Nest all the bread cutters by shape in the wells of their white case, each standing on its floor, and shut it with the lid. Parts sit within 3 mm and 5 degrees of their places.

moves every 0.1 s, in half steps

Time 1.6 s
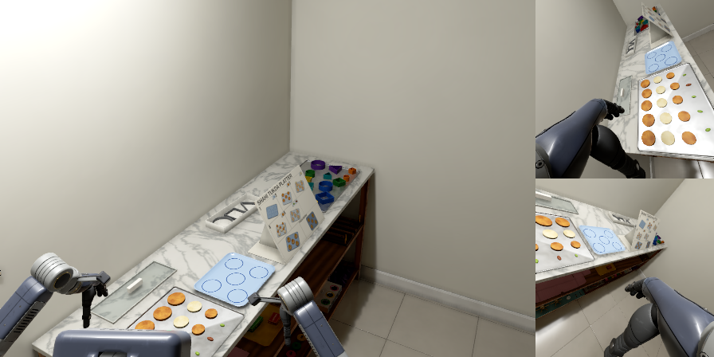C526 R515723481500600500503500600096t515488623i521606624m504606625r487607622l472604602e559718410 L384703478500600500497500400096t515512623i521394624m504394625r487393622l472396602e332694409

R500498498 L500498498
R500494498 L500494498
R500482498e500484500 L500482498e500484502
R500466498e500466500 L500466498e500466502
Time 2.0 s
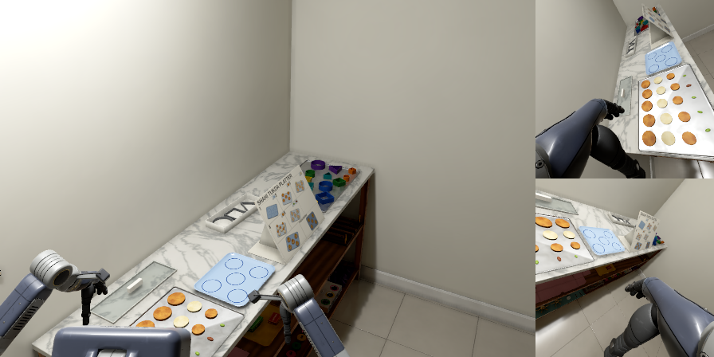C526 R515720482500600500503500600096t515488623i521606624m504606625r487607622l472604602e559716411 L384700478500600500497500400096t515512623i521394624m504394625r487393622l472396602e332693410

R500454496e498456502 L500454496e502456502
R500446496e498452504 L502446496e502452504
R500446498e498452504 L502446498e502452504
R502454498e500456502 L500454498e502456502
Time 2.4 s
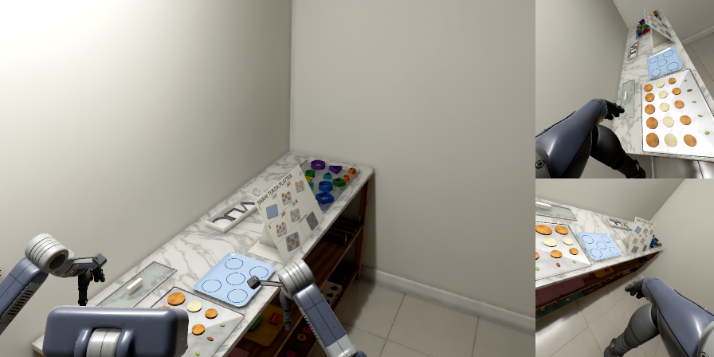C526 R514709481500600500503500600096t515488623i521606624m504606625r487607622l472604602e559705411 L384689478500600500497500400096t515512623i521394624m504394625r487393622l472396602e333682410

R502462498e500462500 L500462498e500462502
R500462498e500462500 L500462498e500462502
R500464498e498464500 L500464498e500464500
R500476498e500472496 L500476496e498472498
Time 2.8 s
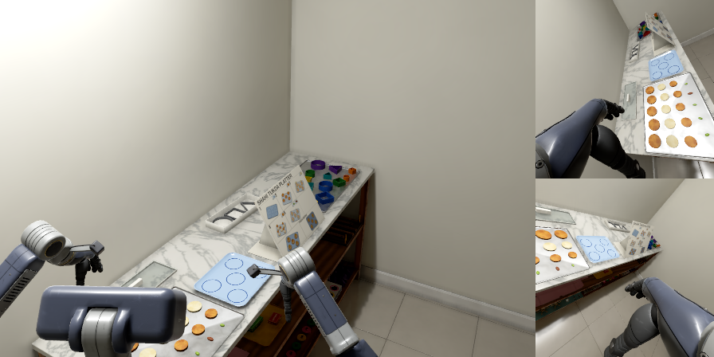C526 R515701482500600500503500600096t515488623i521606624m504606625r487607622l472604602e559697411 L384681478500600500497500400096t515512623i521394624m504394625r487393622l472396602e332673410

R500490496 L500490496
hold
hold
hold
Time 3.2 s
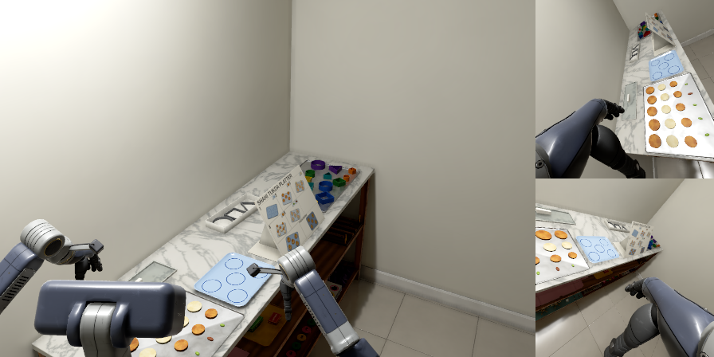C526 R515701481500600500503500600096t515488623i521606624m504606625r487607622l472604602e559695410 L384681478500600500497500400096t515512623i521394624m504394625r487393622l472396602e332672409

hold
R500498498
B501497502
B502492504
B504486507
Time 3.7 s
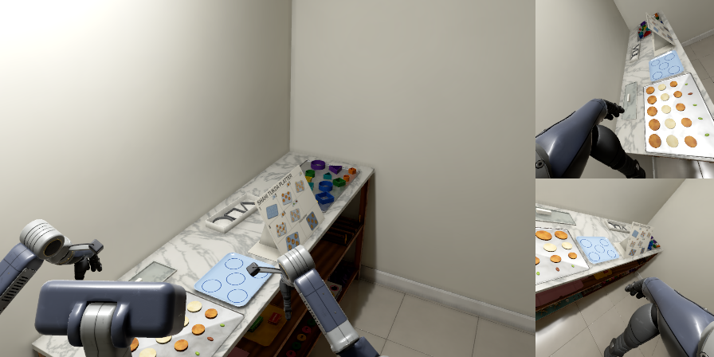C526 R514701482500600500502500600096t515488623i521606624m504606625r487607622l472604602e561695412 L384681478500600500498500400096t515512623i521394624m504394625r487393622l472396602e333672409

B506481509
B508476512
B509471514
B510467517
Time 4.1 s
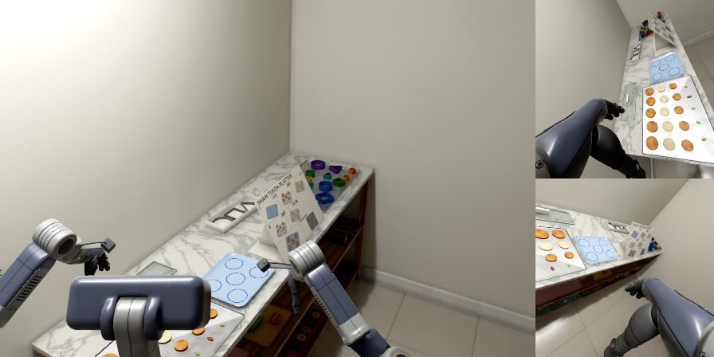C526 R521701488500600500499500600096t515488623i521606624m504606625r487607622l472604602e569695418 L390681478500600500501500400096t515512623i521394624m504394625r487393622l472396602e342672408

B511463519
B513459521
B515454523
B516450525
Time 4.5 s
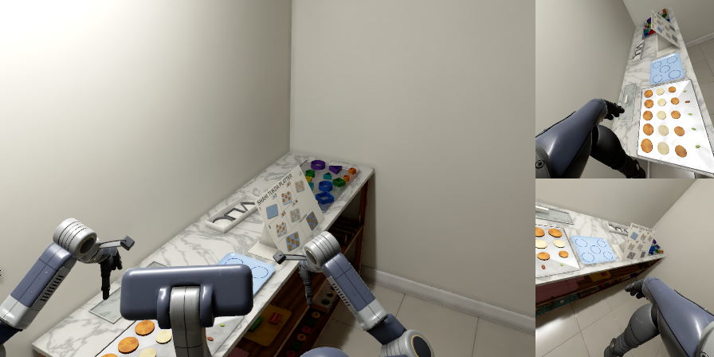C526 R529701497500600500492500600096t515488623i521606624m504606625r487607622l472604602e582695431 L400680479500600500508500400096t515512623i521394624m504394625r487393622l472396602e356672406

B517447527
B518444529
B519441530
B519439531
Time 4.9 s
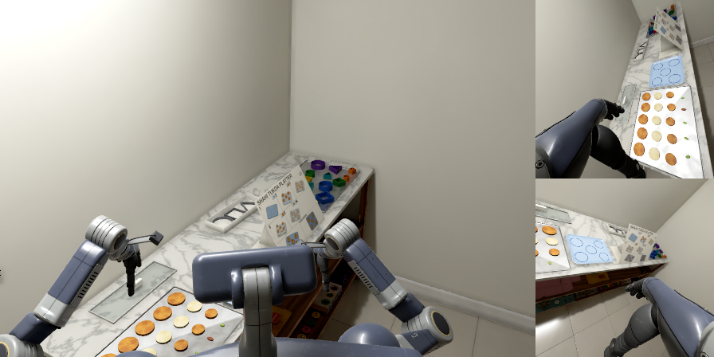C526 R541701511500600500484500599096t515488623i521606624m504606625r487607622l472604602e599695451 L414680483500600500516500401096t515512623i521394624m504394625r487393622l472396602e377672406

B520437532
B521434533
B522433534
B523432535
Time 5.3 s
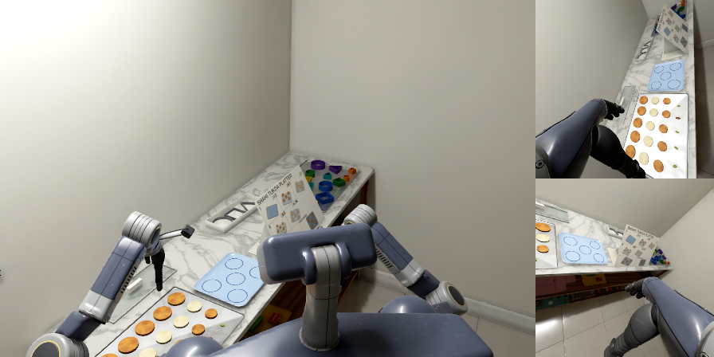C526 R553701529500600500474500596096t515488623i521606624m504606625r487607622l472604602e617695474 L430680487500600500526500404096t515512623i521394624m504394625r487393622l472396602e400672407

B523431535
B523430536
B523431536
B522431535
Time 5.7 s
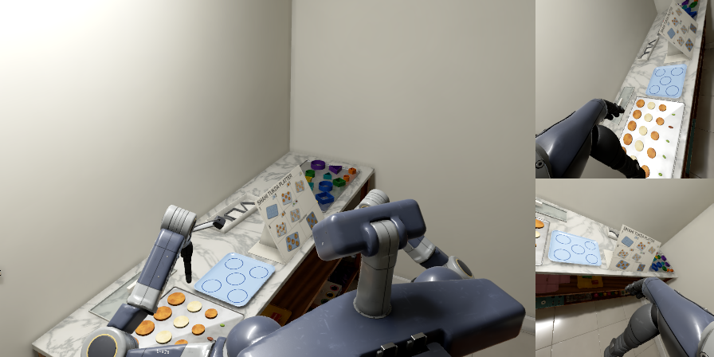C526 R564701550500600500463500593096t515488623i521606624m504606625r487607622l472604602e633695502 L446680495500600500537500407096t515512623i521394624m504394625r487393622l472396602e425672411

B522432534
B522433534
B522435534
B521436533
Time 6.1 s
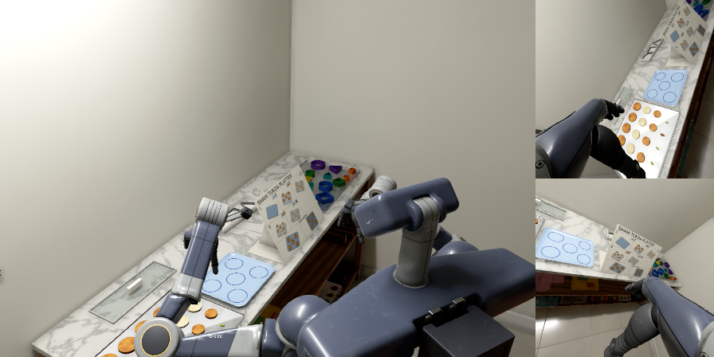C526 R572701570500600500453500589096t515488623i521606624m504606625r487607622l472604602e646695531 L460680503500600500547500412096t515512623i521394624m504394625r487393622l472396602e449672418

B520438531
B519441530
B518444528
B517447527
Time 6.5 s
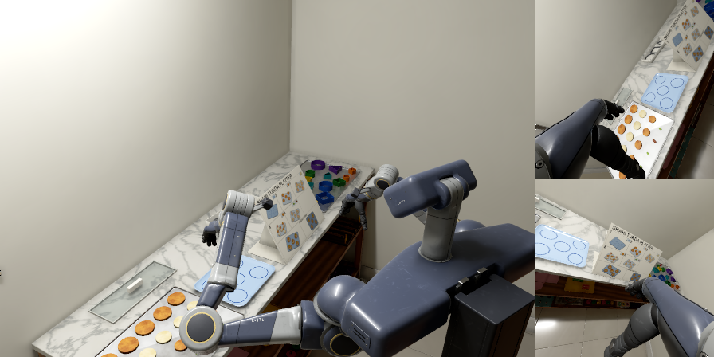C526 R578701589500600500445500584096t515488623i521606624m504606625r487607622l472604602e655695557 L472680512500600500555500416096t515512623i521394624m504394625r487393622l472396602e469672426

B515451525
B514454523
B513458521
B512462520
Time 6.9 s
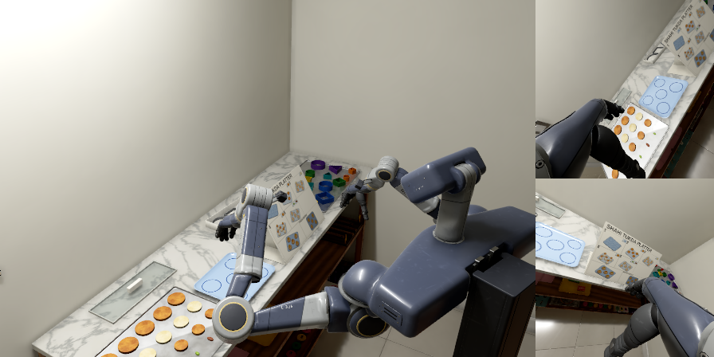C526 R581701604500600500439500580096t515488623i521606624m504606625r487607622l472604602e660695577 L481680519500600500561500420096t515512623i521394624m504394625r487393622l472396602e484672433

B510467517
B509472514
B507476512
B506481510
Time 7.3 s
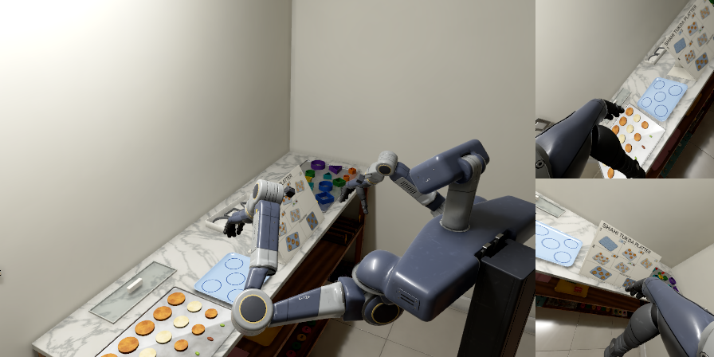C526 R582701614500600500436500577096t515488623i521606624m504606625r487607622l472604602e662695590 L486680525500600500564500423096t515512623i521394624m504394625r487393622l472396602e493672439

B504486507
B503492504
B501496502
B501497502
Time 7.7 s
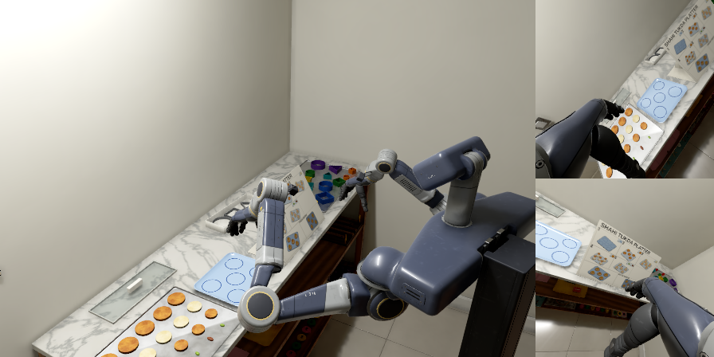C526 R582701617500600500435500576096t515488623i521606624m504606625r487607622l472604602e663695595 L488680526500600500565500424096t515512623i521394624m504394625r487393622l472396602e496672441

B502494503
B503489506
B505483508
B507477511
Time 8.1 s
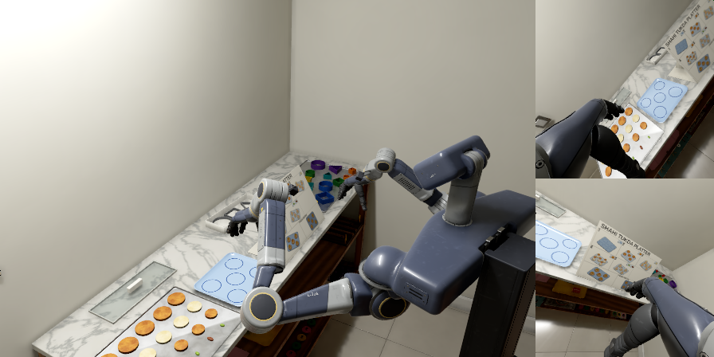C526 R581700619500600500433500575096t515488623i521606624m504606625r487607622l472604602e663695600 L489681527500600500567500425096t515512623i521394624m504394625r487393622l472396602e499672442

B508473513
B510469516
B511464518
B512460521
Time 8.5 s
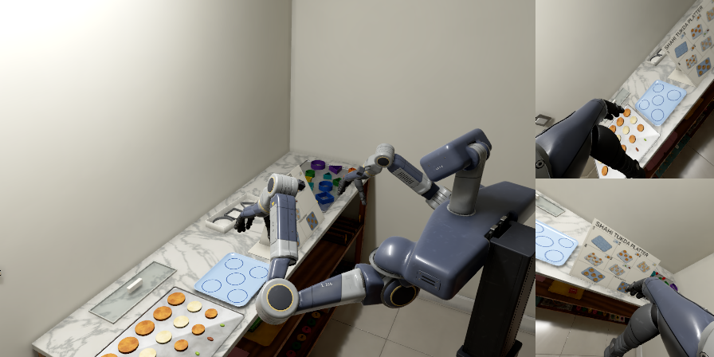C526 R582701630500600500430500571096t515488623i521606624m504606625r487607622l472604602e665695614 L494680533500600500570500429096t515512623i521394624m504394625r487393622l472396602e508672449

B514456522
B516452524
B516448526
B517445528
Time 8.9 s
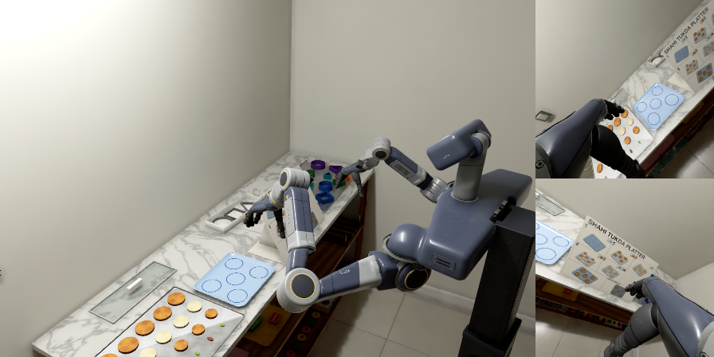C526 R582701646500600500425500566096t515488623i521606624m504606625r487607622l472604602e666695635 L502680543500600500575500434096t515512623i521394624m504394625r487393622l472396602e522672459

B519442529
B520440530
B520437532
B521435533
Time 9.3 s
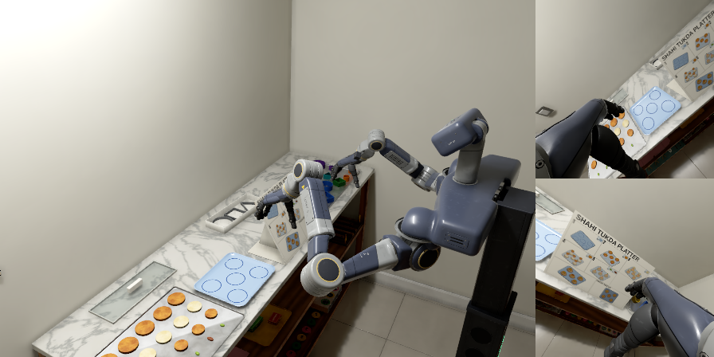C526 R580701666500600500419500559096t515488623i521606624m504606625r487607622l472604602e664695663 L510680555500600500581500441096t515512623i521394624m504394625r487393622l472396602e538672474

B522434534
B522433534
B522431534
B523430535
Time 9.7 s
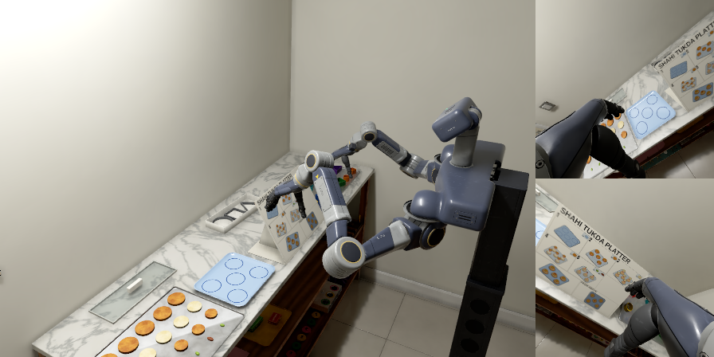C526 R576701688500600500413500550096t515488623i521606624m504606625r487607622l472604602e660695694 L518680571500600500587500450096t515512623i521394624m504394625r487393622l472396602e554672493

B523431535
B523431535
B522432535
B522432535
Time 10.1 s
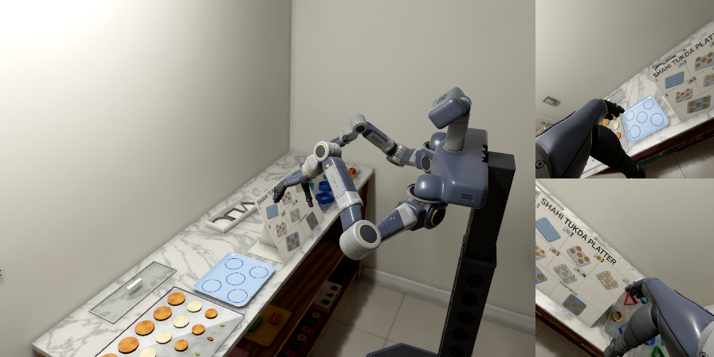C526 R569701710500600500408500540096t515488623i521606624m504606625r487607622l472604602e652695725 L524680587500600500592500460096t515512623i521394624m504394625r487393622l472396602e569672513

B522434533
B521435532
B520437532
B520440531
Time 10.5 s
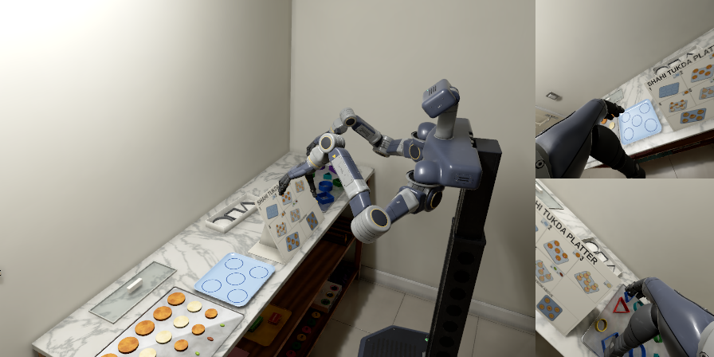C526 R561701730500600500405500530096t515488623i521606624m504606625r487607622l472604602e642695753 L529680603500600500595500470096t515512623i521394624m504394625r487393622l472396602e580672534

B519443529
B517445527
B516448526
B515452524
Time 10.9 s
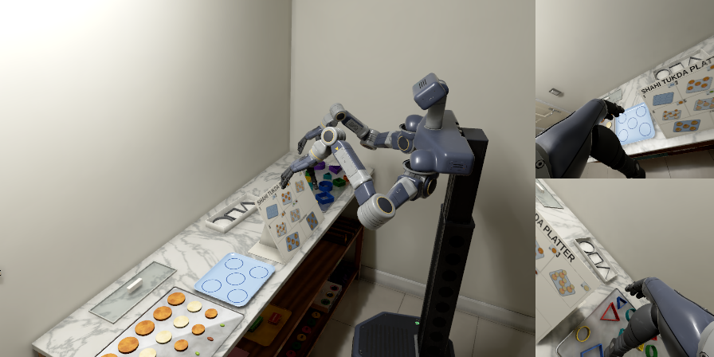C526 R552701746500600500402500522096t515488623i521606624m504606625r487607622l472604602e631695776 L531680617500600500598500478096t515512623i521394624m504394625r487393622l472396602e588672552

B514456522
B513461520
B511465518
B509469516
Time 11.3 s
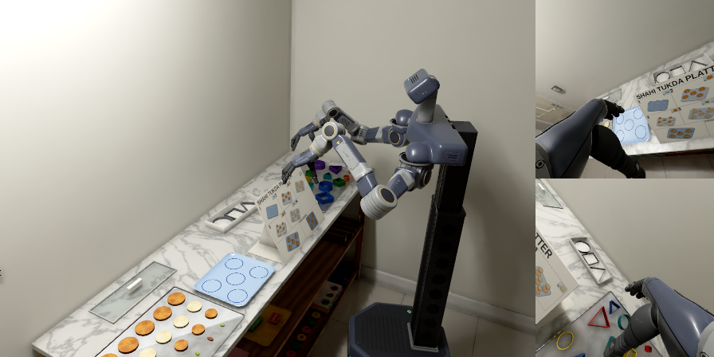C526 R545701757500600500401500516096t515488623i521606624m504606625r487607622l472604602e621695792 L532680627500600500599500484096t515512623i521394624m504394625r487393622l472396602e593672566

B508473514
B507478511
B505483508
B503489506
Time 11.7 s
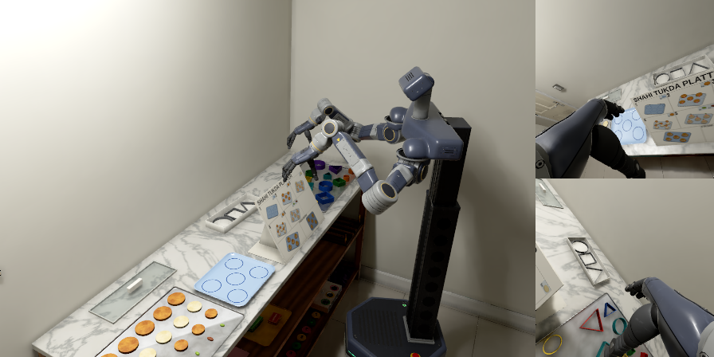C526 R541701763500600500401500512096t515488623i521606624m504606625r487607622l472604602e616695801 L532680633500600500599500488096t515512623i521394624m504394625r487393622l472396602e595672574

B502494503
hold
hold
hold
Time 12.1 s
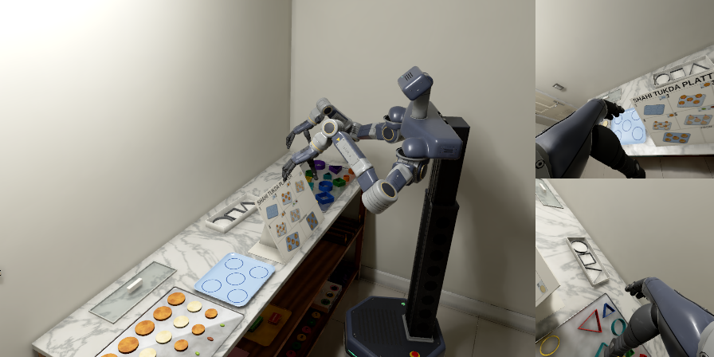C526 R540701763500600500401500512096t515488623i521606624m504606625r487607622l472604602e615695802 L532680633500600500599500488096t515512623i521394624m504394625r487393622l472396602e596672575

hold
hold
hold
hold
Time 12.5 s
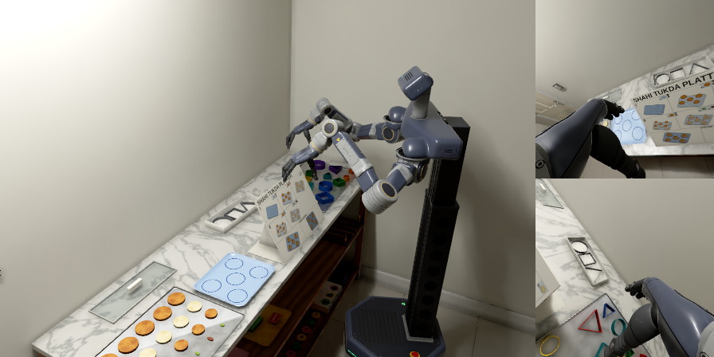C526 R540701763500600500401500512096t515488623i521606624m504606625r487607622l472604602e615695802 L532680633500600500599500488096t515512623i521394624m504394625r487393622l472396602e596672575

Ri501500500m501500500r500484501l500495502
Ri502500500r500456492l502471507
Rm502500500r502438465l506442491
Ri502500500r503452448l507441463
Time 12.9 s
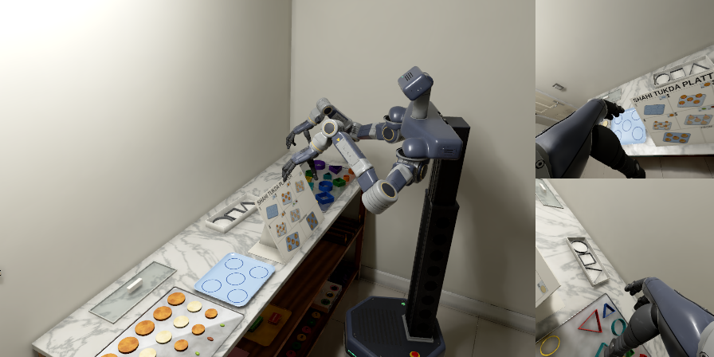C526 R540701763500600500401500512096t515488623i523605624m505606625r488562612l474573608e615695802 L532680633500600500599500488096t515512623i521394624m504394625r487393622l472396602e596672575

Rr503478457l505466455
Rl501493468
Rr500500495
Rt500502501i500496501m500498500r500500496l500500494
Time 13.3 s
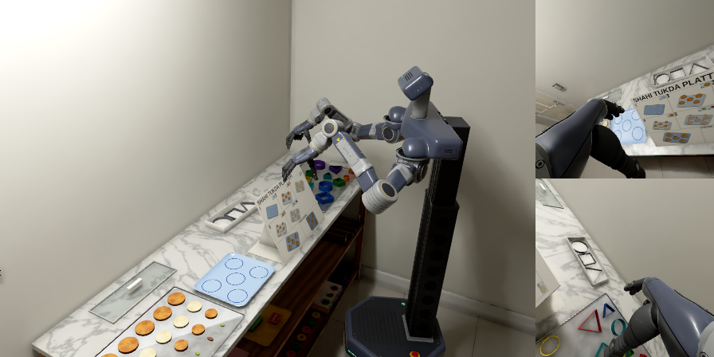C526 R540701763500600500401500512096t515488623i524605624m506606625r490540570l478539563e615695802 L532680633500600500599500488096t515512623i521394624m504394625r487393622l472396602e596672575

R502504506500498500500t500511501i500486501m500489500
R505512516500496500500t500511501i500486501m500488500
R506522528500494500500t500513501i500489500m500488500
R507532540500492500500t500512500i500490500m500488500
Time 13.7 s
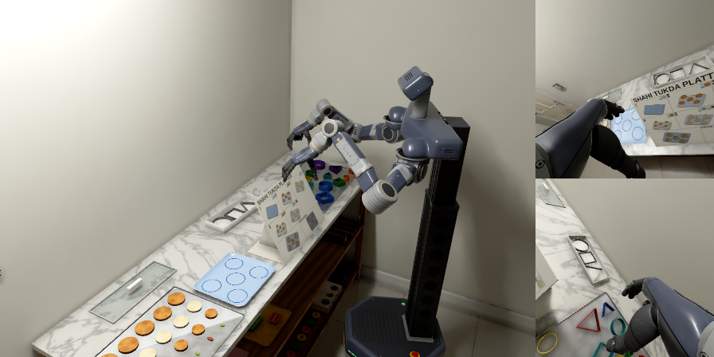C526 R540704767500600500400500509078t515499624i524591626m506594625r490540566l478539559e618698803 L532680633500600500599500488096t515512623i521394624m504394625r487393622l472396602e596672575

R508544554500488500500t500512500i500489500m500488500
R508554564500486500500t500512500i500489500m500488500
R509566576500482500500t500511500i500489500m500488500e558542502
R510574586500480502500t500510500i500495500m500490500e560540500
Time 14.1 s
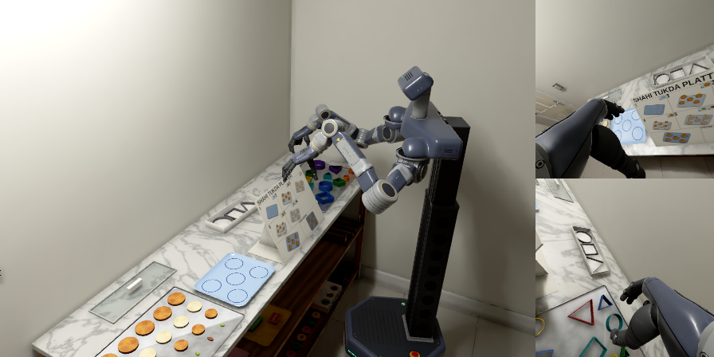C526 R541716780501600500400501498050t515514625i524577626m506579625r490540566l478539559e629706804 L532680633500600500599500488096t515512623i521394624m504394625r487393622l472396602e596672575

R510576591500480502500t500503500i500495500m500495500
R510578590500480500500t500502500m500497500
R510578588500478500500
R510580586500478502500t500509499i499495499m500495499r500501498l501501499
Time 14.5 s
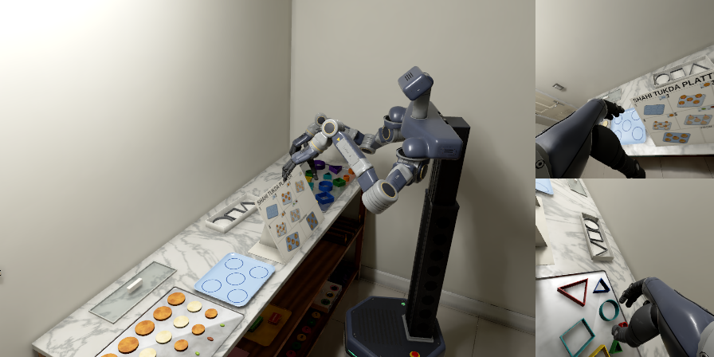C526 R543733801501600500402501482040t515519625i524573626m506573625r490540566l478539559e638713802 L532680633500600500599500488096t515512623i521394624m504394625r487393622l472396602e596672575

R510584584500480502500t500501500i500499500m500499500r500501500l501500500
R509588578502480500500t500501500i500501500e496504496
R508584562502480500500l500500501e490500497
R505574546502484502500e484500495
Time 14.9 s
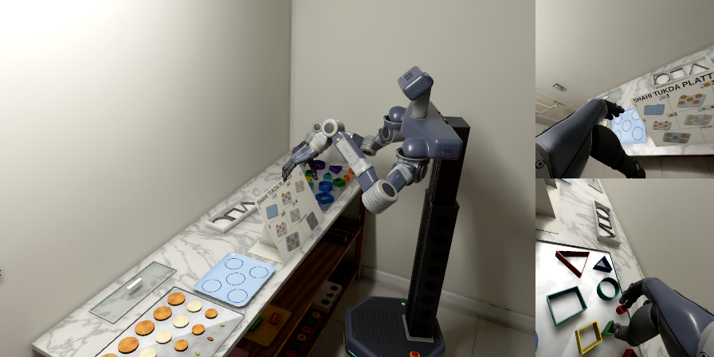C526 R544753817501600499406500467036t515521624i524572626m506572625r491541566l479539559e638715801 L532680633500600500599500488096t515512623i521394624m504394625r487393622l472396602e596672575

R504560528502488502500e484502495
R503544514502490502500
R504526506
R502512502500498500500
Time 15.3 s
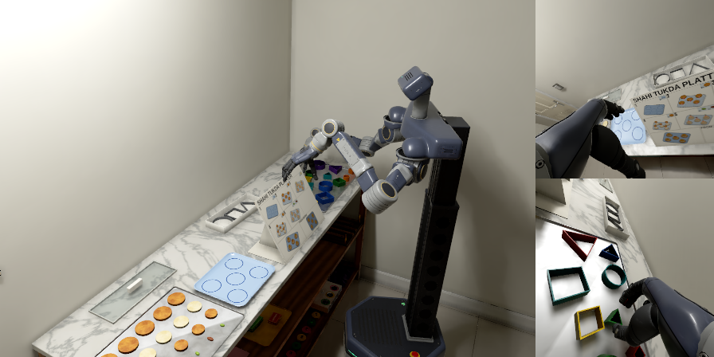C526 R545763822500600500408500460036t515521624i524573626m506572625r491541566l479539560e636716800 L532680633500600500599500488096t515512623i521394624m504394625r487393622l472396602e596672575

hold
hold
hold
hold
R504498498
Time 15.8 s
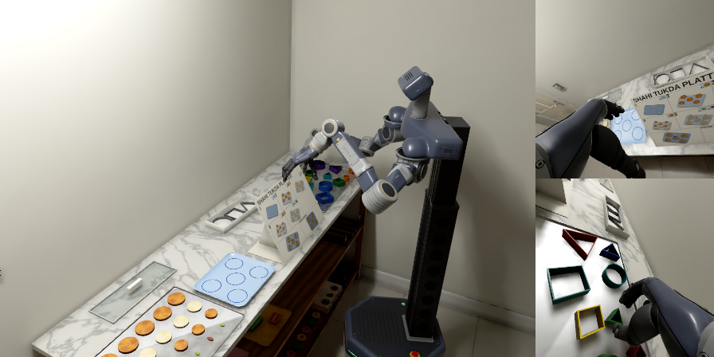C526 R545764822500600500408500460036t515521624i524573626m506572625r491541566l479539560e635716800 L532680633500600500599500488096t515512623i521394624m504394625r487393622l472396602e596672575

R504496498
hold
hold
hold
R504508498500504500500
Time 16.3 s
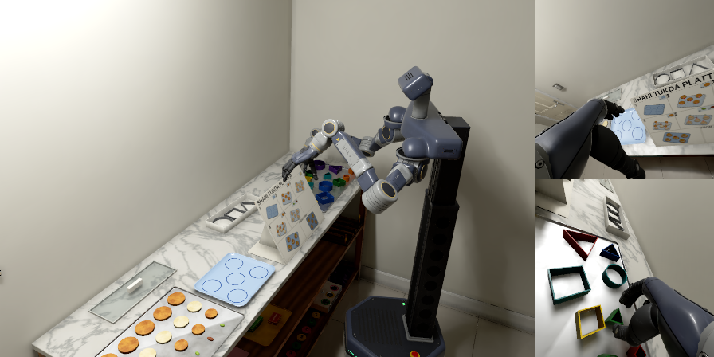C526 R545764822500600500408500460036t515521624i524573626m506572625r491541566l479539560e635716800 L532680633500600500599500488096t515512623i521394624m504394625r487393622l472396602e596672575

R504518496500508500500
R504522496500506500500
R504522498
R502514500
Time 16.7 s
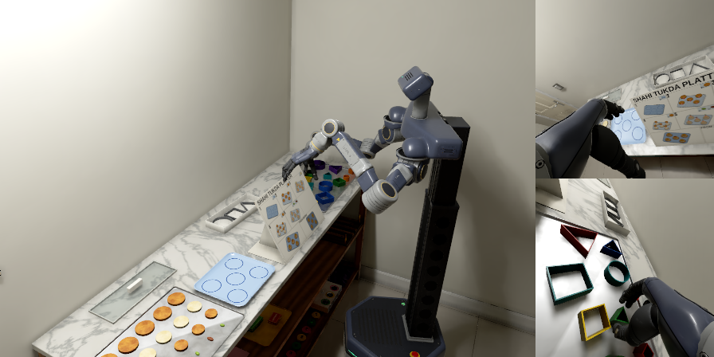C526 R545768821500600500407500463036t515521624i524573626m506572625r491541566l479539560e636718798 L532680633500600500599500488096t515512623i521394624m504394625r487393622l472396602e596672575

R502506500
hold
hold
hold
Rt500509500i500491500m500492500
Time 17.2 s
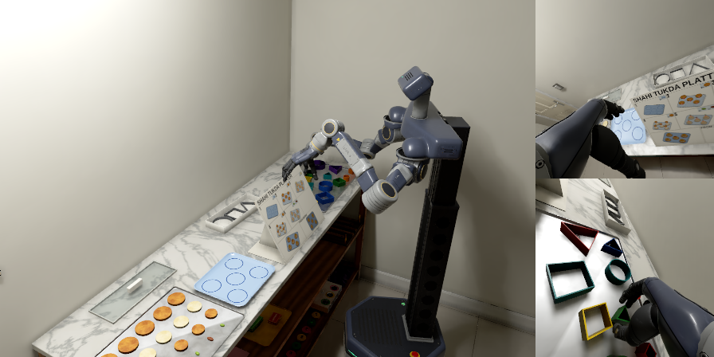C526 R545769821500600500407500464036t515521624i524572626m506572625r491541566l479539560e636719798 L532680633500600500599500488096t515512623i521394624m504394625r487393622l472396602e596672575

Rt500503500i500498500m500499500
Rt500508499i500496499m500496499r500500497l500500498
Rt500505500i500494500m500495500r500499500l500499500
Rt500504500i500495500m500495500l500500501
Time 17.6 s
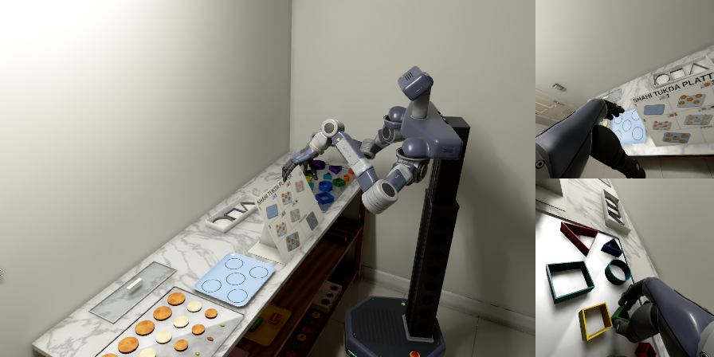C526 R545769821500600500407500463021t515529624i524565626m506566625r491540565l479539559e636719798 L532680633500600500599500488096t515512623i521394624m504394625r487393622l472396602e596672575

Rt500503500i500496500m500496500l500500501
Rt500501499i500499499m500500499
Rt500506498i500498499m500498499r499501498l500500498
R502496498r500500497l501500497
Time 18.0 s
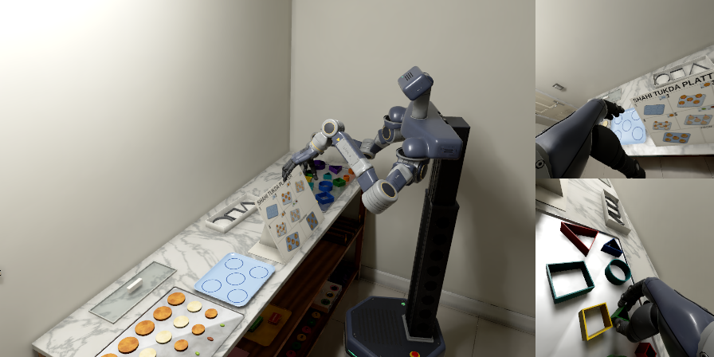C526 R545769821500600500407500463019t515531624i524563625m506565625r490540565l479539559e636719798 L532680633500600500599500488096t515512623i521394624m504394625r487393622l472396602e596672575

R502490498m500497499
R502478500m500496499r500500497l501500497
R502466500500502502500i499498500r500500497
R500458496500498502500l500500498
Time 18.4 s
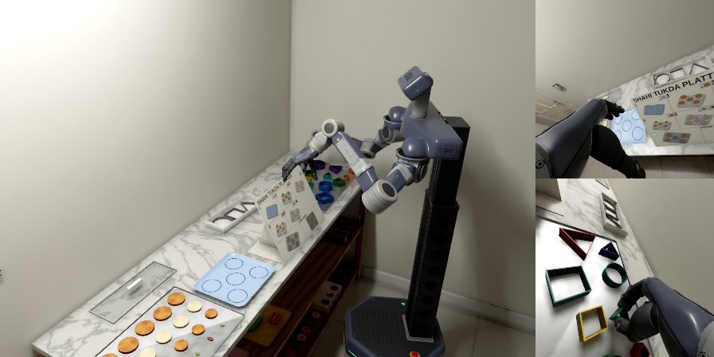C526 R545764821499600500407499464018t515531624i524563625m506565625r490540562l479539555e637718799 L532680633500600500599500488096t515512623i521394624m504394625r487393622l472396602e596672575

R495456492500490500500t500505499r500500497l500501498
R485464481500482498500
R474476468500476500500l500501498
R465486458500472500500m500496499r499501499
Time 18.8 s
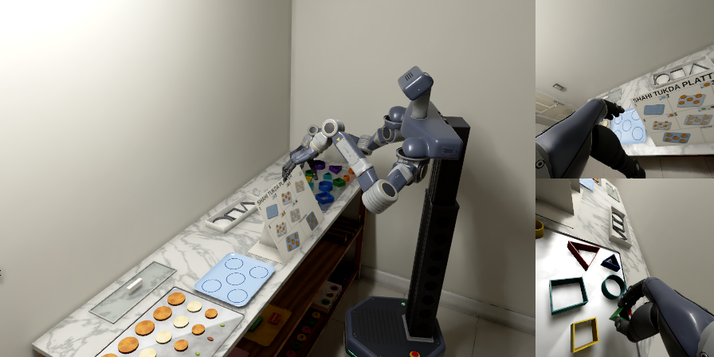C526 R541757816500600500413500450017t515531624i523563625m506565625r490540559l479540553e632714800 L532680633500600500599500488096t515512623i521394624m504394625r487393622l472396602e596672575

R461492457500470500500
R465496458500472500500e450474496
R471498464500476500500t500506499i500498499r500501499l500501499e458476495
R478500471500480502500
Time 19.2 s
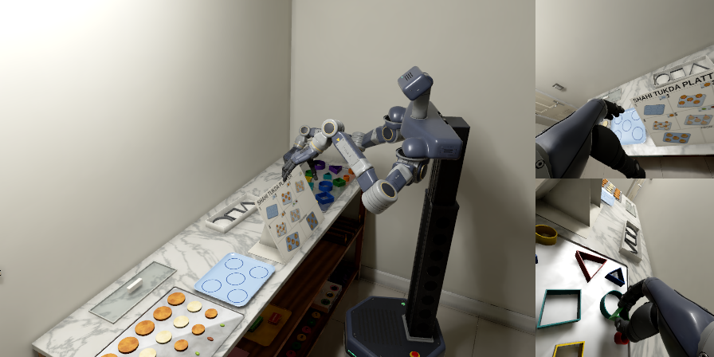C526 R533757808500600500425500434017t515531624i524562625m506564625r490541558l478541552e622709799 L532680633500600500599500488096t515512623i521394624m504394625r487393622l472396602e596672575

R484502479500486502500
R491502487500492500500
R495502492500496500500
hold
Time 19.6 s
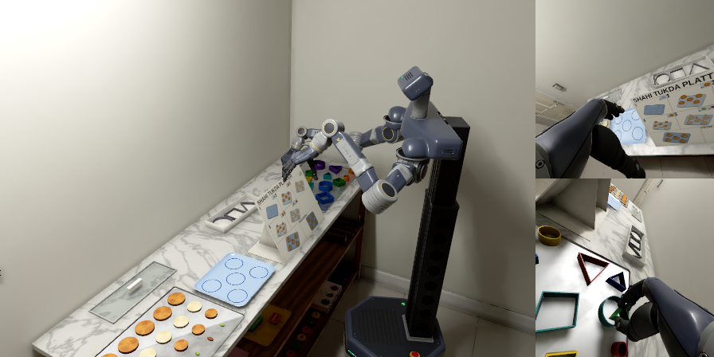C526 R531758805500600500429500429017t515531624i524562625m506565625r490541558l478541552e618708798 L532680633500600500599500488096t515512623i521394624m504394625r487393622l472396602e596672575

hold
hold
Rm500495498r500501499 B501500504
B503498514
B506495529
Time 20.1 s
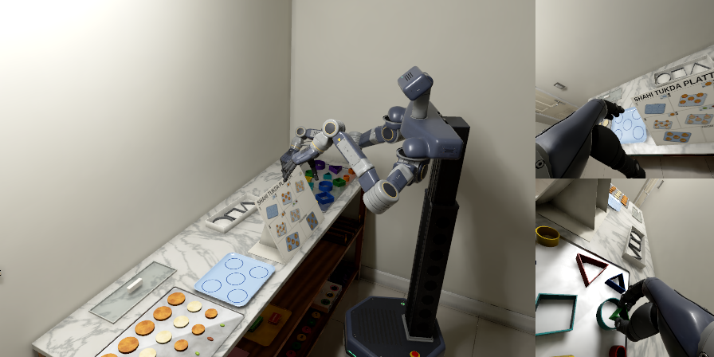C526 R528758803499600500430500428017t515531624i524562625m506564625r490542557l478541552e615708797 L533680631500600500599500490096t515512623i521394624m504394625r487393622l472396602e597672574

B509493544
B512492556
B514491564
B515491568
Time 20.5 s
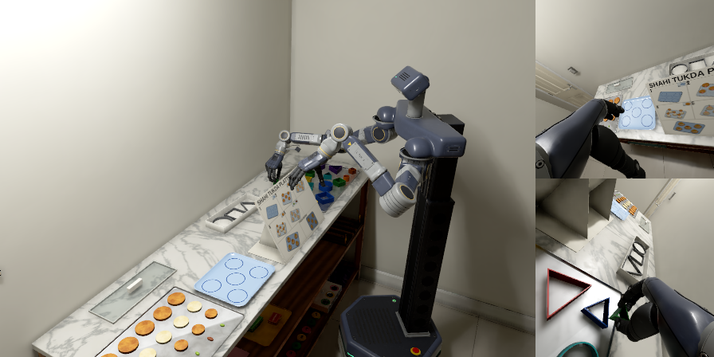C526 R506758783500600500443500418017t515531624i524562625m506564625r490542557l478541552e593708791 L539680614500600500600500506096t515512623i521394624m504394625r487393622l472396602e611672569

B515491569
B514491566
B513492560
B511493550
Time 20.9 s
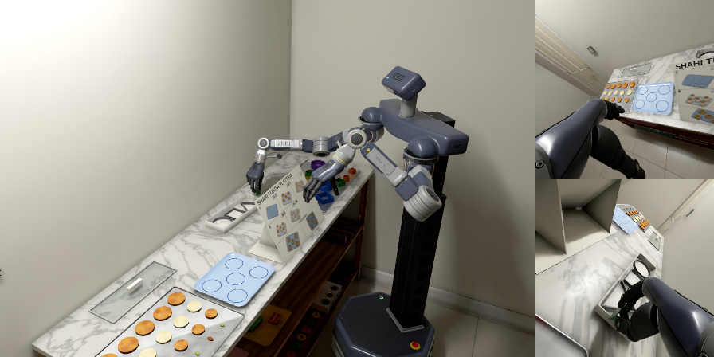C526 R484758753500600500461500408017t515531624i524562625m506564625r490542557l478541552e568708779 L550680594500600500596500526096t515512623i521394624m504394625r487393622l472396602e630672564

B508494537
B504497522
hold
hold
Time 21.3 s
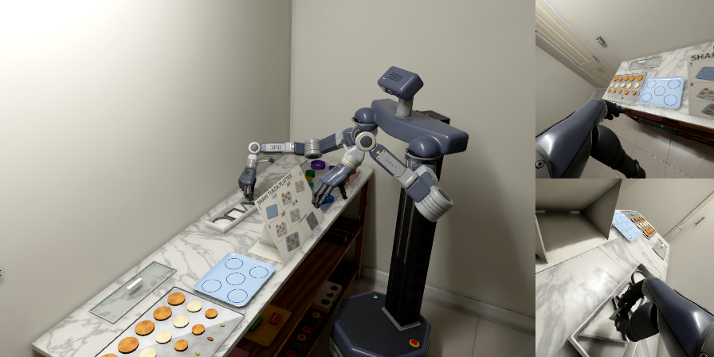C526 R477758741500600500468500405017t515531624i524562625m506564625r490542557l478541552e559708773 L555680587500600500594500534096t515512623i521394624m504394625r487393622l472396602e638672564

hold
hold
hold
hold
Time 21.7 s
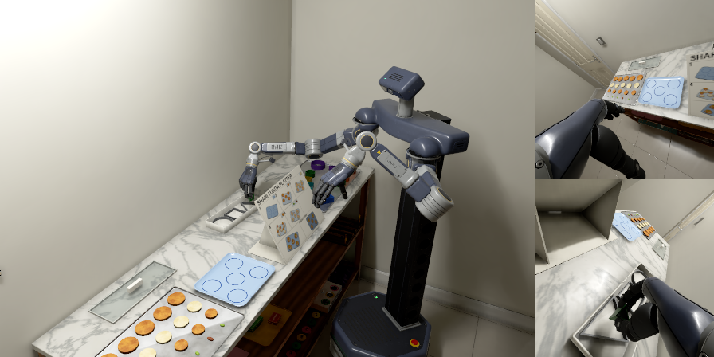C526 R477758741500600500468500405017t515531624i524562625m506564625r490542557l478541552e559708773 L555680588500600500594500533096t515512623i521394624m504394625r487393622l472396602e638672564

hold
hold
hold
hold
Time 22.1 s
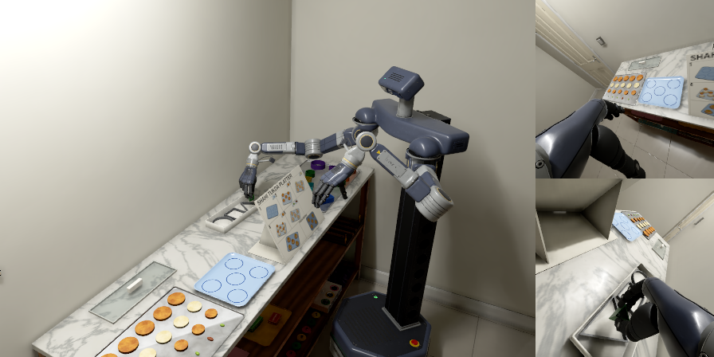C526 R477758741500600500468500405017t515531624i524562625m506564625r490542557l478541552e559708773 L555680588500600500594500533096t515512623i521394624m504394625r487393622l472396602e637672564

R500508504500490500500
R500518506500482500500
R500516504500488500500
R500510502
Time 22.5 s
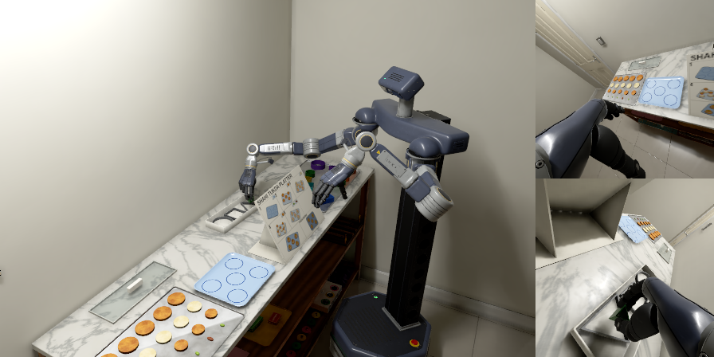C526 R477761742500600500475500403017t515531624i524562625m506564625r490542557l478541552e556706770 L555680588500600500594500533096t515512623i521394624m504394625r487393622l472396602e637672564

R502512502
R504518500
R504522500
R504522500
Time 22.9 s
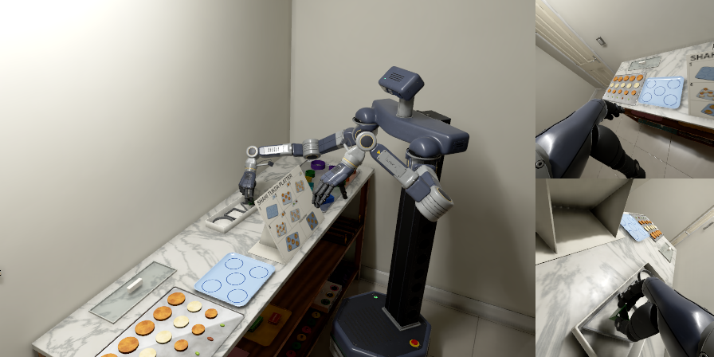C526 R477765742500600500476500403017t515531624i524562625m506564625r490542557l478541552e556707769 L555680588500600500594500533096t515512623i521394624m504394625r487393622l472396602e638672564

R502520500t499506498i500499500m500495498
R502516500
R502510500
R504506500
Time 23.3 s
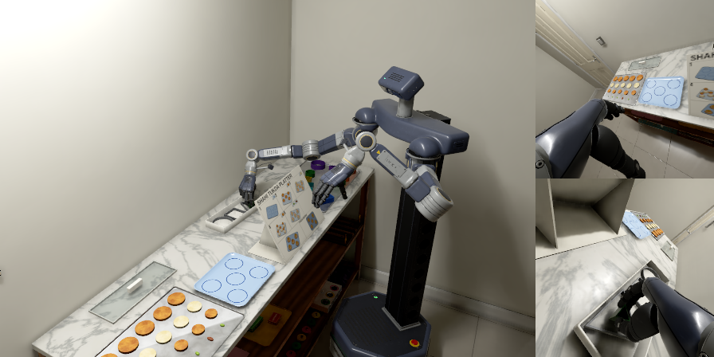C526 R477769742500600500475500403017t515531624i524562625m506564625r490542557l478541552e556707767 L555680588500600500594500533096t515512623i521394624m504394625r487393622l472396602e637672564

hold
hold
hold
R502500500t500503499m500497499
Rt501500500i500499500m500499500
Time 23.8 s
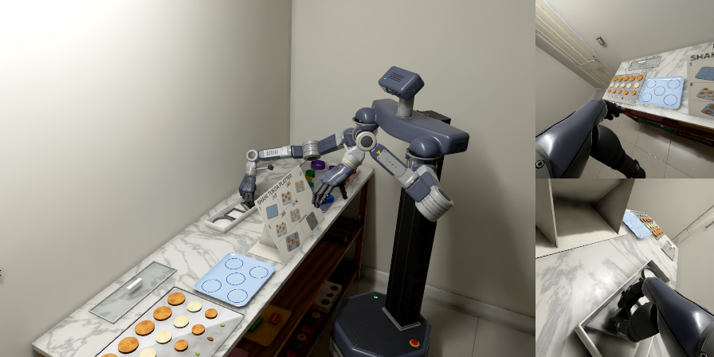C526 R477769742500600500475500403017t515531624i524562625m506564625r490542557l478541552e555707767 L555680588500600500594500533096t515512623i521394624m504394625r487393622l472396602e638672564

R502500500t500499500i500502500m500502500
Rt500498500i500504500m500503500
R504496500t499496500i500505500m500505500
R504492500t500492500i500509500m500508500r500500502l500500502
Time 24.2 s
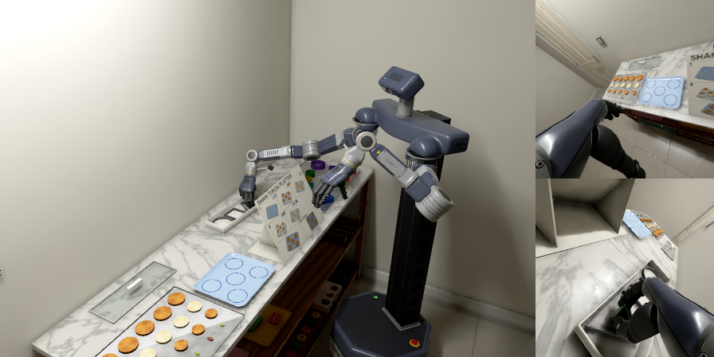C526 R477769742500600500475500403023t515529624i524565625m506567625r490542557l478541552e555707767 L555680588500600500594500533096t515512623i521394624m504394625r487393622l472396602e637672564

R504482502t500486500i500514500m500512500l501498503
R504470502r500498506l500498505
R511464507500510500500r500499504l500499504
R521466515500524500500r500500504l500500504
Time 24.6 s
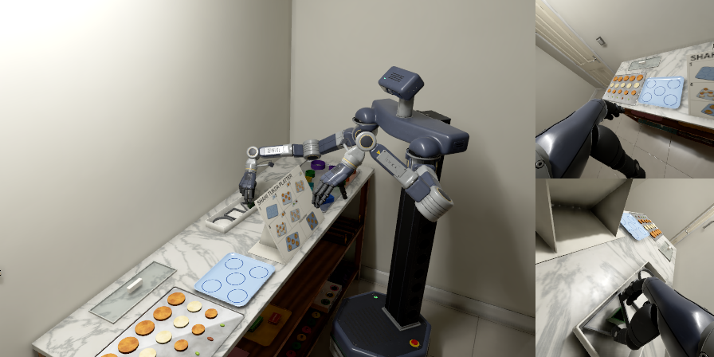C526 R478764743500600500473500404048t515516624i524579625m506579625r490541562l478539556e558708771 L555680587500600500594500533096t515512623i521394624m504394625r487393622l472396602e638672564

R536476526500536500500r500500502e564536554
R549484537500542500500r500500502
R557492542500548500500r500500502
R561496544500552500500r500500502l500500501
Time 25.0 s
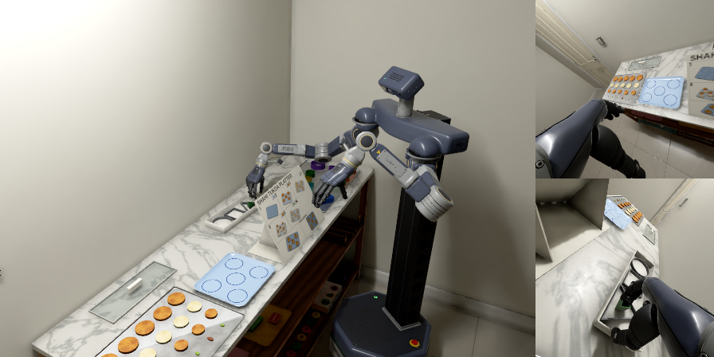C526 R487760751500600500444500417050t515514624i524579625m506579625r490541565l478540559e575718782 L555680588500600500594500533096t515512623i521394624m504394625r487393622l472396602e638672564

R563498546498554500500r500499501
R563500546500554500500
R561500546500554498500e584540496
R561498546500554498500
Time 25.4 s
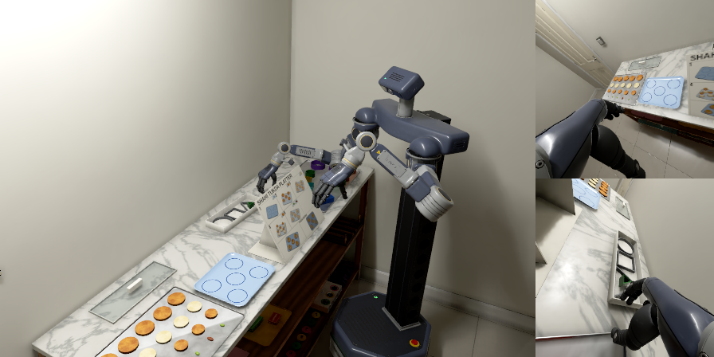C526 R501760761499600500415500447050t515514624i524579625m506579625r490540566l478539560e596729783 L555680588500600500594500533096t515512623i521394624m504394625r487393622l472396602e637672564

R563498548500554500500
R563498546500554500500
R561498546500554498500e552544438
R561500548500552498500e536546417
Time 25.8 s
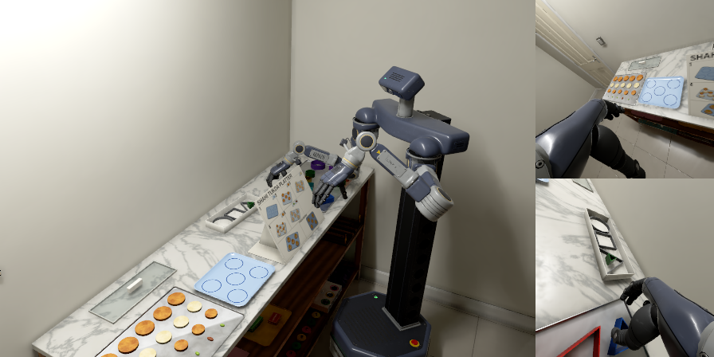C526 R514760772499600500401499487050t515514624i524579625m506579625r490540566l478539560e611739773 L555680588500600500594500533096t515512623i521394624m504394625r487393622l472396602e637672564

R561502548500552498500e526542406
R563502548500554498500e516534407
R565502548502554498500e508524413
R563502548502554496500e505516423
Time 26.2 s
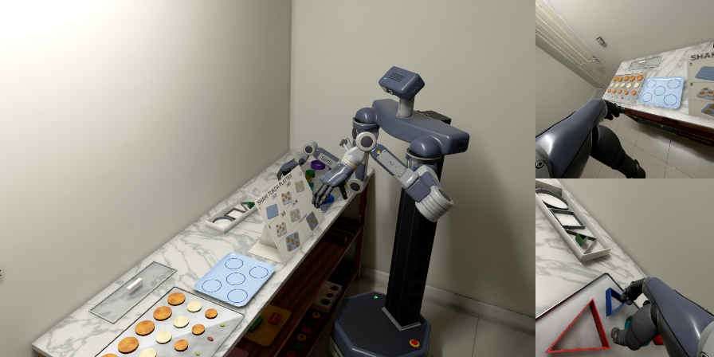C526 R527760783498600500404498528050t515514624i524579625m506579625r490540566l478539560e616747752 L555680587500600500594500533096t515512623i521394624m504394625r487393622l472396602e637672564

R563502548500554496500e502508438
R563502548500554498500e504504450
R563502548500554498500e503502460
R561502548500552498500
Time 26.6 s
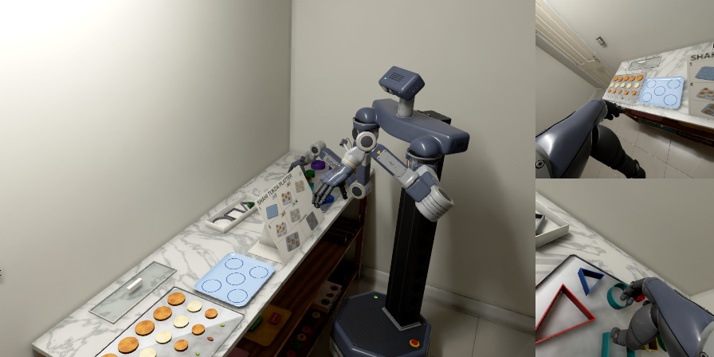C526 R541760793499600500424499565050t515514624i524579625m506579625r490540566l478539560e617748740 L555680587500600500594500533096t515512623i521394624m504394625r487393622l472396602e637672564

R561502548500552498500
R564502550500554498500
R562500550500554500500
R562500550500554500500
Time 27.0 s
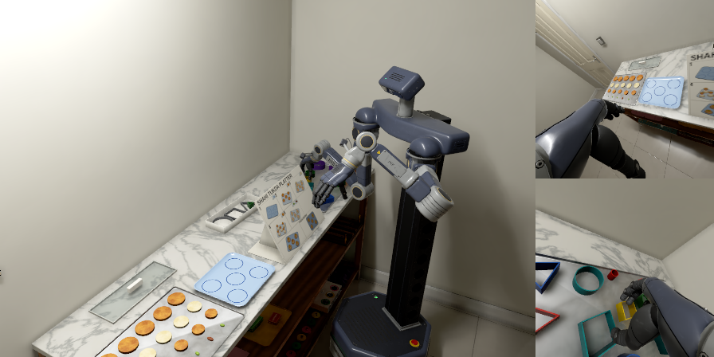C526 R554760804499600500457500590050t515514624i524579625m506579625r490540566l478539560e618748737 L555680587500600500594500533096t515512623i521394624m504394625r487393622l472396602e637672564

R561500548500554498500
R561500548500554498500
R561500548500554498500
R561500548500554500500
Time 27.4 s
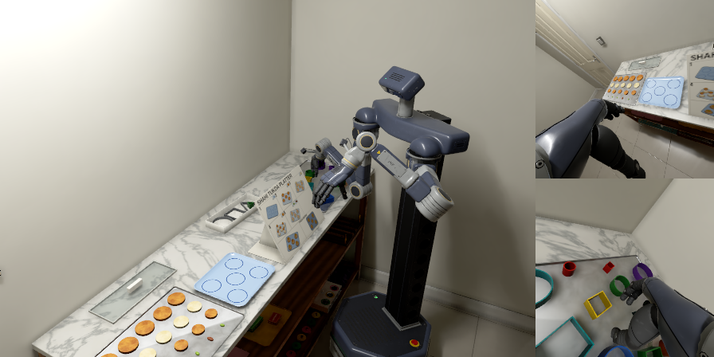C526 R568760815500600500497500600050t515514624i524579625m506579625r490540566l478539560e616748740 L555680587500600500594500533096t515512623i521394624m504394625r487393622l472396602e637672564

R564502550500554500500
R561504548500552498500
R553506540500546498500
R544508533500540500500e483498519
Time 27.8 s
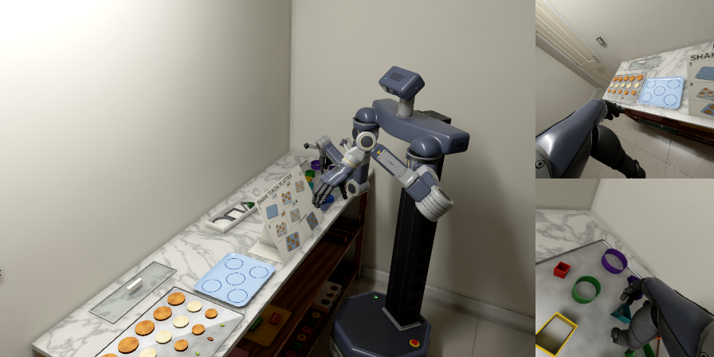C526 R581761825500600500536500593050t515514624i524579625m506579625r490540566l478539560e614747746 L555680588500600500594500533096t515512623i521394624m504394625r487393622l472396602e637672564

R532512524500530500500
R519514515500520500500
R511510509500512500500
R506506504
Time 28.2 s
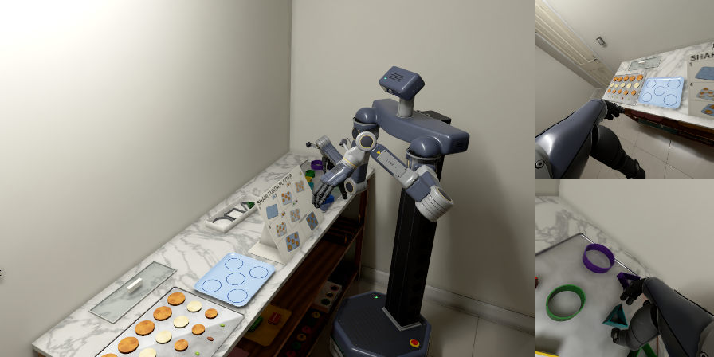C526 R585763829499600500552501586050t515514624i524579625m506579625r490540566l478539560e612747748 L555680588500600500594500533096t515512623i521394624m504394625r487393622l472396602e637672564

hold
hold
hold
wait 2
R500502502
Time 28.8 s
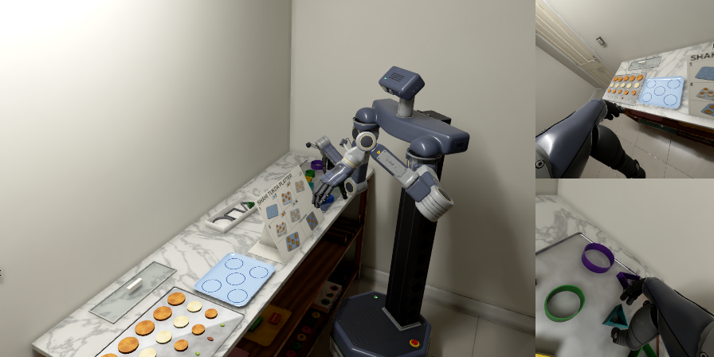C526 R585764829500600500552500586050t515514624i524579625m506579625r490540566l478539560e612747748 L555680588500600500594500533096t515512623i521394624m504394625r487393622l472396602e637672564

hold
hold
hold
R504508500500502500500
R504518500
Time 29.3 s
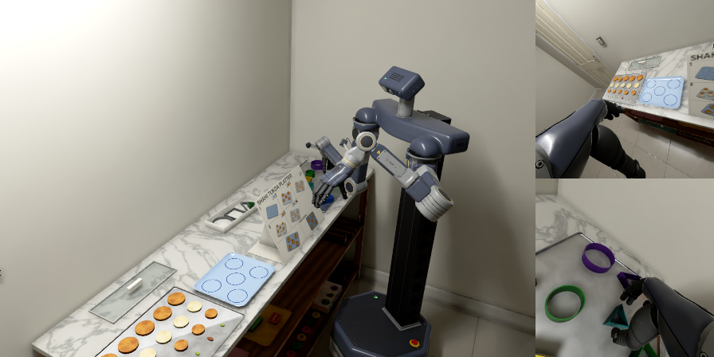C526 R585765829500600500552500585050t515514624i524579625m506579625r490540566l478539560e612747748 L555680588500600500594500533096t515512623i521394624m504394625r487393622l472396602e637672564

R504522500
R502520502
R502514502
hold
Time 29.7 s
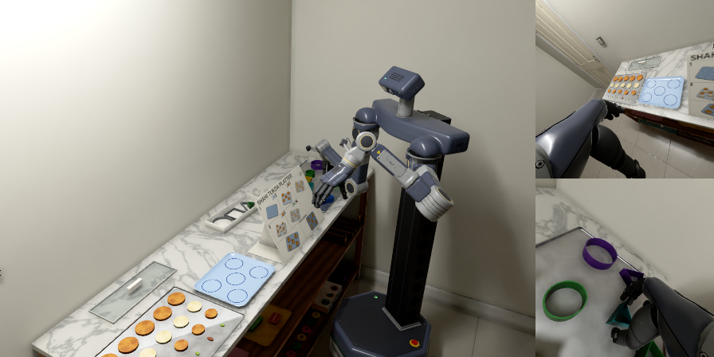C526 R586769829500600500552500585050t515514624i524579625m506579625r490540566l478539560e613748746 L555680588500600500594500533096t515512623i521394624m504394625r487393622l472396602e637672564

R502502500502500500500
hold
hold
hold
Rt500508500i500492500m500492500
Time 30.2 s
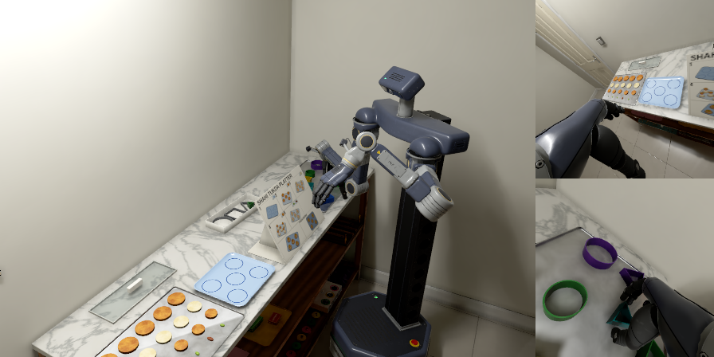C526 R586769829500600501552500585050t515514624i524579625m506579625r490540566l478539560e613748745 L555680588500600500594500533096t515512623i521394624m504394625r487393622l472396602e637672564

Rt500502500i500499500m500499500
Rt500507500i499497500m500497499r500500498l501500498
Rt500503500i500496500m500495500r500500501l501500500
Ri500496500m500495500r500500501
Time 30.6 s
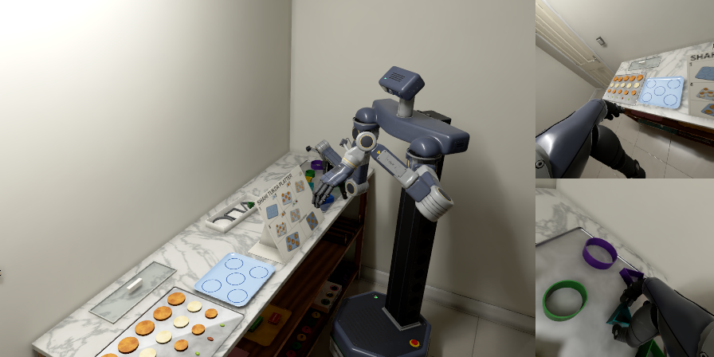C526 R586769829500600501552500585039t515521624i524575625m506574625r490540565l479539559e613748745 L555680588500600500594500533096t515512623i521394624m504394625r487393622l472396602e637672564

Rt500503500i500496500m500496500
Rt500503500i500496500m500497500
Rt500499500i500501500m500499500
Rt500503499i500499500m500498499r500500498l500500499
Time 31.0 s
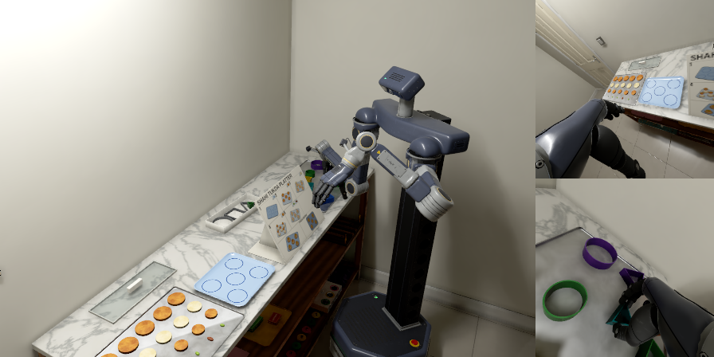C526 R586769829500600501552500585034t515521624i524571625m506571625r490540566l479539560e613748745 L555680588500600500594500533096t515512623i521394624m504394625r487393622l472396602e637672564

Rr500500497l500500497
R502496502t500505500i499498500m500497500
R502488502t500504500m500497500r500500497
R502474500r500500497l500500498
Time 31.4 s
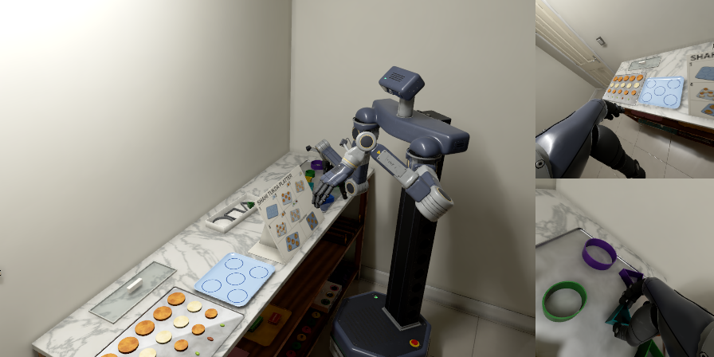C526 R586768829500600501552500585033t515523624i523571625m506570625r490540563l479540557e613748746 L555680588500600500594500533096t515512623i521394624m504394625r487393622l472396602e637672564

R502460500t500505499i500497500m500496499l500500498
R494456494498492500500r500501498l500501498
R481460485498476500500l500501498
R466470472500462500500t500506499m500495499r500501499
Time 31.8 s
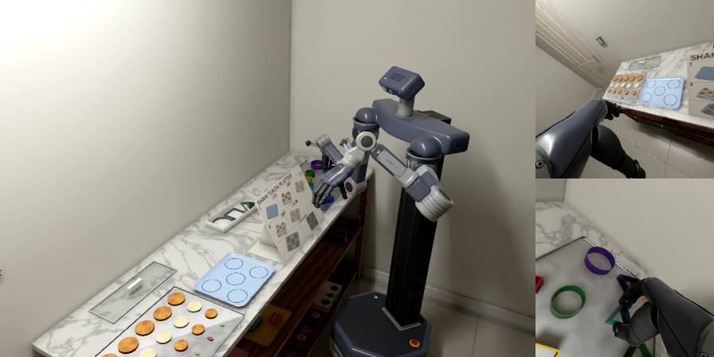C526 R584759827500600500545500589032t516523624i524569625m506570625r490541560l479540554e611747748 L555680588500600500594500533096t515512623i521394624m504394625r487393622l472396602e637672564

R451482459500452500500r500501499
R443492452500446500500r500501498
R441498452500444500500t499506499i500498499
R439500452500446500500l500500499
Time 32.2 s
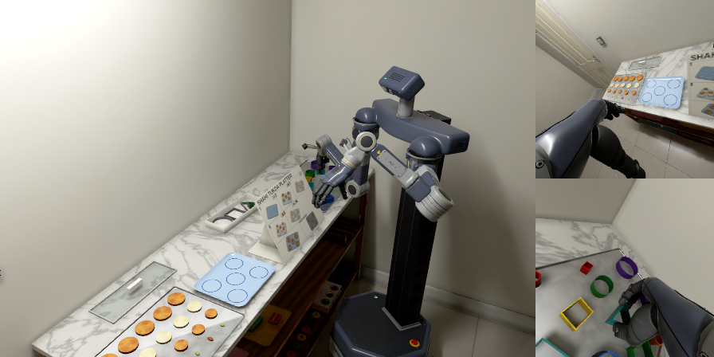C526 R571757817500600500507500600031t516523624i524569625m506570626r490542559l478541553e614748742 L555680587500600500594500533096t515512623i521394624m504394625r487393622l472396602e637672564

R439500452500446500500t499507499
R436500450498444502500t500507499
R438500450498444502500r499501499
R438500450500446500500
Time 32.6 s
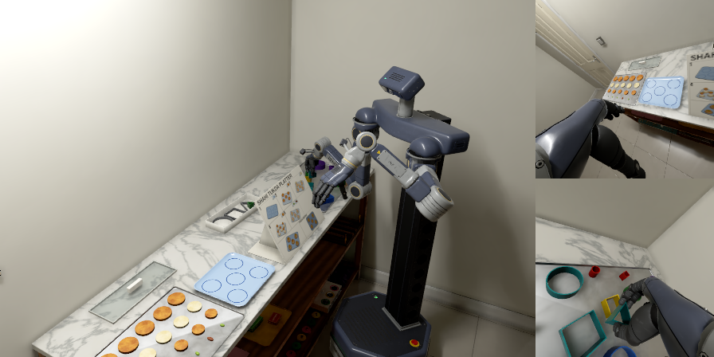C526 R557757806500600500465500594031t515523624i524569625m506570626r490542558l478541553e616748739 L555680587500600500594500533096t515512623i521394624m504394625r487393622l472396602e637672564

R438500450500446500500
R438500450498444502500
R439500452498446502500
R439498452500446502500
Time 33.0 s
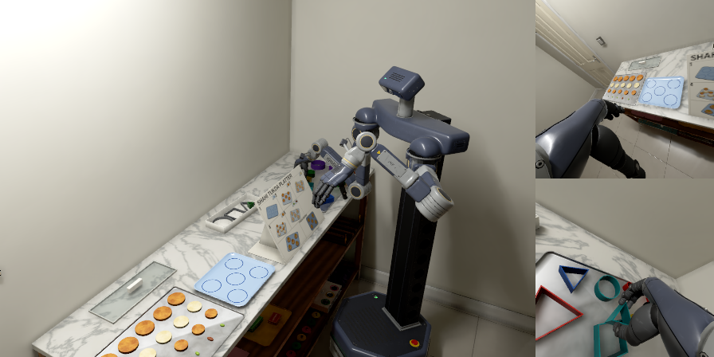C526 R543757795500600500430500571031t515523624i524569625m506570626r490542558l478541553e615748740 L555680587500600500594500533096t515512623i521394624m504394625r487393622l472396602e637672564

R439500452500444500500
R439500452500444500500e484498535
R438500450498446500500
R441500452498446502500
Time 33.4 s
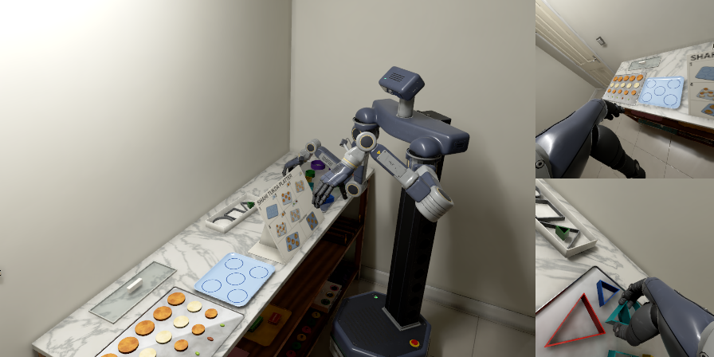C526 R529757783501600500407501536031t515523624i524569625m506570626r490542558l478541553e611748747 L555680587500600500594500533096t515512623i521394624m504394625r487393622l472396602e637672564

R440498450498446502500
R438498450500446500500
R439500452500446500500
R439500452498446502500
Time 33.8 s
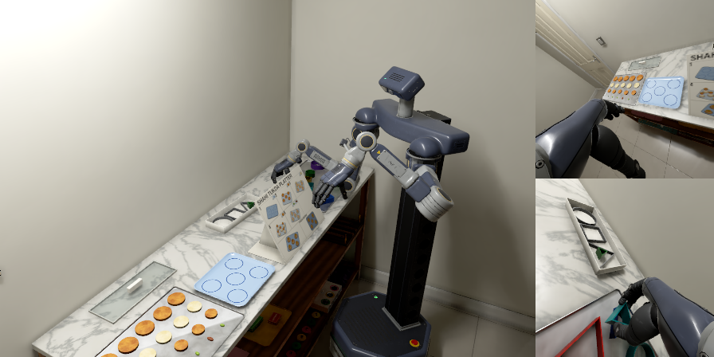C526 R515757772501600501400501494031t515523624i524569625m506570626r490542558l478541553e603745756 L555680587500600500594500533096t515512623i521394624m504394625r487393622l472396602e637672564

R439498452498444502500
R438498450498444502500
R438500450500446500500e441464544
R438500450500446500500m501494498l501501499
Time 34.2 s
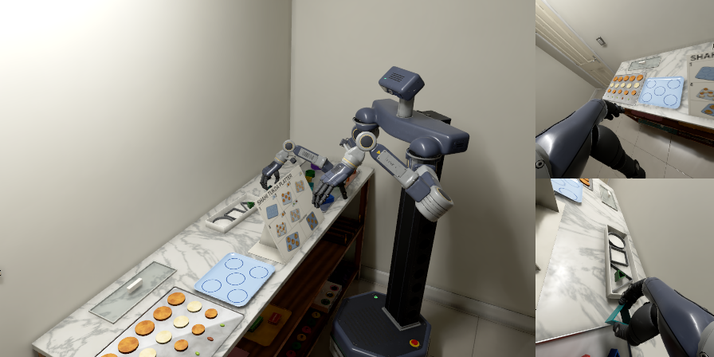C526 R501757760501600501412501453031t515523624i524569625m506570626r490542558l478541553e591738766 L555680588500600500594500533096t515512623i521394624m504394625r487393622l472396602e637672564

R439498452498446502500
R438498450498446502500
R438498450500446502500
R445500454500450502500
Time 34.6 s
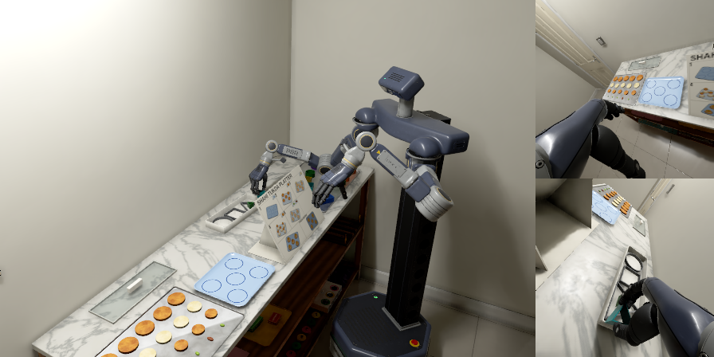C526 R487757749501600501439501421031t515523624i524568625m506570626r490543557l479542552e574727769 L555680588500600500594500533096t515512623i521394624m504394625r487393622l472396602e637672564

R453504461498456502500
R464508470498466500500
R475508480500476500500
R487508489500484502500
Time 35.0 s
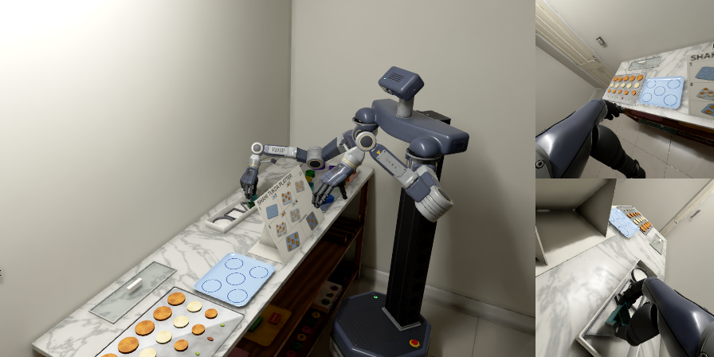C526 R478759742501600500463501407031t515523624i524568625m506570626r490543557l479542552e560716766 L555680588500600500594500533096t515512623i521394624m504394625r487393622l472396602e637672564

R496506496500492502500
R502502498500496502500
R502500500
hold
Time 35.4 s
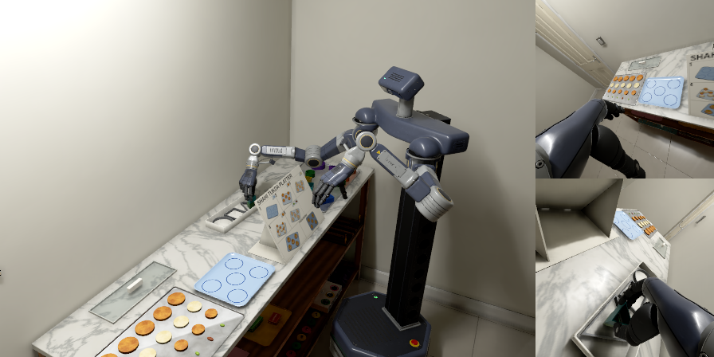C526 R478760741500600500467500406031t515523624i524568625m506570626r490543557l479542552e559715765 L555680588500600500594500533096t515512623i521394624m504394625r487393622l472396602e638672564

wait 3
R504498500
Rt501507499i499499500
R504498500
hold
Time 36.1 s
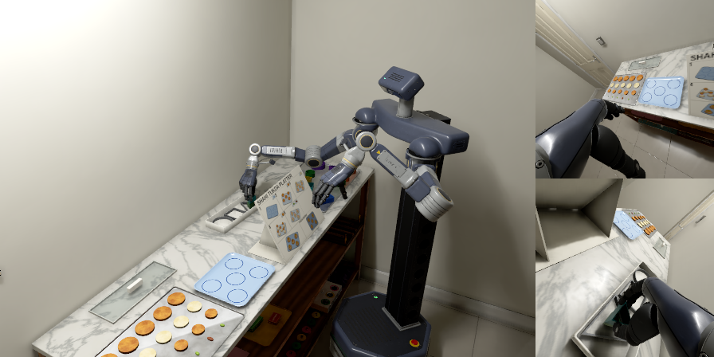C526 R478760741500600500467500406031t516523624i524569625m506570626r490543557l479542552e559715765 L555680588500600500594500533096t515512623i521394624m504394625r487393622l472396602e637672564

hold
R500502500500496500500
R498508500500490500500
R500514500
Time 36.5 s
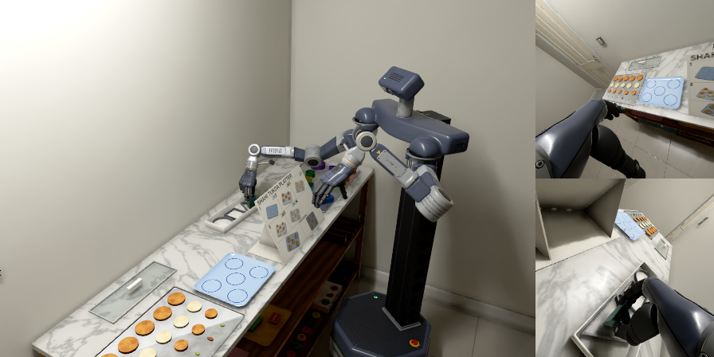C526 R477761741500600500471500404031t516523624i524569625m506570626r490543557l479542552e558713764 L555680588500600500594500533096t515512623i521394624m504394625r487393622l472396602e637672564

R502518502
R504522502500498500500
R504522502500496500500
R502520500
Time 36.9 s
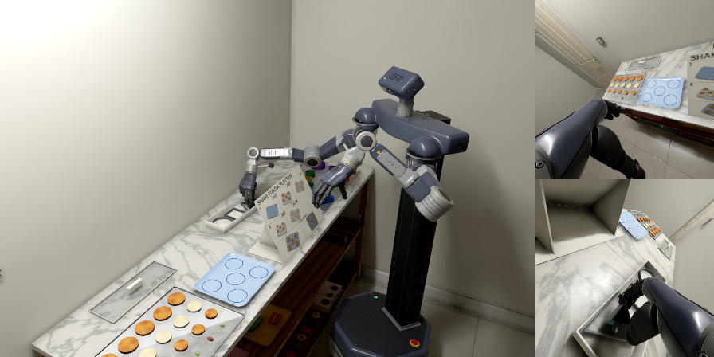C526 R477766742500600500473500404031t516523624i524569625m506570626r490543557l479542552e557713763 L555680588500600500594500533096t515512623i521394624m504394625r487393622l472396602e637672564

R502516500
R502510500
R502506500
R502502500
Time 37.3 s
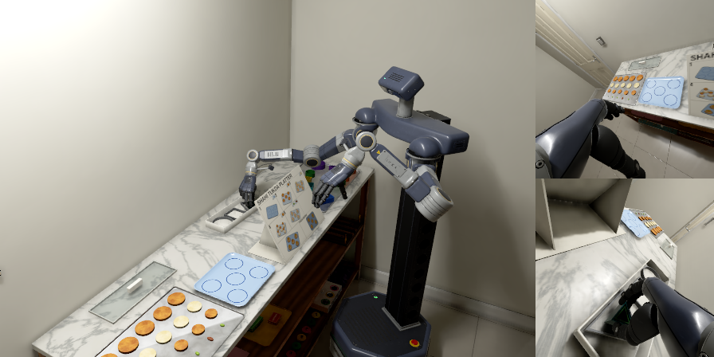C526 R477769742500600500473500404031t516523624i524569625m506570626r490543557l479542552e556713762 L555680588500600500594500533096t515512623i521394624m504394625r487393622l472396602e637672564

hold
hold
R504500500t499504499i500499500m500497499
Rt499500500i500500501m500499500
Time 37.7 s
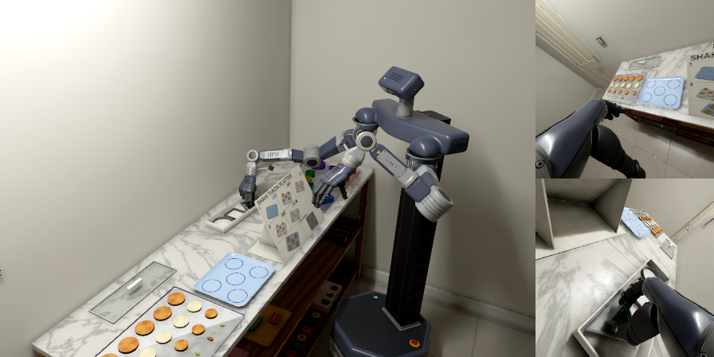C526 R477769741500600500473500404031t516523624i524569625m506570626r490543557l479542552e556713762 L555680588500600500594500533096t515512623i521394624m504394625r487393622l472396602e637672564

Rt500498500i500502500m500502500
Rt500497500i500503500m500503500
Rt500496500i500505500m500504500
R502494502t500493500i500509500m500509500r500500502l500499501
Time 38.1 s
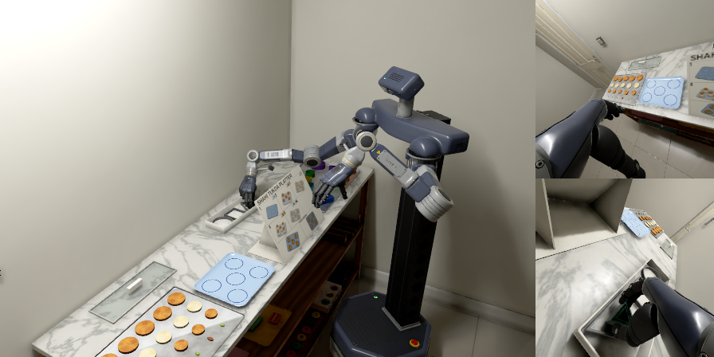C526 R477769741500600500473500404037t516520624i524572625m506573626r490543557l479542552e557713762 L555680588500600500594500533096t515512623i521394624m504394625r487393622l472396602e637672564

R502480502t500487500i500516500m500515500r500499504l501498503
R504468502500502500500i500512500m500512500r500500504l500498505
R513464509500508500500t499493500r500498506l500499505
R523466520500514500500r500498504
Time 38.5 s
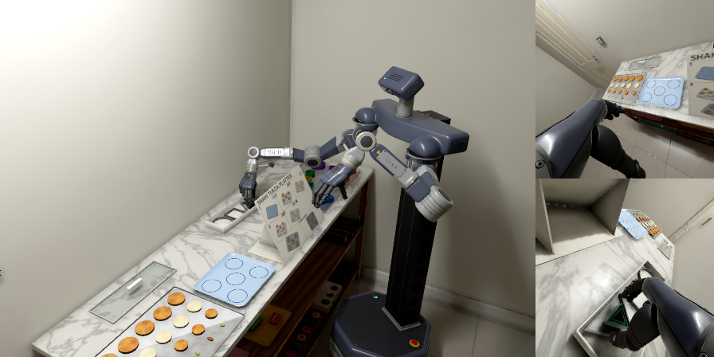C526 R478764742500600501470500404063t516508625i524586625m506586626r490542562l478539556e558714764 L555680587500600500594500533096t515512623i521394624m504394625r487393622l472396602e637672564

R541474535500522500500r500498503e551536535
R556484550500528500500r500500502l501500502
R564494560498530500500
R569498563498534500500
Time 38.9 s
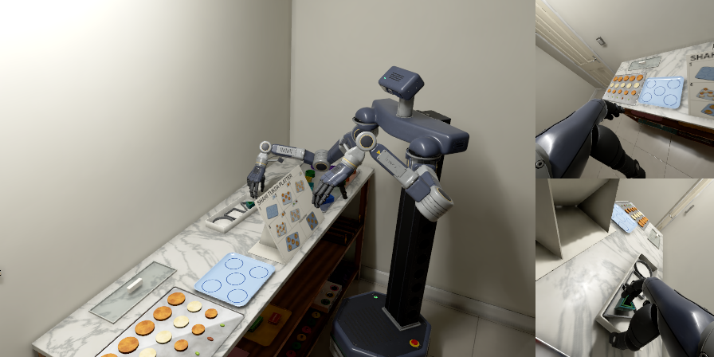C526 R489760753500600500452500412064t515507625i524586625m506587626r490540566l479539559e573725771 L555680588500600500594500533096t515512623i521394624m504394625r487393622l472396602e638672564

R571498565500536498500
R571500565500534498500
R569500565500534500500
R569500565500534500500
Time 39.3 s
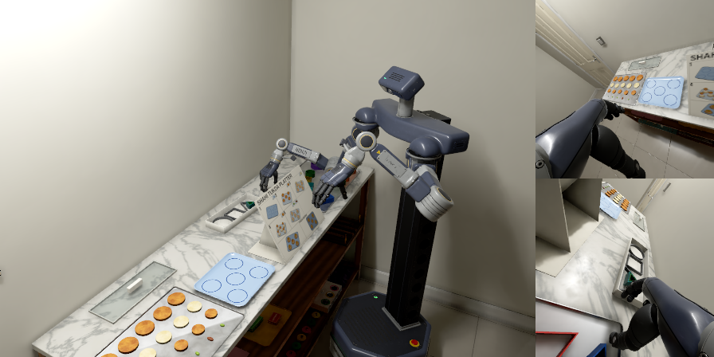C526 R504760768499600500430499429064t515507625i524586625m506587626r490540566l479539559e589735771 L555680588500600500594500533096t515512623i521394624m504394625r487393622l472396602e637672564

R560504558500530498500
R549508547500524498500
R536512534502518498500
R523514520502512498500
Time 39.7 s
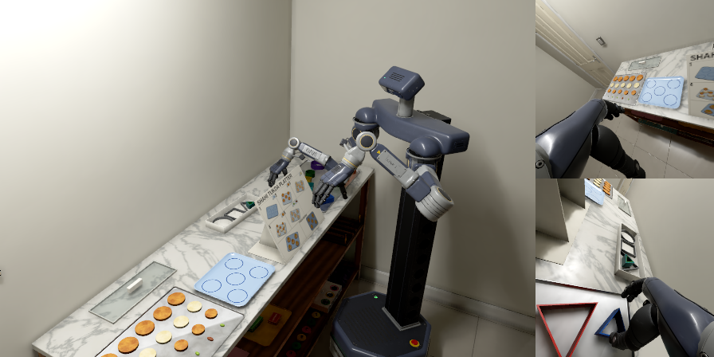C526 R515762778500600500417500444064t515507625i524586625m506587626r490540566l479539559e599740767 L555680588500600500594500533096t515512623i521394624m504394625r487393622l472396602e637672564

R513512511500508500500
R504506504
hold
hold
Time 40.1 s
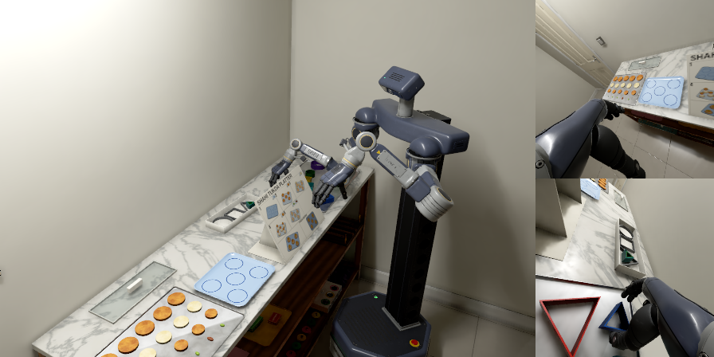C526 R516764780500600500415500447064t515507625i524586625m506587626r490540566l479539559e600740766 L555680588500600500594500533096t515512623i521394624m504394625r487393622l472396602e637672564

hold
R502508500
R502518500
R502522500
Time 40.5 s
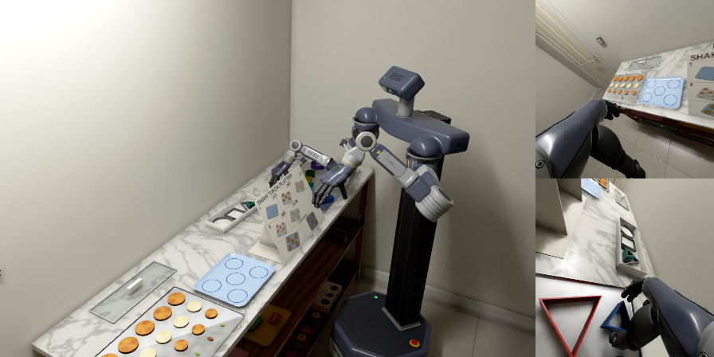C526 R516766780500600500416500447064t515507625i524586625m506587626r490540566l479539559e601741766 L555680588500600500594500533096t515512623i521394624m504394625r487393622l472396602e637672564

R502522500
R502514500
R500506500
hold
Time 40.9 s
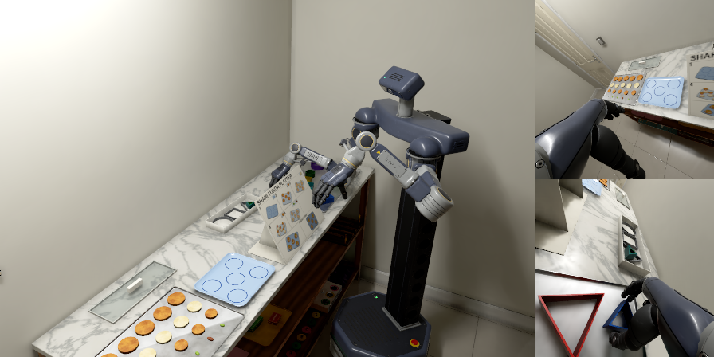C526 R516769780500600500416500446064t515507625i524586625m506587626r490540566l479539559e601741765 L555680588500600500594500533096t515512623i521394624m504394625r487393622l472396602e637672564

R502500500
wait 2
Rt500508500i500492500m500492500
Rt500502500i500499500m500499500
Rt500506500i499497500m500497499r500500498l500500499
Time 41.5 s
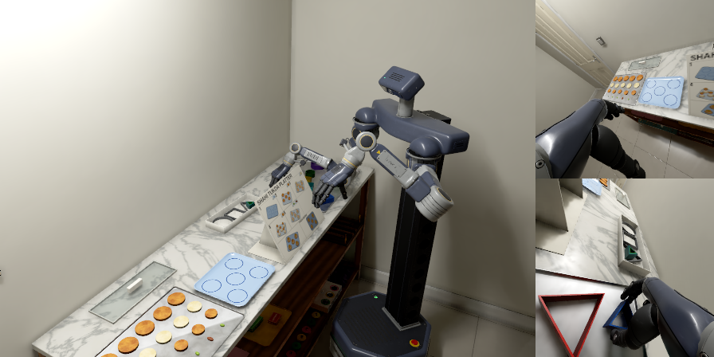C526 R516769780500600500416500446056t515511625i524582626m506583626r490540566l479539559e601741765 L555680588500600500594500533096t515512623i521394624m504394625r487393622l472396602e637672564

Ri500495500m500494500r501500500l500499500
Ri500495500m500495500
Rt500504500i500495500m500495500r500500501l500500501
Rt500500499i500499500m500499500
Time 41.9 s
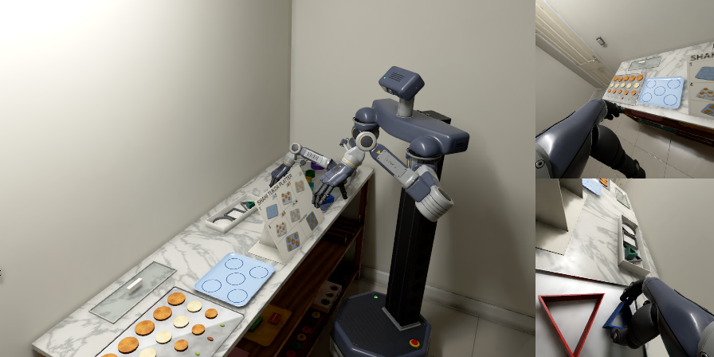C526 R516769780500600500416500446049t515514625i524578626m506579626r490540566l479539560e601741765 L555680588500600500594500533096t515512623i521394624m504394625r487393622l472396602e637672564

Rt500504499i500498499m500497499r499500499l500501499
Rt500506499i500497499m500496499r500500497l501500497
Rt500507500l501500497
R502494500t500507500i499497500m500495499r500500497e503498508
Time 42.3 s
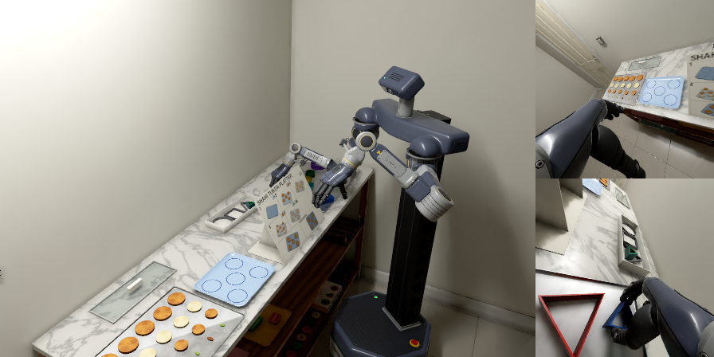C526 R516769779500600500416500446046t515516624i524576625m506578625r490540563l479539557e601741765 L555680588500600500594500533096t515512623i521394624m504394625r487393622l472396602e637672564

R502488500r500500497l501500498
R502474502t500507499m500494499l500500498
R502458500r500500497l500500498
R491452491500494500500i500498500r500500497l500501498
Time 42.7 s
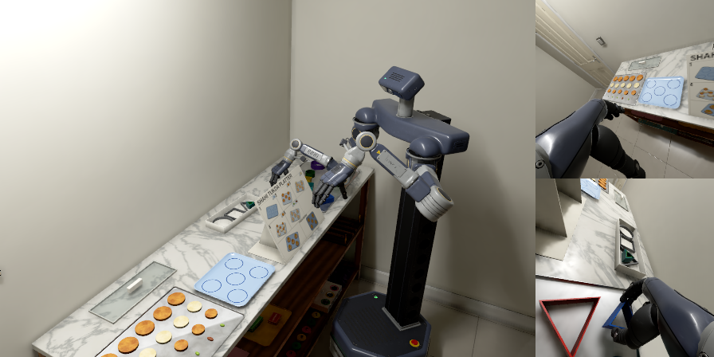C526 R516763779500600500416500446046t515516624i523575625m506578625r490540560l479539555e601740767 L555680588500600500594500533096t515512623i521394624m504394625r487393622l472396602e637672564

R476456474500484500500
R457468455500474500500
R440484438500468500500r500501499l500501499
R429494429500466500500
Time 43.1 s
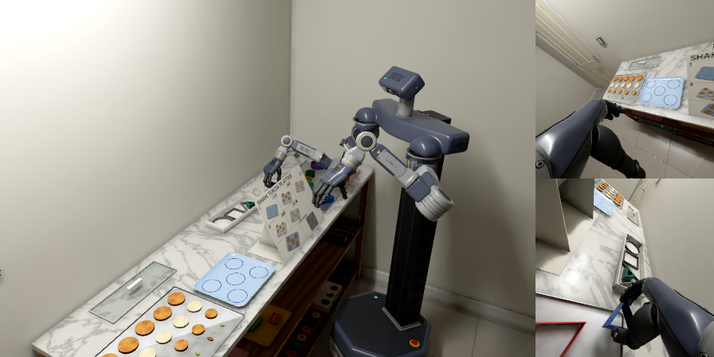C526 R504757768500600500429501430045t515516624i524575625m506578625r490541559l479541553e591735771 L555680588500600500594500533096t515512623i521394624m504394625r487393622l472396602e637672564

R427498425500464500500
R426498423498464500500r499501499
R426498423498464502500
R433498431500466502500
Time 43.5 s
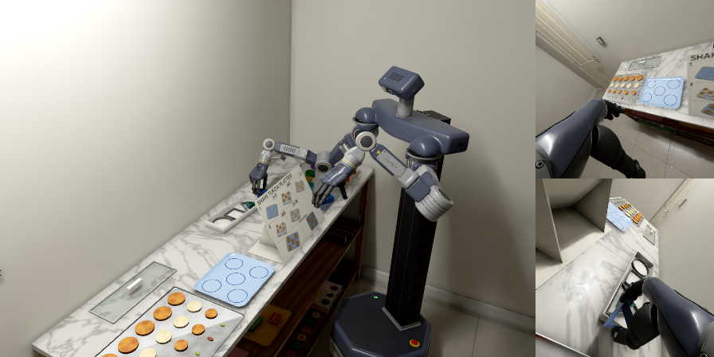C526 R488757751501600500451500413045t515516624i524575625m506578625r490542558l478541553e573725771 L555680588500600500594500533096t515512623i521394624m504394625r487393622l472396602e637672564

R444502440500470502500
R457506453498478502500
R470508468498484502500
R483508481500490502500
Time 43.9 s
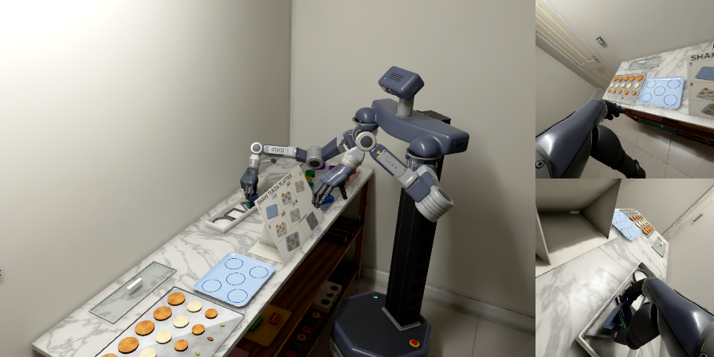C526 R479759741501600500466500406045t515516624i524575625m506578625r490542558l478541553e561716766 L555680587500600500594500533096t515512623i521394624m504394625r487393622l472396602e638672564

R493508492500494502500
hold
R502500500
hold
hold
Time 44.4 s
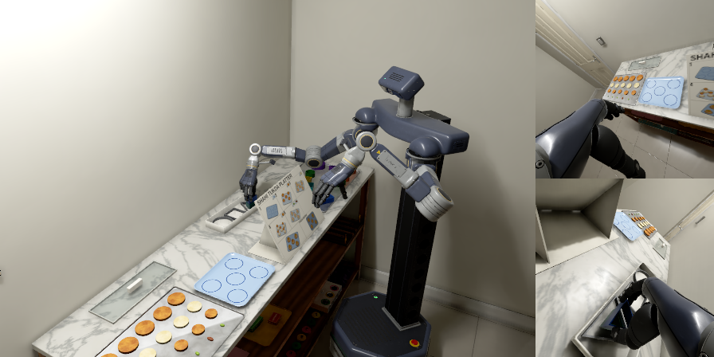C526 R478760741500600500467500406045t515516624i524575625m506578625r490542558l478541553e559715764 L555680588500600500594500533096t515512623i521394624m504394625r487393622l472396602e638672564

R502504500
R502510500500498500500
R502516500
R502518502
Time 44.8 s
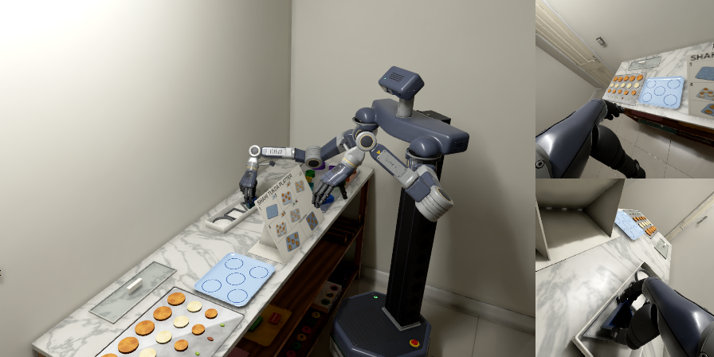C526 R478763741500600500468500405045t515516624i524575625m506578625r490542558l478541553e559715764 L555680588500600500594500533096t515512623i521394624m504394625r487393622l472396602e638672564

R504522502
R504522502500498500500
R502520502t499507500r500501499
R502516500
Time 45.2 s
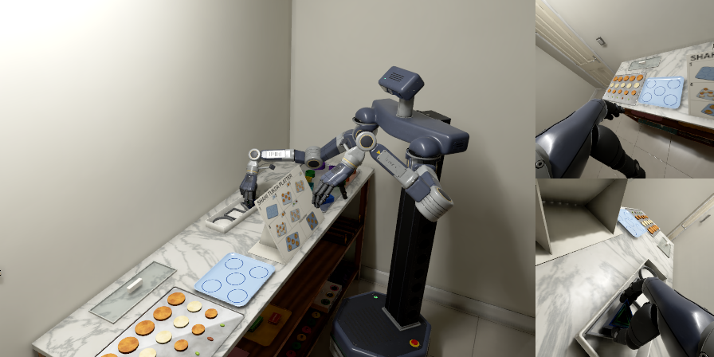C526 R478768741500600500469500405046t515516624i524575625m506578625r490542557l478541553e559715763 L555680588500600500594500533096t515512623i521394624m504394625r487393622l472396602e638672564

R502512500
R502506500
R502500500
hold
hold
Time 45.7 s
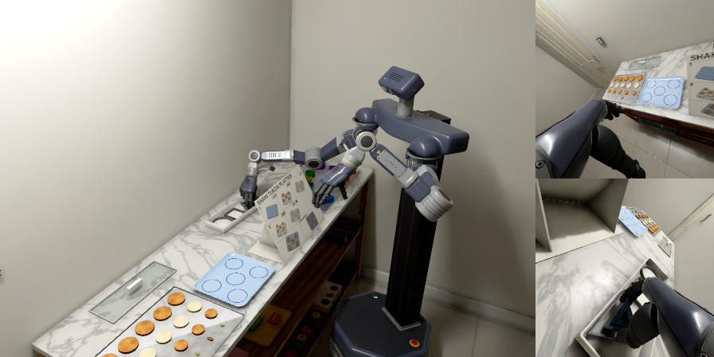C526 R478769741500600500469500405045t515516625i524575625m506578625r490542557l478541553e559715762 L555680588500600500594500533096t515512623i521394624m504394625r487393622l472396602e638672564

R504500500t500504500i500499500m500497500
Rt501500500i500499500m500499500
R502500500t500498500i500502500m500501500
Rt500497500i500503500m500503500
R502498502t500496500i500505500m500504500
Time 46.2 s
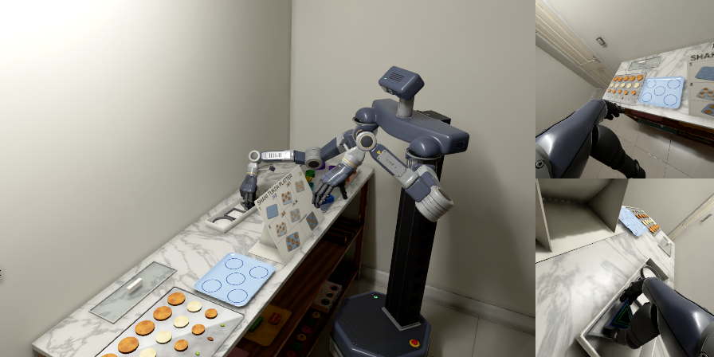C526 R478769741500600500469500405049t515514625i524576625m506579626r490542557l478541553e559716762 L555680588500600500594500533096t515512623i521394624m504394625r487393622l472396602e638672564

R502492502t500493500i500510500m500508500r500500502l500500502
R502480500t500487500i500516500m500514500r500498503e499492510
R504468502m500511500r500497504l501497503e503494512
R515462511500508500500r500498504l501498503
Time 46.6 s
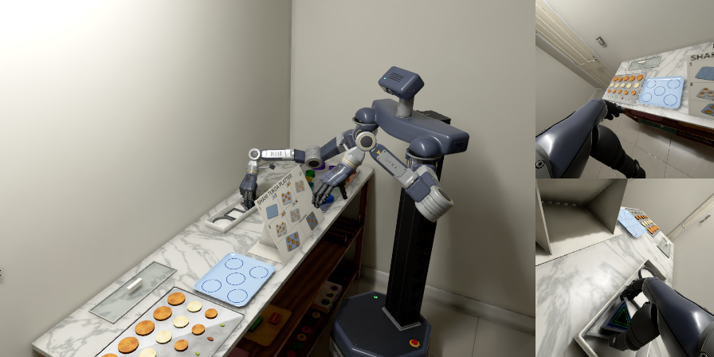C526 R478766741500600500469500405075t514502625i524591625m506592626r490541560l478540555e559715764 L555680588500600500594500533096t515512623i521394624m504394625r487393622l472396602e637672564

R530464522500516500500r500499503l501499504
R547476539500524500500
R562486554500530500500r500500502l500500502
R572494561500532500500r500500502l500500502
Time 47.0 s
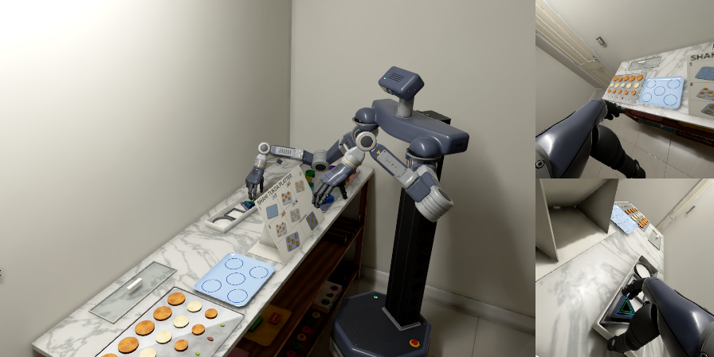C526 R487760749500600500453500412079t514500625i524593625m506594626r490540563l479539558e571725770 L555680588500600500594500533096t515512623i521394624m504394625r487393622l472396602e637672564

R577498567500534500500
R579500569500536498500r500500502
R579500569500538498500r500501501e578538497
R579500567500538498500
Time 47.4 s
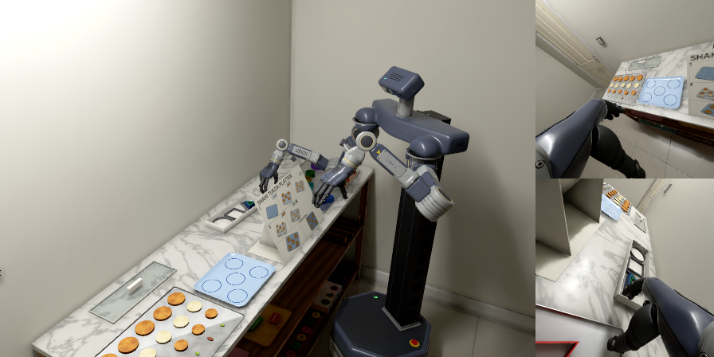C526 R504760765500600500430500428079t514500625i524593625m506594626r490540566l478539560e590735771 L555680588500600500594500533096t515512623i521394624m504394625r487393622l472396602e637672564

R579500567500536498500
R579500569500536500500
R579500571500536500500
R579500569502536498500
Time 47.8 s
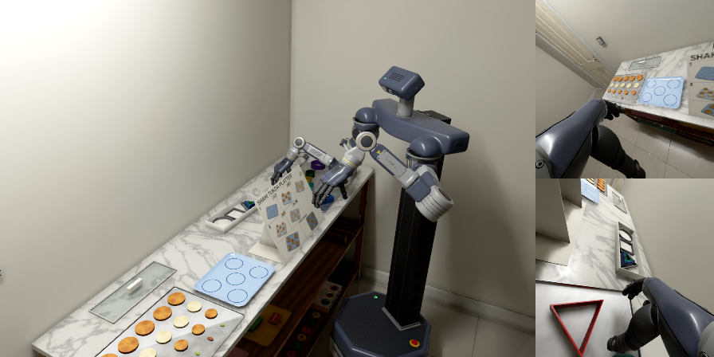C526 R521760780499600500413499451079t514500625i524593625m506594626r490540566l478539560e604742764 L555680588500600500594500533096t515512623i521394624m504394625r487393622l472396602e637672564

R579500569502536498500
R577500569500536498500
R577500569500536498500
R579498569500536500500e508510473
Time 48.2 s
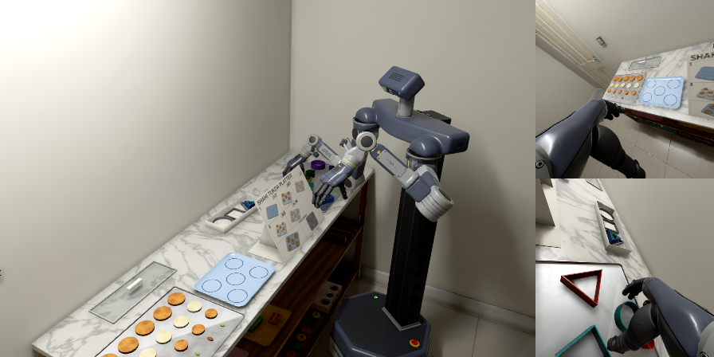C526 R538760795500600500403500478079t514500625i524593625m506594626r490540566l478539560e611745758 L555680588500600500594500533096t515512623i521394624m504394625r487393622l472396602e637672564

R579498571500536500500e498508474
R579500569500536498500e495504482
R579500569500536498500e493502490
R577500569500536498500e494500498
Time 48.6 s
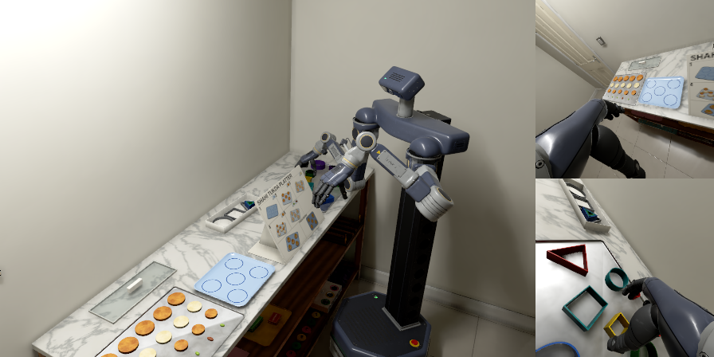C526 R555760811499600500400499506079t514500625i524593625m506594626r490540566l478539560e610746753 L555680588500600500594500533096t515512623i521394624m504394625r487393622l472396602e637672564

R577500569502536498500e492498505
R579500571502536500500e491496509
R579500569500536500500e489496515
R579500569500538498500e487494521
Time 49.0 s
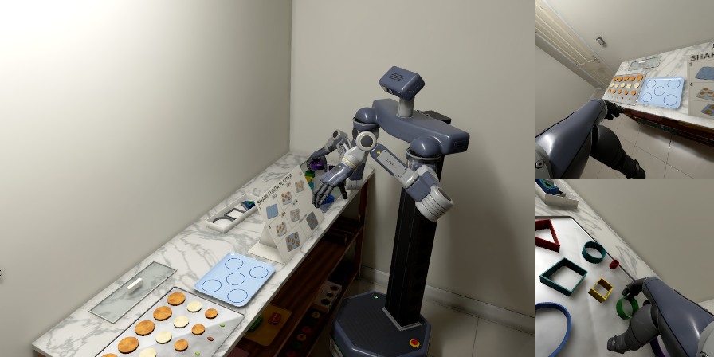C526 R572760826500600500406500533079t514500625i524593625m506594626r490540566l478539560e608745756 L555680588500600500594500533096t515512623i521394624m504394625r487393622l472396602e637672564

R579498569500538498500e486492527
R579498569502536500500e486488531
R577500569502536500500e486486533
R568504559500532500500e486486531
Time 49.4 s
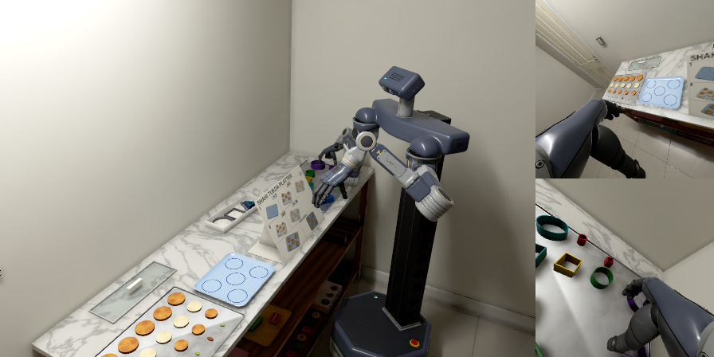C526 R589760842500600500419500559079t514500625i524593625m506594626r490540566l478539560e605743762 L555680588500600500594500533096t515512623i521394624m504394625r487393622l472396602e637672564

R556508548500526498500e492490525
R541512535502520498500e497494514
R528514522502514500500e494496506
R515510511502508500500e490498501
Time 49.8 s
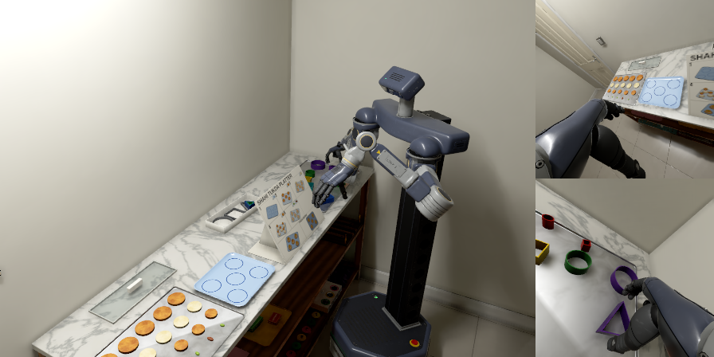C526 R599763850500600500429500571079t514500625i524593625m506594626r490540566l478539560e603741766 L555680588500600500594500533096t515512623i521394624m504394625r487393622l472396602e637672564

R504506504e490500499
R500504502500502500500
hold
R502500500
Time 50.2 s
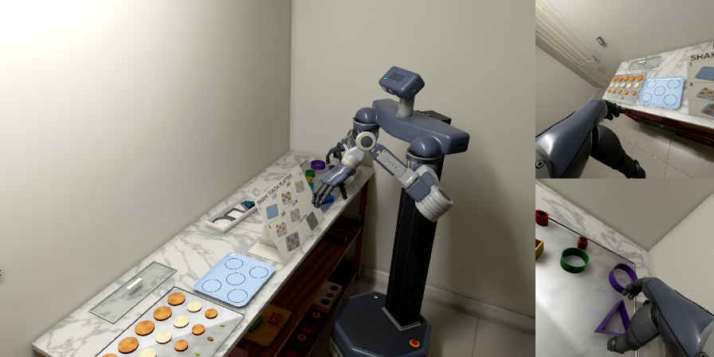C526 R599764851500600500431500572079t514500625i524593625m506594626r490540566l478539560e602741766 L555680588500600500594500533096t515512623i521394624m504394625r487393622l472396602e637672564

hold
hold
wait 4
R502508500
R502518500
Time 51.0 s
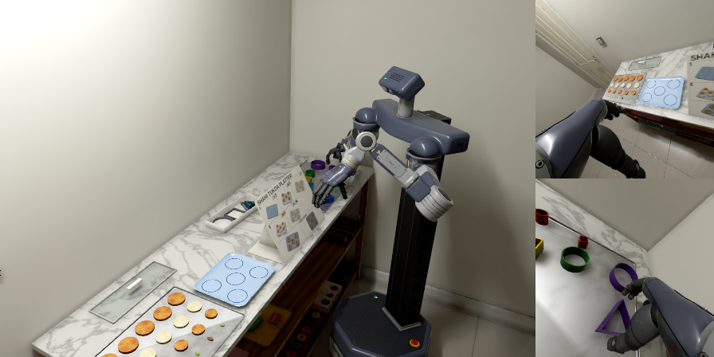C526 R599765851500600500431500572079t514500625i524593625m506594626r490540566l478539560e602741766 L555680588500600500594500533096t515512623i521394624m504394625r487393622l472396602e637672564

R502522498
R502520500
R500514500
R502506500
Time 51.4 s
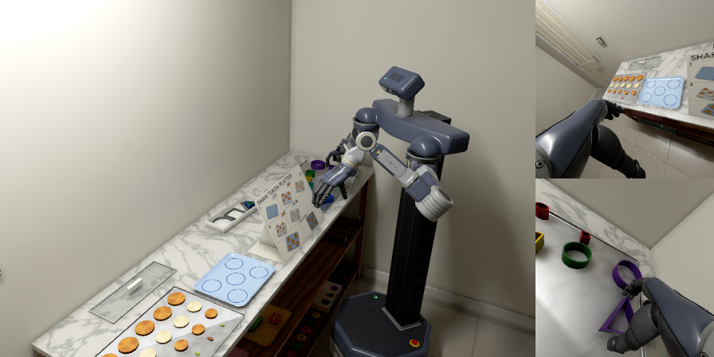C526 R599769850500600500431500572079t514500625i524593625m506594626r490540566l478539560e603742764 L555680588500600500594500533096t515512623i521394624m504394625r487393622l472396602e637672564

R502502500
hold
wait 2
Rt501506500i500491500m500492500
Rt501510500i500489500m500489500
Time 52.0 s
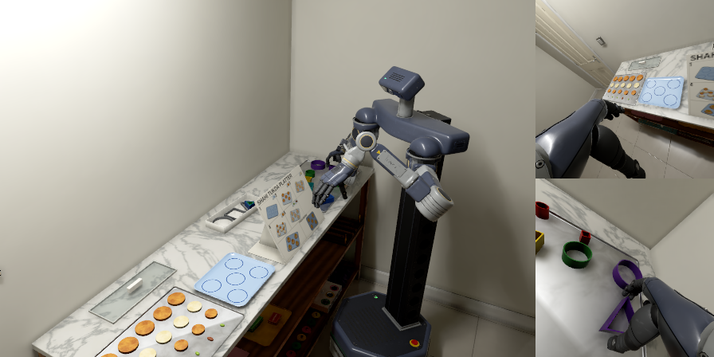C526 R599769850500600500431500572072t515502625i524589625m506590626r490540566l478539560e603742764 L555680588500600500594500533096t515512623i521394624m504394625r487393622l472396602e637672564

Rt500510500i500495500
Rt500502500i500496500
Rm500499499
Rt500504500i499496500m500497499r500500498l501500498
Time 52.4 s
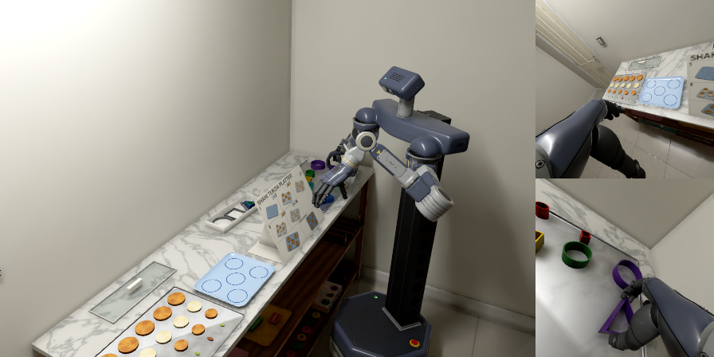C526 R599769850500600500431500572063t515506625i524583625m506584625r490540566l478539560e603742764 L555680588500600500594500533096t515512623i521394624m504394625r487393622l472396602e637672564

R502496500t500506500r500500497l501500497
R502488500t500507500m500496500
R502476502t500507500i500497500r500500497l501500497
R502460500m500495500r500500497
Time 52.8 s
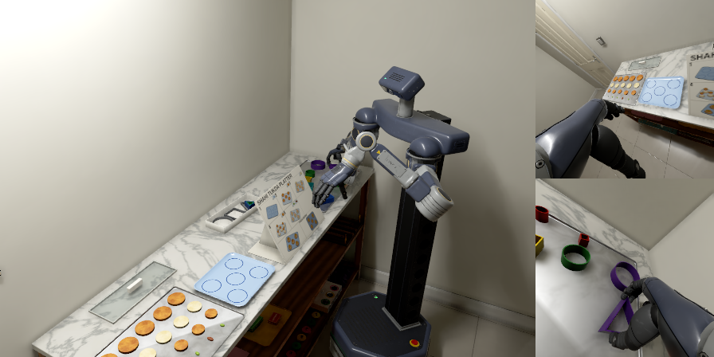C526 R599765850500600500431500572060t515508625i524582625m506584625r490540562l479539556e602742765 L555680588500600500594500533096t515512623i521394624m504394625r487393622l472396602e637672564

R493454492500494500500i500497500l500500498
R476458478500484500500m501494499r500500497l500500498
R457470459500474500500t500507500l500501498
R440484444500468500500
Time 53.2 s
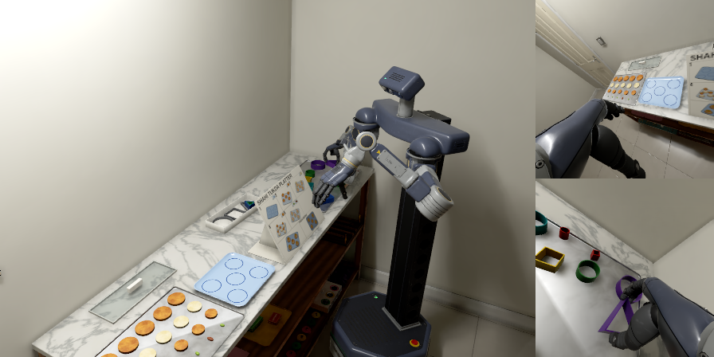C526 R592757844500600501421500562060t515508625i524581625m506584625r490540559l479540554e601741766 L555680588500600500594500533096t515512623i521394624m504394625r487393622l472396602e637672564

R431494437498466500500r500501499l500501499
R427498435498464500500
R427498435500464500500
R427500433500464500500r499501499l500501499
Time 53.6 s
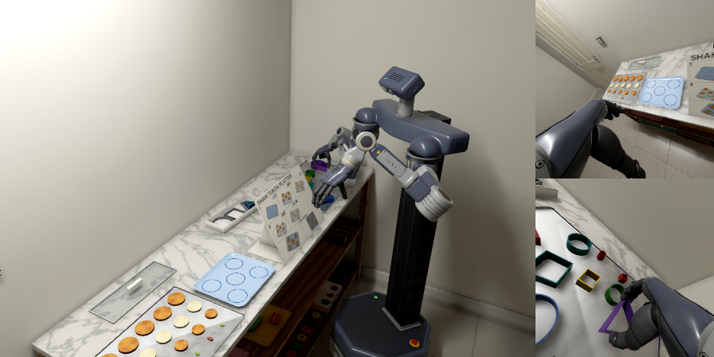C526 R575757829501600501407500538060t515508625i524580625m506584625r490541558l479540553e601744758 L555680588500600500594500533096t515512623i521394624m504394625r487393622l472396602e637672564

R427500433498464502500
R427500433498464502500
R427500433498464500500
R425500433498464500500
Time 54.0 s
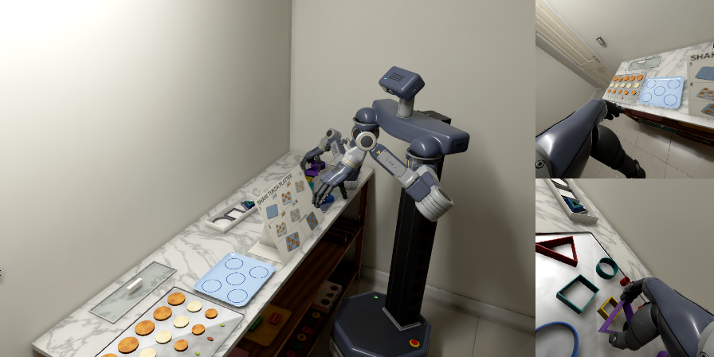C526 R559757814501600500401501511060t515508625i524580625m506584625r490542558l478541552e601745753 L555680588500600500594500533096t515512623i521394624m504394625r487393622l472396602e637672564

R425500433500464502500
R427498433500464502500
R427498435498464500500
R427498435498464500500
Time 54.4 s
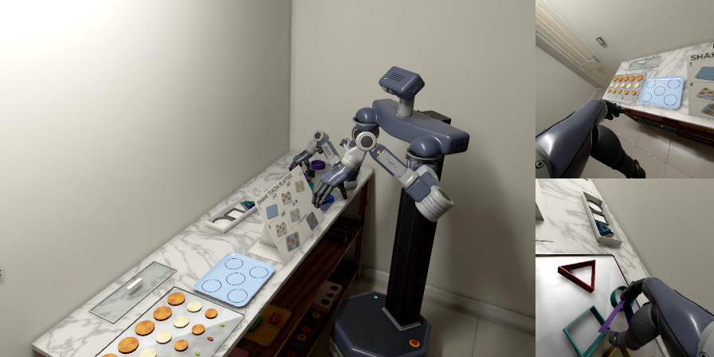C526 R542757798501600500402501483060t515508625i524580625m506584625r490542558l478541552e599745751 L555680588500600500594500533096t515512623i521394624m504394625r487393622l472396602e637672564

R427500433500464502500
R427500433500464502500
R427498435500464500500
R427498435500466500500
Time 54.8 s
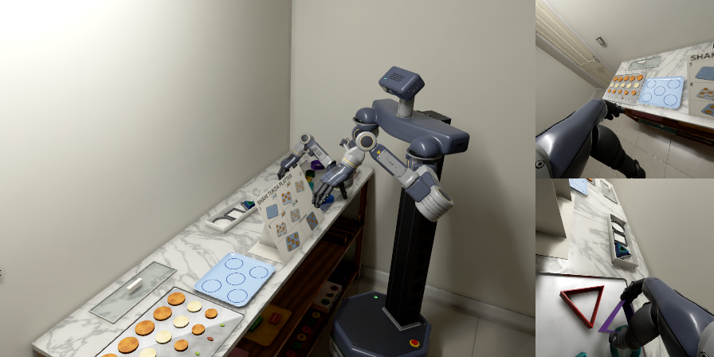C526 R526757783501600501410501456060t515508625i524580625m506584625r490542558l478541552e594744751 L555680588500600500594500533096t515512623i521394624m504394625r487393622l472396602e637672564

R427500433498466502500
R427500433498464502500
R427498433500464502500
R425498433500464502500
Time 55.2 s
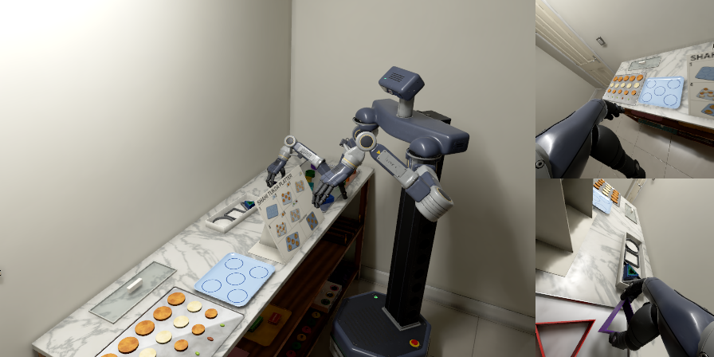C526 R509757768500600500425500433060t515508625i524580625m506584625r490542558l478541552e585740753 L555680588500600500594500533096t515512623i521394624m504394625r487393622l472396602e637672564

R427498435500464500500
R427498435500464500500
R427498433498466502500
R427498433498466502500
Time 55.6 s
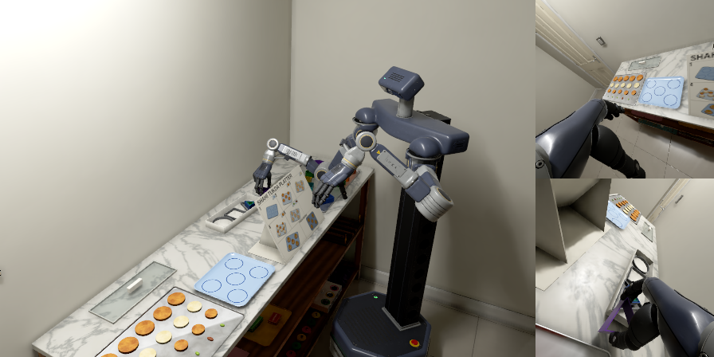C526 R492757753501600500446500416060t515508625i524580625m506584625r490542558l478541552e572732754 L555680588500600500594500533096t515512623i521394624m504394625r487393622l472396602e637672564

R432498439500468502500
R442502446500472502500
R457504459500478502500
R470508472500484502500
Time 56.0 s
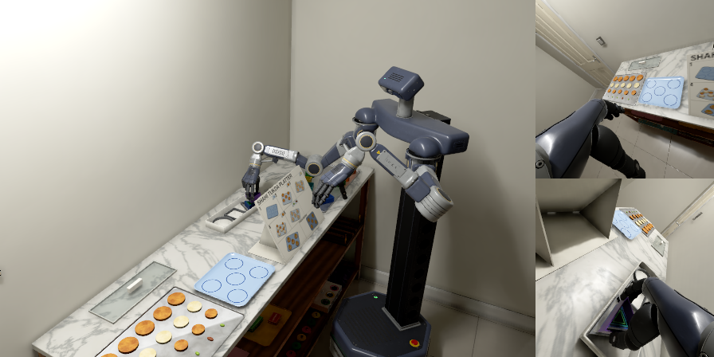C526 R480758742501600501464501407060t515508625i524580625m506584625r490542558l478541552e560722753 L555680587500600500594500533096t515512623i521394624m504394625r487393622l472396602e637672564

R483508485498490502500
R494506494498494502500
R500504498
R502500500
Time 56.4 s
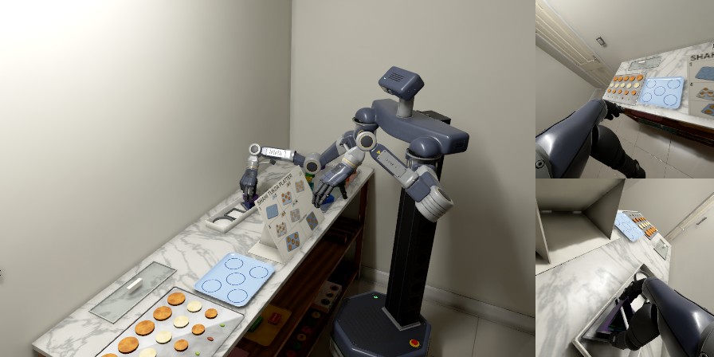C526 R478760740500600500468500405060t515508625i524580625m506584625r490542558l478541552e557718752 L555680588500600500594500533096t515512623i521394624m504394625r487393622l472396602e638672564

hold
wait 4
R504498502
hold
hold
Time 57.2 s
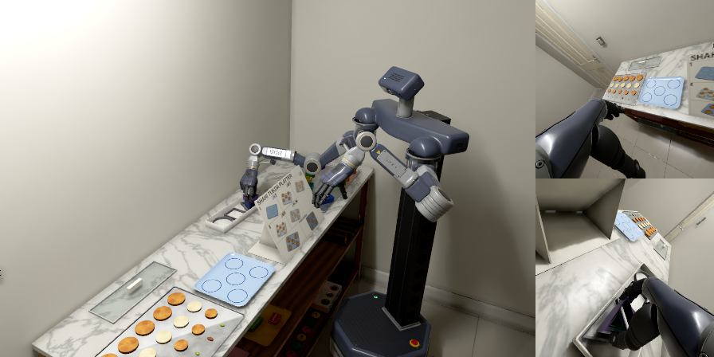C526 R479760740500600500468500405060t515508625i524580625m506584625r490542558l478541552e557719752 L555680588500600500594500533096t515512623i521394624m504394625r487393622l472396602e637672564

hold
R500504500
R498510498500502500500
R500514498
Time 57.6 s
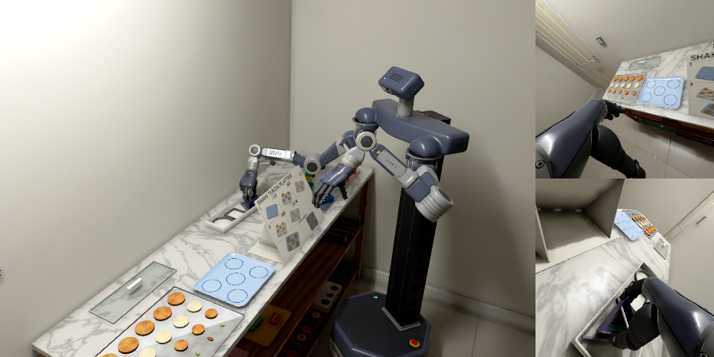C526 R478761740500600500467500406060t515508625i524580625m506584625r490542558l478541552e557719752 L555680588500600500594500533096t515512623i521394624m504394625r487393622l472396602e637672564

R502518500
R504522502
R506522500
R504520500
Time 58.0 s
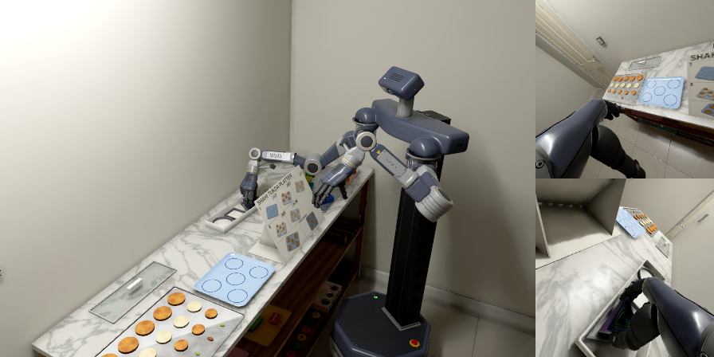C526 R479766740500600500467500406060t515508625i524580625m506584625r490542558l478541552e558720752 L555680588500600500594500533096t515512623i521394624m504394625r487393622l472396602e637672564

R502518500
R502512500
R504506500
hold
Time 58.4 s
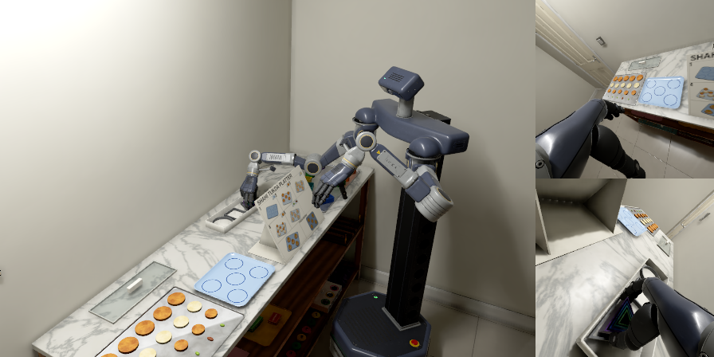C526 R479769740500600500467500406060t515508625i524580625m506584625r490542558l478541552e558720752 L555680588500600500594500533096t515512623i521394624m504394625r487393622l472396602e637672564

R502498502
hold
hold
R502500500t501505500m500496500r500501500
Rt500502500i500499500m500499500r500501500
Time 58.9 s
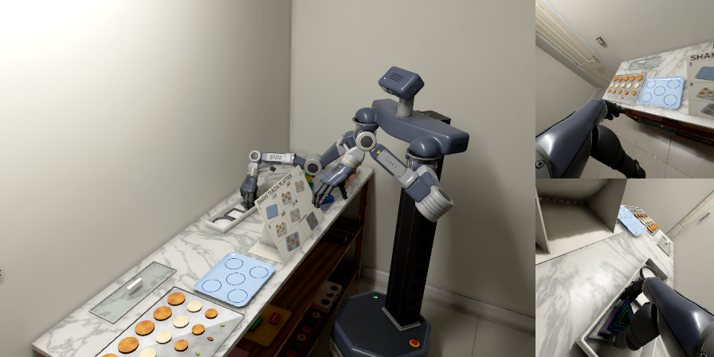C526 R478769740500600500467500406060t516507625i524580625m506584626r490542558l478541552e558720752 L555680588500600500594500533096t515512623i521394624m504394625r487393622l472396602e637672564

R502500500t500499500i500501500m500501500r500499500
Rt500498500i500503500m500502500r500499500
Rt500497500i500504500m500503500
R500500500t500496500i500505500m500504500
R498498500t500489500i500515500m500512500r500500502l500499502
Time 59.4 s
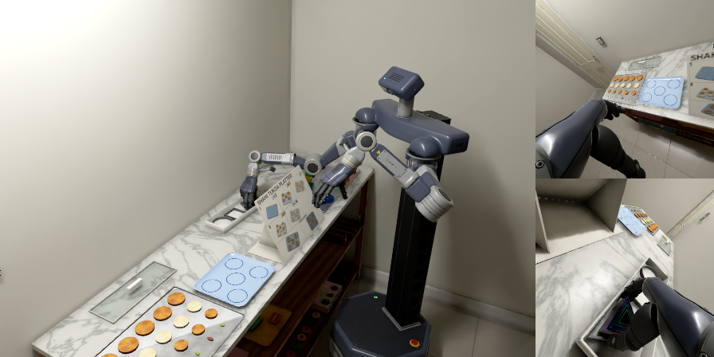C526 R478769740500600500467500406069t515503625i524585626m506588626r490541558l478541552e558719752 L555680588500600500594500533096t515512623i521394624m504394625r487393622l472396602e637672564

R496496500t500492500m500510500l501497503
R500492500i499509500r500499506l501498504
R502486500
R502482502r500500504
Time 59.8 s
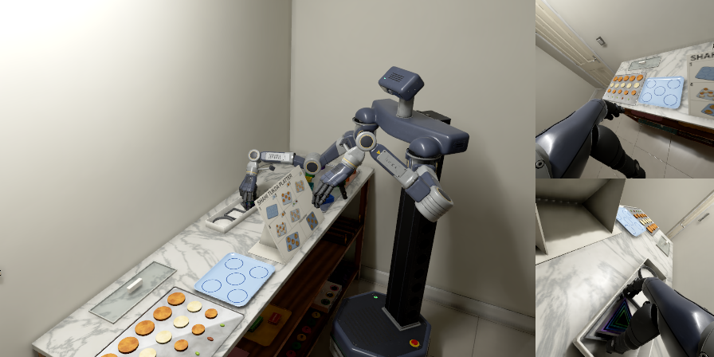C526 R477768740500600500467500406086t515496625i524597626m506597626r490540563l479539557e557719752 L555680588500600500594500533096t515512623i521394624m504394625r487393622l472396602e637672564

R502478502r500500502l500500502
R502478502r500500502
R502480500r500500502l500500502
R502488500
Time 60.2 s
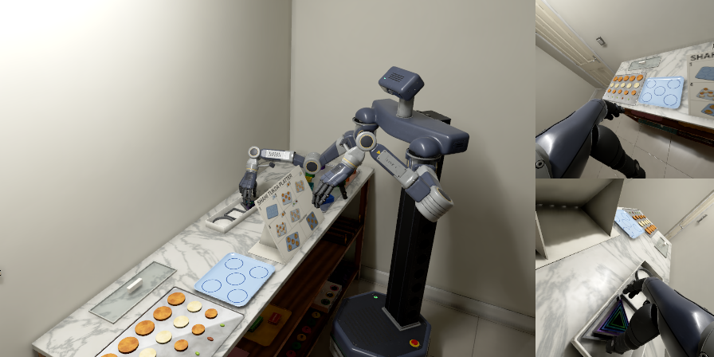C526 R477763740500600500467500406086t515496625i524597626m506597626r490540566l478539559e557718752 L555680588500600500594500533096t515512623i521394624m504394625r487393622l472396602e637672564

hold
hold
R504494500 L502494502
R504482500e500480502 L502482502e498484500
R502466502e498460502 L502466500e498466500
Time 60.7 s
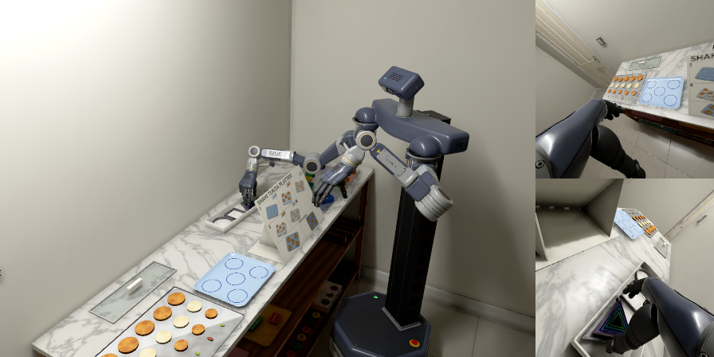C526 R477762740500600500467500406086t515496625i524597626m506597626r490540566l478539559e557717752 L555679588500600500594500533096t515512623i521394624m504394625r487393622l472396602e637670564

R502452502e498454502 L504454500e498456500
R504448500e498458500 L504448500e494454500
R504454500e498458498 L502452502e494458500
R502458500e498456498 L502460502e496460500
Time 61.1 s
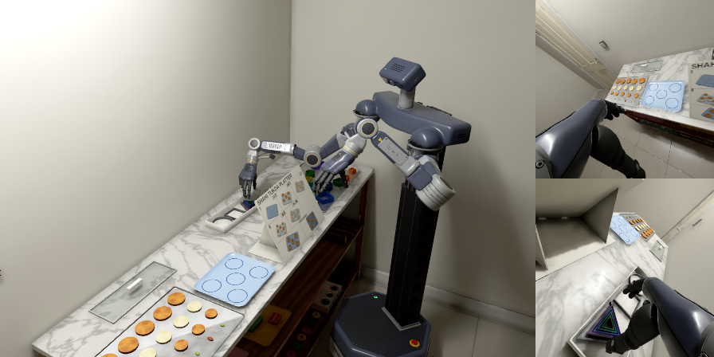C526 R478751740500600500467500406086t515496625i524597626m506597626r490540566l478539559e557708752 L555668588500600500594500533096t515512623i521394624m504394625r487393622l472396602e637660564

R502464500e498456500 L502466500e500464500
R502474500e498460500 L502474500e502470500
Re498478498
hold
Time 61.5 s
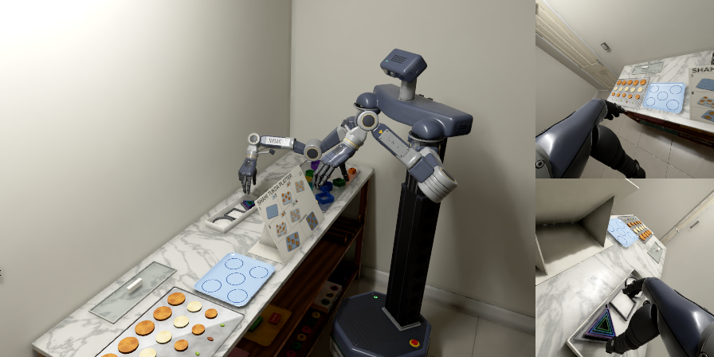C526 R478746740500600500467500406086t515496625i524597626m506597626r490540566l478539559e557700752 L555663588500600500594500533096t515512623i521394624m504394625r487393622l472396602e638654564

R502498500
hold
hold
B500500498
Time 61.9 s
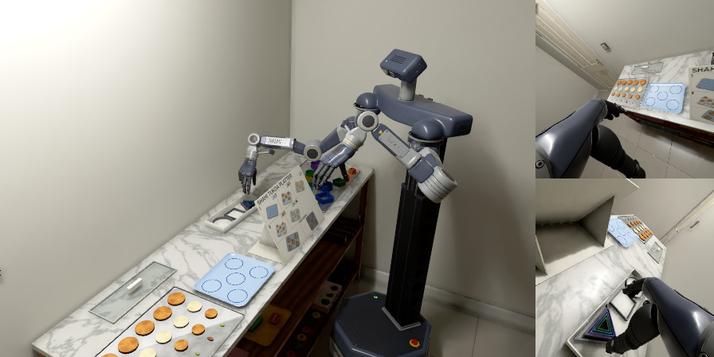C526 R477746740500600500467500406086t515496625i524597626m506597626r490540566l478539559e557701752 L555663588500600500594500533096t515512623i521394624m504394625r487393622l472396602e637654564

B498498486
B496495469
B494493454
B493493446
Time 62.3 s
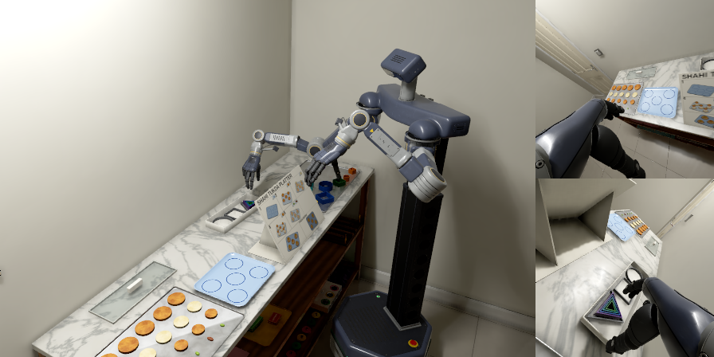C526 R483746756500600500459500409086t515496625i524597626m506597626r490540566l478539559e563701762 L547663597500600501597500525096t515512623i521394624m504394625r487393622l472396602e627654568

B493493447
B495494458
B497496475
R501496492502500500500
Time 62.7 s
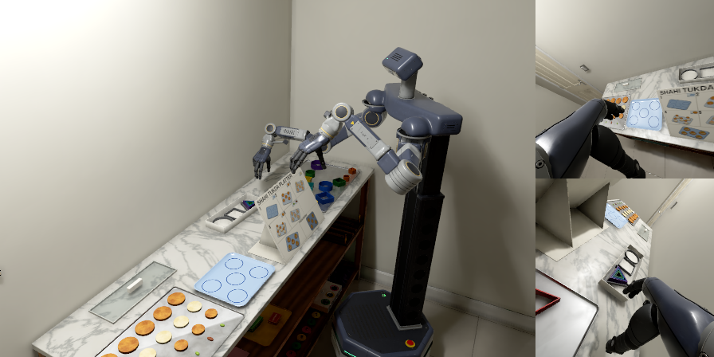C526 R494746782500600499448499415086t515496625i524597626m506597626r490540566l478539559e574701776 L537662617500600500599500513096t515512623i521394624m504394625r488393622l472396602e613654575

hold
hold
R502498500
hold
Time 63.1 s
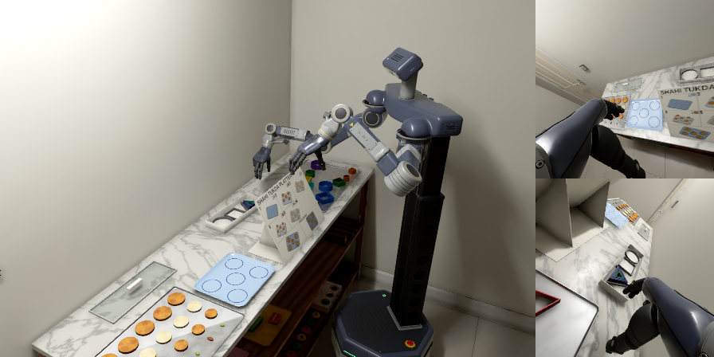C526 R494746781500600500448500415086t515496625i524597626m506597626r490540566l478539559e574701776 L537663615500600500599500513096t515512623i521394624m504394625r487393622l472396602e613654575

hold
L504498502
hold
hold
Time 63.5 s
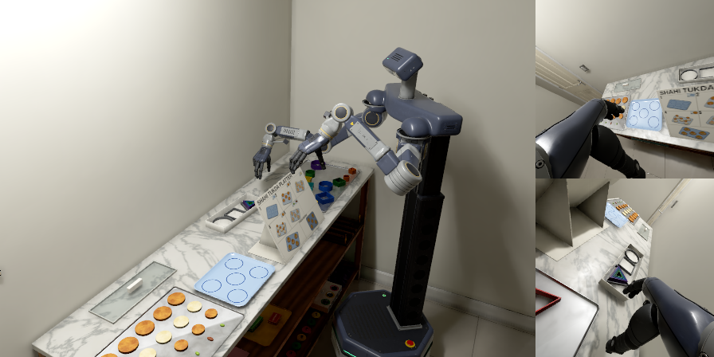C526 R494746781500600500448500415086t515496625i524597626m506597626r490540566l478539559e574701776 L537663616500600500599500513096t515512623i521394624m504394625r487393622l472396602e613654575

R502498500
R502496506502502500500
R503494516504506500500
R502494528508510499500e505498514
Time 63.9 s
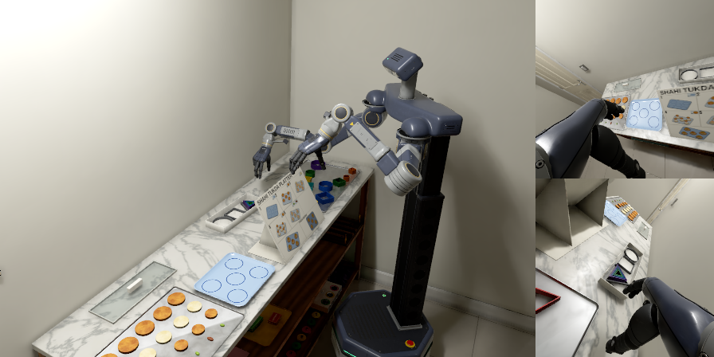C526 R494745783500600502446502416086t515496625i524597626m506597626r490540566l478539559e574701777 L537663616500600500599500513096t515512623i521394624m504394625r487393622l472396602e613654575

R503492538512516499500e509498519
R503486548516520501500e514500523
R504484554518522501500e516500525
R504482558518526501500e518498529
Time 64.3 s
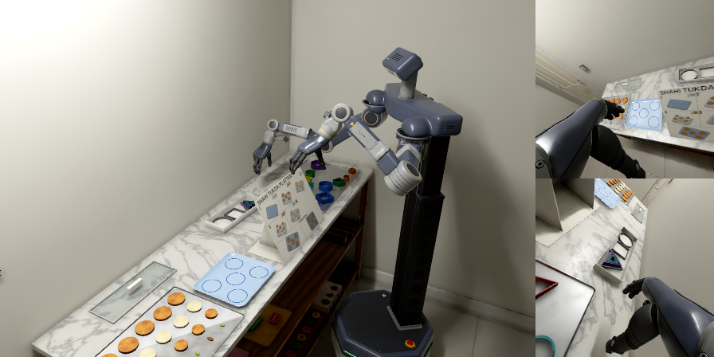C526 R494743793502599513435511425086t515496625i524597626m506597626r490540566l478539559e577701782 L537663616500600500599500513096t515512623i521394624m504394625r487393622l472396602e613654575

R506478558520528503500e522498533
R508478558522528504500e529500536
R510480553521530507500e531500536
R511480545519530509500e535500538
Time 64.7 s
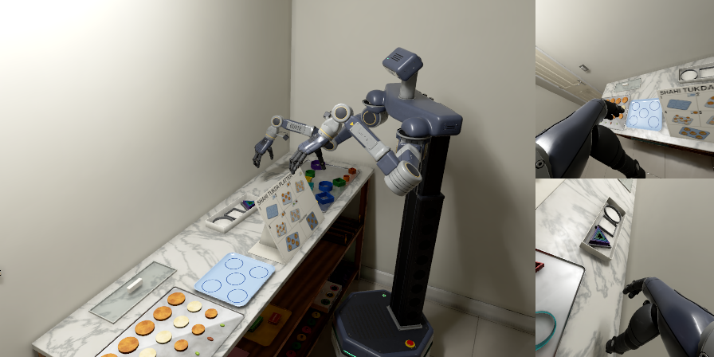C526 R495739807503596528419519444086t515496625i524597626m506597626r490540566l478539559e584701789 L537663616500600500599500513096t515512623i521394624m504394625r487393622l472396602e613654575

R512482535519528509500e539498537
R516490523515526511500e539500535
R517496511511522513500e545500535
R520504499509520511500e546498533
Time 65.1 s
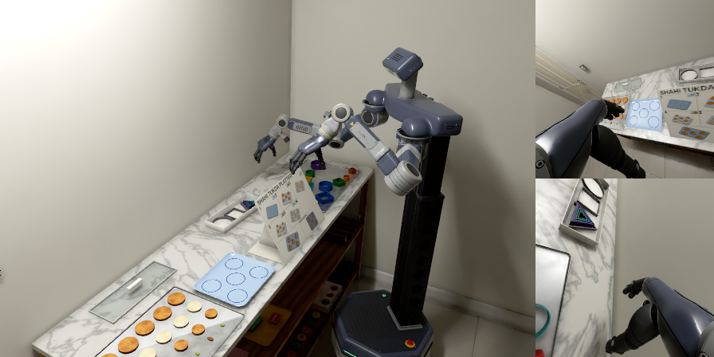C526 R497736813502592538409517463086t515496625i524597626m506597626r490540566l478539559e594702798 L537663616500600500599500513096t515512623i521394624m504394625r487393622l472396602e613654575

R525512484505518512500e546496531
R528522472499514512500e548496529
R533530460493512511500e548498525
R541536449489510509500e548498521
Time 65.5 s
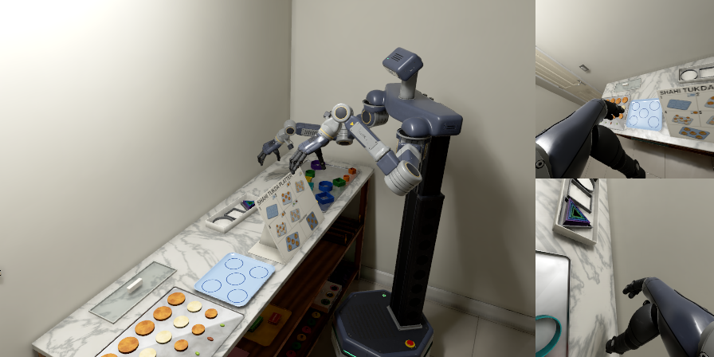C526 R503741807498593538404509474086t515496625i524597626m506597626r490540566l478539559e605701804 L537663616500600500599500513096t515512623i521394624m504394625r487393622l472396602e613654575

R546542441486508507500e545498517
R548544435482506503500e543496515
R551542430480506501500e539496513
R553540428478506502500e537496509
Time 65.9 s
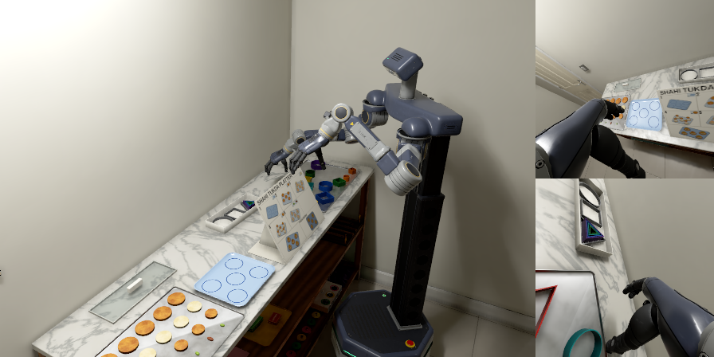C526 R513751792497596526402502479086t515496625i524597626m506597626r490540566l478539559e615701808 L537663616500600500599500513096t515512623i521394624m504394625r487393622l472396602e613654575

R555536430476504500500e535498508
R554532434478504498500e530498506
R548526439480504497500e524498504
R542520447482504497500e520496503
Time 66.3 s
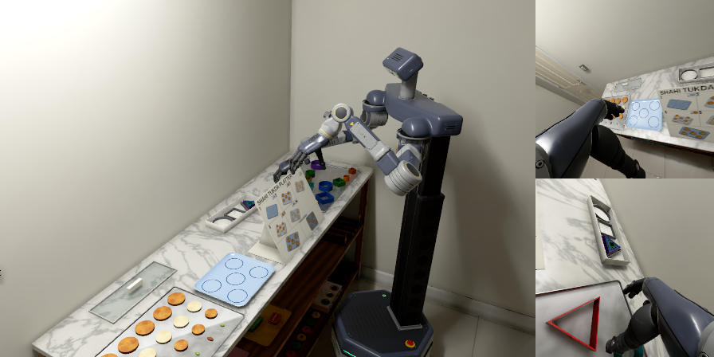C526 R524758777498599510402500482086t515496625i524597626m506597626r490540566l478539559e623701809 L537663616500600500599500513096t515512623i521394624m504394625r487393622l472396602e613654575

R537516457484502497500e516498503
R528510466488502497500e510498501
R519506479492502497500e504498502
R509502489
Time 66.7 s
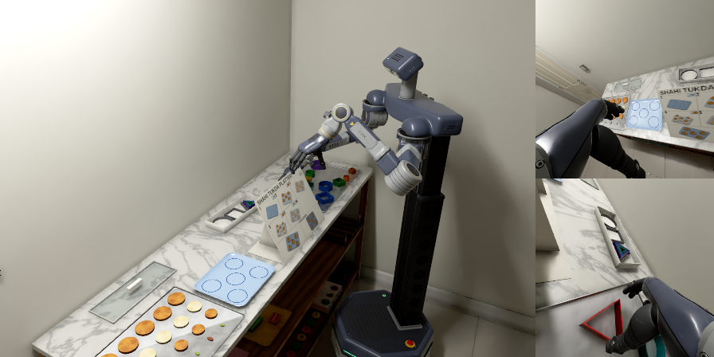C526 R531761769500600501401500484086t515496625i524597626m506597626r490540566l478539559e626700809 L537663616500600500599500513096t515512623i521394624m504394625r487393622l472396602e613654575

R504500498498500500500
hold
hold
hold
R502500500
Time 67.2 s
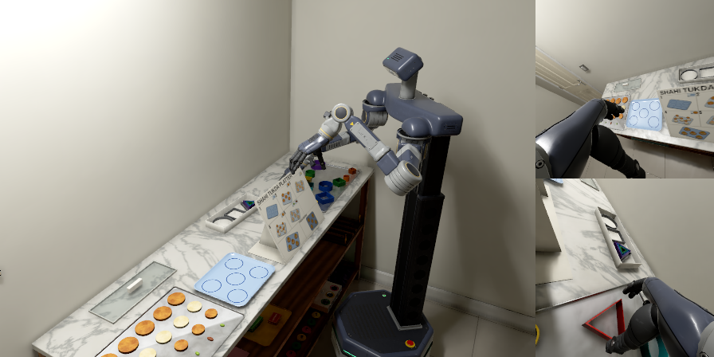C526 R531761769500600500401500484086t515496625i524597626m506597626r490540566l478539559e626700809 L537663616500600500599500513096t515512623i521394624m504394625r487393622l472396602e613654575

R502506500
R502514498
R502522500
R502528500
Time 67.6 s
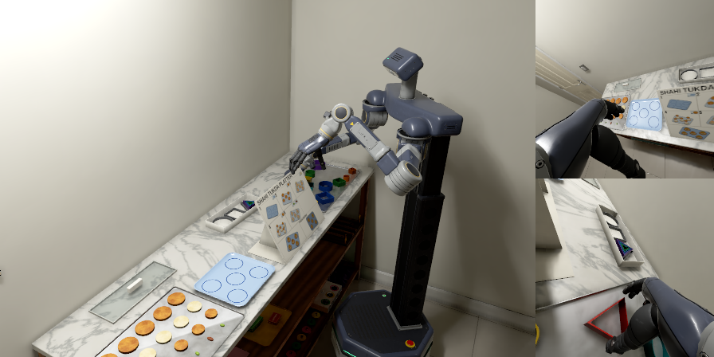C526 R531765769500600500401500484086t515496625i524597626m506597626r490540566l478539559e626702808 L537663616500600500599500513096t515512623i521394624m504394625r487393622l472396602e613654575

R502528500
R502520500
R502510500
hold
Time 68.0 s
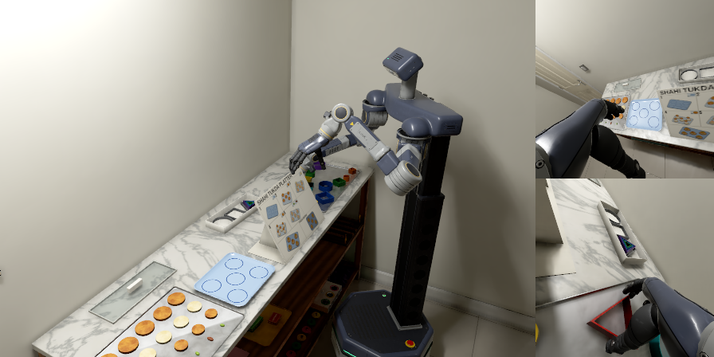C526 R531769768500600500401500484086t515496625i524597626m506597626r490540566l478539559e626704807 L537663616500600500599500513096t515512623i521394624m504394625r487393622l472396602e613654575

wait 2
Rt500507500i500493500m500496500
Rt500510500i500490500
Rm500496500
Rt499502500i500497500m500495500
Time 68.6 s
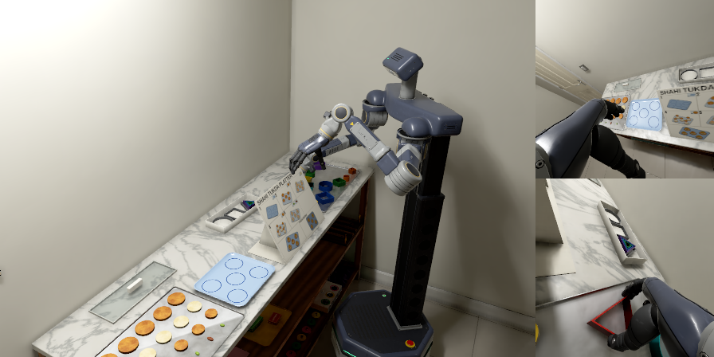C526 R531769768500600500401500484073t516504625i524589626m506594626r490540566l478539559e626704807 L537663616500600500599500513096t515512623i521394624m504394625r487393622l472396602e613654575

Ri500501500m500498500
Rt500505500i500499500m500497500r500500498l501500499
R502494502t501507500r500500497l501500497
R502488502i500498500
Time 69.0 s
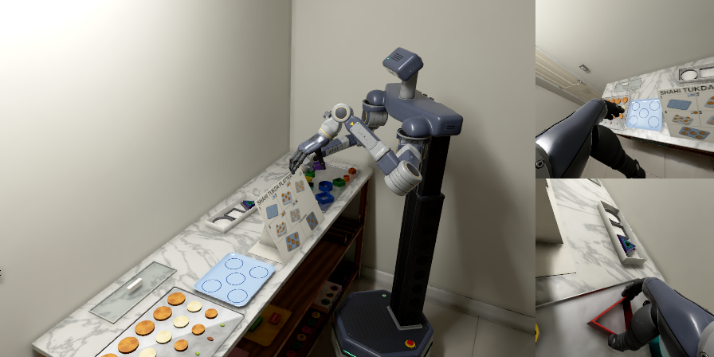C526 R531769769500600500401500484071t515505625i524589626m506592626r490540564l479539558e627703807 L537663616500600500599500513096t515512623i521394624m504394625r487393622l472396602e613654575

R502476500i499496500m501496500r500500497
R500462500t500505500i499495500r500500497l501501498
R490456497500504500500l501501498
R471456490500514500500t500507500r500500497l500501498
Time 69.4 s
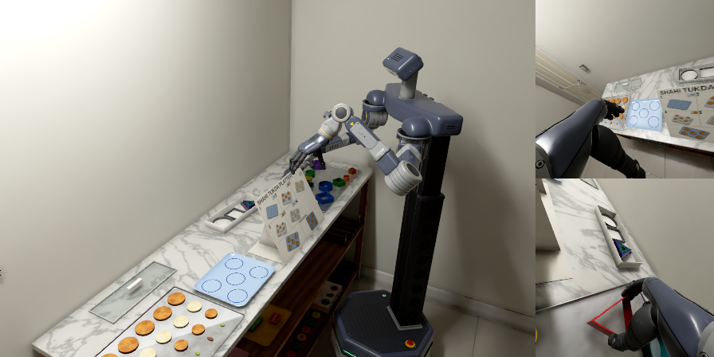C526 R530762768500600500401500485070t515505625i524588626m506591626r490540561l479540555e625702808 L537663616500600500599500513096t515512623i521394624m504394625r487393622l472396602e613654575

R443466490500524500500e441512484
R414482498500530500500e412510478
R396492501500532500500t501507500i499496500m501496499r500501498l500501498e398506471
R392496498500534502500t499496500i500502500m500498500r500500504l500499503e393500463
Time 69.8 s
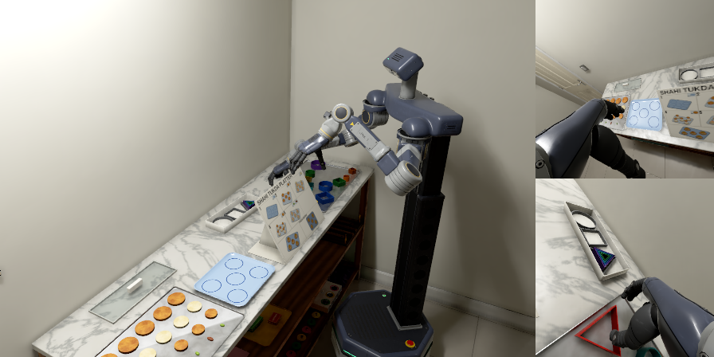C526 R512757767501600500400501506060t516511625i523585626m507588625r490540559l479540553e608704803 L537663616500600500599500513096t515512623i521394624m504394625r487393622l472396602e613654575

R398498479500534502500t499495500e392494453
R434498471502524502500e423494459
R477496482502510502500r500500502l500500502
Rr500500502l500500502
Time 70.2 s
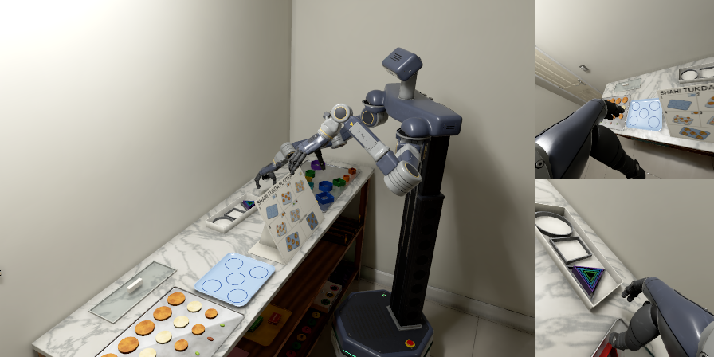C526 R497757763501600500403501524066t515507625i524587626m507587626r490540563l478539557e592703796 L537663615500600500599500513096t515512623i521394624m504394625r487393622l472396602e613654575

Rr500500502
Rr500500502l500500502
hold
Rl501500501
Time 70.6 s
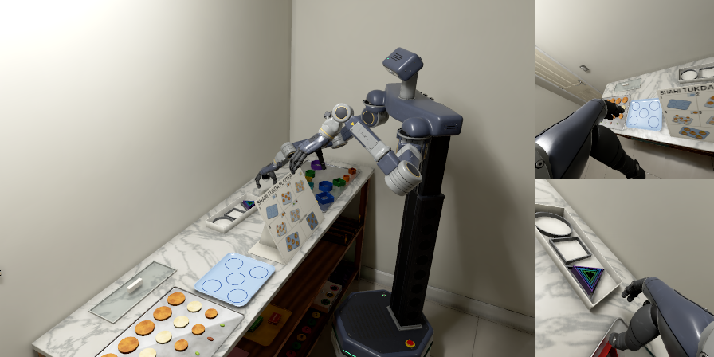C526 R497757763500600500403500524066t515506625i524587626m507587626r490540566l478539559e592703796 L537663616500600500599500513096t515512623i521394624m504394625r487393622l472396602e613654575

R504496500t500491500i500508500m500509500
R510488501500498500500t500489500i500511500m500511500 L504498500
R520482505500494500500
R537482507500490500500
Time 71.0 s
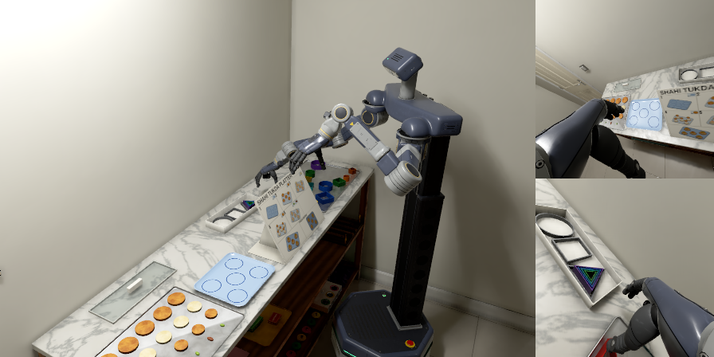C526 R499755763500600500402500522086t515496625i524597626m507597626r490540566l479539559e594703797 L537663615500600500599500513096t515512623i521394624m504394625r487393622l472396602e613654575

R550490527500488500500
R558498562500484500500e573498537
R562512556498482500500e576498533
R564530496498484500500e561516506
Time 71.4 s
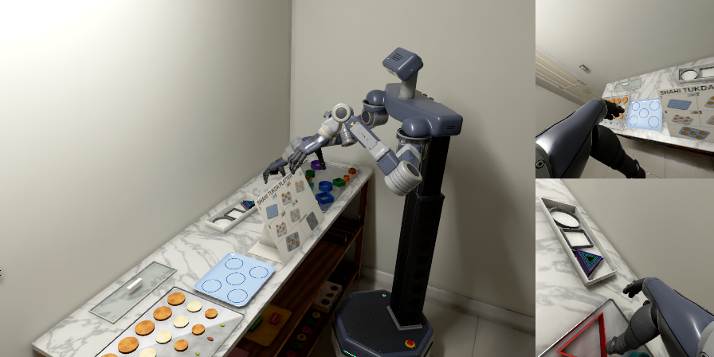C526 R511755773500600500401500510088t515495625i524598626m507598626r490540566l479539559e609703804 L537663616500600500599500513096t515512623i521394624m504394625r487393622l472396602e613654575

R553542456500486500500
R530540470502488500500
R511530491500492498500
R504516500
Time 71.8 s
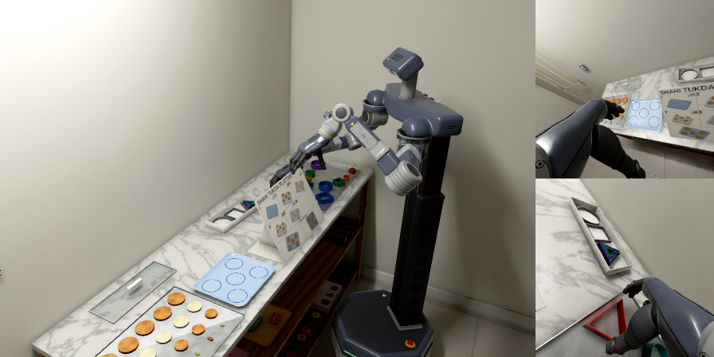C526 R519763767500600500400500502088t515495625i524598626m507598626r490540566l479539559e615707802 L537663615500600500599500513096t515512623i521394624m504394625r487393622l472396602e613654575

R502506502
R502502502
hold
hold
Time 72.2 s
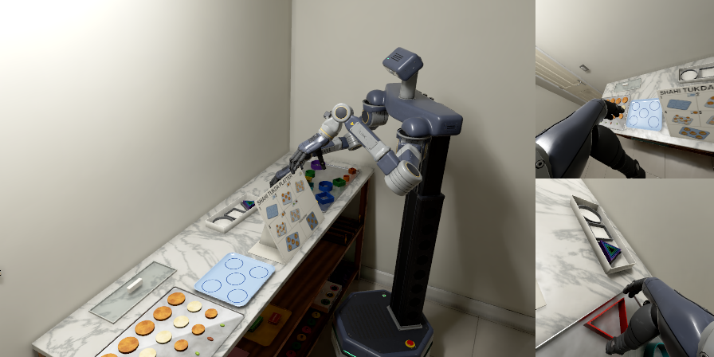C526 R519764767500600500400500501088t515495625i524598626m507598626r490540566l479539559e616707802 L537663616500600500599500513096t515512623i521394624m504394625r487393622l472396602e613654575

hold
hold
R502508500
R502518500
R504520500
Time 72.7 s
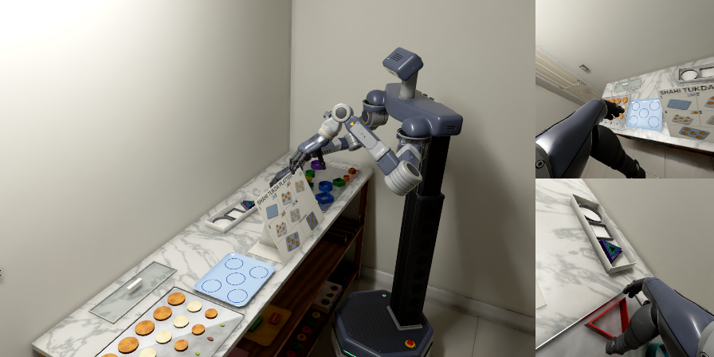C526 R518766767500600500400500501088t515495625i524598626m507598626r490540566l479539559e616708801 L537663616500600500599500513096t515512623i521394624m504394625r487393622l472396602e613654575

R504520500
R502514500
R502506500
hold
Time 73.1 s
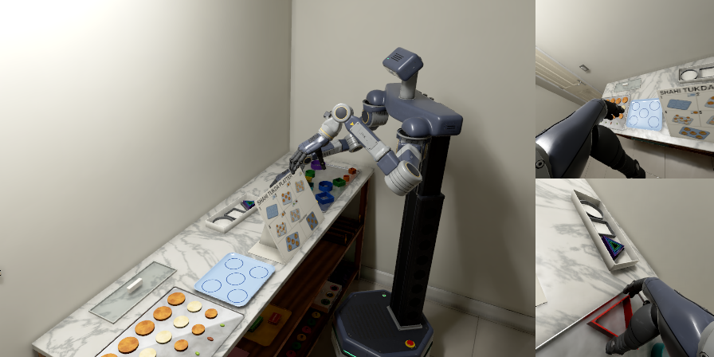C526 R519769767500600500400500501088t515495625i524598626m507598626r490540566l479539559e616709800 L537663615500600500599500513096t515512623i521394624m504394625r487393622l472396602e613654575

R502500502
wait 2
Rt500503500i500497500m500496500
Rt500511500i500489500m500490500
Rt500504501i500499500m500498500
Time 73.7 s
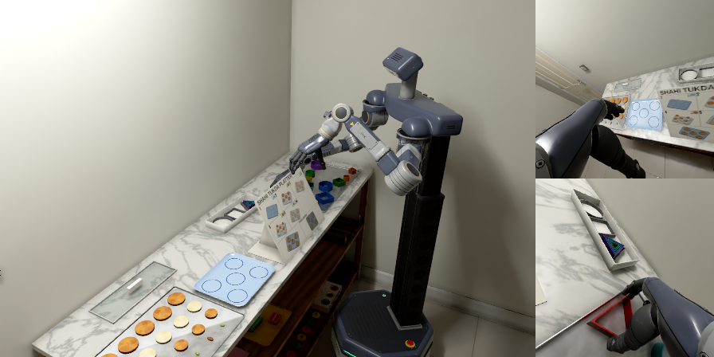C526 R519769767500600500400500501075t515502625i524592626m506592626r490540566l479539559e616709800 L537663615500600500599500513096t515512623i521394624m504394625r487393622l472396602e613654575

Rt500500499i500499500m500498500
Ri500497500m500496500
Rt500496499i500497499m500495499
Ri500497500m500496500
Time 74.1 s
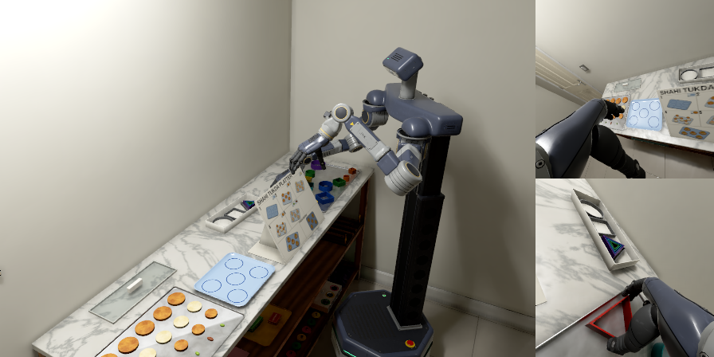C526 R519769767500600500400500501076t515498624i524590625m506589625r490540566l479539559e616709800 L537663616500600500599500513096t515512623i521394624m504394625r487393622l472396602e613654575

Rt500503501i500501500m500499500
Rt500510501i500499500m500498500r500500499l500500499
Rt500504500i500497500m500499500r500500501l500499500
Rt500499500i500499500
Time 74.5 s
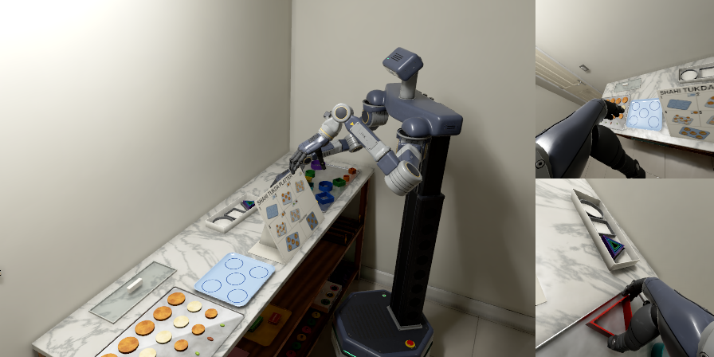C526 R519769767500600500400500501073t515501625i524590625m506588625r490540566l479539559e616709800 L537663615500600500599500513096t515512623i521394624m504394625r487393622l472396602e613654575

Rt500502500i500498500m500496499r500500499l500500499
R502498500t501506501m500496500r500500497l501500497
R502492500t501507501i500497500m500496500
R502482500500498502500t500507500i499496500r500500497l501501497
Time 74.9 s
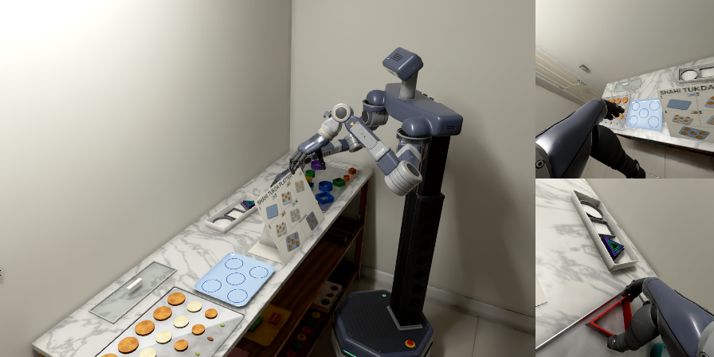C526 R519768767500600500400500501071t515502625i524589625m506586625r490540564l479539557e616709800 L537663616500600500599500513096t515512623i521394624m504394625r487393622l472396602e613654575

R502468500r500500497l500500497e495488512
R502454502r500500497e491482517
R500438504500502500500i499496500m500496499r500500497l500501498e489478519
R492426507500504500500e479474519
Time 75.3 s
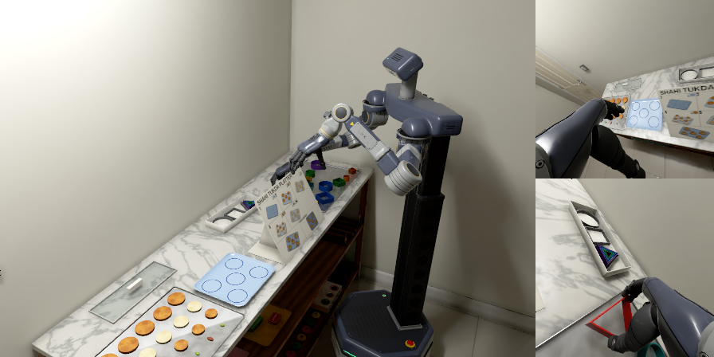C526 R518757767500600500400500502070t515502624i524589625m506585625r490540560l479540554e615706804 L537663616500600500599500513096t515512623i521394624m504394625r487393622l472396602e613654575

R458432505500514500500e444476506
R420446502500526500500m501497500r500501498l500501499e407476488
R397466491500534500500e386476470
R390484478500534500500e380476452
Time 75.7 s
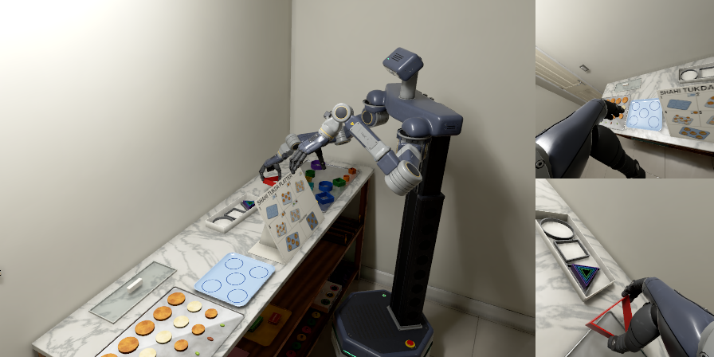C526 R500747766500600500402500522070t515502624i524588625m506585625r491541558l479541553e598700802 L537663616500600500599500513096t515512623i521394624m504394625r487393622l472396602e613654575

R398496453500534500500t500507501r499501499e383476434
R413498430502536502500e388474418
R422502413502536502500e395474399
R430510411500534502500e408472388
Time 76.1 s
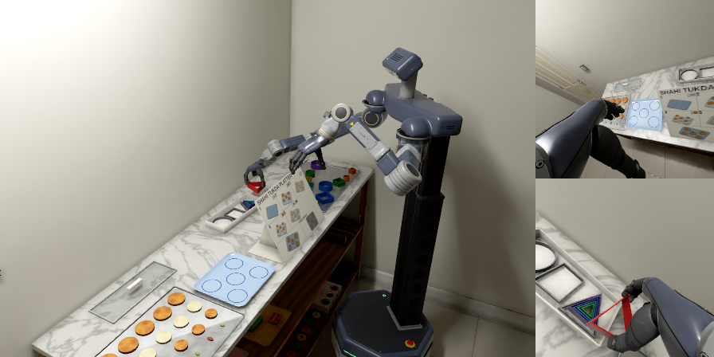C526 R480748750501600499411501546070t515502625i524588625m506585625r490541558l478541552e574695784 L537663616500600500599500513096t515512623i521394624m504394625r487393622l472396602e613654575

R449530435500526502500
R470548468502516502500
R489552493502508502500
R500542502
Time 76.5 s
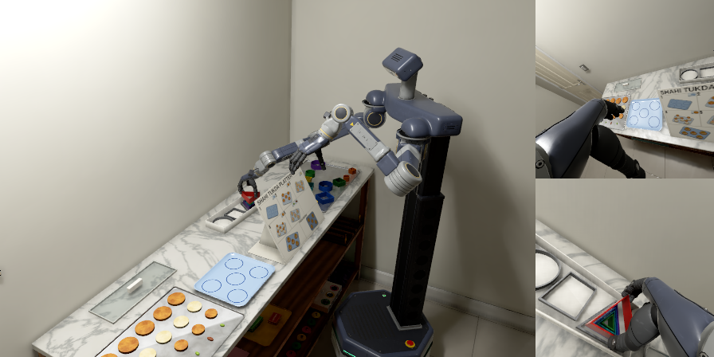C526 R474757743500600500417500556070t515502625i524588625m506585625r490541558l478541552e565693768 L537663615500600500599500513096t515512623i521394624m504394625r487393622l472396602e613654575

R502526504
R502512502
hold
hold
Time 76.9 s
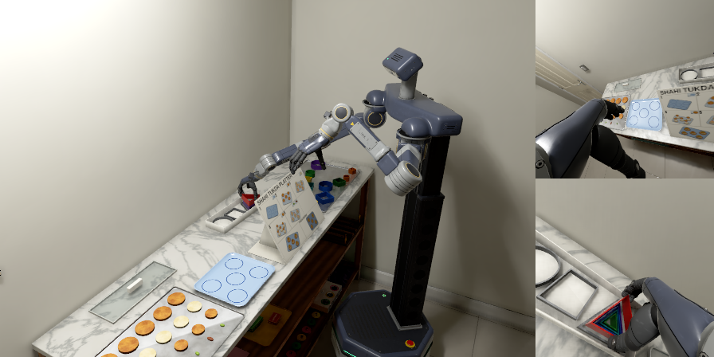C526 R474760743500600500417500556070t515502625i524588625m506585625r490541558l478541552e565694766 L537663615500600500599500513096t515512623i521394624m504394625r487393622l472396602e613654575

R504498502
hold
hold
hold
hold
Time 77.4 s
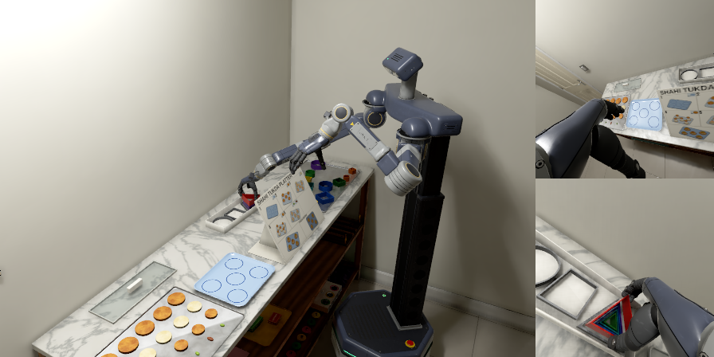C526 R474760743500600500417500556070t515502625i524588625m506585625r490541558l478541552e565694766 L537663615500600500599500513096t515512623i521394624m504394625r487393622l472396602e613654575

Re492488499
Re486474505
Re482466507
R502498502e482464503
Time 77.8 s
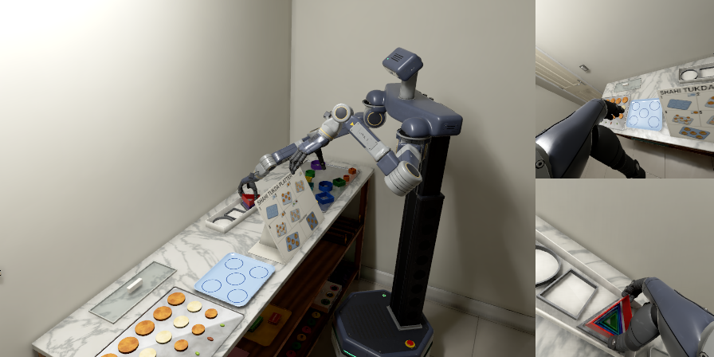C526 R474760743500600500417500556070t515502625i524588625m506585625r490541558l478541552e563690768 L537663615500600500599500513096t515512623i521394624m504394625r487393622l472396602e613654575

Re482464501
Re482464497
Re484464495
Re483464491
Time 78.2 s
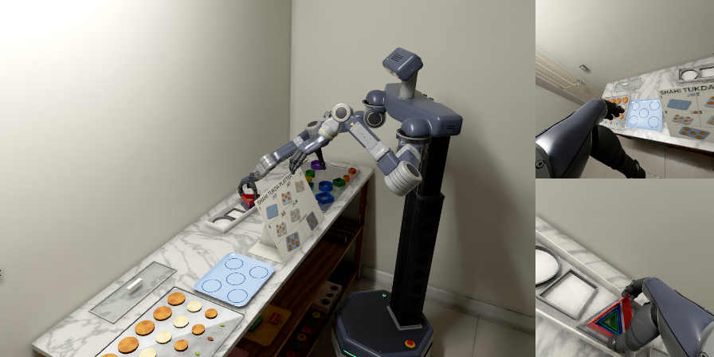C526 R474760743500600500417500556070t515502625i524588625m506585625r490541558l478541552e560681769 L537663615500600500599500513096t515512623i521394624m504394625r487393622l472396602e613654575

Rt499507500r500501500e485464489
Re485464485
Re485466483
Re487470481
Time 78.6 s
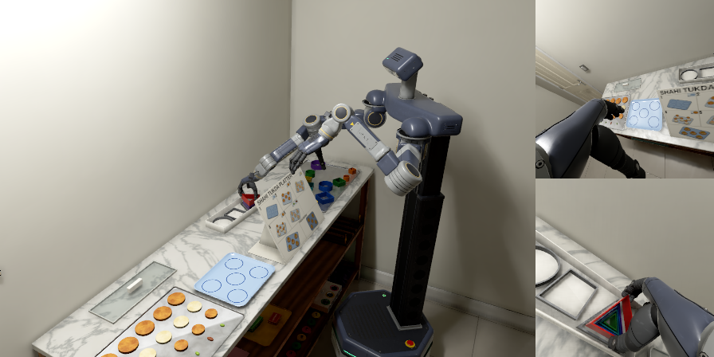C526 R474760743500600500417500556070t514502624i524588625m506585625r490542558l478541552e557673767 L537663615500600500599500513096t515512623i521394624m504394625r487393622l472396602e613654575

hold
hold
hold
hold
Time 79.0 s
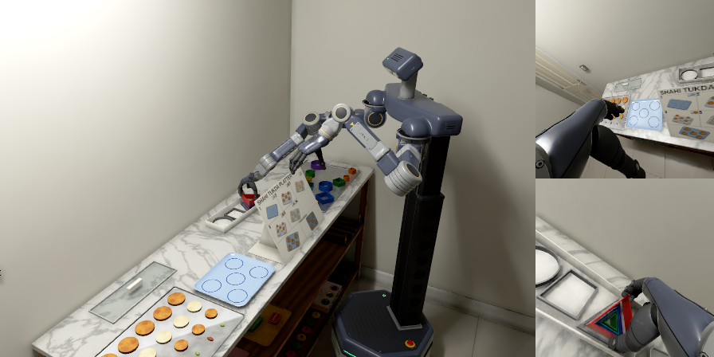C526 R474760743500600500417500556070t514502624i524588625m506585625r490542558l478541552e556671766 L537663615500600500599500513096t515512623i521394624m504394625r487393622l472396602e613654575

R500504506498502498500
R501510508498506496500
R500516506498504496500
R502518504496500496500
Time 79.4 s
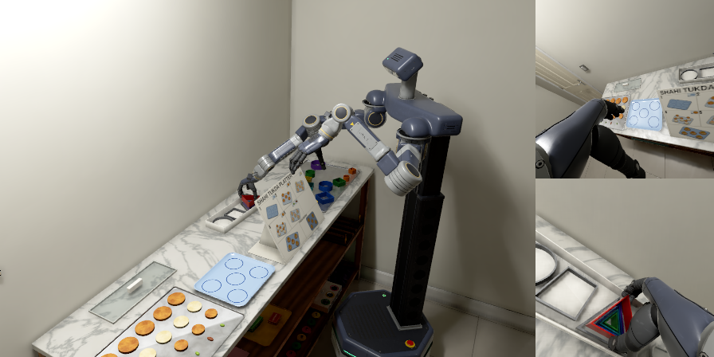C526 R474763744503600498418503558070t514502624i524588625m506585625r490542558l478541552e556673764 L537663615500600500599500513096t515512623i521394624m504394625r487393622l472396602e613654575

R502516504496500496500
R502512504498500494500
R502510502498500496500t501506501
R502506502
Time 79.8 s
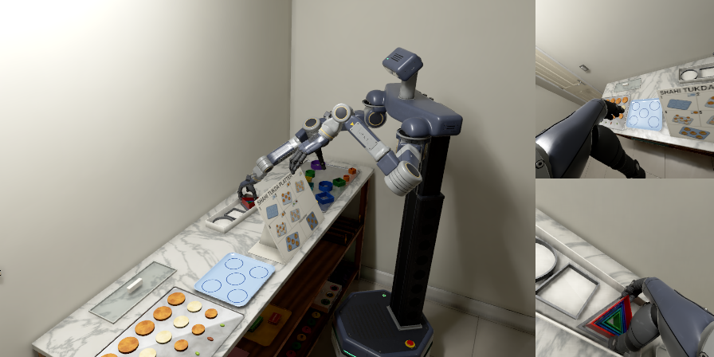C526 R474766745506600496419507558070t514502625i524588625m506585625r490542558l478541552e557676762 L537663615500600500599500513096t515512623i521394624m504394625r487393622l472396602e613654575

R502506502500500502500
R500508502
R502510502502500504500
R504508500504500506500
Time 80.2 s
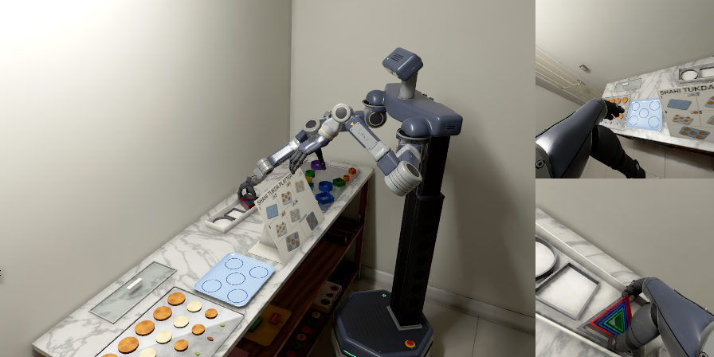C526 R473768745504600498418504558070t515502625i524588625m506585625r490542558l478541552e557678761 L537663615500600500599500513096t515512623i521394624m504394625r487393622l472396602e613654575

R504506500504500506500
R506504500502500506500
R506502500
hold
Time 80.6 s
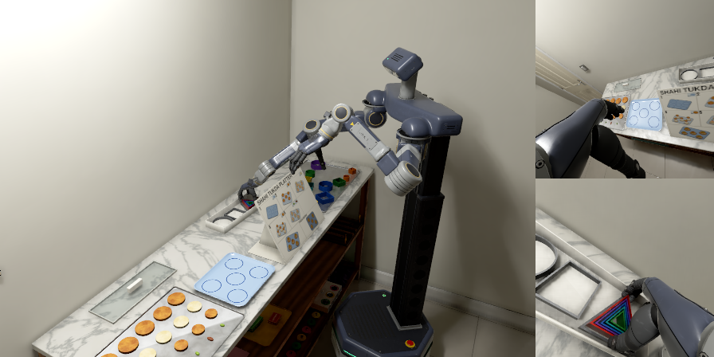C526 R473769744501600499418501558070t515502625i524588625m506585625r490542558l478541552e557678761 L537663615500600500599500513096t515512623i521394624m504394625r487393622l472396602e613654575

R502498502
hold
Rt500505500i499497500m501498500
R504500502t500502500i500499500m500499500
Rt500499500i500501500m500501500
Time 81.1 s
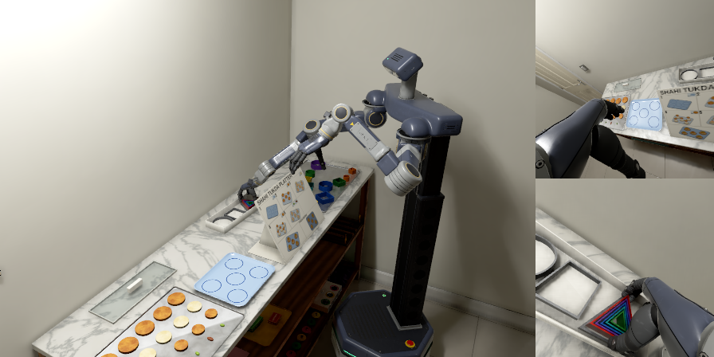C526 R473769744501600499418501558071t515501625i524589625m506585625r490542558l478541552e557679761 L537663615500600500599500513096t515512623i521394624m504394625r487393622l472396602e613654575

Rt500498500i500502500m500502500
Rt500497500i500503500m500503500
R502496502495500492500t500498500
R500490502489500485500t500498500
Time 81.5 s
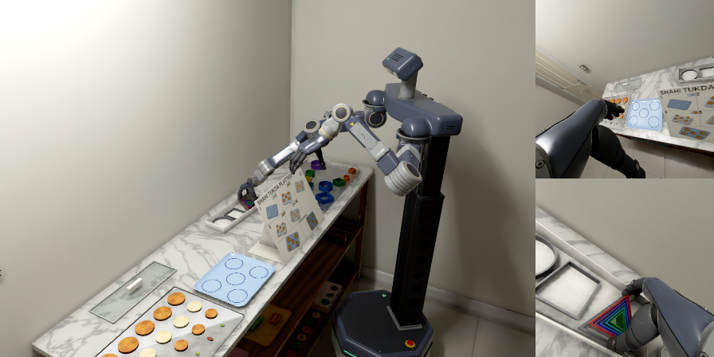C526 R473769745505600497419506558074t515500625i525591625m506587625r490542558l478541552e557679761 L537663615500600500599500513096t515512623i521394624m504394625r487393622l472396602e613654575

R498488504487500481500t500498500
R500490502484500479500t500497500m500502500
R504494498489500485500t500501500m501503500
R506498496493498492500t500503500
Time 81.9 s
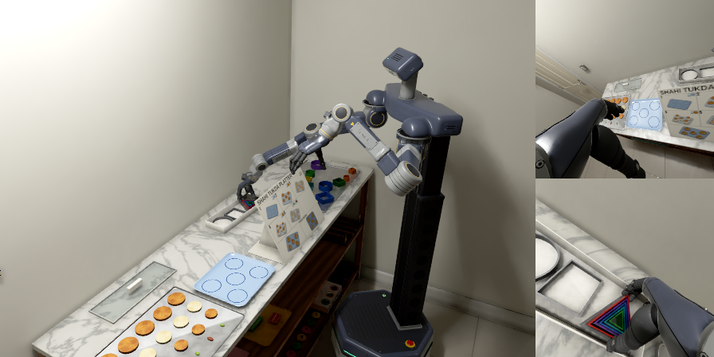C526 R473767744517598488420521557076t515499625i524592625m506588625r490542558l478541552e557681755 L537663615500600500599500513096t515512623i521394624m504394625r487393622l472396602e613654575

R506496500t500504500m501503500
R506492502500500502500m500502500
R504490502504500506500
R504488502507500510500m500499500
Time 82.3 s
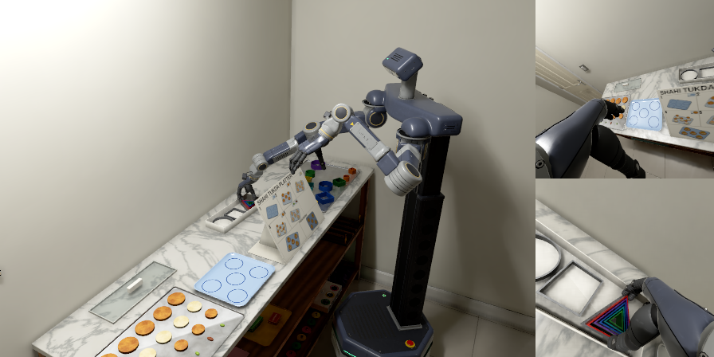C526 R473766744515598490419518556074t515502625i524592625m506590625r490542558l478541552e557680757 L537663615500600500599500513096t515512623i521394624m504394625r487393622l472396602e613654575

R506488502509500515500i499502500m500504500r500500502l500500502e494476526
R506486502513500517500t500499500r500498503l501498503e495472520
R508488499513500517500m500503500r500497504l501497503
R508488497509500515500m500501500r500498504l501498503
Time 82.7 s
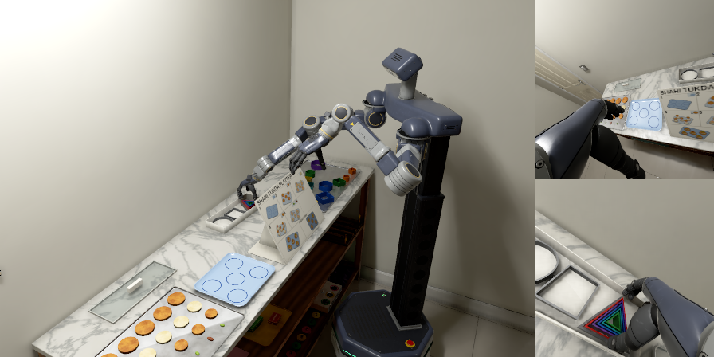C526 R474764744502600499418503557077t515501625i524594625m506594625r490540561l479539556e556674763 L537663615500600500599500513096t515512623i521394624m504394625r487393622l472396602e613654575

R506492500505500510500t500499499r500499503
Rl500500502
Rr500500502
Rt500499500l500500501
Rt500506500i500495500m500496500r500501502l500501502
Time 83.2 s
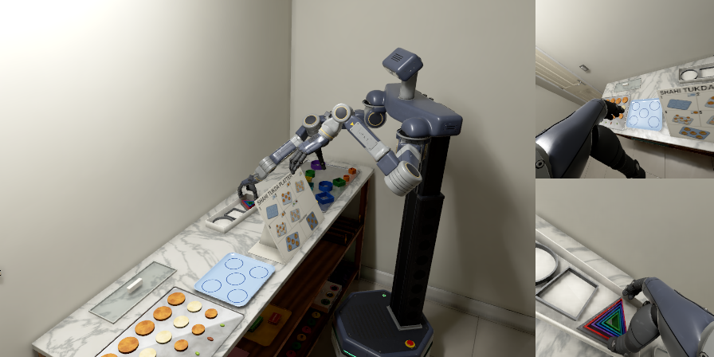C526 R474763744500600500418500557078t515500624i523594625m506594625r490539564l479538558e556673764 L537663615500600500599500513096t515512623i521394624m504394625r487393622l472396602e613654575

R506492506500504500500t500514500i500487500m500488500
R513484513500506500500i500487500m500488500
R522482529500510500500t500512500i500488500m500488500
R533486542500512500500t500501500i500499500m500499500
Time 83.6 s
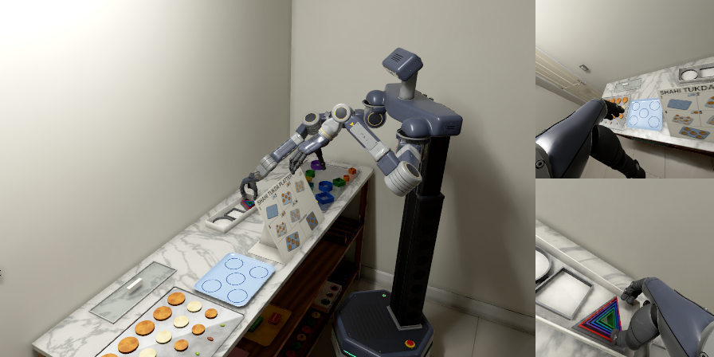C526 R476761747500600500421500561052t515514624i523580625m506581625r490540566l478539560e556670768 L537663615500600500599500513096t515512623i521394624m504394625r487393622l472396602e613654575

R544492557500516500500t500505500i500498500m500498500r500500498l501500498
R553498570500520498500t500503500i500496500m500495500r500500501l501500500e516480551
R562498582500524498500i500495500m500495500r500500501e522480559
R571498591500528500500t500499500i501500500m500499500r500500501l500500501e537498576
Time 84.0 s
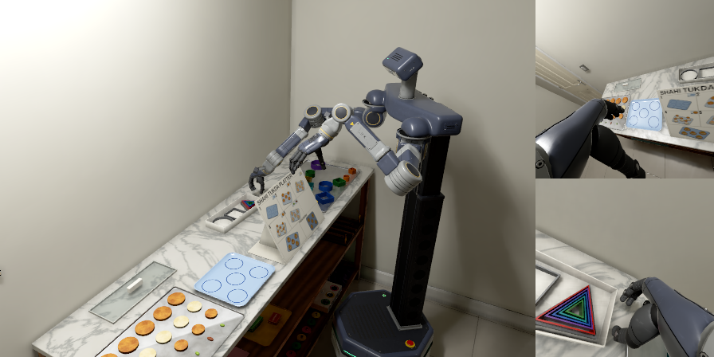C526 R487760762500600500431500572043t515518624i523576625m506576625r490540566l479539559e560665781 L537663615500600500599500513096t515512623i521394624m504394625r487393622l472396602e613654575

R573498595500528500500t500505500i500498500m500499500r500500499l500500499e545506577
R573498593500528500500t500501500i500499500r499500500l499500500e545498567
R571500593500528500500t500503500i500497500m500497500r500500499l500500499e542490557
R571500593500528498500t500499500i500499500m500499500r500500501l500500501e544490553
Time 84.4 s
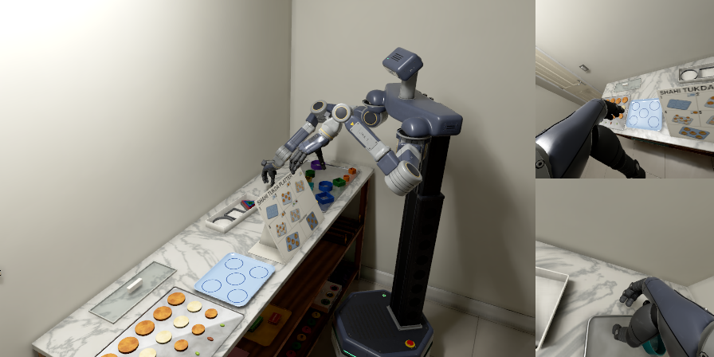C526 R502760783499600500448500586040t515520624i524574625m506575625r490540566l478539559e570664797 L537663616500600500599500513096t515512623i521394624m504394625r487393622l472396602e613654575

R573498593500528498500i500501500e548490551
R573498593500528500500i500501500e552496549
R573498595500530500500e566512552
R573500595500530498500
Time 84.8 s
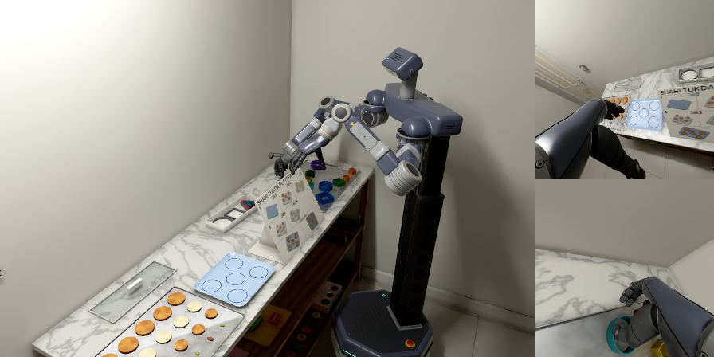C526 R518760804499600500469500595041t515519624i524575625m506575625r490540566l478539560e584664809 L537663615500600500599500513096t515512623i521394624m504394625r487393622l472396602e613654575

R573500593500528498500
R571498593502528500500
R571498593502528500500e552492526
R570500589500528500500e552492522
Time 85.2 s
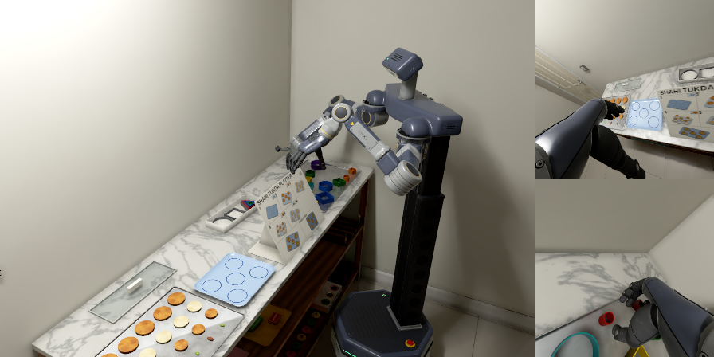C526 R533760825500600500490500599041t515519624i524575625m506575625r490540566l478539560e597663817 L537663616500600500599500513096t515512623i521394624m504394625r487393622l472396602e613654575

R562502580500524500500e543498517
R553506566500520500500e543510513
R537510548500516500500e537526507
R524514530500510500500e522524502
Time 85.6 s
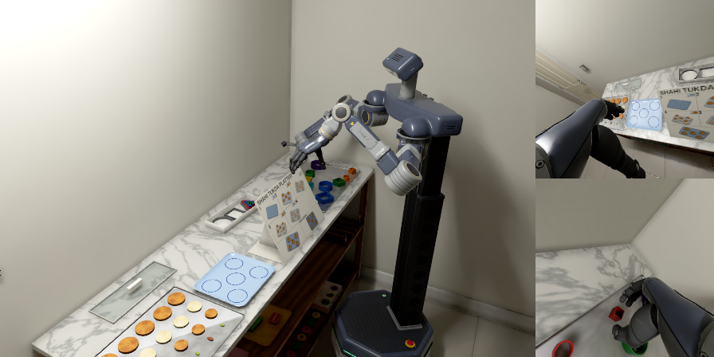C526 R544761840500600500506500600041t515519624i524575625m506575625r490540566l478539560e607665821 L537663616500600500599500513096t515512623i521394624m504394625r487393622l472396602e613654575

R513512515500506500500e506514500
R506506506e498510498
hold
R502500498
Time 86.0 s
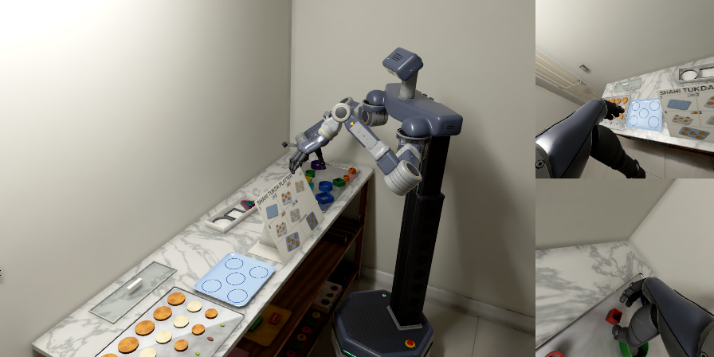C526 R546764842500600500509500600041t515519624i524575625m506575625r490540566l478539560e608668821 L537663616500600500599500513096t515512623i521394624m504394625r487393622l472396602e613654575

hold
hold
R502508500t500504500i500496500m500496500
R502516500t500505500i500495500m500495500
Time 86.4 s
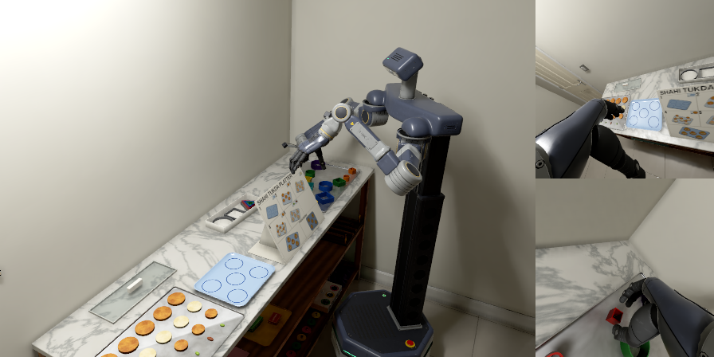C526 R546765843500600500509500600037t515521624i524573625m506573625r490540566l478539560e608668820 L537663616500600500599500513096t515512623i521394624m504394625r487393622l472396602e613654575

R502520498i500495500m500495500
R502520498t500504500i500495500m500495500
R504514500t500504500i500495500m500495500
R504506500i500495500m500495500
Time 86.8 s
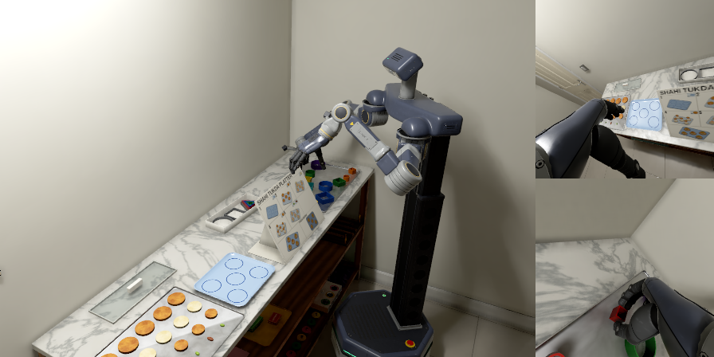C526 R546769843500600500509500600026t515526624i524566625m506566625r490540566l478539560e607671820 L537663616500600500599500513096t515512623i521394624m504394625r487393622l472396602e613654575

Rt500504500i500495500m500495500
Rt500504500i500495500m500495500
Rt500504500i500495500m500495500
Rt500501500i500499500m500499500
Rt500505499i499498499m500498499r500500499l501500499
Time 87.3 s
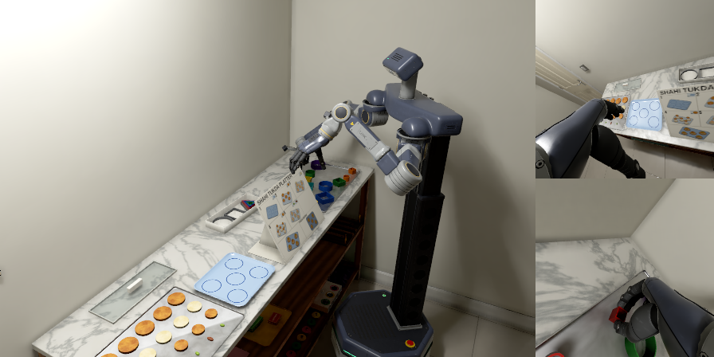C526 R546769842500600500509500600020t515527625i524562626m506562626r490540566l478539560e607672820 L537663616500600500599500513096t515512623i521394624m504394625r487393622l472396602e613654575

Rt501510497i499497498m500497498r500500497l501500497
R502492500t501512497i499495499m500495498
R502482500t501512497i499494499m500494498r500500497l501500497
R502464500r500500497l501500497
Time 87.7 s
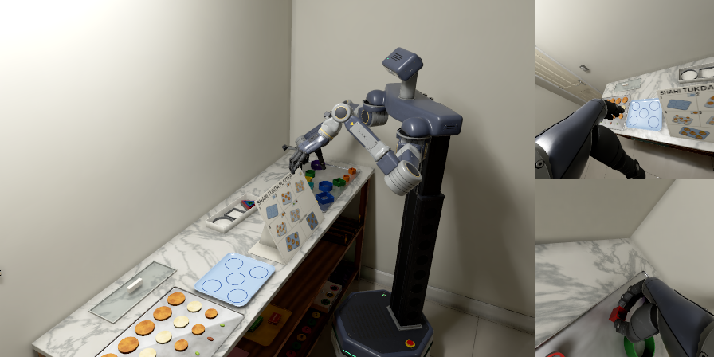C526 R546767842500600500509500600018t515529624i524562626m507562625r490540563l479539557e608671820 L537663616500600500599500513096t515512623i521394624m504394625r487393622l472396602e613654575

R500452496t501510497r500500497e498468506
R484452473500490500500r500500497l500500498
R466460444500478500500r500500497l500500498
R450474417500470500500
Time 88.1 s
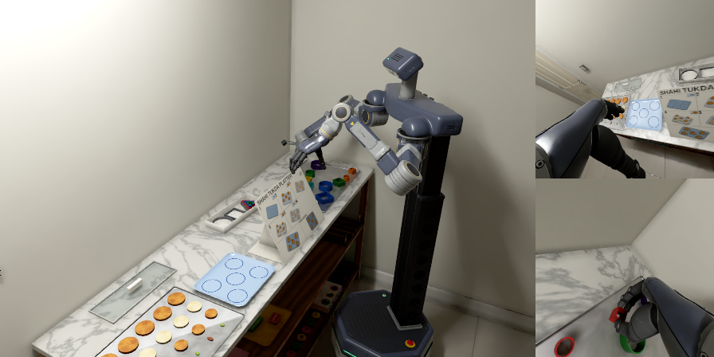C526 R542758836500600500501500600018t515529624i523562626m507562626r490540560l479539554e607664821 L537663616500600500599500513096t515512623i521394624m504394625r487393622l472396602e613654575

R439490400500466500500r500501497l500501498e447496484
R434498392500464500500e438498478
R432498392500462500500e436508472
R432500390500462500500e436508468
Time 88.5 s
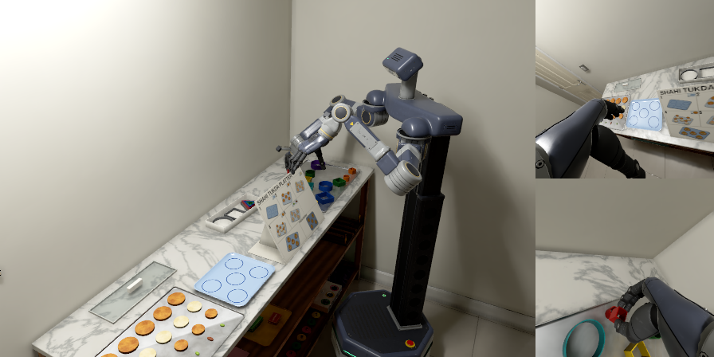C526 R528757813500600500473500596018t515529624i523562626m507562626r490541557l479540552e595664816 L537663616500600500599500513096t515512623i521394624m504394625r487393622l472396602e613654575

R434500392500464500500r499501499l500501499e433508463
R434498390500464500500e433510457
R434498390500464500500e435510452
R434500390498462500500r500502499e440512450
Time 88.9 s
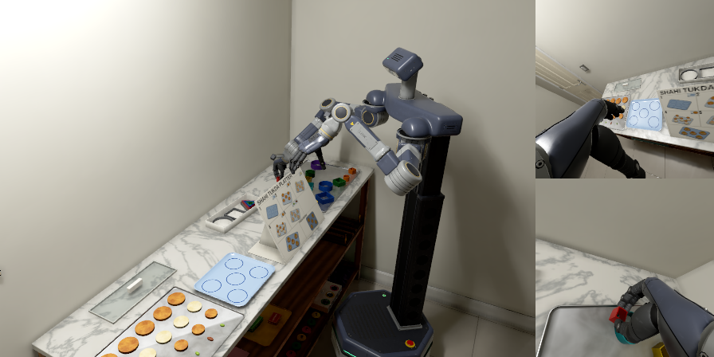C526 R513757789501600501448500585018t515529624i523562626m507562626r490541556l478541551e581666807 L537663616500600500599500513096t515512623i521394624m504394625r487393622l472396602e613654575

R432498392498462502500e442510446
R432498392500464502500e442510438
R434498390500464500500e445514434
R434498392498464500500e449510431
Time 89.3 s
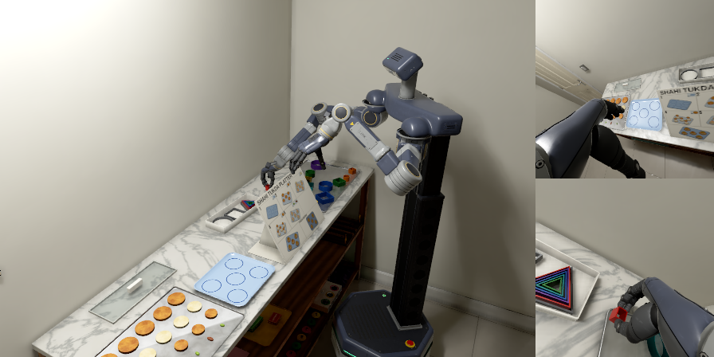C526 R497757764501600501426500567018t515529624i523562626m507562626r490543556l478541551e568668794 L537663616500600500599500513096t515512623i521394624m504394625r487393622l472396602e613654575

R432498392498462502500e453510427
R432498392500462502500e456512419
R434498394500464502500e464516418
R443498408498468502500e471516424
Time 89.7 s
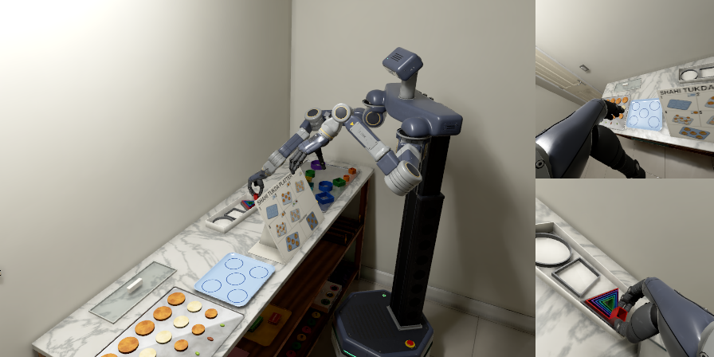C526 R482757740501600501410500543018t515529624i523562626m507562626r490543556l478541551e559670777 L537663615500600500599500513096t515512623i521394624m504394625r487393622l472396602e613654575

R455498423498474502500
R466500444500480502500
R477502463500486502500
R487502481
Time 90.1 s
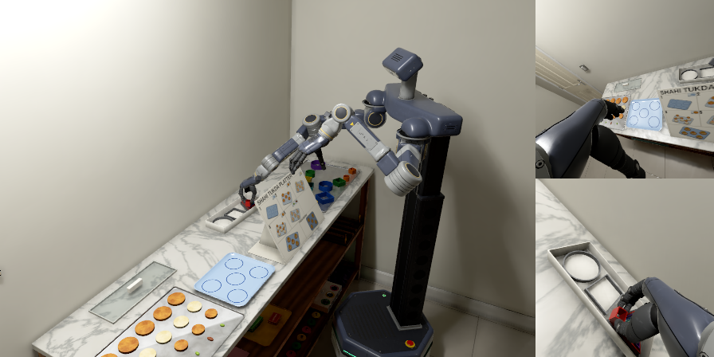C526 R474757726500600501404500528018t515529624i523562626m507562626r490543556l478541551e556673765 L537663615500600500599500513096t515512623i521394624m504394625r487393622l472396602e613654575

R495502492498496500500
hold
R502500502500500502500
hold
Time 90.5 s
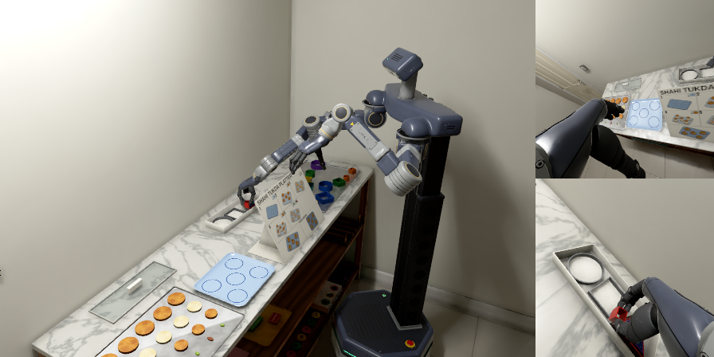C526 R473758725500600500404500527018t515529624i523562626m507562626r490543556l478541551e556674763 L537663615500600500599500513096t515512623i521394624m504394625r487393622l472396602e613654575

hold
hold
B503506495
B508516487
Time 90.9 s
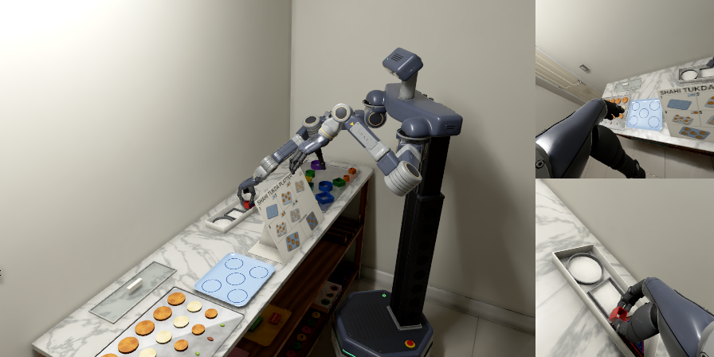C526 R473758726500600500404500527018t515529624i523562626m507562626r490543556l478541551e556674763 L537663616500600500599500512096t515512623i521394624m504394625r487393622l472396602e612654574

B514527479
B520537472
B525545465
B528550460
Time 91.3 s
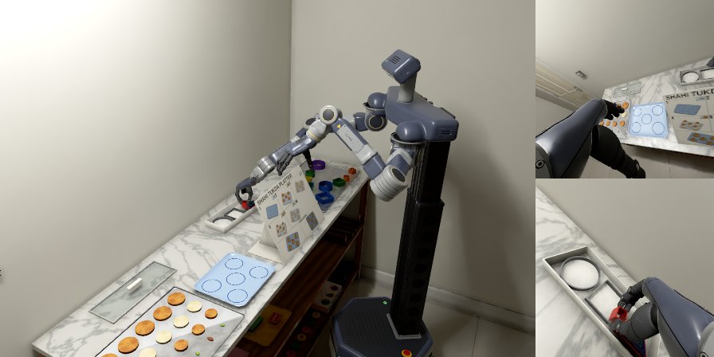C526 R469758724500600500406500535018t515529624i523562626m507562626r490543556l478541551e555674754 L523663609500600500600500504096t515512623i521394624m504394625r487393622l472396602e595654562

B529554458
B530555457
B530553457
B527549460
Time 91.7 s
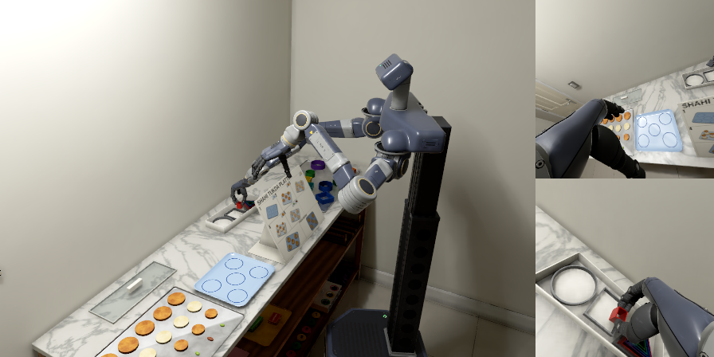C526 R463758723500600500412500547018t515529624i523562626m507562626r490543556l478541551e553674742 L502663601500600500600500491096t515512623i521394624m504394625r487393622l472396602e567654546

B524544465
B520536472
B514526479
B508515487
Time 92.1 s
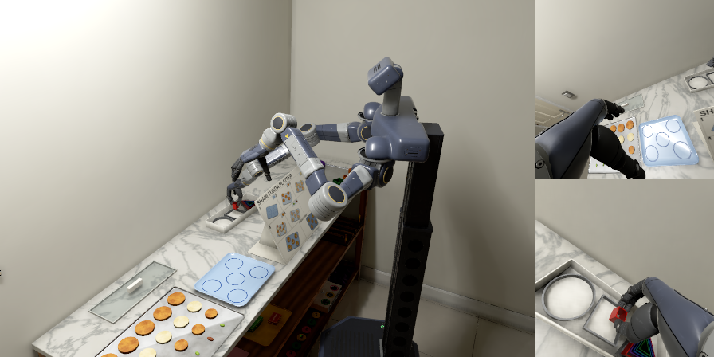C526 R458758722500600501416500555018t515529624i523562626m507562626r490543556l478541551e550674734 L486663598501600500598499482096t515512623i521394624m504394625r487393622l472396602e546654537

hold
hold
hold
hold
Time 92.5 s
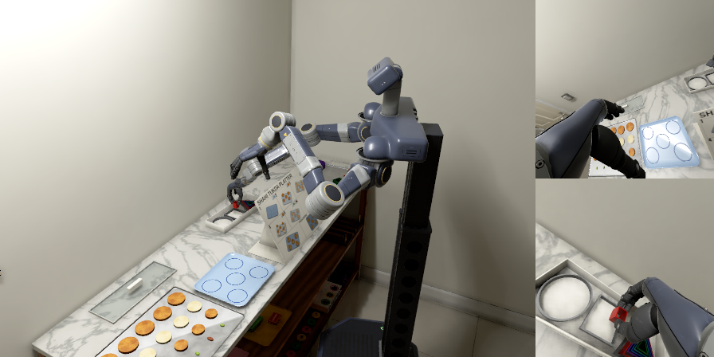C526 R459758724500600500417500556018t515529624i523562626m507562626r490543556l478541551e550674734 L486662600500600500598500481096t515512623i521394624m504394625r487393622l472396602e544654537

hold
Rt500510498i500495498l500501500
hold
hold
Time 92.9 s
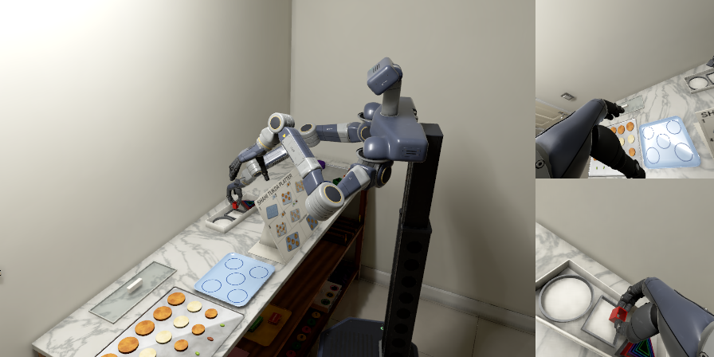C526 R459758723500600500417500556018t515529624i524561625m507562625r490543556l478542551e550674733 L485663599500600500598500481096t515512623i521394624m504394625r487393622l472396602e545654537

hold
R502506502
R498514502500502500500
R498514500
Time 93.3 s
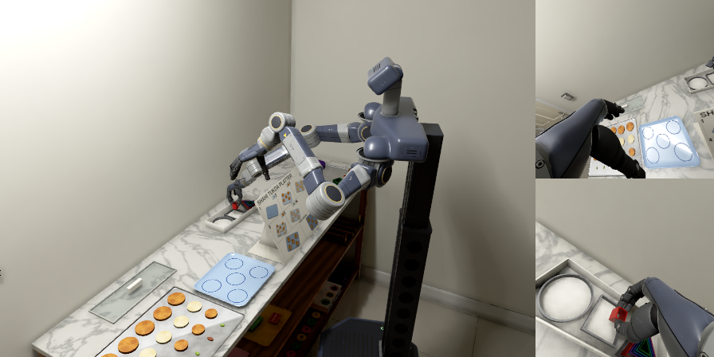C526 R458760724500600500417500556018t515529624i524561625m507562625r490543556l478542551e549675732 L486663599500600500598500481096t515512623i521394624m504394625r487393622l472396602e545654537

R502510500
R504512500
R504518500 L504498502
R504522500
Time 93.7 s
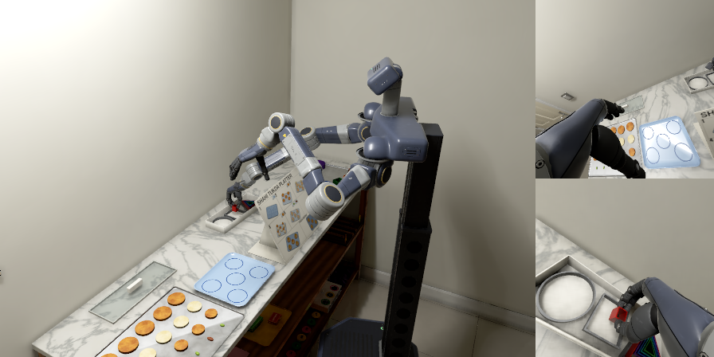C526 R458763723500600500417500556018t515529624i524561625m507562625r490543556l478542551e549678730 L485663599500600500598500481096t515512623i521394624m504394625r487393622l472396602e545654537

R504522500
R502520502
R502518500
R504512500
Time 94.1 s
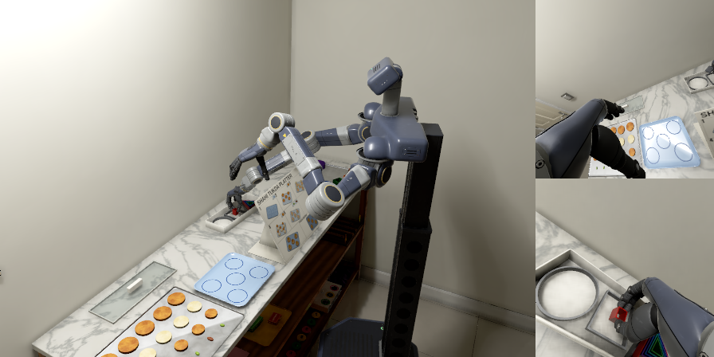C526 R458768723500600500417500556018t515529624i524561625m507562625r490543556l478542551e549681727 L485663599500600500598500481096t515512623i521394624m504394625r487393622l472396602e544654537

R504504502t502511497m499494497
hold
hold
R504500500t501508498i499497499m500496498
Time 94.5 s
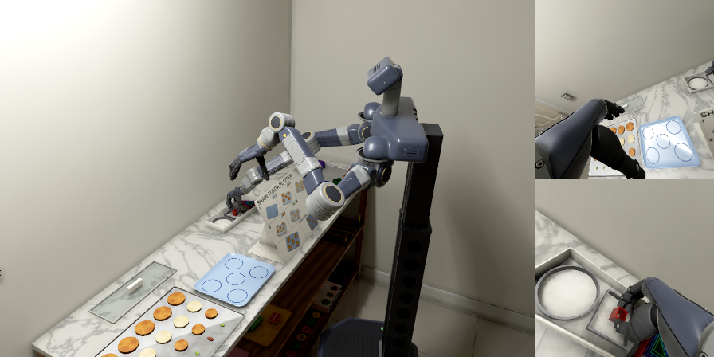C526 R458769724500600500417500556018t516529624i524561625m506561625r490543556l478542551e549682727 L485663599500600500598500481096t515512623i521394624m504394625r487393622l472396602e545654537

R502502500t500503500i500499500m500499500
Rt500499500i500501500m500501500
Rt500498500i500502500m500502500
R504498500t500497500i500503500m500503500
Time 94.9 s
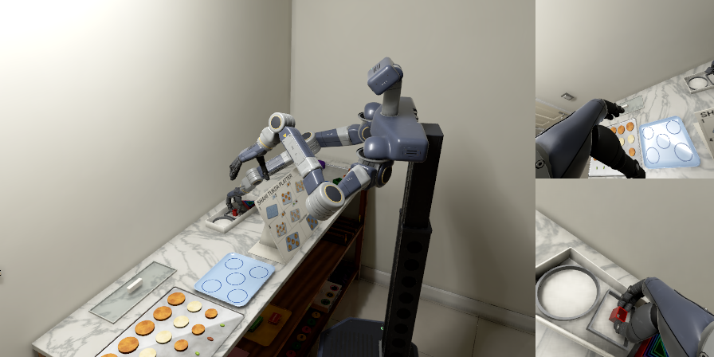C526 R458769724500600500417500556021t515527625i524563625m506563625r490543556l478542551e549682726 L485663599500600500598500481096t515512623i521394624m504394625r487393622l472396602e544654537

R504492500t500496500i500504500m500504500
R504480502t500489500i500512500m500513500r500498504l501498503
R506468504t500489500i500515500m500515500r500499504l500499503
R521462513500506500500r500498507l500499504e506470532
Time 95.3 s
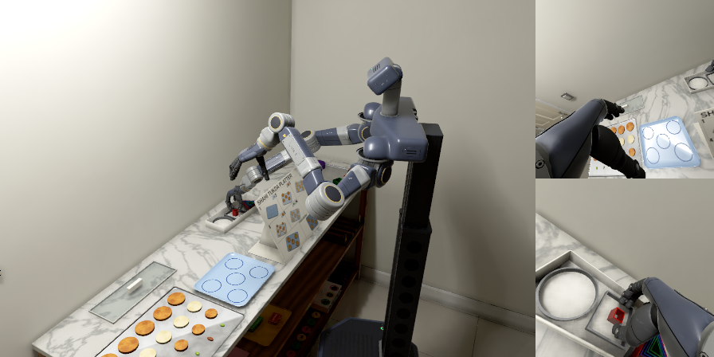C526 R458766724500600500417500556041t515518625i524574625m506574625r490542559l478541553e549680729 L485663599500600500598500481096t515512623i521394624m504394625r487393622l472396602e545654537

R538462525500514500500l500499502
R557474542500520500500r500500504l501498504
R574488557498526500500r500500502
R583496568498528500500r500500502l501499504e542486561
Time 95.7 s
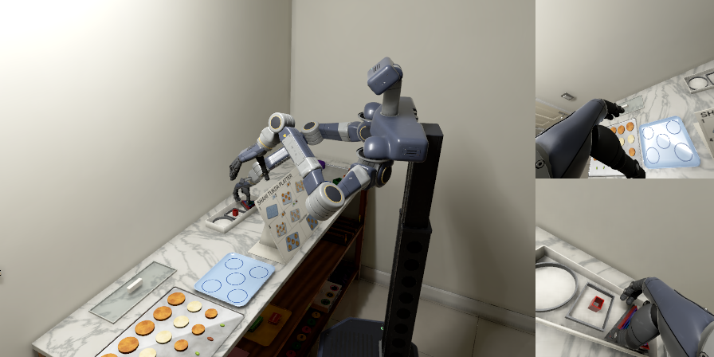C526 R470760732499600500427499568051t515514625i524580625m506580625r490541564l479539557e556674742 L485663599500600500598500481096t515512623i521394624m504394625r487393622l472396602e545654537

R586498576500530500500l500500502e546486557
R584500580500532498500r500500502e550492551
R582500582500532498500e551494547
R578498585500532498500e553494542
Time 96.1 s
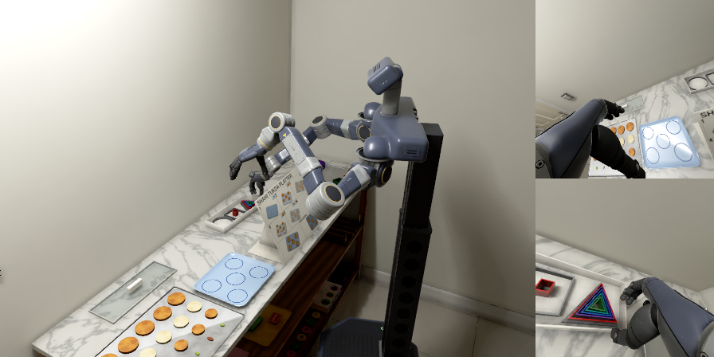C526 R488760750499600500445499583051t515514625i524580625m506580625r490541566l478539559e567671755 L485663599500600500598500481096t515512623i521394624m504394625r487393622l472396602e544654537

R578500587500532498500e555496538
R581500591500532500500e557494536
R585500592500530500500e559494534
R587498594500530498500e560496530
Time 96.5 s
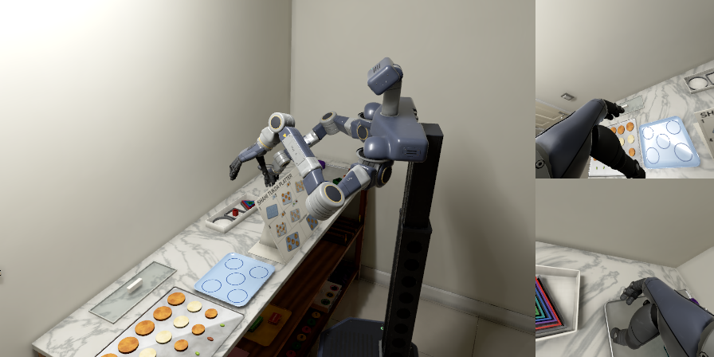C526 R505760770499600500467500594051t515514625i524580625m506580625r490541566l478539559e580669764 L485663599500600500598500481096t515512623i521394624m504394625r487393622l472396602e544654537

R593500594500532498500e566492527
R599500591500532500500e566496523
R602498587500532500500e572492521
R608498583500532500500e573490517
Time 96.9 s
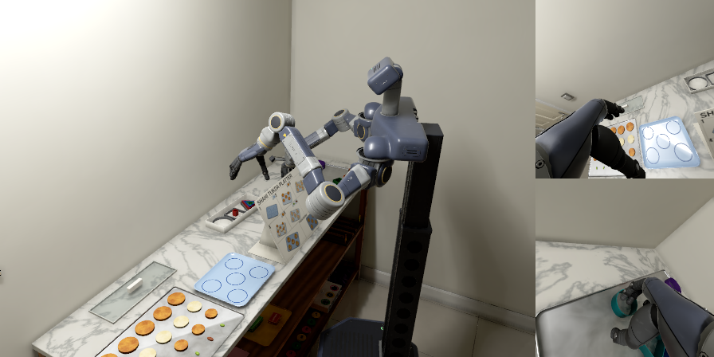C526 R526760791500600500491500600051t515514625i524580625m506580625r490541566l478539559e596668770 L485663599500600500598500481096t515512623i521394624m504394625r487393622l472396602e544654537

R614500578500532500500e575490513
R617500572500532500500e573496507
R621500566500530498500e574496503
R622498560500530498500e570494499
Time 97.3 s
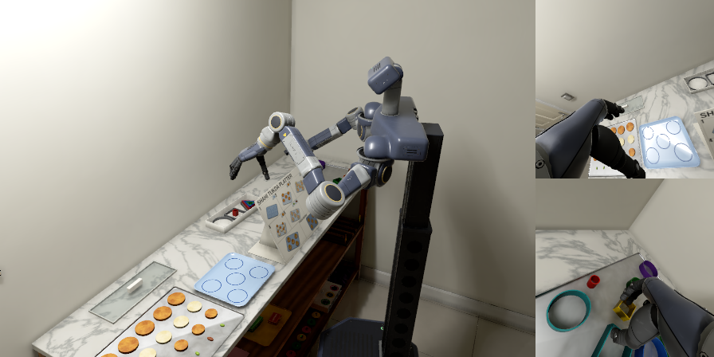C526 R552761808500600500515501599051t515514625i524580625m506580625r490541566l478539559e614666772 L485663599500600500598500481096t515512623i521394624m504394625r487393622l472396602e544654537

R620498554500532500500e562490498
R618498550502532500500e560492494
R617498546502532500500e559500490
R617498544500532500500e549498491
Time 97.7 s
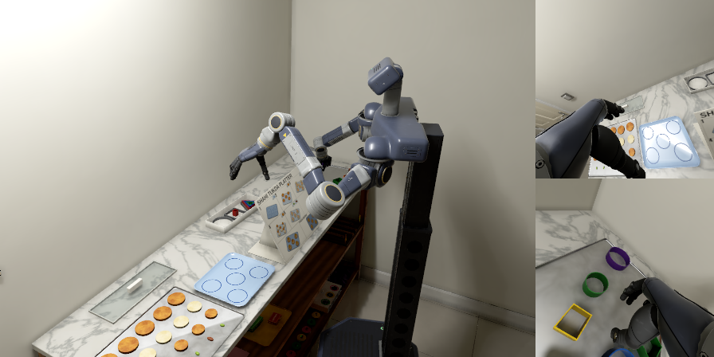C526 R578760820499600500538500592051t515514625i524580625m506580625r490541566l478539559e628665770 L485663599500600500598500481096t515512623i521394624m504394625r487393622l472396602e544654537

R613500544500532498500e541498489
R607498545500530498500e535504490
R606498547500530500500e529506490
R604500551500532500500e518510493
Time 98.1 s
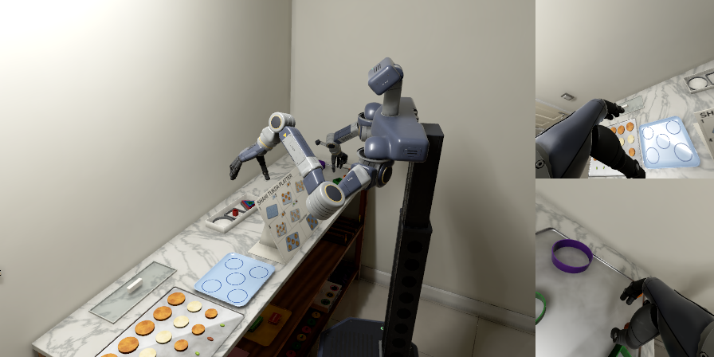C526 R602761831500600500559500581051t515514625i524580625m506580625r490541566l478539559e637665768 L485663599500600500598500481096t515512623i521394624m504394625r487393622l472396602e544654537

R600500553500532500500
R588502550500528500500
R571504545500522500500
R550510533502516500500
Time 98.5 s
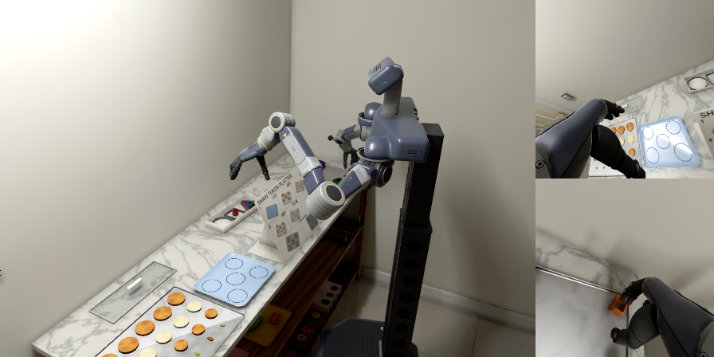C526 R621762842499600499575501566051t515514625i524580625m506580625r490541566l478539559e638670767 L485663599500600500598500481096t515512623i521394624m504394625r487393622l472396602e544654537

R534514522502512500500
R519512511
R508506501500504498500
hold
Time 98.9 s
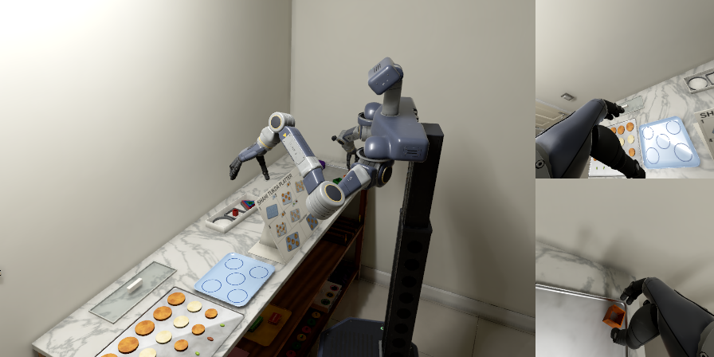C526 R626764846500600499579501562051t515514625i524580625m506580625r490541566l478539559e634674767 L485663599500600500598500481096t515512623i521394624m504394625r487393622l472396602e544654537

R502500498502500500500
hold
R502498498
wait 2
R500498498
hold
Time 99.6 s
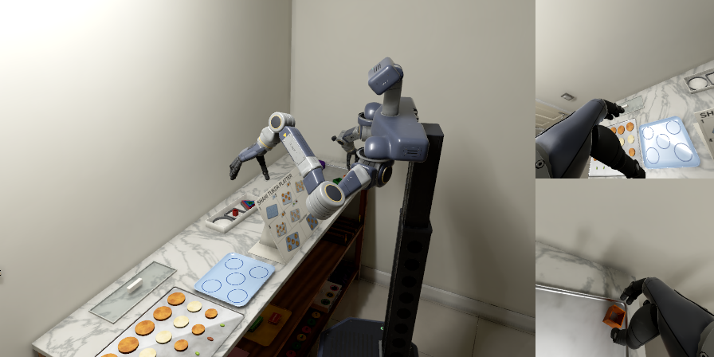C526 R626765846500600500579500562051t515514625i524580625m506580625r490541566l478539559e635674767 L485663599500600500598500481096t515512623i521394624m504394625r487393622l472396602e544654537

hold
hold
R502506496t500505500i500495500m500495500
R502514494
R500516496t500505500i500495500m500495500
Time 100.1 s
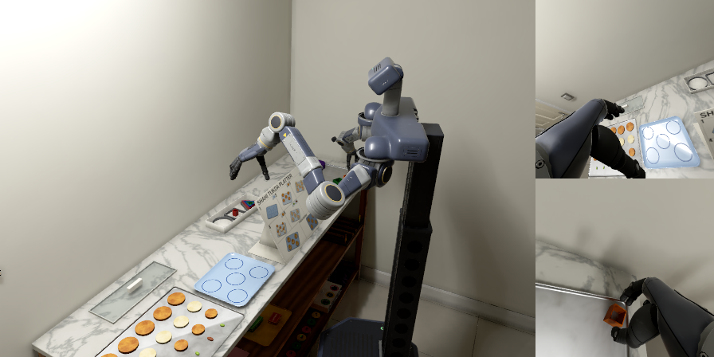C526 R626766845500600500579500562044t515517625i524576625m506576625r490541566l478539559e634675767 L485663599500600500598500481096t515512623i521394624m504394625r487393622l472396602e544654537

R500516498t500505500i500495500m500495500
R500512498t500505500i500495500m500495500
Ri500495500m500495500
R502500498t500505500i500495500m500495500
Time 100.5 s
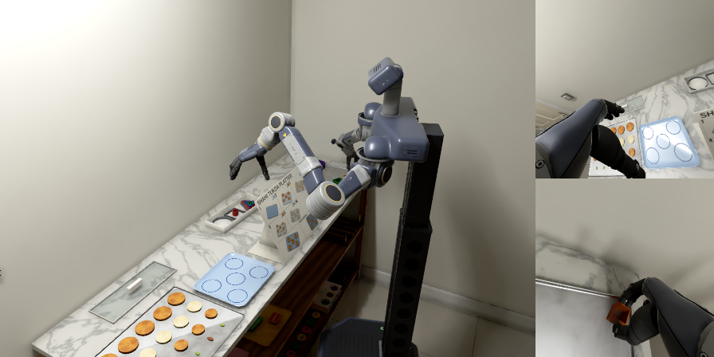C526 R625769845500600500579500562033t515523625i524570625m506570625r490541566l478539559e633677767 L485663599500600500598500481096t515512623i521394624m504394625r487393622l472396602e544654537

Rt500505500i500495500m500495500
Rt500501500i500495500m500495500
Rt500504499i499498499m500499499
Rt500509498i499497499m500498499r500500498l501500499
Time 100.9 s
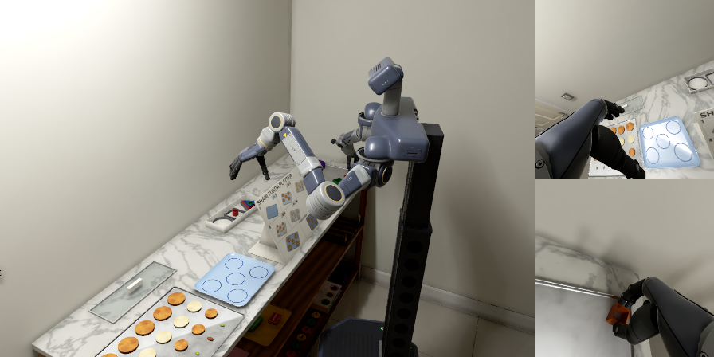C526 R625769845500600500579500562029t515523625i524567626m506567626r490541566l478539559e633677767 L485663599500600500598500481096t515512623i521394624m504394625r487393622l472396602e544654537

Rt501514497i499497499m500497498r500500497l501500497
R502490498i499496499m500495498
R502480498i499494499m500494498r500500497e504482504
R502464498r500500497l501501497e510470505
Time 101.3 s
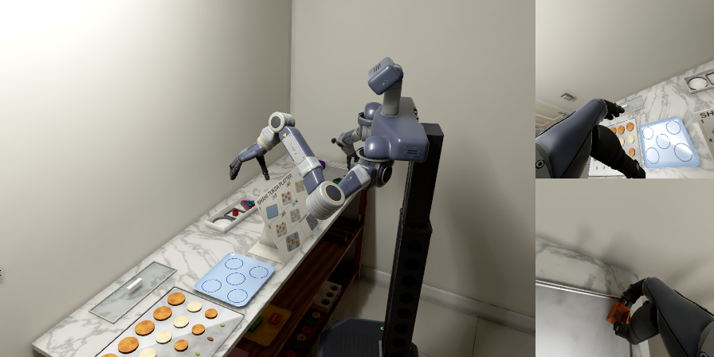C526 R625767845500600500579500562028t515525624i523568625m507568625r490541563l479539557e633675767 L485663599500600500598500481096t515512623i521394624m504394625r487393622l472396602e544654537

R498452496500498500500
R477452482500490500500r500500497
R451458463500482500500r500500497l500500498
R426474449500474500500
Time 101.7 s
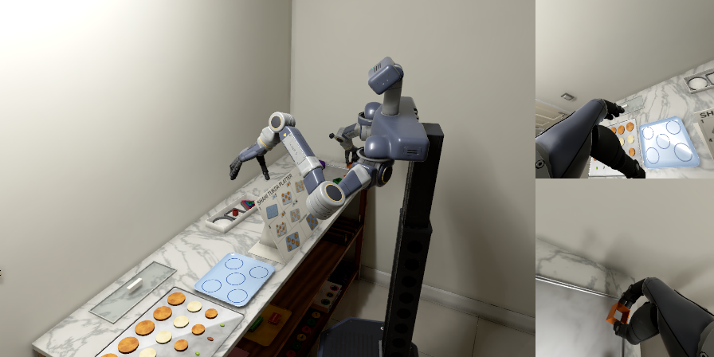C526 R620758841500600500574500567028t515525625i523568626m507568625r490541560l479540554e639667767 L485663599500600500598500481096t515512623i521394624m504394625r487393622l472396602e544654537

R408490442500470500500r500501497l500500498e498470504
R398498443500468500500e483478509
R392498445500466500500e477492510
R390498448498466500500r499501499l500501499e465496512
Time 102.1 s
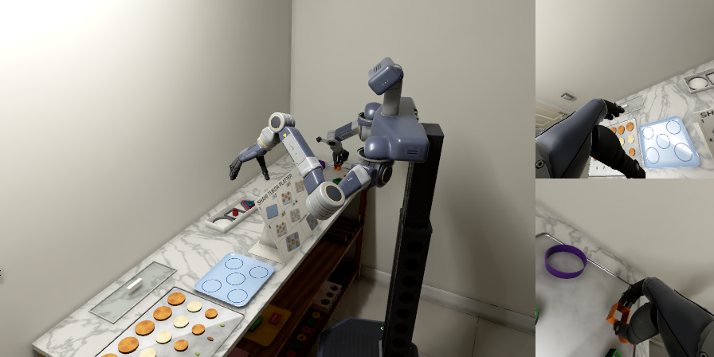C526 R598757829501600501555499583028t515525625i523568626m507568625r490541557l479540552e637662768 L485663599500600500598500481096t515512623i521394624m504394625r487393622l472396602e544654537

R388498452498468502500e457498513
R384500452500468502500e447502514
R382500448500466500500e443506512
R380500444500466500500e437508510
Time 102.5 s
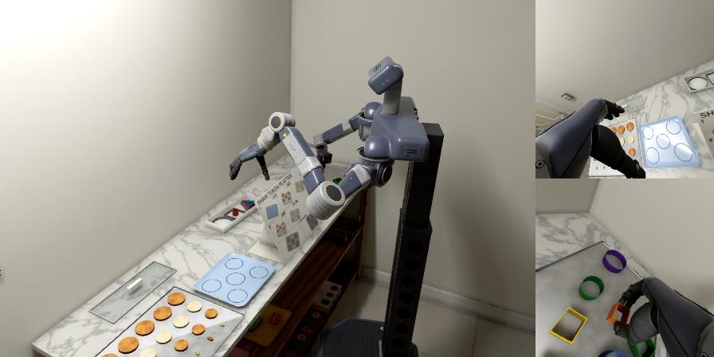C526 R572757818500600500533500595028t515525625i523568626m507568625r490542557l478541551e626662771 L485663599500600500598500481096t515512623i521394624m504394625r487393622l472396602e544654537

R378498442500466502500e426504509
R375498437500468502500
R377498430500468500500
R382498422500466500500e419508496
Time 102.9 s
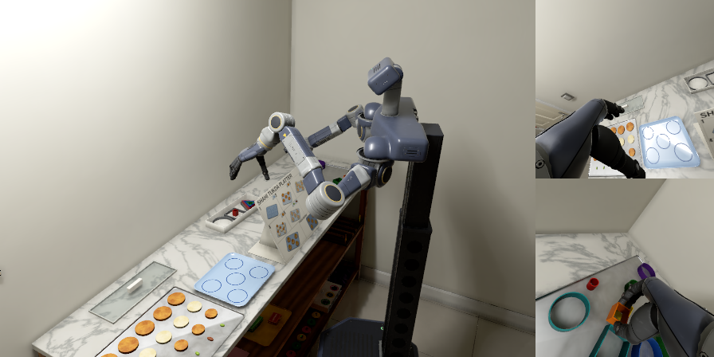C526 R544757804500600500508500600028t515525625i523568626m507568625r490542557l478541551e609664772 L485663599500600500598500481096t515512623i521394624m504394625r487393622l472396602e544654537

R384498416500466502500e417508490
R389498409500468502500e421508485
R395498405500468500500e418510480
R401498403500466500500e422512475
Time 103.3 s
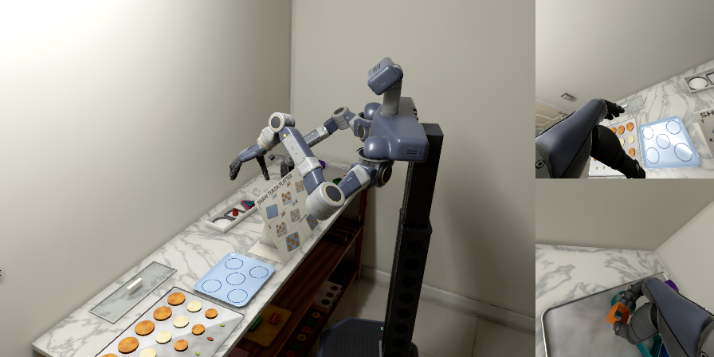C526 R519757784500600500482500598028t515525625i523568626m507568625r490542557l478541551e591666769 L485663599500600500598500481096t515512623i521394624m504394625r487393622l472396602e544654537

R407498402498466500500e424508471
R413498402498466502500e430510469
R417498402500466502500e433510465
R421498405500468502500e433510461
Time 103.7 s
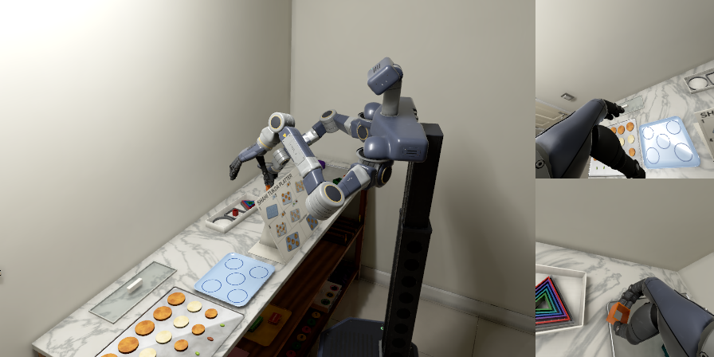C526 R499757762500600500457500590028t515525625i523568626m507568625r490542557l478541551e576667762 L485663599500600500598500481096t515512623i521394624m504394625r487393622l472396602e544654537

R421498407500468502500e435510456
R421498409500466500500e434510450
R420498413500466500500e438512446
R416498418500468502500e442514442
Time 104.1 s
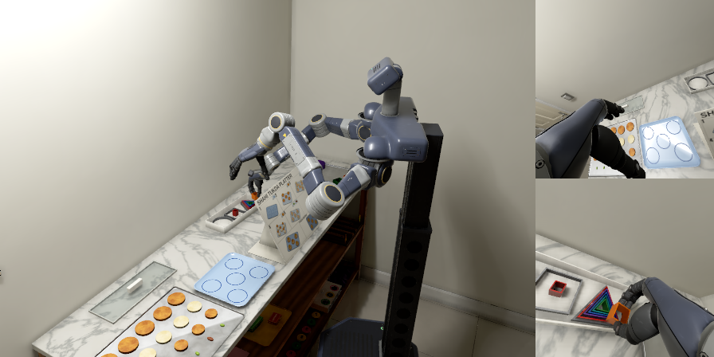C526 R481757741501600500436500577028t515525625i523568626m507568625r490542557l478541551e562669751 L485663599500600500598500481096t515512623i521394624m504394625r487393622l472396602e544654537

R414498424500468502500e443514436
R421500433498472502500e449516435
R432504447498476502500e460518439
R451506461500482502500
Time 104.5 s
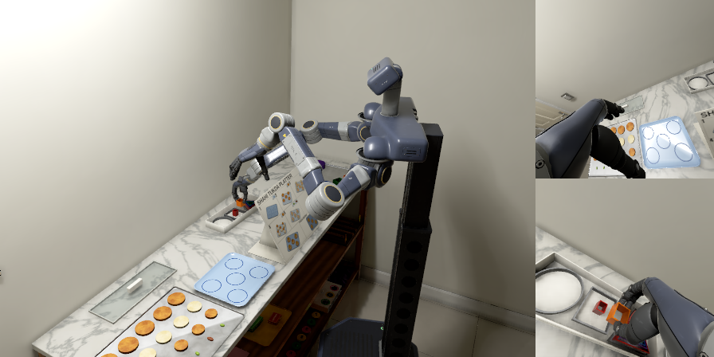C526 R463757726500600500421501561028t515525625i523568626m507568625r490542557l478541551e552672737 L485663599500600500598500481096t515512623i521394624m504394625r487393622l472396602e544654537

R468510476500488502500
R483510489500492502500
R496506498
R502502502
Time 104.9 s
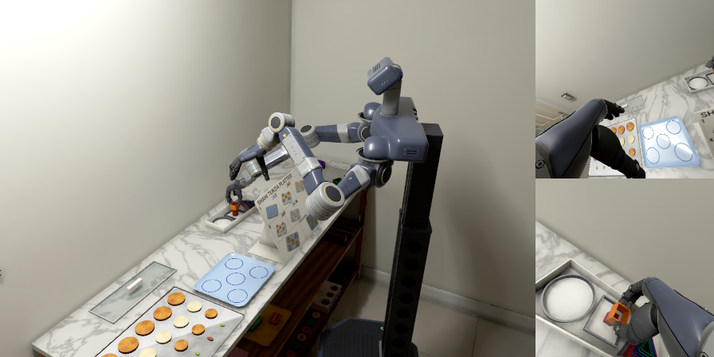C526 R458759722500600500417500556028t515525625i523568626m507568625r490542557l478541551e549675732 L485663599500600500598500481096t515512623i521394624m504394625r487393622l472396602e545654537

hold
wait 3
R504500502
R506500502
hold
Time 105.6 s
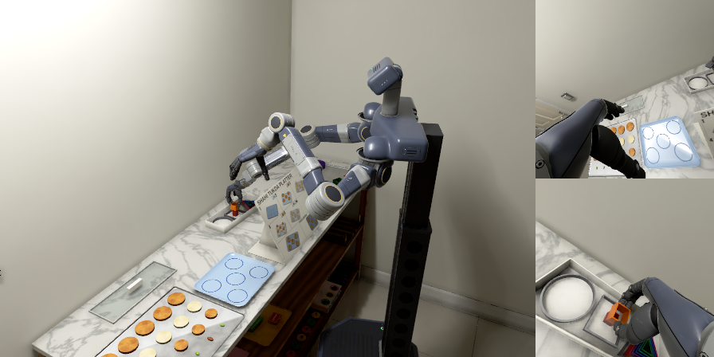C526 R458760723500600500417500556028t515525625i523568626m507568625r490542557l478541551e549675732 L485663599500600500598500481096t515512623i521394624m504394625r487393622l472396602e545654537

hold
hold
R502504502500498500500
R500510504500496500500
R502514504
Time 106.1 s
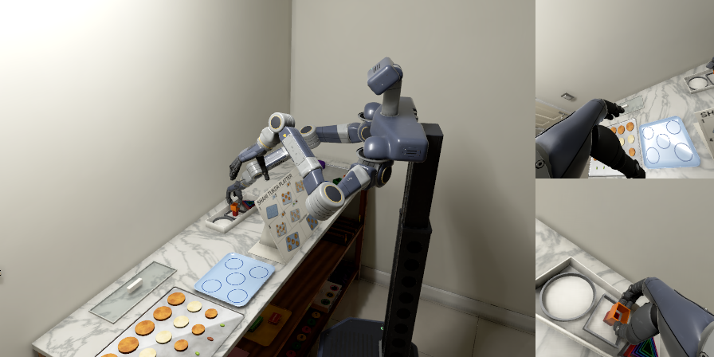C526 R458761723500600500416500554028t515525625i523568626m507568625r490542557l478541551e549676732 L485663599500600500598500481096t515512623i521394624m504394625r487393622l472396602e545654537

R502518502
R502522498
R504522498500498500500
R504518500
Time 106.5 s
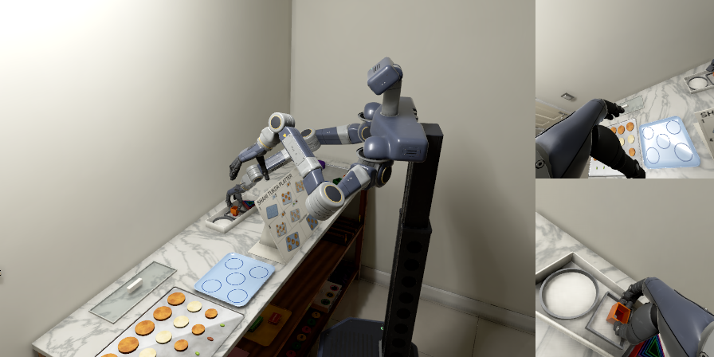C526 R458766723500600500416500554028t515525625i523568626m507568625r490542557l478541551e549679729 L485663599500600500598500481096t515512623i521394624m504394625r487393622l472396602e545654537

R504516500
R502512500
R502506500
hold
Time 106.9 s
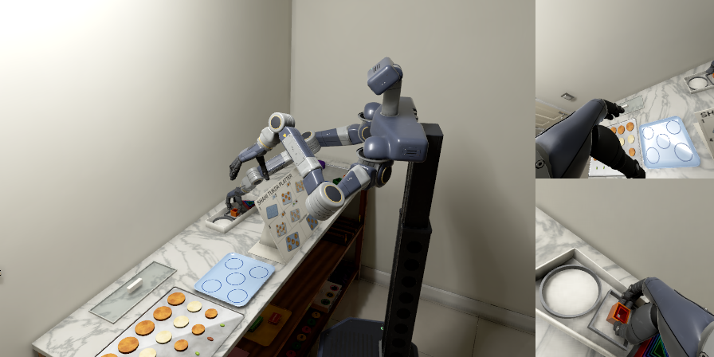C526 R458769723500600500416500554028t515525625i523568626m507568625r490542557l478541551e549682727 L485663599500600500598500481096t515512623i521394624m504394625r487393622l472396602e545654537

hold
hold
R504500502t501506499i500497499m499497499
Rt500501500i500499500m500499500
R504500500t500498500i500502500m500502500
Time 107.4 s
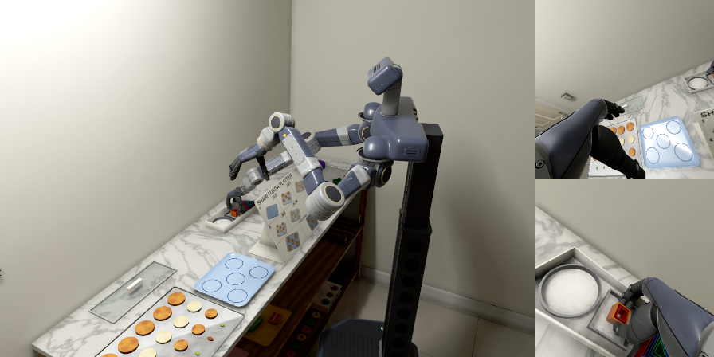C526 R458769723500600500416500554029t515524625i524568626m506568625r490542557l478541551e549682727 L485663599500600500598500481096t515512623i521394624m504394625r487393622l472396602e545654537

Rt500497500i500503500m501503500
R504498500t500496500i500504500m500504500
R504492500t500493500i500508500m500508500r500500502l500499502
R504478502t500487500i500514500m500514500r500500504l501498503
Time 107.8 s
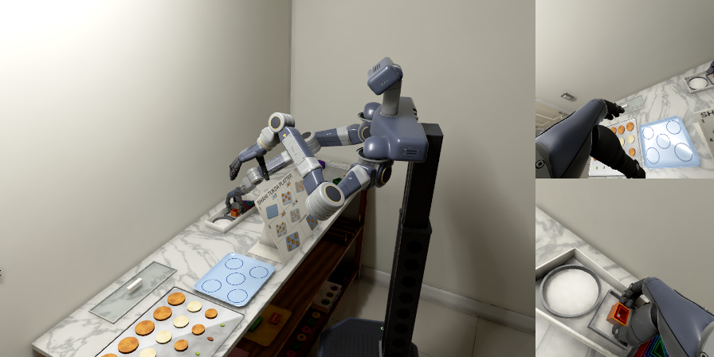C526 R458768723500600500416500554042t515518625i524575626m507575625r490542558l478540552e549681728 L485663599500600500598500481096t515512623i521394624m504394625r487393622l472396602e545654537

R506466504500502500500m500512500r500499503l500499505
R519462517500508500500r500498506e502470528
R536464534500516500500r500499505l500500502
R558474552500524500500r500499505l501500502
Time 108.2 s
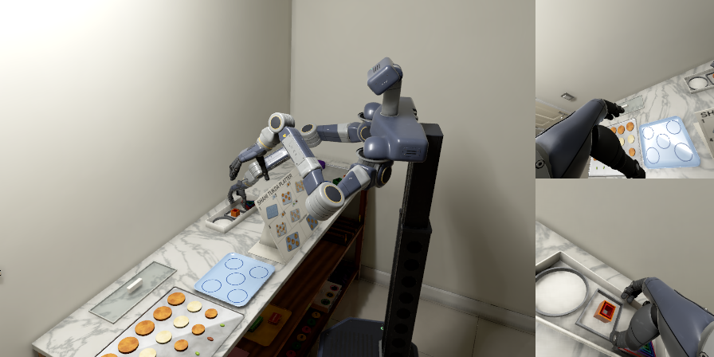C526 R463761728500600500421499561061t515509625i524584626m507585625r490540564l478539556e551675735 L485663599500600500598500481096t515512623i521394624m504394625r487393622l472396602e545654537

R577488567500530500500r500500502
R590496580498534500500r500500501l500500502e551486567
R596498587498538498500r500500501l500500502e554486562
R598500589500538498500e558490556
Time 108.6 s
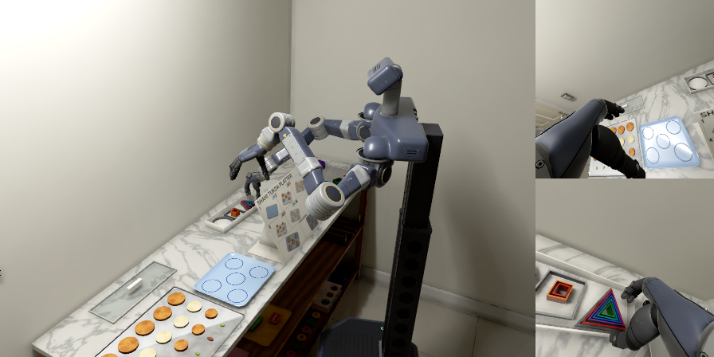C526 R483760746500600500440500580061t515509625i524585626m507585625r490540566l478539559e562671751 L485663599500600500598500481096t515512623i521394624m504394625r487393622l472396602e544654537

R598500589500538498500e558490550
R598498589500538498500
R598500587500538498500
R598500587500538500500e563494536
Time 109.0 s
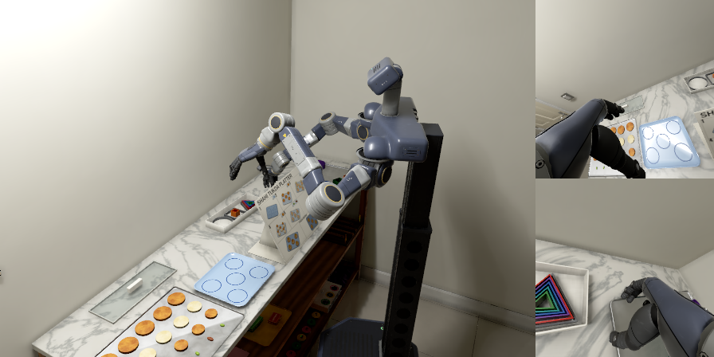C526 R504760766500600500465500594061t515509625i524585626m507585625r490540566l478539559e577670762 L485663599500600500598500481096t515512623i521394624m504394625r487393622l472396602e544654537

R598500587500538500500
R598498587500538498500
R598500587500538498500e562496522
R596500587500538500500e559492518
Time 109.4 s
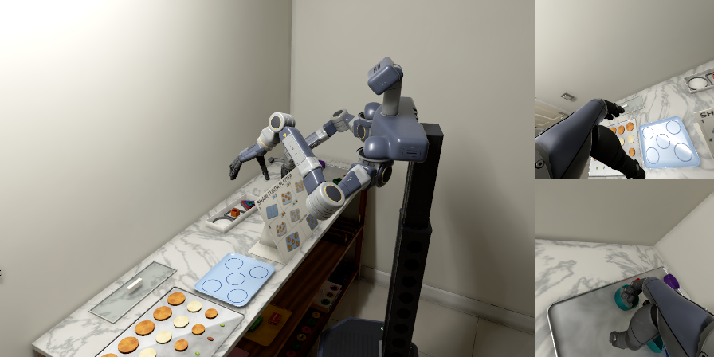C526 R525760786500600500494500600061t515509625i524585626m507585625r490540566l478539559e592668769 L485663599500600500598500481096t515512623i521394624m504394625r487393622l472396602e544654537

R596498587500538500500e557496514
R598498587502538498500e557496510
R596498585500538498500e549498507
R583502574500532500500e540504503
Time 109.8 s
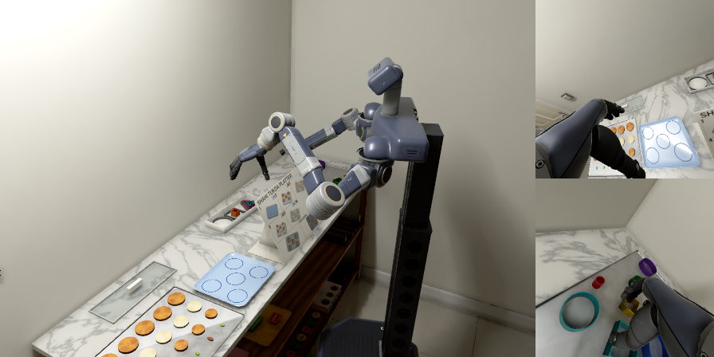C526 R546760806500600500523501597061t515509625i524585626m507585625r490540566l478539559e605667771 L485663599500600500598500481096t515512623i521394624m504394625r487393622l472396602e544654537

R568506561500526500500e530510500
R551510543500520500500e514510499
R534512528502516500500
R519512513
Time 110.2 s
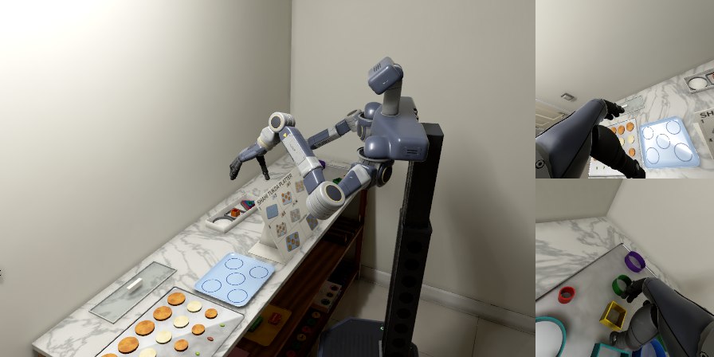C526 R556763815500600500536500593061t515509625i524585626m507585625r490540566l478539559e610669771 L485663599500600500598500481096t515512623i521394624m504394625r487393622l472396602e544654537

R506508504500504498500
R502504500
hold
hold
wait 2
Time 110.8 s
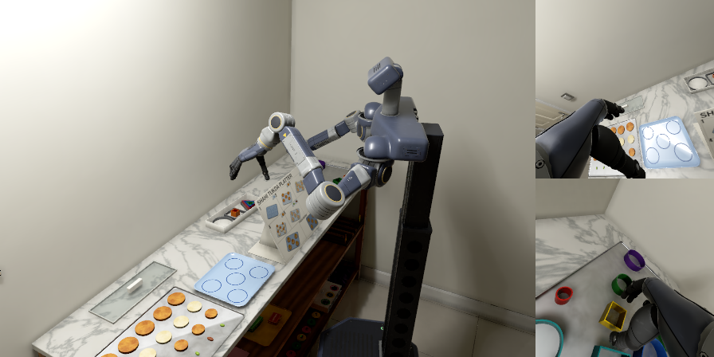C526 R556764815501600500537500593061t515509625i524585626m507585625r490540566l478539559e610670771 L485663599500600500598500481096t515512623i521394624m504394625r487393622l472396602e544654537

hold
R500496498
hold
R500498496
hold
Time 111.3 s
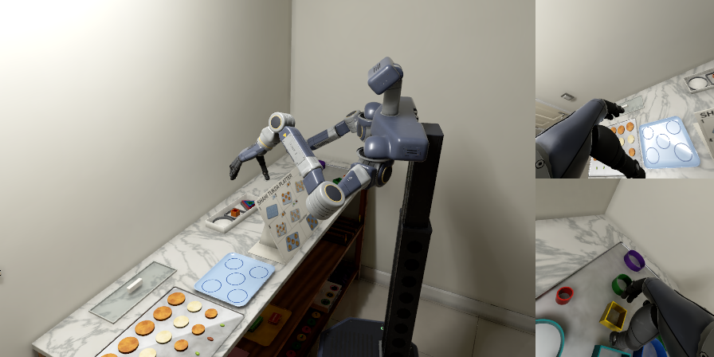C526 R555764814501600500537500593061t515509625i524585626m507585625r490540566l478539559e610670771 L485663599500600500598500481096t515512623i521394624m504394625r487393622l472396602e544654537

hold
R502508500t500503500i500496500m500496500
R502518500t500511500i500489500m500488500
R502522498i500489500m500488500
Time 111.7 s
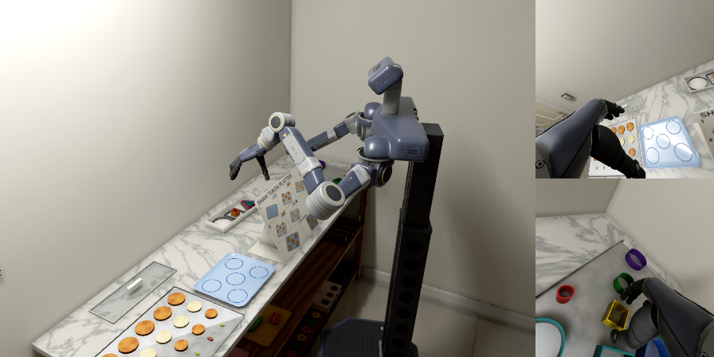C526 R556766815501600500537500593048t515515625i524578626m507577625r490540566l478539559e609672771 L485663599500600500598500481096t515512623i521394624m504394625r487393622l472396602e544654537

R502522498t500511500i500488500m500488500
R502514498t500508500i500494500m500495500
R502508498502500502500t500500499i500499500m500499500
Rt501505499i500498499m499498499r500500499l501500499
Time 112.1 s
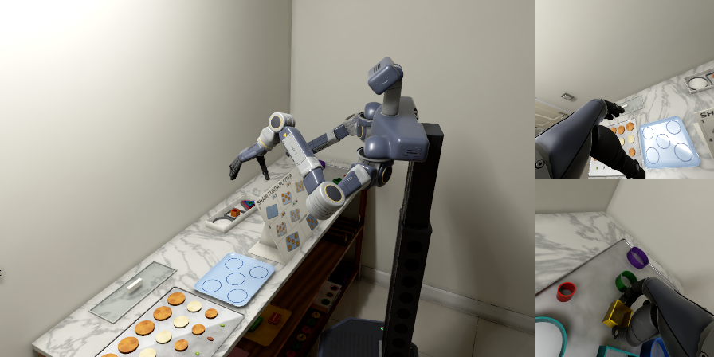C526 R556769815500600500537500593040t515518625i524573626m507572626r490540566l478539559e608674770 L485663599500600500598500481096t515512623i521394624m504394625r487393622l472396602e544654537

Rt501510498i499496499m499496498r500500497l501500497
Rt501511498
Rt501512498i499494499m500494498r500500497
Rm500494499r500500497l501501498
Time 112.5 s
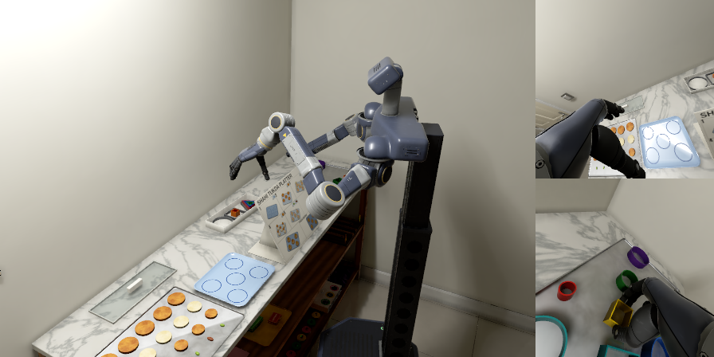C526 R555769814500600500537500593038t515519624i523572625m506572625r490540563l479539556e608674770 L485663599500600500598500481096t515512623i521394624m504394625r487393622l472396602e544654537

R502498500l501501498
R502492500r500500497l500501498
R502482500
R502466498r500501497l500500498e506478506
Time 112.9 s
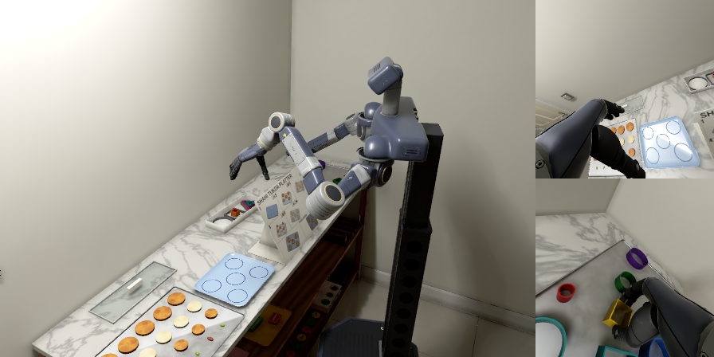C526 R555767815500600500537500593038t515519624i523572625m506572625r490540560l479540554e609673770 L485663599500600500598500481096t515512623i521394624m504394625r487393622l472396602e544654537

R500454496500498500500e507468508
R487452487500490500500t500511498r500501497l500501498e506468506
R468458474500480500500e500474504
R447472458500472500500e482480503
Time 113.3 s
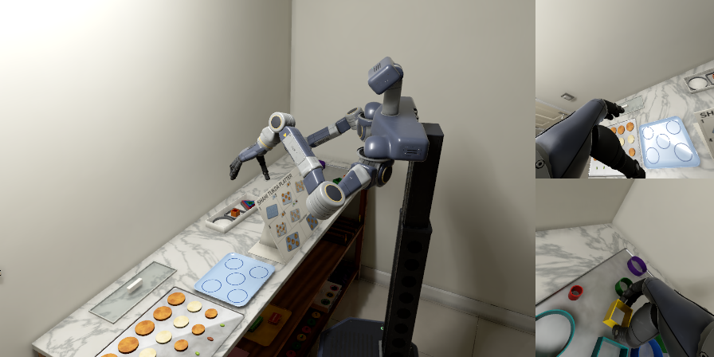C526 R550758811500600500527500596038t515519624i523572625m506572625r490541557l478541552e610667772 L485663599500600500598500481096t515512623i521394624m504394625r487393622l472396602e544654537

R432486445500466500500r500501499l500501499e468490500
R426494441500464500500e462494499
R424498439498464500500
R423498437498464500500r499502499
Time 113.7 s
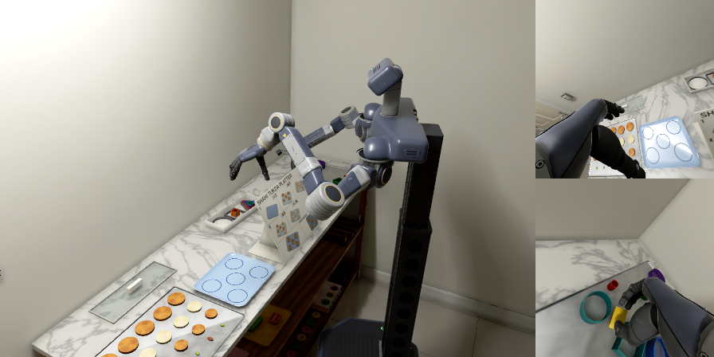C526 R534757797500600500500500600024t515528623i523567625m506567624r490542556l478542551e603665771 L485663599500600500598500481096t515512623i521394624m504394625r487393622l472396602e544655537

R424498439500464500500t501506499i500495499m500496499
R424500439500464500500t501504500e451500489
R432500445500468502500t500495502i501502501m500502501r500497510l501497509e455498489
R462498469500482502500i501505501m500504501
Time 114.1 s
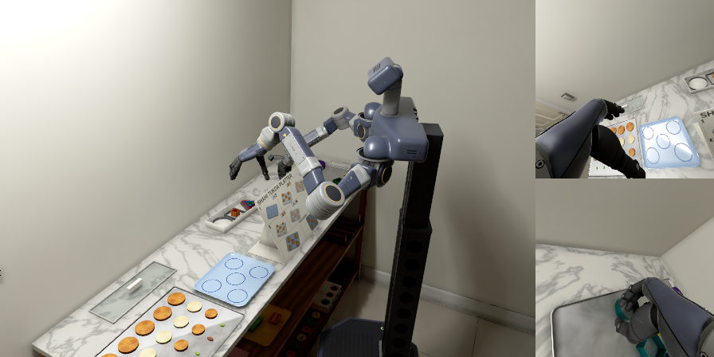C526 R518757785500600500475500597022t516529623i523565625m506566624r490541561l479540555e593665769 L485663599500600500598500481096t515512623i521394624m504394625r487393622l472396602e544654537

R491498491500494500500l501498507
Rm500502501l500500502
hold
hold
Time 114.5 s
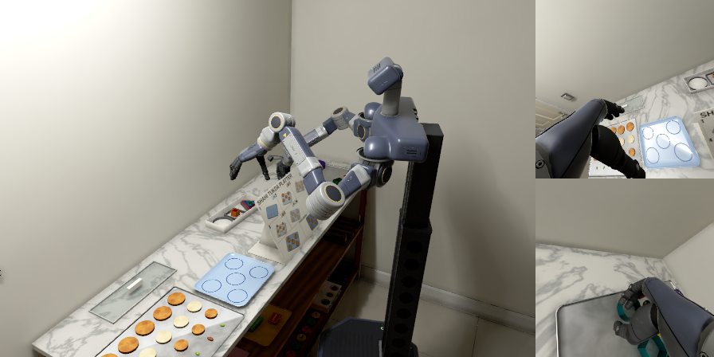C526 R518757785500600500474500597029t515525624i524569625m506569625r490540566l478539560e592665769 L485663599500600500598500481096t515512623i521394624m504394625r487393622l472396602e544654537

hold
R512500497500502500500t500499500m500501500
R526500496500506500500
R542500497500510500500
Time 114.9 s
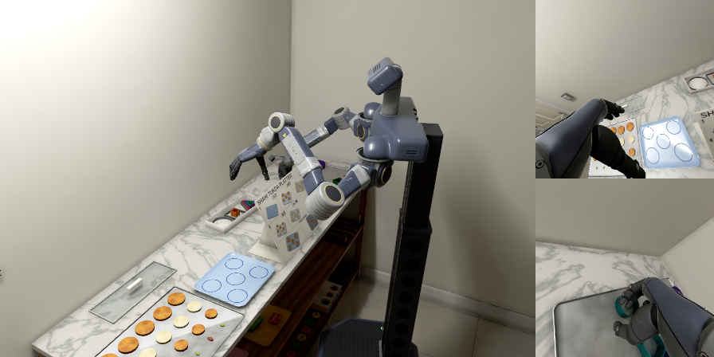C526 R521757785500600500477500597030t515525624i524569625m506570626r490540566l478539560e594665769 L485663599500600500598500481096t515512623i521394624m504394625r487393622l472396602e544654537

R558500498500514500500
R574500497500518500500e543492509
R586502496500522500500e549490509
R594506495500524500500e555498506
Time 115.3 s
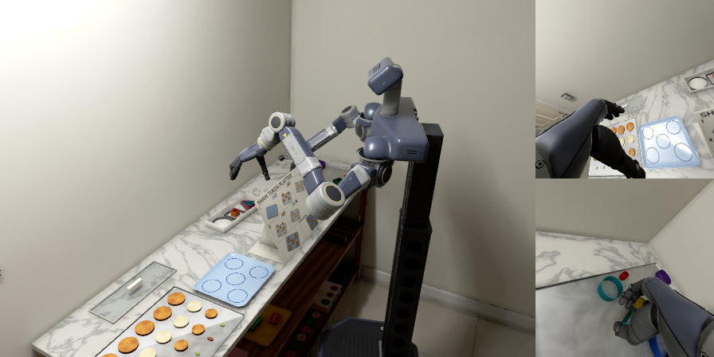C526 R538757784500600500492500600030t515524624i524569625m506570626r490540566l478539560e604664772 L485663599500600500598500481096t515512623i521394624m504394625r487393622l472396602e544654537

R594510493500524500500e558500504
R578514495500520500500
R558518496500516500500
R536520497500510500500
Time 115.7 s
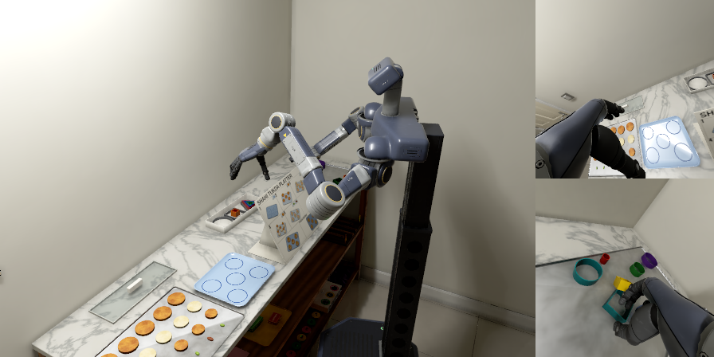C526 R553761784499600500506500600030t515524624i524569625m506570626r490540566l478539560e615666772 L485663599500600500598500481096t515512623i521394624m504394625r487393622l472396602e544654537

R520520499500506498500
R508522499500504498500
R502526498
R502524498e488516497
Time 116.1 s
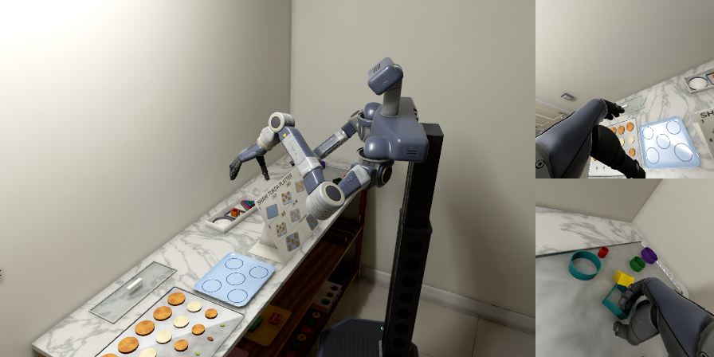C526 R555767783500600500508500600030t515524624i524569625m506570626r490540566l478539560e615670771 L485663599500600500598500481096t515512623i521394624m504394625r487393622l472396602e544654537

R502520498e488508499
R502514500
R502510498
R502504496e504510498
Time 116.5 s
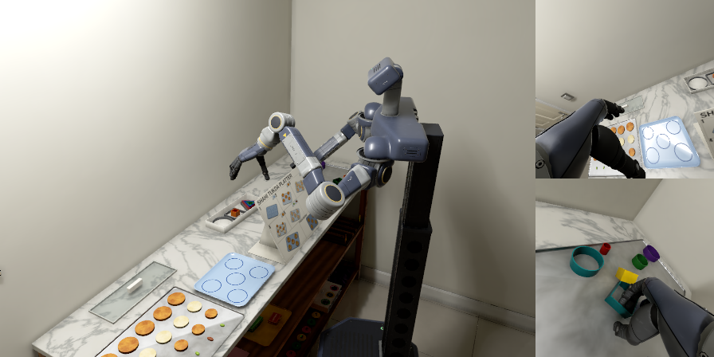C526 R555770783500600500508500600030t515524624i524569625m506570626r490540566l478539560e614672771 L485663599500600500598500481096t515512623i521394624m504394625r487393622l472396602e544654537

R503500492e510518495
R505498488e514518495
R505498486e512516495
R507500481
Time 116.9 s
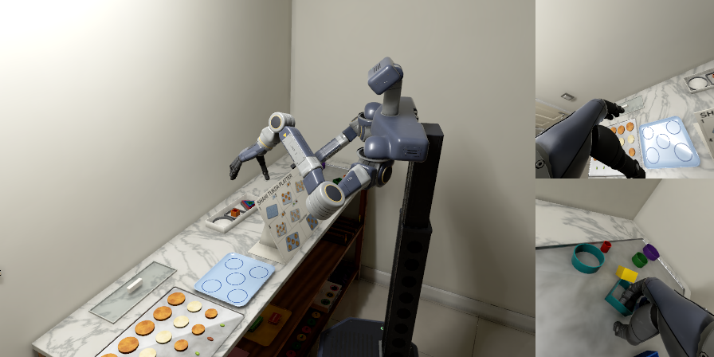C526 R555770781500600500508500600030t515524624i524569625m506570626r490540566l478539560e617675770 L485663599500600500598500481096t515512623i521394624m504394625r487393622l472396602e544654537

R507498479
R508498477
R508500475
R508500475
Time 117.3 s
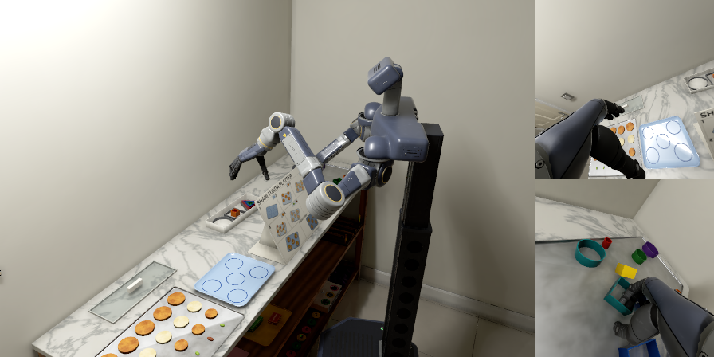C526 R557770776500600500508500600030t515524624i524569625m506570626r490540566l478539560e617676769 L485663599500600500598500481096t515512623i521394624m504394625r487393622l472396602e544654537

R508498473
R508498475
R508500477
R507500481e496502500
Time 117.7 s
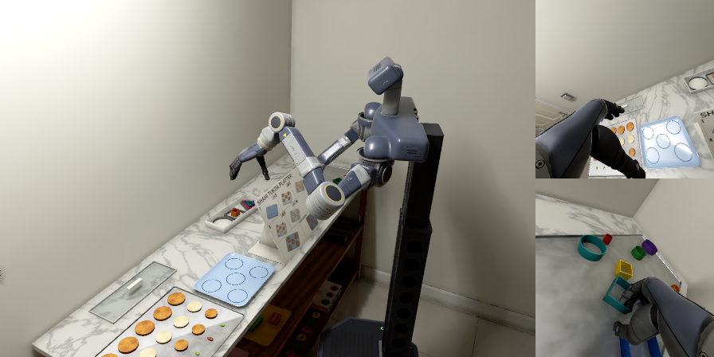C526 R558770771500600500508500600030t515524624i524569625m506570626r490540566l478539560e618678769 L485663599500600500598500481096t515512623i521394624m504394625r487393622l472396602e544654537

R505498488e494496502
R502496496
R500492502
R500484504
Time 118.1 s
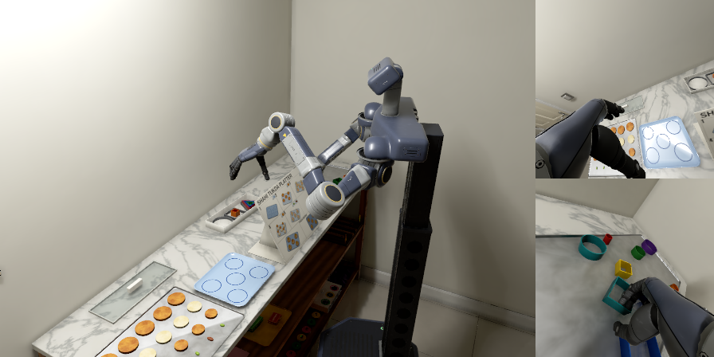C526 R558768770500600500508500600030t515524624i524569625m506570626r490540566l478539560e617677769 L485663599500600500598500481096t515512623i521394624m504394625r487393622l472396602e544654537

R502478504
R502474500
R502474500
R502480500
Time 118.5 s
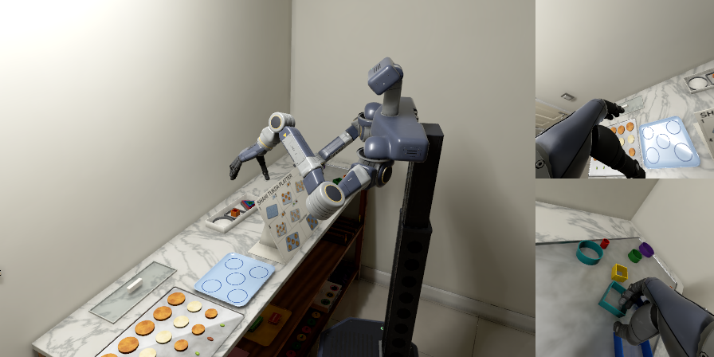C526 R558763771500600500508500600030t515524624i524569625m506570626r490540566l478539560e619674770 L485663599500600500598500481096t515512623i521394624m504394625r487393622l472396602e544654537

R502488500
R502494500
hold
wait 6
R500496504500498500500t500491500i500509500m500508500
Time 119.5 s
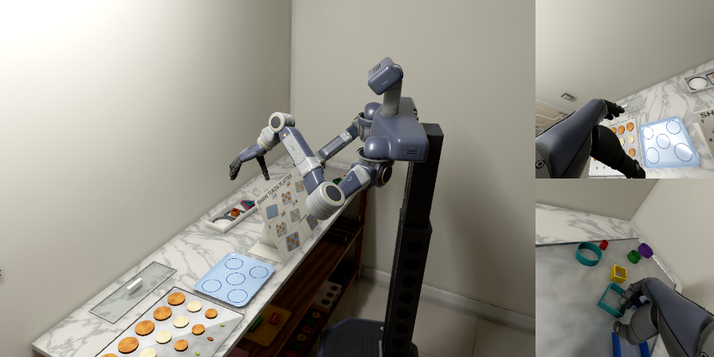C526 R558762771500600500508500600030t515524624i524569625m506570626r490540566l478539560e619673770 L485663599500600500598500481096t515512623i521394624m504394625r487393622l472396602e544654537

R501490510500494500500t500484500i500516500m500515500
R498488524500490500500t500486500
R494492534500486502500e506476504
R493496547500482502500e508474503
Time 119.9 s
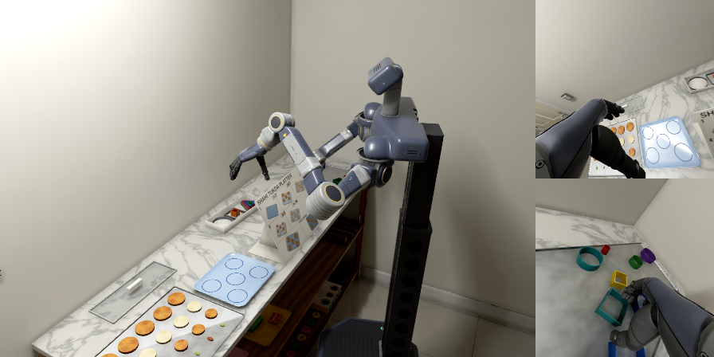C526 R557761775500600500501500600059t515510624i524584625m506584626r490540566l478539560e621669771 L485663599500600500598500481096t515512623i521394624m504394625r487393622l472396602e544654537

R492496561500478500500e510472503
R489498571500474500500e512470503
R487500575500472500500e506476502
R489504569500474500500e500482502
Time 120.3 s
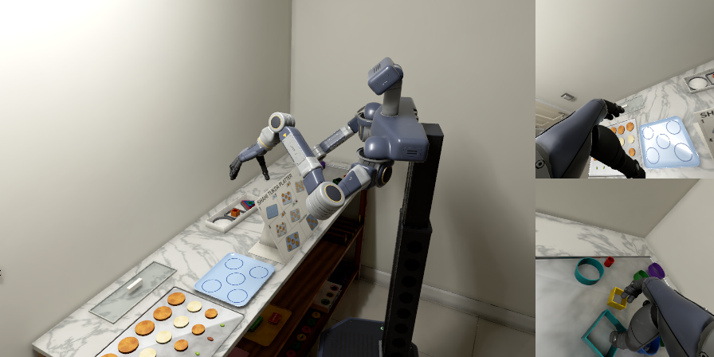C526 R554761791500600499482501598061t515509624i524585625m506585626r490540566l478539560e623663771 L485663599500600500598500481096t515512623i521394624m504394625r487393622l472396602e544654537

R492506557502478502500e504500500
R495510538502484502500e514520495
R498512524500490502500e510524495
R499510512500494502500e502516498
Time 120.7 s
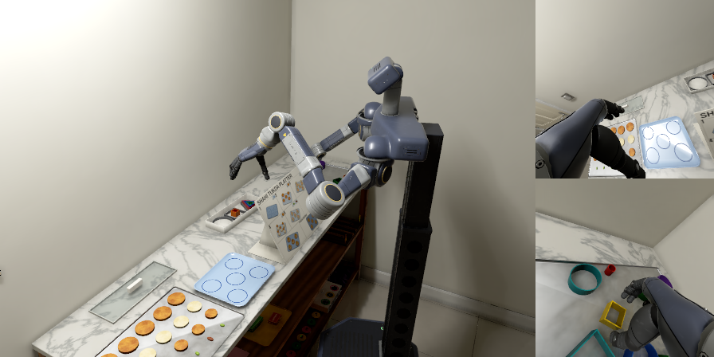C526 R553763800500600500469500595061t515509624i524585625m506585626r490540566l478539560e625665771 L485663599500600500598500481096t515512623i521394624m504394625r487393622l472396602e544654537

R500506502
hold
R502500498500500500500
hold
hold
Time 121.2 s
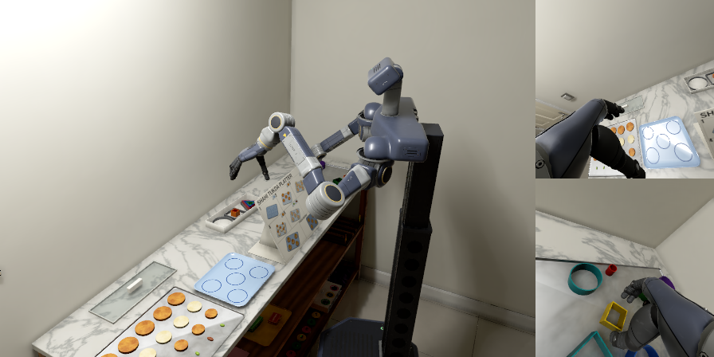C526 R552764801500600500468500595061t515509624i524585625m506585626r490540566l478539560e625666771 L485663599500600500598500481096t515512623i521394624m504394625r487393622l472396602e544654537

R502506498t500505500i500495500m500496500
R502516496t500506500m500495500
R500522496i500494500m500495500
R500520498t500504500i500495500m500495500
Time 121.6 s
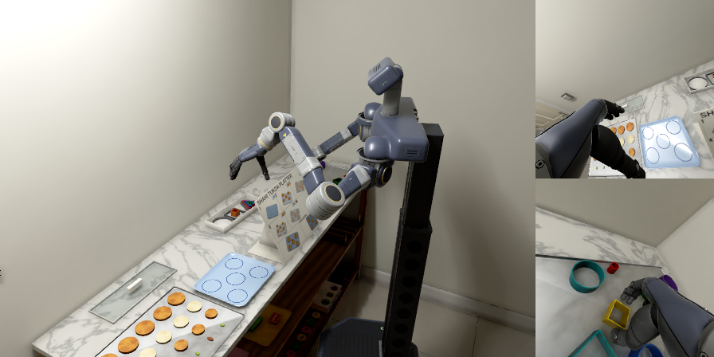C526 R552767800500600500468500595051t515514624i524580625m506580626r490540566l478539560e625669770 L485663599500600500598500481096t515512623i521394624m504394625r487393622l472396602e544654537

R502514498t500504500i500495500m500494500
R502506498t500504500i500495500m500495500
Rt500504500i500495500m500494500
Rt500504500i500496500m500494500
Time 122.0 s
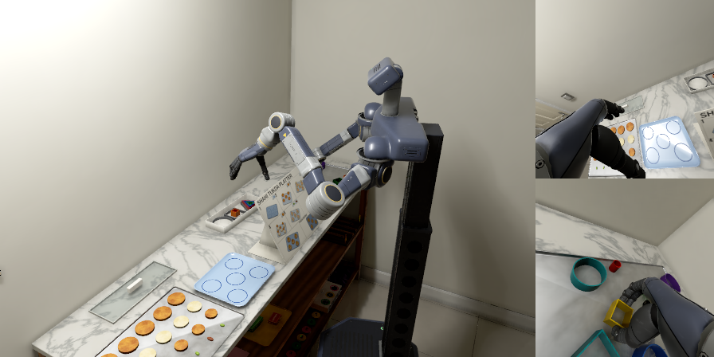C526 R552769800500600500468500595041t515518624i524574625m506574626r490540566l478539560e624671770 L485663599500600500598500481096t515512623i521394624m504394625r487393622l472396602e544654537

Rt499500500i500496500m500494500
Rt500502500i499500500m500499499
Rt500507499i499499500m500498499r500500499l501500499
Rt501513498i499498499m500497498r500500497l501500497
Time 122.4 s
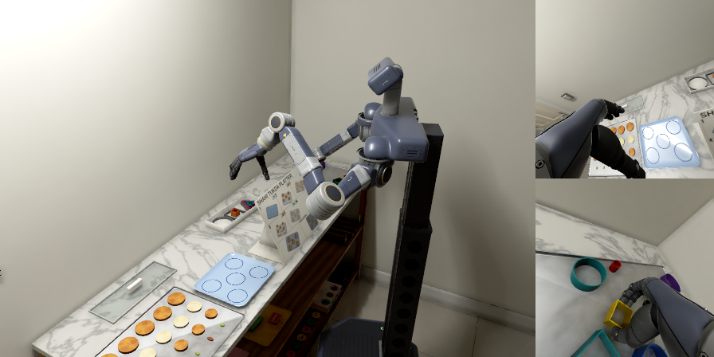C526 R552769800500600500468500595040t515518625i523573625m506572626r490540566l479539559e624671770 L485663599500600500598500481096t515512623i521394624m504394625r487393622l472396602e544654537

R502492500i500496499m500495498
R502484498t501511498i500494499m500493498r500500497
R502468498r500500497l501500498
R498456496502498500500l501500498e498464506
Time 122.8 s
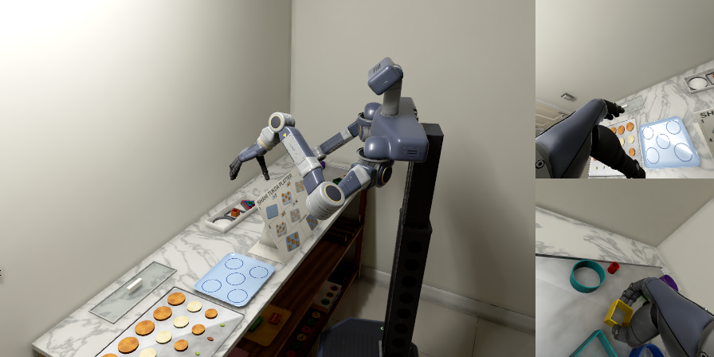C526 R552766800500600500468500595038t515519624i524572625m506572625r490540562l479539556e625668770 L485663599500600500598500481096t515512623i521394624m504394625r487393622l472396602e544654537

R481452487500492500500t500511498r500500497l500500498e488462507
R458456475500486500500r500501497l500500498e476470508
R429472459500482500500e452488507
R410488448500478498500r500501498l500501498e432504505
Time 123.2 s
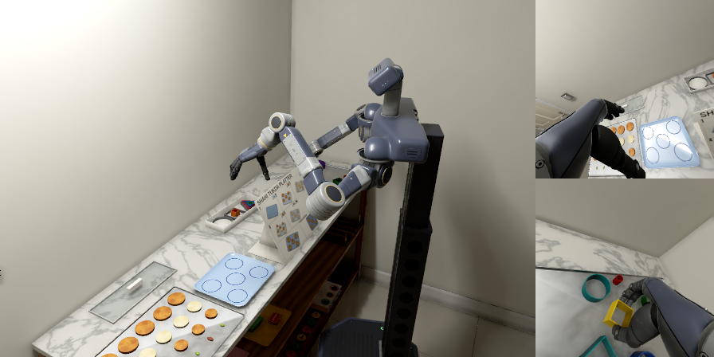C526 R543757795500600500459500591038t515519624i524572625m506572625r490540559l479539554e620662772 L486663599500600500598500481096t515512623i521394624m504394625r487393622l472396602e544654537

R402496445500476500500e422510501
R400500443500474500500e420510498
R400498443500474500500r500501499l500501499e421508493
R400496443500476502500e417508488
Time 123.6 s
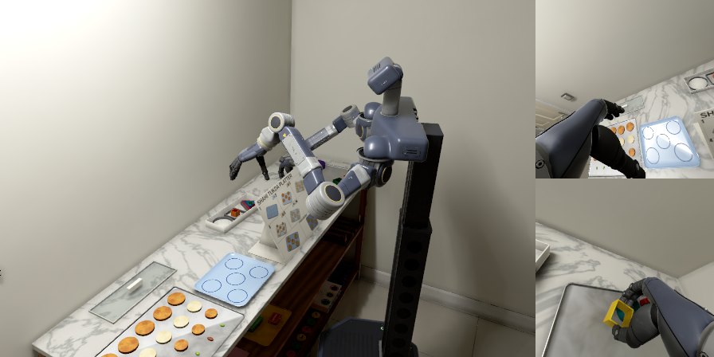C526 R520757783501600500442500582038t515519624i524572625m506572625r490541557l478540552e603664771 L485663599500600500598500481096t515512623i521394624m504394625r487393622l472396602e544654537

R402498443500476502500e417510482
R400498443500474500500r500501499l500501499e416510476
R400498443500474500500e416512470
R402498445500476502500e421512465
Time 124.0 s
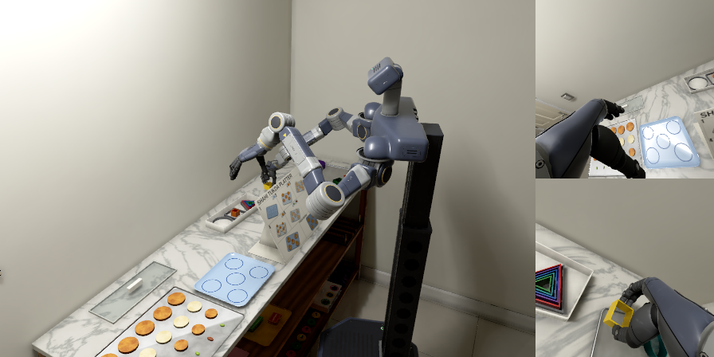C526 R498757770501600500428501569038t515519624i524572625m506572625r490542556l478542551e584666766 L485663599500600500598500481096t515512623i521394624m504394625r487393622l472396602e544654537

R414498450500478502500e431512465
R431498459500482502500e439512466
R450500469500486502500
R465502480500490502500
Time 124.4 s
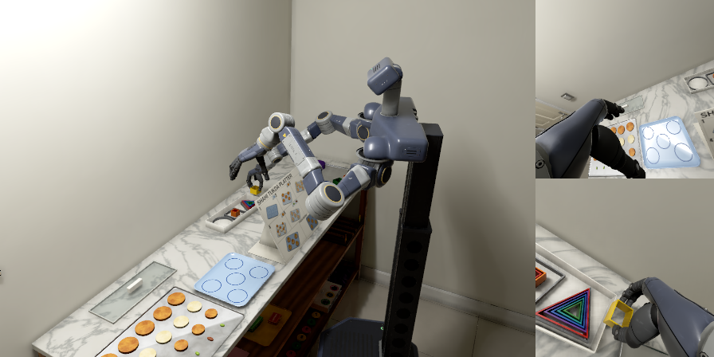C526 R482757760500600500419500558038t515519624i524572625m506572625r490542556l478542551e572668759 L485663599500600500598500481096t515512623i521394624m504394625r487393622l472396602e544654537

R481504489
R494502494500498500500
R500500498
hold
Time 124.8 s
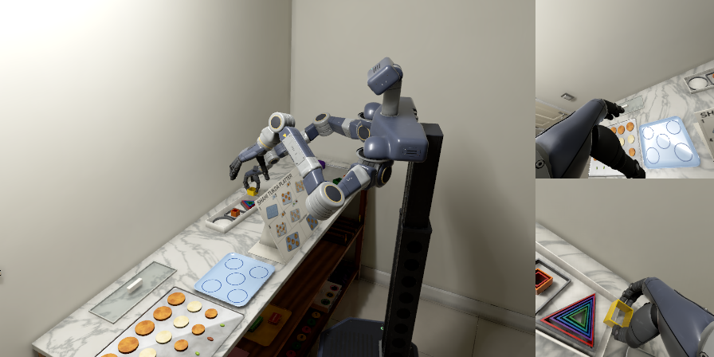C526 R479758759500600500417500556038t515519624i524572625m506572625r490542556l478542551e569669757 L485663599500600500598500481096t515512623i521394624m504394625r487393622l472396602e544654537

hold
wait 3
R504498502
hold
hold
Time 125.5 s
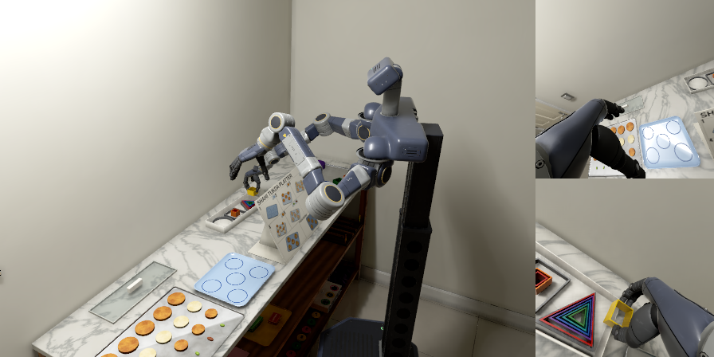C526 R479758759500600500417500556038t515519624i524572625m506572625r490542556l478542551e570669757 L485663599500600500598500481096t515512623i521394624m504394625r487393622l472396602e544654537

hold
B501504500
B504514500
B509528501
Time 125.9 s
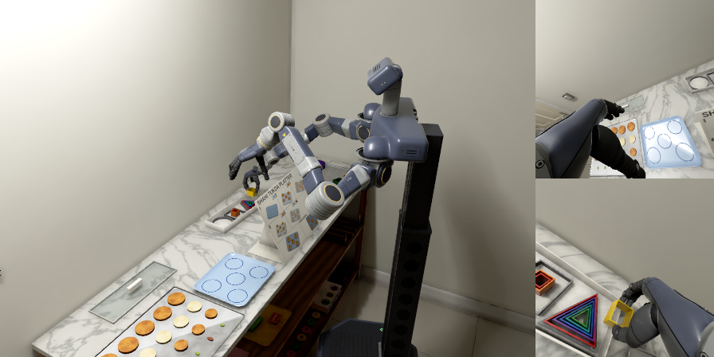C526 R478758757500600499417500556038t515519624i524572625m506572625r490542556l478542551e569669755 L484662597500600499598500481096t515512623i521394624m504394625r488393622l472396602e543654535

B513540501
B515549502
B516553502
B516551501
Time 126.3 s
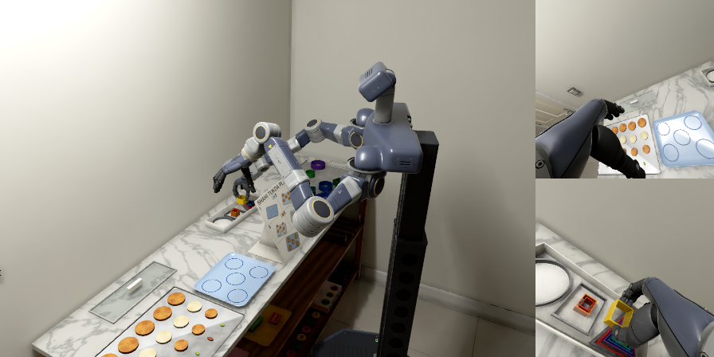C526 R465758734501600500417500555038t515519624i524572625m506572625r490542556l478542551e557669736 L472663573501600500598500482096t515512623i521394624m504394625r487393622l472396602e534655515

B514544501
B510534501
B506521501
R507500508
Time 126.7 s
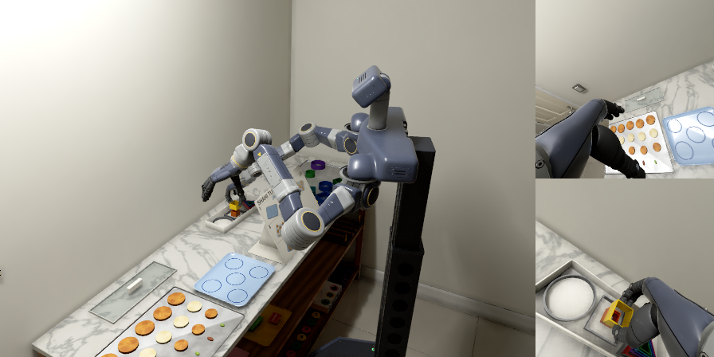C526 R459758721501600501417500555038t515519624i524572625m506572625r490542556l478542551e550669722 L466663561500600501598500482096t515512623i521394624m504394625r487393622l472396602e526654501

hold
hold
hold
hold
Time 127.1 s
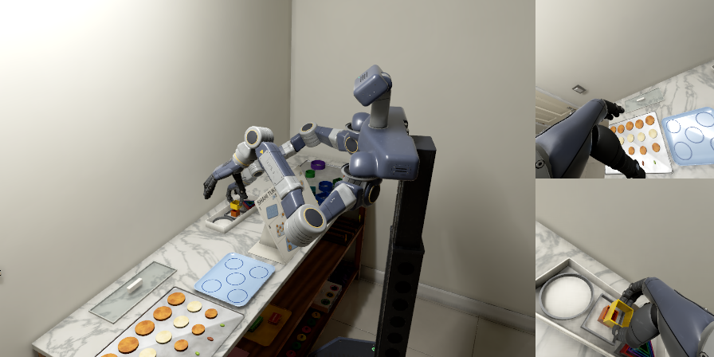C526 R459758723500600500417500555038t515519624i524572625m506572625r490542556l478542551e550669722 L467663564500600500598500482096t515512623i521394624m504394625r487393622l472396602e527654501

hold
hold
hold
hold
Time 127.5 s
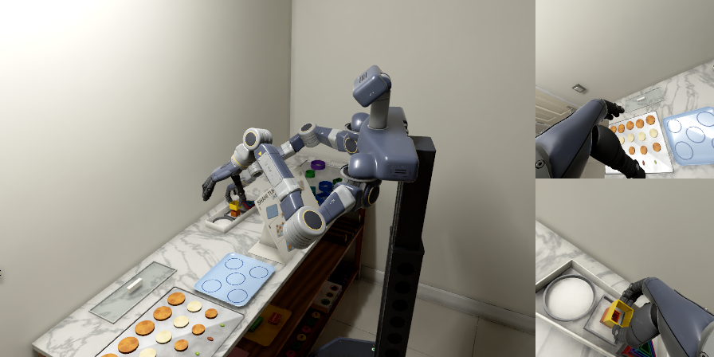C526 R459758722500600500417500555038t515519624i524572625m506572625r490542556l478542551e550669721 L467663562500600500598500482096t515512623i521394624m504394625r487393622l472396602e526654501

hold
R498506502500498500500
R494514504
R498514502
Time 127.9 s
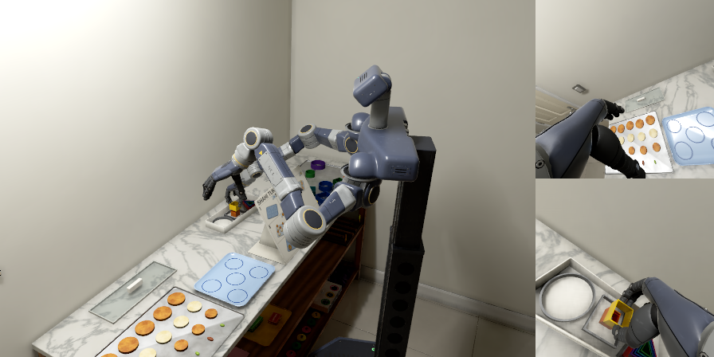C526 R458760723501600500416501555038t515519624i524572625m506572625r490542556l478542551e549671720 L467663563500600500598500482096t515512623i521394624m504394625r487393622l472396602e526654501

R500510500
R502512500
R504518500
R504522498
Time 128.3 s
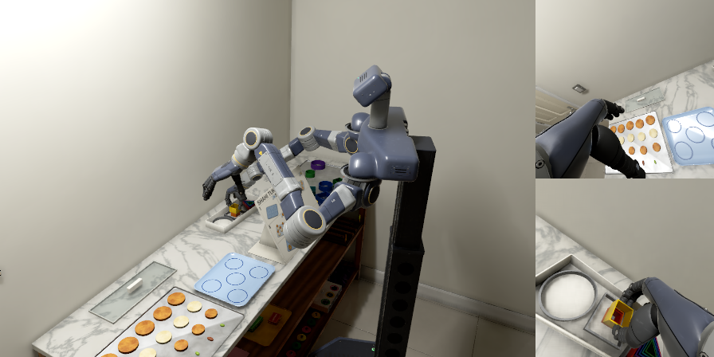C526 R458764723501600500416501554038t515519624i524572625m506572625r490542556l478542551e549673719 L467663563500600500598500482096t515512623i521394624m504394625r487393622l472396602e526654501

R502522498
R502520500
R504516500
R504510500t501511498m499495499r499501500
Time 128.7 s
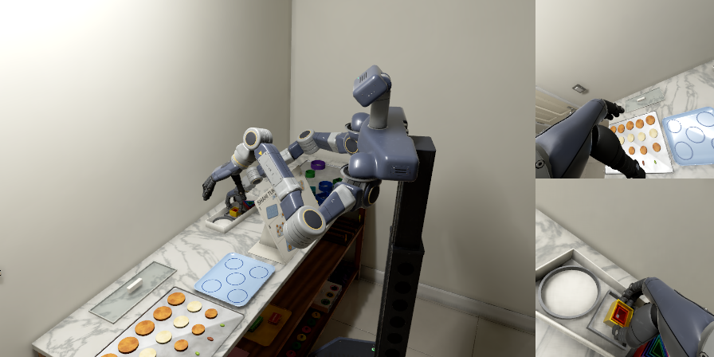C526 R458768723501600500416500554038t515519624i524572625m506572625r490542556l478542551e548677718 L467663563500600500598500482096t515512623i521394624m504394625r487393622l472396602e526654501

R502506500
R502502500
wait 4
R502498498
hold
R502498498
hold
hold
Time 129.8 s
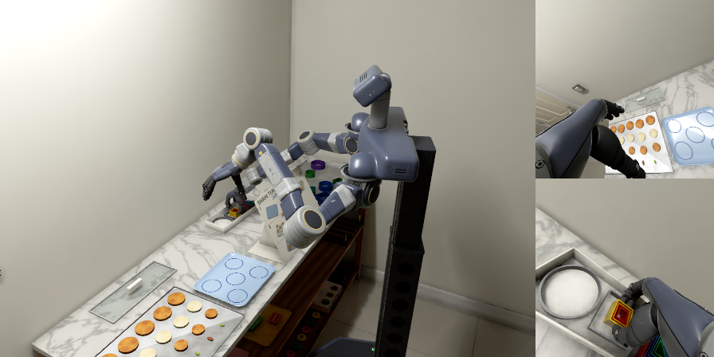C526 R458769723500600500416500554038t515519624i524572625m505572626r489543556l478542551e548677717 L467663563500600500598500482096t515512623i521394624m504394625r487393622l472396602e526654501

Rt500506499i500497499m500497499
R504500500t499500500i500499500m500499500
Rt500499500i500502500m500502500
Rt500498500i500503500m500503500
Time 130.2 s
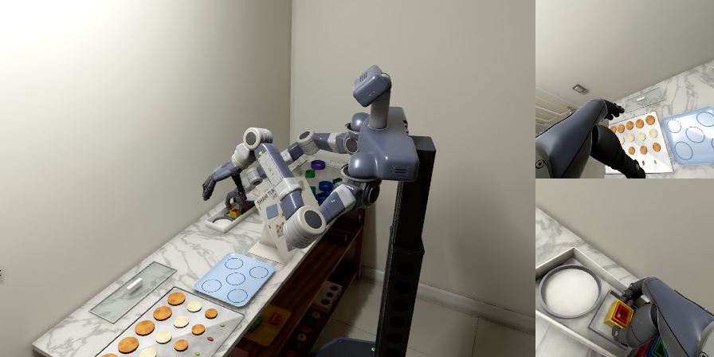C526 R458769723500600500416500554041t515517624i524573625m506573626r489543556l478542551e548677717 L467663563500600500598500482096t515512623i521394624m504394625r487393622l472396602e526654501

Rt500497500i500504500m500504500
Rt500493500i500508500m500509500r500499502l500499501
R504492500t500495500r500500504l501498505
R504486500r500499505l501499503e498488502
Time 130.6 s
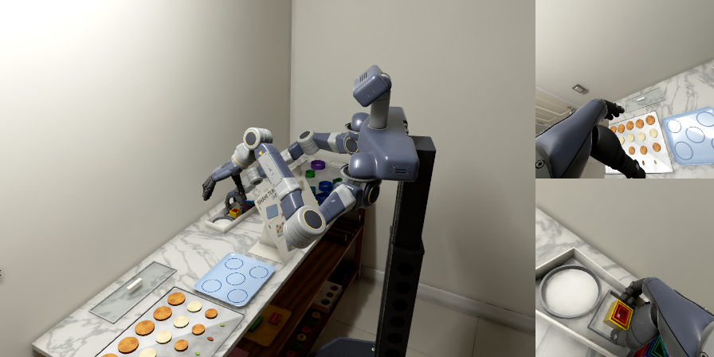C526 R458768723500600500416500554055t515512624i524581625m506582626r489542559l478540554e548677718 L467663563500600500598500482096t515512623i521394624m504394625r487393622l472396602e526654501

R504480500r500499503l501499506e498484504
R504478498m501500499r501497504l501499504
R502478500
R502482500r500499503l500500502
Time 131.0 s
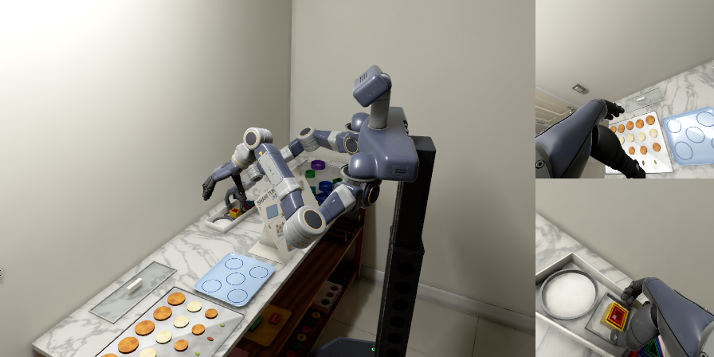C526 R458764723500600500416500555055t515512624i524582625m506582625r490540564l479539558e549674719 L467663563500600500598500482096t515512623i521394624m504394625r487393622l472396602e526654501

R502488500r500500502l500500501
Rl500500501
Rr500500502
hold
Rt500496500i500504500m500504500
R504488500500502502500t500492500i500508500m500508500
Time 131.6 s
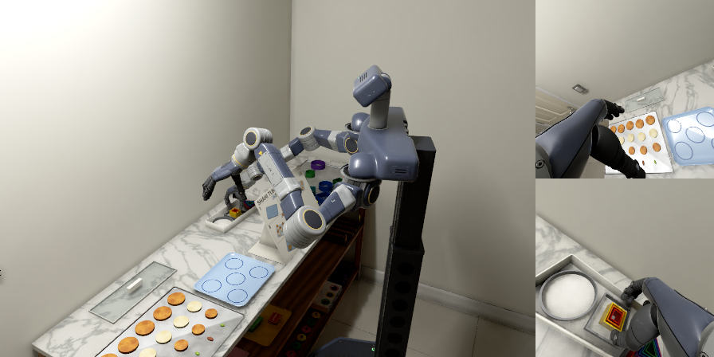C526 R458763723500600500416500554057t515511624i524582625m507583625r490540566l479539559e549673720 L467663563500600500598500482096t515512623i521394624m504394625r487393622l472396602e526654501

R508476501500506502500
R517464507500512500500
R529458514500518500500e513470517
R546458527500522500500e526466524
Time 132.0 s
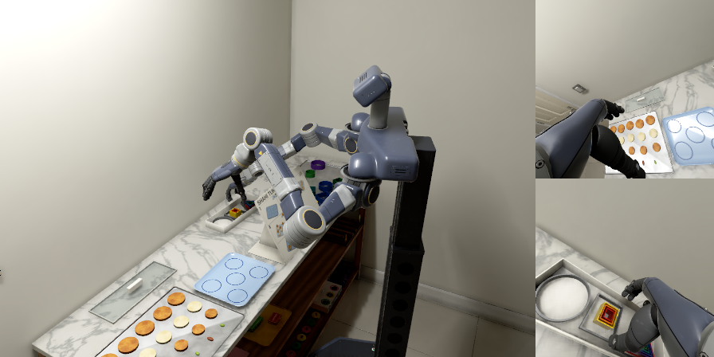C526 R461756725500600500421499562071t515504624i524589625m507590625r490540566l479539559e552668723 L467663563500600500598500482096t515512623i521394624m504394625r487393622l472396602e526654501

R565464542498528500500e544470531
R582474554498532500500e552478532
R593484566500536498500e562482532
R595492572500538498500e558488526
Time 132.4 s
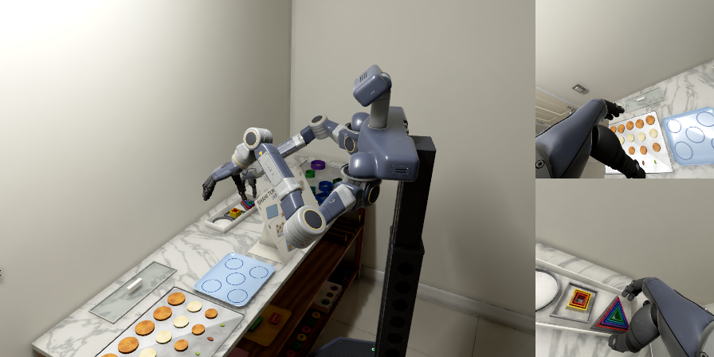C526 R478750737499600500438500579071t515504624i524589625m507590625r490540566l479539559e564662731 L467663563500600500598500482096t515512623i521394624m504394625r487393622l472396602e526654501

R593496574500538500500e560494522
R592498578500538500500e557494518
R592500578500536498500e553494514
R592498576500536498500e551496510
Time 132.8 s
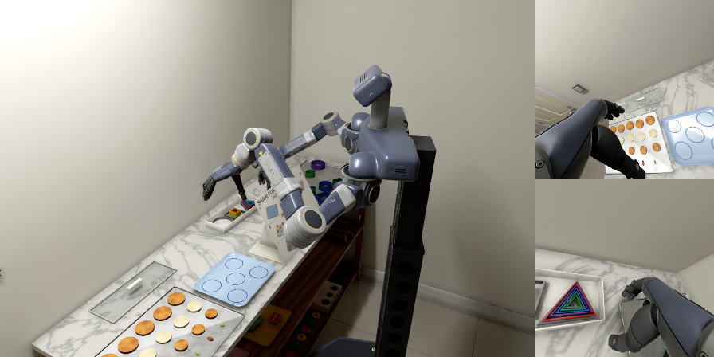C526 R498750754500600500463500593071t515504624i524589625m507590625r490540566l479539559e578661735 L467663563500600500598500482096t515512623i521394624m504394625r487393622l472396602e526654501

R593500574500538500500e551498508
R597500571500538500500e549500507
R597500567500538500500e550500504
R599498561500538500500e546500503
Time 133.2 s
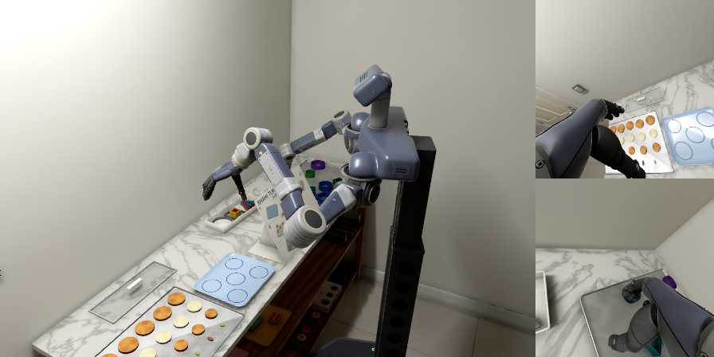C526 R519750770499600500492500600071t515504624i524589625m507590625r490540566l479539559e590660737 L467663563500600500598500482096t515512623i521394624m504394625r487393622l472396602e526654501

R602498557500538498500e548500501
R606498553500538498500e550498497
R608498549500538500500e552496494
R611500542500536500500e548496495
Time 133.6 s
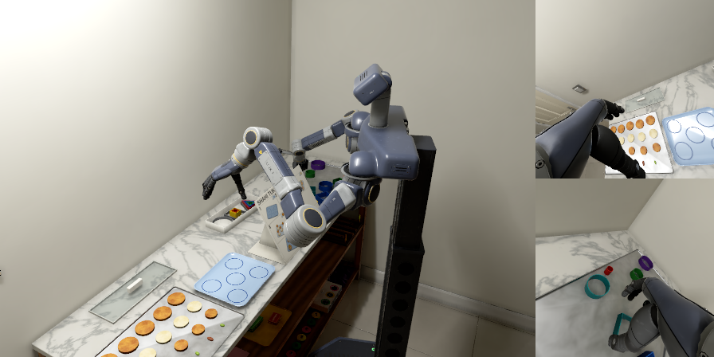C526 R541750783499600500521501598071t515504624i524589625m507590625r490540566l479539559e602659736 L467662563500600500598500482096t515512623i521394624m504394625r487393622l472396602e527654501

R613502538500536500500e550500493
R613498538500538500500e547502491
R613498540500538500500e539504491
R613504538500538498500e535508490
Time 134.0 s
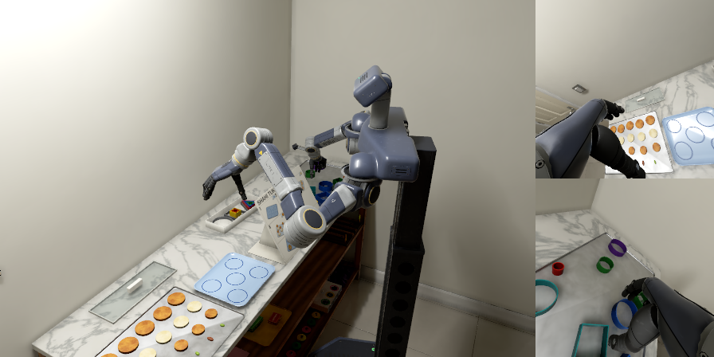C526 R566751792499600499548501588071t515504624i524589625m507590625r490540566l479539559e613659734 L467663563500600500598500482096t515512623i521394624m504394625r487393622l472396602e526654501

R611508538500538498500e524510492
R607516543500538500500
R603524543502536500500
R585532538502532500500
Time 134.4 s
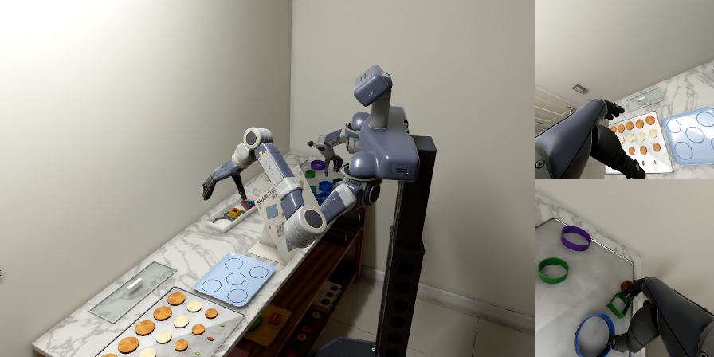C526 R590755802499600500571501570071t515504624i524589625m507590625r490540566l479539559e618664733 L467663563500600500598500482096t515512623i521394624m504394625r487393622l472396602e526654501

R564536532500528498500
R540536521500520498500
R521532509502514500500
R508522501502508500500
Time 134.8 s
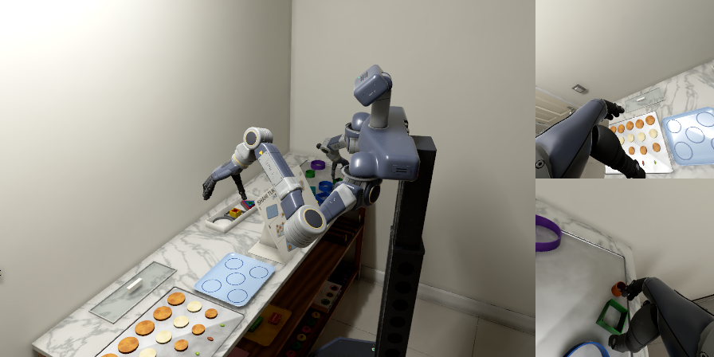C526 R600763807499600499582501557071t515504624i524589625m507590625r490540566l479539559e613673732 L467663563500600500598500482096t515512623i521394624m504394625r487393622l472396602e526654501

R504510500
hold
R500500498500500500500
hold
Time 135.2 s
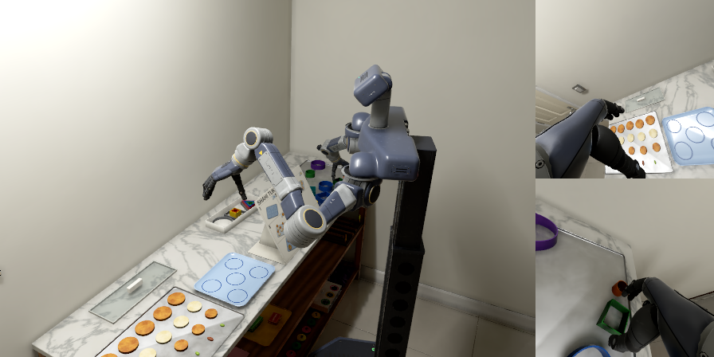C526 R600764808500600500583500556071t515504624i524589625m507590625r490540566l479539559e612674732 L467663563500600500598500482096t515512623i521394624m504394625r487393622l472396602e526654501

hold
hold
hold
R504506496t500510500i500491500m500491500
R504514494t500514500i500487500m500488500e492502503
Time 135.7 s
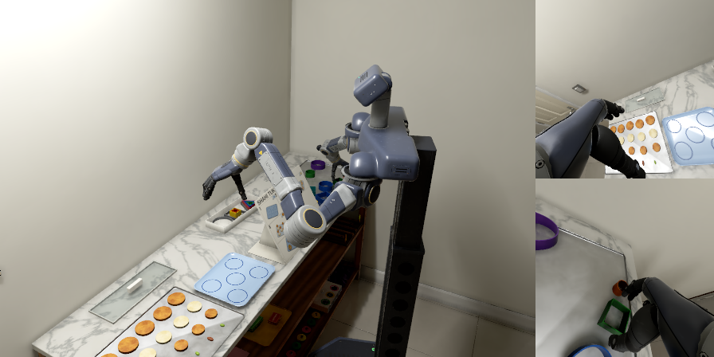C526 R600765808500600500583500556068t515505624i524588625m507589625r490540566l479539559e612675732 L467663563500600500598500482096t515512623i521394624m504394625r487393622l472396602e526654501

R502520494t500513500i500487500m500488500e490508501
R502516498t500501500i500499500m500500501
R502512498t501504500i500498500m500499500r500501498l500500499
R502510498t501508500m500498500r500500497l501500497
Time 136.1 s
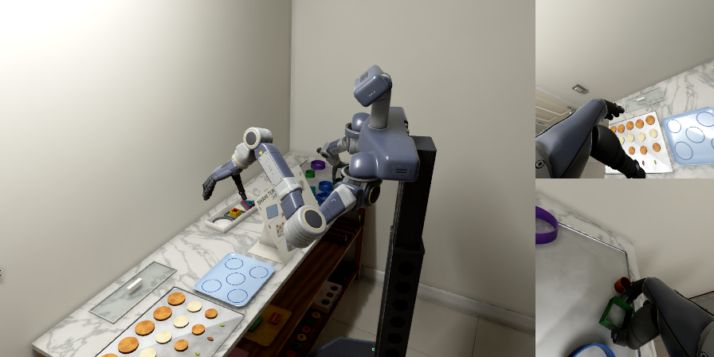C526 R600769807500600500583500556051t515514624i524579625m507581625r490540566l478539559e610677732 L467663563500600500598500482096t515512623i521394624m504394625r487393622l472396602e526654501

Rt501509499i499495500m500496499
Rt501510498i499494499m500495499r500500497
Rt501511498i499493499m500494499r500500497l500500498
Rr500500497l500500498
Rt500511499r500500497l500501498
Rr500500497l501501498
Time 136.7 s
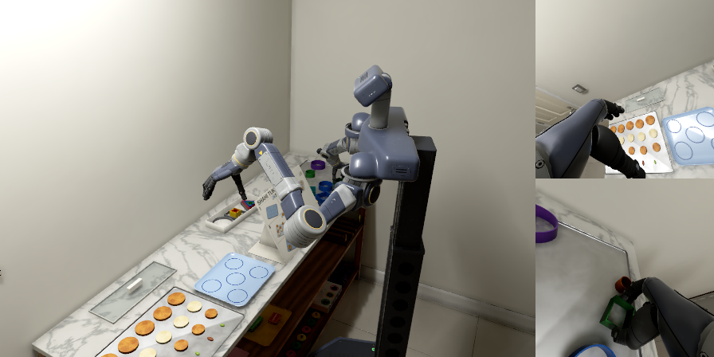C526 R600769807500600500583500556048t515516624i524578625m507578625r490540560l479540555e610677732 L467663563500600500598500482096t515512623i521394624m504394625r487393622l472396602e526654501

R500492498
R500482498r500501498l500501498
R502464498502502500500
R500452496502500500500
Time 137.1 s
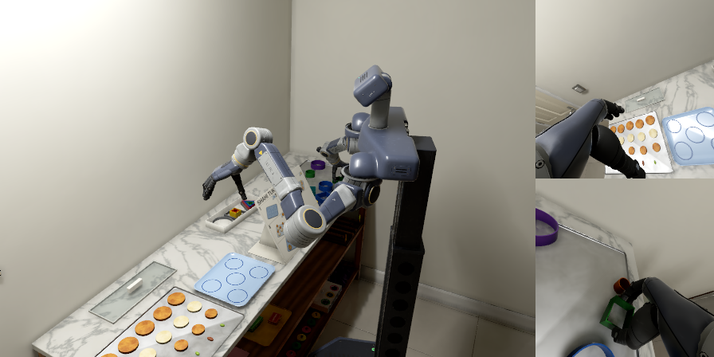C526 R600766807500600500583500556048t514516624i524578625m507578625r490541558l479541552e612674733 L467663563500600500598500482096t515512623i521394624m504394625r487393622l472396602e526654501

R483450487500490500500r499501498l500501498
R460458475500478500500e522458502
R434472467500470500500e506462506
R417486462500466500500r500502499
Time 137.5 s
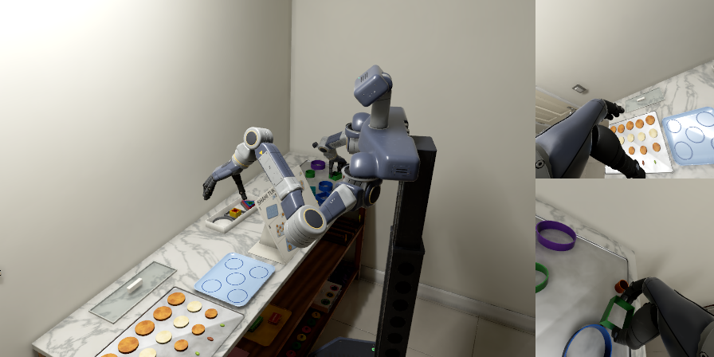C526 R591757803500600500574500567048t514516624i524578625m507578625r490541556l478542551e616666733 L467663563500600500598500482096t515512623i521394624m504394625r487393622l472396602e526654501

R405496463500464500500
R401500467498464500500
R398498471498464500500e463494511
R396498473500464500500e455492511
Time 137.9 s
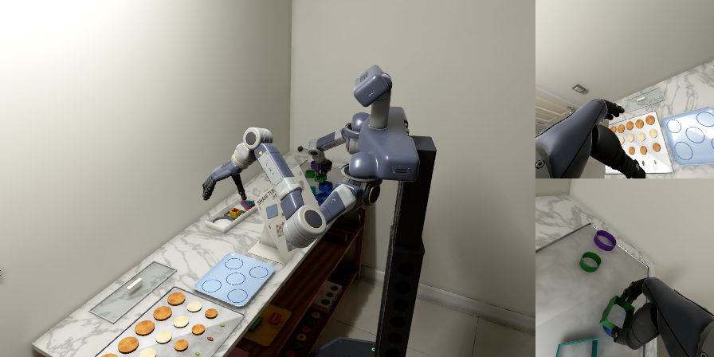C526 R569757795500600500553500585048t514516624i524578625m507578625r490543556l478542551e611664735 L467663563500600500598500482096t515512623i521394624m504394625r487393622l472396602e526654501

R394498473500462502500e451498511
R392498469500462502500e454502507
R389498466500464502500e450506505
R389498460500464500500e444502504
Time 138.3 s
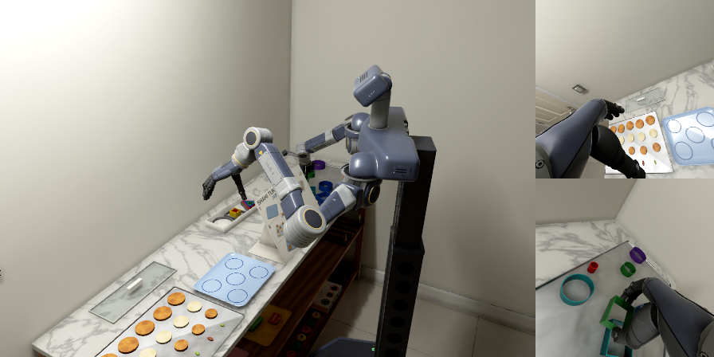C526 R545757788500600500527500596048t514516624i524578625m507578625r490543556l478542551e600664736 L467663563500600500598500482096t515512623i521394624m504394625r487393622l472396602e526654501

R390498454500462500500e444504502
R392498447500462502500e446504500
R396500439500464502500e444504498
R399500431500464500500e442504496
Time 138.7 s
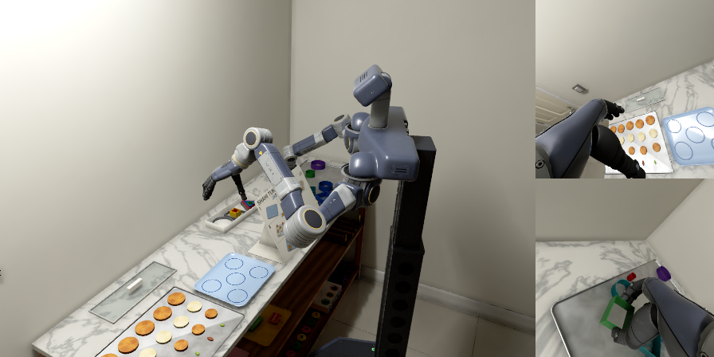C526 R521757777500600500498500600048t514516624i524578625m507578625r490543556l478542551e588664736 L467663563500600500598500482096t515512623i521394624m504394625r487393622l472396602e526654501

R404498424500462500500e445502494
R410496422500462502500e447502492
R416496418500464502500e449504490
R422500415500464500500e449506488
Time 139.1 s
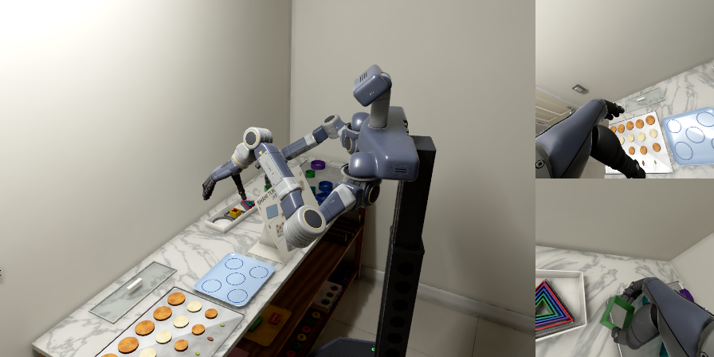C526 R500757759500600500470500595048t514516624i524578625m507578625r490543556l478542551e576665734 L467663563500600500598500482096t515512623i521394624m504394625r487393622l472396602e526654501

R426500417500462500500e453506487
R426498419500462502500e455506485
R426498423500464502500e451504481
R427498427500464500500e446504478
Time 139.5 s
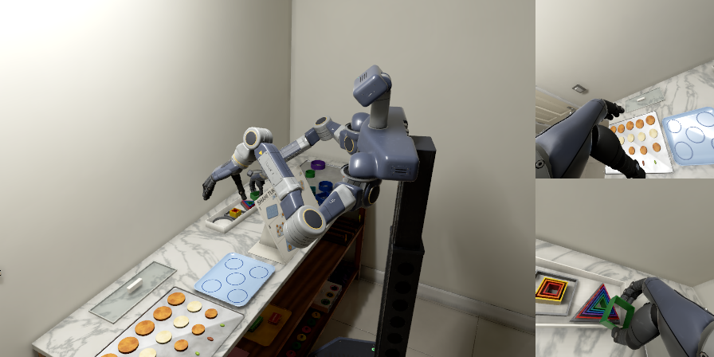C526 R483757741500600500444500583048t514516624i524578625m507578625r490543556l478542551e566665731 L467663563500600500598500482096t515512623i521394624m504394625r487393622l472396602e526654501

R425498431500464500500e448506476
R423498437500464502500e446508472
R428502447500468502500e450510469
R437504458500474502500e454514469
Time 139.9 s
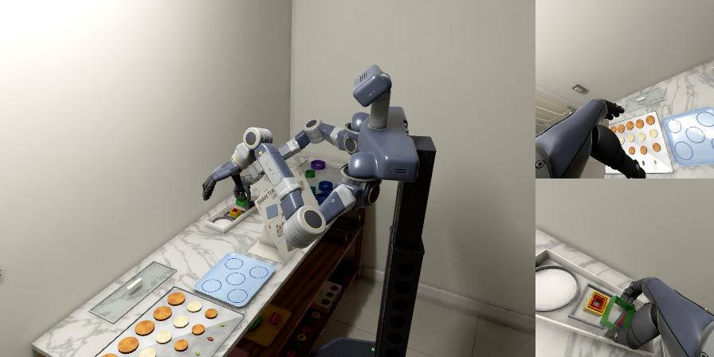C526 R466757727500600500424500565048t514516624i524578625m507578625r490543556l478542551e554667725 L467663563500600500598500482096t515512623i521394624m504394625r487393622l472396602e526654501

R454508469500480500500
R471510480500486500500
R487508491500492502500
R498506498
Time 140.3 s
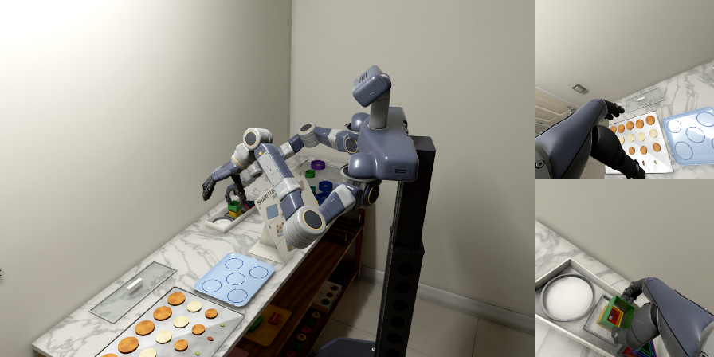C526 R459759722500600500417500556048t514516624i524578625m507578625r490543556l478542551e549670721 L467663562500600500598500482096t515512623i521394624m504394625r487393622l472396602e526654501

R502504502
hold
hold
R502502500
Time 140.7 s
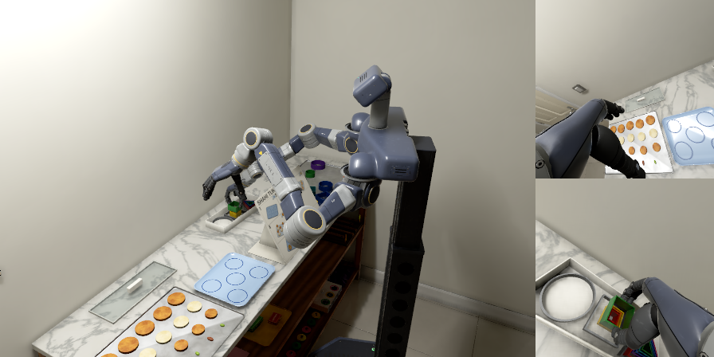C526 R458760723500600500417500556048t514516624i524578625m507578625r490543556l478542551e549670720 L467663563500600500598500482096t515512623i521394624m504394625r487393622l472396602e526654501

R502506500
R502512500
R502518500
R502522500
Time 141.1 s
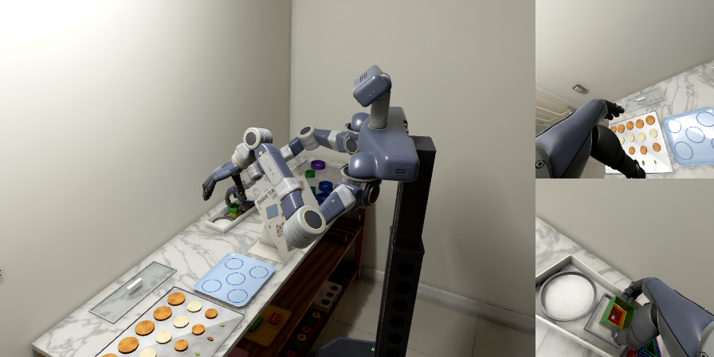C526 R458764723500600500417500556048t514516624i524578625m507578625r490543556l478542551e549672720 L467663563500600500598500482096t515512623i521394624m504394625r487393622l472396602e526654501

R504522498
R502520498
R502516498
R502510500
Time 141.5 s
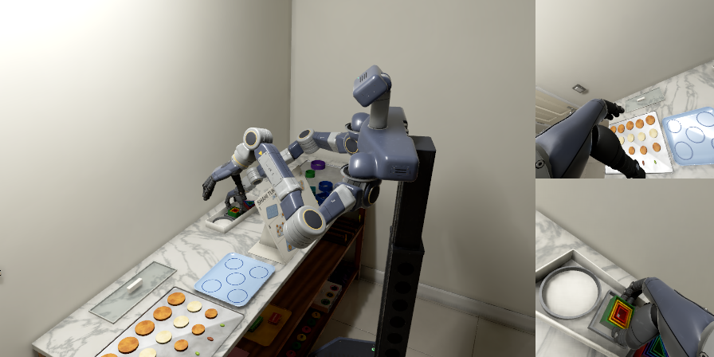C526 R458768723500600500417500556048t514516624i524578625m507578625r490543556l478542551e548676718 L467663563500600500598500482096t515512623i521394624m504394625r487393622l472396602e526654501

R502506500e491500493
hold
hold
hold
Rt501509499i500496500m499496499
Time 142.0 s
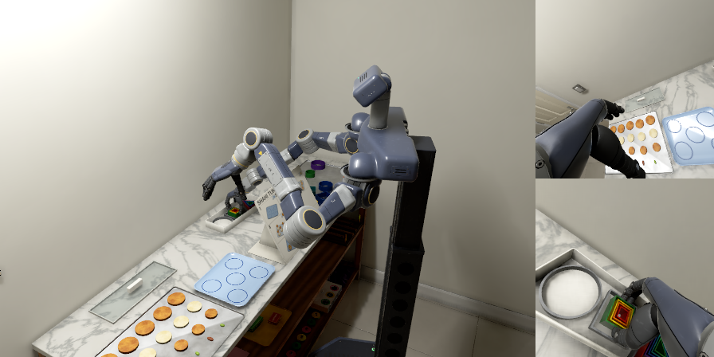C526 R458769723500600500417500556048t514516624i524578625m507578625r490543556l478542551e547676717 L467663563500600500598500482096t515512623i521394624m504394625r487393622l472396602e526654501

R504500500t500503500i500499500m500499500
Rt500499500i500501500m500501500
Rt500498500i500502500m500502500
R504498498t500497500i500503500m500503500
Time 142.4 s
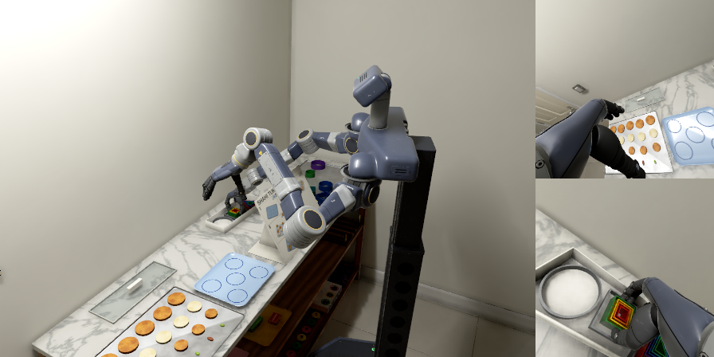C526 R458769723500600500417500556052t514514624i524580625m506580625r490543556l478542551e547676717 L467663563500600500598500482096t515512623i521394624m504394625r487393622l472396602e526654501

R506498498t500496500i500504500m500504500
R506492500t500493500i500507500m500506500r500498504l500498504
R504486500m500505500l500499503
R502480500r500498507l501498506
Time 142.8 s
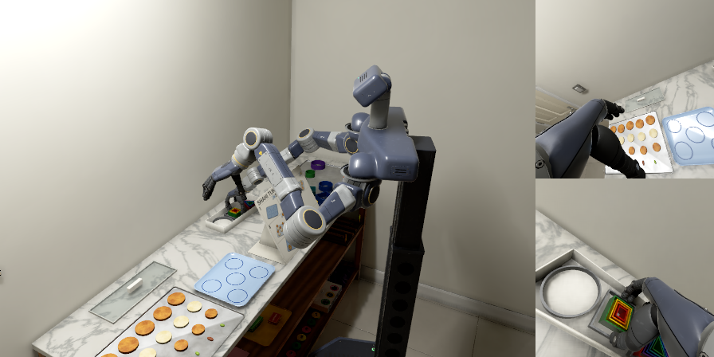C526 R459767722500600501417500556064t514507624i524587625m506586625r490541559l478541554e548675718 L467663563500600500598500482096t515512623i521394624m504394625r487393622l472396602e526654501

R502478500l500499502
R504480498t501499500r500500504l500500502
R502482500r500500502l500500502
R502488500r500500502
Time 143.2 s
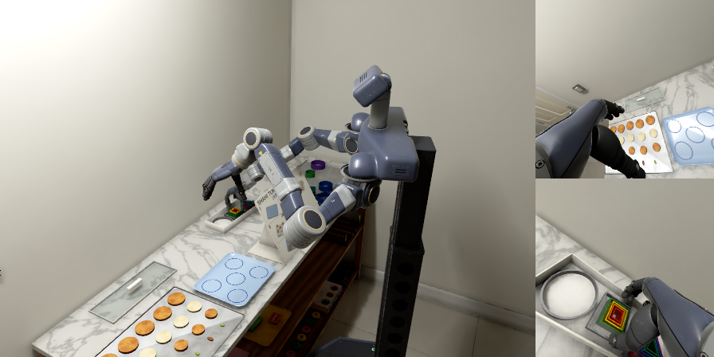C526 R459763723500600501417499556066t515506624i524587625m506587625r490540564l478540557e549673720 L467663563500600500598500482096t515512623i521394624m504394625r487393622l472396602e526654501

Rr500500502
Rl500500502
hold
R502496498t500496500i500504500m500504500
R504488500498504500500t500493500i500507500m500508500l501499501
R506478502498506500500
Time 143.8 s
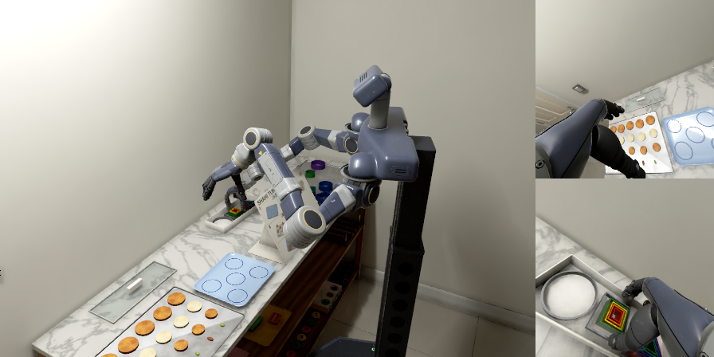C526 R459762722500600500418500557073t515503624i524591625m507590625r490541566l478539559e549672720 L467663563500600500598500482096t515512623i521394624m504394625r487393622l472396602e526654501

R517466507500508500500t500496500i500504500
R529456516502512500500e515464519
R546458531500518500500
R562464550498522500500
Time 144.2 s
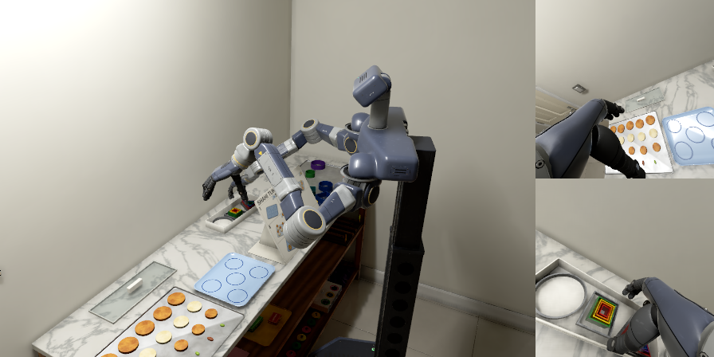C526 R465754726500600500423500564081t515499624i524595625m507595625r490540566l479539560e554665725 L467663562500600500598500482096t515512623i521394624m504394625r487393622l472396602e526654501

R571474575500524500500
R575482595500528498500e556484528
R574490607498530498500e552488522
R572496613500528500500e549496519
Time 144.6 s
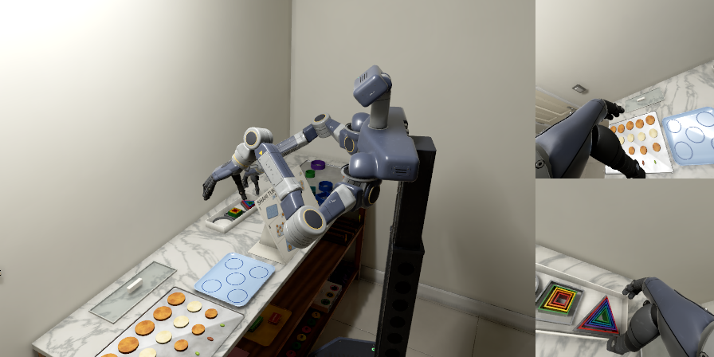C526 R480750746500600500438500579081t515499624i524595625m507595625r490540566l479539560e567662732 L467663563500600500598500482096t515512623i521394624m504394625r487393622l472396602e526654501

R576498609500528500500e543494515
R581498597500528500500
R592498578502530500500
R604500557502530500500e561492512
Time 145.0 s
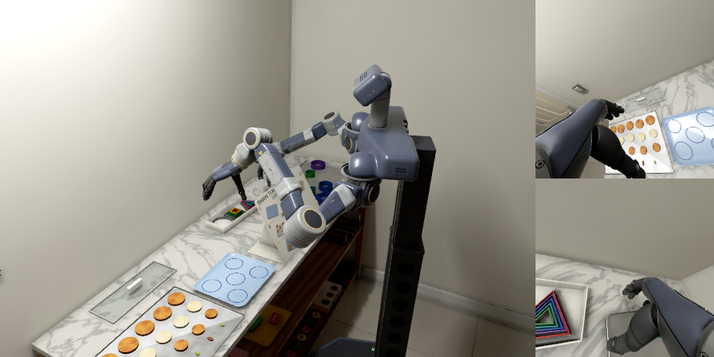C526 R498750768500600500457500590081t515499624i524595625m507595625r490540566l479539560e579661735 L467663563500600500598500482096t515512623i521394624m504394625r487393622l472396602e527654501

R617500538500528500500e569488511
R626500521500528500500e581484506
R633502507500528498500e586486502
R635506503500528498500e586488496
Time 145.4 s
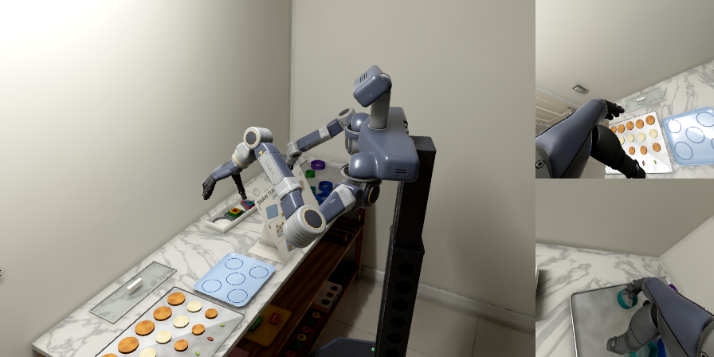C526 R525750775500600500478500598081t515499624i524595625m507595625r490540566l479539560e597657737 L467663563500600500598500482096t515512623i521394624m504394625r487393622l472396602e526654501

R631518505500530500500e581502488
R621522514500530500500e567504487
R598534519498524498500
R570538523500520498500
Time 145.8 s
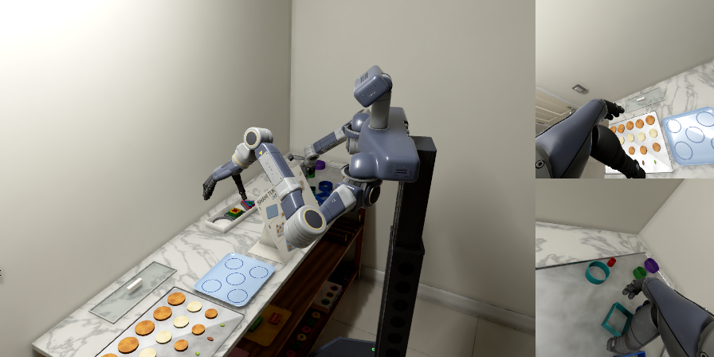C526 R551756778500600500499500600081t515499624i524595625m507595625r490540566l479539560e613658735 L467663563500600500598500482096t515512623i521394624m504394625r487393622l472396602e526654501

R541538517500516500500
R523534510500512500500
R510522503
R504510498500502500500
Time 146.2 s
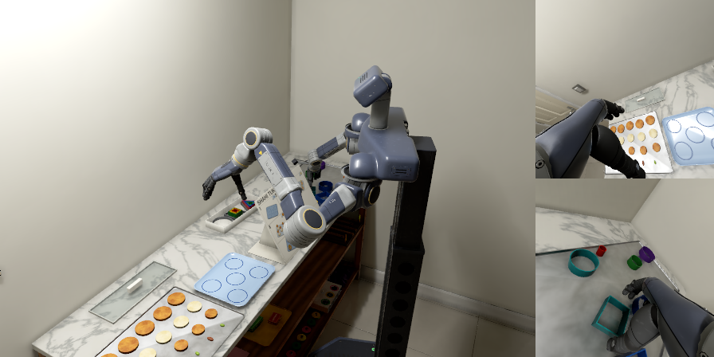C526 R557763781500600500508500600081t515499624i524595625m507595625r490540566l479539560e614664734 L467663563500600500598500482096t515512623i521394624m504394625r487393622l472396602e526654501

R502502498
hold
hold
hold
hold
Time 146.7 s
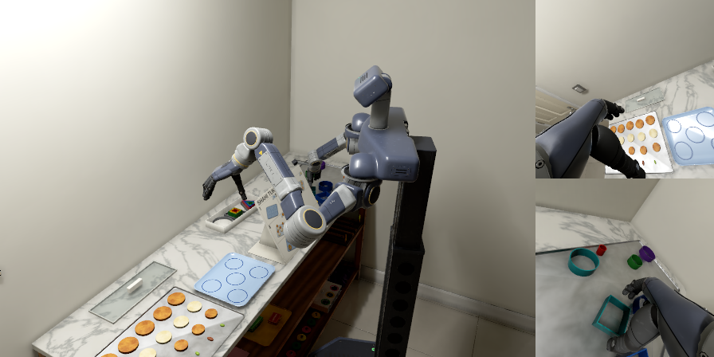C526 R557764781500600500509500600081t515499624i524595625m507595625r490540566l479539560e614665734 L467663563500600500598500482096t515512623i521394624m504394625r487393622l472396602e526654501

R500508498t500504500i500496500m500496500
R500516498t500505500i500495500m500495500
R500520498t500505500i500495500m500495500e490510501
R500518498t500505500i500495500m500495500e490510501
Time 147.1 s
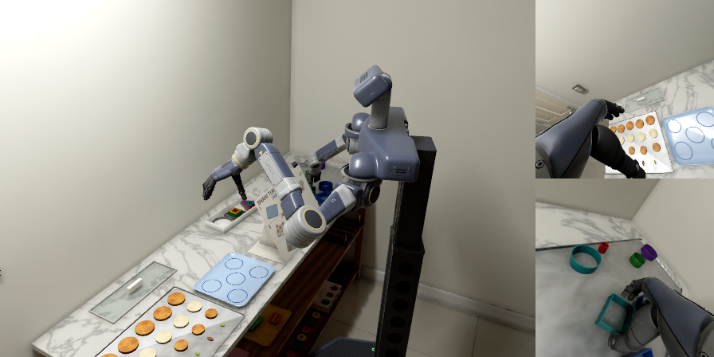C526 R556767781500600499509501600071t515504624i524590625m506590625r490540566l479539560e613667734 L467663563500600500598500482096t515512623i521394624m504394625r487393622l472396602e526654501

R500512498t500505500i500495500m500495500e492508501
R502506498t500505500i500495500m500495500
Rt500504500i500495500m500495500
Rt500504500i500495500m500495500
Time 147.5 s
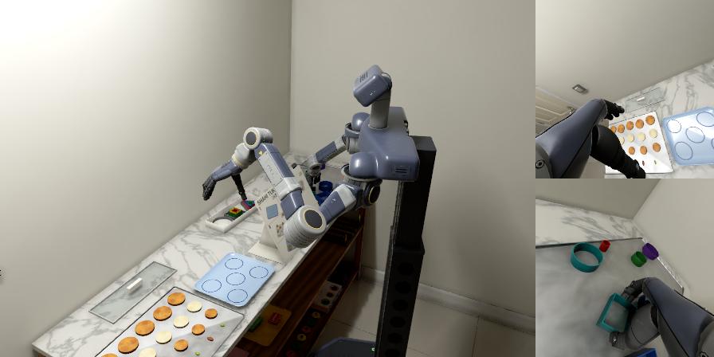C526 R556769780500600499509501600060t515508624i524584625m506584625r490540566l479539560e612668734 L467663563500600500598500482096t515512623i521394624m504394625r487393622l472396602e526654501

Rt500499500i500495500m500495500
Rt500503500i500499500m500499500
Rt500508500i500498500m500499500r500500499l500501498
Rt501514499i499497500m500498499r500500497l501500497
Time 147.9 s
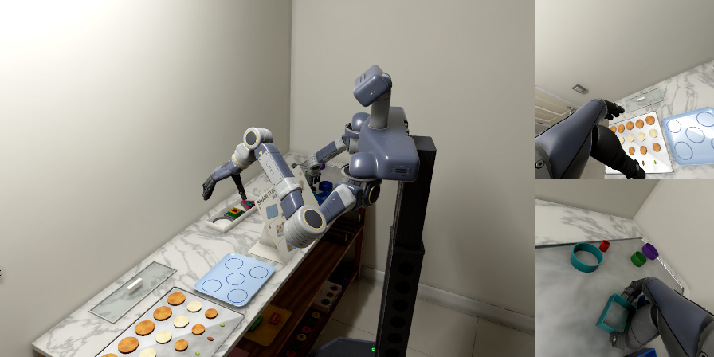C526 R556769780500600499509501600059t515509624i524583625m506583625r490540565l479539559e612668734 L467663563500600500598500482096t515512623i521394624m504394625r487393622l472396602e526654501

R502490500m500496499l501500497
R502480500i499494500m500494499r500500497l501500497
R502466498i500493499m500493499r500500497
R498450496500498500500l500500498
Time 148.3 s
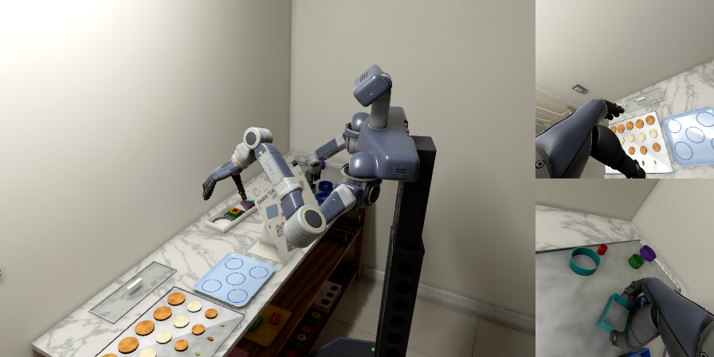C526 R556763781500600500509500600058t515510624i524583625m507583625r490540561l479539555e613665734 L467663563500600500598500482096t515512623i521394624m504394625r487393622l472396602e526654501

R485436491500490500500t500511499r500500497l500500498e504450504
R467430482500480500500
R432438471500474500500r500501497l500501498
R401452465500472500500e453472511
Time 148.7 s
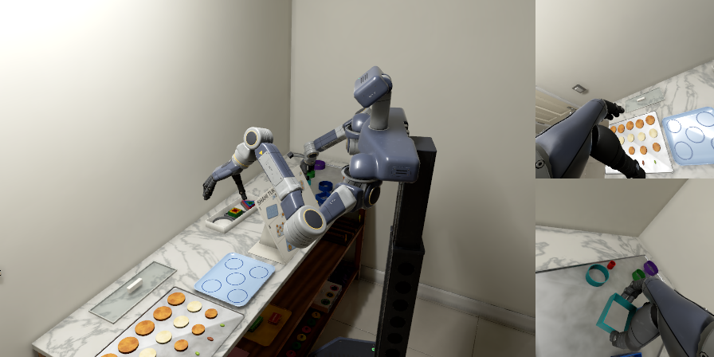C526 R545750776500600500493500600058t515510624i524582625m507582625r490541558l479540553e613655735 L467663563500600500598500482096t515512623i521394624m504394625r487393622l472396602e526655501

R381470462500468500500e429488515
R375482463500468500500r499501498l500501498e423504513
R375494461500468500500e416508506
R379500454500468502500e416514504
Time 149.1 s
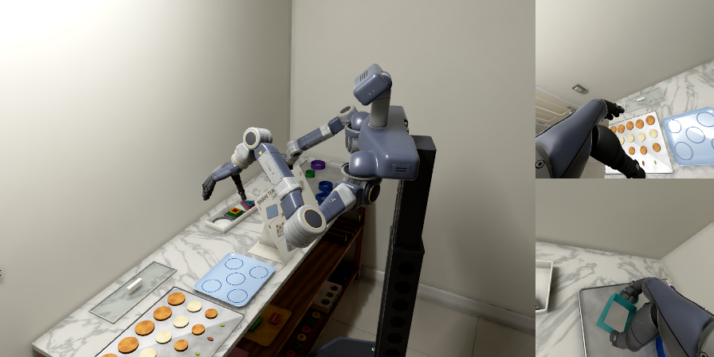C526 R517747767501600500469500595058t515510624i524582625m507582625r490542556l478541551e596654737 L467663563500600500598500482096t515512623i521394624m504394625r487393622l472396602e526654501

R384498446500468502500r500502499l500501499e420514498
R389496438500468502500e423510493
R397496425500468500500e425510489
R402498417500468500500e427512485
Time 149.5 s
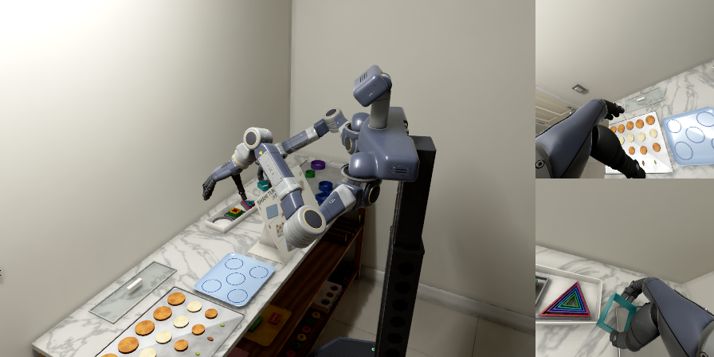C526 R493747752501600500446501584058t515510624i524582625m507582625r490543556l478542550e579657736 L467663563500600500598500482096t515512623i521394624m504394625r487393622l472396602e526654501

R406500410500468502500e427514481
R407504406500468502500e424516475
R407512408500470502500e420518468
R408518416500470500500
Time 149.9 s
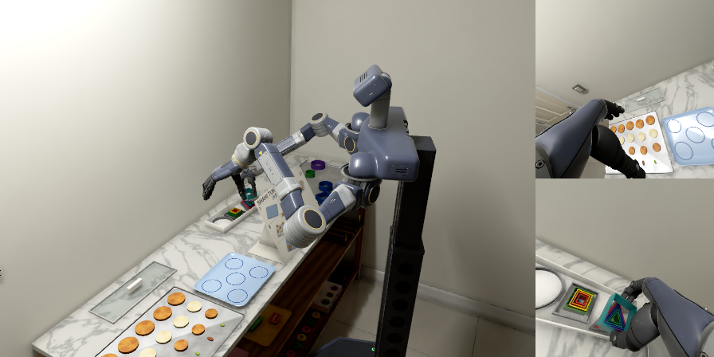C526 R472749732500600500428500569058t515510624i524582625m507582625r490543556l478542550e562660730 L467663563500600500598500482096t515512623i521394624m504394625r487393622l472396602e526654501

R419528433500472500500
R434536450500476502500
R460538471500484502500
R481532487500488502500
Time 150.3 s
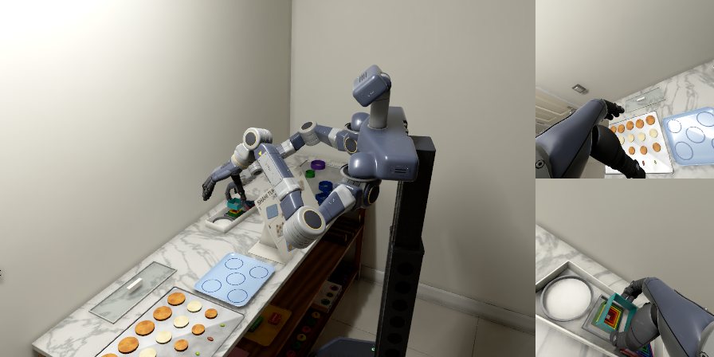C526 R459757722501600500418501557058t515510624i524582625m507582625r490543556l478542550e550668722 L467663562500600500598500482096t515512623i521394624m504394625r487393622l472396602e526654501

R494522496
R500512500500498502500
hold
hold
hold
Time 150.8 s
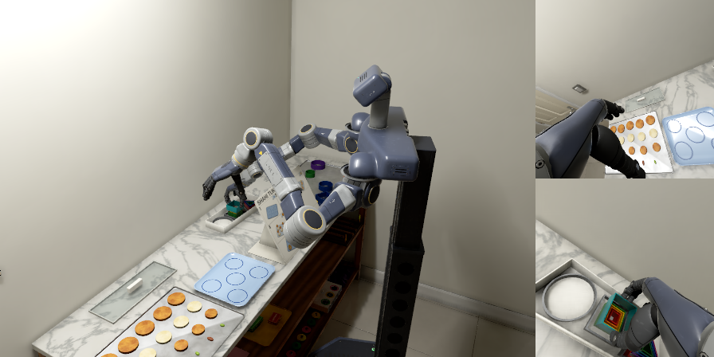C526 R458760722500600500416500555058t515510624i524582625m507582625r490543556l478542550e549670721 L467663563500600500598500482096t515512623i521394624m504394625r487393622l472396602e527654501

R502504500
R500510502e487504491
R500514502
R502518500
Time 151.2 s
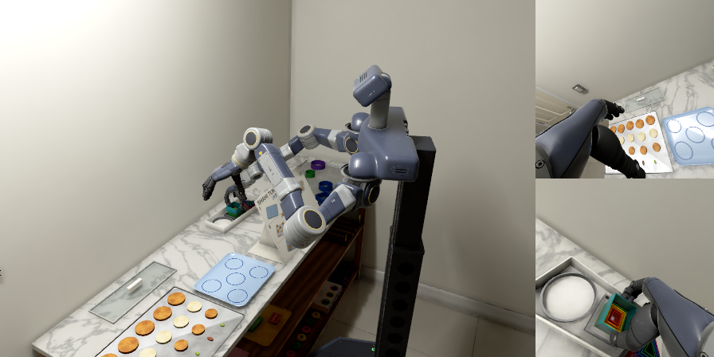C526 R458762723500600500416500555058t515510624i524582625m507582625r490543556l478542550e548671720 L467663563500600500598500482096t515512623i521394624m504394625r487393622l472396602e526654501

R504522500500502500500
R504522500
R502520500
R502516500t502512499m499494499
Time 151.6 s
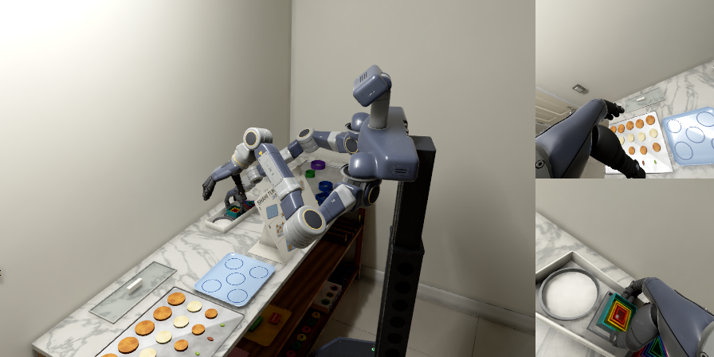C526 R458767723500600500417500556058t515510624i524582625m507582625r490543556l478542550e548675718 L467663563500600500598500482096t515512623i521394624m504394625r487393622l472396602e526654501

R502510500
R502506498
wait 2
Rt500512499
hold
Rt499509500i500496500m500496499
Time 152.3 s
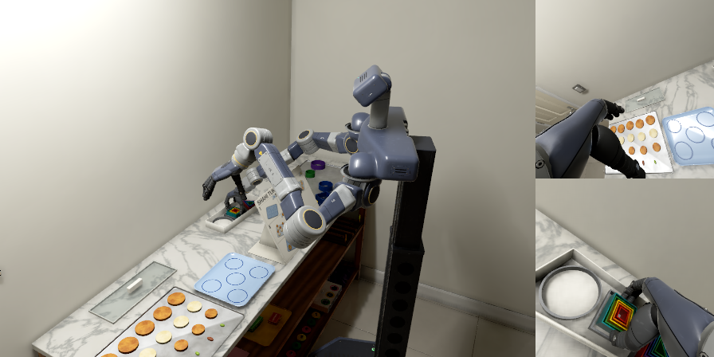C526 R458769723500600500417500556058t516510624i524582625m506582625r490543556l478542550e547676717 L467663563500600500598500482096t515512623i521394624m504394625r487393622l472396602e526654501

R504500500t500503500i500499500m500499500
Rt500499500i500501500m500501500
R502500500t501498500i500502500m500502500
Rt501497500i500503500m500503500
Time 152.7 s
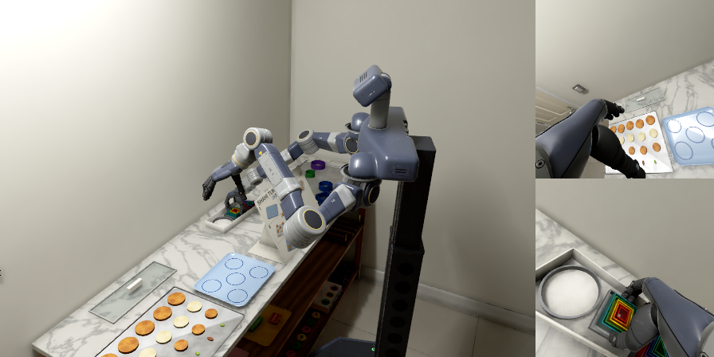C526 R458769723500600500417500556061t516508624i524584625m506584625r490543556l478542550e547676717 L467663563500600500598500482096t515512623i521394624m504394625r487393622l472396602e526654501

Rt500496500i500504500m500504500
R504498498i500505500m500506500r500498504l500498504
R506498498t499498500m500506500l500499503
R508498499m500505500r500498507l501498506
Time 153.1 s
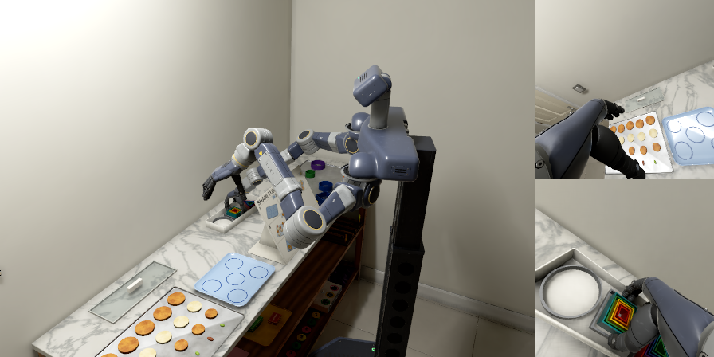C526 R458769722500600500417500556069t516504624i524589625m506588625r490542559l478540553e548676717 L467663562500600500598500482096t515512623i521394624m504394625r487393622l472396602e526654501

R506494500m500504500r500500504l501499503
R504488500r500500504l500500502
R502480500m500499500r500500502l500500502
R502476500m500498500r500500502
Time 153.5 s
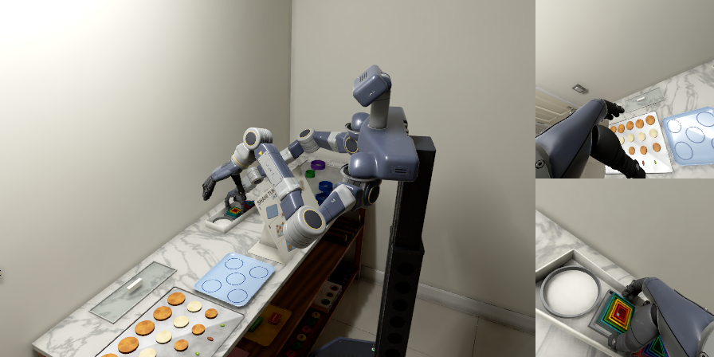C526 R459767722500600500417500556072t515504624i524589625m506592625r490541564l478540557e548675719 L467663563500600500598500482096t515512623i521394624m504394625r487393622l472396602e526654501

R504478500r500500502e498484504
R504482500l500500502
Rr500499501
R502496498r500499501l501500501
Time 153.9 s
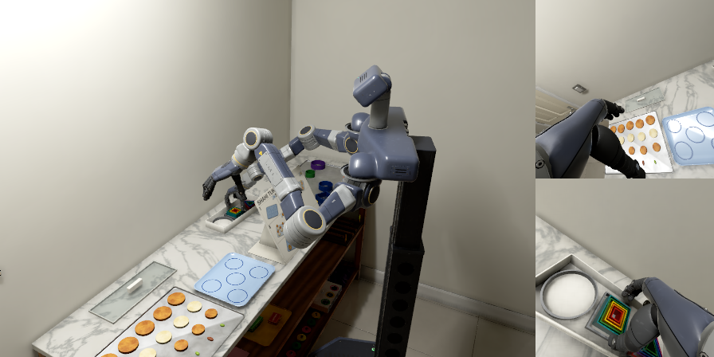C526 R459763723500600500417500556071t515504624i524589625m506590625r490541566l478539559e549672720 L467663562500600500598500482096t515512623i521394624m504394625r487393622l472396602e526654501

hold
hold
R502490500500504500500t500492500i500508500m500507500
R504482500500508500500t500490500m500510500
R508470499500512500500i500508500
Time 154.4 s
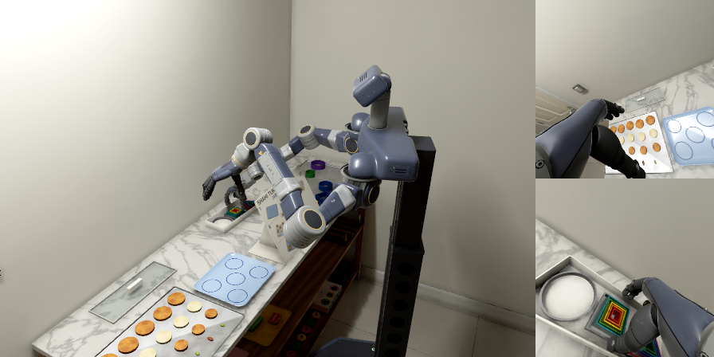C526 R459761723500600500419500558083t515498624i524596625m506596625r490540566l479539559e549671720 L467663563500600500598500482096t515512623i521394624m504394625r487393622l472396602e526654501

R512460503500516500500i500504500
R523452508500522500500e507468512
R533446514500528500500e513460515
R542448521500532500500
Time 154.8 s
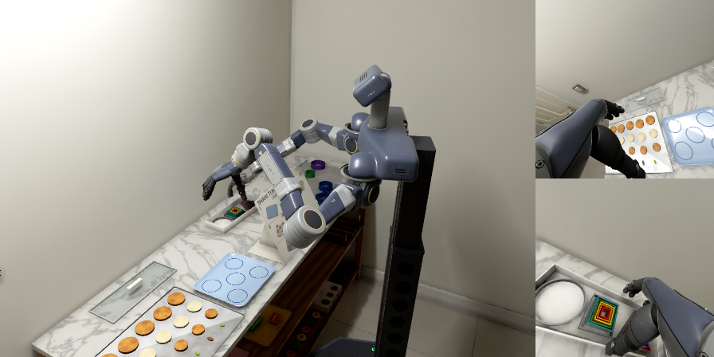C526 R463751724500600500429500571091t515494624i524600625m506600625r490540566l479539559e551664723 L467663563500600500598500482096t515512623i521394624m504394625r487393622l472396602e526654501

R546454533500534500500
R543462545500536498500
R540470553500536498500e515480509
R536478560500536500500
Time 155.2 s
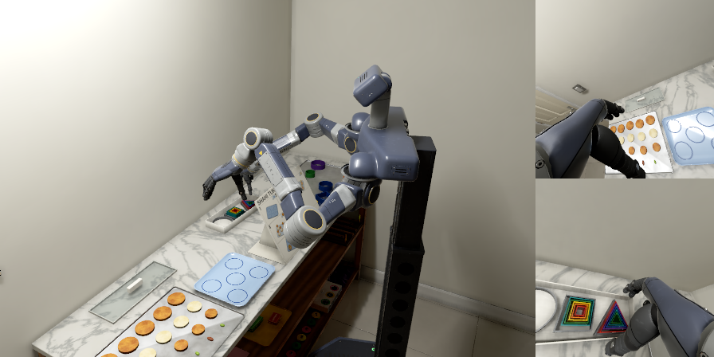C526 R472743734500600500451500587091t515494624i524600625m506600625r490540566l479539559e556659727 L467663563500600500598500482096t515512623i521394624m504394625r487393622l472396602e526654501

R535484566500538500500
R539490569500538498500
R543492571500536500500e508498505
R553494570500536500500
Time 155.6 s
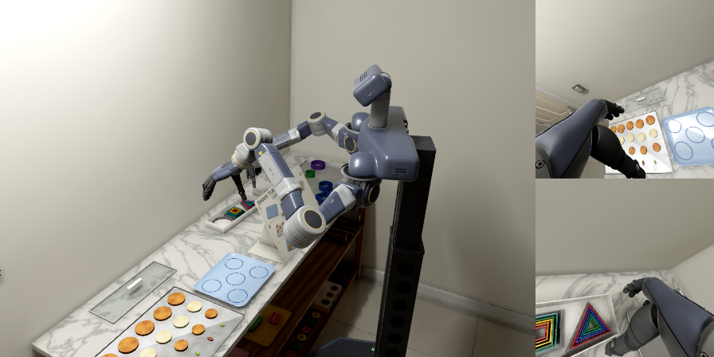C526 R480741749500600500478500598091t515494624i524600625m506600625r490540566l479539559e560658729 L467663563500600500598500482096t515512623i521394624m504394625r487393622l472396602e527654501

R563494568500536500500
R576496559500536500500
R588498550500536500500e539492517
R601500539500536500500
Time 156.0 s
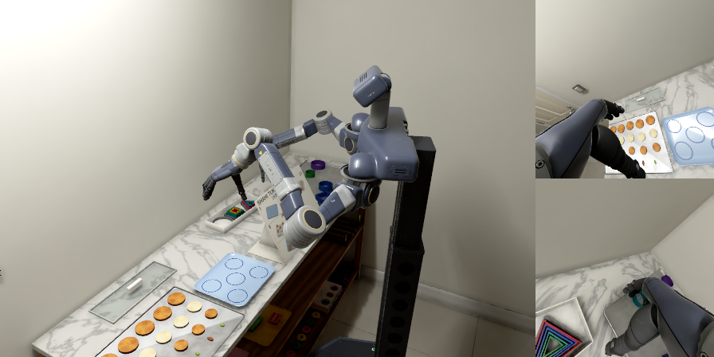C526 R496740763499600499506501600091t515494624i524600625m506600625r490540566l479539559e568657732 L467663563500600500598500482096t515512623i521394624m504394625r487393622l472396602e526655501

R612500530502536498500
R619502516500536498500e567492517
R627504503500538500500e573490515
R630506491500538500500
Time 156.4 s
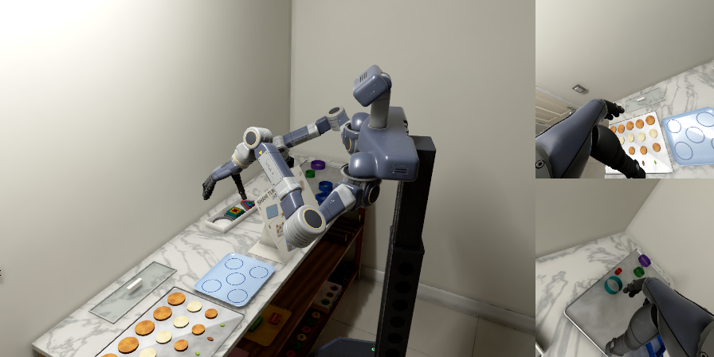C526 R522741768499600500534500594091t515494624i524600625m506600625r490540566l479539559e584655736 L467663563500600500598500482096t515512623i521394624m504394625r487393622l472396602e526654501

R629512481500536498500e574492503
R625514475500536498500e572492499
R618516472500536500500e568502495
R612524472500536500500e566510493
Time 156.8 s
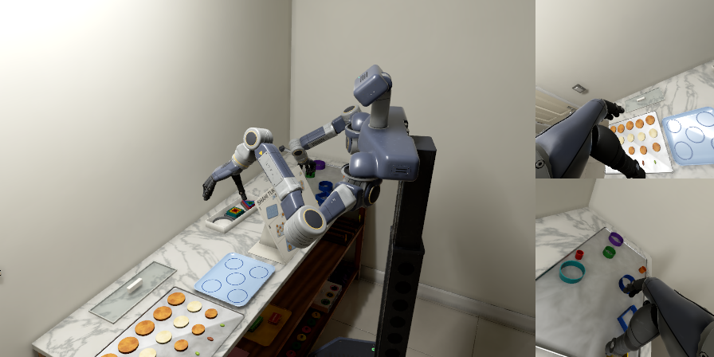C526 R550744763499600501558500581091t515494624i524600625m506600625r490540566l479539559e602654737 L467663563500600500598500482096t515512623i521394624m504394625r487393622l472396602e526654501

R603530477498536498500e556514492
R589540486498538498500e543524491
R576550493500536500500e530534492
R554552500500532500500e512534495
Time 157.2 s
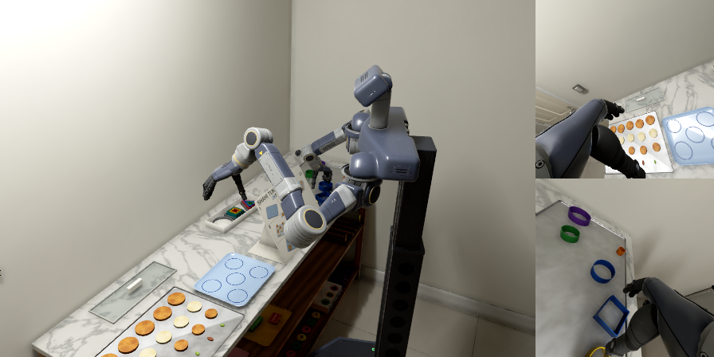C526 R570753760500600500579500562091t515494624i524600625m506600625r490540566l479539559e612659735 L467663563500600500598500482096t515512623i521394624m504394625r487393622l472396602e526654501

R532552504500526498500
R516542503500520498500
R508530501500514500500
R504518500
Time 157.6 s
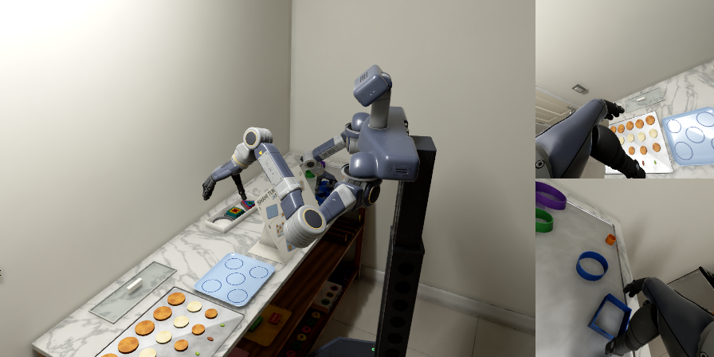C526 R574763761500600500588500548091t515494624i524600625m506600625r490540566l479539559e612666734 L467663563500600500598500482096t515512623i521394624m504394625r487393622l472396602e526654501

R502508498500504500500
hold
hold
hold
hold
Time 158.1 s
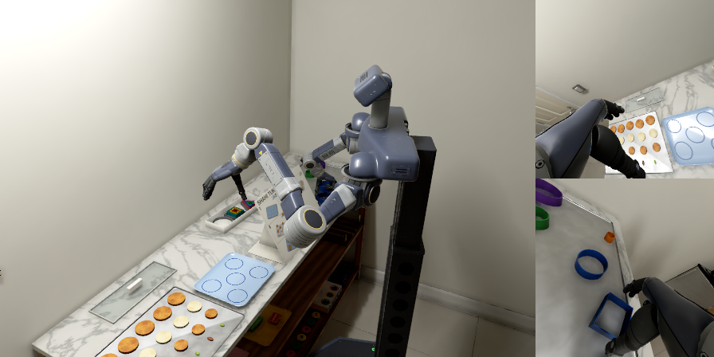C526 R574764761500600500589500546091t515494624i524600625m506600625r490540566l479539559e611668734 L467663563500600500598500482096t515512623i521394624m504394625r487393622l472396602e526654501

R502508500t500505500i500495500m500495500
R502518498t500506500i500494500
R502520498t500506500i500495500m500495500
R502520500t499505500i500495500m500495500
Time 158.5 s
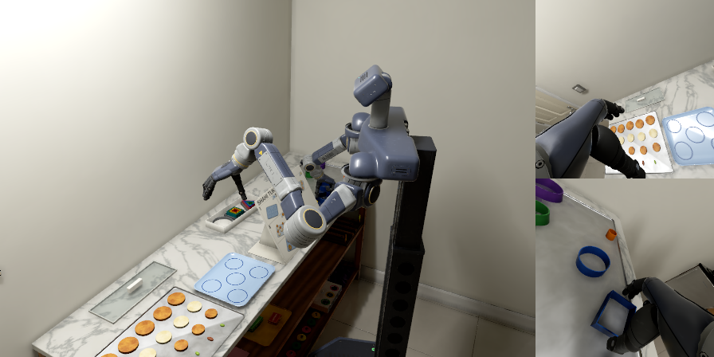C526 R574768761500600500589500546079t516500624i524594625m506595625r490540566l479539559e610670734 L467663563500600500598500482096t515512623i521394624m504394625r487393622l472396602e526654501

R502514500t499506500i500494500m500495500
R502506498t500506500m500495500
Rt500505500i500495500m500495500
Rt500500501i500499500m500495500
Rt500502500i500499500m500499500
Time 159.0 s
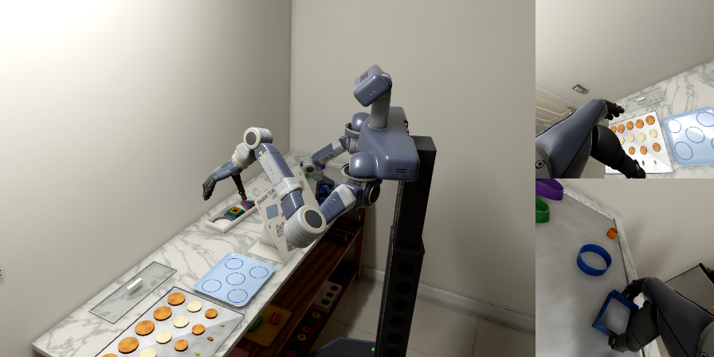C526 R574769761500600500589500546070t515504624i524589625m506589625r490540566l479539559e610671734 L467663563500600500598500482096t515512623i521394624m504394625r487393622l472396602e526654501

Rt500508500i499497500m500499500r500500499
Rt501513500i499495501m500497500r500500497l500500497
Rt501513500i499494501m500495500
R502492498i500493500r500500497
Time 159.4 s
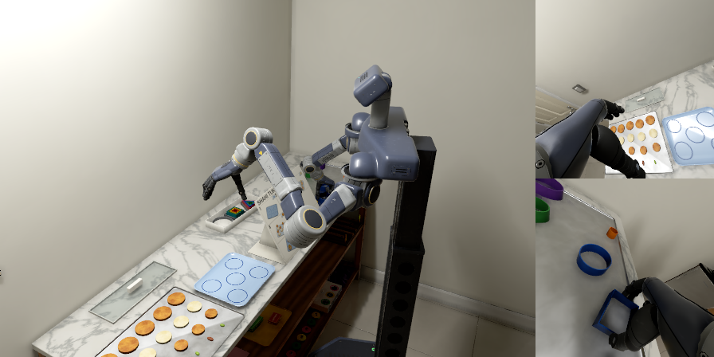C526 R574769761500600500589500546068t515506624i524589626m506589625r490540564l479540557e610671734 L467663563500600500598500482096t515512623i521394624m504394625r487393622l472396602e526654501

R502484498t500511500r500500497l501501498
R502470500l501501498e504476504
R500456502500498500500r500500497l501501498
R491454509500486500500r500500497l500500498
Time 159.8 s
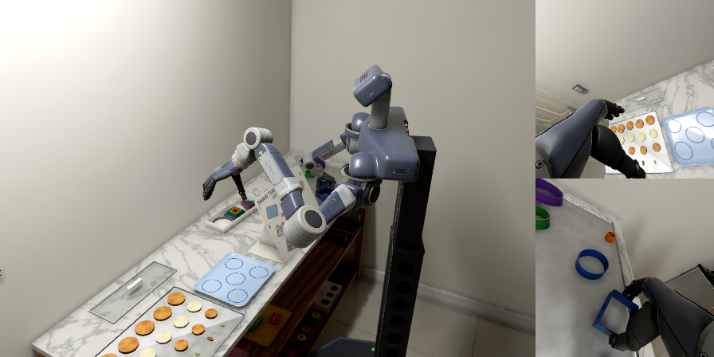C526 R574763761500600500588500547068t515506625i524588625m506589625r490540561l479541555e611667734 L467663563500600500598500482096t515512623i521394624m504394625r487393622l472396602e526654501

R477460520500472500500
R460472535500460500500r500501497l500500498
R445486546500452502500e474478508
R439494550500450502500
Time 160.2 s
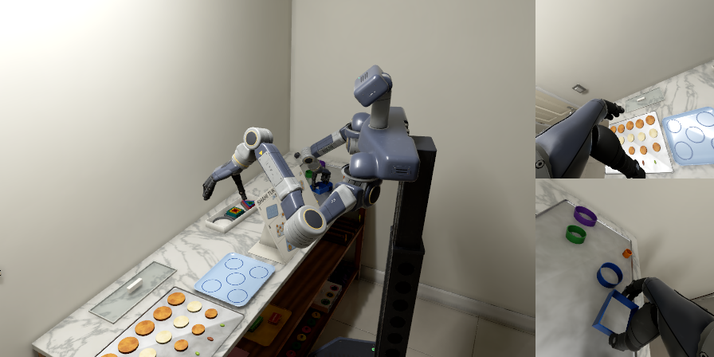C526 R566757768500600500572500570068t515506625i524588625m506589625r490541557l479541552e609661735 L467663563500600500598500482096t515512623i521394624m504394625r487393622l472396602e526654501

R440496552500448500500r499501499l500501499
R440498552502448500500
R441498550502450502500e474496504
R447498544500456502500t501512500r500502499e474496504
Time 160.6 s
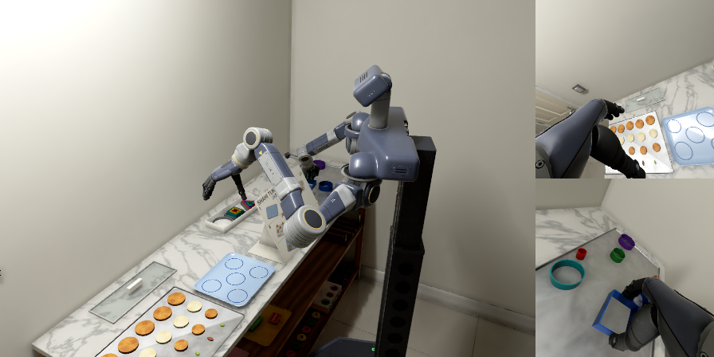C526 R552757780500600500539500592068t515506625i524588625m506589625r490541557l478542552e603660736 L467663563500600500598500482096t515512623i521394624m504394625r487393622l472396602e526654501

R456498537500462502500
R468498526502472502500
R479498517502480500500e500514498
R489500511500488500500e504520498
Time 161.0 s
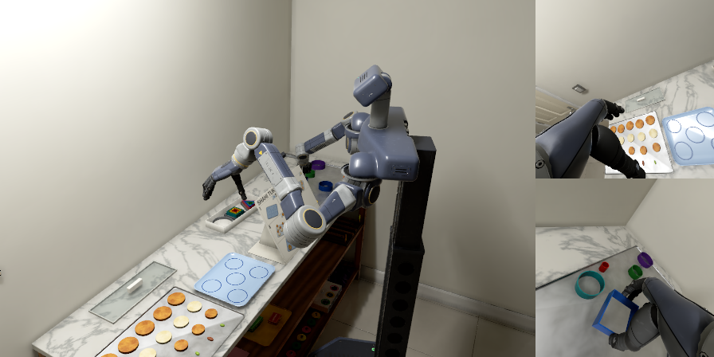C526 R543757786501600500517500599068t515506625i524588625m506589625r490543556l478542551e601661736 L467663563500600500598500482096t515512623i521394624m504394625r487393622l472396602e526654501

R496500504500496502500e506516498
hold
hold
R502500498
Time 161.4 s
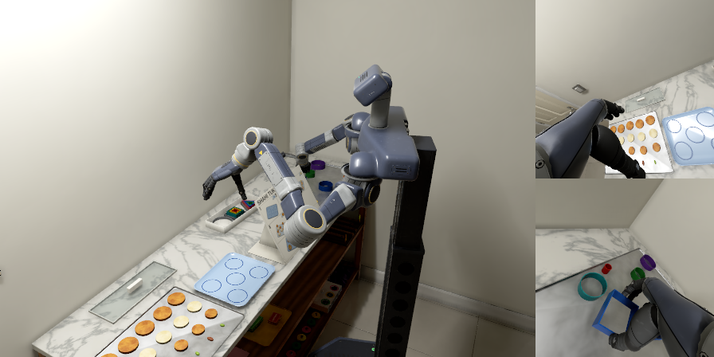C526 R543757787500600500515500599068t515506625i524588625m506589625r490543556l478542551e601663736 L467663563500600500598500482096t515512623i521394624m504394625r487393622l472396602e526654501

hold
hold
hold
B499499503
B495495510
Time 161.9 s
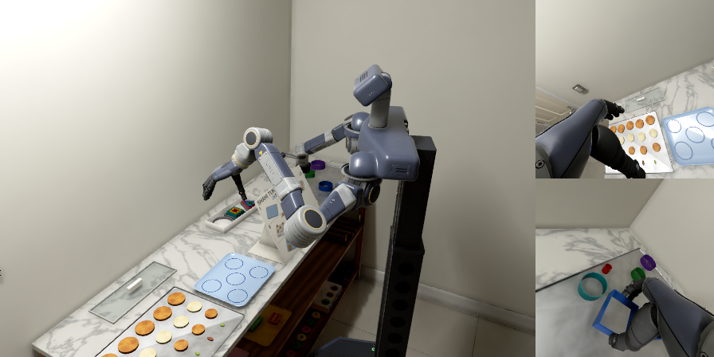C526 R542757787500600500515500599068t515506625i524588625m506589625r490543556l478542551e601664736 L467663562500600500598500482096t515512623i521394624m504394625r487393622l472396602e527654501

B490489520
B485483531
B481477541
B477471550
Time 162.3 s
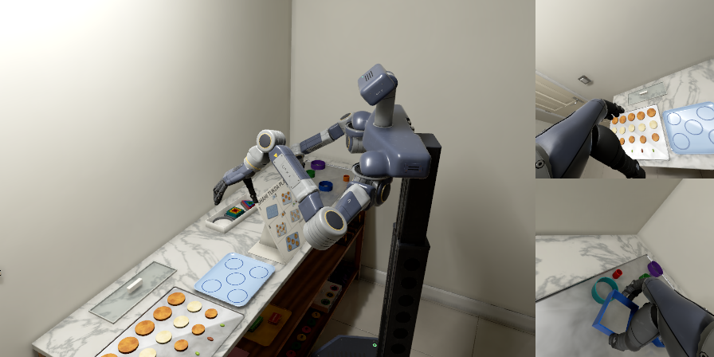C526 R533757786500600500506500600068t515506625i524588625m506589625r490543556l478542551e597663741 L479663555500600500600500491096t515512623i521394624m504394625r487393622l472396602e544654500

B474467558
B471464565
B469460570
B467458574
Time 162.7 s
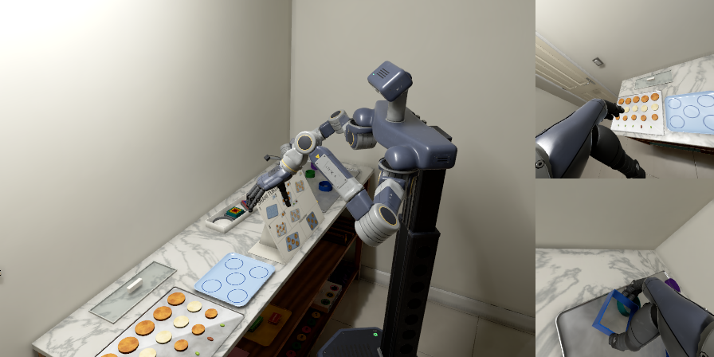C526 R515757783500600500487500599068t515506625i524588625m506589625r490543556l478542551e585664751 L506663546500600500599500510096t515512623i521394624m504394625r487393622l472396602e581654504

B466457577
B466456578
B466456577
B467457574
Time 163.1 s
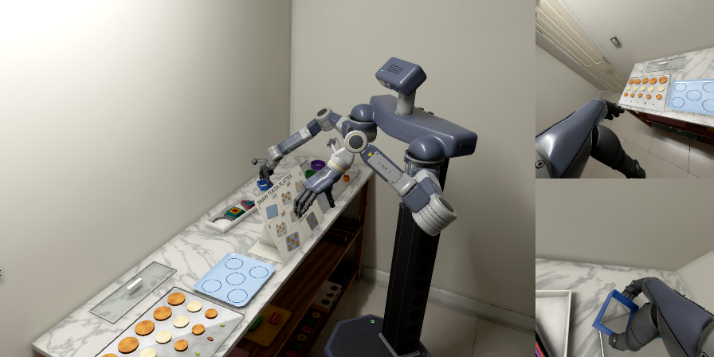C526 R493757774500600500463500593068t515506625i524588625m506589625r490543556l478542551e569664760 L541663542500600500594500534096t515512623i521394624m504394625r487393622l472396602e623654519

B468460570
B471463566
B474467560
B477471552
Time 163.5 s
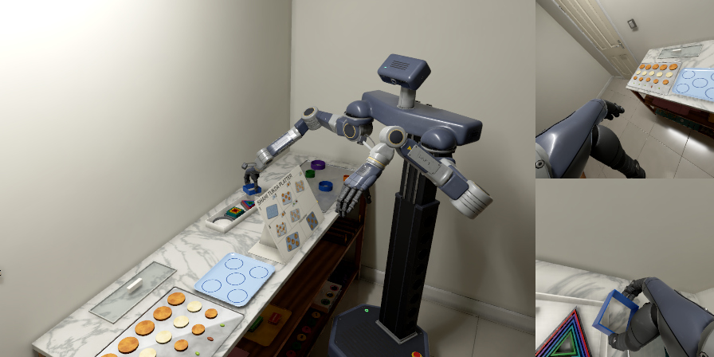C526 R476757763500600500445500584068t515506625i524588625m506589625r490543556l478542551e553664764 L570663546500600500585500552096t515512623i521394624m504394625r487393622l472396602e656654539

B480477542
B484482533
B489488523
B495493512
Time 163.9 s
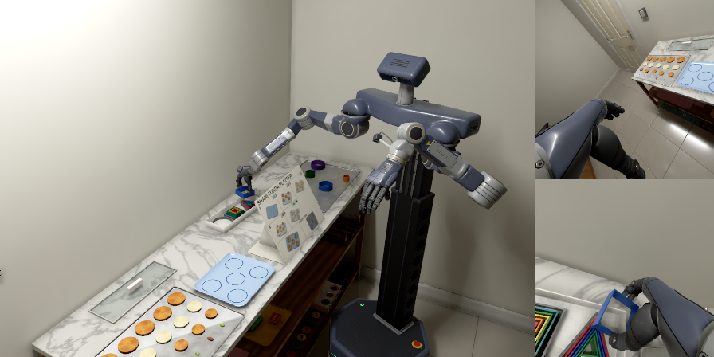C526 R469757756500600500437500577068t515506625i524588625m506589625r490543556l478542551e545664765 L585663550500600500579500561096t515512623i521394624m504394625r487393622l472396602e671654553

hold
hold
hold
hold
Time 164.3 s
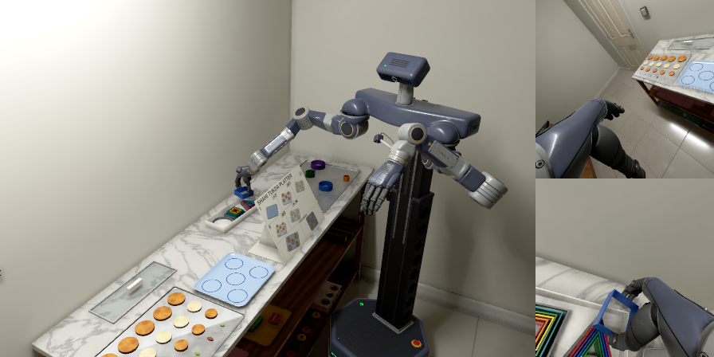C526 R468757755500600500436500577068t515506625i524588625m506589625r490543556l478542551e545664765 L585663549500600500579500562096t515512623i521394624m504394625r487393622l472396602e672654553

hold
hold
hold
hold
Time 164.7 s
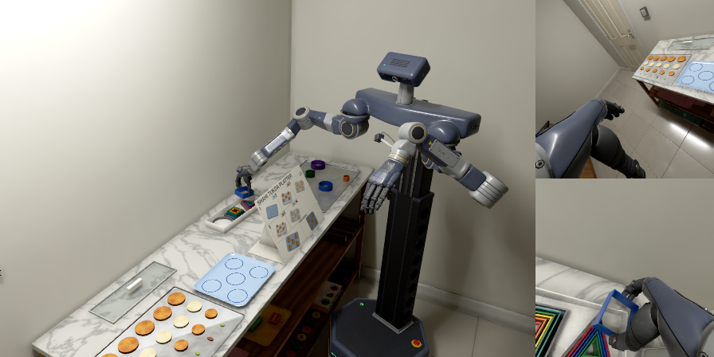C526 R468757755500600500436500577068t515506625i524588625m506589625r490543556l478542551e545664765 L586663550500600500579500561096t515512623i521394624m504394625r487393622l472396602e672654553

hold
hold
Rt502512500e504512502
Re515532507
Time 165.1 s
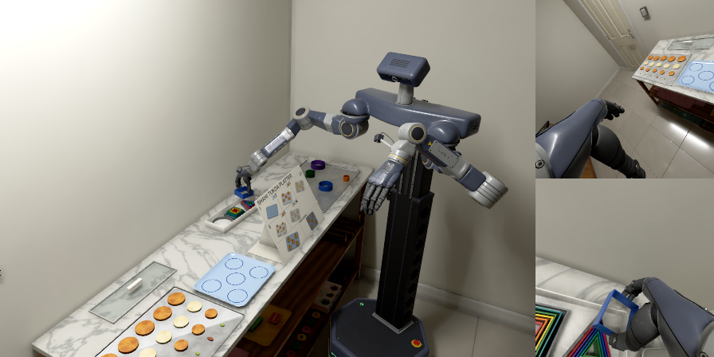C526 R468757755500600500436500577068t515506625i524588625m506589625r490543556l478542551e546664766 L586663550500600500579500561096t515512623i521394624m504394625r487393622l472396602e672654553

Re525548510
Re524554506
Re524554502
Re524554498
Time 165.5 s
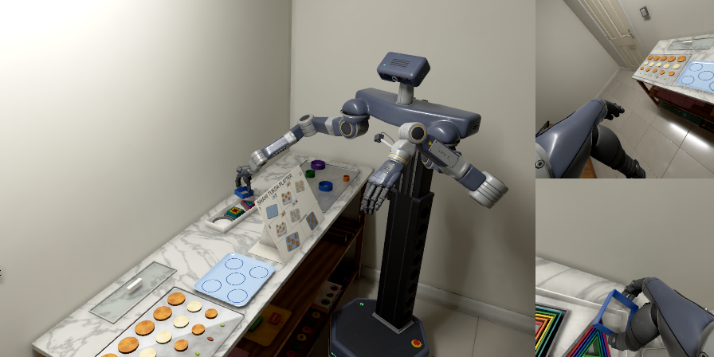C526 R468757755500600500436500577068t516506625i524588625m506589625r490543556l478542551e551675767 L586663550500600500579500561096t515512623i521394624m504394625r487393622l472396602e672654553

Re516540497
hold
hold
hold
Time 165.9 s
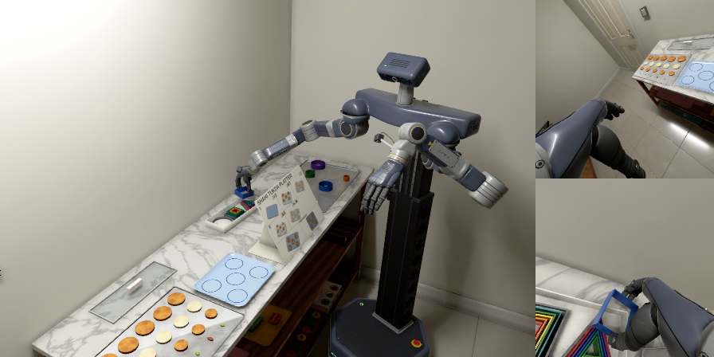C526 R468757755500600500436500577068t516506625i524588625m506589625r490543556l478542551e553680767 L586663550500600500579500561096t515512623i521394624m504394625r487393622l472396602e672654553

R502498498500494500500t500512499m500495499
R500496494500488500500
R499496488500482500500
R499498484500476500500
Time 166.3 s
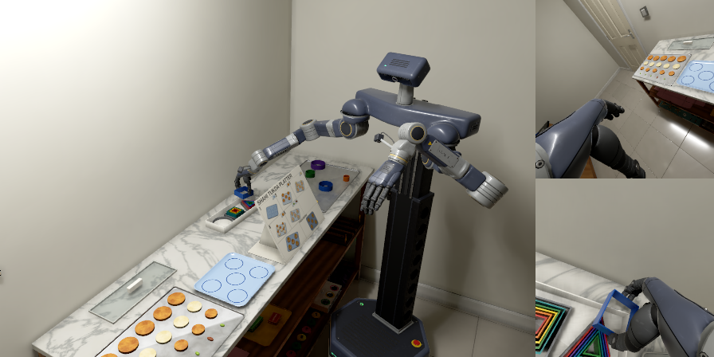C526 R468757754500600500430500571068t516506624i524588625m506588625r490543556l478542551e554680768 L586663550500600500579500561096t515512623i521394624m504394625r487393622l472396602e672654553

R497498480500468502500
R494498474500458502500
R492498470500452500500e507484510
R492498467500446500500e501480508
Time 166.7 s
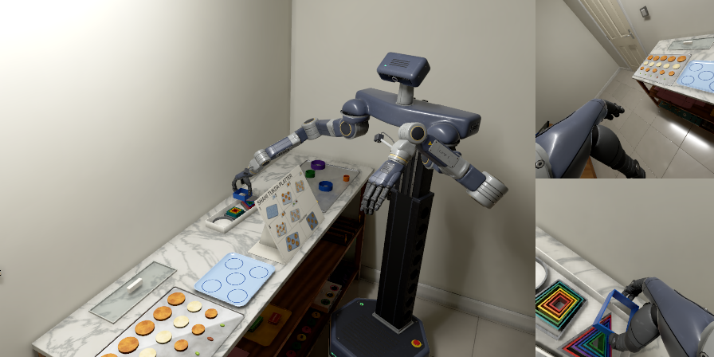C526 R466757748500600500412500547068t516506624i524588625m506588625r490543556l478542551e556678770 L586663550500600500579500561096t515512623i521394624m504394625r487393622l472396602e672654553

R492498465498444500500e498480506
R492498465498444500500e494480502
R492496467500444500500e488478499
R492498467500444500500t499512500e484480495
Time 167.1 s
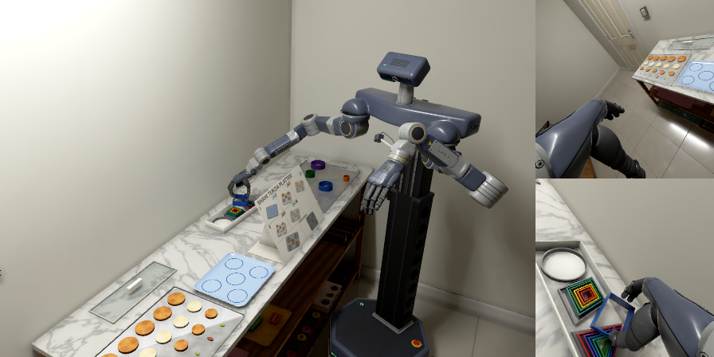C526 R464757740501600500400501506055t516514624i524583625m506585625r490543556l478542551e555674771 L586663550500600500579500561096t515512623i521394624m504394625r487393622l472396602e672654553

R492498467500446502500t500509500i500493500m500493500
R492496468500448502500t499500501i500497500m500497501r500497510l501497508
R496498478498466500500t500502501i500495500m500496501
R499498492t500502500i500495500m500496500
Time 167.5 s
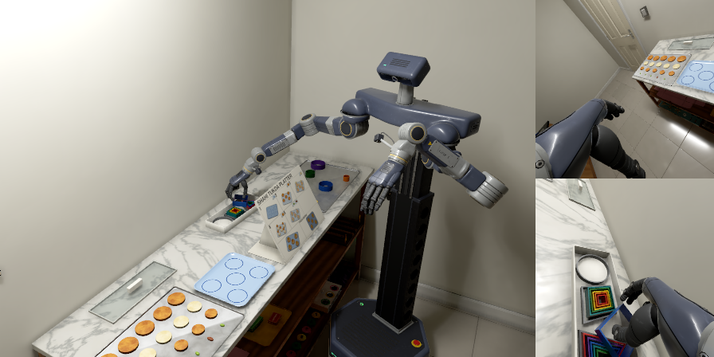C526 R462757734500600500404500471046t515519625i524578625m506580625r490540563l479539557e553674769 L586663550500600500579500561096t515512623i521394624m504394625r487393622l472396602e672654553

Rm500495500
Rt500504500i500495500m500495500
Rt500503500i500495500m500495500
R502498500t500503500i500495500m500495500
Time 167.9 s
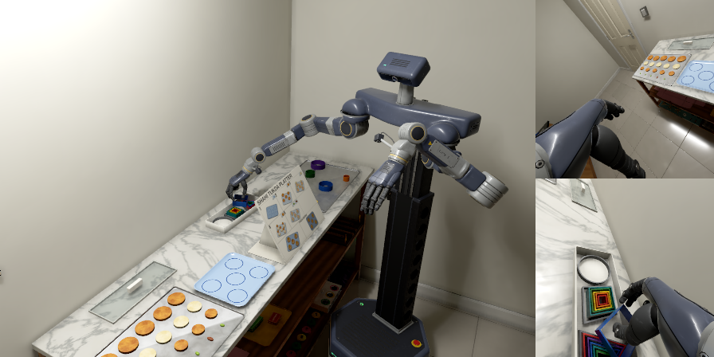C526 R462757734500600500404500471035t515523624i524572625m506574625r490540566l479539559e553674769 L586663550500600500579500561096t515512623i521394624m504394625r487393622l472396602e672654553

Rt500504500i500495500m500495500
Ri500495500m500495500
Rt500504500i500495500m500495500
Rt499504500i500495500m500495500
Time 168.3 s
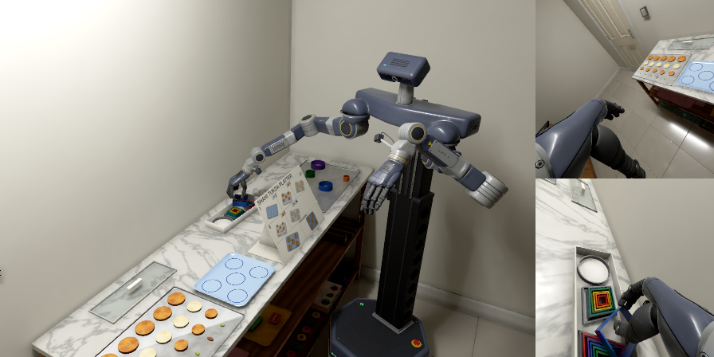C526 R462757734500600500404500471025t516527624i524565625m506568625r490540566l479539559e553674769 L586663550500600500579500561096t515512623i521394624m504394625r487393622l472396602e672654553

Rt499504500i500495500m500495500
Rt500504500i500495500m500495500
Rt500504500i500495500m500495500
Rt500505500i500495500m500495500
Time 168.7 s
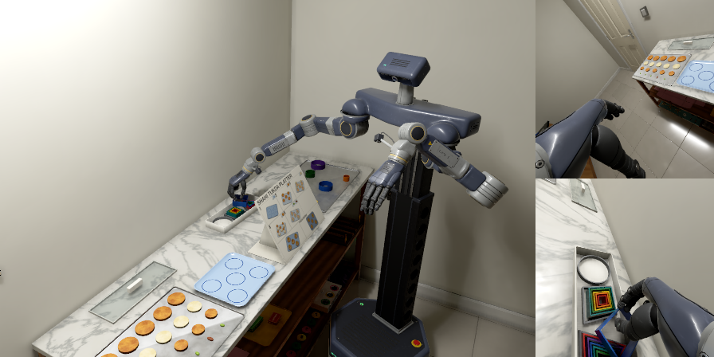C526 R462757734500600500404500471014t515532624i524559625m506562625r490540566l479539559e553674769 L586663550500600500579500561096t515512623i521394624m504394625r487393622l472396602e672654553

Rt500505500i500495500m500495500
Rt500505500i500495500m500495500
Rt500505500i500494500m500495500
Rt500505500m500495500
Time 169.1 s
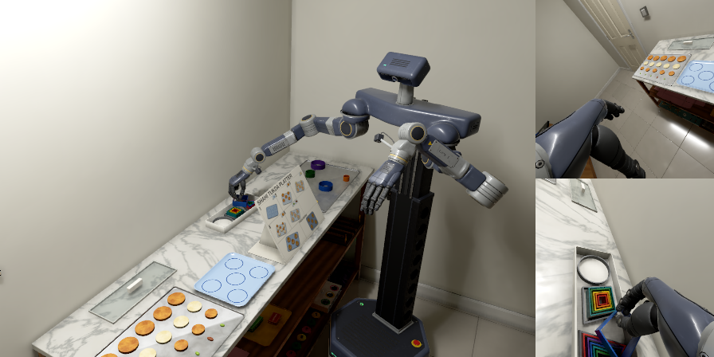C526 R462757734500600500404500471002t515538625i524554626m506555625r490540566l479539559e553674769 L586663550500600500579500561096t515512623i521394624m504394625r487393622l472396602e672654553

Rt500493500i500511501m500508500
R502494502500504502500t500483500i500517500m500516500
R504492502500510502500t500475500i500527500m500525500
R506490506502516502500t500473500i500525499m500525500
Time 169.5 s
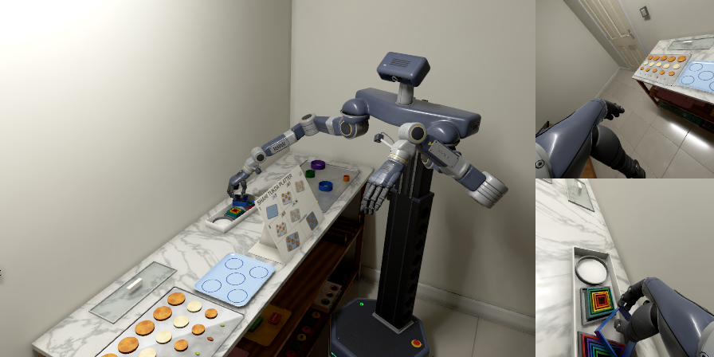C526 R462756734499600500403499474029t515525625i524568626m506569626r490540566l479539559e553673770 L586663550500600500579500561096t515512623i521394624m504394625r487393622l472396602e672654553

R509490511502520504500t500473500i500526500m500526500
R509492515502526504500t500481500i500520500m500522500
R511496517502530504500t500486499i500514499
R511498519502530504500i500507499e512510505
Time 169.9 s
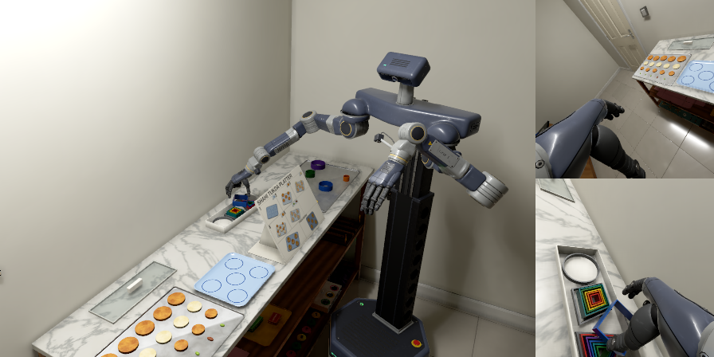C526 R463755737497600502400497493085t515497625i524597626m506598626r490540566l479539559e555671771 L586663550500600500579500561096t515512623i521394624m504394625r487393622l472396602e672654553

R511498517502528504500e510514503
R509498513502522504500
R507498508502514502500
R504498504502508502500
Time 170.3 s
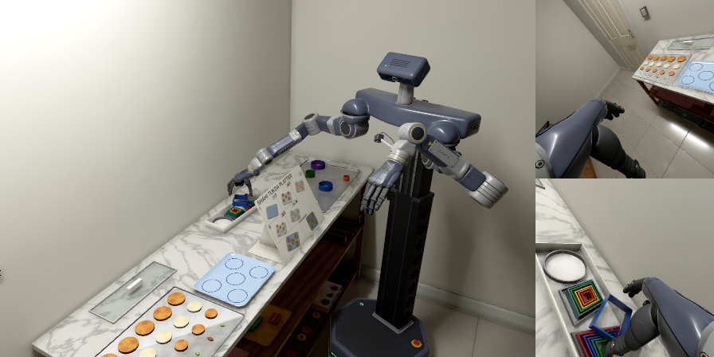C526 R465755740495600504401495509091t515494624i524600625m506599626r490540566l479539559e557674772 L586663550500600500579500561096t515512623i521394624m504394625r487393622l472396602e672654553

hold
hold
R502512502t500503500i500497500m500498500
R500524502500498498500t500506500i500495500m500496500
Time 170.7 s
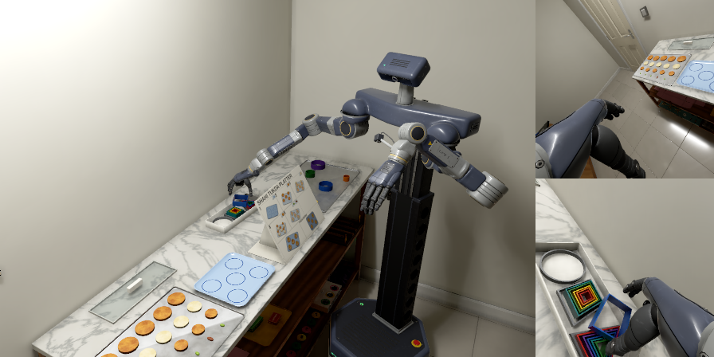C526 R465756741494600505401494511090t515494624i524599625m506599626r490540566l479539559e557675772 L586663550500600500579500561096t515512623i521394624m504394625r487393622l472396602e672654553

R500528502i500495500
R500526502t500505500i500495500m500496500
R502518500t500506500i500495500m500496500
R502508500t500506500i500495500m500496500
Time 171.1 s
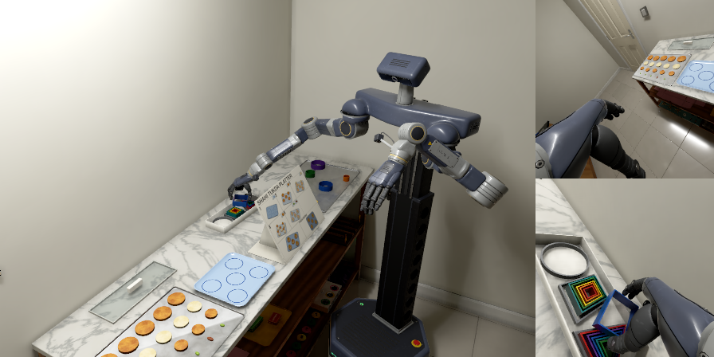C526 R464761741496600505401495510076t515502624i524592625m506594626r490540566l479539559e556678770 L586663550500600500579500561096t515512623i521394624m504394625r487393622l472396602e672654553

Rt500506500i500495500m500496500
Rt500505500i500495500m500495500
Rt500500501i499500500m500495500
Rm500495500
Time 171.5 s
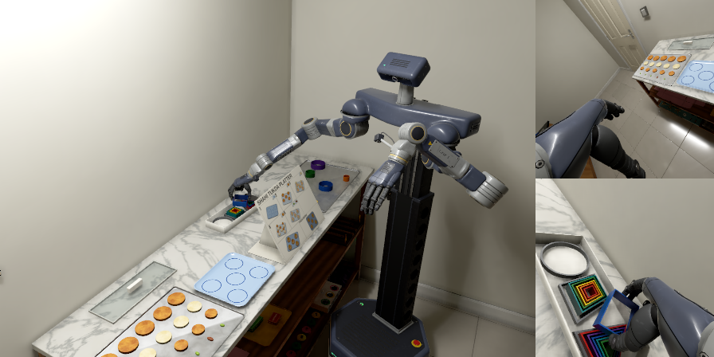C526 R464762741495600505401495510070t515505624i524589625m506589626r490540566l479539559e556679770 L586663550500600500579500561096t515512623i521394624m504394625r487393622l472396602e672654553

Rt500505500i500498500m500500499
Rt500511499i500495500m500498499r500500498l500501498
R504492502t501515499i500494500m500497499r500500497l501500497
R502484500t501512500m500495500l501500497
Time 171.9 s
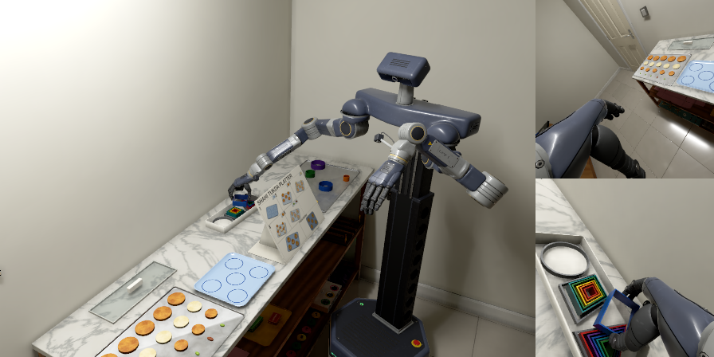C526 R464761741495600505401495510068t515506624i524589625m506590625r490540564l479539558e556678770 L586663550500600500579500561096t515512623i521394624m504394625r487393622l472396602e672654553

R500474498500496500500i499493500m500494500r500500497l501500497e494476504
R500472494500490500500r500500497e490466505
R499482486498476498500l500500498e490470503
R496494478498466498500t500512500r500500497l500500498e482466497
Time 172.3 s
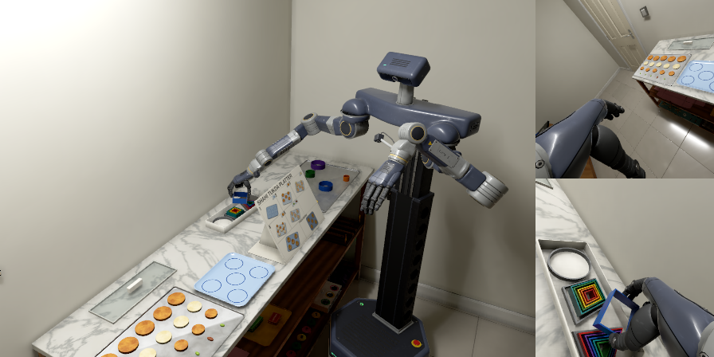C526 R464757739496600504400496500068t515506624i523589625m506589625r490540561l479539555e555673771 L586663550500600500579500561096t515512623i521394624m504394625r487393622l472396602e672654553

R494498476498462498500e475466492
R492498476498460498500r500501497l500501498
R490498479500458498500
R492496476500458498500
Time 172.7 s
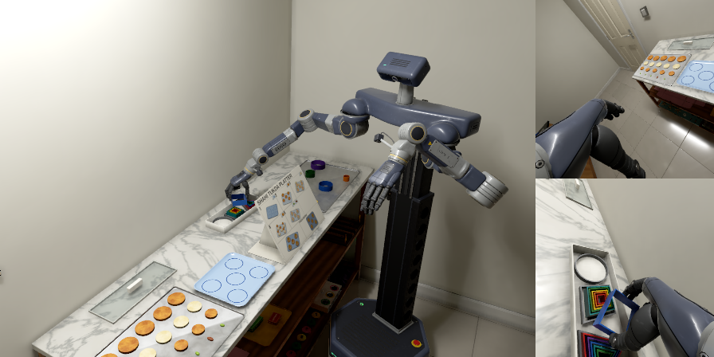C526 R462757734497600502404498471068t515506625i523589625m506589625r490541558l479540552e551669769 L586663550500600500579500561096t515512623i521394624m504394625r487393622l472396602e672654553

R494498472498456498500
R494500470498452498500r500501499l500501499
R492502467500446498500
R492504468500448498500
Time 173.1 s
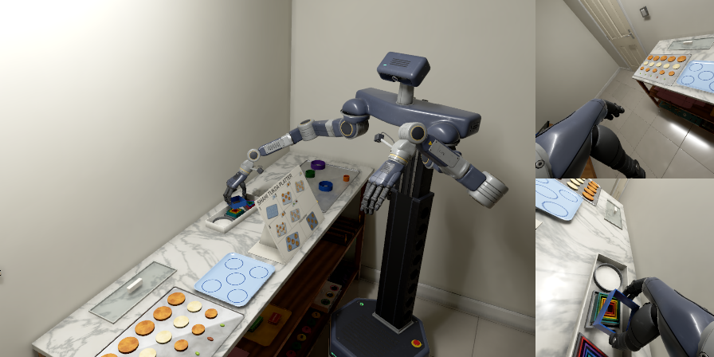C526 R460757727499600500421499439068t515506625i523589625m506589625r490541557l478541551e550680764 L586663550500600500579500561096t515512623i521394624m504394625r487393622l472396602e672654553

R494506474500456498500r499501499l500501499
R497508482500466500500
R499508490500476500500e474502472
R502504498500484500500
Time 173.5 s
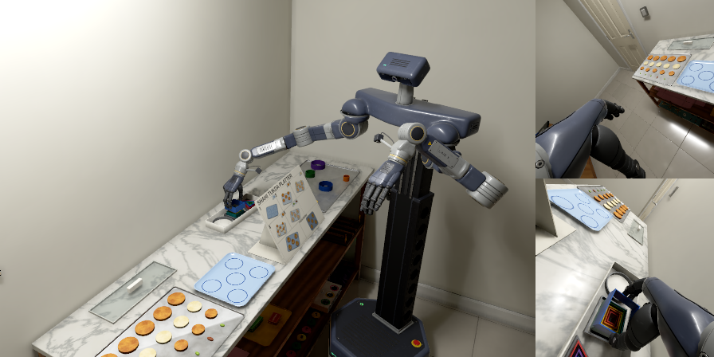C526 R458759723500600499440499420068t515506625i523589625m506589625r490542556l478542551e544684757 L586663550500600500579500561096t515512623i521394624m504394625r487393622l472396602e672654553

R502502500502492500500
hold
hold
R502498502500500500500
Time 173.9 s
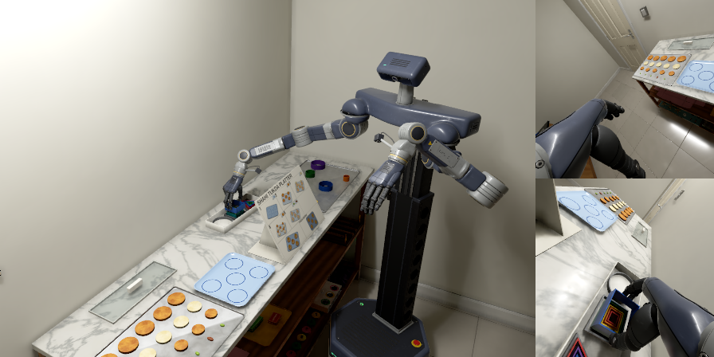C526 R458760723500600500443500418068t515506625i523589625m506589625r490542556l478542551e543684755 L586663550500600500579500561096t515512623i521394624m504394625r487393622l472396602e672654553

hold
hold
R502500500
R502506500500500498500
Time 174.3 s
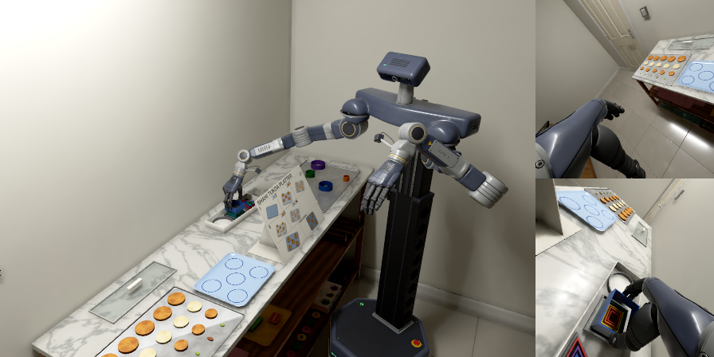C526 R458760723501600500443500418068t515506625i523589625m506589625r490542556l478542551e543684755 L586663550500600500579500561096t515512623i521394624m504394625r487393622l472396602e672654553

R502512500502498494500
R502516500502498494500
R502516500502500494500
R502514500502500494500
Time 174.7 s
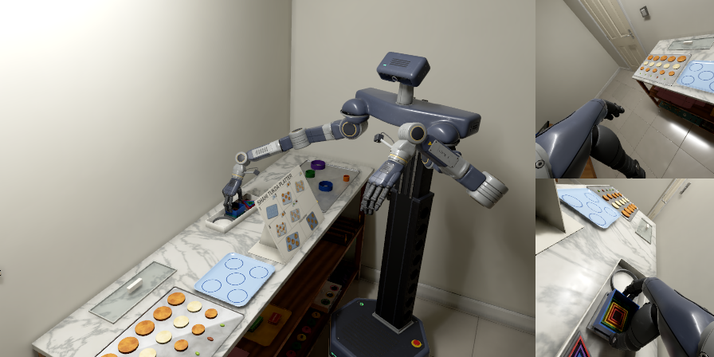C526 R458764723506600501444504417068t515506625i523589625m506589625r490542556l478542551e540685751 L586663550500600500579500561096t515512623i521394624m504394625r487393622l472396602e672654553

R502510500
R504506500
R500502500500500500500
R496500500
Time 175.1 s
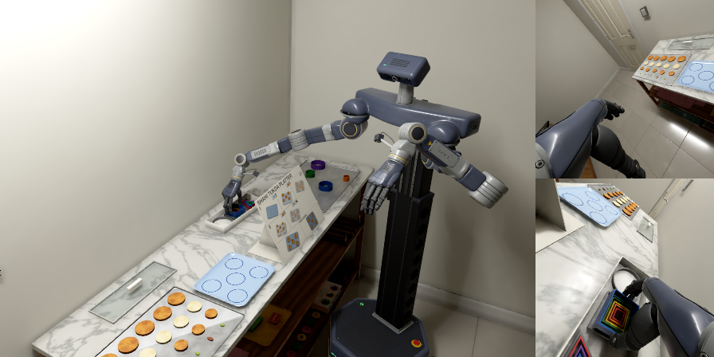C526 R458766723507600501445505417068t515506625i523589625m506589625r490542556l478542551e538685748 L586663550500600500579500561096t515512623i521394624m504394625r487393622l472396602e672654553

R498502498
R502506500500500504500
R506510502498500506500
R508510503499500508500
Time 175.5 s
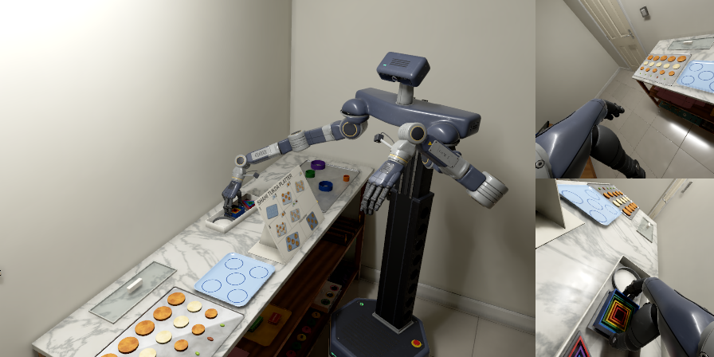C526 R458768723504600501444503417068t515506625i523589625m506589625r490542556l478542551e539687748 L586663550500600500579500561096t515512623i521394624m504394625r487393622l472396602e672654553

R508508501499500508500
R506506500498500506500
hold
hold
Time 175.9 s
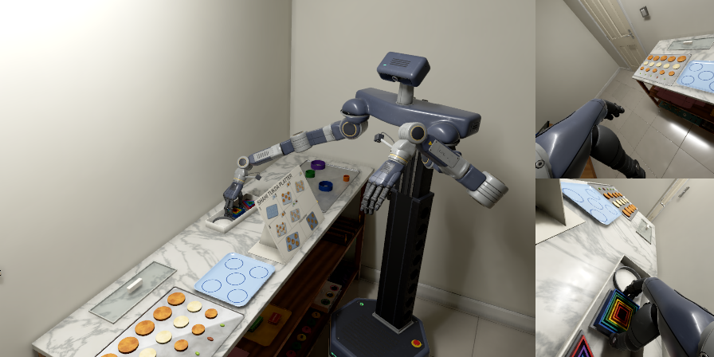C526 R458769723500600500444500417068t515506625i523589625m506589625r490542556l478542551e541689749 L586663550500600500579500561096t515512623i521394624m504394625r487393622l472396602e672654553

R504500500t501511500m500495500r500501500
Rt501505500i500497500m500498500
Rt500499500i500501500m500501500r500499500
Rt500498500i500502500m500502500r500499500
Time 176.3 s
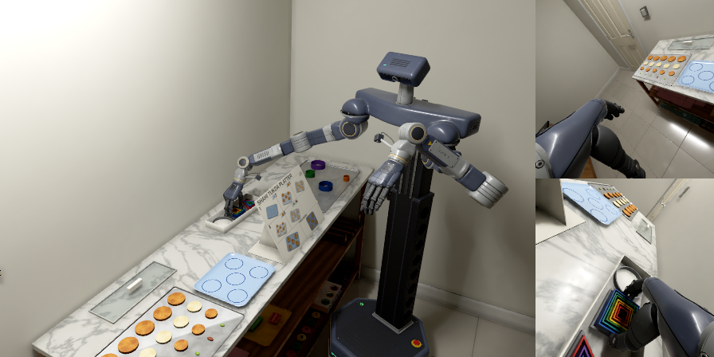C526 R458769723500600500445500417070t515505624i523590625m506590625r490542556l478542551e541689750 L586663550500600500579500561096t515512623i521394624m504394625r487393622l472396602e672654553

Rt500497500i500503500m500503500
Rt500496500i500504500m500504500
Rt500491500i500509500m500509500r500499502l500500502
R504498498t500486499i500514499m500514500r500499506l500499503
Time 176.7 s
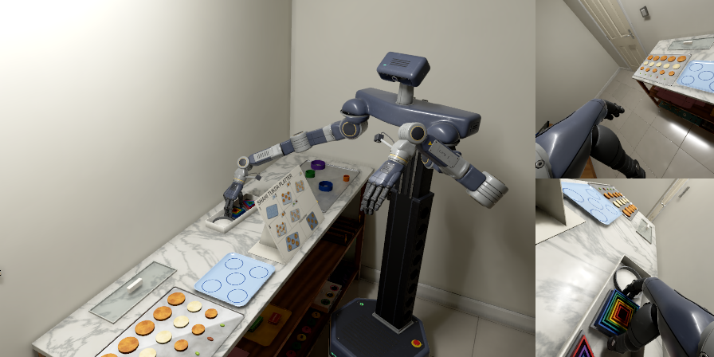C526 R458769723500600500445500417085t515498625i524597625m506597626r490541557l478542551e541689750 L586663550500600500579500561096t515512623i521394624m504394625r487393622l472396602e672654553

R508498497t500488499r500499505l501498506
R510498497l500499503
R510496497r500500502l501498504
R510496495t500499500r500500502l501499503
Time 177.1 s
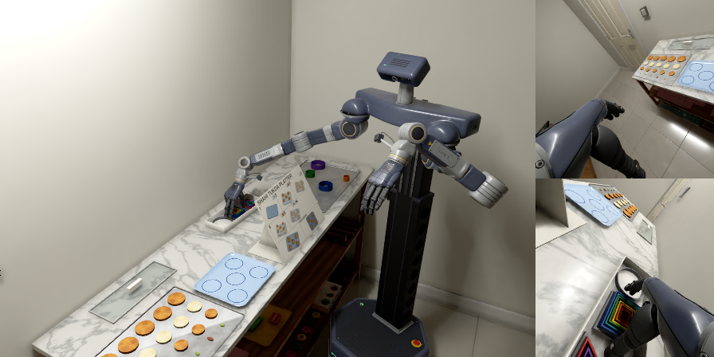C526 R460769722500600500445500417096t515488623i524606624m506606625r490540562l478539557e542689751 L586663550500600500579500561096t515512623i521394624m504394625r487393622l472396602e672654553

R508498497r500500502l501499503
R506498498r500500502
R506498500r500500502l500500501
R506498502r500500502l500500501
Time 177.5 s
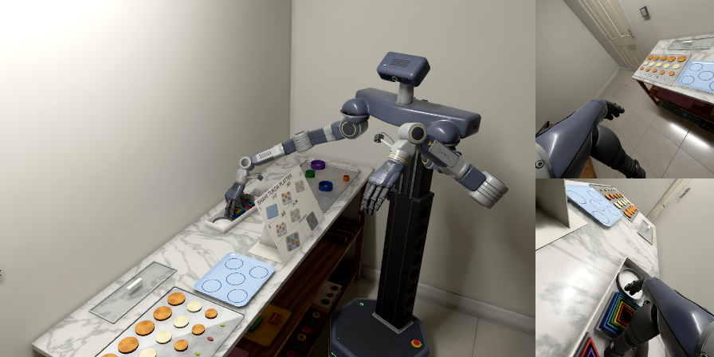C526 R461769722500600500444500417096t515488623i524606624m506606625r490540565l479539559e543689752 L586663550500600500579500561096t515512623i521394624m504394625r487393622l472396602e672654553

R504498504
R504498506
hold
R504498504
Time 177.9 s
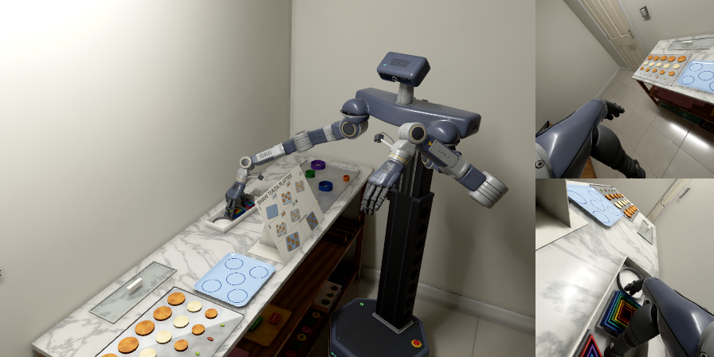C526 R461769722500600500445500417096t515488623i524606624m506606625r490540566l479539559e544689753 L586663550500600500579500561096t515512623i521394624m504394625r487393622l472396602e672654553

hold
hold
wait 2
R502494500
R502488498
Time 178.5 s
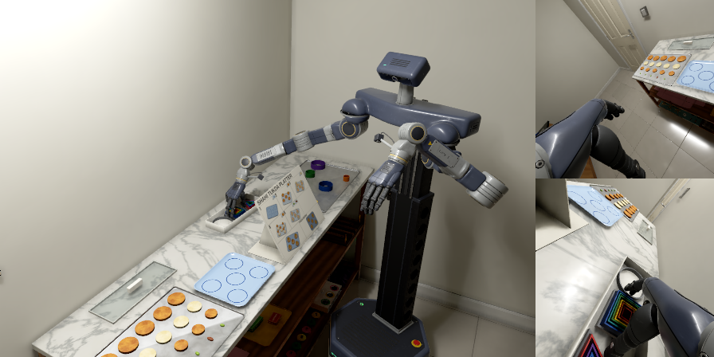C526 R461768723500600500444500417096t515488623i524606624m506606625r490540566l479539559e544689753 L586663550500600500579500561096t515512623i521394624m504394625r487393622l472396602e672654553

R500480498
R500474498
R504474502e501482514
R509476507
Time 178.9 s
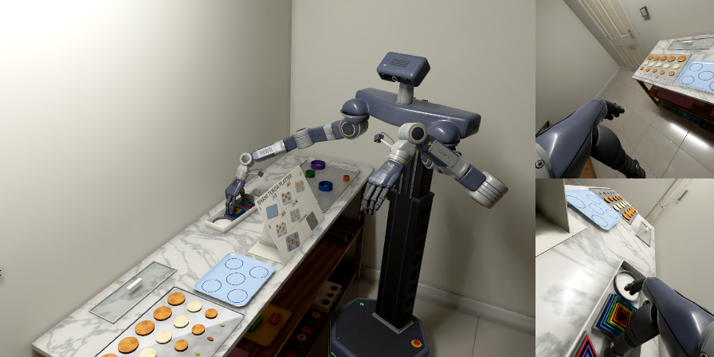C526 R461764723500600500445500417096t515488623i524606624m506606625r490540566l479539559e545686756 L586663550500600500579500561096t515512623i521394624m504394625r487393622l472396602e672654553

R509484509
R507490508
hold
hold
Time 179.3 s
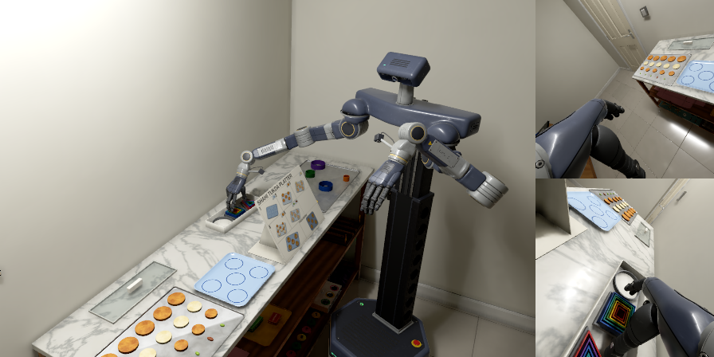C526 R462762724500600500445500417096t515488623i524606624m506606625r490540566l479539559e546685758 L586663550500600500579500561096t515512623i521394624m504394625r487393622l472396602e672654553

R504498500
R504498500
R502500500
R500508494
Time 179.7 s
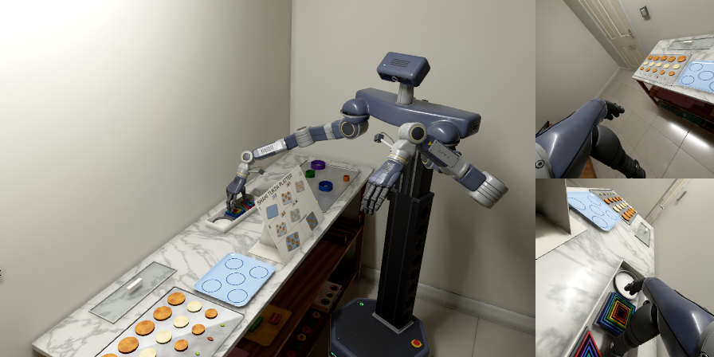C526 R462762724500600500444500417096t515488623i524606624m506606625r490540566l479539559e546685758 L586663550500600500579500561096t515512623i521394624m504394625r487393622l472396602e672654553

R497516490
R497522490
R498524494
R502520498
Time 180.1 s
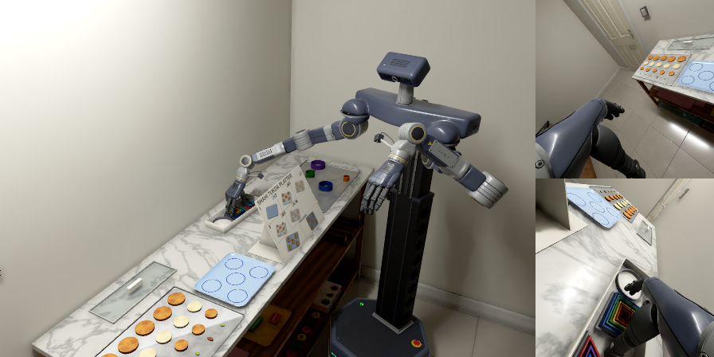C526 R461768722500600500445500417096t515488623i524606624m506606625r490540566l479539559e544688754 L586663550500600500579500561096t515512623i521394624m504394625r487393622l472396602e672654553

R504512502
R504506504
R504502504
R504500504
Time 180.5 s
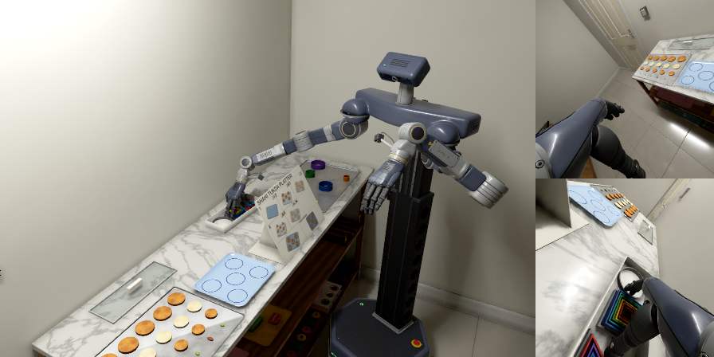C526 R462769723500600500445500417096t515488623i524606624m506606625r490540566l479539559e544689753 L586663550500600500579500561096t515512623i521394624m504394625r487393622l472396602e672654553

R504498506
hold
R504498502
R504498502
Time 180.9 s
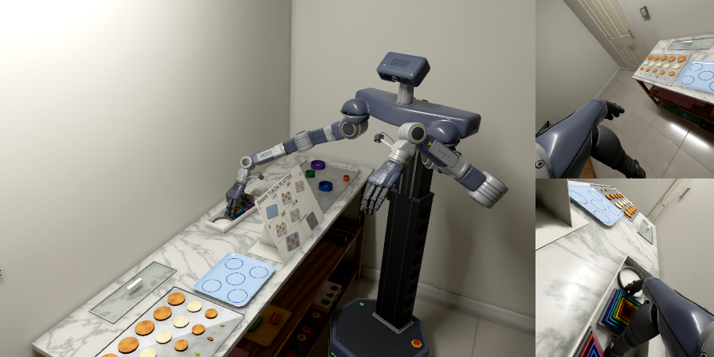C526 R462769723500600500445500417096t515488623i524606624m506606625r490540566l479539559e545689754 L586663550500600500579500561096t515512623i521394624m504394625r487393622l472396602e672654553

hold
R502494498
R500488496
R500480496
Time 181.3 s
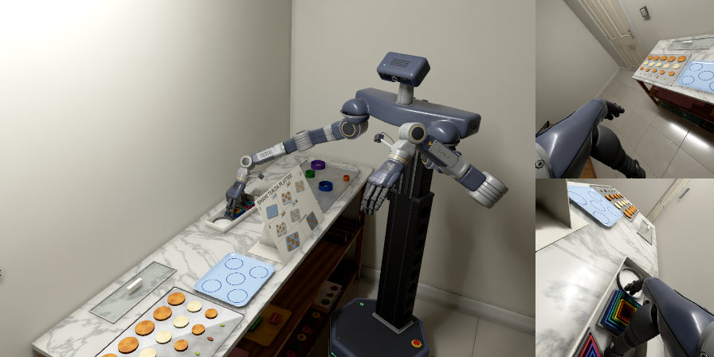C526 R462768723500600500445500417096t515488623i524606624m506606625r490540566l479539559e545689754 L586663550500600500579500561096t515512623i521394624m504394625r487393622l472396602e672654553

R502474498
R504474502
R506476506e503482514
R506482506
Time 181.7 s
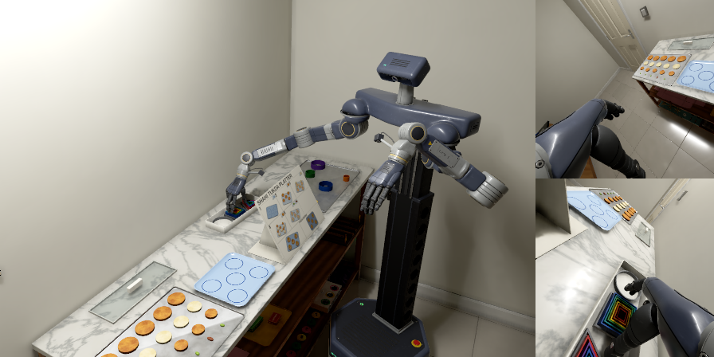C526 R462763724500600500445500417096t515488623i524606624m506606625r490540566l479539559e546686757 L586663550500600500579500561096t515512623i521394624m504394625r487393622l472396602e672654553

R504488506
hold
hold
hold
R509498507t500508501i500488501m500492500
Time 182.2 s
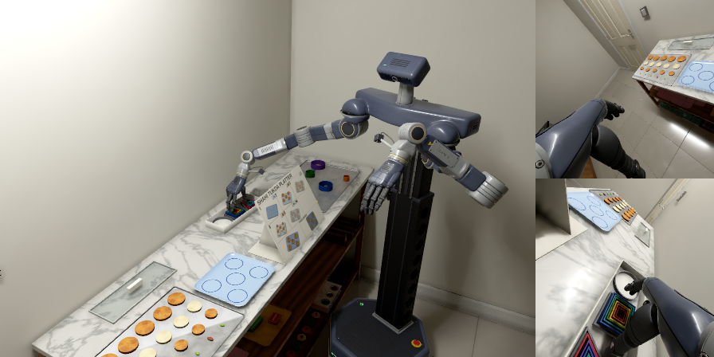C526 R462762724500600500445500417096t515488623i524606624m506606625r490540566l479539559e546685758 L586663550500600500579500561096t515512623i521394624m504394625r487393622l472396602e672654553

R513498517t500512501i500485501m500488500
R518500531t500512501i500486501m500488500
R523500541t500512500i500489500m500488500
R525498544t500510500i500495500m500489500
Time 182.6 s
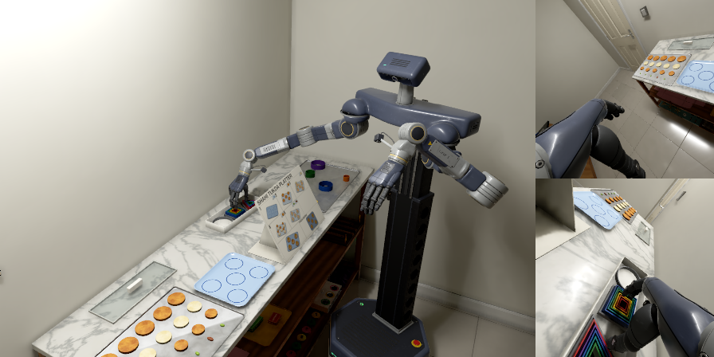C526 R466762730500600500444500417074t515502625i523589626m506592625r490540566l479539559e550686761 L586663550500600500579500561096t515512623i521394624m504394625r487393622l472396602e672654553

R525498544t500505500i500496500m500495500
R527500544t500501500i501500500
R527502544t500505500i500497500m500499500r500500499l500500499e519496517
R523502539t500502500i500499500m500498500r500500501l501500500
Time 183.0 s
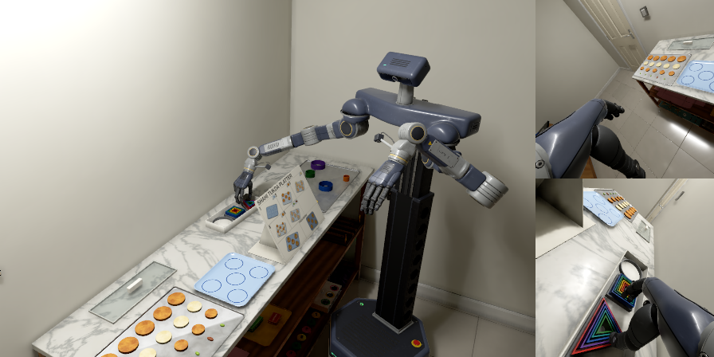C526 R471763740500600500444500417063t515508625i524585626m506587625r490540566l479539559e555686766 L586663550500600500579500561096t515512623i521394624m504394625r487393622l472396602e672654553

R516504531t500504500i500498500m500497500r500499500
R511504517t500499500i500501500m500499500r500500501l500500501
R506504506
R504502502
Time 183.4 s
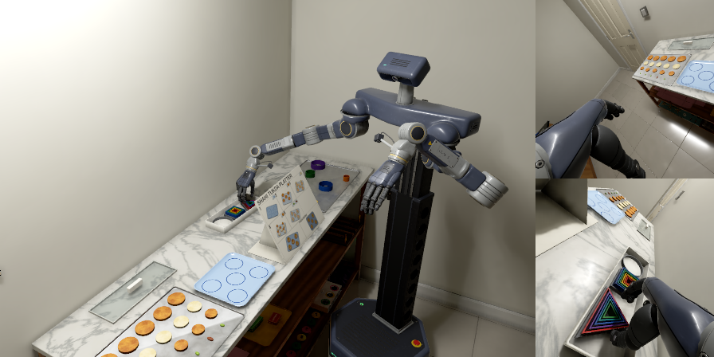C526 R473764744500600500445500417060t515510625i524585626m506584625r490540566l479539560e557686767 L586663550500600500579500561096t515512623i521394624m504394625r487393622l472396602e672654553

hold
hold
R502506500
R502516500
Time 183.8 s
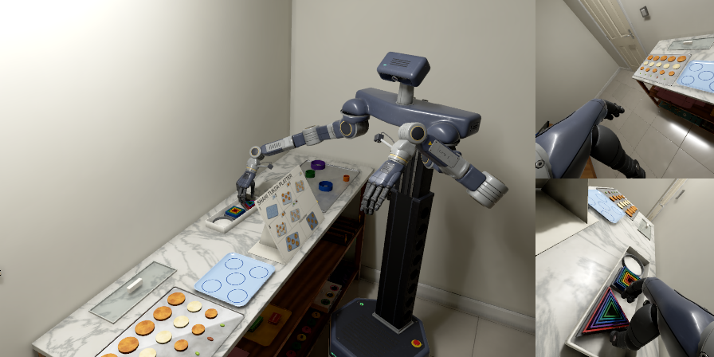C526 R473765745500600500444500417061t515509625i524585626m506585625r490540566l478539560e557687766 L586663550500600500579500561096t515512623i521394624m504394625r487393622l472396602e672654553

R500520498
R500518498
R502512498
R502506498
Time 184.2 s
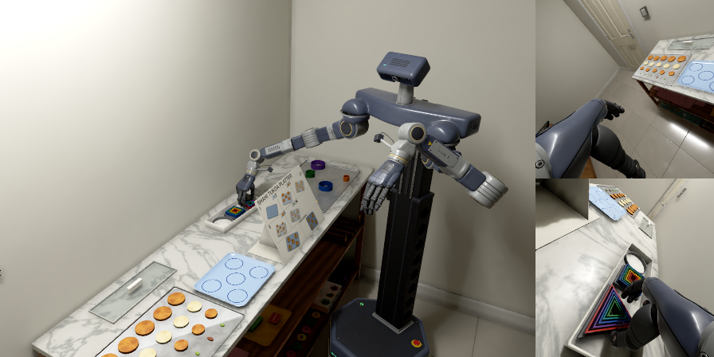C526 R473769744500600500444500417061t515509625i524585626m506585625r490540566l478539560e555689764 L586663550500600500579500561096t515512623i521394624m504394625r487393622l472396602e672654553

R500500498
R500498496
R500498496
hold
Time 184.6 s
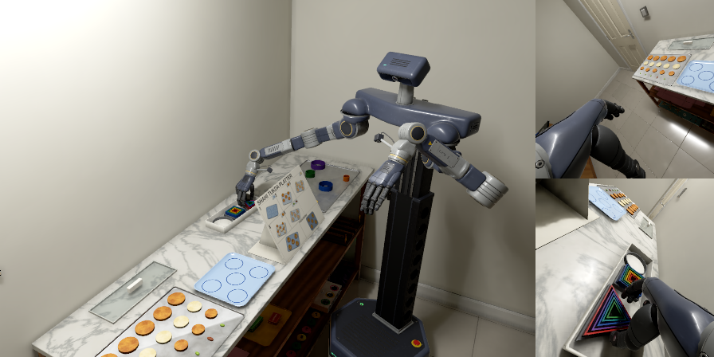C526 R472769743500600500445500417061t515509625i524585626m506585625r490540566l478539560e555689763 L586663550500600500579500561096t515512623i521394624m504394625r487393622l472396602e672654553

hold
hold
R502498500
R502498498
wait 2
R504492502
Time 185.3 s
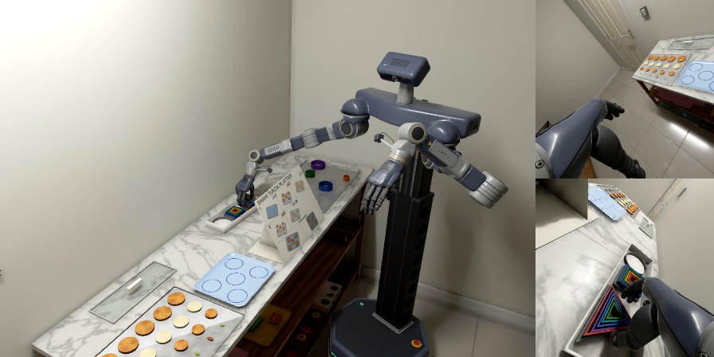C526 R472769743500600500445500417061t515509625i524585626m506585625r490540566l478539560e555689763 L586663550500600500579500561096t515512623i521394624m504394625r487393622l472396602e672654553

R504486504
R504480504
R504476502
R504478502
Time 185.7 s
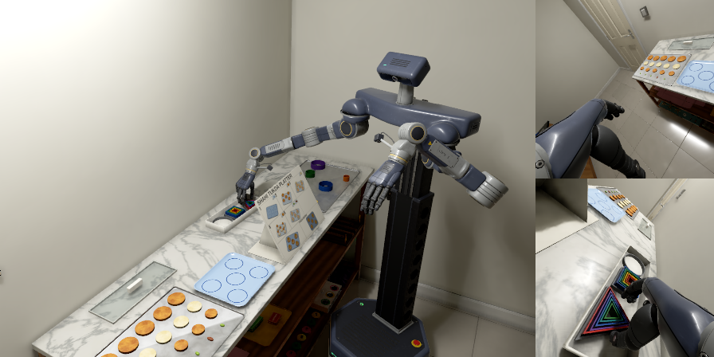C526 R472765744500600500445500417061t515509625i524585626m506585625r490540566l478539560e556688765 L586663550500600500579500561096t515512623i521394624m504394625r487393622l472396602e672654553

R502482502
R502488500
Re496492502
hold
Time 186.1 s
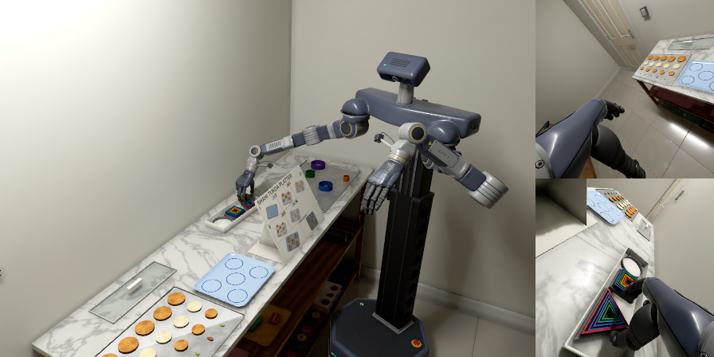C526 R473763744500600500445500417061t515509625i524585626m506585625r490540566l478539560e556686766 L586663550500600500579500561096t515512623i521394624m504394625r487393622l472396602e672654553

hold
R502490500t500504500i500496500m500496500
R502484500i500490500m500495500
R502484500t500504500i500495500m500495500
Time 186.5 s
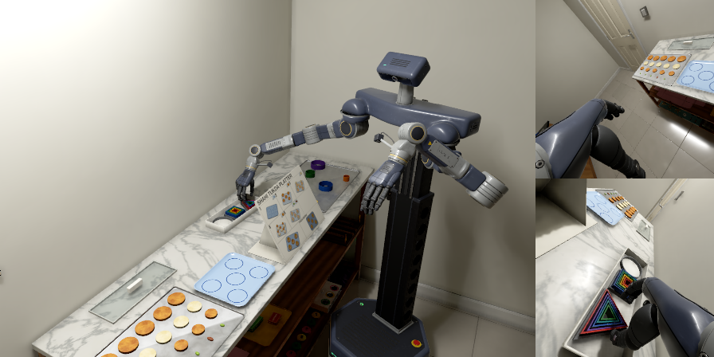C526 R472761744500600500445500417055t515512625i524581626m506582626r490540566l478539560e557685767 L586663550500600500579500561096t515512623i521394624m504394625r487393622l472396602e672654553

R502490500t500504500i500495500m500495500
R502494500t500504500i500497500m500495500
Rt500504500
Rt500501500i500499500m500499500
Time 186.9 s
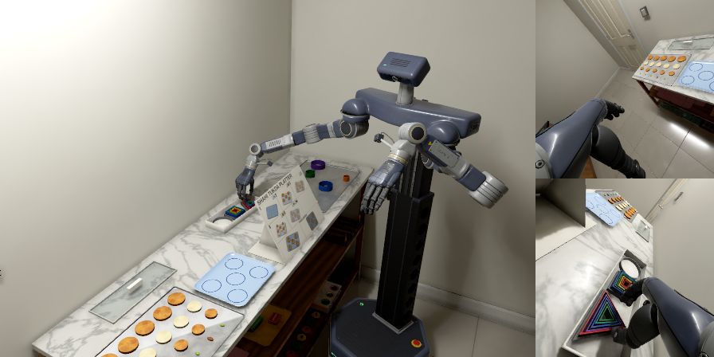C526 R472760744500600500445500417044t515516625i524575626m506576625r490540566l478539560e557685767 L586663550500600500579500561096t515512623i521394624m504394625r487393622l472396602e672654553

Rt500505499i500497499m500497499r500500499l501500499
Rt499500500i500499500m500499500l501500500
Rt500501500i500501500m501500500r500500499 B502502494
Rm500501500r500500501 B507507483
Ri500501500m500501500 B512512471
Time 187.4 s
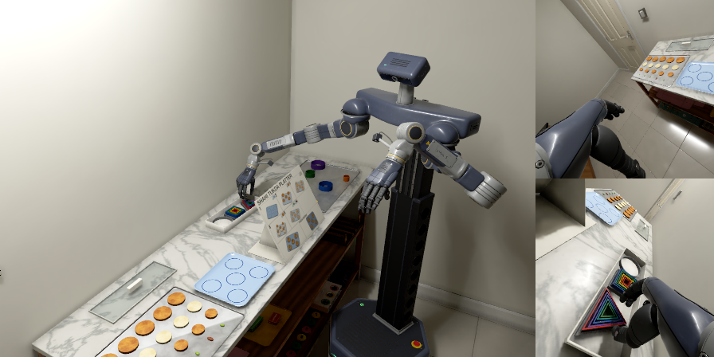C526 R474760747500600500443500418042t515518624i524575625m506575625r490540566l479539560e559685768 L583662550500600500580500560096t515512623i521394624m504394625r487393622l472396602e669654551

B517515461
B521519451
B525522442
B528525435
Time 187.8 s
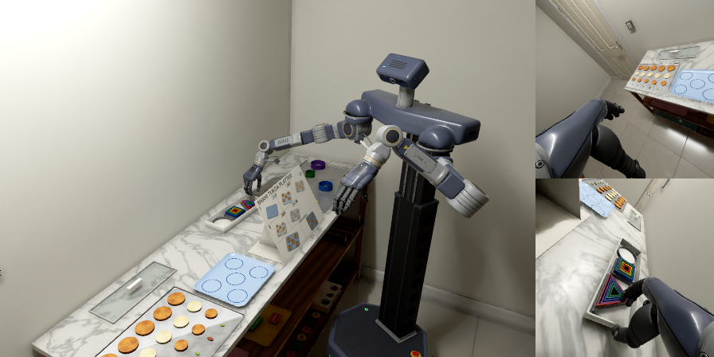C526 R483760758500600500431500427043t515518624i524575625m506575625r490540567l479539560e570685767 L562663548500600500588500547096t515512623i521394624m504394625r487393622l472396602e647654537

B530526430
B531528426
B532528424
B533528424
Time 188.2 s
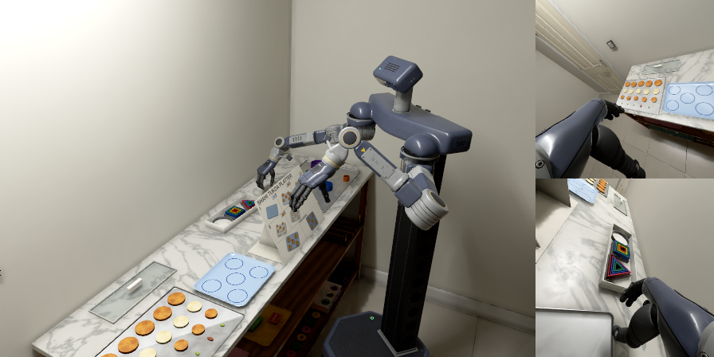C526 R500760774500600500417500445043t515518624i524575625m506575625r490540567l479539560e587685764 L530663552500600500596500526096t515512623i521394624m504394625r487393622l472396602e610654522

B532528426
B530527430
B528524436
B525521443
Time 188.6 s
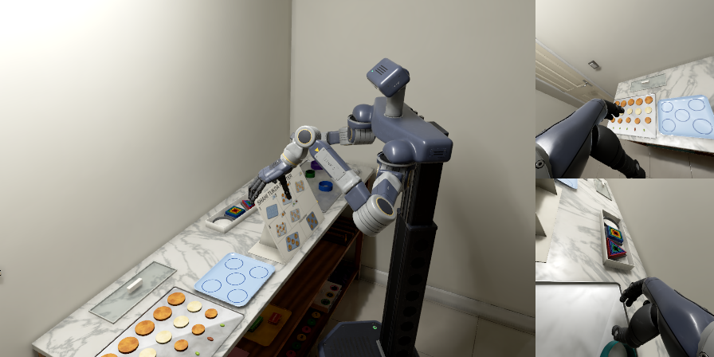C526 R519760786500600500407500464043t515518624i524575625m506575625r490540567l479539560e602685757 L500663562500600500600500505096t515512623i521394624m504394625r487393622l472396602e572654516

B520518451
B516515461
B512511472
B507507483
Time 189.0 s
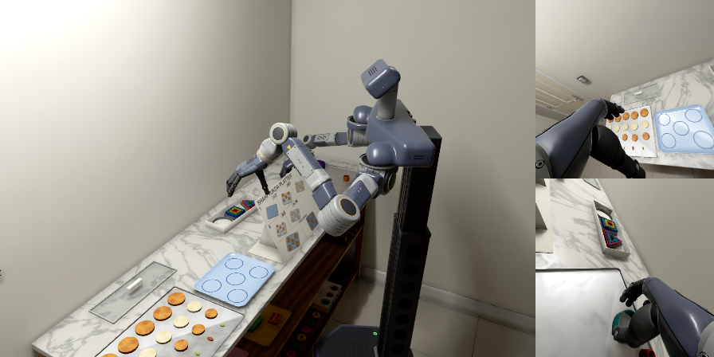C526 R531760791500600500403500476043t515518624i524575625m506575625r490540567l479539560e610685752 L484663571500600500600500492096t515512623i521394624m504394625r487393622l472396602e550654516

hold
hold
hold
hold
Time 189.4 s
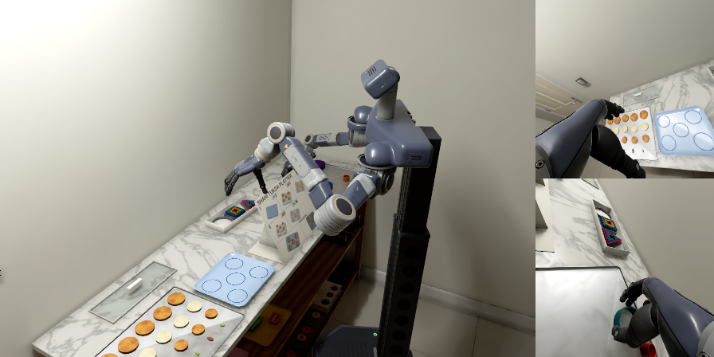C526 R532760791500600500403500477043t515518624i524575625m506575625r490540567l479539560e610685751 L484663572500600500600500491096t515512623i521394624m504394625r487393622l472396602e549654516

hold
hold
hold
hold
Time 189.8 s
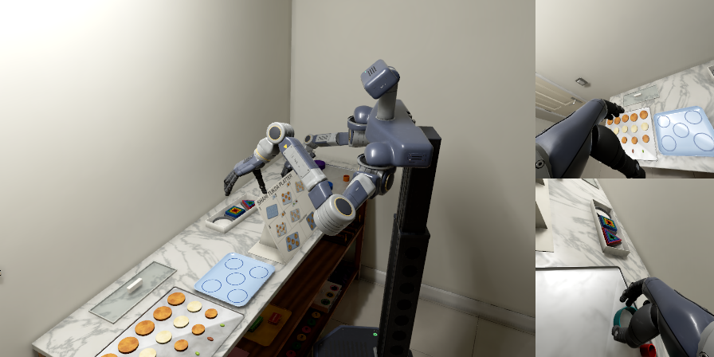C526 R532760791500600500403500477043t515518624i524575625m506575625r490540567l479539560e610685751 L483663572500600500600500491096t515512623i521394624m504394625r487393622l472396602e548654516

hold
R502498504500506500500
R501498508500512500500
R499498514500518500500
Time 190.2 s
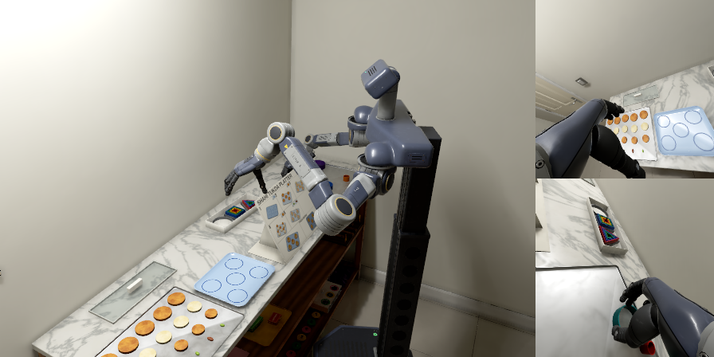C526 R532760792500600500402500481043t515518624i524575625m506575625r490540567l479539560e610685751 L483663572500600500600500491096t515512623i521394624m504394625r487393622l472396602e548654516

R499498520500524500500
R500496526500534500500
R498496534500542500500
R499498540502548500500e502486506
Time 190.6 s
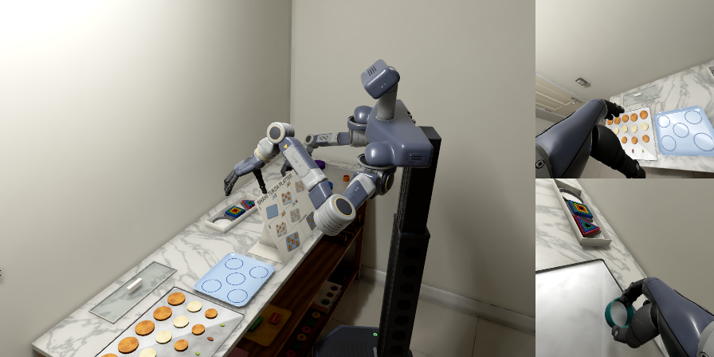C526 R531760798500600499400500506043t515518624i524575625m506575625r490540567l479539560e611684751 L483663572500600500600500491096t515512623i521394624m504394625r487393622l472396602e548654516

R497500546502554500500e497480508
R497498548502558502500e493476511
R495498546502558502500e483472513
R495500546500556500500e469468514 L502500498
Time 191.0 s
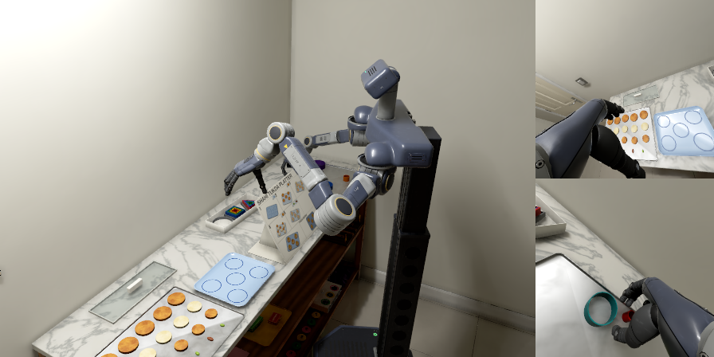C526 R530760809500600500412500547043t515518624i524575625m506575625r490540567l479539560e610679753 L483663572500600500600500491096t515512623i521394624m504394625r487393622l472396602e548654516

R497504546500556500500e457464515
R499506540500550500500
R498506532502542500500
R500508522502532500500
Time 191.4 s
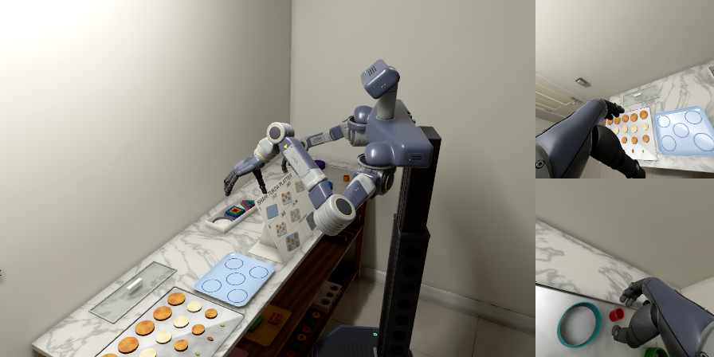C526 R529762818500600500435500576043t515518624i524575625m506575625r490540567l479539560e600673756 L483663572500600500600500491096t515512623i521394624m504394625r487393622l472396602e548654516

R501508512500522500500
R500506504500514500500
R502504500502508500500
hold
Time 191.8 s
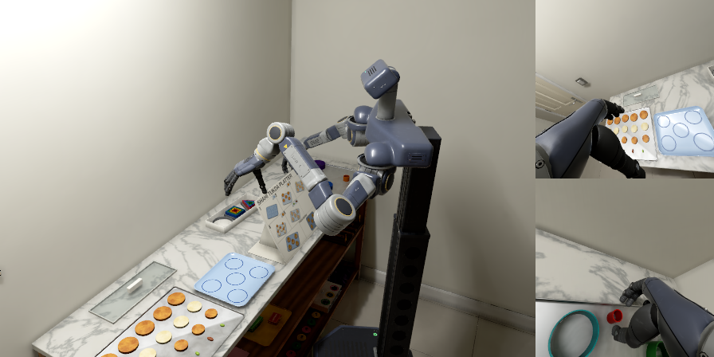C526 R529764820500600500445500583043t515518624i524575625m506575625r490540567l479539560e596672756 L483663572500600500600500491096t515512623i521394624m504394625r487393622l472396602e548654516

hold
hold
R504508498t500504500i500496500m500496500
R506516498498498500500t500505500i500495500m500495500
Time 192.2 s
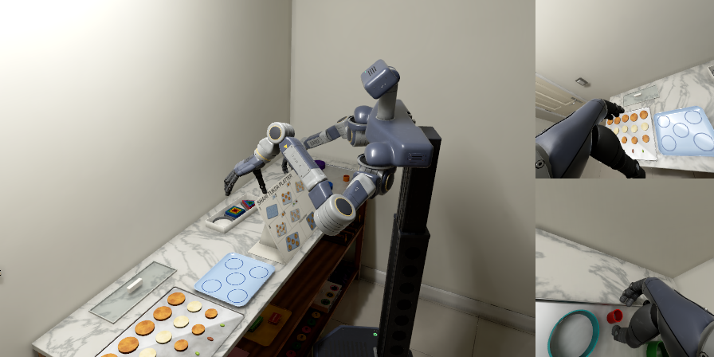C526 R529765820500600501445500584041t515519624i524575625m506575625r490540567l479539560e596673756 L483663572500600500600500491096t515512623i521394624m504394625r487393622l472396602e548654516

R504520498t500505500i500495500m500495500
R502520498t500504500i500495500m500495500
R502514498t500504500i500495500m500495500
R502506498t500504500i500495500m500495500
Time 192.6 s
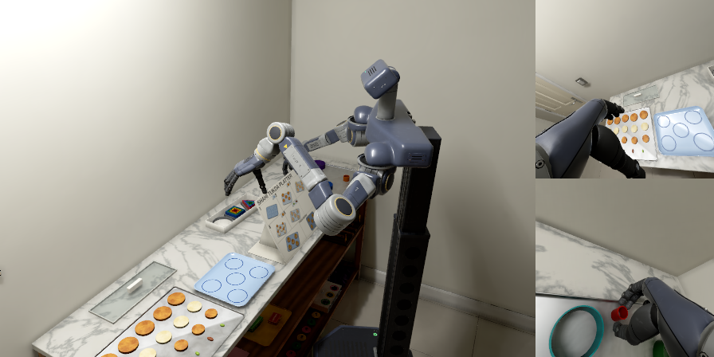C526 R529769820500600499444501583029t515524624i524568625m506568625r490540567l479539560e595677754 L483663572500600500600500491096t515512623i521394624m504394625r487393622l472396602e548654516

Rt500504500i500495500m500495500
Rt500505500i500495500m500495500
Rt500505500i500495500m500495500
Rt499500500i500494500m500495500
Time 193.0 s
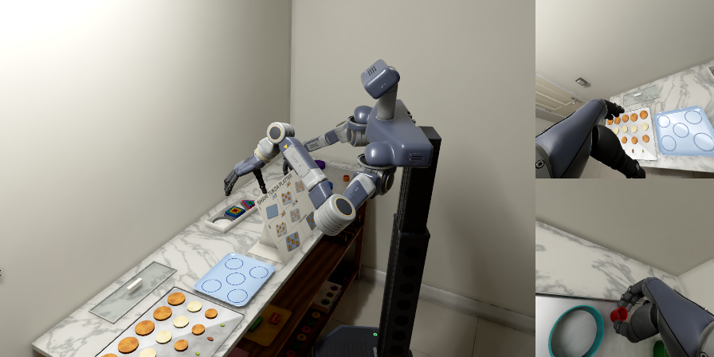C526 R529769820500600500444500583020t515528625i524563626m506563626r490540567l479539560e595678754 L483663572500600500600500491096t515512623i521394624m504394625r487393622l472396602e548654516

Rt500504499i500498499m500499499r500500499l500500499
Rt501509497i499497498m500498498r500500497l500500498
R502492498t501513496m500498498l500500497
R502482498t501511497i499496499m500496498r500500497l501500497
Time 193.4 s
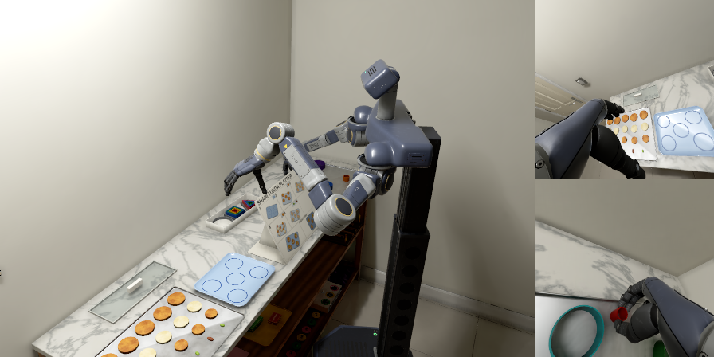C526 R529769820500600499444501583018t515529624i524563625m506563625r490540564l479539558e595677755 L483663572500600500600500491096t515512623i521394624m504394625r487393622l472396602e548654516

R502464500i499494499m500494498r500500497e509468507
R500452494r500500497l501501497e511456511
R486450475500494500500i499493498r500500497e509450511
R466458450500490500500e503454508
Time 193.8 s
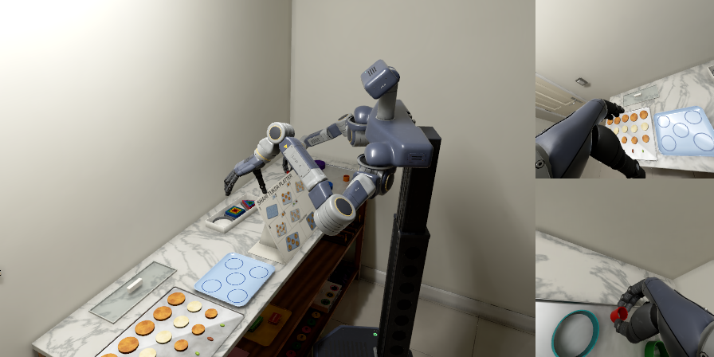C526 R528760818500600500443500582018t515529624i524562626m506562625r490540561l479540555e598668757 L483663572500600500600500491096t515512623i521394624m504394625r487393622l472396602e548654516

R449474425500488500500i499494498m500495498r500501497l500500498e496472504
R435488406500486500500e488484501
R429494399500484500500e476488500
R429498399500484500500t501510498r500501498l500501498e466494498
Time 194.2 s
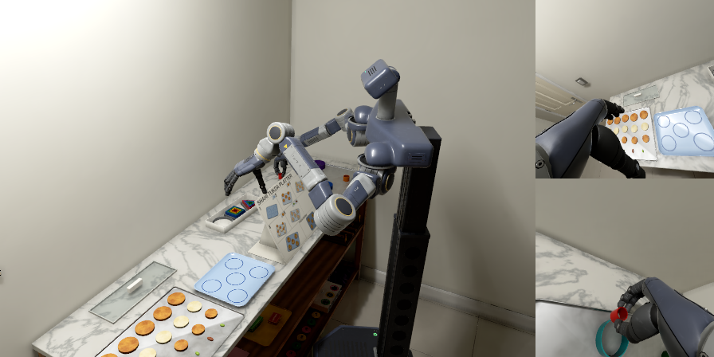C526 R514757799500600500434500575018t515529624i524562625m506562625r490541558l479540553e595663757 L483663572500600500600500491096t515512623i521394624m504394625r487393622l472396602e548654516

R429500399500484500500e460502497
R427498397498484502500e456506495
R429496397498484502500r499501499l500501499e447506492
R431496399500484500500e443508488
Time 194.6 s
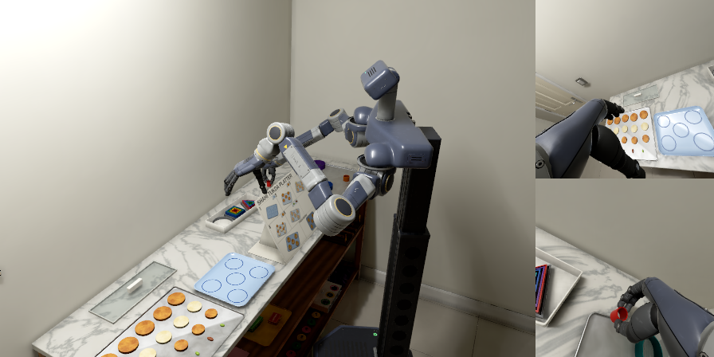C526 R498757777500600500426500567018t515529624i524562625m506562625r490542557l479541551e586664756 L483663572500600500600500491096t515512623i521394624m504394625r487393622l472396602e548654516

R429498399500484500500e439512484
R429502397500484500500e436514480
R429498397500484500500e430512475
R429498399500484500500e428510469
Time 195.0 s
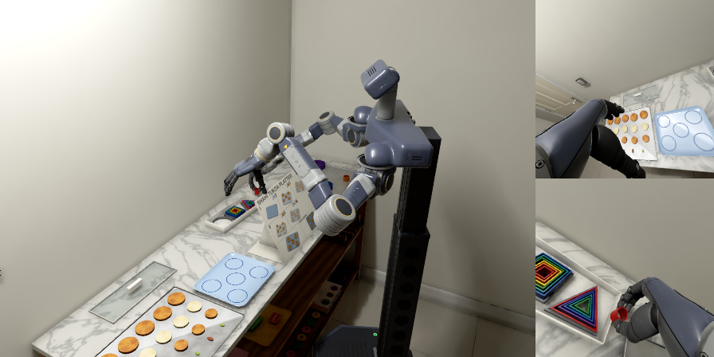C526 R482757754500600500418500557018t515529624i524562625m506562625r490542556l478542551e572666752 L483663572500600500600500491096t515512623i521394624m504394625r487393622l472396602e548654516

R429498399500484500500e425510463
R431498399500486502500e429512459
R431498399500486502500e426514451
R429498399500484500500e426512443
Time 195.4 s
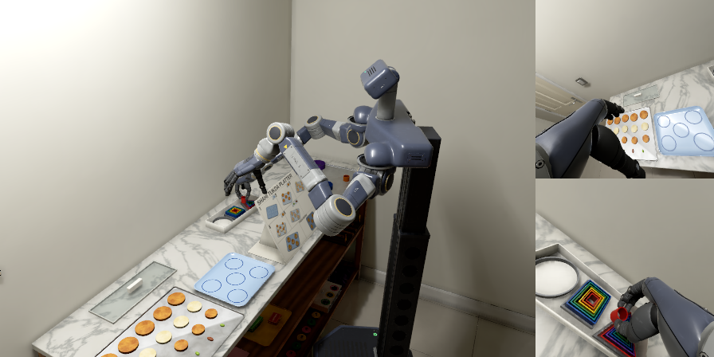C526 R466757731500600500412500548018t515529624i524562625m506562625r490542556l478542551e556668743 L483663572500600500600500491096t515512623i521394624m504394625r487393622l472396602e549654516

R429498399500484500500e429514437
R431498401500484502500e435514432
R440500412500486502500e443514432
R451502429500488502500e456516439
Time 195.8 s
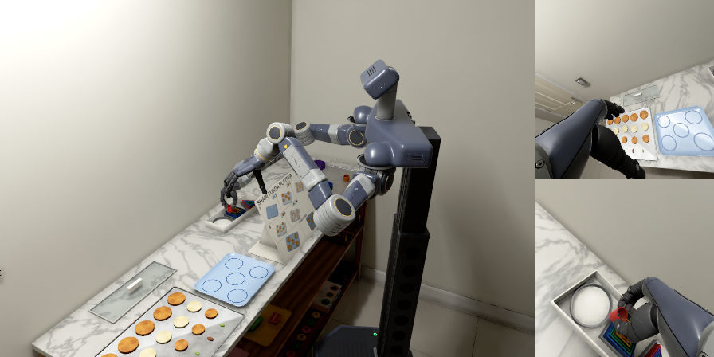C526 R451757710500600500407500537018t515529624i524562625m506562625r490542556l478542551e542671728 L483663572500600500600500491096t515512623i521394624m504394625r487393622l472396602e549654516

R464506448500492502500e466516448
R478510465500494500500
R489510483
R498506494
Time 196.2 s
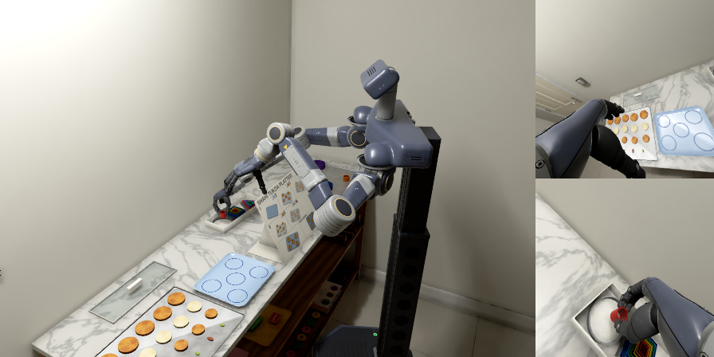C526 R445759701500600500405500532018t515529624i524562625m506562625r490542556l478542551e537674720 L483663571500600500600500491096t515512623i521394624m504394625r487393622l472396602e549654516

R502502500
hold
hold
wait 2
Rt502511497r500501500
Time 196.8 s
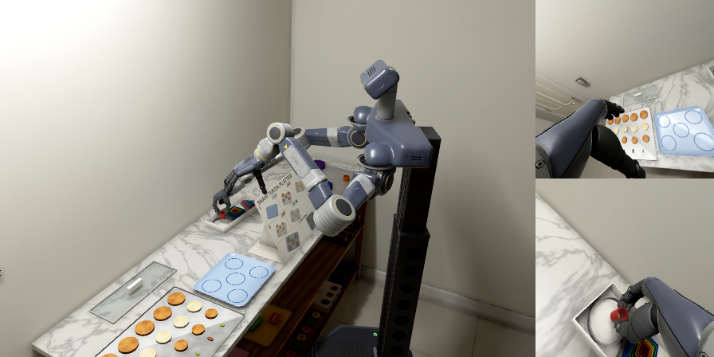C526 R445760701500600500405500532018t515529624i524562625m506562625r490542556l478542551e537674719 L483663571500600500600500491096t515512623i521394624m504394625r487393622l472396602e549654516

R504498502
hold
hold
hold
R500504502
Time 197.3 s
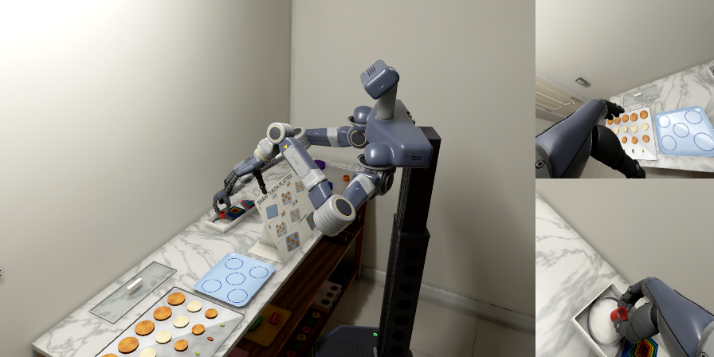C526 R445759701500600500405500532018t516529624i524562625m506562625r490543556l478542551e537674720 L483663571500600500600500491096t515512623i521394624m504394625r487393622l472396602e549654516

R498512504
R500518504
R502520502
R504520500
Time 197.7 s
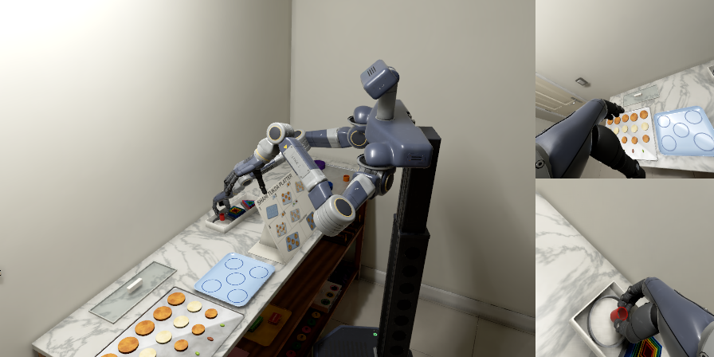C526 R444763702500600500405500532018t516529624i524562625m506562625r490543556l478542551e537677718 L483663571500600500600500491096t515512623i521394624m504394625r487393622l472396602e549654516

R504522500
R504520502
R504516502
R502510500
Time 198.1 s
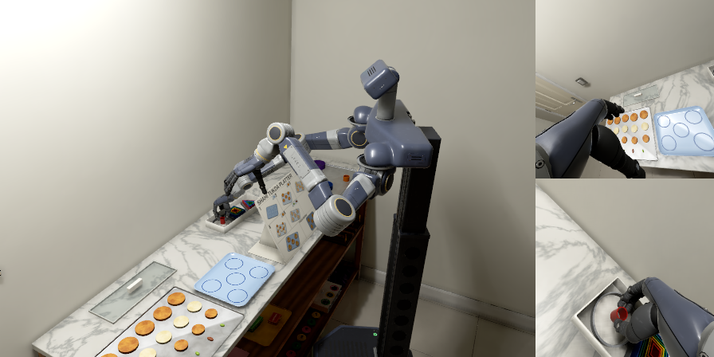C526 R445768702500600500405500532018t516529624i524562625m506562625r490543556l478542551e537680715 L483663571500600500600500491096t515512623i521394624m504394625r487393622l472396602e549654516

R502506500
hold
hold
hold
R504500500t500505499i499497499m500498499
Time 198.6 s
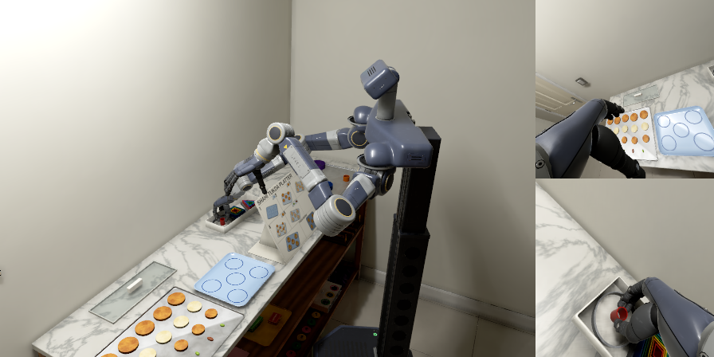C526 R444769702500600500405500532018t516529624i524562625m506562625r490543556l478542551e537681715 L483663571500600500600500491096t515512623i521394624m504394625r487393622l472396602e549654516

Rt500501500i500499500m500499500
Rt500498500i500501500m500502500
Rt500497500i500503500m500503500
Rt500497500i500504500m500504500
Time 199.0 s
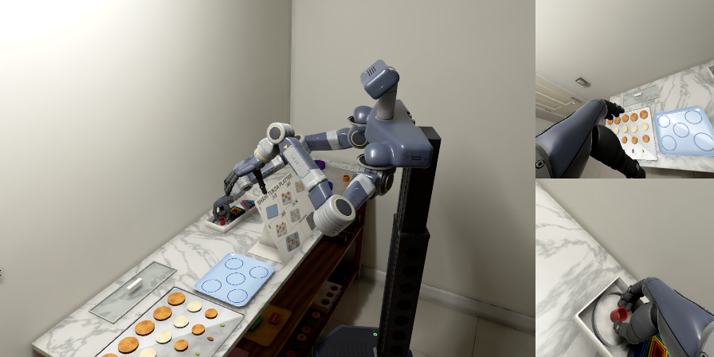C526 R444769702500600500405500532023t516526624i524564625m506564625r490543556l478542551e537681715 L483663571500600500600500491096t515512623i521394624m504394625r487393622l472396602e549654516

R504492502t500493500i500509500m500509500r500499502l500499501
R504480502t500486500i500516500m500516500r500500504l500498505
R504468502t500488500r500499504l500499504
R517462509500508500500r500497504l500499503e504470524
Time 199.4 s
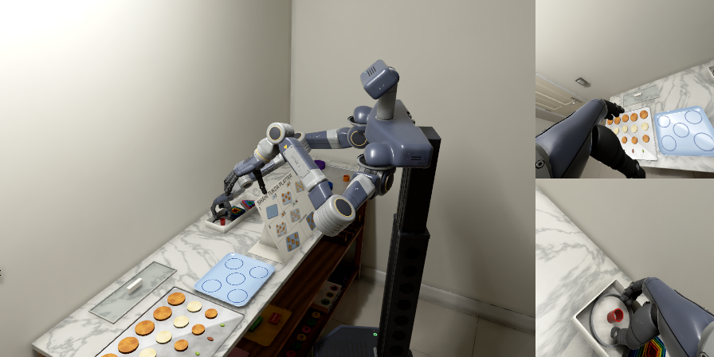C526 R445765702500600500406500533051t516514625i524580626m506580625r490542560l478540555e537679717 L483663571500600500600500491096t515512623i521394624m504394625r487393622l472396602e549654516

R532462522500516500500t499498500r500498504l501499504e511464537
R551474537500522500500r500499505l501499504e523472548
R568486549498528500500l501500504e532480554
R577494563498534500500
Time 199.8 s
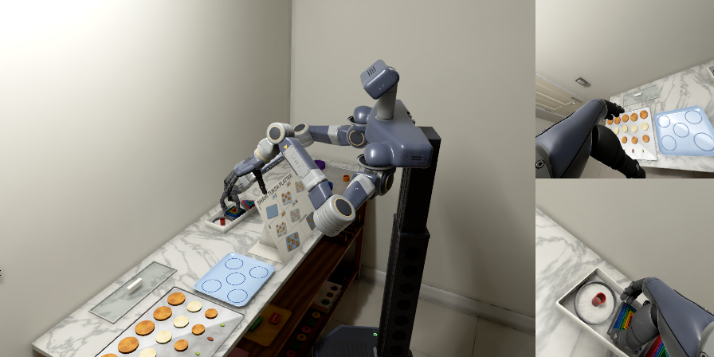C526 R456760711499600500413499550053t515513625i524581626m506581625r490540565l479539559e542672728 L483663571500600500600500491096t515512623i521394624m504394625r487393622l472396602e549654516

R579498575500536500500r500500501
R580500579500536498500e548494549
R576500583500538498500e547494543
R574500585500538498500e547494539
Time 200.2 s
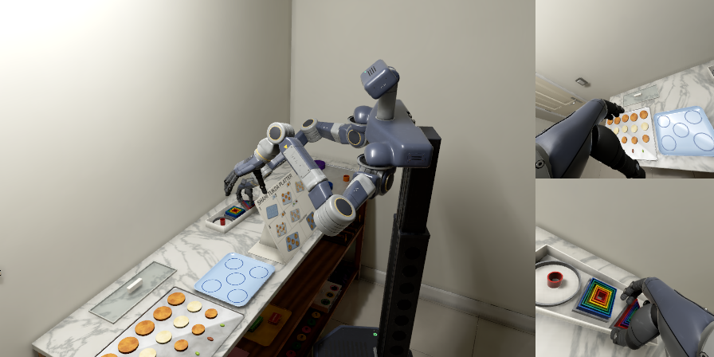C526 R473760729499600500431500573053t515513625i524581626m506581625r490540566l479539560e553670740 L483663572500600500600500491096t515512623i521394624m504394625r487393622l472396602e549654516

R572500587500536498500e547496535
R570500589500536500500e548494533
R570500589500538500500
R572498587500538498500
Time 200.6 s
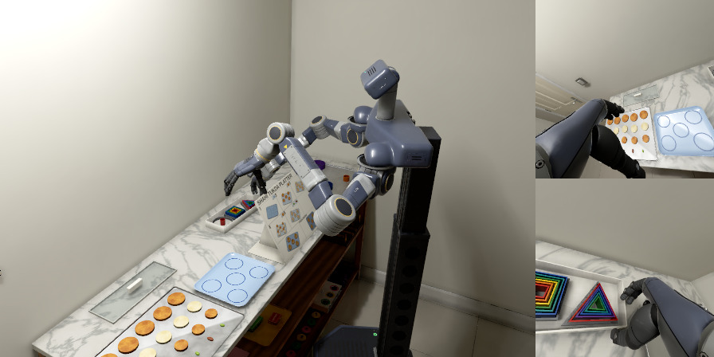C526 R488760749499600500455500589053t515513625i524581626m506581625r490540566l479539560e564669748 L483663572500600500600500491096t515512623i521394624m504394625r487393622l472396602e549654516

R574498583500536498500e548498523
R576500583500536500500e548496521
R576500581500536500500e543498517
R579498575500536498500e545498515
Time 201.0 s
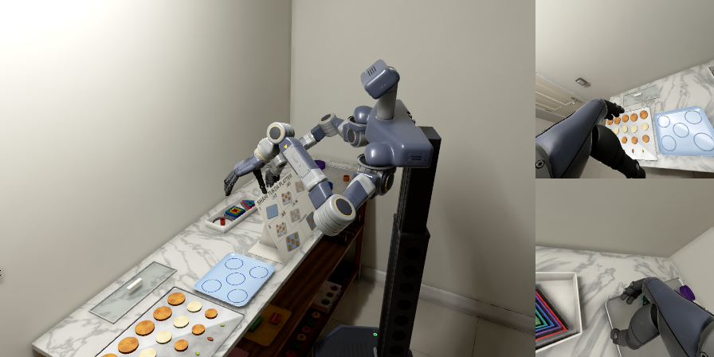C526 R505760768500600499481500598053t515513625i524581626m506581625r490540566l479539560e576669753 L483663572500600500600500491096t515512623i521394624m504394625r487393622l472396602e549654516

R583498568502538498500e545498513
R587498564502538500500e545500511
R590498560500536500500e551498510
R594498554500536500500e553498508
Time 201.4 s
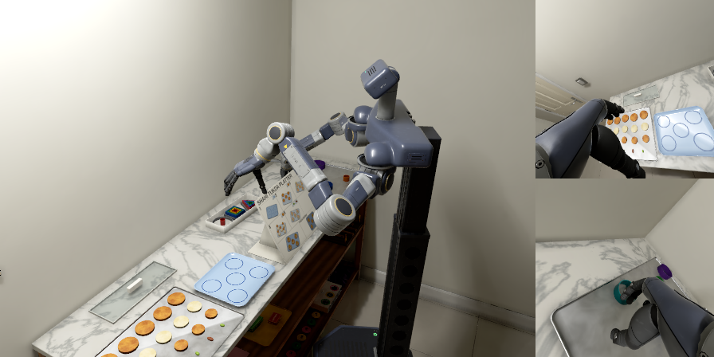C526 R524760782500600500510500600053t515513625i524581626m506581625r490540566l479539560e588668756 L483663572500600500600500491096t515512623i521394624m504394625r487393622l472396602e549654516

R598500547500538500500e551496506
R601498543500536500500
R605498539500536498500
R605498537500538498500e556498498
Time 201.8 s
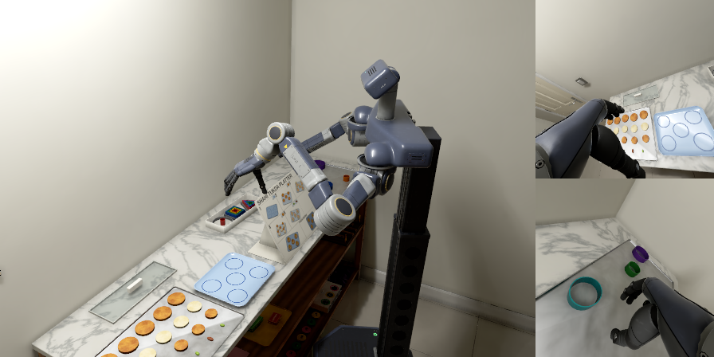C526 R546760792500600500537500593053t515513625i524581626m506581625r490540566l479539560e601667757 L483663572500600500600500491096t515512623i521394624m504394625r487393622l472396602e548654516

R607500535500538500500e556496496
R609498533500536500500e556496494
R608498531500536500500e552500492
R609498533500536500500e549498491
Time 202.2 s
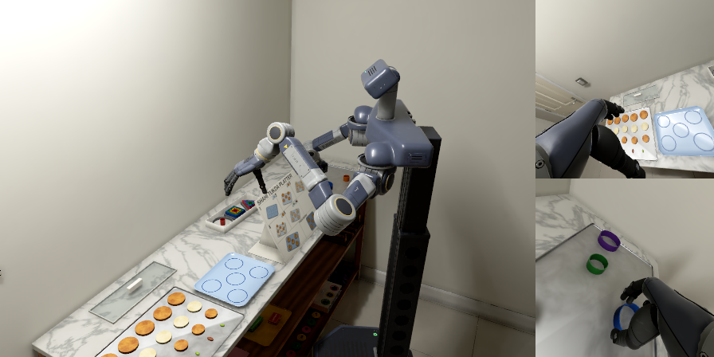C526 R570760800499600500562501578053t515513625i524581626m506581625r490540566l479539560e614667756 L483663572500600500600500491096t515512623i521394624m504394625r487393622l472396602e548654516

R609500535500538500500e545500489
R605498537500538498500e535500490
R603498539500536498500
R599500543500536500500
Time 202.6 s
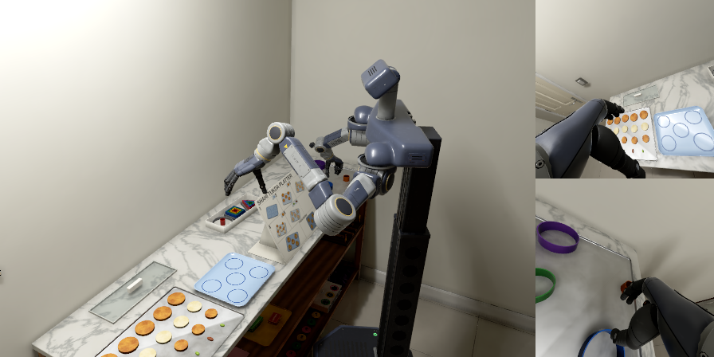C526 R593760809500600500582500558053t515513625i524581626m506581625r490540566l479539560e623667753 L483663572500600500600500491096t515512623i521394624m504394625r487393622l472396602e548654516

R595500545500536500500
R581502544500532500500
R565506540502526500500e486514503
R546512529502520498500
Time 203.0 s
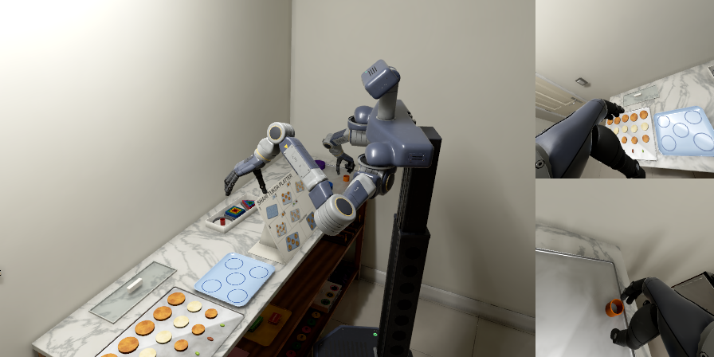C526 R609761819500600500593500538053t515513625i524581626m506581625r490540566l479539560e624671752 L483663572500600500600500491096t515512623i521394624m504394625r487393622l472396602e548654516

R529512520502514498500
R517510509500508500500
R506506502
hold
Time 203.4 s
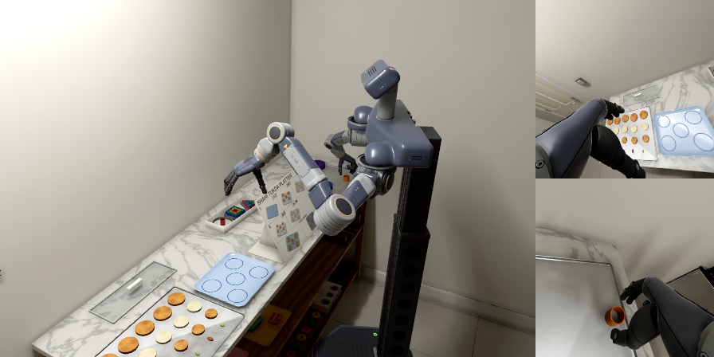C526 R612764821500600499594500533053t515513625i524581626m506581625r490540566l479539560e621674753 L483663572500600500600500491096t515512623i521394624m504394625r487393622l472396602e548654516

hold
hold
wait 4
R502498496
hold
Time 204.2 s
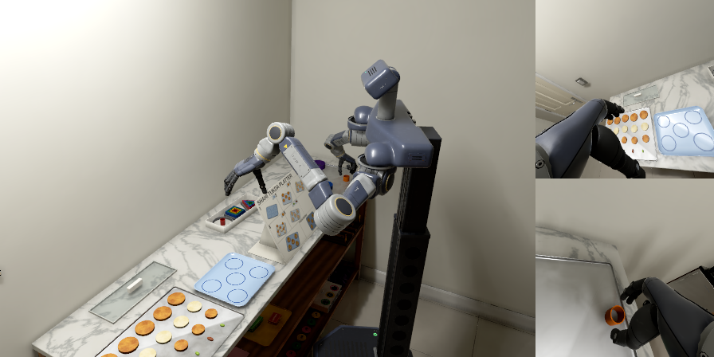C526 R612764820500600500594500533053t515513625i524581626m506581625r490540566l479539560e621674753 L483663572500600500600500491096t515512623i521394624m504394625r487393622l472396602e548654516

R502498498
hold
R500500498t500504500i500496500m500496500
R502508498t500505500i500495500m500495500
R506516496t500505500i500495500m500495500
R506520496t500504500i500495500m500495500
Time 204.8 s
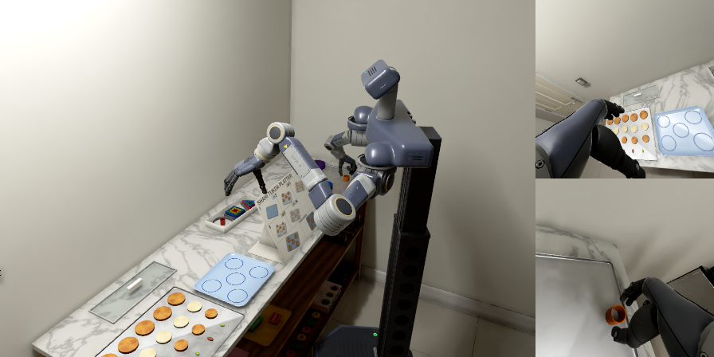C526 R612766820500600500594500533044t515517625i524576626m506576625r490540566l479539560e621675752 L483663572500600500600500491096t515512623i521394624m504394625r487393622l472396602e548654516

R504520500t500504500i500494500m500495500
R500514500t500504500i500494500m500495500
R500506498t500505500i500494500m500495500
Rt500505500i500494500m500495500
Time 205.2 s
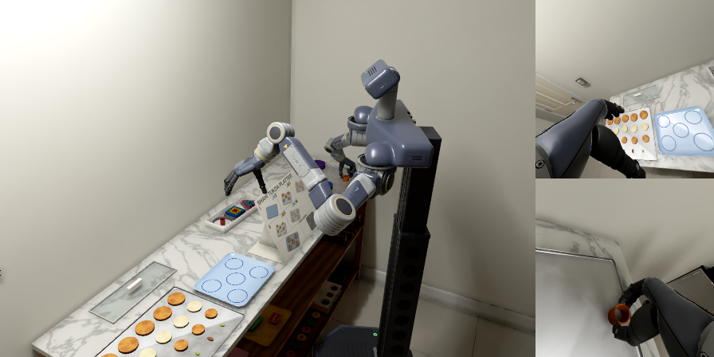C526 R612769820500600500594500533033t515522625i524570626m506570625r490540566l479539560e619677752 L483663572500600500600500491096t515512623i521394624m504394625r487393622l472396602e548654516

Rt500505500i500494500m500495500
Rt500502500i500498500m500499500
Rt501507498i499497499m500499499r500500499l500500499
R502500498t501512497i499496498m500497498r500500497l500500497
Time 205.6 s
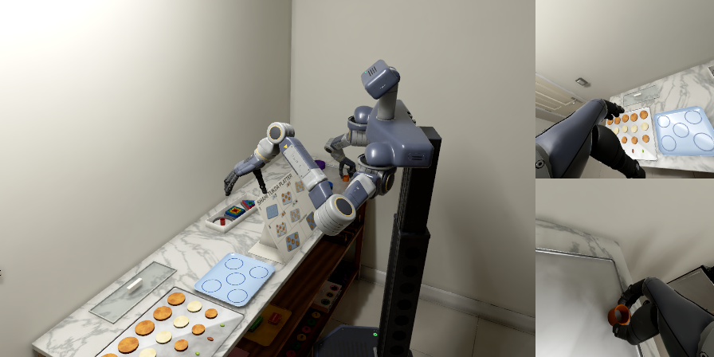C526 R612769820500600500594500533031t515522625i524567626m506569625r490540566l479539559e619677752 L483663572500600500600500491096t515512623i521394624m504394625r487393622l472396602e548654516

R502498498i499495498
R502492498t501511498i499493499m500495499r500500497l501500497
R502482500i499493499r500500497l501501498
R502466498l501501498
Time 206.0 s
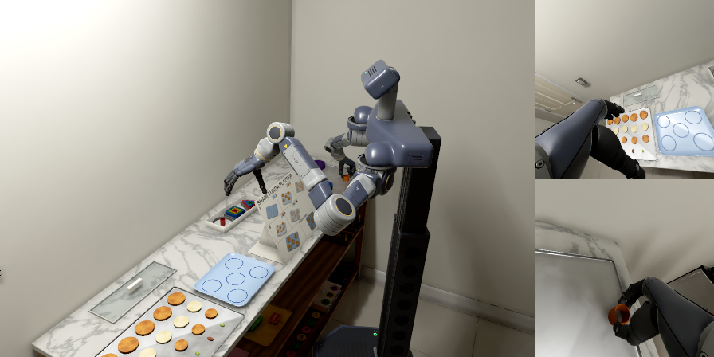C526 R612768820500600500594500533029t515524624i524568626m507568625r490540562l479540556e620676752 L483663572500600500600500491096t515512623i521394624m504394625r487393622l472396602e548654516

R500454496r500500497l500500498e518466503
R483452485500490500500l500500498e522458502
R462460473500480500500r500501497l500500498
R439474460500472500500
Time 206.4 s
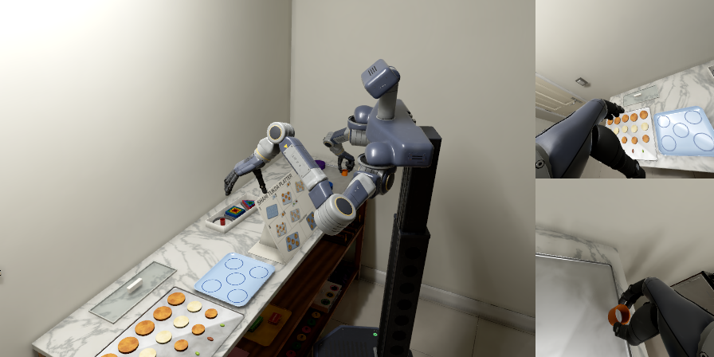C526 R608758817500600500592500540029t515524624i524567626m507568625r490540559l479540553e625668752 L483663572500600500600500491096t515512623i521394624m504394625r487393622l472396602e548654516

R418488452500466500500r500501498l500501498
R408494452500464500500e488486507
R403498457500464500500e473488512
R401500461500464500500r500501499l500501499e467490512
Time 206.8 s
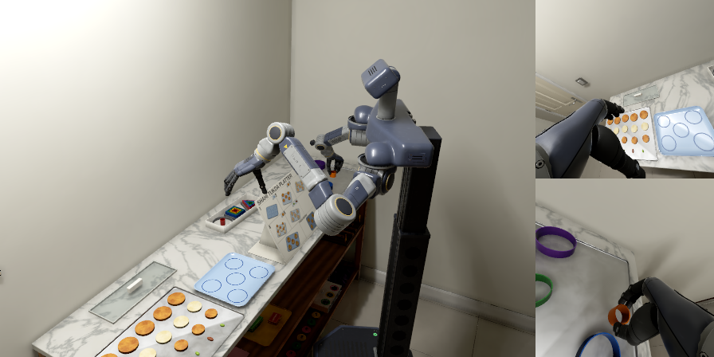C526 R588757807500600500578499563029t515524624i524567626m507568625r490541557l478541552e623665754 L483663572500600500600500491096t515512623i521394624m504394625r487393622l472396602e548654516

R399500461500464502500e461498513
R397498463498464502500e457504511
R395498465498464500500r499501499e447502512
R397500465500464500500e445504510
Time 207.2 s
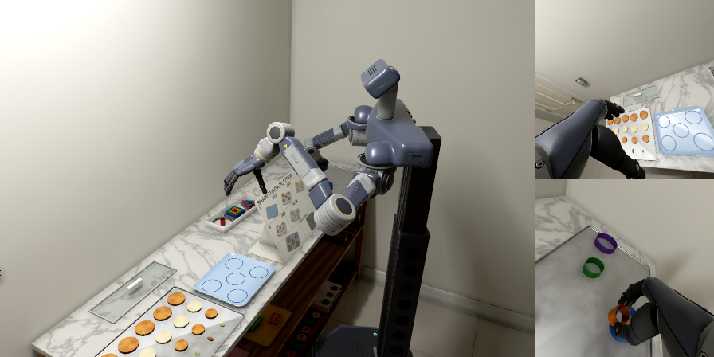C526 R565757799500600500558500582029t515524624i524567626m507568625r490542556l478542551e613665756 L483663572500600500600500491096t515512623i521394624m504394625r487393622l472396602e548654516

R397500465500464502500e444504508
R397498463500464502500e440502506
R399498463500464500500e438500504
R403498459500464500500
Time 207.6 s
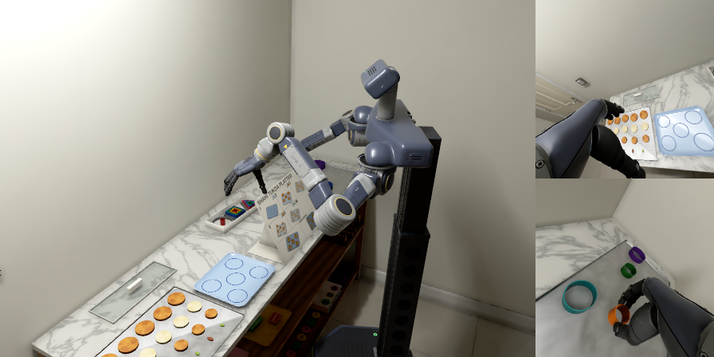C526 R542757791500600500533500595029t515524624i524567626m507568625r490543556l478542551e600665757 L483663572500600500600500491096t515512623i521394624m504394625r487393622l472396602e548654516

R405498455500464502500
R408498448500464502500e443506494
R412498446500464500500e439502492
R416498440500464500500e445500492
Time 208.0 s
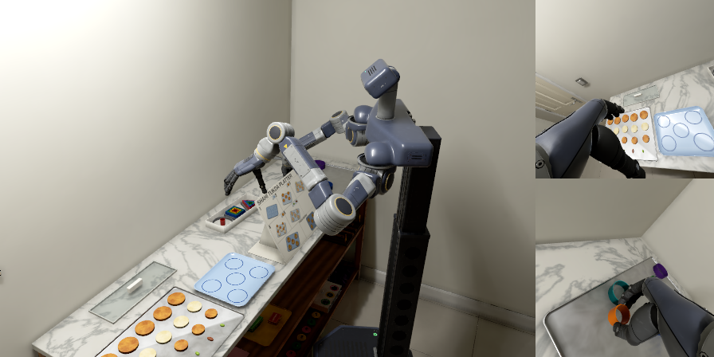C526 R521757780501600500505500600029t515524624i524567626m507568625r490543556l478542551e588666756 L483663572500600500600500491096t515512623i521394624m504394625r487393622l472396602e549654516

R419498433500464502500e447504490
R421498429500464502500e451504487
R425498427500464502500e451504485
R428498423500464502500e451504483
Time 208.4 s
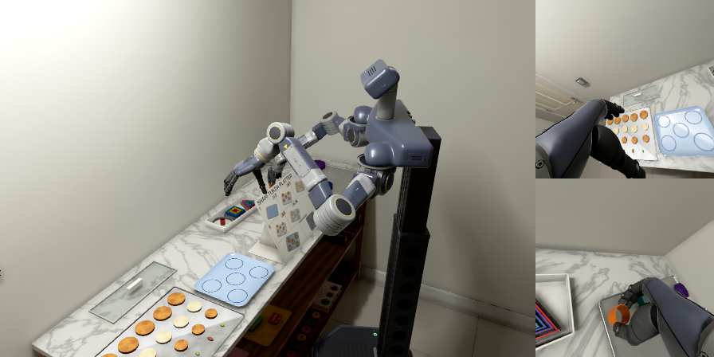C526 R503757764500600500478500597029t515524624i524567626m507568625r490543556l478542551e577667753 L483663572500600500600500491096t515512623i521394624m504394625r487393622l472396602e548654516

R430498419500464500500e446504480
R432500415500462500500e444506476
R434500414500464500500e446504474
R434498412500464502500e448506472
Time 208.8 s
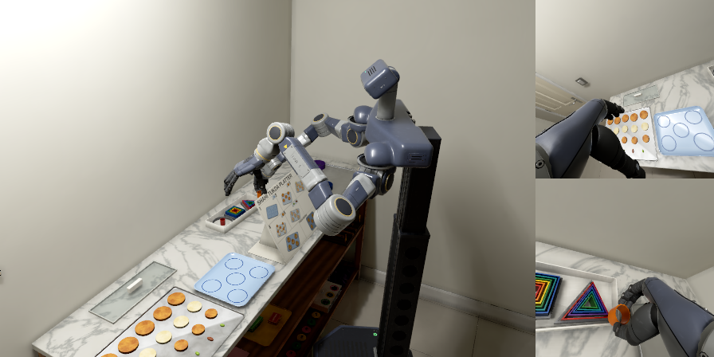C526 R488757746501600500451500587029t515524624i524567626m507568625r490543556l478542551e565667748 L483663572500600500600500491096t515512623i521394624m504394625r487393622l472396602e549654516

R434498412500464502500e446504468
R434498414500464500500e445504464
R432498417500464500500e449506461
R430498419498464502500e449508457
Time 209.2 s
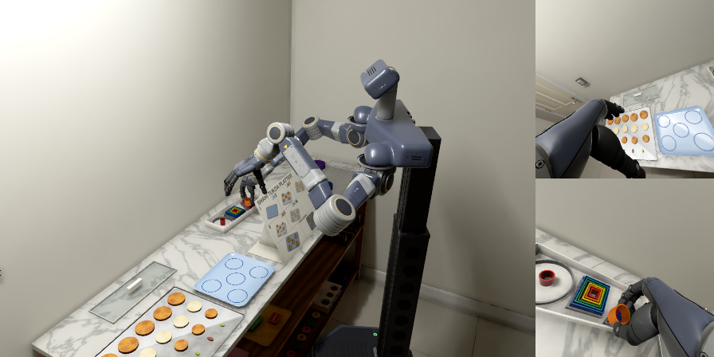C526 R472757726501600500429500570029t515524624i524567626m507568625r490543556l478542551e553668740 L483663572500600500600500491096t515512623i521394624m504394625r487393622l472396602e549654516

R428498421500464502500e451506453
R427498425500464502500e446510446
R425498431500464500500
R432500443500468500500
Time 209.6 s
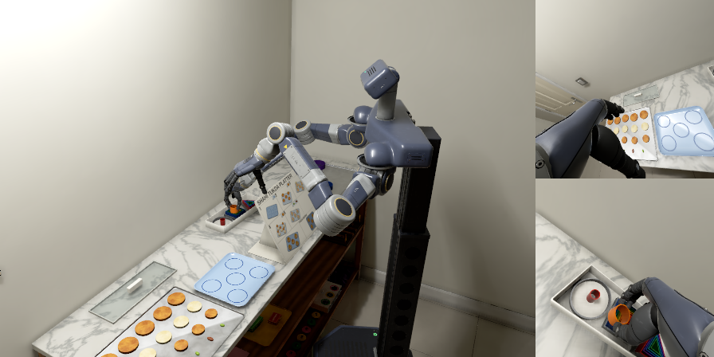C526 R456757710501600500412500548029t515524624i524567626m507568625r490543556l478542551e542670729 L483663572500600500600500491096t515512623i521394624m504394625r487393622l472396602e549654516

R443504456498474502500
R460508471498482502500
R475510482500488502500
R487508491500492502500
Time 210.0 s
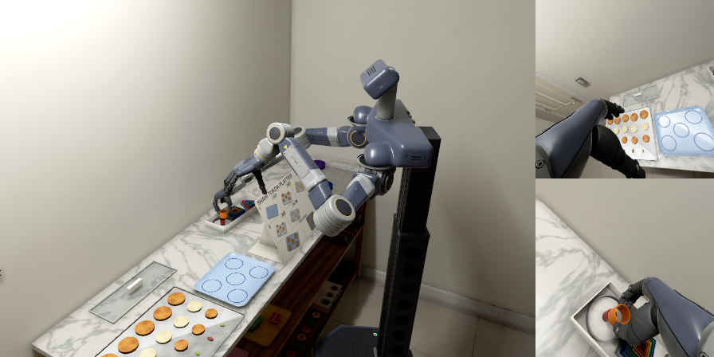C526 R445759702500600500406500534029t515524624i524567626m507568625r490543556l478542551e537674720 L483663571500600500600500491096t515512623i521394624m504394625r487393622l472396602e549654516

R498506498
hold
hold
hold
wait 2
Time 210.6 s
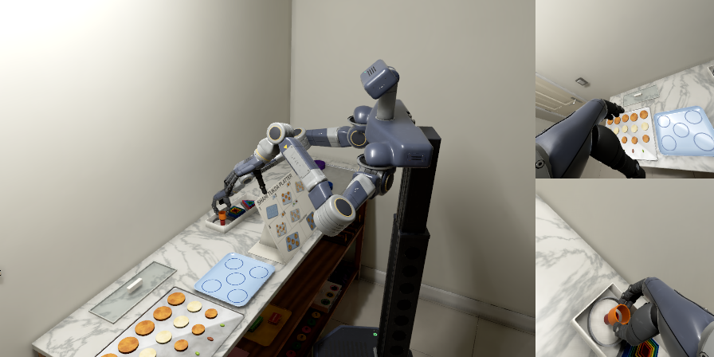C526 R445760701500600500405500532029t515524624i524567626m507568625r490543556l478542551e537675719 L483663571500600500600500491096t515512623i521394624m504394625r487393622l472396602e549654516

R504498502
hold
hold
R504498502500498500500
Rt502511498i499493498m499495498
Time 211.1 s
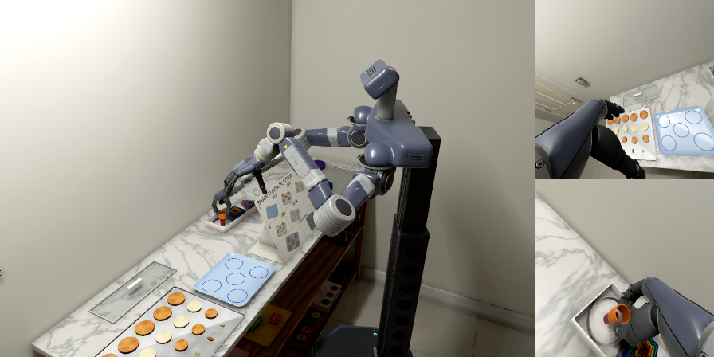C526 R445760702500600500405500532029t515524624i524567626m507568625r490543556l478542551e537675720 L483663571500600500600500491096t515512623i521394624m504394625r487393622l472396602e549654516

R502500500
R500504500
R500510502
R500514502
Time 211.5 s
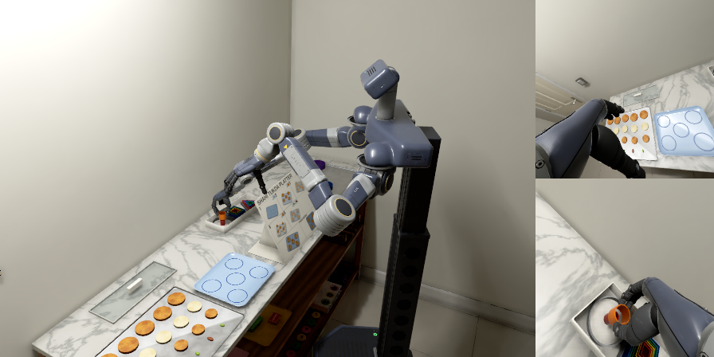C526 R444761702500600500405500532029t516523625i524567626m506568625r490543556l478542551e537676719 L483663571500600500600500491096t515512623i521394624m504394625r487393622l472396602e549654516

R502518500
R504522500
R504522502
R502520502e495510482
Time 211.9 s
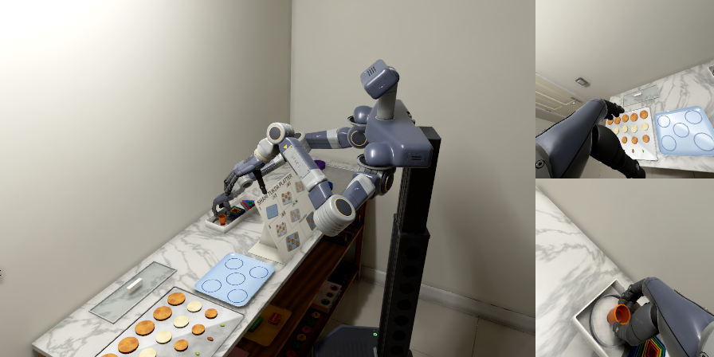C526 R444766702500600500405500532029t516523625i524567626m506568625r490543556l478542551e537679716 L483663571500600500600500491096t515512623i521394624m504394625r487393622l472396602e549654516

R502516502
R504510500
R504506498t500511498
hold
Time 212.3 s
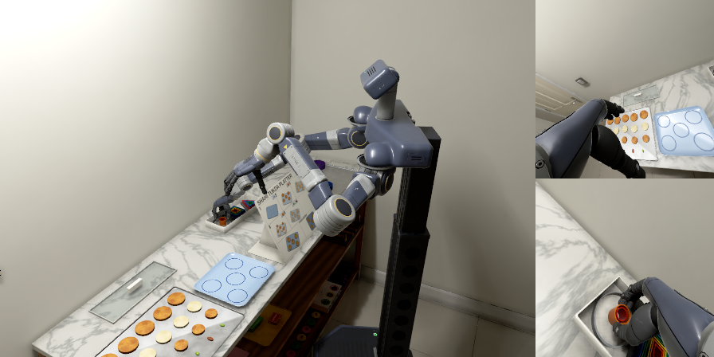C526 R444769702500600500405500532029t515523625i524567626m506568625r490543556l478542551e536680715 L483663571500600500600500491096t515512623i521394624m504394625r487393622l472396602e549654516

hold
hold
R504500502t501506499i500497499m500498499
Rt501500500i500501500m500499500
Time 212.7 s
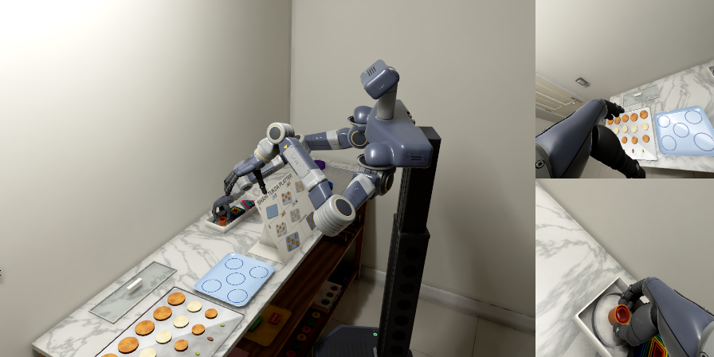C526 R444769702500600500405500532029t515523625i524567625m506568625r490543556l478542551e536680714 L483663571500600500600500491096t515512623i521394624m504394625r487393622l472396602e549654516

Rt500498500i500502500m500502500
Rt500497500i500503500m500503500
Rt500496500i500504500m500504500
Rt500493500i500509500m500508500r500499502l500499501
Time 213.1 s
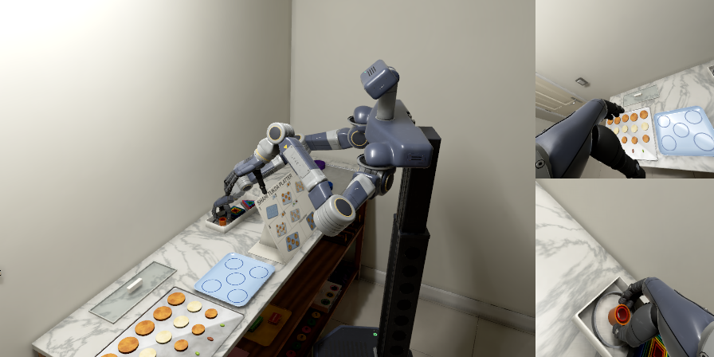C526 R444769702500600500405500532036t515520625i524570626m506571625r490543556l478542551e536681714 L483663571500600500600500491096t515512623i521394624m504394625r487393622l472396602e549654516

R502492500t500492500i500511500m500510500r501497503l501497503
R502486500r500498506l500499504
R504480502m500505500r500499504l500499503
R504476500r500500503l500501504
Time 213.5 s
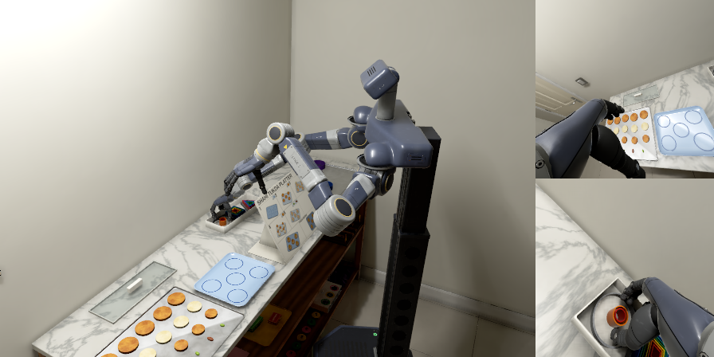C526 R444767702500600500405500532053t515512625i524581626m506581625r490540561l478540555e537679716 L483663571500600500600500491096t515512623i521394624m504394625r487393622l472396602e549654516

R504478500r500500502l501499504
R504482500r500500502l501499504
R504488502r500500502
R504494500r500500502
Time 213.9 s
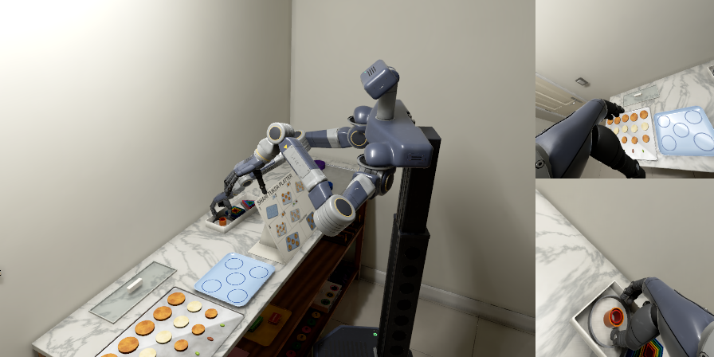C526 R444763702500600500405500532055t515512625i524581625m506581625r490540564l479539559e537677718 L483663571500600500600500491096t515512623i521394624m504394625r487393622l472396602e549654516

Rr500500502
Rr500500502
R502496500t500496500i499505500m501504500
R502488502t500495500m501505500
R504478502500498500500
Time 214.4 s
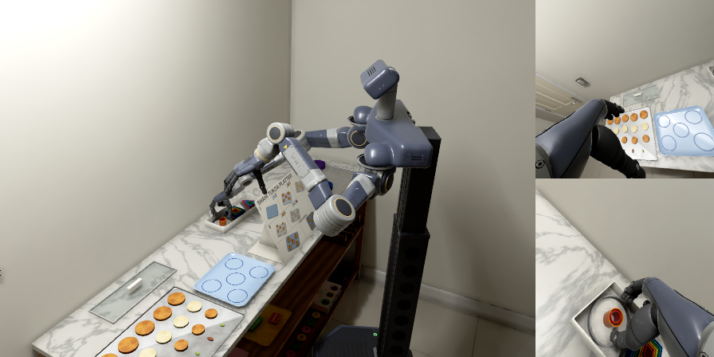C526 R444762702500600500405500532061t515509625i524585626m506584625r490540566l479539559e537676718 L483663571500600500600500491096t515512623i521394624m504394625r487393622l472396602e549654516

R506462502500496500500i500502500
R508448501500494500500e504466522
R514432505500492500500e510456533
R525420508500490500500e523452546
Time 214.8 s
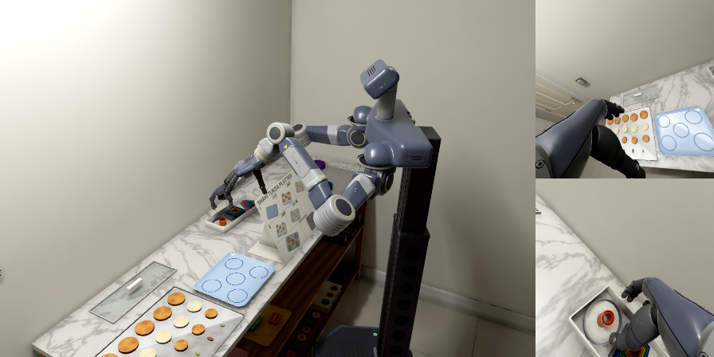C526 R446752702500600500404500527064t515507625i523587626m507586625r490540566l479539559e539669724 L483663571500600500600500491096t515512623i521394624m504394625r487393622l472396602e549654516

R543414515500488500500e538446559
R562416522500486500500e549440565
R580430528498486498500
R595450533498486498500
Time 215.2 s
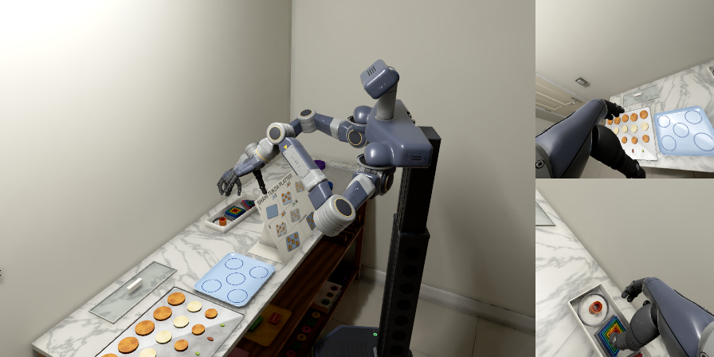C526 R458734707499600500402499518065t515507625i523587626m507586625r490540566l479539559e550657739 L483663571500600500600500491096t515512623i521394624m504394625r487393622l472396602e549654516

R603472537500486498500e587470562
R607488539500486498500e594474556
R609496538498486498500e598480547
R607500537498486498500e597482537
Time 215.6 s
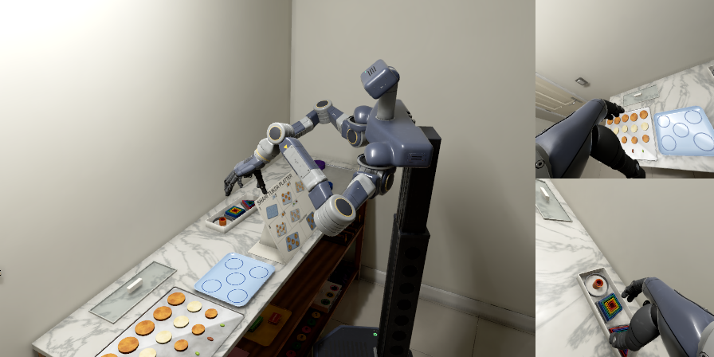C526 R481730716500600500400500507065t515507625i523587626m507586625r490540566l479539559e571651752 L483663572500600500600500491096t515512623i521394624m504394625r487393622l472396602e549654516

R594500531500488500500e590482528
R580502526500490500500e573484517
R560500520498492498500
R541500513498494498500
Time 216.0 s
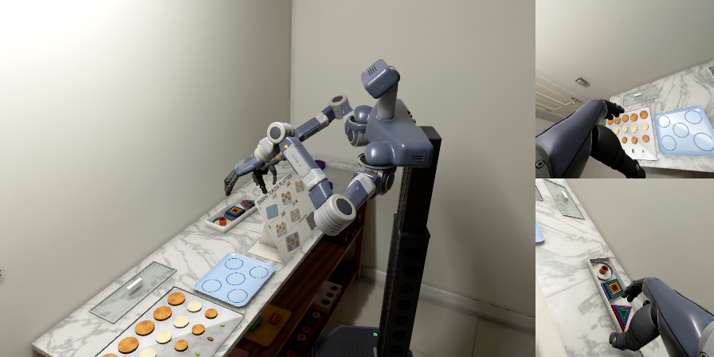C526 R498730722500600500400500499065t515507625i523587626m507586625r490540566l479539559e588647757 L483663572500600500600500491096t515512623i521394624m504394625r487393622l472396602e549654516

R523500508
R512500503
R506498502
hold
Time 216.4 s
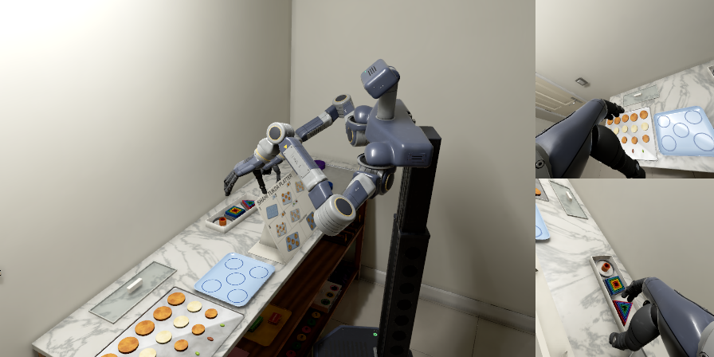C526 R501730723500600500400500498065t515507625i523587626m507586625r490540566l479539559e591646757 L483663572500600500600500491096t515512623i521394624m504394625r487393622l472396602e549654516

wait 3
R502500498
hold
R502500498
hold
hold
R502498498
hold
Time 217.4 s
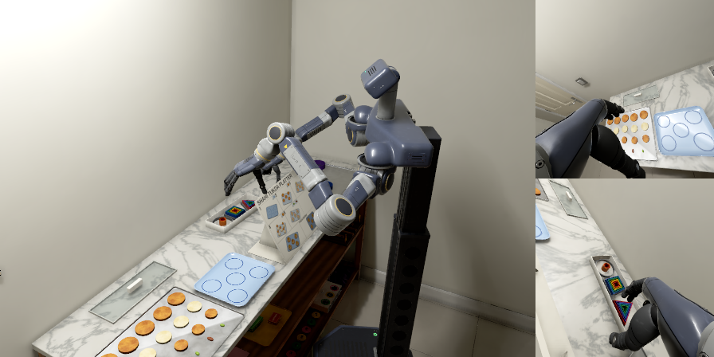C526 R501730723500600500400500498065t515507625i523587626m507586625r490540566l479539559e591646757 L483663572500600500600500491096t515512623i521394624m504394625r487393622l472396602e549654516

R500498496 B500499500
R498498494500498500500 B499498499
R497500492 B499497499
R497500492 B499496498
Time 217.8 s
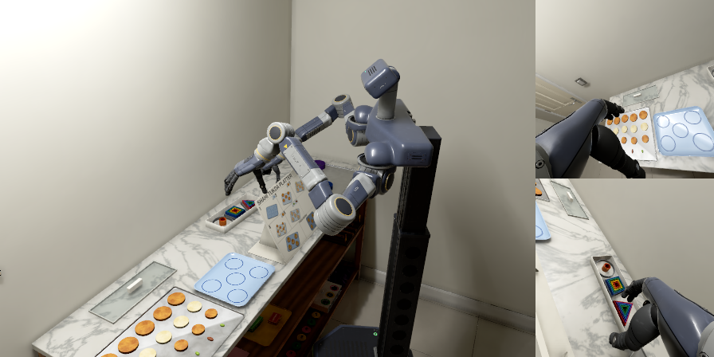C526 R501730723500600500400500497065t515507625i523587626m507586625r490540566l479539559e591647758 L483663573500600500600500491096t515512623i521394624m504394625r487393622l472396602e549654517

R497498488 B498495498
R495498486 B498495498
R495498482 B498494498
R493500480500498500500 B498493497
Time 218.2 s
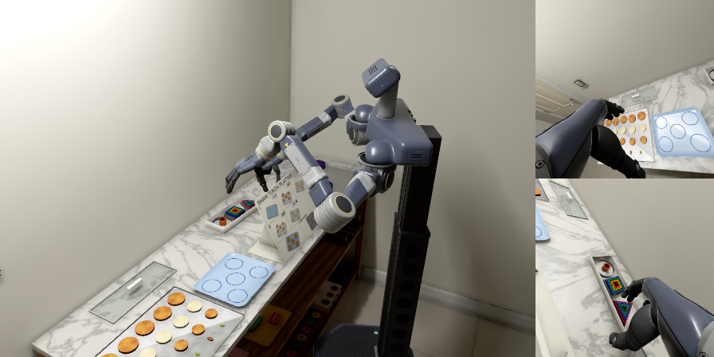C526 R501730723500600500400500498065t515507625i523587626m507586625r490540566l479539559e590648760 L484663576500600500600500490096t515512623i521394624m504394625r487393622l472396602e549654519

R491500481 B498492497
R491500481 B497492497
R490500477500498500500e476502496 B497491496
R490498475e472500494 B497490496
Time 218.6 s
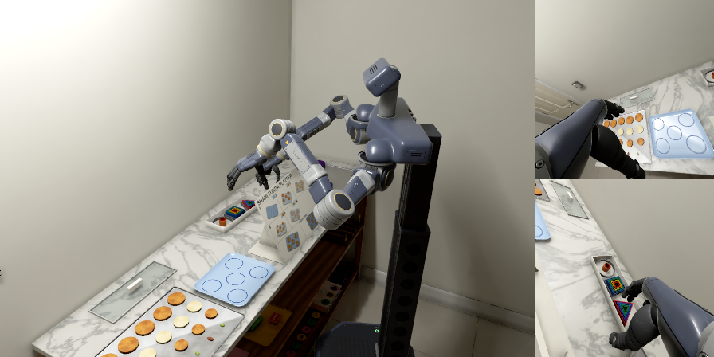C526 R501730723500600500400500497065t515507625i523587626m507586625r490540566l479539559e589649763 L485663581500600500599500489096t515512623i521394624m504394625r487393622l472396602e549654524

R488498475 B497490496
R486498471500498502500 B496490496
R486498469 B496489495
R488498469500498500500 B496488495
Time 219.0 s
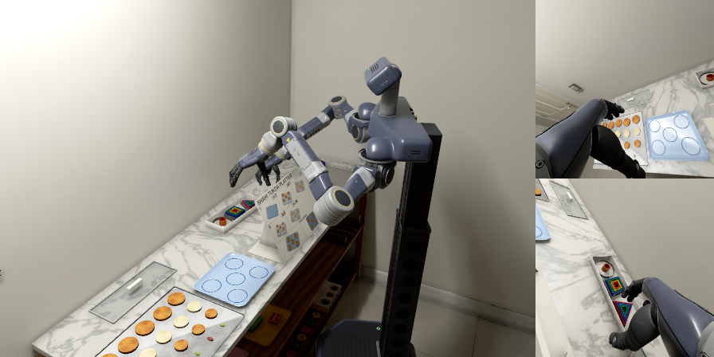C526 R501730723500600500400500498065t515507625i523587626m507586625r490540566l479539559e587651767 L486663588500600500599500488096t515512623i521394624m504394625r487393622l472396602e550654529

R486500469 B496487495
R484500467500498500500 B496486495
R484498465e461504487 B495486494
R483498463500498500500 B495486494
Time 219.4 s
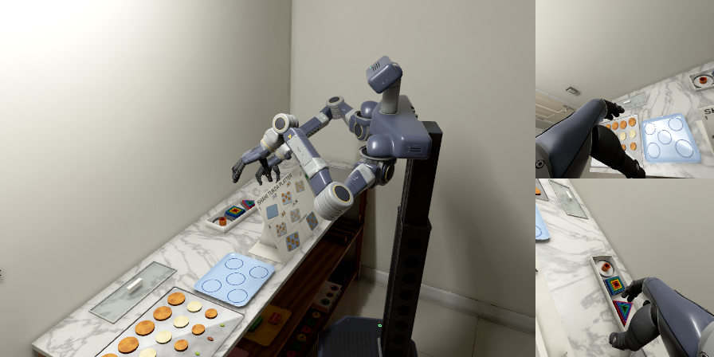C526 R501730723500600500400500498065t515507625i523587626m507586625r490540566l479539559e585652771 L488663596500600500599500486096t515512623i521394624m504394625r487393622l472396602e551654536

R483498461500496500500 B495486494
R483498461 B495486494
R481500461500498502500 B495485494
R481500459500498502500 B495484494
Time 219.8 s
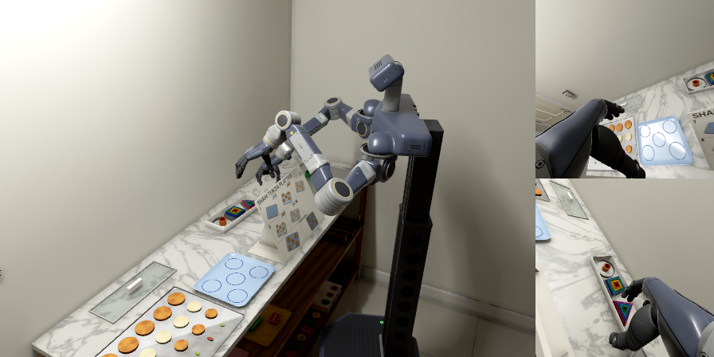C526 R501730722500600500400500498065t515507625i523587626m507586625r490540566l479539559e583655775 L490663604500600500599500484096t515512623i521394624m504394625r487393622l472396602e552654543

R481500461500498500500e459502481 B495484494
R481498461500496500500 B495484493
R481498459 B495484493
R481498457500498500500 B495484494
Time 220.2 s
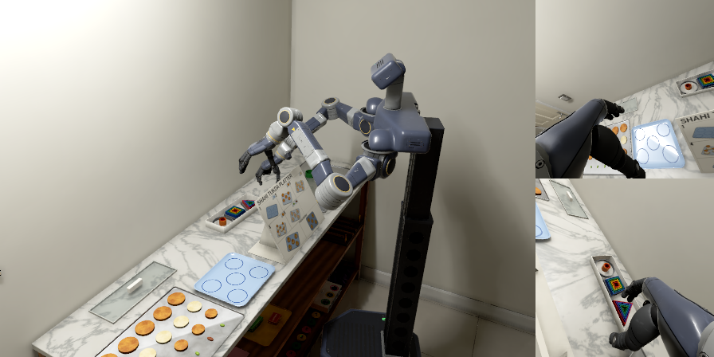C526 R501730723500600500400500498065t515507625i523587626m507586625r490540566l479539559e580656778 L493663614500600500598500482096t515512623i521394624m504394625r487393622l472396602e553654552

R481498457500498500500 B494484494
R481498457e462506475 B494484493
R481498459500498502500e460502471 B495484493
R479500459500496502500 B495484493
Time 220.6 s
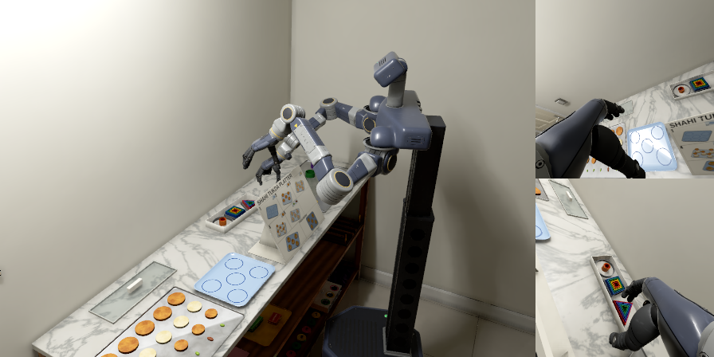C526 R501730723500600500400500498065t515507625i523587626m507586625r490540566l479539559e578657780 L496663623500600500598500480096t515512623i521394624m504394625r487393622l472396602e554654560

R479500459500496500500 B495484494
R481498459 B495484494
R481498459500498500500 B495484494
R481498461e468502470 B494484493
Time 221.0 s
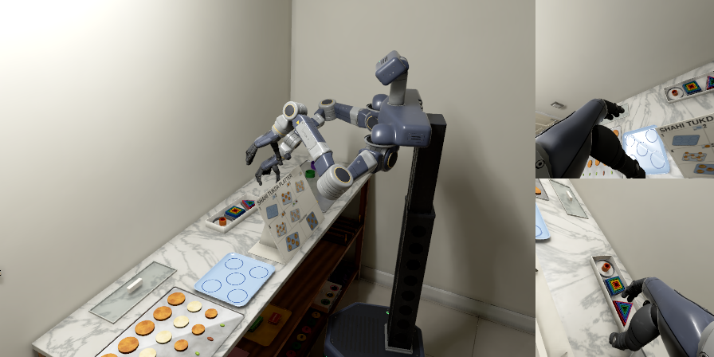C526 R501730723501600500400501498065t515507625i523587626m507586625r490540566l479539559e577658782 L498663632500600500598500478096t515512623i521394624m504394625r487393622l472396602e556654568

R483498461500496502500e468500468 B494485493
R483498463 B495485494
R483498463500498500500 B496485494
R481500463 B495486494
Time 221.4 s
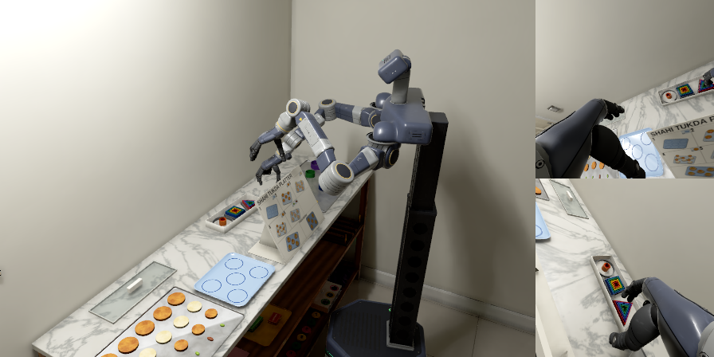C526 R501730723500600500400500498065t515507625i523587626m507586625r490540566l479539559e577659783 L501663641500600500597500477096t515512623i521394624m504394625r487393622l472396602e558654576

R482500465500498500500 B495487495
R486498465 B496487495
R486498465500498502500e478500471 B496487495
R486498469e480496473 B496487495
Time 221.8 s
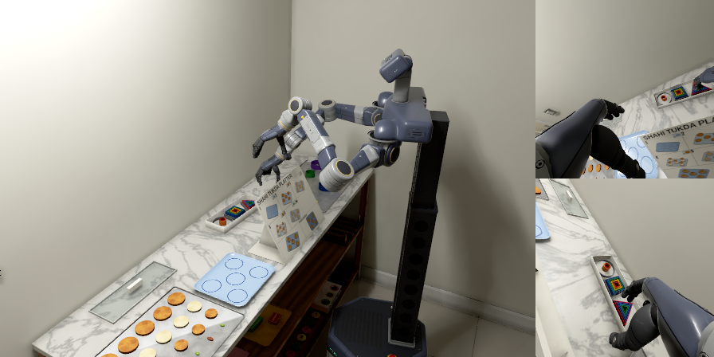C526 R501731722500600501400500498065t515507625i523587626m507586625r490540566l479539559e576660783 L504663648500600500597500475096t515512623i521394624m504394625r487393622l472396602e559654582

R486498471498498500500 B496488495
R486498473498498500500 B496489495
R488500473500498500500 B496489495
R490498475500498502500 B497489496
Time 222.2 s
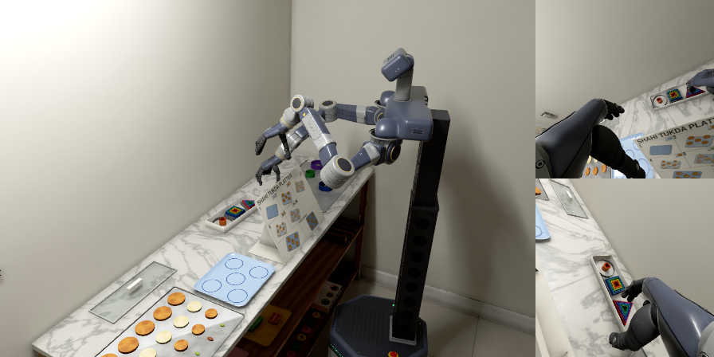C526 R501730723500600500400500498065t515507625i523587626m507586625r490540566l479539559e577660783 L506663655500600500596500474096t515512623i521394624m504394625r487393622l472396602e561654588

R490498477500498502500 B497490496
R490498479 B497492497
R493500480500498500500 B497492497
R493498480 B498493497
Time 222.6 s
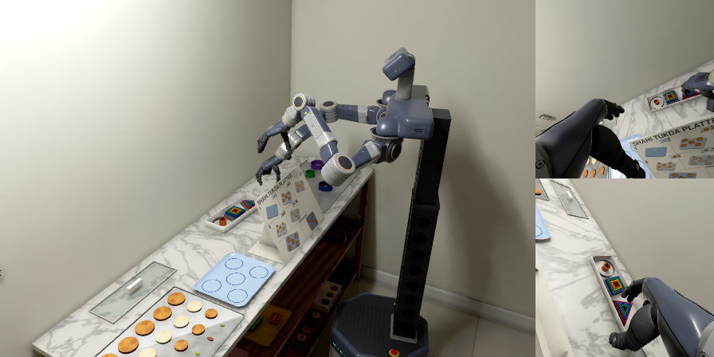C526 R501730723500600500400500498065t515507625i523587626m507586625r490540566l479539559e578661783 L508663660500600500596500473096t515512623i521394624m504394625r487393622l472396602e562654592

R495498484 B498494497
R495500486e491496483 B498494498
R495500488 B498494498
R497496490 B499496498
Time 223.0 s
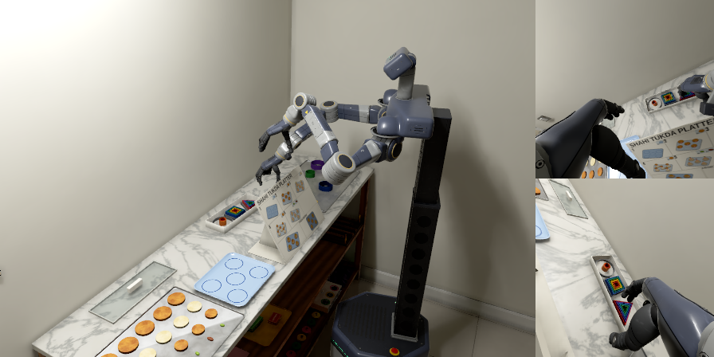C526 R501730723500600500400500498065t515507625i523587626m507586625r490540566l479539559e578661782 L510663663500600500596500472096t515512623i521394624m504394625r487393622l472396602e563654595

R500498494500498500500 B499497498
R500500494 B499497499
R500498496
R502498498
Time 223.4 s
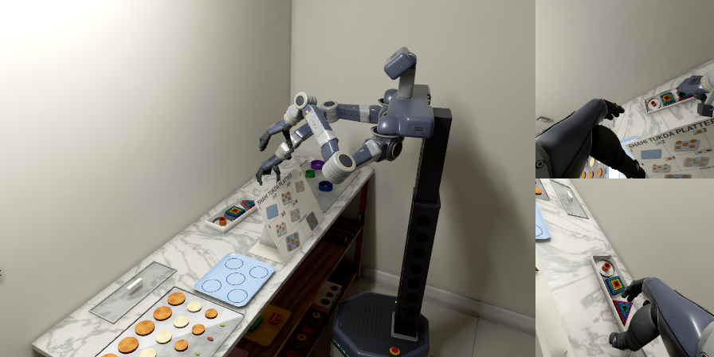C526 R501730723500600500400500498065t515507625i523587626m507586625r490540566l479539559e579661782 L510663664500600500596500472096t515512623i521394624m504394625r487393622l472396602e563654597

R502498500
hold
hold
hold
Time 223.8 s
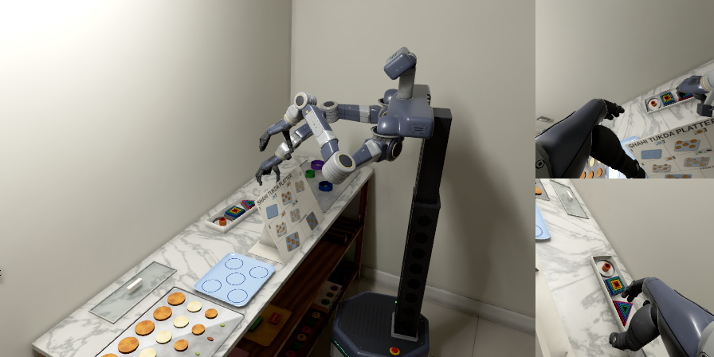C526 R501730723500600500400500498065t515507625i523587626m507586625r490540566l479539559e579661782 L510663664500600500596500472096t515512623i521394624m504394625r487393622l472396602e563654597

R504486502
R504472502500498500500
R508456503500494500500
R515442507500494500500
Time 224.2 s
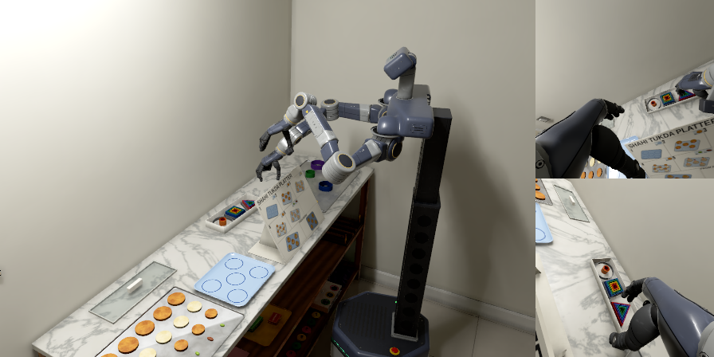C526 R502723723500600500400500495065t515507625i523587626m507586625r490540566l479539559e579659783 L510663664500600500596500472096t515512623i521394624m504394625r487393622l472396602e563654597

R525426514500492500500e514460529 Le496500502
R540418525500490500500e525454542
R565422546500488500500e547456567
R589436564500488500500e568462583
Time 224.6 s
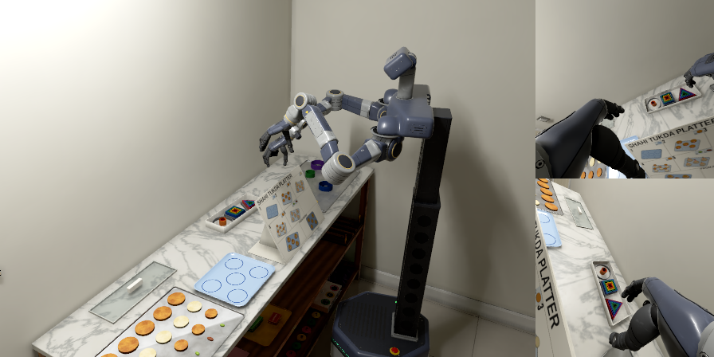C526 R512707730500600500401500487065t515507625i523587626m507586625r490540566l479539559e586649794 L510663664500600500596500472096t515512623i521394624m504394625r487393622l472396602e563655597

R603458575498488500500e584474588
R610484579500486498500e596490585
R611514570500486498500e602508577
R608544555500486498500e597524561
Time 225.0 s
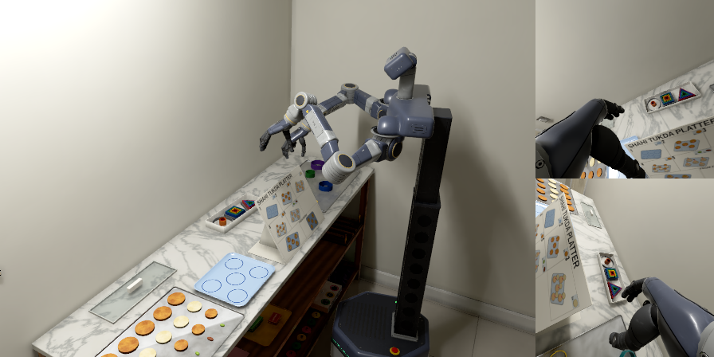C526 R535706746499600500403499478065t515507625i523587626m507586625r490540566l479539559e607646813 L510663664500600500596500472096t515512623i521394624m504394625r487393622l472396602e563655597

R595574535500486498500e581540546
R581598516500488498500e558558530
R566614495500488498500e535572514
R553622482500486500500e520582503
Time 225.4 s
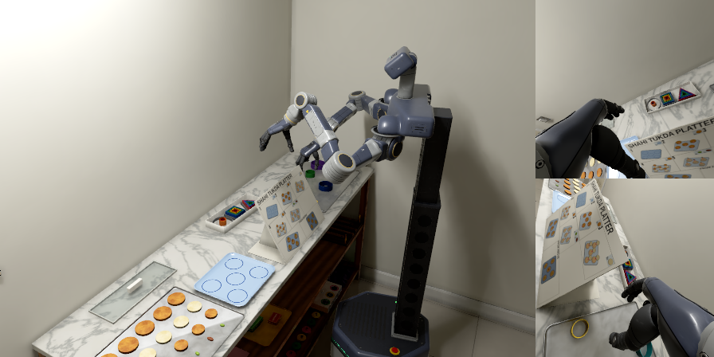C526 R552728749500600500405500468065t515507625i523587626m507586625r490540566l479539559e621658821 L510663664500600500596500472096t515512623i521394624m504394625r487393622l472396602e563654597

R541624477500486500500e514588495
R533624478500488500500e511588487
R521610484500488500500
R514592493500490500500
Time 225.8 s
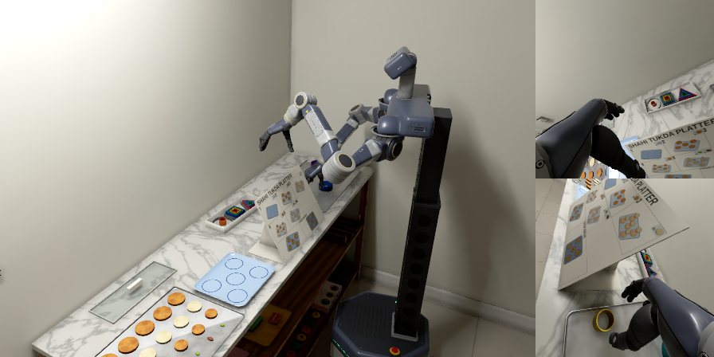C526 R557754745500600500409500459065t515507625i523587626m507586625r490540566l479539559e624677818 L510663664500600500596500472096t515512623i521394624m504394625r487393622l472396602e563654597

R506570500500494500500
R504548500500496500500
R502526500
R502512500
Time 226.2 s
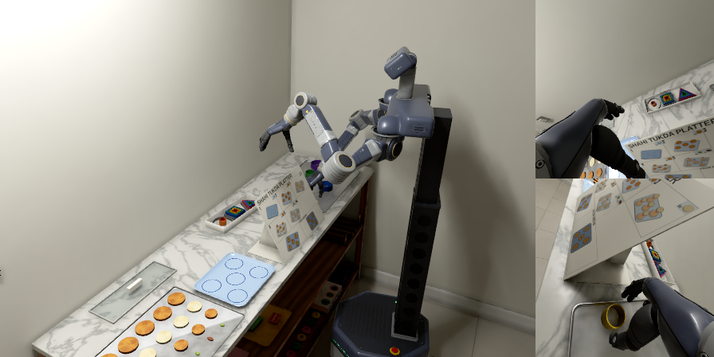C526 R558763745500600500410500456065t515507625i523587626m507586625r490540566l479539559e624683816 L510663664500600500596500472096t515512623i521394624m504394625r487393622l472396602e563654597

hold
hold
hold
hold
R502510500500498500500t500504500i500496500m500496501
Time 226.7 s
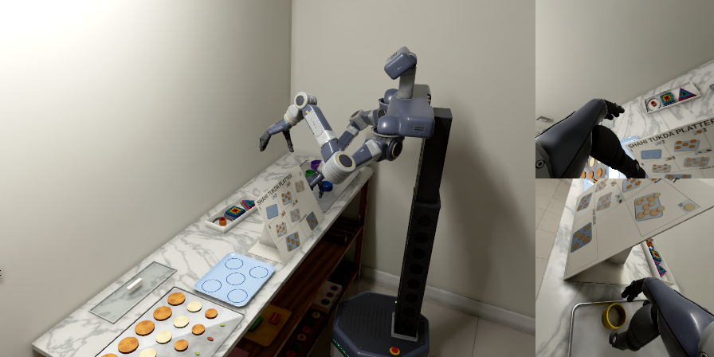C526 R558764745500600500410500456065t515507625i523587626m507586625r490540566l479539559e625684816 L510663664500600500596500472096t515512623i521394624m504394625r487393622l472396602e563654597

R502520500t500511500i500489500m500488501
R502524500t500511500i500489500m500488500
R502522500498498502500t500511500i500488500m500489500
R502514500t500508500i500495500
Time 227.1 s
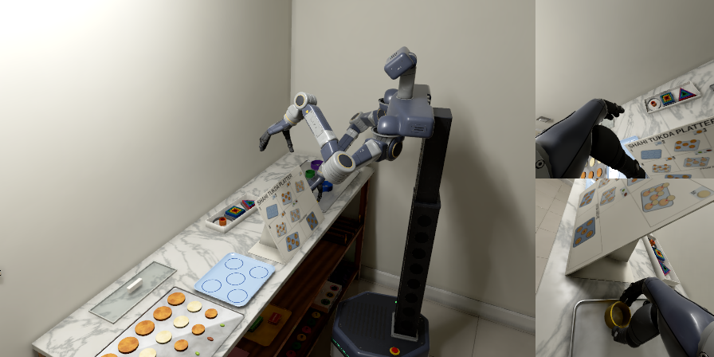C526 R558769745500600499411499455042t515517625i524575626m507574626r490540566l479539559e625686815 L510663664500600500596500472096t515512623i521394624m504394625r487393622l472396602e563654597

R504508500500500500500t500499500i500499500m500499500
Rt501504499i500498499m500498499r500500499l500500499
Rt502508498i500496499m499496498r500500497l501500497
Rt502510498
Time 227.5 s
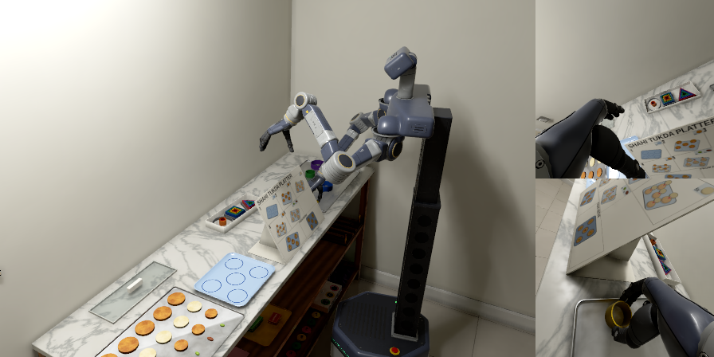C526 R558770745500600500411500455041t515517624i524574625m506573625r490540564l479539558e625687814 L510663664500600500596500472096t515512623i521394624m504394625r487393622l472396602e563654597

Rt501511498i499494499m500494498r500500497
Rm500494499r500500497l501500497
R502498500t500510499
R502492500r500500497
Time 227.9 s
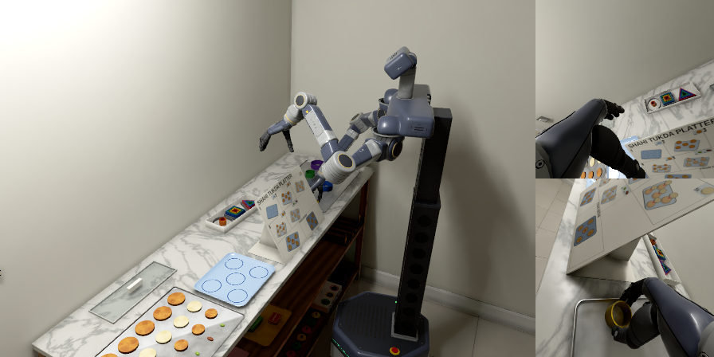C526 R558770745500600500411500455041t515517624i523574625m506573625r490540561l480539555e625687814 L510663664500600500596500472096t515512623i521394624m504394625r487393622l472396602e563654597

R502484500r500500497l500500498
R502470500
R500458502500502500500e487466511
R487452515500508500500m500495499r500501498l500501499e487460513
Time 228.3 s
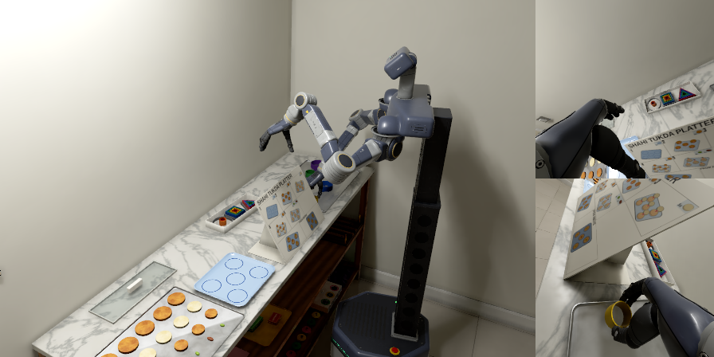C526 R557762745500600500410500456041t515517624i523574625m506572625r490539558l479539553e624683816 L510663664500600500596500472096t515512623i521394624m504394625r487393622l472396602e563654597

R470454530500514500500
R447470552500520500500
R431486569500526500500t500511498r499501499l500501499
R423496578500528500500
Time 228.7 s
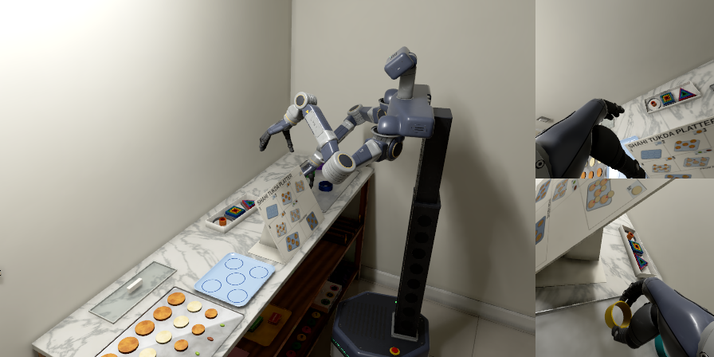C526 R544757758500600500404500472041t515517624i523574625m506572626r490541557l479540552e622677818 L510663664500600500596500472096t515512623i521394624m504394625r487393622l472396602e563654597

R421498580500528500500e470482494
R421498578500528500500r500502499l500501499e463482491
R421498578500528502500e463490487
R421498578500528502500e463496483
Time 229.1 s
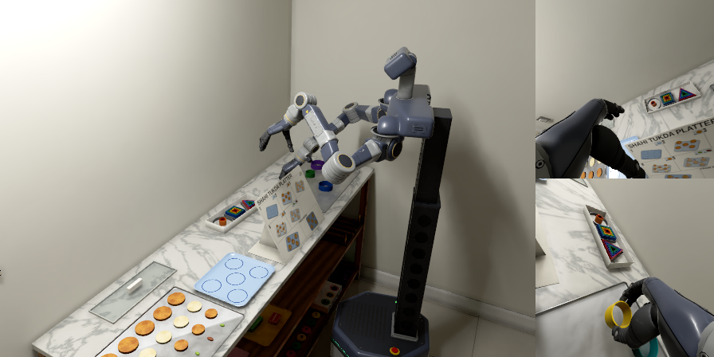C526 R526757775500600499400500493041t515518624i523574625m506573626r490542556l478542551e614673816 L510663664500600500596500472096t515512623i521394624m504394625r487393622l472396602e563654597

R421498580502530502500e456500477
R421498580502528500500e456502473
R423498578500528500500e452506467
R435500569500526502500e451508465
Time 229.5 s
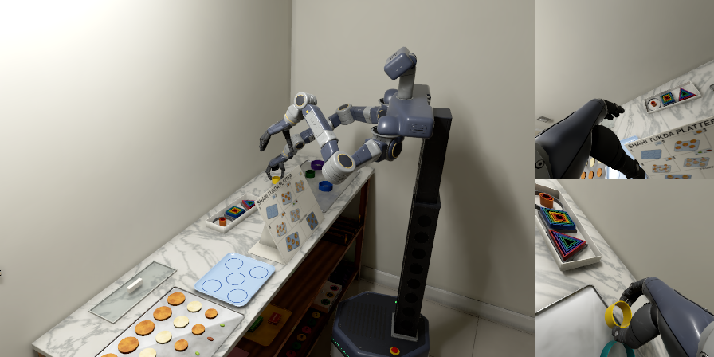C526 R508757792501600499401501515041t515518624i523574625m506573626r490543556l478542551e605673810 L510663664500600500596500472096t515512623i521394624m504394625r487393622l472396602e563654597

R446500556502520502500
R461502541502514502500
R474504528502510500500
R487504517502508500500
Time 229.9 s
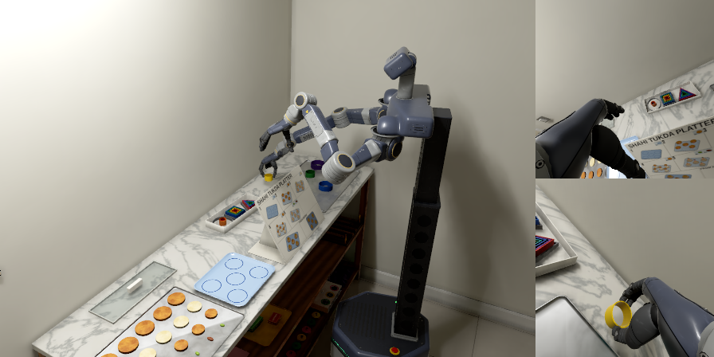C526 R499758800501600500403501525041t515518624i523574625m506573626r490543556l478542551e598676803 L510663664500600500596500472096t515512623i521394624m504394625r487393622l472396602e563654597

R497504508
hold
R502498500500500502500
hold
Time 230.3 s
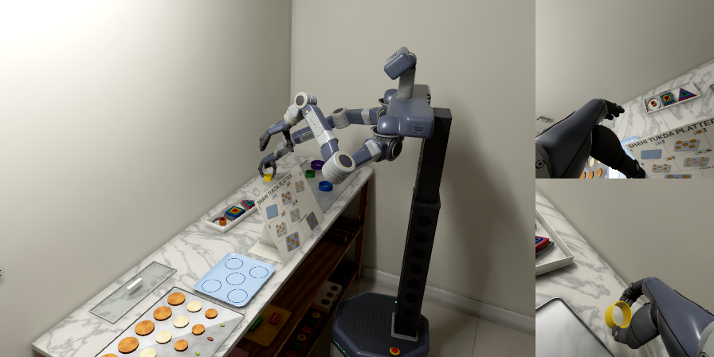C526 R499758801500600500404500526041t515518624i523574625m506573626r490543556l478542551e597676802 L510663664500600500596500472096t515512623i521394624m504394625r487393622l472396602e563654597

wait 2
Rt499510498
hold
R506498500
hold
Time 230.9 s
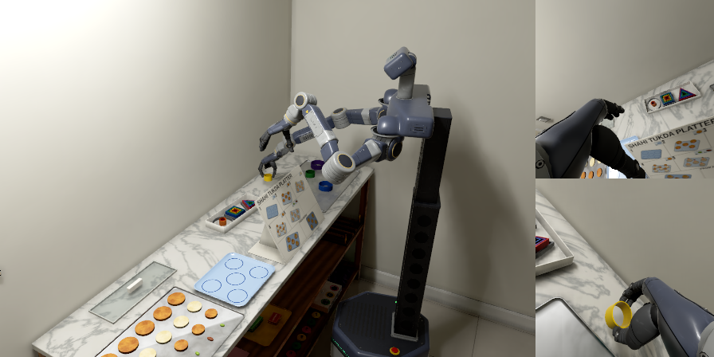C526 R499758801500600500403500526041t513517624i523573625m506573626r490543556l478542551e597676803 L510663664500600500596500472096t515512623i521394624m504394625r487393622l472396602e563654597

R504498500t501511499
hold
hold
B501502501
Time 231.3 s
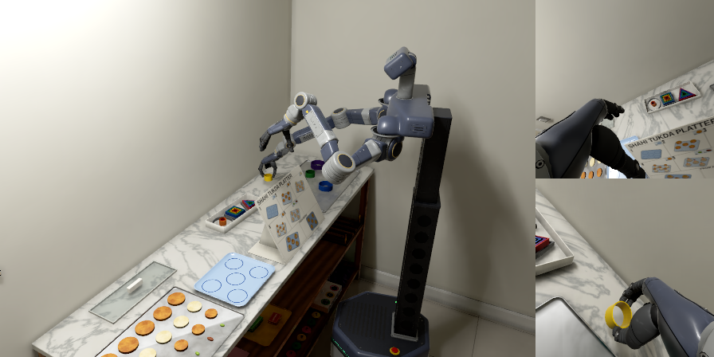C526 R499758801500600500404500526041t514517624i523573625m506573626r490543556l478542551e597676803 L510663664500600500596500472096t515512623i521394624m504394625r487393622l472396602e563654597

B503510504
B506521508
B509531513
B512540517
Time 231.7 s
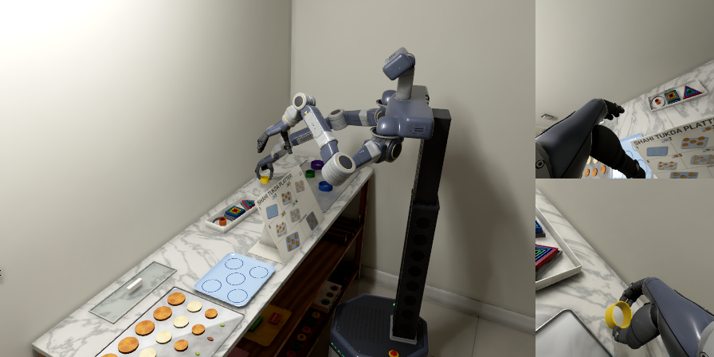C526 R493758791499600499403500524041t514517624i523573625m506573626r490543556l478542551e590676794 L507662655500600499596500474096t515512623i521394624m504394625r488393622l472396602e561655588

B514548520
Rt502510499m500494498 B516555522
B517558524
B517560525
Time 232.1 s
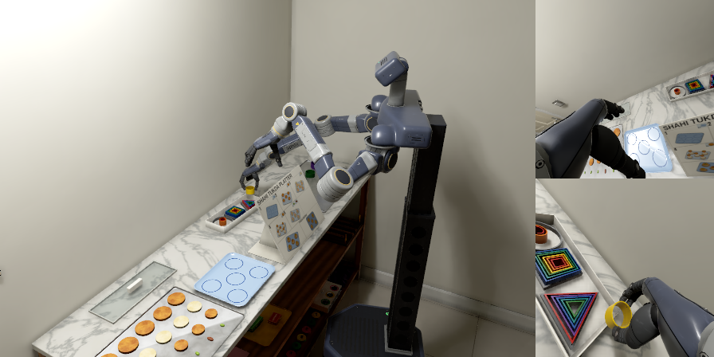C526 R473758758500600500402500517041t515517624i523573625m506572625r490543556l478542551e570676769 L496663623500600500598500481096t515512623i521394624m504394625r487393622l472396602e555654561

B517560525
B516558524
B515553522
B514547520
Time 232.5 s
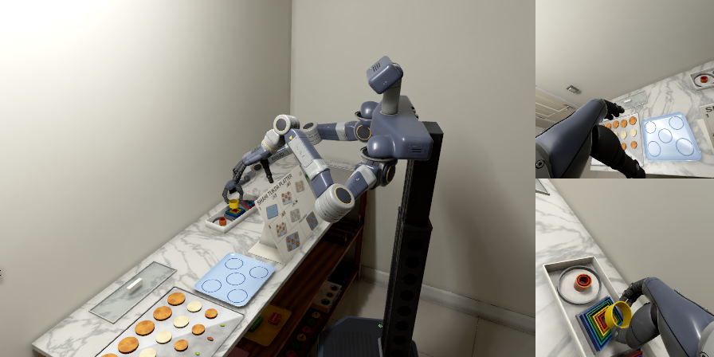C526 R455758722500600500401500510041t515517624i523573625m506572625r490543556l478542551e551676740 L488663589500600500599500488096t515512623i521394624m504394625r487393622l472396602e552654532

B512540517
B509531513
B506520508
B503509504
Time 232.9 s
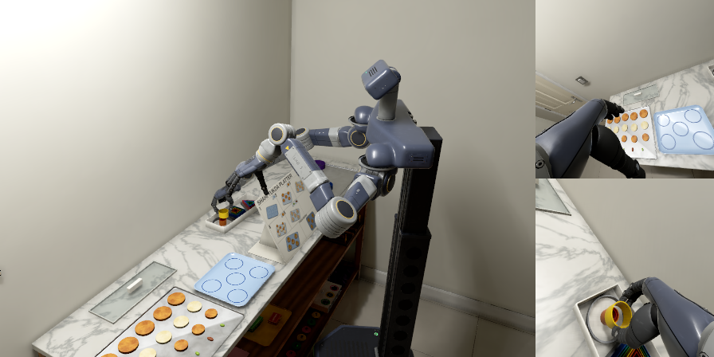C526 R446758701500600500400500506041t515517624i523573625m506572625r490543556l478542551e542676724 L484663569500600501600500492096t515512623i521394624m504394625r487393622l472396602e550654515

hold
hold
hold
hold
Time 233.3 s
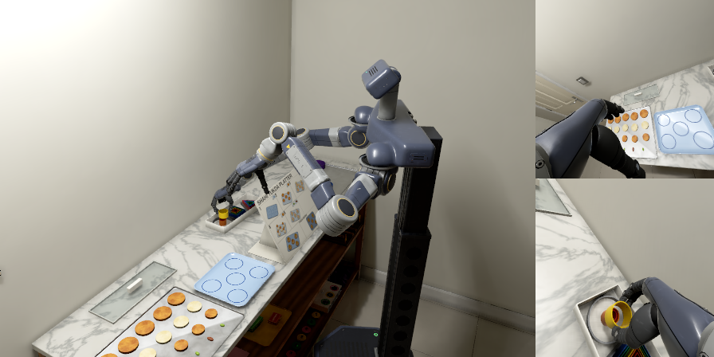C526 R446758702500600500400500506041t515517624i523573625m506572625r490543556l478542551e541676723 L485663571500600500600500492096t515512623i521394624m504394625r487393622l472396602e550654515

hold
hold
hold
hold
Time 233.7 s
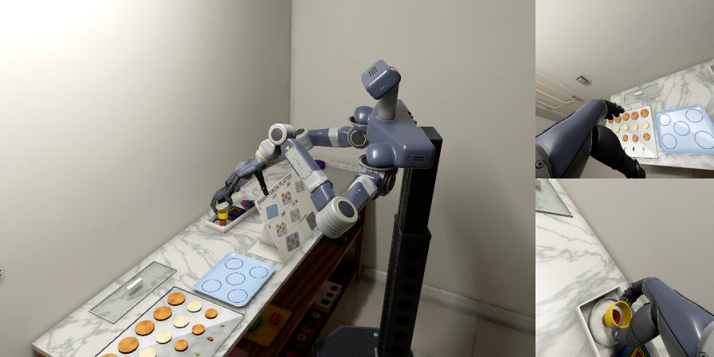C526 R445758701500600500400500506041t515517624i523573625m506572625r490543556l478542551e541676723 L484663569500600500600500492096t515512623i521394624m504394625r487393622l472396602e550654515

R501506508
R497514512
R498514506t500511498
R500510500
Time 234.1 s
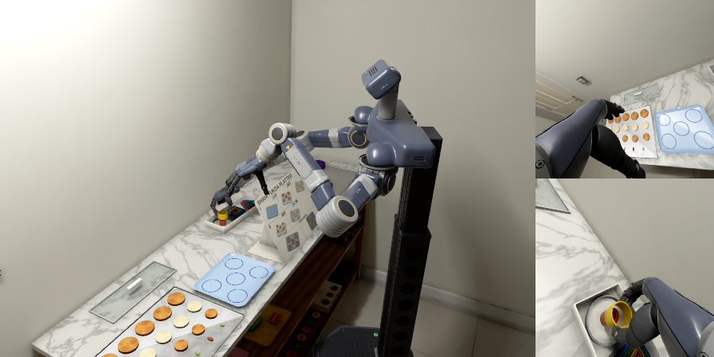C526 R445761703500600500400500506041t515517624i523573625m506572625r490543556l478542551e541678722 L484663570500600500600500492096t515512623i521394624m504394625r487393622l472396602e550654515

R502512500
R504518500
R504522500
R502522498
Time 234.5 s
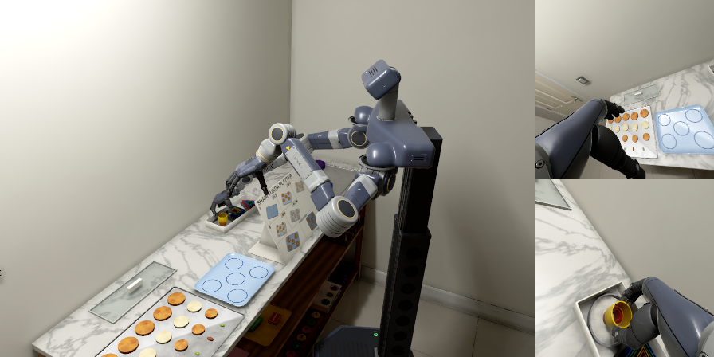C526 R444765703500600500400500506041t515517624i523573625m506572625r490543556l478542551e541681719 L484663570500600500600500492096t515512623i521394624m504394625r487393622l472396602e550654515

R502518498
R504516500
R504510500
R504506500
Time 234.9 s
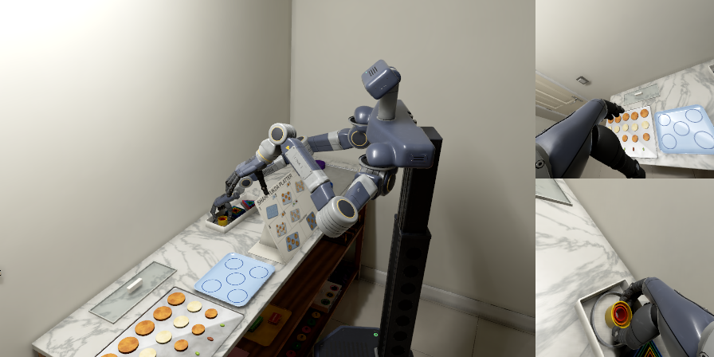C526 R444769702500600500400500506041t515517624i523573625m506572625r490543556l478542551e540684717 L484663570500600500600500492096t515512623i521394624m504394625r487393622l472396602e550654515

hold
hold
hold
R504498500t500505500i500498500m500497500
R504500500t501500500i500499500m500499500
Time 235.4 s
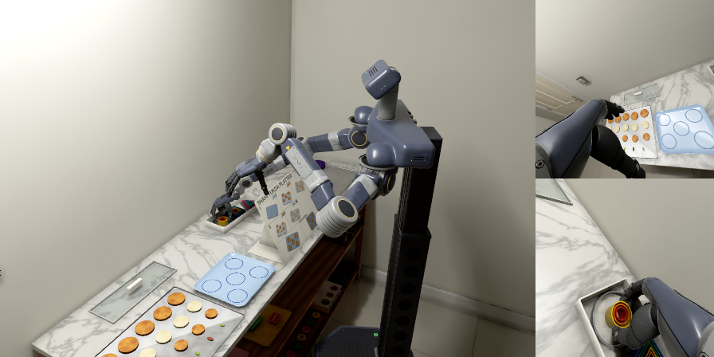C526 R444769702500600500400500506041t515517624i523573625m506572625r490543556l478542551e540684717 L484663570500600500600500492096t515512623i521394624m504394625r487393622l472396602e550654515

Rt500498500i500502500m500501500
Rt500498500i500503500m500503500
Rt500497500i500504500m500504500
R506496500t500493500i500508500m500510500r500499502l500499501
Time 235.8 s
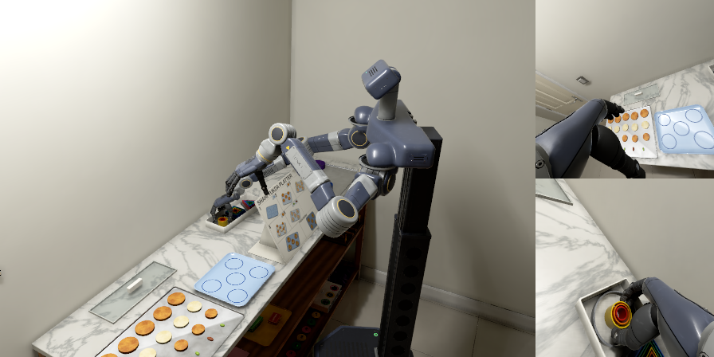C526 R444769702500600500400500506047t515514624i524576625m506575626r490543556l478542551e540684716 L484663570500600500600500492096t515512623i521394624m504394625r487393622l472396602e550654515

R506492500t500495500i500507500r500497503l501498505
R504486500i500506500r500498506l500499504
R504480500r500499504l501498504
R504476502m500501500r500500503l500499504
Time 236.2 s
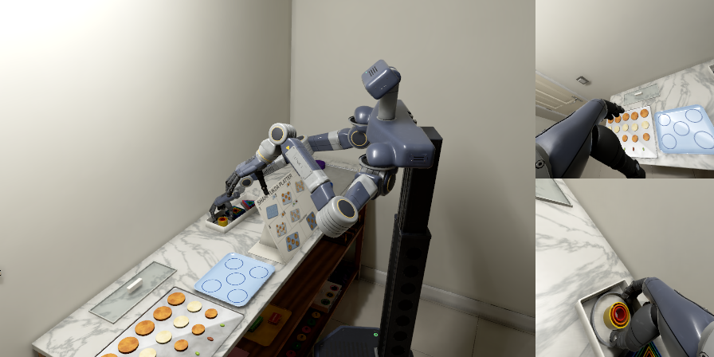C526 R445767702500600500400500506059t515509624i524584625m506583626r490540561l478540555e541683718 L484663570500600500600500492096t515512623i521394624m504394625r487393622l472396602e550654515

R504476502r500500502l501499504
R504480500r500500502l500501503
Rr500500502l501500502e494490498
R502496500r500500502l500500501
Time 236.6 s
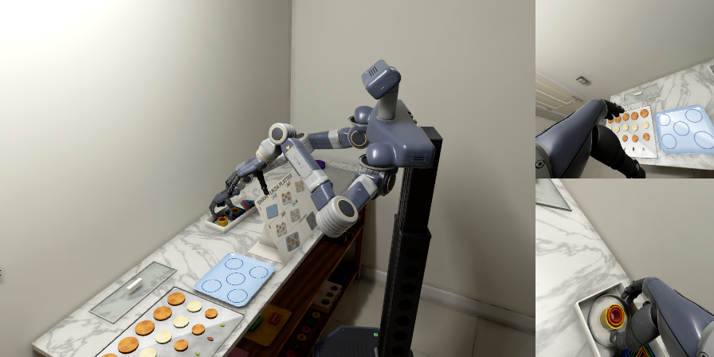C526 R445764702500600500400500506060t515509624i524584625m506584626r490540564l479539559e541680720 L484663570500600500600500492096t515512623i521394624m504394625r487393622l472396602e550654515

R502496500r500500502
Rr500500502
R504496502t500496500i500504500m500504500
R508490505500502500500t500492500i500508500m500508500
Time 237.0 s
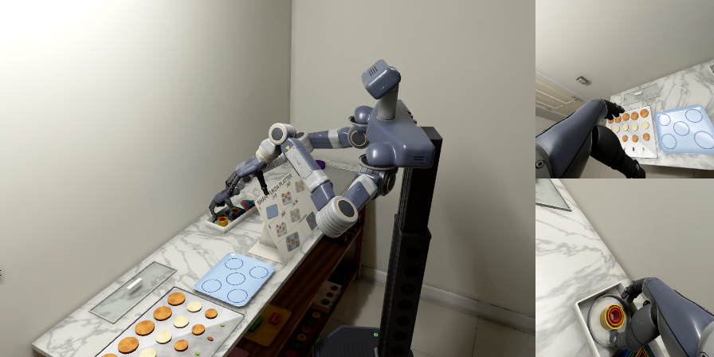C526 R445763703500600500400500506064t515507624i524586625m506586626r490540566l478539560e541679720 L484663570500600500600500492096t515512623i521394624m504394625r487393622l472396602e550654515

R515484513500506500500
R528484526500510500500
R541486541500512500500
R554492556500516500500
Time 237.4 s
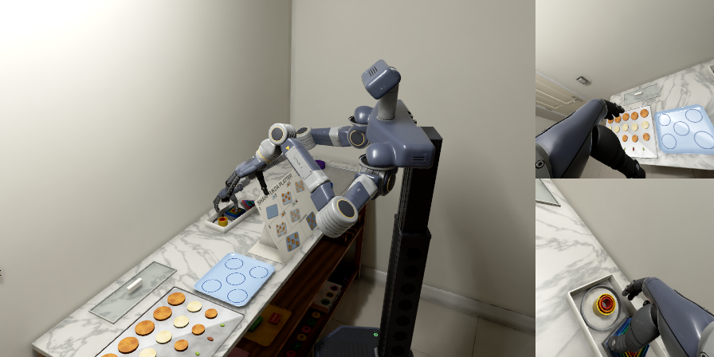C526 R451760710500600500401500514076t515501624i524592625m506592626r490540566l478539560e545676728 L484663570500600500600500492096t515512623i521394624m504394625r487393622l472396602e550654515

R565498570500520500500e548488555
R576498583498522500500e560488560
R585498592498526498500e570492559
R589500594500526498500e576496553
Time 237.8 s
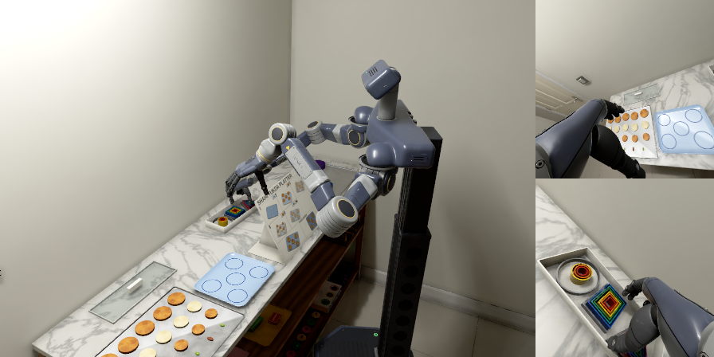C526 R468760729500600499405500532076t515501624i524592625m506592626r490540566l478539560e559674742 L484663570500600500600500492096t515512623i521394624m504394625r487393622l472396602e550655515

R589500594500526500500e575498545
R589500594500528500500e579496539
R589500594500528498500e574496531
R589498596500526498500e572496525
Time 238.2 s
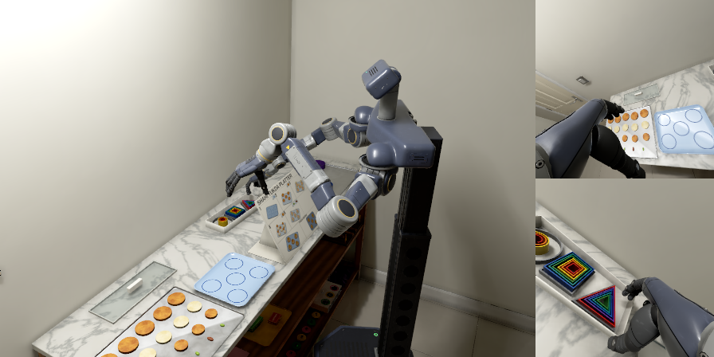C526 R487760750500600500414500551076t515501624i524592625m506592626r490540566l478539560e577673751 L485663570500600500600500492096t515512623i521394624m504394625r487393622l472396602e550654515

R587498596500526500500e576492521
R587500594500526500500e569494515
R587500594500526498500e565494510
R589500594500528498500e563494506
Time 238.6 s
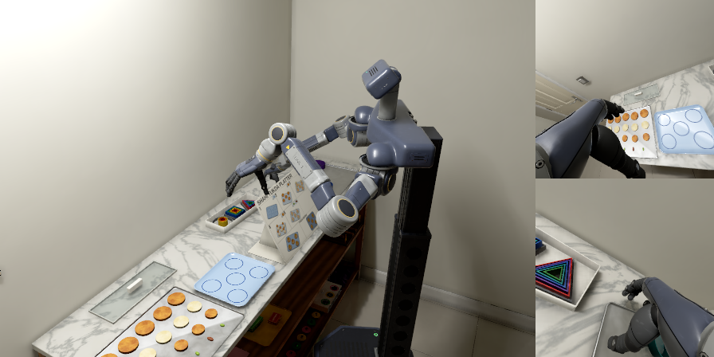C526 R506760772500600499426500567076t515501624i524592625m506592626r490540566l478539560e594671755 L484663570500600500600500492096t515512623i521394624m504394625r487393622l472396602e550654515

R589500594502528500500e554490504 L502500498
R587498594500528500500
R587496594500526500500
R587498594500526500500
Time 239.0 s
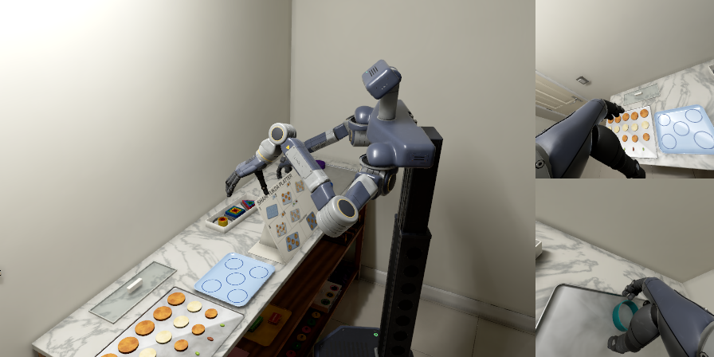C526 R525760793500600500442500581076t515501624i524592625m506592626r490540566l478539560e606670756 L484663570500600500600500492096t515512623i521394624m504394625r487393622l472396602e550655515

R587500594500528500500e528494498
R587498594500528500500e520492499
R589498594502526498500e514498499
R587500594502526498500e508506497
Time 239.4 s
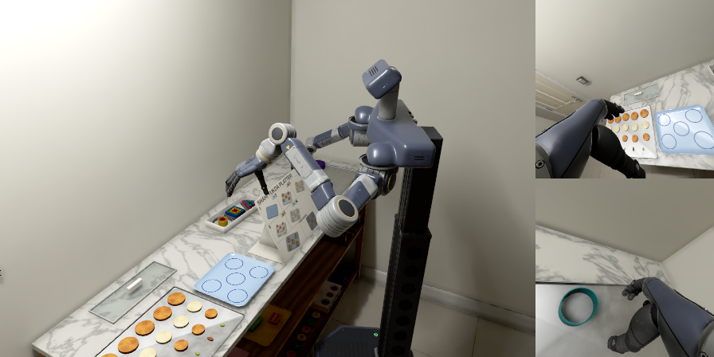C526 R544760815500600500460500592076t515501624i524592625m506592626r490540566l478539560e612669755 L484663570500600500600500492096t515512623i521394624m504394625r487393622l472396602e550655515

R585500592500528500500e500516498
R576500581500524500500e496520496
R565504566502520500500e490522497
R547510547502514500500e484522497
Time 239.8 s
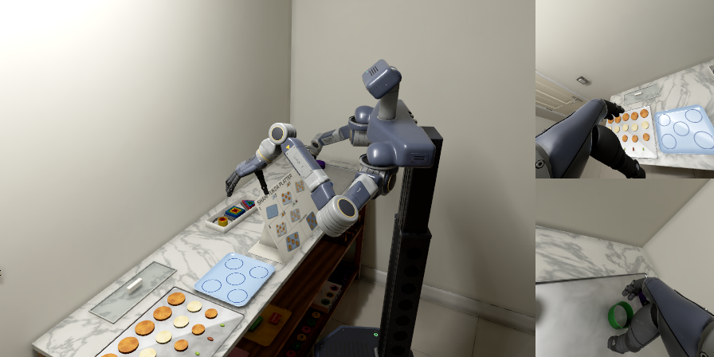C526 R559762832500600499476501597076t515501624i524592625m506592626r490540566l478539560e611673754 L484663570500600500600500492096t515512623i521394624m504394625r487393622l472396602e550654515

R530514532502510500500
R515512515
R506506504500502500500
R502502500500502500500
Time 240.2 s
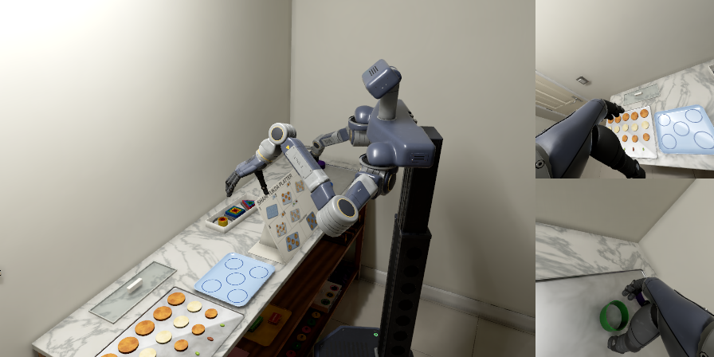C526 R562764835500600499480501598076t515501624i524592625m506592626r490540566l478539560e609676753 L484663570500600500600500492096t515512623i521394624m504394625r487393622l472396602e550654515

hold
hold
hold
hold
R500496496
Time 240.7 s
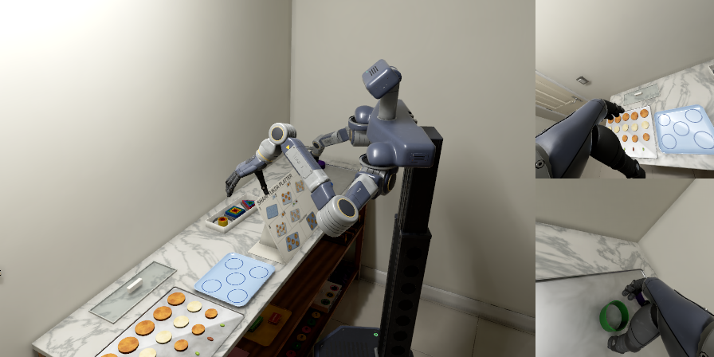C526 R562764836500600500480500598076t515501624i524592625m506592626r490540566l478539560e608676754 L484663570500600500600500492096t515512623i521394624m504394625r487393622l472396602e550654515

hold
R500498498
hold
hold
hold
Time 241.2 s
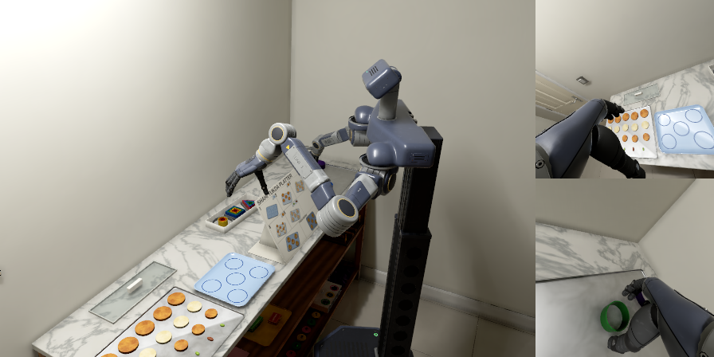C526 R561764835500600500480500598076t515501624i524592625m506592626r490540566l478539560e608676754 L484663570500600500600500492096t515512623i521394624m504394625r487393622l472396602e550654515

R504506498t500509500i500491500m500492500
R506516498t500513500i500488500m500488500
R504520498t500512500i500488500m500488500
R504520500t500501500i500499500m500499500
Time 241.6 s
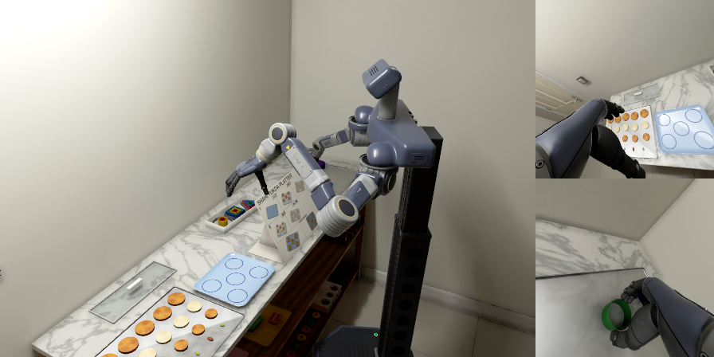C526 R562767835500600500480500598054t515512624i524581625m506581626r490540566l478539560e607679753 L484663570500600500600500492096t515512623i521394624m504394625r487393622l472396602e550654515

R502514498t500503500i500499500m500499499r500500499l501500499
R500508498t501508500i500496500m500497499r500500497l501500497
Rt501510499m500495499
Rt501510499i499494499m500495499r500500497
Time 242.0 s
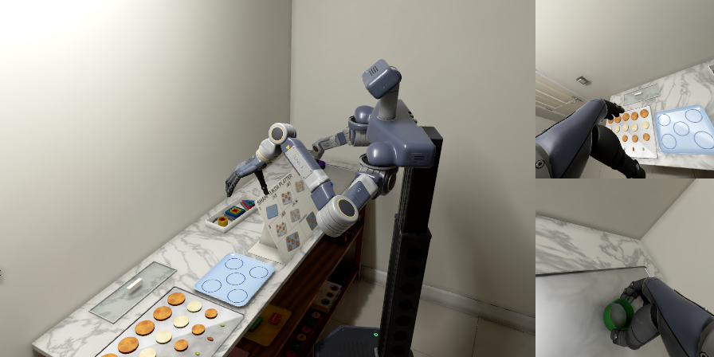C526 R562769835500600500480500598053t515513625i524580626m506581625r490540564l479539557e605681752 L484663570500600500600500492096t515512623i521394624m504394625r487393622l472396602e550654515

Rt501510499m500495499r500500497l501500497
Ri499494499m500494499
Rr500500497
R502498498t500510499r500500497l500500498
R502490498
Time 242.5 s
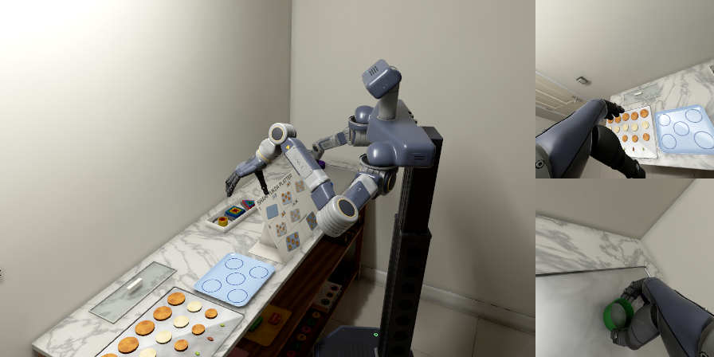C526 R561769835500600499480501598052t515513624i524580625m506580625r491540559l479539554e606681752 L484663570500600500600500492096t515512623i521394624m504394625r487393622l472396602e550654515

R502480498
R504464500r499501498l500501499
R500452496
R482450477500492500500e527454508
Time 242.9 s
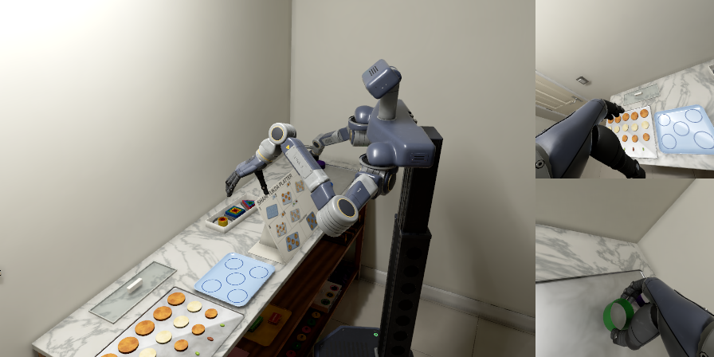C526 R561761835500600500480500598052t515513624i524580625m506580625r490540557l479540552e610676754 L484663570500600500600500492096t515512623i521394624m504394625r487393622l472396602e550654515

R461456453500484500500r500501499l500501499e525450508
R441472428500480500500e518460505
R426488413500476500500e506474504
R419496405500474500500r500502499l500501499e494484504
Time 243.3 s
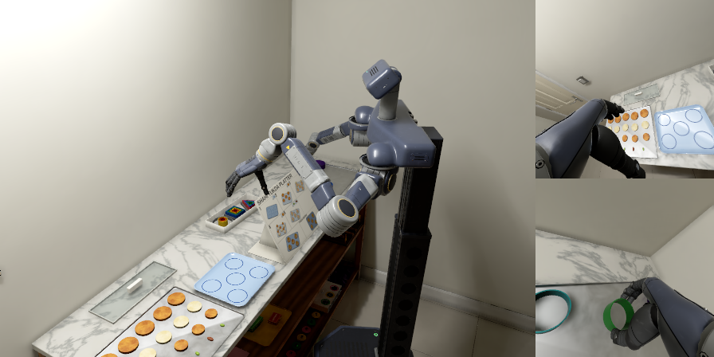C526 R547757819500600500464500593052t515513624i524580625m506580625r490541557l478541551e613667755 L484663570500600500600500492096t515512623i521394624m504394625r487393622l472396602e550655515

R417498404500474500500e484490505
R415498402498472500500e480496503
R417498404498472500500e472504504
R417498404500474502500e464502505
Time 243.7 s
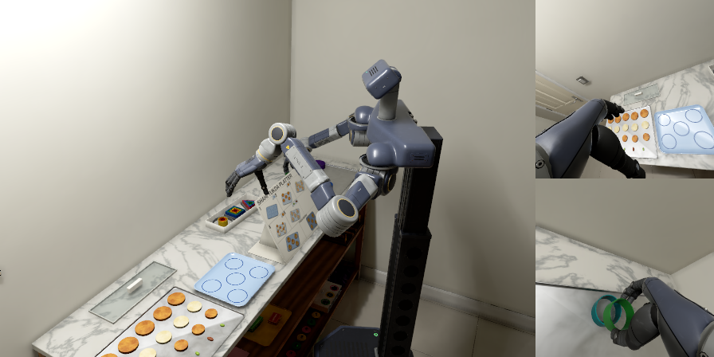C526 R528757797500600500445500584052t515513624i524580625m506580625r490543556l478542551e610666756 L484663570500600500600500492096t515512623i521394624m504394625r487393622l472396602e550654515

R417500402500474502500
R417498404498474500500
R417498404498472500500
R417498404500472500500e440508498
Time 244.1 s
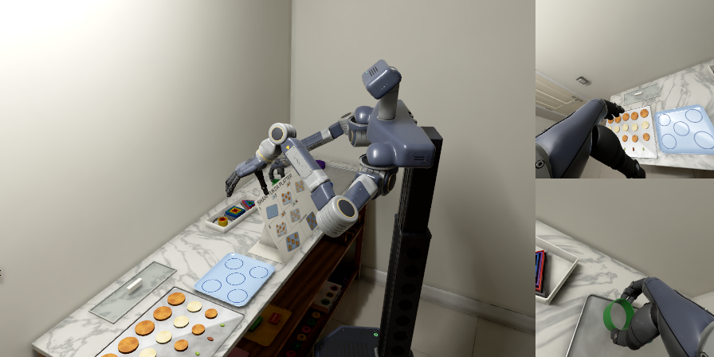C526 R510757776500600500429500570052t515513624i524580625m506580625r490543556l478542551e600668756 L484663570500600500600500492096t515512623i521394624m504394625r487393622l472396602e550655515

R417498404500474500500e429508495
R417498404500474500500e427508491
R417500404500474502500e425508487
R417498404500474502500e421508481
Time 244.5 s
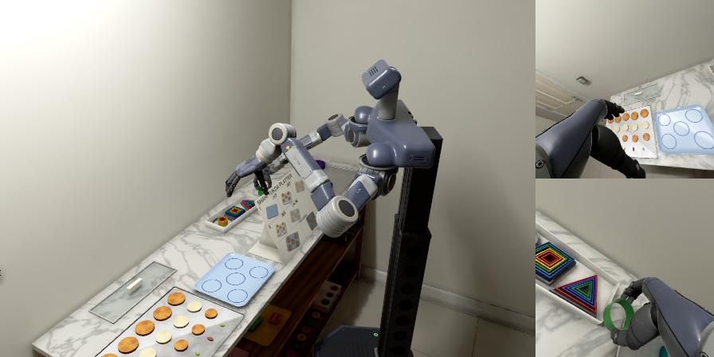C526 R491757754500600500416500555052t515513624i524580625m506580625r490543556l478542551e584669754 L484663570500600500600500492096t515512623i521394624m504394625r487393622l472396602e550655515

R417498404500474500500e420506476
R417498406500472500500e420506470
R419498405500472502500e417506464
R417496404500474502500e417506456
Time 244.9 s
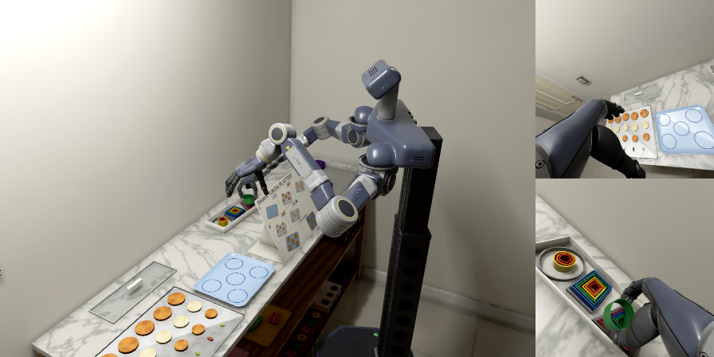C526 R472757733500600500407500536052t515513624i524580625m506580625r490543556l478542551e567670747 L484663570500600500600500492096t515512623i521394624m504394625r487393622l472396602e550655515

R417496404500474502500e416506448
R417498406500474500500e417510438
R419498407500474500500e423512431
R430500417498476502500e433514432
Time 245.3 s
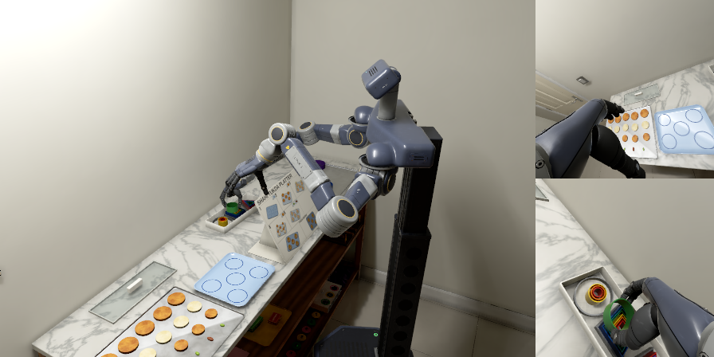C526 R454757712501600500401501517052t515513624i524580625m506580625r490543556l478542551e549672734 L484663570500600500600500492096t515512623i521394624m504394625r487393622l472396602e550654515

R443504432500482502500
R459508453500486502500
R474510468500490502500
R489510485500494502500
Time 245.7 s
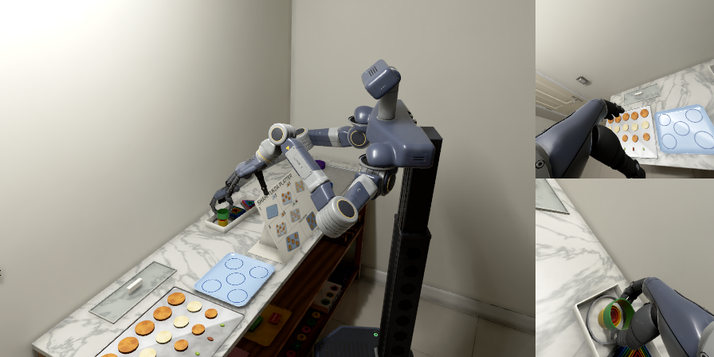C526 R445759702500600500400500507052t515513624i524580625m506580625r490543556l478542551e541676723 L484663570500600500600500492096t515512623i521394624m504394625r487393622l472396602e550654515

R498506494
R502504500
hold
hold
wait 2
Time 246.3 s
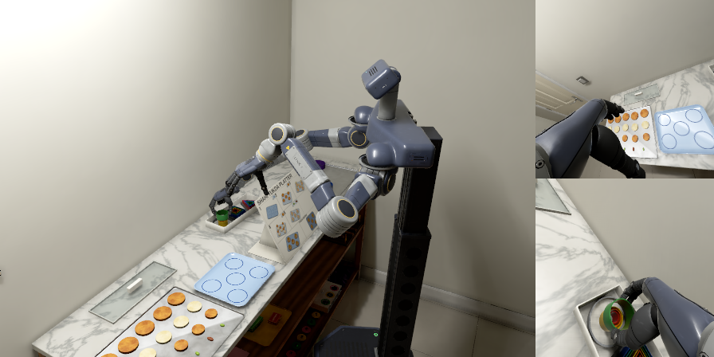C526 R445760701500600500400500507052t515513624i524580625m506580625r490543556l478542551e540677722 L484663570500600500600500492096t515512623i521394624m504394625r487393622l472396602e550654515

hold
R506498502
hold
hold
hold
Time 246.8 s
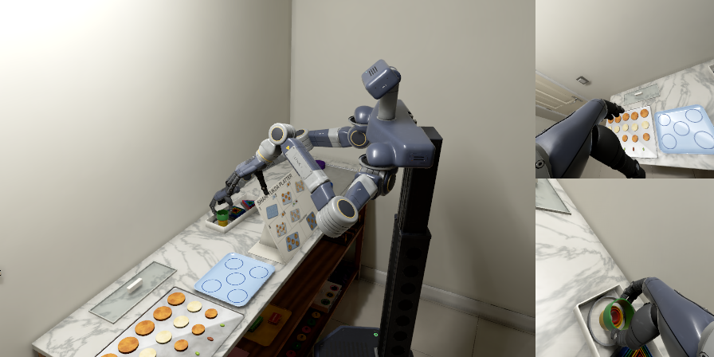C526 R445760702500600500400500507052t515513624i524580625m506580625r490543556l478542551e541677722 L484663570500600500600500492096t515512623i521394624m504394625r487393622l472396602e550654515

R502506502
R502516502
R502524500
R502526500
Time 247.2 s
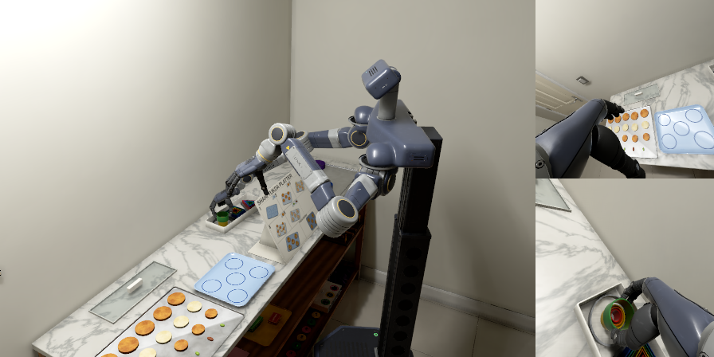C526 R445763702500600500400500507052t515513624i524580625m506580625r490543556l478542551e540679720 L484663570500600500600500492096t515512623i521394624m504394625r487393622l472396602e550654515

R502526498
R502520500
R504514502
R504508500
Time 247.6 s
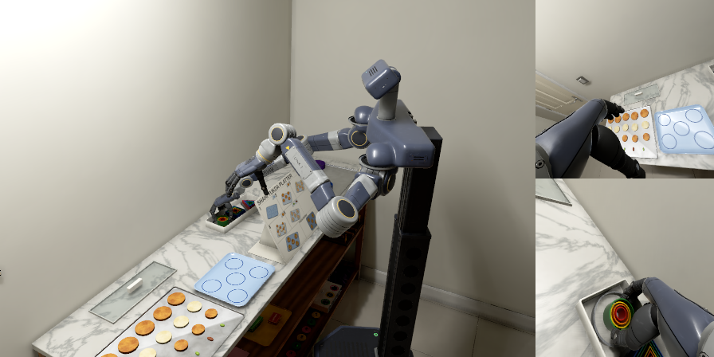C526 R445768702500600500400500507052t515513624i524580625m506580625r490543556l478542551e540683717 L484663570500600500600500492096t515512623i521394624m504394625r487393622l472396602e550654515

hold
hold
hold
Rt500505500i500497500m500498500
R504500500t500501500i500499500m500499500
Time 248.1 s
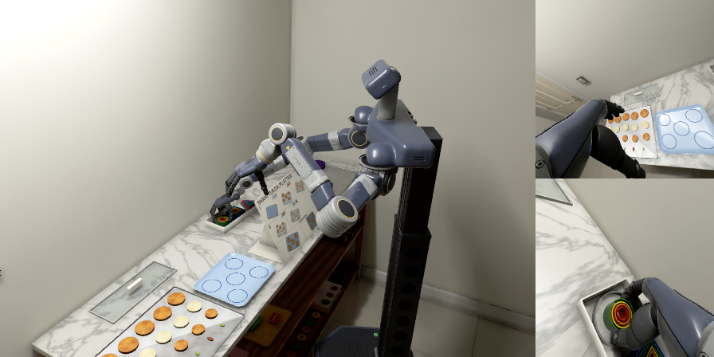C526 R445769702500600500400500507053t515513624i524580625m506580625r490543556l478542551e540683717 L484663570500600500600500492096t515512623i521394624m504394625r487393622l472396602e550654515

Rt500498500i500502500m500501500
Rt500497500i500503500m500503500
Rt500496500i500504500m500504500
Rt500493500i500508500m500508500r500499502l500499501
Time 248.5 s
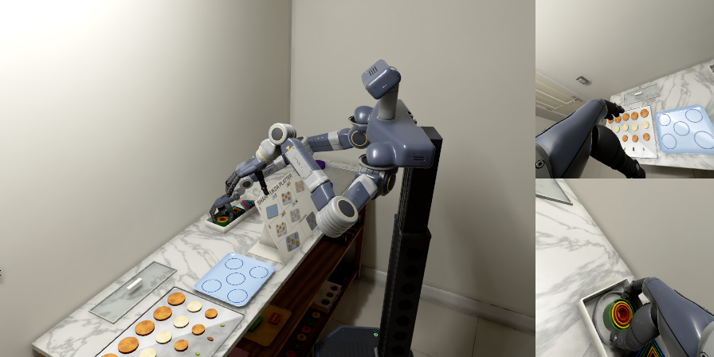C526 R445769702500600500400500507060t515509624i524584625m506584625r490543556l478542551e540683717 L484663570500600500600500492096t515512623i521394624m504394625r487393622l472396602e550654515

R504492500r500497503l501497503
R506486500r500498506l501498505
R504480502r500499504
R504476500r500500503l500500502
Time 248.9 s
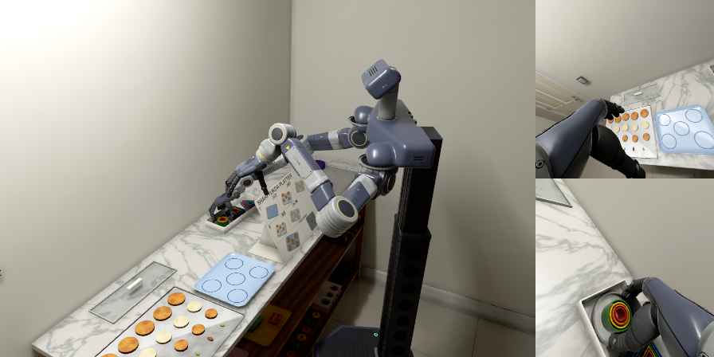C526 R445766702500600500400500507070t515504624i524590625m506589625r490540561l479539555e540682718 L484663570500600500600500492096t515512623i521394624m504394625r487393622l472396602e550654515

R504476500r500500502l500500503e499482508
R504480500r500500502
Rr500500502l500500503
Rr500500502
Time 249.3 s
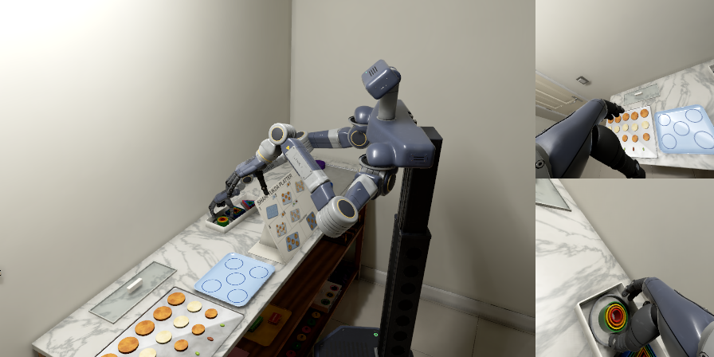C526 R445763702500600500400500507071t515504624i524590625m506589625r490540564l478539559e540679720 L484663570500600500600500492096t515512623i521394624m504394625r487393622l472396602e550654515

R504498500r500500502
Rr500500502l501500501
R504496502t500496500i500504500m500504500
R506490506500502500500t500492500i500508500m500508500
R513484511m500508500
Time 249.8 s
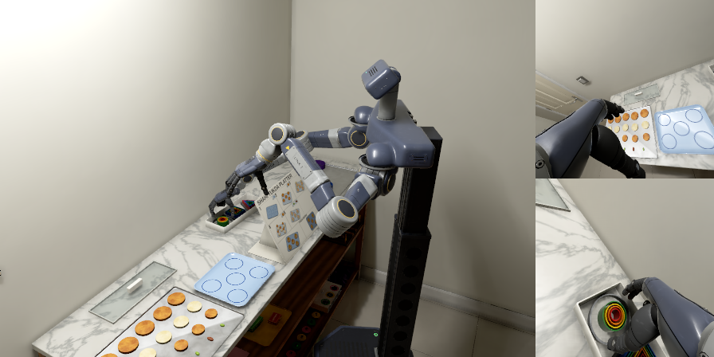C526 R445762702500600500400500507082t514498625i524595625m506595625r490540566l479539560e541678721 L484663570500600500600500492096t515512623i521394624m504394625r487393622l472396602e550654515

R526484526500506500500
R539486541500508500500
R550490557500510500500e536484550
R561496570500512500500e546484555
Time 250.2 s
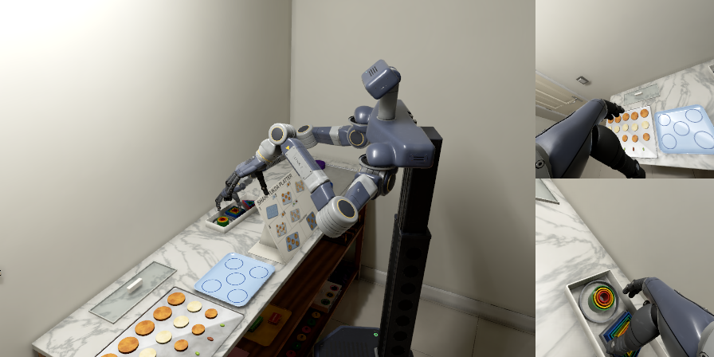C526 R454760713500600500401499514087t514496624i524597625m506598625r490540566l479539560e547675731 L484663570500600500600500492096t515512623i521394624m504394625r487393622l472396602e550654515

R572498581500516500500e556488558
R581500591500518498500e566490558
R581498595498518498500e574492553
R581498595500518500500e575494547
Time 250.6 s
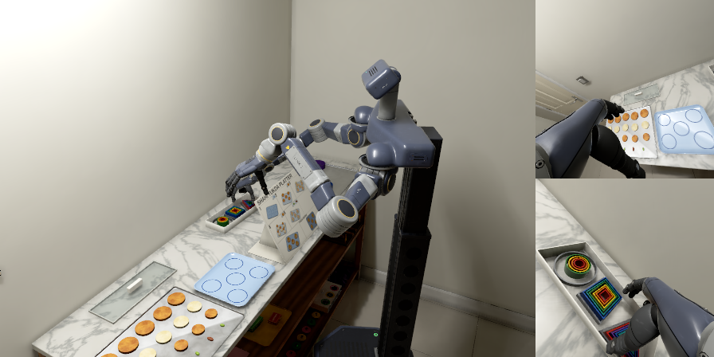C526 R471760733500600500404500527087t514496624i524597625m506598625r490540566l479539560e562672744 L484663570500600500600500492096t515512623i521394624m504394625r487393622l472396602e550654515

R583500592500516500500e577494541
R583500592500516498500e574492533
R581500593500518498500e568490525
R581500593500518500500e568488521
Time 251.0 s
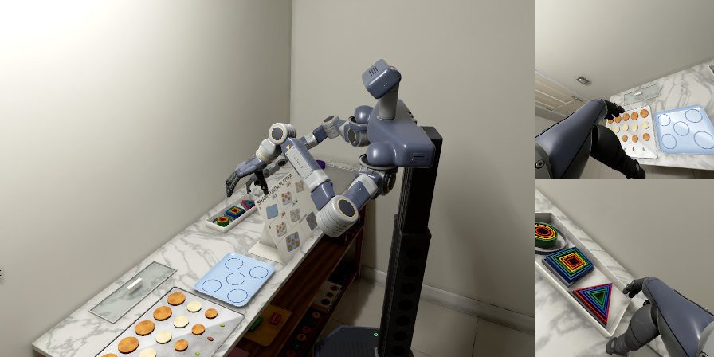C526 R488760754500600500408500540087t514496624i524597625m506598625r490540566l479539560e579671752 L484663570500600500600500492096t515512623i521394624m504394625r487393622l472396602e550654515

R581498595500518500500e563490518
R581498595500518500500e561486514
R583498592500518500500e555484510
R583498592500518498500
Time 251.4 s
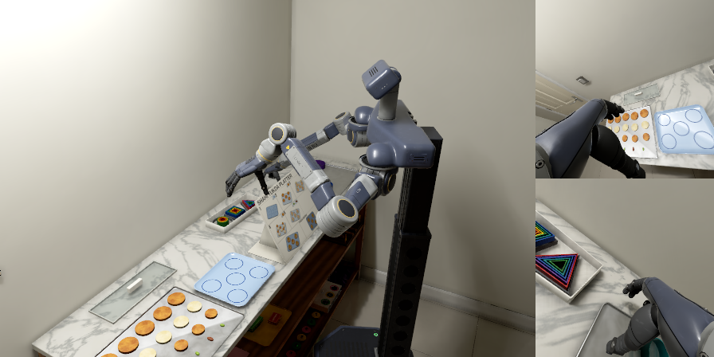C526 R506760776500600500415500552087t514496624i524597625m506598625r490540566l479539560e594667756 L484663570500600500600500492096t515512623i521394624m504394625r487393622l472396602e550655515

R581498595500518500500
R579500591500516500500
R570502579500514500500e528498500
R559506566500514500500
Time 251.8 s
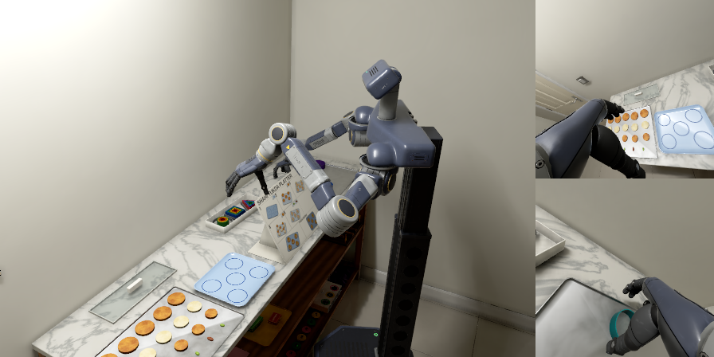C526 R522760795500600500422500562087t514496624i524597625m506598625r490540566l479539560e603666756 L484663570500600500600500492096t515512623i521394624m504394625r487393622l472396602e550655515

R544510549500510500500
R528514530500506500500
R515512515502504500500
R506508504
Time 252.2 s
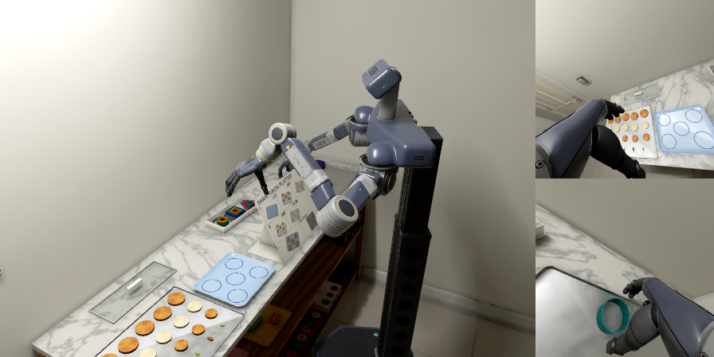C526 R527764801500600500424500566087t514496624i524597625m506598625r490540566l479539560e606670756 L484663570500600500600500492096t515512623i521394624m504394625r487393622l472396602e550655515

R502502500
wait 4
R500498498
hold
hold
R502498498
hold
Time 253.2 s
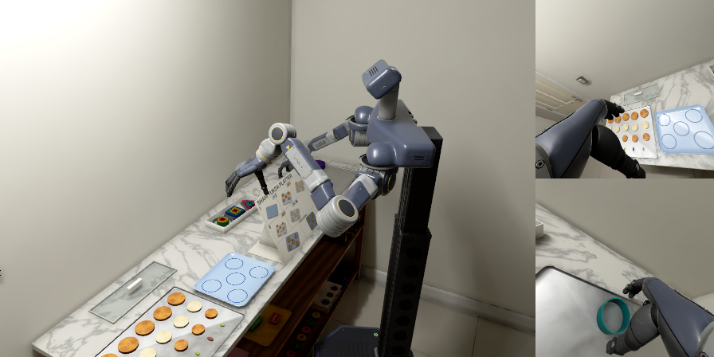C526 R527764801500600500424500566087t514496624i524597625m506598625r490540566l479539560e606670755 L484663570500600500600500492096t515512623i521394624m504394625r487393622l472396602e550654515

hold
R500508498t501508500i500491500m500491500
R498518498t501512500i500487500m500488500
R500522498t500511500i500487500m500488500
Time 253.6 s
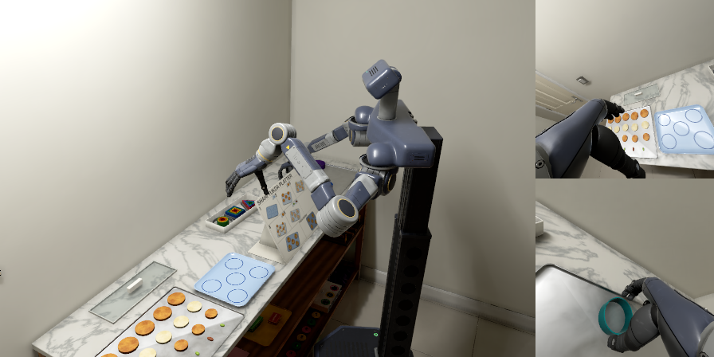C526 R526767801500600500424500565068t515505625i524587625m506589625r490540566l479539560e605672755 L484663570500600500600500492096t515512623i521394624m504394625r487393622l472396602e550654515

R502522498t500509500i500494500m500495500
R502514498t500504500i500499500m500495500
R502508498t500503500i500498500m500499500
R502504500t501507500i499495500m500496500r500500498l500500498
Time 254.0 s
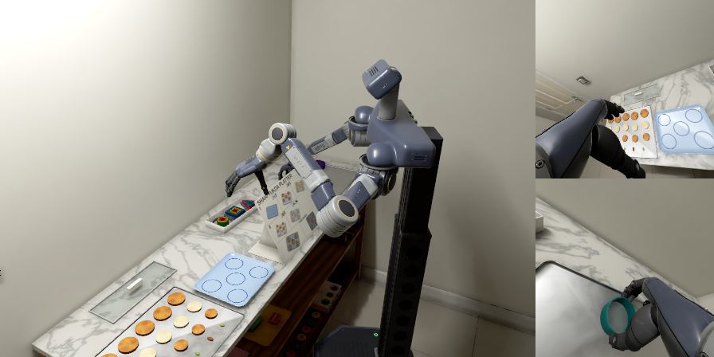C526 R526769801500600500424500566064t515506624i524585625m506586625r490540566l479539560e604674755 L484663570500600500600500492096t515512623i521394624m504394625r487393622l472396602e550654515

Rt501511500i499494500m500495500r500500497
Rl501500497
Rt501511500i499494500r500500497
Rr500500497l501500497
Rm500495499
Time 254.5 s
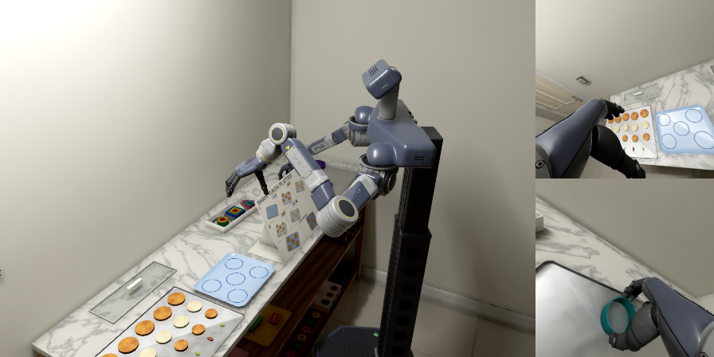C526 R526769801500600500424500565063t515507624i524584625m506585625r490540562l480539556e604675754 L484663570500600500600500492096t515512623i521394624m504394625r487393622l472396602e550655515

R504494498r500500497l500500498
R504484498l500500498e496480506
R502468500r500501497l500500498e501470508
R498454496500500500500
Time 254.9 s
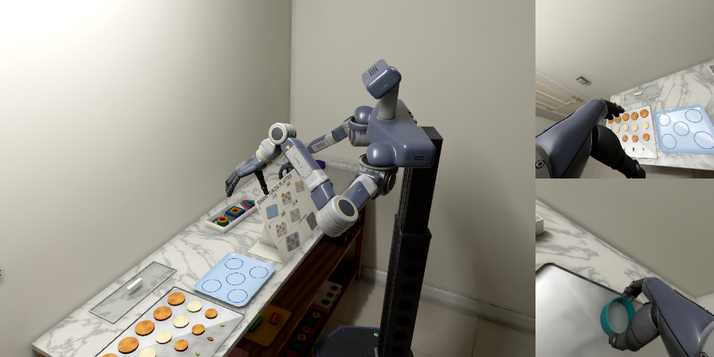C526 R526766801500600500424500565063t515506624i524584625m506585625r491540559l479539553e604671755 L484663570500600500600500492096t515512623i521394624m504394625r487393622l472396602e550655515

R486448479500496500500t500512500l500501498
R467452456500490500500r499501499
R447470432500484500500
R432488415500480500500e462486503
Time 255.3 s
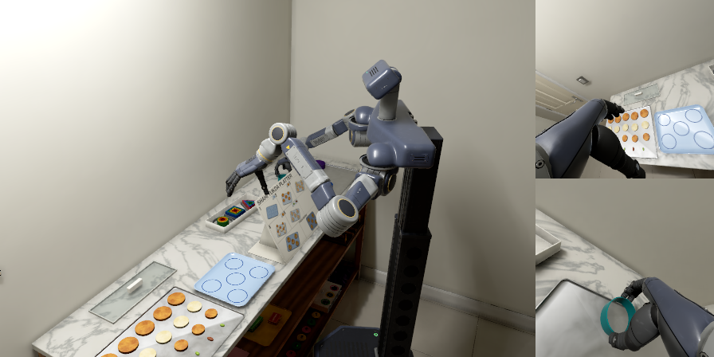C526 R519757792500600500420500560063t515507625i524584625m506585625r490541557l479540552e604664757 L485663570500600500600500492096t515512623i521394624m504394625r487393622l472396602e550655515

R423496407500478500500t500511500i500494500r500501499l500501499e446494502
R423498405500478500500
R423498405500480500500
R425498405498480500500e439510492
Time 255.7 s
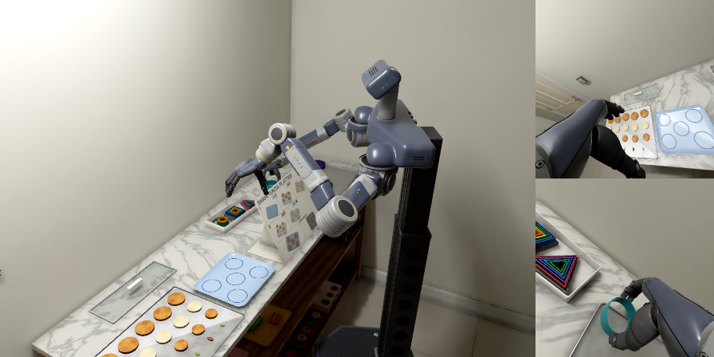C526 R502757772500600500411500546063t515507625i524584625m506585625r490542556l478541551e593664756 L484663570500600500600500492096t515512623i521394624m504394625r487393622l472396602e550655515

R425498403498478500500e433508489
R423498405500478500500e431508485
R423498405500480502500e424514479
R423498405500480502500e422512473
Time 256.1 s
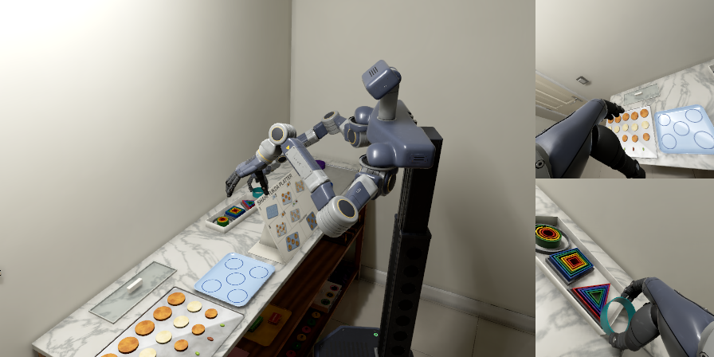C526 R485757751500600500405500531063t515507625i524584625m506585625r490542556l478541551e578666753 L484663570500600500600500492096t515512623i521394624m504394625r487393622l472396602e550655515

R425498405500478500500e420510468
R425498407500478500500e419512462
R423498407500480502500e423512455
R425498405500480502500e420516447
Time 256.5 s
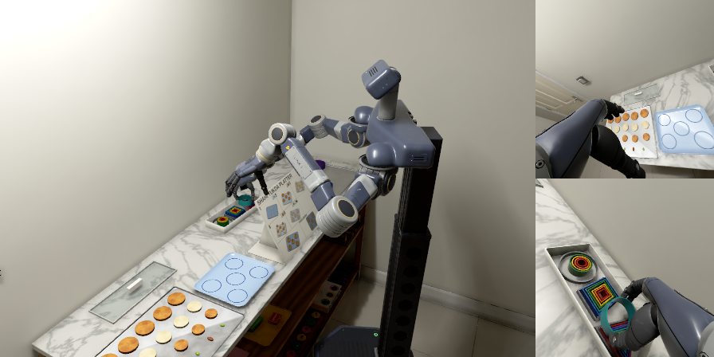C526 R468757730500600500401500515063t515507625i524584625m506585625r490542556l478541551e561668744 L484663570500600500600500492096t515512623i521394624m504394625r487393622l472396602e550655515

R425498405500480502500e426518441
R425498409500480502500e431522435
R436500418500482500500e439526434
R447504434500484500500e452526437
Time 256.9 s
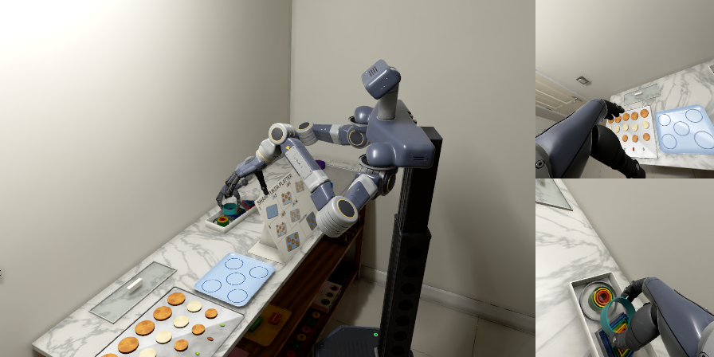C526 R451757710501600500400501500063t515507625i524584625m506585625r490542556l478541551e546672731 L484663570500600500600500492096t515512623i521394624m504394625r487393622l472396602e550655515

R462508450500488502500
R476510468500492502500
R491510485
R498506496
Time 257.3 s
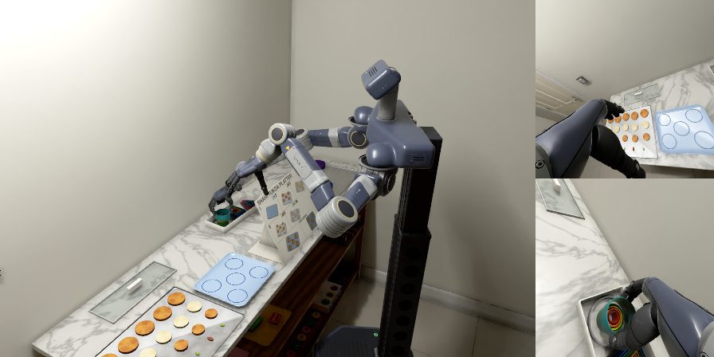C526 R445759701501600500400501494063t515507625i524584625m506585625r490542556l478541551e541677722 L484663570500600500600500492096t515512623i521394624m504394625r487393622l472396602e550655515

R502502500500500502500
hold
hold
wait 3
R504498502
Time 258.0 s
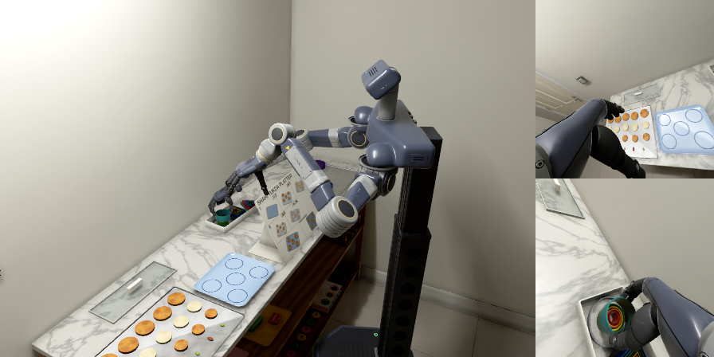C526 R445760701500600500400500494063t515507625i524584625m506585625r490542556l478541551e541677722 L484663570500600500600500492096t515512623i521394624m504394625r487393622l472396602e550655515

hold
hold
hold
R502502498
R500508496
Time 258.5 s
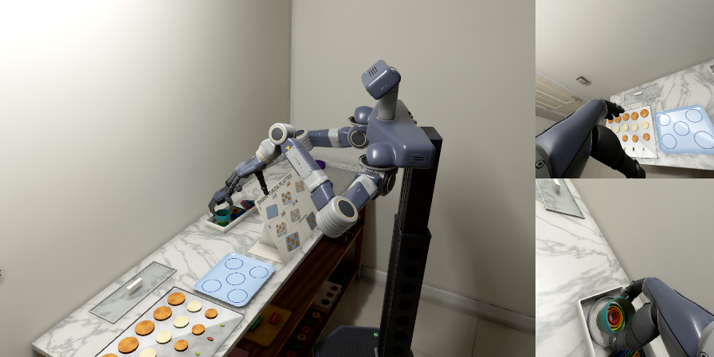C526 R445760702500600500400500494063t515507625i524584625m506585625r490542556l478541551e541677722 L484663570500600500600500492096t515512623i521394624m504394625r487393622l472396602e550655515

R502514498
R502518500
R502520500t501511500i499494500r500501499l500501500
R502522500
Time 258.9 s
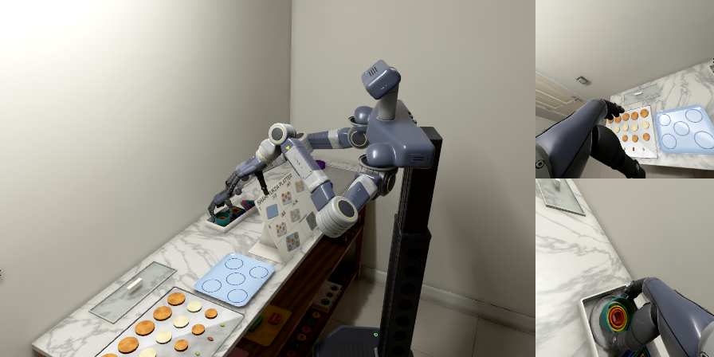C526 R444765701500600500400500494063t515507625i524584625m506585625r490542556l478541551e540681719 L484663570500600500600500492096t515512623i521394624m504394625r487393622l472396602e550655515

R502520502
R504516502
R504512500
R504506500
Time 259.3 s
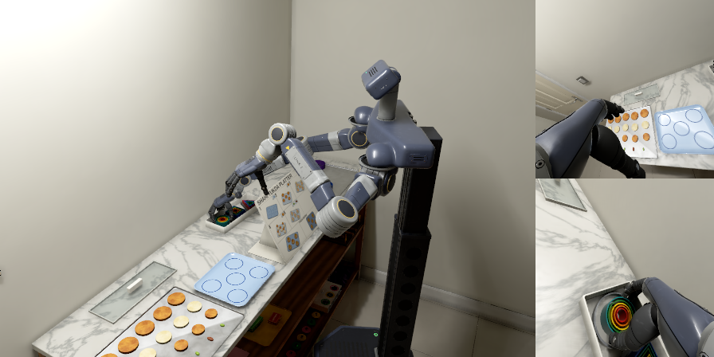C526 R444769701500600500400500494063t515507625i524584626m506585625r490543555l478542551e540684717 L484663570500600500600500492096t515512623i521394624m504394625r487393622l472396602e550655515

hold
R504498500
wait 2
R504500500t500506500i500497500m500498500
Rt501500500i500500501m500499500
R504500500t500498500i500502500m500502500
Rt500497500i500503500m500503500
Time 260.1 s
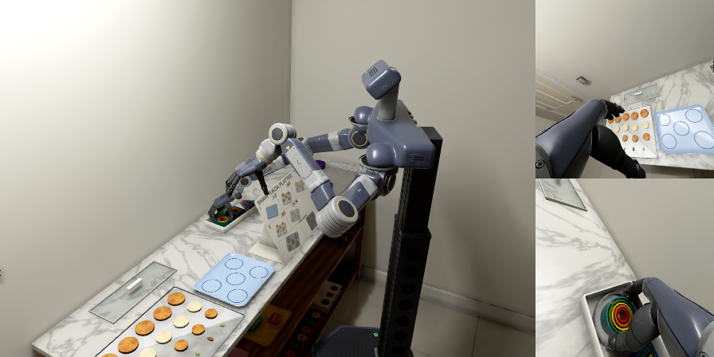C526 R444769701500600500400500494066t515505625i524585626m506586625r490543555l478542551e540684716 L484663570500600500600500492096t515512623i521394624m504394625r487393622l472396602e550655515

Rt500496500i500504499m500504500
R506498500t500493500i500509500m500508500r500499502l500499501
R508498501t500495500r500498506l501497503
R510496501r500499504l500498504
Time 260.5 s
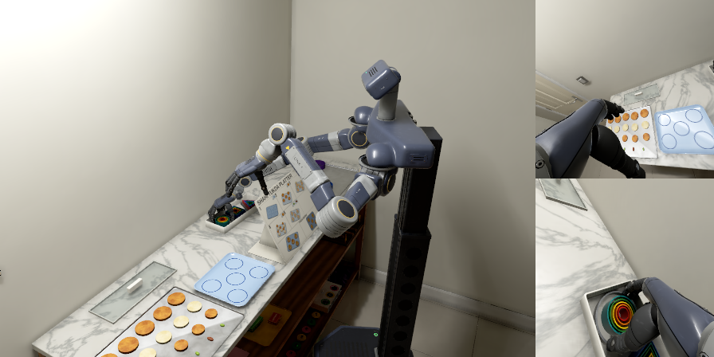C526 R445770701500600500400500494081t515499625i524594626m506594625r490541559l478540553e540684717 L484663570500600500600500492096t515512623i521394624m504394625r487393622l472396602e550655515

R508490499r500497504l501498506
R504484500r500499505
R504480500l501500504
R504478500l500500502
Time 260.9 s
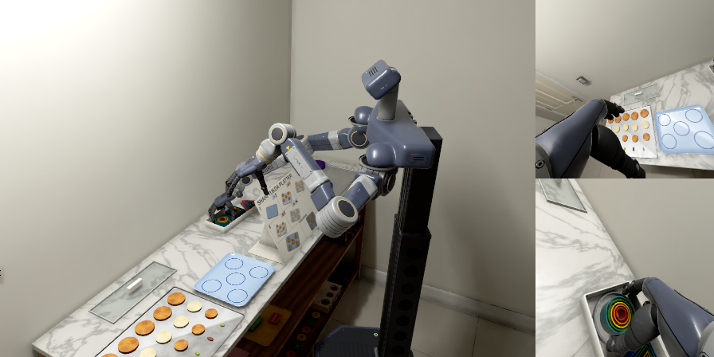C526 R445766701500600500400500494082t515498625i524595626m506595625r490540564l479539558e541682719 L484663570500600500600500492096t515512623i521394624m504394625r487393622l472396602e550655515

R502476500r500500502l500500502e496482504
R504480500
R504486500
hold
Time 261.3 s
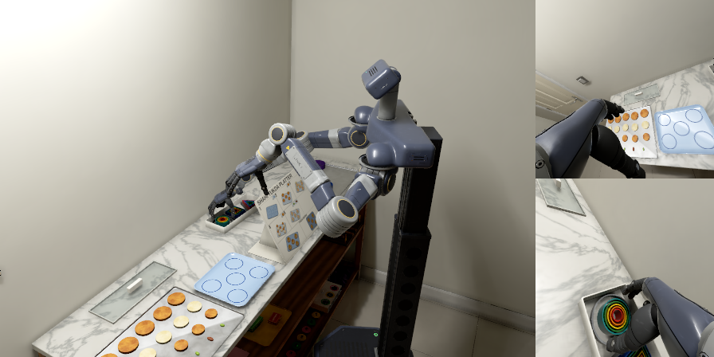C526 R445763701500600500400500494082t515498625i524595626m506595625r490540566l479539560e541679721 L484663570500600500600500492096t515512623i521394624m504394625r487393622l472396602e550654515

hold
hold
R508490501500504500500t500492499i499506500m500509500
R517484507500510500500
R529482520500518500500i500505500m500507500
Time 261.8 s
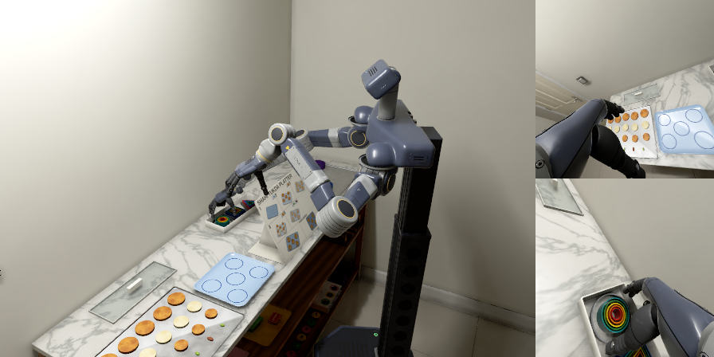C526 R446762702500600500400500497094t515492624i523600626m506602625r490540566l479539560e541677723 L484663570500600500600500492096t515512623i521394624m504394625r487393622l472396602e550654515

R544486531500524500500i500503499
R559492542500532500500
R566498550500540500500e531472542
R563498564500548500500e531484536
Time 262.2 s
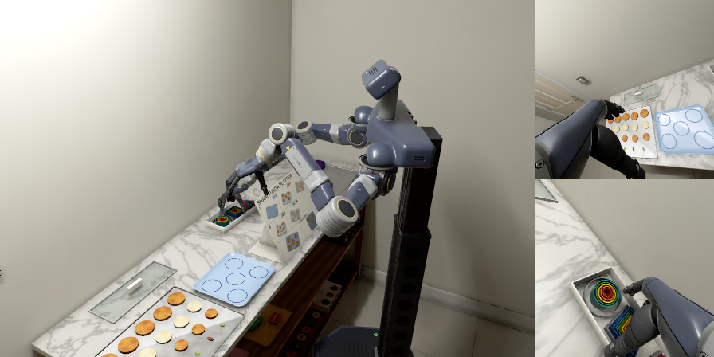C526 R458760711500600500402500521096t515490624i523599626m506603625r490540566l479539560e547669733 L484663570500600500600500492096t515512623i521394624m504394625r487393622l472396602e550655515

R557498576500552498500e532496532
R548500587498554498500e530502526
R541500595498554500500e521504519
R539500604500554500500e523504516
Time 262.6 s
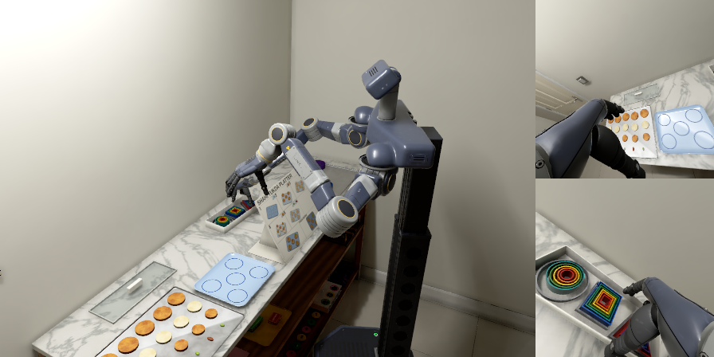C526 R468760730500600500418500558096t515490624i523599626m506603625r490540566l479539560e554669740 L484663570500600500600500492096t515512623i521394624m504394625r487393622l472396602e550655515

R542500607502554498500e521506513
R552498611500554498500e525506516
R564498612500554500500e529502520
R582498609502554500500e538500523
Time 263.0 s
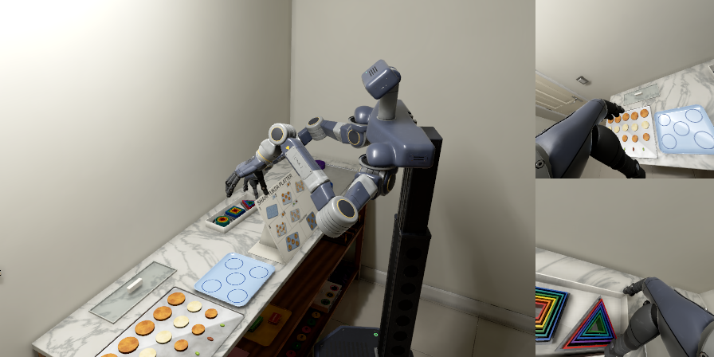C526 R479760755500600500449500586096t515490624i523599626m506603625r490540566l479539560e561669744 L484663570500600500600500492096t515512623i521394624m504394625r487393622l472396602e550655515

R597498599502554500500e550500527
R618498588500554500500e564496532
R636498575500554500500e570496531
R646498558500554498500e582492528
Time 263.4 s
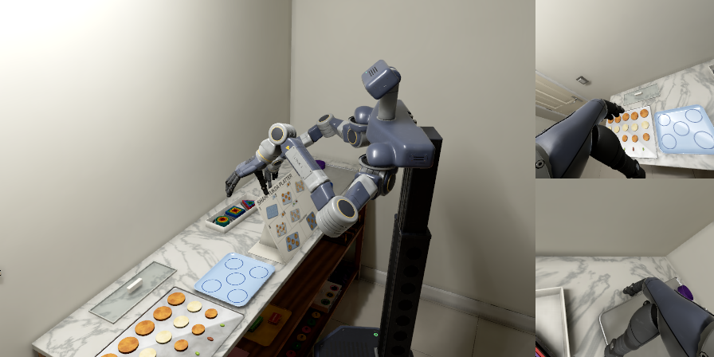C526 R504760775500600500489500599096t515490624i523599626m506603625r490540566l479539560e576668752 L484663570500600500600500492096t515512623i521394624m504394625r487393622l472396602e550654515

R653500543500554498500e588490524
R656500529500554500500e589492518
R656498517500554498500e593490512
R649498512500554498500e586494504
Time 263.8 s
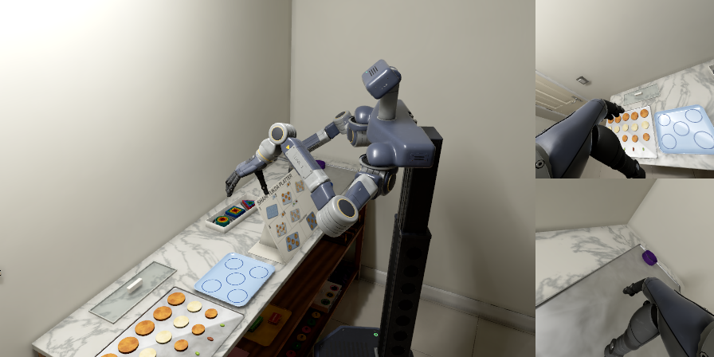C526 R538760783500600500530500595096t515490624i523599626m506603625r490540566l479539560e596666756 L484663570500600500600500492096t515512623i521394624m504394625r487393622l472396602e550655515

R641500510500554498500e578496499
R630500517500552498500e572502493
R616500524500552500500e558504492
R594502531498548500500
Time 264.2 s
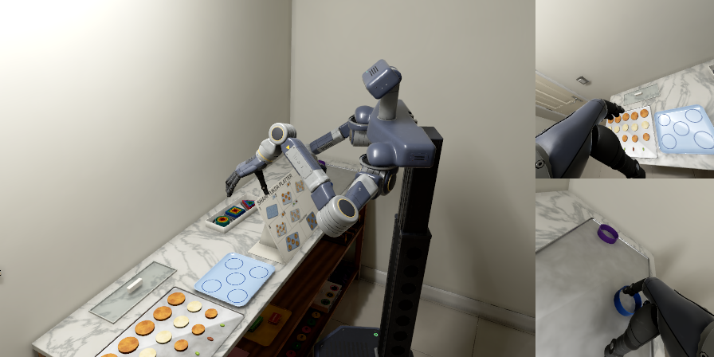C526 R567760788500600501566500575096t515490624i523599626m506603625r490540566l479539560e613666755 L484663570500600500600500492096t515512623i521394624m504394625r487393622l472396602e550655515

R575506537498538498500
R552510530500528498500
R535514520500520500500
R519512511500512500500
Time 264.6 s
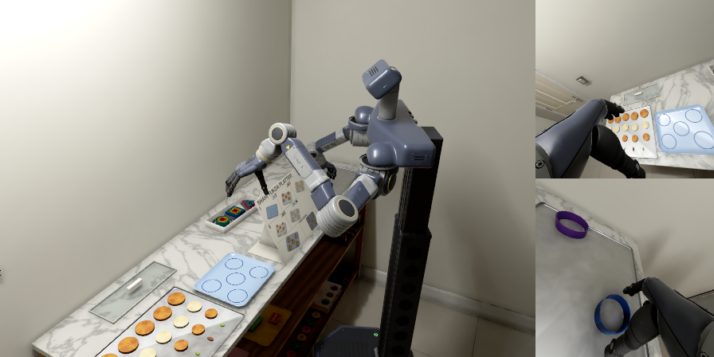C526 R579762795500600500581500558096t515490624i523599626m506603625r490540566l479539560e617669754 L484663570500600500600500492096t515512623i521394624m504394625r487393622l472396602e550655515

R506508504500506500500
hold
hold
hold
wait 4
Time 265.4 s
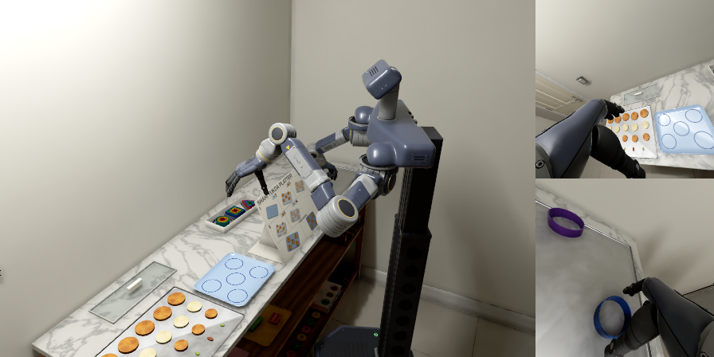C526 R579764795500600500583500556096t515490624i523599626m506603625r490540566l479539560e617670754 L484663570500600500600500492096t515512623i521394624m504394625r487393622l472396602e550655515

R502508498t500508501i501500499m500495500
R502518498i501500499
R502522500i501501499m500495500e488510501
R502522500t500504500i500503498m500495500
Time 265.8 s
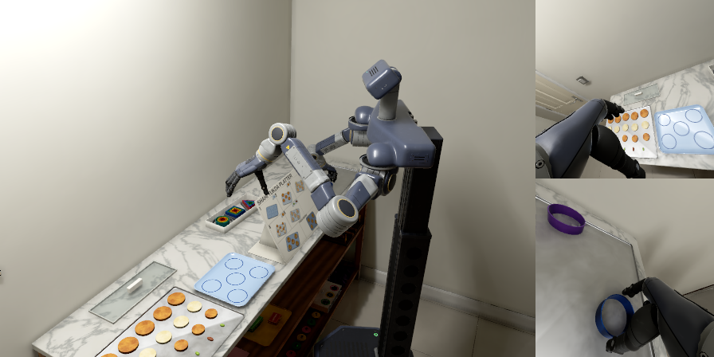C526 R580767795500600499583500556084t515498625i524595627m506599625r490540566l479539560e616672754 L484663570500600500600500492096t515512623i521394624m504394625r487393622l472396602e550655515

R502514498t500504500i500504498m500495500
R502506498t500504500i500507498m500495500
R502502500502500500500t500504500i500509498m500495500
R502500498t500504500m500495500
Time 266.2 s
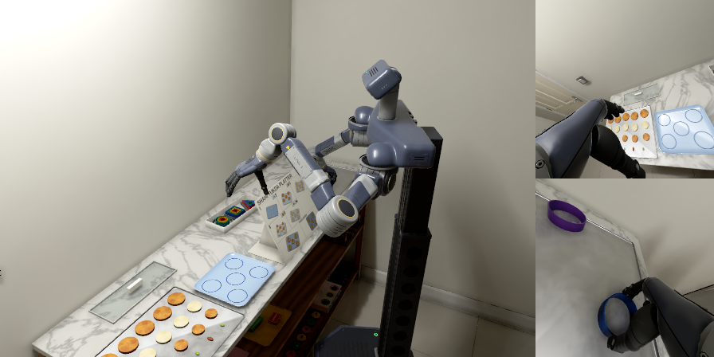C526 R580769795500600500583500556079t515502625i523599627m506593625r490540566l479539560e615673754 L484663570500600500600500492096t515512623i521394624m504394625r487393622l472396602e550655515

Rt499500500m500499500
Rt500505500i500499500m500498500r500501499l500500499
R502492500t500510501i500496502m500496500r500500497l501500497
R502482500m500495500
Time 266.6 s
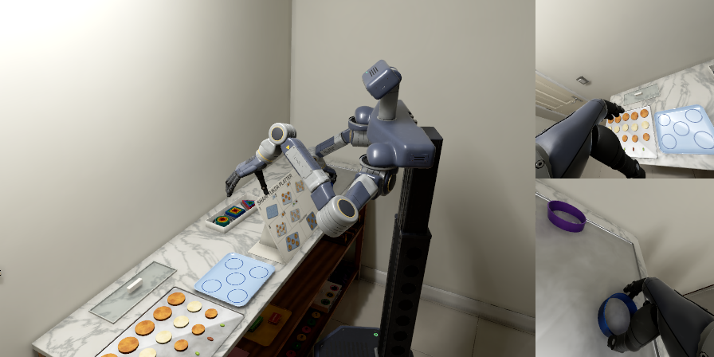C526 R580769795500600500583500556079t515503625i523601626m506593625r490540565l479539559e615673754 L484663570500600500600500492096t515512623i521394624m504394625r487393622l472396602e550655515

R502464498t500510500i500496501m500493500r500500497
R498452496500498500500t500508500m500492500r500500497l501500497
R479452483500484500500e502466506
R454460471500468500500m500492500r500500497e496464506
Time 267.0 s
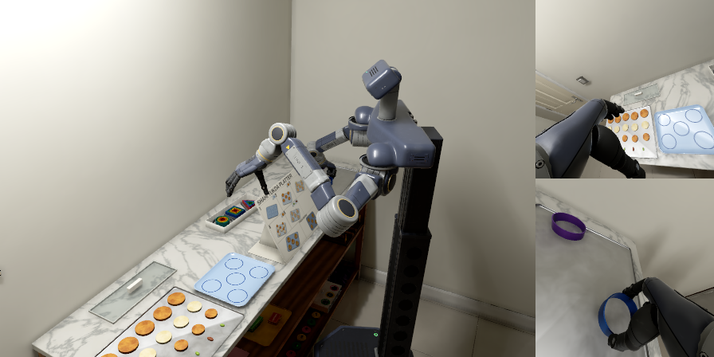C526 R578760794500600500580500560075t516504625i523596627m506593626r491540561l480539555e617667754 L485663570500600500600500492096t515512623i521394624m504394625r487393622l472396602e550655515

R425474461500456500500t499509500r500500497l500500498e473476510
R403488457500448500500e455488511
R389498458498444500500e441496510
R383498464498444500500r499501498l500501499e436502506
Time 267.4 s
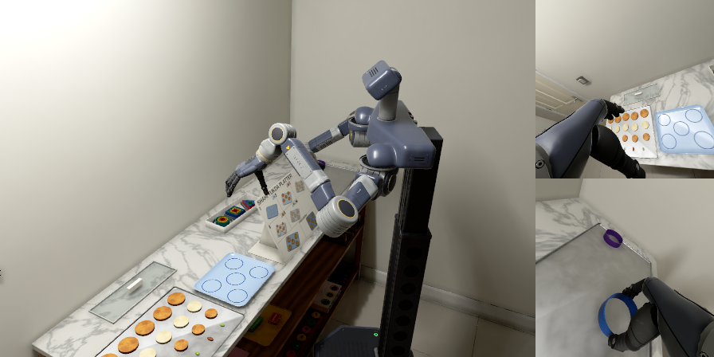C526 R557757785500600500552500585075t515504625i523596627m506593626r491540558l479539553e608663756 L484663570500600500600500492096t515512623i521394624m504394625r487393622l472396602e550655515

R381498468500446500500e430506503
R380500470500444502500e430502501
R379500468500444502500t500510500r500501499l500501499e430504497
R383498466500444502500e435500494
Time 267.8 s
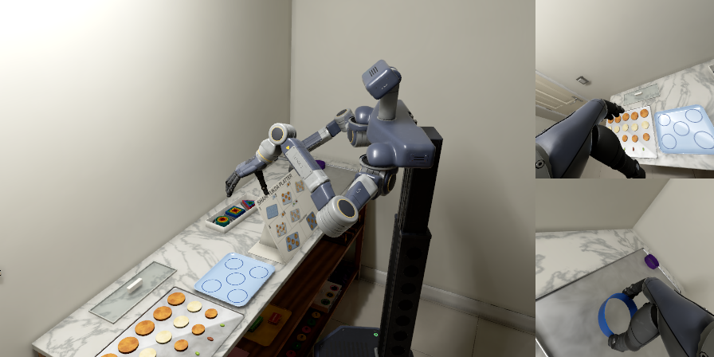C526 R530757778501600500512500599075t515504625i523596627m506593626r490541557l479540552e593664756 L484663570500600500600500492096t515512623i521394624m504394625r487393622l472396602e550655515

R387498460500444502500e439500492
R391498456500444502500r500502499l500501499e437502488
R396496445500444502500e441502486
R403498437500446502500e445504484
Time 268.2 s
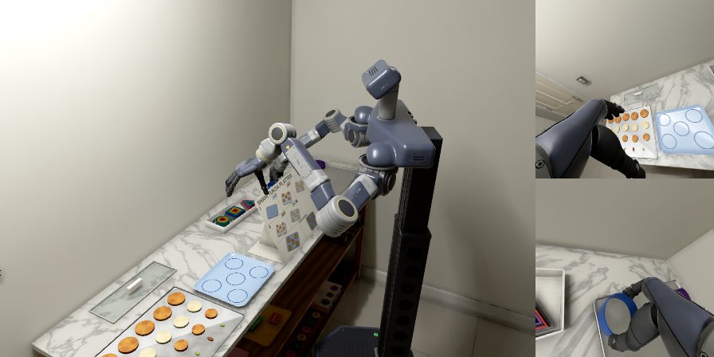C526 R505757767501600500469500595075t515504625i523596627m506593626r490542556l478542551e580664754 L484663570500600500600500492096t515512623i521394624m504394625r487393622l472396602e550654515

R411498426500446502500e451506483
R416498416500444502500e451504481
R421498409500444502500e450502479
R425498403500444502500e446500476
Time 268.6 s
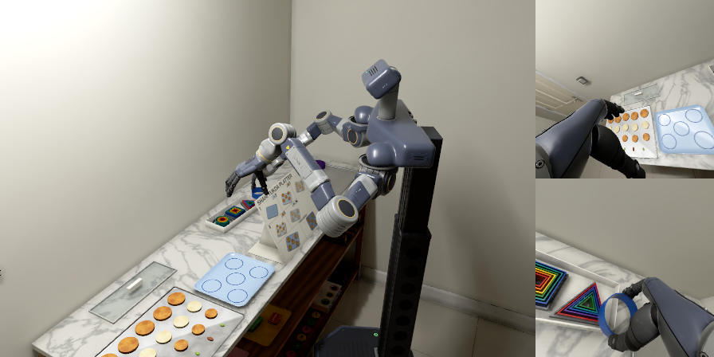C526 R486757749501600500432500573075t515504625i523596627m506593626r490543556l478542551e569664750 L484663570500600500600500492096t515512623i521394624m504394625r487393622l472396602e550654515

R429498399500444500500e446502472
R431498397500444500500e446500468
R431498397498446502500e437498460
R429498401498446502500
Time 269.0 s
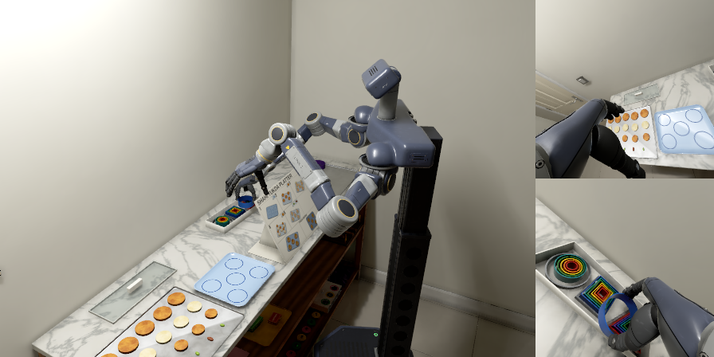C526 R470757726501600500408501538075t515504625i523596627m506593626r490543556l478542551e556664742 L484663570500600500600500492096t515512623i521394624m504394625r487393622l472396602e550654515

R428498411500448502500
R430498421500450500500
R433498434500454500500
R434500446500458502500
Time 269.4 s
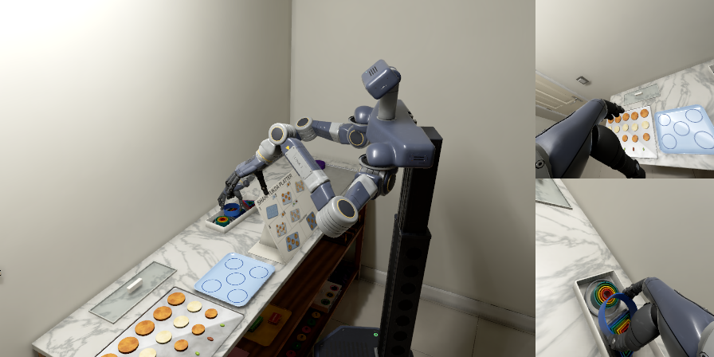C526 R454757708501600500400501501075t515504625i523596627m506593626r490543556l478542551e545667731 L484663570500600500600500492096t515512623i521394624m504394625r487393622l472396602e550654515

R449506461500468502500
R466512474500476502500
R483512487500484500500
R496510494500492500500
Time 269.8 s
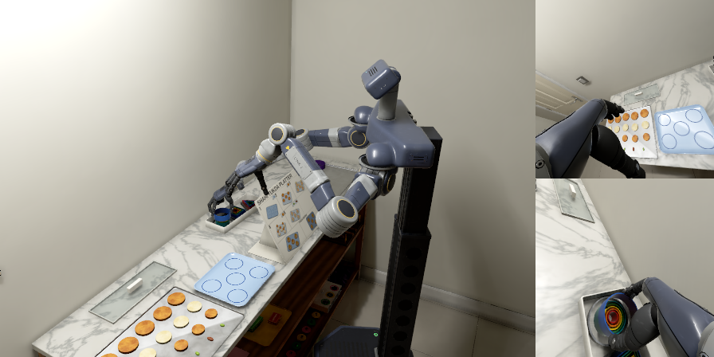C526 R445759702501600500402501482075t515504625i523596627m506593626r490543556l478542551e541677722 L484663570500600500600500492096t515512623i521394624m504394625r487393622l472396602e550654515

Rt501509500m500492499
hold
R504498502500500502500
hold
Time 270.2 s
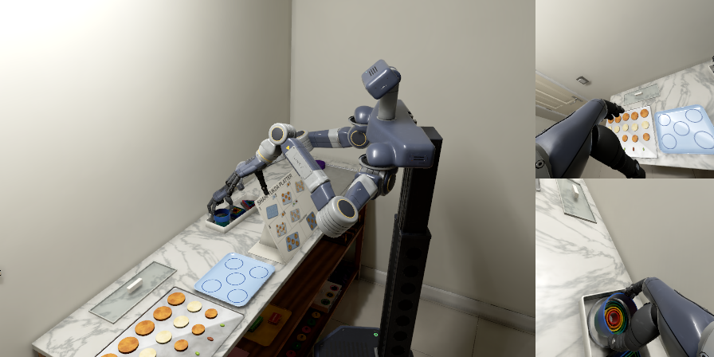C526 R444760701500600500402500480075t516504625i523596627m506592625r490543556l478542551e541678721 L484663570500600500600500492096t515512623i521394624m504394625r487393622l472396602e550654515

hold
R504500500
R504506500
R504512500
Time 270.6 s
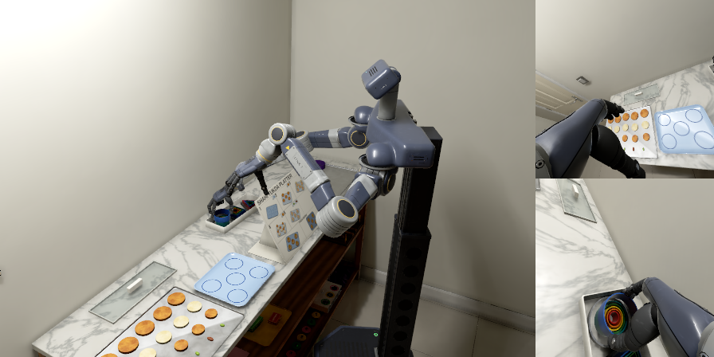C526 R445761701500600500402500480075t516504625i523596627m506592625r490543556l478542551e541679721 L484663570500600500600500492096t515512623i521394624m504394625r487393622l472396602e550654515

R504516500
R504520502
R504522502
R504520500
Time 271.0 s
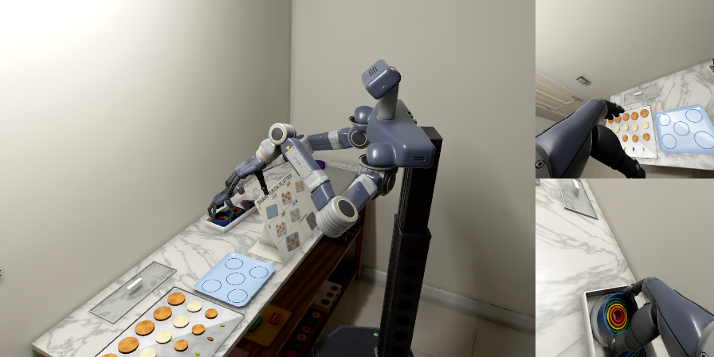C526 R445765702500600500402500480075t516504625i523596627m506592625r490543556l478542551e541682718 L484663570500600500600500492096t515512623i521394624m504394625r487393622l472396602e550654515

R504518500
R504512502t499510500i500503499
R504508500
R504502500
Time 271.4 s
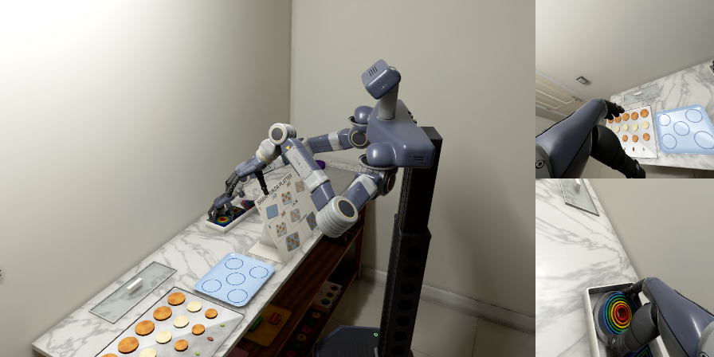C526 R445769702500600500402500480075t516504624i523596627m506592625r490543556l478542551e541685716 L484663570500600500600500492096t515512623i521394624m504394625r487393622l472396602e550654515

hold
hold
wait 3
R506496500
hold
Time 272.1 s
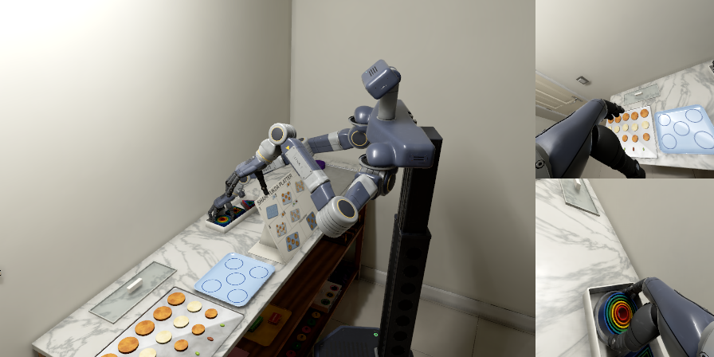C526 R445769702500600500402500480075t516504624i523596627m506593625r490543556l478542551e541685717 L484663570500600500600500492096t515512623i521394624m504394625r487393622l472396602e550654515

hold
R504500500t499509500m500494499
Rt500504500i500501500m500497500
Rt500499500m500501500
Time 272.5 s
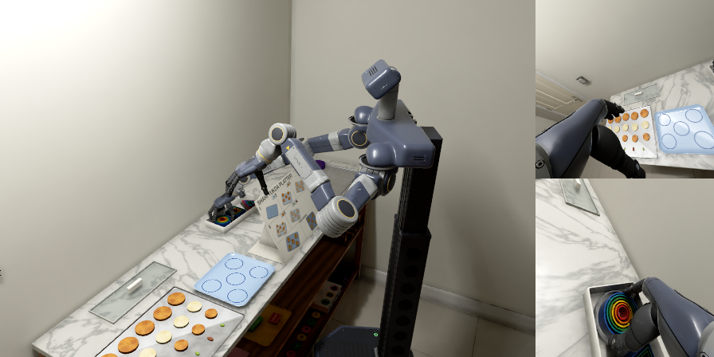C526 R445769702500600500402500480076t515504624i523596627m506593625r490543556l478542551e541685717 L484663570500600500600500492096t515512623i521394624m504394625r487393622l472396602e550654515

Rt500498500i500502499m500502500
Rt500497500m500503500
Rt500496500m500504500
R506492500t500491500i500506499m500506500r500499502l500499501
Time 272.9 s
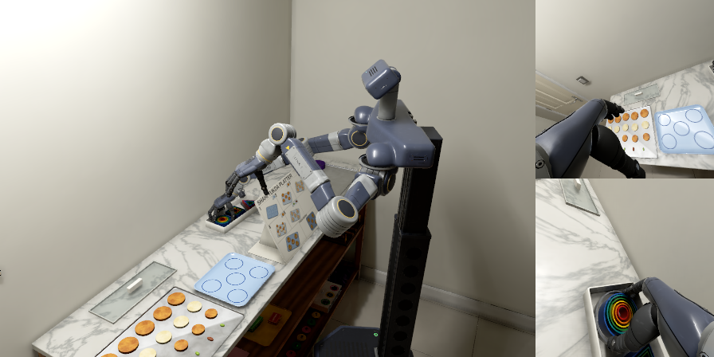C526 R445769702500600500402500480080t515500624i523595627m506596625r490543556l478542551e541685717 L484663570500600500600500492096t515512623i521394624m504394625r487393622l472396602e550654515

R506486500i501510497r500498506l501498505
R504480502r500499505l500499504e497484508
R504476502i501507498r500499503l501498504e493482509
R504476502r500500502l500499504
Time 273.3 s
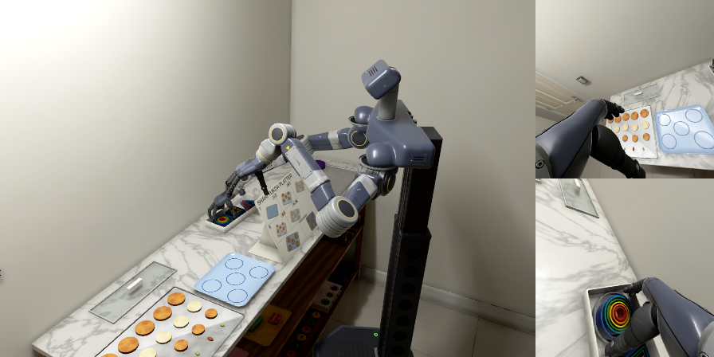C526 R445766702500600500402500481093t515493624i524601626m506601625r490541561l478540555e541682719 L484663570500600500600500492096t515512623i521394624m504394625r487393622l472396602e550655515

R504480500i500502499l501499504
Ri500498500r500500502
Ri500497500r500500502
Ri500498500l500500501
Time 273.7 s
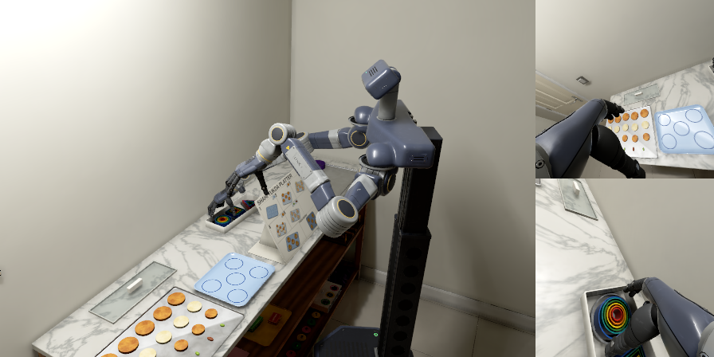C526 R445763702500600500402500480093t515493624i524601625m506601625r490541564l479539559e541680721 L484663570500600500600500492096t515512623i521394624m504394625r487393622l472396602e550655515

Rr500500502
R504496500t500497499i500502500m500504500
R504492500500502500500t500495499i500503500m500506500
R504488502500506500500i500504499r500499501
R511486507500510500500
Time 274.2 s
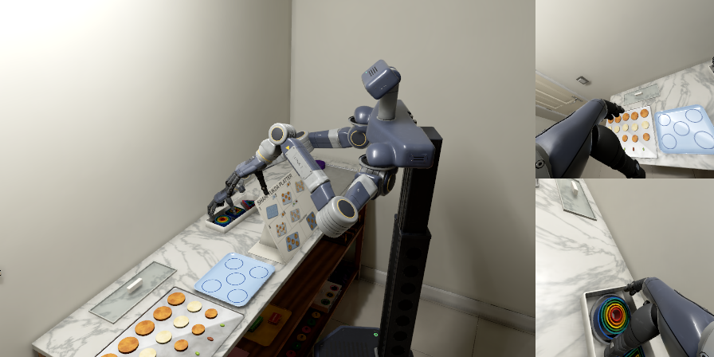C526 R445762702500600500402500483096t515488623i524605625m506606625r490541565l479539560e541679722 L484663570500600500600500492096t515512623i521394624m504394625r487393622l472396602e550655515

R517486515500514500500
R524488522500520500500
R530492526500524500500e506460522
R536494530500528500500
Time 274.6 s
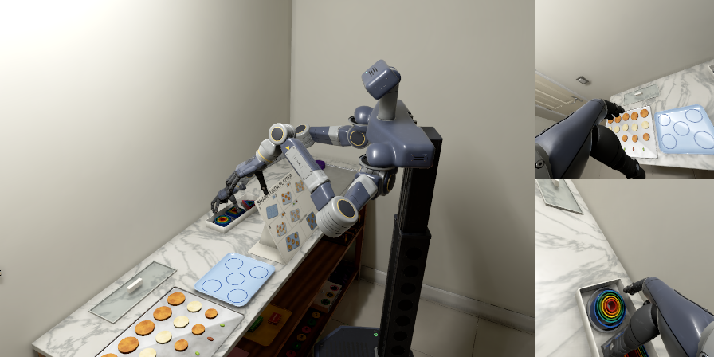C526 R450760707500600501400500497096t515488623i523601626m506606625r490540566l479539560e542671727 L484663570500600500600500492096t515512623i521394624m504394625r487393622l472396602e550654515

R540496533498532500500e510472523
R541498535498534500500e518488525
R541498537500534500500e522492525
R541498537500534500500e515494519
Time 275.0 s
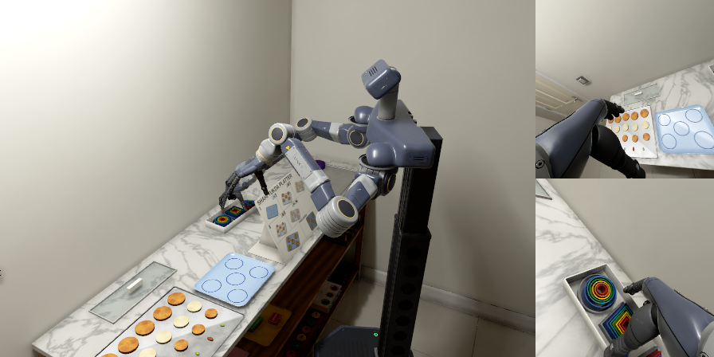C526 R458760715500600500402500521096t515488623i523601626m506606625r490540566l479539560e546666733 L484663570500600500600500492096t515512623i521394624m504394625r487393622l472396602e550655515

R539500535500532500500
R534498530500528500500
R530498524500524500500
R521500519500518498500
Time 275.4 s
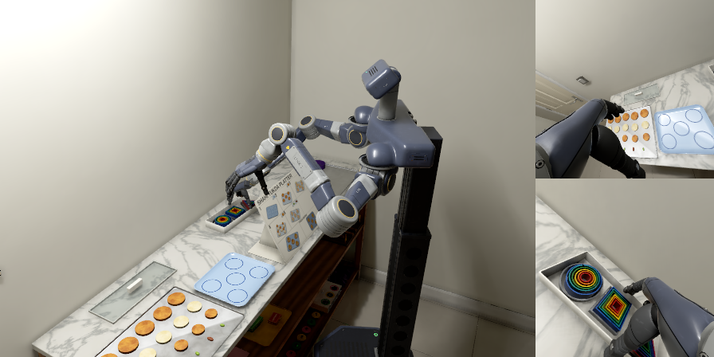C526 R465760722499600500409499542096t515488623i523601626m506606625r490540566l479539560e551666737 L484663570500600500600500492096t515512623i521394624m504394625r487393622l472396602e550654515

R515500513500512498500
R511500509500508500500
R506500504
R504500500
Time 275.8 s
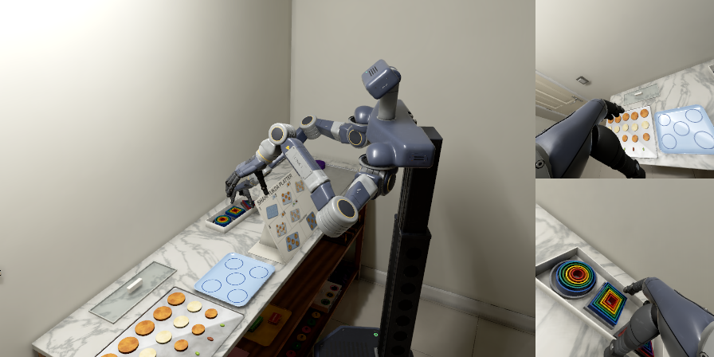C526 R467760724500600500412500548096t515488623i523601626m506606625r490540566l479539560e552666738 L484663570500600500600500492096t515512623i521394624m504394625r487393622l472396602e550654515

hold
hold
hold
hold
R502500500
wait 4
B499497501
B494489505
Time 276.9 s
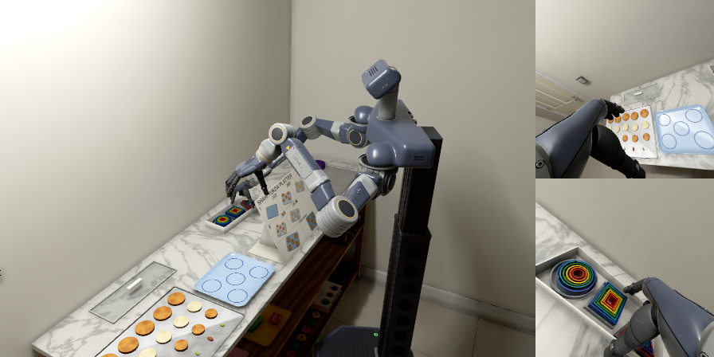C526 R467760724500600500412500548096t515488623i523601626m506606625r490540566l479539560e552666739 L484663570500600500600500492096t515512623i521394624m504394625r487393622l472396602e551654515

B488476510
R506498506 B482463514
B478454518
B476449520
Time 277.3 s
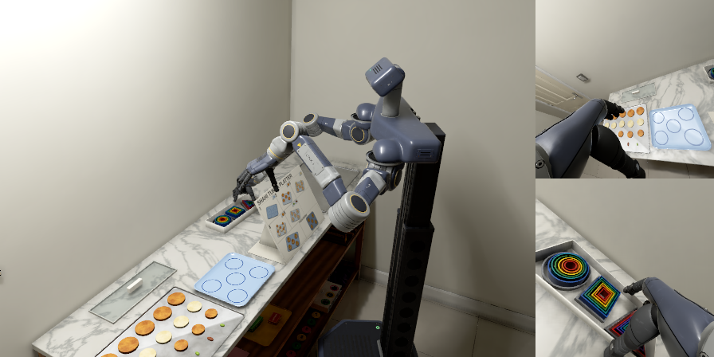C526 R471760731500600500410500544096t515488623i523601626m506606625r490540566l479539560e556666750 L495663578500600500600500496096t515512623i521394624m504394625r487393622l472396602e563654527

B475448520
B477452518
B481460516
B486471512
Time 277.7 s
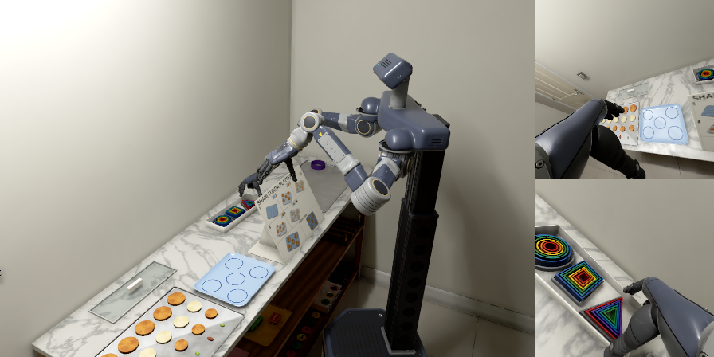C526 R478760745500600500408500539096t515488623i523601626m506606625r490540566l479539560e560666766 L510662594500600500600500502096t515512623i521394624m504394625r487393622l472396602e581654544

B492483507
hold
hold
hold
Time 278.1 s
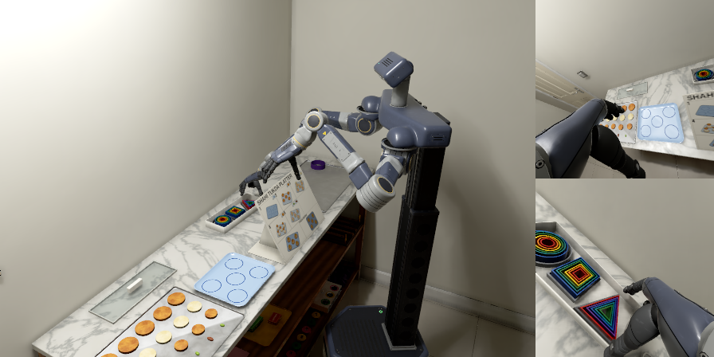C526 R478760746500600500407500538096t515488623i523601626m506606625r490540566l479539560e560666770 L512663595500600500600500503096t515512623i521394624m504394625r487393622l472396602e584655548

hold
hold
hold
hold
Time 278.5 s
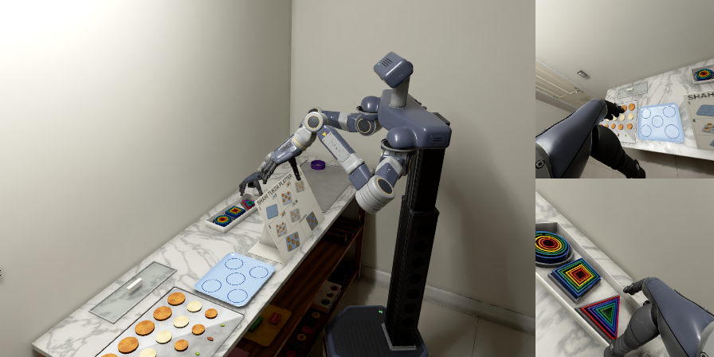C526 R478760746500600500407500538096t515488623i523601626m506606625r490540566l479539560e561666770 L513663595500600500600500503096t515512623i521394624m504394625r487393622l472396602e584654548

hold
hold
hold
hold
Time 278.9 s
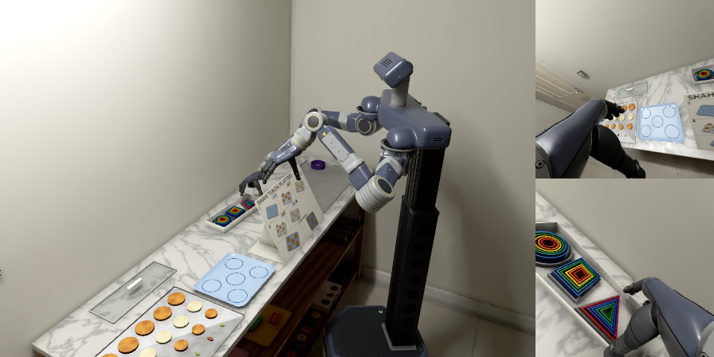C526 R478760746500600500407500538096t515488623i523601626m506606625r490540566l479539560e561666770 L512663595500600500600500503096t515512623i521394624m504394625r487393622l472396602e584654548

hold
hold
R509498509500502500500
R517496519500506500500
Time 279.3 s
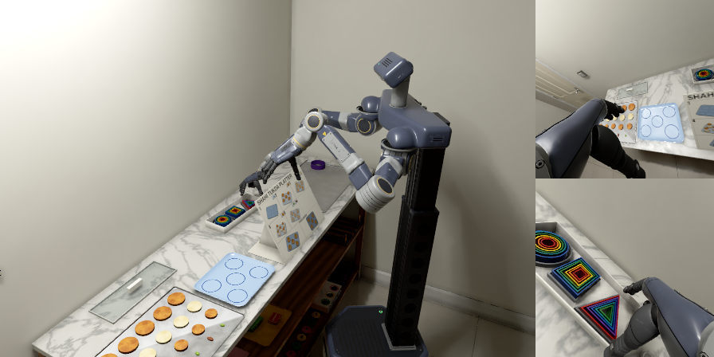C526 R479760747500600500408500538096t515488623i523601626m506606625r490540566l479539560e561666771 L513663595500600500600500503096t515512623i521394624m504394625r487393622l472396602e584654548

R528496532500510500500
R539498543500514500500
R550498557500518500500e532494530
R559498570500524500500e543494535
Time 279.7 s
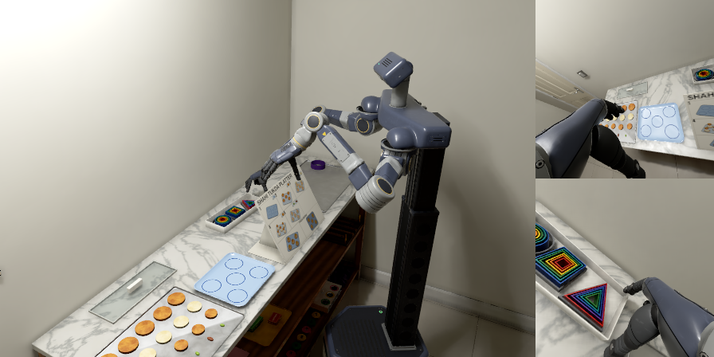C526 R487760756500600500412500548096t515488623i523601626m506606625r490540566l479539560e568665777 L513663595500600500600500503096t515512623i521394624m504394625r487393622l472396602e584654548

R568498581500528500500e555496540
R577500591500530500500e563492542
R579500595500530500500e565492538
R581500595500530500500e566490533
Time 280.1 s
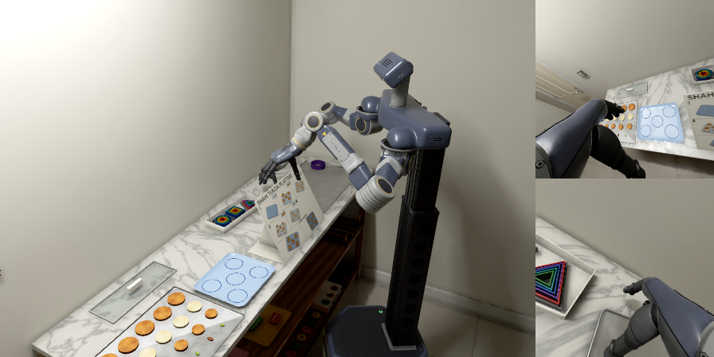C526 R502760776500600500425500566096t515488623i523601626m506606625r490540566l479539560e582663786 L513663595500600500600500503096t515512623i521394624m504394625r487393622l472396602e584654548

R581500593500530500500e570500529
R579500593500530498500e576514525
R579498593500532498500
R579498593500532500500
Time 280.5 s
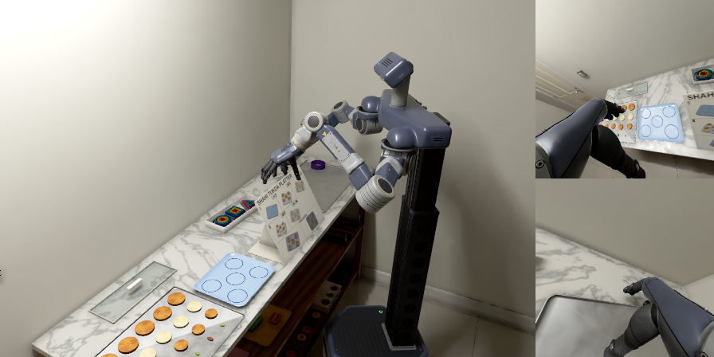C526 R519760797500600500442500582096t515488623i523601626m506606625r490540566l479539560e598665792 L513663595500600500600500503096t515512623i521394624m504394625r487393622l472396602e584655548

R579498595500530500500e555494510
R581498595500530500500e549492507
R581498593502532500500e546492505
R579500593500532500500e540496503
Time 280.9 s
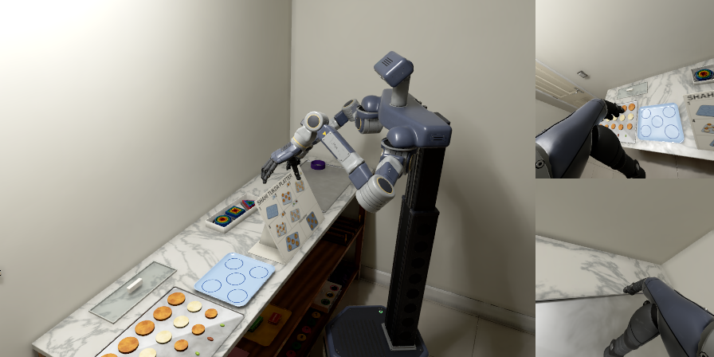C526 R536760818500600500464500593096t515488623i523601626m506606625r490540566l479539560e611663794 L513663595500600500600500503096t515512623i521394624m504394625r487393622l472396602e584654548

R579498595500530500500e536498501
R579496595502530500500e530498500
R581498593502530500500e528500498
R581498593500530500500e520508499
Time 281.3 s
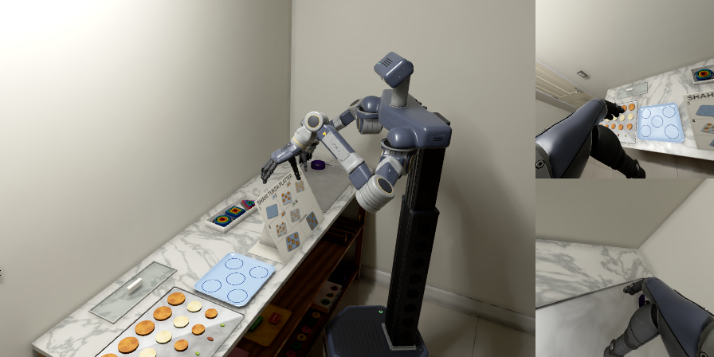C526 R553760840500600500486500599096t515488623i523601626m506606625r490540566l479539560e619662794 L513663595500600500600500503096t515512623i521394624m504394625r487393622l472396602e584654548

R579498593500532500500e516514497
R576498589500530500500e502516500
R570502579502526500500
R557504566502522500500
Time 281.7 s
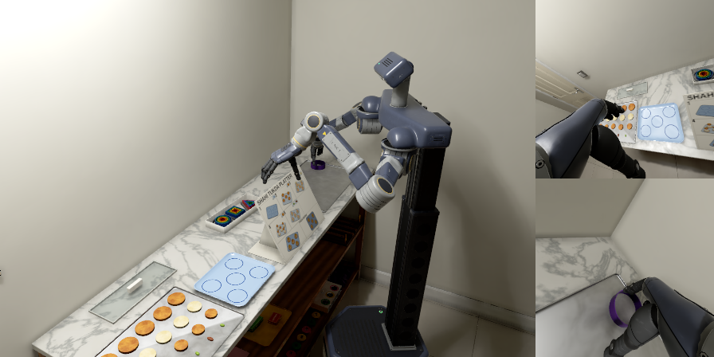C526 R570760860500600500509500600096t515488623i523601626m506607625r490540566l479539560e621666794 L513663596500600500600500503096t515512623i521394624m504394625r487393622l472396602e584654548

R541510547500518500500
R528512530500512500500
R515512513502506498500
R504506504
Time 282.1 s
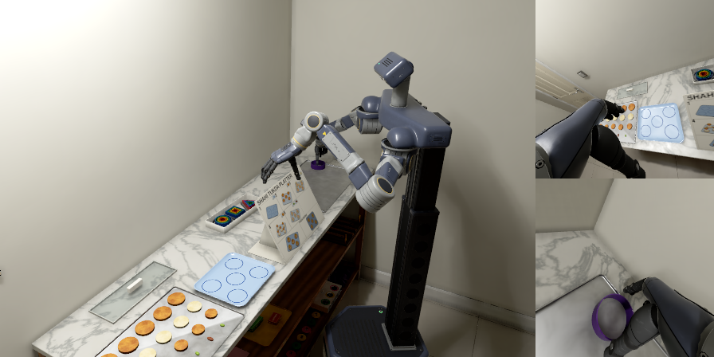C526 R576763868500600500518500598096t515488623i523601626m506607625r490540566l479539560e619671793 L513663596500600500600500503096t515512623i521394624m504394625r487393622l472396602e584654548

R502502500502502500500
hold
hold
hold
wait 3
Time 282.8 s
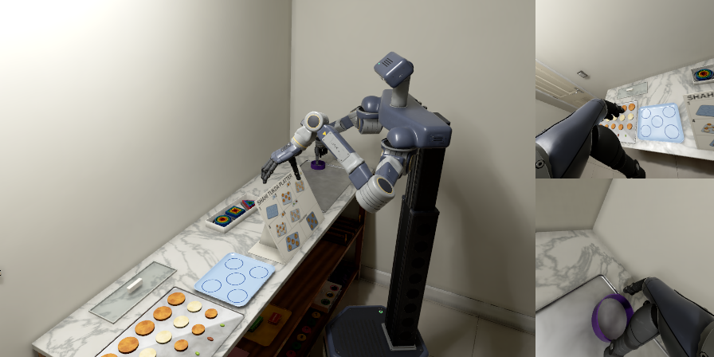C526 R576764868500600500519500598096t515488623i523601626m506607625r490540566l479539560e618671793 L513663596500600500600500503096t515512623i521394624m504394625r487393622l472396602e584654548

R502508498m500499500
R504518498
R504522498
R504520500
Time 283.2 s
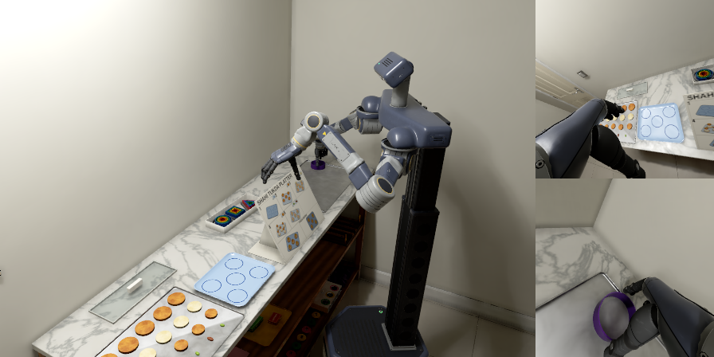C526 R576767868500600500519500598096t515488623i523601626m506606625r490540566l479539560e617674792 L513663596500600500600500503096t515512623i521394624m504394625r487393622l472396602e584654548

R502514500
R502506500
hold
hold
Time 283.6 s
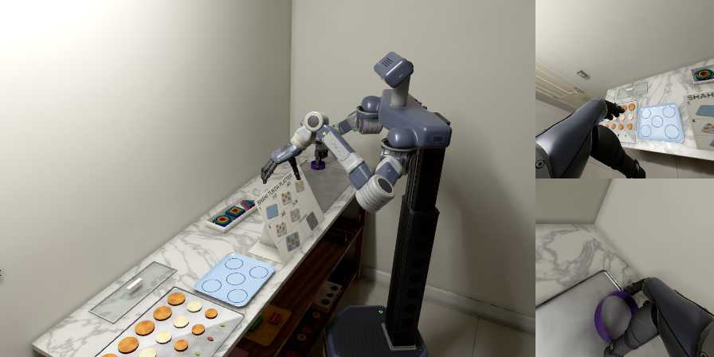C526 R576769868500600500519500598096t515488623i523601626m506606625r490540566l479539560e616676792 L513663596500600500600500503096t515512623i521394624m504394625r487393622l472396602e584654548

hold
Rt500510501i500498499m500491500
Rm500489500
Ri500498500m500495500
Rt500501500i500496500m500496500
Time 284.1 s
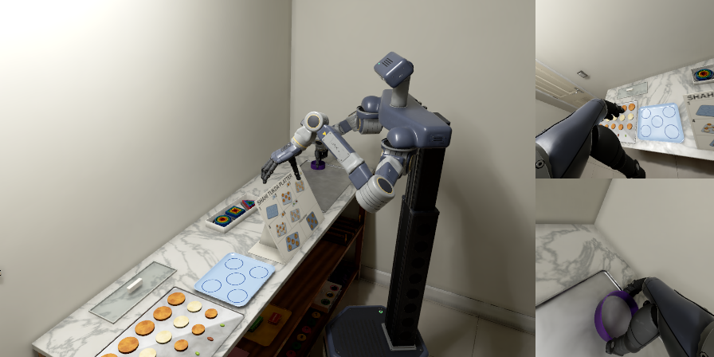C526 R576769868500600500519500598088t515496624i523599625m506598625r490540566l479539560e616676792 L513663596500600500600500503096t515512623i521394624m504394625r487393622l472396602e584654548

Rt500505501i500498500m500498500
Rt500510502i500496501m500495501r500500498l500500498
Rt500514502m500496500r500500497l501500497
Ri500495501m500494500
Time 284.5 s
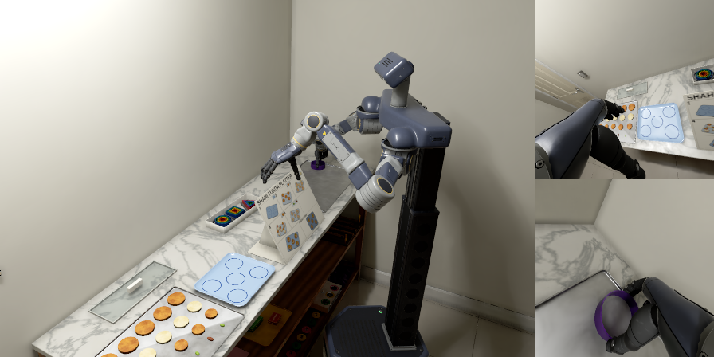C526 R576769868500600500519500598085t515498625i524599626m506598625r491540564l479539558e616676792 L513663596500600500600500503096t515512623i521394624m504394625r487393622l472396602e584654548

R502494498t500511501i500494501m500493500r500500497l501501497
R502488498t500510501m500492500r500500497
R502474498l500500498
R502460498m500493500r500500497l500500498e511470509
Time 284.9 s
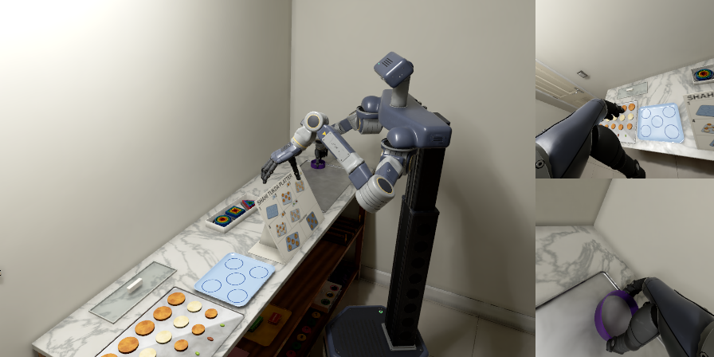C526 R576767868500600500519500598085t515498625i524598626m506597625r491540561l479540555e617674792 L512663596500600500600500503096t515512623i521394624m504394625r487393622l472396602e584654548

R502458498500504500500e507466508
R502468498498514500500r499501497l500501498
R504474498498522500500
R504474498500528500500
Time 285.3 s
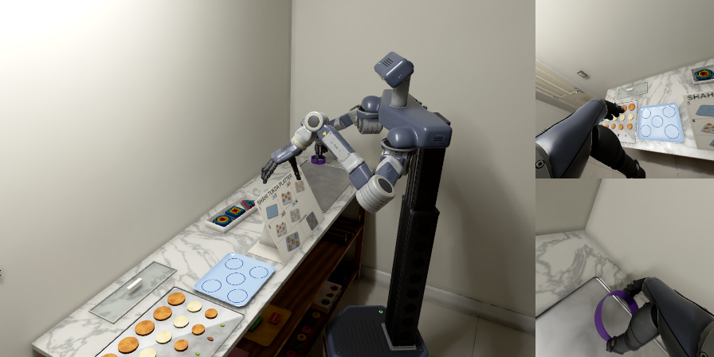C526 R577760868500600500529500596085t515498625i524598626m506597625r490540558l479540553e617669793 L513663595500600500600500503096t515512623i521394624m504394625r487393622l472396602e584654548

R508480497500530500500r500501499l500501498
R512488499500526500500
R514496499500520500500
R510502499500516500500r500501499
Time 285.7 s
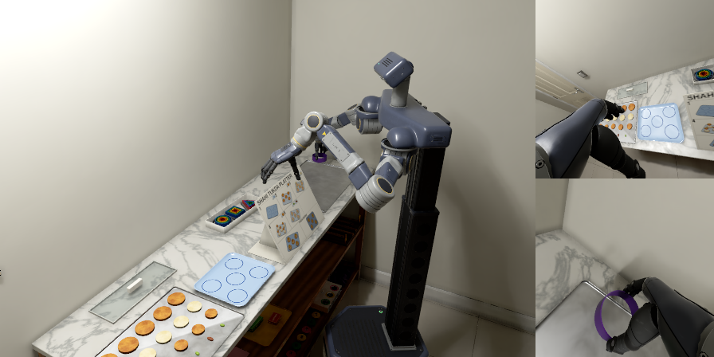C526 R578757868500600500547500588085t515498625i524598626m506597625r490541557l478541551e614668793 L512663596500600500600500503096t515512623i521394624m504394625r487393622l472396602e584654548

R508502499500510500500
R504502498500506500500
hold
hold
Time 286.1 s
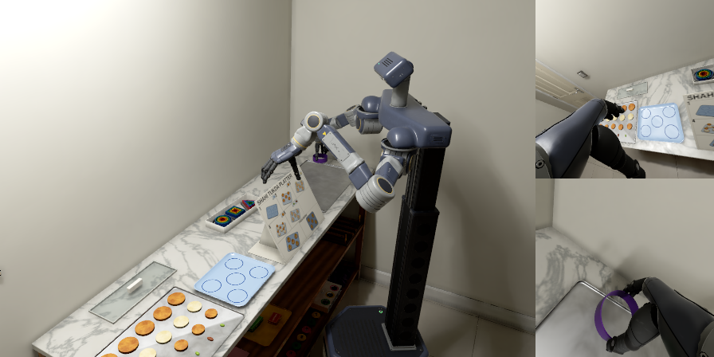C526 R579758868500600500552500586085t515498625i524598626m506597625r490542556l478541551e613670793 L513663596500600500600500503096t515512623i521394624m504394625r487393622l472396602e584654548

hold
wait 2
B503505501
B509513504
B516522507
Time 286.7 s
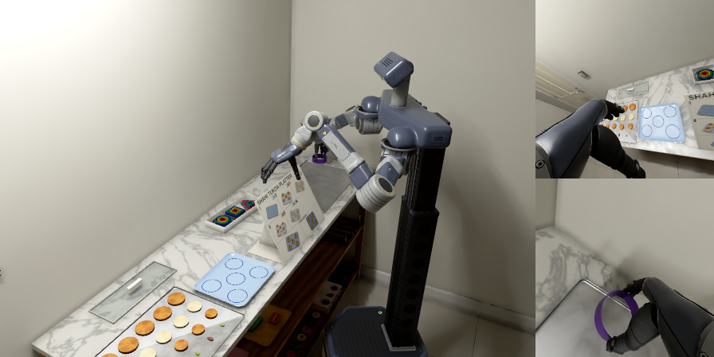C526 R577759866500600499551501586085t515498625i524598626m506597625r490542556l478541551e611670791 L512662594500600499600500504096t515512623i521394624m504394625r488393622l472396602e583654545

B521531510
B526539512
B530545514
B534549516
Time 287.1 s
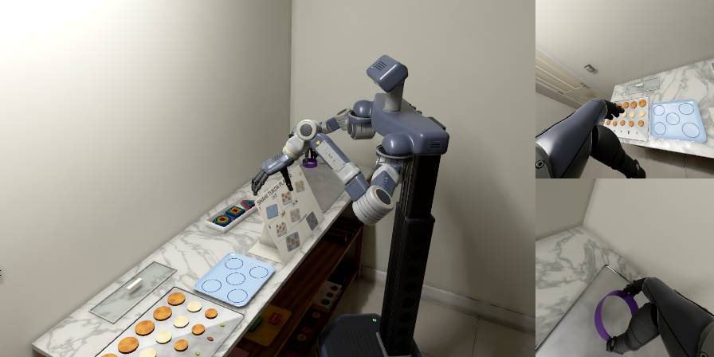C526 R559758846500600500548500588085t515498625i524598626m506597625r490542556l478541551e596669773 L504663571500600500600500507096t515512623i521394624m504394625r487393622l472396602e577655526

B535552517
B536553517
B536553517
B534551516
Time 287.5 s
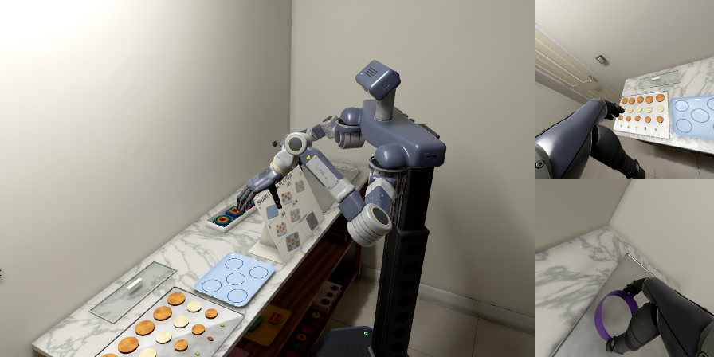C526 R534758818500600500543500590085t515498625i524598626m506597625r490542556l478541551e575670746 L494663540500600500599500513096t515512623i521394624m504394625r487393622l472396602e570654500

B532548515
B529543514
B524536512
B519528509
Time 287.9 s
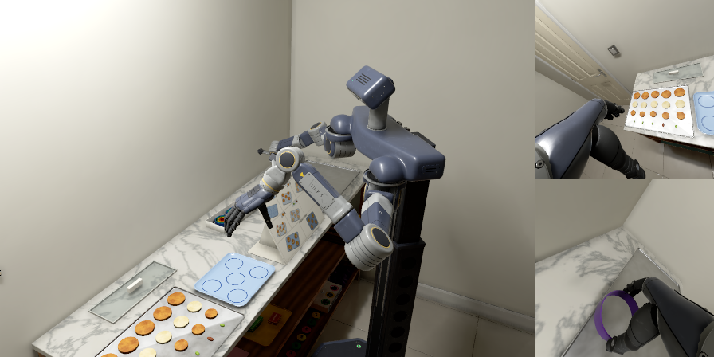C526 R516757793500600500539500592085t515498625i524598626m506597625r490542556l478541551e560670724 L487663513500600501599500517096t515512623i521394624m504394625r487393622l472396602e565654477

B513519506
B507510503
B504505502
B507507503
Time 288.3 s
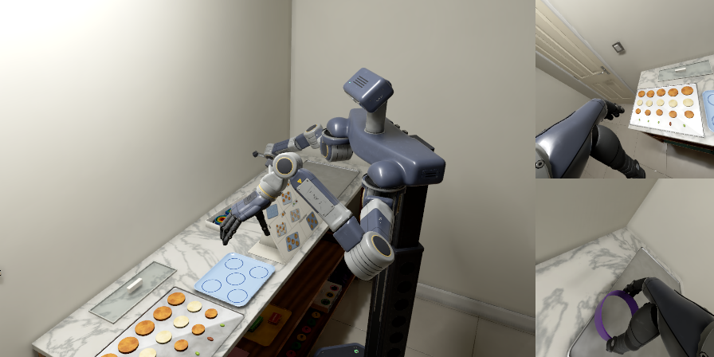C526 R511757786500600500538500592085t515498625i524598626m506597625r490542556l478541551e556670717 L486663506500600500598500518096t515512623i521394624m504394625r487393622l472396602e564654470

B514515505
B522524508
Rt501510501i499494501r499501500 B529531512
B535537515
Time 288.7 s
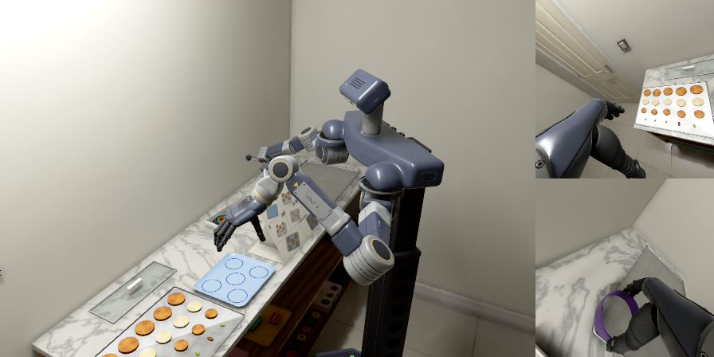C526 R499758774500600500536500593085t515498625i524598626m506597625r490542556l478541551e546669705 L482662494500600500598500520096t515512623i521394624m504394625r487393622l472396602e560655458

B539543516
B541546516
B543547517
B543547518
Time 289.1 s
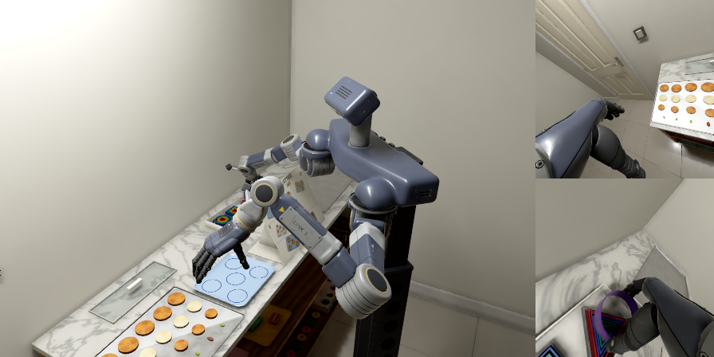C526 R476758744500600500531500595085t516498625i523597626m506597625r489543556l478541551e526670679 L472663464500600500597500525096t515512623i521394624m504394625r487393622l472396602e553655434

B542546517
B540544516
B537540515
B532535513
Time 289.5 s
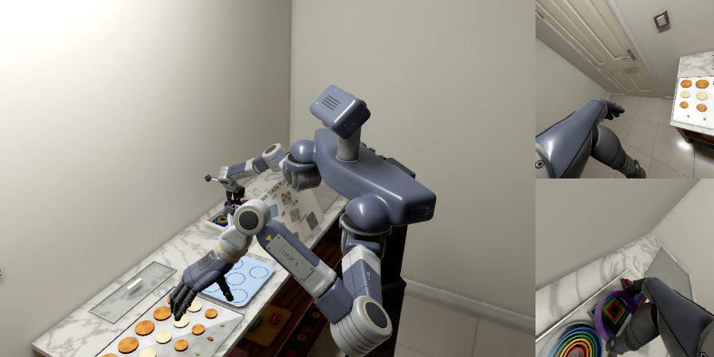C526 R455758715500600500526500596085t516498625i523597626m506597625r489543556l478541551e508670653 L465663435500600500595500530096t515512623i521394624m504394625r487393622l472396602e547654409

B526528510
B519520508
B511512505
hold
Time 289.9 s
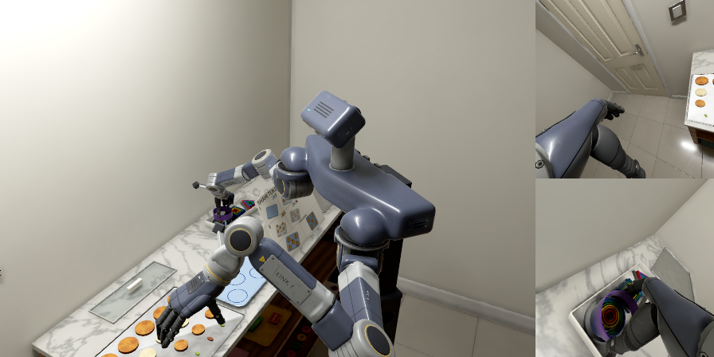C526 R445757700500600500524500597085t516498625i523597626m506597625r489543556l478541551e500670640 L462663420500600501594500533096t515512623i521394624m504394625r487393622l472396602e545654397

Rt499511501i499495501
hold
hold
hold
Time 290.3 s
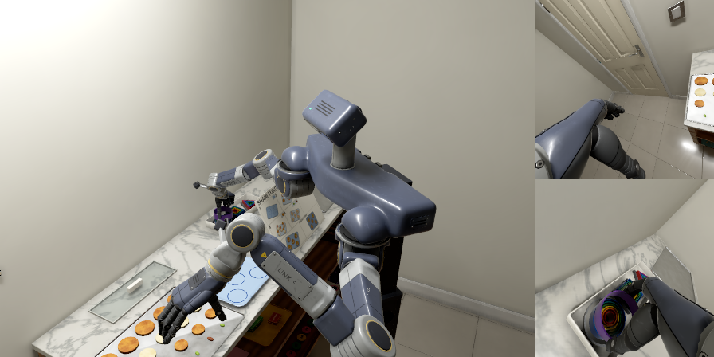C526 R446758702500600500524500597085t515498625i523598626m506597625r489543556l478541551e500670640 L463662422500600500595500533096t515512623i521394624m504394625r487393622l472396602e545654397

hold
hold
hold
hold
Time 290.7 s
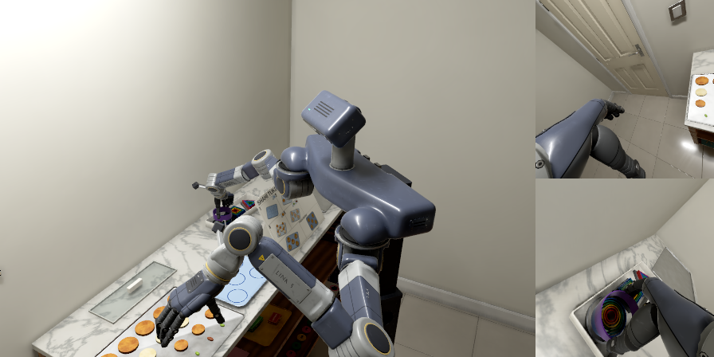C526 R445758701500600500524500597085t515498625i523598626m506597625r489543556l478541551e500670640 L462663421500600500595500533096t515512623i521394624m504394625r487393622l472396602e545654397

hold
R502496498500498500500
R500494498500494500500
R500494500500488500500
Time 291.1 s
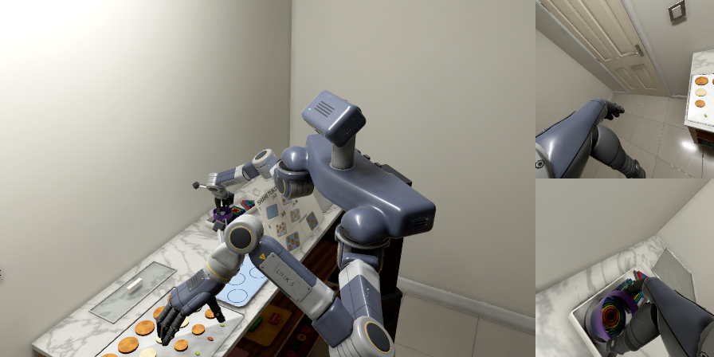C526 R445757701500600500522500598085t515498625i523598626m506597625r489543556l478541551e500669640 L462663421500600500595500533096t515512623i521394624m504394625r487393622l472396602e545654397

R500494500500486500500
R502500502500482500500
R500506502500478502500
R500508500500476502500
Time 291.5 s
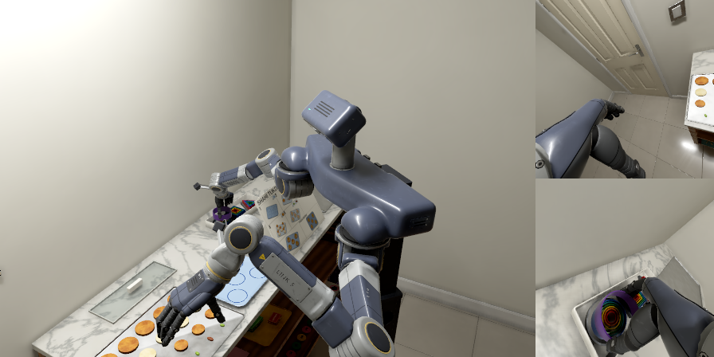C526 R444758702500600500508500600085t515498625i523598626m506597625r489543556l478541551e504669641 L463663421500600500595500533096t515512623i521394624m504394625r487393622l472396602e545654397

R502508500500478500500
R502506498500484500500
R502504500500488502500
hold
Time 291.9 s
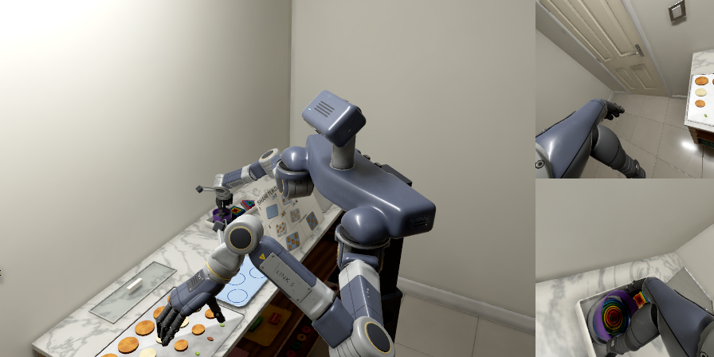C526 R444760702500600500495500600085t515498625i523598626m506597625r489543556l478541551e507670642 L462663421500600500595500533096t515512623i521394624m504394625r487393622l472396602e545654397

R502500498500496500500
R502498498
hold
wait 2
R506502502500500502500
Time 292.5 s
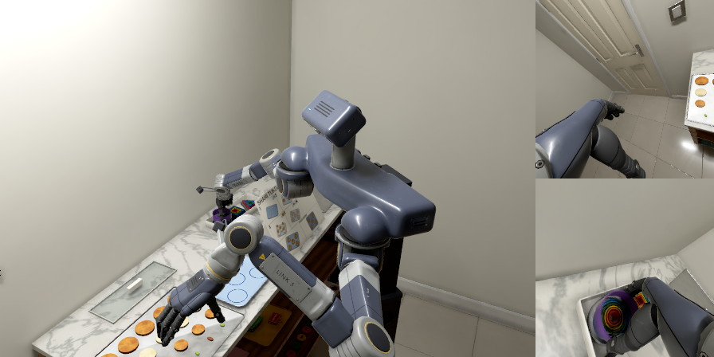C526 R444760702500600500493500600085t515498625i523598626m506597625r489543556l478541551e507670642 L463663421500600500595500533096t515512623i521394624m504394625r487393622l472396602e545654397

R510508501498500504500
R508514501496500504500
R502516500494500504500
R500516498494500504500
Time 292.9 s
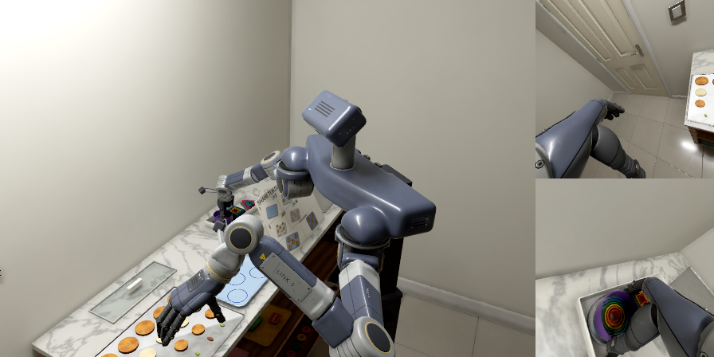C526 R445763702497600497493503600085t515498625i523598626m506597625r489543556l478541551e508672641 L463663421500600500595500533096t515512623i521394624m504394625r487393622l472396602e545654397

R500512500496500504500
R502510500
R502506500
R504502502
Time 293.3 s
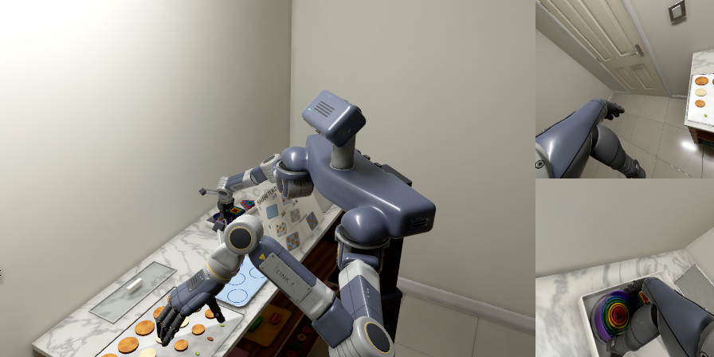C526 R445766702496600495493505600085t515498625i523598626m506597625r489543556l478541551e507675641 L462663421500600500595500533096t515512623i521394624m504394625r487393622l472396602e545654397

R504500502
R504504500e494496498
R502506498504500498500
R500508496506502496500
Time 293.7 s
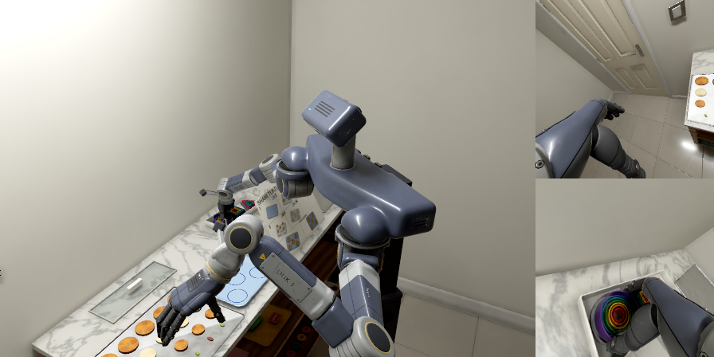C526 R445767702496600496493504600085t515498625i523597626m506597625r489543556l478541551e506675640 L463663421500600500595500533096t515512623i521394624m504394625r487393622l472396602e545654397

R500510496506502494500
R500508496506500496500
R500504496504498498500
hold
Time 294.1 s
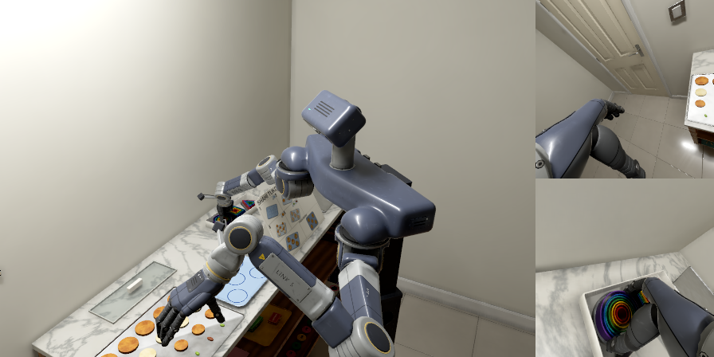C526 R445769702500600500493500600085t515498625i523597626m506597625r489543556l478541551e504676639 L462663421500600500595500533096t515512623i521394624m504394625r487393622l472396602e545654397

hold
R500498498
hold
R500498498
hold
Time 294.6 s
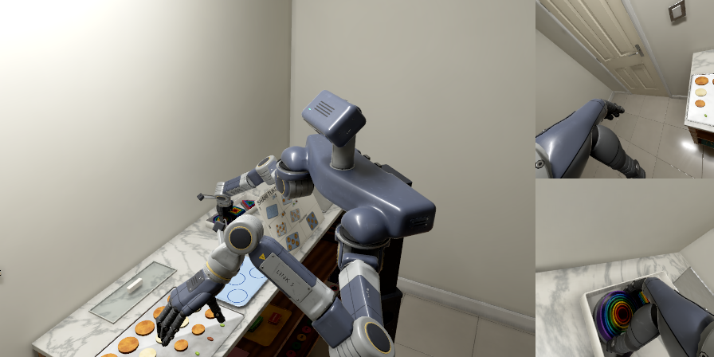C526 R444769702500600500493500600085t515498625i523597626m506597625r489543556l478541551e503676639 L463663421500600500595500533096t515512623i521394624m504394625r487393622l472396602e545654397

hold
R504498500
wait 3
Rt500505500i500498500m500497500
R504500500t499500500i500499500m500499500
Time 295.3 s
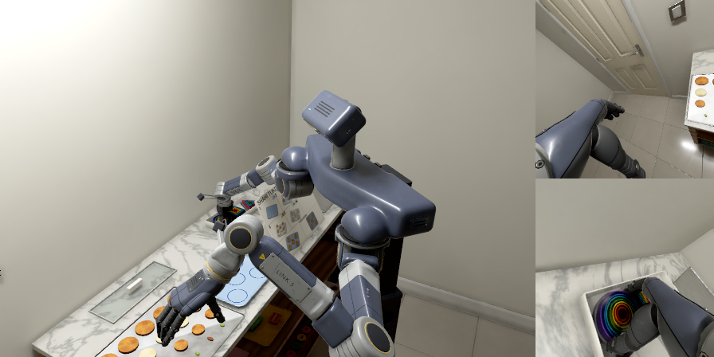C526 R444769702500600500493500600085t515497624i523598626m506597625r489543556l478541551e503676639 L463663421500600500595500533096t515512623i521394624m504394625r487393622l472396602e545654397

Rt500499500i500502500m500502500
R502500498t500498500i500503500m500503500
R502498498t500497500i500504500m500504500
R502496498t500495500i500503500m500504500r500499502l500499501
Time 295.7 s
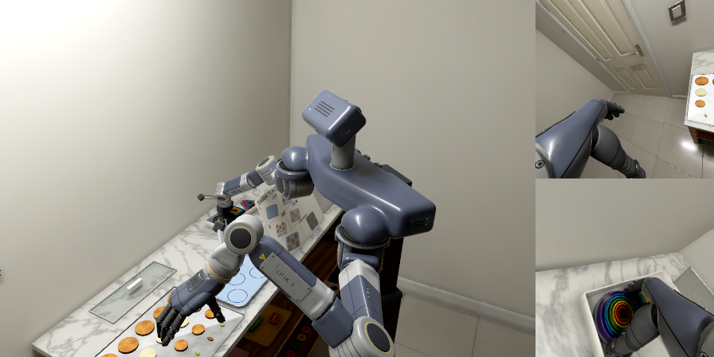C526 R444769702500600500493500600091t514494624i523601625m506600625r489543556l478541551e503676639 L463663421500600500595500533096t515512623i521394624m504394625r487393622l472396602e545654397

R502490498r500499504l501498505
R502486498l500499504
R504482498t501500500r500499506l500499503
R504478500i501500500l500500502
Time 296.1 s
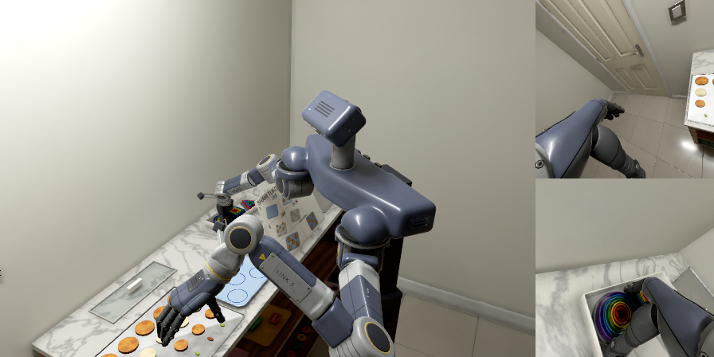C526 R445767701500600500493500600096t515491624i523603625m506603625r490541561l478540555e505674640 L462663421500600500595500533096t515512623i521394624m504394625r487393622l472396602e545654397

R502476500r500499504
R502480498l501500502
R502488498i500501500r500500502
Rl501500502
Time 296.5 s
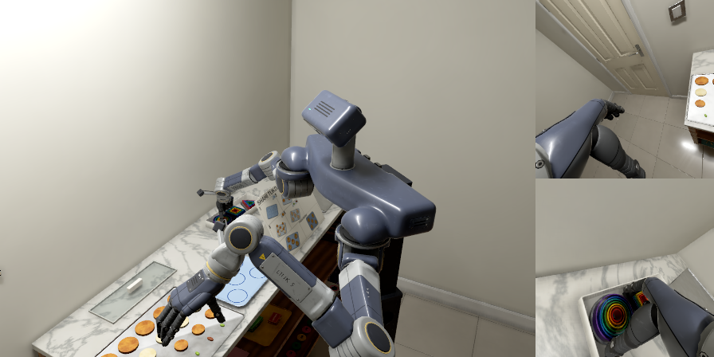C526 R444763701500600500493500600096t515491624i524602625m506603625r490540565l478539557e506672641 L463663421500600500595500533096t515512623i521394624m504394625r487393622l472396602e545654397

hold
Rl500500502
R502498498t500506500i500496500m501496500
R500490494500498500500t500514500i500488500m501488500
R495484486500496500500t500513500i500488500m500488500
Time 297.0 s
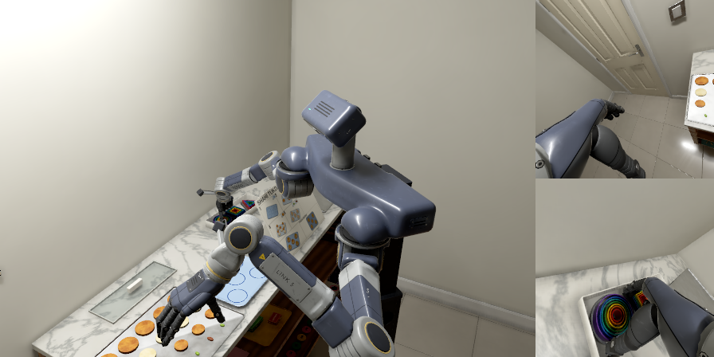C526 R444763701500600500492500600086t515497624i524597626m506598625r490541566l478539559e506671641 L462663421500600500595500533096t515512623i521394624m504394625r487393622l472396602e545654397

R486484471500492500500t500512500i500489500m500488500
R475488454500490500500t500514500i500488500m500488500e498478502
R464490438500486500500t500514500i500488500m500488500e490476501
R455496425500482500500t500512500i500489500m500488500
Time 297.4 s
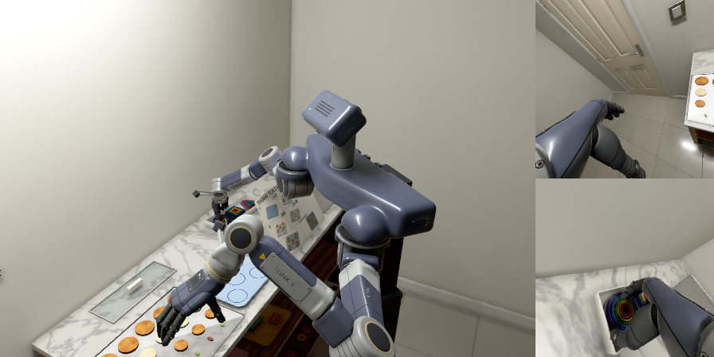C526 R439760692500600500484500599053t515514624i524582626m506582625r490541566l478539559e506667642 L463663421500600500595500533096t515512623i521394624m504394625r487393622l472396602e545654397

R446498412500478500500t500509500i500489500m500489500
R441498400500476500500t500502500i500498500m500498500
R439498396500476500500i500497500m500498500e463490491
R439498396500476500500t500499500i500498500m500499500e455494487
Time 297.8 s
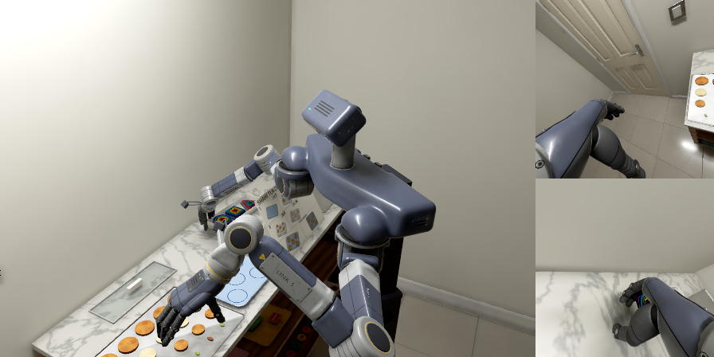C526 R426760671500600500467500594039t515521624i524574626m506575625r490541566l478539559e500665641 L463663421500600500595500533096t515512623i521394624m504394625r487393622l472396602e545654397

R437498398498476500500t500505499i500495499m500495499r500500499l501500499e453500483
R439498398498476500500t500501500i500499500m500499500r500499500l501500500e455504481
R439498398500476500500t500505499i500497499m500498499r500500499l501500499e452504477
R439500396500476500500t500500501i500500501m500500501r500500501l500500501e446506472
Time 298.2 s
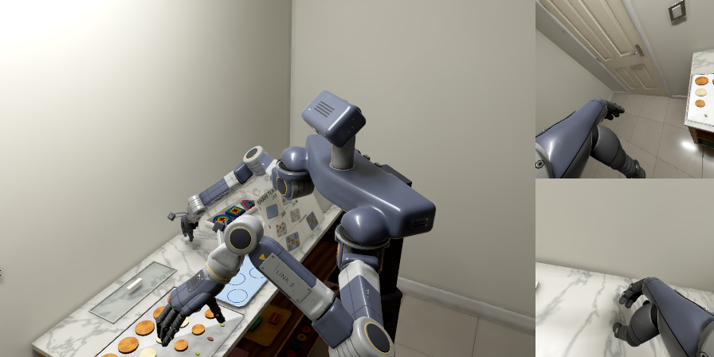C526 R412760648500600500450500587034t515523624i524571625m506572625r490540566l479539559e490665636 L463663421500600500595500533096t515512623i521394624m504394625r487393622l472396602e545655397

R439500398500476500500t500503500i500499500m500498500r501500500l500500501e441506466
R439498398500476502500t500506499i500497499m500496499r500500498l500500498e445508464
R439498398500474502500t500499500i500501500m500499500r500499500l501500500e445510460
R439498398500474500500m500501500r500500501e447510456
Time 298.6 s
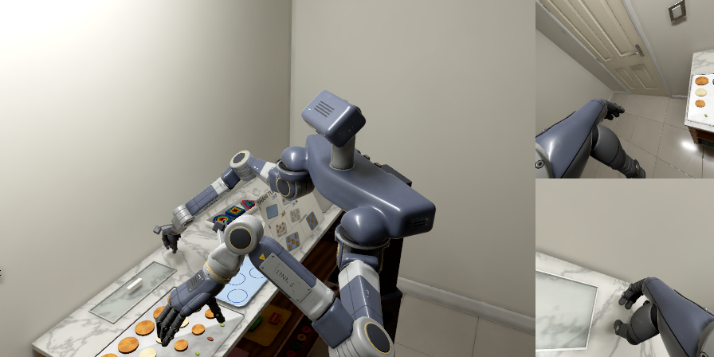C526 R398760625500600501435500576026t515527624i524568625m506569624r490540565l479539558e478667628 L462663421500600500595500533096t515512623i521394624m504394625r487393622l472396602e545654397

R439498398498476500500m500502501l500500502e442512448
R439498398498476500500l500500501e446512444
R439498398500476502500e443512436
R441498400500476502500
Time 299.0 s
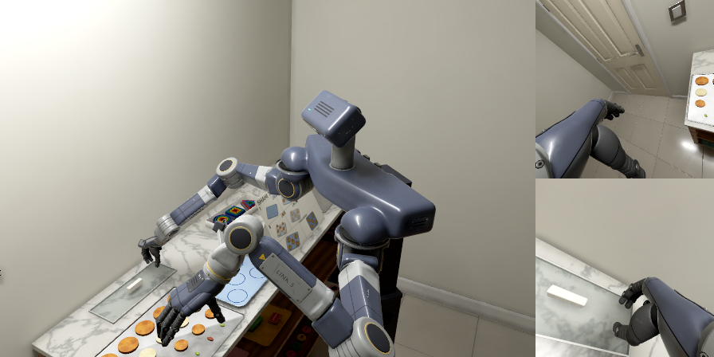C526 R384760602500600500422500562033t515523624i524571626m506571625r490540566l479539560e466669616 L463663421500600500595500533096t515512623i521394624m504394625r487393622l472396602e545654397

R448500411500478500500
R457502427500482500500
R468506446500488502500
R480510465500492502500
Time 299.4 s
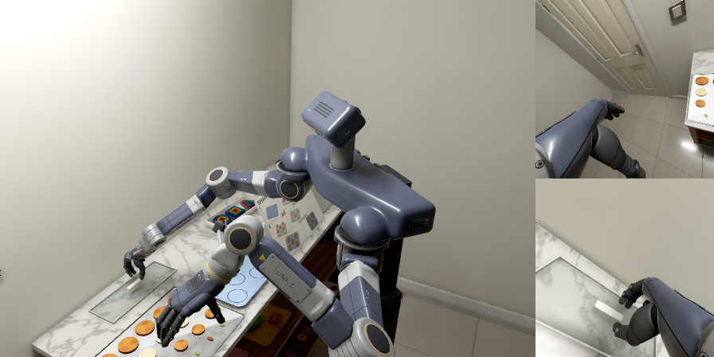C526 R374761585501600500414500551033t515523624i524571626m506571625r490540566l479539560e459673604 L463663421500600500595500533096t515512623i521394624m504394625r487393622l472396602e545654397

R491508483500494502500
R500506494
R502502500
hold
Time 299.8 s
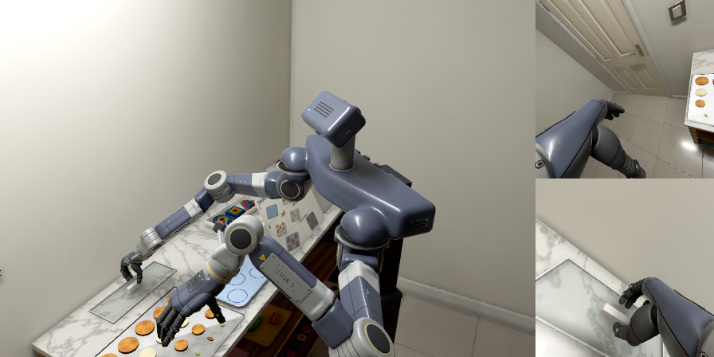C526 R372763583500600500413500549033t515523624i524571626m506571625r490540566l479539560e458674601 L463663421500600500595500533096t515512623i521394624m504394625r487393622l472396602e545654397

hold
R500510504t500504500i500495500m500496500
R498522506t500505500i500494500m500495500
R500528504t500505500i500494500m500495500e496516478
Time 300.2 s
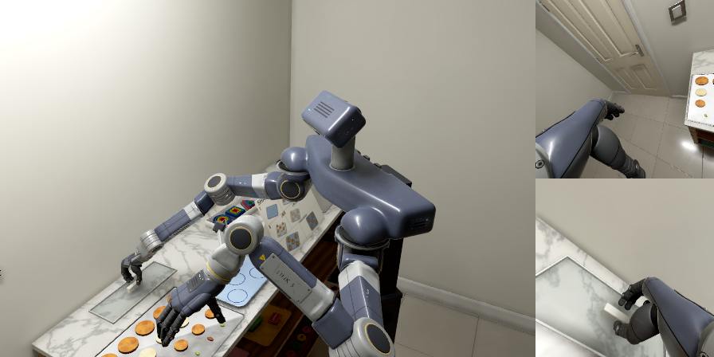C526 R371766583500600500413500549025t515527624i524566626m506567625r490540566l479539560e458676600 L463663421500600500595500533096t515512623i521394624m504394625r487393622l472396602e545654397

R502528500t500504500i500494500m500495500
R502520500t500504500i500494500m500495500
R504512500t500504500i500494500m500495500
Rt500504500i500494500m500495500
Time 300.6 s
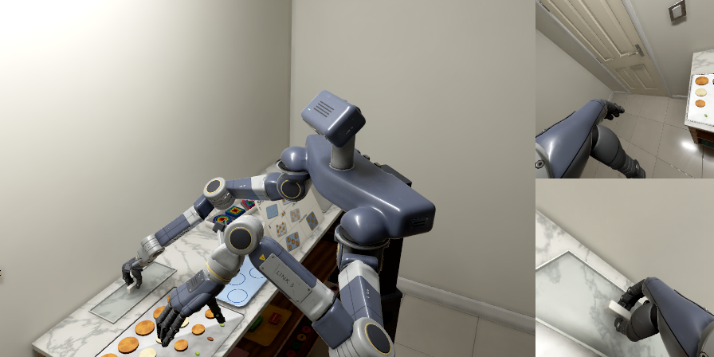C526 R371771583500600500413500549015t515531624i524560626m506561625r490540566l479539560e458679597 L463663421500600500595500533096t515512623i521394624m504394625r487393622l472396602e545654397

Rt500504500i500499500m500495500
Rt500501499i499497499m500499499
Rt500506498i499496498m500498498r500500498l500500499
Rt500508498i499494498m500497498r500500497l500500497
Rl501500497
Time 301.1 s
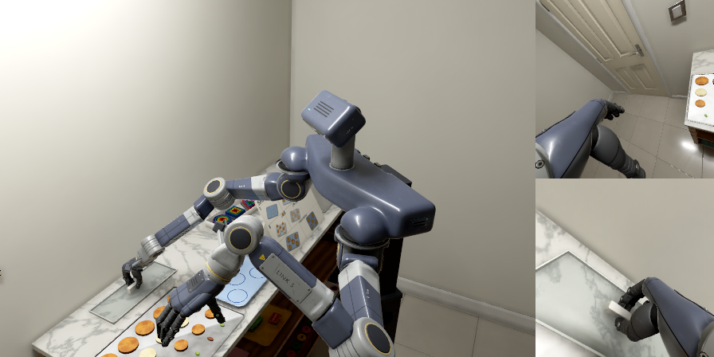C526 R371771583500600500413500549012t515532624i524559626m507559625r490540564l479539558e458679597 L463663421500600500595500533096t515512623i521394624m504394625r487393622l472396602e545654397

R502492502i499496499r500500497
R502484502r500500497l501501497
R502470500
R504458502t501507498r500500497
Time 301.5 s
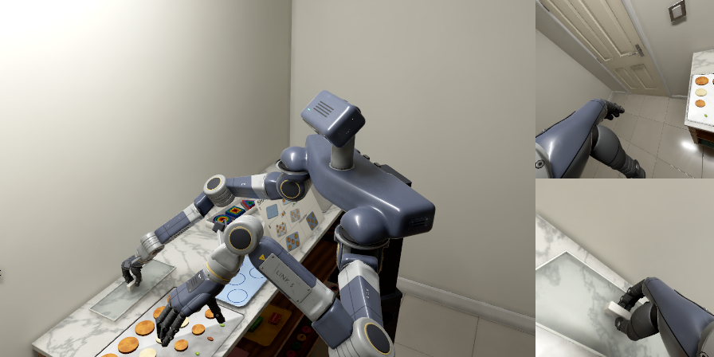C526 R371767583500600500413500549012t515532625i523559626m507560625r490540561l479540555e458677599 L462663421500600500595500533096t515512623i521394624m504394625r487393622l472396602e545654397

R509446509500498500500r500500497l500500498
R516444521500494500500e509460541
R533460548498490500500e526464562
R549482575498486498500r499501499l500501499e545476577
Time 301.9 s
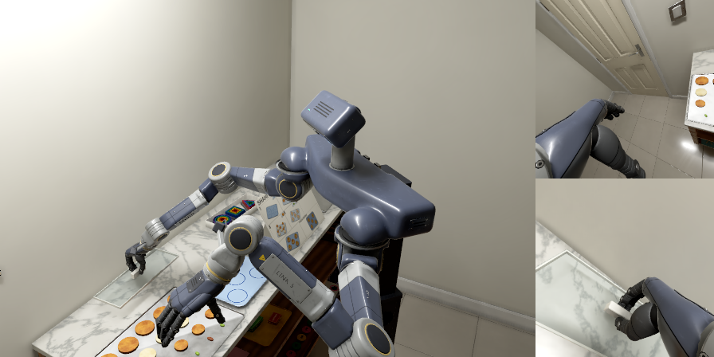C526 R376757591500600500410500544012t515532624i523559626m507560625r491540559l479540553e462669609 L463663421500600500595500533096t515512623i521394624m504394625r487393622l472396602e545654397

R556492586500482500500e556484578
R556498586500482500500e557486568
R549498575500484500500t501507498r500502499
R542498561500488500500
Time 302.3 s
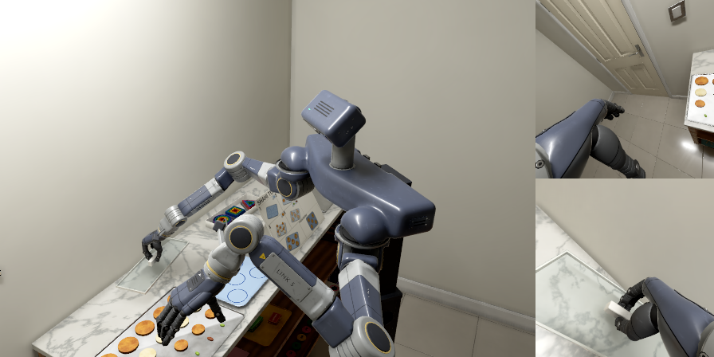C526 R387757609500600500405500532012t515532624i523559626m507560625r490542558l479541552e474666625 L463663421500600500595500533096t515512623i521394624m504394625r487393622l472396602e545654397

R533498544500490500500
R522498531500494498500
R513500519500496498500
R509500509
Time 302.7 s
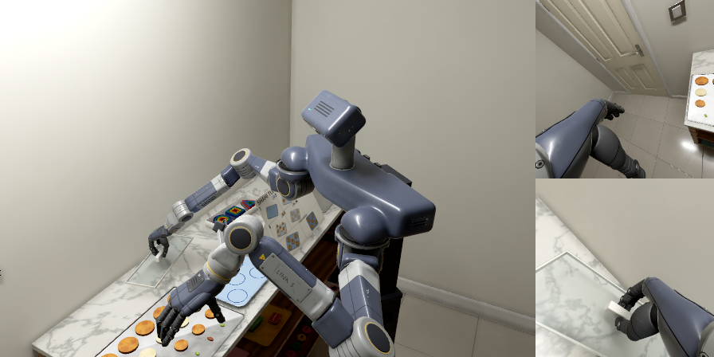C526 R391757615500600500404500527012t515532624i523559626m507560625r490542557l479541552e480665630 L462663421500600500595500533096t515512623i521394624m504394625r487393622l472396602e545654397

hold
hold
hold
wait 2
R502496498
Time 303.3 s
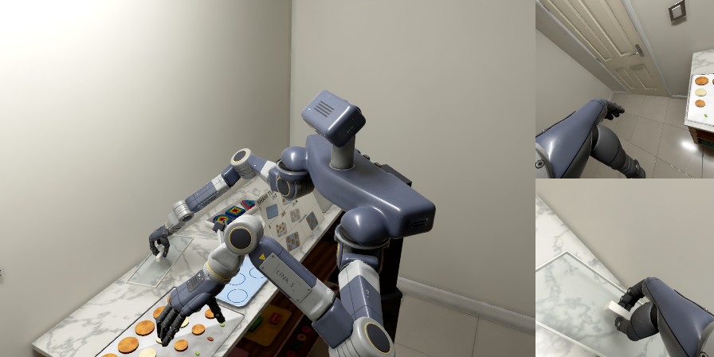C526 R391758615501600500404500528012t515532624i523559626m507560625r490542557l479541552e480665630 L463663421500600500595500533096t515512623i521394624m504394625r487393622l472396602e545654397

hold
hold
R502496500
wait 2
B496495496
B489487489
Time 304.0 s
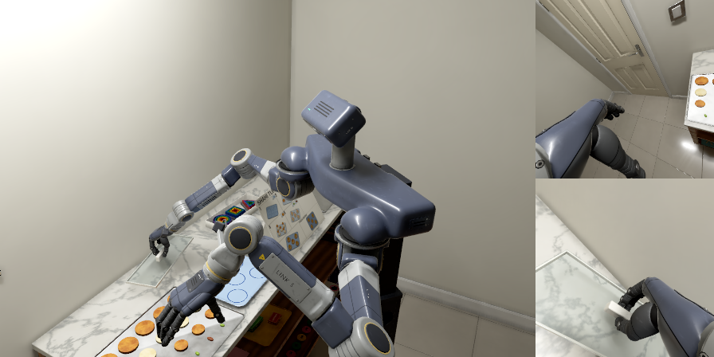C526 R392757616501600501404500528012t515532624i523559626m507560625r490542557l479541552e481665632 L462663421500600500595500532096t515512623i521394624m504394625r487393622l472396602e545654398

B481477482
R507500512498500502500 B474469476
B468462470
B464457465
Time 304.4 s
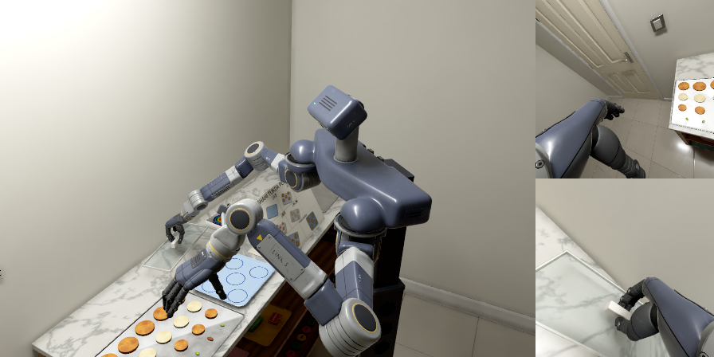C526 R405757644500600500406500535012t515532624i523559626m507560625r490542557l479541552e496665653 L461663445500600500597500525096t515512623i521394624m504394625r487393622l472396602e542654415

B460453462
B459452461
B459452462
B461454463
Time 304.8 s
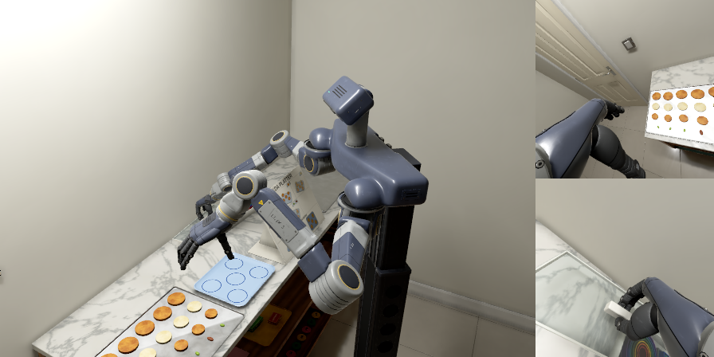C526 R430758687500600500411500546012t515532624i523559626m507560625r490542557l479541552e521665685 L463663483500600500599500514096t515512623i521394624m504394625r487393622l472396602e539654443

B464458466
B469464470
B475470476
B482478483
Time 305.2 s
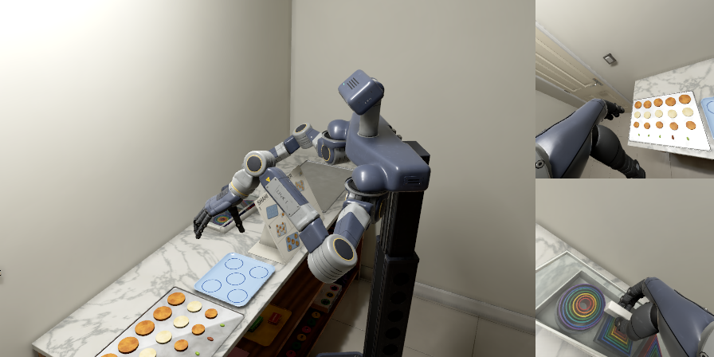C526 R455758719500600500416500554012t515532624i523559626m507560625r490542557l479541552e544665708 L468662513500600500600500504096t515512623i521394624m504394625r487393622l472396602e540655466

B490488490
hold
hold
hold
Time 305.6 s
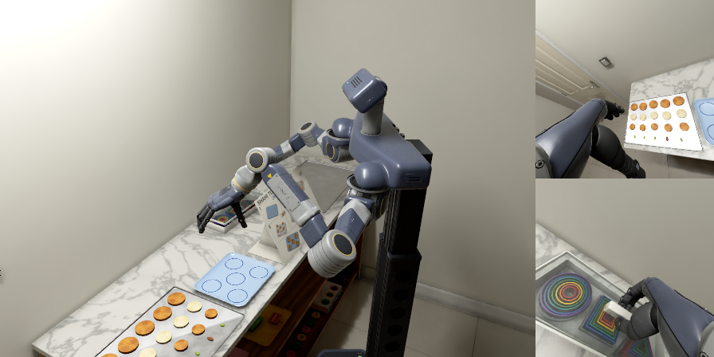C526 R459757724500600500417500555012t515532624i523559626m507560625r490542557l479541552e548665712 L468663517500600500600500503096t515512623i521394624m504394625r487393622l472396602e540655470

hold
hold
hold
hold
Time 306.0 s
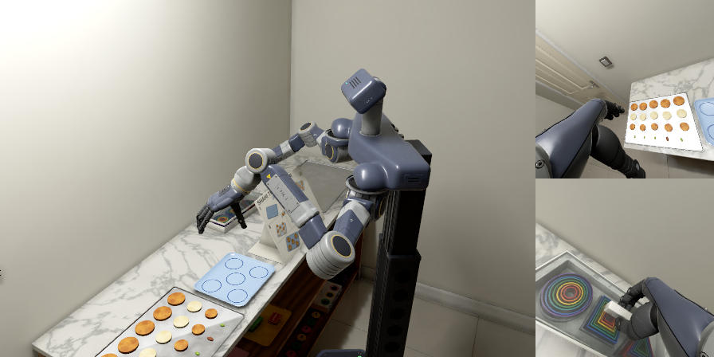C526 R459758724500600500417500555012t515532624i523559626m507560625r490542557l479541552e549665712 L469663518500600500600500503096t515512623i521394624m504394625r487393622l472396602e540654470

hold
hold
hold
R496504500500502494500t502507498i500496499m499497499
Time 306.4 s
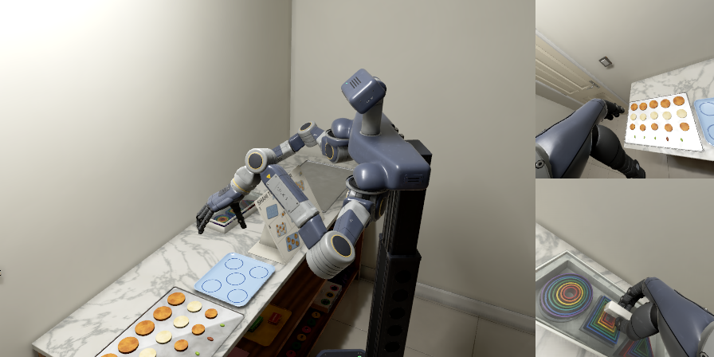C526 R459758724500600500417500555012t515532624i523559626m507560625r490542557l479541552e549665712 L468663517500600500600500503096t515512623i521394624m504394625r487393622l472396602e540654470

R492510503497504490500
R494508502497504492500
R498506500498502494500
R502504498
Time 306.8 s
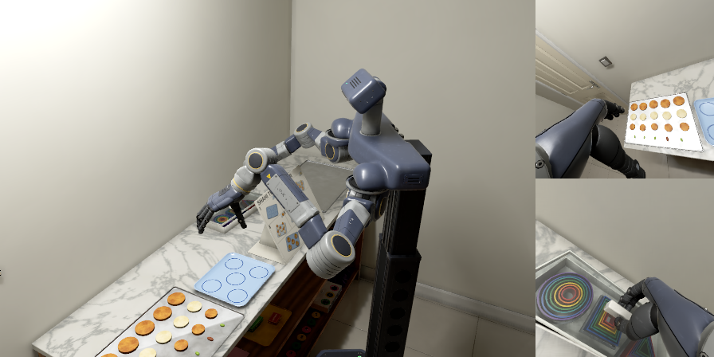C526 R457760724506600498418506557012t516532624i524559626m506560625r490542557l479541552e544666710 L469663518500600500600500503096t515512623i521394624m504394625r487393622l472396602e540654470

R504502498
R504500504
R506500506
R506500502498500502500
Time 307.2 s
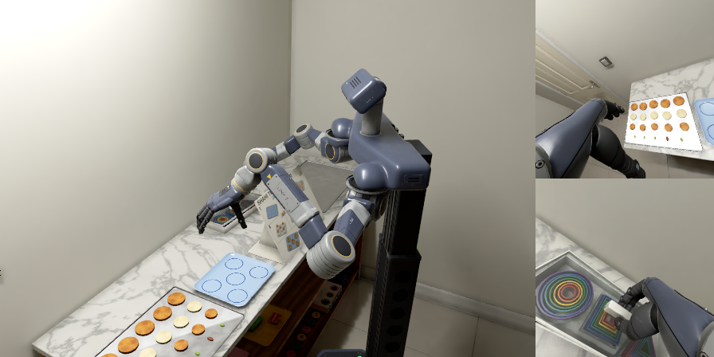C526 R458761725507600498418507557012t516532624i524559626m506560625r490542557l479541552e544667710 L469663517500600500600500503096t515512623i521394624m504394625r487393622l472396602e540654470

R504502500
R506502496498500502500
R510500493
R510500493502500504500
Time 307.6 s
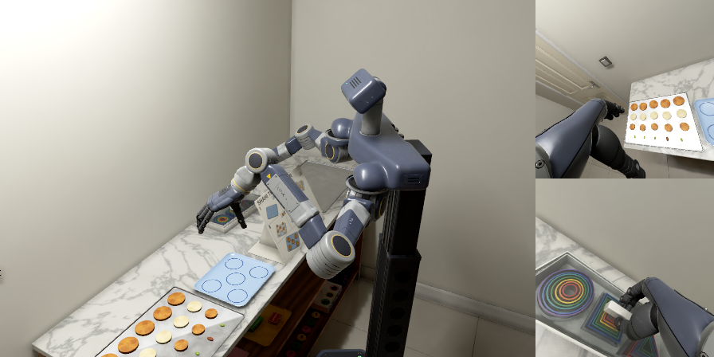C526 R459762724505600496418506557012t516532624i524559626m506560625r490542557l479541552e546668710 L469663517500600500600500503096t515512623i521394624m504394625r487393622l472396602e540654470

R506502496504500506500
R504504496504500506500e502502500
R504504498504500506500e502502500
R502504498502500506500e498506498
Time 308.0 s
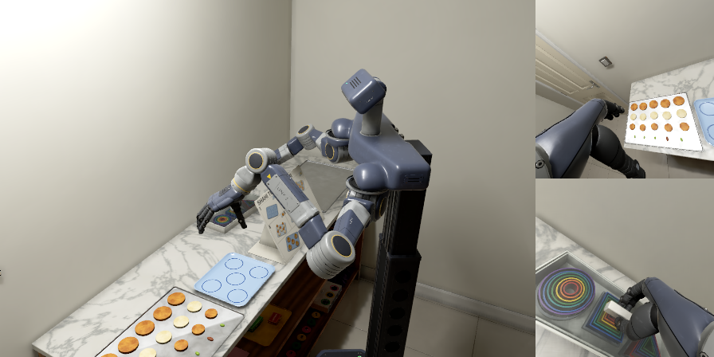C526 R459763724501600500418501557012t516532624i524559626m506560625r490542557l479541552e547668711 L469663517500600500600500503096t515512623i521394624m504394625r487393622l472396602e540654470

R502504498
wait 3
R502500498t500504499i500498499m500499499
R502502498t501500500i500501500m500499500
R502500498t500498500i500502500m500502500
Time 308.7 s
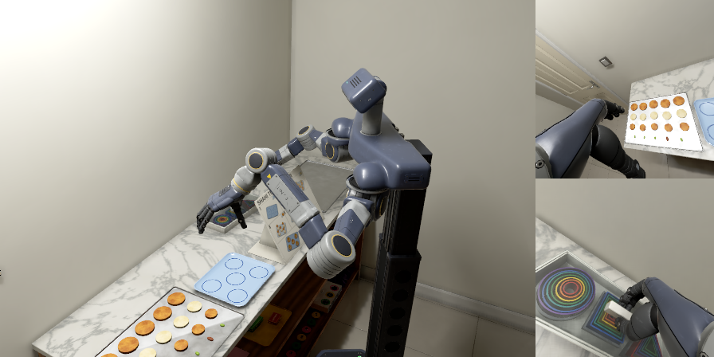C526 R459764724500600500418500557014t515531624i524560626m506560625r490542557l479541552e547669710 L469663517500600500600500503096t515512623i521394624m504394625r487393622l472396602e540654470

R502498498t500497500i500503500m500503500
R502490498t500496500i500504500m500504500
R502480500t500493500i500510500m500508500r500500502l500500502
R504464500t500485500i500516500m500515500r500500503l500500503
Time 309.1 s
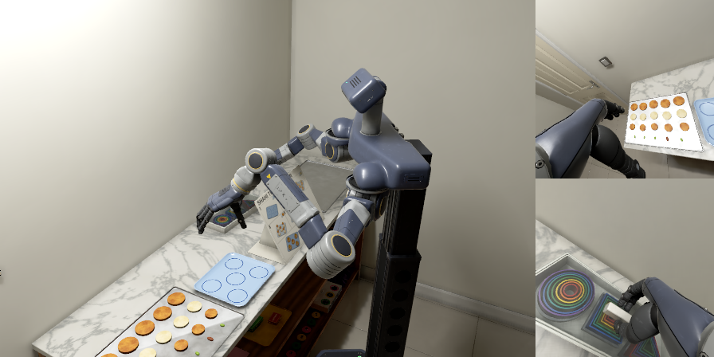C526 R459761724500600500418500557027t515525624i524567626m506567625r490542558l478541553e547668711 L469663517500600500600500503096t515512623i521394624m504394625r487393622l472396602e540654470

R504452498t500481500i499519500m500519500r500500504l500499503
R506434498t500486500i499514499m500515500r500498506l500500503e509454509
R510424493r500498504l500500502e513444509
R521418484r500498503l500500502e525442510 Le498498500
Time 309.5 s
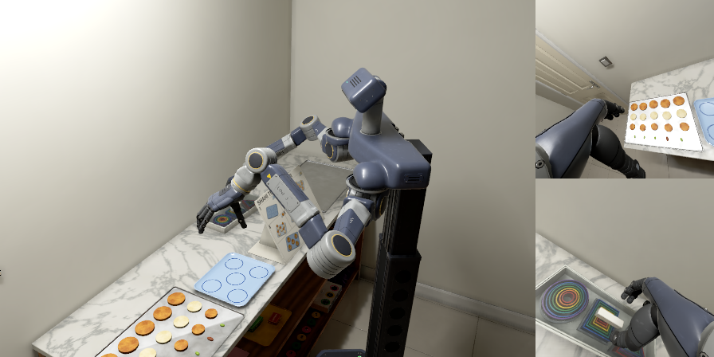C526 R460746723499600500418499557059t515509624i523584625m506584625r490540564l478541557e551658713 L469663517500600500600500503096t515512623i521394624m504394625r487393622l472396602e540654470

R534422476r500500502e537444509
R551446462e547458509
R561470454r500500501l500499501e547472507
R555488458
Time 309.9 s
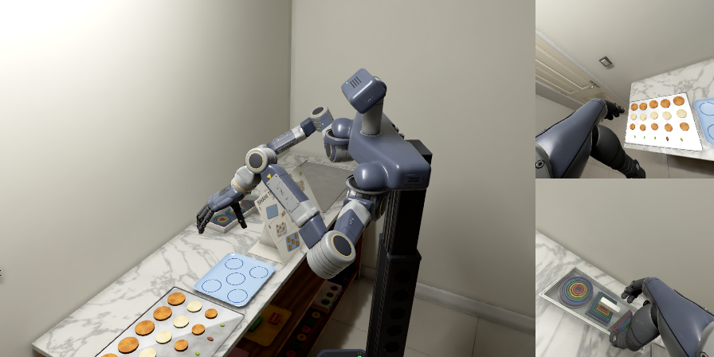C526 R471736715499600500418499557060t515509624i523584625m506584625r490540566l478540558e561648715 L469663517500600500600500503096t515512623i521394624m504394625r487393622l472396602e540654470

R544498467
R531500478l501500501
R519500485
R509500491l501500501
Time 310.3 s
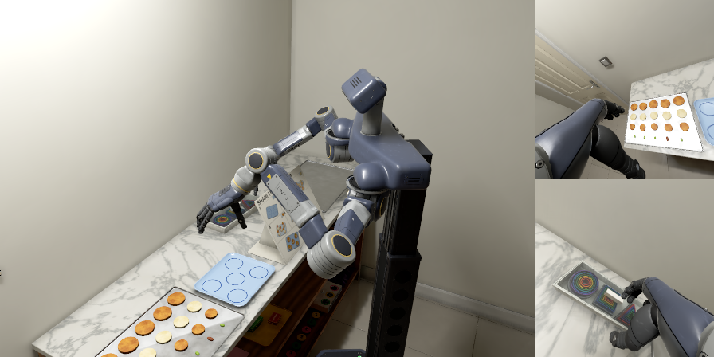C526 R477736711499600500418499557060t515509624i523584625m506584625r490540566l479540559e566648716 L469663517500600500600500503096t515512623i521394624m504394625r487393622l472396602e540654470

hold
hold
R504498500
hold
hold
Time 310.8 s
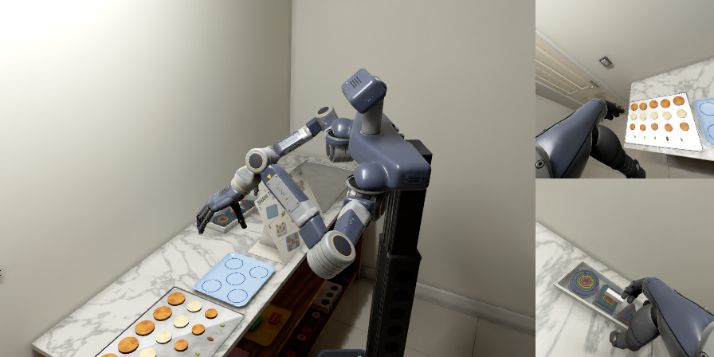C526 R477736711500600500418500557060t515509624i523584625m506584625r490540566l479539559e567648716 L469663517500600500600500503096t515512623i521394624m504394625r487393622l472396602e540654470

hold
hold
hold
hold
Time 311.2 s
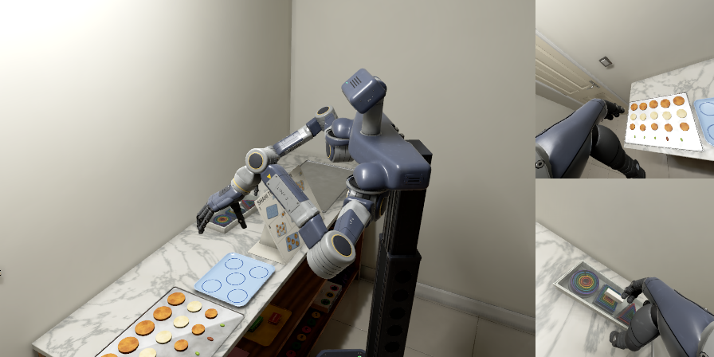C526 R477736711500600500418500557060t515509624i523584625m506584625r490540566l479539559e567648716 L469663517500600500600500503096t515512623i521394624m504394625r487393622l472396602e540654470

hold
hold
hold
hold
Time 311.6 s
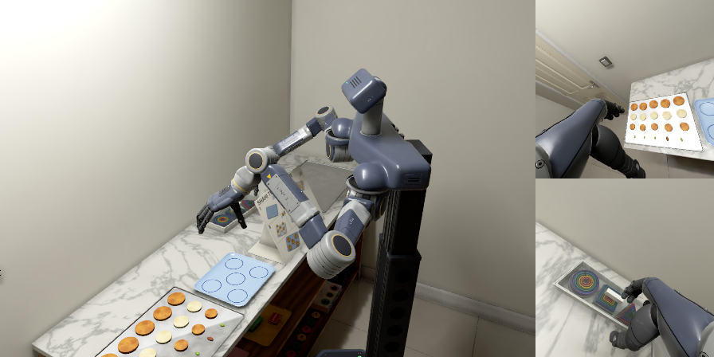C526 R477736711500600500418500557060t515509624i523584625m506584625r490540566l479539559e567648716 L469663517500600500600500503096t515512623i521394624m504394625r487393622l472396602e540654470

done
